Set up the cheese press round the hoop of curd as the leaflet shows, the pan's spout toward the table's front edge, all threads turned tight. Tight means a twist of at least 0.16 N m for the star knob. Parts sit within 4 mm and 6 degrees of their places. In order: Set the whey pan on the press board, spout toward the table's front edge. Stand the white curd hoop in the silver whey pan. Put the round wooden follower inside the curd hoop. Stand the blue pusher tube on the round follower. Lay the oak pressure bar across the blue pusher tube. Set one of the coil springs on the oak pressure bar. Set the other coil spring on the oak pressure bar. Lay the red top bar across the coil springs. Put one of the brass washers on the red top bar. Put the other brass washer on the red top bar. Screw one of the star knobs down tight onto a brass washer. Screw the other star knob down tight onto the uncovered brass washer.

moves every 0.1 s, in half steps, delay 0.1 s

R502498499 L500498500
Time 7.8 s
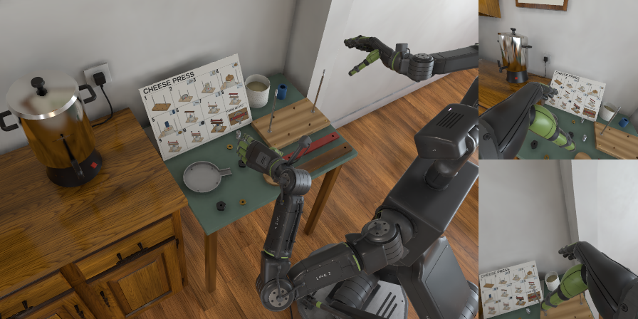C553 R602712519420559513497475597096t515488623i521606624m504606625r487607622l472604602e715694506 L531739445512565575593520468096t515512623i521394624m504394625r487393622l472396602e540767347

R503498501
R504500502497500502500 L503498501
R508502504489500505500e510506500
R511504505482502510500e515508497
R515504507476502514500e521512498
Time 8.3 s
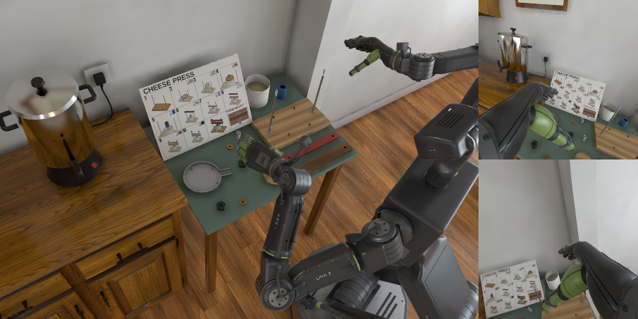C553 R602713519419558511498478598096t515488623i521606624m504606625r487607622l472604602e716695506 L531739445512565575593520468096t515512623i521394624m504394625r487393622l472396602e540767347

R517508508468502517500e529518500
R519506506460502520500e532524500
R521506505454502524500e536530500
R522504504445502530500e540534502
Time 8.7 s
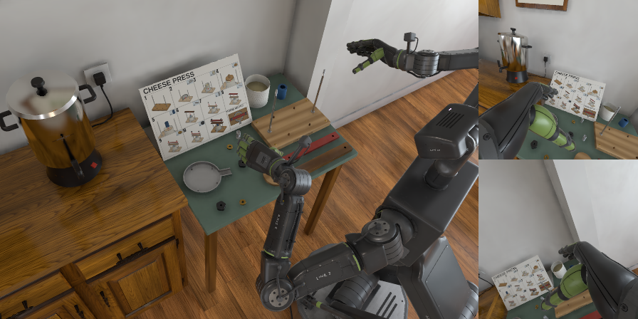C553 R605714520412548500501502600096t515488623i521606624m504606625r487607622l472604602e722699506 L531739445512565575593520468096t515512623i521394624m504394625r487393622l472396602e540767347

R523502501439502535500e541540503
R521500498432500539500e539548505
R518494498426498544500e539554507
R517486496418498546500e534558511
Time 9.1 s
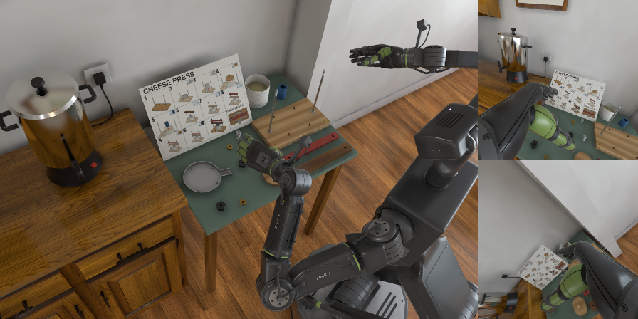C553 R609714520403519485495547588096t515488623i521606624m504606625r487607622l472604602e731708506 L531739445512565575593520468096t515512623i521394624m504394625r487393622l472396602e540767347

R515480494412496548500e529564514
R514474495407492552500e524570517
R512468499401488553500e516570520
R511466502395486552500e505572525
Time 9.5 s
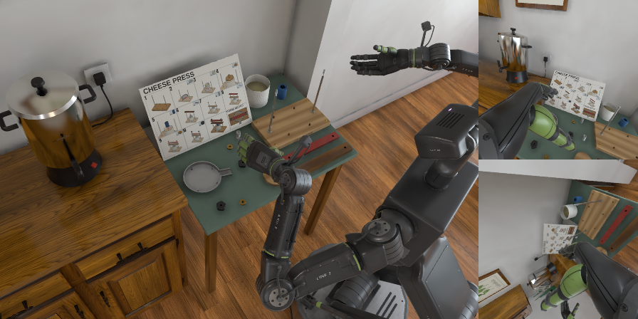C553 R613708519406470486467585540096t515488623i521606624m504606625r487607622l472604602e738722509 L531739445512565575593520468096t515512623i521394624m504394625r487393622l472396602e540767347

R507466507391482550500e494576533
R502468511390478548500
R496474515388474545500
R487482516386470539500
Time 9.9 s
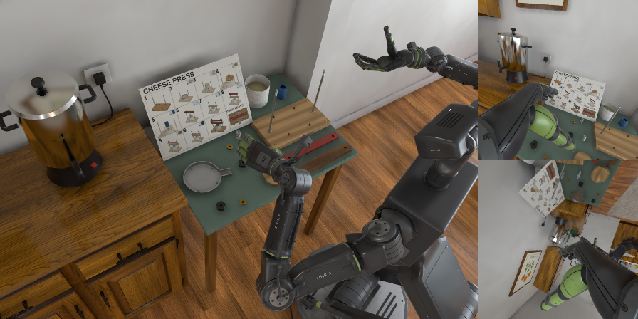C553 R615699521425436517435567464096t515488623i521606624m504606625r487607622l472604602e737737516 L531738445512565575593520468096t515512623i521394624m504394625r487393622l472396602e540767347

R477490516386466532500
R465502512387464526500
R450512505390464520500e439532542 Le500498500
R439522493393464510500e433512541
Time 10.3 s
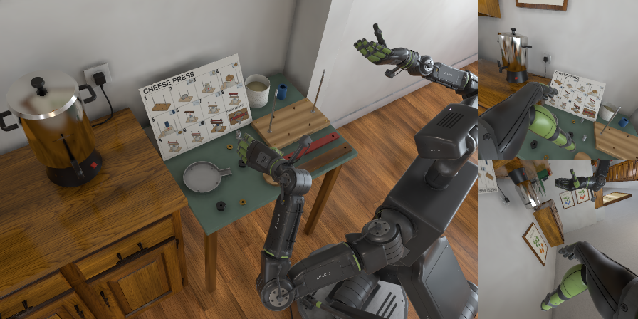C553 R610698526431451554442493419096t515488623i521606624m504606625r487607622l472604602e728750525 L531738445512565575593520468096t515512623i521394624m504394625r487393622l472396602e540767347

R431534484397464502500e431504537
R426546473403466493500e429496534
R426552463411472486500e430484529 Le498504501
R430560454418478479500e431474523 Le498504501
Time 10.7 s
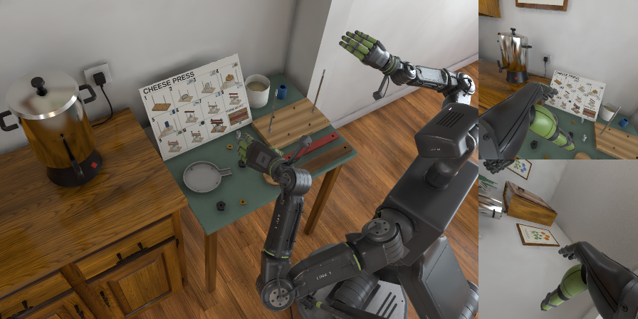C553 R595707523417496555462431438096t515488623i521606624m504606625r487607622l472604602e712751533 L531739445512565575593520469096t515512623i521394624m504394625r487393622l472396602e540766347

R435568447425484476500e435466518
R444574446434490470500e439460513
R458576449441496467500e444456507
R469576451449500465500e451452502
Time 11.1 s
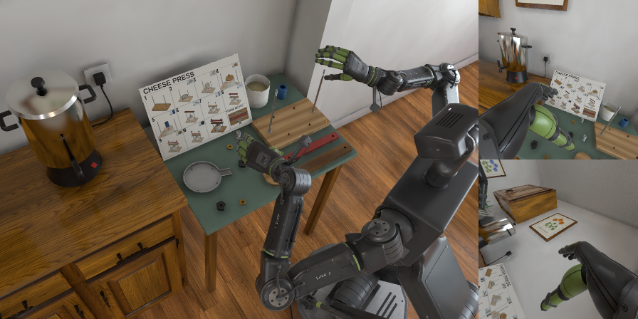C553 R580724512415540534452415480096t515488623i521606624m504606625r487607622l472604602e697744537 L531739445512565575593520468096t515512623i521394624m504394625r487393622l472396602e540766347

R480574460459506465500e454450497
R490570468465512466500e461450495
R500566476471514469500e464452490
R506560484478516471500e470454489
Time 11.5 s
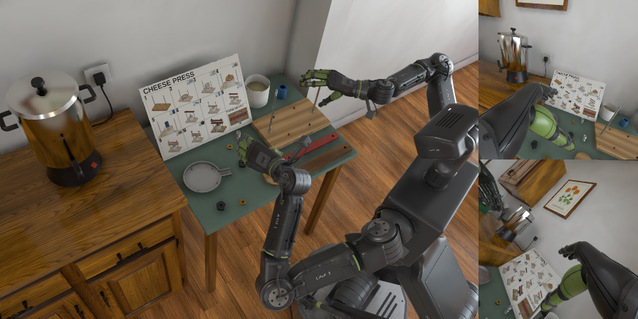C553 R575742502431570518431429511096t515488623i521606624m504606625r487607622l472604602e687733537 L530739445512565575593520468096t515512623i521394624m504394625r487393622l472396602e540767347

R512550492485518474500e475458488
R514542495489518476500e478462489
R516534499491516480500e483468490
R516526501493514486500e489474491
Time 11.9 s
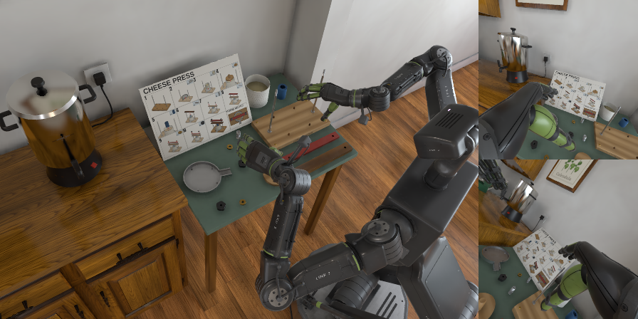C553 R577755500449585516421447529096t515488623i521606624m504606625r487607622l472604602e681724535 L530739445512565575593520468096t515512623i521394624m504394625r487393622l472396602e540767347

R513518501496510491500e493480493
R508510502498506494500e494488495
R506504501
hold
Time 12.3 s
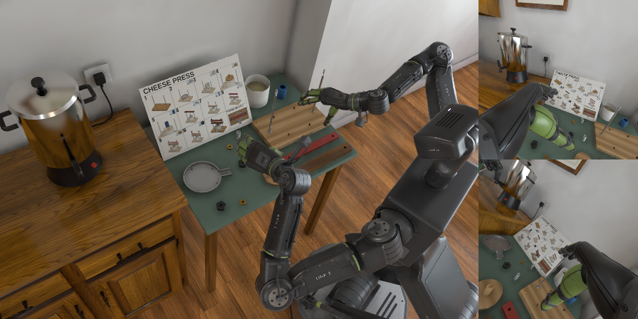C553 R580760500458589516419455538096t515488623i521606624m504606625r487607622l472604602e679720533 L530739445512565575593520468096t515512623i521394624m504394625r487393622l472396602e540767347

hold
hold
hold
R504496499
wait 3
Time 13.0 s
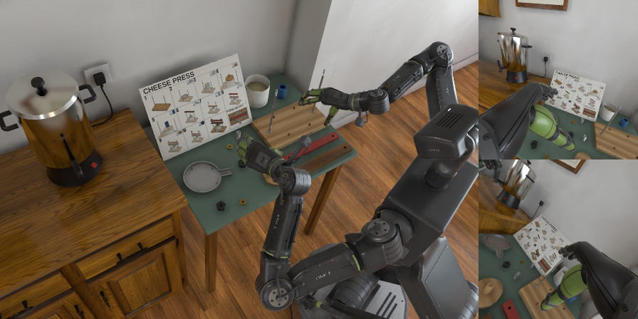C553 R580760501458589516419455538096t515488623i521606624m504606625r487607622l472604602e680720533 L530739445512565575593520468096t515512623i521394624m504394625r487393622l472396602e540767347

B501502499
B504508496
B508517490
B512527484
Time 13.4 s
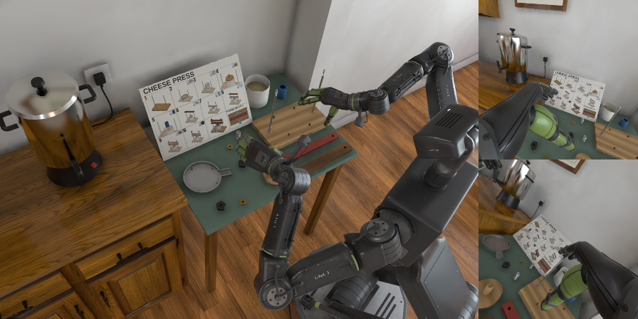C553 R580760501458589517420455539096t515488623i521606624m504606625r487607622l472604602e679720532 L529738446512565575592520468096t515512623i521394624m504394625r487393622l472396602e538767347

B516537480
B521546473
R496492469503500498500 B524552471
B525555471
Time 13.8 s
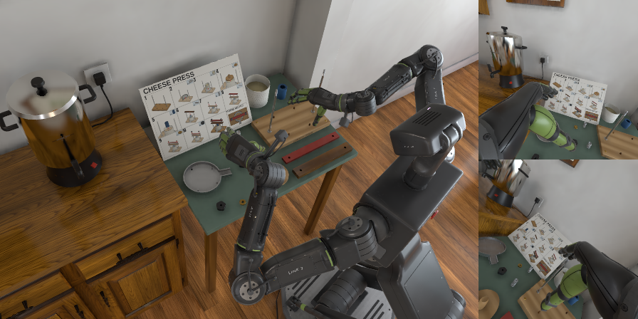C553 R568761500459589519422455545096t515488623i521606624m504606625r487607622l472604602e669719523 L515738449517566573590520461096t515512623i521394624m504394625r487393622l472396602e520766344

B526557469
B527558468
B528558467
L498504497 B527556468
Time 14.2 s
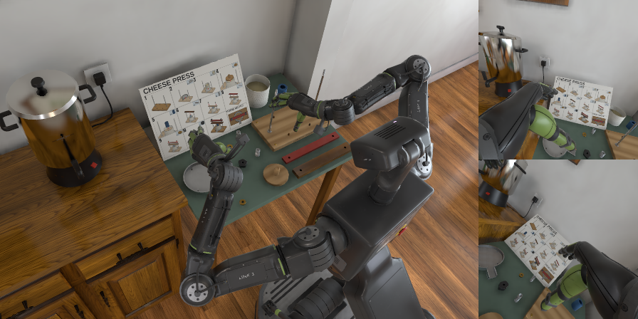C553 R551760494462589524427455552096t515488623i521606624m504606625r487607622l472604602e654718509 L493738449524565572586520453096t515512623i521394624m504394625r487393622l472396602e489766346

B525553470
B523549473
B520543476
B516537479
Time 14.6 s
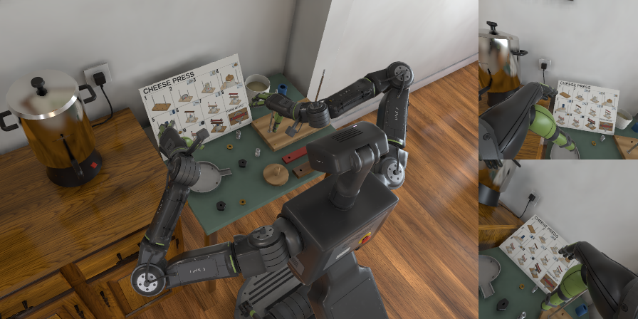C553 R533760493465590527431456558096t515488623i521606624m504606625r487607622l472604602e640718499 L470739453531565569582519445096t515512623i521394624m504394625r487393622l472396602e460766351

B512527485
B507517491
B503507496
hold
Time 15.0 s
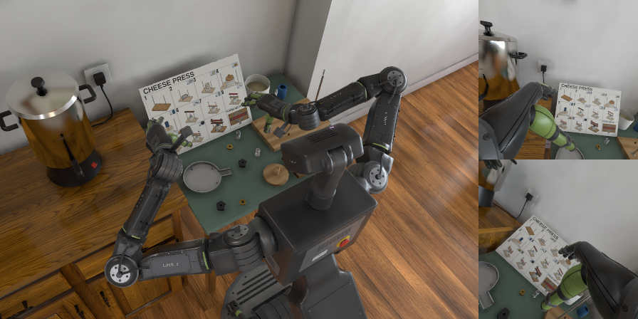C553 R529760493466589529434455561096t515488623i521606624m504606625r487607622l472604602e635719492 L464738455534565568579520442096t515512623i521394624m504394625r487393622l472396602e444765356

hold
L501500497
hold
hold
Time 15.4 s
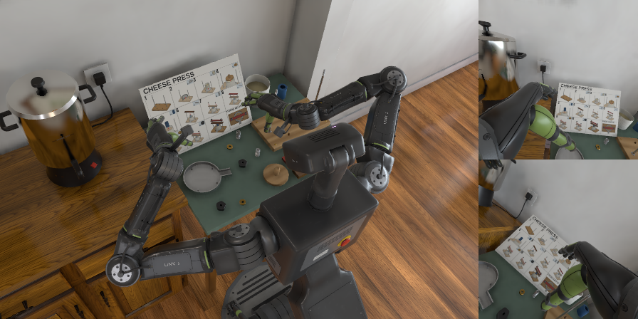C553 R529760493466590528434455561096t515488623i521606624m504606625r487607622l472604602e634719493 L464738455534565568579520442096t515512623i521394624m504394625r487393622l472396602e443765356

hold
hold
R503500498
hold
R504502499t500503501i500497501m500496500r500497500l500498501 L502502496500500500500
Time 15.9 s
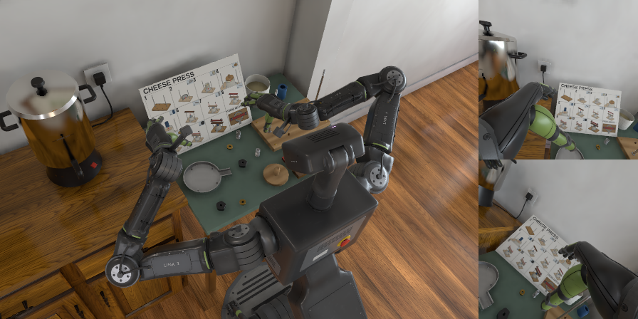C553 R528760493466590528434456561096t515488623i521606624m504606625r487607622l472604602e634718493 L464738455534565568579520442096t515512623i521394624m504394625r487393622l472396602e443765355

R503498505498498497500t500512501i500488501m500488500r500488500l500491505 L497494485
R501490509495496493500m500488500r500488500 L491482470
R495484511490492492500t500512500i500489500m500488500r500489500l501493503 L479464449499500503500
R490486510486488490500t500511500i500489500m500488500r500488500l501489503 L470450428496498505500
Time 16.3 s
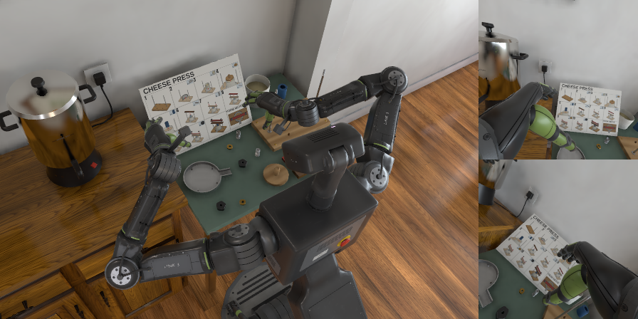C553 R529759495468591526432458560082t515498625i521595626m504596625r488596622l472597606e635718492 L463737453534565568579520442096t515512623i521394624m504394625r487393622l472396602e443764353

R477496491487484492500t500513500i500488500m500488500r500488500l500488502 L467446413493496507500
R462512470491482494500t500513500i500489500m500488500r500488500l499488500 L468450403491496511500
R447532454492484491500t500511500i500489500m500488500r500488500e422498517 L474464392487496516500e507482468
R433548449489486488500t500510500i500488500m500488500r500488500l500491499e398498517 L483478386483494521500e509492477
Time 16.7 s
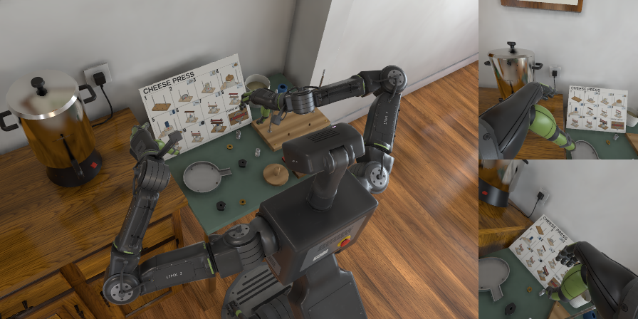C553 R523759493472595515423468556054t515512624i521581626m504582625r488582622l473581610e632717492 L456725435528571565579522442096t515512623i521394624m504394625r487393622l472396602e445755340

R428560452490488485500t500509500i500488500m500489500r500488500l500494500e386506515 L489494391480494524500e503506493
R430566461491490480500t500509500i500494500m500495500r500495500l500494500 L492508396479494526500e501516502
R430570468490492478500t500503500i500496500m500496500r500496500l500495500 L481524409476494529500e503520498
R428574469489494476500t500503500 L463536421472492534500e505526494
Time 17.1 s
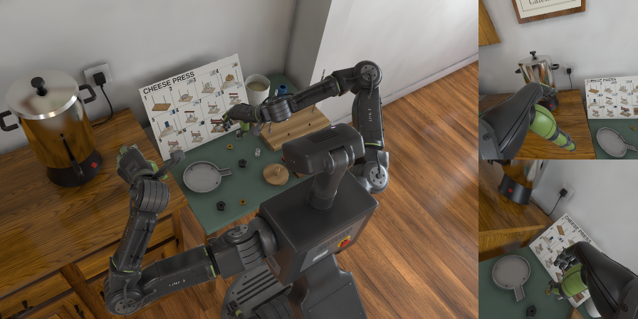C553 R508771483483598505415483550029t515524625i521568626m504568625r488568622l472573609e611715494 L452723411511583555577528443096t515512623i521394624m504394625r487393622l472396602e447756335

R427578475489496473500t500506498i500495499m500497499 L442546440470492535500e509534489
R427580482489496473500t500501500i500499500m500499500 L424554463473494531500e515542483
R426584490488496472500t500500501i500501500 L415562478476494529500e522544475
R430586500488496472500t500498501 L414566488478494527500e521550481
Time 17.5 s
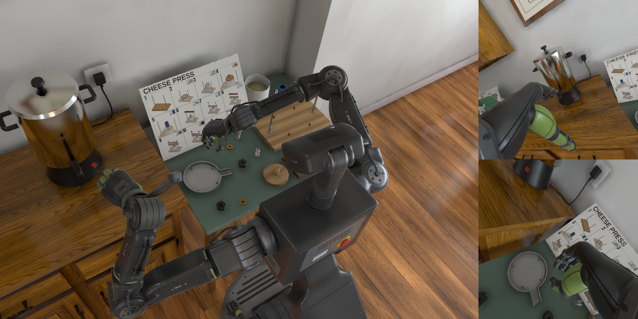C553 R492788478504600496412505547021t515529624i521564625m504566625r488567622l472569609e585720491 L438732398487592537573534441096t515512623i521394624m504394625r487393622l472396602e449765334

R435584508491496480500e398604468 L421574494478494527500
R441580516494496487500e415626468 L433586497476494529500
R452574518497498492500e432626464 L451596499478494527500
R467564515 L467602501483496524500
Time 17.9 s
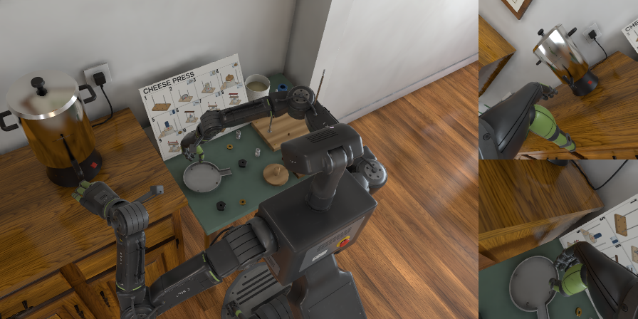C553 R476806479521597489413524543024t515527625i521566625m504566625r488567622l472569609e565738484 L419749395467592520569537438096t515512623i521394624m504394625r487393622l472396602e454780333

R478546510 L478596500490498517500
R488528508e467566467 L484580499
R498514504e475556474 L490558500
R504510499e479538476 L494538499500500500500
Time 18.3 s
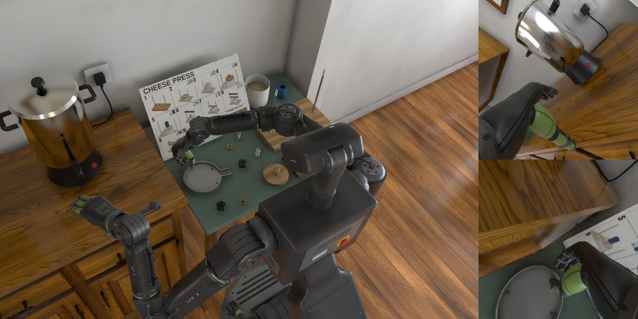C553 R468817482522597489413525542024t515527625i521566625m504566625r488567622l472569609e558752479 L412769395456589510565540435096t515512623i521394624m504394625r487393622l472396602e466798332

R503502498 L499520498
R506502498 L502510499
L503504498
L503502498
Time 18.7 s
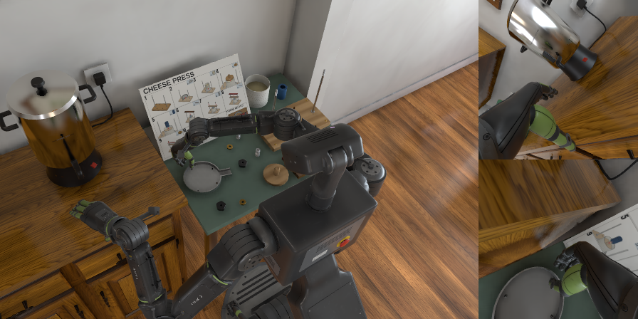C553 R468818482522597489413525543024t515527625i521566625m504566625r488567622l472569609e558755479 L410775395456589510565539435096t515512623i521394624m504394625r487393622l472396602e470802332

hold
hold
R507500495
R505508497
R505520497
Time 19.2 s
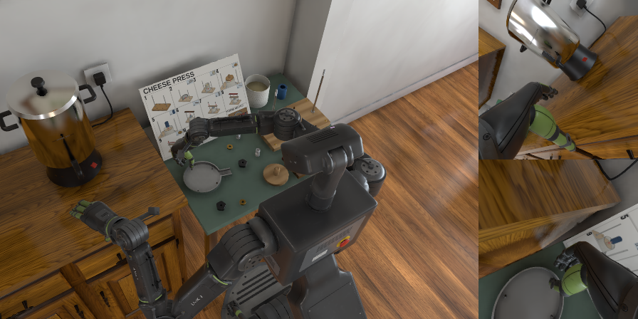C553 R468818482522597489413525543024t515527625i521566625m504566625r488567622l472569609e558755479 L410775395456589510565539435096t515512623i521394624m504394625r487393622l472396602e470802332

R506528498501502502500
R506530498
R508526497
R509520496t500506500i500495500m500495500r500495500l500495500
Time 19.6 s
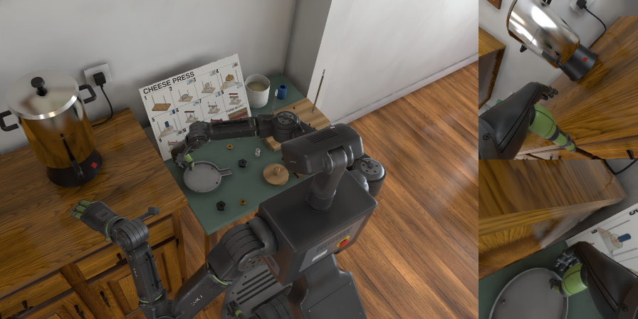C553 R467824483522597489413524544024t515527625i521566625m504566625r488567622l472569609e557758478 L410775395456589510565539435096t515512623i521394624m504394625r487393622l472396602e470802332

R508510497
Rt500506500i500494500m500495500r500494500l500495500
Rt500505500i500495500m500494500r500494500l500495500
Rt500505500i500495500m500495500r500494500l500495500
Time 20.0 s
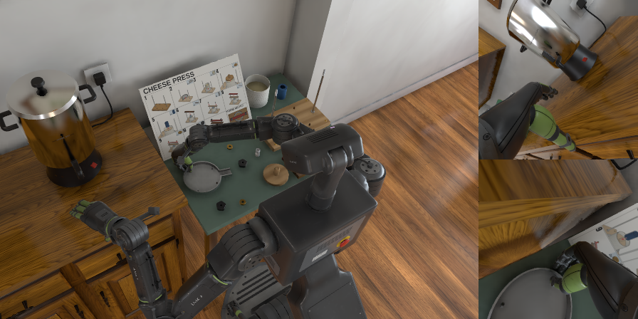C553 R467827483522597489413524544013t515532625i521561626m504561625r488562622l472564609e557760477 L410775395456589510565539435096t515512623i521394624m504394625r487393622l472396602e470802332

Rt500505500i500494500m500494500r500494500l500495500
Rt500505500i500494500m500494500r500494500l500495500
Rt500500499i500494500m500494500r500495500l500495500
Rt501508497i500496498m500499498r500495500l501494500
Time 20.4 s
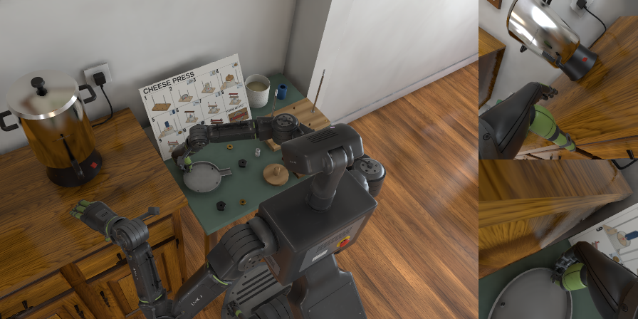C553 R467827483522597489413524544002t515537625i521555626m504554626r487554622l472558609e557760478 L410775395456589510565539435096t515512623i521394624m504394625r487393622l472396602e470802332

Rt502522491i499491495m500496496
Rt504534483i499486492m501493495
Rt504534482i499483491m501491495
Rt504532483i498482491m501490495l500499500
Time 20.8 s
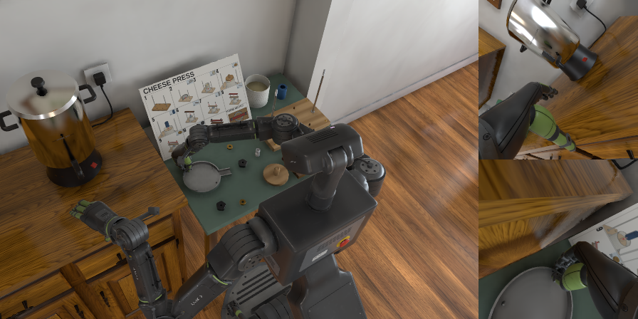C553 R467827483522597489413524544000t515541624i522553625m504554625r487549622l473552609e557760478 L410775395456589510565539435096t515512623i521394624m504394625r487393622l472396602e470802332

hold
Rm500489495
R508488494
R510468493
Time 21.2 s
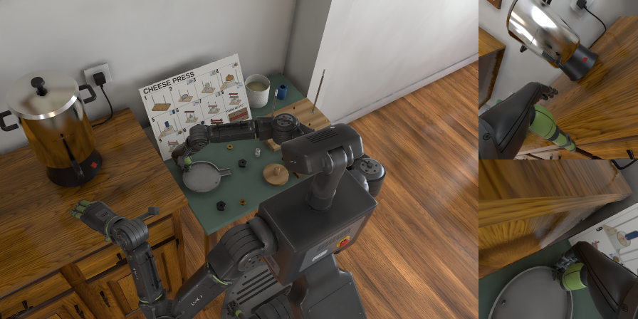C553 R467827483521597489413524544000t514541623i521553625m505555625r487549622l473551609e557760478 L410775395456589510565539435096t515512623i521394624m504394625r487393622l472396602e470802332

R512442489
R518418483
R526400478499502498500e499452503
R534392475499506498500
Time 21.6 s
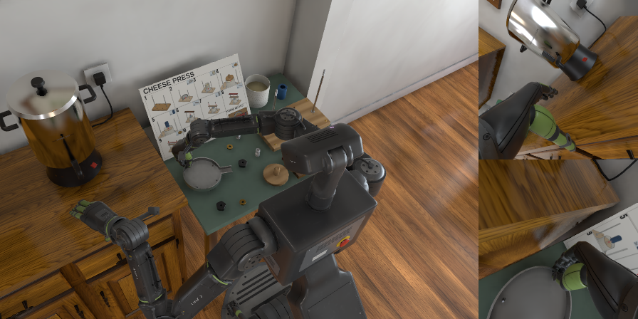C553 R469816481521597490413523544000t515541624i521553625m504554625r487549622l473551609e559754481 L410775395456589510565539435096t515512623i521394624m504394625r487393622l472396602e470802332

R543394478500508500500
R560402485499510498500
R580414496499512498500
R594428506499512498500e559466533
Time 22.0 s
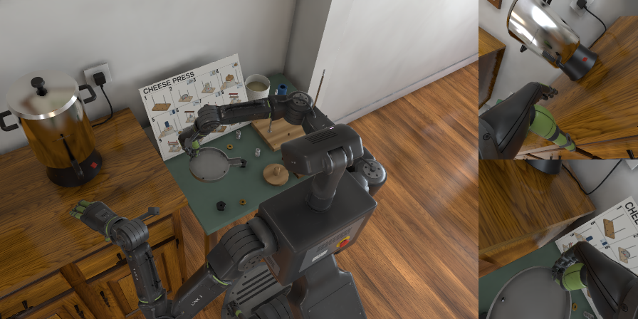C553 R478793477520597489416523549000t515541624i521553625m504554625r487549622l473551609e567741486 L410775395456589510565539435096t515512623i521394624m504394625r487393622l472396602e470802332

R602440515499514498500
R606450520499514498500
R608460523499512498500
R612468525498512497500
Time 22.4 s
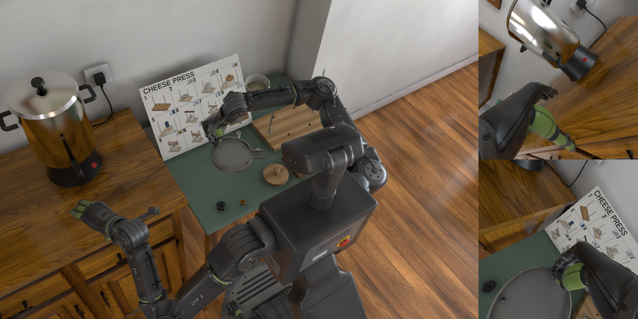C553 R499779480518597487421522557000t515541624i521553625m504554625r487549622l473551609e585732495 L410775395456589510565539435096t515512623i521394624m504394625r487393622l472396602e470802332

R612474530498514497500e590500521
R613480534498514497500e592500514
R612484537499516498500
R611486543499516498500
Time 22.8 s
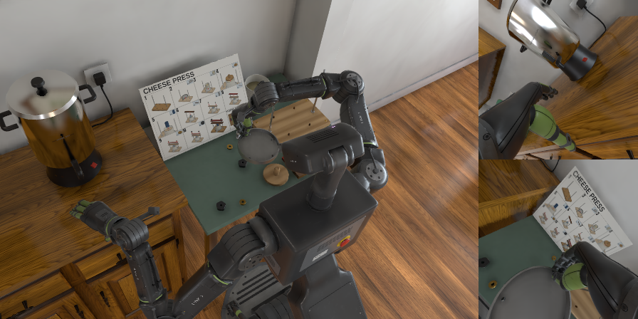C553 R523773487517597485427523564000t515541624i521553625m504554625r487549622l473551609e608730499 L410775395456589510565539435096t515512623i521394624m504394625r487393622l472396602e470802332

R607492550499518498500
R604498560498520497500
R598504566496520498500e574524488
R591508573497522499500e563522486
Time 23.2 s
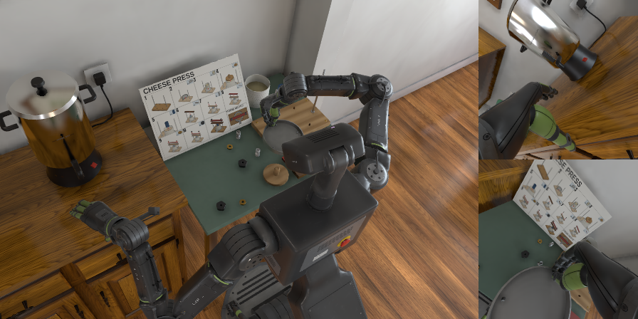C553 R546771499515597483437523574000t515541624i521553625m504554625r487549622l473551609e632733498 L410775395456589510565539435096t515512623i521394624m504394625r487393622l472396602e470802332

R581516580499524498500e545522488
R571524587501524497500
R559532593502524499500
R548536595500526500500
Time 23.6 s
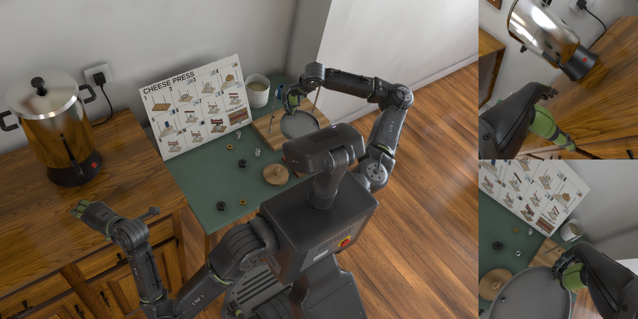C553 R565776520511597479453524585000t515541624i521553625m504554625r487549622l473551609e649739493 L410775395456589510565539435096t515512623i521394624m504394625r487393622l472396602e470802332

R538540598500526500500
R527546600500524500500
R522550599500526500500t505531484m501489494
R519552599500528500500
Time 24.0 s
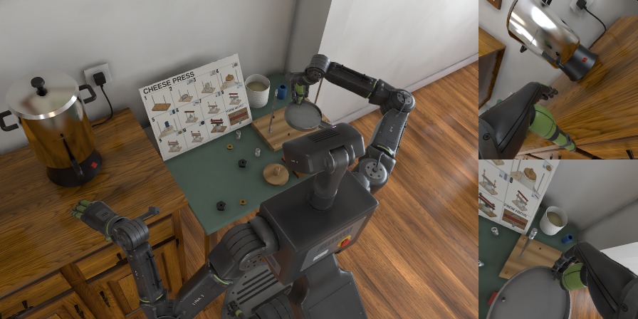C553 R572784540507597477468524592000t515541624i521553625m504554625r487549622l473551609e649742493 L410775395456589510565539435096t515512623i521394624m504394625r487393622l472396602e470802332

R517554595500530500500e422512531
R517558588502534499500
R514554573502538499500
R511554548500540500500
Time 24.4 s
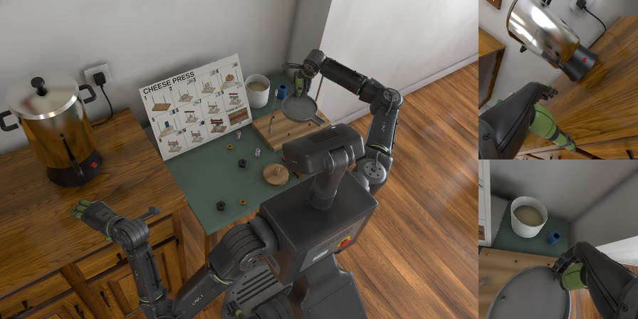C553 R576796562502597476490525596000t515541624i521553625m504554625r487549622l473551609e641745497 L410775396456589510565539435096t515512623i521394624m504394625r487393622l472396602e470802332

R507554522503538501500
R503554493503530501500
R498546479500518500500
R501532480
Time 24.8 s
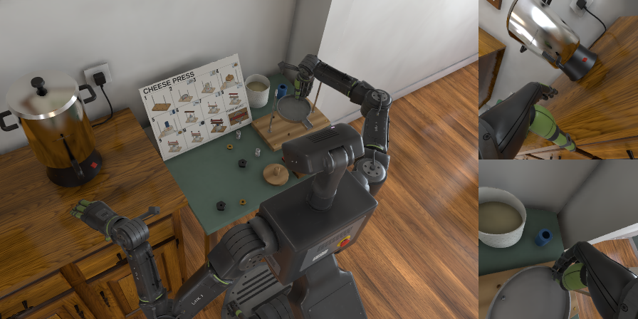C553 R578808568496597476517524596000t515541624i521553625m504554625r487549622l473551609e635750499 L410775396456589510565539435096t515512623i521394624m504394625r487393622l472396602e470802332

R500520486
R502512492
hold
R501500494
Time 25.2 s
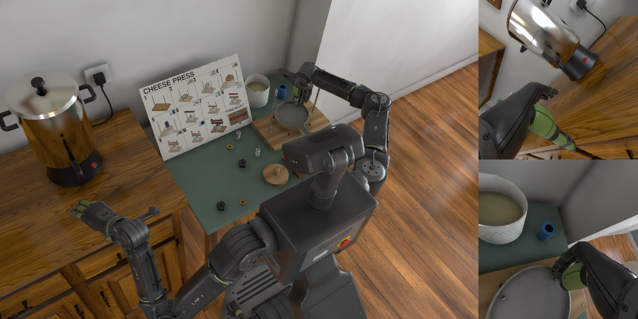C553 R577814566495597476520524595000t515541624i521553625m504554625r487549622l473551609e636752499 L410775395456589510565539435096t515512623i521394624m504394625r487393622l472396602e470802332

hold
hold
hold
hold
R502506496497496502500
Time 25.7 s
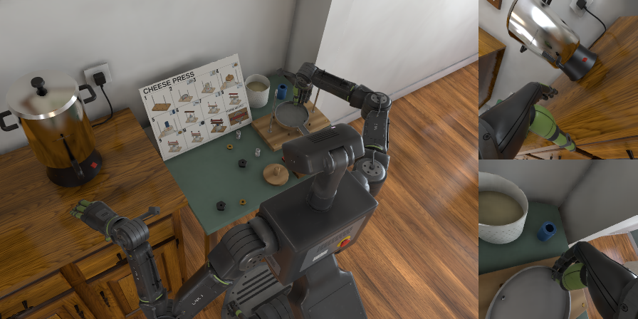C553 R577814566495597476520524595000t515541624i521553625m504554625r487549622l473551609e636752499 L410775395456589510565539435096t515512623i521394624m504394625r487393622l472396602e470802332

R502512496492490503500
R504520495492490503500
R504526495
R504526495498498501500
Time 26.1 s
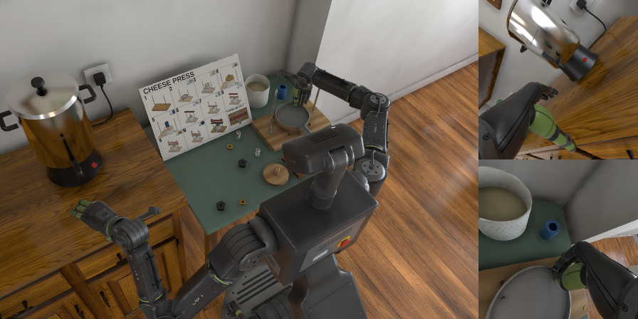C553 R577817566495596472514528595000t515541624i521553625m504554625r487549622l473551609e636753499 L410775395456589510565539435096t515512623i521394624m504394625r487393622l472396602e470802332

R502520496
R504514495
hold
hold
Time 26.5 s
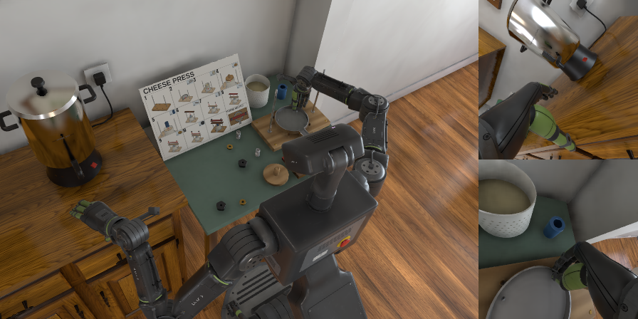C553 R577821565495596472513528595000t515540624i521553625m504553624r487549622l473551609e635755499 L410775395456589510565539435096t515512623i521394624m504394625r487393622l472396602e470802332

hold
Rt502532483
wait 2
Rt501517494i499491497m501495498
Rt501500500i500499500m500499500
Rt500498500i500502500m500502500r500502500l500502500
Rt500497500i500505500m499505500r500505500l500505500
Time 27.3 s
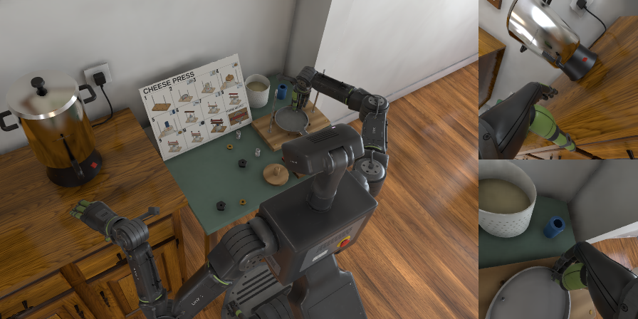C553 R577821565495596472513528595000t516538625i521552625m504553624r487549622l473551609e635755499 L410775395456589510565539435096t515512623i521394624m504394625r487393622l472396602e470802332

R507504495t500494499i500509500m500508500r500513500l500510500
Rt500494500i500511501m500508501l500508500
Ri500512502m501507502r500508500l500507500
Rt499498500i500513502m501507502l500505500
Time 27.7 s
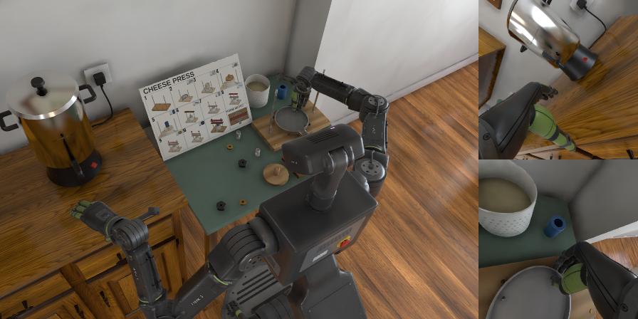C553 R577821565495596472513529595010t516532624i521556623m504559624r487561622l473560609e635755499 L410775395456589510565540435096t515512623i521394624m504394625r487393622l472396602e470802332

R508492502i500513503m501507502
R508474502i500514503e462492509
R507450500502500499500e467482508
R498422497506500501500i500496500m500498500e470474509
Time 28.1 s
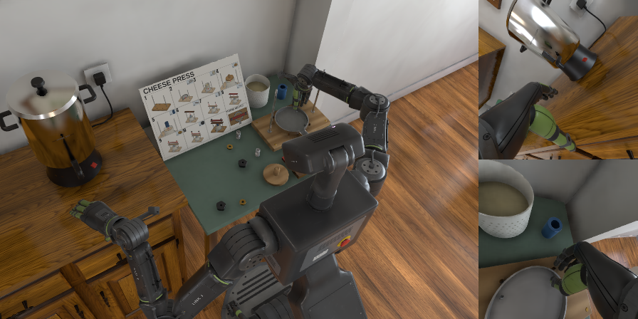C553 R578817566495596472513529595021t515531624i521570626m505566626r487563622l473565609e635754499 L410775396456589510565539435096t515512623i521394624m504394625r487393622l472396602e470802332

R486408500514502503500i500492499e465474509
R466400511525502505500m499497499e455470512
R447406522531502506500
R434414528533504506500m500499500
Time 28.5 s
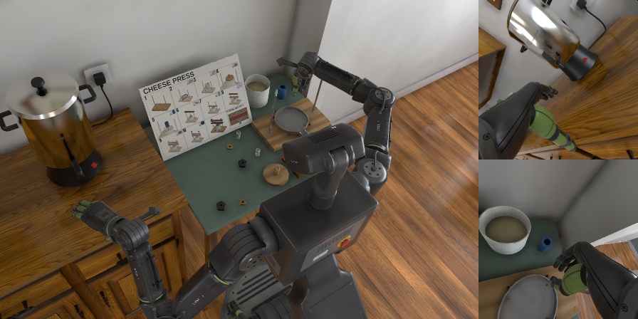C553 R572796569492599486514515598017t515531624i521563625m504563625r487563622l473565609e636746499 L410775395456589510565540435096t515512623i521394624m504394625r487393622l472396602e470802332

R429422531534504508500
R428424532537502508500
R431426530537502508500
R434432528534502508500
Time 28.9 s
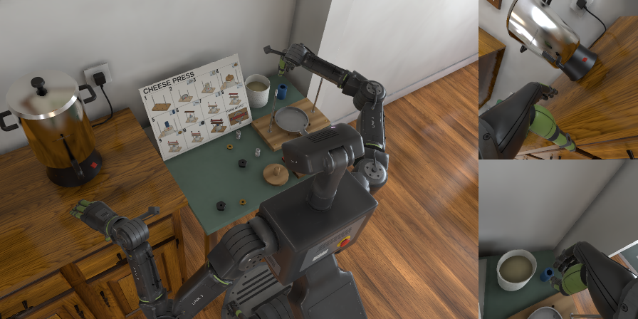C553 R555778578487598513516489598016t515531624i521563625m504562625r487563622l473565609e627741500 L410775396456589510565539435096t515512623i521394624m504394625r487393622l472396602e470802332

R441444523536502510500
R452460518537502511500e435500504
R469480511536502510500
R488500503532502507500
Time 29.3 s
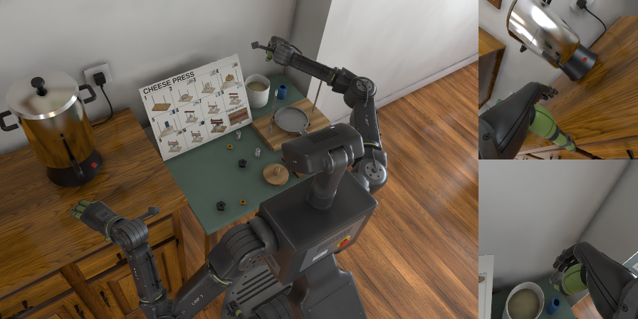C553 R541766585480589542519462590016t515531624i521563625m504562625r487563622l473565609e618738501 L410775395456589510565539435096t515512623i521394624m504394625r487393622l472396602e470802332

R501518497521502505500
R505522497509502503500
R503518498
R502512496
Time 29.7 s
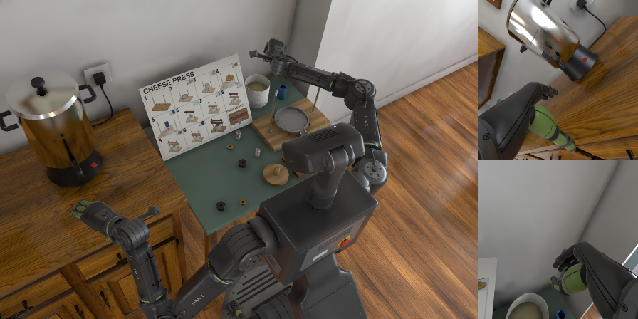C553 R541769585478583551521454586016t515531624i521563625m504562625r487563622l473565609e619740501 L410775395456589510565539435096t515512623i521394624m504394625r487393622l472396602e470802332

R502506496
hold
R504502495
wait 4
R505504497
hold
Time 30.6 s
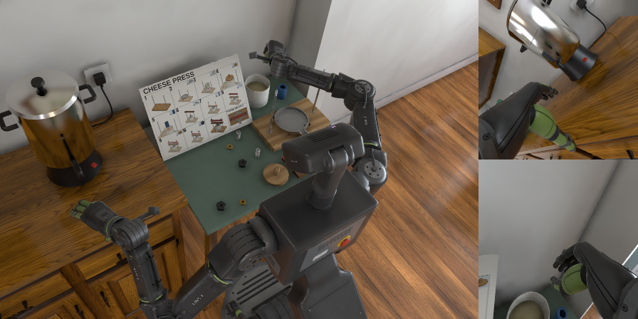C553 R541770585478584550521454586016t515531624i521563625m504562625r487563622l473565609e619741501 L410775395456589510565539435096t515512623i521394624m504394625r487393622l472396602e470802332

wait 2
Rt500498501i500503501m500501500
Rt500483503i500521501m499512501r500505500l500501500
Rt500460499i500540497m499535499r499519501l498512501
Rt500445487i500553487m500554490r499547494l496533496
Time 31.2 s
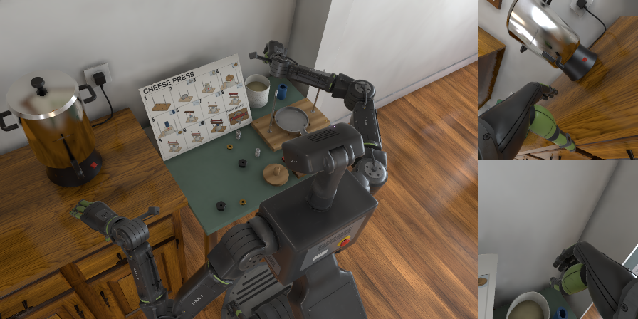C553 R541771585478584550521454586025t515526625i521569626m504565626r487564622l473565609e619741501 L410775395456589510565539435096t515512623i521394624m504394625r487393622l472396602e470802332

Rt498453482i500543483m500552483r500554487l494547484
Rt498471483r501545482l498541479
Rt501488490i500512491m500514491l501527480
Rt502495495m500505496r500510493l503512489
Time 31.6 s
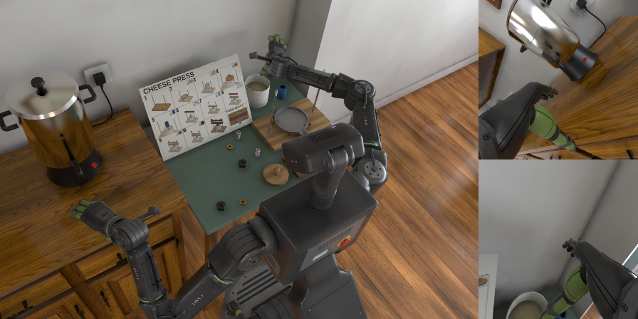C553 R541771585478584550521454586096t513468611i521624611m504625612r487621611l467611597e619741501 L410775395456589510565539435096t515512623i521394624m504394625r487393622l472396602e470802332

Rl501506493
R508494494499498503500t500502502i500499501m500499501r500498502l501500500
R513482491496498508500t500510507i500494504m500496502
R518482490491496511500t500504503i500498502m500499501
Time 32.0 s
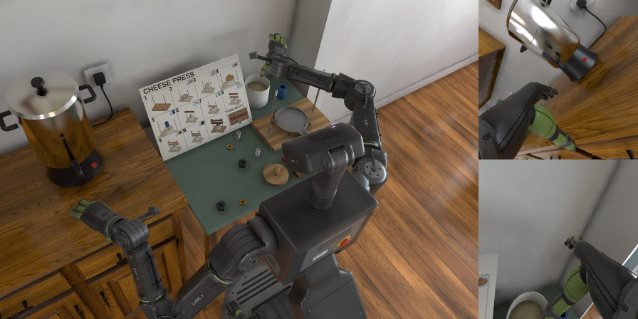C553 R541770585477583550521454586096t515464607i521629607m504630609r487630605l469624585e620741501 L410775395456589510565539435096t515512623i521394624m504394625r487393622l472396602e470802332

R522496493485494517500t500512508i500493504m500496502
R515524494483492524500t500499500i500501500m501500500
R508554494482490527500t500508505i500496503m500497502
R495574496479490529500t500493496i500503499m500501501e483540504
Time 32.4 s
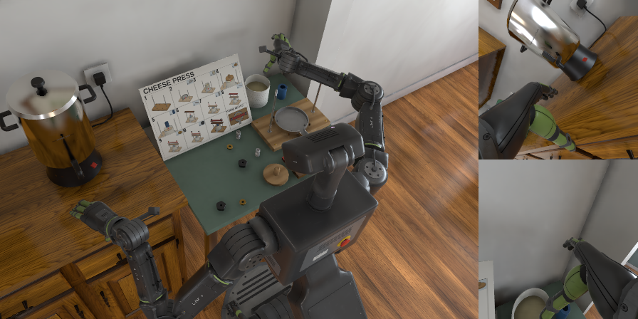C553 R544769583464584541523466591096t515474614i521623611m504626611r487627607l470623586e626742501 L410775395456589510565540435096t515512623i521394624m504394625r487393622l472396602e470802332

R477580499477488533500t500494496e464540508
R469574497477488533500
R473560496477490530500
R493552500483492524500
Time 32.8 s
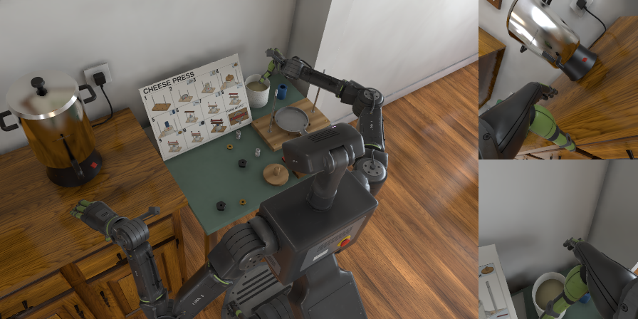C553 R538785583442579522520488597096t515468610i521626611m504627612r487627607l470623586e628750501 L410775395456589510565539435096t515512623i521394624m504394625r487393622l472396602e470802332

R518548505488494518500
R531542503493496512500
R526530499
R515518497
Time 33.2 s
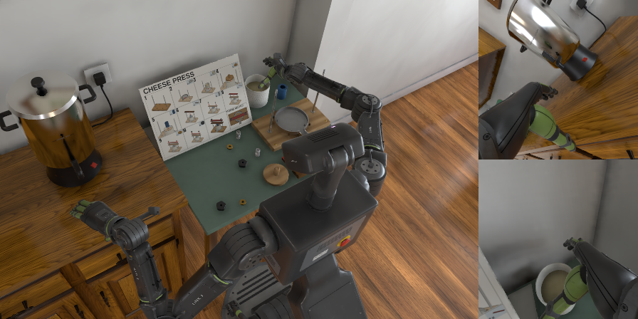C553 R539795585430571511516500599096t515467610i521626610m504627612r487627607l470623586e630756500 L410775395456589510565539435096t515512623i521394624m504394625r487393622l472396602e470802332

R508510494
hold
R504502492
hold
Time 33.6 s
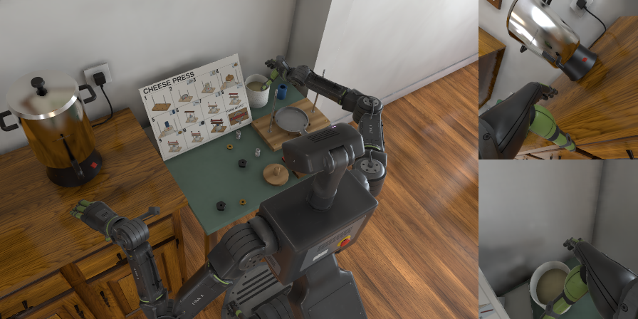C553 R541798585430571511516500599096t515467610i521626610m504627612r487627607l470623586e631758500 L410775395456589510565539435096t515512623i521394624m504394625r487393622l472396602e470802332

hold
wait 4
R500500493
hold
R502502492
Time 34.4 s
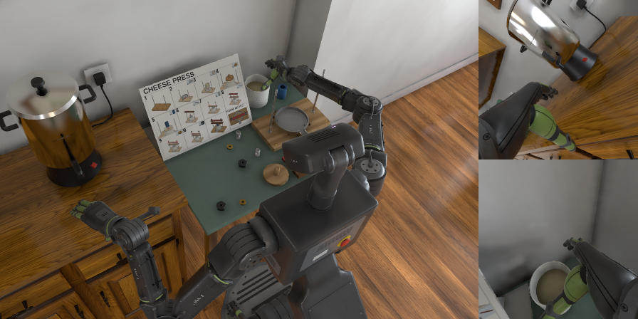C553 R541798585430571511516500599096t515467610i521626610m504627612r487627607l470623586e630758500 L410775395456589510565539435096t515512623i521394624m504394625r487393622l472396602e470802332

hold
hold
R497516492
R492532491
R489542491499502498500
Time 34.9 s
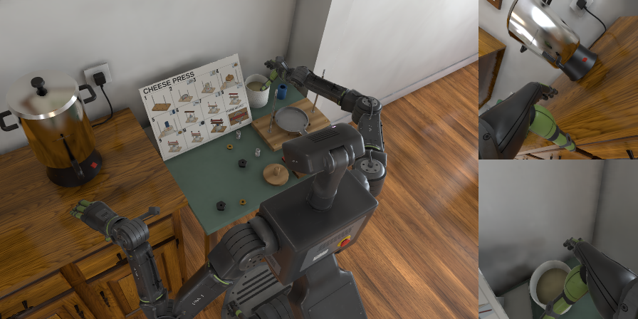C553 R540800585430571511516500599096t515467610i521626610m504627612r487627607l470623586e630758500 L410775395456589510565540435096t515512623i521394624m504394625r487393622l472396602e470802332

R487544492
R487542492
R490540492
R494536492
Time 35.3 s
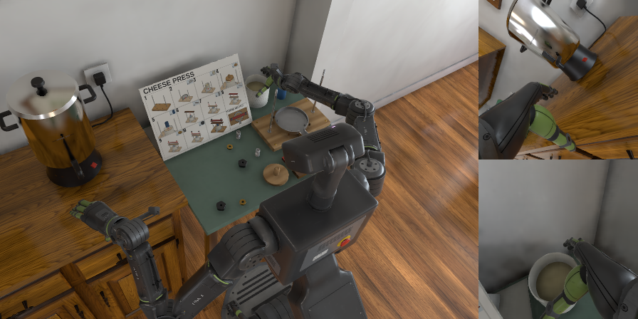C553 R537809586431571511517501599096t515467610i521626610m504627612r487627607l470623586e625763500 L410775395456589510565539435096t515512623i521394624m504394625r487393622l472396602e470802332

R495532489i500494505m500493505r500495505l502494506
R499526491i500488509m500487509r500489509l502489511
Ri500487509m500487509r500489509
Ri500487508m500488508r500487508l500489508
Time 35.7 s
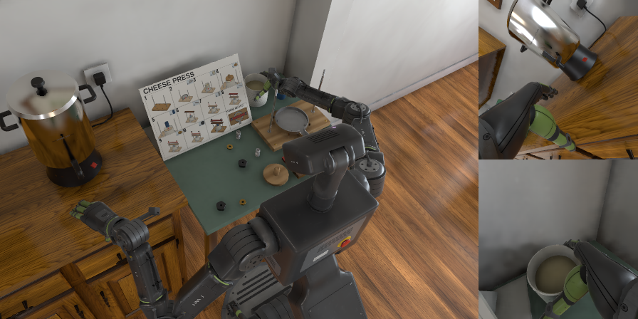C553 R536814586431571511517501599096t516466609i521618617m504618618r487620614l472615594e622766500 L410775395456589510565539435096t515512623i521394624m504394625r487393622l472396602e470802332

Ri500500499m500488505r500487506l500489507
Rm500488503r500487504l500490506
Ri499502498m500488501r500489502l501492505
Rt500507504i499494503m500499500r500500501l500501500
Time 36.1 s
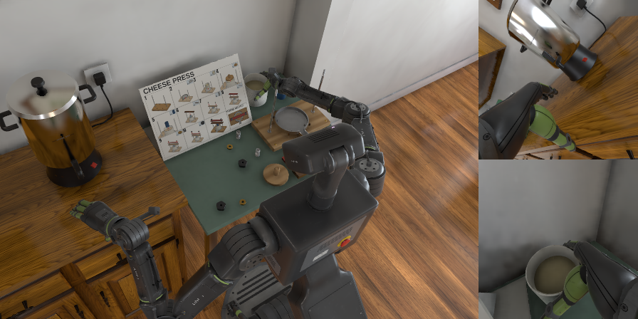C553 R536814586431571512517500599096t515465608i521616617m504607624r487604621l472602603e622766500 L410775395456589510565540435096t515512623i521394624m504394625r487393622l472396602e470802332

Rr500503501
hold
Rt500504503i500497502m500497501r500500501
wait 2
R504488485e468494503
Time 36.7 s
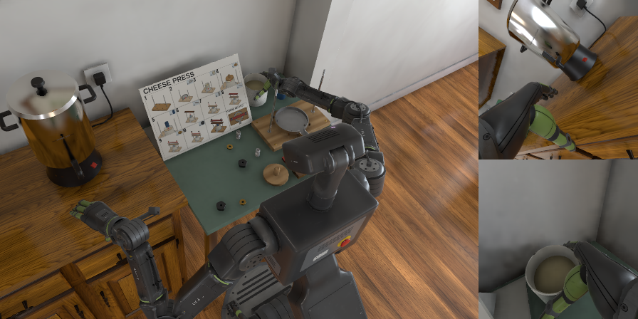C553 R536814586431571512517500599096t515468610i521615619m504608624r487606622l472604602e622766500 L410775395456589510565539435096t515512623i521394624m504394625r487393622l472396602e470802332

R511470478t500502501
R527454462500502500500
R549452445500504500500t500503502i500497501m500499500
R565454432500506500500t500504503
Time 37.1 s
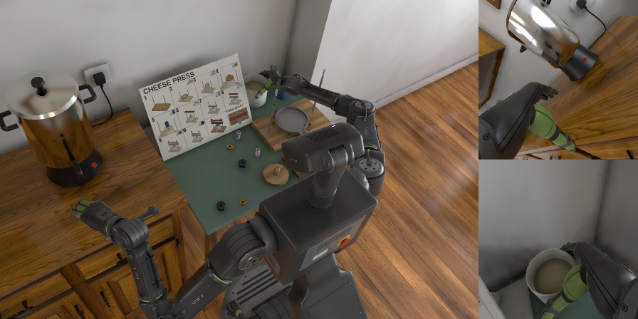C553 R538808583431571513518500598096t515470612i521611621m504607625r487606622l472604602e628762500 L410775396456589510565539435096t515512623i521394624m504394625r487393622l472396602e470802332

R571460427498508501500t500505503i500497501m500498500e561484483
R571460427498508501500t500504503i500497501r500499500e557478480
R571456427497508499500t500497499i500500501m500494501r500496499l500498501
R570456425499510498500t500502503i500494504m500486501r500489499l501493504
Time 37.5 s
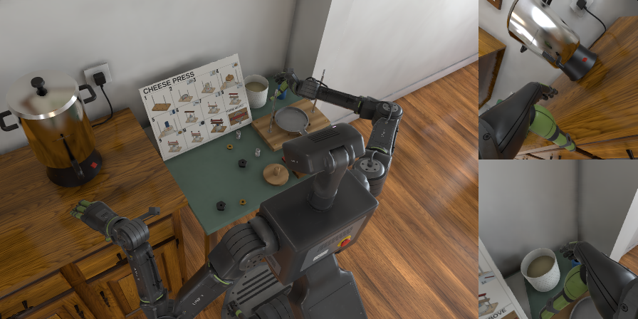C553 R553798568431571517524500597096t515476615i521608622m504605625r487606622l472604602e649757493 L410775395456589510565540435096t515512623i521394624m504394625r487393622l472396602e470802332

R549470445t500506504i500493503r500490499
R522490475498502501500t500509505i500489502m500495500r500490500
Rt500508504i500490501m500496500r500495500l500496502
Rt500506503i500489500r500496500l500496502
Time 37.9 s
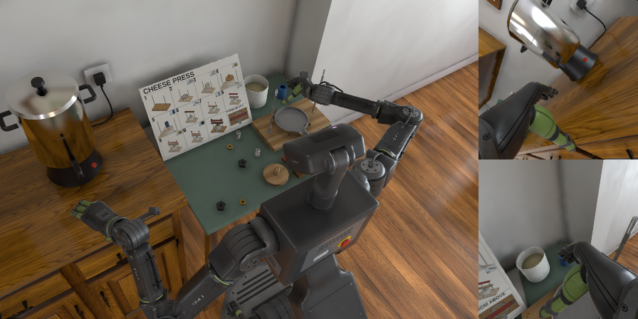C553 R564791558433571520529500596096t515481619i521600625m504592625r487594621l472597606e660755487 L411775395456589510565540435096t515512623i521394624m504394625r487393622l472396602e470802332

R501500494500500500500t500514504i500495500l500496502 L502502496500500500500
Rt500513503i500496500l500497501
Rt500514502l500498501
Rt500510502i500495500m500497500
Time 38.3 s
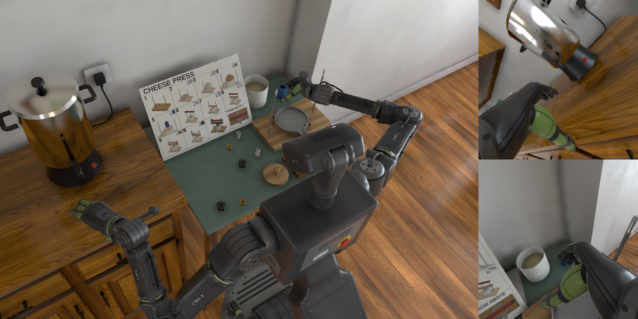C553 R563791557433571520529500596079t515496624i521590625m504590625r488590621l472592608e660754487 L410775395456589510565539435096t515512623i521394624m504394625r487393622l472396602e470802332

R502502499t500523501i500487500m500493499
Rt500502500i500501500m500501500
Rt500492499i500511500m500509500r500506500l500505498
R498496508501500502500t500475497i500519500m500521500r500514500l500513494
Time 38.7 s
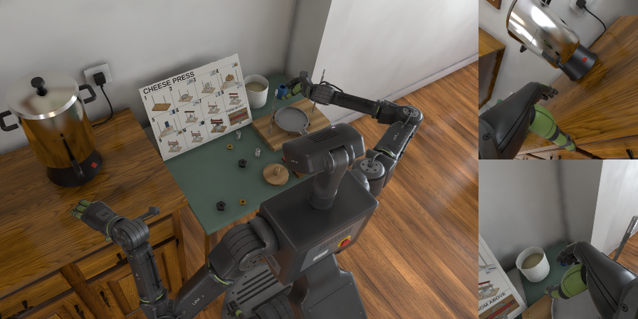C553 R563791558433571520529500596056t515512626i521582626m504585625r488590621l472592608e660755487 L410775395456589510565539435096t515512623i521394624m504394625r487393622l472396602e470802332

R494488526t500473493i500530491m500527494r500524494l500520488
R485488549502502506500t500473488i500530484m500529486r500530486l498525481
R480492567504506509500t500479487i500523486
R477506566504506509500t498488491i500511492m500511492
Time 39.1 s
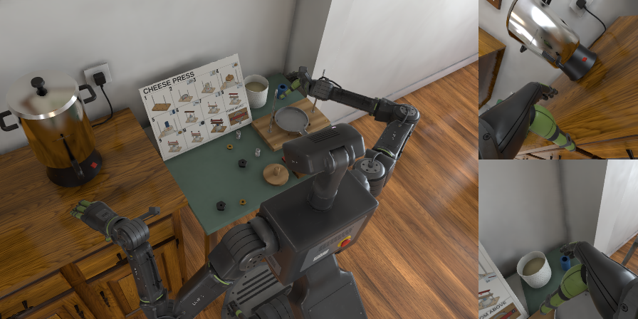C553 R561789564431569521530500596096t515479619i521615619m504616620r487615616l472611598e657755489 L410775395456589510565539435096t515512623i521394624m504394625r487393622l472396602e470802332

R476516557503506512500r500504497l499504496
R477512540503506512500t500498498
R477498523505506511500
R467502513504506509500e435514525
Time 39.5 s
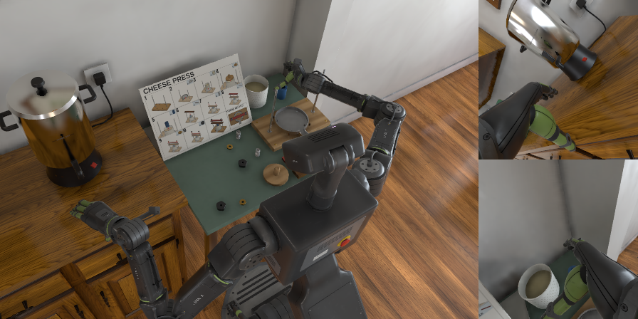C553 R555790578427563525533501594096t514468610i521626611m504626612r487627608l470622587e648758494 L410775396456589510565539435096t515512623i521394624m504394625r487393622l472396602e470802332

R458520509503506508500e424518527
R451534509503504505500
R454542510
R466534506
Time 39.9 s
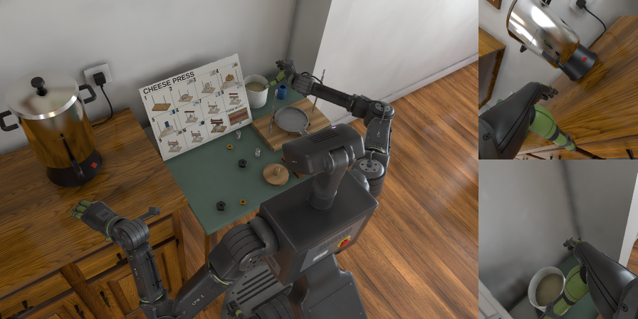C553 R546793581424558530537500593096t515467610i521626611m504626612r487627607l470622587e639761497 L410775395456589510565539435096t515512623i521394624m504394625r487393622l472396602e470802332

R479522502
R492514498
R496508498
hold
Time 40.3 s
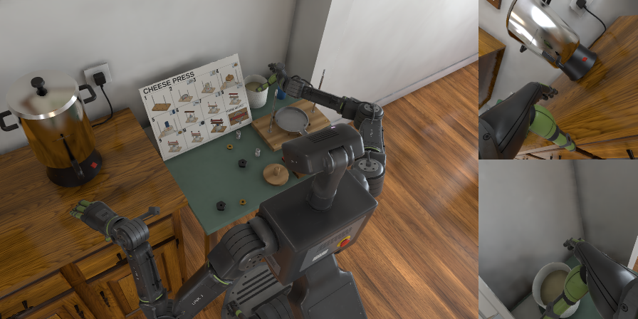C553 R540798583424558530537500593096t515467610i521626611m504626612r487627607l470622587e633764498 L410775395456589510565539435096t515512623i521394624m504394625r487393622l472396602e470802332

hold
hold
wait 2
R498516497
R492530498
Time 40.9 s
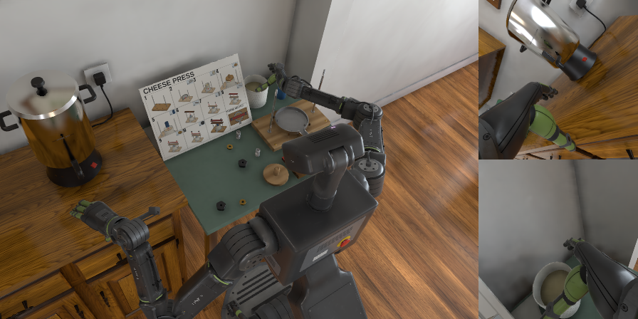C553 R540799583424558530537500593096t515467610i521626611m504626612r487627607l470622587e632765499 L410775395456589510565539435096t515512623i521394624m504394625r487393622l472396602e470802332

R487540499
R487542499499500503500
R488542496
R492540498
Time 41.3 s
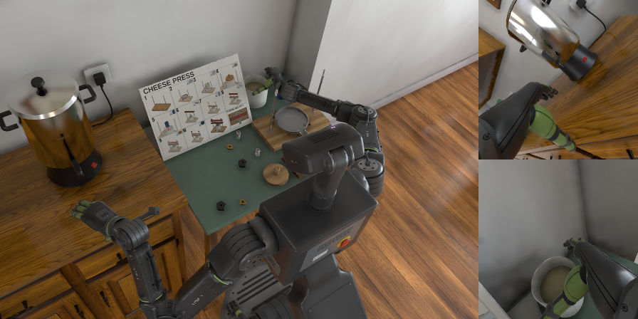C553 R536806584424557530537501593096t515467610i521626611m504626612r487627607l470622587e628769499 L410775395456589510565539435096t515512623i521394624m504394625r487393622l472396602e470802332

R492534498
R493528497t500501501i500493506m500494505r500495505l502495505
R496520498i500487510m500488509r500489509l502490510
R501510497i500486510m500488509r500488509l501490509
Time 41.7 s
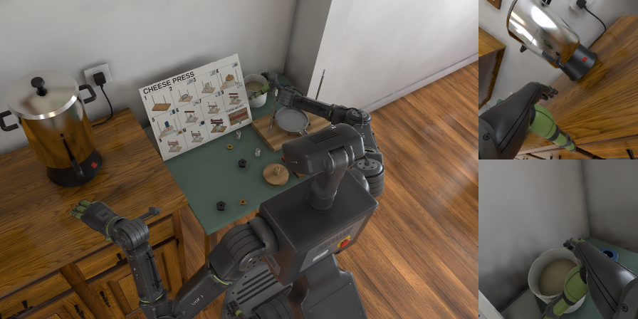C553 R534813585423557530537501593096t515466609i521625612m504625613r487626608l470621588e624773498 L410775395456589510565539435096t515512623i521394624m504394625r487393622l472396602e470802332

Ri500484509m500488508r500487508l500489509
Ri500497501m500488506r500487506l500489508
Rm500487503r500488504l501490507
Rm500488501r500489502l501490506
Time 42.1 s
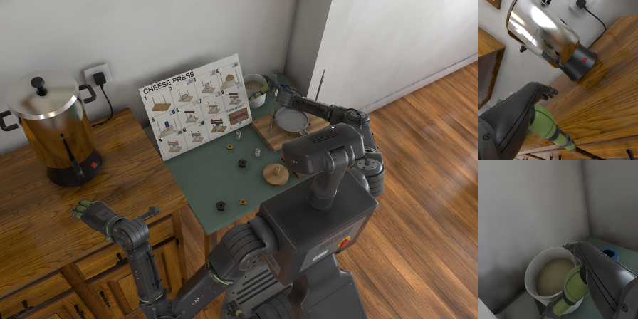C553 R534814586424557530537500593096t515467610i521612621m504609624r487610620l471607600e624773498 L410775395456589510565539435096t515512623i521394624m504394625r487393622l472396602e470802332

Rt500501501i500499500m500499500r500491501l500495503
Rt500507504i500494503m500499501r500501500l500501500
hold
Ri500495502m500497501r500501500
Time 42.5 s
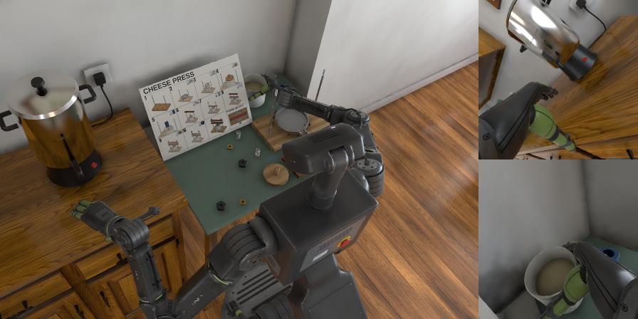C553 R534814585424557530537500593096t515468611i521611621m504605625r487601621l472599605e624774498 L410775395456589510565539435096t515512623i521394624m504394625r487393622l472396602e470802332

Rt500503502i500497501r500499500
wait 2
R503500493t501502501m500496500e460492505
R503494493e460492505
R503488493
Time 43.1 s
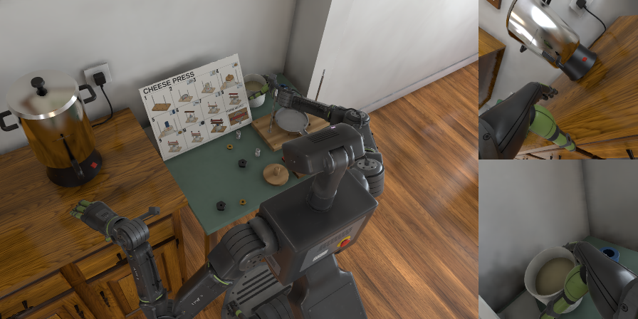C553 R534814585424557530537500593096t515471613i521609622m504604625r487602621l473600605e624773498 L410775395456589510565539435096t515512623i521394624m504394625r487393622l472396602e470802332

R503486493t501501501i500498501r500499500
R503480493
R502480492t501502501i500498501
R502488492t500506503i500497501r500499500l500501500
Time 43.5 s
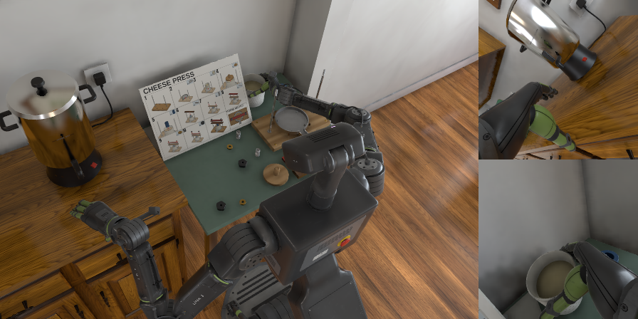C553 R534810585424557530537500593096t515472613i521607623m503603625r487601621l473600605e624771498 L410775395456589510565539435096t515512623i521394624m504394625r487393622l472396602e470802332

Rt500506504i500497501m501497501
Rt500506504i500497501
Ri500497501m501496501
Rt500504502i500496501m500495500
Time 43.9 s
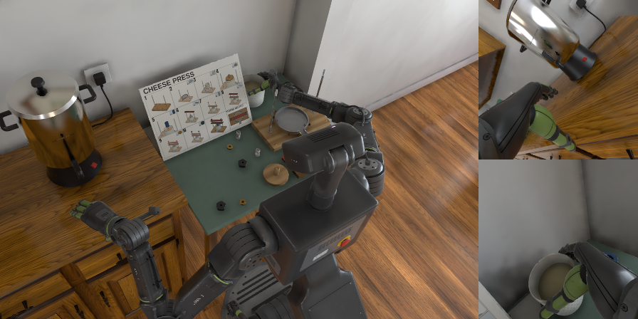C553 R534808585424557530537501593096t516478617i521604624m504602626r488601621l472601604e625770499 L410775395456589510565539435096t515512623i521394624m504394625r487393622l472396602e470802332

Rt499507502i500493502m500493500r500497501l500498501
Rt499508503m500493500
Rt499509503i500493502m500493500
Rt499506503i500495502m500495500
Rt500501501i500499500m500498500r500500499
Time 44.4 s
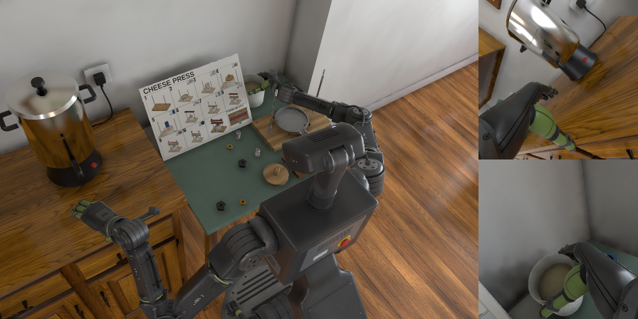C553 R534808585423557530537501593096t516478617i521603625m504601626r487599622l472599605e625770499 L410775395456589510565539435096t515512623i521394624m504394625r487393622l472396602e470802332

Rt500498499i500501500m500501500r500502500l500502499
Rt500496497i500503499m500504500r500504500l500504497
Rt500496497i500505499m500506500r500506500l500506497
Rt499492493i500517489m500514493r500513495l500514491
Rt499490492i500515491r500517492l500513491
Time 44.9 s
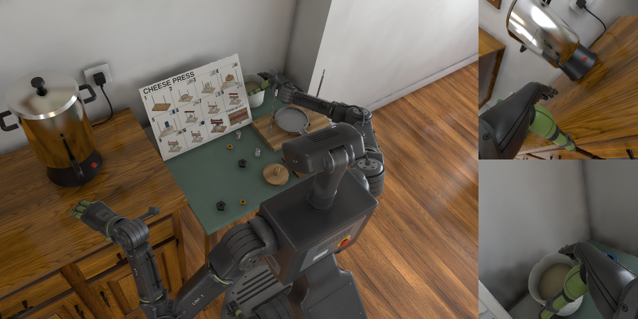C553 R534808585424557530537501593096t516474614i521606624m503605626r487603622l472603603e625770499 L410775395456589510565539435096t515512623i521394624m504394625r487393622l472396602e470802332

Rt499491493i500510493m501511493
R504498495t499496497i500502498m501506496r500508495l499504496
R507482493t500502502l499502498
R513464491t500504504i500493505m500494504r500493504l500494504
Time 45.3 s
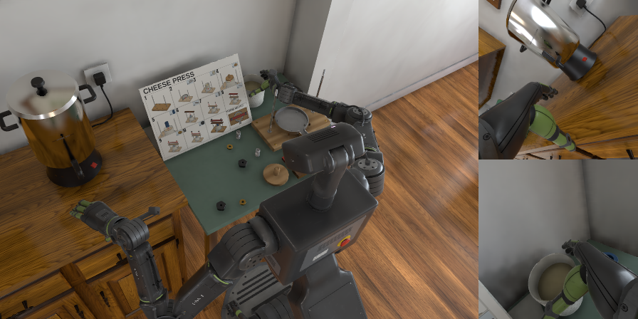C553 R534808585424557530537501593096t515464607i521620615m504619617r487619614l472615594e625770499 L410775395456589510565539435096t515512623i521394624m504394625r487393622l472396602e470802332

R521448488t500511509i500488508m500489508r500488508l500489508
R528442488498502501500t500511508i500487507m500489507r500489507l500486509e496470508
R541454486493508497500t500510507i500485506m500488504r500488504l500488507
R554474487487514495500t500507504i500487503m500487501r500488502l500490505
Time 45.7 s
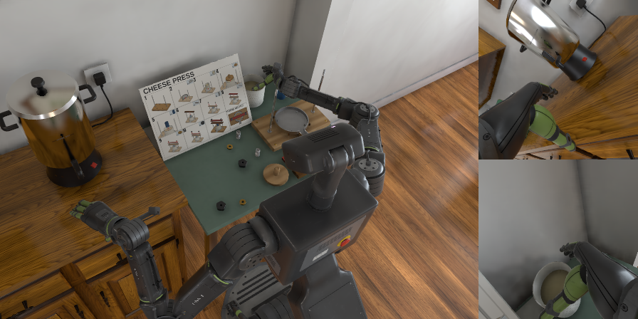C553 R538797584424557530538501593096t515474615i521609622m504610624r487610620l472602603e631764499 L410775395456589510565539435096t515512623i521394624m504394625r487393622l472396602e470802332

R566494494480522492500t500507504i500492502m500489501r500489501l500489504
R568506504474526491500t500509504i500487500m500487500r500488500l500489502
R553502517473528492500t500508504i500488500m500487500r500489500l500489501
R528492527473528496500t500511503i500489499m500488500r500489500l500489500
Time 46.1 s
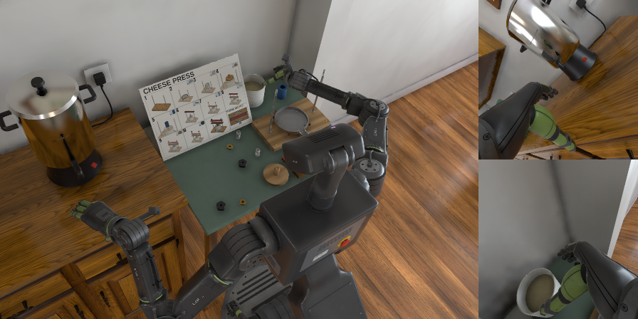C553 R551795584432566533552511585095t515484621i521595626m504595625r487595622l473587609e636759498 L410775395456589510565539435096t515512623i521394624m504394625r487393622l472396602e470802332

R496498527476524497500t500510502i500488500m500488500r500488500l500489500
R474510522481518496500t500510501i500488500m500488500r500488500l500496500
R458524517487512499500t500513500i500488500m500488500r500488500l500496500
R450532508493508500500t500512500i500495500m500494500r500490500l500497500
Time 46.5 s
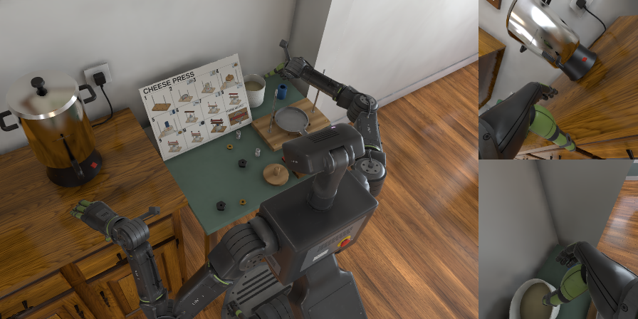C553 R552795591440573532567523571066t515497624i521578625m504579625r487580622l473575609e623757501 L410775395456589510565539435096t515512623i521394624m504394625r487393622l472396602e470802332

R458528499497502499500t500512500i500495500m500495500r500495500
R474518494t500513500r500497500
R486508490t500513500i500497500
R487502487501496502500t500512500
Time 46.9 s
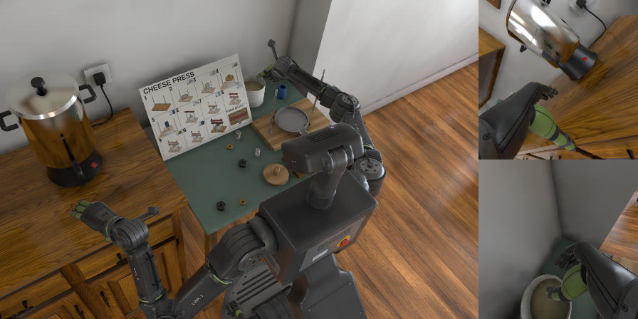C553 R543801594442575532569526567043t515512624i521570625m504571625r487571622l472572609e610758502 L410775395456589510565539435096t515512623i521394624m504394625r487393622l472396602e470802332

Rt500508499i500495499m500497499
Rt500504500i501500500m500499500
R489496481t500509498i500496499m500498499
Rt501519495i500492498m500496499
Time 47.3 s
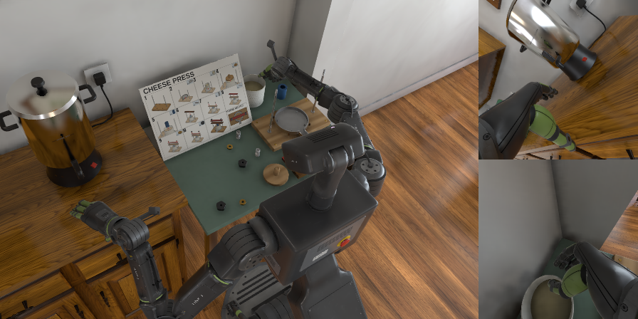C553 R543801594442575532570526567028t515524624i521567625m504568625r487570622l472572609e609758501 L410775395456589510565539435096t515512623i521394624m504394625r487393622l472396602e470802332

Rt500499501i500502501m500501501
Ri500505501
Rt499489503
hold
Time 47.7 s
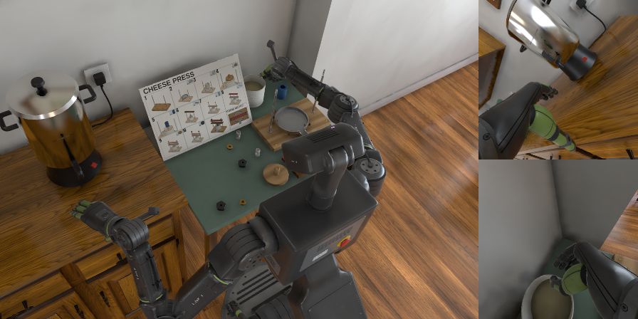C553 R543801594442575532570526567024t515529624i521567625m504568625r487570622l472572609e609758501 L410775395456589510565539435096t515512623i521394624m504394625r487393622l472396602e470802332

hold
hold
R489496483
R488496482
hold
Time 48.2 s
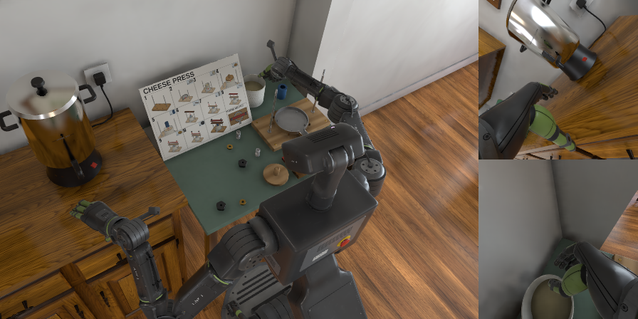C553 R543801594442575532570526567029t515525625i521569625m504569626r487570622l472572609e609758501 L410775395456589510565539435096t515512623i521394624m504394625r487393622l472396602e470802332

hold
hold
R490508482
R489522481
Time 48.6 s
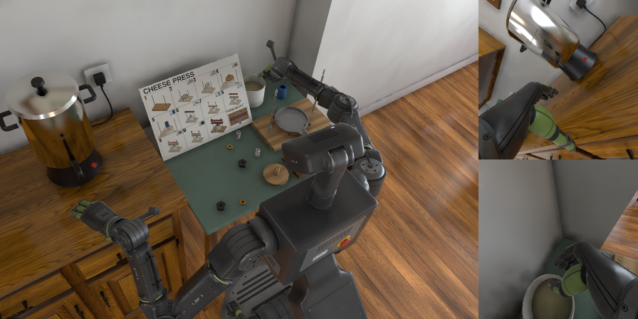C553 R542801594442575532570526567029t515524625i521569625m504569626r487570622l472572609e609758501 L410775395456589510565539435096t515512623i521394624m504394625r487393622l472396602e470802332

R488530479e446514491
R489532481
R490526482501496502500
R492524481t500507500i500496501m500494500r500494500l500495500
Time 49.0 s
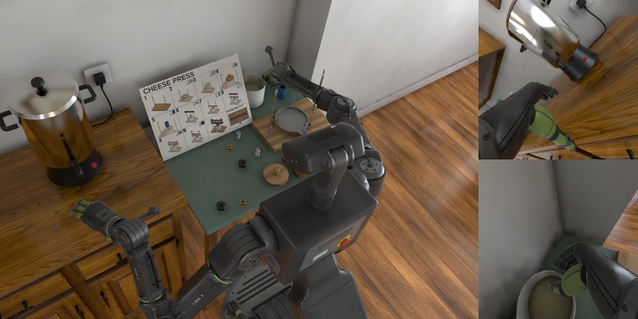C553 R542809594441575532569526567029t515524625i521569625m504569626r487570622l472572609e608760501 L410775395456589510565539435096t515512623i521394624m504394625r487393622l472396602e470802332

R492510481
Rt500507500i500495500m500494500r500494500l500495500
Rt500506499i500492499m500494499r500494500l500495500
Rt500505500m500494500r500494500l500494500
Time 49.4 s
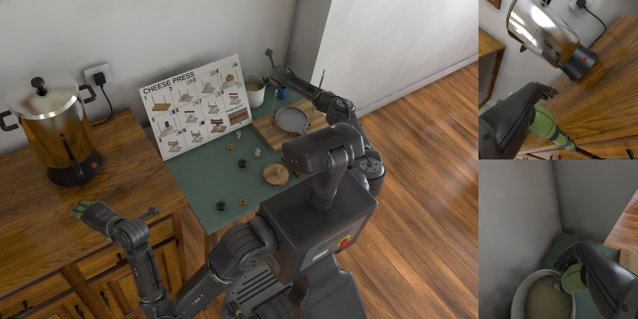C553 R542811594441574532570526567016t515532625i521564626m504563626r487564622l472566609e608762501 L410775395456589510565539435096t515512623i521394624m504394625r487393622l472396602e470802332

Rt500505500i500494500m500495500r500494500l500494500
Rt500504500i500495500m500495500r500494500l500494500
Rt500500499i500495500m500494500r500494500l500494500
Rt500499500i500494500m500495500r500494500l500494500
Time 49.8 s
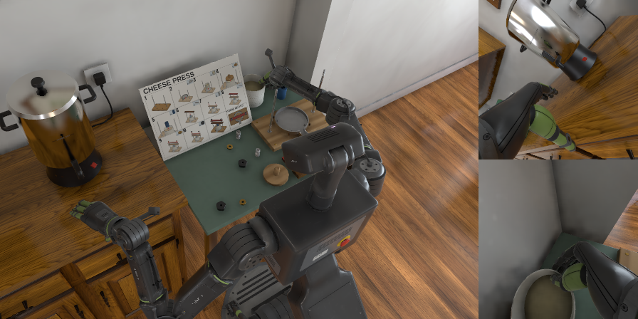C553 R542811593441574532570526567005t515536625i521556626m504556625r487556622l472559609e608762501 L410775395456589510565539435096t515512623i521394624m504394625r487393622l472396602e470802332

Rt500499500i500495500m500499500l500495500
Rt501515496i499495498m500497498r500496499l501496500
Rt503528489i499490494m500495496
Ri499490494m500494496
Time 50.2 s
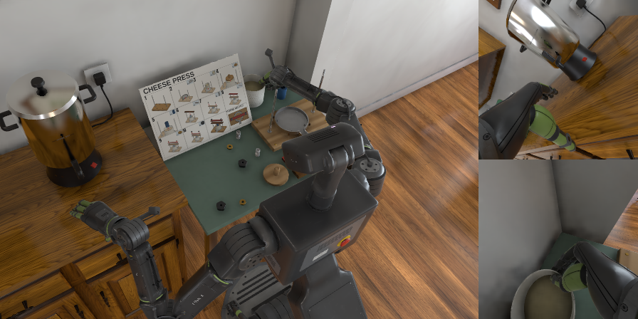C553 R542811594441574532569526567001t515537624i521552625m504554626r487551622l472552610e608762501 L410775395456589510565539435096t515512623i521394624m504394625r487393622l472396602e470802332

Rt503525488i499488494m500492496r501495498
Rt504527487i499486494m501491496r501494497
Rt504530484i499484492m501490495r502493497
Rt505531484i499483492
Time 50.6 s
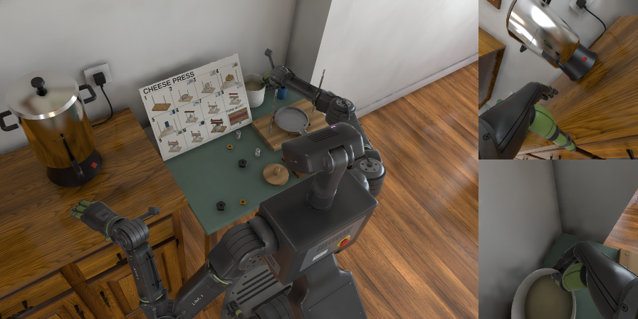C553 R542811594442575532570525567000t515540623i521552625m504554625r487551622l473552610e608762501 L410775395456589510565539435096t515512623i521394624m504394625r487393622l472396602e470802332

Rm500490495
R489492481i498484492r501494497
R489488481
R489480481
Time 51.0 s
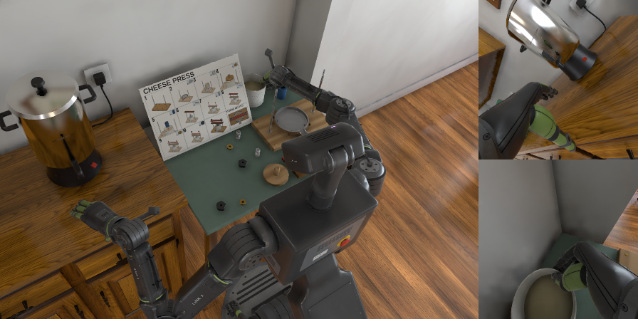C553 R542811594442575532570525567000t514540623i519552624m504554625r488551622l473552610e608762501 L410775395456589510565539435096t515512623i521394624m504394625r487393622l472396602e470802332

R490472482
R492464481
R494462480501496502500
R491472480
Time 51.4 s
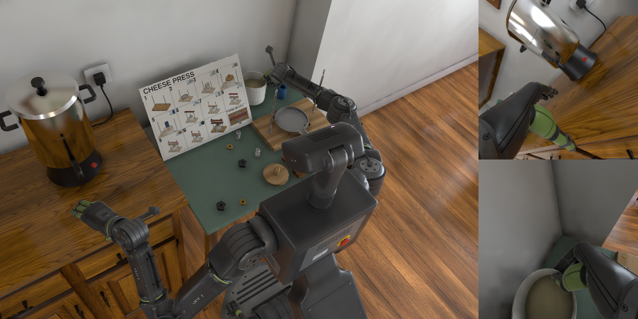C553 R543807594442575533570525567000t514540623i517552624m504554625r488551622l473552610e608761501 L410775395456589510565539435096t515512623i521394624m504394625r487393622l472396602e470802332

R485488479498494504500
hold
hold
hold
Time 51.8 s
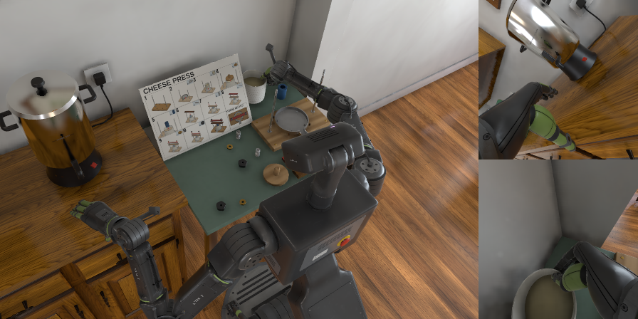C553 R542805594442575533570525567000t514540623i517552624m504554625r488551622l473552610e609760501 L410775395456589509565539435096t515512623i521394624m504394625r487393622l472396602e470802332

R491492480
hold
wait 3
R485492479
R484490477
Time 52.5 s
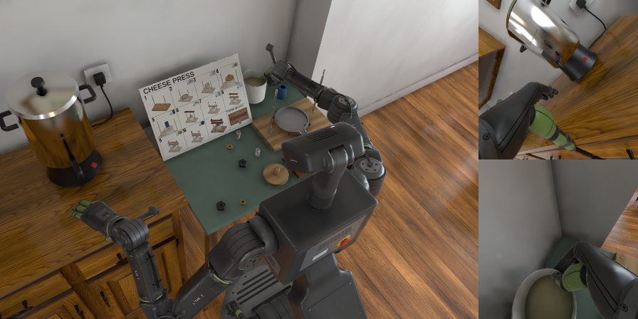C553 R543805594442575533570525567000t514540623i517552624m504554625r488551622l473552610e609760501 L410775395456589510565539435096t515512623i521394624m504394625r487393622l472396602e470802332

hold
Rt505531484i502483491
hold
Ri501485492r501494497
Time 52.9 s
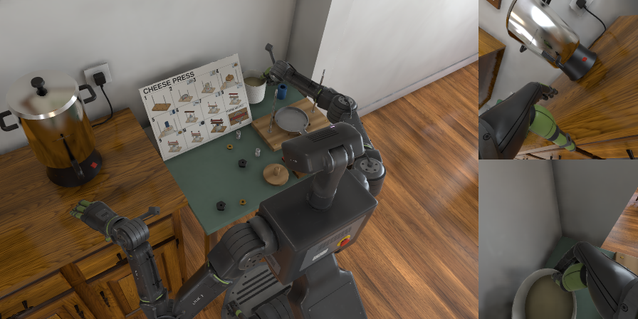C553 R542805594442575533570525567000t514540623i519552624m504554625r488551622l473552610e609759501 L410775395456589510565539435096t515512623i521394624m504394625r487393622l472396602e470802332

R494488477t504531484i497489495m501489494
R505474472499496503500i496491496
R522456465499498503500i497489495
R535442449i499486494e527478504
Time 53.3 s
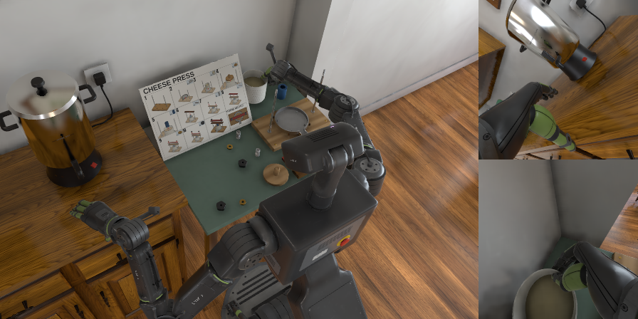C553 R543803593442575533570525567000t514540623i521552624m505554625r488552622l473552610e611759502 L410775396456589509565539435096t515512623i521394624m504394625r487393622l472396602e470802332

R544434433499498503500
R554430427
R564432430498502501500t505531484i498489495
R565434429
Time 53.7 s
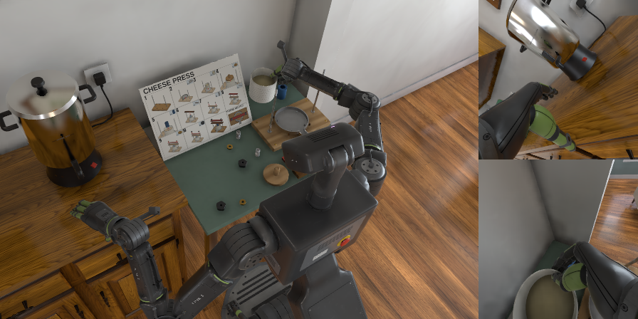C553 R555788578442574534570524567000t514540623i523551624m505554625r488552622l473552610e634752499 L410775395456589510565539435096t515512623i521394624m504394625r487393622l472396602e470802332

R564442427497502502500
R564452430497504502500e538486488
R558466439498506501500e530490487
R549486452498506501500e516494491
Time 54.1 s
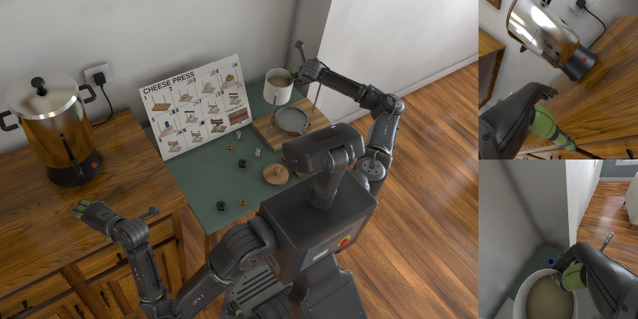C553 R568776564443574535572524565000t514540623i522552624m505554625r488552622l473552610e650749493 L410775395456589510565539435096t515512623i521394624m504394625r487393622l472396602e470802332

R540506463498508501500
R534520465498510501500
R527524465498512501500
R516514467498514501500t506530485r501493496
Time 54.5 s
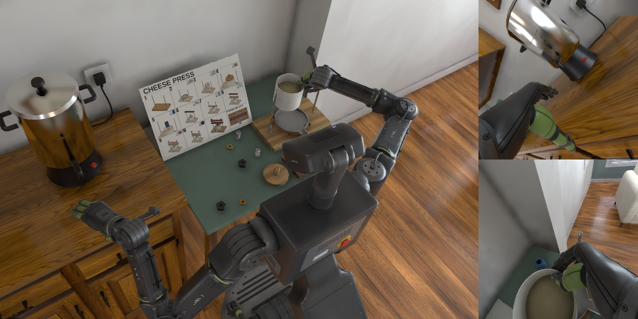C553 R576778557445574539576524561000t514540623i522552624m505554625r488552622l473552610e655749490 L410775395456589510565539435096t515512623i521394624m504394625r487393622l472396602e470802332

R512514475500512500500
R514534485500508500500
R522552497498506501500
R528560502498504501500
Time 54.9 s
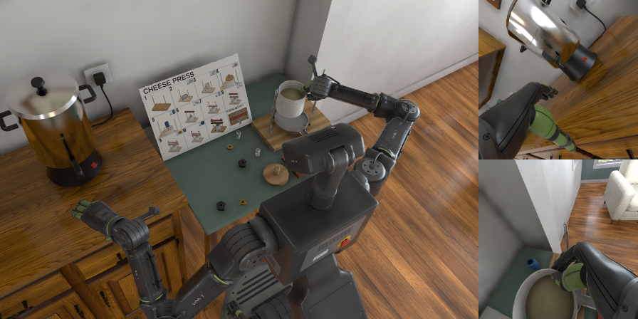C553 R579783552450575544581523554000t515539623i522552624m505554625r487552621l473552610e657751489 L410775395456589510565539435096t515512623i521394624m504394625r487393622l472396602e470802332

R528554505
R518536502
R512518499
R508508497
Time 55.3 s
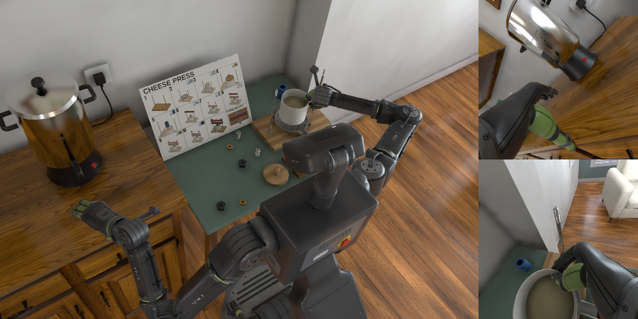C553 R584795554451575544582523553000t515539623i522552624m505554625r487552621l473552610e660754487 L411775396456589510565539435096t515512623i521394624m504394625r487393622l472396602e470802332

R505502497
R502500496
hold
hold
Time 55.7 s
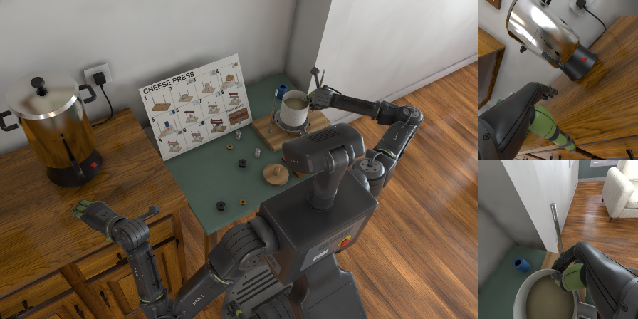C553 R585797554451575544582523553000t515540623i522552624m505554625r487552621l473552610e661755487 L410775395456589510565539435096t515512623i521394624m504394625r487393622l472396602e470802332

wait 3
Rt507531484m500488493
R505498497
R506500498
hold
hold
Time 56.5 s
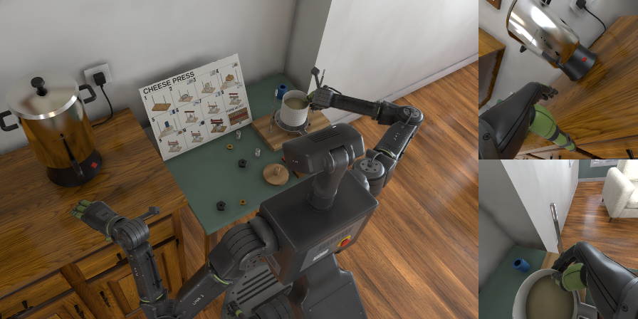C553 R585797554451575544582523553000t515539623i522552624m504554625r487552621l473552610e661755486 L410775395456589510565539435096t515512623i521394624m504394625r487393622l472396602e470802332

hold
R502512496498502504500
R501528497497504507500
R501534497
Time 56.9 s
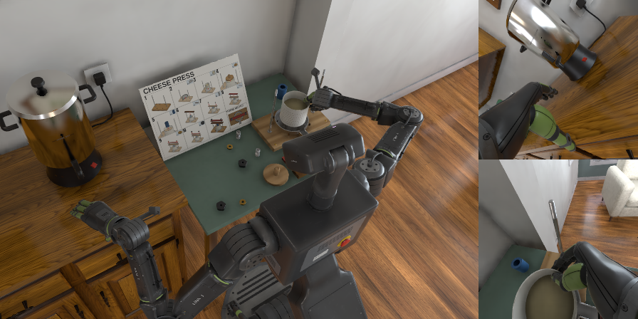C553 R585799554450575544582524552000t515540623i522552624m504554625r487552621l473552610e661755486 L410775395456589510565539435096t515512623i521394624m504394625r487393622l472396602e470802332

R501528497e474508518
R502516496
R502502496
hold
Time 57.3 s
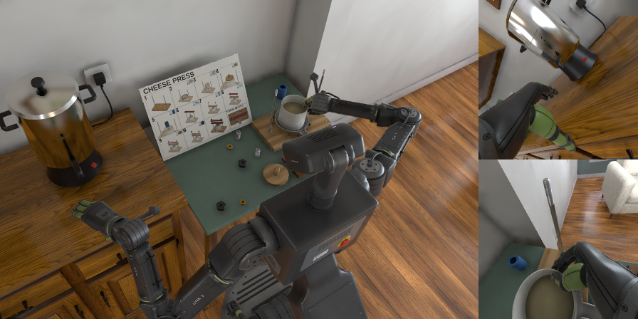C553 R585804554450574545582525551000t515540623i522552624m504554625r487551621l473552610e660756487 L410775395456589510565539435096t515512623i521394624m504394625r487393622l472396602e470802332

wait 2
R502502496500500500500t503516494i499494498m500494497r501497499
Rt499500500i500499500m500499500r500500501
Rt500498500i500502500m500502500r500502500l500502500
Rt500496500i500504500m500504500r500504500l500505500
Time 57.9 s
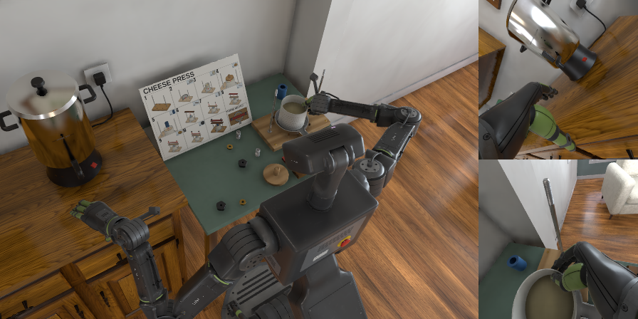C553 R585804554450574545583524551001t515538624i522552625m504555625r488552622l473552610e660756487 L410775395456589510565539435096t515512623i521394624m504394625r487393622l472396602e470802332

Rt500491500i501511500m500509500r500510500l500513500
Rt500491500i500512500m500510500r500509500
Rt500494500i499508500m500506500r500509500l501507500
Rl500505500
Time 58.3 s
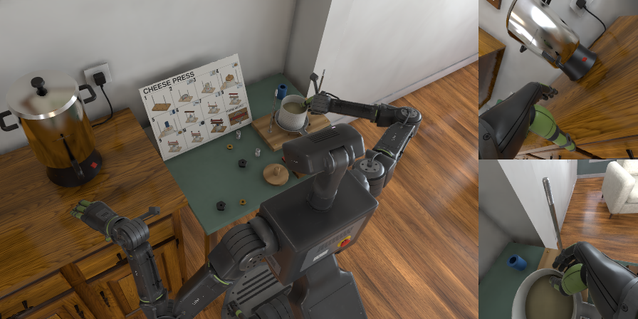C553 R585804554450574545582525551019t515529624i523564625m504564625r488561621l473564610e660756487 L410775395456589510565539435096t515512623i521394624m504394625r487393622l472396602e470802332

hold
hold
R503490498r500501500
R505472494
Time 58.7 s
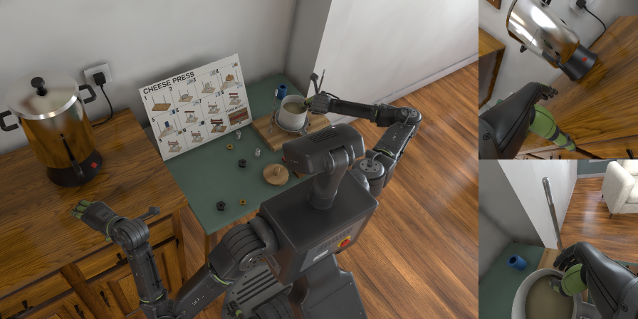C553 R585804554450574545582525551022t515528624i522565625m504565625r488565621l473567610e660756487 L410775395456589510565539435096t515512623i521394624m504394625r487393622l472396602e470802332

R511446485
R524424471
R537414458498492494500
R546412447496476481500
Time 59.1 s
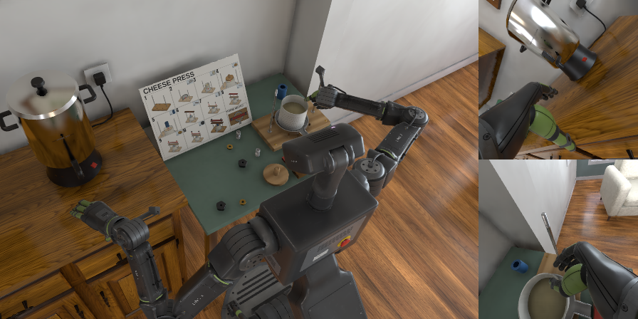C553 R589791550450575544582524552022t515528624i522565625m504565625r488566621l473568610e664753484 L410775395456589510565539435096t515512623i521394624m504394625r487393622l472396602e470802332

R550416439496466473500
R550420435497462471500
R536430436499460467500
R518446442502458464500
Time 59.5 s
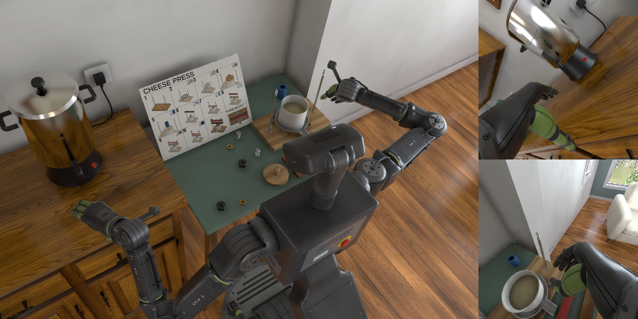C553 R599773536457585531570509571021t515528624i522565625m504565625r488566621l473568610e674749475 L411775395456589510565539435096t515512623i521394624m504394625r487393622l472396602e470802332

R495466450505456465500
R472486463509456467500
R454498483513456467500
R442502503515456468500e450492554
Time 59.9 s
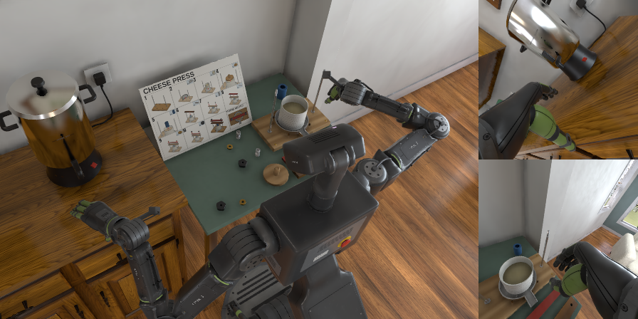C553 R597767527472593525543489590021t515528624i522565625m504565625r488566621l473568610e675748473 L410775395456589510565539435096t515512623i521394624m504394625r487393622l472396602e470802332

R435502530517458472500
R430500557522460475500
R429500577521462478500
R433498590519468482500
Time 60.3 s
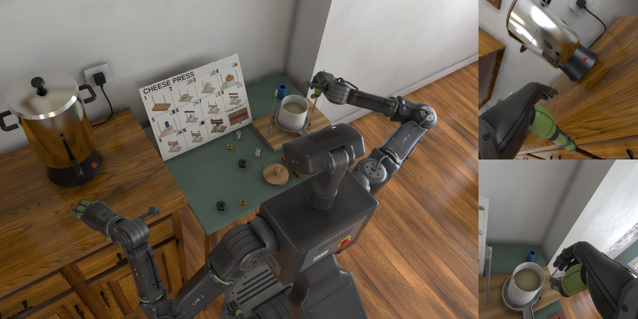C553 R582767537484594531508470595021t515528624i522565625m504565625r488566621l473568610e666747482 L410775395456589510565539435096t515512623i521394624m504394625r487393622l472396602e470802332

R439502588520470486500
R450510575521470488500e449510535
R465522555522472490500e461510524
R484534530520476494500
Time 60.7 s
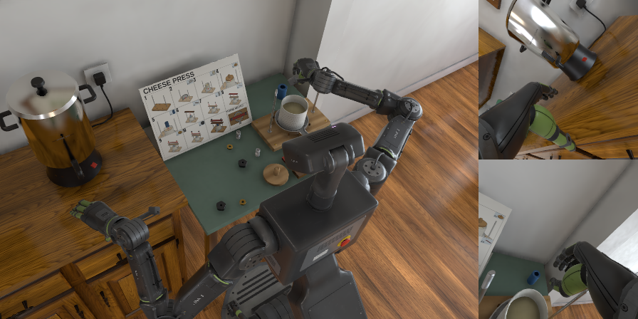C553 R569768555486590541482457588021t515528624i522565625m504565625r488566621l473568610e657747489 L410775395456589510565539435096t515512623i521394624m504394625r487393622l472396602e470802332

R497538509514484495500
R503534501507492500500
R502524499
R502514499
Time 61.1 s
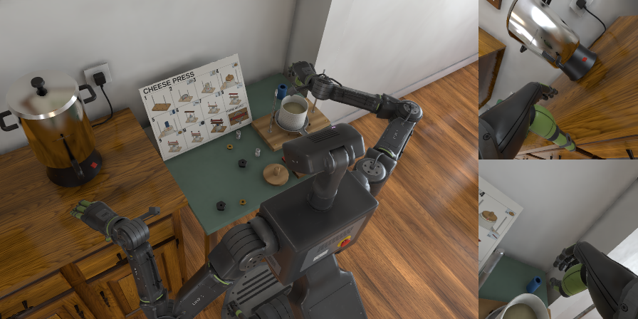C553 R567775558484587547471450582021t515528624i522565625m504565625r488566621l473568610e658750488 L410775395456589510565539435096t515512623i521394624m504394625r487393622l472396602e470802332

R503508498
hold
hold
hold
hold
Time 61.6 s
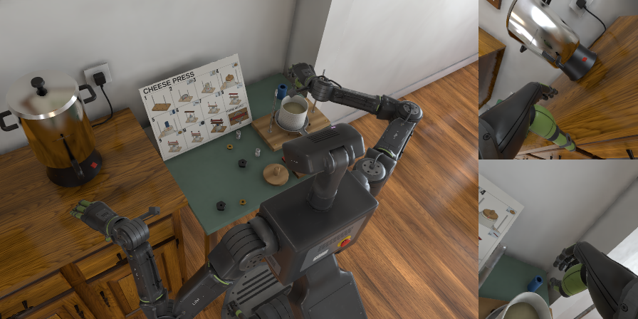C553 R567776558484587547472450582021t515528624i522565625m504565625r488566621l473568610e659751488 L410775395456589510565539435096t515512623i521394624m504394625r487393622l472396602e470802332

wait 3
Rt500499500i500502501m500501500
Rt500491502i500512503m500507502r500495498l500499499
Rt500476503i501523503m500520503r501480485l503487494
Rt500468500i502533499m501529502r502474466l507473478
Rt500470497i502525498m502531499r502481455l506473460
Ri501517496m502522497r501493465l503487460
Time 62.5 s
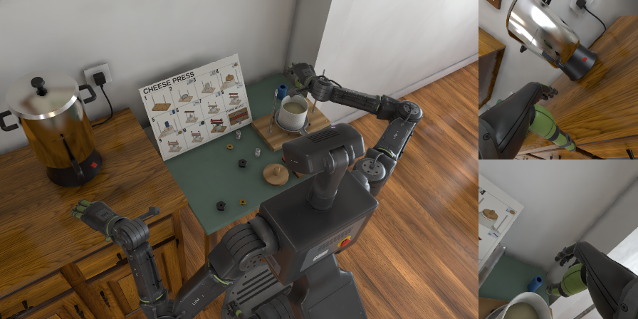C553 R567776558484587547472450582075t515501626i523594627m505590628r489541596l478545595e659751488 L410775395456589510565539435096t515512623i521394624m504394625r487393622l472396602e470802332

Rr500500484l500499477
Rt500497499r500500495l500503491
Rr500500498l500501497
Rr500500498l500500498
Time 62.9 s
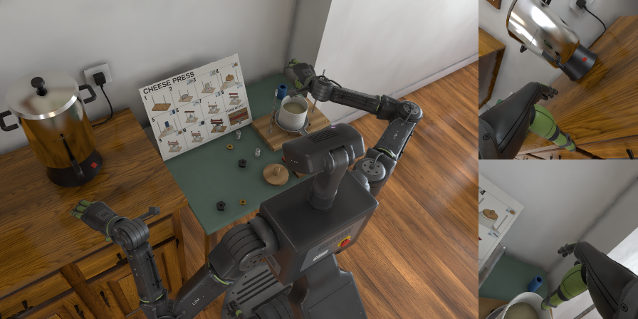C553 R567776558484587547472450582096t515488623i524605624m506606625r490539570l479540562e659751488 L410775395456589510565539435096t515512623i521394624m504394625r487393622l472396602e470802332

Rr500500498
Rl500500499
Rl500500499
Rr500501499
hold
Rt500502501i500499501m500498500r500501499
R500498507500498500500t500517501i500483501m500488500
R499492523500494500500t500516501i500484501m500487500
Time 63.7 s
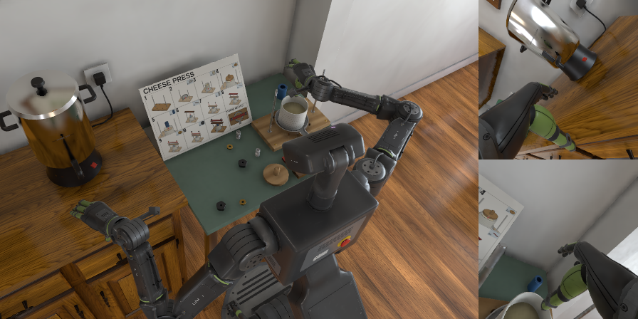C553 R567776558484587547472450582096t515489623i524605624m506605625r490540567l478539560e659751488 L410775395456589510565539435096t515512623i521394624m504394625r487393622l472396602e470802332

R492484517498484501500t500512500i500488500m500488500
R489474498498472501500i500489500m500488500
R485460464500464500500t500502498i500488500m500488500
R480448431501458502500t500502498i500488500m500488500
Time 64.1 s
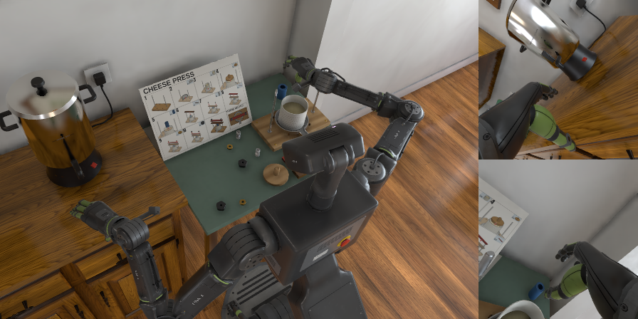C553 R564771560477587543459451577065t515505625i524584626m506587625r490540567l478539560e659750488 L410775396456589510565539435096t515512623i521394624m504394625r487393622l472396602e470802332

R477444409502454499500t500510500m500488500
R476446398501456497500t500512500i500495500m500495500
R477456395498454494500t500511500i500496500m500495500
R478470394499450491500t500499500i500498500m500499500r500500499
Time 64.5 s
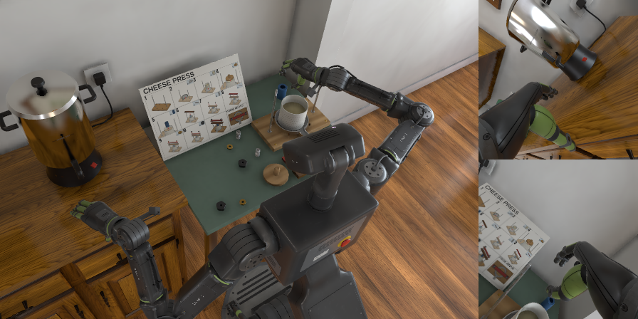C553 R559759540465587534435451559045t515515625i524574625m506575625r490540567l478539560e665747483 L410775395456589510565539435096t515512623i521394624m504394625r487393622l472396602e470802332

R479484395499448488500t501508499i500493499m500492499r500501498l501500498
R482502403499446484500t500504500i500499500m500498500r500500499l501500500e476488519
R487520410498446482500t500505500
R490536417498446482500t500510498i500497499m500497499l500499500
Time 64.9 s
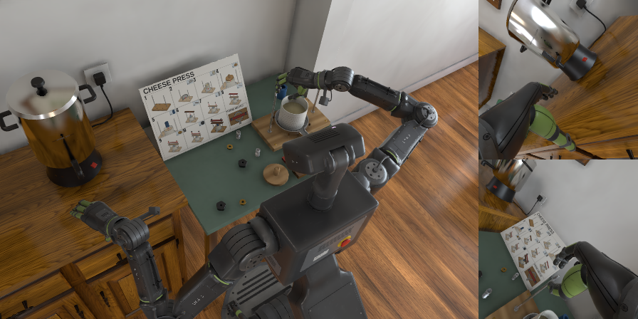C553 R554757518464591520413459528034t515521624i524570625m506571625r490540565l479539559e667745482 L410775395456589510565539435096t515512623i521394624m504394625r487393622l472396602e470802332

R491552424496446481500t500501500i500501500m500501500l500499500
R495564428498446479500
R496574435498446479500
R498578441498448479500
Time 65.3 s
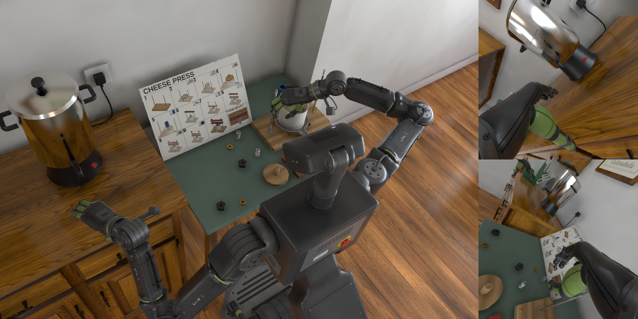C553 R553769502472596506404473491033t515523624i524571625m506572625r490540566l479539559e664746484 L410775395456589510565539435096t515512623i521394624m504394625r487393622l472396602e470802332

R500576447501448480500t500499500
R501572451501448480500e436512541 Le483488507
R501570456501448480500
R503566462503446483500
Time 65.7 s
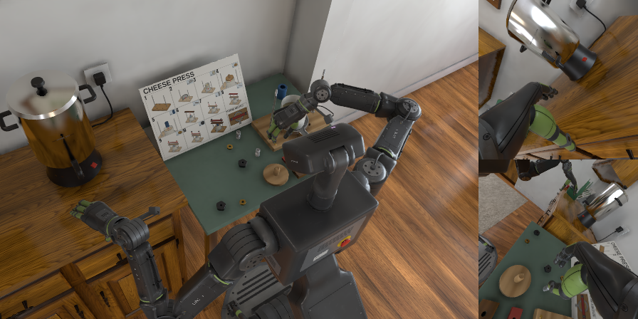C553 R553786490486599498412487453035t515522624i524572625m506572625r490540566l479539559e657749489 L410775395456589510565539435096t515512623i521394624m504394625r487393622l472396602e470802332

R503564469504446485500l500501500
R503562476504448485500
R505566479505458489500
R508570483504474495500
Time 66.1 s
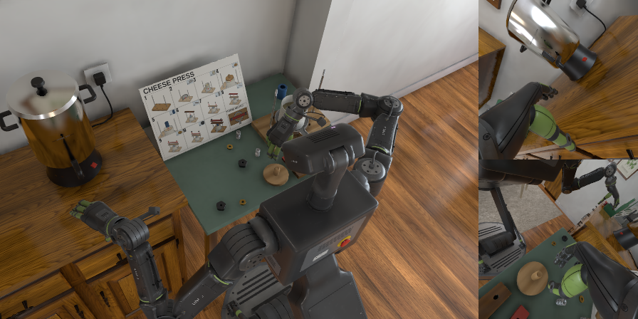C553 R553800484499600498437498422035t515522624i524572625m506572625r490540566l478539559e645753496 L410775395456589510565539435096t515512623i521394624m504394625r487393622l472396602e470802332

R508558487502488499500e468522510
R508540490
R505522494
R503512498
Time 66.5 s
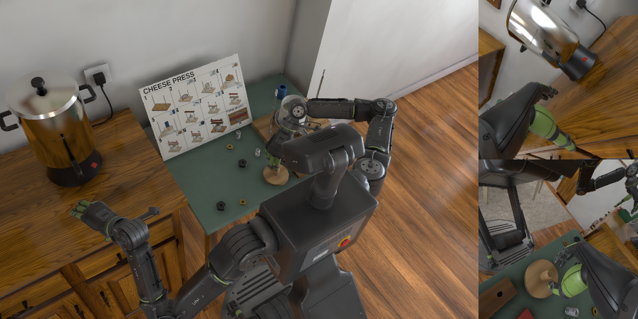C553 R554811482500600499444499417035t515522624i524572625m506572625r490540566l478539559e642757497 L410775395456589510565539435096t515512623i521394624m504394625r487393622l472396602e470802332

R503506498
hold
hold
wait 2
R502512499
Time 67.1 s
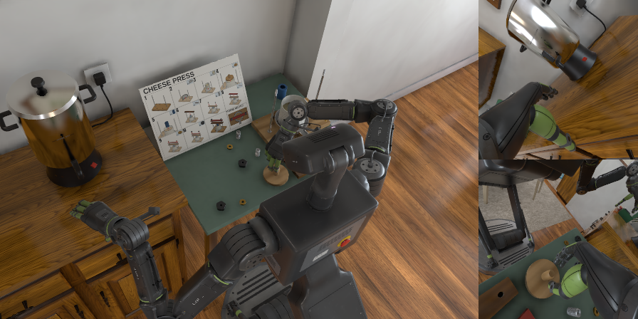C553 R554812482500600499444499417035t515522624i524572625m506572625r490540566l478539559e642757496 L410775395456589510565539435096t515512623i521394624m504394625r487393622l472396602e470802332

R502522499
R503530498501500502500
R503532498
R504530499
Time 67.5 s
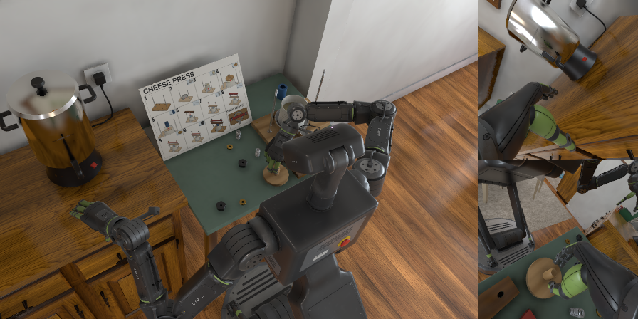C553 R554816482499600499444499417035t515522624i524572625m506572625r490540566l478539559e642759496 L410775395456589510565539435096t515512623i521394624m504394625r487393622l472396602e470802332

R502524499t500505500i500495500m500496500
R503514498
R503504498i500495500m500496500
Rt500504500i500495500m500496500
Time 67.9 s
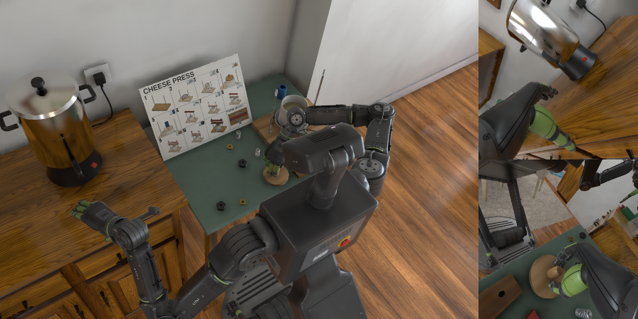C553 R555821482499600500444499417028t515525624i524568625m506569625r490540566l478539559e642761496 L410775395456589510565539435096t515512623i521394624m504394625r487393622l472396602e470802332

Ri500495500m500496500
Rt500504500i500495500m500496500
Rt500504500i500500499m500496500
Rt500504500i500501500m500496500
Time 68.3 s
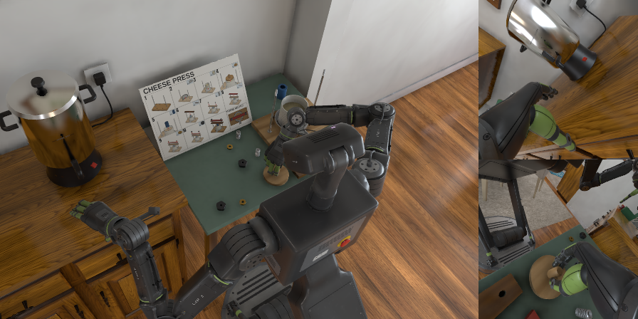C553 R555820482499600500444499417019t515529624i524563626m506564625r490540566l478539559e642761496 L410775395456589510565539435096t515512623i521394624m504394625r487393622l472396602e470802332

Rt500499500m500496500
Rt500502499m500499499
Rt500508498i499497499m500497498r500501499l501500499
Rt501514496i499494498m500496498r500500497l501500497
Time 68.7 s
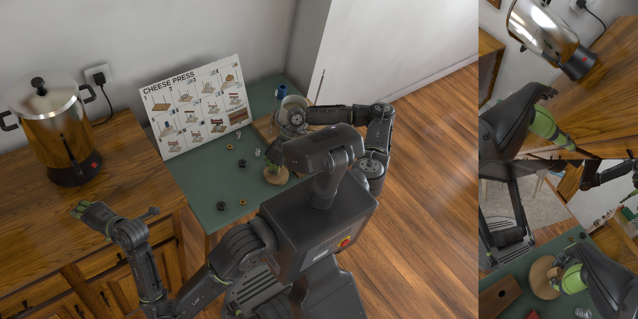C553 R555820482499600500444499417018t515530624i524564625m506562625r490540566l478539559e642761496 L410775395456589510565539435096t515512623i521394624m504394625r487393622l472396602e470802332

Rt501514496i499494498m500494498r500500497
Rt501511497r500500497l501500497
Rt500508498i500496499m500495498r500500497l501500498
Rl500500498
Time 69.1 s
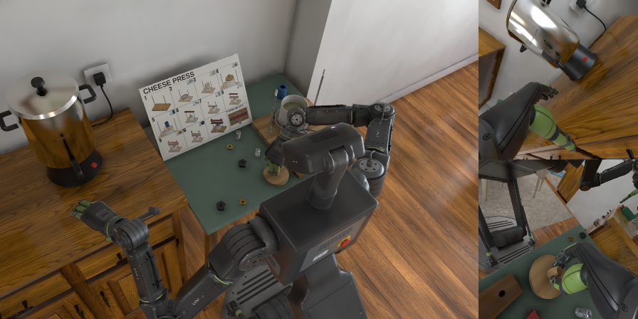C553 R555821482499600500444499417015t515532624i523563625m506562625r490540562l479540556e642761496 L410775395456589510565539435096t515512623i521394624m504394625r487393622l472396602e470802332

Rr500500497l500500498
R502498499l500500498
R502480499
R503458501500502500500r500501498l500501498
R503430508500510500500e488472508
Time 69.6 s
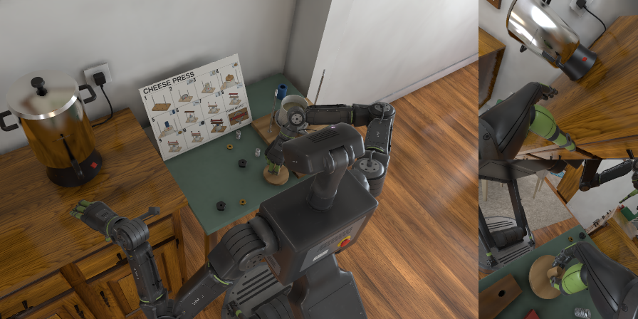C553 R554819482499600500444499417015t515532624i524563625m506562625r490540559l479540553e642760496 L410775395456589510565539435096t515512623i521394624m504394625r487393622l472396602e470802332

R503406515500518500500
R507394524500530500500t501511497i499496499r500501499l500501499
R515392536500540500500t501512497i499495499m499494498
R526396548500542500500t501513496r500501499l500501499
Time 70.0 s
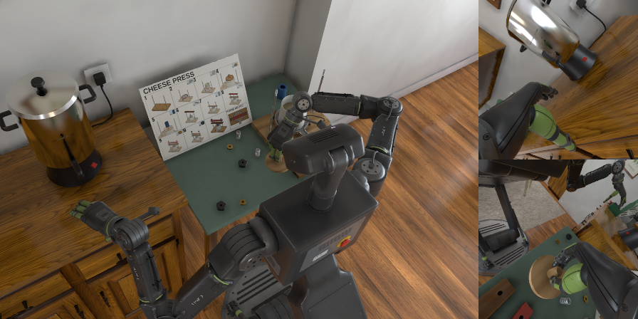C553 R555799486499600500433499426015t515532624i524563625m506562625r490541557l478541552e646752495 L410775395456589510565539435096t515512623i521394624m504394625r487393622l472396602e470802332

R534404557500542500500t501513496i499493498m500493497r499501499e516468491
R543416567500542500500m500492497e512470492
R546424575500542500500r500502499
R545442588500546500500
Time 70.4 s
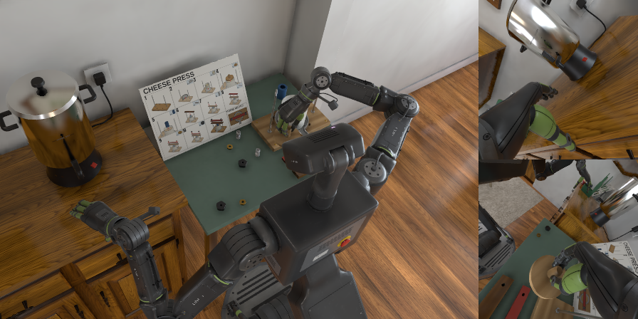C553 R562778499499600500412499452014t516533624i524562625m506562625r490542556l478542551e655745490 L410775395456589510565539435096t515512623i521394624m504394625r487393622l472396602e470802332

R541460598500548500500
R531492605499548498500
R518520609500546500500
R509544605500544500500
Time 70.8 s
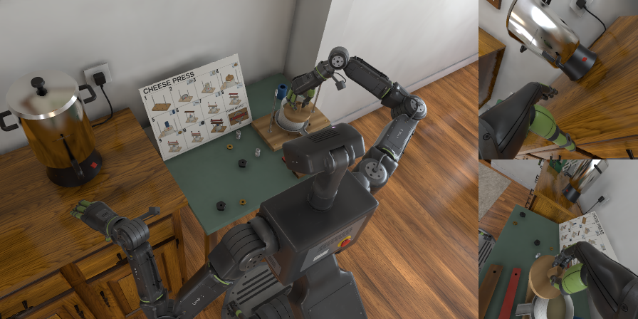C553 R570769521499600499401499486014t516533624i524562625m506562625r490543555l478542551e658743488 L410775395456589510565539435096t515512623i521394624m504394625r487393622l472396602e470802332

R508556596502544499500e456506528
R511556577502540499500
R514550556503532501500
R514540534503518501500
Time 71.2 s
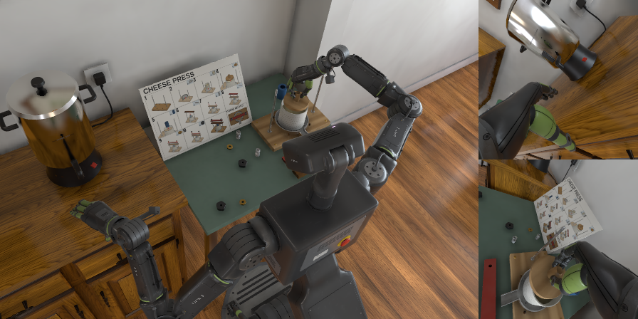C553 R572779542499600499402499519014t516533624i524562625m506562625r490543555l478542551e656745490 L410775396456589510565539435096t515512623i521394624m504394625r487393622l472396602e470802332

R510526518
R506516505
R503508501
R502502499
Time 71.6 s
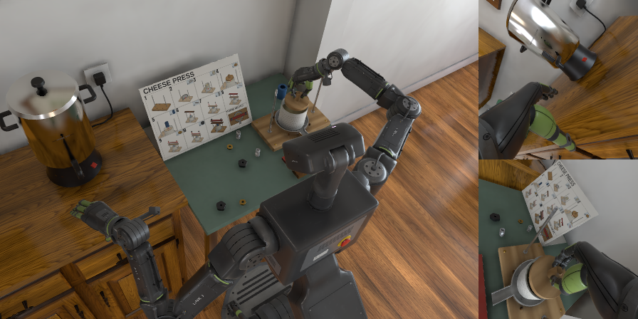C553 R574785548499600499404499527014t516533624i524562625m506562625r490543555l478542551e656747490 L410775395456589510565539435096t515512623i521394624m504394625r487393622l472396602e470802332

hold
hold
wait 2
R499508496
R495516493497500499500
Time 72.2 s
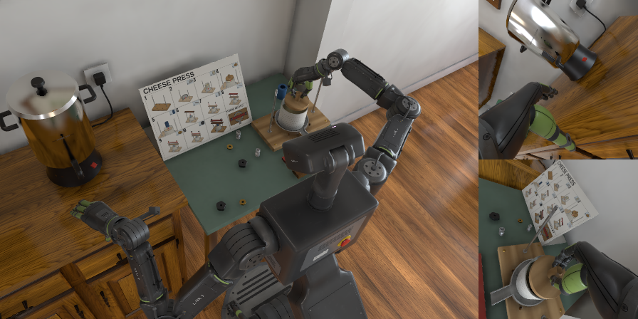C553 R574785549499600500404499526014t516533624i524562625m506562625r490543555l478542551e656747490 L410775395456589510565539435096t515512623i521394624m504394625r487393622l472396602e470802332

R497518495t499512496
R501514497
R502510496
R502510496
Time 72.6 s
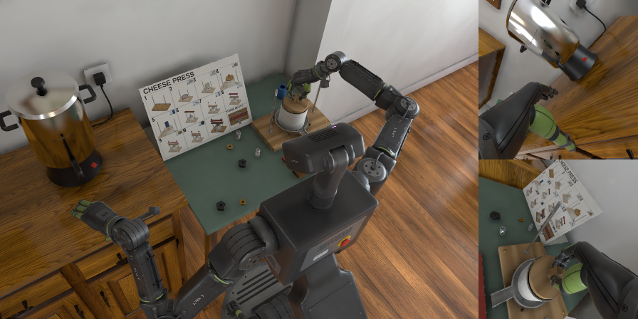C553 R573789548499600498404500526014t515532624i524562625m506562625r490543555l478542551e655748490 L410775395456589510565539435096t515512623i521394624m504394625r487393622l472396602e470802332

hold
hold
hold
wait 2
R502516496
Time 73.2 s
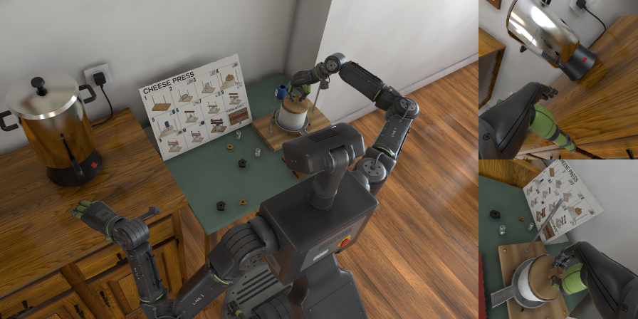C553 R573790548499600498404500526014t515532624i524562625m506562625r490543555l478542551e655748490 L410775395456589510565539435096t515512623i521394624m504394625r487393622l472396602e470802332

R503530498498500501500
R505536497
R503532498
R503518498
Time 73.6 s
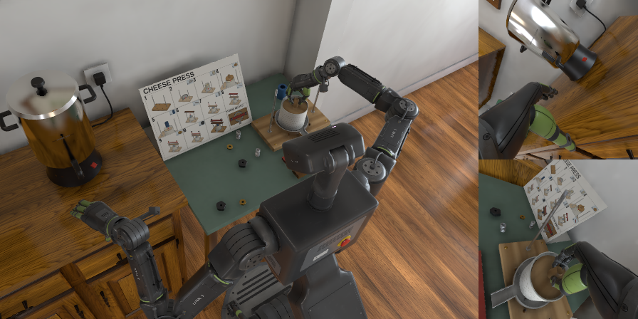C553 R574795548499600498404499526014t515532624i524562625m506562625r490543555l478542551e655750490 L410775395456589510565539435096t515512623i521394624m504394625r487393622l472396602e470802332

hold
R502500496
Rt501513496
hold
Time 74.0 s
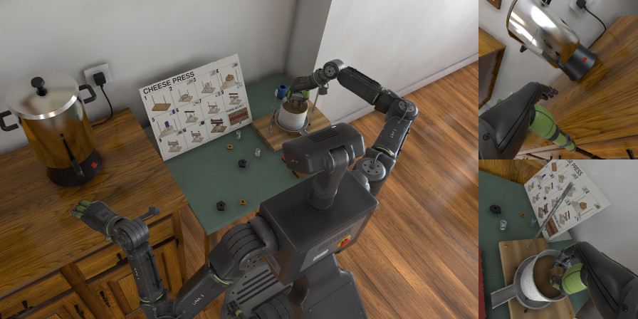C553 R574798549499600498404499526014t515532624i524562625m506562625r490543555l478542551e655751490 L410775395456589510565539435096t515512623i521394624m504394625r487393622l472396602e470802332

hold
Rt500506498i499497499m500496498
Rt499500500i500499500m500499500
Rt500498500i500502500m500502500
Rt500496500i500504500m500504500
Rt500493500i500508500m500508500r500499502l500499501
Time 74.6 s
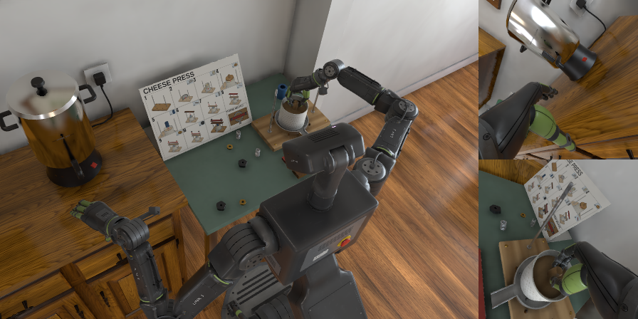C553 R574798548499600498404499526017t515531624i524563625m506562625r490543555l478542551e655751490 L410775395456589510565539435096t515512623i521394624m504394625r487393622l472396602e470802332

Ri500507500m500507500r500496504l501497503
Ri500504500r500499505l500499504
Rr500499503l500499503
R502490496r500500506l501500506
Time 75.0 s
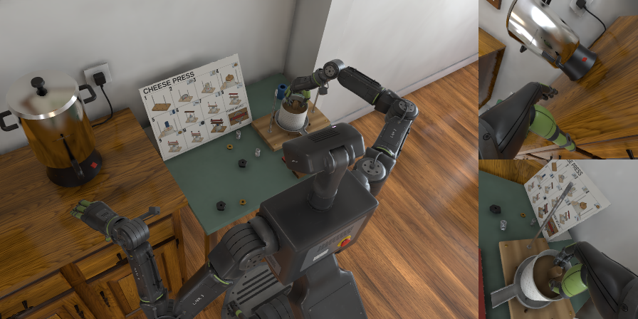C553 R574798549499600498404499527031t515524624i524571625m506570625r490541559l478540553e656751490 L410775395456589510565539435096t515512623i521394624m504394625r487393622l472396602e470802332

R501470494
R500458493500504500500t500488500i500511500m500511500r500499504e467484520 Le483488504
R500460490498508501500t501486500i500514500m500514500l500500501
R502466489498518501500r500500501
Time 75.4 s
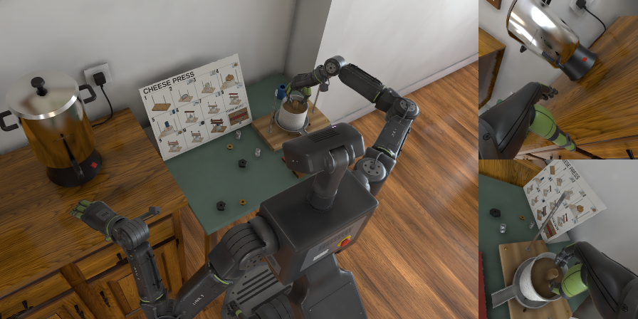C553 R574792548499600498404499528036t514521624i524573625m506573625r490540565l479539559e656749490 L410775395456589510565539435096t515512623i521394624m504394625r487393622l472396602e470802332

R501476487498536501500t500494500
R498484489497548502500
R497486495498554504500
R493488500499556506500
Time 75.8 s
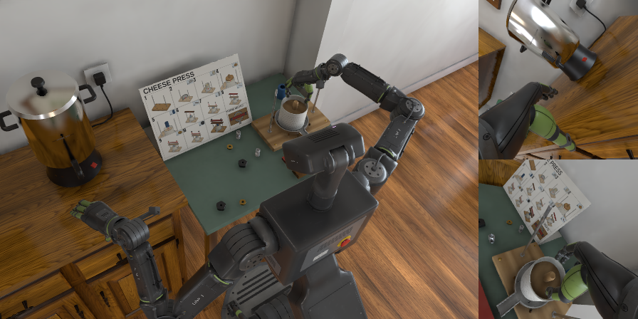C553 R573786546497600496413499550060t515509624i524584625m506584625r490540566l479539559e659746488 L410775395456589510565539435096t515512623i521394624m504394625r487393622l472396602e470802332

R490490510499556506500
R487492521500558507500
R483494531501558509500e445486533
R481498540501556509500
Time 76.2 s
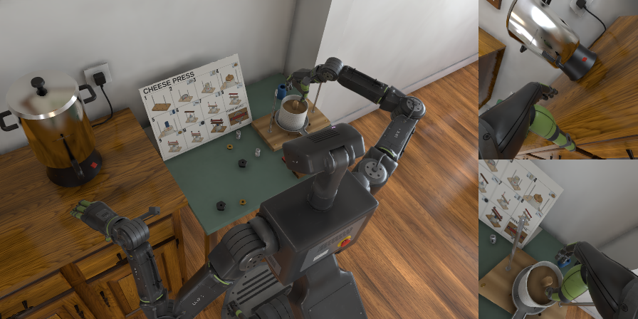C553 R571784549491600498443496582060t515509624i524585625m506585625r490540566l479539559e658745488 L410775395456589510565539435096t515512623i521394624m504394625r487393622l472396602e470802332

R481500550503556508500
R482508556502556511500
R486518561502556511500
R492530563501556509500
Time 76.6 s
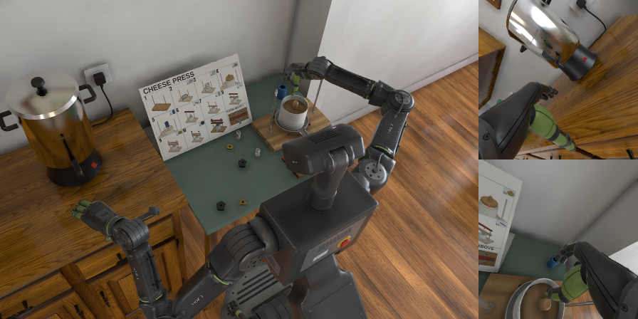C553 R566784561485599505482493598060t515509624i524585625m506585625r490540566l479539559e648743494 L410775395456589510565539435096t515512623i521394624m504394625r487393622l472396602e470802332

R497540567500556510500
R506554573500556510500
R514568577497554509500
R517570568496550508500
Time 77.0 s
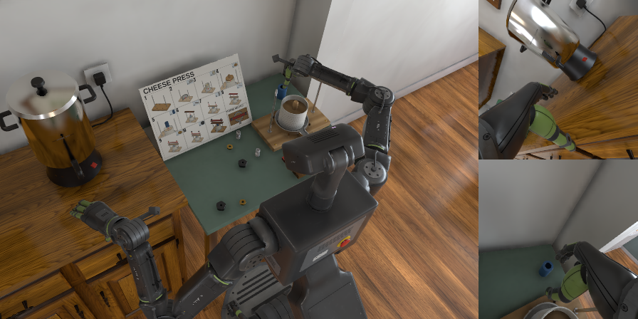C553 R564792578481598512525494596060t515509624i524585625m506585625r490540566l479539559e634746499 L410775395456589510565539435096t515512623i521394624m504394625r487393622l472396602e470802332

R514558549496546505500
R506548530495540503500
R496538508495534503500
R490528490497530502500
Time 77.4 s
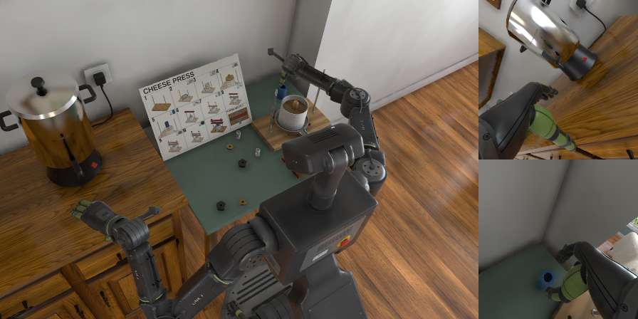C553 R566805591481597514557499582060t515509624i524585625m506585625r490540566l479539559e615752502 L410775395456589510565539435096t515512623i521394624m504394625r487393622l472396602e470802332

R485520479498518501500
R480516470500504500500
R479510469
R478506471
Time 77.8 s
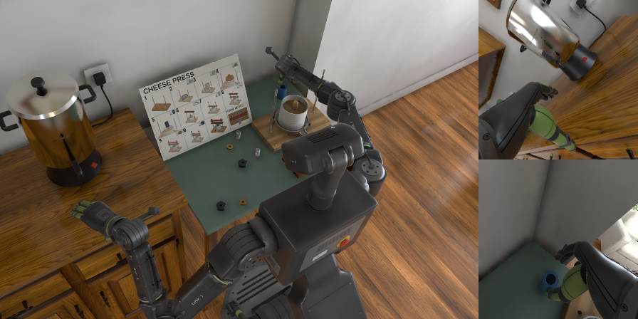C553 R567809592484597517572500569060t515509624i524585625m506585625r490540566l479539559e607754502 L410775395456589510565539435096t515512623i521394624m504394625r487393622l472396602e470802332

hold
hold
R481502476
hold
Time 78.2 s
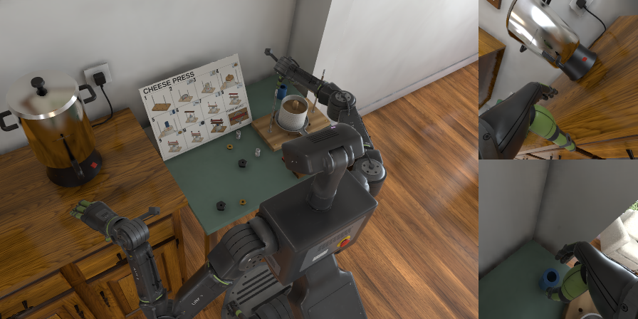C553 R566810592484597517572500569060t515509624i524585625m506585625r490540566l479539559e607754502 L410775395456589510565539435096t515512623i521394624m504394625r487393622l472396602e470802332

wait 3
R481500476
R479500476
hold
hold
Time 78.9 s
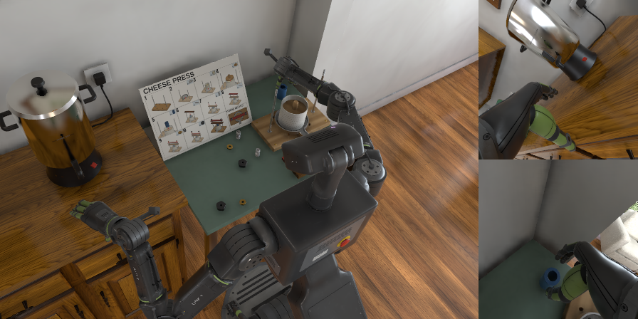C553 R565810592484597517572500569060t515509624i524585625m506585625r490540566l479539559e606754502 L410775395456589510565539435096t515512623i521394624m504394625r487393622l472396602e470802332

hold
R484512477499494503500
R484526477502494503500e443520491
R483534478
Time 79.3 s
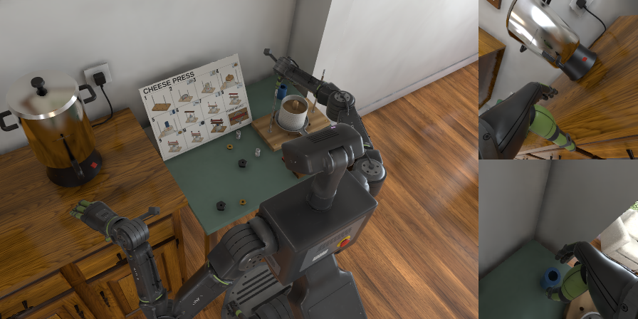C553 R565811592484597517572500569060t515509624i524585625m506585625r490540566l479539559e606755502 L410775395456589510565539435096t515512623i521394624m504394625r487393622l472396602e470802332

R485534479501492502500
R486534476
R488526475t500507500i500494500m500494500
R485514474t500513500i500488500m500488500
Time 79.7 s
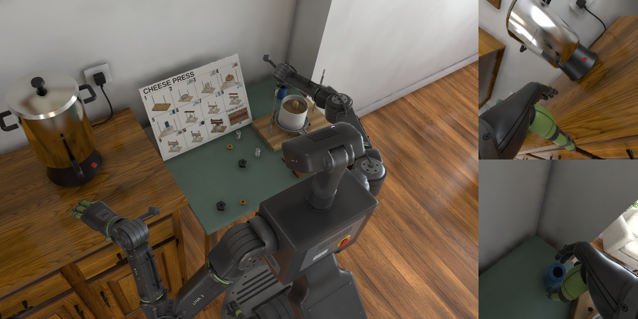C553 R565818592483597518572500569060t515509624i524585625m506585625r490540566l479539559e605758501 L410775395456589510565539435096t515512623i521394624m504394625r487393622l472396602e471802332

Rt500513500i500488500m500488500
Rt500511500i500488500m500488500
Rt500510500i500490500
Rt500499500i499500500m500499500
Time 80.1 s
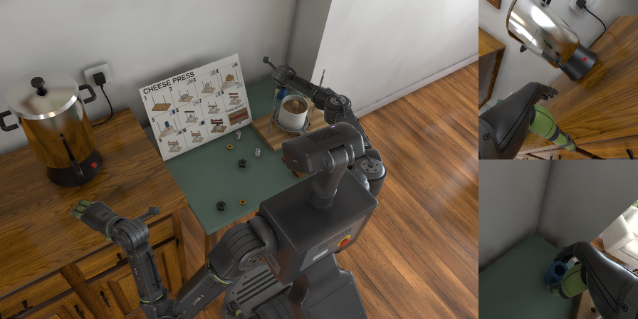C553 R565820592483597518572500569035t515521625i524572625m506572626r490540566l479539559e604759501 L410775395456589510565539435096t515512623i521394624m504394625r487393622l472396602e471802332

Rt501507498i499499499m500497498r500500499
Rt501515496i499495498m500493497r500500497l500500497
Rt502521495i499491498m500491497
Rt501519495m500490497r500500497l501500497
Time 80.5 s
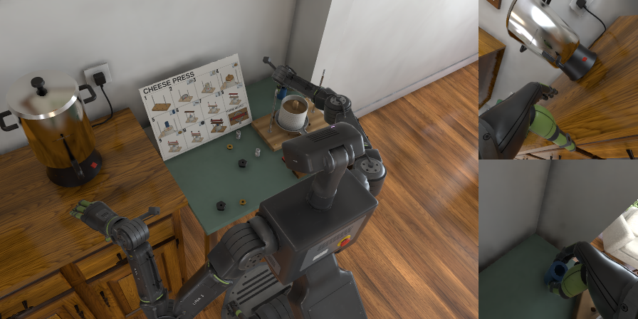C553 R565820592483597518572500569033t515522624i524570625m506571625r490540565l479539559e604759501 L410775395456589510565539435096t515512623i521394624m504394625r487393622l472396602e471802332

Rt501520495i499490498m500489497r500500497l501501498
Rl501501498
Rr499500497l500500498
R485496474l500500498
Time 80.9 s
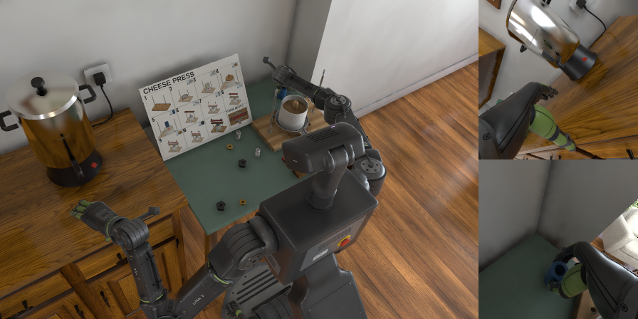C553 R565820592483597518572500569032t515523624i524569625m506571625r491540561l479540555e604759501 L410775395456589510565539435096t515512623i521394624m504394625r487393622l472396602e471802331

R486480473r500501497l500500498
R488458472
R498430465499494503500r500501498l500501498
R506410455499496503500
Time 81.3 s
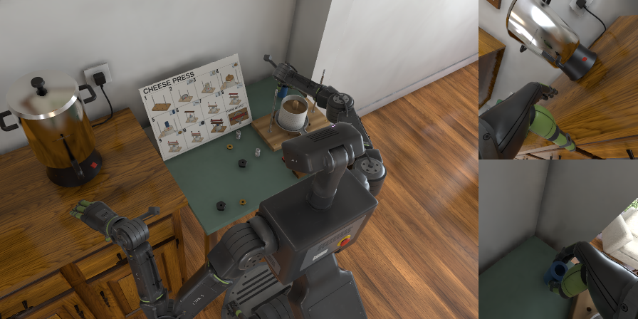C553 R566816592483597519572500569032t515523624i524569625m506571625r490541558l479540553e607756501 L410775395456589510565539435096t515512623i521394624m504394625r487393622l472396602e471802331

R511398449500498500500e513456501 Le482486505
R510398440r500501499l500501499e513456498
R511400434e512460497
R514412432498498501500e509464496
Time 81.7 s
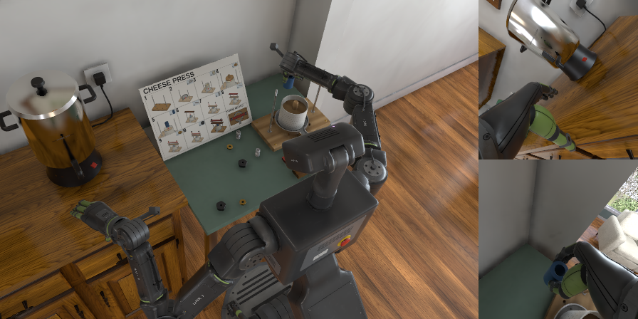C553 R569794583483597519572499569032t515523624i524569625m506571625r490541557l478541551e621745502 L410775395456589510565539435096t515512623i521394624m504394625r487393622l472396602e471801331

R516434424
R511456417500498500500
R508480409
R509494407
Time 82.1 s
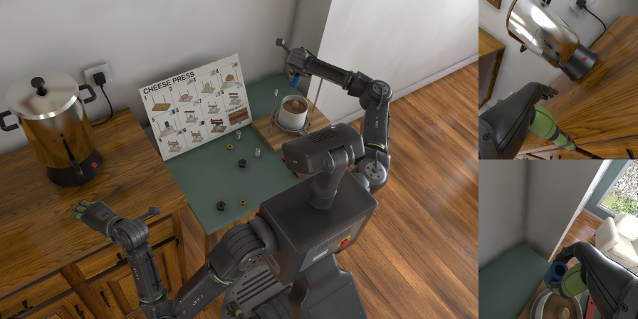C553 R572778564482596520571499570032t515523624i524569625m506571625r490542556l478542551e635739498 L410775395456589510565539435096t515512623i521394624m504394625r487393622l472396602e470802331

R508506419499500498500
R504514442
R502520467
R503520486498498501500
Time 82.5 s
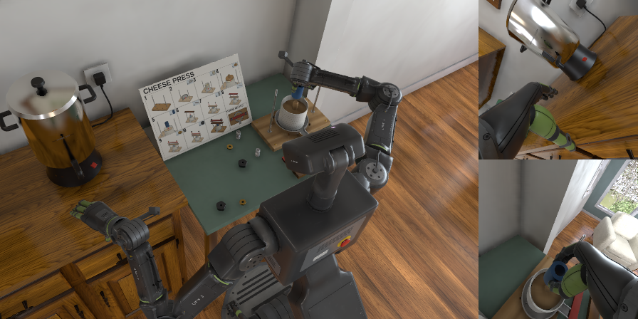C553 R573779550483596521571498570032t515523624i524569625m506571625r490542556l478542551e639740497 L410775395456589510565539435096t515512623i521394624m504394625r487393622l472396602e470802331

R503516493e478502507
R502510496500500500500
hold
hold
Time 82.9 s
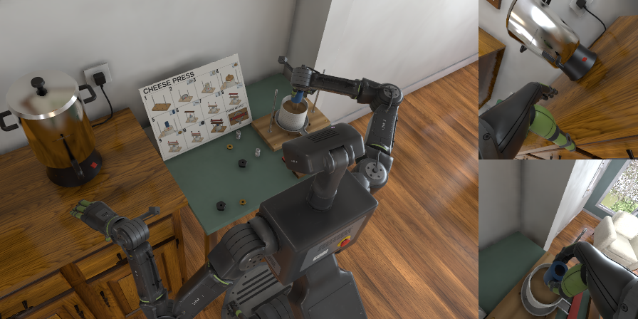C553 R573782549482596520571498571032t515523624i524569625m506571625r490542556l478542551e640740497 L410775395456589510565539435096t515512623i521394624m504394625r487393622l472396602e470802331

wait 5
R505502497
R508502497
hold
hold
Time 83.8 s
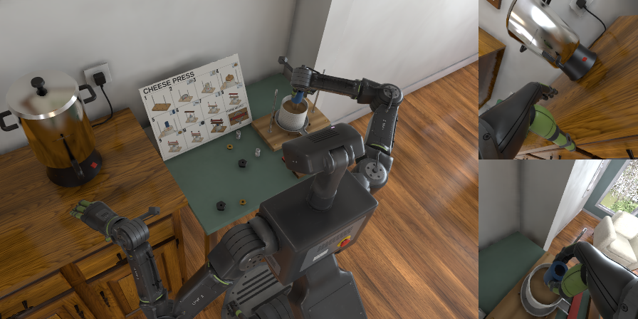C553 R573782549482596520571498571032t515523624i524569625m506571625r490542556l478542551e641740497 L410775395456589510565539435096t515512623i521394624m504394625r487393622l472396602e470802331

R501500497
hold
R501504497496500498500t500519495m500489496r499501500
R498508497492500496500
R498512497492500496500
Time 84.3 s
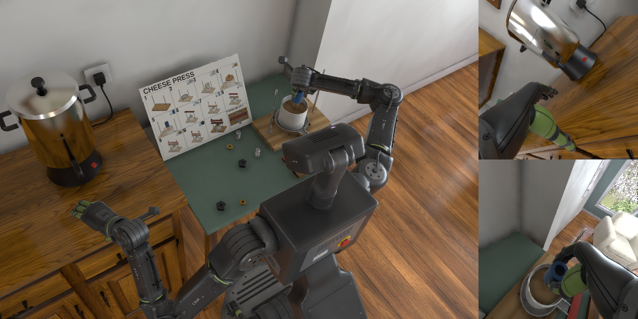C553 R573782549483597519571499571032t515523624i524569625m506571625r490542556l478542551e640740497 L410775395456589510565539435096t515512623i521394624m504394625r487393622l472396602e470802331

R501512497
R503512498
R503512498
R502508496
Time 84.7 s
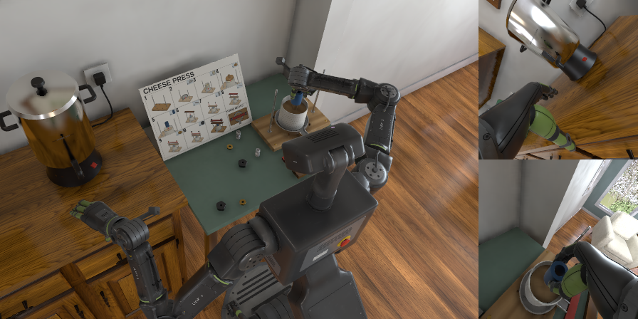C553 R573785549485598516571500571032t515523624i524569625m506571625r490543556l478542551e639741497 L410775395456589510565539435096t515512623i521394624m504394625r487393622l472396602e470802331

R502504496
hold
hold
hold
R503510498
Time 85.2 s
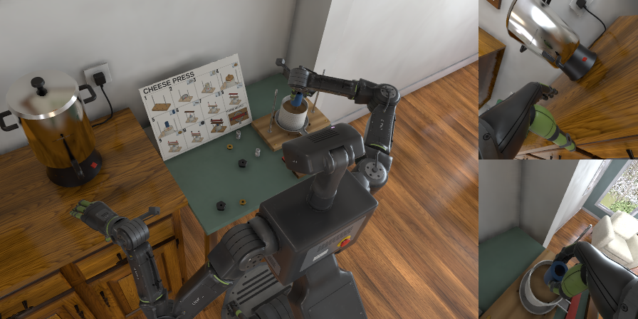C553 R573786549485598516571499571032t515523624i524569625m506571625r490543556l478542551e639741497 L410775395456589510565539435096t515512623i521394624m504394625r487393622l472396602e470802331

R503520498501500502500
R503526498
R502528496
R502528496
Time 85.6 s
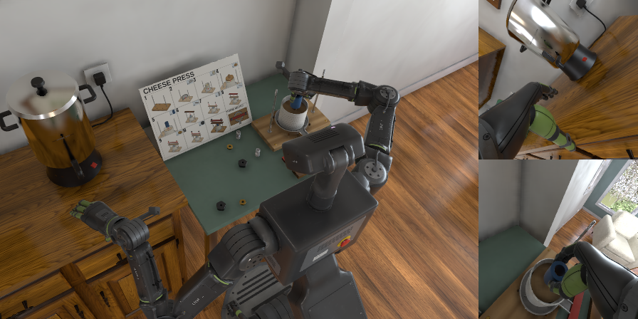C553 R573790549484597516571500571032t515523624i524569625m507571625r490543556l478542551e639743497 L410775395456589510565539435096t515512623i521394624m504394625r487393622l472396602e470802331

R503522498499500503500
R503512498
hold
hold
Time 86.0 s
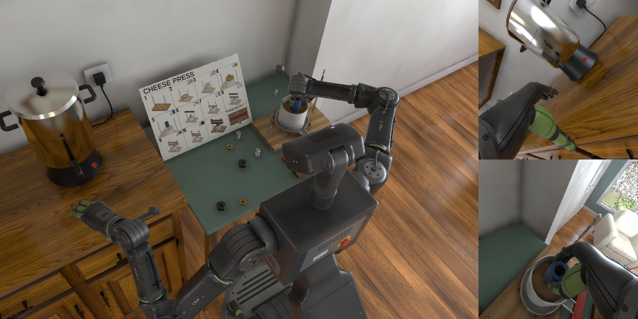C553 R573794549483597516571501571032t515522624i524569625m507571625r490543556l478542551e640745497 L410775395456589510565539435096t515512623i521394624m504394625r487393622l472396602e470802331

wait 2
Rt501510498i499496499m500494498
Rt500501500i500499500m500499500
Rt500498500i500502500m500502500
Rt500496500i500504500m500504500
Rt500491500i500512500m500511500r500499502l500499501
Rt500491500m500509500r500499504l501497503
Rt500494500l500499504
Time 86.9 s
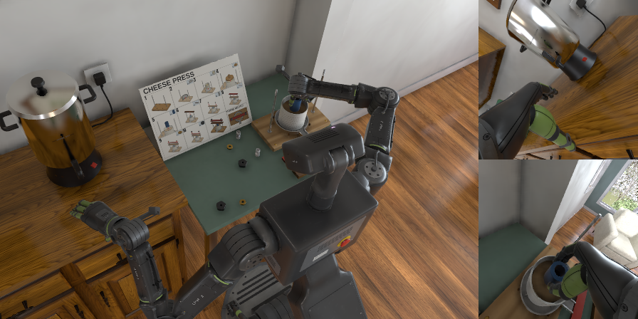C553 R573794549483597516571501571042t515517624i524574625m507576625r490542557l478542551e640745497 L410775395456589510565539435096t515512623i521394624m504394625r487393622l472396602e470802331

Rt500498500i499502500m500501500r500499506l500499503
Rl501499505
Rr500499505
R502492496t500501500r500500502l501500504
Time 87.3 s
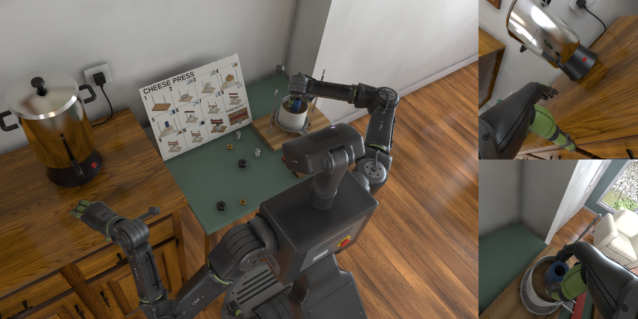C553 R573794549483597516571501571055t515512624i524582625m507582625r490541563l478539556e640745497 L410775395456589510565539435096t515512623i521394624m504394625r487393622l472396602e470802331

R502476496r500500502
R501454497502498499500
R501432497502494496500e468470507
R501422497504486492500
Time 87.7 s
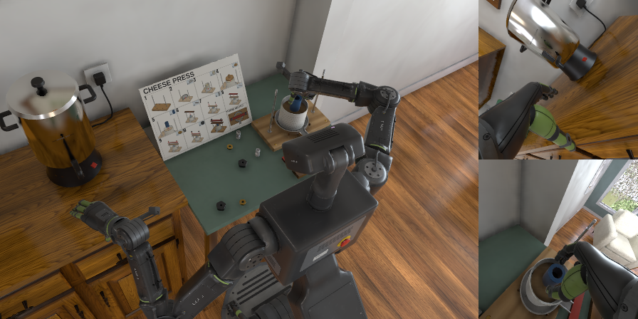C553 R573788549484597516570500571054t515512624i523582625m507582625r490541566l479539560e639743497 L410775395456589510565539435096t515512623i521394624m504394625r487393622l472396602e470802331

R501424497511474488500
R501436494516466484500
R501452494518462483500
R502466496519460482500
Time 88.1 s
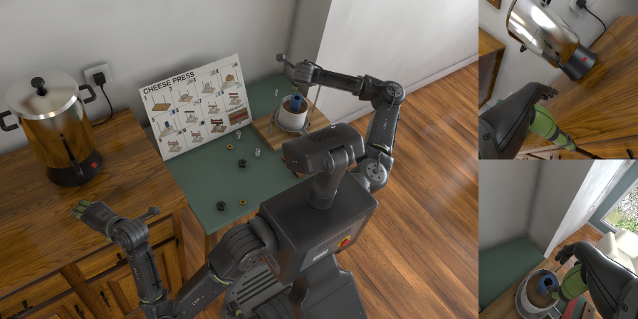C553 R573772549489597521556488582054t515512624i523582625m507582625r490541566l479539560e641736496 L410775395456589510565539435096t515512623i521394624m504394625r487393622l472396602e470802331

R502474496521458485500
R503480493524458489500
R503486493525458490500e527510489
R504502495523462491500e522512490
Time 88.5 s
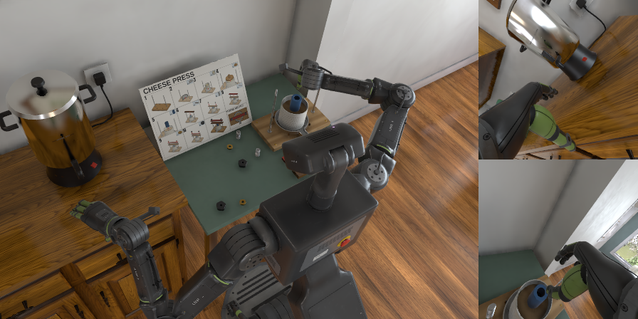C553 R573765549492594534525469592054t515512624i523582625m507582625r490541566l479539560e649736492 L410775395456589510565539435096t515512623i521394624m504394625r487393622l472396602e470802331

R505520497518468495500
R503528498513478498500
R502526496507490500500
R502520496
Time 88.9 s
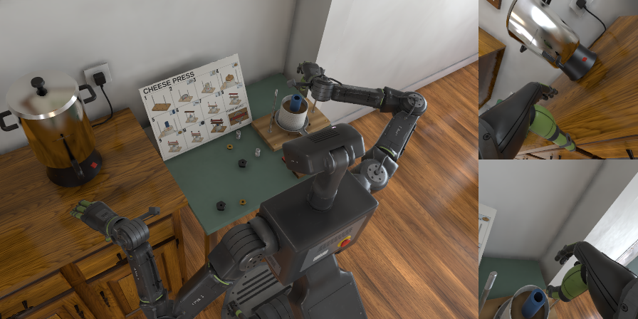C553 R573767549486588545501455589054t515512624i523582625m507581625r490541566l479539560e658740488 L410775395456589510565539435096t515512623i521394624m504394625r487393622l472396602e470802331

R502514496498500501500
hold
hold
hold
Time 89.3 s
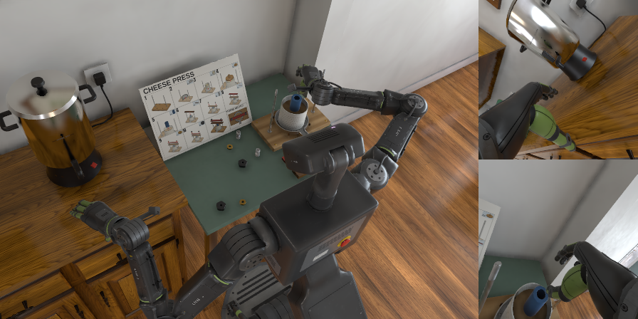C553 R573770548486588545500454589054t515512624i523582625m507581625r490541566l479539560e659742487 L410775395456589510565539435096t515512623i521394624m504394625r487393622l472396602e470802331

R502498499 L502498496
R502488499e475484517 L502488496e485474506
R502472496e477468516 L502472496e486460507
R502458496e477456516 L502460496e483448507
R503452498e475456517 L503452498e477440506
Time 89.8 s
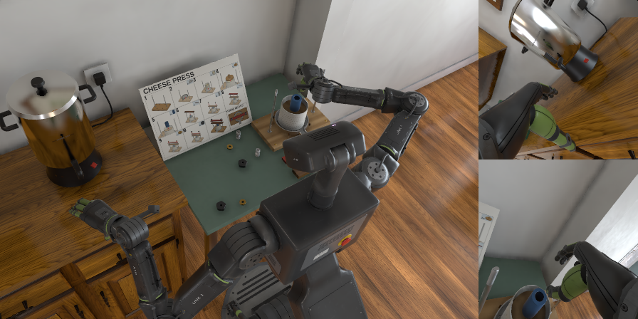C553 R573767548486588545500454589054t515512624i523582625m507581625r490541566l479539560e659738487 L410772395456589510565539435096t515512623i521394624m504394625r487393622l472396602e470798332

R503452498e475456517 L503452498e477440506
R502460496e475458517 L502458496e482444505
R502464496e475460517 L502462496e485448506
R503464498e475458517 L502462496e485448506
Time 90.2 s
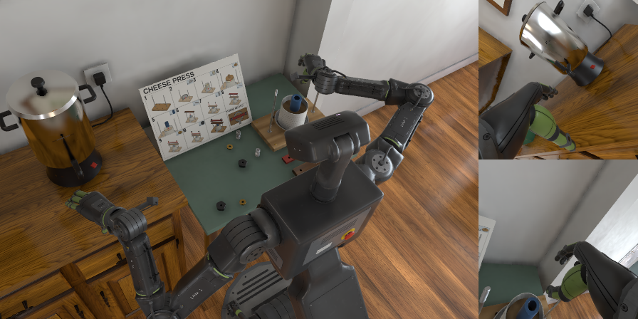C553 R573756548486588545501454589054t515512624i523582625m507581625r490541566l479539560e659729487 L410761395456589510565539435096t515512623i521394624m504394625r487393622l472396602e469789332

R503460498e475458517 L502460496e485446506
R502458496e474456518 L502460496e485444506
R502460496e474456518 L502460496e485444506
R502460499e474456518 L502460496e485444506
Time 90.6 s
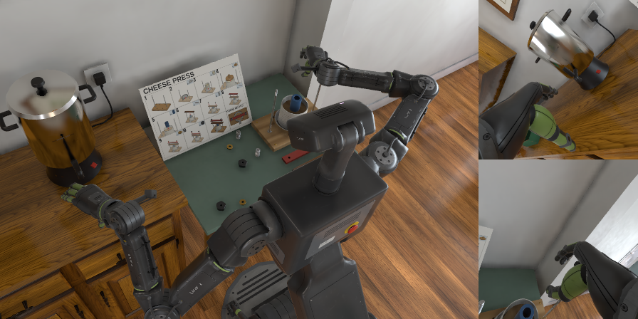C553 R573747548486588545501455589054t515512624i523582625m507581625r490541566l479539560e659720487 L410752395456589510565539435096t515512623i521394624m504394625r487393622l472396602e469780332

R503466498e474456518 L503466498e489448505
R502476496e474464518 L503476498e492458506
Re474482518
R503500498
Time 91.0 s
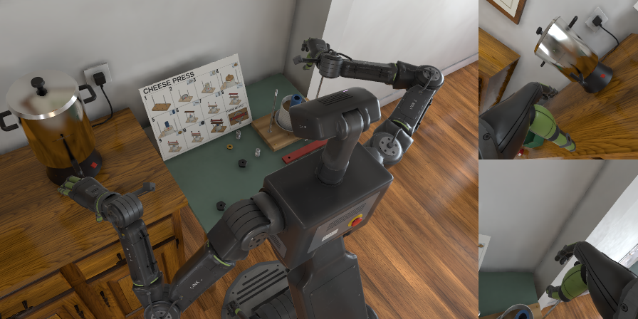C553 R573740548486588545501455589054t515512624i523582625m507581625r490541566l479539560e659711487 L410745395456589509565539435096t515512623i521394624m504394625r487393622l472396602e470772332

hold
hold
hold
R500482490499498498500t500498500i500501500m500501500
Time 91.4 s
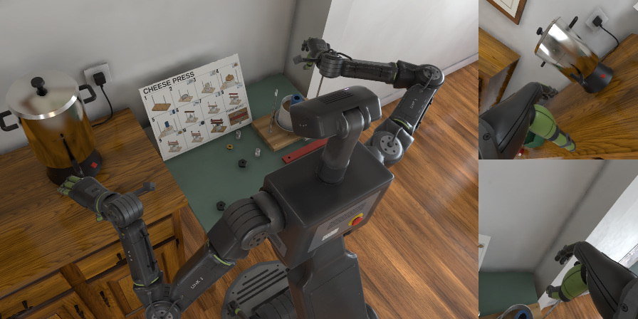C553 R573740548486588545501455589054t515512624i523582625m507581625r490541566l479539560e659711487 L410745395456589509565539435096t515512623i521394624m504394625r487393622l472396602e471772332

R498466479497496499500 L502500496
R497458468493490497500
R497460461489486495500
R500488454489482495500
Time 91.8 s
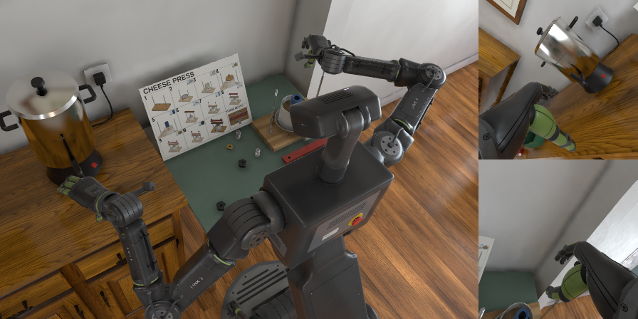C553 R572734545485589542496457590056t515511624i524582625m507582625r490541566l479539560e660709486 L410745395456589509565539435096t515512623i521394624m504394625r487393622l472396602e471771332

R504522449491480494500
R509558446490480492500
R513584445489482491500
R521596449489482491500
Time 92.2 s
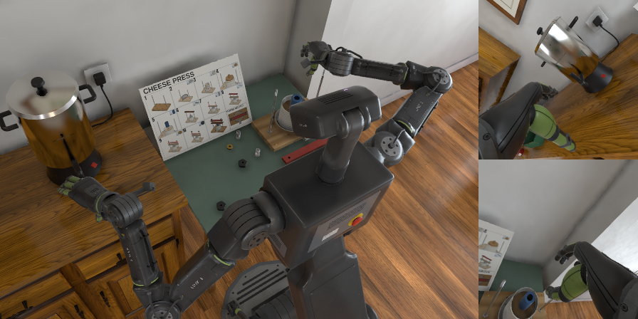C553 R572737534485593533481464591056t515511624i524582625m507582625r490541566l479539560e664711483 L410745395456589510565539435096t515512623i521394624m504394625r487393622l472396602e471771332

R529598454487484492500
R537598458488486493500
R543600463490486492500
R548600467489488491500
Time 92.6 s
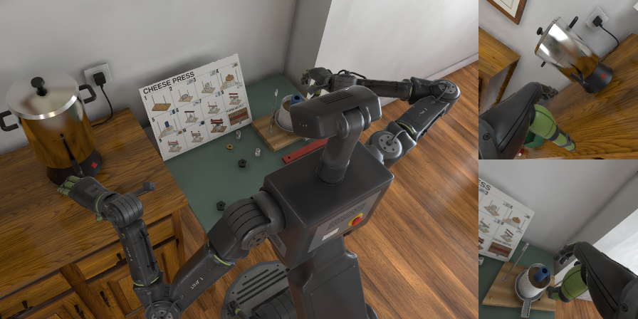C553 R578759523487596523468474591056t515511624i523582625m507582625r490541566l479539560e672718476 L410745395456589510565539435096t515512623i521394624m504394625r487393622l472396602e471771332

R551598468487488492500
R552598469488488493500
R553598471488490493500
R550598471487490492500
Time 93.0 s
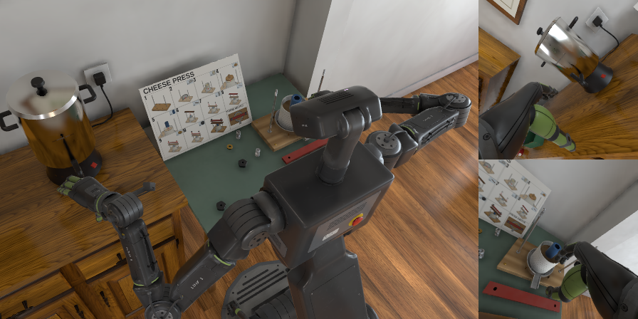C553 R588781516491599514458484589056t515511624i523582625m507582625r490541566l479539560e680721467 L410745395456589510565539435096t515512623i521394624m504394625r487393622l472396602e471771332

R547600470487488492500
R541598467487486492500
R534596465489488491500
R525584466493492493500
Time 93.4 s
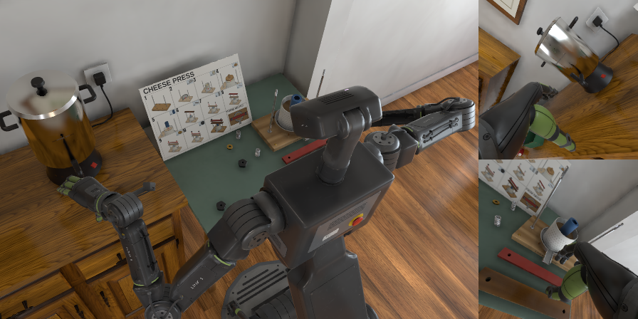C553 R598802509497600503449495586056t515511624i523582625m507582625r490541566l479539560e682721463 L410745395456589510565539435096t515512623i521394624m504394625r487393622l472396602e470771332

R519568470496496498500
R513546479
R507530485
R505518489
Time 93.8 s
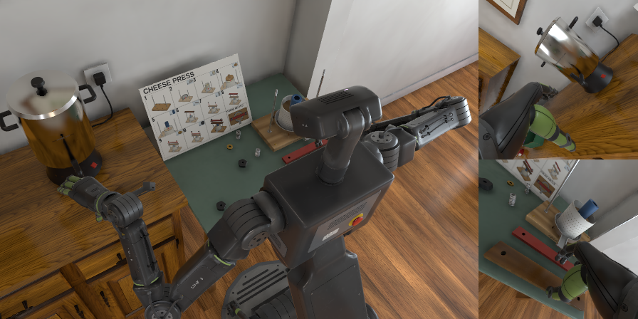C553 R602817504499600499446500584056t515511624i523582625m507582625r490541566l479539560e679723467 L410745395456589510565539435096t515512623i521394624m504394625r487393622l472396602e470771332

R504510492
hold
hold
hold
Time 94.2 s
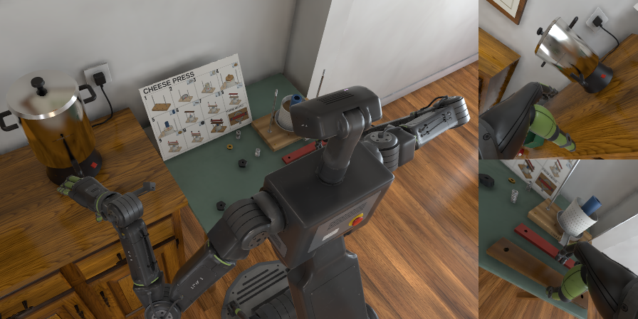C553 R603819503500600499446500584056t515511624i523582625m507582625r490541566l479539560e679723468 L410745395456589510565539435096t515512623i521394624m504394625r487393622l472396602e470771332

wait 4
R503506498
hold
hold
hold
R502514496
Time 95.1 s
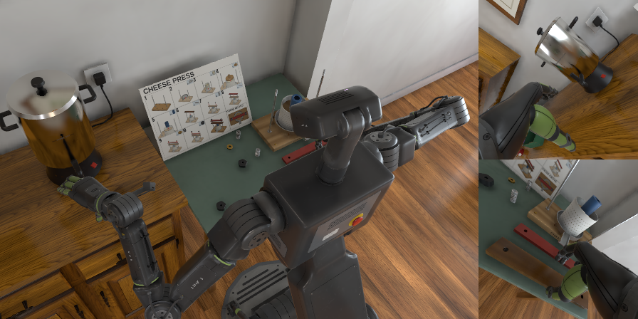C553 R603819503499600499446500584056t515511624i523582625m507582625r490541566l479539560e679723468 L410745395456589510565539435096t515512623i521394624m504394625r487393622l472396602e471771332

R501526494
R502532496
R502534496
R502532496e465518541
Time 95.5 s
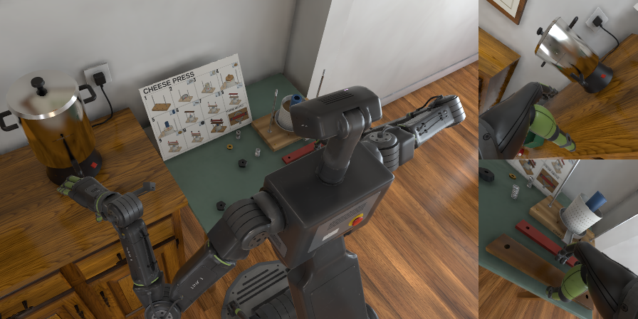C553 R603824503500600499446500584056t515511624i523582625m507582625r490541566l479539560e677725470 L410745395456589510565539435096t515512623i521394624m504394625r487393622l472396602e470771332

R504524495t500506500i500494500m500494500
R503514498502500499500t500512500i500488500m500488500
Rt500512500i500488500m500488500
Rt500507500i500488500m500488500
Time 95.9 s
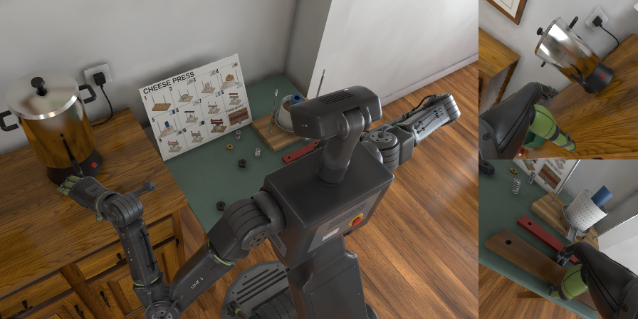C553 R603828502500600500446500584043t514515625i524574625m507574625r490541566l479539560e674727473 L410745395456589510565539435096t515512623i521394624m504394625r487393622l472396602e470771332

Rt501505499i500499499m500499499r500500499
Rt502520496i499494498m499494497r500500497l500500498
Rt504534490i498488496m499489494
R503504498500500500500t504536489i498486496m499486494r500500497l501500497
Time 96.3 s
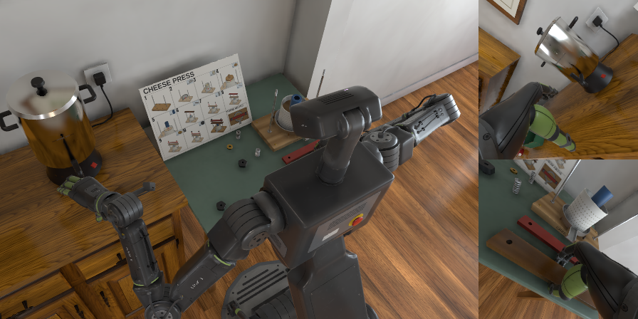C553 R603828502500600499446501584037t514519624i523571625m506571625r490541564l479539559e674727473 L410745395456589510565539435096t515512623i521394624m504394625r487393622l472396602e471771332

R503504498t504537488i498481495m499482494r500500497
Rl501501498
Rr500500497l500500498
Rm500482493l500500498
hold
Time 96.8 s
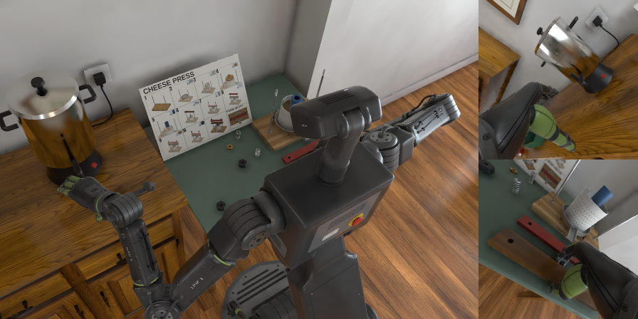C553 R603828503500600499446501584035t514520624i523570625m506570625r490541560l479540555e674727473 L410745395456589510565539435096t515512623i521394624m504394625r487393622l472396602e470771332

R502500496t503537487r500501497l500501498
R499484496
R493460500
R479432505r500501498l500501498
R464412508
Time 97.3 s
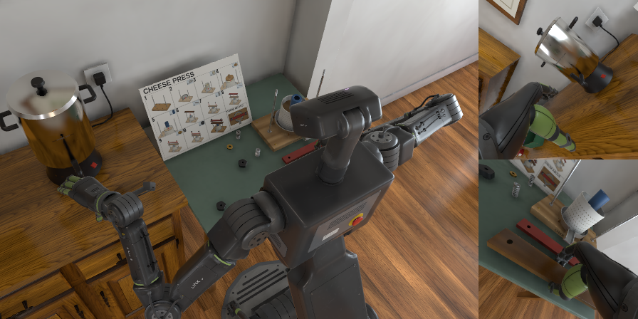C553 R602823503500600499446501584035t514520624i523570625m506570625r490541558l478541553e676725471 L410745396456589509565539435096t515512623i521394624m504394625r487393622l472396602e471771332

R452402508
R449398511
R452396516
R459394521
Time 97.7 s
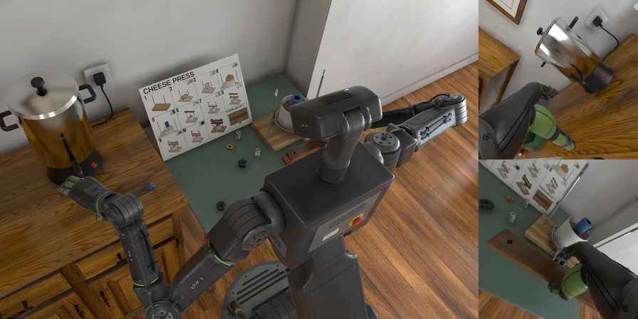C553 R592802506500600500446500584035t514520624i523570625m506570625r490542556l478541551e678722469 L410745395456589509565539435096t515512623i521394624m504394625r487393622l472396602e471771332

R469392526
R478390532
R491392543
R497396553e462472543 Le482486505
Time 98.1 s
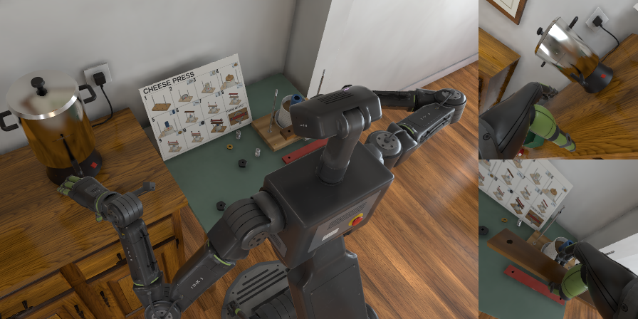C553 R584777512500600500446500584035t514520624i523570625m506570625r490542556l478541551e676720472 L410745395456589509565539435096t515512623i521394624m504394625r487393622l472396602e471771332

R498404564
R495412578500498500500
R489432587
R486450589
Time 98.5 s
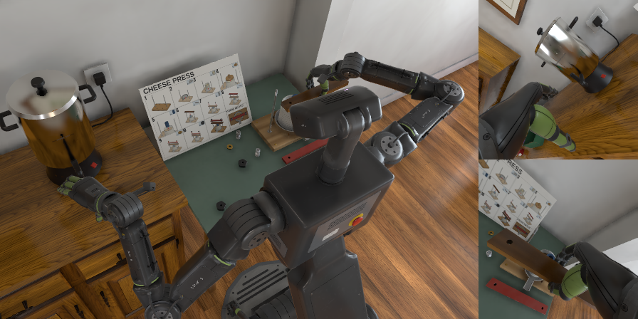C553 R583756527500600500445500584035t514520624i523570625m506570625r490542556l478541551e672715477 L410745395456589510565539435096t515512623i521394624m504394625r487393622l472396602e471771331

R483476577
R479502558
R476530536
R474550518500498500500
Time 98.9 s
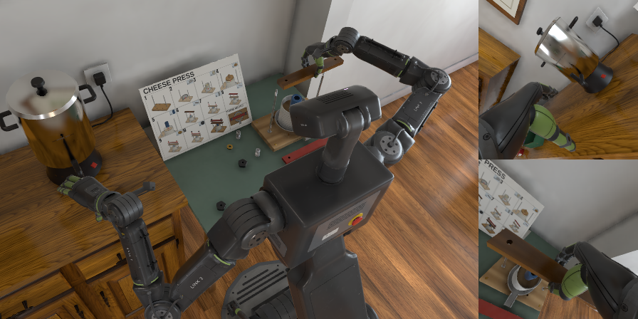C553 R578750545500600499445501583035t514520624i523570625m506570625r490542556l478541551e663711485 L410745396456589509565539435096t515512623i521394624m504394625r487393622l472396602e471771331

R480546506e452502533
R488530501503500501500e458496527
R494516499
hold
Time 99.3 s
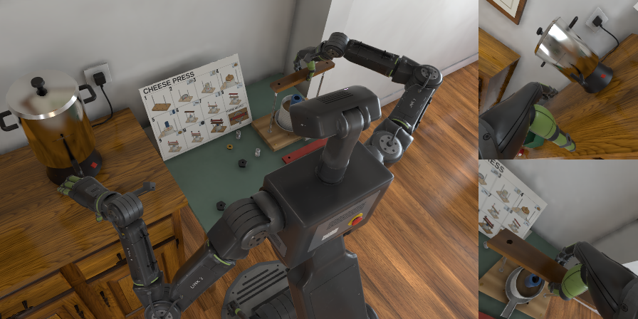C553 R573759549501600500444501583035t514520624i523570625m506570625r490542556l478541551e658712488 L410745396456589509565539435096t515512623i521394624m504394625r487393622l472396602e470772331

R502502496
hold
R502502496
hold
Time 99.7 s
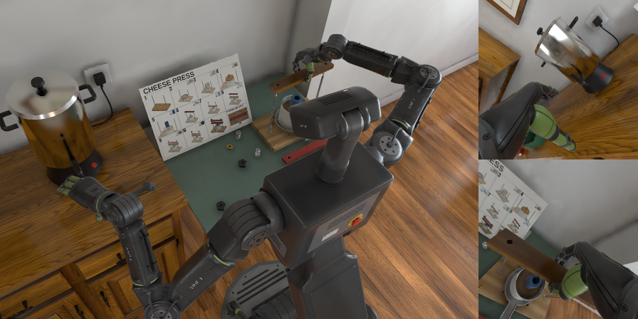C553 R573760549500600500444500583035t514520624i523570625m506570625r490542556l478541551e658712488 L410745395456589509565539435096t515512623i521394624m504394625r487393622l472396602e470772331

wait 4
R502498496
hold
R502498496
hold
hold
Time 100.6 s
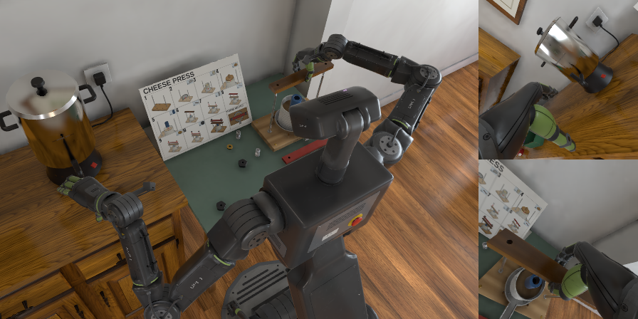C553 R573759549500600500444500583035t514520624i523570625m506570625r490542556l478541551e658712488 L410745395456589509565539435096t515512623i521394624m504394625r487393622l472396602e470772331

R505506497499502503500
R506510498501504504500
R508510497
R508506494
hold
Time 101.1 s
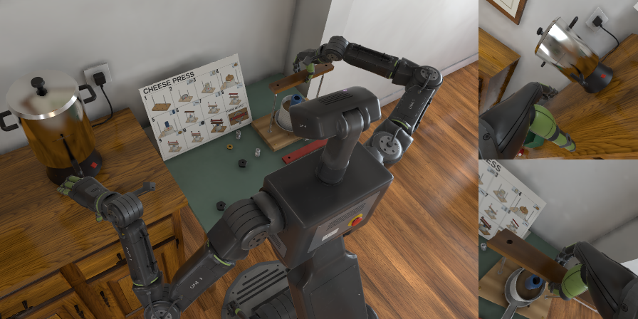C553 R574761549498600501446499584035t514520624i523570625m506570625r490542556l478541551e659713487 L410745395456589509565539435096t515512623i521394624m504394625r487393622l472396602e470772331

R504502495
R496502498
R490504500
hold
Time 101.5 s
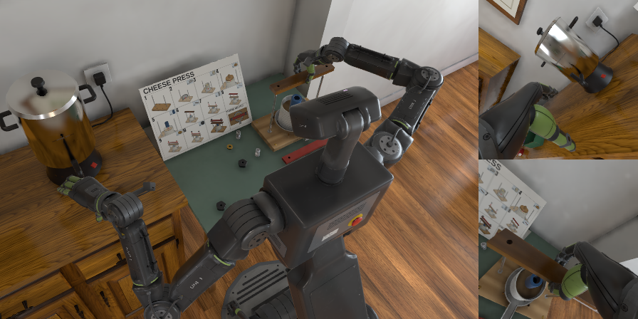C553 R574762549498600501446499584035t514520624i523570625m506570625r490542556l478541551e659713487 L410745395456589509565539435096t515512623i521394624m504394625r487393622l472396602e470772331

R501502497
R504504499
R507506500
R507506495
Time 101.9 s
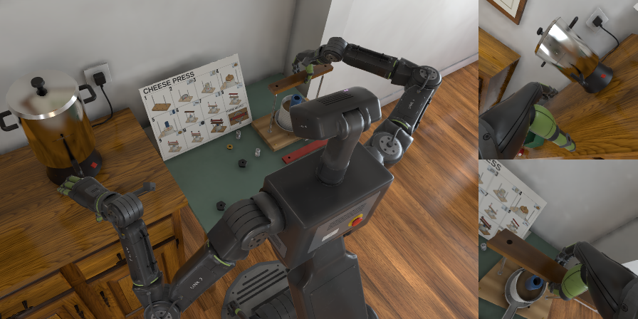C553 R573762549498600501446499584035t514520624i523570625m506570625r490542556l478541551e658713488 L410745395456589510565539435096t515512623i521394624m504394625r487393622l472396602e470772331

R504506488
R501504487
hold
R502502496
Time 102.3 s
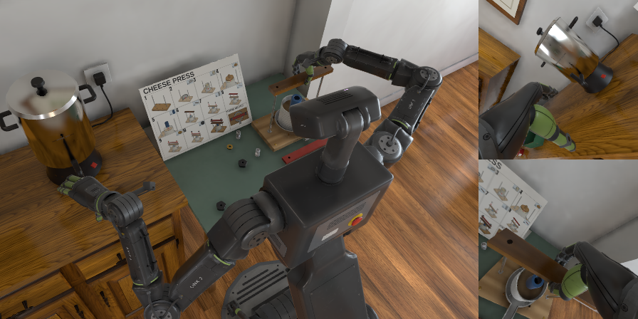C553 R573763548498600501446499584035t514520624i523570625m506570625r490542556l478541551e659713487 L410745396456589509565539435096t515512623i521394624m504394625r487393622l472396602e470772331

R504502499500500500500
hold
R503500498
hold
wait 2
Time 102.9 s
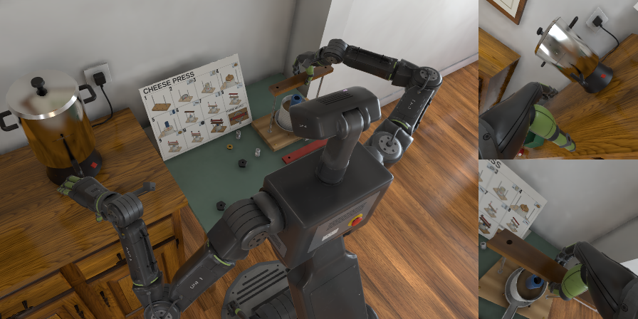C553 R573763549498600501446499584035t514520624i523570625m506570625r490542556l478541551e659714487 L410745395456589509565539435096t515512623i521394624m504394625r487393622l472396602e470772331

R501510497
R501520497
R502524496
R504522495498500501500
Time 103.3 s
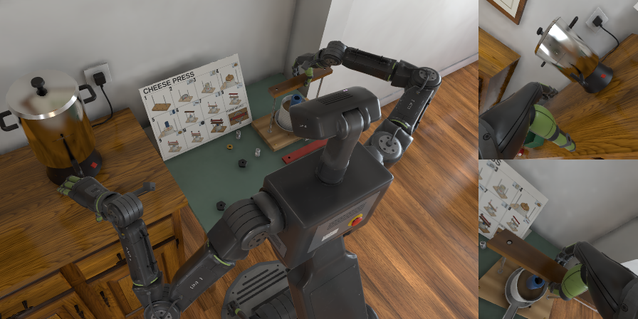C553 R573766549498600501446499584035t514520624i523570625m506570625r490542556l478541551e659714488 L410745395456589509565539435096t515512623i521394624m504394625r487393622l472396602e470772331

R507514495
R511506495
R508504494
hold
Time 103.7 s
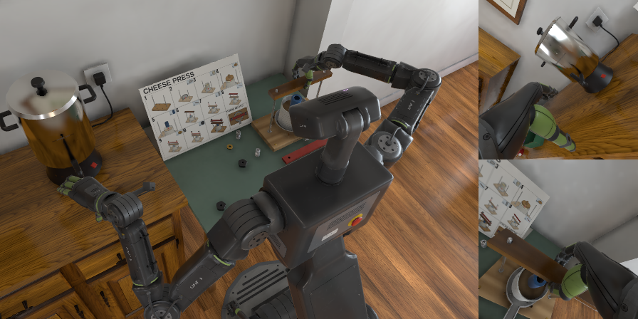C553 R574769549498600500446499584035t514520624i523571625m507571625r490542556l478541551e659715487 L410745395456589509565539435096t515512623i521394624m504394625r487393622l472396602e470772331

R498504497
R492506498
R492504498
R496502498
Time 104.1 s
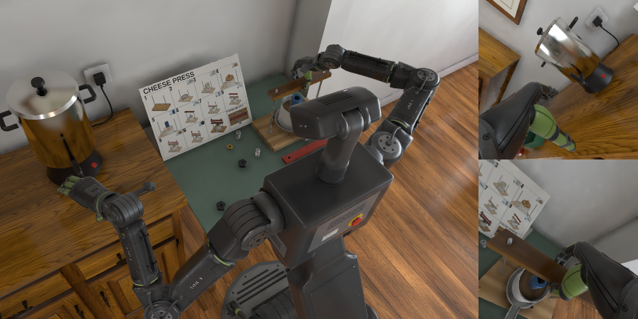C553 R573770549498600500446499584035t514520624i523570625m506570625r490542556l478541551e658715488 L410745395456589510565539435096t515512623i521394624m504394625r487393622l472396602e470772331

R503502501500500500500
R508504502
R507504495
R501502487
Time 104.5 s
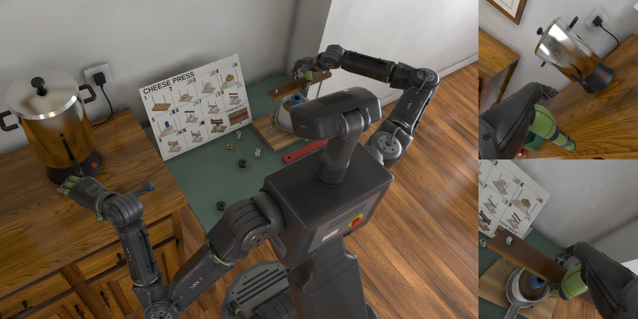C553 R573770549498600500446499584035t514520624i523570625m506570625r490542556l478541551e658716488 L410745395456589509565539435096t515512623i521394624m504394625r487393622l472396602e470772331

R500502486
hold
R502502496
R503504498
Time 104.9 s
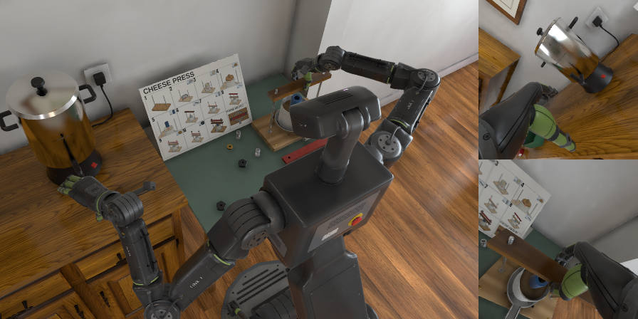C553 R573771548498600500446499584035t514520624i523570625m506571625r490542556l478541551e659716488 L410745396456589509565539435096t515512623i521394624m504394625r487393622l472396602e470772331

R503502498
R502500499
hold
hold
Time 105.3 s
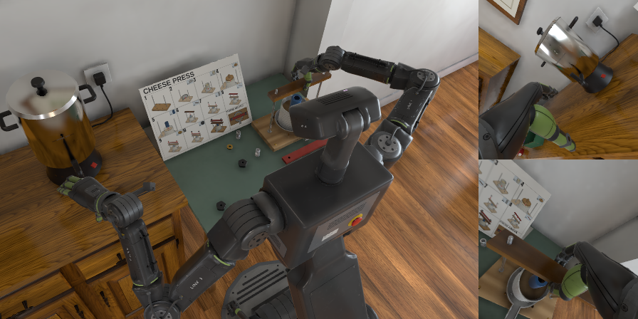C553 R573771549498600500446499584035t514520624i523570625m506570625r490542556l478541551e659716488 L410745395456589509565539435096t515512623i521394624m504394625r487393622l472396602e470772331

hold
R504514495
R502528496
R502536496
R502538496
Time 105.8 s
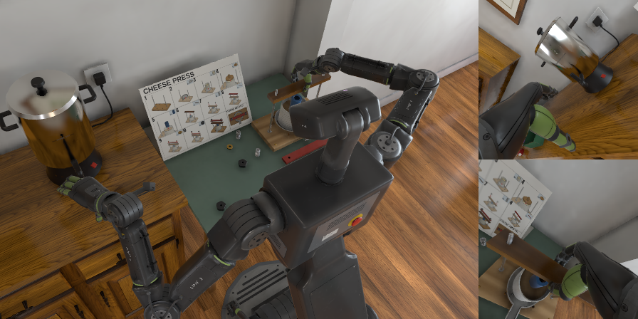C553 R573774549498600500446499584035t514520624i523570625m506570625r490542556l478541551e658717488 L410745395456589510565539435096t515512623i521394624m504394625r487393622l472396602e470772331

R504540495
R502538496e459506525
R502534496
R503528498500500500500
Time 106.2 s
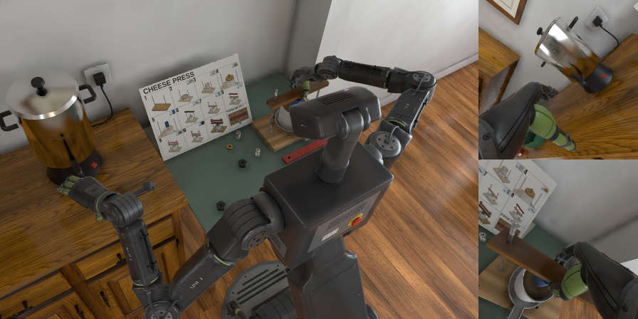C553 R573783549498600499446500584035t514520624i523570625m506570625r490542556l478541551e658718489 L410745395456589509565539435096t515512623i521394624m504394625r487393622l472396602e470771331

R504518495
hold
R502502496
R502502496
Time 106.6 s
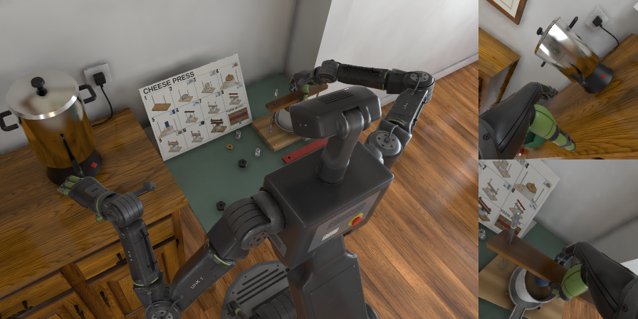C553 R573786549498600499446499584035t514520624i523570625m506570625r490542556l478541551e657719489 L410745395456589509565539435096t515512623i521394624m504394625r487393622l472396602e471771331

L502500496
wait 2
Rt501519496i499490498m500491497
Rt499500500i500499500m500499500
Rt500498500i500502500m500502500
Rt500497500i500504500m500504500
Rt501492500i500510500m500510500r500499502l500499501
Rt501493500r500497503l501497503
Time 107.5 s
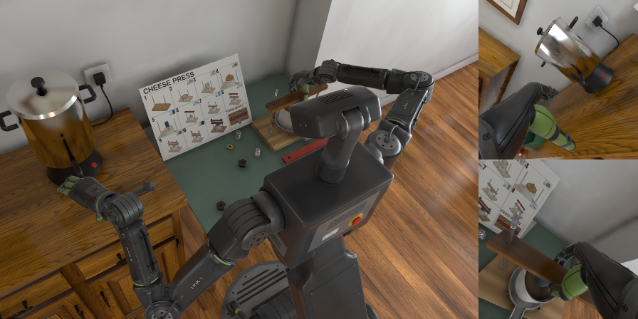C553 R573786549498600499446499584041t513516624i523573626m507573625r490542556l478541551e657719489 L410745395456589509565539435096t515512623i521394624m504394625r487393622l472396602e471771331

Rt501497500i500505500m500505500r500499506l501498505
R502502496t501501500r500500504l500499503
R501492494t501502500r500499503l500500502
R499472496r500500502l500501503
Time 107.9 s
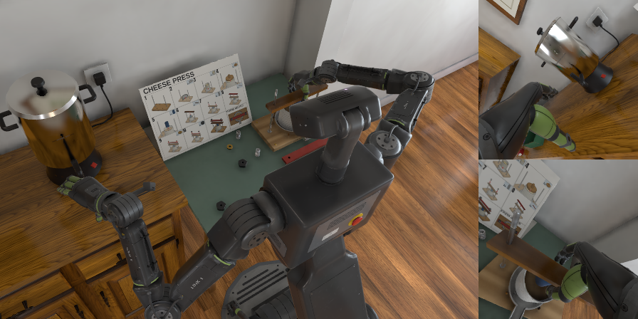C553 R573786549498600499446500584054t514511624i523581626m507581625r490540561l479539555e657719489 L410745395456589509565539435096t515512623i521394624m504394625r487393622l472396602e471771331

R486448497t500511500i500490500m500490500r500500504l501500504
R463430496500502500500t500509499i500496499m500496499r500501503l501500503
R443420491507502503500t500503500i500496500m500496500r500500502
R432416481516504509500t500503500i500496500m500496500e441476531
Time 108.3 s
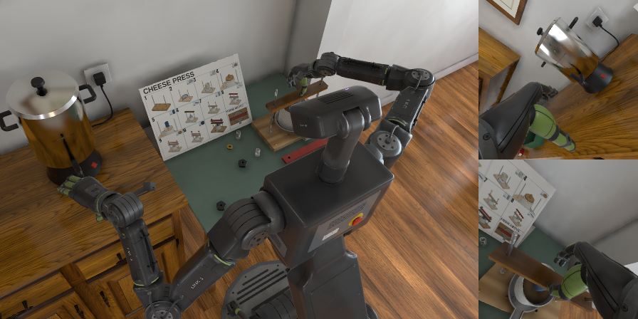C553 R569776549498600500446499584040t515519624i523574625m507575625r490540565l479539559e655717490 L411744395456589509565539435096t515512623i521394624m504394625r487393622l472396602e471771331

R433414466522506514500i500496500e443474527
R441412449525508515500t500504500i500496500
R444426439521512513500t501512498i500494499m500494499r500500499l500500499
R440450437512516511500t500501500i501500500m500499500r500500501l500500501
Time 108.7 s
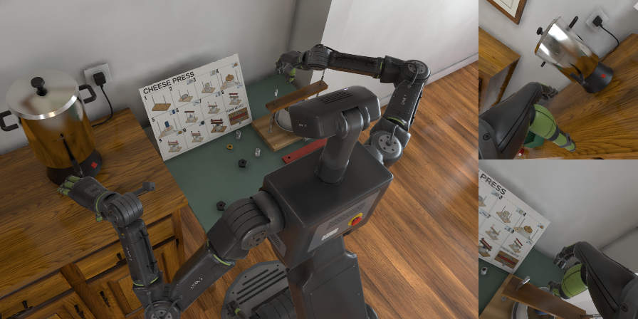C553 R554756543490598515451482585034t515522624i523571625m507571625r490540566l479539559e650711493 L410745395456589509565539435096t515512623i521394624m504394625r487393622l472396602e470771331

R429486442502522506500i500501500r500500501
R416526448490526500500l500500501e361494542
R415560457481528496500e351504534
R425582469477528494500e358524522
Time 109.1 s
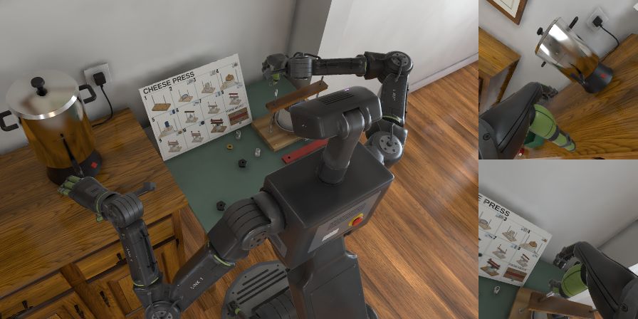C553 R538752531488597519466478591031t515524624i523570625m507570625r490540566l479539560e633708499 L410744395456589509565539435096t515512623i521394624m504394625r487393622l472396602e470771331

R442598479477526491500e370544511
R457608486479526490500e386556503
R471614493485524493500e406562497
R483616500492518496500e424568491
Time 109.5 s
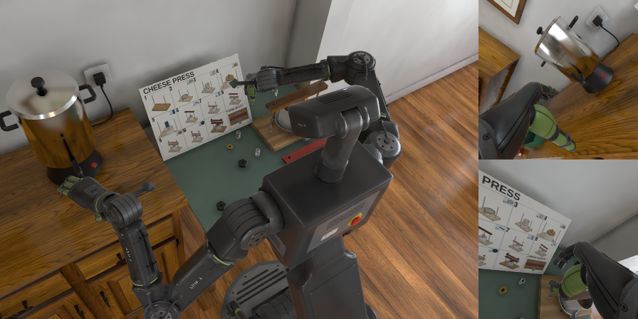C553 R524773526497600504486496599031t515523624i523570625m507570625r490540566l479539560e609714502 L410745395456589509565539435096t515512623i521394624m504394625r487393622l472396602e471771331

R488618503495512496500e433570487
R488616503497508499500
R489606502
R494590502
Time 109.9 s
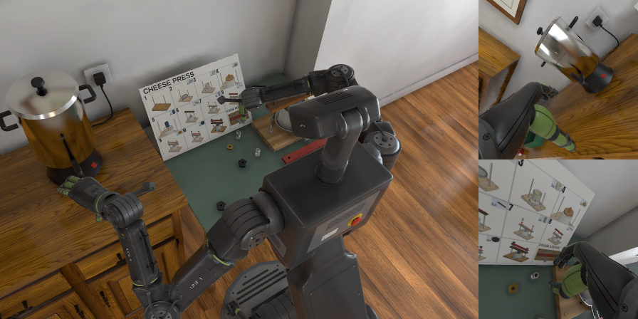C553 R519799526500600499496501600031t515523624i523570625m507570625r490540566l479539560e598727500 L410745395456589509565539435096t515512623i521394624m504394625r487393622l472396602e470772331

R497566499
R499542498
R502524499e464518486
R504514499e468510488
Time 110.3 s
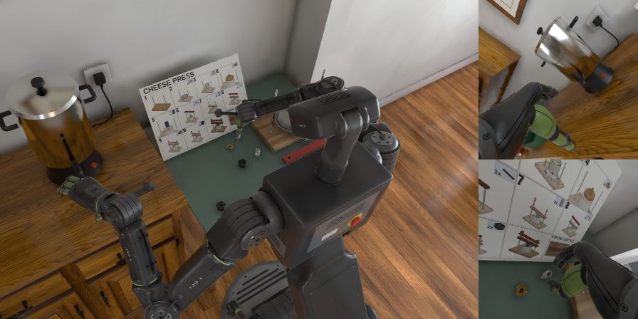C553 R517814527500600499497501600031t515523624i523570625m507570625r490540566l479539560e594736498 L410745395456589509565539435096t515512623i521394624m504394625r487393622l472396602e470772331

Re473512489
hold
R505500497
hold
hold
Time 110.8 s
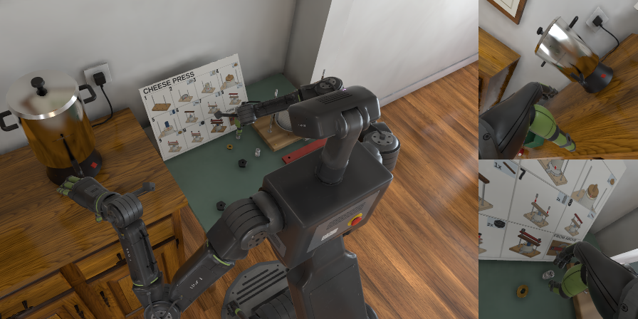C553 R517816527500600499497501600031t515523624i523570625m507570625r490540566l479539560e593736497 L410745395456589510565539435096t515512623i521394624m504394625r487393622l472396602e471771331

hold
R505512497
R504524495501500497500
R504532495
R505534497
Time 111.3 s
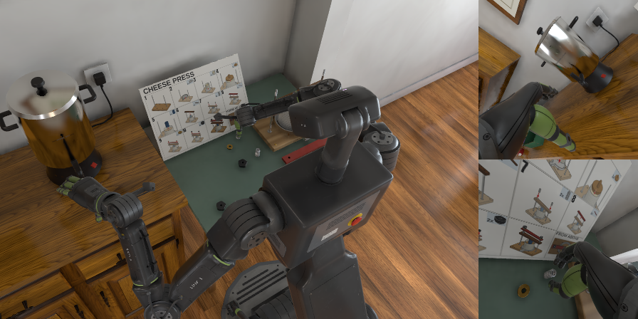C553 R517819527501600499497501600031t515523624i523570625m507570625r490540566l479539560e592738497 L410745395456589509565539435096t515512623i521394624m504394625r487393622l472396602e471771331

R505530497
R507524495t500506500i500496500m500495500
R505514497
Ri500496500m500495500
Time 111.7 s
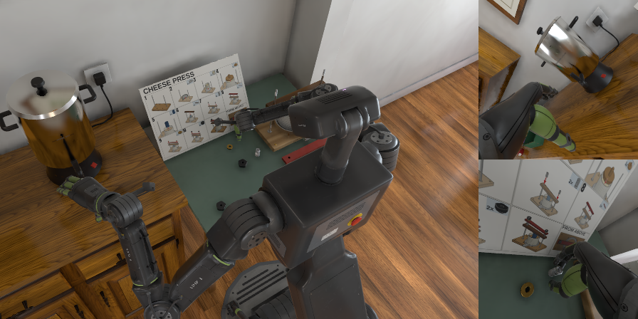C553 R517825527501600499497501600027t515526624i523568625m507567625r490540566l479539560e591742495 L410745395456589509565539435096t515512623i521394624m504394625r487393622l472396602e471771331

Rt500504500i500496500m500495500
Rt500504500i500496500m500495500
Rt500504500i500496500m500495500
Rt500504500i500495500m500495500
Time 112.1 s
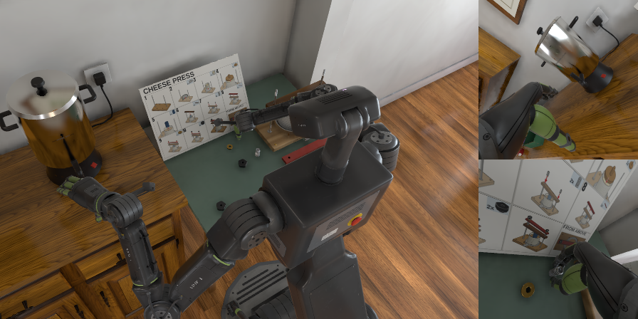C553 R517825527501600499497501600015t515531624i523563625m507561625r490540566l479539560e591742495 L410745395456589510565539435096t515512623i521394624m504394625r487393622l472396602e471771331

Rt500504500i500495500m500495500
Rt500499500i500495500m499500500
Rt500503499i500499500m500498499
Rt501508498i500498499m500497498r500501498l500500498
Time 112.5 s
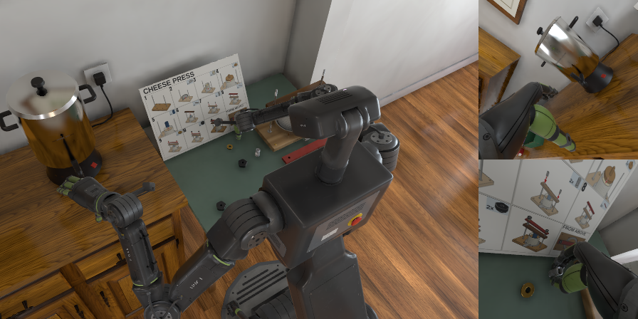C553 R517825527501600499497501600012t515531625i524559626m506559626r490540566l479539560e591742495 L410745395456589510565539435096t515512623i521394624m504394625r487393622l472396602e471771331

Rt501511497m500495498r500500497l501500497
Rt501508498m500496499
Rt500508498i499496499r500500497l501500497
Ri499495498m499496498r500500497
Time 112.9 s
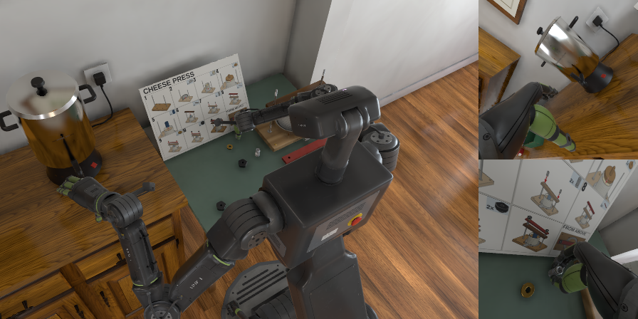C553 R517825527501600499497501600010t515534624i524560626m507558626r491540564l479539557e591742495 L410745395456589510565539435096t515512623i521394624m504394625r487393622l472396602e471771331

Rl500500498
Rt501508497r500500497l500500498
Rm500497499l500500498
Rt501509497i499495498r499500497l500501498
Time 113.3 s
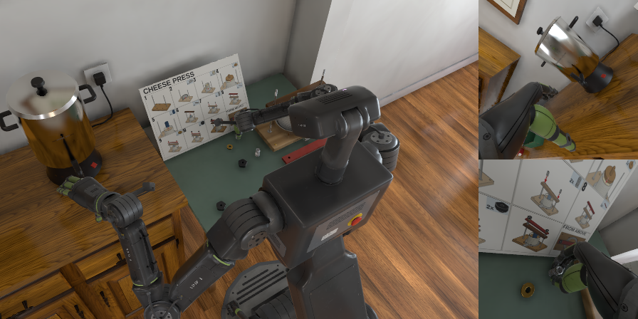C553 R517825527501600499497501600008t515535624i524560625m506556625r491540560l479539554e591742495 L410745395456589509565539435096t515512623i521394624m504394625r487393622l472396602e471771331

Ri499494498r499501498l500501498
R506500498m500497499
Rt501509498r500501499l500501499
Rr500501499l500501499
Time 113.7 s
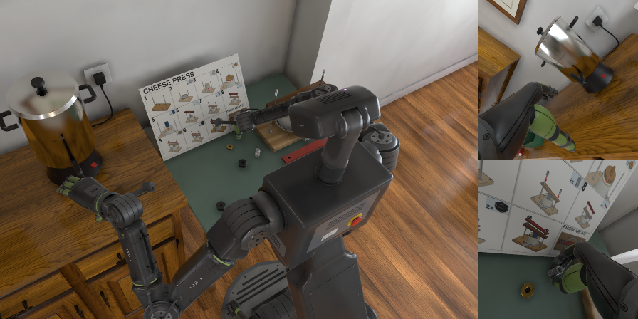C553 R517825527501600499497501600008t515535624i524560625m506556625r490541558l479540552e591742495 L410745395456589510565539435096t515512623i521394624m504394625r487393622l472396602e471771331

Ri498493498
Rt501510497r500501499l500501499
R505488497m500496498r500501499
R504470499
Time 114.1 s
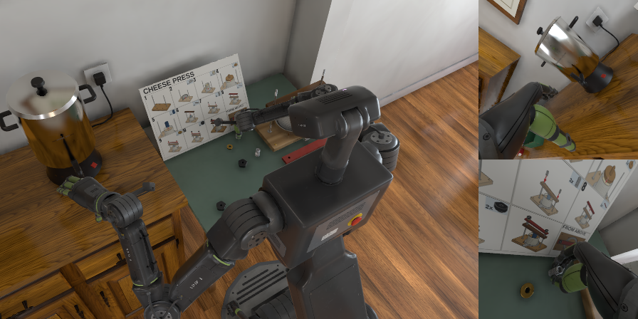C553 R517825527501600499497501600008t515535624i524560625m506556625r490542557l478542551e591742495 L410745395456589509565539435096t515512623i521394624m504394625r487393622l472396602e471771331

R506444501i499492498r500501499
R509416503500498500500m500497499e494460509
R515398507500494500500t502511497
R514388510500488500500
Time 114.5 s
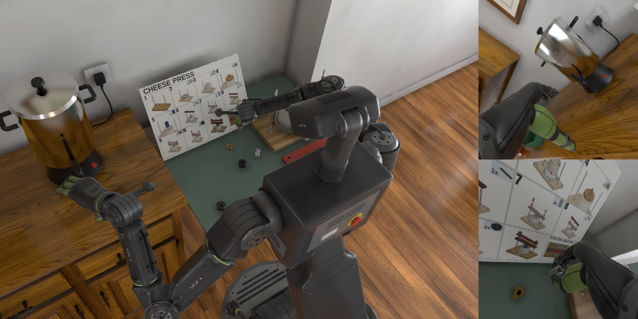C553 R518810529500600500495500600008t515535624i524560626m506556625r490543556l478542551e594735498 L410745395456589509565539435096t515512623i521394624m504394625r487393622l472396602e471771331

R514384510499486498500
R515382511499486498500e506446505
R514388510500486500500e507446503 Le482484505
R515392507500488500500e504452499
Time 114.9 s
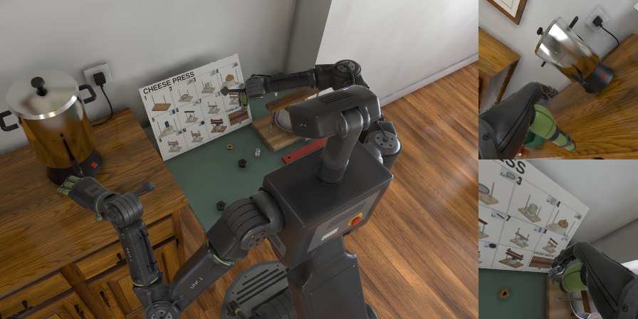C553 R521784532501600500485500599007t515535624i524560626m506556625r490543556l478542551e602721501 L410745395456589510565539435096t515512623i521394624m504394625r487393622l472396602e471771331

R513406505499488498500
R511424505499488498500
R509448503500488500500
R512474499500486500500i498491497
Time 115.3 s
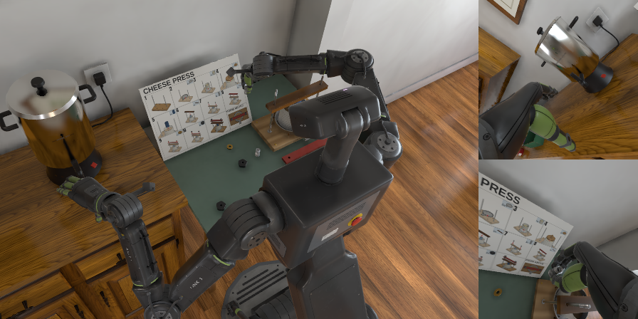C553 R522765533501600500476500597007t515535624i524560626m506556625r490543556l478542551e608710501 L410745395456589510565539435096t515512623i521394624m504394625r487393622l472396602e471771331

R522484497498484501500
R542482498498482501500
R563474500500484500500
R582466502500486500500e553496496
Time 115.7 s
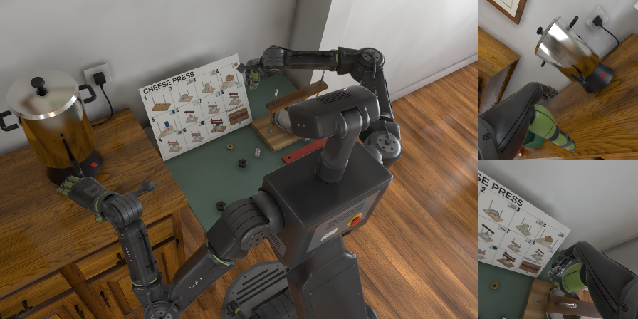C553 R529760534501600500464500593007t515535624i524560626m506556625r490543556l478542551e616709501 L410745395456589510565539435096t515512623i521394624m504394625r487393622l472396602e471771331

R587472499500488500500e558500492
R578488493500490500500e548508492
R559504491499492498500
R539508493
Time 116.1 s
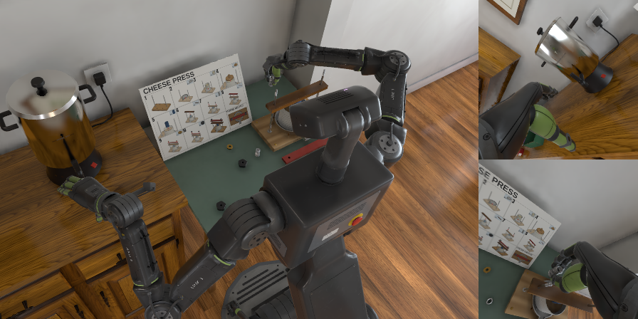C553 R546755534501600501456499590007t515535624i524560626m506556625r490543556l478542551e635708498 L411745395456589510565539435096t515512623i521394624m504394625r487393622l472396602e471771331

R522508493
R512506492
R508504494
hold
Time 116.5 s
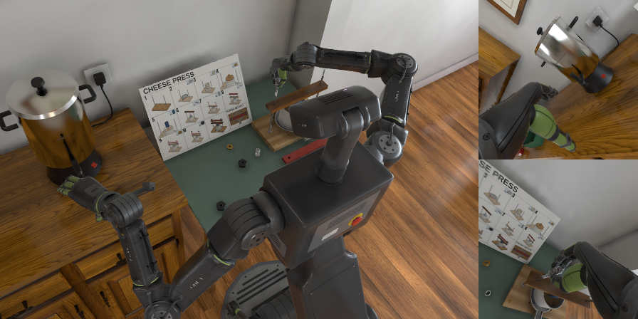C553 R550756533501600501455500589007t515535624i524560626m506556625r490543556l478542551e640709497 L410745395456589509565539435096t515512623i521394624m504394625r487393622l472396602e471771331

hold
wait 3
Rt502510497m500498500
hold
hold
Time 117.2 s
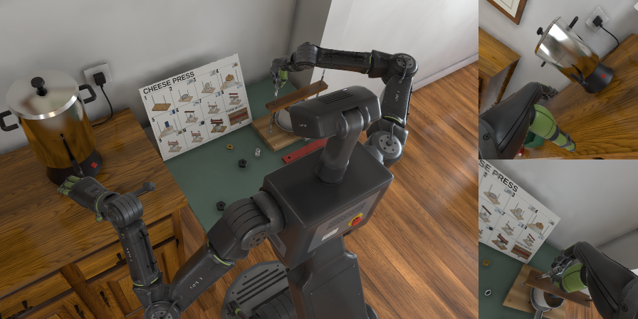C553 R550757533502600500455500589007t515535624i524560626m506556625r490543556l478542551e641709497 L410745395456589509565539435096t515512623i521394624m504394625r487393622l472396602e471771331

R504502495
hold
hold
hold
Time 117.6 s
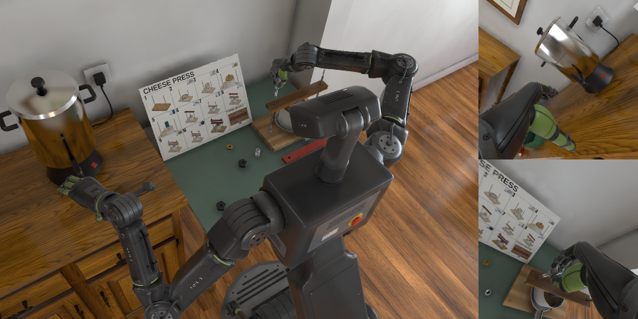C553 R550757533501600501455500589007t515535624i524560626m506556626r490543556l478542551e641709496 L410745395456589509565539435096t515512623i521394624m504394625r487393622l472396602e471771331

R503508498
R504514499499500498500
R504516499
R502514496
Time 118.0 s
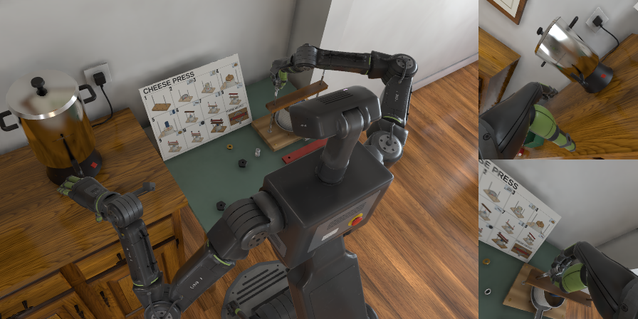C553 R550759533502600500455501589007t515535624i524560626m506556626r490543556l478542551e641710497 L410745395456589510565539435096t515512623i521394624m504394625r487393622l472396602e471771331

R502512496
R502510496
hold
R505504497
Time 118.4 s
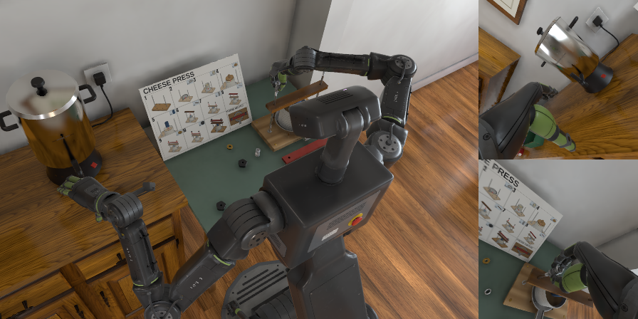C553 R550761533502600500455501589007t515535624i524560626m506556626r490543556l478542551e641711497 L410745395456589509565539435096t515512623i521394624m504394625r487393622l472396602e471771331

hold
hold
hold
R502516496
R502532496
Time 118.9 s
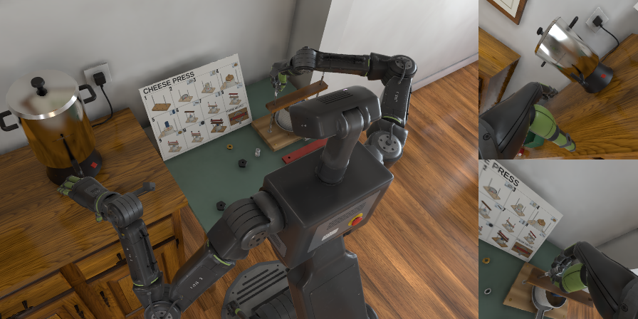C553 R550761533502600500455501589007t515535624i524560626m506556626r490543556l478542551e641711497 L410745395456589509565539435096t515512623i521394624m504394625r487393622l472396602e471771331

R502542496501500502500
R502546496504500502500
R505546497e469520511
R505544497e469518511
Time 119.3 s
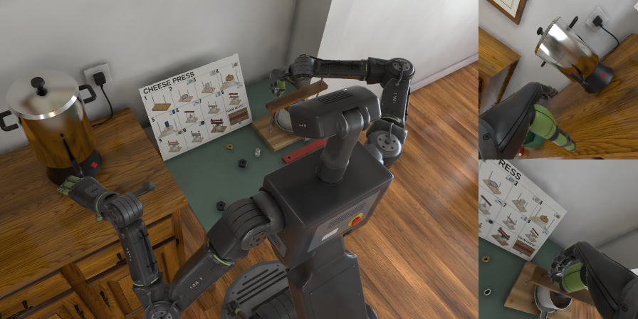C553 R550769533502600501455500589007t515535624i524560626m506556626r490543556l478542551e641714497 L410745395456589509565539435096t515512623i521394624m504394625r487393622l472396602e471771331

R503540498503500501500e469516511
R502538496
R502522496
hold
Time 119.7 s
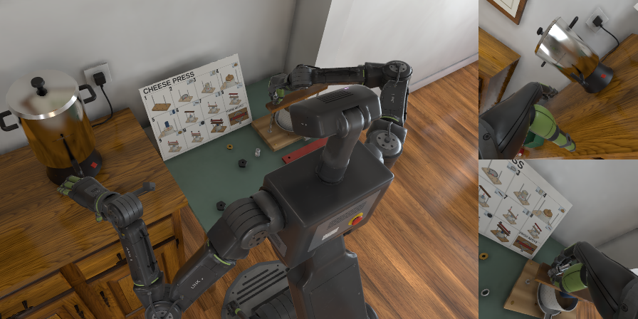C553 R550778533501600503455498589007t515535624i524560626m506556626r490543556l478542551e640717497 L410745395456589510565539435096t515512623i521394624m504394625r487393622l472396602e471771331

hold
hold
hold
Rt501505498i499495498m500499499
Rt500499500i500499500m500499500
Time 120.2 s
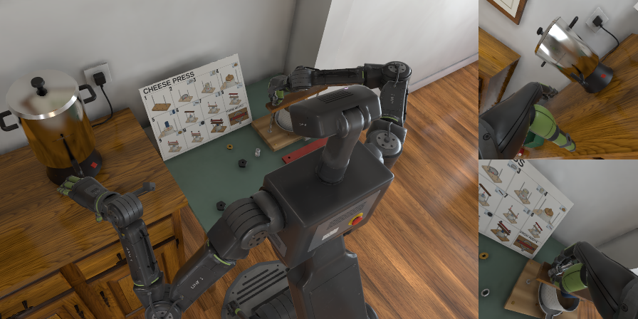C553 R550779533501600503455498589007t515535624i524560626m506556626r490543556l478542551e640717497 L410745395456589509565539435096t515512623i521394624m504394625r487393622l472396602e471771331

Rt500498500i500502500m500502500
Rt500497500i500505500m500505500
Rt500491500i500510500m500514500r500499502l500499501
Ri499508500m500512500r500498506l501497503
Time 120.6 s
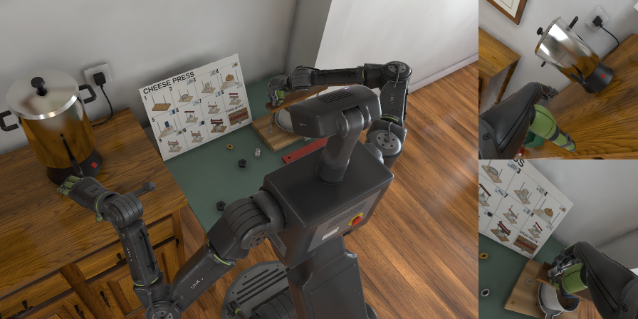C553 R550779533501600503455498589014t515532624i525564626m506559625r490543556l478542551e640717497 L410745395456589509565539435096t515512623i521394624m504394625r487393622l472396602e471771331

Rt500495500i499503500m500507500r500499505l500499504
Rr500499503l500499503
Rr500500502l500501504
Rr500500502l501499504
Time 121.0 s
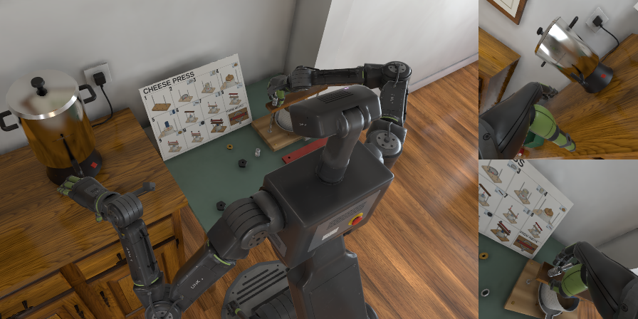C553 R550779533501600503455498589028t515525624i524569626m506569626r490541561l478540555e640717497 L410745395456589509565539435096t515512623i521394624m504394625r487393622l472396602e471771331

R502492496r500500502l501499504
R502474496r500500502
R505448497r500500502
R505424497r500500502
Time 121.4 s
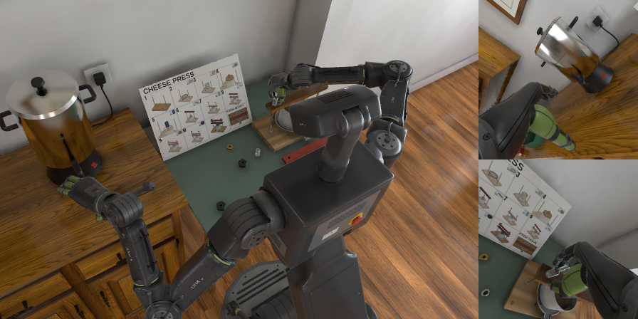C553 R550775533501600503455498589028t515525624i524568626m506569626r490541564l479539559e640716497 L410745395456589509565539435096t515512623i521394624m504394625r487393622l472396602e471771331

R502416496t500498500i500502500m500501500
R502420496r500500501
R500436493498500501500e468474507
R496458483
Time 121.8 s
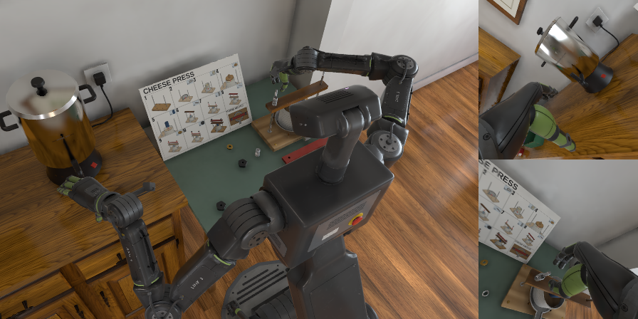C553 R550757532501600503455498589031t515524624i524570626m506570626r490541565l479539559e641710497 L410745395456589509565539435096t515512623i521394624m504394625r487393622l472396602e471771331

R489488469
R477518453498500501500
R471546440
R466566429
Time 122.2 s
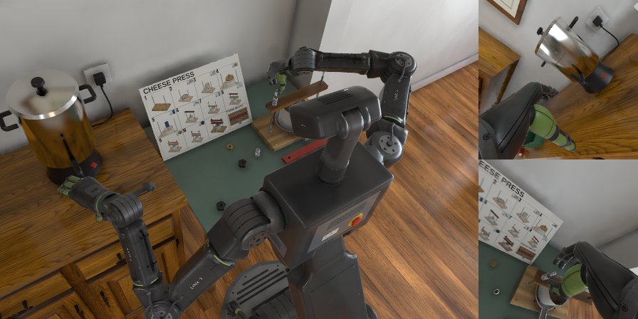C553 R546756525500600502455498589031t515523624i524570626m506570626r490541566l479539559e639708497 L410745395456589509565539435096t515512623i521394624m504394625r487393622l472396602e470771331

R464576426497502499500
R468580428e426534519
R477580441498500501500e434534514
R487574460
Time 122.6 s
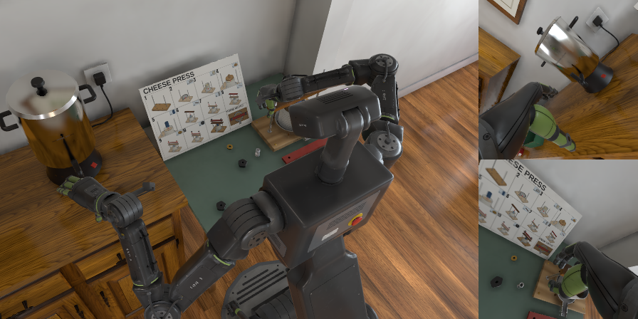C553 R538773509501600501456500590031t515523624i524570626m506570626r490541566l479539559e628713500 L410745395456589510565539435096t515512623i521394624m504394625r487393622l472396602e471771331

R497578478498500501500
R504590488
R505600494e474554501
R506606498e473554499
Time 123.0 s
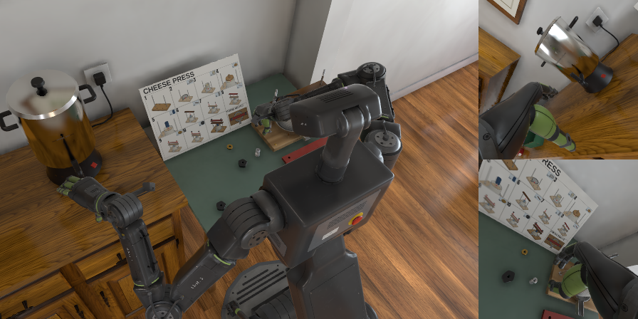C553 R537791505500600500456500590032t515523624i524570626m506570626r490541566l479539559e623722501 L410745395456589510565539435096t515512623i521394624m504394625r487393622l472396602e471771331

R504600499e473556496
R503584498e475548495
R503564498
R505542497
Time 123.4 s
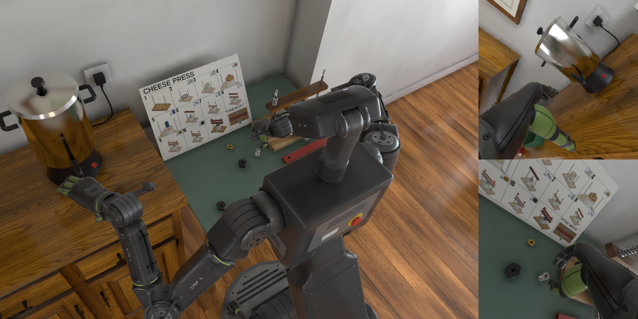C553 R537811505500600499456501590032t515523624i524570626m506570626r490541566l479539559e620733501 L410745395456589510565539435096t515512623i521394624m504394625r487393622l472396602e471771331

R502522496
R503512498
hold
R505504497
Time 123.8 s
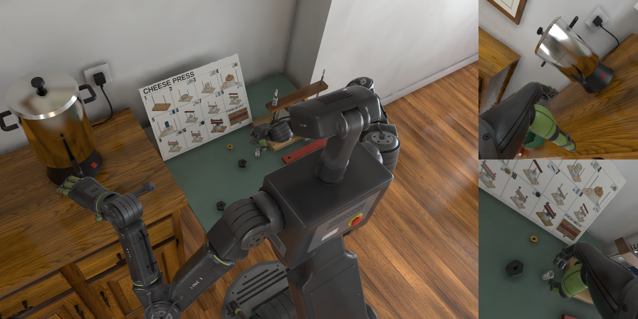C553 R537816505500600500456500590032t515523624i524570626m506570626r490541566l479539559e619737500 L410745395456589510565539435096t515512623i521394624m504394625r487393622l472396602e471771331

hold
R503502498
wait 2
R505514497
R504526495
R505532497497500499500
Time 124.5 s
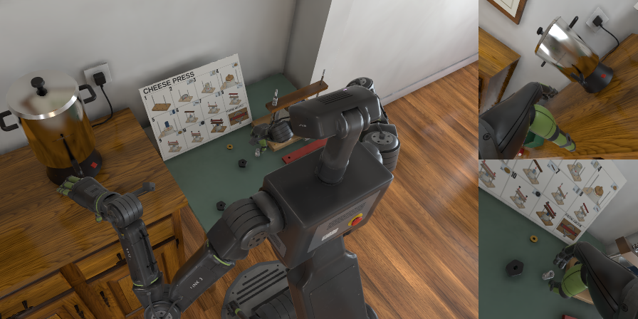C553 R537817505500600500456500590032t515523624i524570626m506570626r490541566l479539559e619738500 L410745395456589510565539435096t515512623i521394624m504394625r487393622l472396602e471771331

R505534497
R505532497500500500500
R505524497t500506500i500494500m500495500e474510498
R505514497
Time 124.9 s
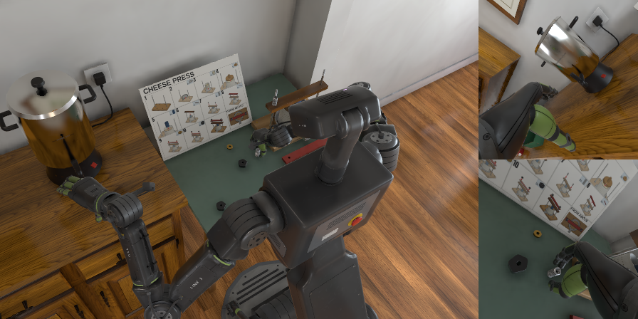C553 R537824505500600498456501590032t515523624i524570626m506570626r490541566l479539559e619742499 L410745395456589510565539435096t515512623i521394624m504394625r487393622l472396602e471771331

Ri500494500m500494500
Rt500505500i500494500m500494500
Ri500494500m500494500
Rt500504500i500493500m500494500
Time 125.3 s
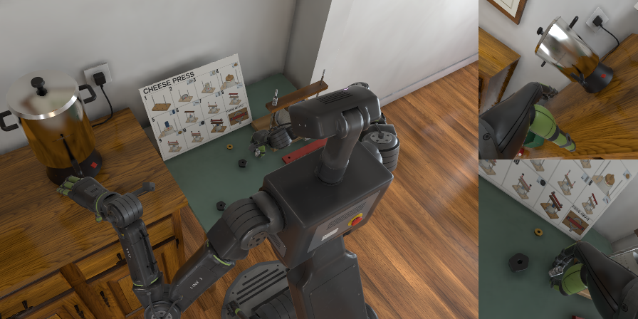C553 R537825505500600499456501590018t515530624i524563626m506563626r490541566l479539559e618742499 L410745395456589510565539435096t515512623i521394624m504394625r487393622l472396602e471771331

Rt500504500i500493500m500494500
Rt499500500i500498500m500494500
Rt500502500i500497499m500499500
Rt501507498i499495498m500498498
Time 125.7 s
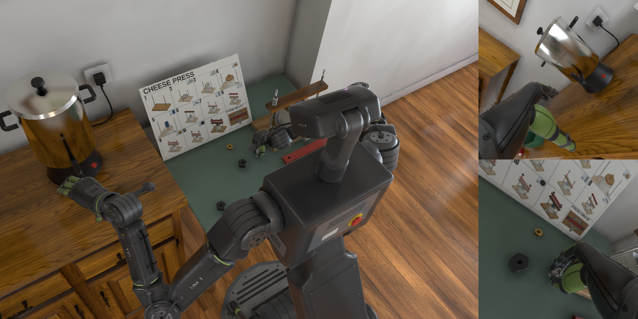C553 R537825505500600499456501590010t515531625i524558627m506557626r490541566l479539559e618741499 L410745395456589510565539435096t515512623i521394624m504394625r487393622l472396602e471771331

Rt501512497i499493498m500497498r500500497l500500498
Rt501513496m500496498l501500497
Ri498493498m500495498
Rr500500497l501501497
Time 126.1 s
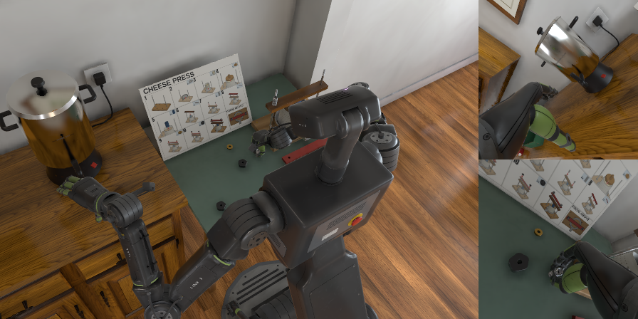C553 R537825505500600499456501590008t515533625i525557626m506556626r490541563l479539558e618742499 L410745395456589510565539435096t515512623i521394624m504394625r487393622l472396602e471771331

Ri498492497m500494497
Rr500500497l500500498
Rr500500497l500500498
Rt501512497l500500498
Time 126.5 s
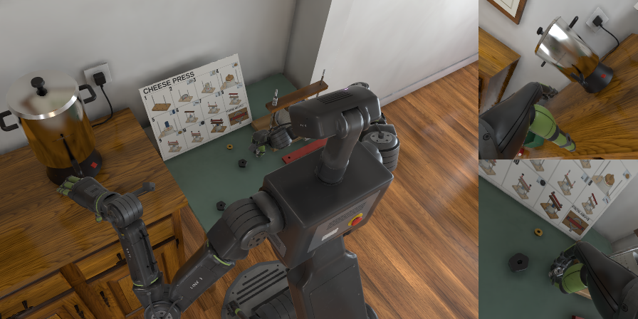C553 R537825505500600499456501590008t515533624i524556626m506556625r491541560l479539555e618742499 L410745395456589510565539435096t515512623i521394624m504394625r487393622l472396602e471771331

Rr499501497l500501498
R505492497
R507474495
R515450494t502513496r500501499l500501499
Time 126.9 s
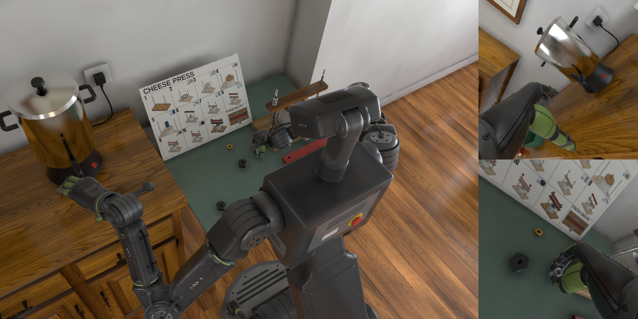C553 R538824505500600499456501590008t515533625i524556626m506556625r490541557l479540552e618741499 L410745395456589510565539435096t515512623i521394624m504394625r487393622l472396602e471771331

R528428488500502500500
R541412486500504500500e526452506
R550404485500508500500e532444505
R558404489499514498500
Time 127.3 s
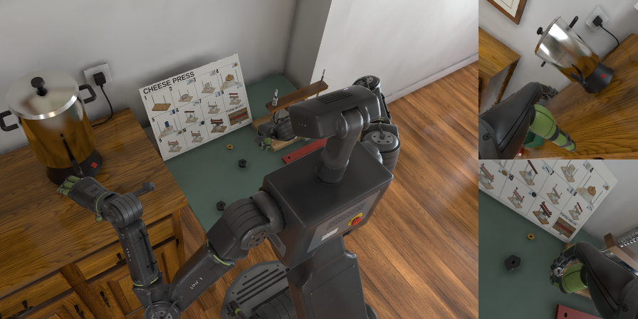C553 R543809503499600499457501591008t516533625i525556626m506556625r490542556l478541551e626733500 L410745395456589509565539435096t515512623i521394624m504394625r487393622l472396602e471771331

R562408499499520498500
R567414513499524498500
R572422528499530498500
R575430546499536498500e543464485 Le480482506
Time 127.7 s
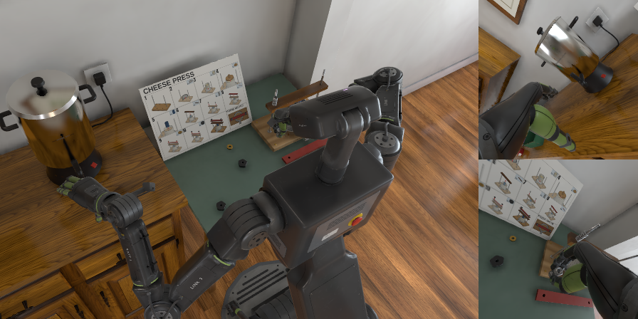C553 R555788504499600499471501596008t516533625i525556626m506556625r490542556l478541551e639723498 L410745395456589510565539435096t515512623i521394624m504394625r487393622l472396602e471771331

R573438561500540500500e536470485
R568446575500540500500e524482489
R559452583497540499500e505484497
R552456590499538498500
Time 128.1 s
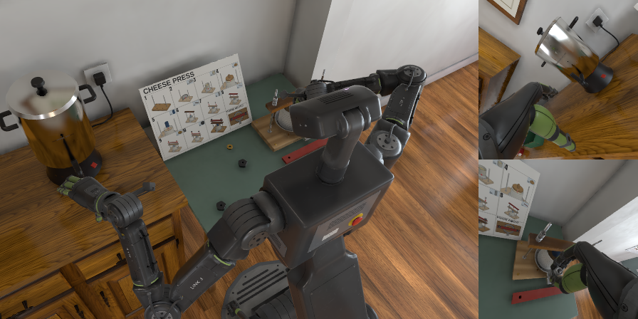C553 R571774517499600499499501600008t516533625i525556626m506556625r490542556l478541551e651716492 L410745395456589510565539435096t515512623i521394624m504394625r487393622l472396602e471771331

R547458594500536500500
R544460596500534500500
R541462595500532500500
R538464595502534499500
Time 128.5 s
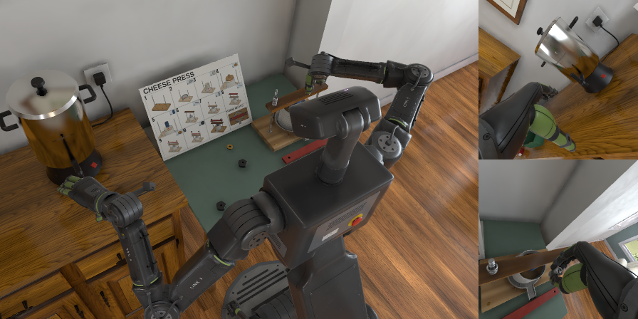C553 R581764539499600498527502596008t516533625i525556626m506556625r490542556l478541551e653714491 L410745395456589509565539435096t515512623i521394624m504394625r487393622l472396602e470771331

R538466595503536501500e434486531
R539472582503538501500e425482532
R540480565502542499500
R536490538502538499500
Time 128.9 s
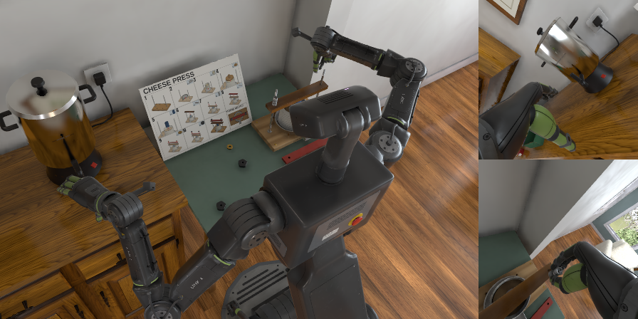C553 R589757560498600498552503585008t516533625i525556626m506556625r490542556l478541551e647710494 L410745395456589509565539435096t515512623i521394624m504394625r487393622l472396602e470771331

R530500511502530499500
R525508495502520499500
R524510489
R520508491
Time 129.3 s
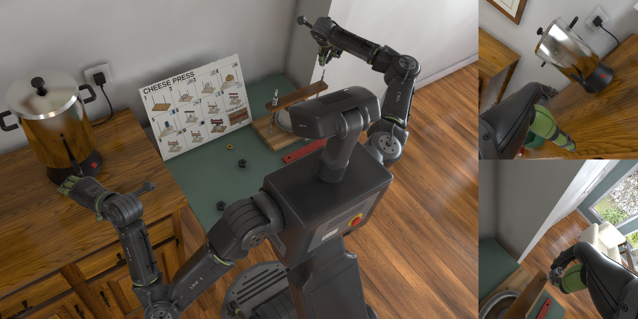C553 R595756565498600499570502571008t516533625i525556626m506556625r490542556l478541551e643710496 L410745395456589509565539435096t515512623i521394624m504394625r487393622l472396602e470771331

R513506494
R507504495
hold
hold
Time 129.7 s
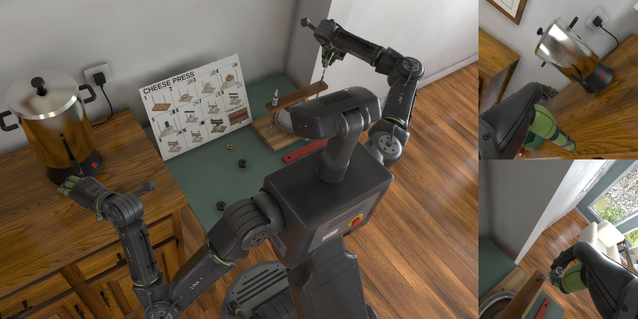C553 R598757565498600500571502571008t516533625i525556626m506556625r490542556l478541551e646711495 L410745395456589509565539435096t515512623i521394624m504394625r487393622l472396602e470771331

hold
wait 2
R502504492506500498500
R500510490511500495500
R502514492
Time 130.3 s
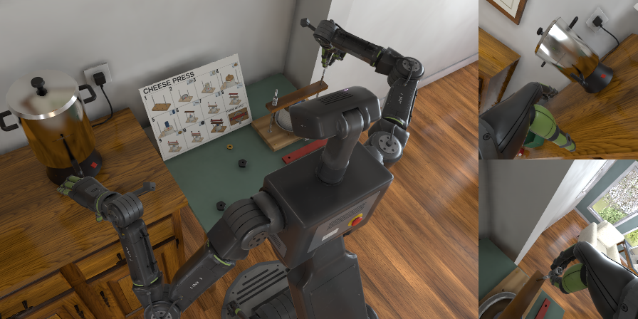C553 R598757564499600501571500571008t516533625i525556626m506556625r490542556l478541551e646711495 L410745395456589509565539435096t515512623i521394624m504394625r487393622l472396602e470771331

R501514494
R502512496
R502510496
Rt500513496m500495499r500501499
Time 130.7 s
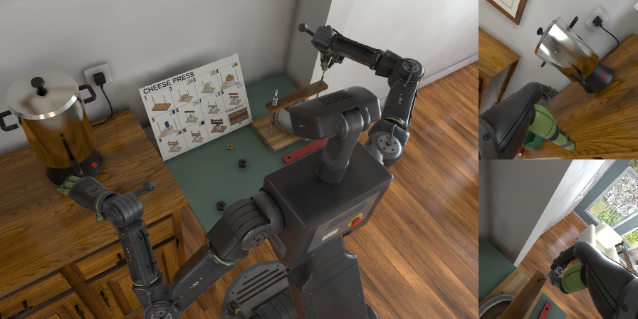C553 R598760564501600504571497571008t516533625i525556626m506556625r490542556l478541551e646712495 L410745395456589509565539435096t515512623i521394624m504394625r487393622l472396602e470771331

hold
hold
R502502496
hold
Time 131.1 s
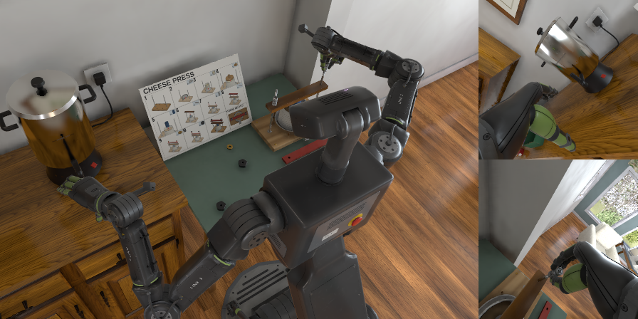C553 R598760564501600504571497571008t515533625i525556626m507556626r490543556l478541551e646712495 L410745395456589509565539435096t515512623i521394624m504394625r487393622l472396602e470771331

hold
hold
R502512496t501513496m499494497
R502526496501500497500
R502534496
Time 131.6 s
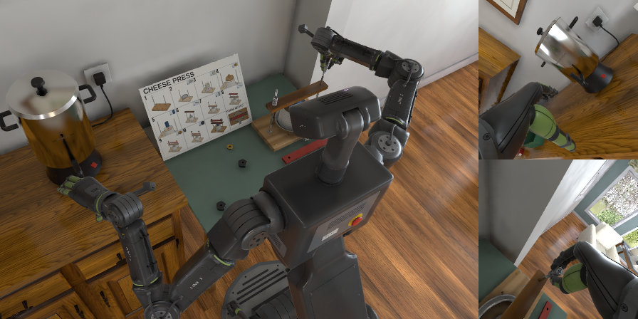C553 R598761564501600504571497571008t515533625i525556626m506556626r490543556l478541551e646713495 L410745395456589509565539435096t515512623i521394624m504394625r487393622l472396602e470771331

R502536496499500498500
R502538496498500497500
R502536496499502496500
R502536496499502496500
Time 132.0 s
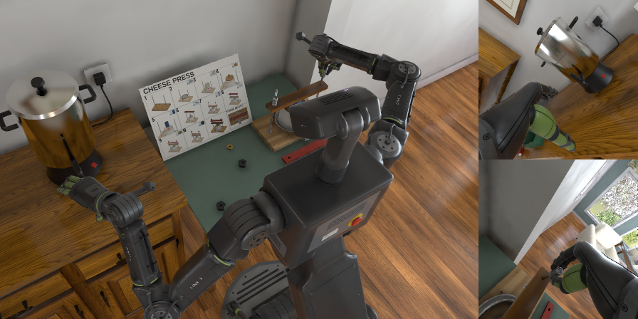C553 R598769564503600504571495571007t515533625i525556626m506556626r490543556l478541551e645715495 L410745395456589509565539435096t515512623i521394624m504394625r487393622l472396602e470771331

R502536496e449510521
R502534496499500498500
R501526497499500498500
R502516496
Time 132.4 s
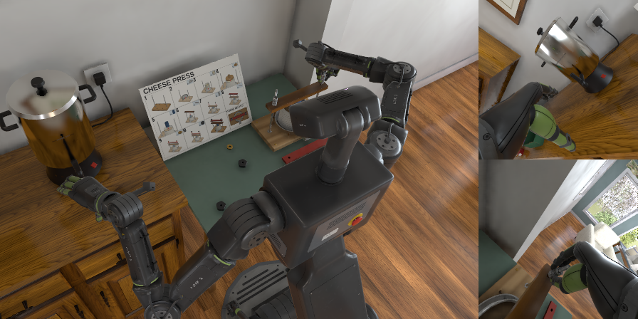C553 R598777564506600503571494570007t515533625i525556626m506556626r490543556l478541551e643717496 L410745395456589510565539435096t515512623i521394624m504394625r487393622l472396602e471771331

hold
hold
hold
hold
R502502496t501507498i499497499m500497498
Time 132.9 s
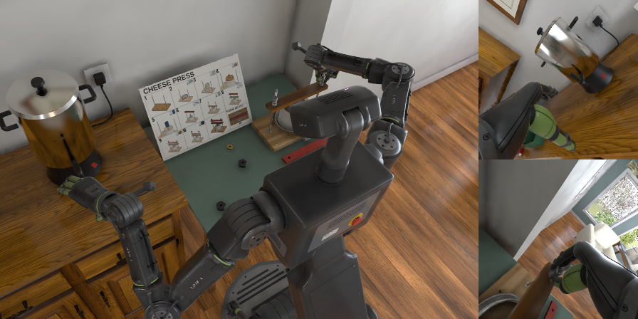C553 R598779564506600503571494570007t515533625i525556626m506556626r490543556l478541551e643718497 L410745395456589509565539435096t515512623i521394624m504394625r487393622l472396602e471771331

Rt500501500i500499500m500499500
Rt500498500i500502500m500502500
Rt500496500i500504500m500504500
Rt500490499i501512499m500512499r500499502l500499502
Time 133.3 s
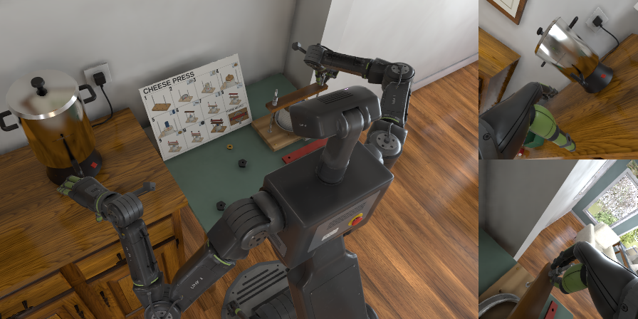C553 R598779564506600503571494570010t515532625i525558626m506557626r490543556l478541551e643718497 L410745395456589509565539435096t515512623i521394624m504394625r487393622l472396602e471771331

Ri499512499m500513499r500498506l500499504
Rt500496500i499507500m500508500r500499504l500499503
Rt500501500i499502500m500502500l501499505
R502488496r500499505
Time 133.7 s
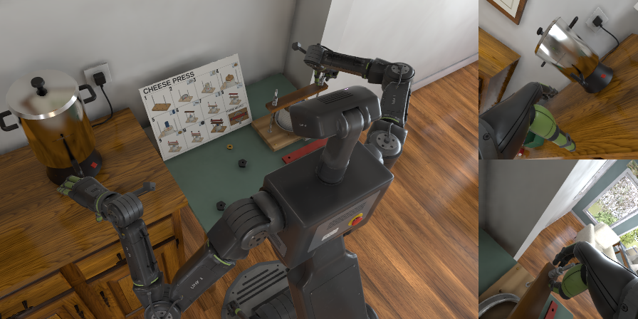C553 R598779564506600502571494570031t515523624i524569625m506570625r490541560l478540554e643718497 L410745395456589509565539435096t515512623i521394624m504394625r487393622l472396602e471771331

R502468496i500499500l501499504
R503444493t500490500i500509500m500509500r500499505l500500502
R502422492t500490500
R501418487500498500500
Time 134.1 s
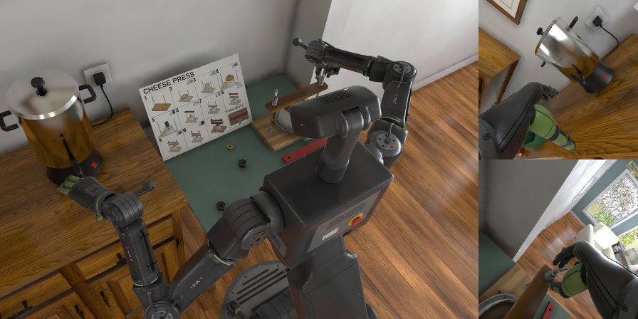C553 R598772564506600503571494570032t515523624i524570626m506571625r490540565l479539559e643716496 L410745395456589509565539435096t515512623i521394624m504394625r487393622l472396602e471771331

R500430483
R497446468503492501500
R488458443511478502500e507486495
R485478425513466501500
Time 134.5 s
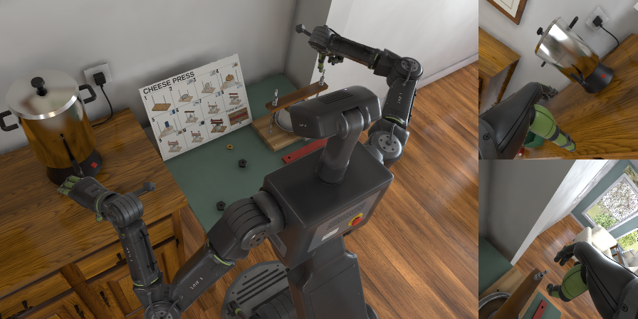C553 R597756560506600504569493572047t515515624i524578626m506578625r490540566l478539559e646711495 L410745395456589509565539435096t515512623i521394624m504394625r487393622l472396602e471771331

R488498419510460500500
R494528424507454500500
R504560432502448499500
R516586438498446497500
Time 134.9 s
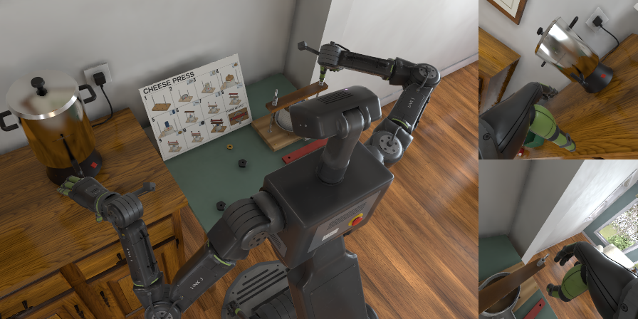C553 R594755544502599514544486589047t515515624i524578626m506578625r490540566l478539559e659712488 L410745395456589510565539435096t515512623i521394624m504394625r487393622l472396602e471771331

R524602447495446496500
R527610455492448496500
R527614462489450495500
R525614466489448498500
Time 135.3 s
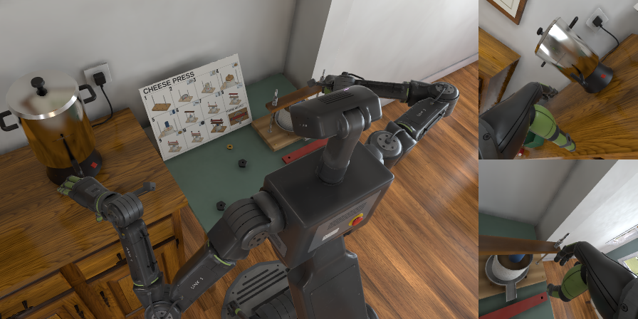C553 R597776532500599512505488599047t515515624i524578626m506578625r490540566l478539559e673719475 L410745395456589510565539435096t515512623i521394624m504394625r487393622l472396602e471771331

R521608471489446498500
R516604477491446497500
R506602484492446498500
R501596487493456500500
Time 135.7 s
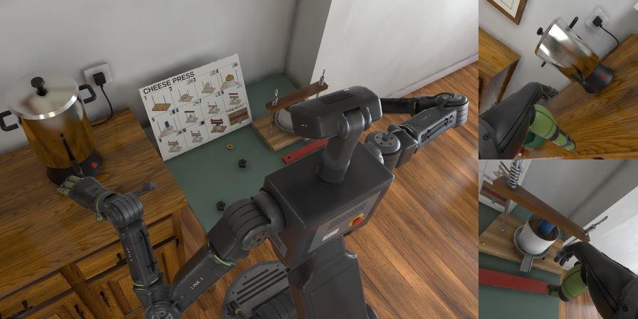C553 R601799525500600503465497594047t515515624i524578626m506578625r490540566l478539559e678722469 L410745395456589510565539435096t515512623i521394624m504394625r487393622l472396602e471771331

R498586489496478501500e451518560
R497570492500492500500
R499544496
R502530492
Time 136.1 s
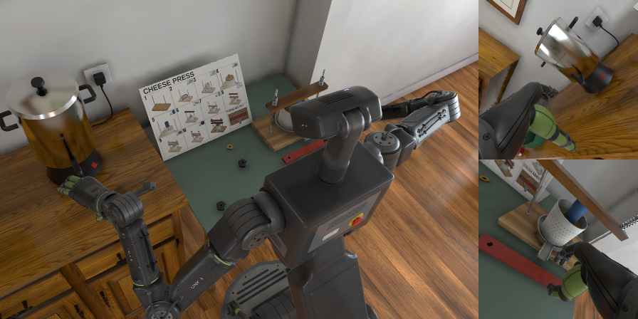C553 R600817524499600500446500584047t515515624i524578626m506578625r490540566l478539559e674724474 L410745396456589509565539435096t515512623i521394624m504394625r487393622l472396602e470771331

R501516494
R501510494
hold
hold
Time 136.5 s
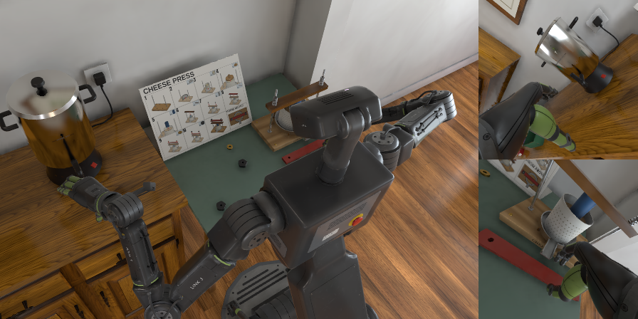C553 R600821523499600500446500584047t515515624i524578626m506578625r490540566l478539559e672725476 L410744395456589510565539435096t515512623i521394624m504394625r487393622l472396602e470771331

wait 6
R502504496
hold
hold
R502520496
R502534496
R502536496497500499500
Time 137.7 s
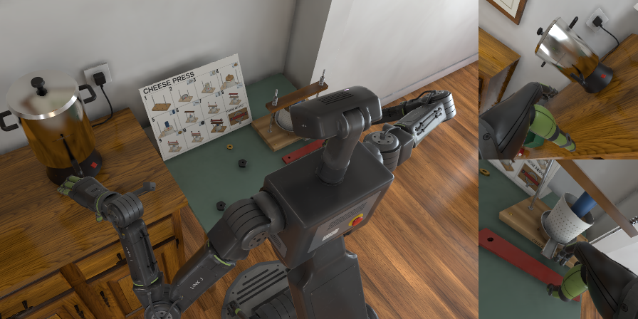C553 R600822523499600500446500584047t515515624i524578626m506578625r490540566l478539559e672726476 L410745395456589510565539435096t515512623i521394624m504394625r487393622l472396602e470771331

R502532496
R503522493
hold
R503508493i500501500
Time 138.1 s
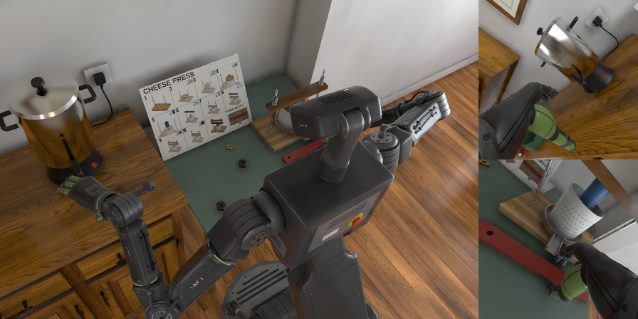C553 R600828523499600499446500584047t515515624i524578625m506578625r490540566l478539559e669728478 L410745395456589510565539435096t515512623i521394624m504394625r487393622l472396602e470771331

hold
Rt500507500i500494500m501495500
Rt500512500i500488500m500488500
Rt500512500i500488500
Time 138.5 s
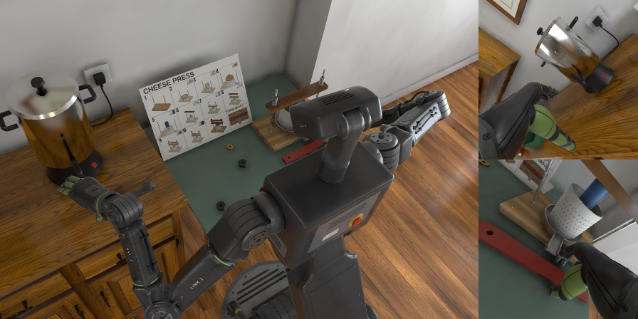C553 R600828523499600499446500584043t515518624i524576626m506576625r490540566l478539559e669728478 L410745395456589510565539435096t515512623i521394624m504394625r487393622l472396602e470771331

Rt500500501i500487500m500488500
Rt500503499i499499499m500500499r500500499
Rt501510497i499498498m500498498r500500498l500500498
Rt502518495i499497498m500497497r500500497l501500497
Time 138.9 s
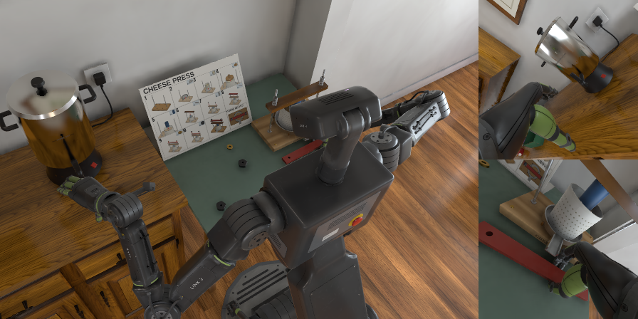C553 R600828523499600499446501584029t515522624i524566625m506567625r490540566l478539559e669728479 L410745395456589510565539435096t515512623i521394624m504394625r487393622l472396602e470771331

Rt502517496i499495499m500494498r500500497
Ri499493499m500492498r500500497l501501498
Rr500500497l501500498
Rr500500497l500500498
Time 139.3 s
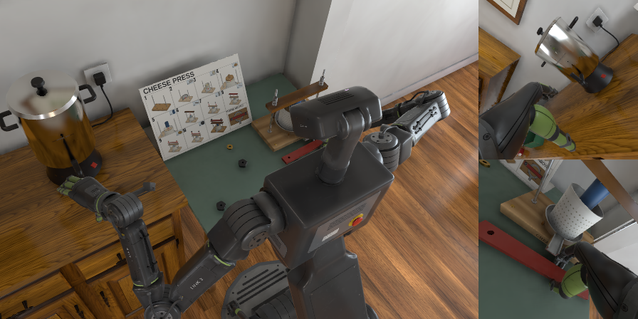C553 R600828523499600499446501584027t515525624i524567625m506567625r490540562l479540556e669728479 L410745395456589510565539435096t515512623i521394624m504394625r487393622l472396602e470771331

Rt501516496r500500497l500500498
hold
R504504495r500501497l500501498
R504488495
R504464499
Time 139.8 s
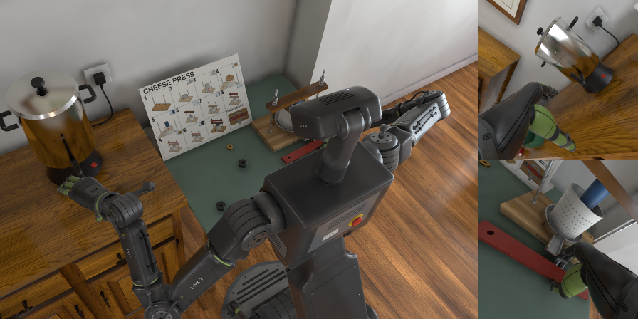C553 R600828523499600499446501584027t515525624i524567625m507567625r491540559l479540553e669728479 L410745395456589510565539435096t515512623i521394624m504394625r487393622l472396602e470771331

R500434507i499493498r499501499l500501499
R498410511
R494396516
R492390520r500502499
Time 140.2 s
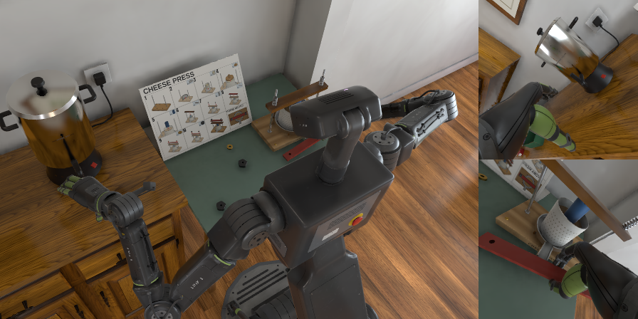C553 R600814526500600499446501584027t515525624i523567625m507567625r490541557l478541552e674724474 L410744395456589509565539435096t515512623i521394624m504394625r487393622l472396602e470771331

R487388521
R482390520
R474392518
R466394518
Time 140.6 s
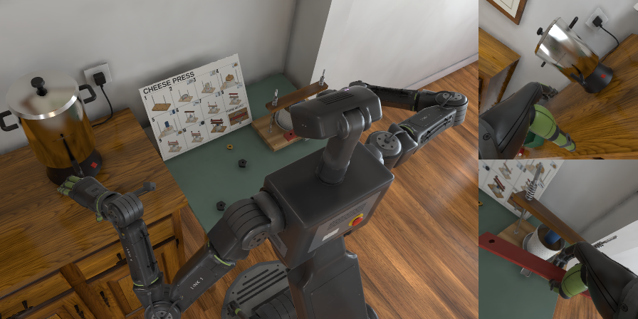C553 R596789531500600500446500584027t515525624i523567625m507567625r490543556l478542551e678721470 L410745395456589509565539435096t515512623i521394624m504394625r487393622l472396602e470771331

R456396518e446470563 Le481486508
R450400522e432460571
R452406540500502500500
R460416554
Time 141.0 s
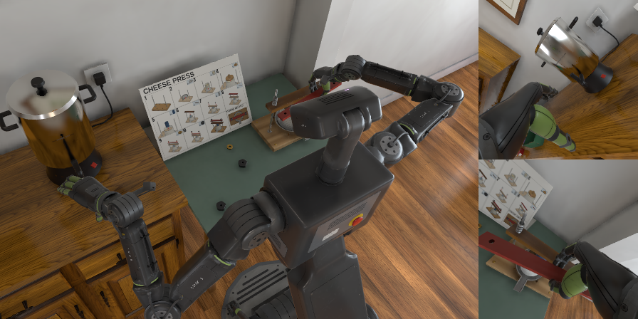C553 R587766536500600499446501584027t515525624i523567625m507567625r490543556l478542551e672716476 L410745395456589509565539435096t515512623i521394624m504394625r487393622l472396602e470771331

R471436564
R483458567
R494482555
R499500537501502502500
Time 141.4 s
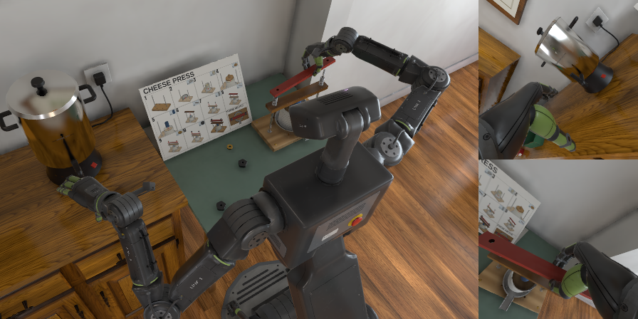C553 R579751552500600499447501585027t515525624i523567625m507567625r490543556l478542551e660709486 L410745395456589509565539435096t515512623i521394624m504394625r487393622l472396602e470771331

R506522513
R509538492
R510536486
R507526485
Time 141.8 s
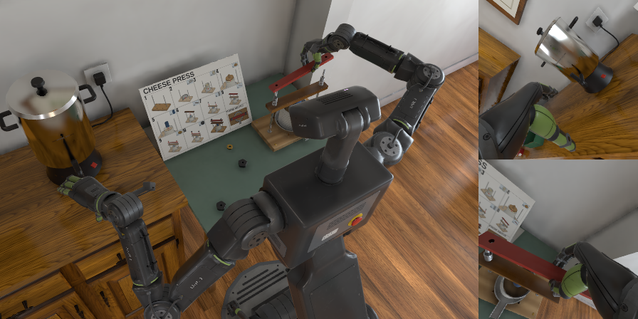C553 R580755555500600499447500585027t515525624i523567625m507567625r490543556l478542551e660711487 L410745395456589509565539435096t515512623i521394624m504394625r487393622l472396602e470771331

R505516489
R504510492
hold
hold
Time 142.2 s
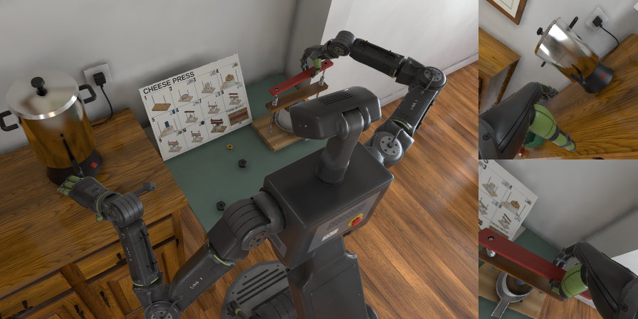C553 R580760554499600499447500585027t515525624i523567625m507568625r490543556l478542551e661712486 L410745395456589509565539435096t515512623i521394624m504394625r487393622l472396602e470771331

Rt501515497m499492497
hold
hold
hold
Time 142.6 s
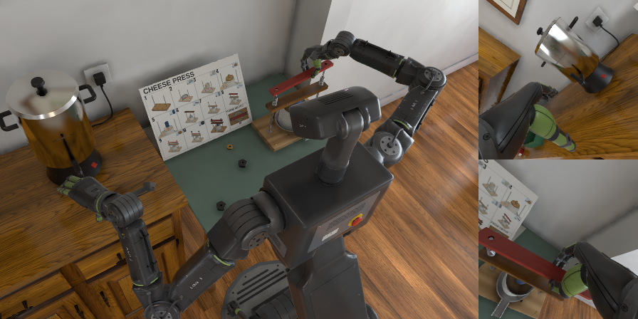C553 R581760554500600499447500585027t515525624i523567625m506567625r490543556l478542551e661712486 L410745395456589509565539435096t515512623i521394624m504394625r487393622l472396602e470771331

hold
hold
hold
R503498498
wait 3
R508504497497500507500
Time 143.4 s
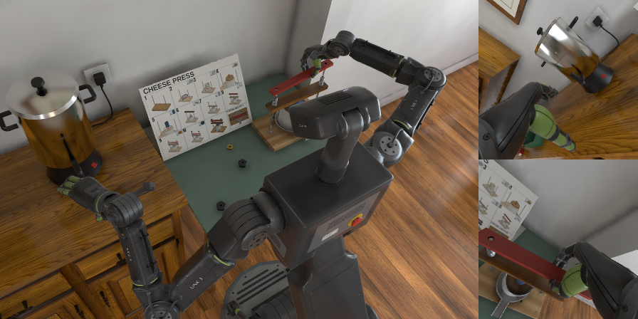C553 R580759554500600499447500585027t515525624i523567625m506567625r490543556l478542551e661712486 L410745395456589509565539435096t515512623i521394624m504394625r487393622l472396602e470771331

R509506496496500515500
R511506498497500517500
R511506498497500514500
R512506497
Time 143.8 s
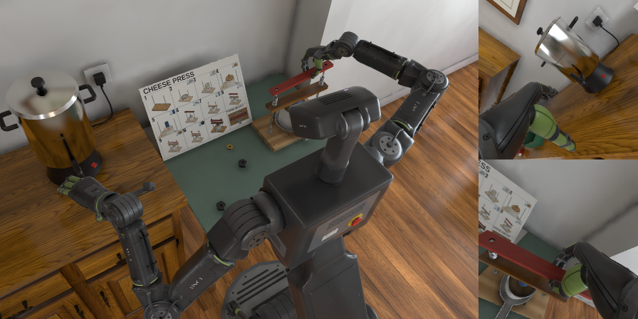C553 R581760554491600497447498585027t515525624i523567625m506567625r490543556l478542551e663714484 L410745395456589509565539435096t515512623i521394624m504394625r487393622l472396602e470771331

R512504497499502503500
R511504498
R507504500
R501504502
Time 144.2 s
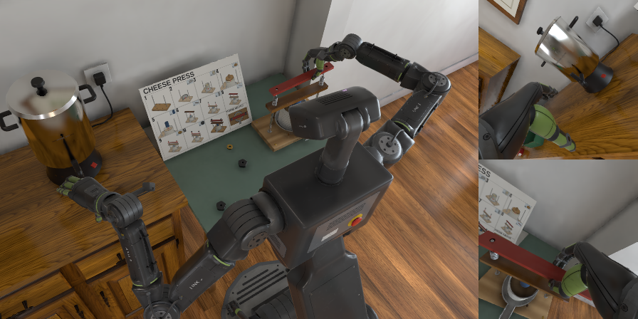C553 R582761553488599496448497585027t516525624i524567625m506567625r490543556l478542551e665715483 L410745395456589510565539435096t515512623i521394624m504394625r487393622l472396602e470771331

R496504501
R497504499t499515496i500494499
hold
R506502498
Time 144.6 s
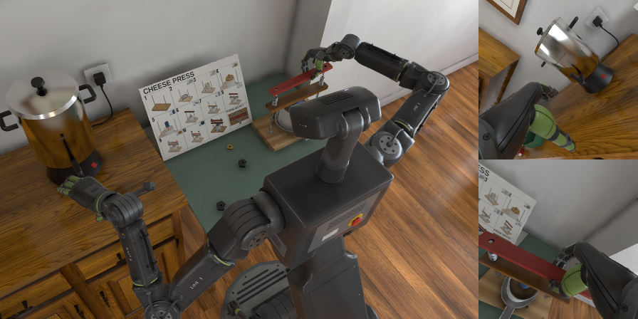C553 R581762554488599496448497585027t515525624i524567625m506567625r490543556l478542551e664715484 L410745396456589509565539435096t515512623i521394624m504394625r487393622l472396602e470771331

R509502499
R507504493
R505504487
hold
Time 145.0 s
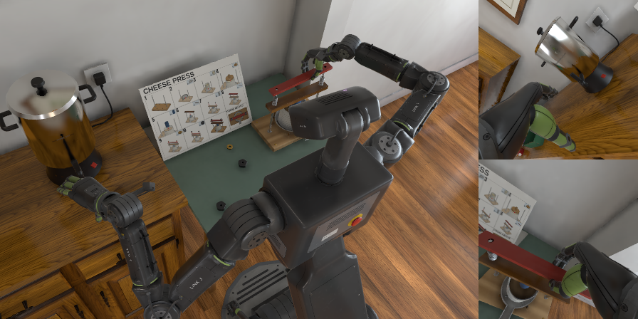C553 R581762554488599496448497585027t515525624i524567625m506567625r490543556l478542551e664715484 L410745395456589510565539435096t515512623i521394624m504394625r487393622l472396602e470771331

R503502493
R502504499
R503504501
hold
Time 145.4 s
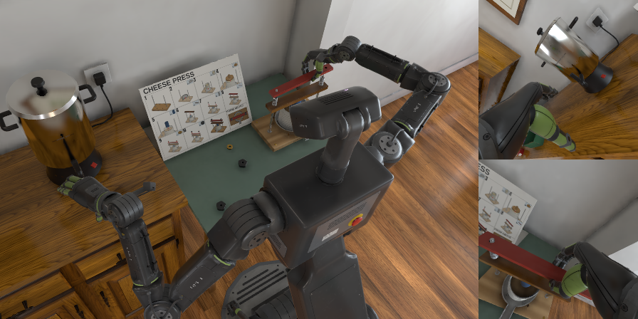C553 R581763553488599497448497585027t515525624i524567625m506567625r490543556l478542551e665715483 L410745395456589509565539435096t515512623i521394624m504394625r487393622l472396602e470771331

R504500499
hold
hold
hold
R506500498498500504500
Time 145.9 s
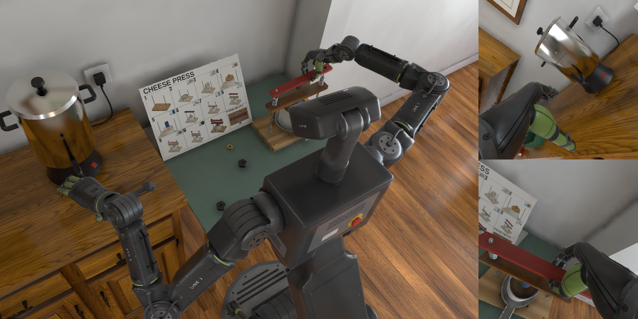C553 R581763554488599496448497585027t515525624i524567625m506567625r490543556l478542551e664715483 L410745395456589509565539435096t515512623i521394624m504394625r487393622l472396602e470771331

R506502498495500506500
R506502498493500507500
R506500501496500508500
R507502503e468490524
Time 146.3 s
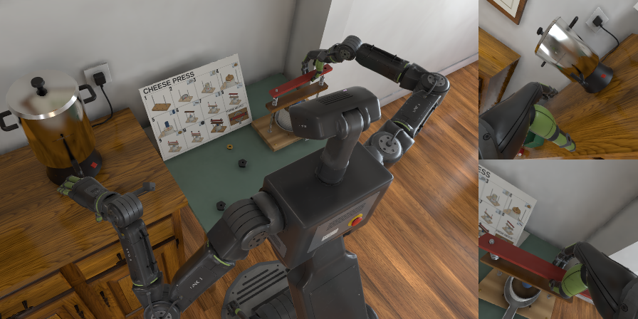C553 R581764554484598493448498585027t515525624i524567625m506567625r490543556l478542551e665715483 L410745395456589509565539435096t515512623i521394624m504394625r487393622l472396602e470771331

R507502503498500501500e465488526
R507500503e465494526
R506502501
R504502495
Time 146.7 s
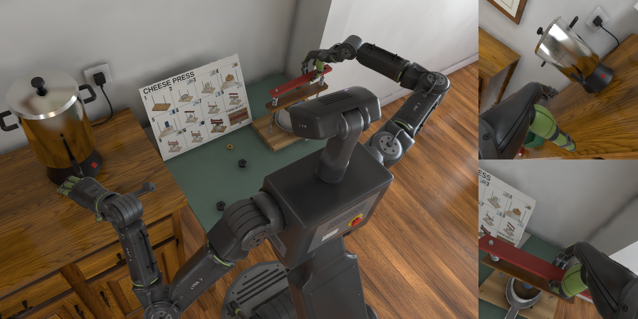C553 R581764554482598491448498585027t515525624i524567625m506567625r490543556l478542551e664715483 L410745395456589510565539435096t515512623i521394624m504394625r487393622l472396602e470772331

R502502489
hold
hold
R501500497
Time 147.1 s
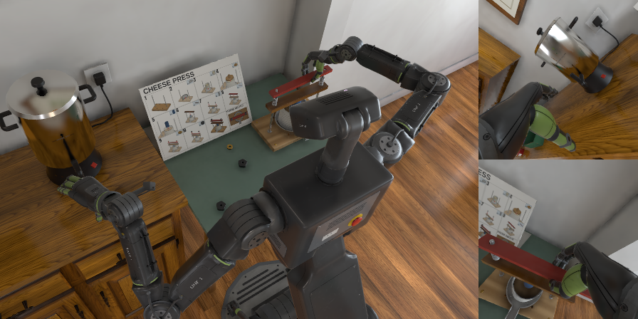C553 R581765554482598492448498585027t514525624i524567625m506567625r490543556l478542551e665715483 L410745396456589509565539435096t515512623i521394624m504394625r487393622l472396602e470771331

R500502500
R505502497t501515496
R511502495
R511502495
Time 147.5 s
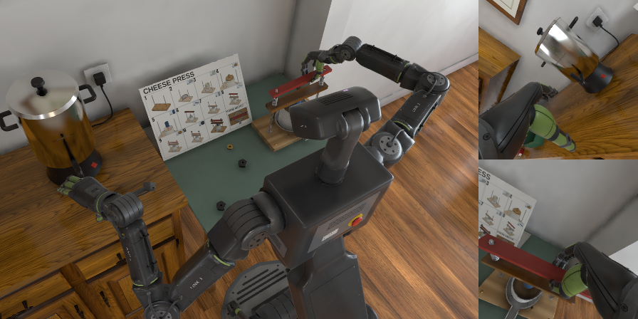C553 R581765554482598492448498585027t515525624i524567625m506567625r490543556l478542551e665715483 L410745395456589510565539435096t515512623i521394624m504394625r487393622l472396602e470772331

hold
R505502497
R502504499
hold
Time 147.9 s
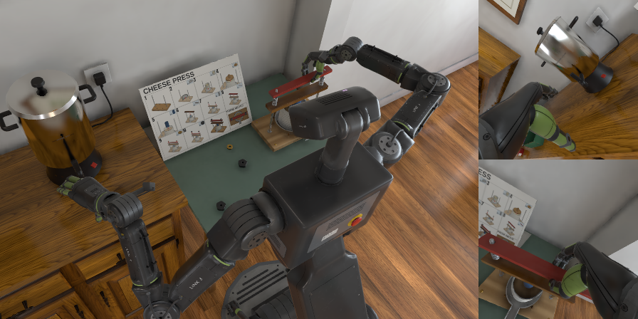C553 R582765554482598492448498585027t515525624i524567626m506567625r490543556l478542551e665715483 L410745395456589509565539435096t515512623i521394624m504394625r487393622l472396602e470772331

hold
hold
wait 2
R505510497499502503500
R507518495499502506500
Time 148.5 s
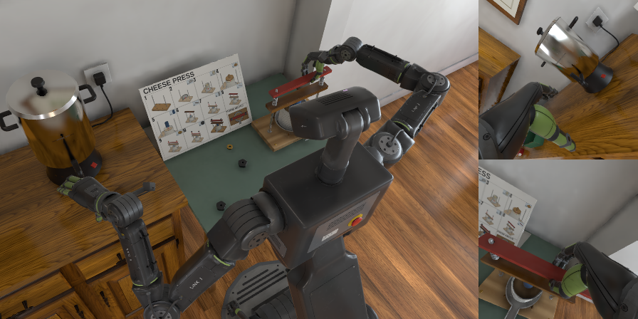C553 R581766554482598492448498585027t515525624i524567626m506567625r490543556l478542551e665715483 L410745395456589510565539435096t515512623i521394624m504394625r487393622l472396602e470772331

R508516494499500506500
R511508495
R511504495
R509504496
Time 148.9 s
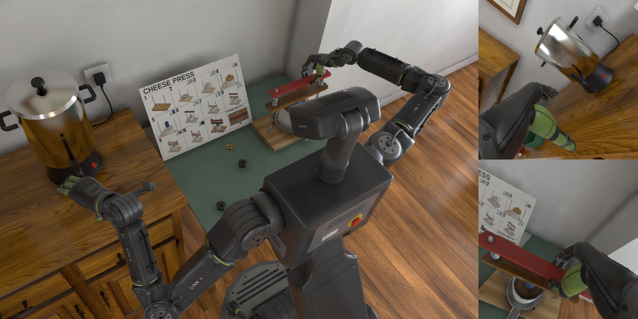C553 R582768554479597491448496585027t516526624i524568626m506568625r490543556l478542551e666716482 L410745395456589509565539435096t515512623i521394624m504394625r487393622l472396602e470772331

R501506497499500498500
R494506499
R494504499
R499502498
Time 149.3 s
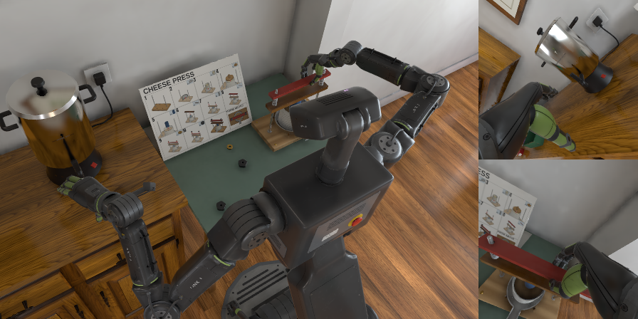C553 R581769554480597491448497586027t515525624i524567625m506567625r490543556l478542551e665716483 L411744395456589510565539435096t515512623i521394624m504394625r487393622l472396602e470772331

R504504499
R508504502
R507506493
R505506487
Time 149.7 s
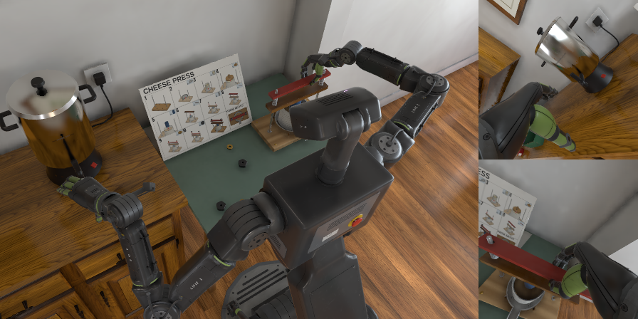C553 R581769554479597491448497585027t515525624i524567625m506567625r490543556l478542551e665716483 L410745395456589510565539435096t515512623i521394624m504394625r487393622l472396602e470771331

R504506488
R503502491
R504502495
R504502499
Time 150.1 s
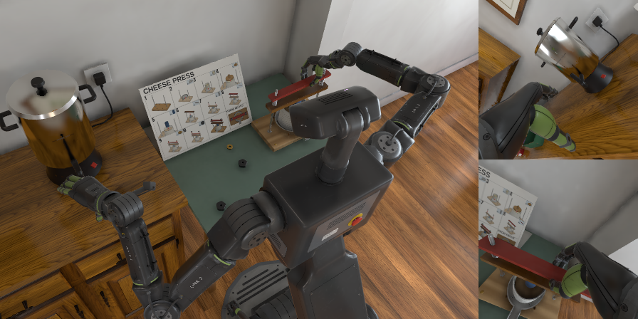C553 R582770553479597491448497585027t515525624i524567626m506568625r490543556l478542551e666717483 L410744396456589509565539435096t515512623i521394624m504394625r487393622l472396602e470771331

R504502499
hold
hold
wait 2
R505504497498500504500
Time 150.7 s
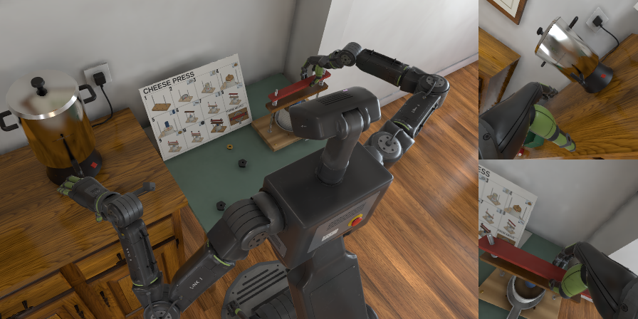C553 R582771554480597491448497585027t515525624i524567626m506568625r490543556l478542551e665717483 L410745395456589509565539435096t515512623i521394624m504394625r487393622l472396602e470772331

R505508497
R505506497
R505504497498502501500
hold
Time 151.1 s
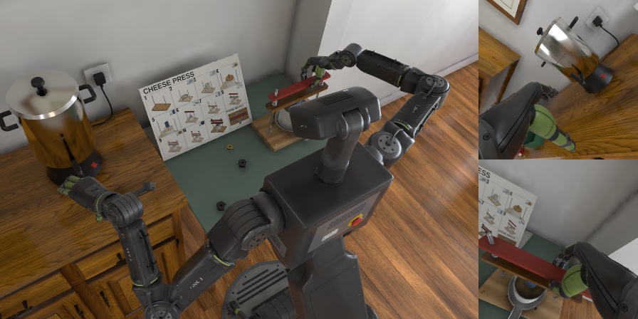C553 R582771554478597490448497585027t515525624i524567626m506568625r490543556l478542551e665717483 L410745395456589510565539435096t515512623i521394624m504394625r487393622l472396602e470772331

hold
hold
Rt500507499i499496499m500496499
Rt499500500i499500500m500499500
Rt500498500i500502500m500502500
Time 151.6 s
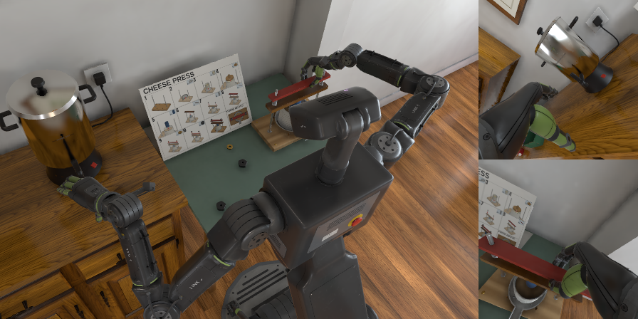C553 R582772554477597489449497586028t515524624i524568626m506568625r490543556l478542551e665717483 L410745395456589510565539435096t515512623i521394624m504394625r487393622l472396602e470772331

Rt500496500i500505500m500504500
Rt500494500i500508500m500507500r500499502l500499501
Rt500495500i500506500r500497503l500498504
Rt500498500r500498506l500499503
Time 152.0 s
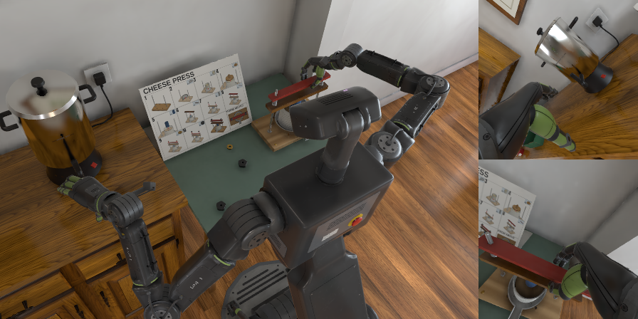C553 R582772554477597489449498586039t515519624i524574626m506573625r490542557l478541552e665717483 L410745396456589509565539435096t515512623i521394624m504394625r487393622l472396602e470772331

Rr500499504l501499506
R499490496r500500503
R501472494r500500502l501499504
R501456494503500501500r500500502
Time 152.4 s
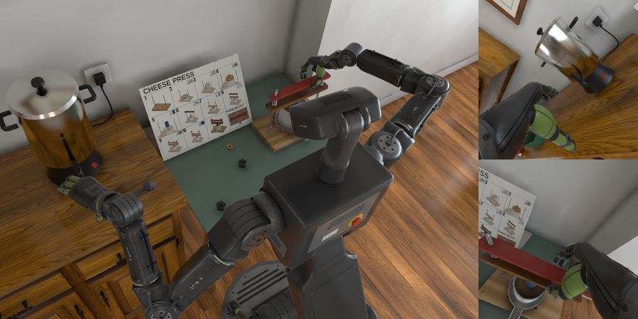C553 R582770554477597489449498586042t515518624i524576626m506575625r490540562l479539558e665717483 L410745395456589509565539435096t515512623i521394624m504394625r487393622l472396602e470772331

R503450493506500501500r500500502
R495452482513504501500r500500502
R483462461524508500500r500500502
R467470438534510501500
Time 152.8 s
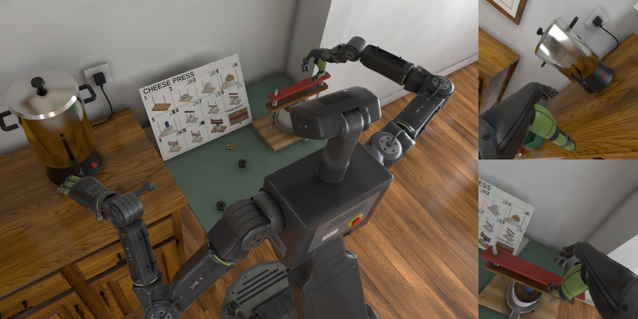C553 R581760552477597497451491586042t515519624i524576626m506575625r490540565l479539559e667716481 L410745395456589509565539435096t515512623i521394624m504394625r487393622l472396602e470771331

R451478417537510501500
R436488410536510502500e467492533
R424498417531508503500e441488555
R409508431525504505500e413488574
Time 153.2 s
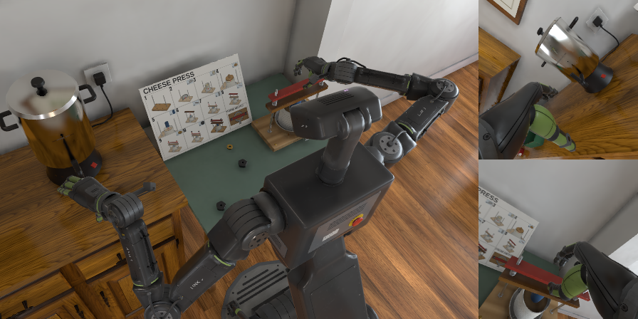C553 R569755535477594525457467584042t515519624i524576626m506575625r490540566l479539560e670717479 L411744395456589510565539435096t515512623i521394624m504394625r487393622l472396602e470771331

R402520446518502505500
R398526461512502507500
R398532471506500505500
R399538480503498505500
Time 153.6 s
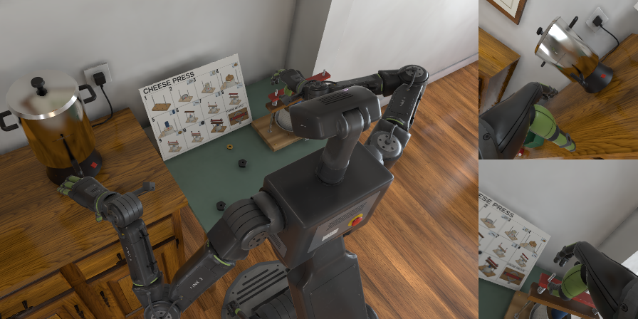C553 R547760525474589537460455580042t515519624i524576626m506575625r490540566l479539560e652716492 L410745395456589509565539435096t515512623i521394624m504394625r487393622l472396602e470771331

R398542485501498504500e371522542
R401548490499498506500e377526529 Le481486508
R407556491497496507500e388536516
R419566492495496506500
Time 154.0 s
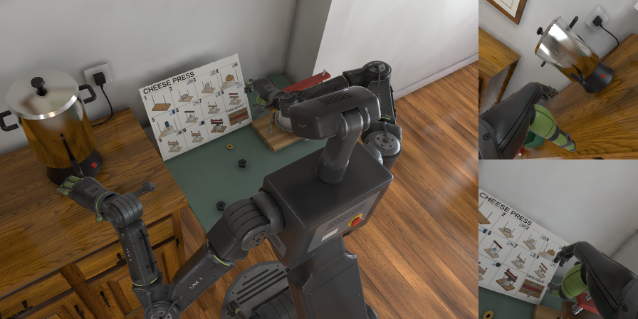C553 R524769523470588536461454580042t515519624i524576626m506575625r490540566l479539560e627721501 L410745395456589509565539435096t515512623i521394624m504394625r487393622l472396602e470771331

R438580494495496506500
R461592495497498507500
R488602496e460566488
R503598498502500503500e469556487
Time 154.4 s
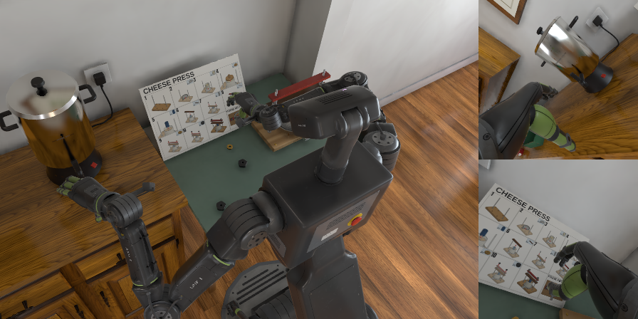C553 R510788522465588533461455580042t515519624i524576626m506575625r490540566l479539560e612732501 L410745395456589510565539435096t515512623i521394624m504394625r487393622l472396602e471771331

R507582500e474550486
R506562498e477540487
R505542497e479526490
R503524498
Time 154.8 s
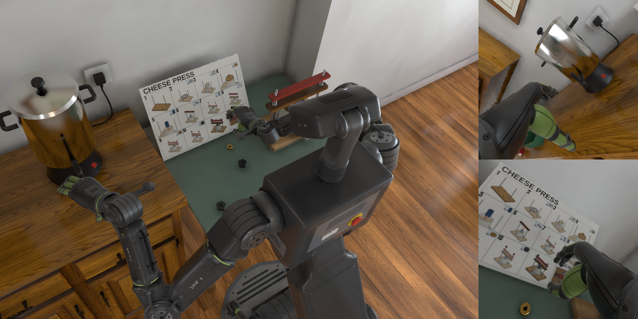C553 R511804522464587534462454580042t515519624i524576626m506575625r490540566l479539560e609742499 L410745395456589510565539435096t515512623i521394624m504394625r487393622l472396602e471771331

R503514498
R503506498
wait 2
Rt500499500i499501500m500499500
Rt500493501i498509501m499491497
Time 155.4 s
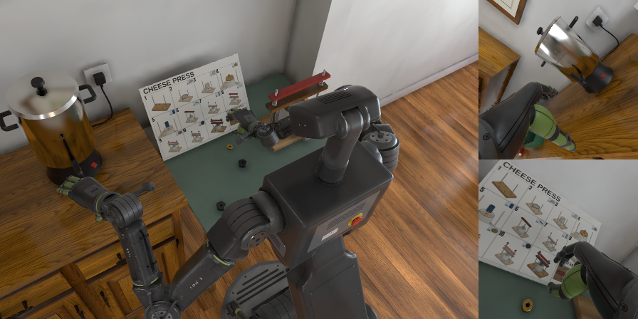C553 R511806522464587534462454580042t515519624i524576626m506575625r490540566l479539560e609744498 L410745395456589510565539435096t515512623i521394624m504394625r487393622l472396602e471771331

Rt500482501i496519501m499475479
Rt500476500i495524499m500470459
Rt500477498i494520497m501480459
Ri495511497m501493476
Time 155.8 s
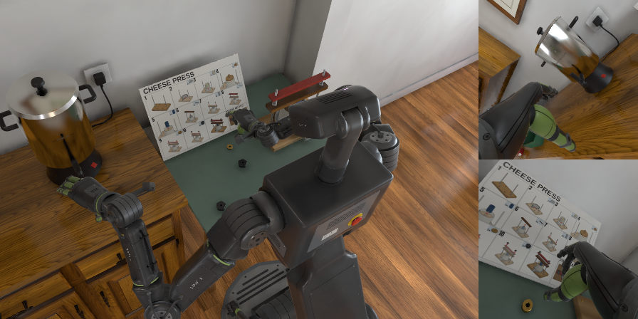C553 R511806522464587534462454580059t515498625i519598626m505546593r490540566l479539560e609744498 L410745395456589510565539435096t515512623i521394624m504394625r487393622l472396602e471771331

Rm501498491
Rm500500495
Rm500501496
Rm500501497
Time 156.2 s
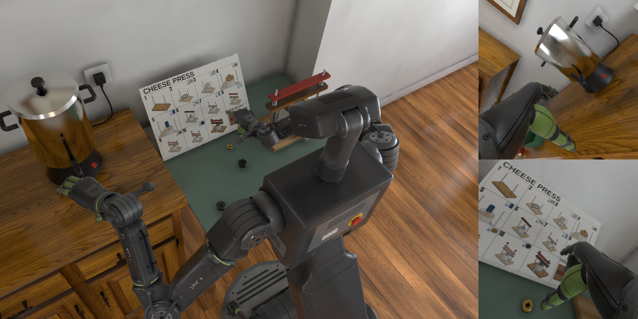C553 R511806522464587534462454580070t515488623i515605624m506543576r490540566l479539560e609744498 L410745395456589510565539435096t515512623i521394624m504394625r487393622l472396602e471771331

hold
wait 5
R499496484495500496500t501510501i500484501
R491494472492500491500t500511501i500483498
R479512473487500485500t500513500i500485495
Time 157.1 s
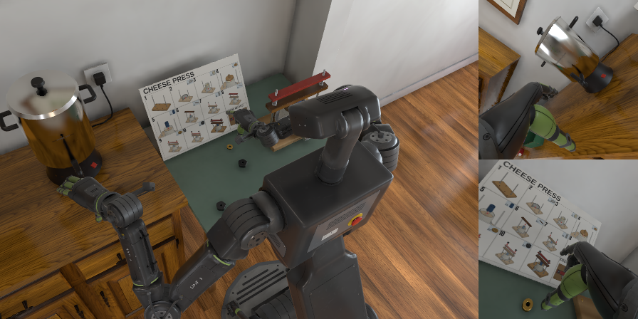C553 R510806521466588532461455581066t515491624i515601625m506544574r490540566l479539560e609744498 L410745395456589509565539435096t515512623i521394624m504394625r487393622l472396602e471771331

R475536481481502479500t500510496i501487483
R480550489477502477500t500511490i501489486e434500489
R493548497477502477500t501512484i501490490e444498490
R517534503476502475500t501510486i500497497e465490495
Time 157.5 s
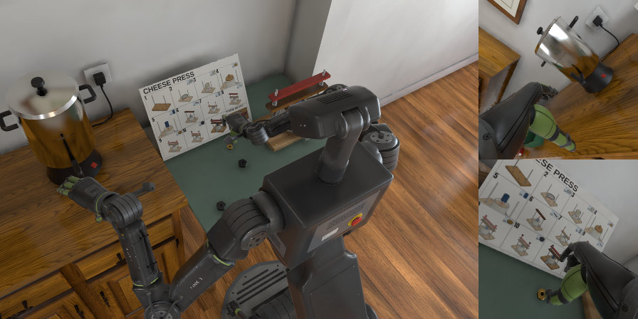C553 R506813516479596520457472586038t515507620i516578610m506544574r490540566l479539560e599743497 L410745395456589509565539435096t515512623i521394624m504394625r487393622l472396602e471771331

R534520503476502475500t501510491i500496499e477486499
R528526498479502480500t499501501i501496499e474498494
R510538490483500485500t500503500i500498500e457514486
R501538487490500490500t500502499i500498500
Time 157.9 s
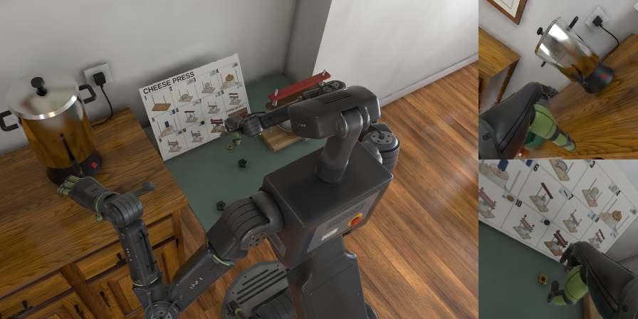C553 R510819516496600503456495589024t517519607i517572607m506544574r490540566l479539560e596740497 L410745395456589510565539435096t515512623i521394624m504394625r487393622l472396602e471771331

R498528489t501507496i501495498m500500497r500500498l500500498
R503518493t500502499i500501500m499500500r500500501l500501500
R504510495t500502499i500499500m500500499r499500500
Rt500499501i499503502m500500502r500500501l500500501
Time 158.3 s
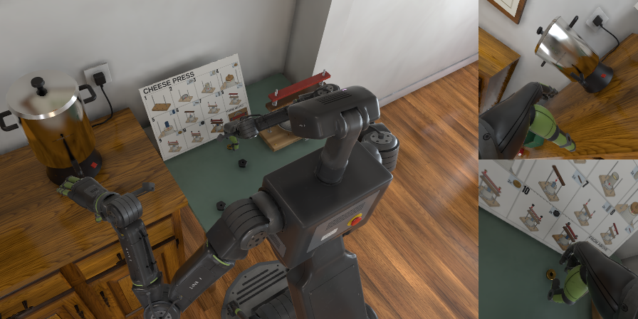C553 R509825515500600499456501590018t517523606i517569606m506544573r490540565l479539559e593742496 L410745395456589510565539435096t515512623i521394624m504394625r487393622l472396602e471771331

R505502497
Rm500500501
Ri500501500
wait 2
R507516495
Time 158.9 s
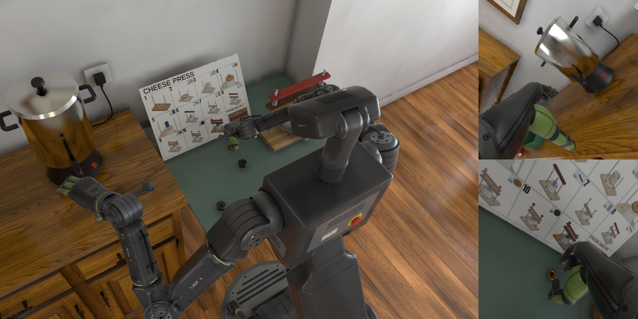C553 R509826515500600499456501590020t517522607i517572608m506544574r490540566l479539560e593743496 L410745395456589510565539435096t515512623i521394624m504394625r487393622l472396602e470771331

R505528494
R504532495
R504528495
R505518497
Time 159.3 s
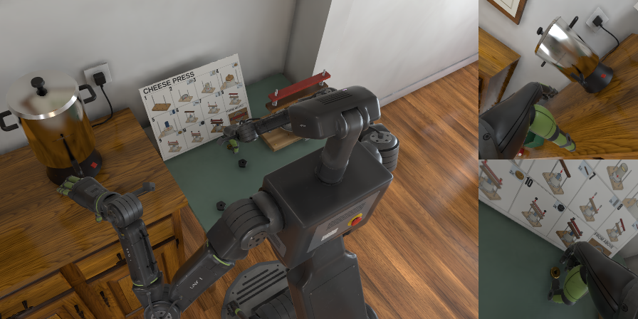C553 R509831515500600499456501590020t517522607i517572608m506544574r490540566l479539560e592746494 L410745395456589510565539435096t515512623i521394624m504394625r487393622l472396602e470771331

hold
R507502495
hold
hold
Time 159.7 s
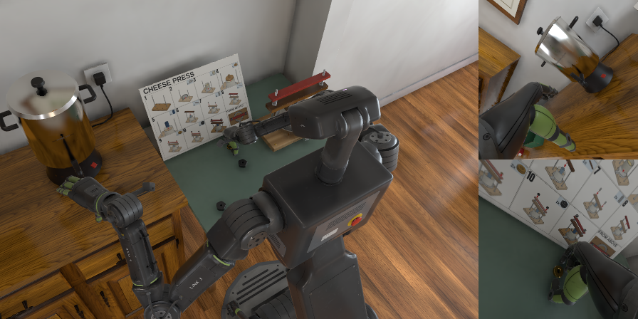C553 R509832514500600499456501590020t517522607i517572608m506544574r490540566l479539560e592747494 L410745395456589510565539435096t515512623i521394624m504394625r487393622l472396602e470771331

R505504497
R505506497
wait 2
Rt501505500i501496501
hold
Ri500495501
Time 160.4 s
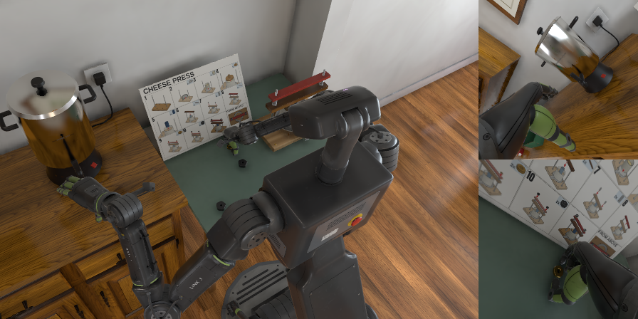C553 R509833515500600500456500590017t517524607i517570607m506544574r490540566l479539560e592747494 L410745395456589510565539435096t515512623i521394624m504394625r487393622l472396602e470771331

Rt500502500i500495500
Ri500495500
Rt500502500i501495500
Rt500503500i500496501
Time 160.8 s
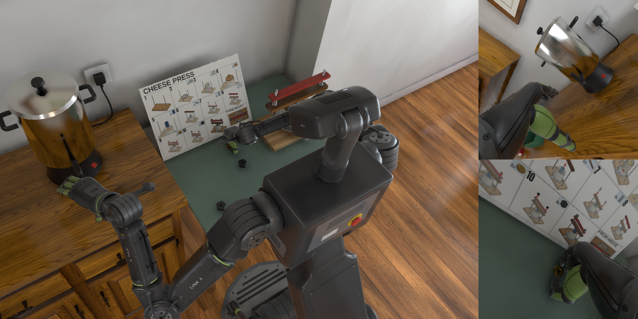C553 R509833515500600500456500590011t517527606i518564607m506543574r490540566l479539560e592747494 L410745395456589510565539435096t515512623i521394624m504394625r487393622l472396602e470771331

Rt500500499i500499500
Rt500502499i500498499m500500498r500500499l500500499
Rt501504498i501496498m500500497r500500497l501500497
Rm500500497
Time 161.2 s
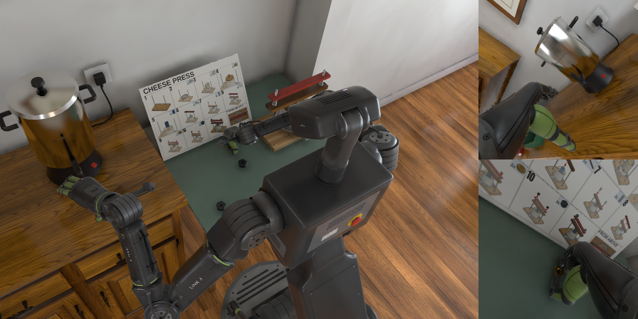C553 R509833515500600499456500590010t517528606i518563607m506544573r490540565l479539559e592747494 L410745395456589510565539435096t515512623i521394624m504394625r487393622l472396602e470771331

Rt500506498i501494498m500500497r500500497l501501497
Ri501493498m500500497r500500497l501500498
Rm500500497r500500497l500500498
Rm500500497r500500497l500500498
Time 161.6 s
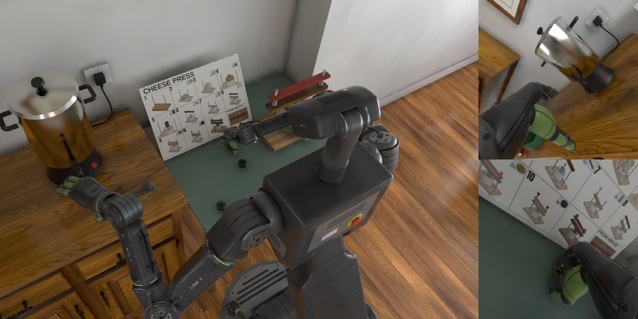C553 R509833515500600500456500590009t518530606i518563607m506544569r490540561l479540555e592747494 L410745395456589510565539435096t515512623i521394624m504394625r487393622l472396602e470771331

R507500495
R507492495m500500497r500501497l500501498
R506486498
R504480499m500500497l500501498
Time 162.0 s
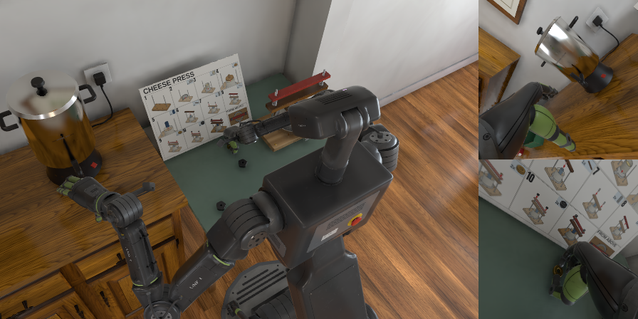C553 R509832515500600499456501590008t518530606i518563608m506544566r491540558l479540553e592747494 L410745395456589509565539435096t515512623i521394624m504394625r487393622l472396602e470771331

R507470500m500501498r499501499e483486500
R509452503e489474505
R513430508500498500500e501464512
R519408514500494500500m500501499r500501499l500501499e511450517
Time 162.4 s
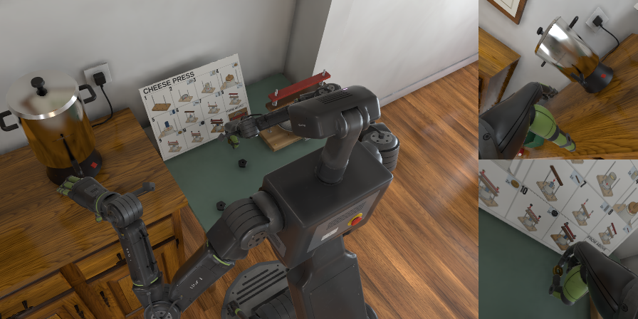C553 R510820516500600500455500589009t518530606i518563608m506545563r490541557l478541552e595739497 L410745395456589509565539435096t515512623i521394624m504394625r487393622l472396602e471771331

R524392517500490500500
R530388519499488498500
R537390518499488498500
R543392517498488501500e542444508
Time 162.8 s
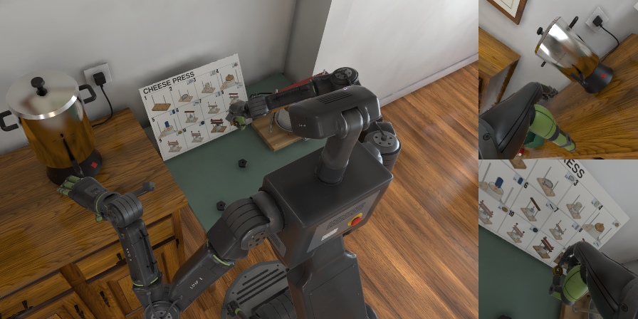C553 R515799520500600500449500586009t518530606i518563608m506545562r490542556l478542551e603728501 L410745395456589510565539435096t515512623i521394624m504394625r487393622l472396602e471771331

R552394515497486499500e544444504 Le480484506
R559398515499484498500e548452499
R561400519500482500500
R563404525500480500500
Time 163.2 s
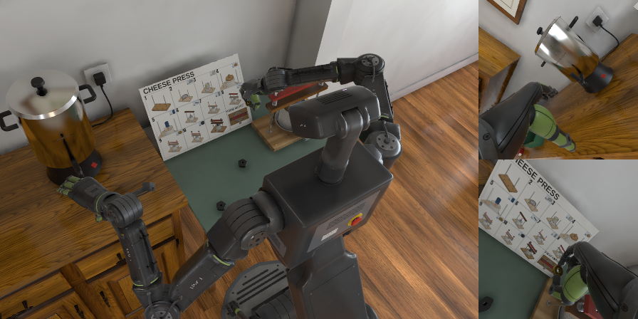C553 R526775524500600500440500580009t518530606i518563608m506545562r490542556l478542551e619714502 L410745395456589509565539435096t515512623i521394624m504394625r487393622l472396602e471771331

R562410530499480498500
R557424534499482498500
R550448531498482501500
R547476523498484501500
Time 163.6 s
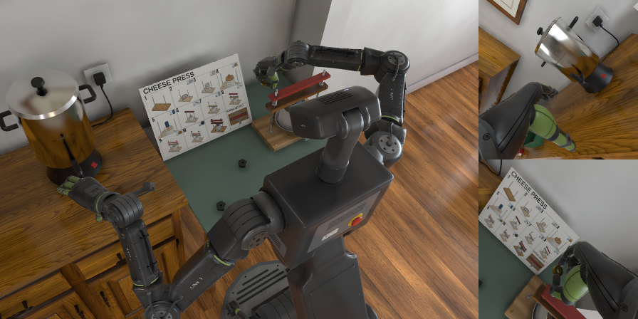C553 R540755533499600499427500569009t518530606i518563608m506545562r490542556l478542551e637708498 L410745395456589510565539435096t515512623i521394624m504394625r487393622l472396602e470771331

R544508511499486498500e503508501
R542538498501490497500
R535544491
R525536490500498500500
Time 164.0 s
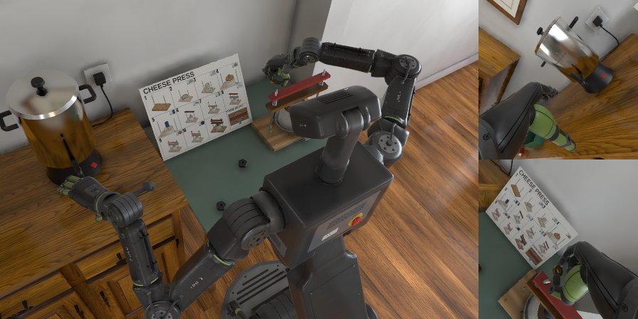C553 R547760534500600499422500563009t518530606i518563608m506545562r490542556l478542551e643709496 L410745395456589510565539435096t515512623i521394624m504394625r487393622l472396602e471771331

R514522493t499504499i501492496r500501500
R508514494
hold
hold
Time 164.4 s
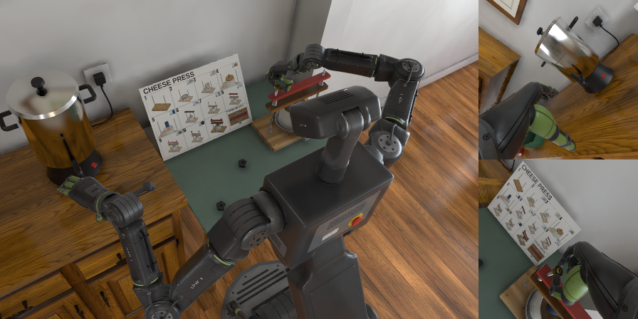C553 R550764533500600499422500563009t518529607i518563608m506545562r490543556l478542551e647712494 L410745395456589509565539435096t515512623i521394624m504394625r487393622l472396602e471771331

hold
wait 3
R502506496498500504500
R502512496496502505500
R503516498498502504500
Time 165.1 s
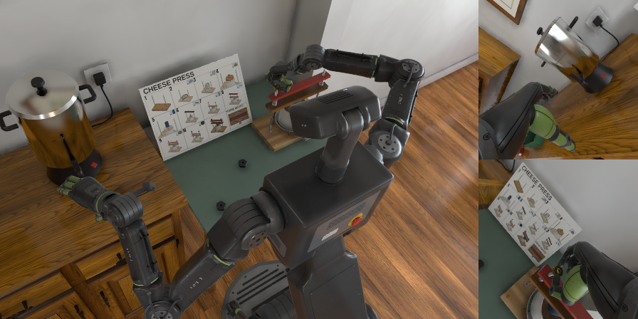C553 R549765533498600498422500563009t518529607i518563608m506545562r490543556l478542551e647712494 L410745395456589509565539435096t515512623i521394624m504394625r487393622l472396602e471771331

R503514498
R505514497
R504512495
hold
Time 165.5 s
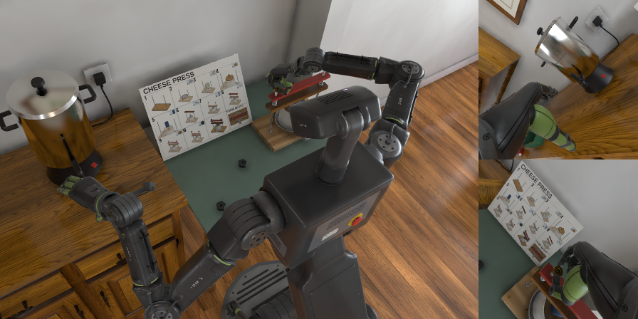C553 R550767533497600498423499563009t518529607i518563608m506545562r490543556l478542551e647714494 L410745395456589509565539435096t515512623i521394624m504394625r487393622l472396602e471771331

R502502496
hold
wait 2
R502512496498500501500
R502522496
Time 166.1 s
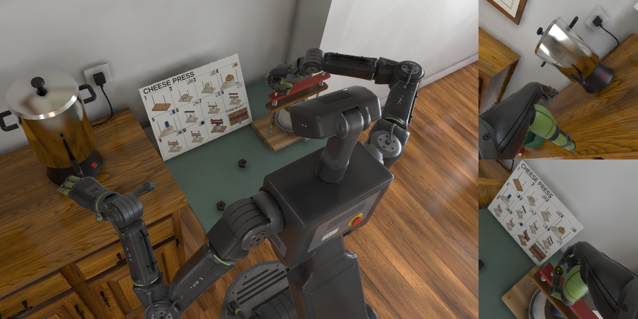C553 R549768533497600498423499563009t518529607i518563608m506545562r490543556l478542551e647714494 L410745395456589509565539435096t515512623i521394624m504394625r487393622l472396602e471771331

R503526498
R505524497497500499500
R505514497
R502506496
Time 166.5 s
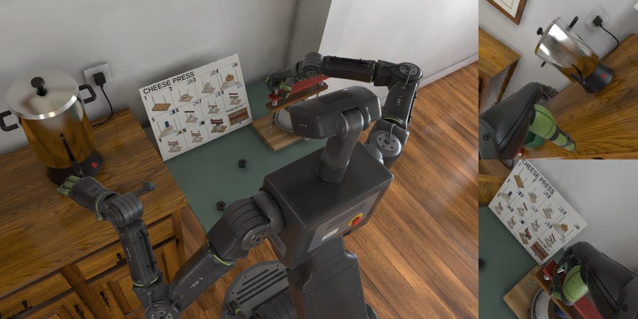C553 R550773533497600496423500563009t518529607i518563608m506545562r490543556l478542551e647716495 L410745395456589509565539435096t515512623i521394624m504394625r487393622l472396602e471771331

hold
hold
hold
Rt500502499i501496498
Rt501500500i500499500
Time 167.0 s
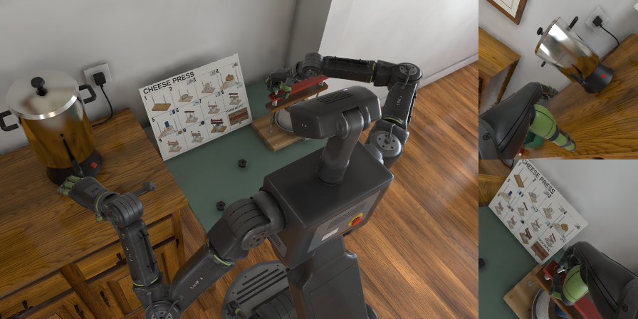C553 R549773533497600496423500563009t518529607i518563608m506545562r490543556l478542551e647716495 L410745395456589509565539435096t515512623i521394624m504394625r487393622l472396602e471771331

Rt500498500i500502500
Rt499495500i499504500
Rt498493499i499508499m500499503r500499502l500499501
Rt499495500m500499506r500498504l501497503
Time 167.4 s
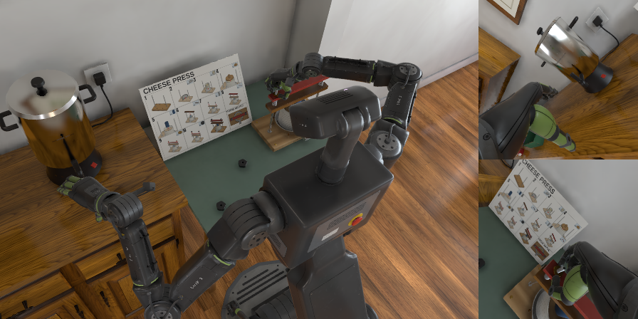C553 R549773533497600496423500563013t518527607i517565608m506545562r490543556l478542551e647716495 L410745395456589509565539435096t515512623i521394624m504394625r487393622l472396602e471771331

Rt500498500i500503500r500499503l500499504
Rt500501500m500500506r500499506l500499503
R502490496m500500505l500499505
R502472496m500499505r500499505
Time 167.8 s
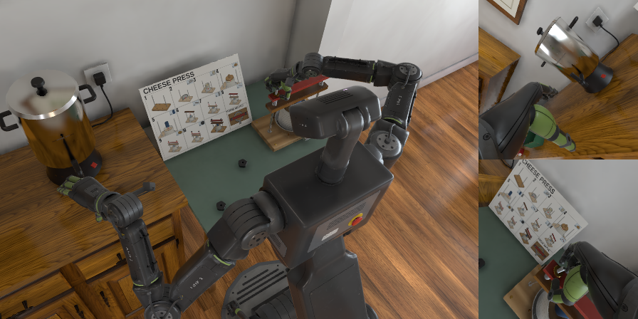C553 R549773533497600496423500563020t517523607i517571608m506544569r490541560l478540554e647716495 L410745395456589509565539435096t515512623i521394624m504394625r487393622l472396602e471771331

R497452492t500499500i500501500r500500502l501500504
R487436487500498500500r500500502e460476515
R470444477504490502500e452478518
R456468467510482508500e450494519
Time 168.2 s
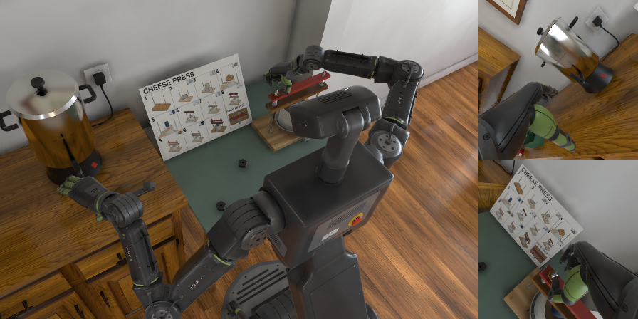C553 R548763532496600496422500563019t517523607i517571608m506543574r490540565l479539559e646712495 L410745395456589509565539435096t515512623i521394624m504394625r487393622l472396602e471771331

R453498452519474514500e462512516
R460522435528468520500e482526510
R474542419532466522500
R484556406532466519500
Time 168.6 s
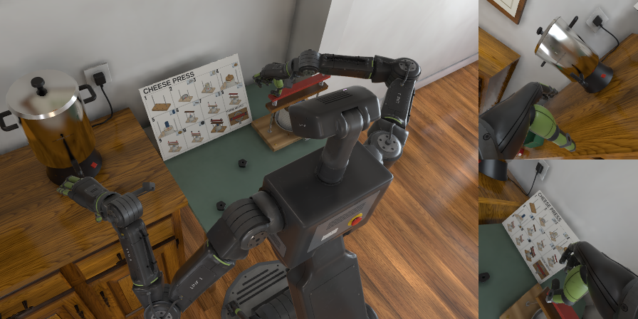C553 R537761523486599509413484546020t517522607i517572608m506543574r490540566l479539560e645713495 L410745395456589509565539435096t515512623i521394624m504394625r487393622l472396602e471771331

R489564399529466514500
R486564398526468509500
R481560397520468501500
R477554395512468492500
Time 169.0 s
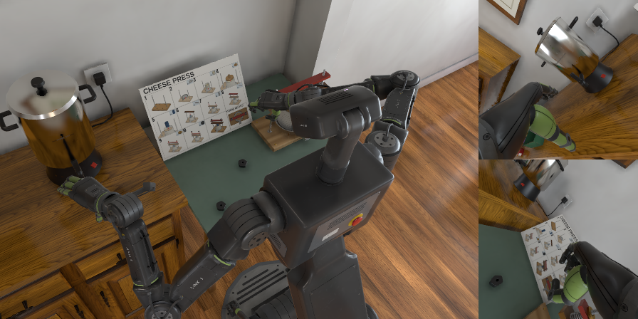C553 R533773503471593525407467517020t517522607i517572608m506543574r490540566l479539560e648725494 L410745395456589510565539435096t515512623i521394624m504394625r487393622l472396602e471771331

R475550396503470483500
R472548395496470476500e403494532
R472550398488470472500e392482530
R473558404481470469500e387480522
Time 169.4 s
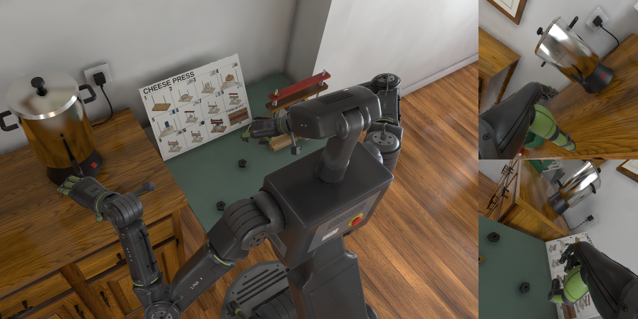C553 R527784480476595521403477493020t517522607i517572608m506543574r490540566l479539560e634729499 L410745395456589509565539435096t515512623i521394624m504394625r487393622l472396602e470771331

R479574413479470469500
R486588427481472472500
R494598438484476480500
R501602448490484490500
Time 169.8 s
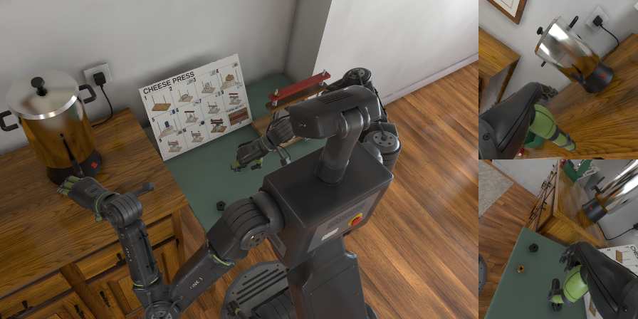C553 R522800461495600504404497473020t517522607i517572608m506543574r490540566l479539560e612729501 L410745395456589509565539435096t515512623i521394624m504394625r487393622l472396602e471771331

R505596458495492496500
R507584464
R505562472
R504540481e476516493
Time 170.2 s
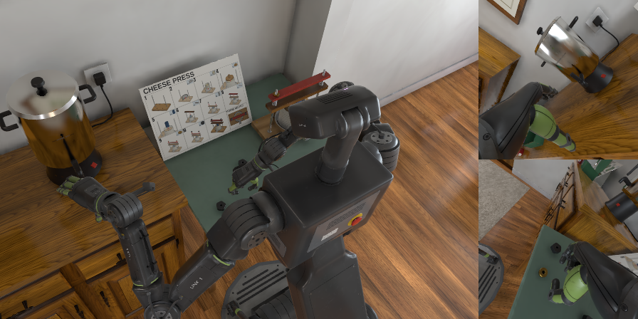C553 R522822451500600499406500466020t517522607i517572608m506543574r490540566l479539560e605746497 L410745395456589510565539435096t515512623i521394624m504394625r487393622l472396602e471771331

R505524487
R506514491
R505508494
hold
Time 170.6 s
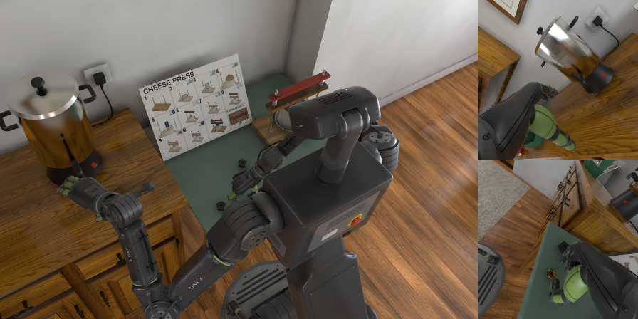C553 R522826450500600499406500466020t517522607i517572608m506543574r490540566l479539560e605748496 L410745395456589510565539435096t515512623i521394624m504394625r487393622l472396602e470771331

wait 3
R505502494
hold
hold
R507516493502498499500
R507530493
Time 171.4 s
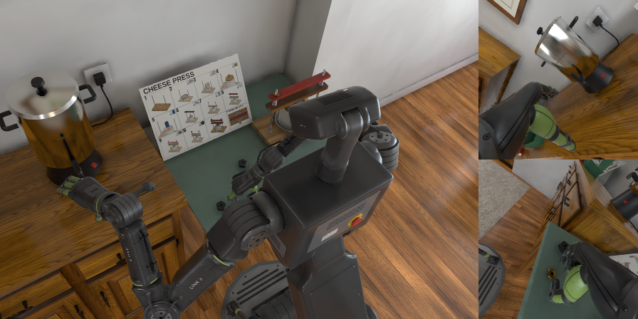C553 R522826450500600499406500466020t517522607i517572608m506543574r490540566l479539560e605748496 L410745395456589510565539435096t515512623i521394624m504394625r487393622l472396602e470771331

R508536494
R507532495
hold
R505508494
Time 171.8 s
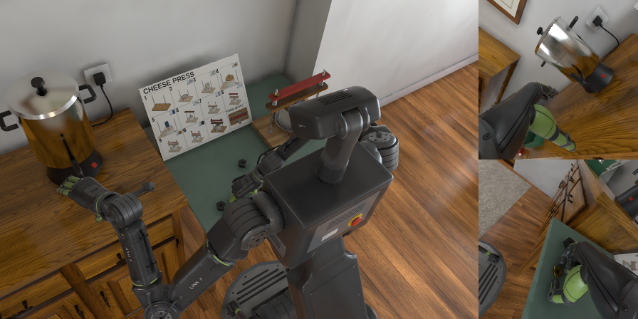C553 R522832450500600500406500466020t517522607i517571608m506543574r490540566l479539560e605752495 L410745395456589510565539435096t515512623i521394624m504394625r487393622l472396602e470771331

R507506495
Ri499502501
Rt501505500i500496501
hold
Ri500495501
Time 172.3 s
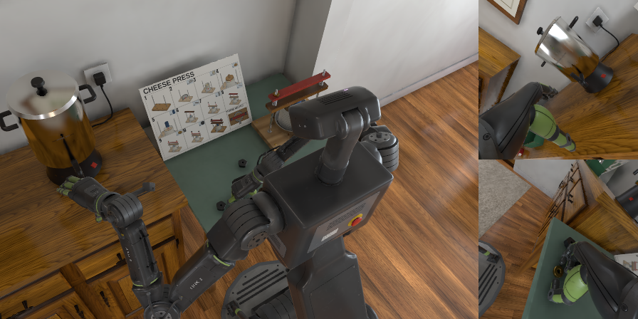C553 R522832450500600500406500466017t517524607i517570607m506543574r490540566l479539560e605752494 L410745395456589510565539435096t515512623i521394624m504394625r487393622l472396602e470771331

Rt500502500i500495501
Rt500502500i501495500
Ri501495500
Rt500503500i500495500
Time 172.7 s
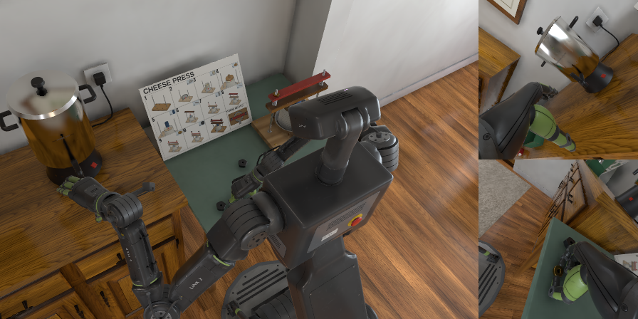C553 R522832450500600500406500466010t517528607i518564608m506543574r490540566l479539560e605752494 L410745395456589510565539435096t515512623i521394624m504394625r487393622l472396602e470771331

R508506494t500500499i500499499
Rt500502498i500497498m500500498r500500498l500500498
Rt500505497i501495497m500500497r500500497
Ri501495498m500500497l501500497
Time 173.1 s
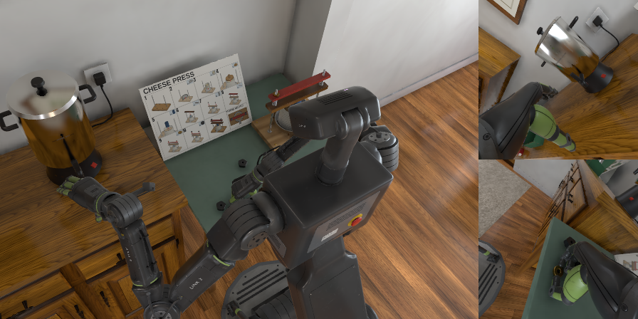C553 R522832450500600500406500466009t517528606i518563607m506543573r490540565l479539559e605752494 L410745395456589510565539435096t515512623i521394624m504394625r487393622l472396602e470771331

Rt500505499i501494499m500500497r500500497
Rm500500497r500500497l501500498
Rm500500497l500500498
Ri501494498m500500497r500500497l500500498
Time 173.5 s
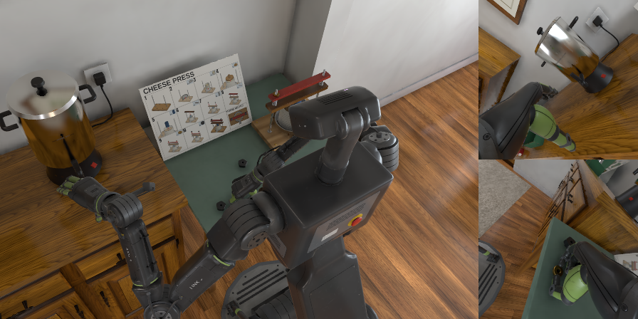C553 R522832450500600500406500466008t518529606i518563607m506543569r490540561l479539556e605752494 L410745395456589510565539435096t515512623i521394624m504394625r487393622l472396602e470771331

hold
R507498495m500500497r500501497l500501498
R507490495
R505484494
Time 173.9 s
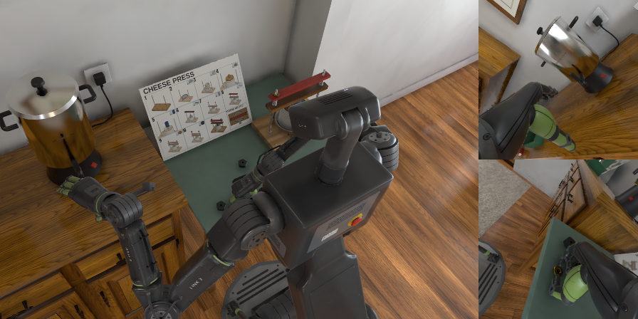C553 R522832450500600500406500466008t518530606i518563608m506543565r491541558l479540553e605752495 L410745395456589510565539435096t515512623i521394624m504394625r487393622l472396602e470771331

R505476497t500504498i501493497m500501498r499501498l500501498
R503458501
R502438506500500500500
R504416519500506500500m500501499r500502499l500501499e494420523
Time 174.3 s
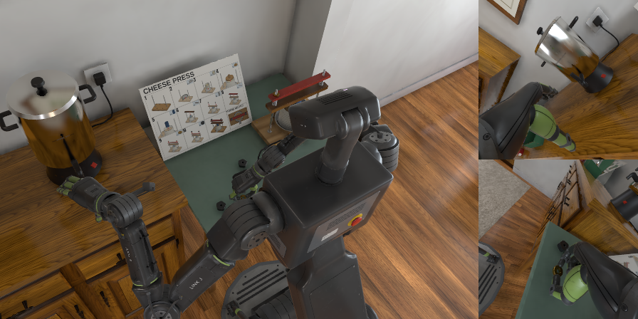C553 R522824451500600500406500466008t518530606i518563608m506544563r490542556l478541551e605748496 L410745395456589510565539435096t515512623i521394624m504394625r487393622l472396602e470771331

R507402532500512500500e506412523
R516400545499516498500e521408520
R528404556499516498500
R540412562501516497500
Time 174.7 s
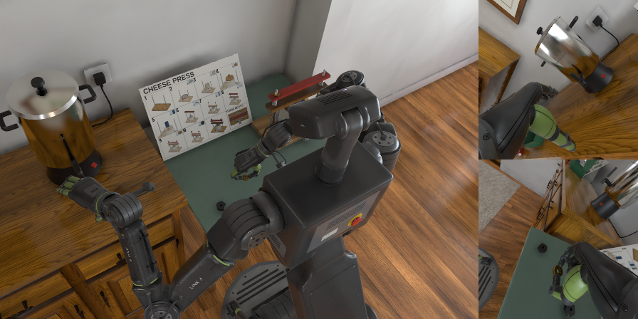C553 R523802461499600500403499476009t518530606i518563608m506545562r490543556l478542551e610731501 L410745395456589510565539435096t515512623i521394624m504394625r487393622l472396602e471771331

R548422567501516497500
R555428574499516498500
R557432577500516500500
R560438580500516500500
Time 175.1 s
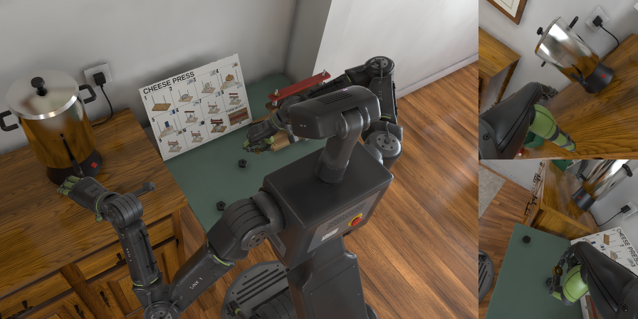C553 R533784478500600500401500488009t518530606i518563608m506545562r490543556l478542551e628716501 L410745395456589510565539435096t515512623i521394624m504394625r487393622l472396602e470771331

R564442582499516498500e559478479
R565446584499514498500e551486479
R564450587501514497500e541492482
R566454586501516497500e529498485
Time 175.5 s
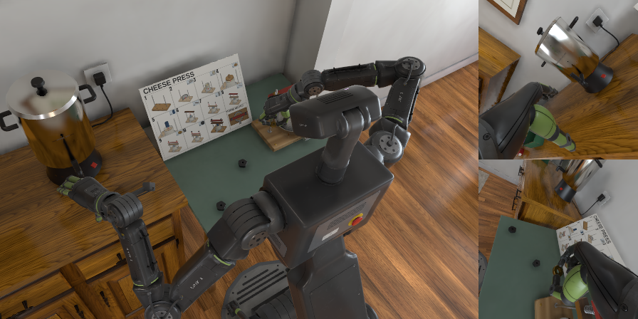C553 R547770497499600500400499500009t518530606i518563608m506545562r490543556l478542551e647710494 L410745395456589510565539435096t515512623i521394624m504394625r487393622l472396602e471771331

R567456587500516500500e519502489
R568460589500514500500
R569466591499514498500
R568470592499514498500
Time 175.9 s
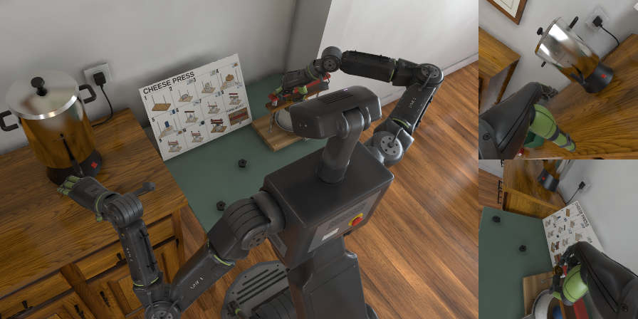C553 R561761518499600500401499512009t518530606i518563608m506545562r490543556l478542551e659710487 L410745395456589510565539435096t515512623i521394624m504394625r487393622l472396602e471771331

R568472592500514500500
R570474592502514499500
R570478592501514497500e460490527
R569480591499514498500e452488533
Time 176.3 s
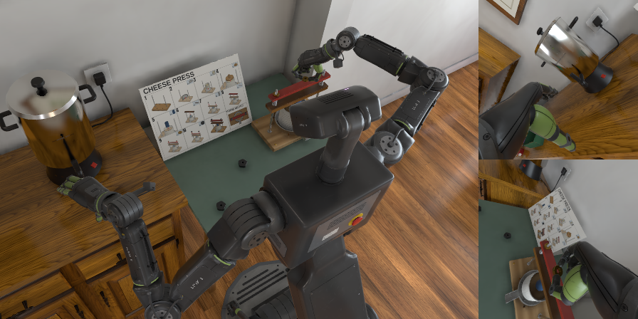C553 R576754539500600500403500522009t518530606i518563608m506545562r490543556l478542551e662712485 L410745395456589510565539435096t515512623i521394624m504394625r487393622l472396602e471771331

R569482591500514500500e448490533
R566490583502516499500e443490537
R561496572502518499500
R549506551500518500500
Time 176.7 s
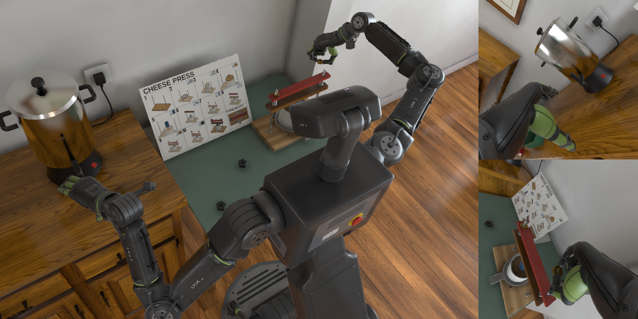C553 R590751560500600499406500534009t518530606i518563608m506545562r490543556l478542551e659710487 L410745395456589509565539435096t515512623i521394624m504394625r487393622l472396602e471771331

R538520530500516500500
R523536509502514499500
R512548489502510499500
R508544483502506499500
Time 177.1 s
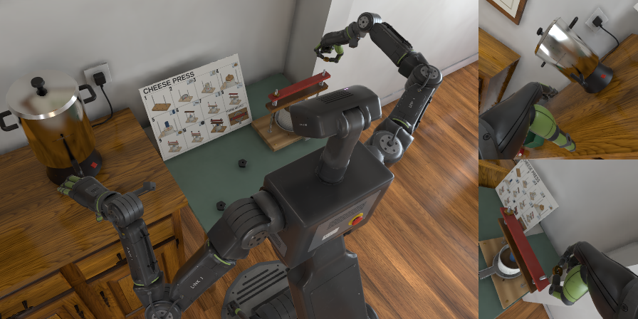C553 R597757566499600499410500544009t518530606i518563608m506545562r490543556l478542551e658712488 L410745395456589509565539435096t515512623i521394624m504394625r487393622l472396602e471771331

R505530487
R503516491t499503499i502493496
R502508492
R500504493
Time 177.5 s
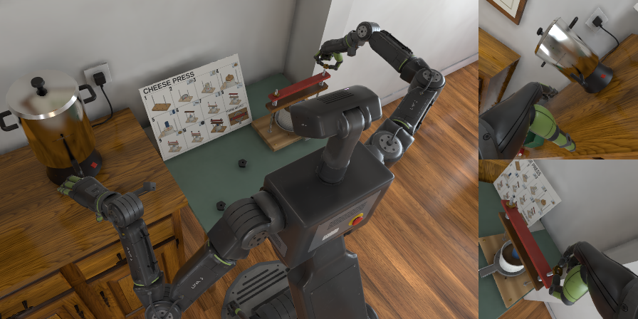C553 R598763565500600500411500546009t518530607i518563608m506545562r490543556l478542551e661714486 L411745395456589509565539435096t515512623i521394624m504394625r487393622l472396602e471771331

hold
hold
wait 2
R502508496498500497500
R501516497497500495500
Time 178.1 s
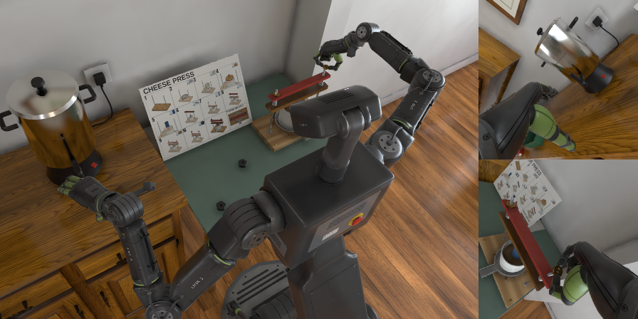C553 R598763564500600500411500546009t518530607i519563608m506545562r490543556l478542551e661714486 L410745395456589509565539435096t515512623i521394624m504394625r487393622l472396602e471771331

R501518497
R502514496
R503512493
R503508493
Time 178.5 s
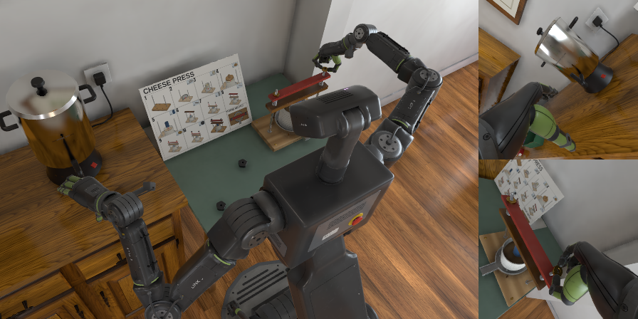C553 R598767565502600498411503546009t518530607i519563608m506545562r490543556l478542551e660715487 L410745396456589509565539435096t515512623i521394624m504394625r487393622l472396602e471771331

R502504496
hold
R501500494
hold
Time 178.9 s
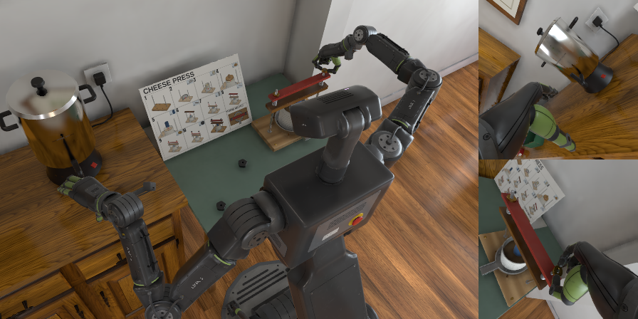C553 R598768565502600498411502545009t518530607i519563608m506545562r490543556l478542551e660715487 L410745395456589509565539435096t515512623i521394624m504394625r487393622l472396602e471771331

hold
R503510493497500499500
R503520493
R501524494497500499500
R502520496496500501500e450502529
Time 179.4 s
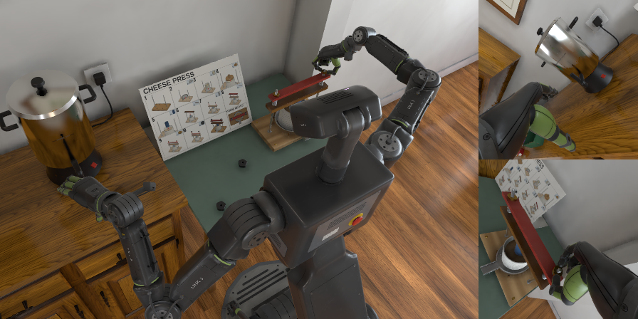C553 R598771565502600497411503545009t518530607i519563608m506545562r490543556l478542551e659716488 L410745395456589509565539435096t515512623i521394624m504394625r487393622l472396602e471771331

R502512496
hold
hold
hold
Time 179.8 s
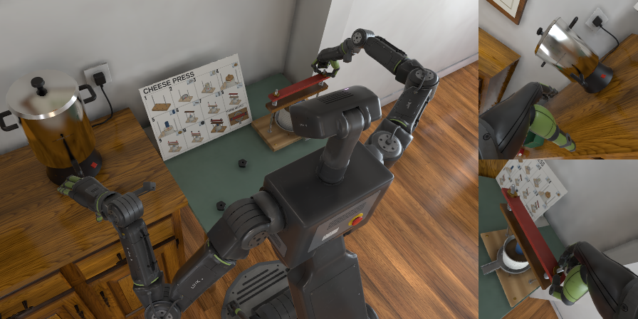C553 R598773565502600495411504545009t518529607i519563608m506545562r490543556l478542551e658716488 L410745395456589509565539435096t515512623i521394624m504394625r487393622l472396602e471771331

hold
hold
hold
R500500493
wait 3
Rt500502499i500496498
Rt500499500i500499500
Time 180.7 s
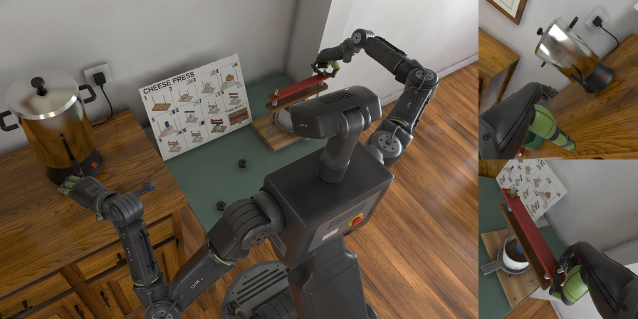C553 R598773565502600495411504545009t518529607i519563608m506545562r490543556l478542551e658716488 L410745395456589509565539435096t515512623i521394624m504394625r487393622l472396602e470771331

Rt500498500i500502500
Rt499496500i500504500
Rt499494500i499508500m500499503r500499502l500499501
Ri499507500m500499506r500496504l501497503
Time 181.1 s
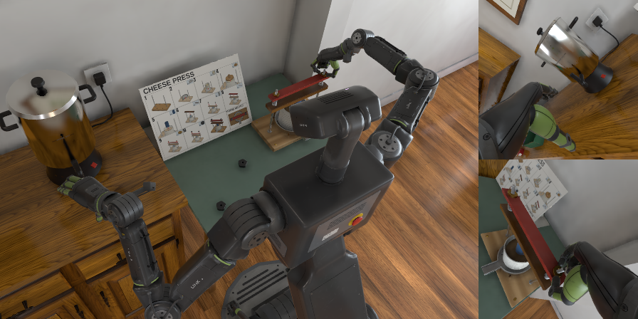C553 R598773565502600495411504545014t517526607i518566608m506545562r490543556l478542551e658716488 L410745395456589509565539435096t515512623i521394624m504394625r487393622l472396602e471771331

Rt500498499i499505500r500499505l500498504
Ri499502500m500500506r500499503l501499506
R501492494m500500506r500501505l500499505
R501474494i500499500
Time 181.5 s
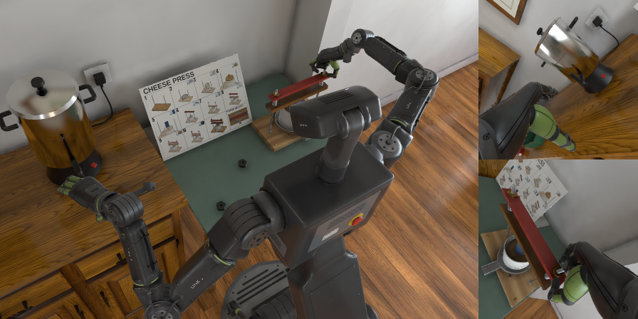C553 R598773565502600495411504545019t517523606i517572608m506544570r490541561l478540556e658716488 L410745395456589509565539435096t515512623i521394624m504394625r487393622l472396602e471771331

R503454493i500499500m500500503l500500502
R503436493r500500502
R502432492506502501500l501500501
R497442488513504505500r500499501
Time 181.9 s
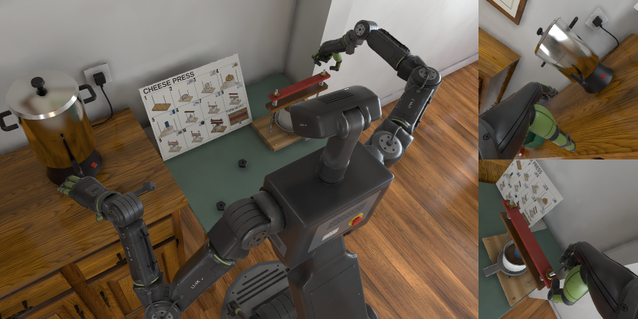C553 R597762565501600496411503546019t517523606i517571607m506544574r490541565l478539559e659713488 L410744395456589509565539435096t515512623i521394624m504394625r487393622l472396602e471771331

R486458476523506509500r500499501
R469472458530506511500
R452484441532506512500
R439494428534508511500
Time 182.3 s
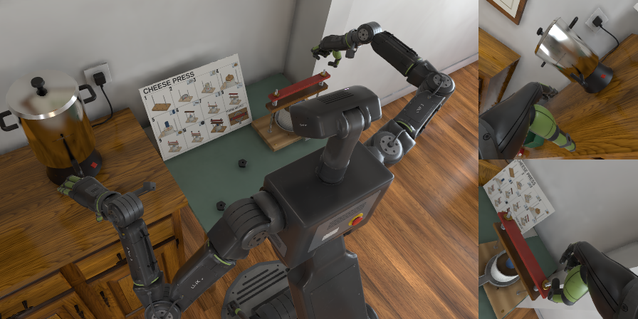C553 R592753559495599515413488549019t517523606i517571607m506544574r490540566l479539559e667714481 L411744395456589509565539435096t515512623i521394624m504394625r487393622l472396602e471771331

R436504428532508512500
R442512436528506510500e488496511
R458522453523504509500
R478528471519504506500
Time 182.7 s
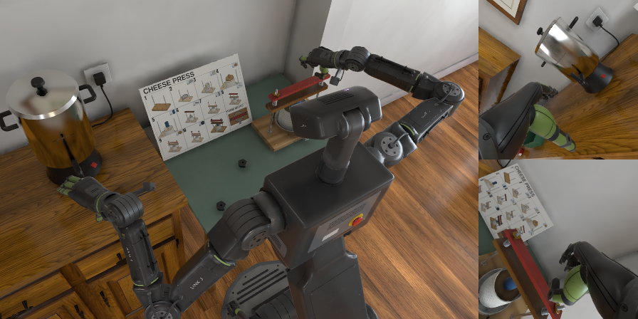C553 R578754546489592538417470548019t517523606i517571607m506544574r490540566l479539559e673716475 L410745395456589509565539435096t515512623i521394624m504394625r487393622l472396602e470771331

R493536483512502504500
R499528491
R502520496501500502500
R503512498
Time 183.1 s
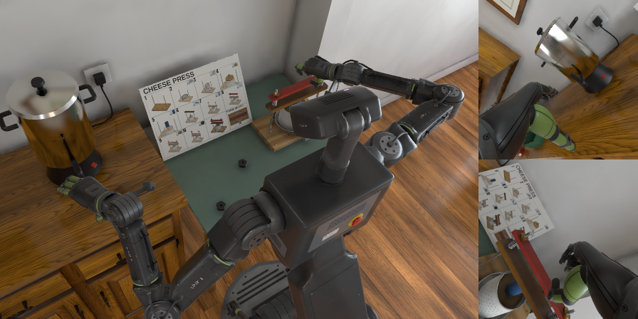C553 R576761543487589545419464546019t517523606i517571607m506544574r490540566l479539559e674718474 L410745395456589509565539435096t515512623i521394624m504394625r487393622l472396602e470771331

R503506498
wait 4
R503500498
hold
hold
hold
Rt500498504i500504506m500499504
Rt501489514i501514515m499504523
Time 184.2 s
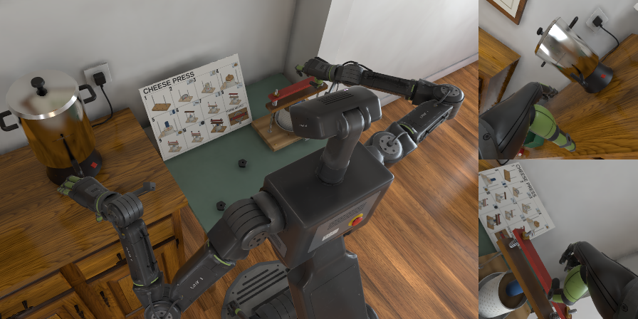C553 R576761544487589545419464547019t517523606i517571607m506544574r490540566l479539559e674718474 L410745395456589509565539435096t515512623i521394624m504394625r487393622l472396602e470771331

Rt501477518i503526517m498528544
Rt499472512i506528509m499552544
Rt498477503i505516502m500552526
Rt498488499i504507499m502536507
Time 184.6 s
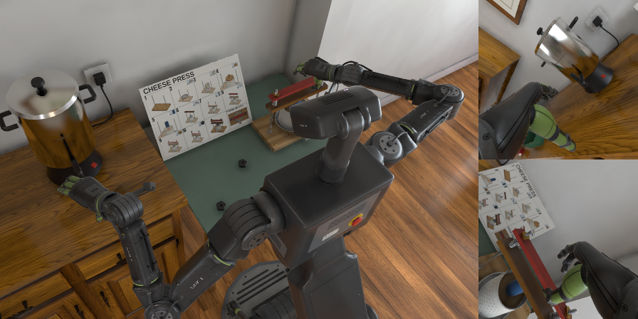C553 R576761544487589545419464547067t518501624i520598626m504569619r490540566l479539559e674718474 L410745395456589510565539435096t515512623i521394624m504394625r487393622l472396602e470771331

Rt498494499i502503499m502517500
hold
hold
hold
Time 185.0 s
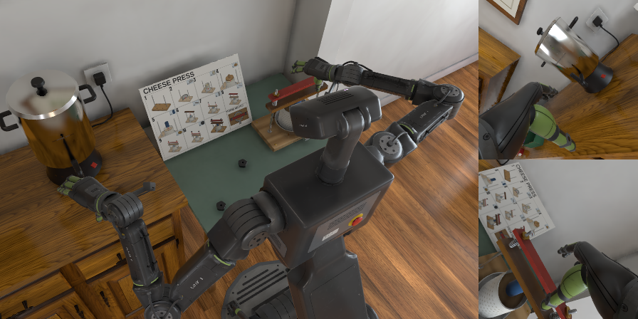C553 R576761544487589545419464547096t515488623i524606624m506606625r490540566l479539559e674718474 L410745395456589509565539435096t515512623i521394624m504394625r487393622l472396602e470771331

R488490489t500505501i500492501m500494500
R469478480501498502500t500511501i500484501m500488500
R444468468501492504500t500515501i500485501m500488500
R425466454500484507500t500513500i500488500m500488500
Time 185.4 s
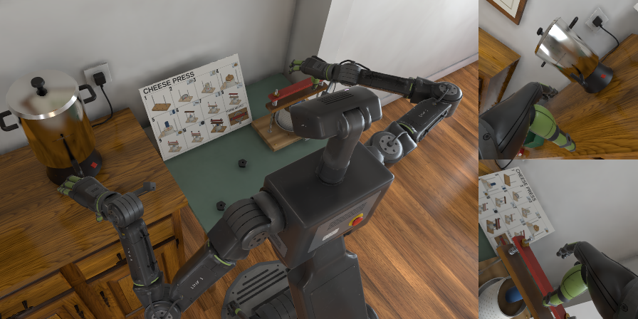C553 R571758541485588545419463545084t515496624i524594625m507597625r490540566l479539559e673718476 L411745395456589509565539435096t515512623i521394624m504394625r487393622l472396602e470771331

R414482442501474509500t500512500i500488500m500488500
R409502434501464509500t500512500i500490500m500488500e430484557
R409516431497460499500t500506500i500495500m500494500e421478561
R410524428490460490500t500504500i500498500m500495500e404466565
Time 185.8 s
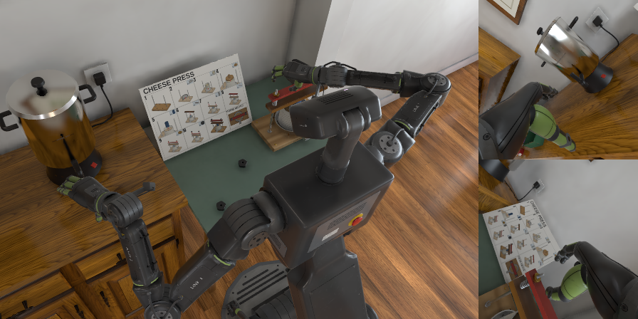C553 R551755528471587540413459527054t515512624i524580625m506583626r490540566l479539559e665715483 L410745395456589510565539435096t515512623i521394624m504394625r487393622l472396602e470771331

R410530426484460480500t500499500m500499500e383452566
R412534424479460473500t500504500i500497500m500497500r500500499l500500499
R420548429477462470500t500502500i500499500r499500500l500501500
R433568434479466469500t500504500i500498500m500497500
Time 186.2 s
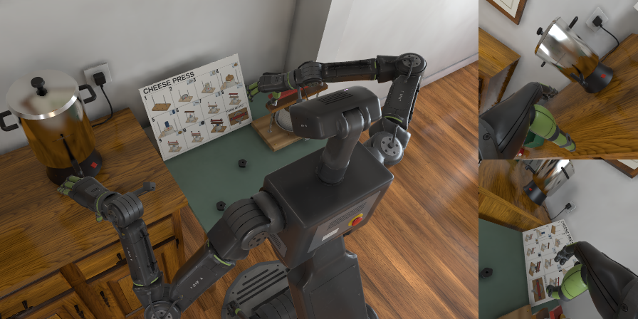C553 R531762513478595520403477503049t515514624i524578625m506580626r490540565l479539559e646706494 L410745395456589509565539435096t515512623i521394624m504394625r487393622l472396602e470771331

R453590442480470470500t500501500i500501500m500499500r500500501l500500501
R473604450481474476500
R489612459486480483500t500499500i500501500e419574519
R501616466492486488500e433574512
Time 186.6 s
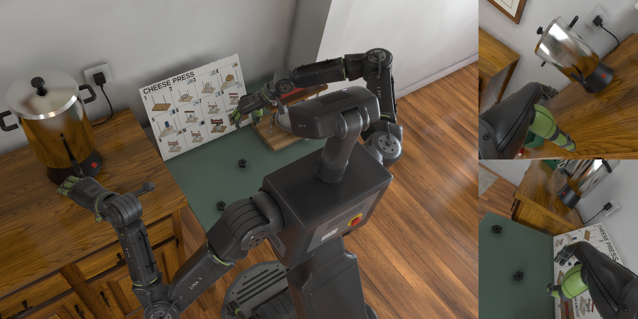C553 R522783501496600502402496483047t515516624i524578625m506578626r490540566l479539560e624708501 L410745395456589509565539435096t515512623i521394624m504394625r487393622l472396602e470771331

R503616466498492494500e444578507 Le481484508
R502610467499496498500e448580502
R502596472
R503578476
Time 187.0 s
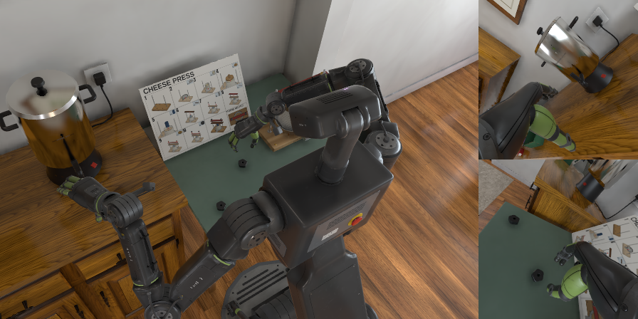C553 R522807495500600499403500477047t515515624i524578625m506578626r490540566l479539560e614720502 L410745395456589510565539435096t515512623i521394624m504394625r487393622l472396602e471771331

R506554481
R504532485
R504518488
R504508492
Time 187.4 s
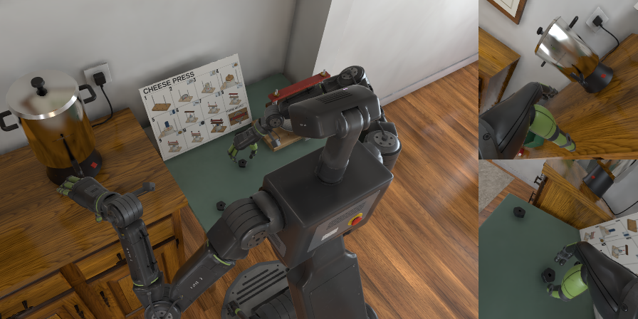C553 R522818492500600498403500477047t515515624i524578625m506578626r490540566l479539560e611727502 L410745395456589510565539435096t515512623i521394624m504394625r487393622l472396602e471771331

hold
R503500493
hold
R504500492
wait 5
R504500495
hold
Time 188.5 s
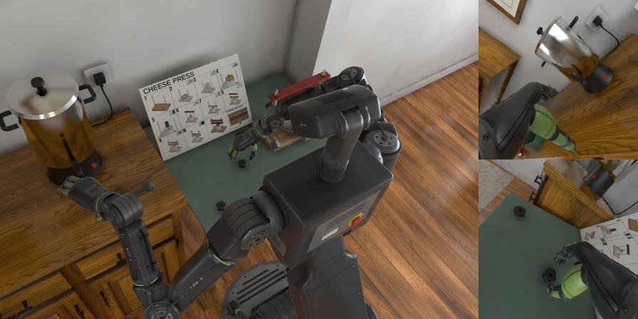C553 R522819492500600499403500477047t515515624i524578625m506578626r490540566l479539560e611728502 L410745395456589510565539435096t515512623i521394624m504394625r487393622l472396602e471771331

hold
hold
R504518495503498501500
R503534498504498499500
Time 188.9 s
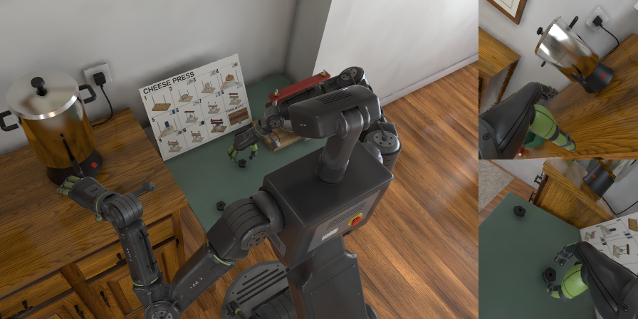C553 R522819492500600499403499477047t515515624i524578625m506578626r490540566l479539560e611728502 L410745395456589510565539435096t515512623i521394624m504394625r487393622l472396602e471771331

R504536495
R504530495503500501500t500505500i500495500m500495500
R504518495
R504506492503500501500t500505500i500495500m500495500
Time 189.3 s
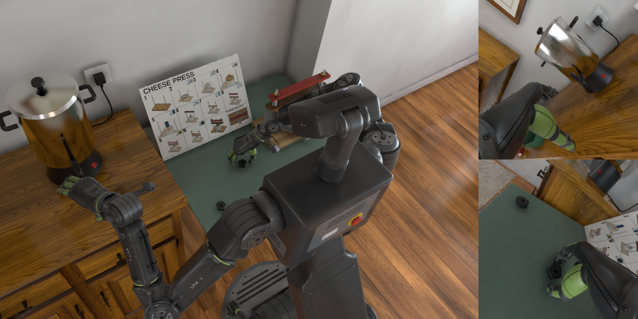C553 R522827493500600500403500476043t515517625i524576625m506576626r490540566l479539560e609733501 L410745395456589509565539435096t515512623i521394624m504394625r487393622l472396602e471771331

Rt500504500i500495500m500494500
Rt500504500i500495500m500495500
Rt500504500i500495500m500494500
Rt500505500i500495500m500494500
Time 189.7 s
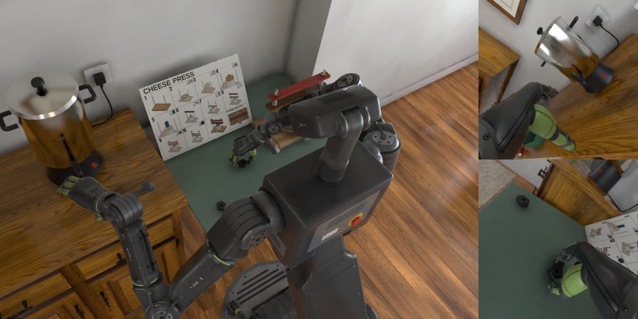C553 R522827493500600500403500475031t515522625i524570625m506569626r490540566l479539560e609734501 L410745395456589510565539435096t515512623i521394624m504394625r487393622l472396602e471771331

Rt500500499i500499500m500494500
Rt500502499i500498499m500499499
Rt501510498i499495499m500497498r500500498l500500499
Rt501518496i499492498m500495497r500500497l501500497
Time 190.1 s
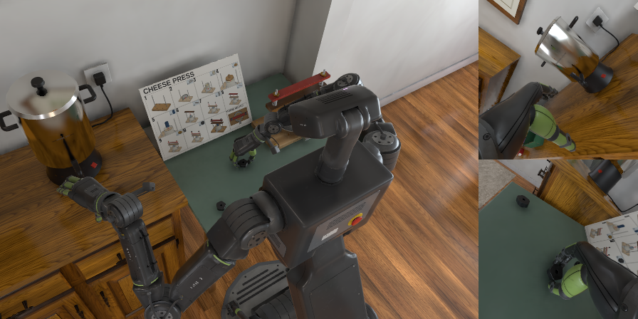C553 R522827493499600500403500475029t515522624i524568625m506565626r490540566l479539560e609734501 L410745395456589510565539435096t515512623i521394624m504394625r487393622l472396602e471771331

Rt501516497i499493499
Ri499492498m499494498r500500497l501501497
Rr500500497l501500497
Rt501515497i499491498m500493498r500500497
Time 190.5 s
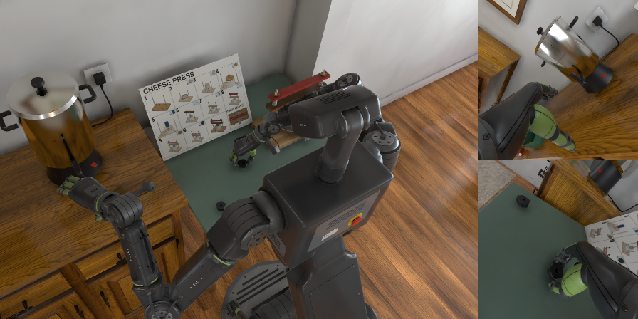C553 R522827493499600500403500475026t515525624i524568626m506565625r490540562l479540556e609734501 L410745395456589510565539435096t515512623i521394624m504394625r487393622l472396602e471771331

Rt501515496r500500497l500500498
Rt501516496r500500497l500500498
R503496493l500500498
R505480494t501517496m499492497r500501498l500501498
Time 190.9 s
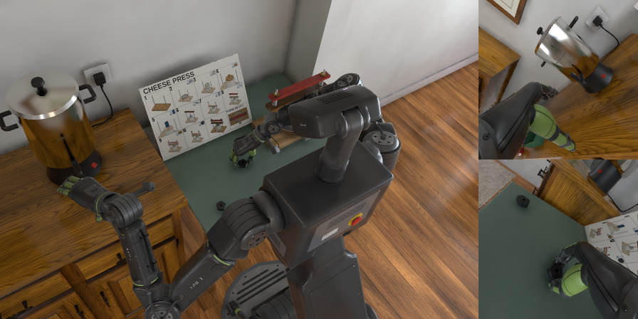C553 R522827493500600500403500475026t515525624i524568626m507565625r490540559l479539553e609734501 L410745395456589510565539435096t515512623i521394624m504394625r487393622l472396602e471771331

R507458495i498490497e494492502
R510430500t501517495r500501499l500501499e508474504
R515410507t501518495r499501499l500501499e515468504
R521398513502498499500t501519495i499490497e528468502
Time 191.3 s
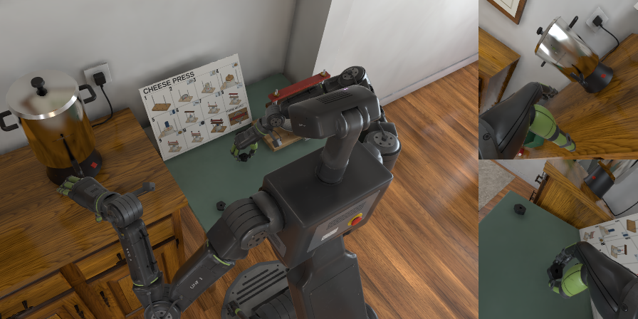C553 R523815494499600500403499476026t515525624i523568625m506565625r490541557l479541552e612727502 L410745395456589509565539435096t515512623i521394624m504394625r487393622l472396602e471771331

R521392517t501520494i499489497r499501499l500501499e527470501
R524392520502496499500r500501499e523478499
R522390526502492499500r500502499e518480498
R522394529499490498500e511484498
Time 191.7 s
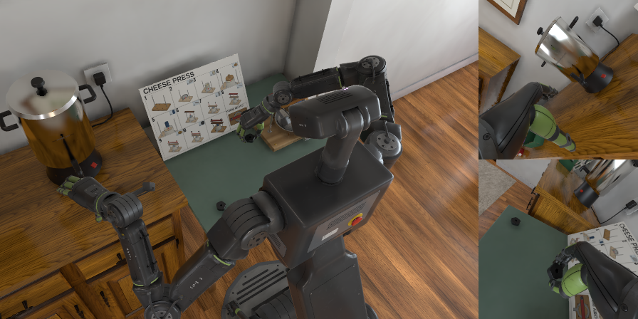C553 R527791499499600502404500473025t515525624i524568625m506565625r490542556l478542551e622716502 L410744395456589510565539435096t515512623i521394624m504394625r487393622l472396602e471771331

R523394533499488498500e497488499
R525398544499486498500e488488501
R527406554499484498500e473492504
R530416569499482498500e465498505
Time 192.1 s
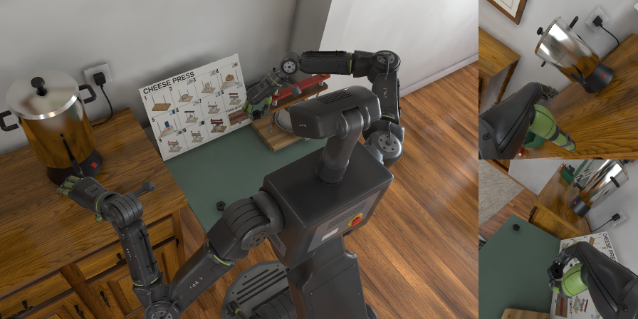C553 R531768508500600501407500463025t515525624i524568625m506565625r490543556l478542551e629709500 L410745395456589510565539435096t515512623i521394624m504394625r487393622l472396602e471771331

R533428577499482498500e450500508
R536444577501482497500e436502510
R536458574501482497500e424500509
R537476562499482498500
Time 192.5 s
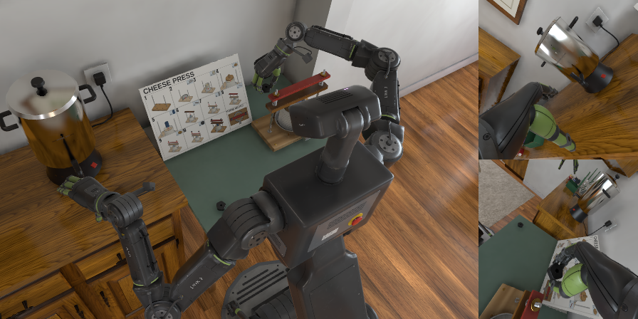C553 R538753526500600501413501451025t515525624i524568625m506565625r490543556l478542551e627707500 L410745395456589509565539435096t515512623i521394624m504394625r487393622l472396602e471771331

R537494540501482497500
R539518515502486499500
R539534497502490499500
R532534490
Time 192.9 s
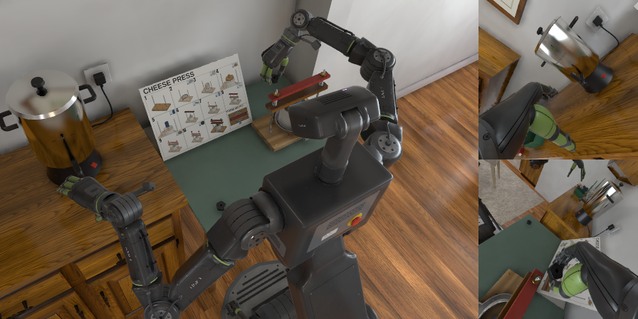C553 R546754534500600501419501441025t515525624i524568625m506565625r490543556l478542551e624708500 L410745395456589509565539435096t515512623i521394624m504394625r487393622l472396602e470772331

R521524488
R512514492
R507508495
hold
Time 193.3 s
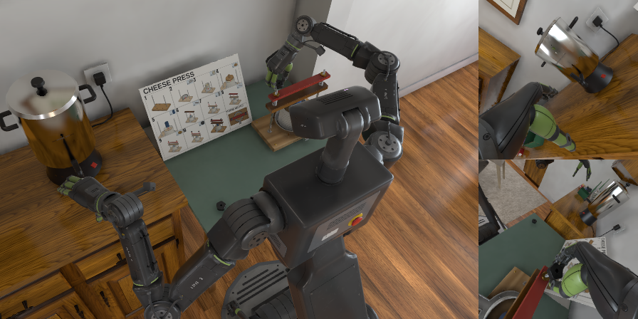C553 R549758533501600501421501439025t515525624i524568625m506565625r490543556l478542551e628710500 L410745395456589509565539435096t515512623i521394624m504394625r487393622l472396602e470772331

hold
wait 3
R502510499501500497500
R500516500498498494500
R501518497
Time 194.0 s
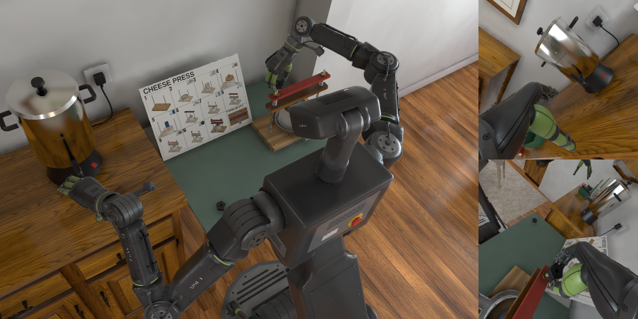C553 R549759534503600501421503439025t515525624i524568625m506565625r490543556l478542551e628711500 L410745395456589510565539435096t515512623i521394624m504394625r487393622l472396602e470772331

R502516496
R504514495
R507510495
R505506494
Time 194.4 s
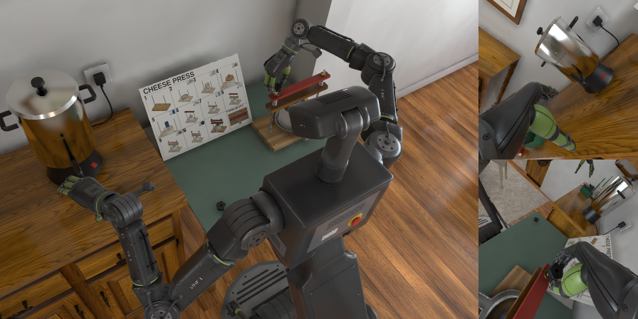C553 R549762534504600500421503439025t515525624i524568625m506565625r490543556l478542551e626712501 L410745395456589509565539435096t515512623i521394624m504394625r487393622l472396602e470772331

hold
hold
hold
hold
hold
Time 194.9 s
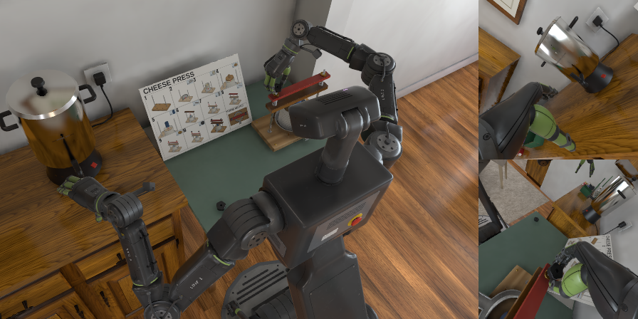C553 R549763534504600500421503439025t515526624i524568625m506565625r490543556l478542551e626712501 L410745395456589509565539435096t515512623i521394624m504394625r487393622l472396602e470772331

R504512495502500499500
R504520495
R505516497502500499500
hold
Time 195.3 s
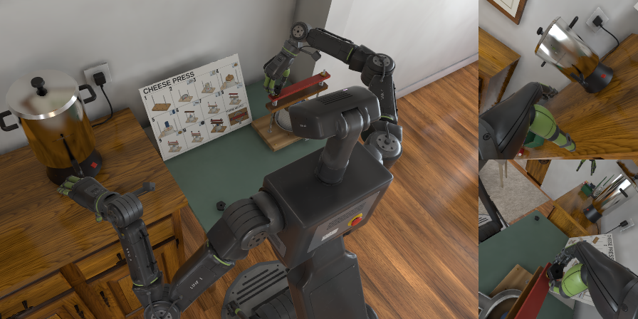C553 R549765534504600501421504439025t514525624i524567625m506565625r490543556l478542551e626713501 L410745395456589509565539435096t515512623i521394624m504394625r487393622l472396602e470772331

hold
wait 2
R508502497502548503500e506496498
R511498498500596507500e555492489
R512496497500600507500e545488488
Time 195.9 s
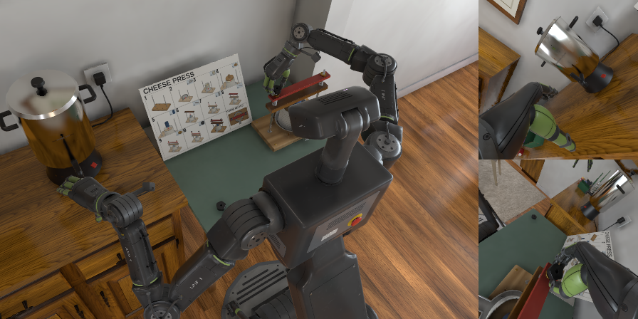C553 R549765534503600501413503451025t514525624i524567625m506564625r490543556l478542551e631712500 L410745395456589509565539435096t515512623i521394624m504394625r487393622l472396602e470772331

R508498497502586503500e520480491
R507498495503580501500t505519495i498489497m500491496e499470496
R507498495500574500500e484460499
R505498497500570500500e469462504
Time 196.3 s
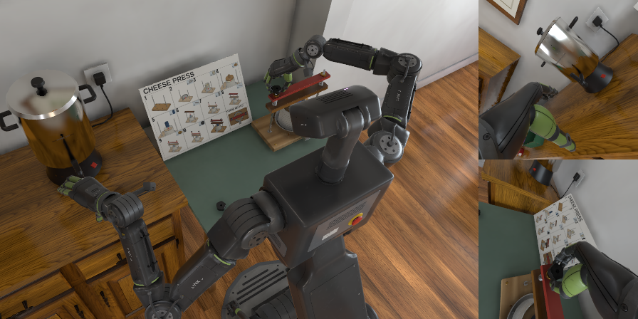C553 R549765534500600500401500517026t513525624i524567625m506566625r490543556l478542551e645706495 L410745395456589509565539435096t515512623i521394624m504394625r487393622l472396602e471771331

R504498495500570500500
R504498495500570500500e458498517
R504498495502574499500e453516523
R504498495502578499500
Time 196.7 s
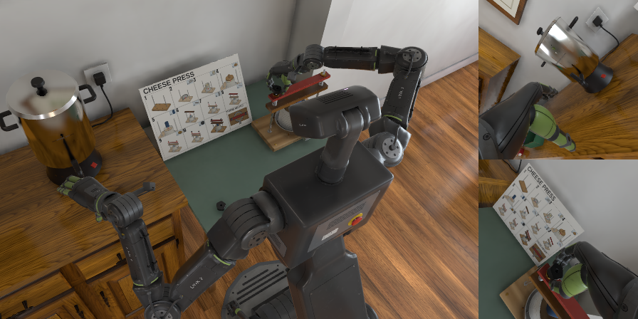C553 R550765534500600499423500564026t514525624i524568625m506565625r490543556l478542551e645701493 L410745395456589509565539435096t515512623i521394624m504394625r487393622l472396602e471771331

R502498496500588500500
R502498496500600500500e393482527
R501498497500608500500
R501498497502612499500e365490519
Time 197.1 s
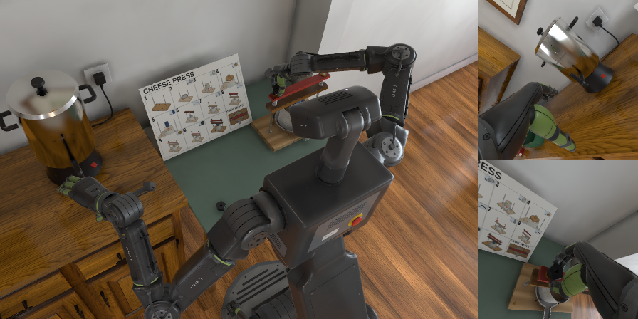C553 R550765533500600499480501598026t515525624i524567625m506565625r490543556l478542551e634699496 L410744395456589509565539435096t515512623i521394624m504394625r487393622l472396602e470771331

R501498497502614499500
R501498497500614500500i499490497m500493498e366516507
R501498497500584500500t502509498i499496499m500497499
R502498499500538500500t501500500i500501500m500500499
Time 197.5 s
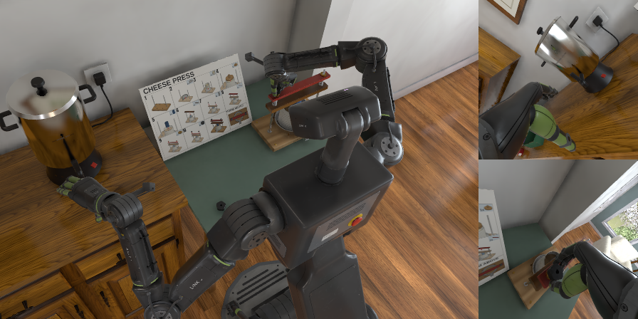C553 R550765533500600500561500580026t513524624i523566625m506564625r490543556l478542551e612697499 L410745395456589509565539435096t515512623i521394624m504394625r487393622l472396602e470771331

Rt501497500i500502500m500502499
R502498499500502500500t502496500i500504500m500504500
R502498499t503494500i500507500m500509500r500498502l500499502
Rt503495500r500499504l500499503
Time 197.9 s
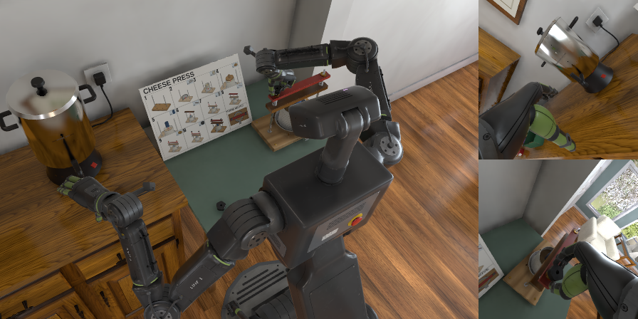C553 R550765533500600500573500568032t513521624i524569625m506567625r490543556l478542551e608698499 L410745395456589509565539435096t515512623i521394624m504394625r487393622l472396602e470771331

R505502497t501498500m500505500r500498507l501498506
Rl500499504
R506502498498470501500i500502500m500502500r500500504l500500502
R506502498498422501500r500500502l500500502e534504503
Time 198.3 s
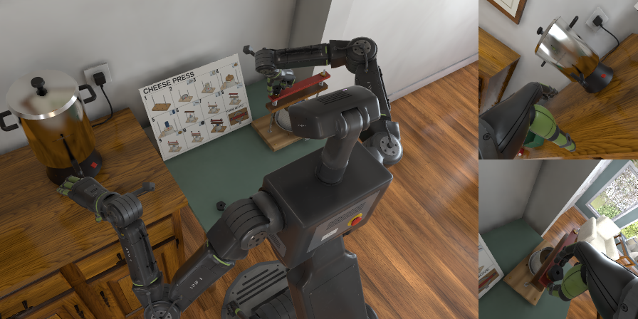C553 R549765533500600500573500568042t515517624i524575625m506575625r490541562l478540556e608698499 L410745395456589509565539435096t515512623i521394624m504394625r487393622l472396602e470772331

R506502498500394500500r500500502
R506500498500386500500e572514499
R503502498500388500500r500500501l501500501
R503500498501390502500r500499501l501500501e566530494
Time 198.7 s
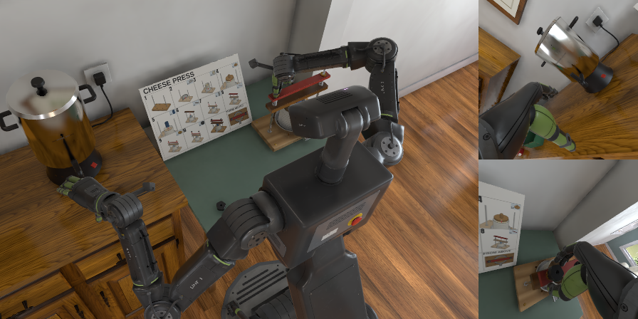C553 R550765533500600499511501599044t515517624i524577625m506577625r490541565l478540558e625697498 L410745395456589510565539435096t515512623i521394624m504394625r487393622l472396602e471771331

R503502498501398502500e546522493
R504502499501412502500l500499501
R503500498499424503500e504516502
R503500498498428501500
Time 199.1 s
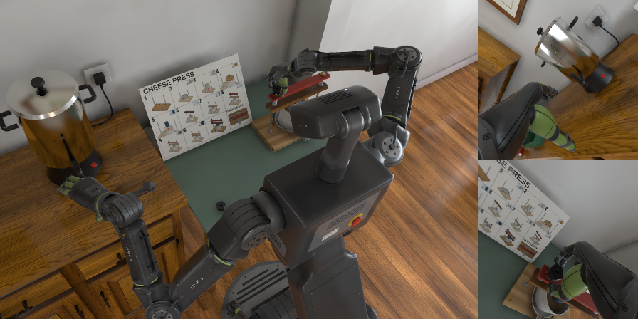C553 R550765533501600500439500579044t515517624i524577625m506577625r490540566l479539559e642701494 L410745395456589510565539435096t515512623i521394624m504394625r487393622l472396602e471771331

R503498498500430500500
R503502498501432502500
R502502499499430503500t500501500e462560526
R503502498500424500500t500506500i500497500m500498500e447578532
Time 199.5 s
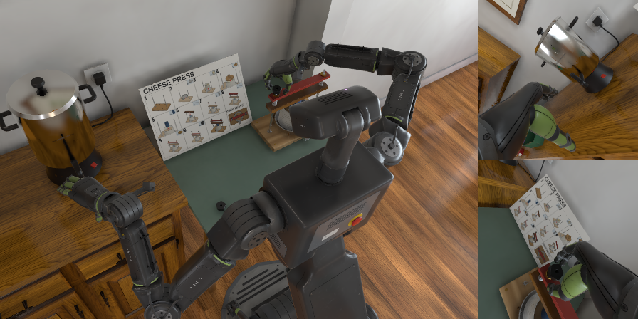C553 R549765534500600500407500537044t515517624i524577625m506577625r490540566l478539559e646705494 L410745395456589510565539435096t515512623i521394624m504394625r487393622l472396602e470771331

R504504495500418500500t500501500i501500500m500501500e426580534 Le481486508
R503502493500408500500t500508499i500496500m500497500r500500499l501500499e400570534 Le481488508
R503502493499398498500t500498500i500499500m500499500r500500501l501500500
R500504490499388498500t500503500i500495500m500496500
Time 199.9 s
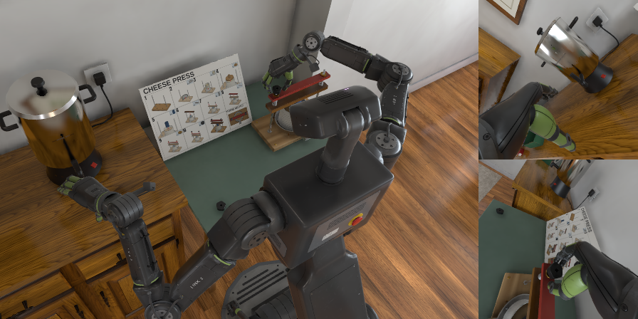C553 R550764534500600501403500476039t515521624i524575625m506576625r490540566l479539559e638720498 L410745395456589510565539435096t515512623i521394624m504394625r487393622l472396602e471772332

R495500482500380500500t500502501i500499500m500496501r500500501l500500501
R497498478500402500500i500501500
R497496478t500504500i500502500m500496500
R500498483503510498500t500505500m500494500
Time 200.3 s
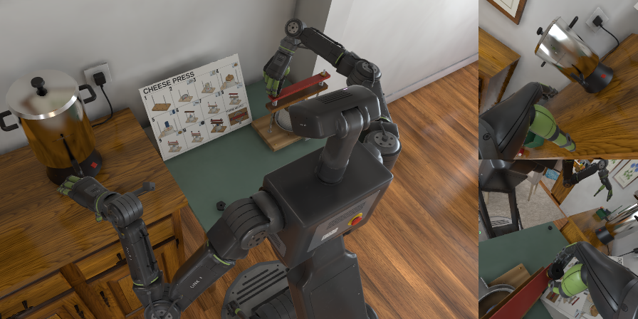C553 R549765534499600499449499414033t515524625i524573625m506571626r490540567l479539560e616722502 L410745395456589509565539435096t515512623i521394624m504394625r487393622l472396602e471772332

R506500491503566498500t500505500e526502499
R505502494504600499500t500502499i500499500m500499499 Le480484506
R504500495503608501500t502509497i499495499m500495497r500501498l500501498
R503500498501606502500t504518495i499491499m500492497r500500497l501500497
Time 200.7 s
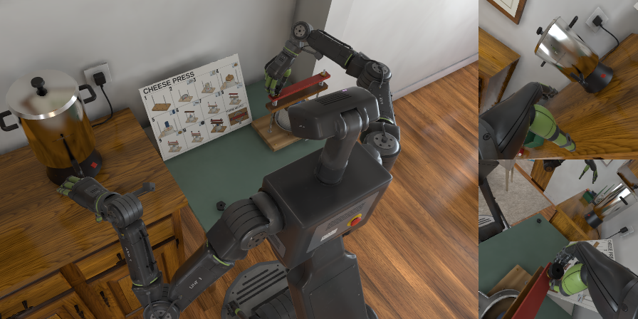C553 R549765534500600500419501442030t513526625i524574625m506569626r490540567l479539560e629721501 L410745395456589509565539435096t515512623i521394624m504394625r487393622l472396602e470772332

R503500498501598502500t504520494i499491498m500490496r500500497l501500497
R501498497501588502500m500490497r500500497l501500497
R501500497501584502500i499491498m500489496r500500497
R501498497501582502500r500500497l500500498
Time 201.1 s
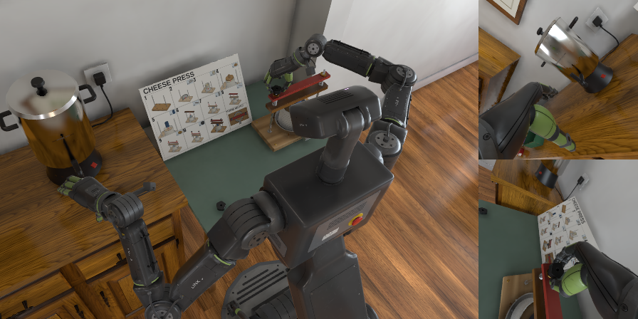C553 R550765534500600500401500511026t515528624i524571625m506568625r490540563l479539556e645719496 L411745395456589509565539435096t515512623i521394624m504394625r487393622l472396602e471772331

R501498497501582502500r500500497l500500498
R502500499500584500500
R502500499500584500500t502520494i499493498m499491497r500501497l500501498
R502500499500590500500
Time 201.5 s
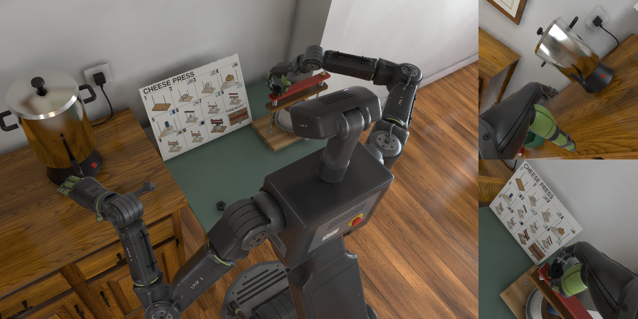C553 R550765533500600499426501568026t516527624i524570625m507567625r490540560l479539554e646716495 L410745395456589510565539435096t515512623i521394624m504394625r487393622l472396602e470771331

R502500499502602499500
R500500500502610499500r500501498l500501499
R501500502502614499500
R501500502500614500500e370500519
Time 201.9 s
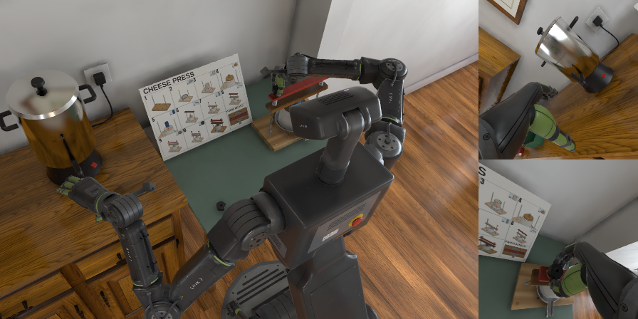C553 R550765533500600499492501600026t515526624i524569624m506566625r490541557l479540552e633716500 L410745395456589510565539435096t515512623i521394624m504394625r487393622l472396602e470771331

R502500499499614498500i499495499m500493498r499501499l500501499e369472507
R504500499501600497500t503514497i500497500m500496499e381452496
R504498499502558499500t501503500i500499500m500499500r500500501l500500501
Rt501498500i500501500m500501500r501499501l500499501
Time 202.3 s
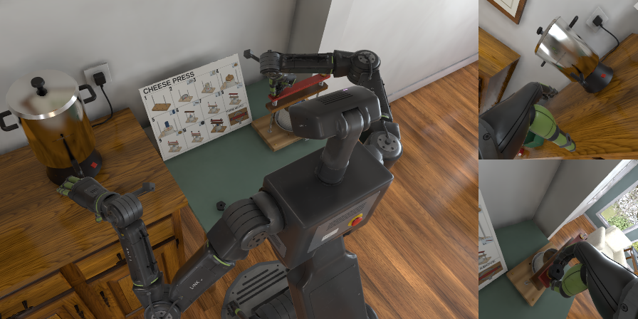C553 R549765533499600499567501574026t513526624i523569625m506567625r490542556l478542551e612709501 L410745395456589509565539435096t515512623i521394624m504394625r487393622l472396602e470772332

Rt502497500i500504500m500503499
R506500498499500498500t502493499i500507500m500507499r500500501
Rt503495499i500505500m500507500r500499504l500500502
Rt503496500l501497503
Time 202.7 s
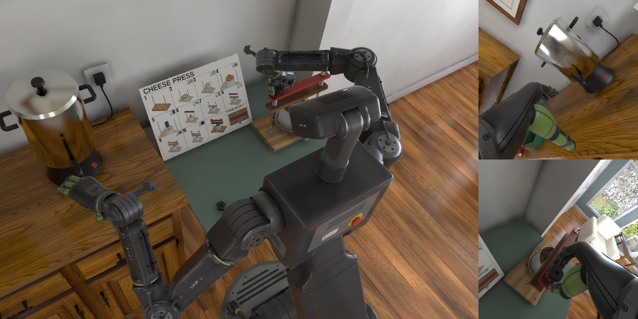C553 R550765533500600500573500568036t513520624i524573625m506570625r491541557l478541552e610708501 L410744395456589509565539435096t515512623i521394624m504394625r487393622l472396602e470771332

Rt502499501i500500501m501502501l501498505
Rt500501501r499500505l500500503
Rl500501503
Rl501500502
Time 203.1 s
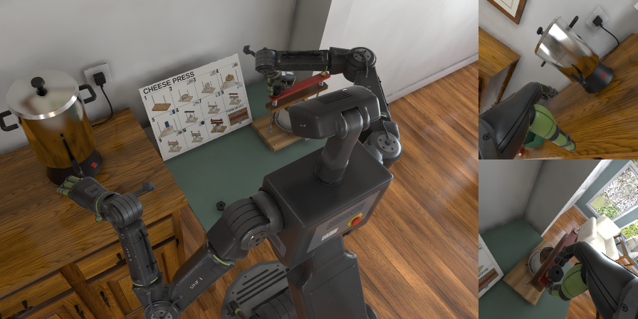C553 R550765533500600500573500568043t515517625i524575626m506575625r490540562l478539557e610708501 L410745395456589510565539435096t515512623i521394624m504394625r487393622l472396602e470772332

Rr500500502l501500502
hold
Rl500500501
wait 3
R504502495501452502500t500499500i500502500m500502500e508480497
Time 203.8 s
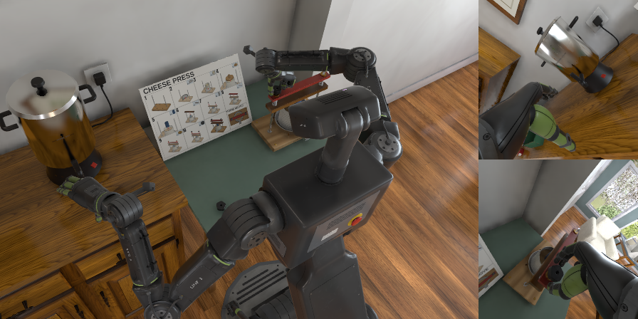C553 R550765533500600500573500568041t515518625i524575626m507575626r490540566l479539559e610708501 L410745395456589510565539435096t515512623i521394624m504394625r487393622l472396602e470772331

R502504496500402500500
R506500498500386500500
R506502498500386500500
R504502499500386500500
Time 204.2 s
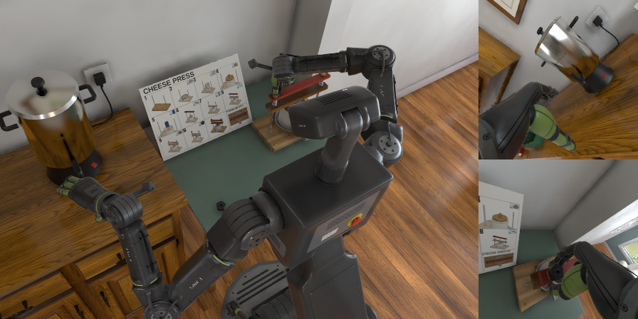C553 R550765533500600499513500599044t515518625i524577626m507577626r490540566l479539559e623705500 L410745395456589510565539435096t515512623i521394624m504394625r487393622l472396602e470772331

R504502499498388501500e564524488
R504500499499400503500
R504500499501412502500
R503502498501418502500
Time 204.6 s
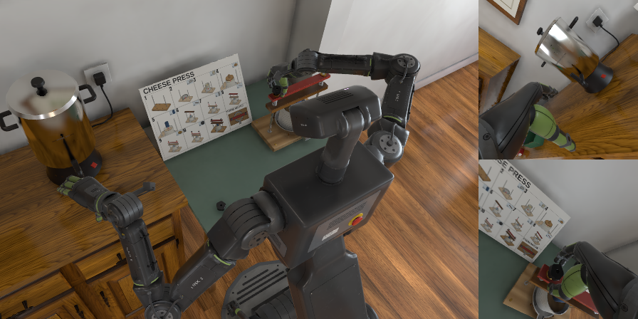C553 R550765533501600499438501579044t515518625i524577626m507577626r490540566l479539559e643709496 L410745395456589510565539435096t515512623i521394624m504394625r487393622l472396602e471771332

R502500499499422503500
R503500498499426503500
R502500499499426503500t500503500i500499500m500499500
R502500499500420500500t500501500i500498500m500498500e437552528
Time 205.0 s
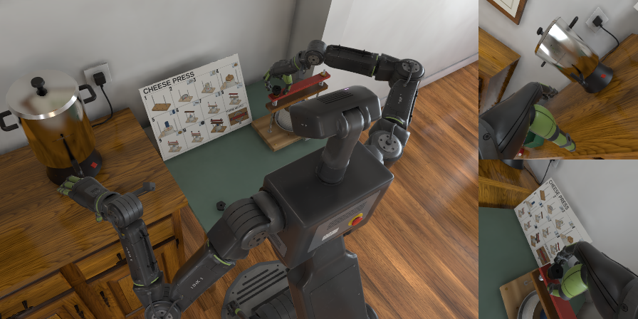C553 R550765533500600500405500531044t515518625i524577626m507577626r490540566l479539559e647712494 L410745395456589510565539435096t515512623i521394624m504394625r487393622l472396602e471771331

R502500496500414500500e419568531 Le477486509
R503504493500406500500
R503504493500396500500
R502502492500388500500t500506500i500494500m500494500
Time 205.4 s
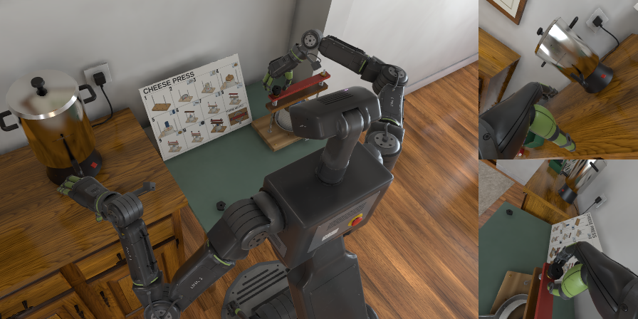C553 R550765534500600500406500465041t515519625i524575626m507575626r490540566l479539559e638722498 L410744395456589509565539435096t515512623i521394624m504394625r487393622l472396602e470772332

R498500482500380500500
R497498478502406499500t500506500i500494500m500494500
Rt500506500i500499500m500494500
R503498486503518498500t500506500m500497500
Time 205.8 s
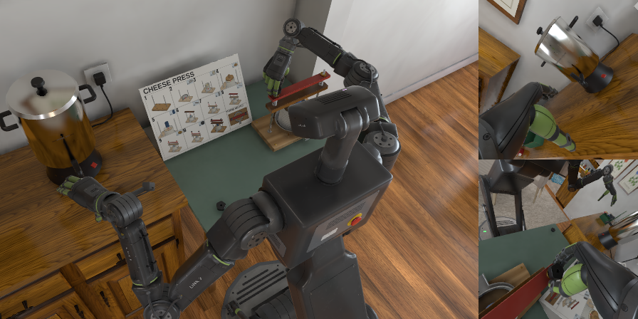C553 R549765533499600499452499412030t515524625i524570626m506569626r490540566l479539559e616723502 L410745395456589509565539435096t515512623i521394624m504394625r487393622l472396602e470772332

R508500494502572499500t500505499i500495499m500498499e530502499
R507502495502602499500t502512497i499490498m499494497r500500497l500500498
R505500497502612499500t504518494i499487497m499489496l501500497
R503500498501608502500t505519494m499489496r500500497
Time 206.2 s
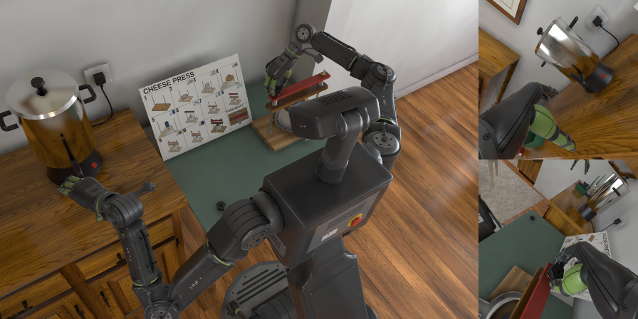C553 R549765533501600500412500453027t513527625i524569626m506569625r490540565l478539558e629723500 L410745395456589509565539435096t515512623i521394624m504394625r487393622l472396602e470772332

R503500498501598502500t505520494i498486497m500488496r500500497l501501497
R503500498501592502500r500500497
R503500498501588502500r500500497l500500498e500482500
R503500498501584502500i498487496r500500497l500500498
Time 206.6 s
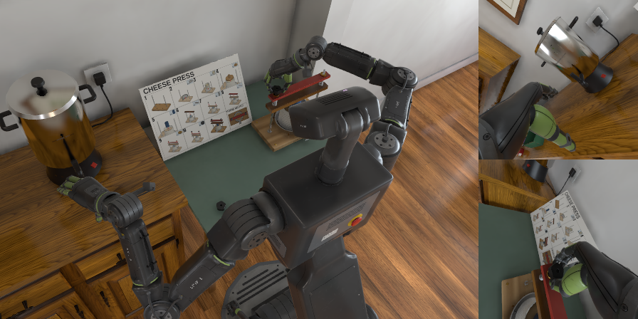C553 R550765533500600500403500524025t514527624i524569626m506567625r490540561l479540555e645721496 L410745395456589510565539435096t515512623i521394624m504394625r487393622l472396602e470772332

R503500498500582500500
R503500498502584499500r500501497l500501498
R502500496502586499500
R502500496500592500500
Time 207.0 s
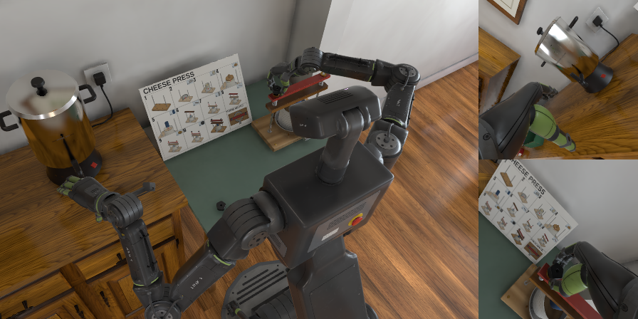C553 R550765533500600500436500577025t516527625i524568626m506566625r490541558l478541552e646718495 L410745395456589509565539435096t515512623i521394624m504394625r487393622l472396602e471772332

R502500496500602500500m500491497r500501499l500501499
R502500496500610500500
R503500498500614500500
R502502496500614500500t502522493r499501499e370496516 Le481488508
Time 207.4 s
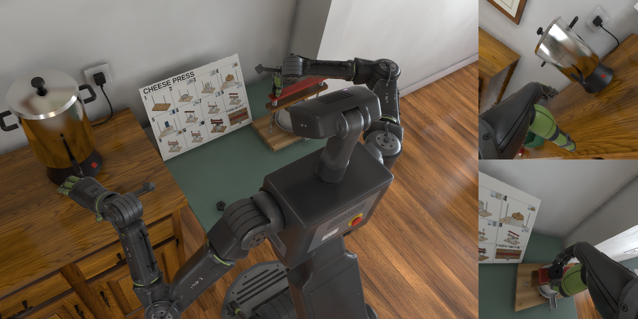C553 R550765533499600499509501600026t515526625i524568625m507566625r490541557l478542551e631718500 L410745395456589509565539435096t515512623i521394624m504394625r487393622l472396602e471771332

R502502496499614498500e370462504
R502500496499588498500t502511498i499494499m500496499r500501500e396456496
R505500497500542500500t501500500i500501500m500499500r501499500
R505500497t502498500i500502500m500502500
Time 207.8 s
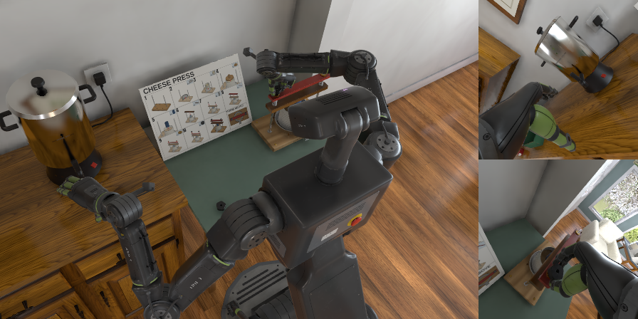C553 R549765533500600500572500569027t514525625i524568626m507567626r490542556l478542551e611711502 L410745395456589509565539435096t515512623i521394624m504394625r487393622l472396602e470772332

Rt502496500i500504500m500504500
Rt501493500i500508500m500509500r500499502l500499501
Rt501493500i500506500m500507500r500499504l500500503
Rt500496500r499499507l500499503
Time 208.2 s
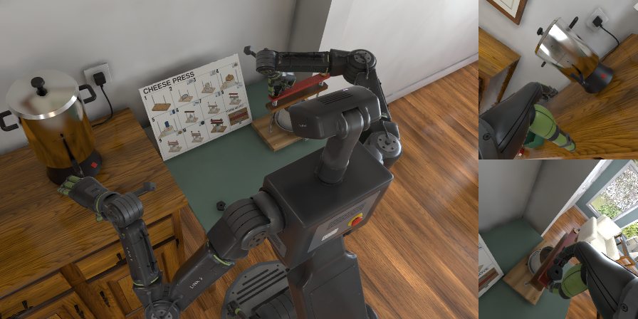C553 R550765533500600500573500568039t515519625i524574626m507573626r491541557l478541552e610710501 L410745395456589510565539435096t515512623i521394624m504394625r487393622l472396602e470772332

Rt500500499l501497504
Rr500500504l501498505
Rr500500502
R503502498500474500500t500499500i499501500m500502500r500500502e489488498
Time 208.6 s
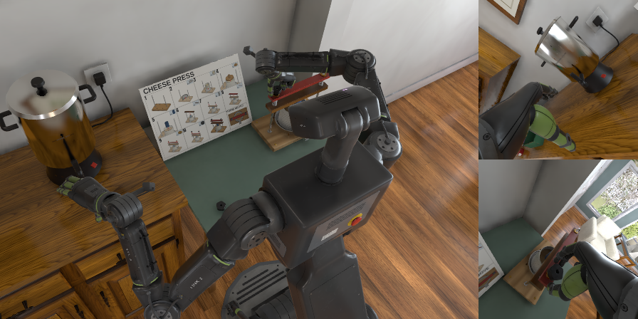C553 R550765533500600500573500568042t515518624i524576626m507575626r490540564l479539557e610710501 L410745395456589510565539435096t515512623i521394624m504394625r487393622l472396602e470772332

R504502499500428500500l500500502e528478498
R506500498500398500500i500501500
R506502498500388500500
R504502499500386500500
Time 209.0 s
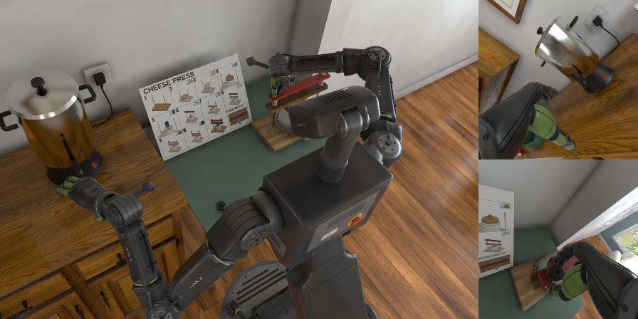C553 R550765533501600500514500599044t515517624i524577626m507577626r490540566l478539560e626707500 L410745395456589510565539435096t515512623i521394624m504394625r487393622l472396602e471772332

R503500498498386501500
R503502498498394501500
R502500499501406502500e529520492
R502500499499414503500
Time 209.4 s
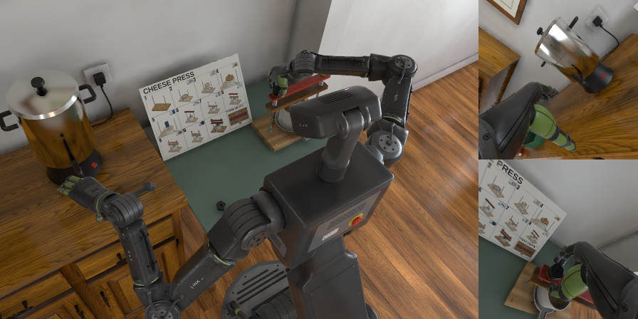C553 R550765533501600499445501583045t515517624i524577626m507577626r490540566l478539560e641710497 L410745395456589510565539435096t515512623i521394624m504394625r487393622l472396602e471772332

R503500498499420503500
R504500499499424503500
R502500499499424503500t500502501i500498500m500498500
R502500499499420503500t500504500i500497500m499497499l500500499
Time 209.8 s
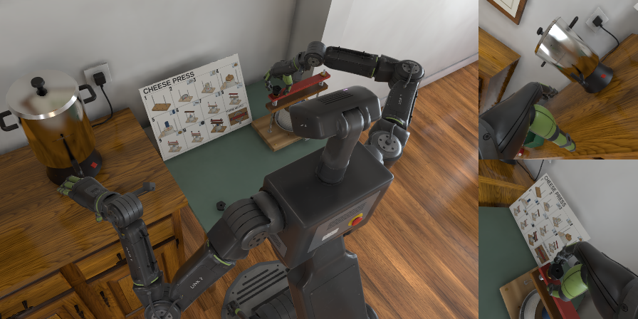C553 R550765533500600500407500537045t515517624i524577626m507577626r490540566l478539560e647713494 L410745395456589510565539435096t515512623i521394624m504394625r487393622l472396602e470772332

R501500497500416500500t500501500i500498500m500498500l501500500e425556529 Le481486508
R502502496500410500500t500501500e406560533
R503506493499400498500t500499500 Le482484502
R503500493500390500500t500505500i500494500m500494500
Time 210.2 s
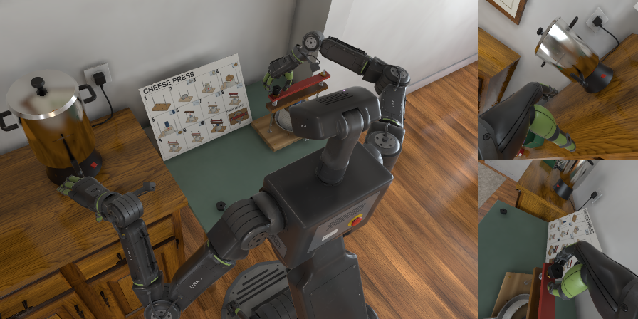C553 R550765534500600500404500472040t515519624i524574626m507575626r490540566l479539560e640722498 L410745395456589510565539435096t515512623i521394624m504394625r487393622l472396602e470772332

R499498484501384502500i500499500
R497502478500392500500t500505500m500494500
R498498479502436499500t500504500m500499500
R501498480502490499500t500504500
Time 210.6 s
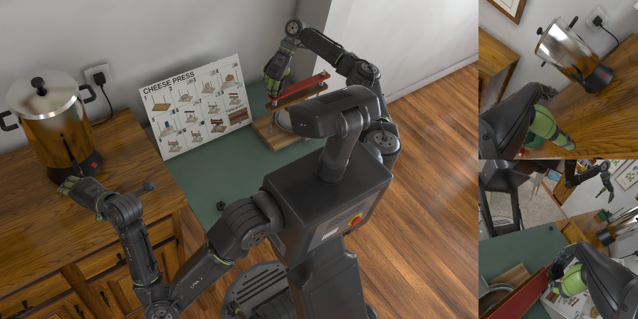C553 R549765534499600499450499413032t515524624i524573626m506569626r490540566l479539560e617722502 L410745395456589509565539435096t515512623i521394624m504394625r487393622l472396602e471771331

R506500491503552498500t500501499i500498499m500498499
R507502495502594499500t500507498i499494499m500493498r500501499l500500499
R505500494502610499500t501513497i499491499m499490497r500500497l500500497e564508490
R503500498500610500500t502518495i499491498m499488496e559496487
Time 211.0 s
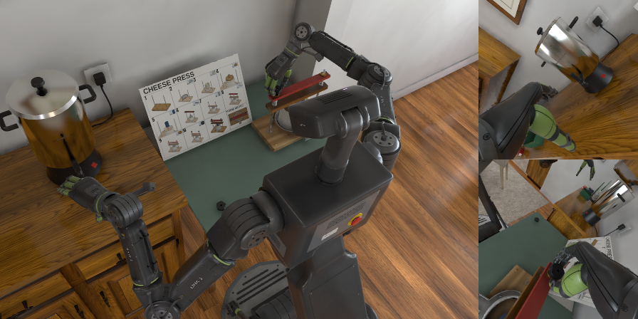C553 R550765533500600500416500445028t514526624i524570625m507570626r490540565l479539559e627724501 L411745395456589510565539435096t515512623i521394624m504394625r487393622l472396602e471772331

R502500499501602502500t504518495r500500497l501500497
R502500499503594501500t503519495i499491498m500488496r500500497l501501497
R502500499501588502500
R503500498501584502500r500500497l500500498
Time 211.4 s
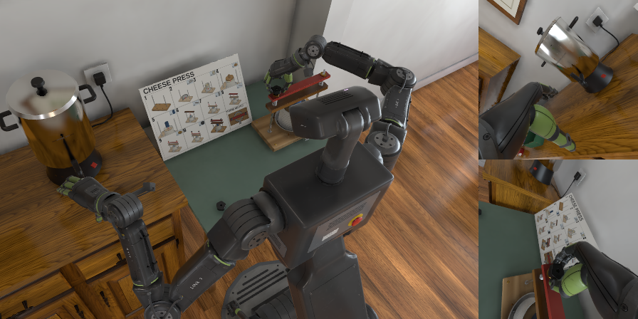C553 R550765533501600500402501518026t515527624i524569625m506568625r490540561l479540555e644722496 L410745395456589510565539435096t515512623i521394624m504394625r487393622l472396602e470772331

R503500498501580502500r500501497l500500498
R503502498501584502500
R503502498500588500500
R503502498500594500500t501519494r500501498l500501499
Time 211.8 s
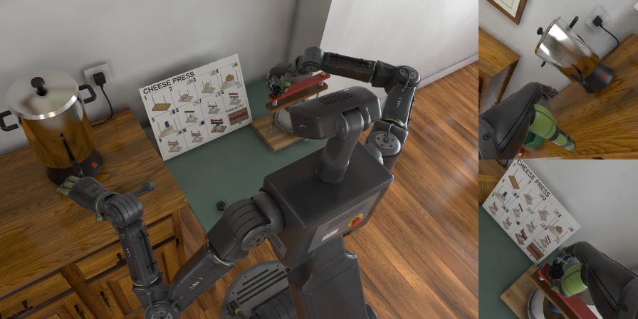C553 R550765533500600500431500572026t516527624i524569625m506568625r490541558l479540553e646719495 L410745395456589510565539435096t515512623i521394624m504394625r487393622l472396602e470771331

R503502498500602500500
R503502498500610500500e388498531
R504502499500614500500t500520494m499490497r499501499l500501499
R503502498500614500500e373504519
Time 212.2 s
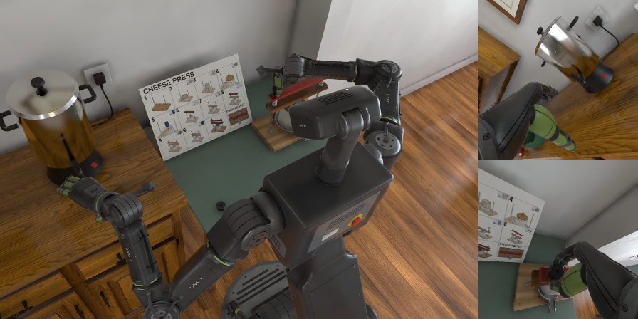C553 R550765533500600499503501600026t516526624i524568625m506567625r490541557l479541552e633718500 L410745395456589510565539435096t515512623i521394624m504394625r487393622l472396602e470771331

R503502498499612498500e370478509 Le483484504
R505502497499598498500t501513497i499496499m500494498r500501500e385454499
R507500495500558500500t501503500i500499500m500498500r501500500
Rt501498500i500502500m500501500
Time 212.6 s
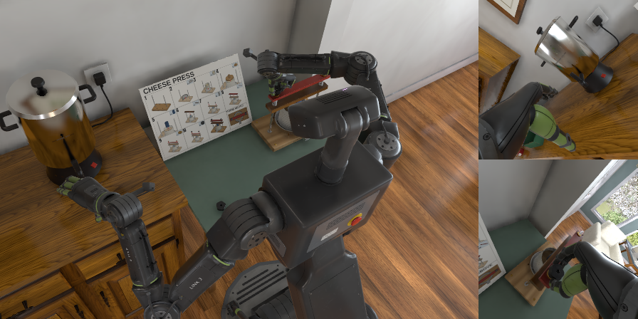C553 R549765533500600500571500570027t514525624i524568625m506567626r490542556l478542551e612713502 L410745395456589509565539435096t515512623i521394624m504394625r487393622l472396602e471771331

R508502497t501497500i500504500m500503500r500499500
Rt501494500i500507500m500508499r500499501l500499501
Ri500505500r499500503l500500503
Rt500496499r500499504l500499503
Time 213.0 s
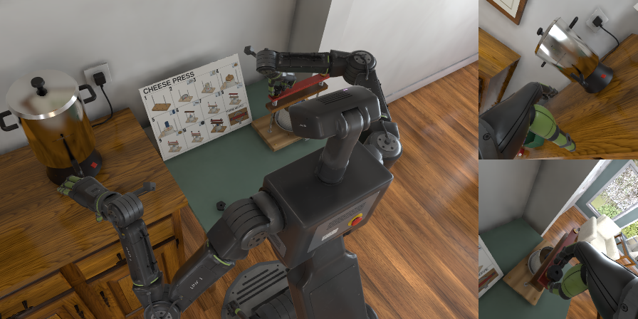C553 R550765533500600500573500568038t515520625i524574625m506572626r490541557l478541552e611712502 L410744395456589510565539435096t515512623i521394624m504394625r487393622l472396602e470771331

Rt500499500r500499507l501497504
Rl501498505
Rr500500504
Rt500501500r500500502l500501503
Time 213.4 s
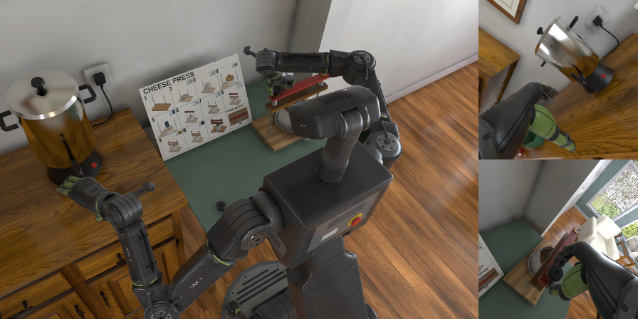C553 R550765533500600500573500568042t515518624i524575625m506575625r490540564l479539557e610712502 L410745395456589510565539435096t515512623i521394624m504394625r487393622l472396602e470771331

Rr500500502
Rl500500501
R503502498500486500500t500499500i500502500m500502500e479488497
R503502498500442500500e513478498
R503500498500404500500
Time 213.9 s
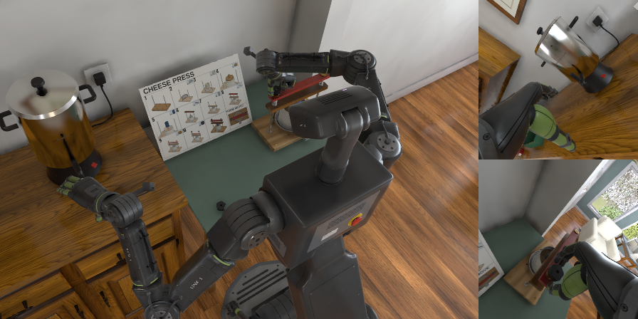C553 R550766533500600500570500571042t515518624i524575625m506576625r490540566l479539560e611710501 L410745395456589510565539435096t515512623i521394624m504394625r487393622l472396602e471771331

R506500498500388500500
R506500498500386500500
R504500499500386500500
R502502499501390502500e559522487
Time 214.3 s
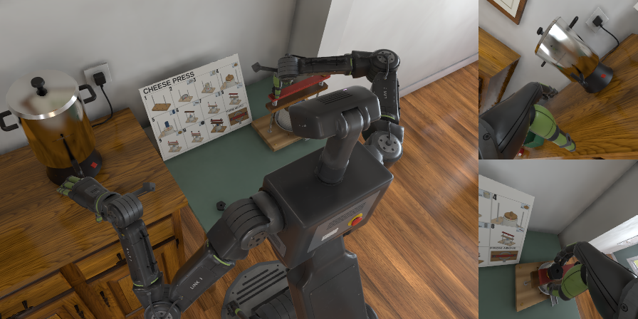C553 R550765533501600499498501600044t515517624i524577625m506577625r490540566l479539560e631709499 L410745395456589510565539435096t515512623i521394624m504394625r487393622l472396602e471771331

R502500499499402503500
R502500499499414503500
R502500499499420503500
R504500499499422503500
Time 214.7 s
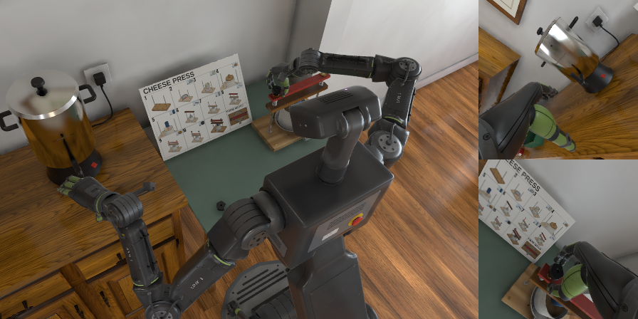C553 R550765533501600500430501571044t515517624i524577625m506577625r490540566l479539560e645712495 L410745395456589510565539435096t515512623i521394624m504394625r487393622l472396602e471771331

R502500499499424503500
R502500499500422500500t500503500i500499500m500499500
R501500497500418500500t500509499i500496500m500496499r500500498l500500499e432548527 Le480484506
R502502496500414500500t500504499i500499500m500498499r499500500l501500500e412564531
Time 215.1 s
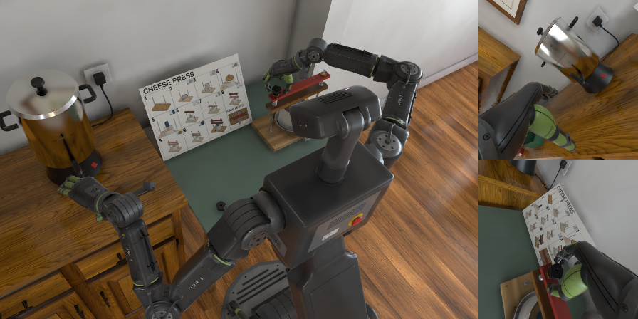C553 R550765534500600500402500520044t515518624i524577625m506577625r490540566l479539560e646716495 L410745395456589510565539435096t515512623i521394624m504394625r487393622l472396602e471771331

R504506495500402500500t500498500i500499500m500499500
R503502493500392500500t500501501i500497501m500498501r500500501l500500501
R499500488500386500500m500496501
R495500479500382500500t500504500i500495500m500495500
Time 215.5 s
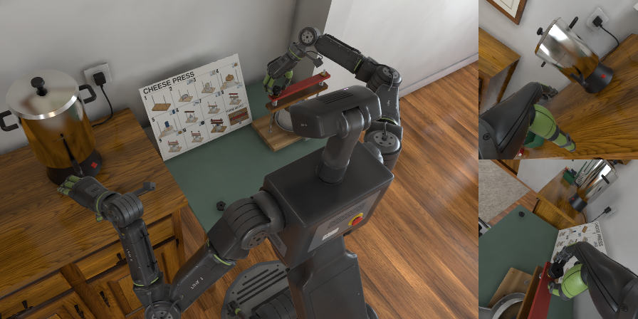C553 R550765534500600500414500449038t515521624i524574625m506575625r490540566l479539560e631724500 L410745395456589509565539435096t515512623i521394624m504394625r487393622l472396602e471771331

R497498478502422499500t500505500i500493500m500495500
R500496478502474499500t500505500i500497500m500495500
R504498488503534498500t499500500m500495500e488494501
R507500495503584498500t500506499i499494499m500498499l501500499
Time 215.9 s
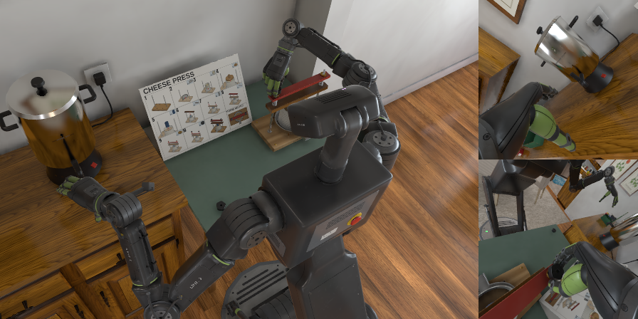C553 R549765533499600499451499413029t515525625i524570626m506569626r490540566l478539560e615724502 L410745395456589509566539435096t515512623i521394624m504394625r487393622l472396602e471771331

R508498497503608501500t502513496i499490497m500495497r500500497l501500497
R506500498503612501500t503520494i498487496m500491496
R503500501500606500500t505520494m500490496r500500497l501500497
R502498499501596502500r500500497l501500497e528486491
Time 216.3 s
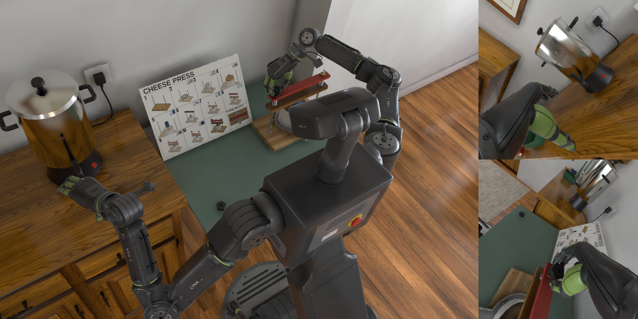C553 R550766533501600500405501468026t514527624i524569626m506569625r490540564l479539558e636724499 L410744395456589509565539435096t515512623i521394624m504394625r487393622l472396602e470772331

R503498498501590502500r500500497
R503498498501584502500r500500497l500500498
R503498498501582502500r500500497l500500498
R503498498501582502500
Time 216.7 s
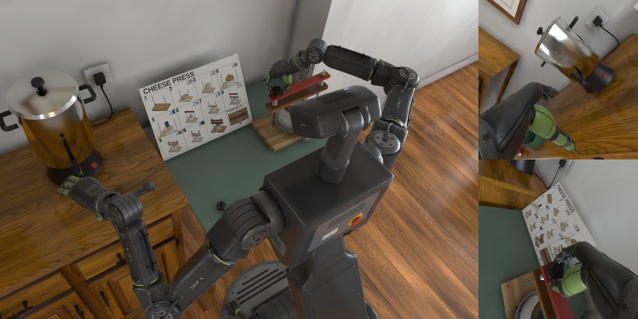C553 R550766533500600499407501536026t516527624i524569626m506568625r490540560l479539555e647720495 L410745395456589510565539435096t515512623i521394624m504394625r487393622l472396602e471771331

R503498498501586502500t502519494r500501498l500501498
R503498498500592500500
R503500498500600500500
R503500498500608500500t501519494m500492497r499501499l500501499
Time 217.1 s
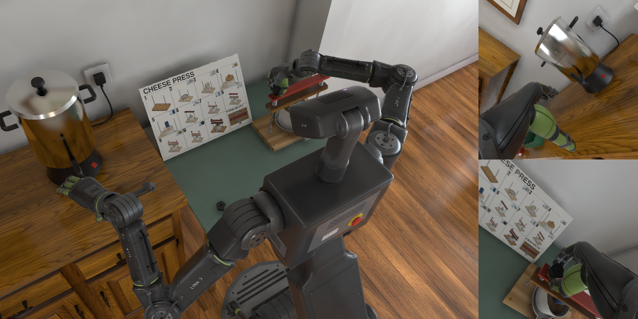C553 R550766533500600499448501585026t516527624i524569626m506567625r491540558l479540552e643719496 L410745395456589509565539435096t515512623i521394624m504394625r487393622l472396602e471771331

R503500498500612500500
R503500498500614500500e370502523
R504500495499614498500r500501499l500501499e370472511 Le480484506
R504500495499608498500t502516496i499492498m500495498e375448501
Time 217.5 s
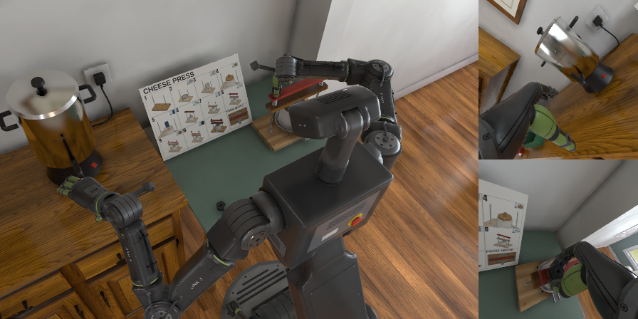C553 R550766533499600500528501596026t515525624i524568625m506567625r490541557l478541551e623719501 L410745395456589509565539435096t515512623i521394624m504394625r487393622l472396602e471771331

R505498497501570497500t501506499i500497499m500498499e407462496
R505498497500526500500t500499500i500501500m500501500r500499501l500499501
Rt501497500i500503500m500503500
Rt501495500i499505500m500505500
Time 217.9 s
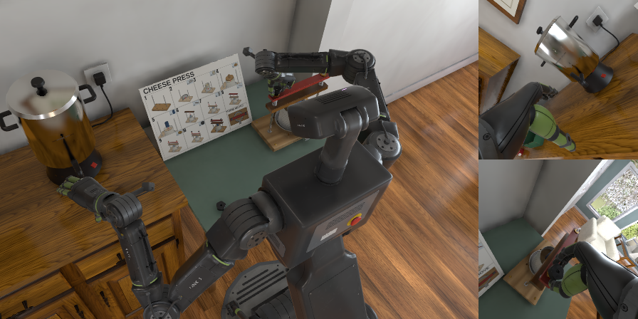C553 R549766533500600500573500568028t515524624i524569625m506568625r490542556l478542551e610711501 L410745395456589509565539435096t515512623i521394624m504394625r487393622l472396602e471771331

R505502497500500500500t500494500i500506500m500507500r500500502l500500502
Rr500499506l501499503
Rt500498500
R502502496500494500500t500499500i500502500m500502501r500500503l501498503
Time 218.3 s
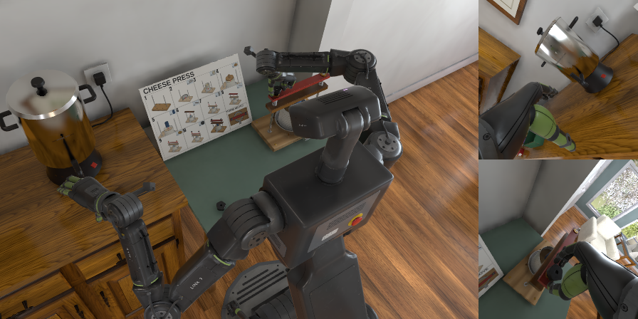C553 R550765533500600500573500568041t515518624i524575625m506574625r490540559l478541553e610710501 L410745395456589510565539435096t515512623i521394624m504394625r487393622l472396602e471771331

R503502498500456500500r500500502l501498503e503482498
R504502499498412501500r500500502
R506500498498392501500m500501500r500500502l500500502
R506502498500386500500r500500502
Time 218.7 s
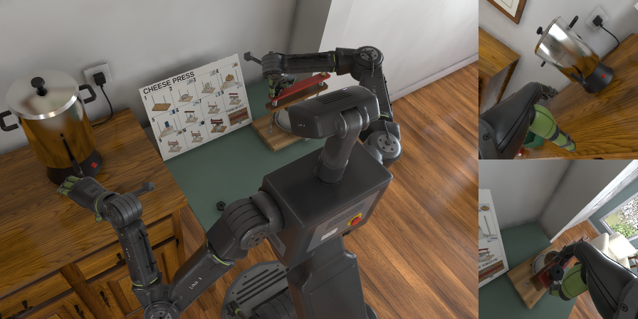C553 R549766533500600500546501589044t515517624i524576625m506576626r490540564l479538557e618707501 L410745395456589510565539435096t515512623i521394624m504394625r487393622l472396602e471771331

R504502499500384500500
R502502499500386500500l500500501e561520487
R502500499501398502500
R503498498501412502500
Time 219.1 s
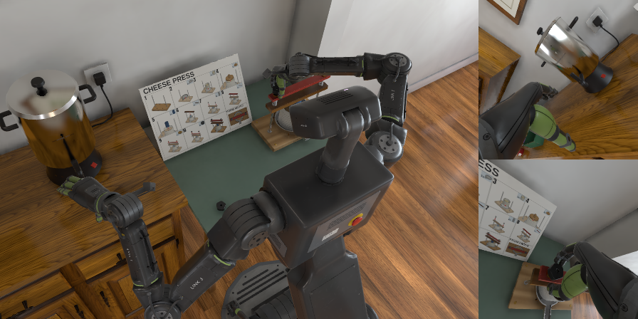C553 R550766533501600499462501593044t515517624i524576625m506577626r490540566l479539558e639710497 L410745395456589510565539435096t515512623i521394624m504394625r487393622l472396602e471771331

R503500498499418503500l500501501
R502500499499420503500
R502500499499424503500
R502500499498424501500t500502500i500499500m500499500
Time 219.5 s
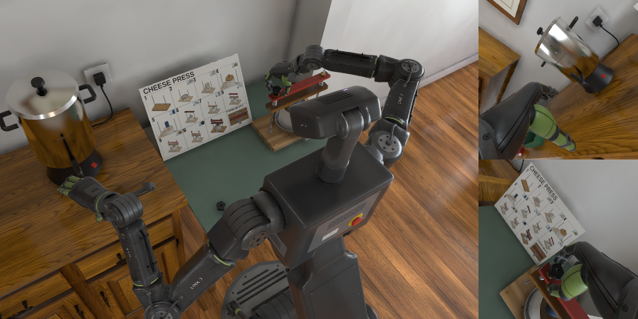C553 R550765533501600500414501551044t515517624i524576625m506577626r490540566l478539560e647713494 L410745395456589510565539435096t515512623i521394624m504394625r487393622l472396602e470771331

R502500499500420500500t500507499i500497499m500496499r500501499l501500499e439544527
R502500496501414502500t500501500i500499500m500499500r500501500l501500500e421562530 Le481486508
R503504493500406500500m500499500
R503504493500394500500r500500501
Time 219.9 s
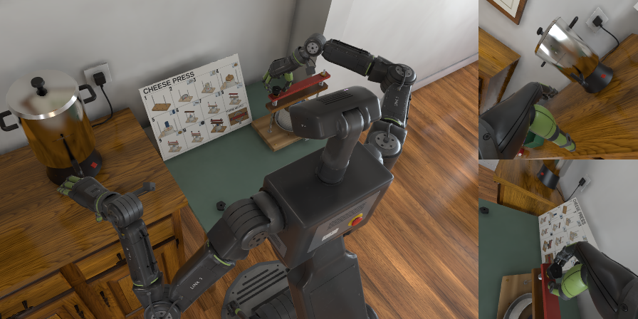C553 R550765534500600500401500484039t515520624i524575625m506575625r490541565l479539559e638722498 L410745395456589510565539435096t515512623i521394624m504394625r487393622l472396602e470771331

R502502492500386500500t500504500i500495500m500495500
R498500482500380500500
R497498478500408500500t500505500i500495500m500495500
Rt500504500i499500500m500499500
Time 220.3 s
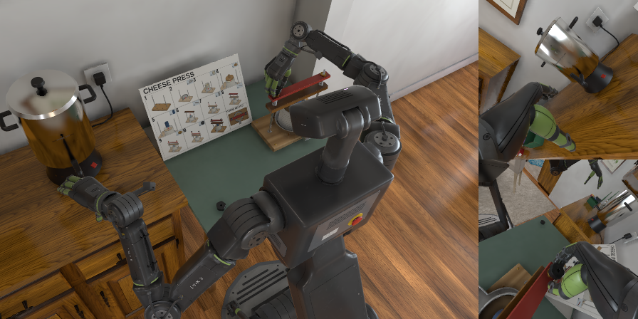C553 R549766534499600500439499421034t515522624i524572625m506571625r490540566l479539560e620723502 L410745395456589509565539435096t515512623i521394624m504394625r487393622l472396602e471771331

R501498484503516498500t500504500i500501500m500501500
R505500494503572498500t500504500e528506498
R507500495502602499500t500503499i500497499m500497499e563502493
R504500495502612499500t501509498i499493499m500493498r500500498l500500498
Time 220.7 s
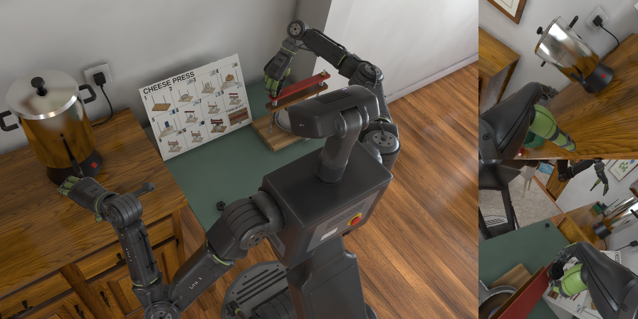C553 R550765534500600500423500436030t515526624i524572625m506572626r490540566l479539560e630723500 L410744395456589510565539435096t515512623i521394624m504394625r487393622l472396602e471771331

R502502499501608502500t503517495i499490498m500490497r500500497
R502500499501598502500t503518495i499490498m499489497l500500497
R502500499501592502500t503519494i499490498r500500497
R502500499501586502500r500500497l501500498
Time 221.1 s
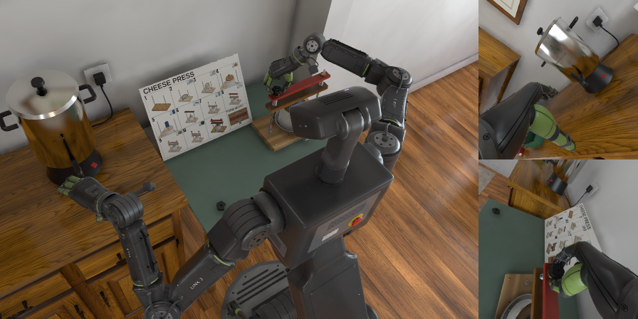C553 R550766533501600500400500499027t515527624i524570625m506569625r490540564l479539558e643722496 L410745395456589510565539435096t515512623i521394624m504394625r487393622l472396602e470771331

R502500499501582502500l501501498e484484509
R502500499501582502500t501519494m500492497r500500497l501501498
R503500498500584500500l500500498
R503500498500586500500r500500497l500500498
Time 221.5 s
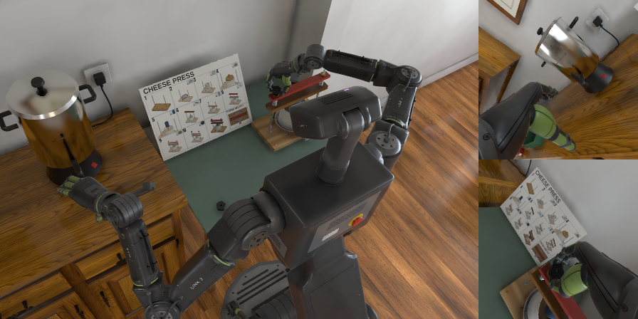C553 R550766533500600500419500559027t516527624i524569625m506568625r491540561l479540555e647718495 L410744395456589510565539435096t515512623i521394624m504394625r487393622l472396602e470771331

R502500499500594500500
R503500498500604500500t500520494r499501498l500501498
R503500498500612500500
R504502499499614498500
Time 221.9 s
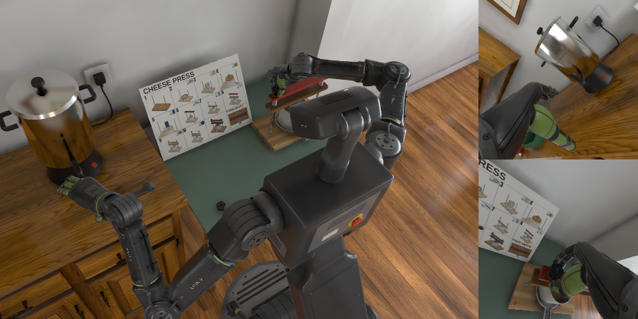C553 R550766533499600499477500597027t516526624i524569625m506568625r490540558l479540553e637718499 L410745395456589510565539435096t515512623i521394624m504394625r487393622l472396602e470771331

R504502499499614498500t501520494m500493498r500501499l500501499e368498515 Le481486508
R505502497499614498500e368464505
R507500495499588498500t501510498i499497499m500497499e397458498
R508500497499544498500t501500500i500501500m500499500r500499501l500499501e430484497
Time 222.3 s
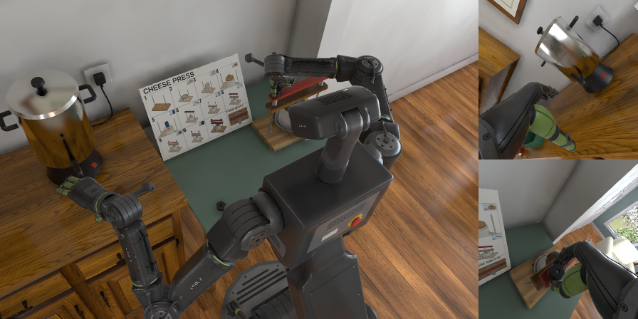C553 R549766533499600500559501581027t513526624i524568625m506567625r490542556l478542551e615714502 L410745395456589509565539435096t515512623i521394624m504394625r487393622l472396602e470771331

Rt501498500i500502500m500502500e457498498
Rt501497500i500504500m500504500
Rt501496500i500506500m500507500r500500502l500500501
Rt501496500r500500502l500500503
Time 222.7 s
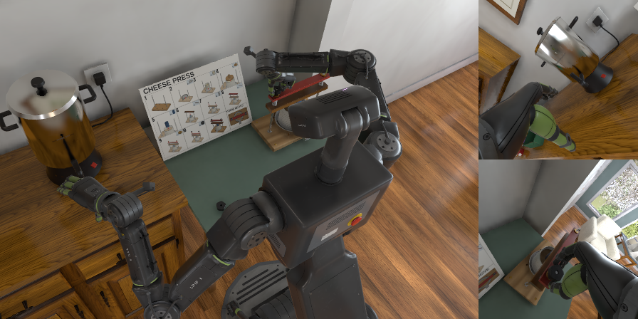C553 R550766533499600500573500568033t514521624i524570625m506569625r490540557l478541552e611711501 L410745395456589510565539435096t515512623i521394624m504394625r487393622l472396602e471771331

Rt501497500r500501505l500499503
Rt501499500r500500504
Rl500500502
Rr500500502l501500502
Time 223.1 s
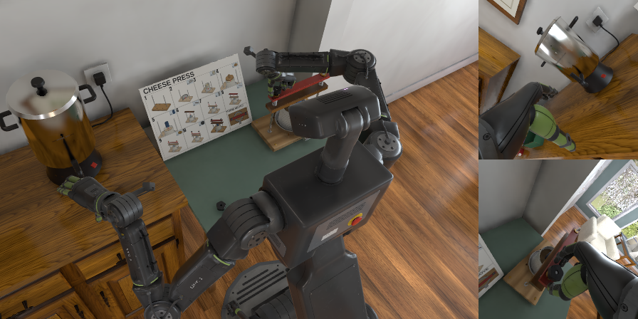C553 R550766533500600500573500568042t515518624i524575625m506575625r490541562l478540555e610711501 L410745395456589510565539435096t515512623i521394624m504394625r487393622l472396602e471771331

Rr500500502
Rr500500502l500500502
Rr500500502l500500502
R503502498500474500500t500499500i500502500m500502500e487494499
R503502498500428500500e528482498
R503500498500396500500l501499501
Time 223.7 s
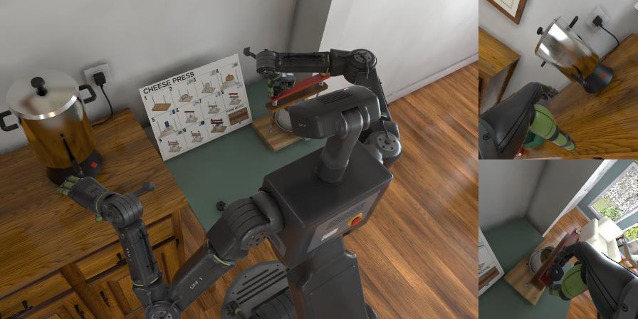C553 R550766533500600500567500574042t515518624i524575625m506575625r490541565l478540559e612709501 L410745395456589509565539435096t515512623i521394624m504394625r487393622l472396602e471771331

R505500497500388500500
R504500499500386500500
R503500501500386500500
R503500501501392502500
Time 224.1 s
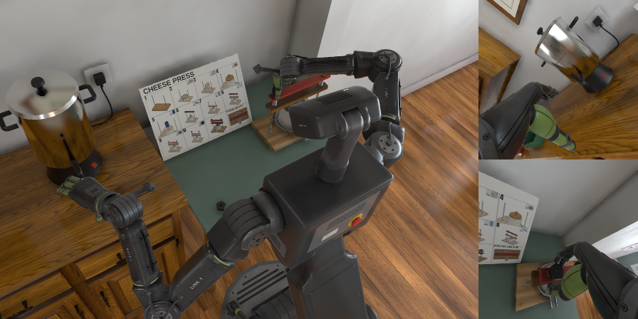C553 R550766533501600499492501600044t515517624i524577625m506577625r490541566l479539560e632709499 L410745395456589510565539435096t515512623i521394624m504394625r487393622l472396602e470771331

R503500498499406503500e530514491
R503500498499416503500
R502498499499420503500
R503500498499424503500
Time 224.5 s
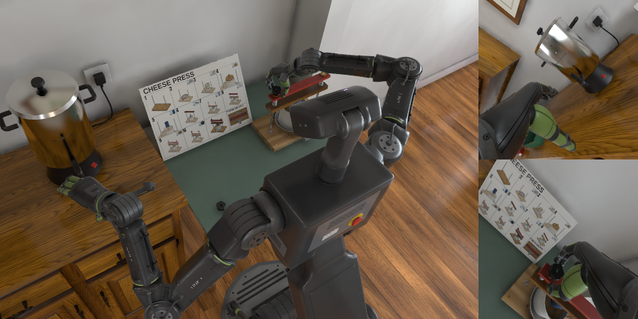C553 R550766533501600500426501568044t515517624i524577625m506577625r490541566l479539560e646712495 L410745395456589510565539435096t515512623i521394624m504394625r487393622l472396602e470771331

R502500499501424502500t500502500i500498500m500498500
R502500499500420500500t500505500e446542524
R501500497500416500500t500502500i500499500m500499500e425560529 Le481486508
R502504496500410500500t500505499i500498500m500498500e405560531
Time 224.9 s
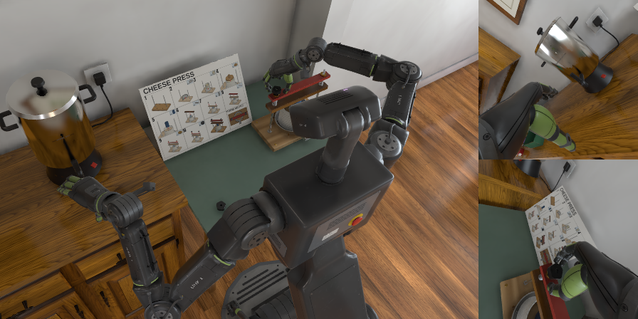C553 R550765534500600500401500515041t515519624i524575625m506575625r490541566l479539560e645716495 L410745395456589510565539435096t515512623i521394624m504394625r487393622l472396602e471771331

R504504495500400500500t500499500i500499500m501500500
R503504493500390500500t500504500i500496500m500495500
R500502486500382500500i500496500
R497498478500390500500t500504500i500501500m500495500
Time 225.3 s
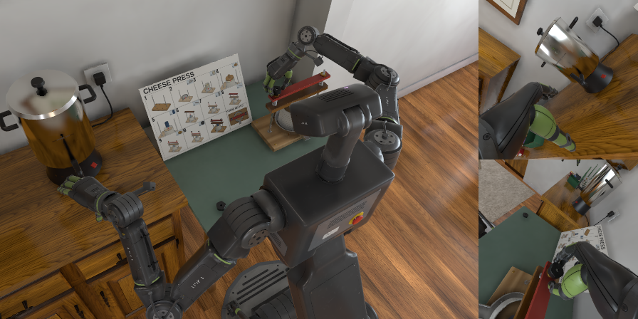C553 R549766534500600500417500444037t515521624i524574625m506574625r490541566l479539560e629724500 L410745396456589509565539435096t515512623i521394624m504394625r487393622l472396602e472771331

R497496478502436499500t500504500m500495500
R499496481503492498500m501500500
R503498491503552498500i500498500m500499500e507500500
R507500495502594499500t501508498i499494499m500495498r500500498l500500498e555502496
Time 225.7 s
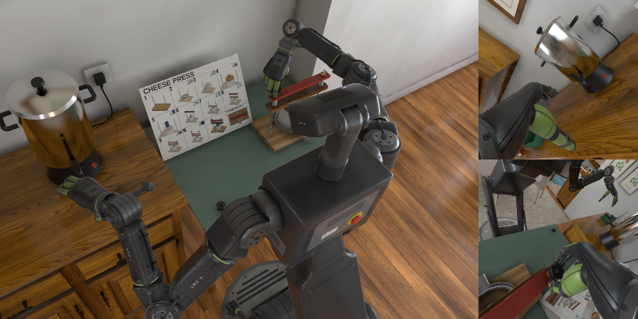C553 R549766534499600499448499414031t515525624i524575625m506569626r490541566l479539560e616724502 L410745395456589509565539435096t515512623i521394624m504394625r487393622l472396602e472771331

R505498494503608501500t502515496i499490499m499492497r500500497
R503498498503610501500t503518494i499491498m499490496l501500497
R503498498501602502500r500500497
R501498497501594502500t503518495i499491498m500489497r500500497l501501497
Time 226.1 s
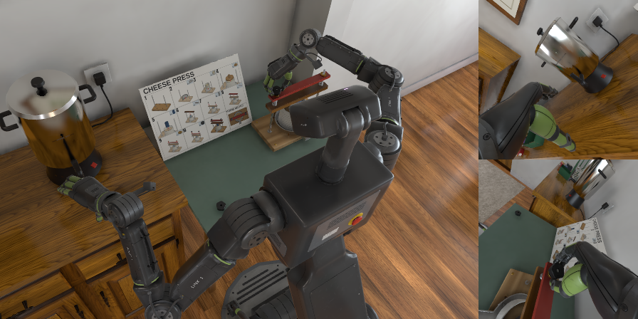C553 R550766533501600500404501474027t514527624i524570625m506569625r490541563l479539557e638724498 L411744395456589509565539435096t515512623i521394624m504394625r487393622l472396602e471771331

R501498497501588502500e504482499
R502498499501584502500r500500497l500500498
R502498499501582502500l500500498
R503498498500584500500m500491497r500501497l500500498
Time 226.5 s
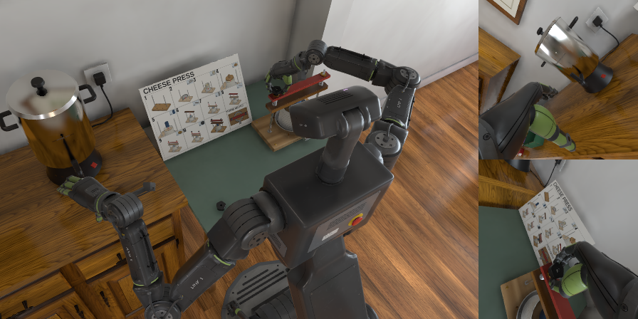C553 R550766533500600500408500540026t515527624i524570625m506568625r490540560l479540554e647720495 L410745395456589510565539435096t515512623i521394624m504394625r487393622l472396602e471771331

R502500496500588500500
R502500496500592500500t500519494l500501498
R503500498500602500500r499501498
R502500499500610500500
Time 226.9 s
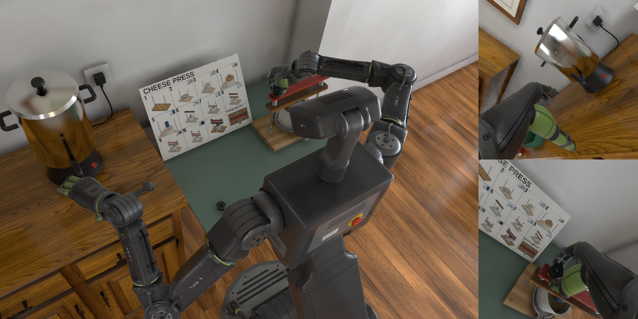C553 R550766533500600499452501588026t516527624i524569625m507568625r491541557l479540552e642719497 L410745395456589509565539435096t515512623i521394624m504394625r487393622l472396602e470771331

R503500498500614500500
R503500498500614500500i499493499r500501499l500501500e371506520
R503502498499614498500e369476510 Le483488507
R505500497499600498500t502514497i499496499m500495498r500501500e384454500
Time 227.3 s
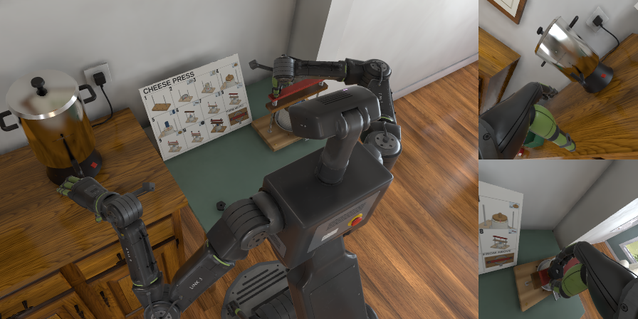C553 R549766533499600500544501590026t513526624i524568625m507567625r490542556l478541551e616716502 L410745395456589509565539435096t515512623i521394624m504394625r487393622l472396602e471771332

R507500495499558498500t501503500i500499500m500499500r500499500l500499500
R508500497t501499500i500502500m500501500
R508500497t501497500i500504500m500503500
Rt501495500i500507500m500508500r500500501l501500501
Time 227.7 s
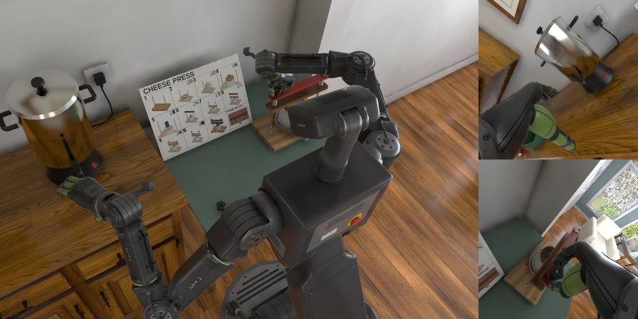C553 R549766533500600500573500568029t513524625i524569625m507568626r490542556l478541551e610712502 L410745395456589509565539435096t515512623i521394624m504394625r487393622l472396602e471772332

Rt501495500i500504500m500507500r500499502l500500503
Ri500502500r500499506l500499503
Rt501498500r500499504l501499505
R502502496500486500500t500499500i500502500m500502500l501500503e479488497
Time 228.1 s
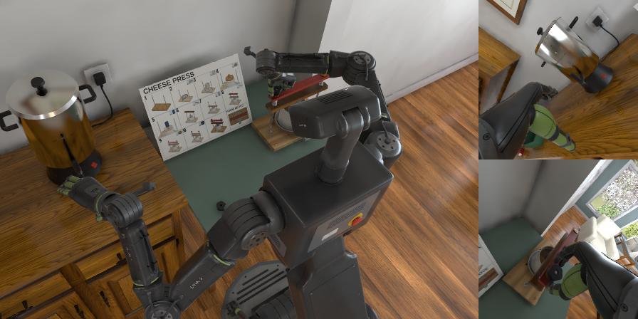C553 R550766533500600500573500568041t515518625i524574625m507575625r490541559l478540553e610712502 L410745395456589510565539435096t515512623i521394624m504394625r487393622l472396602e471772332

R503502498500444500500t500499500r500501504l500500503e513478498
R506500498500406500500l500500502
R506502498500390500500
R504502499498388501500r500500502l500500501
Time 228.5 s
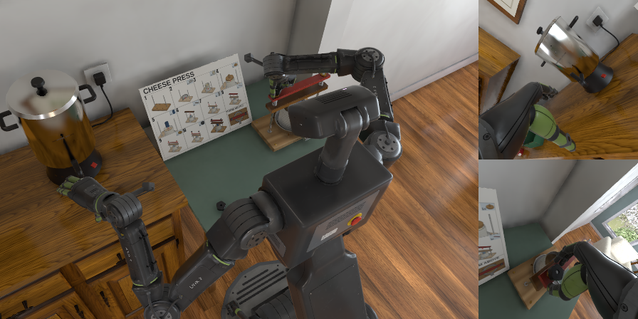C553 R550766533500600500541500591044t515517625i524576625m507577625r490541564l478540557e619708501 L410745395456589510565539435096t515512623i521394624m504394625r487393622l472396602e471772332

R503502498498388501500l500500501
R503502498501392502500r500499501e560516485
R502500499501402502500
R502498499501410502500t500502500i500499500m500498500l501499501
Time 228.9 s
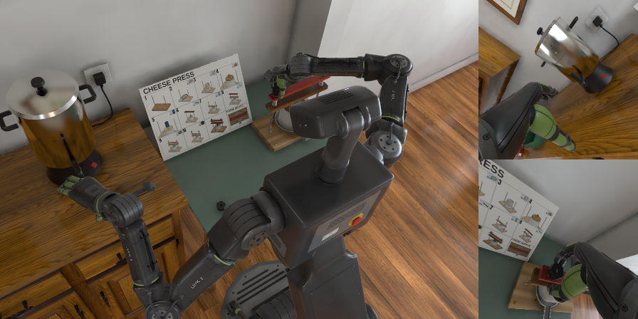C553 R550766533501600499459501591045t515517624i524576625m507577625r490541566l478540559e640711497 L410745395456589510565539435096t515512623i521394624m504394625r487393622l472396602e471772332

R502500499499416503500t500504499
R503502501498420501500t501511499i499495500m500495499r500500498l501500499
R504500499498424501500t500501500i500499500m500499500r499500500l501500500
R503500498499424503500r500500501l500500501
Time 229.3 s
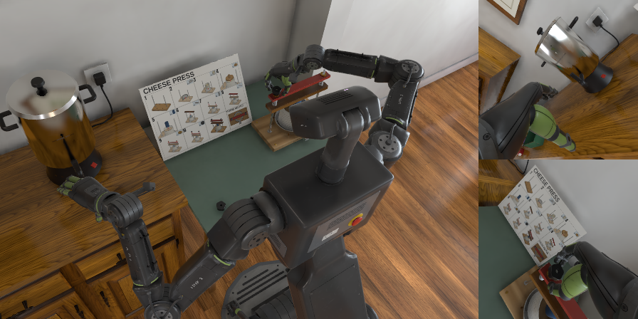C553 R550766533501600500412501548038t515521624i524575625m507575625r490540566l479539559e647713495 L410745395456589510565539435096t515512623i521394624m504394625r487393622l472396602e470772332

R501500497501420502500r500500501l500500501e436548527 Le481484508
R501500497500418500500t500504500i500495500m500495500e418560529
R503504493499410498500t500505500i500495500
R503504493500404500500m500495500
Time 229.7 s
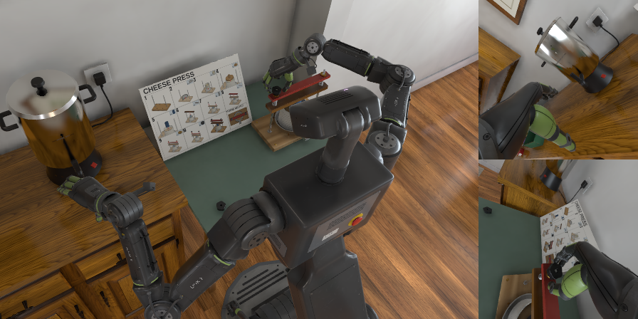C553 R550766534500600500402500482034t515522624i524572625m507572625r490540566l479539560e637723498 L410745395456589509565539435096t515512623i521394624m504394625r487393622l472396602e470772332

R503500493499434503500t500504500i500501500m500499500
R504500492500482500500t500504500i500501500
R507500495502536499500i500497499m500498499
R506500498502580499500t501509498i499493499m500494498r500500497l500500498
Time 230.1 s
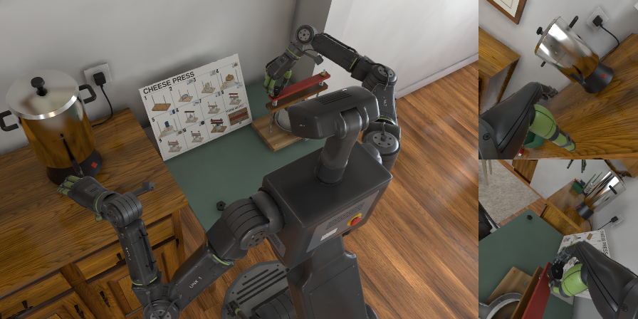C553 R549766533499600500415499447031t515525625i524572625m507570626r490540566l479539560e631724500 L410745396456589509565539435096t515512623i521394624m504394625r487393622l472396602e470772332

R504502499500596500500t503516495i499491498m499490497
R504500499501592502500t504518494i499491498m499489496r500500497l501500497
R503500501501588502500t504518495i499490498m499488497r500500497
R502500499500586500500m500488496r500500497l501501497
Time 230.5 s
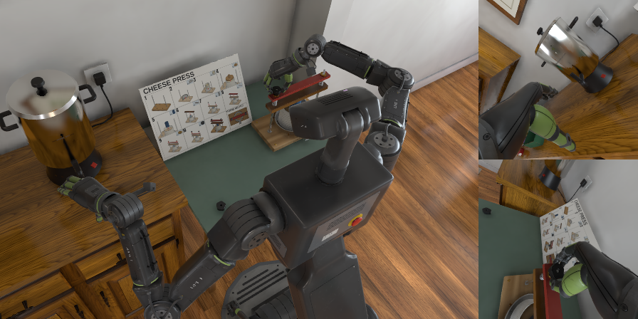C553 R550766533500600500400500508026t514528624i524570625m506569625r490540563l479539558e644723496 L411745395456589510565539435096t515512623i521394624m504394625r487393622l472396602e470772332

R503500498500584500500m500490497r500500497
R503500498503584501500r500500497l500500498
R503502498501588502500l500500498
R503502498500592500500t501519495r500501497l500500498
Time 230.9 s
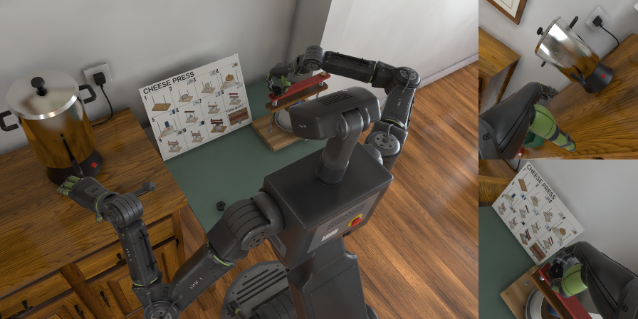C553 R550766533500600500425500566026t516527624i524569625m506567625r490540560l479540554e646720495 L410745395456589510565539435096t515512623i521394624m504394625r487393622l472396602e470772332

R503502498500600500500
R503502498500608500500t501519494l500501498e391498531
R503502498500610500500
R503502498500610500500m500492497r499501499e374500521
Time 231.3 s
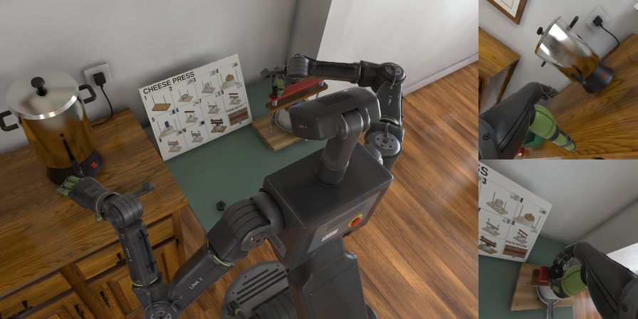C553 R550766533499600500490500600026t515526624i524569625m506567625r490541557l479540552e633719500 L410745395456589510565539435096t515512623i521394624m504394625r487393622l472396602e470772332

R504504495497610499500e373474509 Le483488507
R504502495497602499500t502515496i499494499m500494498l500501500e379450500
R505500497499564498500t501505499i500498499m500498499r501500500l500501500
R508500497500524500500t500499500i500501500m500501500l500499500e450496498
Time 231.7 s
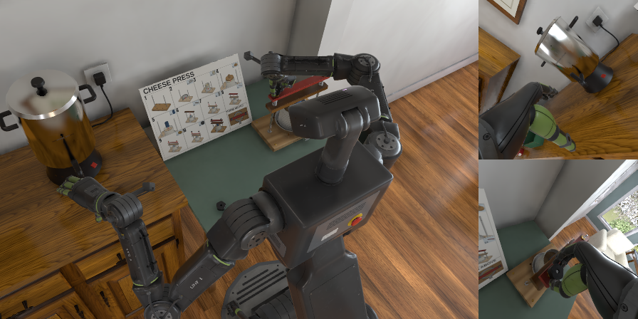C553 R549766533500600500566501575026t514526624i524568625m506567625r490542556l478541551e612713502 L410745395456589509565539435096t515512623i521394624m504394625r487393622l472396602e471772332

R508502497t500497500i500503500m500503500l500499500e467502498
Rt501496500i500505500m500505500
Rt501494500i500506500m500507500r499500503l501499504
Rt501495500r499499504l501499503
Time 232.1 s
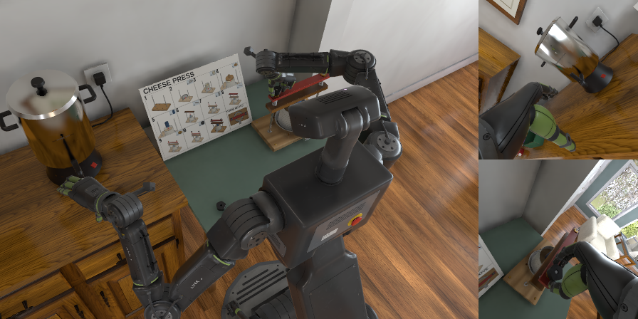C553 R550766533500600500574500568033t514522624i524571625m506570625r491542556l478541551e610711502 L410745395456589510565539435096t515512623i521394624m504394625r487393622l472396602e471772332

Rt500497500m500503500r499499507l501499506
R502502496t501500500
Rt500501500r500500504l500500504
Ri499500500r500500502l500500502
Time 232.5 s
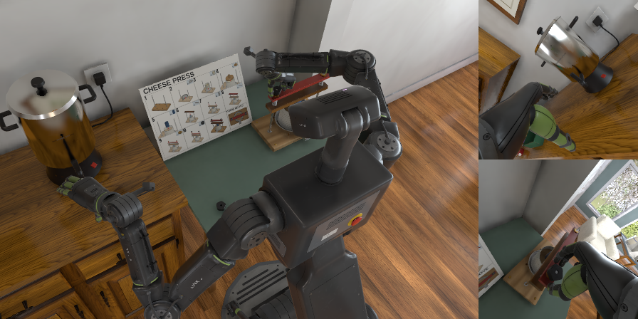C553 R550766533500600500573500568042t515517624i524575625m506575625r490540563l479539557e610711501 L410745395456589510565539435096t515512623i521394624m504394625r487393622l472396602e470772332

Rr500500502
hold
R502502496500492500500t500499500i500502500m500502500
R503502498500460500500e499484498
R504500499500424500500
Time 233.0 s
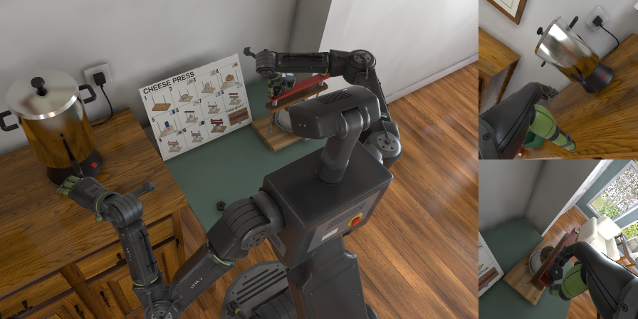C553 R550766533500600500572500570042t515518624i523575625m506575625r490540566l479539559e611711502 L410745395456589510565539435096t515512623i521394624m504394625r487393622l472396602e470772332

R506498498500410500500t500499500
R505502497500408500500t500501500
R503502498500406500500t500506499i500498500m500497499
R502500499500406500500t500501500m500498500
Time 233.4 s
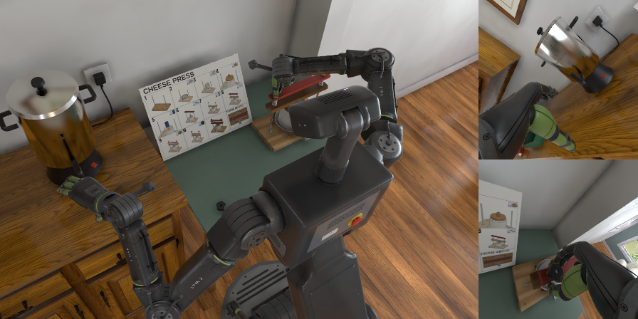C553 R550766533500600500516500599044t515517624i524577625m506577625r490540566l479539559e626708500 L410745395456589510565539435096t515512623i521394624m504394625r487393622l472396602e471772332

R503500501499406503500t500507499i500497500m500497500r500500499
R503500501499406503500t500499501m500499501r500500501e541516489
R503502498498412501500t500505500i500498500m500498500r500500499
R503500498499420503500t500499500i500500501m500499500r500500501
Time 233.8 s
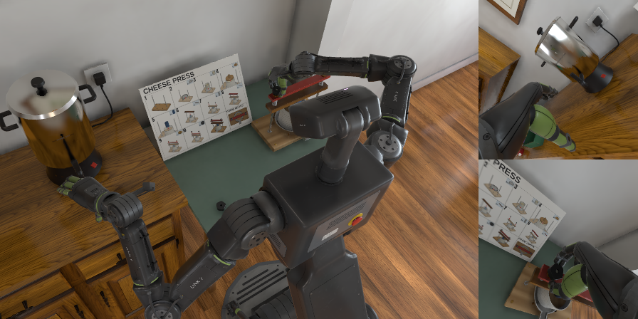C553 R550766533501600500447501585036t515522624i524574625m506574625r490540566l479539559e642711496 L410745395456589510565539435096t515512623i521394624m504394625r487393622l472396602e471772332

R502500499499444503500t500504500i500496500m500495500
R502500499501476502500t500503500i500495500
Ri500494500m500495500
Rt500498500i500495500m500495500
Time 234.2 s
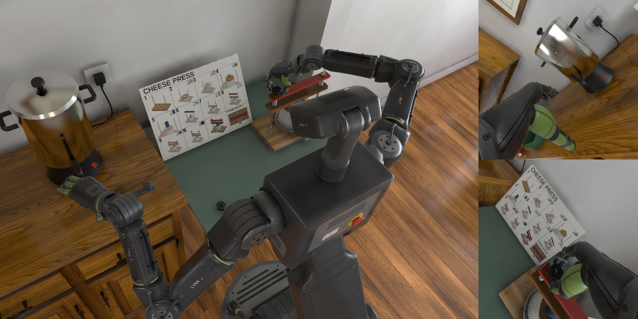C553 R550766533500600501417500556031t515524624i524571625m506570625r490540566l479539559e647713494 L410745395456589509565539435096t515512623i521394624m504394625r487393622l472396602e471772332

Ri500501500m500495500
Rt500506499i500497499m500498499r500500499
Rt501515497i499493498m500495497r500500497l500500498
Rt501519496i499491498m500493497l501500497
R504502495498522501500t501514497i499493498m500494498r500500497
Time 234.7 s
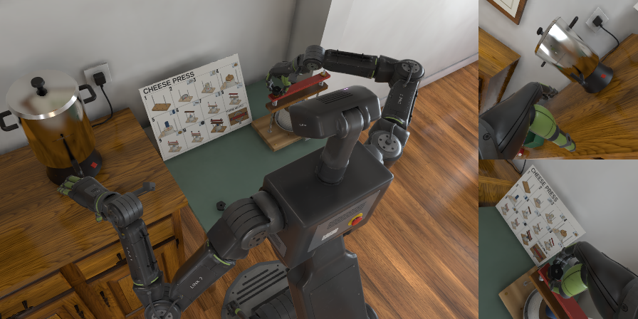C553 R550766533500600501417499556028t515525624i524569625m506567625r490540565l478539558e647713494 L410745395456589509565539435096t515512623i521394624m504394625r487393622l472396602e471772332

R504502495498556501500i499492498m500493498r500500497l501501498
R504502495499578498500r500500497l501500498
R502502496499592498500t503514496i499491498m499492497r500500497l500500498
R502502496500600500500t503516496i499490498m499491497r500500497l500500498
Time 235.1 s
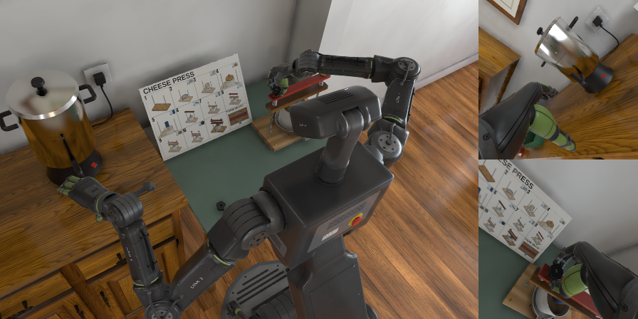C553 R550766533500600499449501586026t513526624i524569625m507567625r490540561l479540555e644712496 L410745395456589509565539435096t515512623i521394624m504394625r487393622l472396602e471772332

R502502496500604500500t505518495i498490498l500500498e387494529
R502502496500596500500t508518495r500501497l500501498
R502500496502564499500t511518495l500501498
R502500496499530498500t513518495
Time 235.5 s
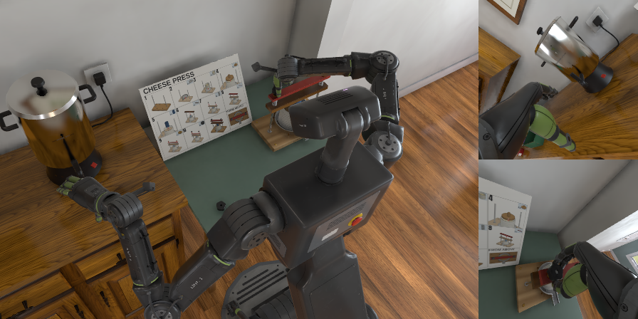C553 R550766533499600500518500598024t508527623i524567625m506566625r490541558l479540552e628710500 L410745395456589509565539435096t515512623i521394624m504394625r487393622l472396602e470772332

hold
R505500497500504500500t515518495i498491497m500492497r500501499l500501499
hold
hold
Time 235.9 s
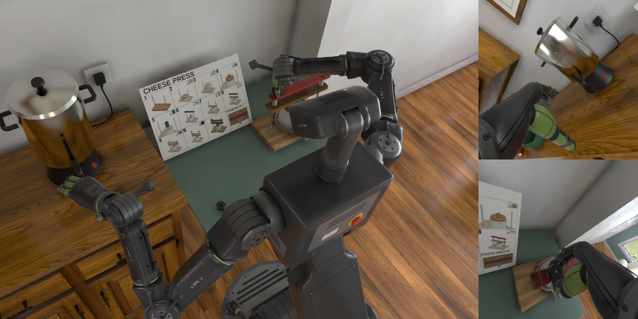C553 R550766533500600500525500597024t509527623i525567625m506566625r490541557l478541551e624710501 L410745395456589509565539435096t515512623i521394624m504394625r487393622l472396602e470772332

Rt516519495i497490497m499492497r499502499
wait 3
R501500497500506500500
R502500499500530500500
R502500499498556501500e420506506
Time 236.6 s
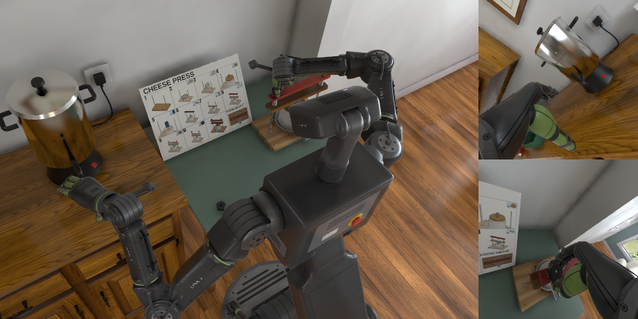C553 R550766533500600500529500596024t509527624i525567625m506565625r490543556l478542551e624710501 L410745395456589510565539435096t515512623i521394624m504394625r487393622l472396602e470772332

R499500498498568501500e407494503
R494500499500566500500t516519494i498489497m500499500e404484498
R491500501503546501500m500501501e422486495
R492500503501524502500i498489497e442494496
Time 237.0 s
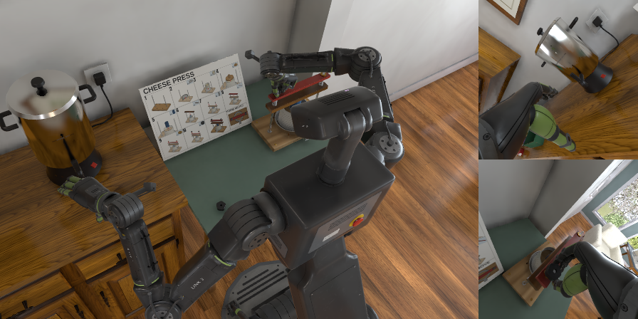C553 R551766532501600499568500573018t507530623i523566625m506561623r490543556l478542551e613707501 L411745395456589510565539435096t515512623i521394624m504394625r487393622l472396602e471772332

R495498503501512502500m500499500
Rt519515496m500498499
hold
Rt511518496i499489498m500494498
hold
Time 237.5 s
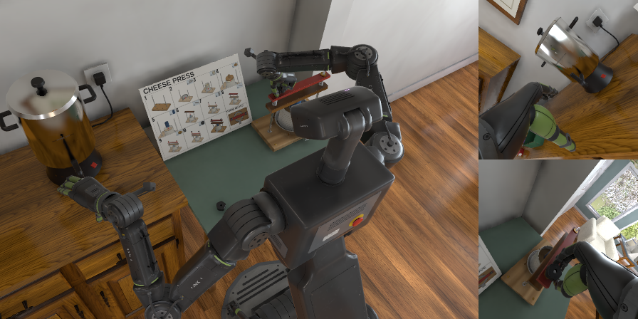C553 R551766532501600500573500569017t505531622i523566625m506561623r490543556l478542551e610705501 L411744395456589510565539435096t515512623i521394624m504394625r487393622l472396602e470771332

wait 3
Rt512515496i499491497m500496498r500500501l500500501
Rt511504499i499498499m501503500r500498503l500500503
Rt509493501i499506499m501511501r500497508l501498506
Rt509489502i500508500m501513502r500498505l501498507
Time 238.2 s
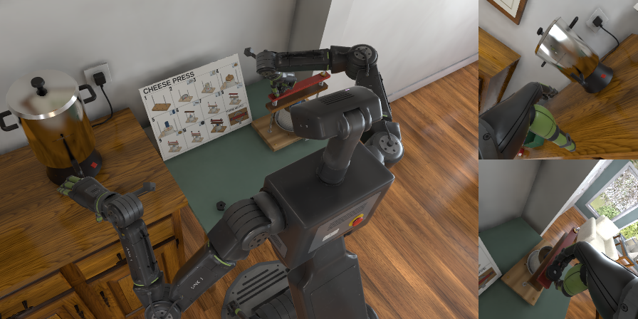C553 R551766532501600500573499568017t504531623i524566625m506561624r490543557l478542552e609705501 L410745395456589510565539435096t515512623i521394624m504394625r487393622l472396602e470772332

Rt510488502i500509500m500511501
Rt513492501i500505500r500500502l501499503
R504502495t505497500i500501500m500501500l500500501
Rt501500500r500500502l500500501
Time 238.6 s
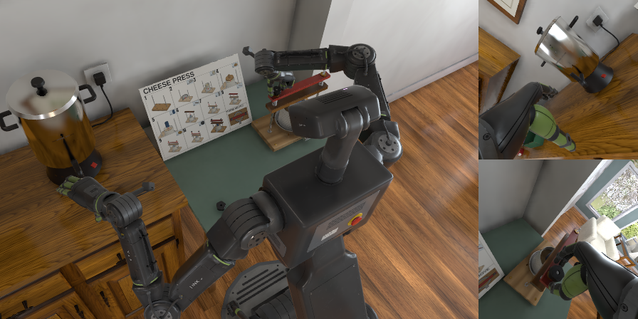C553 R549766533500600500573500568041t514519624i524575625m506575625r490540563l479539559e609705501 L410745395456589509566539435096t515512623i521394624m504394625r487393622l472396602e471772332

R505490494r500500502
R503472491t499501500e471482493
R500458483498498501500t499497500i500504500m500504500e468460488
R497452471500494500500e470452484
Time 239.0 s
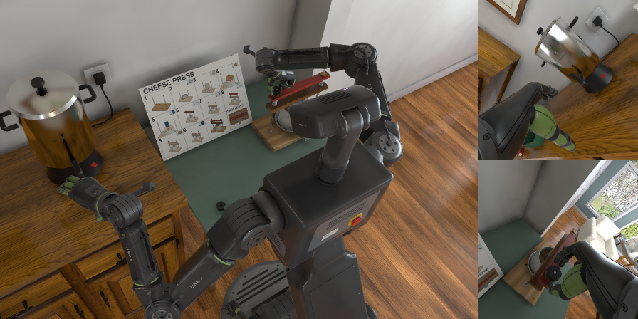C553 R550763532500600500573500568040t515518624i524574625m507574625r490540565l478539560e609702500 L410745395456589509565539435096t515512623i521394624m504394625r487393622l472396602e471772332

R496454462501482502500e476450483
R497460456501466502500t500499500e494460485
R493464451503454505500
R489466445508448509500
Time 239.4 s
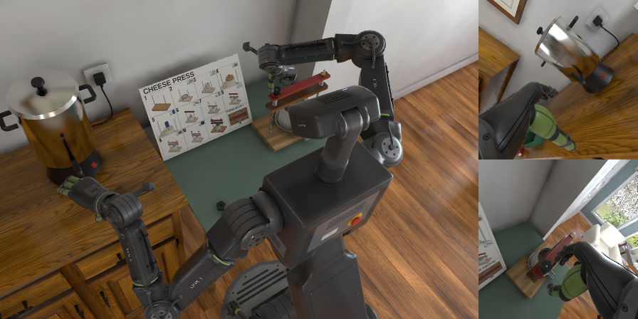C553 R548753525499600501562500578047t515516624i524578625m507578625r490540566l478539560e611689496 L410745395456589509565539435096t515512623i521394624m504394625r487393622l472396602e471772332

R482470445512448511500
R476476446513450513500
R468486449517450515500
R460494452520450515500
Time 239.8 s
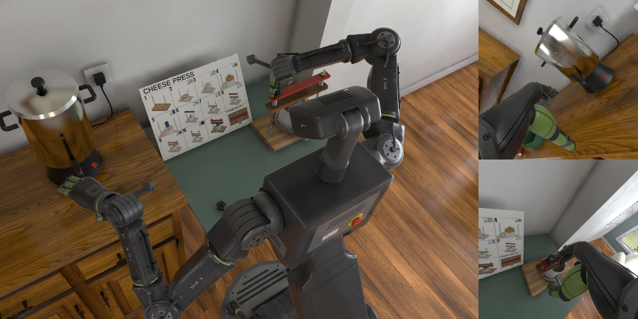C553 R543746514490599508528495596047t515515624i524578625m507578625r490540566l478539560e619685494 L410745395456589510565539435096t515512623i521394624m504394625r487393622l472396602e470772332

R452502455522452514500
R445512458526454514500
R440522454527454511500
R437534446524452507500
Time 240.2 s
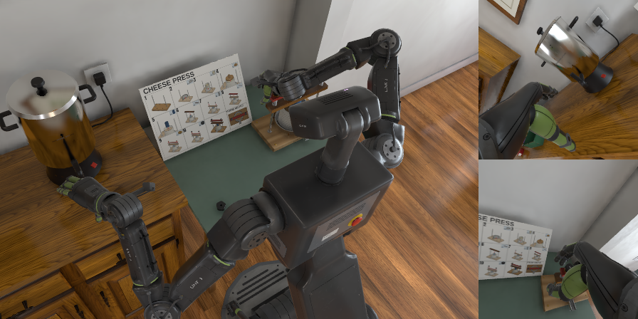C553 R532746505475595519492478597047t515515624i524578625m507578625r490540566l478539560e618687495 L410745395456589510565539435096t515512623i521394624m504394625r487393622l472396602e470772332

R439548440523452501500e439534513
R443562430521454495500e426536509
R448570424515456490500e423538504
R456578421509460484500e425542500
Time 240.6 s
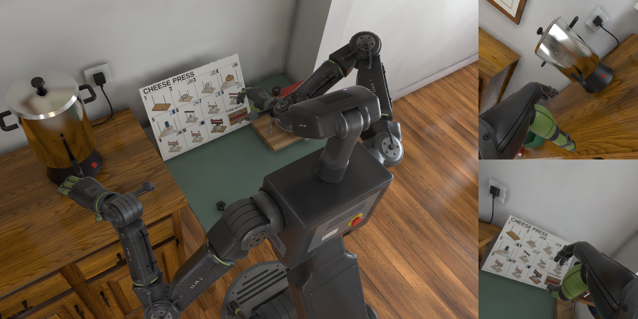C553 R517755492466591525458462583047t515515624i524578625m507578625r490540566l478539560e605692497 L410745395456589509565539435096t515512623i521394624m504394625r487393622l472396602e470772332

R465580420504466481500e427542496
R472584420498470479500e428546491
R476586422494470477500e442550493
R477588424492470474500e461582503
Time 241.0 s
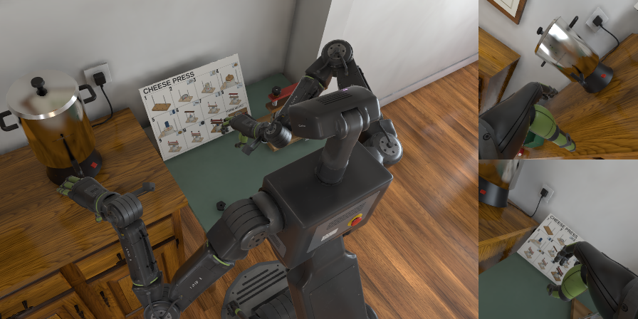C553 R508773475473594519432467566047t515515624i524578625m507578625r490540566l478539560e588699495 L410745395456589510565539435096t515512623i521394624m504394625r487393622l472396602e470772332

R481592426488470472500e475604505
R483594429485468471500e472586495
R486596434486468476500e476578490
R493598440489470481500e482580488
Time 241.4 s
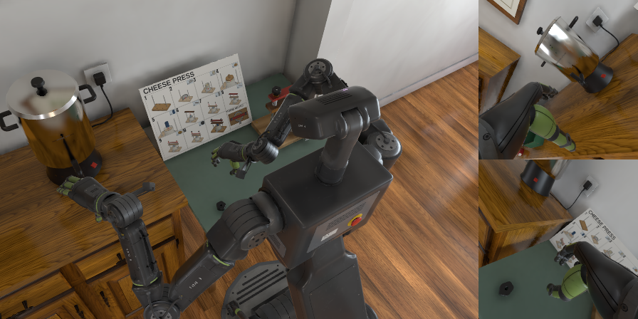C553 R504793458491599507414489549047t515515624i524578625m507578625r490540566l478539560e578717494 L410745395456589509565539435096t515512623i521394624m504394625r487393622l472396602e470772332

R498594448492478488500e491584487
R502580457497490495500e500586486
R506562469
R505540479
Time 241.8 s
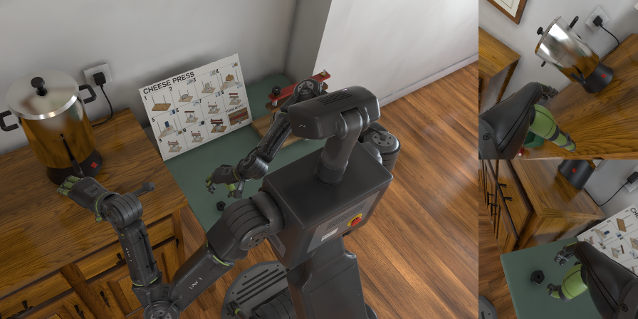C553 R502813447500600500406500534047t515515624i524578625m507578625r490540566l478539560e574735490 L410745395456589510565539435096t515512623i521394624m504394625r487393622l472396602e470772332

R504524488
R503514493e506516498
Re508510502
hold
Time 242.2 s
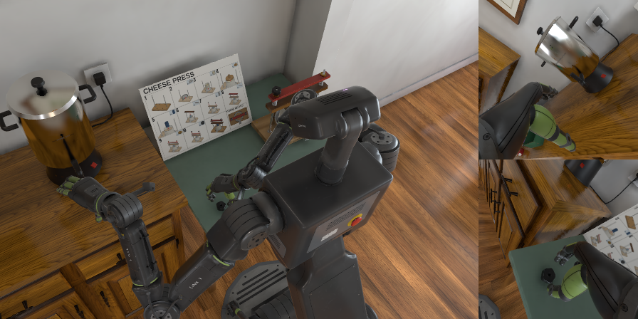C553 R502819444500600500406500535047t515515624i524578625m507578625r490540566l478539560e574742488 L410745395456589510565539435096t515512623i521394624m504394625r487393622l472396602e470772332

R505502497
hold
hold
hold
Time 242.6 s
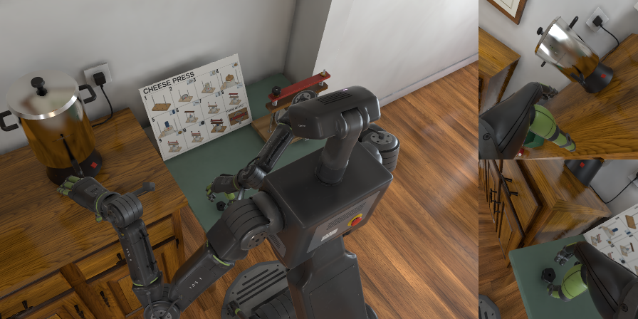C553 R502819444500600500406500535047t515515624i524578625m507578625r490540566l478539560e574743488 L410745395456589510565539435096t515512623i521394624m504394625r487393622l472396602e470772332

R505518497
R507534495
R508538497499502498500e513534494
R506532498t500505500i500495500m500495500e520540494
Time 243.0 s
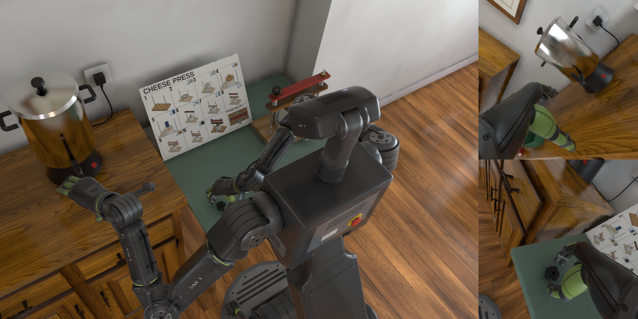C553 R503824443500600500406500535047t515515624i524578625m507578625r490540566l478539560e575746487 L410745395456589510565539435096t515512623i521394624m504394625r487393622l472396602e470772332

R506520498
Rt500505500m500495500
Rt500504500i500496500m500495500
Rt500504500i500496500m500495500
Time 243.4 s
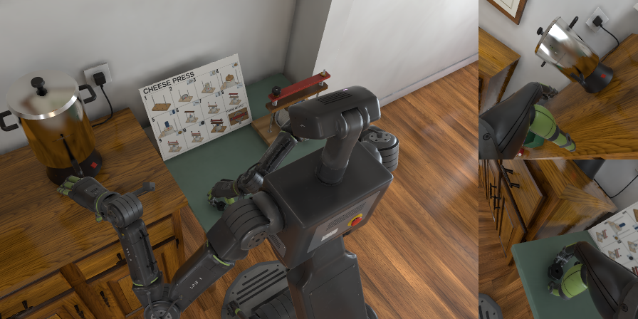C553 R503827443501600499407501536037t515520624i524573625m506573625r490540566l478539560e577751486 L410745395456589510565539435096t515512623i521394624m504394625r487393622l472396602e470772332

Rt500504500i500496500m500495500
Rt500504500i500496500m500495500
Rt500499500i500496500m500495500
Rt500504499i500499500m500498499
Rt501513497i499497499m500496498r500500498l501500498
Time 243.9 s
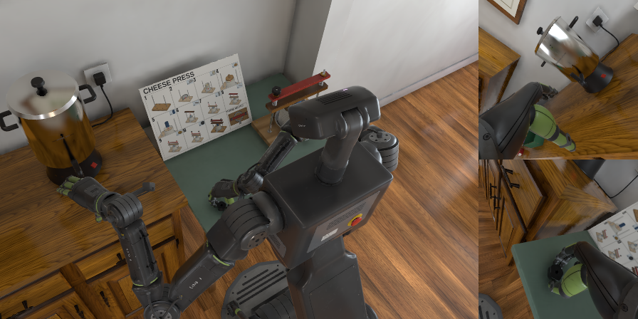C553 R503827443501600499407501536030t515522625i524569625m507567626r490540566l478539560e577751486 L410745395456589510565539435096t515512623i521394624m504394625r487393622l472396602e470772332

Rt502522494i499494498m499494497r500500497
Ri499492498m499492497l501500497
Ri499490498m499490497r500500497
Ri498489498r500500497l501500498
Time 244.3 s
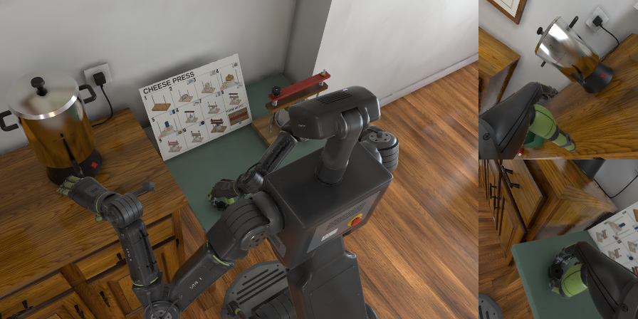C553 R503827443501600499407501536026t515527624i524570625m506567625r490540563l479539557e577751486 L410745395456589510565539435096t515512623i521394624m504394625r487393622l472396602e470772332

Rl500500498
Ri498489497r500501497l500500498
hold
R503500498i499489497r500501497l500501498
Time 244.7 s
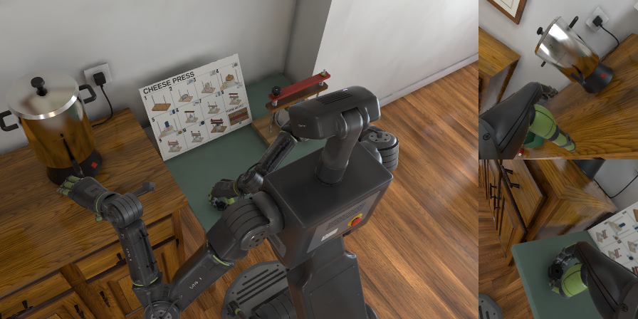C553 R503827443501600499407501536026t515526624i523569625m505566625r490541559l479540554e577751486 L410745395456589510565539435096t515512623i521394624m504394625r487393622l472396602e470772332

R507484500
R511462502
R518436512m501492497r500501498l500501498
R528416520e525438536
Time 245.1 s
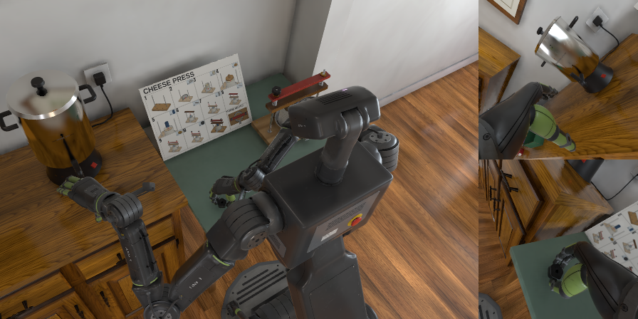C553 R504821444501600499407501535026t515526624i524569625m505566625r490541557l478541553e578749487 L410745395456589510565539435096t515512623i521394624m504394625r487393622l472396602e470772332

R537406526500498500500e535424541
R541402532e548418542
R544404540e560420539
R544408547500498500500e571420534
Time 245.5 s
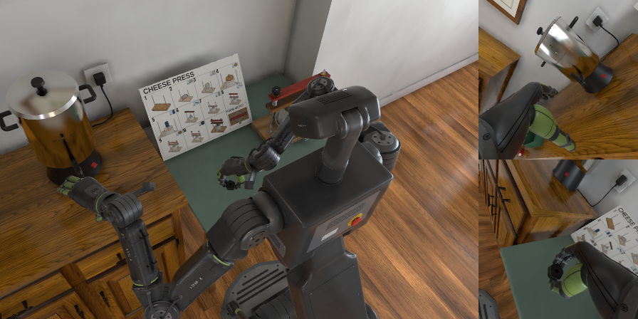C553 R511799451500600499406500535026t515526624i524569625m506566625r490542556l478541551e585734495 L410745395456589510565539435096t515512623i521394624m504394625r487393622l472396602e471772332

R544414557499496498500
R542418566501496497500
R541424574500496500500
R540430579500496500500
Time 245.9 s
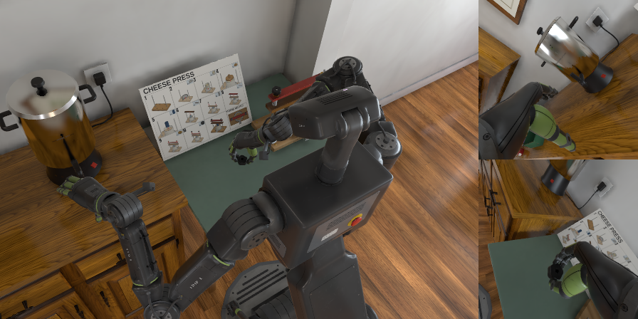C553 R520780465500600500405500533026t515526624i524569625m506566625r490542556l478541551e603717501 L410745395456589510565539435096t515512623i521394624m504394625r487393622l472396602e470772332

R540438587499496498500e583456494
R538444591499496498500
R539448592500496500500
R542450593500494500500
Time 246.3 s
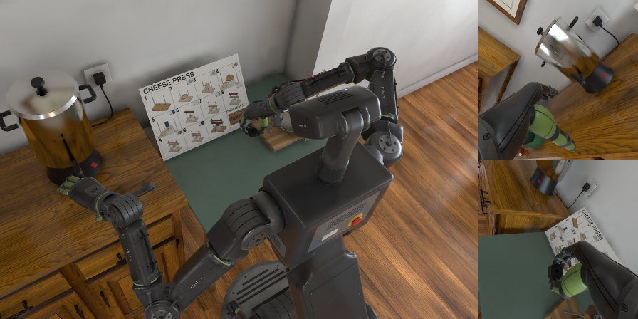C553 R528766486500600499405500530026t515526624i524569625m506566625r490542556l478541551e624707500 L410745395456589510565539435096t515512623i521394624m504394625r487393622l472396602e470772332

R548454591499494498500
R554456589499494498500
R560460588500494500500
R563462585500494500500e518508495
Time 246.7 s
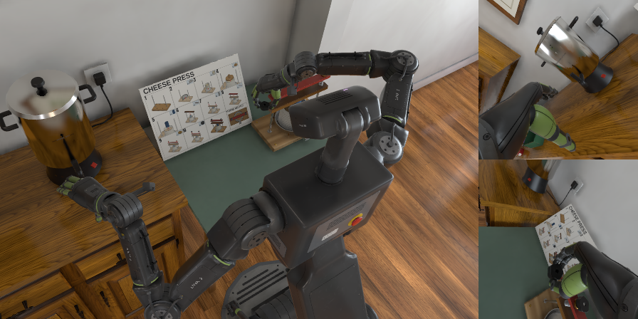C553 R538755507500600499403500526026t515526624i524569625m506566625r490542556l478541551e640706496 L410745395456589510565539435096t515512623i521394624m504394625r487393622l472396602e470772332

R568464582502494499500e506504498
R573466578502492499500e504508499
R580470574499492498500e497506502
R586474572499492498500
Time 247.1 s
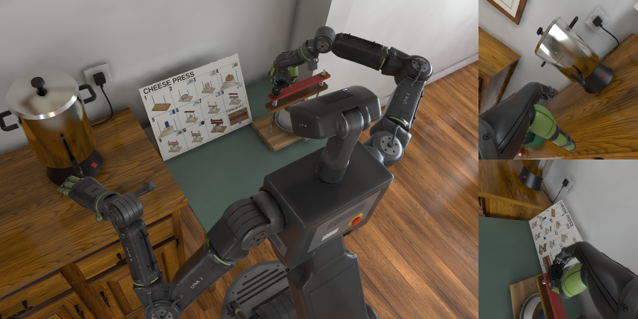C553 R553747526500600499402500521026t515526624i524569625m506566625r490542556l478541551e650707492 L410745395456589510565539435096t515512623i521394624m504394625r487393622l472396602e471772332

R589476570500492500500
R591480566500492500500
R593484565500492500500
R592490563500492500500
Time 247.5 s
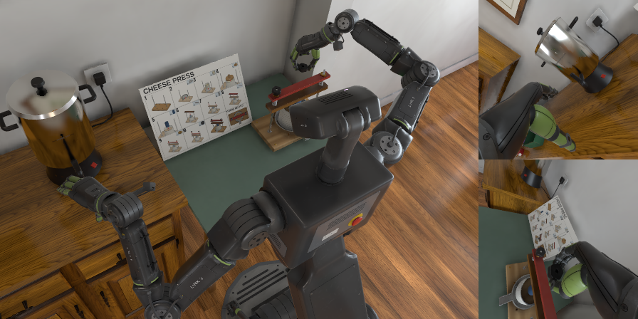C553 R573742542499600498401500515026t515526624i524569625m506566625r490542556l478541551e655709489 L410745395456589510565539435096t515512623i521394624m504394625r487393622l472396602e470772332

R588500561500490500500e453494527
R581512558499490498500
R563530549499490498500
R544550536500490500500
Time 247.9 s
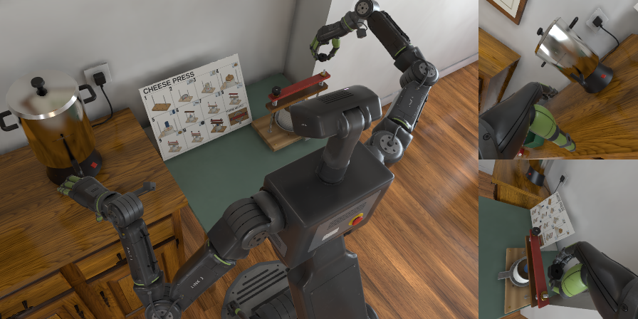C553 R591743557499600497400500509026t515526624i524569625m506566625r490542556l478541551e655710490 L411744395456589510565539435096t515512623i521394624m504394625r487393622l472396602e471772332

R530560526502494499500
R522560519
R515546511
R509528503500500500500
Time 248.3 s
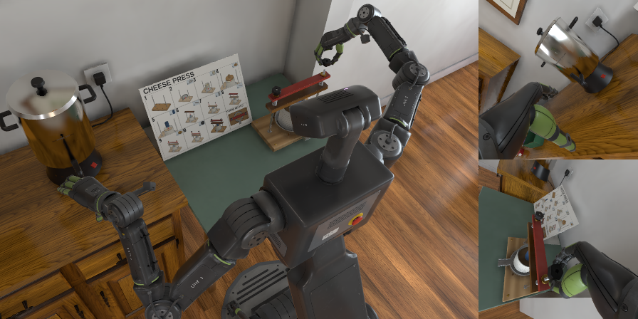C553 R597755564500600497400500505026t515526624i524569625m506566625r490542556l478541551e651714493 L410745396456589509565539435096t515512623i521394624m504394625r487393622l472396602e471772332

R506514498
R504508495
hold
hold
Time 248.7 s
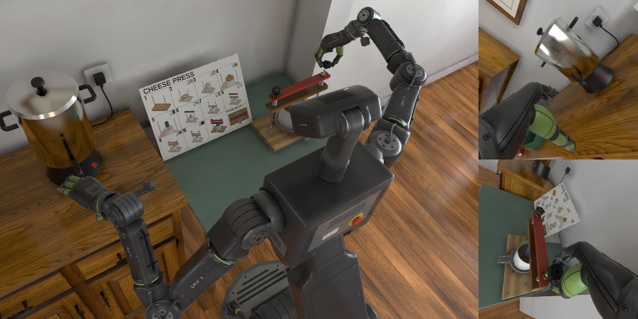C553 R598758565500600497400500505026t515526624i524569625m506566625r490542556l478541551e649715494 L410745395456589509565539435096t515512623i521394624m504394625r487393622l472396602e471772332

hold
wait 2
R499506491502498503500
R496514491502498506500
R498516489501500504500
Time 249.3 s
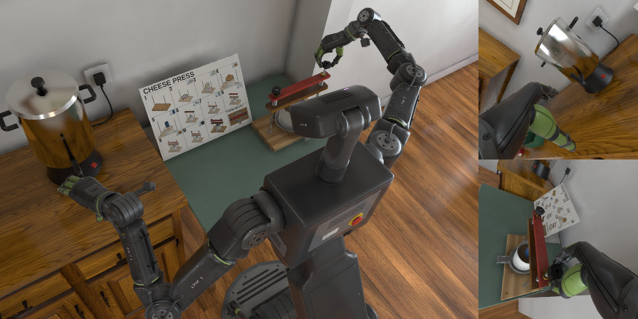C553 R598759565498600498400498504026t515526624i524569625m506566625r490542556l478541551e649716493 L410745395456589509565539435096t515512623i521394624m504394625r487393622l472396602e471772332

R499514491
R502512492
R502510492
hold
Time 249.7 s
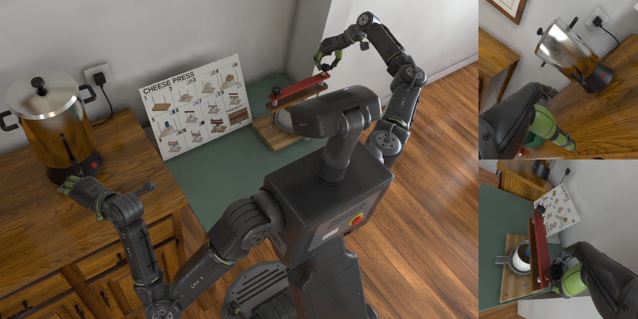C553 R598762565497600498400497504026t515526624i524569625m506566625r490542556l478541551e650717493 L410745395456589509565539435096t515512623i521394624m504394625r487393622l472396602e471772332

R500502493t503517496i498489497r500501500
hold
hold
hold
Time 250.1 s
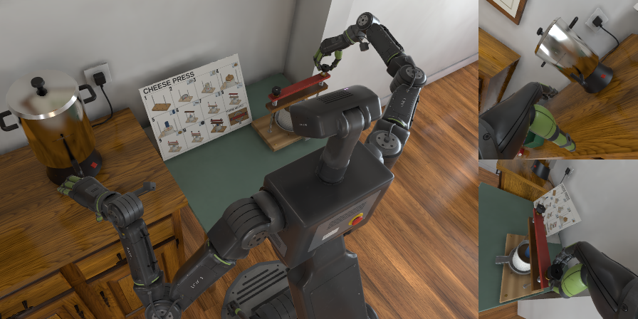C553 R598763565497600498400497504026t516525624i524568625m506566625r490543556l478541551e650718493 L410745395456589509565539435096t515512623i521394624m504394625r487393622l472396602e471772332

R502510492499500503500
R502518492
R502514492
hold
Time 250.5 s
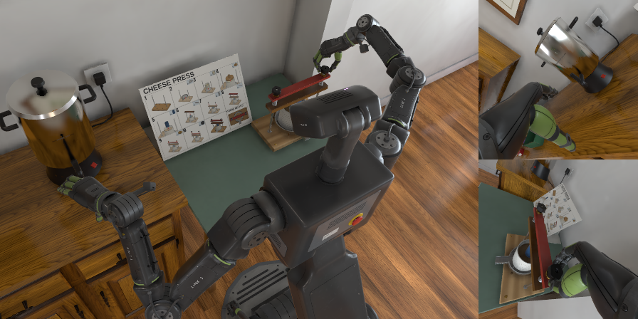C553 R598765565495600497400495504026t516525624i524568625m506566625r490543556l478541551e650719493 L411745395456589509565539435096t515512623i521394624m504394625r487393622l472396602e471772332

hold
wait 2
R500504493502528496500e484496509 Le480486506
R500502493504556492500
R502500492504568492500
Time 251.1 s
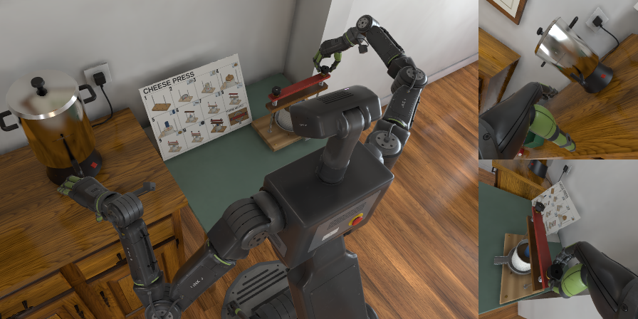C553 R598765565497600498401497512026t516525624i524568625m507565625r490543556l478541551e653718492 L410745396456589509565539435096t515512623i521394624m504394625r487393622l472396602e471772332

R501502494502572496500t502519495
R501502494502576499500
R501500494501578502500
R502502496501578502500e480484514
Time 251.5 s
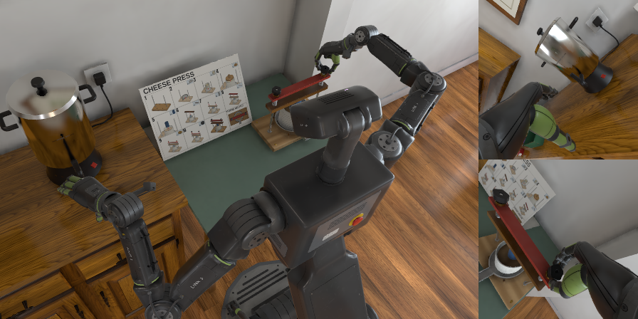C553 R598765565501600501421500562026t514525624i524567625m507565625r490543556l478541551e663716484 L411744395456589509565539435096t515512623i521394624m504394625r487393622l472396602e470772332

R501502497500576500500
R501500497500580500500t505519495
R499502496500586500500e443498544
R499502496500592500500
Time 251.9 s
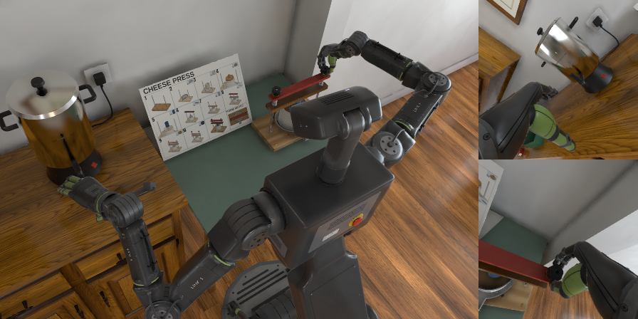C553 R598765564500600500469500595026t513525624i524567625m507565625r490543556l478541551e664714483 L411744395456589510565539435096t515512623i521394624m504394625r487393622l472396602e470772332

R499502496500598500500
R499502498500602500500
R499502498500604500500e379488564
R498502497500606500500e367480557
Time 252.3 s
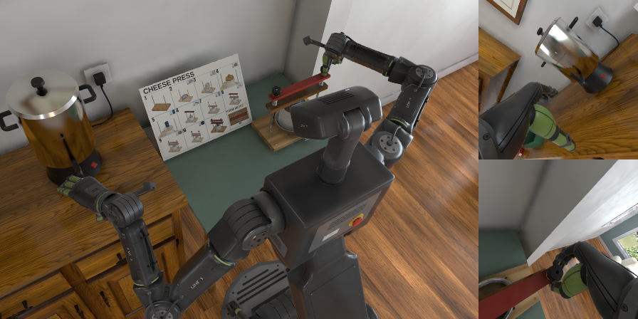C553 R598765564499600500549500587026t513524624i524566625m506565625r490543556l478541551e650712493 L410745395456589510565539435096t515512623i521394624m504394625r487393622l472396602e471771332

R499500496499606498500t508520495
R499500496499592498500t506513497i499495498m500495498
R499502496500552500500t502503500i500499500m500499500
R499500496500516500500t500498500i500501500m500501500
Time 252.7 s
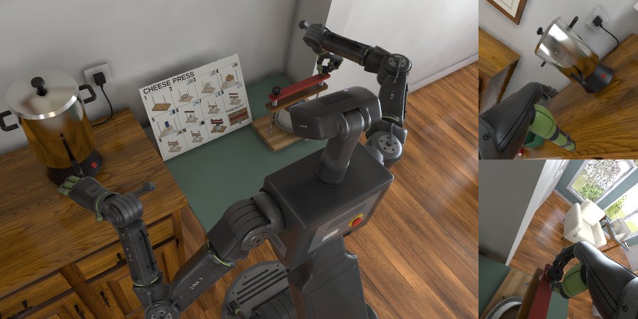C553 R598765564500600500593500538026t512525624i523567625m506566625r490543556l478541551e635711499 L410745395456589510565539435096t515512623i521394624m504394625r487393622l472396602e470772332

R502500496t501496500i500503500m500503500
Rt501493500i500506500m500507500r500500501l500500501
Rt502494500i500507500m500509500r500500503l500500503
Rt502497500i500504500r500499503l500499503
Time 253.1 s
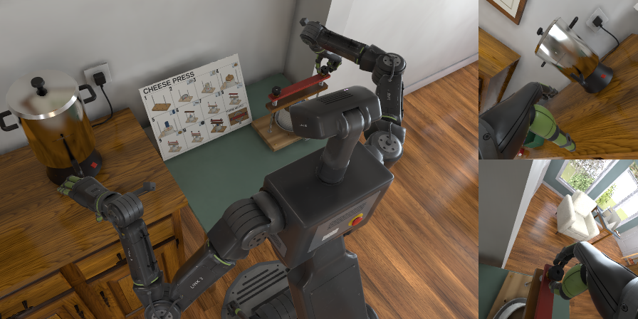C553 R598765564500600501595500531034t512521624i524571625m506570625r490543556l478541551e633711499 L410745395456589509565539435096t515512623i521394624m504394625r487393622l472396602e470772332

Rt502500500m500502500r500498507l501498505
R504500495500488500500t501499500i500502500m500501500r500499504l501499503
R505502497500448500500r499500504l500500503
R503502498500410500500r500500502l500500502e536502490
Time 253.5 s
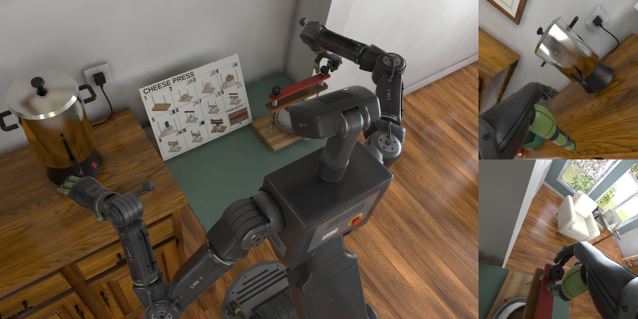C553 R597765564500600500594500535043t514518624i524575625m506576625r490541562l478540556e634711499 L410745395456589509565539435096t515512623i521394624m504394625r487393622l472396602e470772332

R505502497500398500500r500500502
R505500497500396500500r500500502
R503502498500396500500r500499501l501500501
R502502499500398500500r500499501e534508479
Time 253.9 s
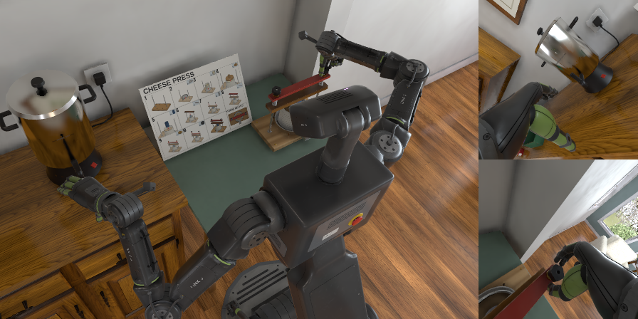C553 R598765564500600500547500588045t515517624i524577625m506577625r490541565l478540558e652712492 L411745395456589510565539435096t515512623i521394624m504394625r487393622l472396602e471772332

R502502496500402500500
R502498496501408502500t500502500i500498500m500498500l500499501
R503498498501414502500t501505500l500499500
R503500498500420500500t500502500
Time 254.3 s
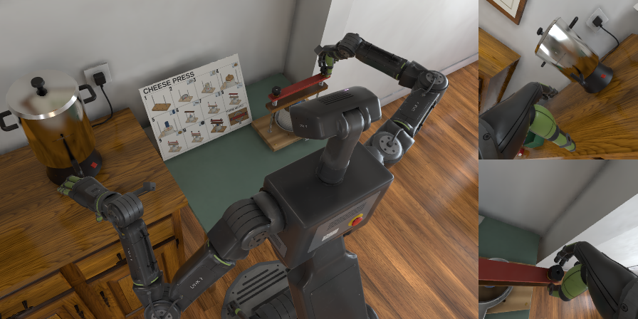C553 R598765564501600500474500597044t515517624i524576625m506576625r490540566l479539559e664715484 L410744395456589510565539435096t515512623i521394624m504394625r487393622l472396602e470772332

R501500497498422501500t501506499i500498500m500497499
R499500496498422501500t500499500i500500501m500499500
R499500496501422502500m500501500
R499500496503420501500i500496500m500496500e420520557 Le485486506
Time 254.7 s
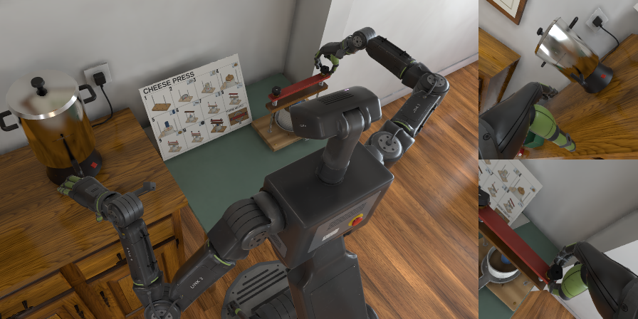C553 R598765565501600500424500565037t515521624i524574625m506573625r490540566l479539559e664716484 L410744395456589510565539435096t515512623i521394624m504394625r487393622l472396602e470772332

R500500493500414500500i500494499m500496500
R500504490497422499500i500494499m500496500
R499502491500460500500i500495500m500496500
R502502492502506499500i500501500m500496500
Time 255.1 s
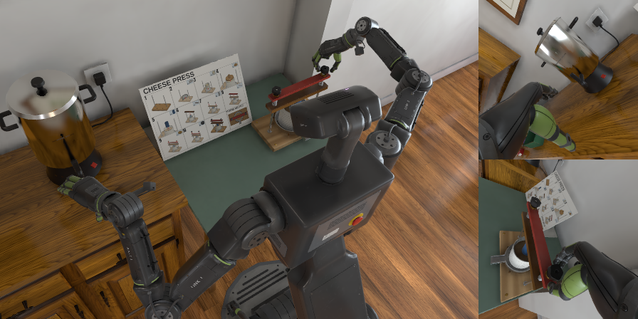C553 R598765565500600500400500510036t515519624i524570625m506570625r490540566l479539559e652719492 L411745396456589509565539435096t515512623i521394624m504394625r487393622l472396602e471772332

R505498494502550499500m500496500
R507498495500580500500m500496500
R505498497501588502500t500503500i500499500m500499500
R503500498501584502500t501511498i499494499m500495498r500500498l500501499
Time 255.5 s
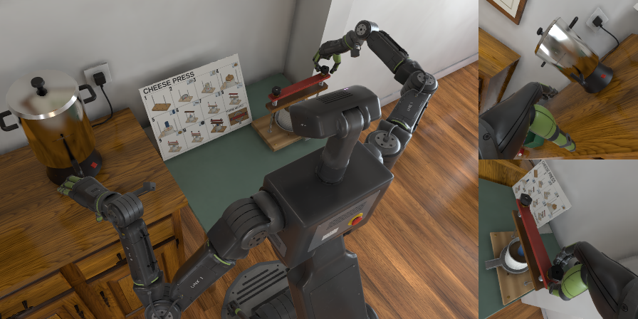C553 R598765564501600500408500538035t515519624i524571625m506568626r490540566l479539559e660719487 L411744395456589510565539435096t515512623i521394624m504394625r487393622l472396602e471772332

R502502499501580502500t501518496i499491498m500492496r500500497l501500497
R501502497501580502500t501518496i499491498m500491496r500500497l501500497
R501500497500580500500t502518496i499491498m499491497r500500497l501501497
R501500497500584500500r500500497l501500498e450484537
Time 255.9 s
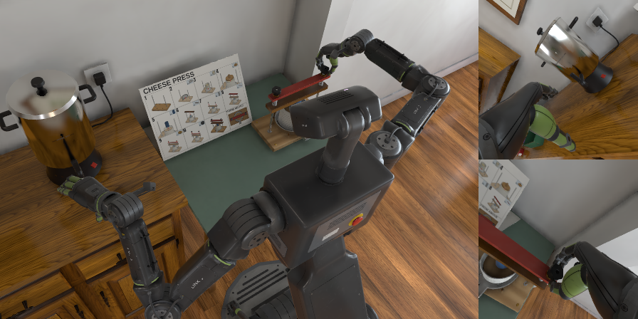C553 R598765564500600500447500585027t514524624i524567624m507566624r490540563l479539557e665718483 L411745395456589509565539435096t515512623i521394624m504394625r487393622l472396602e470772332

R501500497500590500500r500500497l500500498
R501500497500596500500t503519495r500500497l500500498
R499500496500600500500l500500498
R499500496500602500500e389490564
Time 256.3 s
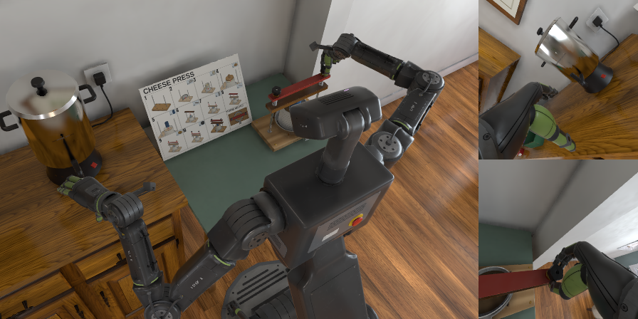C553 R598765564499600500512500599027t514523624i523566625m506565625r490540560l479539554e660716487 L410745395456589510565539435096t515512623i521394624m504394625r487393622l472396602e470772332

R501500497500604500500r500501498l500501498
R501500497500604500500e367492554
R499500496499604498500t504518496i499494499m500493498
R499500496499576498500t502509498i500497499m500497499
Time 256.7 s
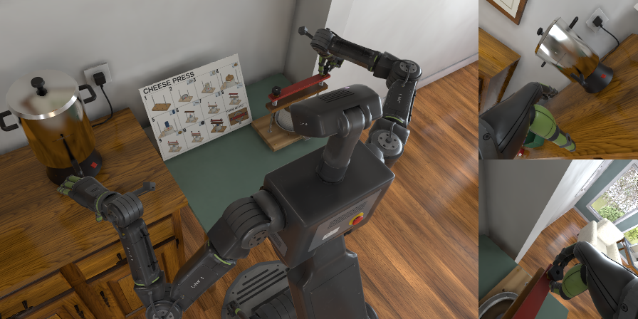C553 R598765564499600501579500562027t513523624i523566625m506565625r491541557l479540552e643713496 L410745395456589509565539435096t515512623i521394624m504394625r487393622l472396602e471771332

R499500496500534500500t501500500i500500499m500500499r500499501l500499501
R501500494498508501500t501497500i500502499m500501499
Rt501495500i500504500m500503499
Rt502494500i500507501m500508500r500500502l500500502
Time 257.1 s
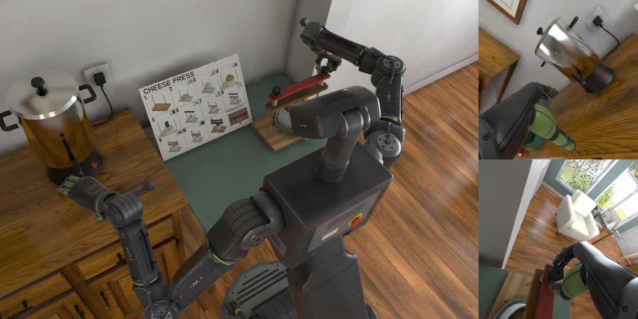C553 R598765564500600501595500531030t512521624i524567624m506567625r491540558l478540552e634714499 L410745396456589509565539435096t515512623i521394624m504394625r487393622l472396602e470772332

R501502494t502496500m500509500l501500503
Rt502500501m501506501r499501505l501499503
Ri500502500r500500504l501498503
Rm501500500
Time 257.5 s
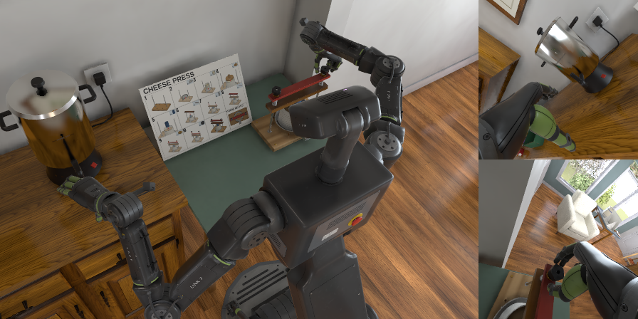C553 R597765564500600500595500531043t514517624i524574625m506576625r490540561l479539555e633713499 L410745395456589509565539435096t515512623i521394624m504394625r487393622l472396602e470772332

Rm500499500r500500502l500500502
Rr500500502
hold
Rt500499500i500501500m500501500r500500502l500500501
R504502495500472500500i500502500m500502500
R504500495500430500500l500501501
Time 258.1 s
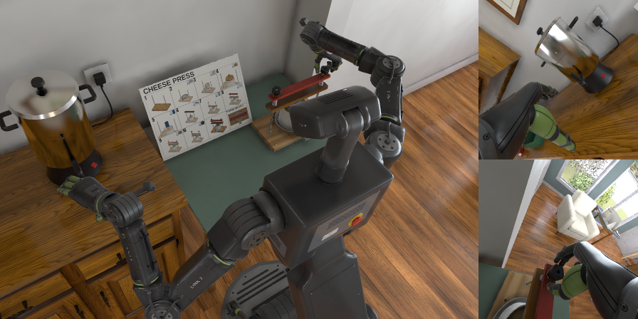C553 R598765564500600500595500531042t515518625i524575625m506575625r491540565l479538558e633714499 L410745395456589509565539435096t515512623i521394624m504394625r487393622l472396602e470772332

R505500497500404500500l500501501
R505500497500396500500e548506482
R503500498500396500500
R503502501500396500500
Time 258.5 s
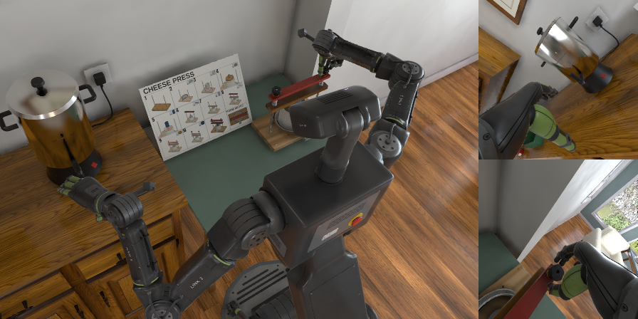C553 R598765564500600500548500588044t515517625i524577625m506577625r491540566l479539559e654714491 L411744395456589510565539435096t515512623i521394624m504394625r487393622l472396602e471771332

R502504499501400502500
R502500499501406502500
R503498498501410502500t500503499m500499500e498502501 Le480486506
R503500498501416502500t500508499i500497500m500497499r500501499l500500499
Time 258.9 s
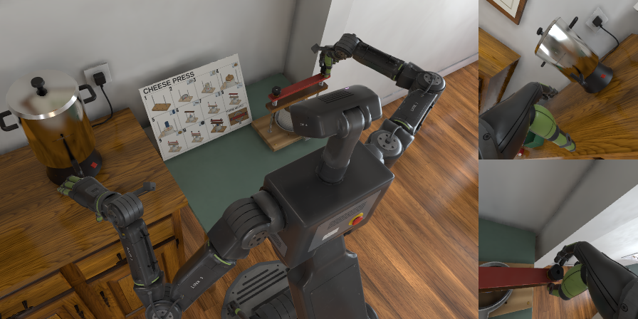C553 R598765564501600500484500599044t515517625i524577625m506577625r491540566l479539559e663717485 L410745395456589509565539435096t515512623i521394624m504394625r487393622l472396602e471771332

R502498499501422502500t500502500i500499500m500499500r500501500l501500500
R501500497498424501500t500507499i500496500m500496499r500500499l500500499
R501500497498424501500t500497500i500499500m500500501r499500500l500500501
R501500497501422502500t500503500i500496500m500496500
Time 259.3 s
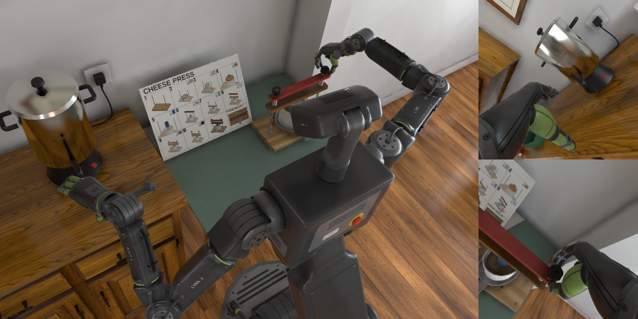C553 R598765565501600500430500571037t515522624i524575625m506575625r491540566l479539559e664717484 L411745395456589510565539435096t515512623i521394624m504394625r487393622l472396602e471771332

R501500494501418502500t499498500i500496500m500496500r500500501
R500502493500414500500i500496500m500495500
R499502491500434500500i500496500m500495500
R499500491500474500500i500501500m500496500
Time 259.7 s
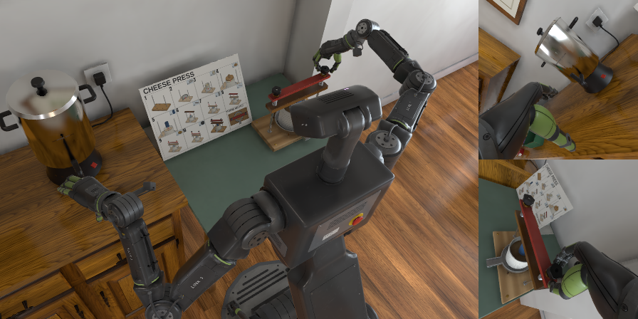C553 R598765565500600501402500518033t515522624i524571625m506570625r490540566l479539560e655719491 L411744395456589509565539435096t515512623i521394624m504394625r487393622l472396602e471771332

R503500493502520499500i500502500m500495500
R505500494502562499500m500495500
R505500494500584500500m500495500
R505500497501586502500t500503500i500499500m500498499
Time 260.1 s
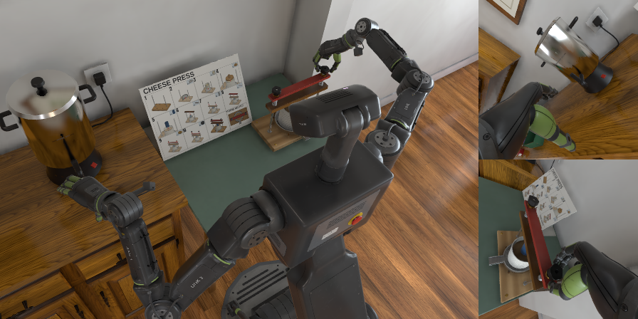C553 R598765565500600501404500527032t515521624i524571625m506566626r490540566l479539560e658719489 L410745395456589509565539435096t515512623i521394624m504394625r487393622l472396602e471772332

R503502498501584502500t501510498i500495499m500495497r500500498l500500498
R503502498500582500500t502517497i499492499m499491496r500500497l501500497
R502500499500580500500t502519496i499492498m499489496
R501500497501580502500i499492498m499488496r500500497l501501497
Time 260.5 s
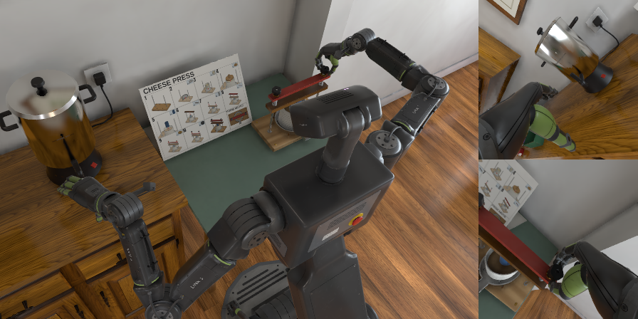C553 R598765564500600500439500579029t515523624i524568625m507566625r490540565l479539558e665718483 L410745395456589509565539435096t515512623i521394624m504394625r487393622l472396602e471771332

R501500497501586502500t501519495r500500497
R501500497500592500500r500500497l500500498
R501500497500598500500r500500497l500500498
R499500496500602500500e398492563
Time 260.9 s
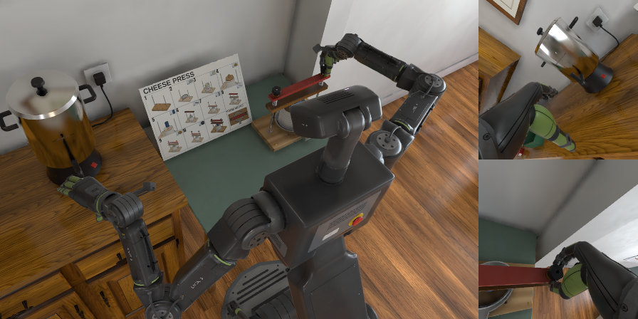C553 R598765564500600500499500600027t515523624i523567625m506565625r490540561l479540555e662718486 L410745395456589509565539435096t515512623i521394624m504394625r487393622l472396602e471771332

R499500496500604500500t502520495r500501497l500501498
R499500496500604500500e374488557
R501500494499604498500 Le479486505
R501500494499598498500t503516496i499495499m500491497l500500499
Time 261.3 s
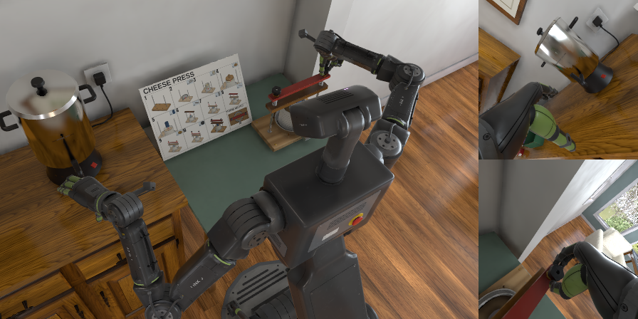C553 R598765564499600500570500571027t513523624i523567624m506565625r491541558l479541553e646715495 L410745395456589509565539435096t515512623i521394624m504394625r487393622l472396602e470772332

R501502494500564500500t501506499i500498500m500497499
Rt500499500i500501500m500501500r500500501l500500501
R503500493498504501500t501497500i500503500m500502500l500500501
Rt501495500i500505500m500504500
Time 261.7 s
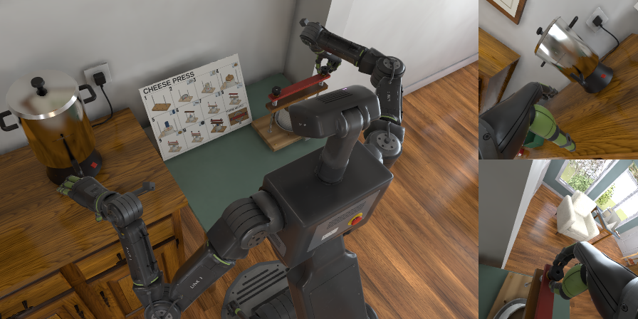C553 R598765564500600501595499531029t513522624i524567625m506567626r491541558l478541552e634714499 L410745396456589509565539435096t515512623i521394624m504394625r487393622l472396602e471771331

Rt502495500i500507500m500509499r500500502l500500502
Rt501498500i500505500m500507499l500500503
Rt501500500l500500503
R501502494500494500500t501499500i500502500m500502500r500500502l501498503
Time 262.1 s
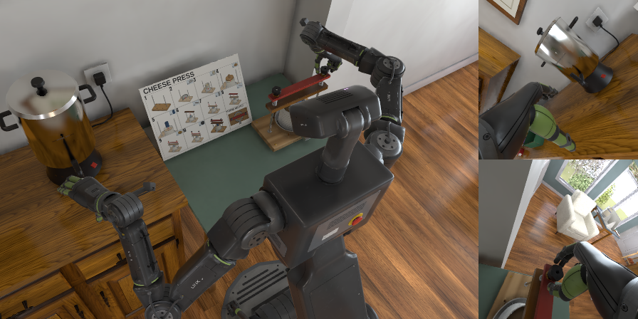C553 R598765564500600500595500531042t514517624i523575625m506575625r491541560l478541555e634714499 L410745395456589509565539435096t515512623i521394624m504394625r487393622l472396602e471771331

R502502496500460500500l501498503
R505502497500420500500t500499500r499500502l501499503
R506502498500400500500r499500502l500500502
R506500498500396500500
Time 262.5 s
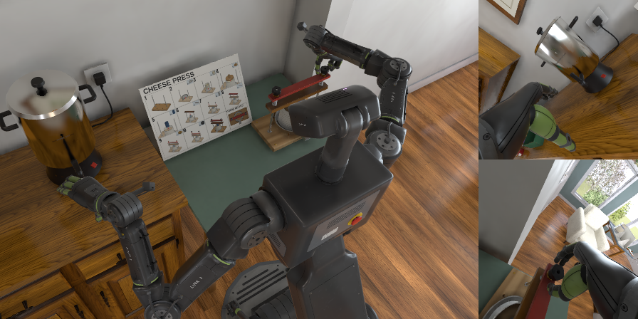C553 R597765564500600500581500559044t515517624i523576625m506576625r490541562l479539558e642714497 L410745395456589509565539435096t515512623i521394624m504394625r487393622l472396602e471771331

R503500498500396500500r500500502
R502502499500396500500r500500502
R502502499498400501500r500500502
R502500499499406503500t500501500m500499500
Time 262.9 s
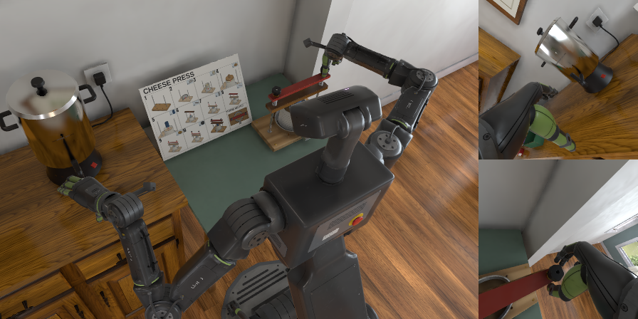C553 R598765564501600500505500600044t515517624i523576625m506576625r490541565l478539559e662717486 L411745395456589510565539435096t515512623i521394624m504394625r487393622l472396602e471771331

R502500499501414502500t500504500m500498500e495500503 Le480486506
R503500498501420502500t501510499i500496500m500495499r500500498l500500498
R503498498501422502500t500505500i500498501m500498500r500499500l501500500
R502500496499422503500t500498500m500501500r500500501
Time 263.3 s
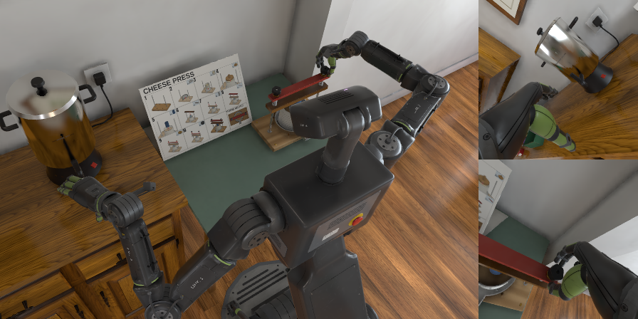C553 R598765565501600501450500586039t515521624i523575625m506574625r490541565l478539559e665717483 L411745395456589509565539435096t515512623i521394624m504394625r487393622l472396602e470771331

R501500497498422501500l500500501
R501500497500418500500t500503501i500494500m500496501
R501500494500414500500t500504500m500495500
R499500491500418500500t500505500i500494500m500495500
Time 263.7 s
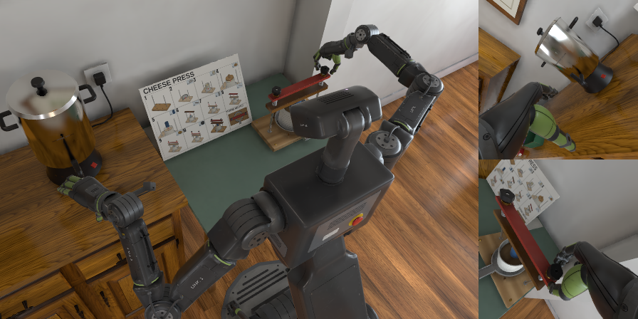C553 R598765565500600500410500543038t515520624i524573626m506574625r490540566l478539560e660719487 L411744395456589509565539435096t515512623i521394624m504394625r487393622l472396602e470771331

R499502491501450502500t500505500i500499500m500494500
R500502490501492502500t500501500
R503500493502538499500t500499500m500495500
R504500495501574497500t501503499i500496499m500498499
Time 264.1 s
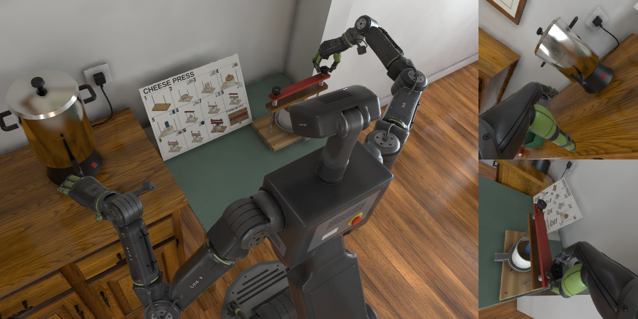C553 R598765565499600501400499507029t515524625i524570626m506567626r490540566l478539560e653720492 L410745396456589509565539435096t515512623i521394624m504394625r487393622l472396602e471771331

R505500497500586500500t502512498i499493499m500495498r500500498l501500499
R503500498501586502500t502519495i499490497m500492496r500500497l501500497
R501500497501582502500t503522494i499489497m500489496
R501500497501580502500i499489497r500500497l501500497
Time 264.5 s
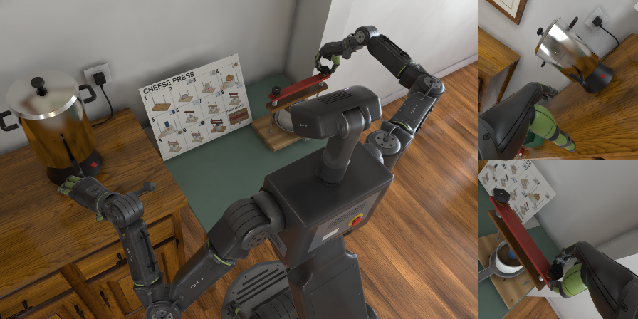C553 R598765565500600500421500562027t514525624i524568626m506566625r490540564l479539558e663719484 L411745395456589509565539435096t515512623i521394624m504394625r487393622l472396602e471771331

R501500497501580502500m499490496r500500497l501501497
R499500496501582502500
R499500496502588499500r500500497l500500498
R498500497500594500500l500500498e422494556
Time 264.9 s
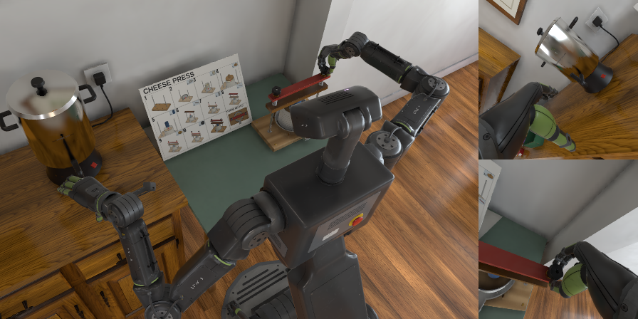C553 R598765564499600500471500596026t514525624i524567625m506565625r490540561l479540555e665719483 L411744395456589509565539435096t515512623i521394624m504394625r487393622l472396602e470771331

R499500498500600500500
R501500497500604500500t504521494r500501498l500501498
R499500496500604500500e380490562 Le482486505
R499500496500604500500
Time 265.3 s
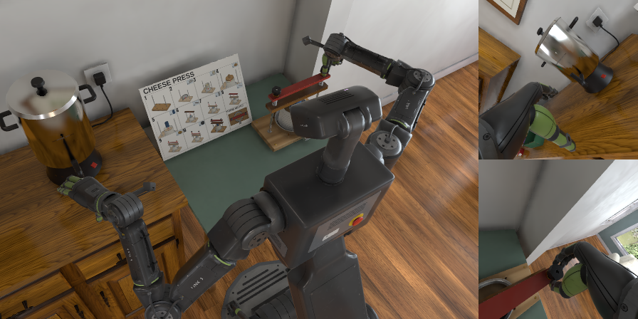C553 R598765564499600500544500590026t513525624i524567625m506565625r490540558l479540553e653718491 L410745395456589510565539435096t515512623i521394624m504394625r487393622l472396602e471771331

R501498497499604498500t506521494m500491497r500501499l500501499
R499500496499588498500t504513497i499494499m500495498e371500538
R501500494499548498500t501503500i500499500m500499500r500500501l500500501
Rt500498500i500502500m500501500r500499501l500499501
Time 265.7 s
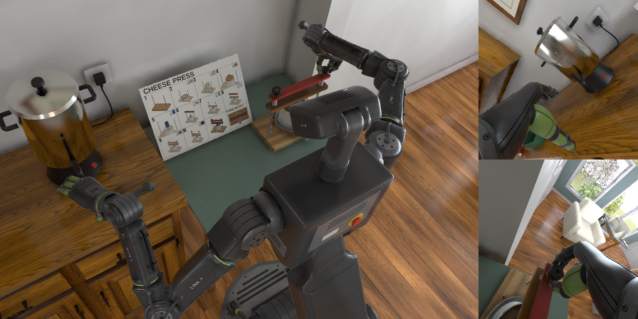C553 R598765564500600500593500537026t513525624i524567625m506565625r490542557l478541551e635716499 L410745395456589509565539435096t515512623i521394624m504394625r487393622l472396602e470771331

R502500496t501496500i500504500m500503500
Rt501493500i500508500m500509500r500500501l500499501
Rt502494500m500510500r500500504l500500503
R501502494500500500500t502497500i500504500m500506500r500499504l501500503
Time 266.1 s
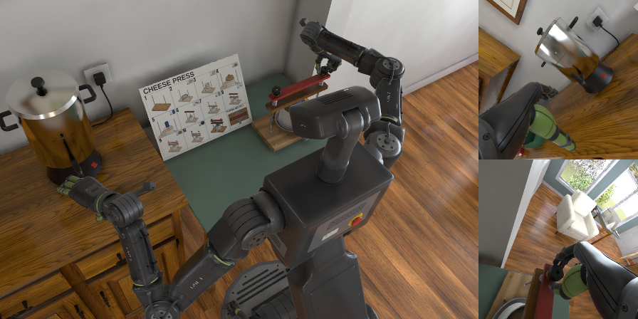C553 R598765564500600500595500531035t513520624i524572626m506570626r490541558l478540552e633715499 L410744395456589509565539435096t515512623i521394624m504394625r487393622l472396602e470771331

Rt502500500r500498503
R503502493t501501500m500499500r500499503l500500502
hold
Rl500500502
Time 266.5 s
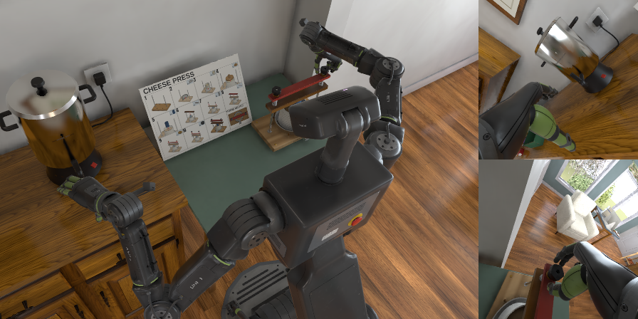C553 R598765564500600500595500531042t515518624i524575626m506576626r491539563l478540556e633715499 L410745395456589509565539435096t515512623i521394624m504394625r487393622l472396602e470771331

Rr500501502l501499503
hold
R502502496500484500500t500499500i500501500m500502500
R503502498500442500500
R503500498500410500500
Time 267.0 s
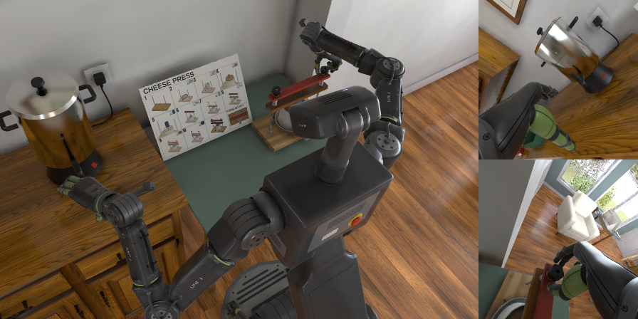C553 R598765564501600500593499536042t515518624i524576626m506576626r491540565l479539559e635715499 L410745395456589509565539435096t515512623i521394624m504394625r487393622l472396602e470771331

R505500497500398500500
R505500497501396502500
R503502498498396501500e541508479
R502502499500398500500
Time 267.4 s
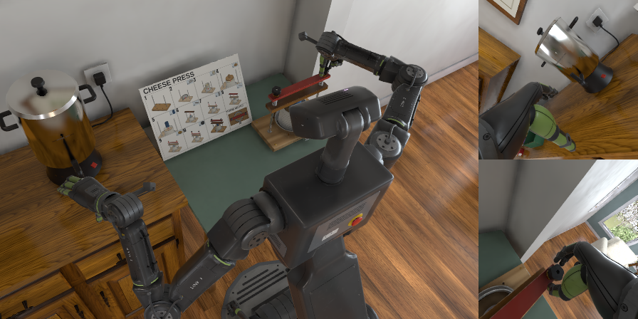C553 R598765564500600500545499589044t515517624i524576626m506577626r491540566l479539559e653717492 L411745395456589510565539435096t515512623i521394624m504394625r487393622l472396602e470771331

R501500502501402502500
R502502499499408503500t500501500i500498500m500499500
R503500498499416503500t500506499i499496499m500497499
R503498498501422502500t500501500i500499500m500499500
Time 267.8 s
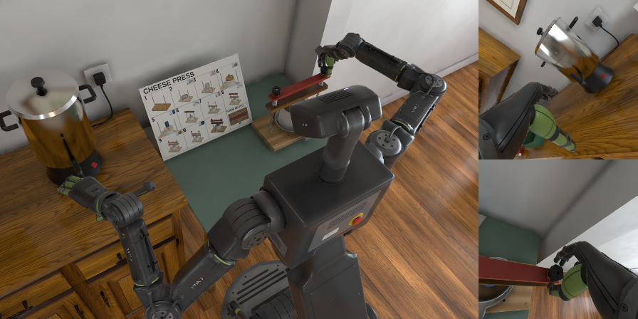C553 R597765564501600500472500596044t515517624i524576626m506577626r491540566l479539559e664718484 L410745395456589510565539435096t515512623i521394624m504394625r487393622l472396602e471771331

R503500498501422502500m500499500
R502500496501420502500t500498500i500501500e448504541 Le479486505
R499500496500420500500t500502500i500497500m500498500
R501496497500418500500t500505500i500494500m500495500
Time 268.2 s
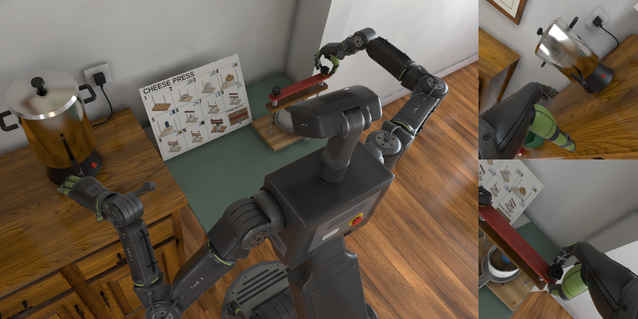C553 R598765565500600500423500563041t515519624i524575626m506575625r491540566l479539559e664719484 L411745395456589510565539435096t515512623i521394624m504394625r487393622l472396602e471771331

R500502493500414500500m500495500
R499502491501428502500t500504500i500494500m500495500
R499502491t500504500i500499500m500495500
R502500492500510500500t500499500m500495500
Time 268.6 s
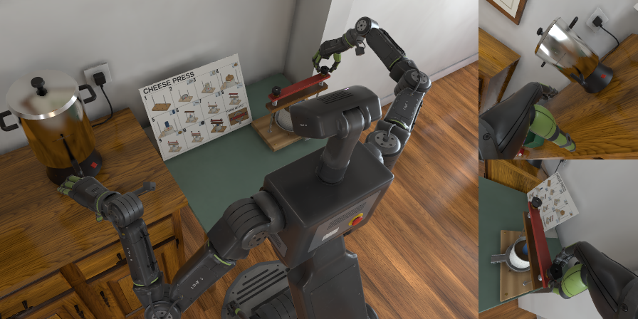C553 R598765565500600501400499509031t515523624i524569626m506570625r491540566l479539559e652720492 L410745396456589509565539435096t515512623i521394624m504394625r487393622l472396602e471771331

R505500494502554499500m500495500
R504502495502582499500m500495500
R502500496500586500500t501506499i499496499m500498499
R503500498501584502500t501514497i499492498m500494497r499500498l500500498
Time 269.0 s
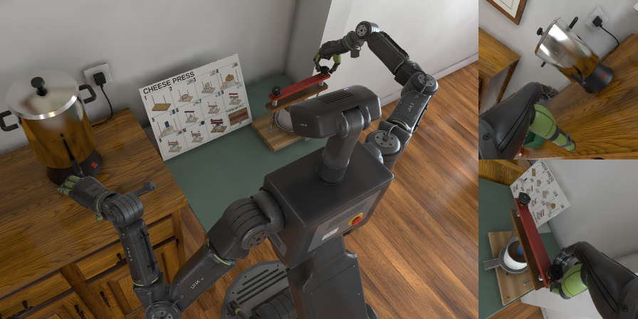C553 R598765565500600501408500540030t515522624i524569626m506566626r491540566l479539559e660720487 L411744395456589509565539435096t515512623i521394624m504394625r487393622l472396602e471771331

R503502498501582502500t502522494i499489497m500490495r500500497
R502500496501580502500t502521495l501500497
R501500497500580500500r500500497
R501500497500586500500r500500497l501501498
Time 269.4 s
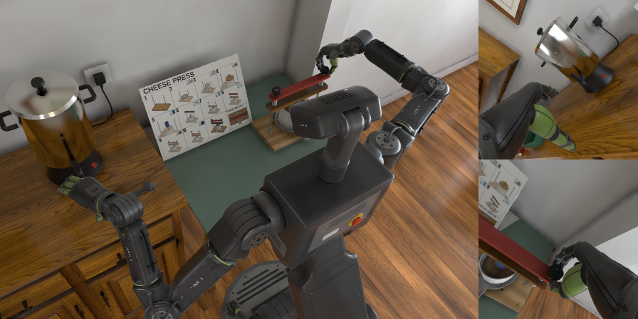C553 R598765564500600500448500586026t514525624i524567625m506566625r490540563l479539557e666719483 L410745395456589509565539435096t515512623i521394624m504394625r487393622l472396602e471771331

R501500497501590502500l500500498
R501500497501596502500t503520495r500500497l500500498e419496555
R499500496500602500500
R499500496500604500500r500501497l500501498
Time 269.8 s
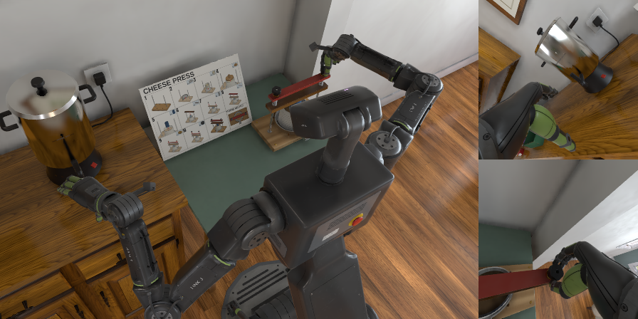C553 R598765564499600500514500599026t514524624i524567625m507565625r491540560l479540554e660718487 L410745395456589510565539435096t515512623i521394624m504394625r487393622l472396602e470771331

R499500496500604500500e375490561 Le481486508
R499500496499604498500
R499498496499602498500t504518495i498492498m499492497l500501499
R501500494498572501500t502509498i499497499m500496498
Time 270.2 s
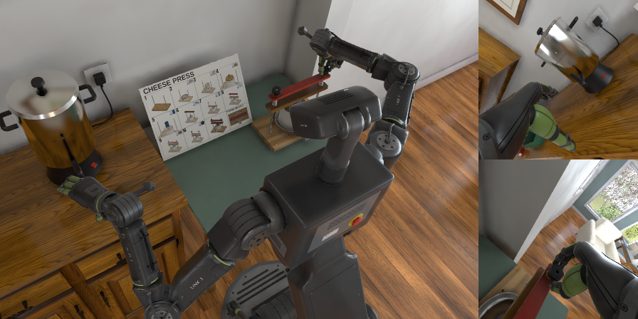C553 R598765564500600501580500560026t513524624i524566625m506565625r491541557l479540552e642716497 L410745395456589509565539435096t515512623i521394624m504394625r487393622l472396602e470771331

R501500494498530501500t501500500i500501500m501500500l500500501
Rt501497500i501502500m501502500l500499501
Rt501496500i501504500m500504500
R501500494500500500500t502494500i500507500m499509500r500499502l500499502
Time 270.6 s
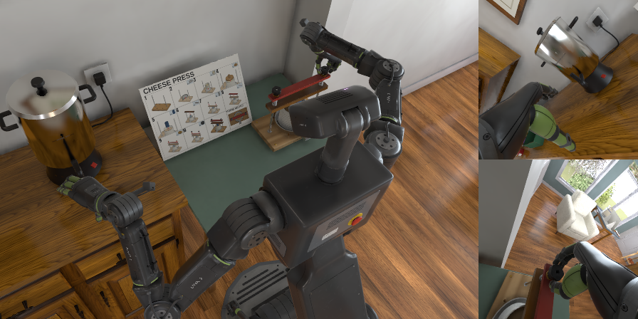C553 R598765564500600500595500531030t512522624i524568625m507567626r491541557l478541553e634717499 L410745395456589509565539435096t515512623i521394624m504394625r487393622l472396602e471771331

R501502494r500499506l501498503
Rt501498500m500504500l501498503
R501504494498498501500i500502500m500502500l501499503
R502502496498468501500t501500500i500502500r500500502e483500504
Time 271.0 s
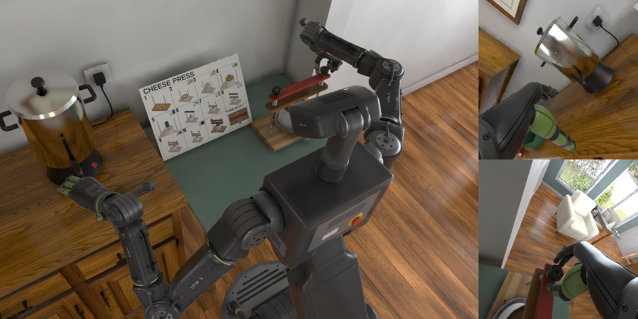C553 R598765564500600500595499531043t514517624i524575625m506576626r491540562l479538556e634717499 L410745395456589509565539435096t515512623i521394624m504394625r487393622l472396602e471771331

R503502498500426500500r500500502l500500502 Le481486511
R506502498500402500500e546496483
R507504495500396500500r499500502
R503496498501396502500l500501501
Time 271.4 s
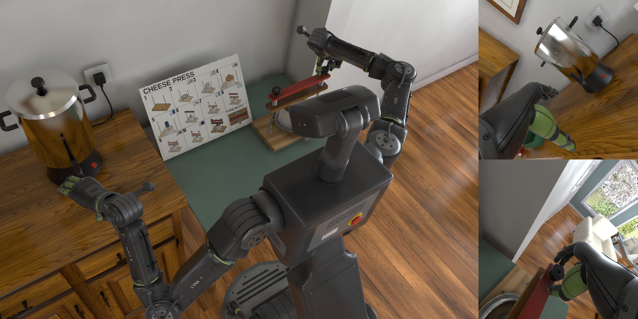C553 R598766564501600500570500571044t515517624i524577625m506576626r491540565l479538558e645716495 L410745395456589509565539435096t515512623i521394624m504394625r487393622l472396602e470772332

R502498499500396500500
R502502499500400500500l500501501
R502502499499406503500e512504492
R504500499499412503500t500503500i499499500m500498499
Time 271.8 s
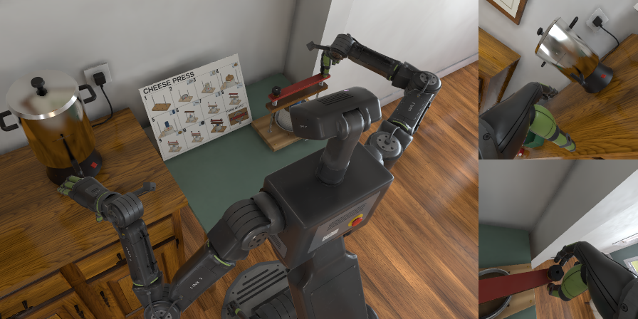C553 R598765564501600500500500600044t515517624i524577625m506577626r490540566l479539559e661718486 L410744395456589509565539435096t515512623i521394624m504394625r487393622l472396602e470772332

R503498498501418502500t500509499i499496500m500495499r500501498l500500499
R503502498501422502500t500503500i500498500m500498500r500501500l501500500
R502500499501422502500t500499500
R501500497500420500500m500502500r500500501
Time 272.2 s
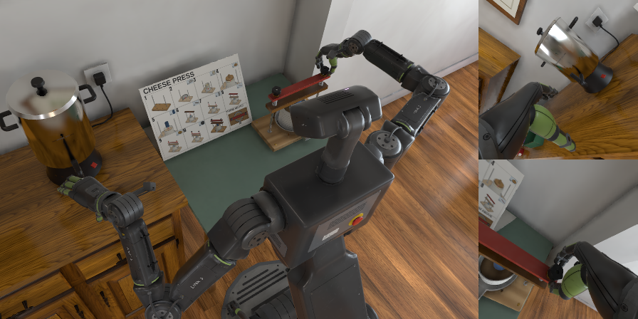C553 R598765565501600501440500580036t515522624i523574625m506573625r490540565l478539559e665718483 L411745395456589510565539435096t515512623i521394624m504394625r487393622l472396602e471771332

R499500496500418500500t500503500i500496500m500495500
R501500494500416500500m500495500
R500500493500416500500i500496500
R499500491500442500500t500503500i500496500m500495500
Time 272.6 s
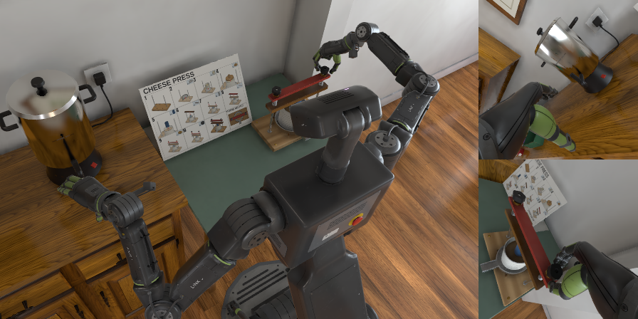C553 R598765565501600501405500530033t515523624i524571625m506570625r490540566l479539559e658720489 L411745395456589509565539435096t515512623i521394624m504394625r487393622l472396602e471771332

R499502491500482500500t500503500i500495500m500495500
R503500493500530500500t500498500i500501500m500495500
R505500494500570500500i500501500m500498500
R505502497503586501500t501508499i499496499m500498499r500500499
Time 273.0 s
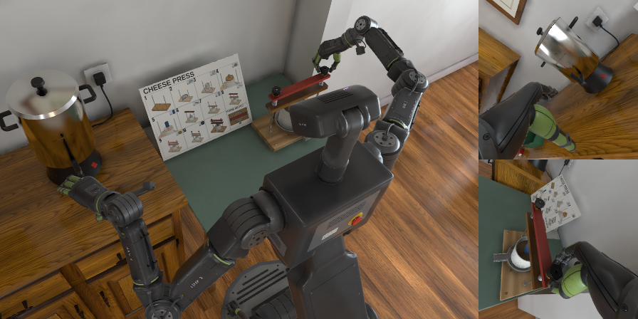C553 R597765565500600500401500515029t515523624i524569625m506566625r490540566l479539559e654721491 L410745396456589509565539435096t515512623i521394624m504394625r487393622l472396602e471771332

R503500498503586501500t501516497i499492498m500493497r500500497l500500497
R503500498501582502500t502521495i499489498m500490496
R501500497501580502500m500489496r500500497
R501500497501580502500t502520495i499489498r500500497l501501498
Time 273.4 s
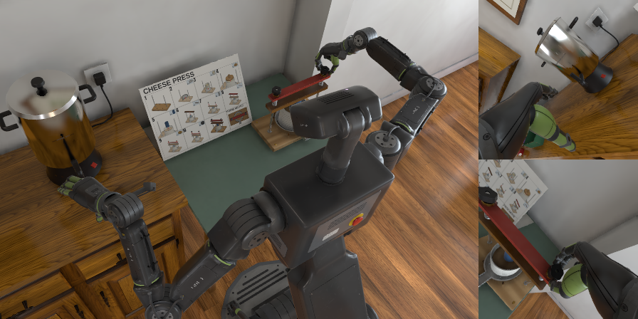C553 R598765565500600500429500571027t515525624i524568625m506566625r490540564l479539557e665720484 L411745395456589509565539435096t515512623i521394624m504394625r487393622l472396602e471771331

R501500497501582502500l501501498e459490533 Le481488508
R499500496500586500500i498491497m499490496r500500497l501501498
R499500496500590500500t503521494l500500498
R499500496500596500500r500501497l500500498
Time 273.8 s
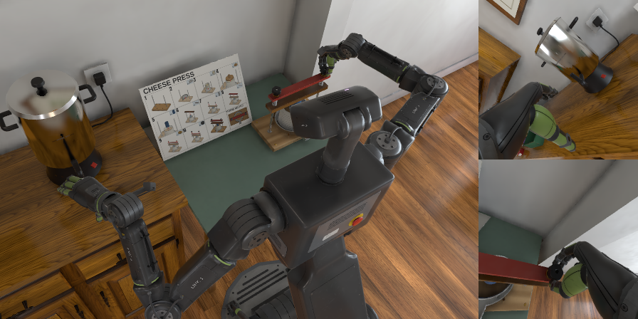C553 R598765564500600500484500599026t514524624i524567625m507565625r490540561l479540555e663718484 L411745395456589510565539435096t515512623i521394624m504394625r487393622l472396602e470772332

R499500496500600500500e398494563
R499500496500602500500t504521494r500501498l500501498
R499500496500604500500
R499500496500604500500e364500552
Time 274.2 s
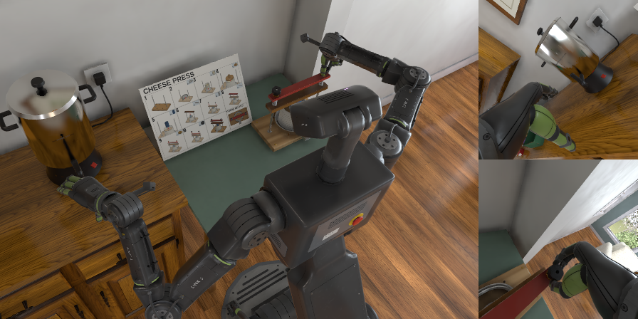C553 R598765564500600500555500583026t513524624i523567625m506565625r490541558l479541552e650717493 L410744395456589509565539435096t515512623i521394624m504394625r487393622l472396602e471771332

R501500494499596498500t504516496i499493498m500493497r500501499
R501500494499560498500t501505499i500498499m500498499r500501500
R501500494498522501500t500499500i500501500m500501500r500500501
Rt501496500i500503500m500503500r500499501
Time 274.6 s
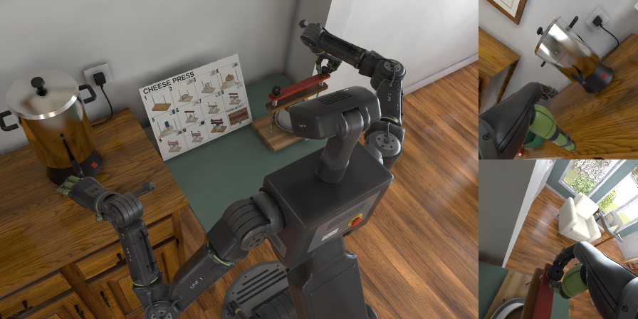C553 R598766564501600501594499533027t513524624i523567625m506566625r490542557l478541552e634717499 L410745395456589509565539435096t515512623i521394624m504394625r487393622l472396602e470772332

Rt501495500i500505500m500504500
Rt502494500i500507500m500509500r500500503l500499504
Rt502497500m500507500r500500504l500499503
Rt502499500r500499503
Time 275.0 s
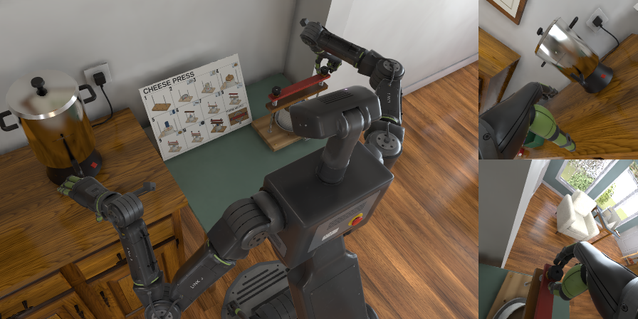C553 R598765564500600500595500531038t513518624i523572625m506571626r490541558l478541552e634717499 L410745395456589509565539435096t515512623i521394624m504394625r487393622l472396602e470772332

Rt501501500r500500502l501498503
Rr500500502l501498503
Rl501499503
Rr500500502l500500502
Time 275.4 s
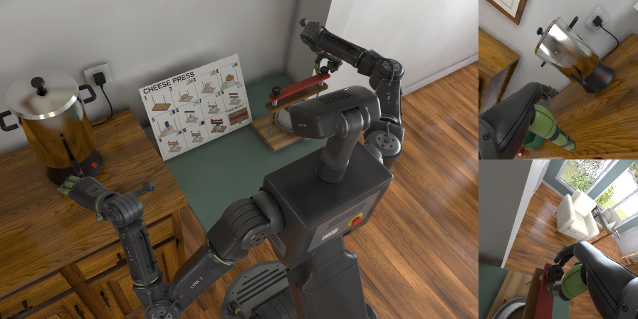C553 R598765564500600500595500531042t515518624i523575625m506576625r491541562l479539557e634717499 L410745395456589509565539435096t515512623i521394624m504394625r487393622l472396602e470772332

Rr500500502
R502502496500492500500t500499500i500501500m500501500l500500501
R503502498500456500500r500500502l500500501
R503500498500418500500
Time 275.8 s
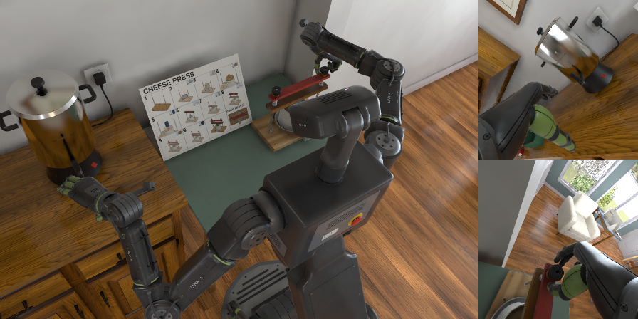C553 R598765564500600500589500545043t515517624i523576625m506576626r491541565l479539559e637717498 L410745395456589509565539435096t515512623i521394624m504394625r487393622l472396602e470772332

R503500498500400500500e546500483
R503500498501396502500
R503502498501396502500
R502502499500396500500
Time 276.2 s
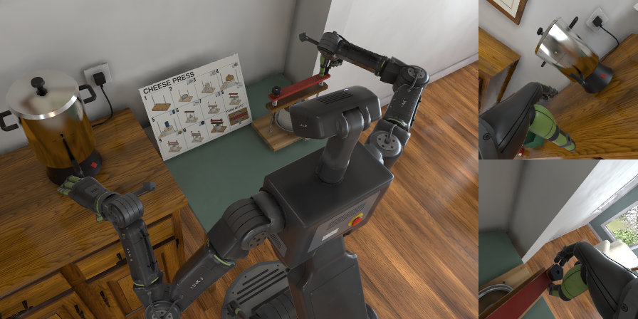C553 R598765564500600500541500591044t515517624i523576625m506576626r491541566l479539559e651717492 L411745395456589510565539435096t515512623i521394624m504394625r487393622l472396602e470772332

R502502499500402500500
R502500499501408502500t500502500i500499500m500498500e507504493
R503500498499412503500t500504500m500498499
R503500498499420503500t500501500m500499500
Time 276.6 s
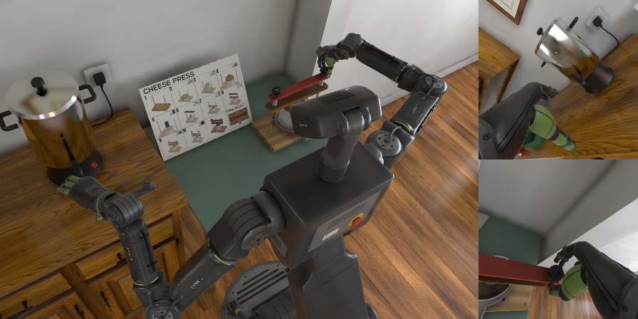C553 R598765564501600500461500592041t515519624i523576625m506575625r491541566l479539559e665718483 L410744395456589510565539435096t515512623i521394624m504394625r487393622l472396602e471771332

R502500499501422502500
R502500499500422500500t500499500
R501500497500422500500
R499500496501418502500t500504500i500496500m500495500
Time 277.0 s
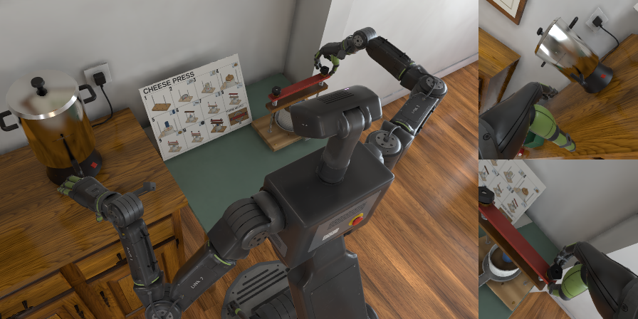C553 R598765565501600500421500561041t515519624i523575625m506575625r491541566l479539559e664719484 L411745395456589510565539435096t515512623i521394624m504394625r487393622l472396602e471772332

R501500494500414500500
R502502492500420500500t500504500i500496500m500495500
R499502491500454500500t500504500i500496500m500495500
R499502491500496500500t500504500i500496500m500495500
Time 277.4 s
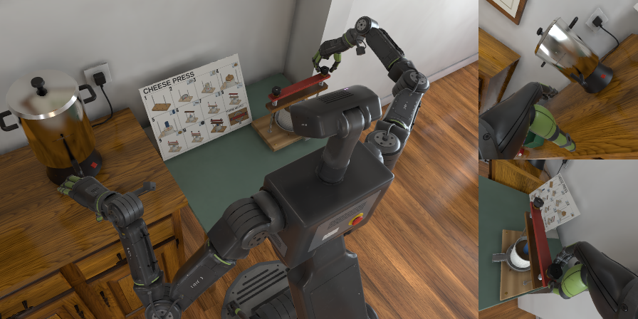C553 R598765565500600501400500507032t515523624i523571625m506570626r491541566l479539559e653721492 L410745396456589509565539435096t515512623i521394624m504394625r487393622l472396602e471772332

R503500493500542500500t500501500i500496500m500495500
R504500495502578499500t500499500i500499500m500495500
R504500495503588501500t501501500m500499500
R503500498501584502500t502508498i500497499m500496498r500500499
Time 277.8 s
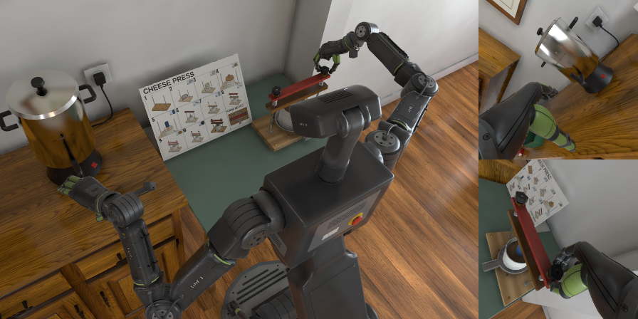C553 R598765565500600501414500550030t514522625i524569625m506566626r491541566l479539559e662721486 L411744395456589509565539435096t515512623i521394624m504394625r487393622l472396602e471772332

R503500498501580502500t502517496i499494498m500492496r499500497l501501498
R501500497501580502500t503522494i499491498m500489495
R501500497501580502500r500500497l501500497
R501500497500582500500r500500497l500500497e454490536 Le480486506
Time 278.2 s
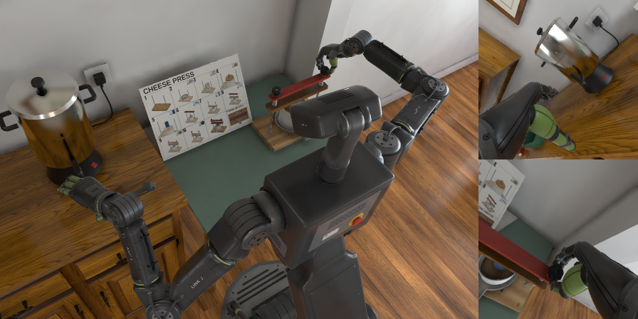C553 R598766564500600500451500587026t514525624i524567625m507565625r490541563l479539558e665720483 L411745395456589509565539435096t515512623i521394624m504394625r487393622l472396602e471772332

R499500496500586500500
R499498496500592500500r500500497l500500498
R499500496500598500500l501501498
R499500496500602500500r500501497l501501498e391494564
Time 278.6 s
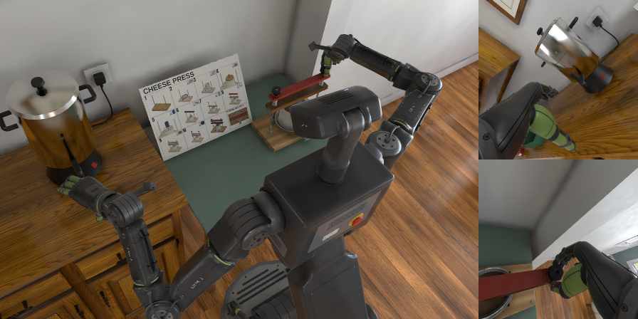C553 R598766564499600500516500599026t514525624i524567625m507565625r490540560l479539554e661718487 L410745395456589509565539435096t515512623i521394624m504394625r487393622l472396602e470771332

R498498497500604500500
R498500497499604498500r500501498l500501498
R499500496499604498500
R498500494500588500500t503513497i499496499m499494498e373502538 Le480486506
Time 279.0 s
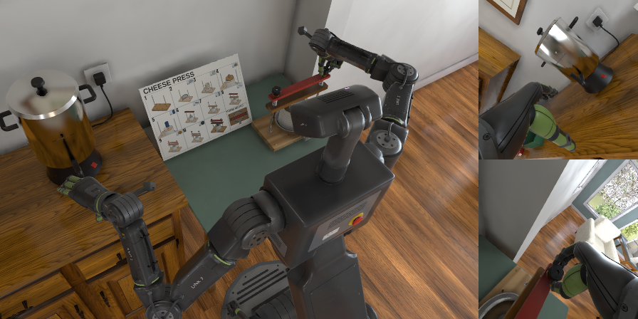C553 R598766564500600500581500558026t512524624i524566625m507565625r490541557l479541552e644717496 L410745395456589510565539435096t515512623i521394624m504394625r487393622l472396602e471771332

R500500493500548500500t501502500i500499500m500499500r500500501l500499501
Rt500498500i500502500m500501500
R501500494t501496500i500503500m501503500
Rt501493500i500507500m500509499r500499501l501500501
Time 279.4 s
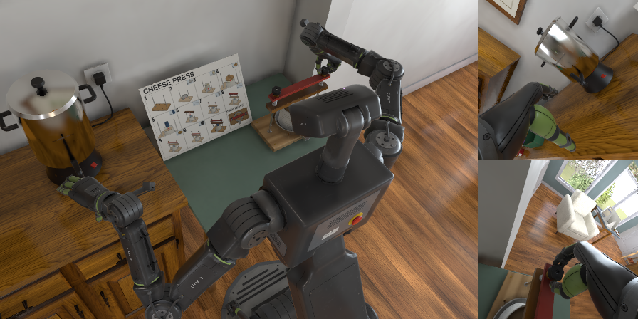C553 R598766564500600501595500531030t512523624i524568625m506567626r490541558l479540553e634717499 L410745395456589509565539435096t515512623i521394624m504394625r487393622l472396602e471771331

Rt502494500i500507500m500510499r500500502l500500503
Rt502497500i500504500m500506500r500500502
Rt502500500r499501504l500499502
R504502495500484500500t501500500i500502500m500501500l500500502
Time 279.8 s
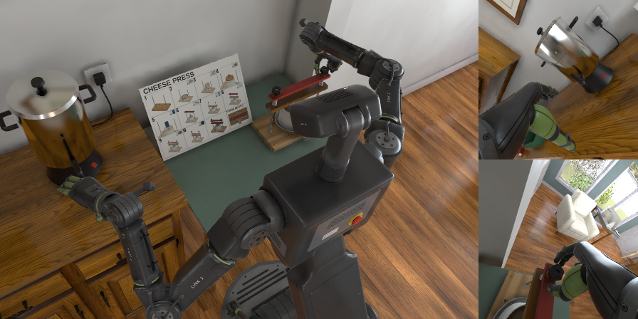C553 R597765564500600500595500531043t514517624i524575625m507576625r490541560l478540555e634717499 L410745395456589509565539435096t515512623i521394624m504394625r487393622l472396602e471771331

R503502498500442500500r500501503
R504500499500410500500r500500502l500500502
R506500498500398500500
R505502497500396500500r500499501l500500502
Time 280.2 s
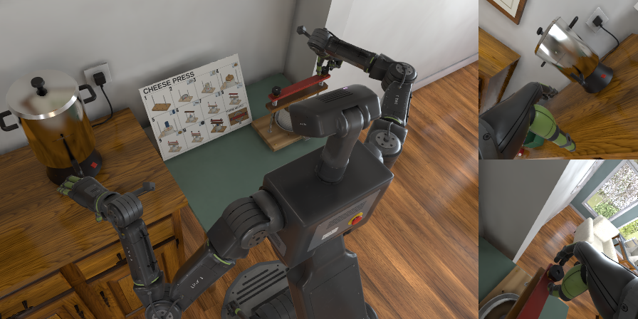C553 R597765564500600500569500572044t514517624i524577625m507577625r490542564l478540558e643717496 L410745395456589510565539435096t515512623i521394624m504394625r487393622l472396602e471771331

R503502498500396500500r500499501e543504478 Le479484505
R502502499500398500500l501500501
R502500499498404501500r500499501
R502500499499408503500t501500500
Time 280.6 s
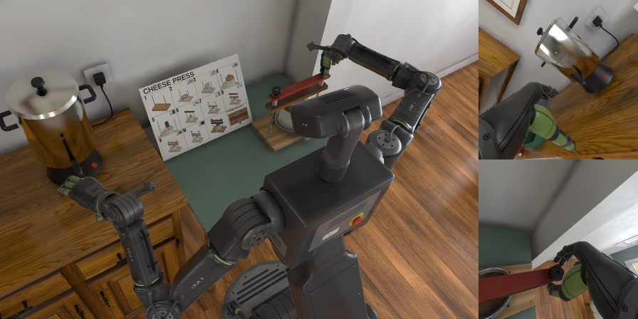C553 R598766564501600500498500600045t514517624i524577625m507577625r490541565l478540559e660718487 L411745395456589509565539435096t515512623i521394624m504394625r487393622l472396602e471771331

R504500499501414502500t501506500i500497500m500498500
R504500499501420502500t500502500i500498500
R502500499499422503500t500507500i500497500m500497500
R501500497501422502500t500499500i500499500m500499500
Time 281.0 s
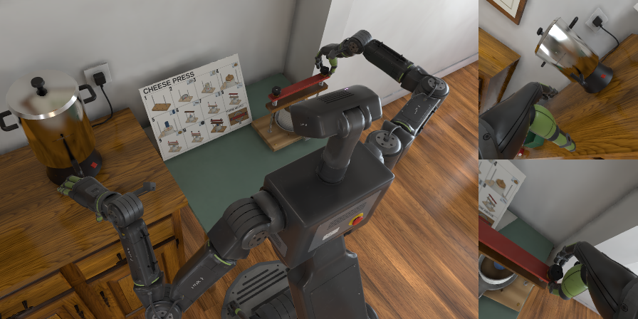C553 R598765565501600500438500579040t515520624i524575625m507576625r490540566l479540559e665719483 L411745395456589510565539435096t515512623i521394624m504394625r487393622l472396602e471771331

R501502494500420500500t500501500i500498500m500498500
R501500494500418500500t500499500i500495500m500496500
R501500494500414500500t500499500m500496500
R500502493500428500500i500495500m500496500
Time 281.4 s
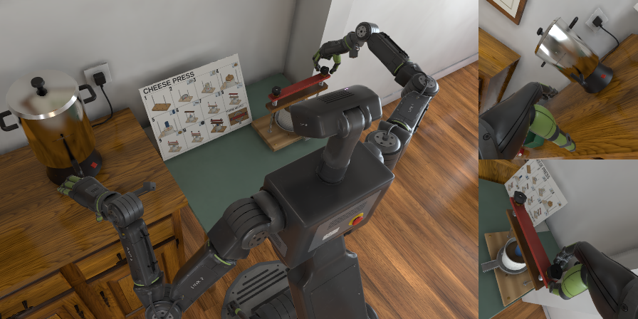C553 R598765565500600501404500529035t515521624i524571625m507572625r490540566l479540559e659721488 L411744395456589509565539435096t515512623i521394624m504394625r487393622l472396602e471771331

Ri499500500m500496500
R502500492500510500500i500501500m500496500
R505500494502554499500m500496500
R504500495503582501500m500496500
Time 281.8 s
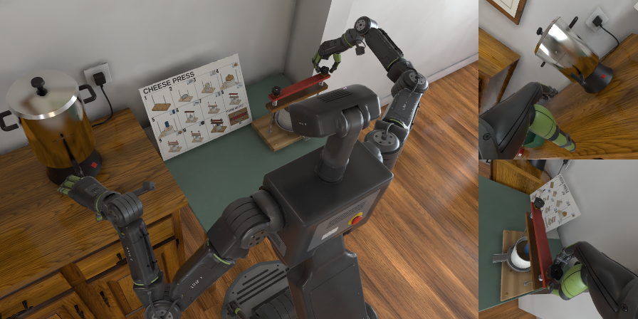C553 R598765565500600500401500516033t515520624i523570625m507567625r490540566l479540559e653722492 L410745396456589509565539435096t515512623i521394624m504394625r487393622l472396602e471771331

R504500495501588502500t500501500m499500500
R503500498501584502500t500506499i500497499m500498499
R502502499501580502500t501513498i499493499m500493498r500500498l500500498
R502500499501580502500t501519496i499490498m500490496r500500497
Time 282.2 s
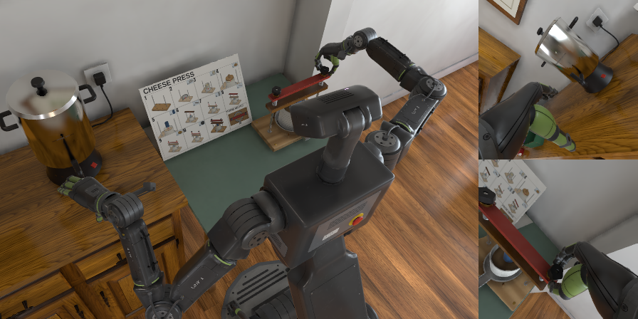C553 R598765565500600500431500572030t515523624i524570625m506568625r490540566l479540559e664721484 L410745395456589509565539435096t515512623i521394624m504394625r487393622l472396602e471771331

R499500496500580500500r500500497l501500497e463492530 Le479486505
R499500496500584500500t503519495i499491498m499490497r500500497
R499500496502588499500t504519495r500500497l501501498
R499500496502592499500r500500497l500500498e419496555
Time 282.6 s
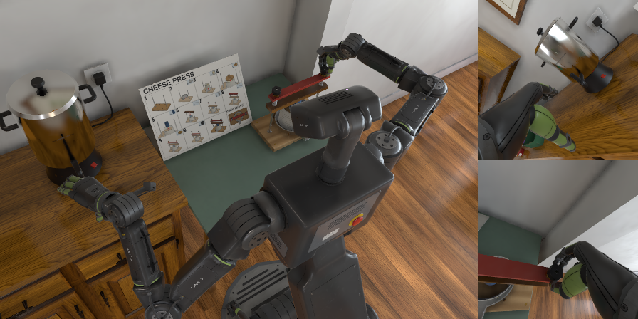C553 R598766564500600500486500599026t513525624i524567625m506565625r490540562l479540556e664719484 L411744395456589509565539435096t515512623i521394624m504394625r487393622l472396602e471771331

R499500496500598500500t505519495r500500497l500500498
R499500496500602500500l500500498
R499500496500604500500m500492497r500501498l500501498e375498561 Le480486506
R498500497500604500500
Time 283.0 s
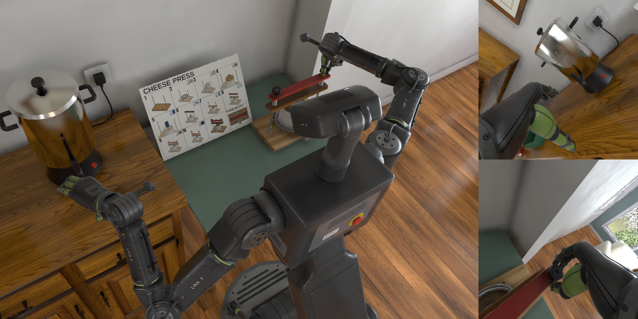C553 R598766564500600500557500582026t513524624i524566625m506564625r490540559l479540553e652718492 L410745395456589510565539435096t515512623i521394624m504394625r487393622l472396602e471771331

R497500495499602498500t505519495r500501499l500500498
R498500494497576499500t503509498i499496499m500496498l500500499
R498500494498534501500t501500500i500501500m500500499r500499501l500500501
Rt501497500i500502500m500502500
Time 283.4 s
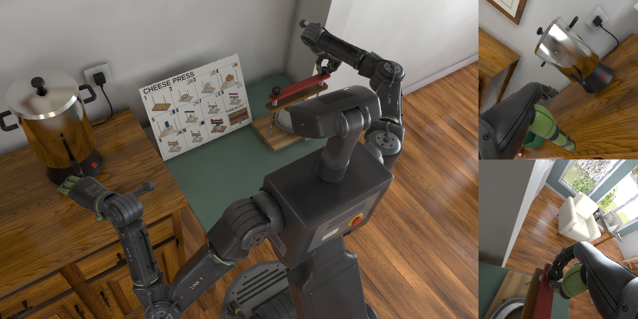C553 R598766564500600500595500532026t512524624i524567625m506565625r490541558l478541552e635718499 L410745396456589509565539435096t515512623i521394624m504394625r487393622l472396602e471771331

Rt501495500i500504500m500503500
Rt502493500i500507500m500510500r500500502l500500502
Rt502496500m500511499r500500503
Rt501499500m500507500r500500503
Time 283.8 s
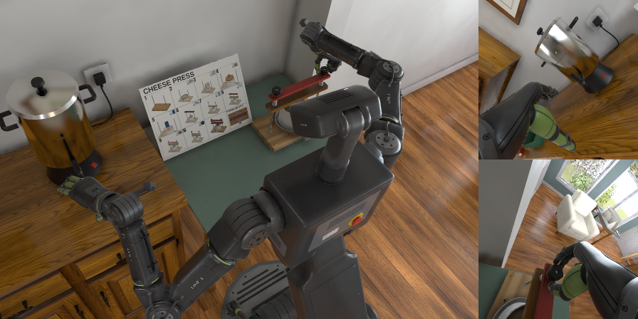C553 R598765564500600500595500531039t514518624i524573625m506572625r490540560l478541554e634718499 L410745395456589509565539435096t515512623i521394624m504394625r487393622l472396602e471771331

Rt501501500m500501500l500500502
Rr500500502
Rr500500502
Rr500500502l500500502
Rr500500503l501499503
Rt500498500i500502500m500501500
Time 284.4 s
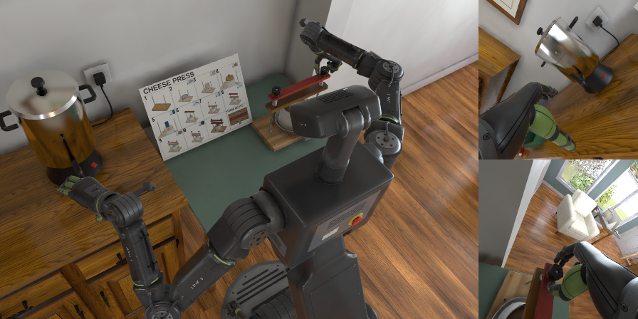C553 R598765564500600500595500532042t515518624i524575625m506576625r490540564l478540558e634718499 L410745395456589509565539435096t515512623i521394624m504394625r487393622l472396602e471771331

R503502498500474500500l501499502
R503502498500430500500e520496494 Le479484505
R505502497500404500500 Le479488512
R506500498501396502500
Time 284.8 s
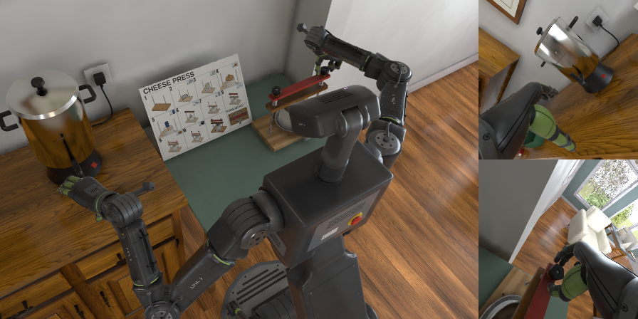C553 R597766564500600500579500562045t515517624i524577625m506577625r490540566l479539560e640718497 L410745395456589509565539435096t515512623i521394624m504394625r487393622l472396602e471771331

R504500499501396502500
R502502499500396500500
R500502500500398500500
R502500499501404502500
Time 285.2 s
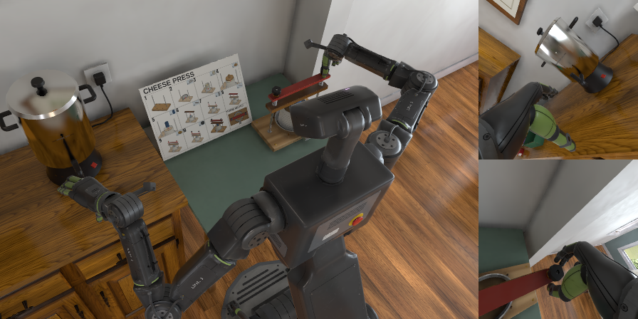C553 R598766564501600500511500599045t515517624i524577625m506577625r490540566l479539560e658718489 L411745395456589510565539435096t515512623i521394624m504394625r487393622l472396602e471771331

R503498498501410502500t500502500i500499500m500499500
R503500498501416502500t501508499i500496499m500496499r500501499l500500499e485500513 Le480486509
R502498499499420503500t500503500i500499500m500499500r500501500l500499500
R502496499499420503500t500499500l500499500
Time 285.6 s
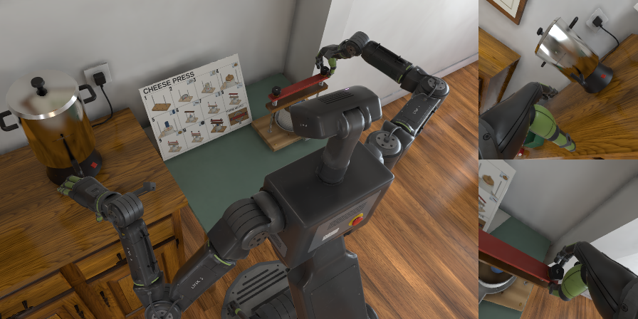C553 R598766564501600500447500585038t515521624i524575625m506574625r491540566l479539559e665719483 L411745395456589510565539435096t515512623i521394624m504394625r487393622l472396602e471771332

R501500497501420502500t500497501i500500501m500501501l500500501
R501502497501418502500t500503500i500496500m500496500
R502500496500414500500t500504500i500495500m500495500
R500500493500414500500t500504500i500495500m500495500
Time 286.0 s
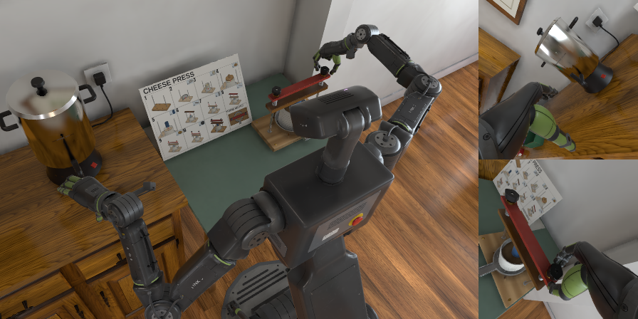C553 R598765565500600501408500538037t515521624i524573625m506573625r491541566l479539560e661720486 L411744395456589509565539435096t515512623i521394624m504394625r487393622l472396602e470772332

R499502491500444500500t500503500i500495500m500495500
R499502491500486500500t500503500i500499500m500495500
R503500493502532499500t500499500i500501500m500495500
R504500495502572499500m500495500
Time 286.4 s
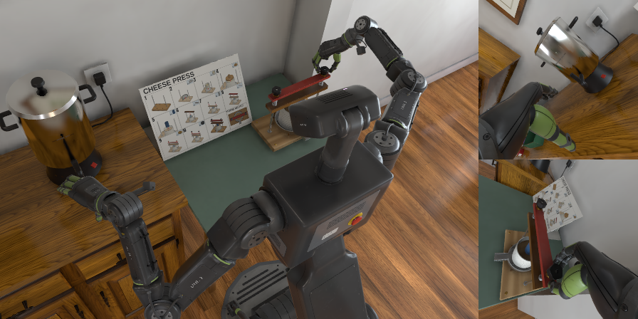C553 R598766565500600500401500510031t515522624i524570626m506567625r490541566l479539560e652722492 L410745396456589509565539435096t515512623i521394624m504394625r487393622l472396602e471772332

R504500495501588502500t501505499i500496499m500498499l500500499
R502500496501586502500t501512498i499492499m500495498r500500498l500500498
R503500498501582502500t502519496i499489498m500491496r500500497l501500497
R502500499501580502500t502518496m500490496
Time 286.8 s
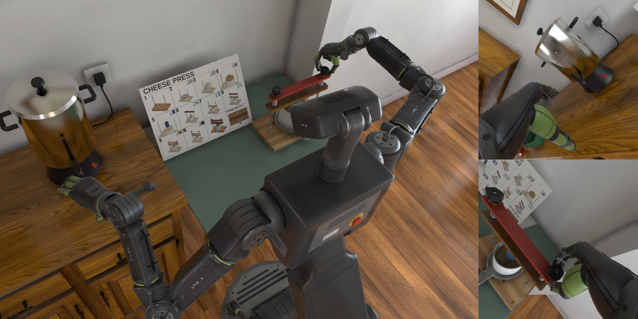C553 R598766564500600500425500566027t514525624i524568625m506566625r491541565l479539559e663721485 L411744395456589509565539435096t515512623i521394624m504394625r487393622l472396602e471772332

R501500497503578501500t503519495i499490497m500489496r499500497l501501497
R501500497500582500500r499500497
R501500497500586500500t503520495l500500498e443492544 Le481486508
R499500496500590500500i498491498r500500497l500500498
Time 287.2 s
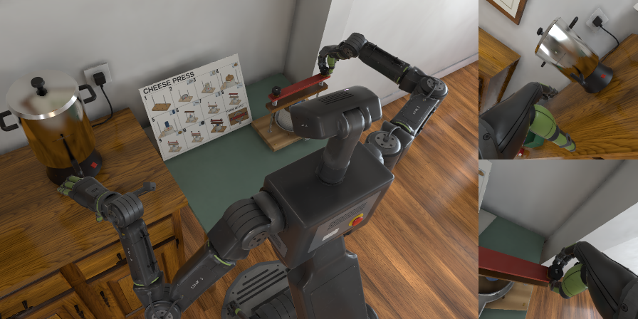C553 R598766564500600500478500597025t514525624i524566625m507565625r490541561l479540555e665720484 L411744395456589509565539435096t515512623i521394624m504394625r487393622l472396602e470772332

R499500496500596500500
R499500496500602500500m499491497r500501497l500501498
R499500496500604500500
R499500496500604500500e373498558 Le483488507
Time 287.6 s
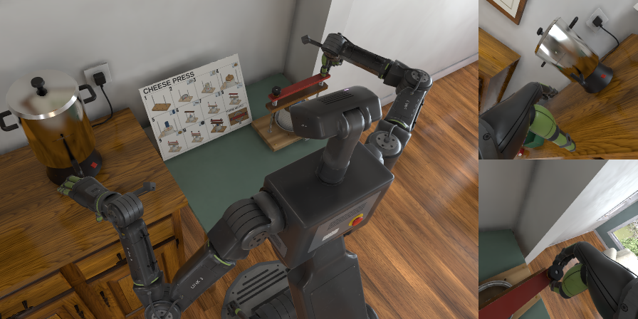C553 R598766564499600500549500587026t514524624i524566625m506565625r490541558l478540553e654719491 L410745395456589509565539435096t515512623i521394624m504394625r487393622l472396602e470772332

R499500496499604498500t505521494r500501498l500501498
R499500496499592498500t504515496i499494498m500494497r500501499l500501499
R500502493500554500500t501504499i500498499m500498499r500500501l500500501
R501502494500518500500t500499500i500501500m500501500r500499501l500499501
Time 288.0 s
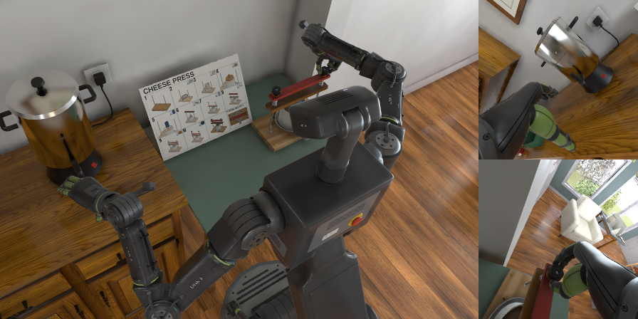C553 R598766564500600500594500534026t513525624i524567625m506566626r490542557l478541551e636719499 L410745395456589509565539435096t515512623i521394624m504394625r487393622l472396602e470772332

Rt500496500i500503500m500502500
Rt501495500i500505500m500506500l500500501
R501502494498500501500t503493500i500508500m500511499r500499503l501499503
Rt502496500i500506500m500508499r500499506l501499504
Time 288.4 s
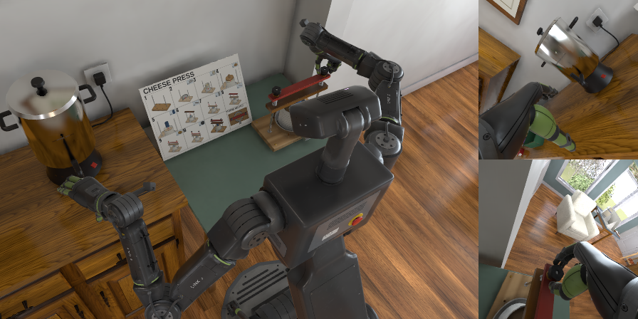C553 R598766564500600500595500531035t513520624i524571625m506570626r490541558l478541553e634719499 L410745395456589509565539435096t515512623i521394624m504394625r487393622l472396602e471772332

Rt502499500i500503500m500504500l500500503
R503502493500490500500t501500500i500502500m500501500r500500504l500500503
R502502496500452500500
R503502498500414500500r500500502e533496487
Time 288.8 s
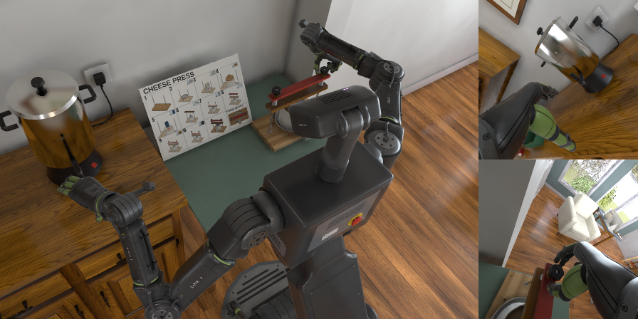C553 R597766564500600500592500539044t515517624i524576625m506576625r490540564l478540557e634719499 L410745395456589509565539435096t515512623i521394624m504394625r487393622l472396602e471772332

R506500498500400500500l501500501
R504498499500396500500
R502500499498396501500l500500501
R502502499499396503500l500499501
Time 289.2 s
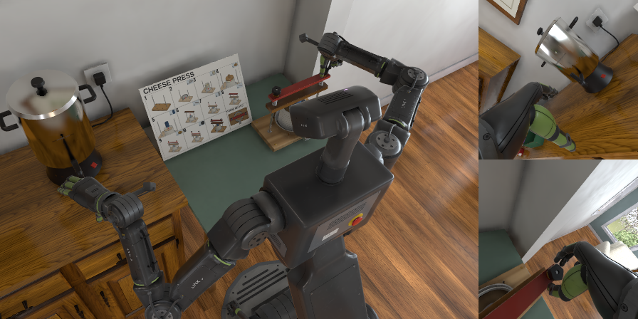C553 R598766564501600500540500592044t515517624i524577625m506577625r490540566l479540559e652718492 L411745395456589510565539435096t515512623i521394624m504394625r487393622l472396602e471772332

R502502499501400502500
R502500499501404502500e507502495 Le481486508
R503500498501412502500t500505500i500497500m500498500
R504498499501418502500t500502500i500498500
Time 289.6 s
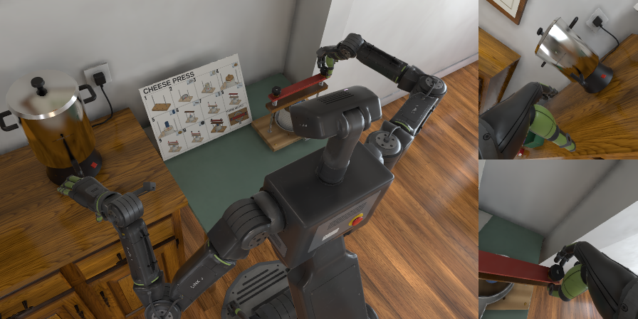C553 R598766564501600500467500594044t515517624i524577625m506576625r490540566l479539560e664719484 L410744395456589510565539435096t515512623i521394624m504394625r487393622l472396602e470772332

R502500499501420502500t500507500i500496500m500497500l500500499
R501500497501420502500t500499500i500500501m501500500l500501500
R501500497500420500500t500501500i500498500m501498500
R499498496500416500500t500499500i500494500m500496500l500500501
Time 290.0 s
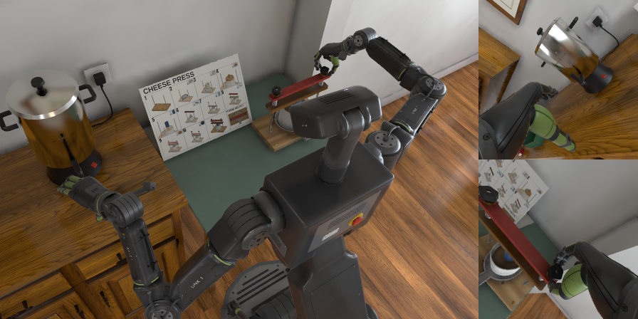C553 R598766565501600501419500558038t515521624i524574626m506574625r490540566l478539559e664720484 L411745395456589510565539435096t515512623i521394624m504394625r487393622l472396602e470772332

R500500493500412500500t500499500
R500502493500428500500i500494500m500496500
R499502491i500499499m500496500
R503500491500514500500m500496500e470496516
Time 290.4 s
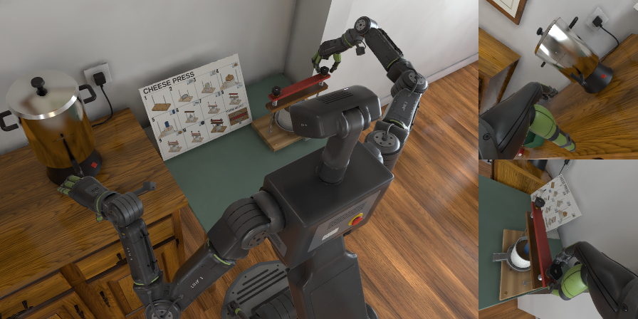C553 R597766565500600501400500507034t515520624i524569626m506569625r490540566l478539560e652722492 L410745396456589509565539435096t515512623i521394624m504394625r487393622l472396602e470772332

R507500493500560500500i500501500m500496500
R505498497501584502500m500496500
R503500498501586502500t500504500i500499500m500499500l501500499
R502500499503582501500t501511499i499495499m500496498r500501498l501500498
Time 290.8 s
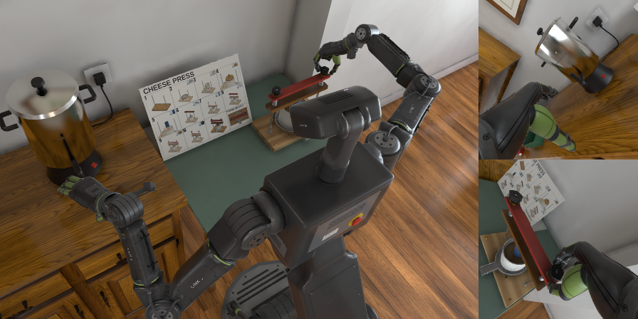C553 R598766564500600500413500549033t515520624i524569626m506567626r490540566l478539560e661721487 L411744395456589510565539435096t515512623i521394624m504394625r487393622l472396602e470772332

R502500499502580499500t501518497i499492498m499492497r500500497l501500497
R503500498501580502500t501518495i499491497m499491496r500500497
R502500496501582502500t501520495i499490498m499489497r500500497l501500497
R502500496500588500500m500489496r500500497
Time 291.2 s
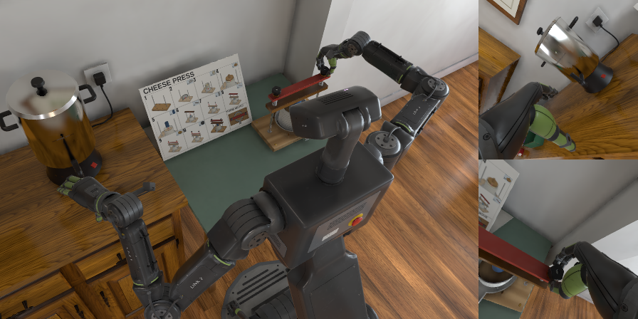C553 R598766564500600500457500590027t515524624i524567625m506566625r490540563l479539557e665719483 L410745395456589509565539435096t515512623i521394624m504394625r487393622l472396602e470772332

R501500497500594500500r500500497l500500498
R502500496501598502500r500500497l500500498
R502500496501602502500l500500498
R501500494500604500500e384500565
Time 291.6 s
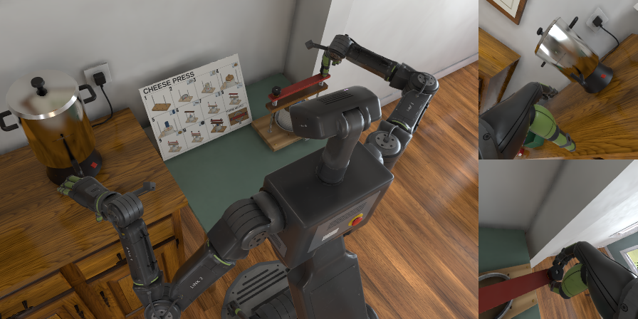C553 R598766564499600500527500596027t514523624i524566625m506566625r491540559l479539554e659719488 L410745395456589509565539435096t515512623i521394624m504394625r487393622l472396602e470772332

R501500494499604498500r500501498l500501498
R501500494498604501500e366498553 Le481486508
R500500493498598501500t503516496i499493498m500492497
R500500493499564498500t502506499i500498499m500497499r500500501l500500501
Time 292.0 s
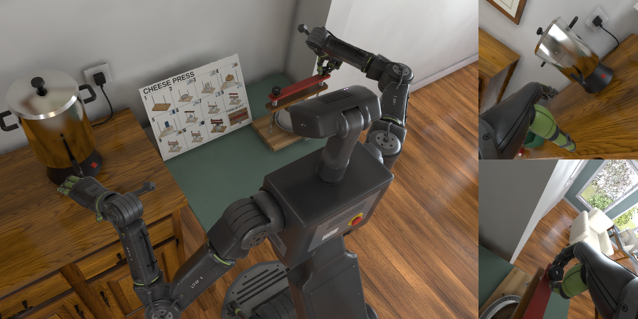C553 R598766564500600500588500548027t513523624i524566625m506566625r491541557l479540552e641719497 L410745395456589509565539435096t515512623i521394624m504394625r487393622l472396602e471772332

Rt501499500i500501500m500501500r500499501l500499501
Rt501497500i500503500m500502500
Rt501495500i500505500m500504500
Rt501493500i499509500m500509499r500500502l500500502
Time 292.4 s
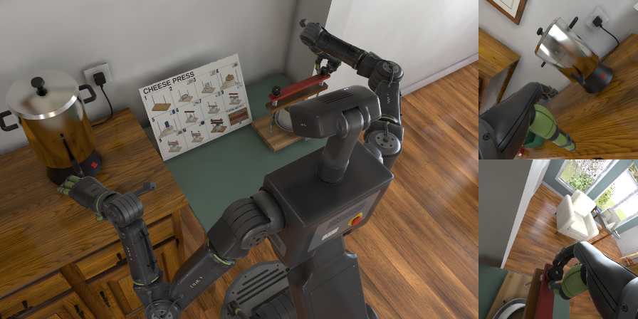C553 R598766564501600500595499531032t514521624i524569625m507568626r491540558l478539553e634719499 L410744395456589509565539435096t515512623i521394624m504394625r487393622l472396602e471772332

R501504494t501497500i499506500m500507499r499501505
Rt501500500m500504500l500500504
Rr500500503
Rr500500502l500500503
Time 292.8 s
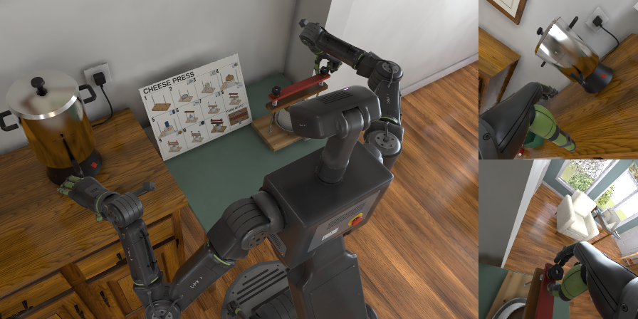C553 R598766564501600500595499531043t515517624i523575625m507576625r490540563l478539556e633719500 L410745395456589509565539435096t515512623i521394624m504394625r487393622l472396602e471772332

Rr500500502l501500502
Rr500500502
Rr500500502l501500501
Rl500500501
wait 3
R502500496
hold
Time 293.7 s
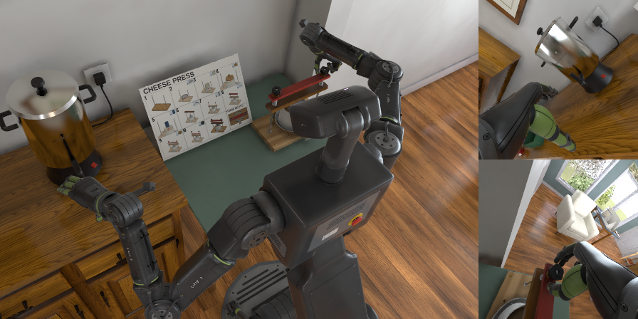C553 R598766564501600500595499531042t515518624i523575625m507576626r490540566l479539559e633719500 L410745395456589509565539435096t515512623i521394624m504394625r487393622l472396602e471772332

R501502494
R501502494
R502502496501482502500t500499500i500501500m500501500
R502500499501444502500
R504500499500416500500
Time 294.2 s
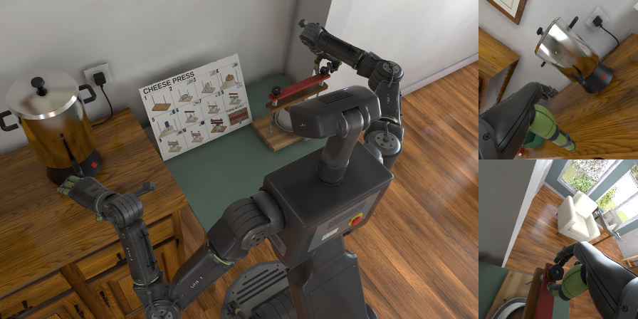C553 R597766564500600500593500537042t515518624i523576625m507576626r490540566l479539559e635719499 L410745395456589509565539435096t515512623i521394624m504394625r487393622l472396602e471772332

R504500499500406500500e541500486
R503502498498404501500
R502502499500404500500
R501502497500404500500t500503500i500499500m500498500
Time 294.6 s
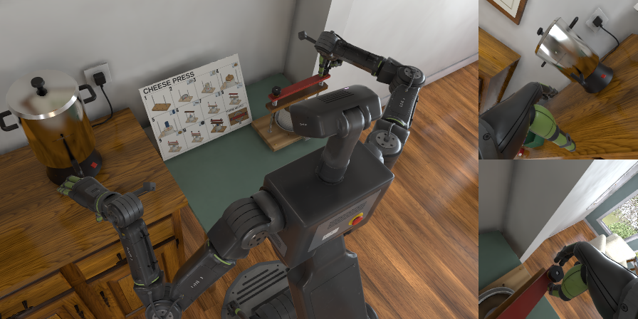C553 R598766564500600500549500587044t515517624i523576625m507577626r490540566l479539559e651718493 L411744395456589510565539435096t515512623i521394624m504394625r487393622l472396602e471772332

R502500496501404502500t500508499i500496500m500496499r500500498l500500499
R503500498499408503500t500503500i500498500m500498500r499500500l501500500
R503500498499414503500t500499500r500500501
R502498499501418502500r500500501l500500501
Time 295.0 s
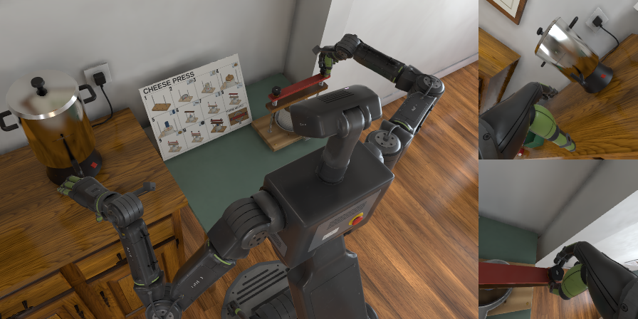C553 R598766564501600500479500598036t515522624i523574625m507574625r490540565l479539559e663720485 L410745395456589509565539435096t515512623i521394624m504394625r487393622l472396602e471772332

R502500499501420502500e468504527
R502500499499422503500t500501500i500499500m500498500
R501498497501442502500t500505500i500495500m500495500
R499500496501472502500m500495500
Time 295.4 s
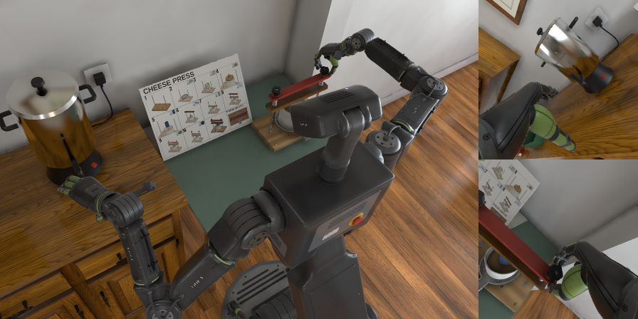C553 R598766565500600500427500568039t515519624i523574625m507574625r490540566l478539560e664720484 L410745395456589509565539435096t515512623i521394624m504394625r487393622l472396602e471772332

Rt500501500i500495500m500494500
Rt500499500i500495500m500494500
Ri500495500m500494500
Rt500499500i500499500m500494500
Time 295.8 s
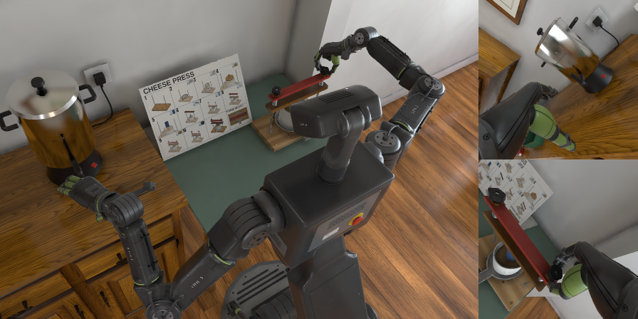C553 R598765565500600501419499558031t515521624i523568626m507567626r490540566l478539560e663720485 L411744395456589510565539435096t515512623i521394624m504394625r487393622l472396602e471772332

Rt500505499i500498499m500498499
Rt501513498i499496499m499497498r500500497l501500498
Rt501517497i499493498m499495497
Rt501515497r500500497l501500497
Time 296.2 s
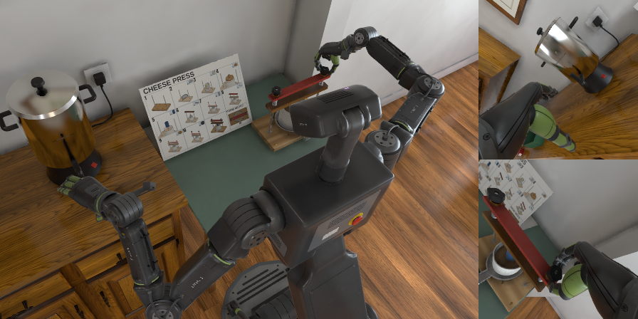C553 R597766565500600501419499558028t515521624i524566625m506564625r490540566l479539559e663720485 L410745395456589509565539435096t515512623i521394624m504394625r487393622l472396602e471772332

R502502496500522500500i499491498m500493498r500500497l501500497
R502502496500554500500r500500497
R502502496500574500500t502516497i499491498m500493498r500500497l500500498
R501502494500582500500t502515497r500500497l500500498
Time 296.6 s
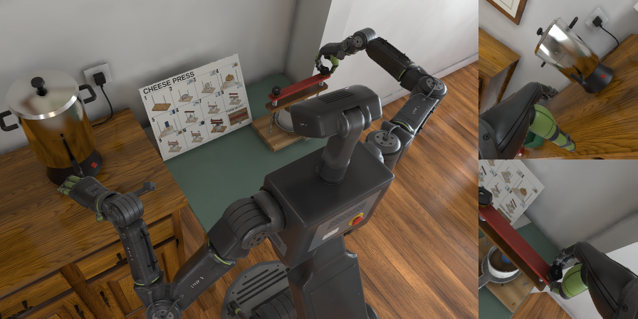C553 R598766565500600500432499573026t514523624i524566625m506564625r490540561l479539556e665720483 L411745395456589509565539435096t515512623i521394624m504394625r487393622l472396602e471772332

R501502494500584500500t503517496m500493497l500500498
R499502496500588500500t504519495i499490497m500491496r500501497l500501498
R499502496500596500500t505520495l500501498
R498502494500602500500i498490497e405498563 Le480486506
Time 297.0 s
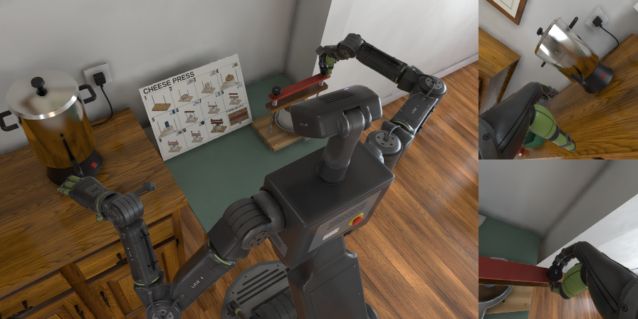C553 R598766565500600500489500599026t513523624i524565625m506563625r490540558l479539553e663719485 L411744395456589509565539435096t515512623i521394624m504394625r487393622l472396602e471772332

R497502495500604500500r500501499l500501499
R497500495500584500500
R497500495500548500500
R498500497498518501500t507521495r499501499l500501499
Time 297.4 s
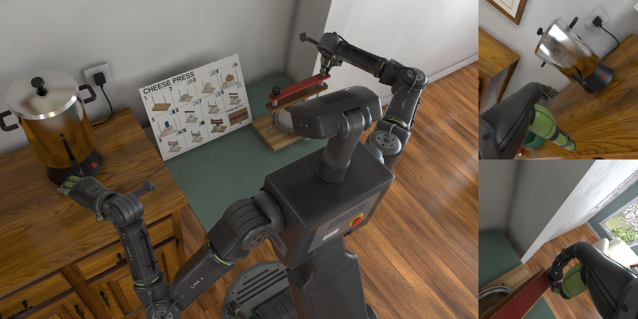C553 R598766564500600501557499582026t512523624i524565625m506563625r490541557l478541552e650719493 L410745395456589509565539435096t515512623i521394624m504394625r487393622l472396602e471772332

R498500497498504501500
hold
hold
hold
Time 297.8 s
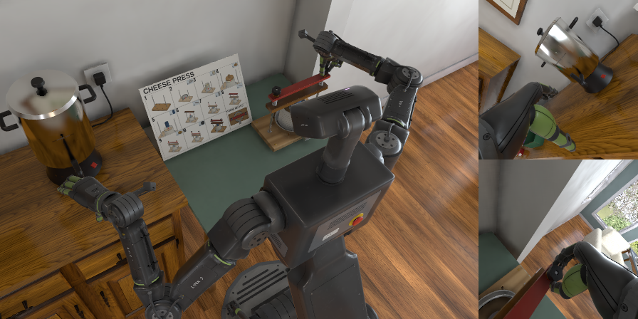C553 R598766564500600501564499577026t513523624i524565625m506563625r490542556l478542551e648719494 L411744395456589510565539435096t515512623i521394624m504394625r487393622l472396602e471772332

Rt508521495r500501500
hold
hold
R496500498500528500500
R494502499500556500500
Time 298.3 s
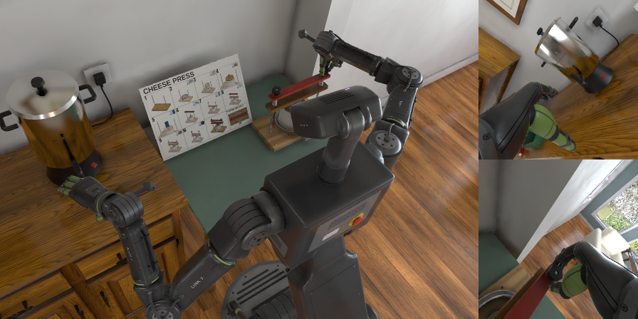C553 R598766564500600501566499575026t514523624i524565625m506563625r490543556l478542551e648719494 L411744395456589510565539435096t515512623i521394624m504394625r487393622l472396602e471772332

R494502499499564503500e398502536
R496502498499562503500
R496502498500544500500t509521494
R496502498498524501500
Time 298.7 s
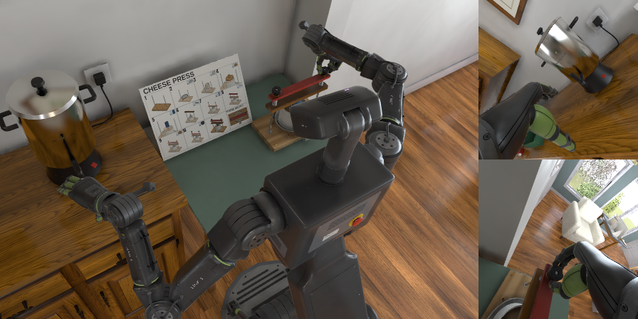C553 R598766564501600501593499538026t513523624i523565625m506564625r490543556l478542551e636719499 L410745395456589510565539435096t515512623i521394624m504394625r487393622l472396602e471772332

R496502498499510503500
hold
hold
hold
hold
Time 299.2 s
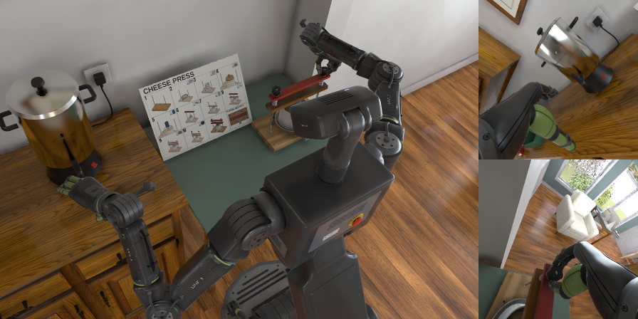C553 R598766564501600501595499531026t513524624i523566625m506564625r490543556l478542551e633719500 L410745395456589510565539435096t515512623i521394624m504394625r487393622l472396602e471772332

Rt505510498i499494498m500495498
R497500499t500499500i500499500m500499500
Rt500498500i500502500m500502500
Rt501496500i500504500m500504500
Rt501492500i500510500m500512500r500499502l500499501
R499502496t502493500m500512499r500497503l501497503
Rt501498500m500510499r500498506l500499504
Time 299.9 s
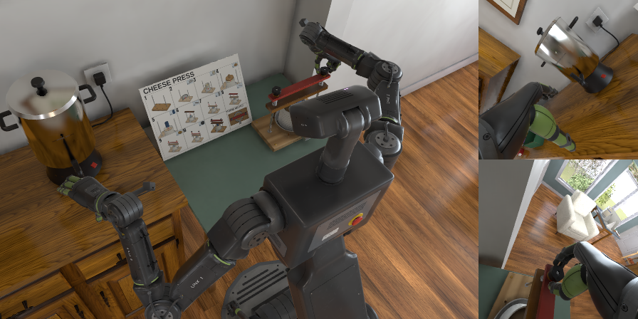C553 R597766565500600501595499531036t513519624i524571625m506570626r490542556l478542551e633719500 L410745395456589509565539435096t515512623i521394624m504394625r487393622l472396602e471772332

Ri500501500m500502500r500499504l501499503
R504502495500476500500l501500505
R503502498500434500500r500500502
R503502498500404500500m500499500r500500502l500500504e544500487
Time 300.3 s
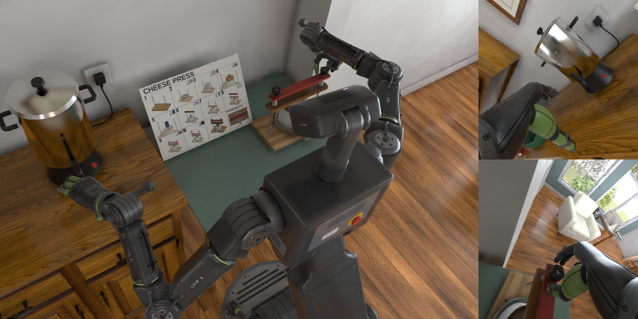C553 R597766565500600501592499538045t515517624i524576626m506578625r490540562l479540556e635719499 L410745395456589509565539435096t515512623i521394624m504394625r487393622l472396602e471772332

R505502497500396500500i500501500r500500502l500500502
R503500498500396500500r500500502
R502502496498396501500r500500502
R501502497498398501500r500500502
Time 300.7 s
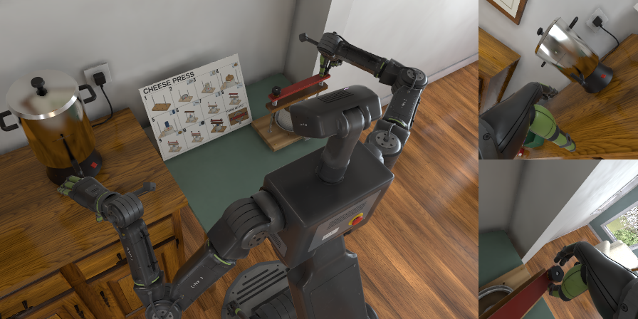C553 R598766565501600501541499591045t515517624i524577626m506577625r490540564l478539559e653719491 L411744395456589510565539435096t515512623i521394624m504394625r487393622l472396602e471772332

R502500499500402500500
R503500498501406502500t501502500i500498500m500499500e502500499 Le480486506
R503500498501414502500t501508499i500496499m500496499r500500499l500500499
R502498499501418502500t501503500i500498500m500499500r501500500l501500500
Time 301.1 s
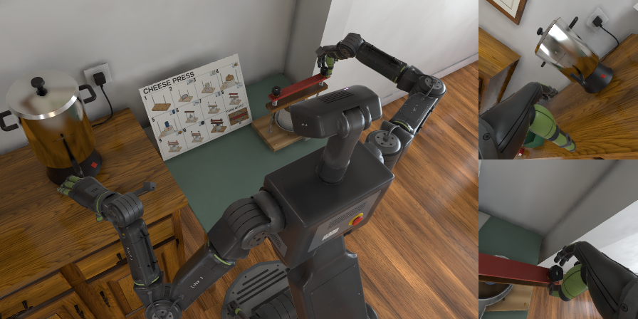C553 R597766564501600500468501595044t515517624i524577626m506577625r490540566l479539559e664719484 L410745395456589509565539435096t515512623i521394624m504394625r487393622l472396602e471772332

R501500497499420503500t500500501m500499500r500500501
R501500497499420503500t499497501r500500501l500500501
R501502497500418500500t499500500i500499500
R501500494500414500500m500499500
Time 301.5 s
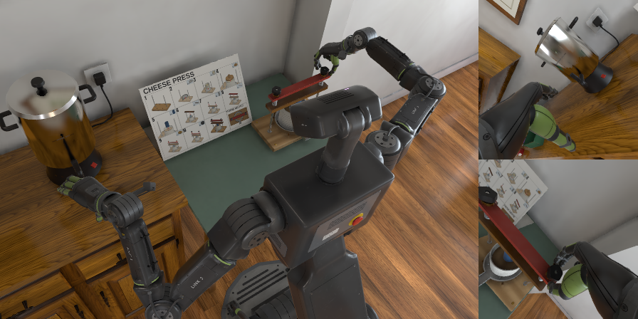C553 R598766565500600500419500559041t515519625i524575626m506575625r490540566l479539560e663721485 L410745395456589510565539435096t515512623i521394624m504394625r487393622l472396602e471772332

R500500493500414500500t500504500i500496500m500497500
R499500491501440502500t500505500i500495500m500495500
Ri500495500
R503502491500496500500t500499500i500494500m500495500
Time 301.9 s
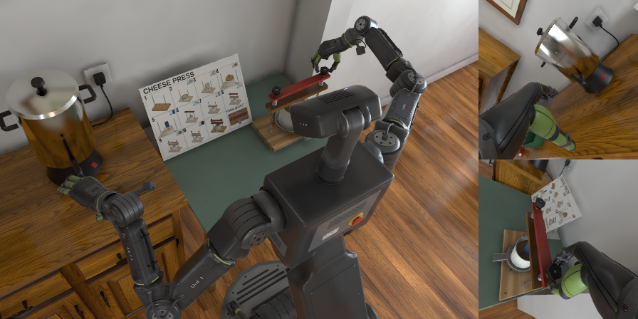C553 R597766565499600501400499504034t515522625i524570626m506571625r490540566l478539560e651722493 L410745396456589509565539435096t515512623i521394624m504394625r487393622l472396602e471772332

Rt500499500i500499500m500496500
Rm500496500
Rm500495500
Rt500503500i500497500m500499500
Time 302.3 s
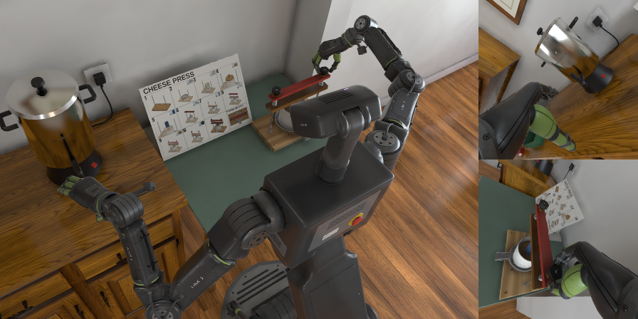C553 R597766565500600501400500503032t515521625i524570626m506566625r490540566l478539560e650722493 L410745395456589509565539435096t515512623i521394624m504394625r487393622l472396602e471772332

Rt501511498i499494499m500497499r500500498l501500498
Rt502518496i499490498m500494497r500500497
R503502493500504500500t502519495i499489497m500492497r500500497l501500497
R502500496502530499500t501513497i499491498m500494498r500500497
R502500496502566499500r500500497l500500497e518496490
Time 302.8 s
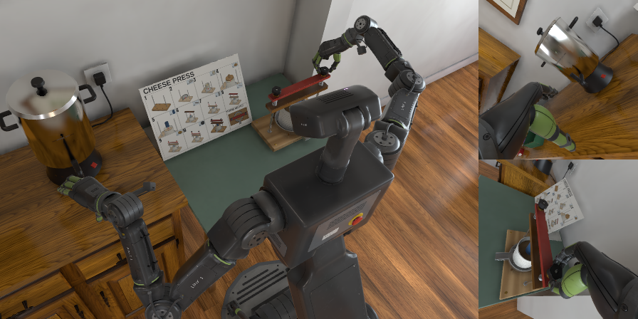C553 R597766565500600500400500507028t515524624i524568626m506566625r490540563l479539557e650722493 L410745395456589509565539435096t515512623i521394624m504394625r487393622l472396602e471772332

R504500495501584502500t502514497r500500497
R503500498501582502500t503516496m500493497r500500497l500500498
R503500498501580502500t506518496i498490497m499492497r500500497l500501498
R499500496501580502500t507518496i498489497l500501498
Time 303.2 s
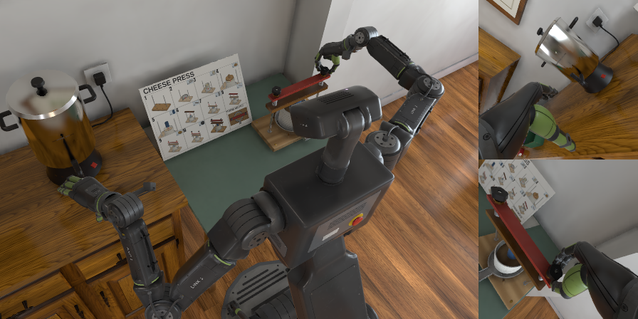C553 R598766565500600500422500562024t511526624i524567626m506564624r490540560l479540554e662721485 L411744395456589509565539435096t515512623i521394624m504394625r487393622l472396602e471772332

R498500494500580500500t509519496i498487497m499492498r500501498l500501498
R497500495500578500500t511519496l500501498
R497500495500584500500t513518495r500501499
R498500494500592500500t516519495r499501499
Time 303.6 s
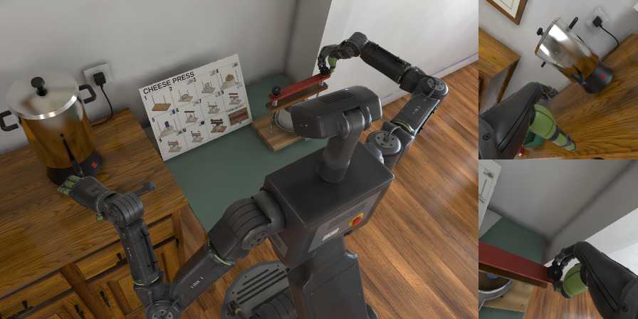C553 R598766565500600500470500595022t506527623i525565626m506563625r491541558l478541552e665720483 L411744395456589509565539435096t515512623i521394624m504394625r487393622l472396602e470772332

R497500495500600500500t518519495m500492497
R493500493500608500500e394498568
R487498495500602500500t519516496i498489496m501500500r500501499e381498567
R482496498502568499500t510517496i498488497m500497500e400500552
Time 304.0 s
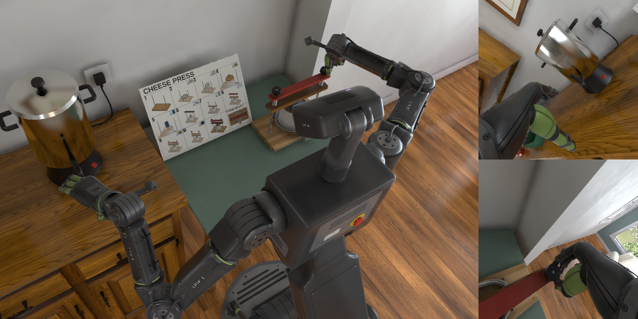C553 R601766564500600500545500589011t506533622i524563625m506556622r490541557l478541551e656719490 L411744396455589510565540435096t515512623i521394624m504394625r487393622l472396602e470772332

R478496500502530499500r500502499
R479496502500510500500m500496499
Rt514513497i498488497m500496499
hold
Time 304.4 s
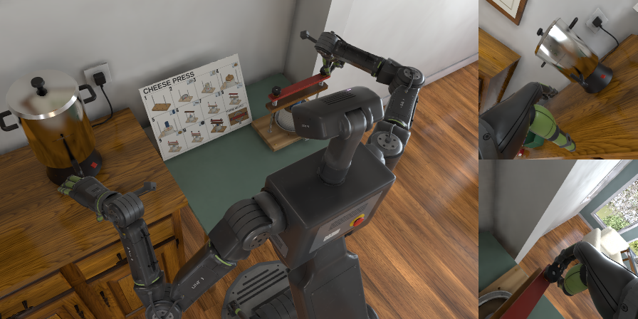C553 R600766564501600501565499576003t502539620i523561626m506554622r490543556l478541551e648719494 L411744395456589510565539435096t515512623i521394624m504394625r487393622l472396602e470771332

Rt514512497m500496499
Rt513510498i499488496m500495498
hold
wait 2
R479498497499524503500
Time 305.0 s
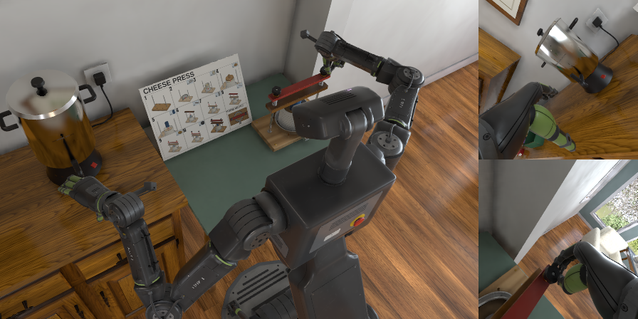C553 R601766564501600500565499576000t503541620i524560626m506553623r490543556l478541551e648719494 L411744395456589510565539435096t515512623i521394624m504394625r487393622l472396602e470771332

R477498499499552503500
R477500499499562503500t514511497i498487496m499495498
R479498497501560502500m499494498
R479498497501542502500
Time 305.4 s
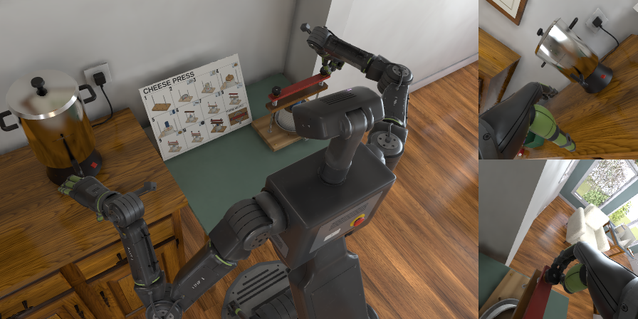C553 R600766564500600501589499546000t499546618i525557625m506554623r490543556l478541551e640720498 L411744395456589510565539435096t515512623i521394624m504394625r487393622l472396602e470771332

R479500497498522501500t517506500m500493497
R479500497498508501500
hold
hold
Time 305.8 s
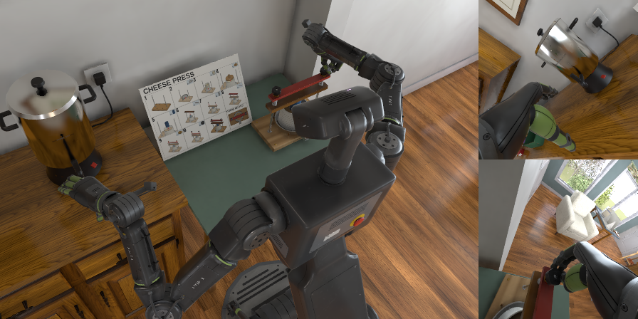C553 R600766564501600501595499531000t498549617i525556625m506555624r490543556l478541551e634720499 L411744395456589510565539435096t515512623i521394624m504394625r487393622l472396602e470771332

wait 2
Rt517500502i497493497m500495497r500500501
Rt515489505i499503499m500505500r500500503l500500502
Rt511475507i499516500m500517501r500496506l500499503
Rt510469507i500517500m500516501r500496506l501498507
Rt511463508i499516500m500516501r500498506
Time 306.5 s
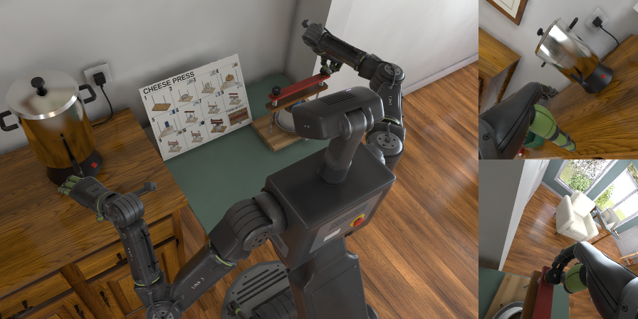C553 R601766564501600501595498531002t499548616i524566625m506565625r490541560l478541554e634720499 L411744395456589510565539435096t515512623i521394624m504394625r487393622l472396602e470771332

R476500497t515460507i500508500r500500504
Rt518457507i500503500r500501503l500500502
Rt521454506
Rt524450505
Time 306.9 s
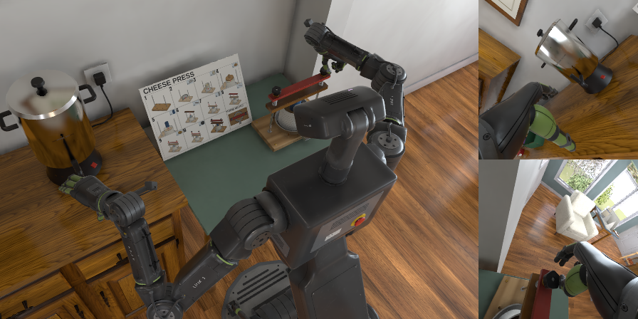C553 R602765564501600501595499530021t500540617i524577625m506577625r490540566l479539559e635720499 L411744396456589510565540435096t515512623i521394624m504394625r487393622l472396602e470771332

Rt525449503
R460506498499472503500t525451502
R458508502499426503500e509498499
R457508500499396503500e537498487
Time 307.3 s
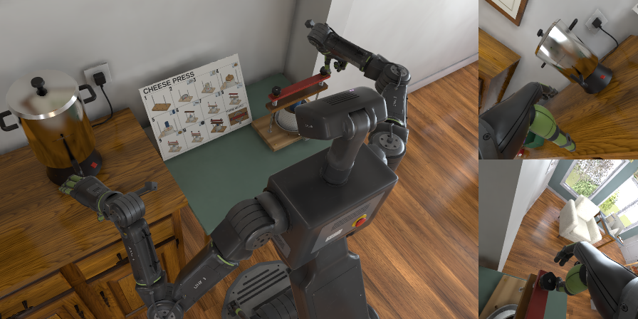C553 R603765565501600501589499545028t504534621i524577625m506577625r490540566l479539560e637720498 L411744396456589510565540435096t515512623i521394624m504394625r487393622l472396602e470772332

R461510495498386501500e545504481
R463510492500384500500t515482502i500499500m500498500e543510478
R498502494501388497500t497525500i499495500m500495499r500500498l500500499e548508474
R513496494502414499500t493536499i499492499m500492498r500500497l501500497
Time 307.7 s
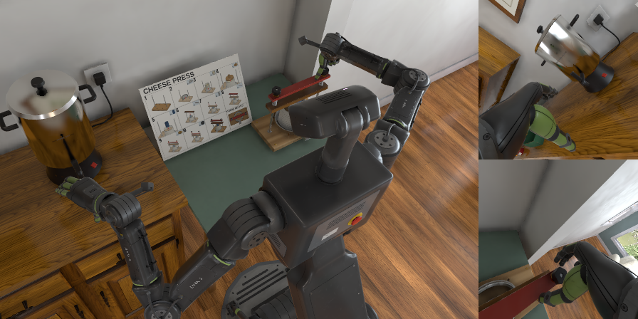C553 R595766565501600500524500597060t522501624i524576625m506576625r490540566l479539560e653719492 L409745395456589509566539436096t515512623i521394624m504394625r487393622l472396602e470772331

R515496494504460502500t495501500i500495500m500495500r500500501l500499500
Rt498497500i500496500m500497501r500500502l500500501
Ri501497500m500497501r500500502l500500502
Rt499500500i500496500m500496500
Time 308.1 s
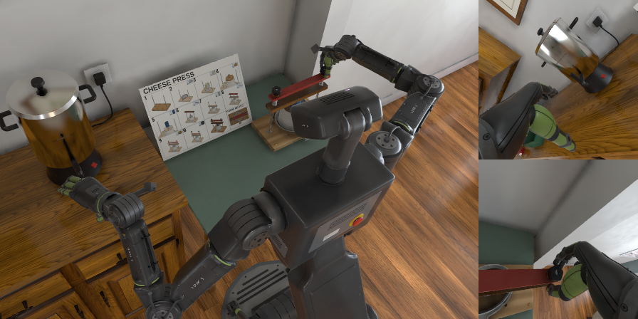C553 R598766565500600501496499600038t515516624i523569625m506570625r490540566l479539559e662720486 L411744395456589510565539435096t515512623i521394624m504394625r487393622l472396602e470772332

Ri500496500m500495500
Rt500499500i500496500m500495500
Ri500496500m500495500
Rt500505500i500499500m500498499
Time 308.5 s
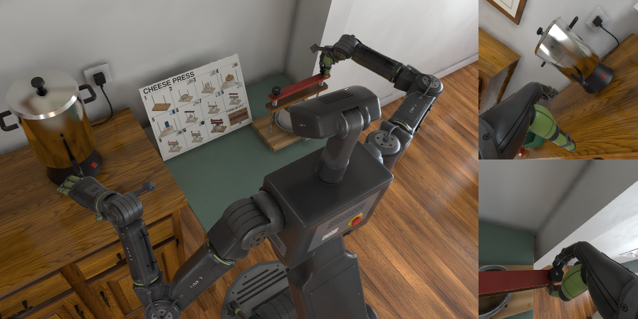C553 R597766565500600501496499600034t515516624i524565625m507565626r490540566l479539560e662720486 L410745395456589509565539435096t515512623i521394624m504394625r487393622l472396602e470772332

Rt501514498i499495498m499495497r500500498l500500498
Rt501522496i498492497m499491496r500500497
Rt502522495i498490497m499489496r500500497l501500497
R502500496500512500500t502522495i498488497m500487496r500500497
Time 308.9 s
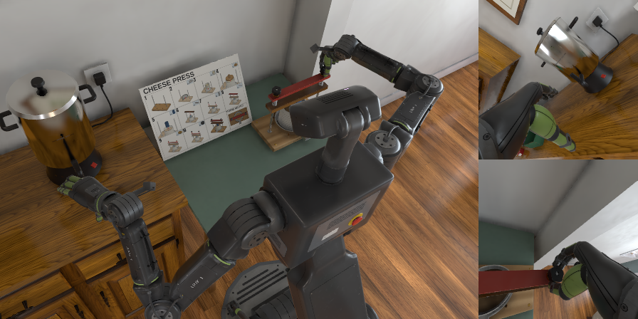C553 R597766565500600501496499600027t515522624i523564625m506564625r490540564l479539558e662720486 L410745395456589509565539435096t515512623i521394624m504394625r487393622l472396602e470772332

R502500496498536501500m500487495r500500497l501501497
R502500496498554501500r500500497
R504500495500560500500r500500497l500500498
R503500493500560500500t509522494r500500497l500500498e421500547
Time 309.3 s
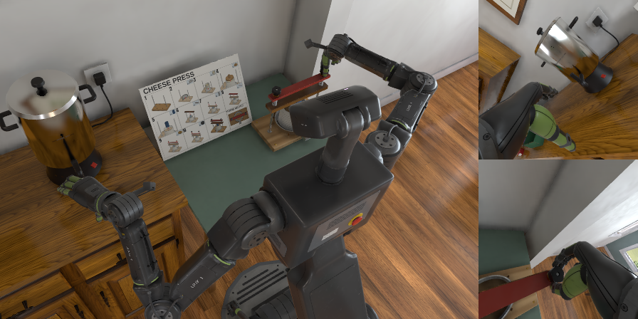C553 R597766565500600501525499597026t509522624i524563625m507564626r490540561l479540555e658720488 L410745396456589509565539435096t515512623i521394624m504394625r487393622l472396602e470772332

R501500494500560500500
R501500494499550498500t513521495r500501498l500501498
R498500494499530498500
R498500494500516500500t518520495m498487495r500501498
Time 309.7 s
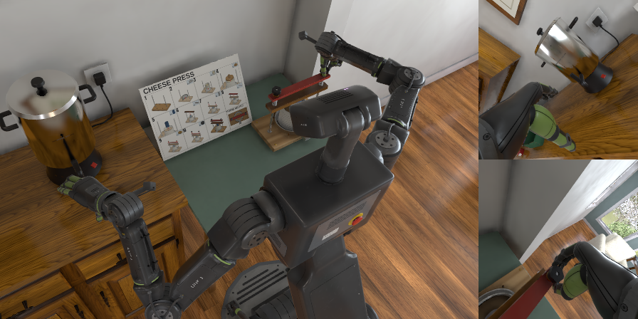C553 R598766565500600501560499580024t505524623i524562625m507564625r490541558l479540552e649719493 L410745396456589509565539435096t515512623i521394624m504394625r487393622l472396602e471772332

hold
Rt521521495r499501499l500501499
hold
hold
Rt522521495i497489496m500487494r500502499
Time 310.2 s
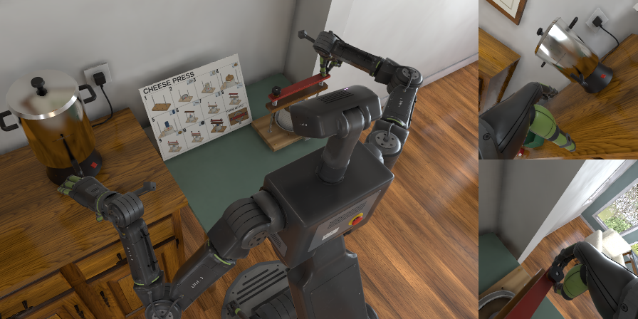C553 R598766565500600501562499578023t505524623i524562625m506564625r490543556l478542551e648719494 L411745396456589509565539435096t515512623i521394624m504394625r487393622l472396602e471772332

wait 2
Rt511511498i498494498m499493497r500499500
Rt499500500i500499500m499500500
Rt500498500i500502500m499502500
R499500496498502501500t501496500i500504500m500504500
R499500496t505492501i500511500m500510500r500499502l500499501
Rt508493501i500512500m500510499r500499504l501497503
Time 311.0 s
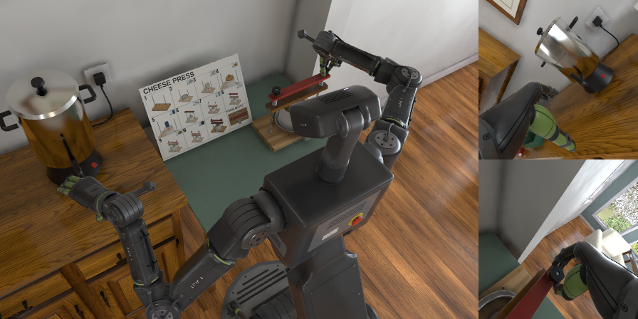C553 R598766565500600501563499578029t504522623i525565625m506567626r490542556l478542551e648719494 L410745395456589509565539435096t515512623i521394624m504394625r487393622l472396602e471772332

Rt508499501i499507500m500506500l501498505
Rt506502501m500501500r500499506l500499503
R502492496l500500502
R502476496t502502500i500499500r500500504l500500502
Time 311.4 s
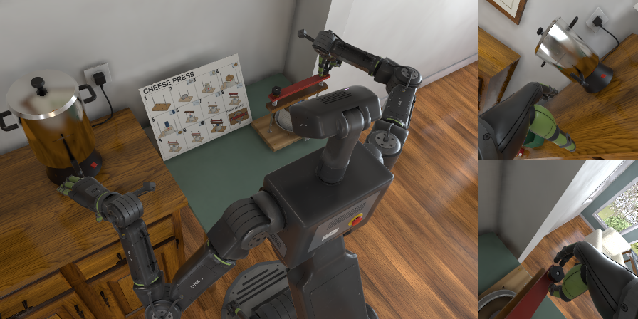C553 R597766565500600500563500577042t513518624i524575625m506576625r490541561l479539555e647719494 L410745395456589509565539435096t515512623i521394624m504394625r487393622l472396602e471772332

R502452496r500500502
R501430494503500501500r500500502l500500502e458472517
R505414494509498499500r500500502
R512408492513498498500l501500502
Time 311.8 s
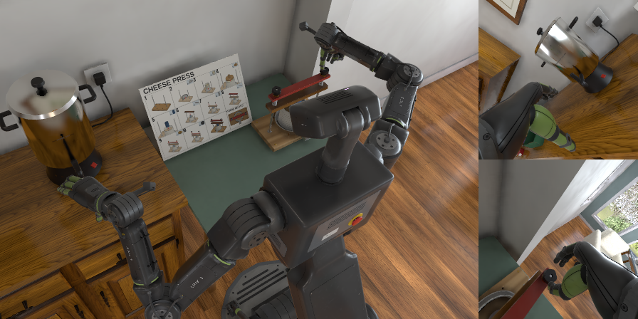C553 R597756565500600501563499577040t514520624i524574625m506575625r490540565l478539557e647715494 L410745395456589509565539435096t515512623i521394624m504394625r487393622l472396602e470772332

R523420487519500499500
R538442484526500499500
R552458484533500499500
R562462482538498498500
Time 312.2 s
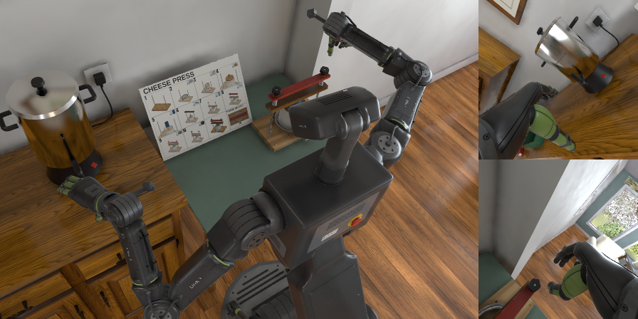C553 R602738563501599517563486577039t514520624i524574625m506575625r490540566l479539559e653712491 L410745395456589510565539435096t515512623i521394624m504394625r487393622l472396602e470772332

R559472479536498500500
R544486482533500499500
R525500490526500499500
R509512496514500500500
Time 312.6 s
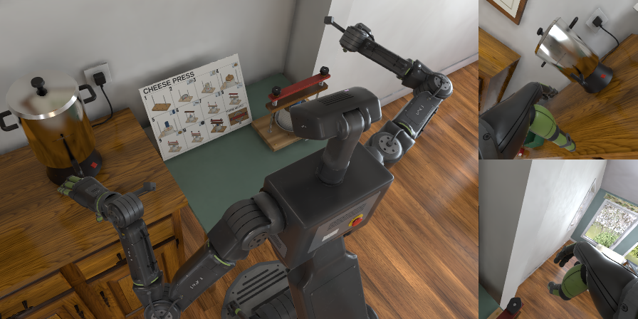C553 R614731561502590543562465571039t514520624i524574625m506575625r490540566l479539559e666715482 L411744395456589510565539435096t515512623i521394624m504394625r487393622l472396602e470772332

R502514496
R502510496
R502504496501500502500
R502502496
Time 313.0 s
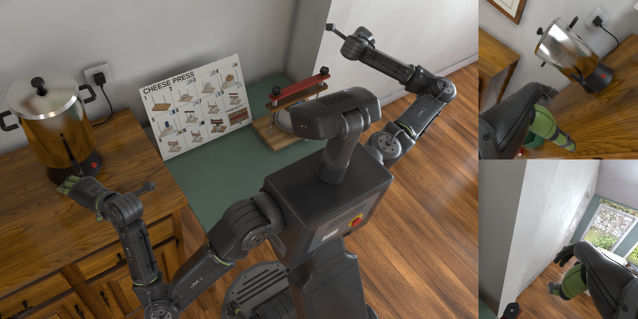C553 R615733561502587549562461568039t514520624i524574625m506575625r490540566l479539559e668716480 L410745396456589509565539435096t515512623i521394624m504394625r487393622l472396602e470772332

hold
hold
hold
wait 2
R501500494
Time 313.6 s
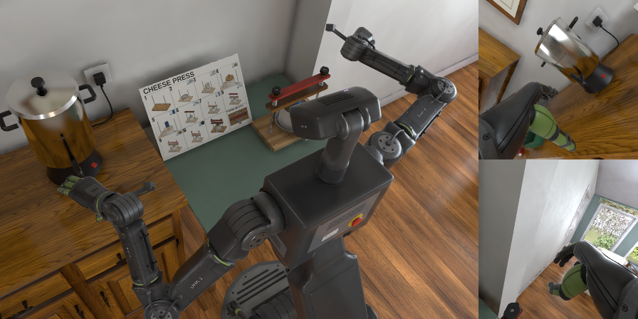C553 R615733561501587549562461568039t514520624i524574625m506575625r490540566l479539559e669717480 L410745395456589509565539435096t515512623i521394624m504394625r487393622l472396602e470772332

hold
hold
hold
hold
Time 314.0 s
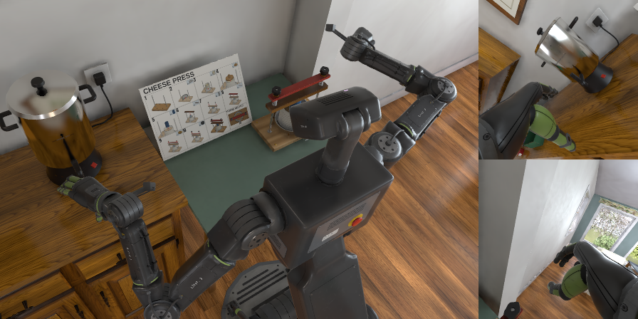C553 R615733561501587549562461568039t514520624i524574625m506575625r490540566l479539559e669717480 L410745395456589510565539435096t515512623i521394624m504394625r487393622l472396602e470772332

hold
hold
hold
hold
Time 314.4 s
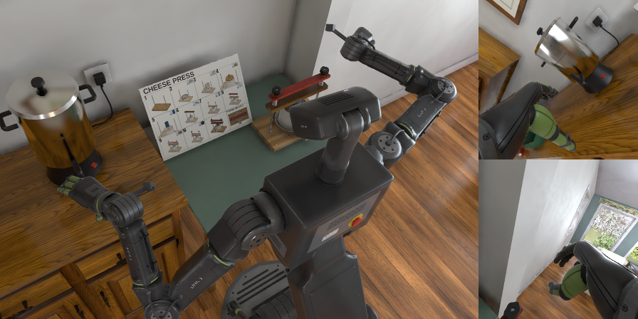C553 R615733561501587549562461568039t514520624i524574625m506575625r490540566l479539559e669717480 L410745395456589510565539435096t515512623i521394624m504394625r487393622l472396602e470772332

hold
hold
hold
hold
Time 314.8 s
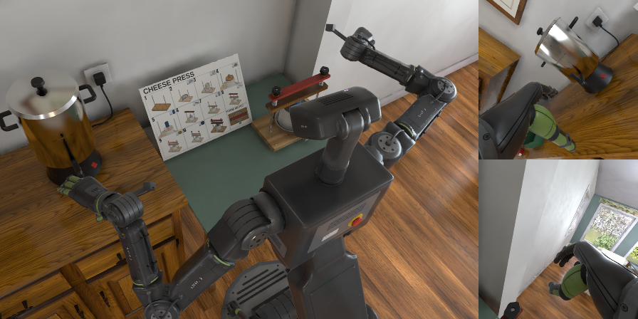C553 R615733561501587549562461568039t514520624i524574625m506575625r490540566l479539559e669717480 L410745395456589510565539435096t515512623i521394624m504394625r487393622l472396602e470772332

done
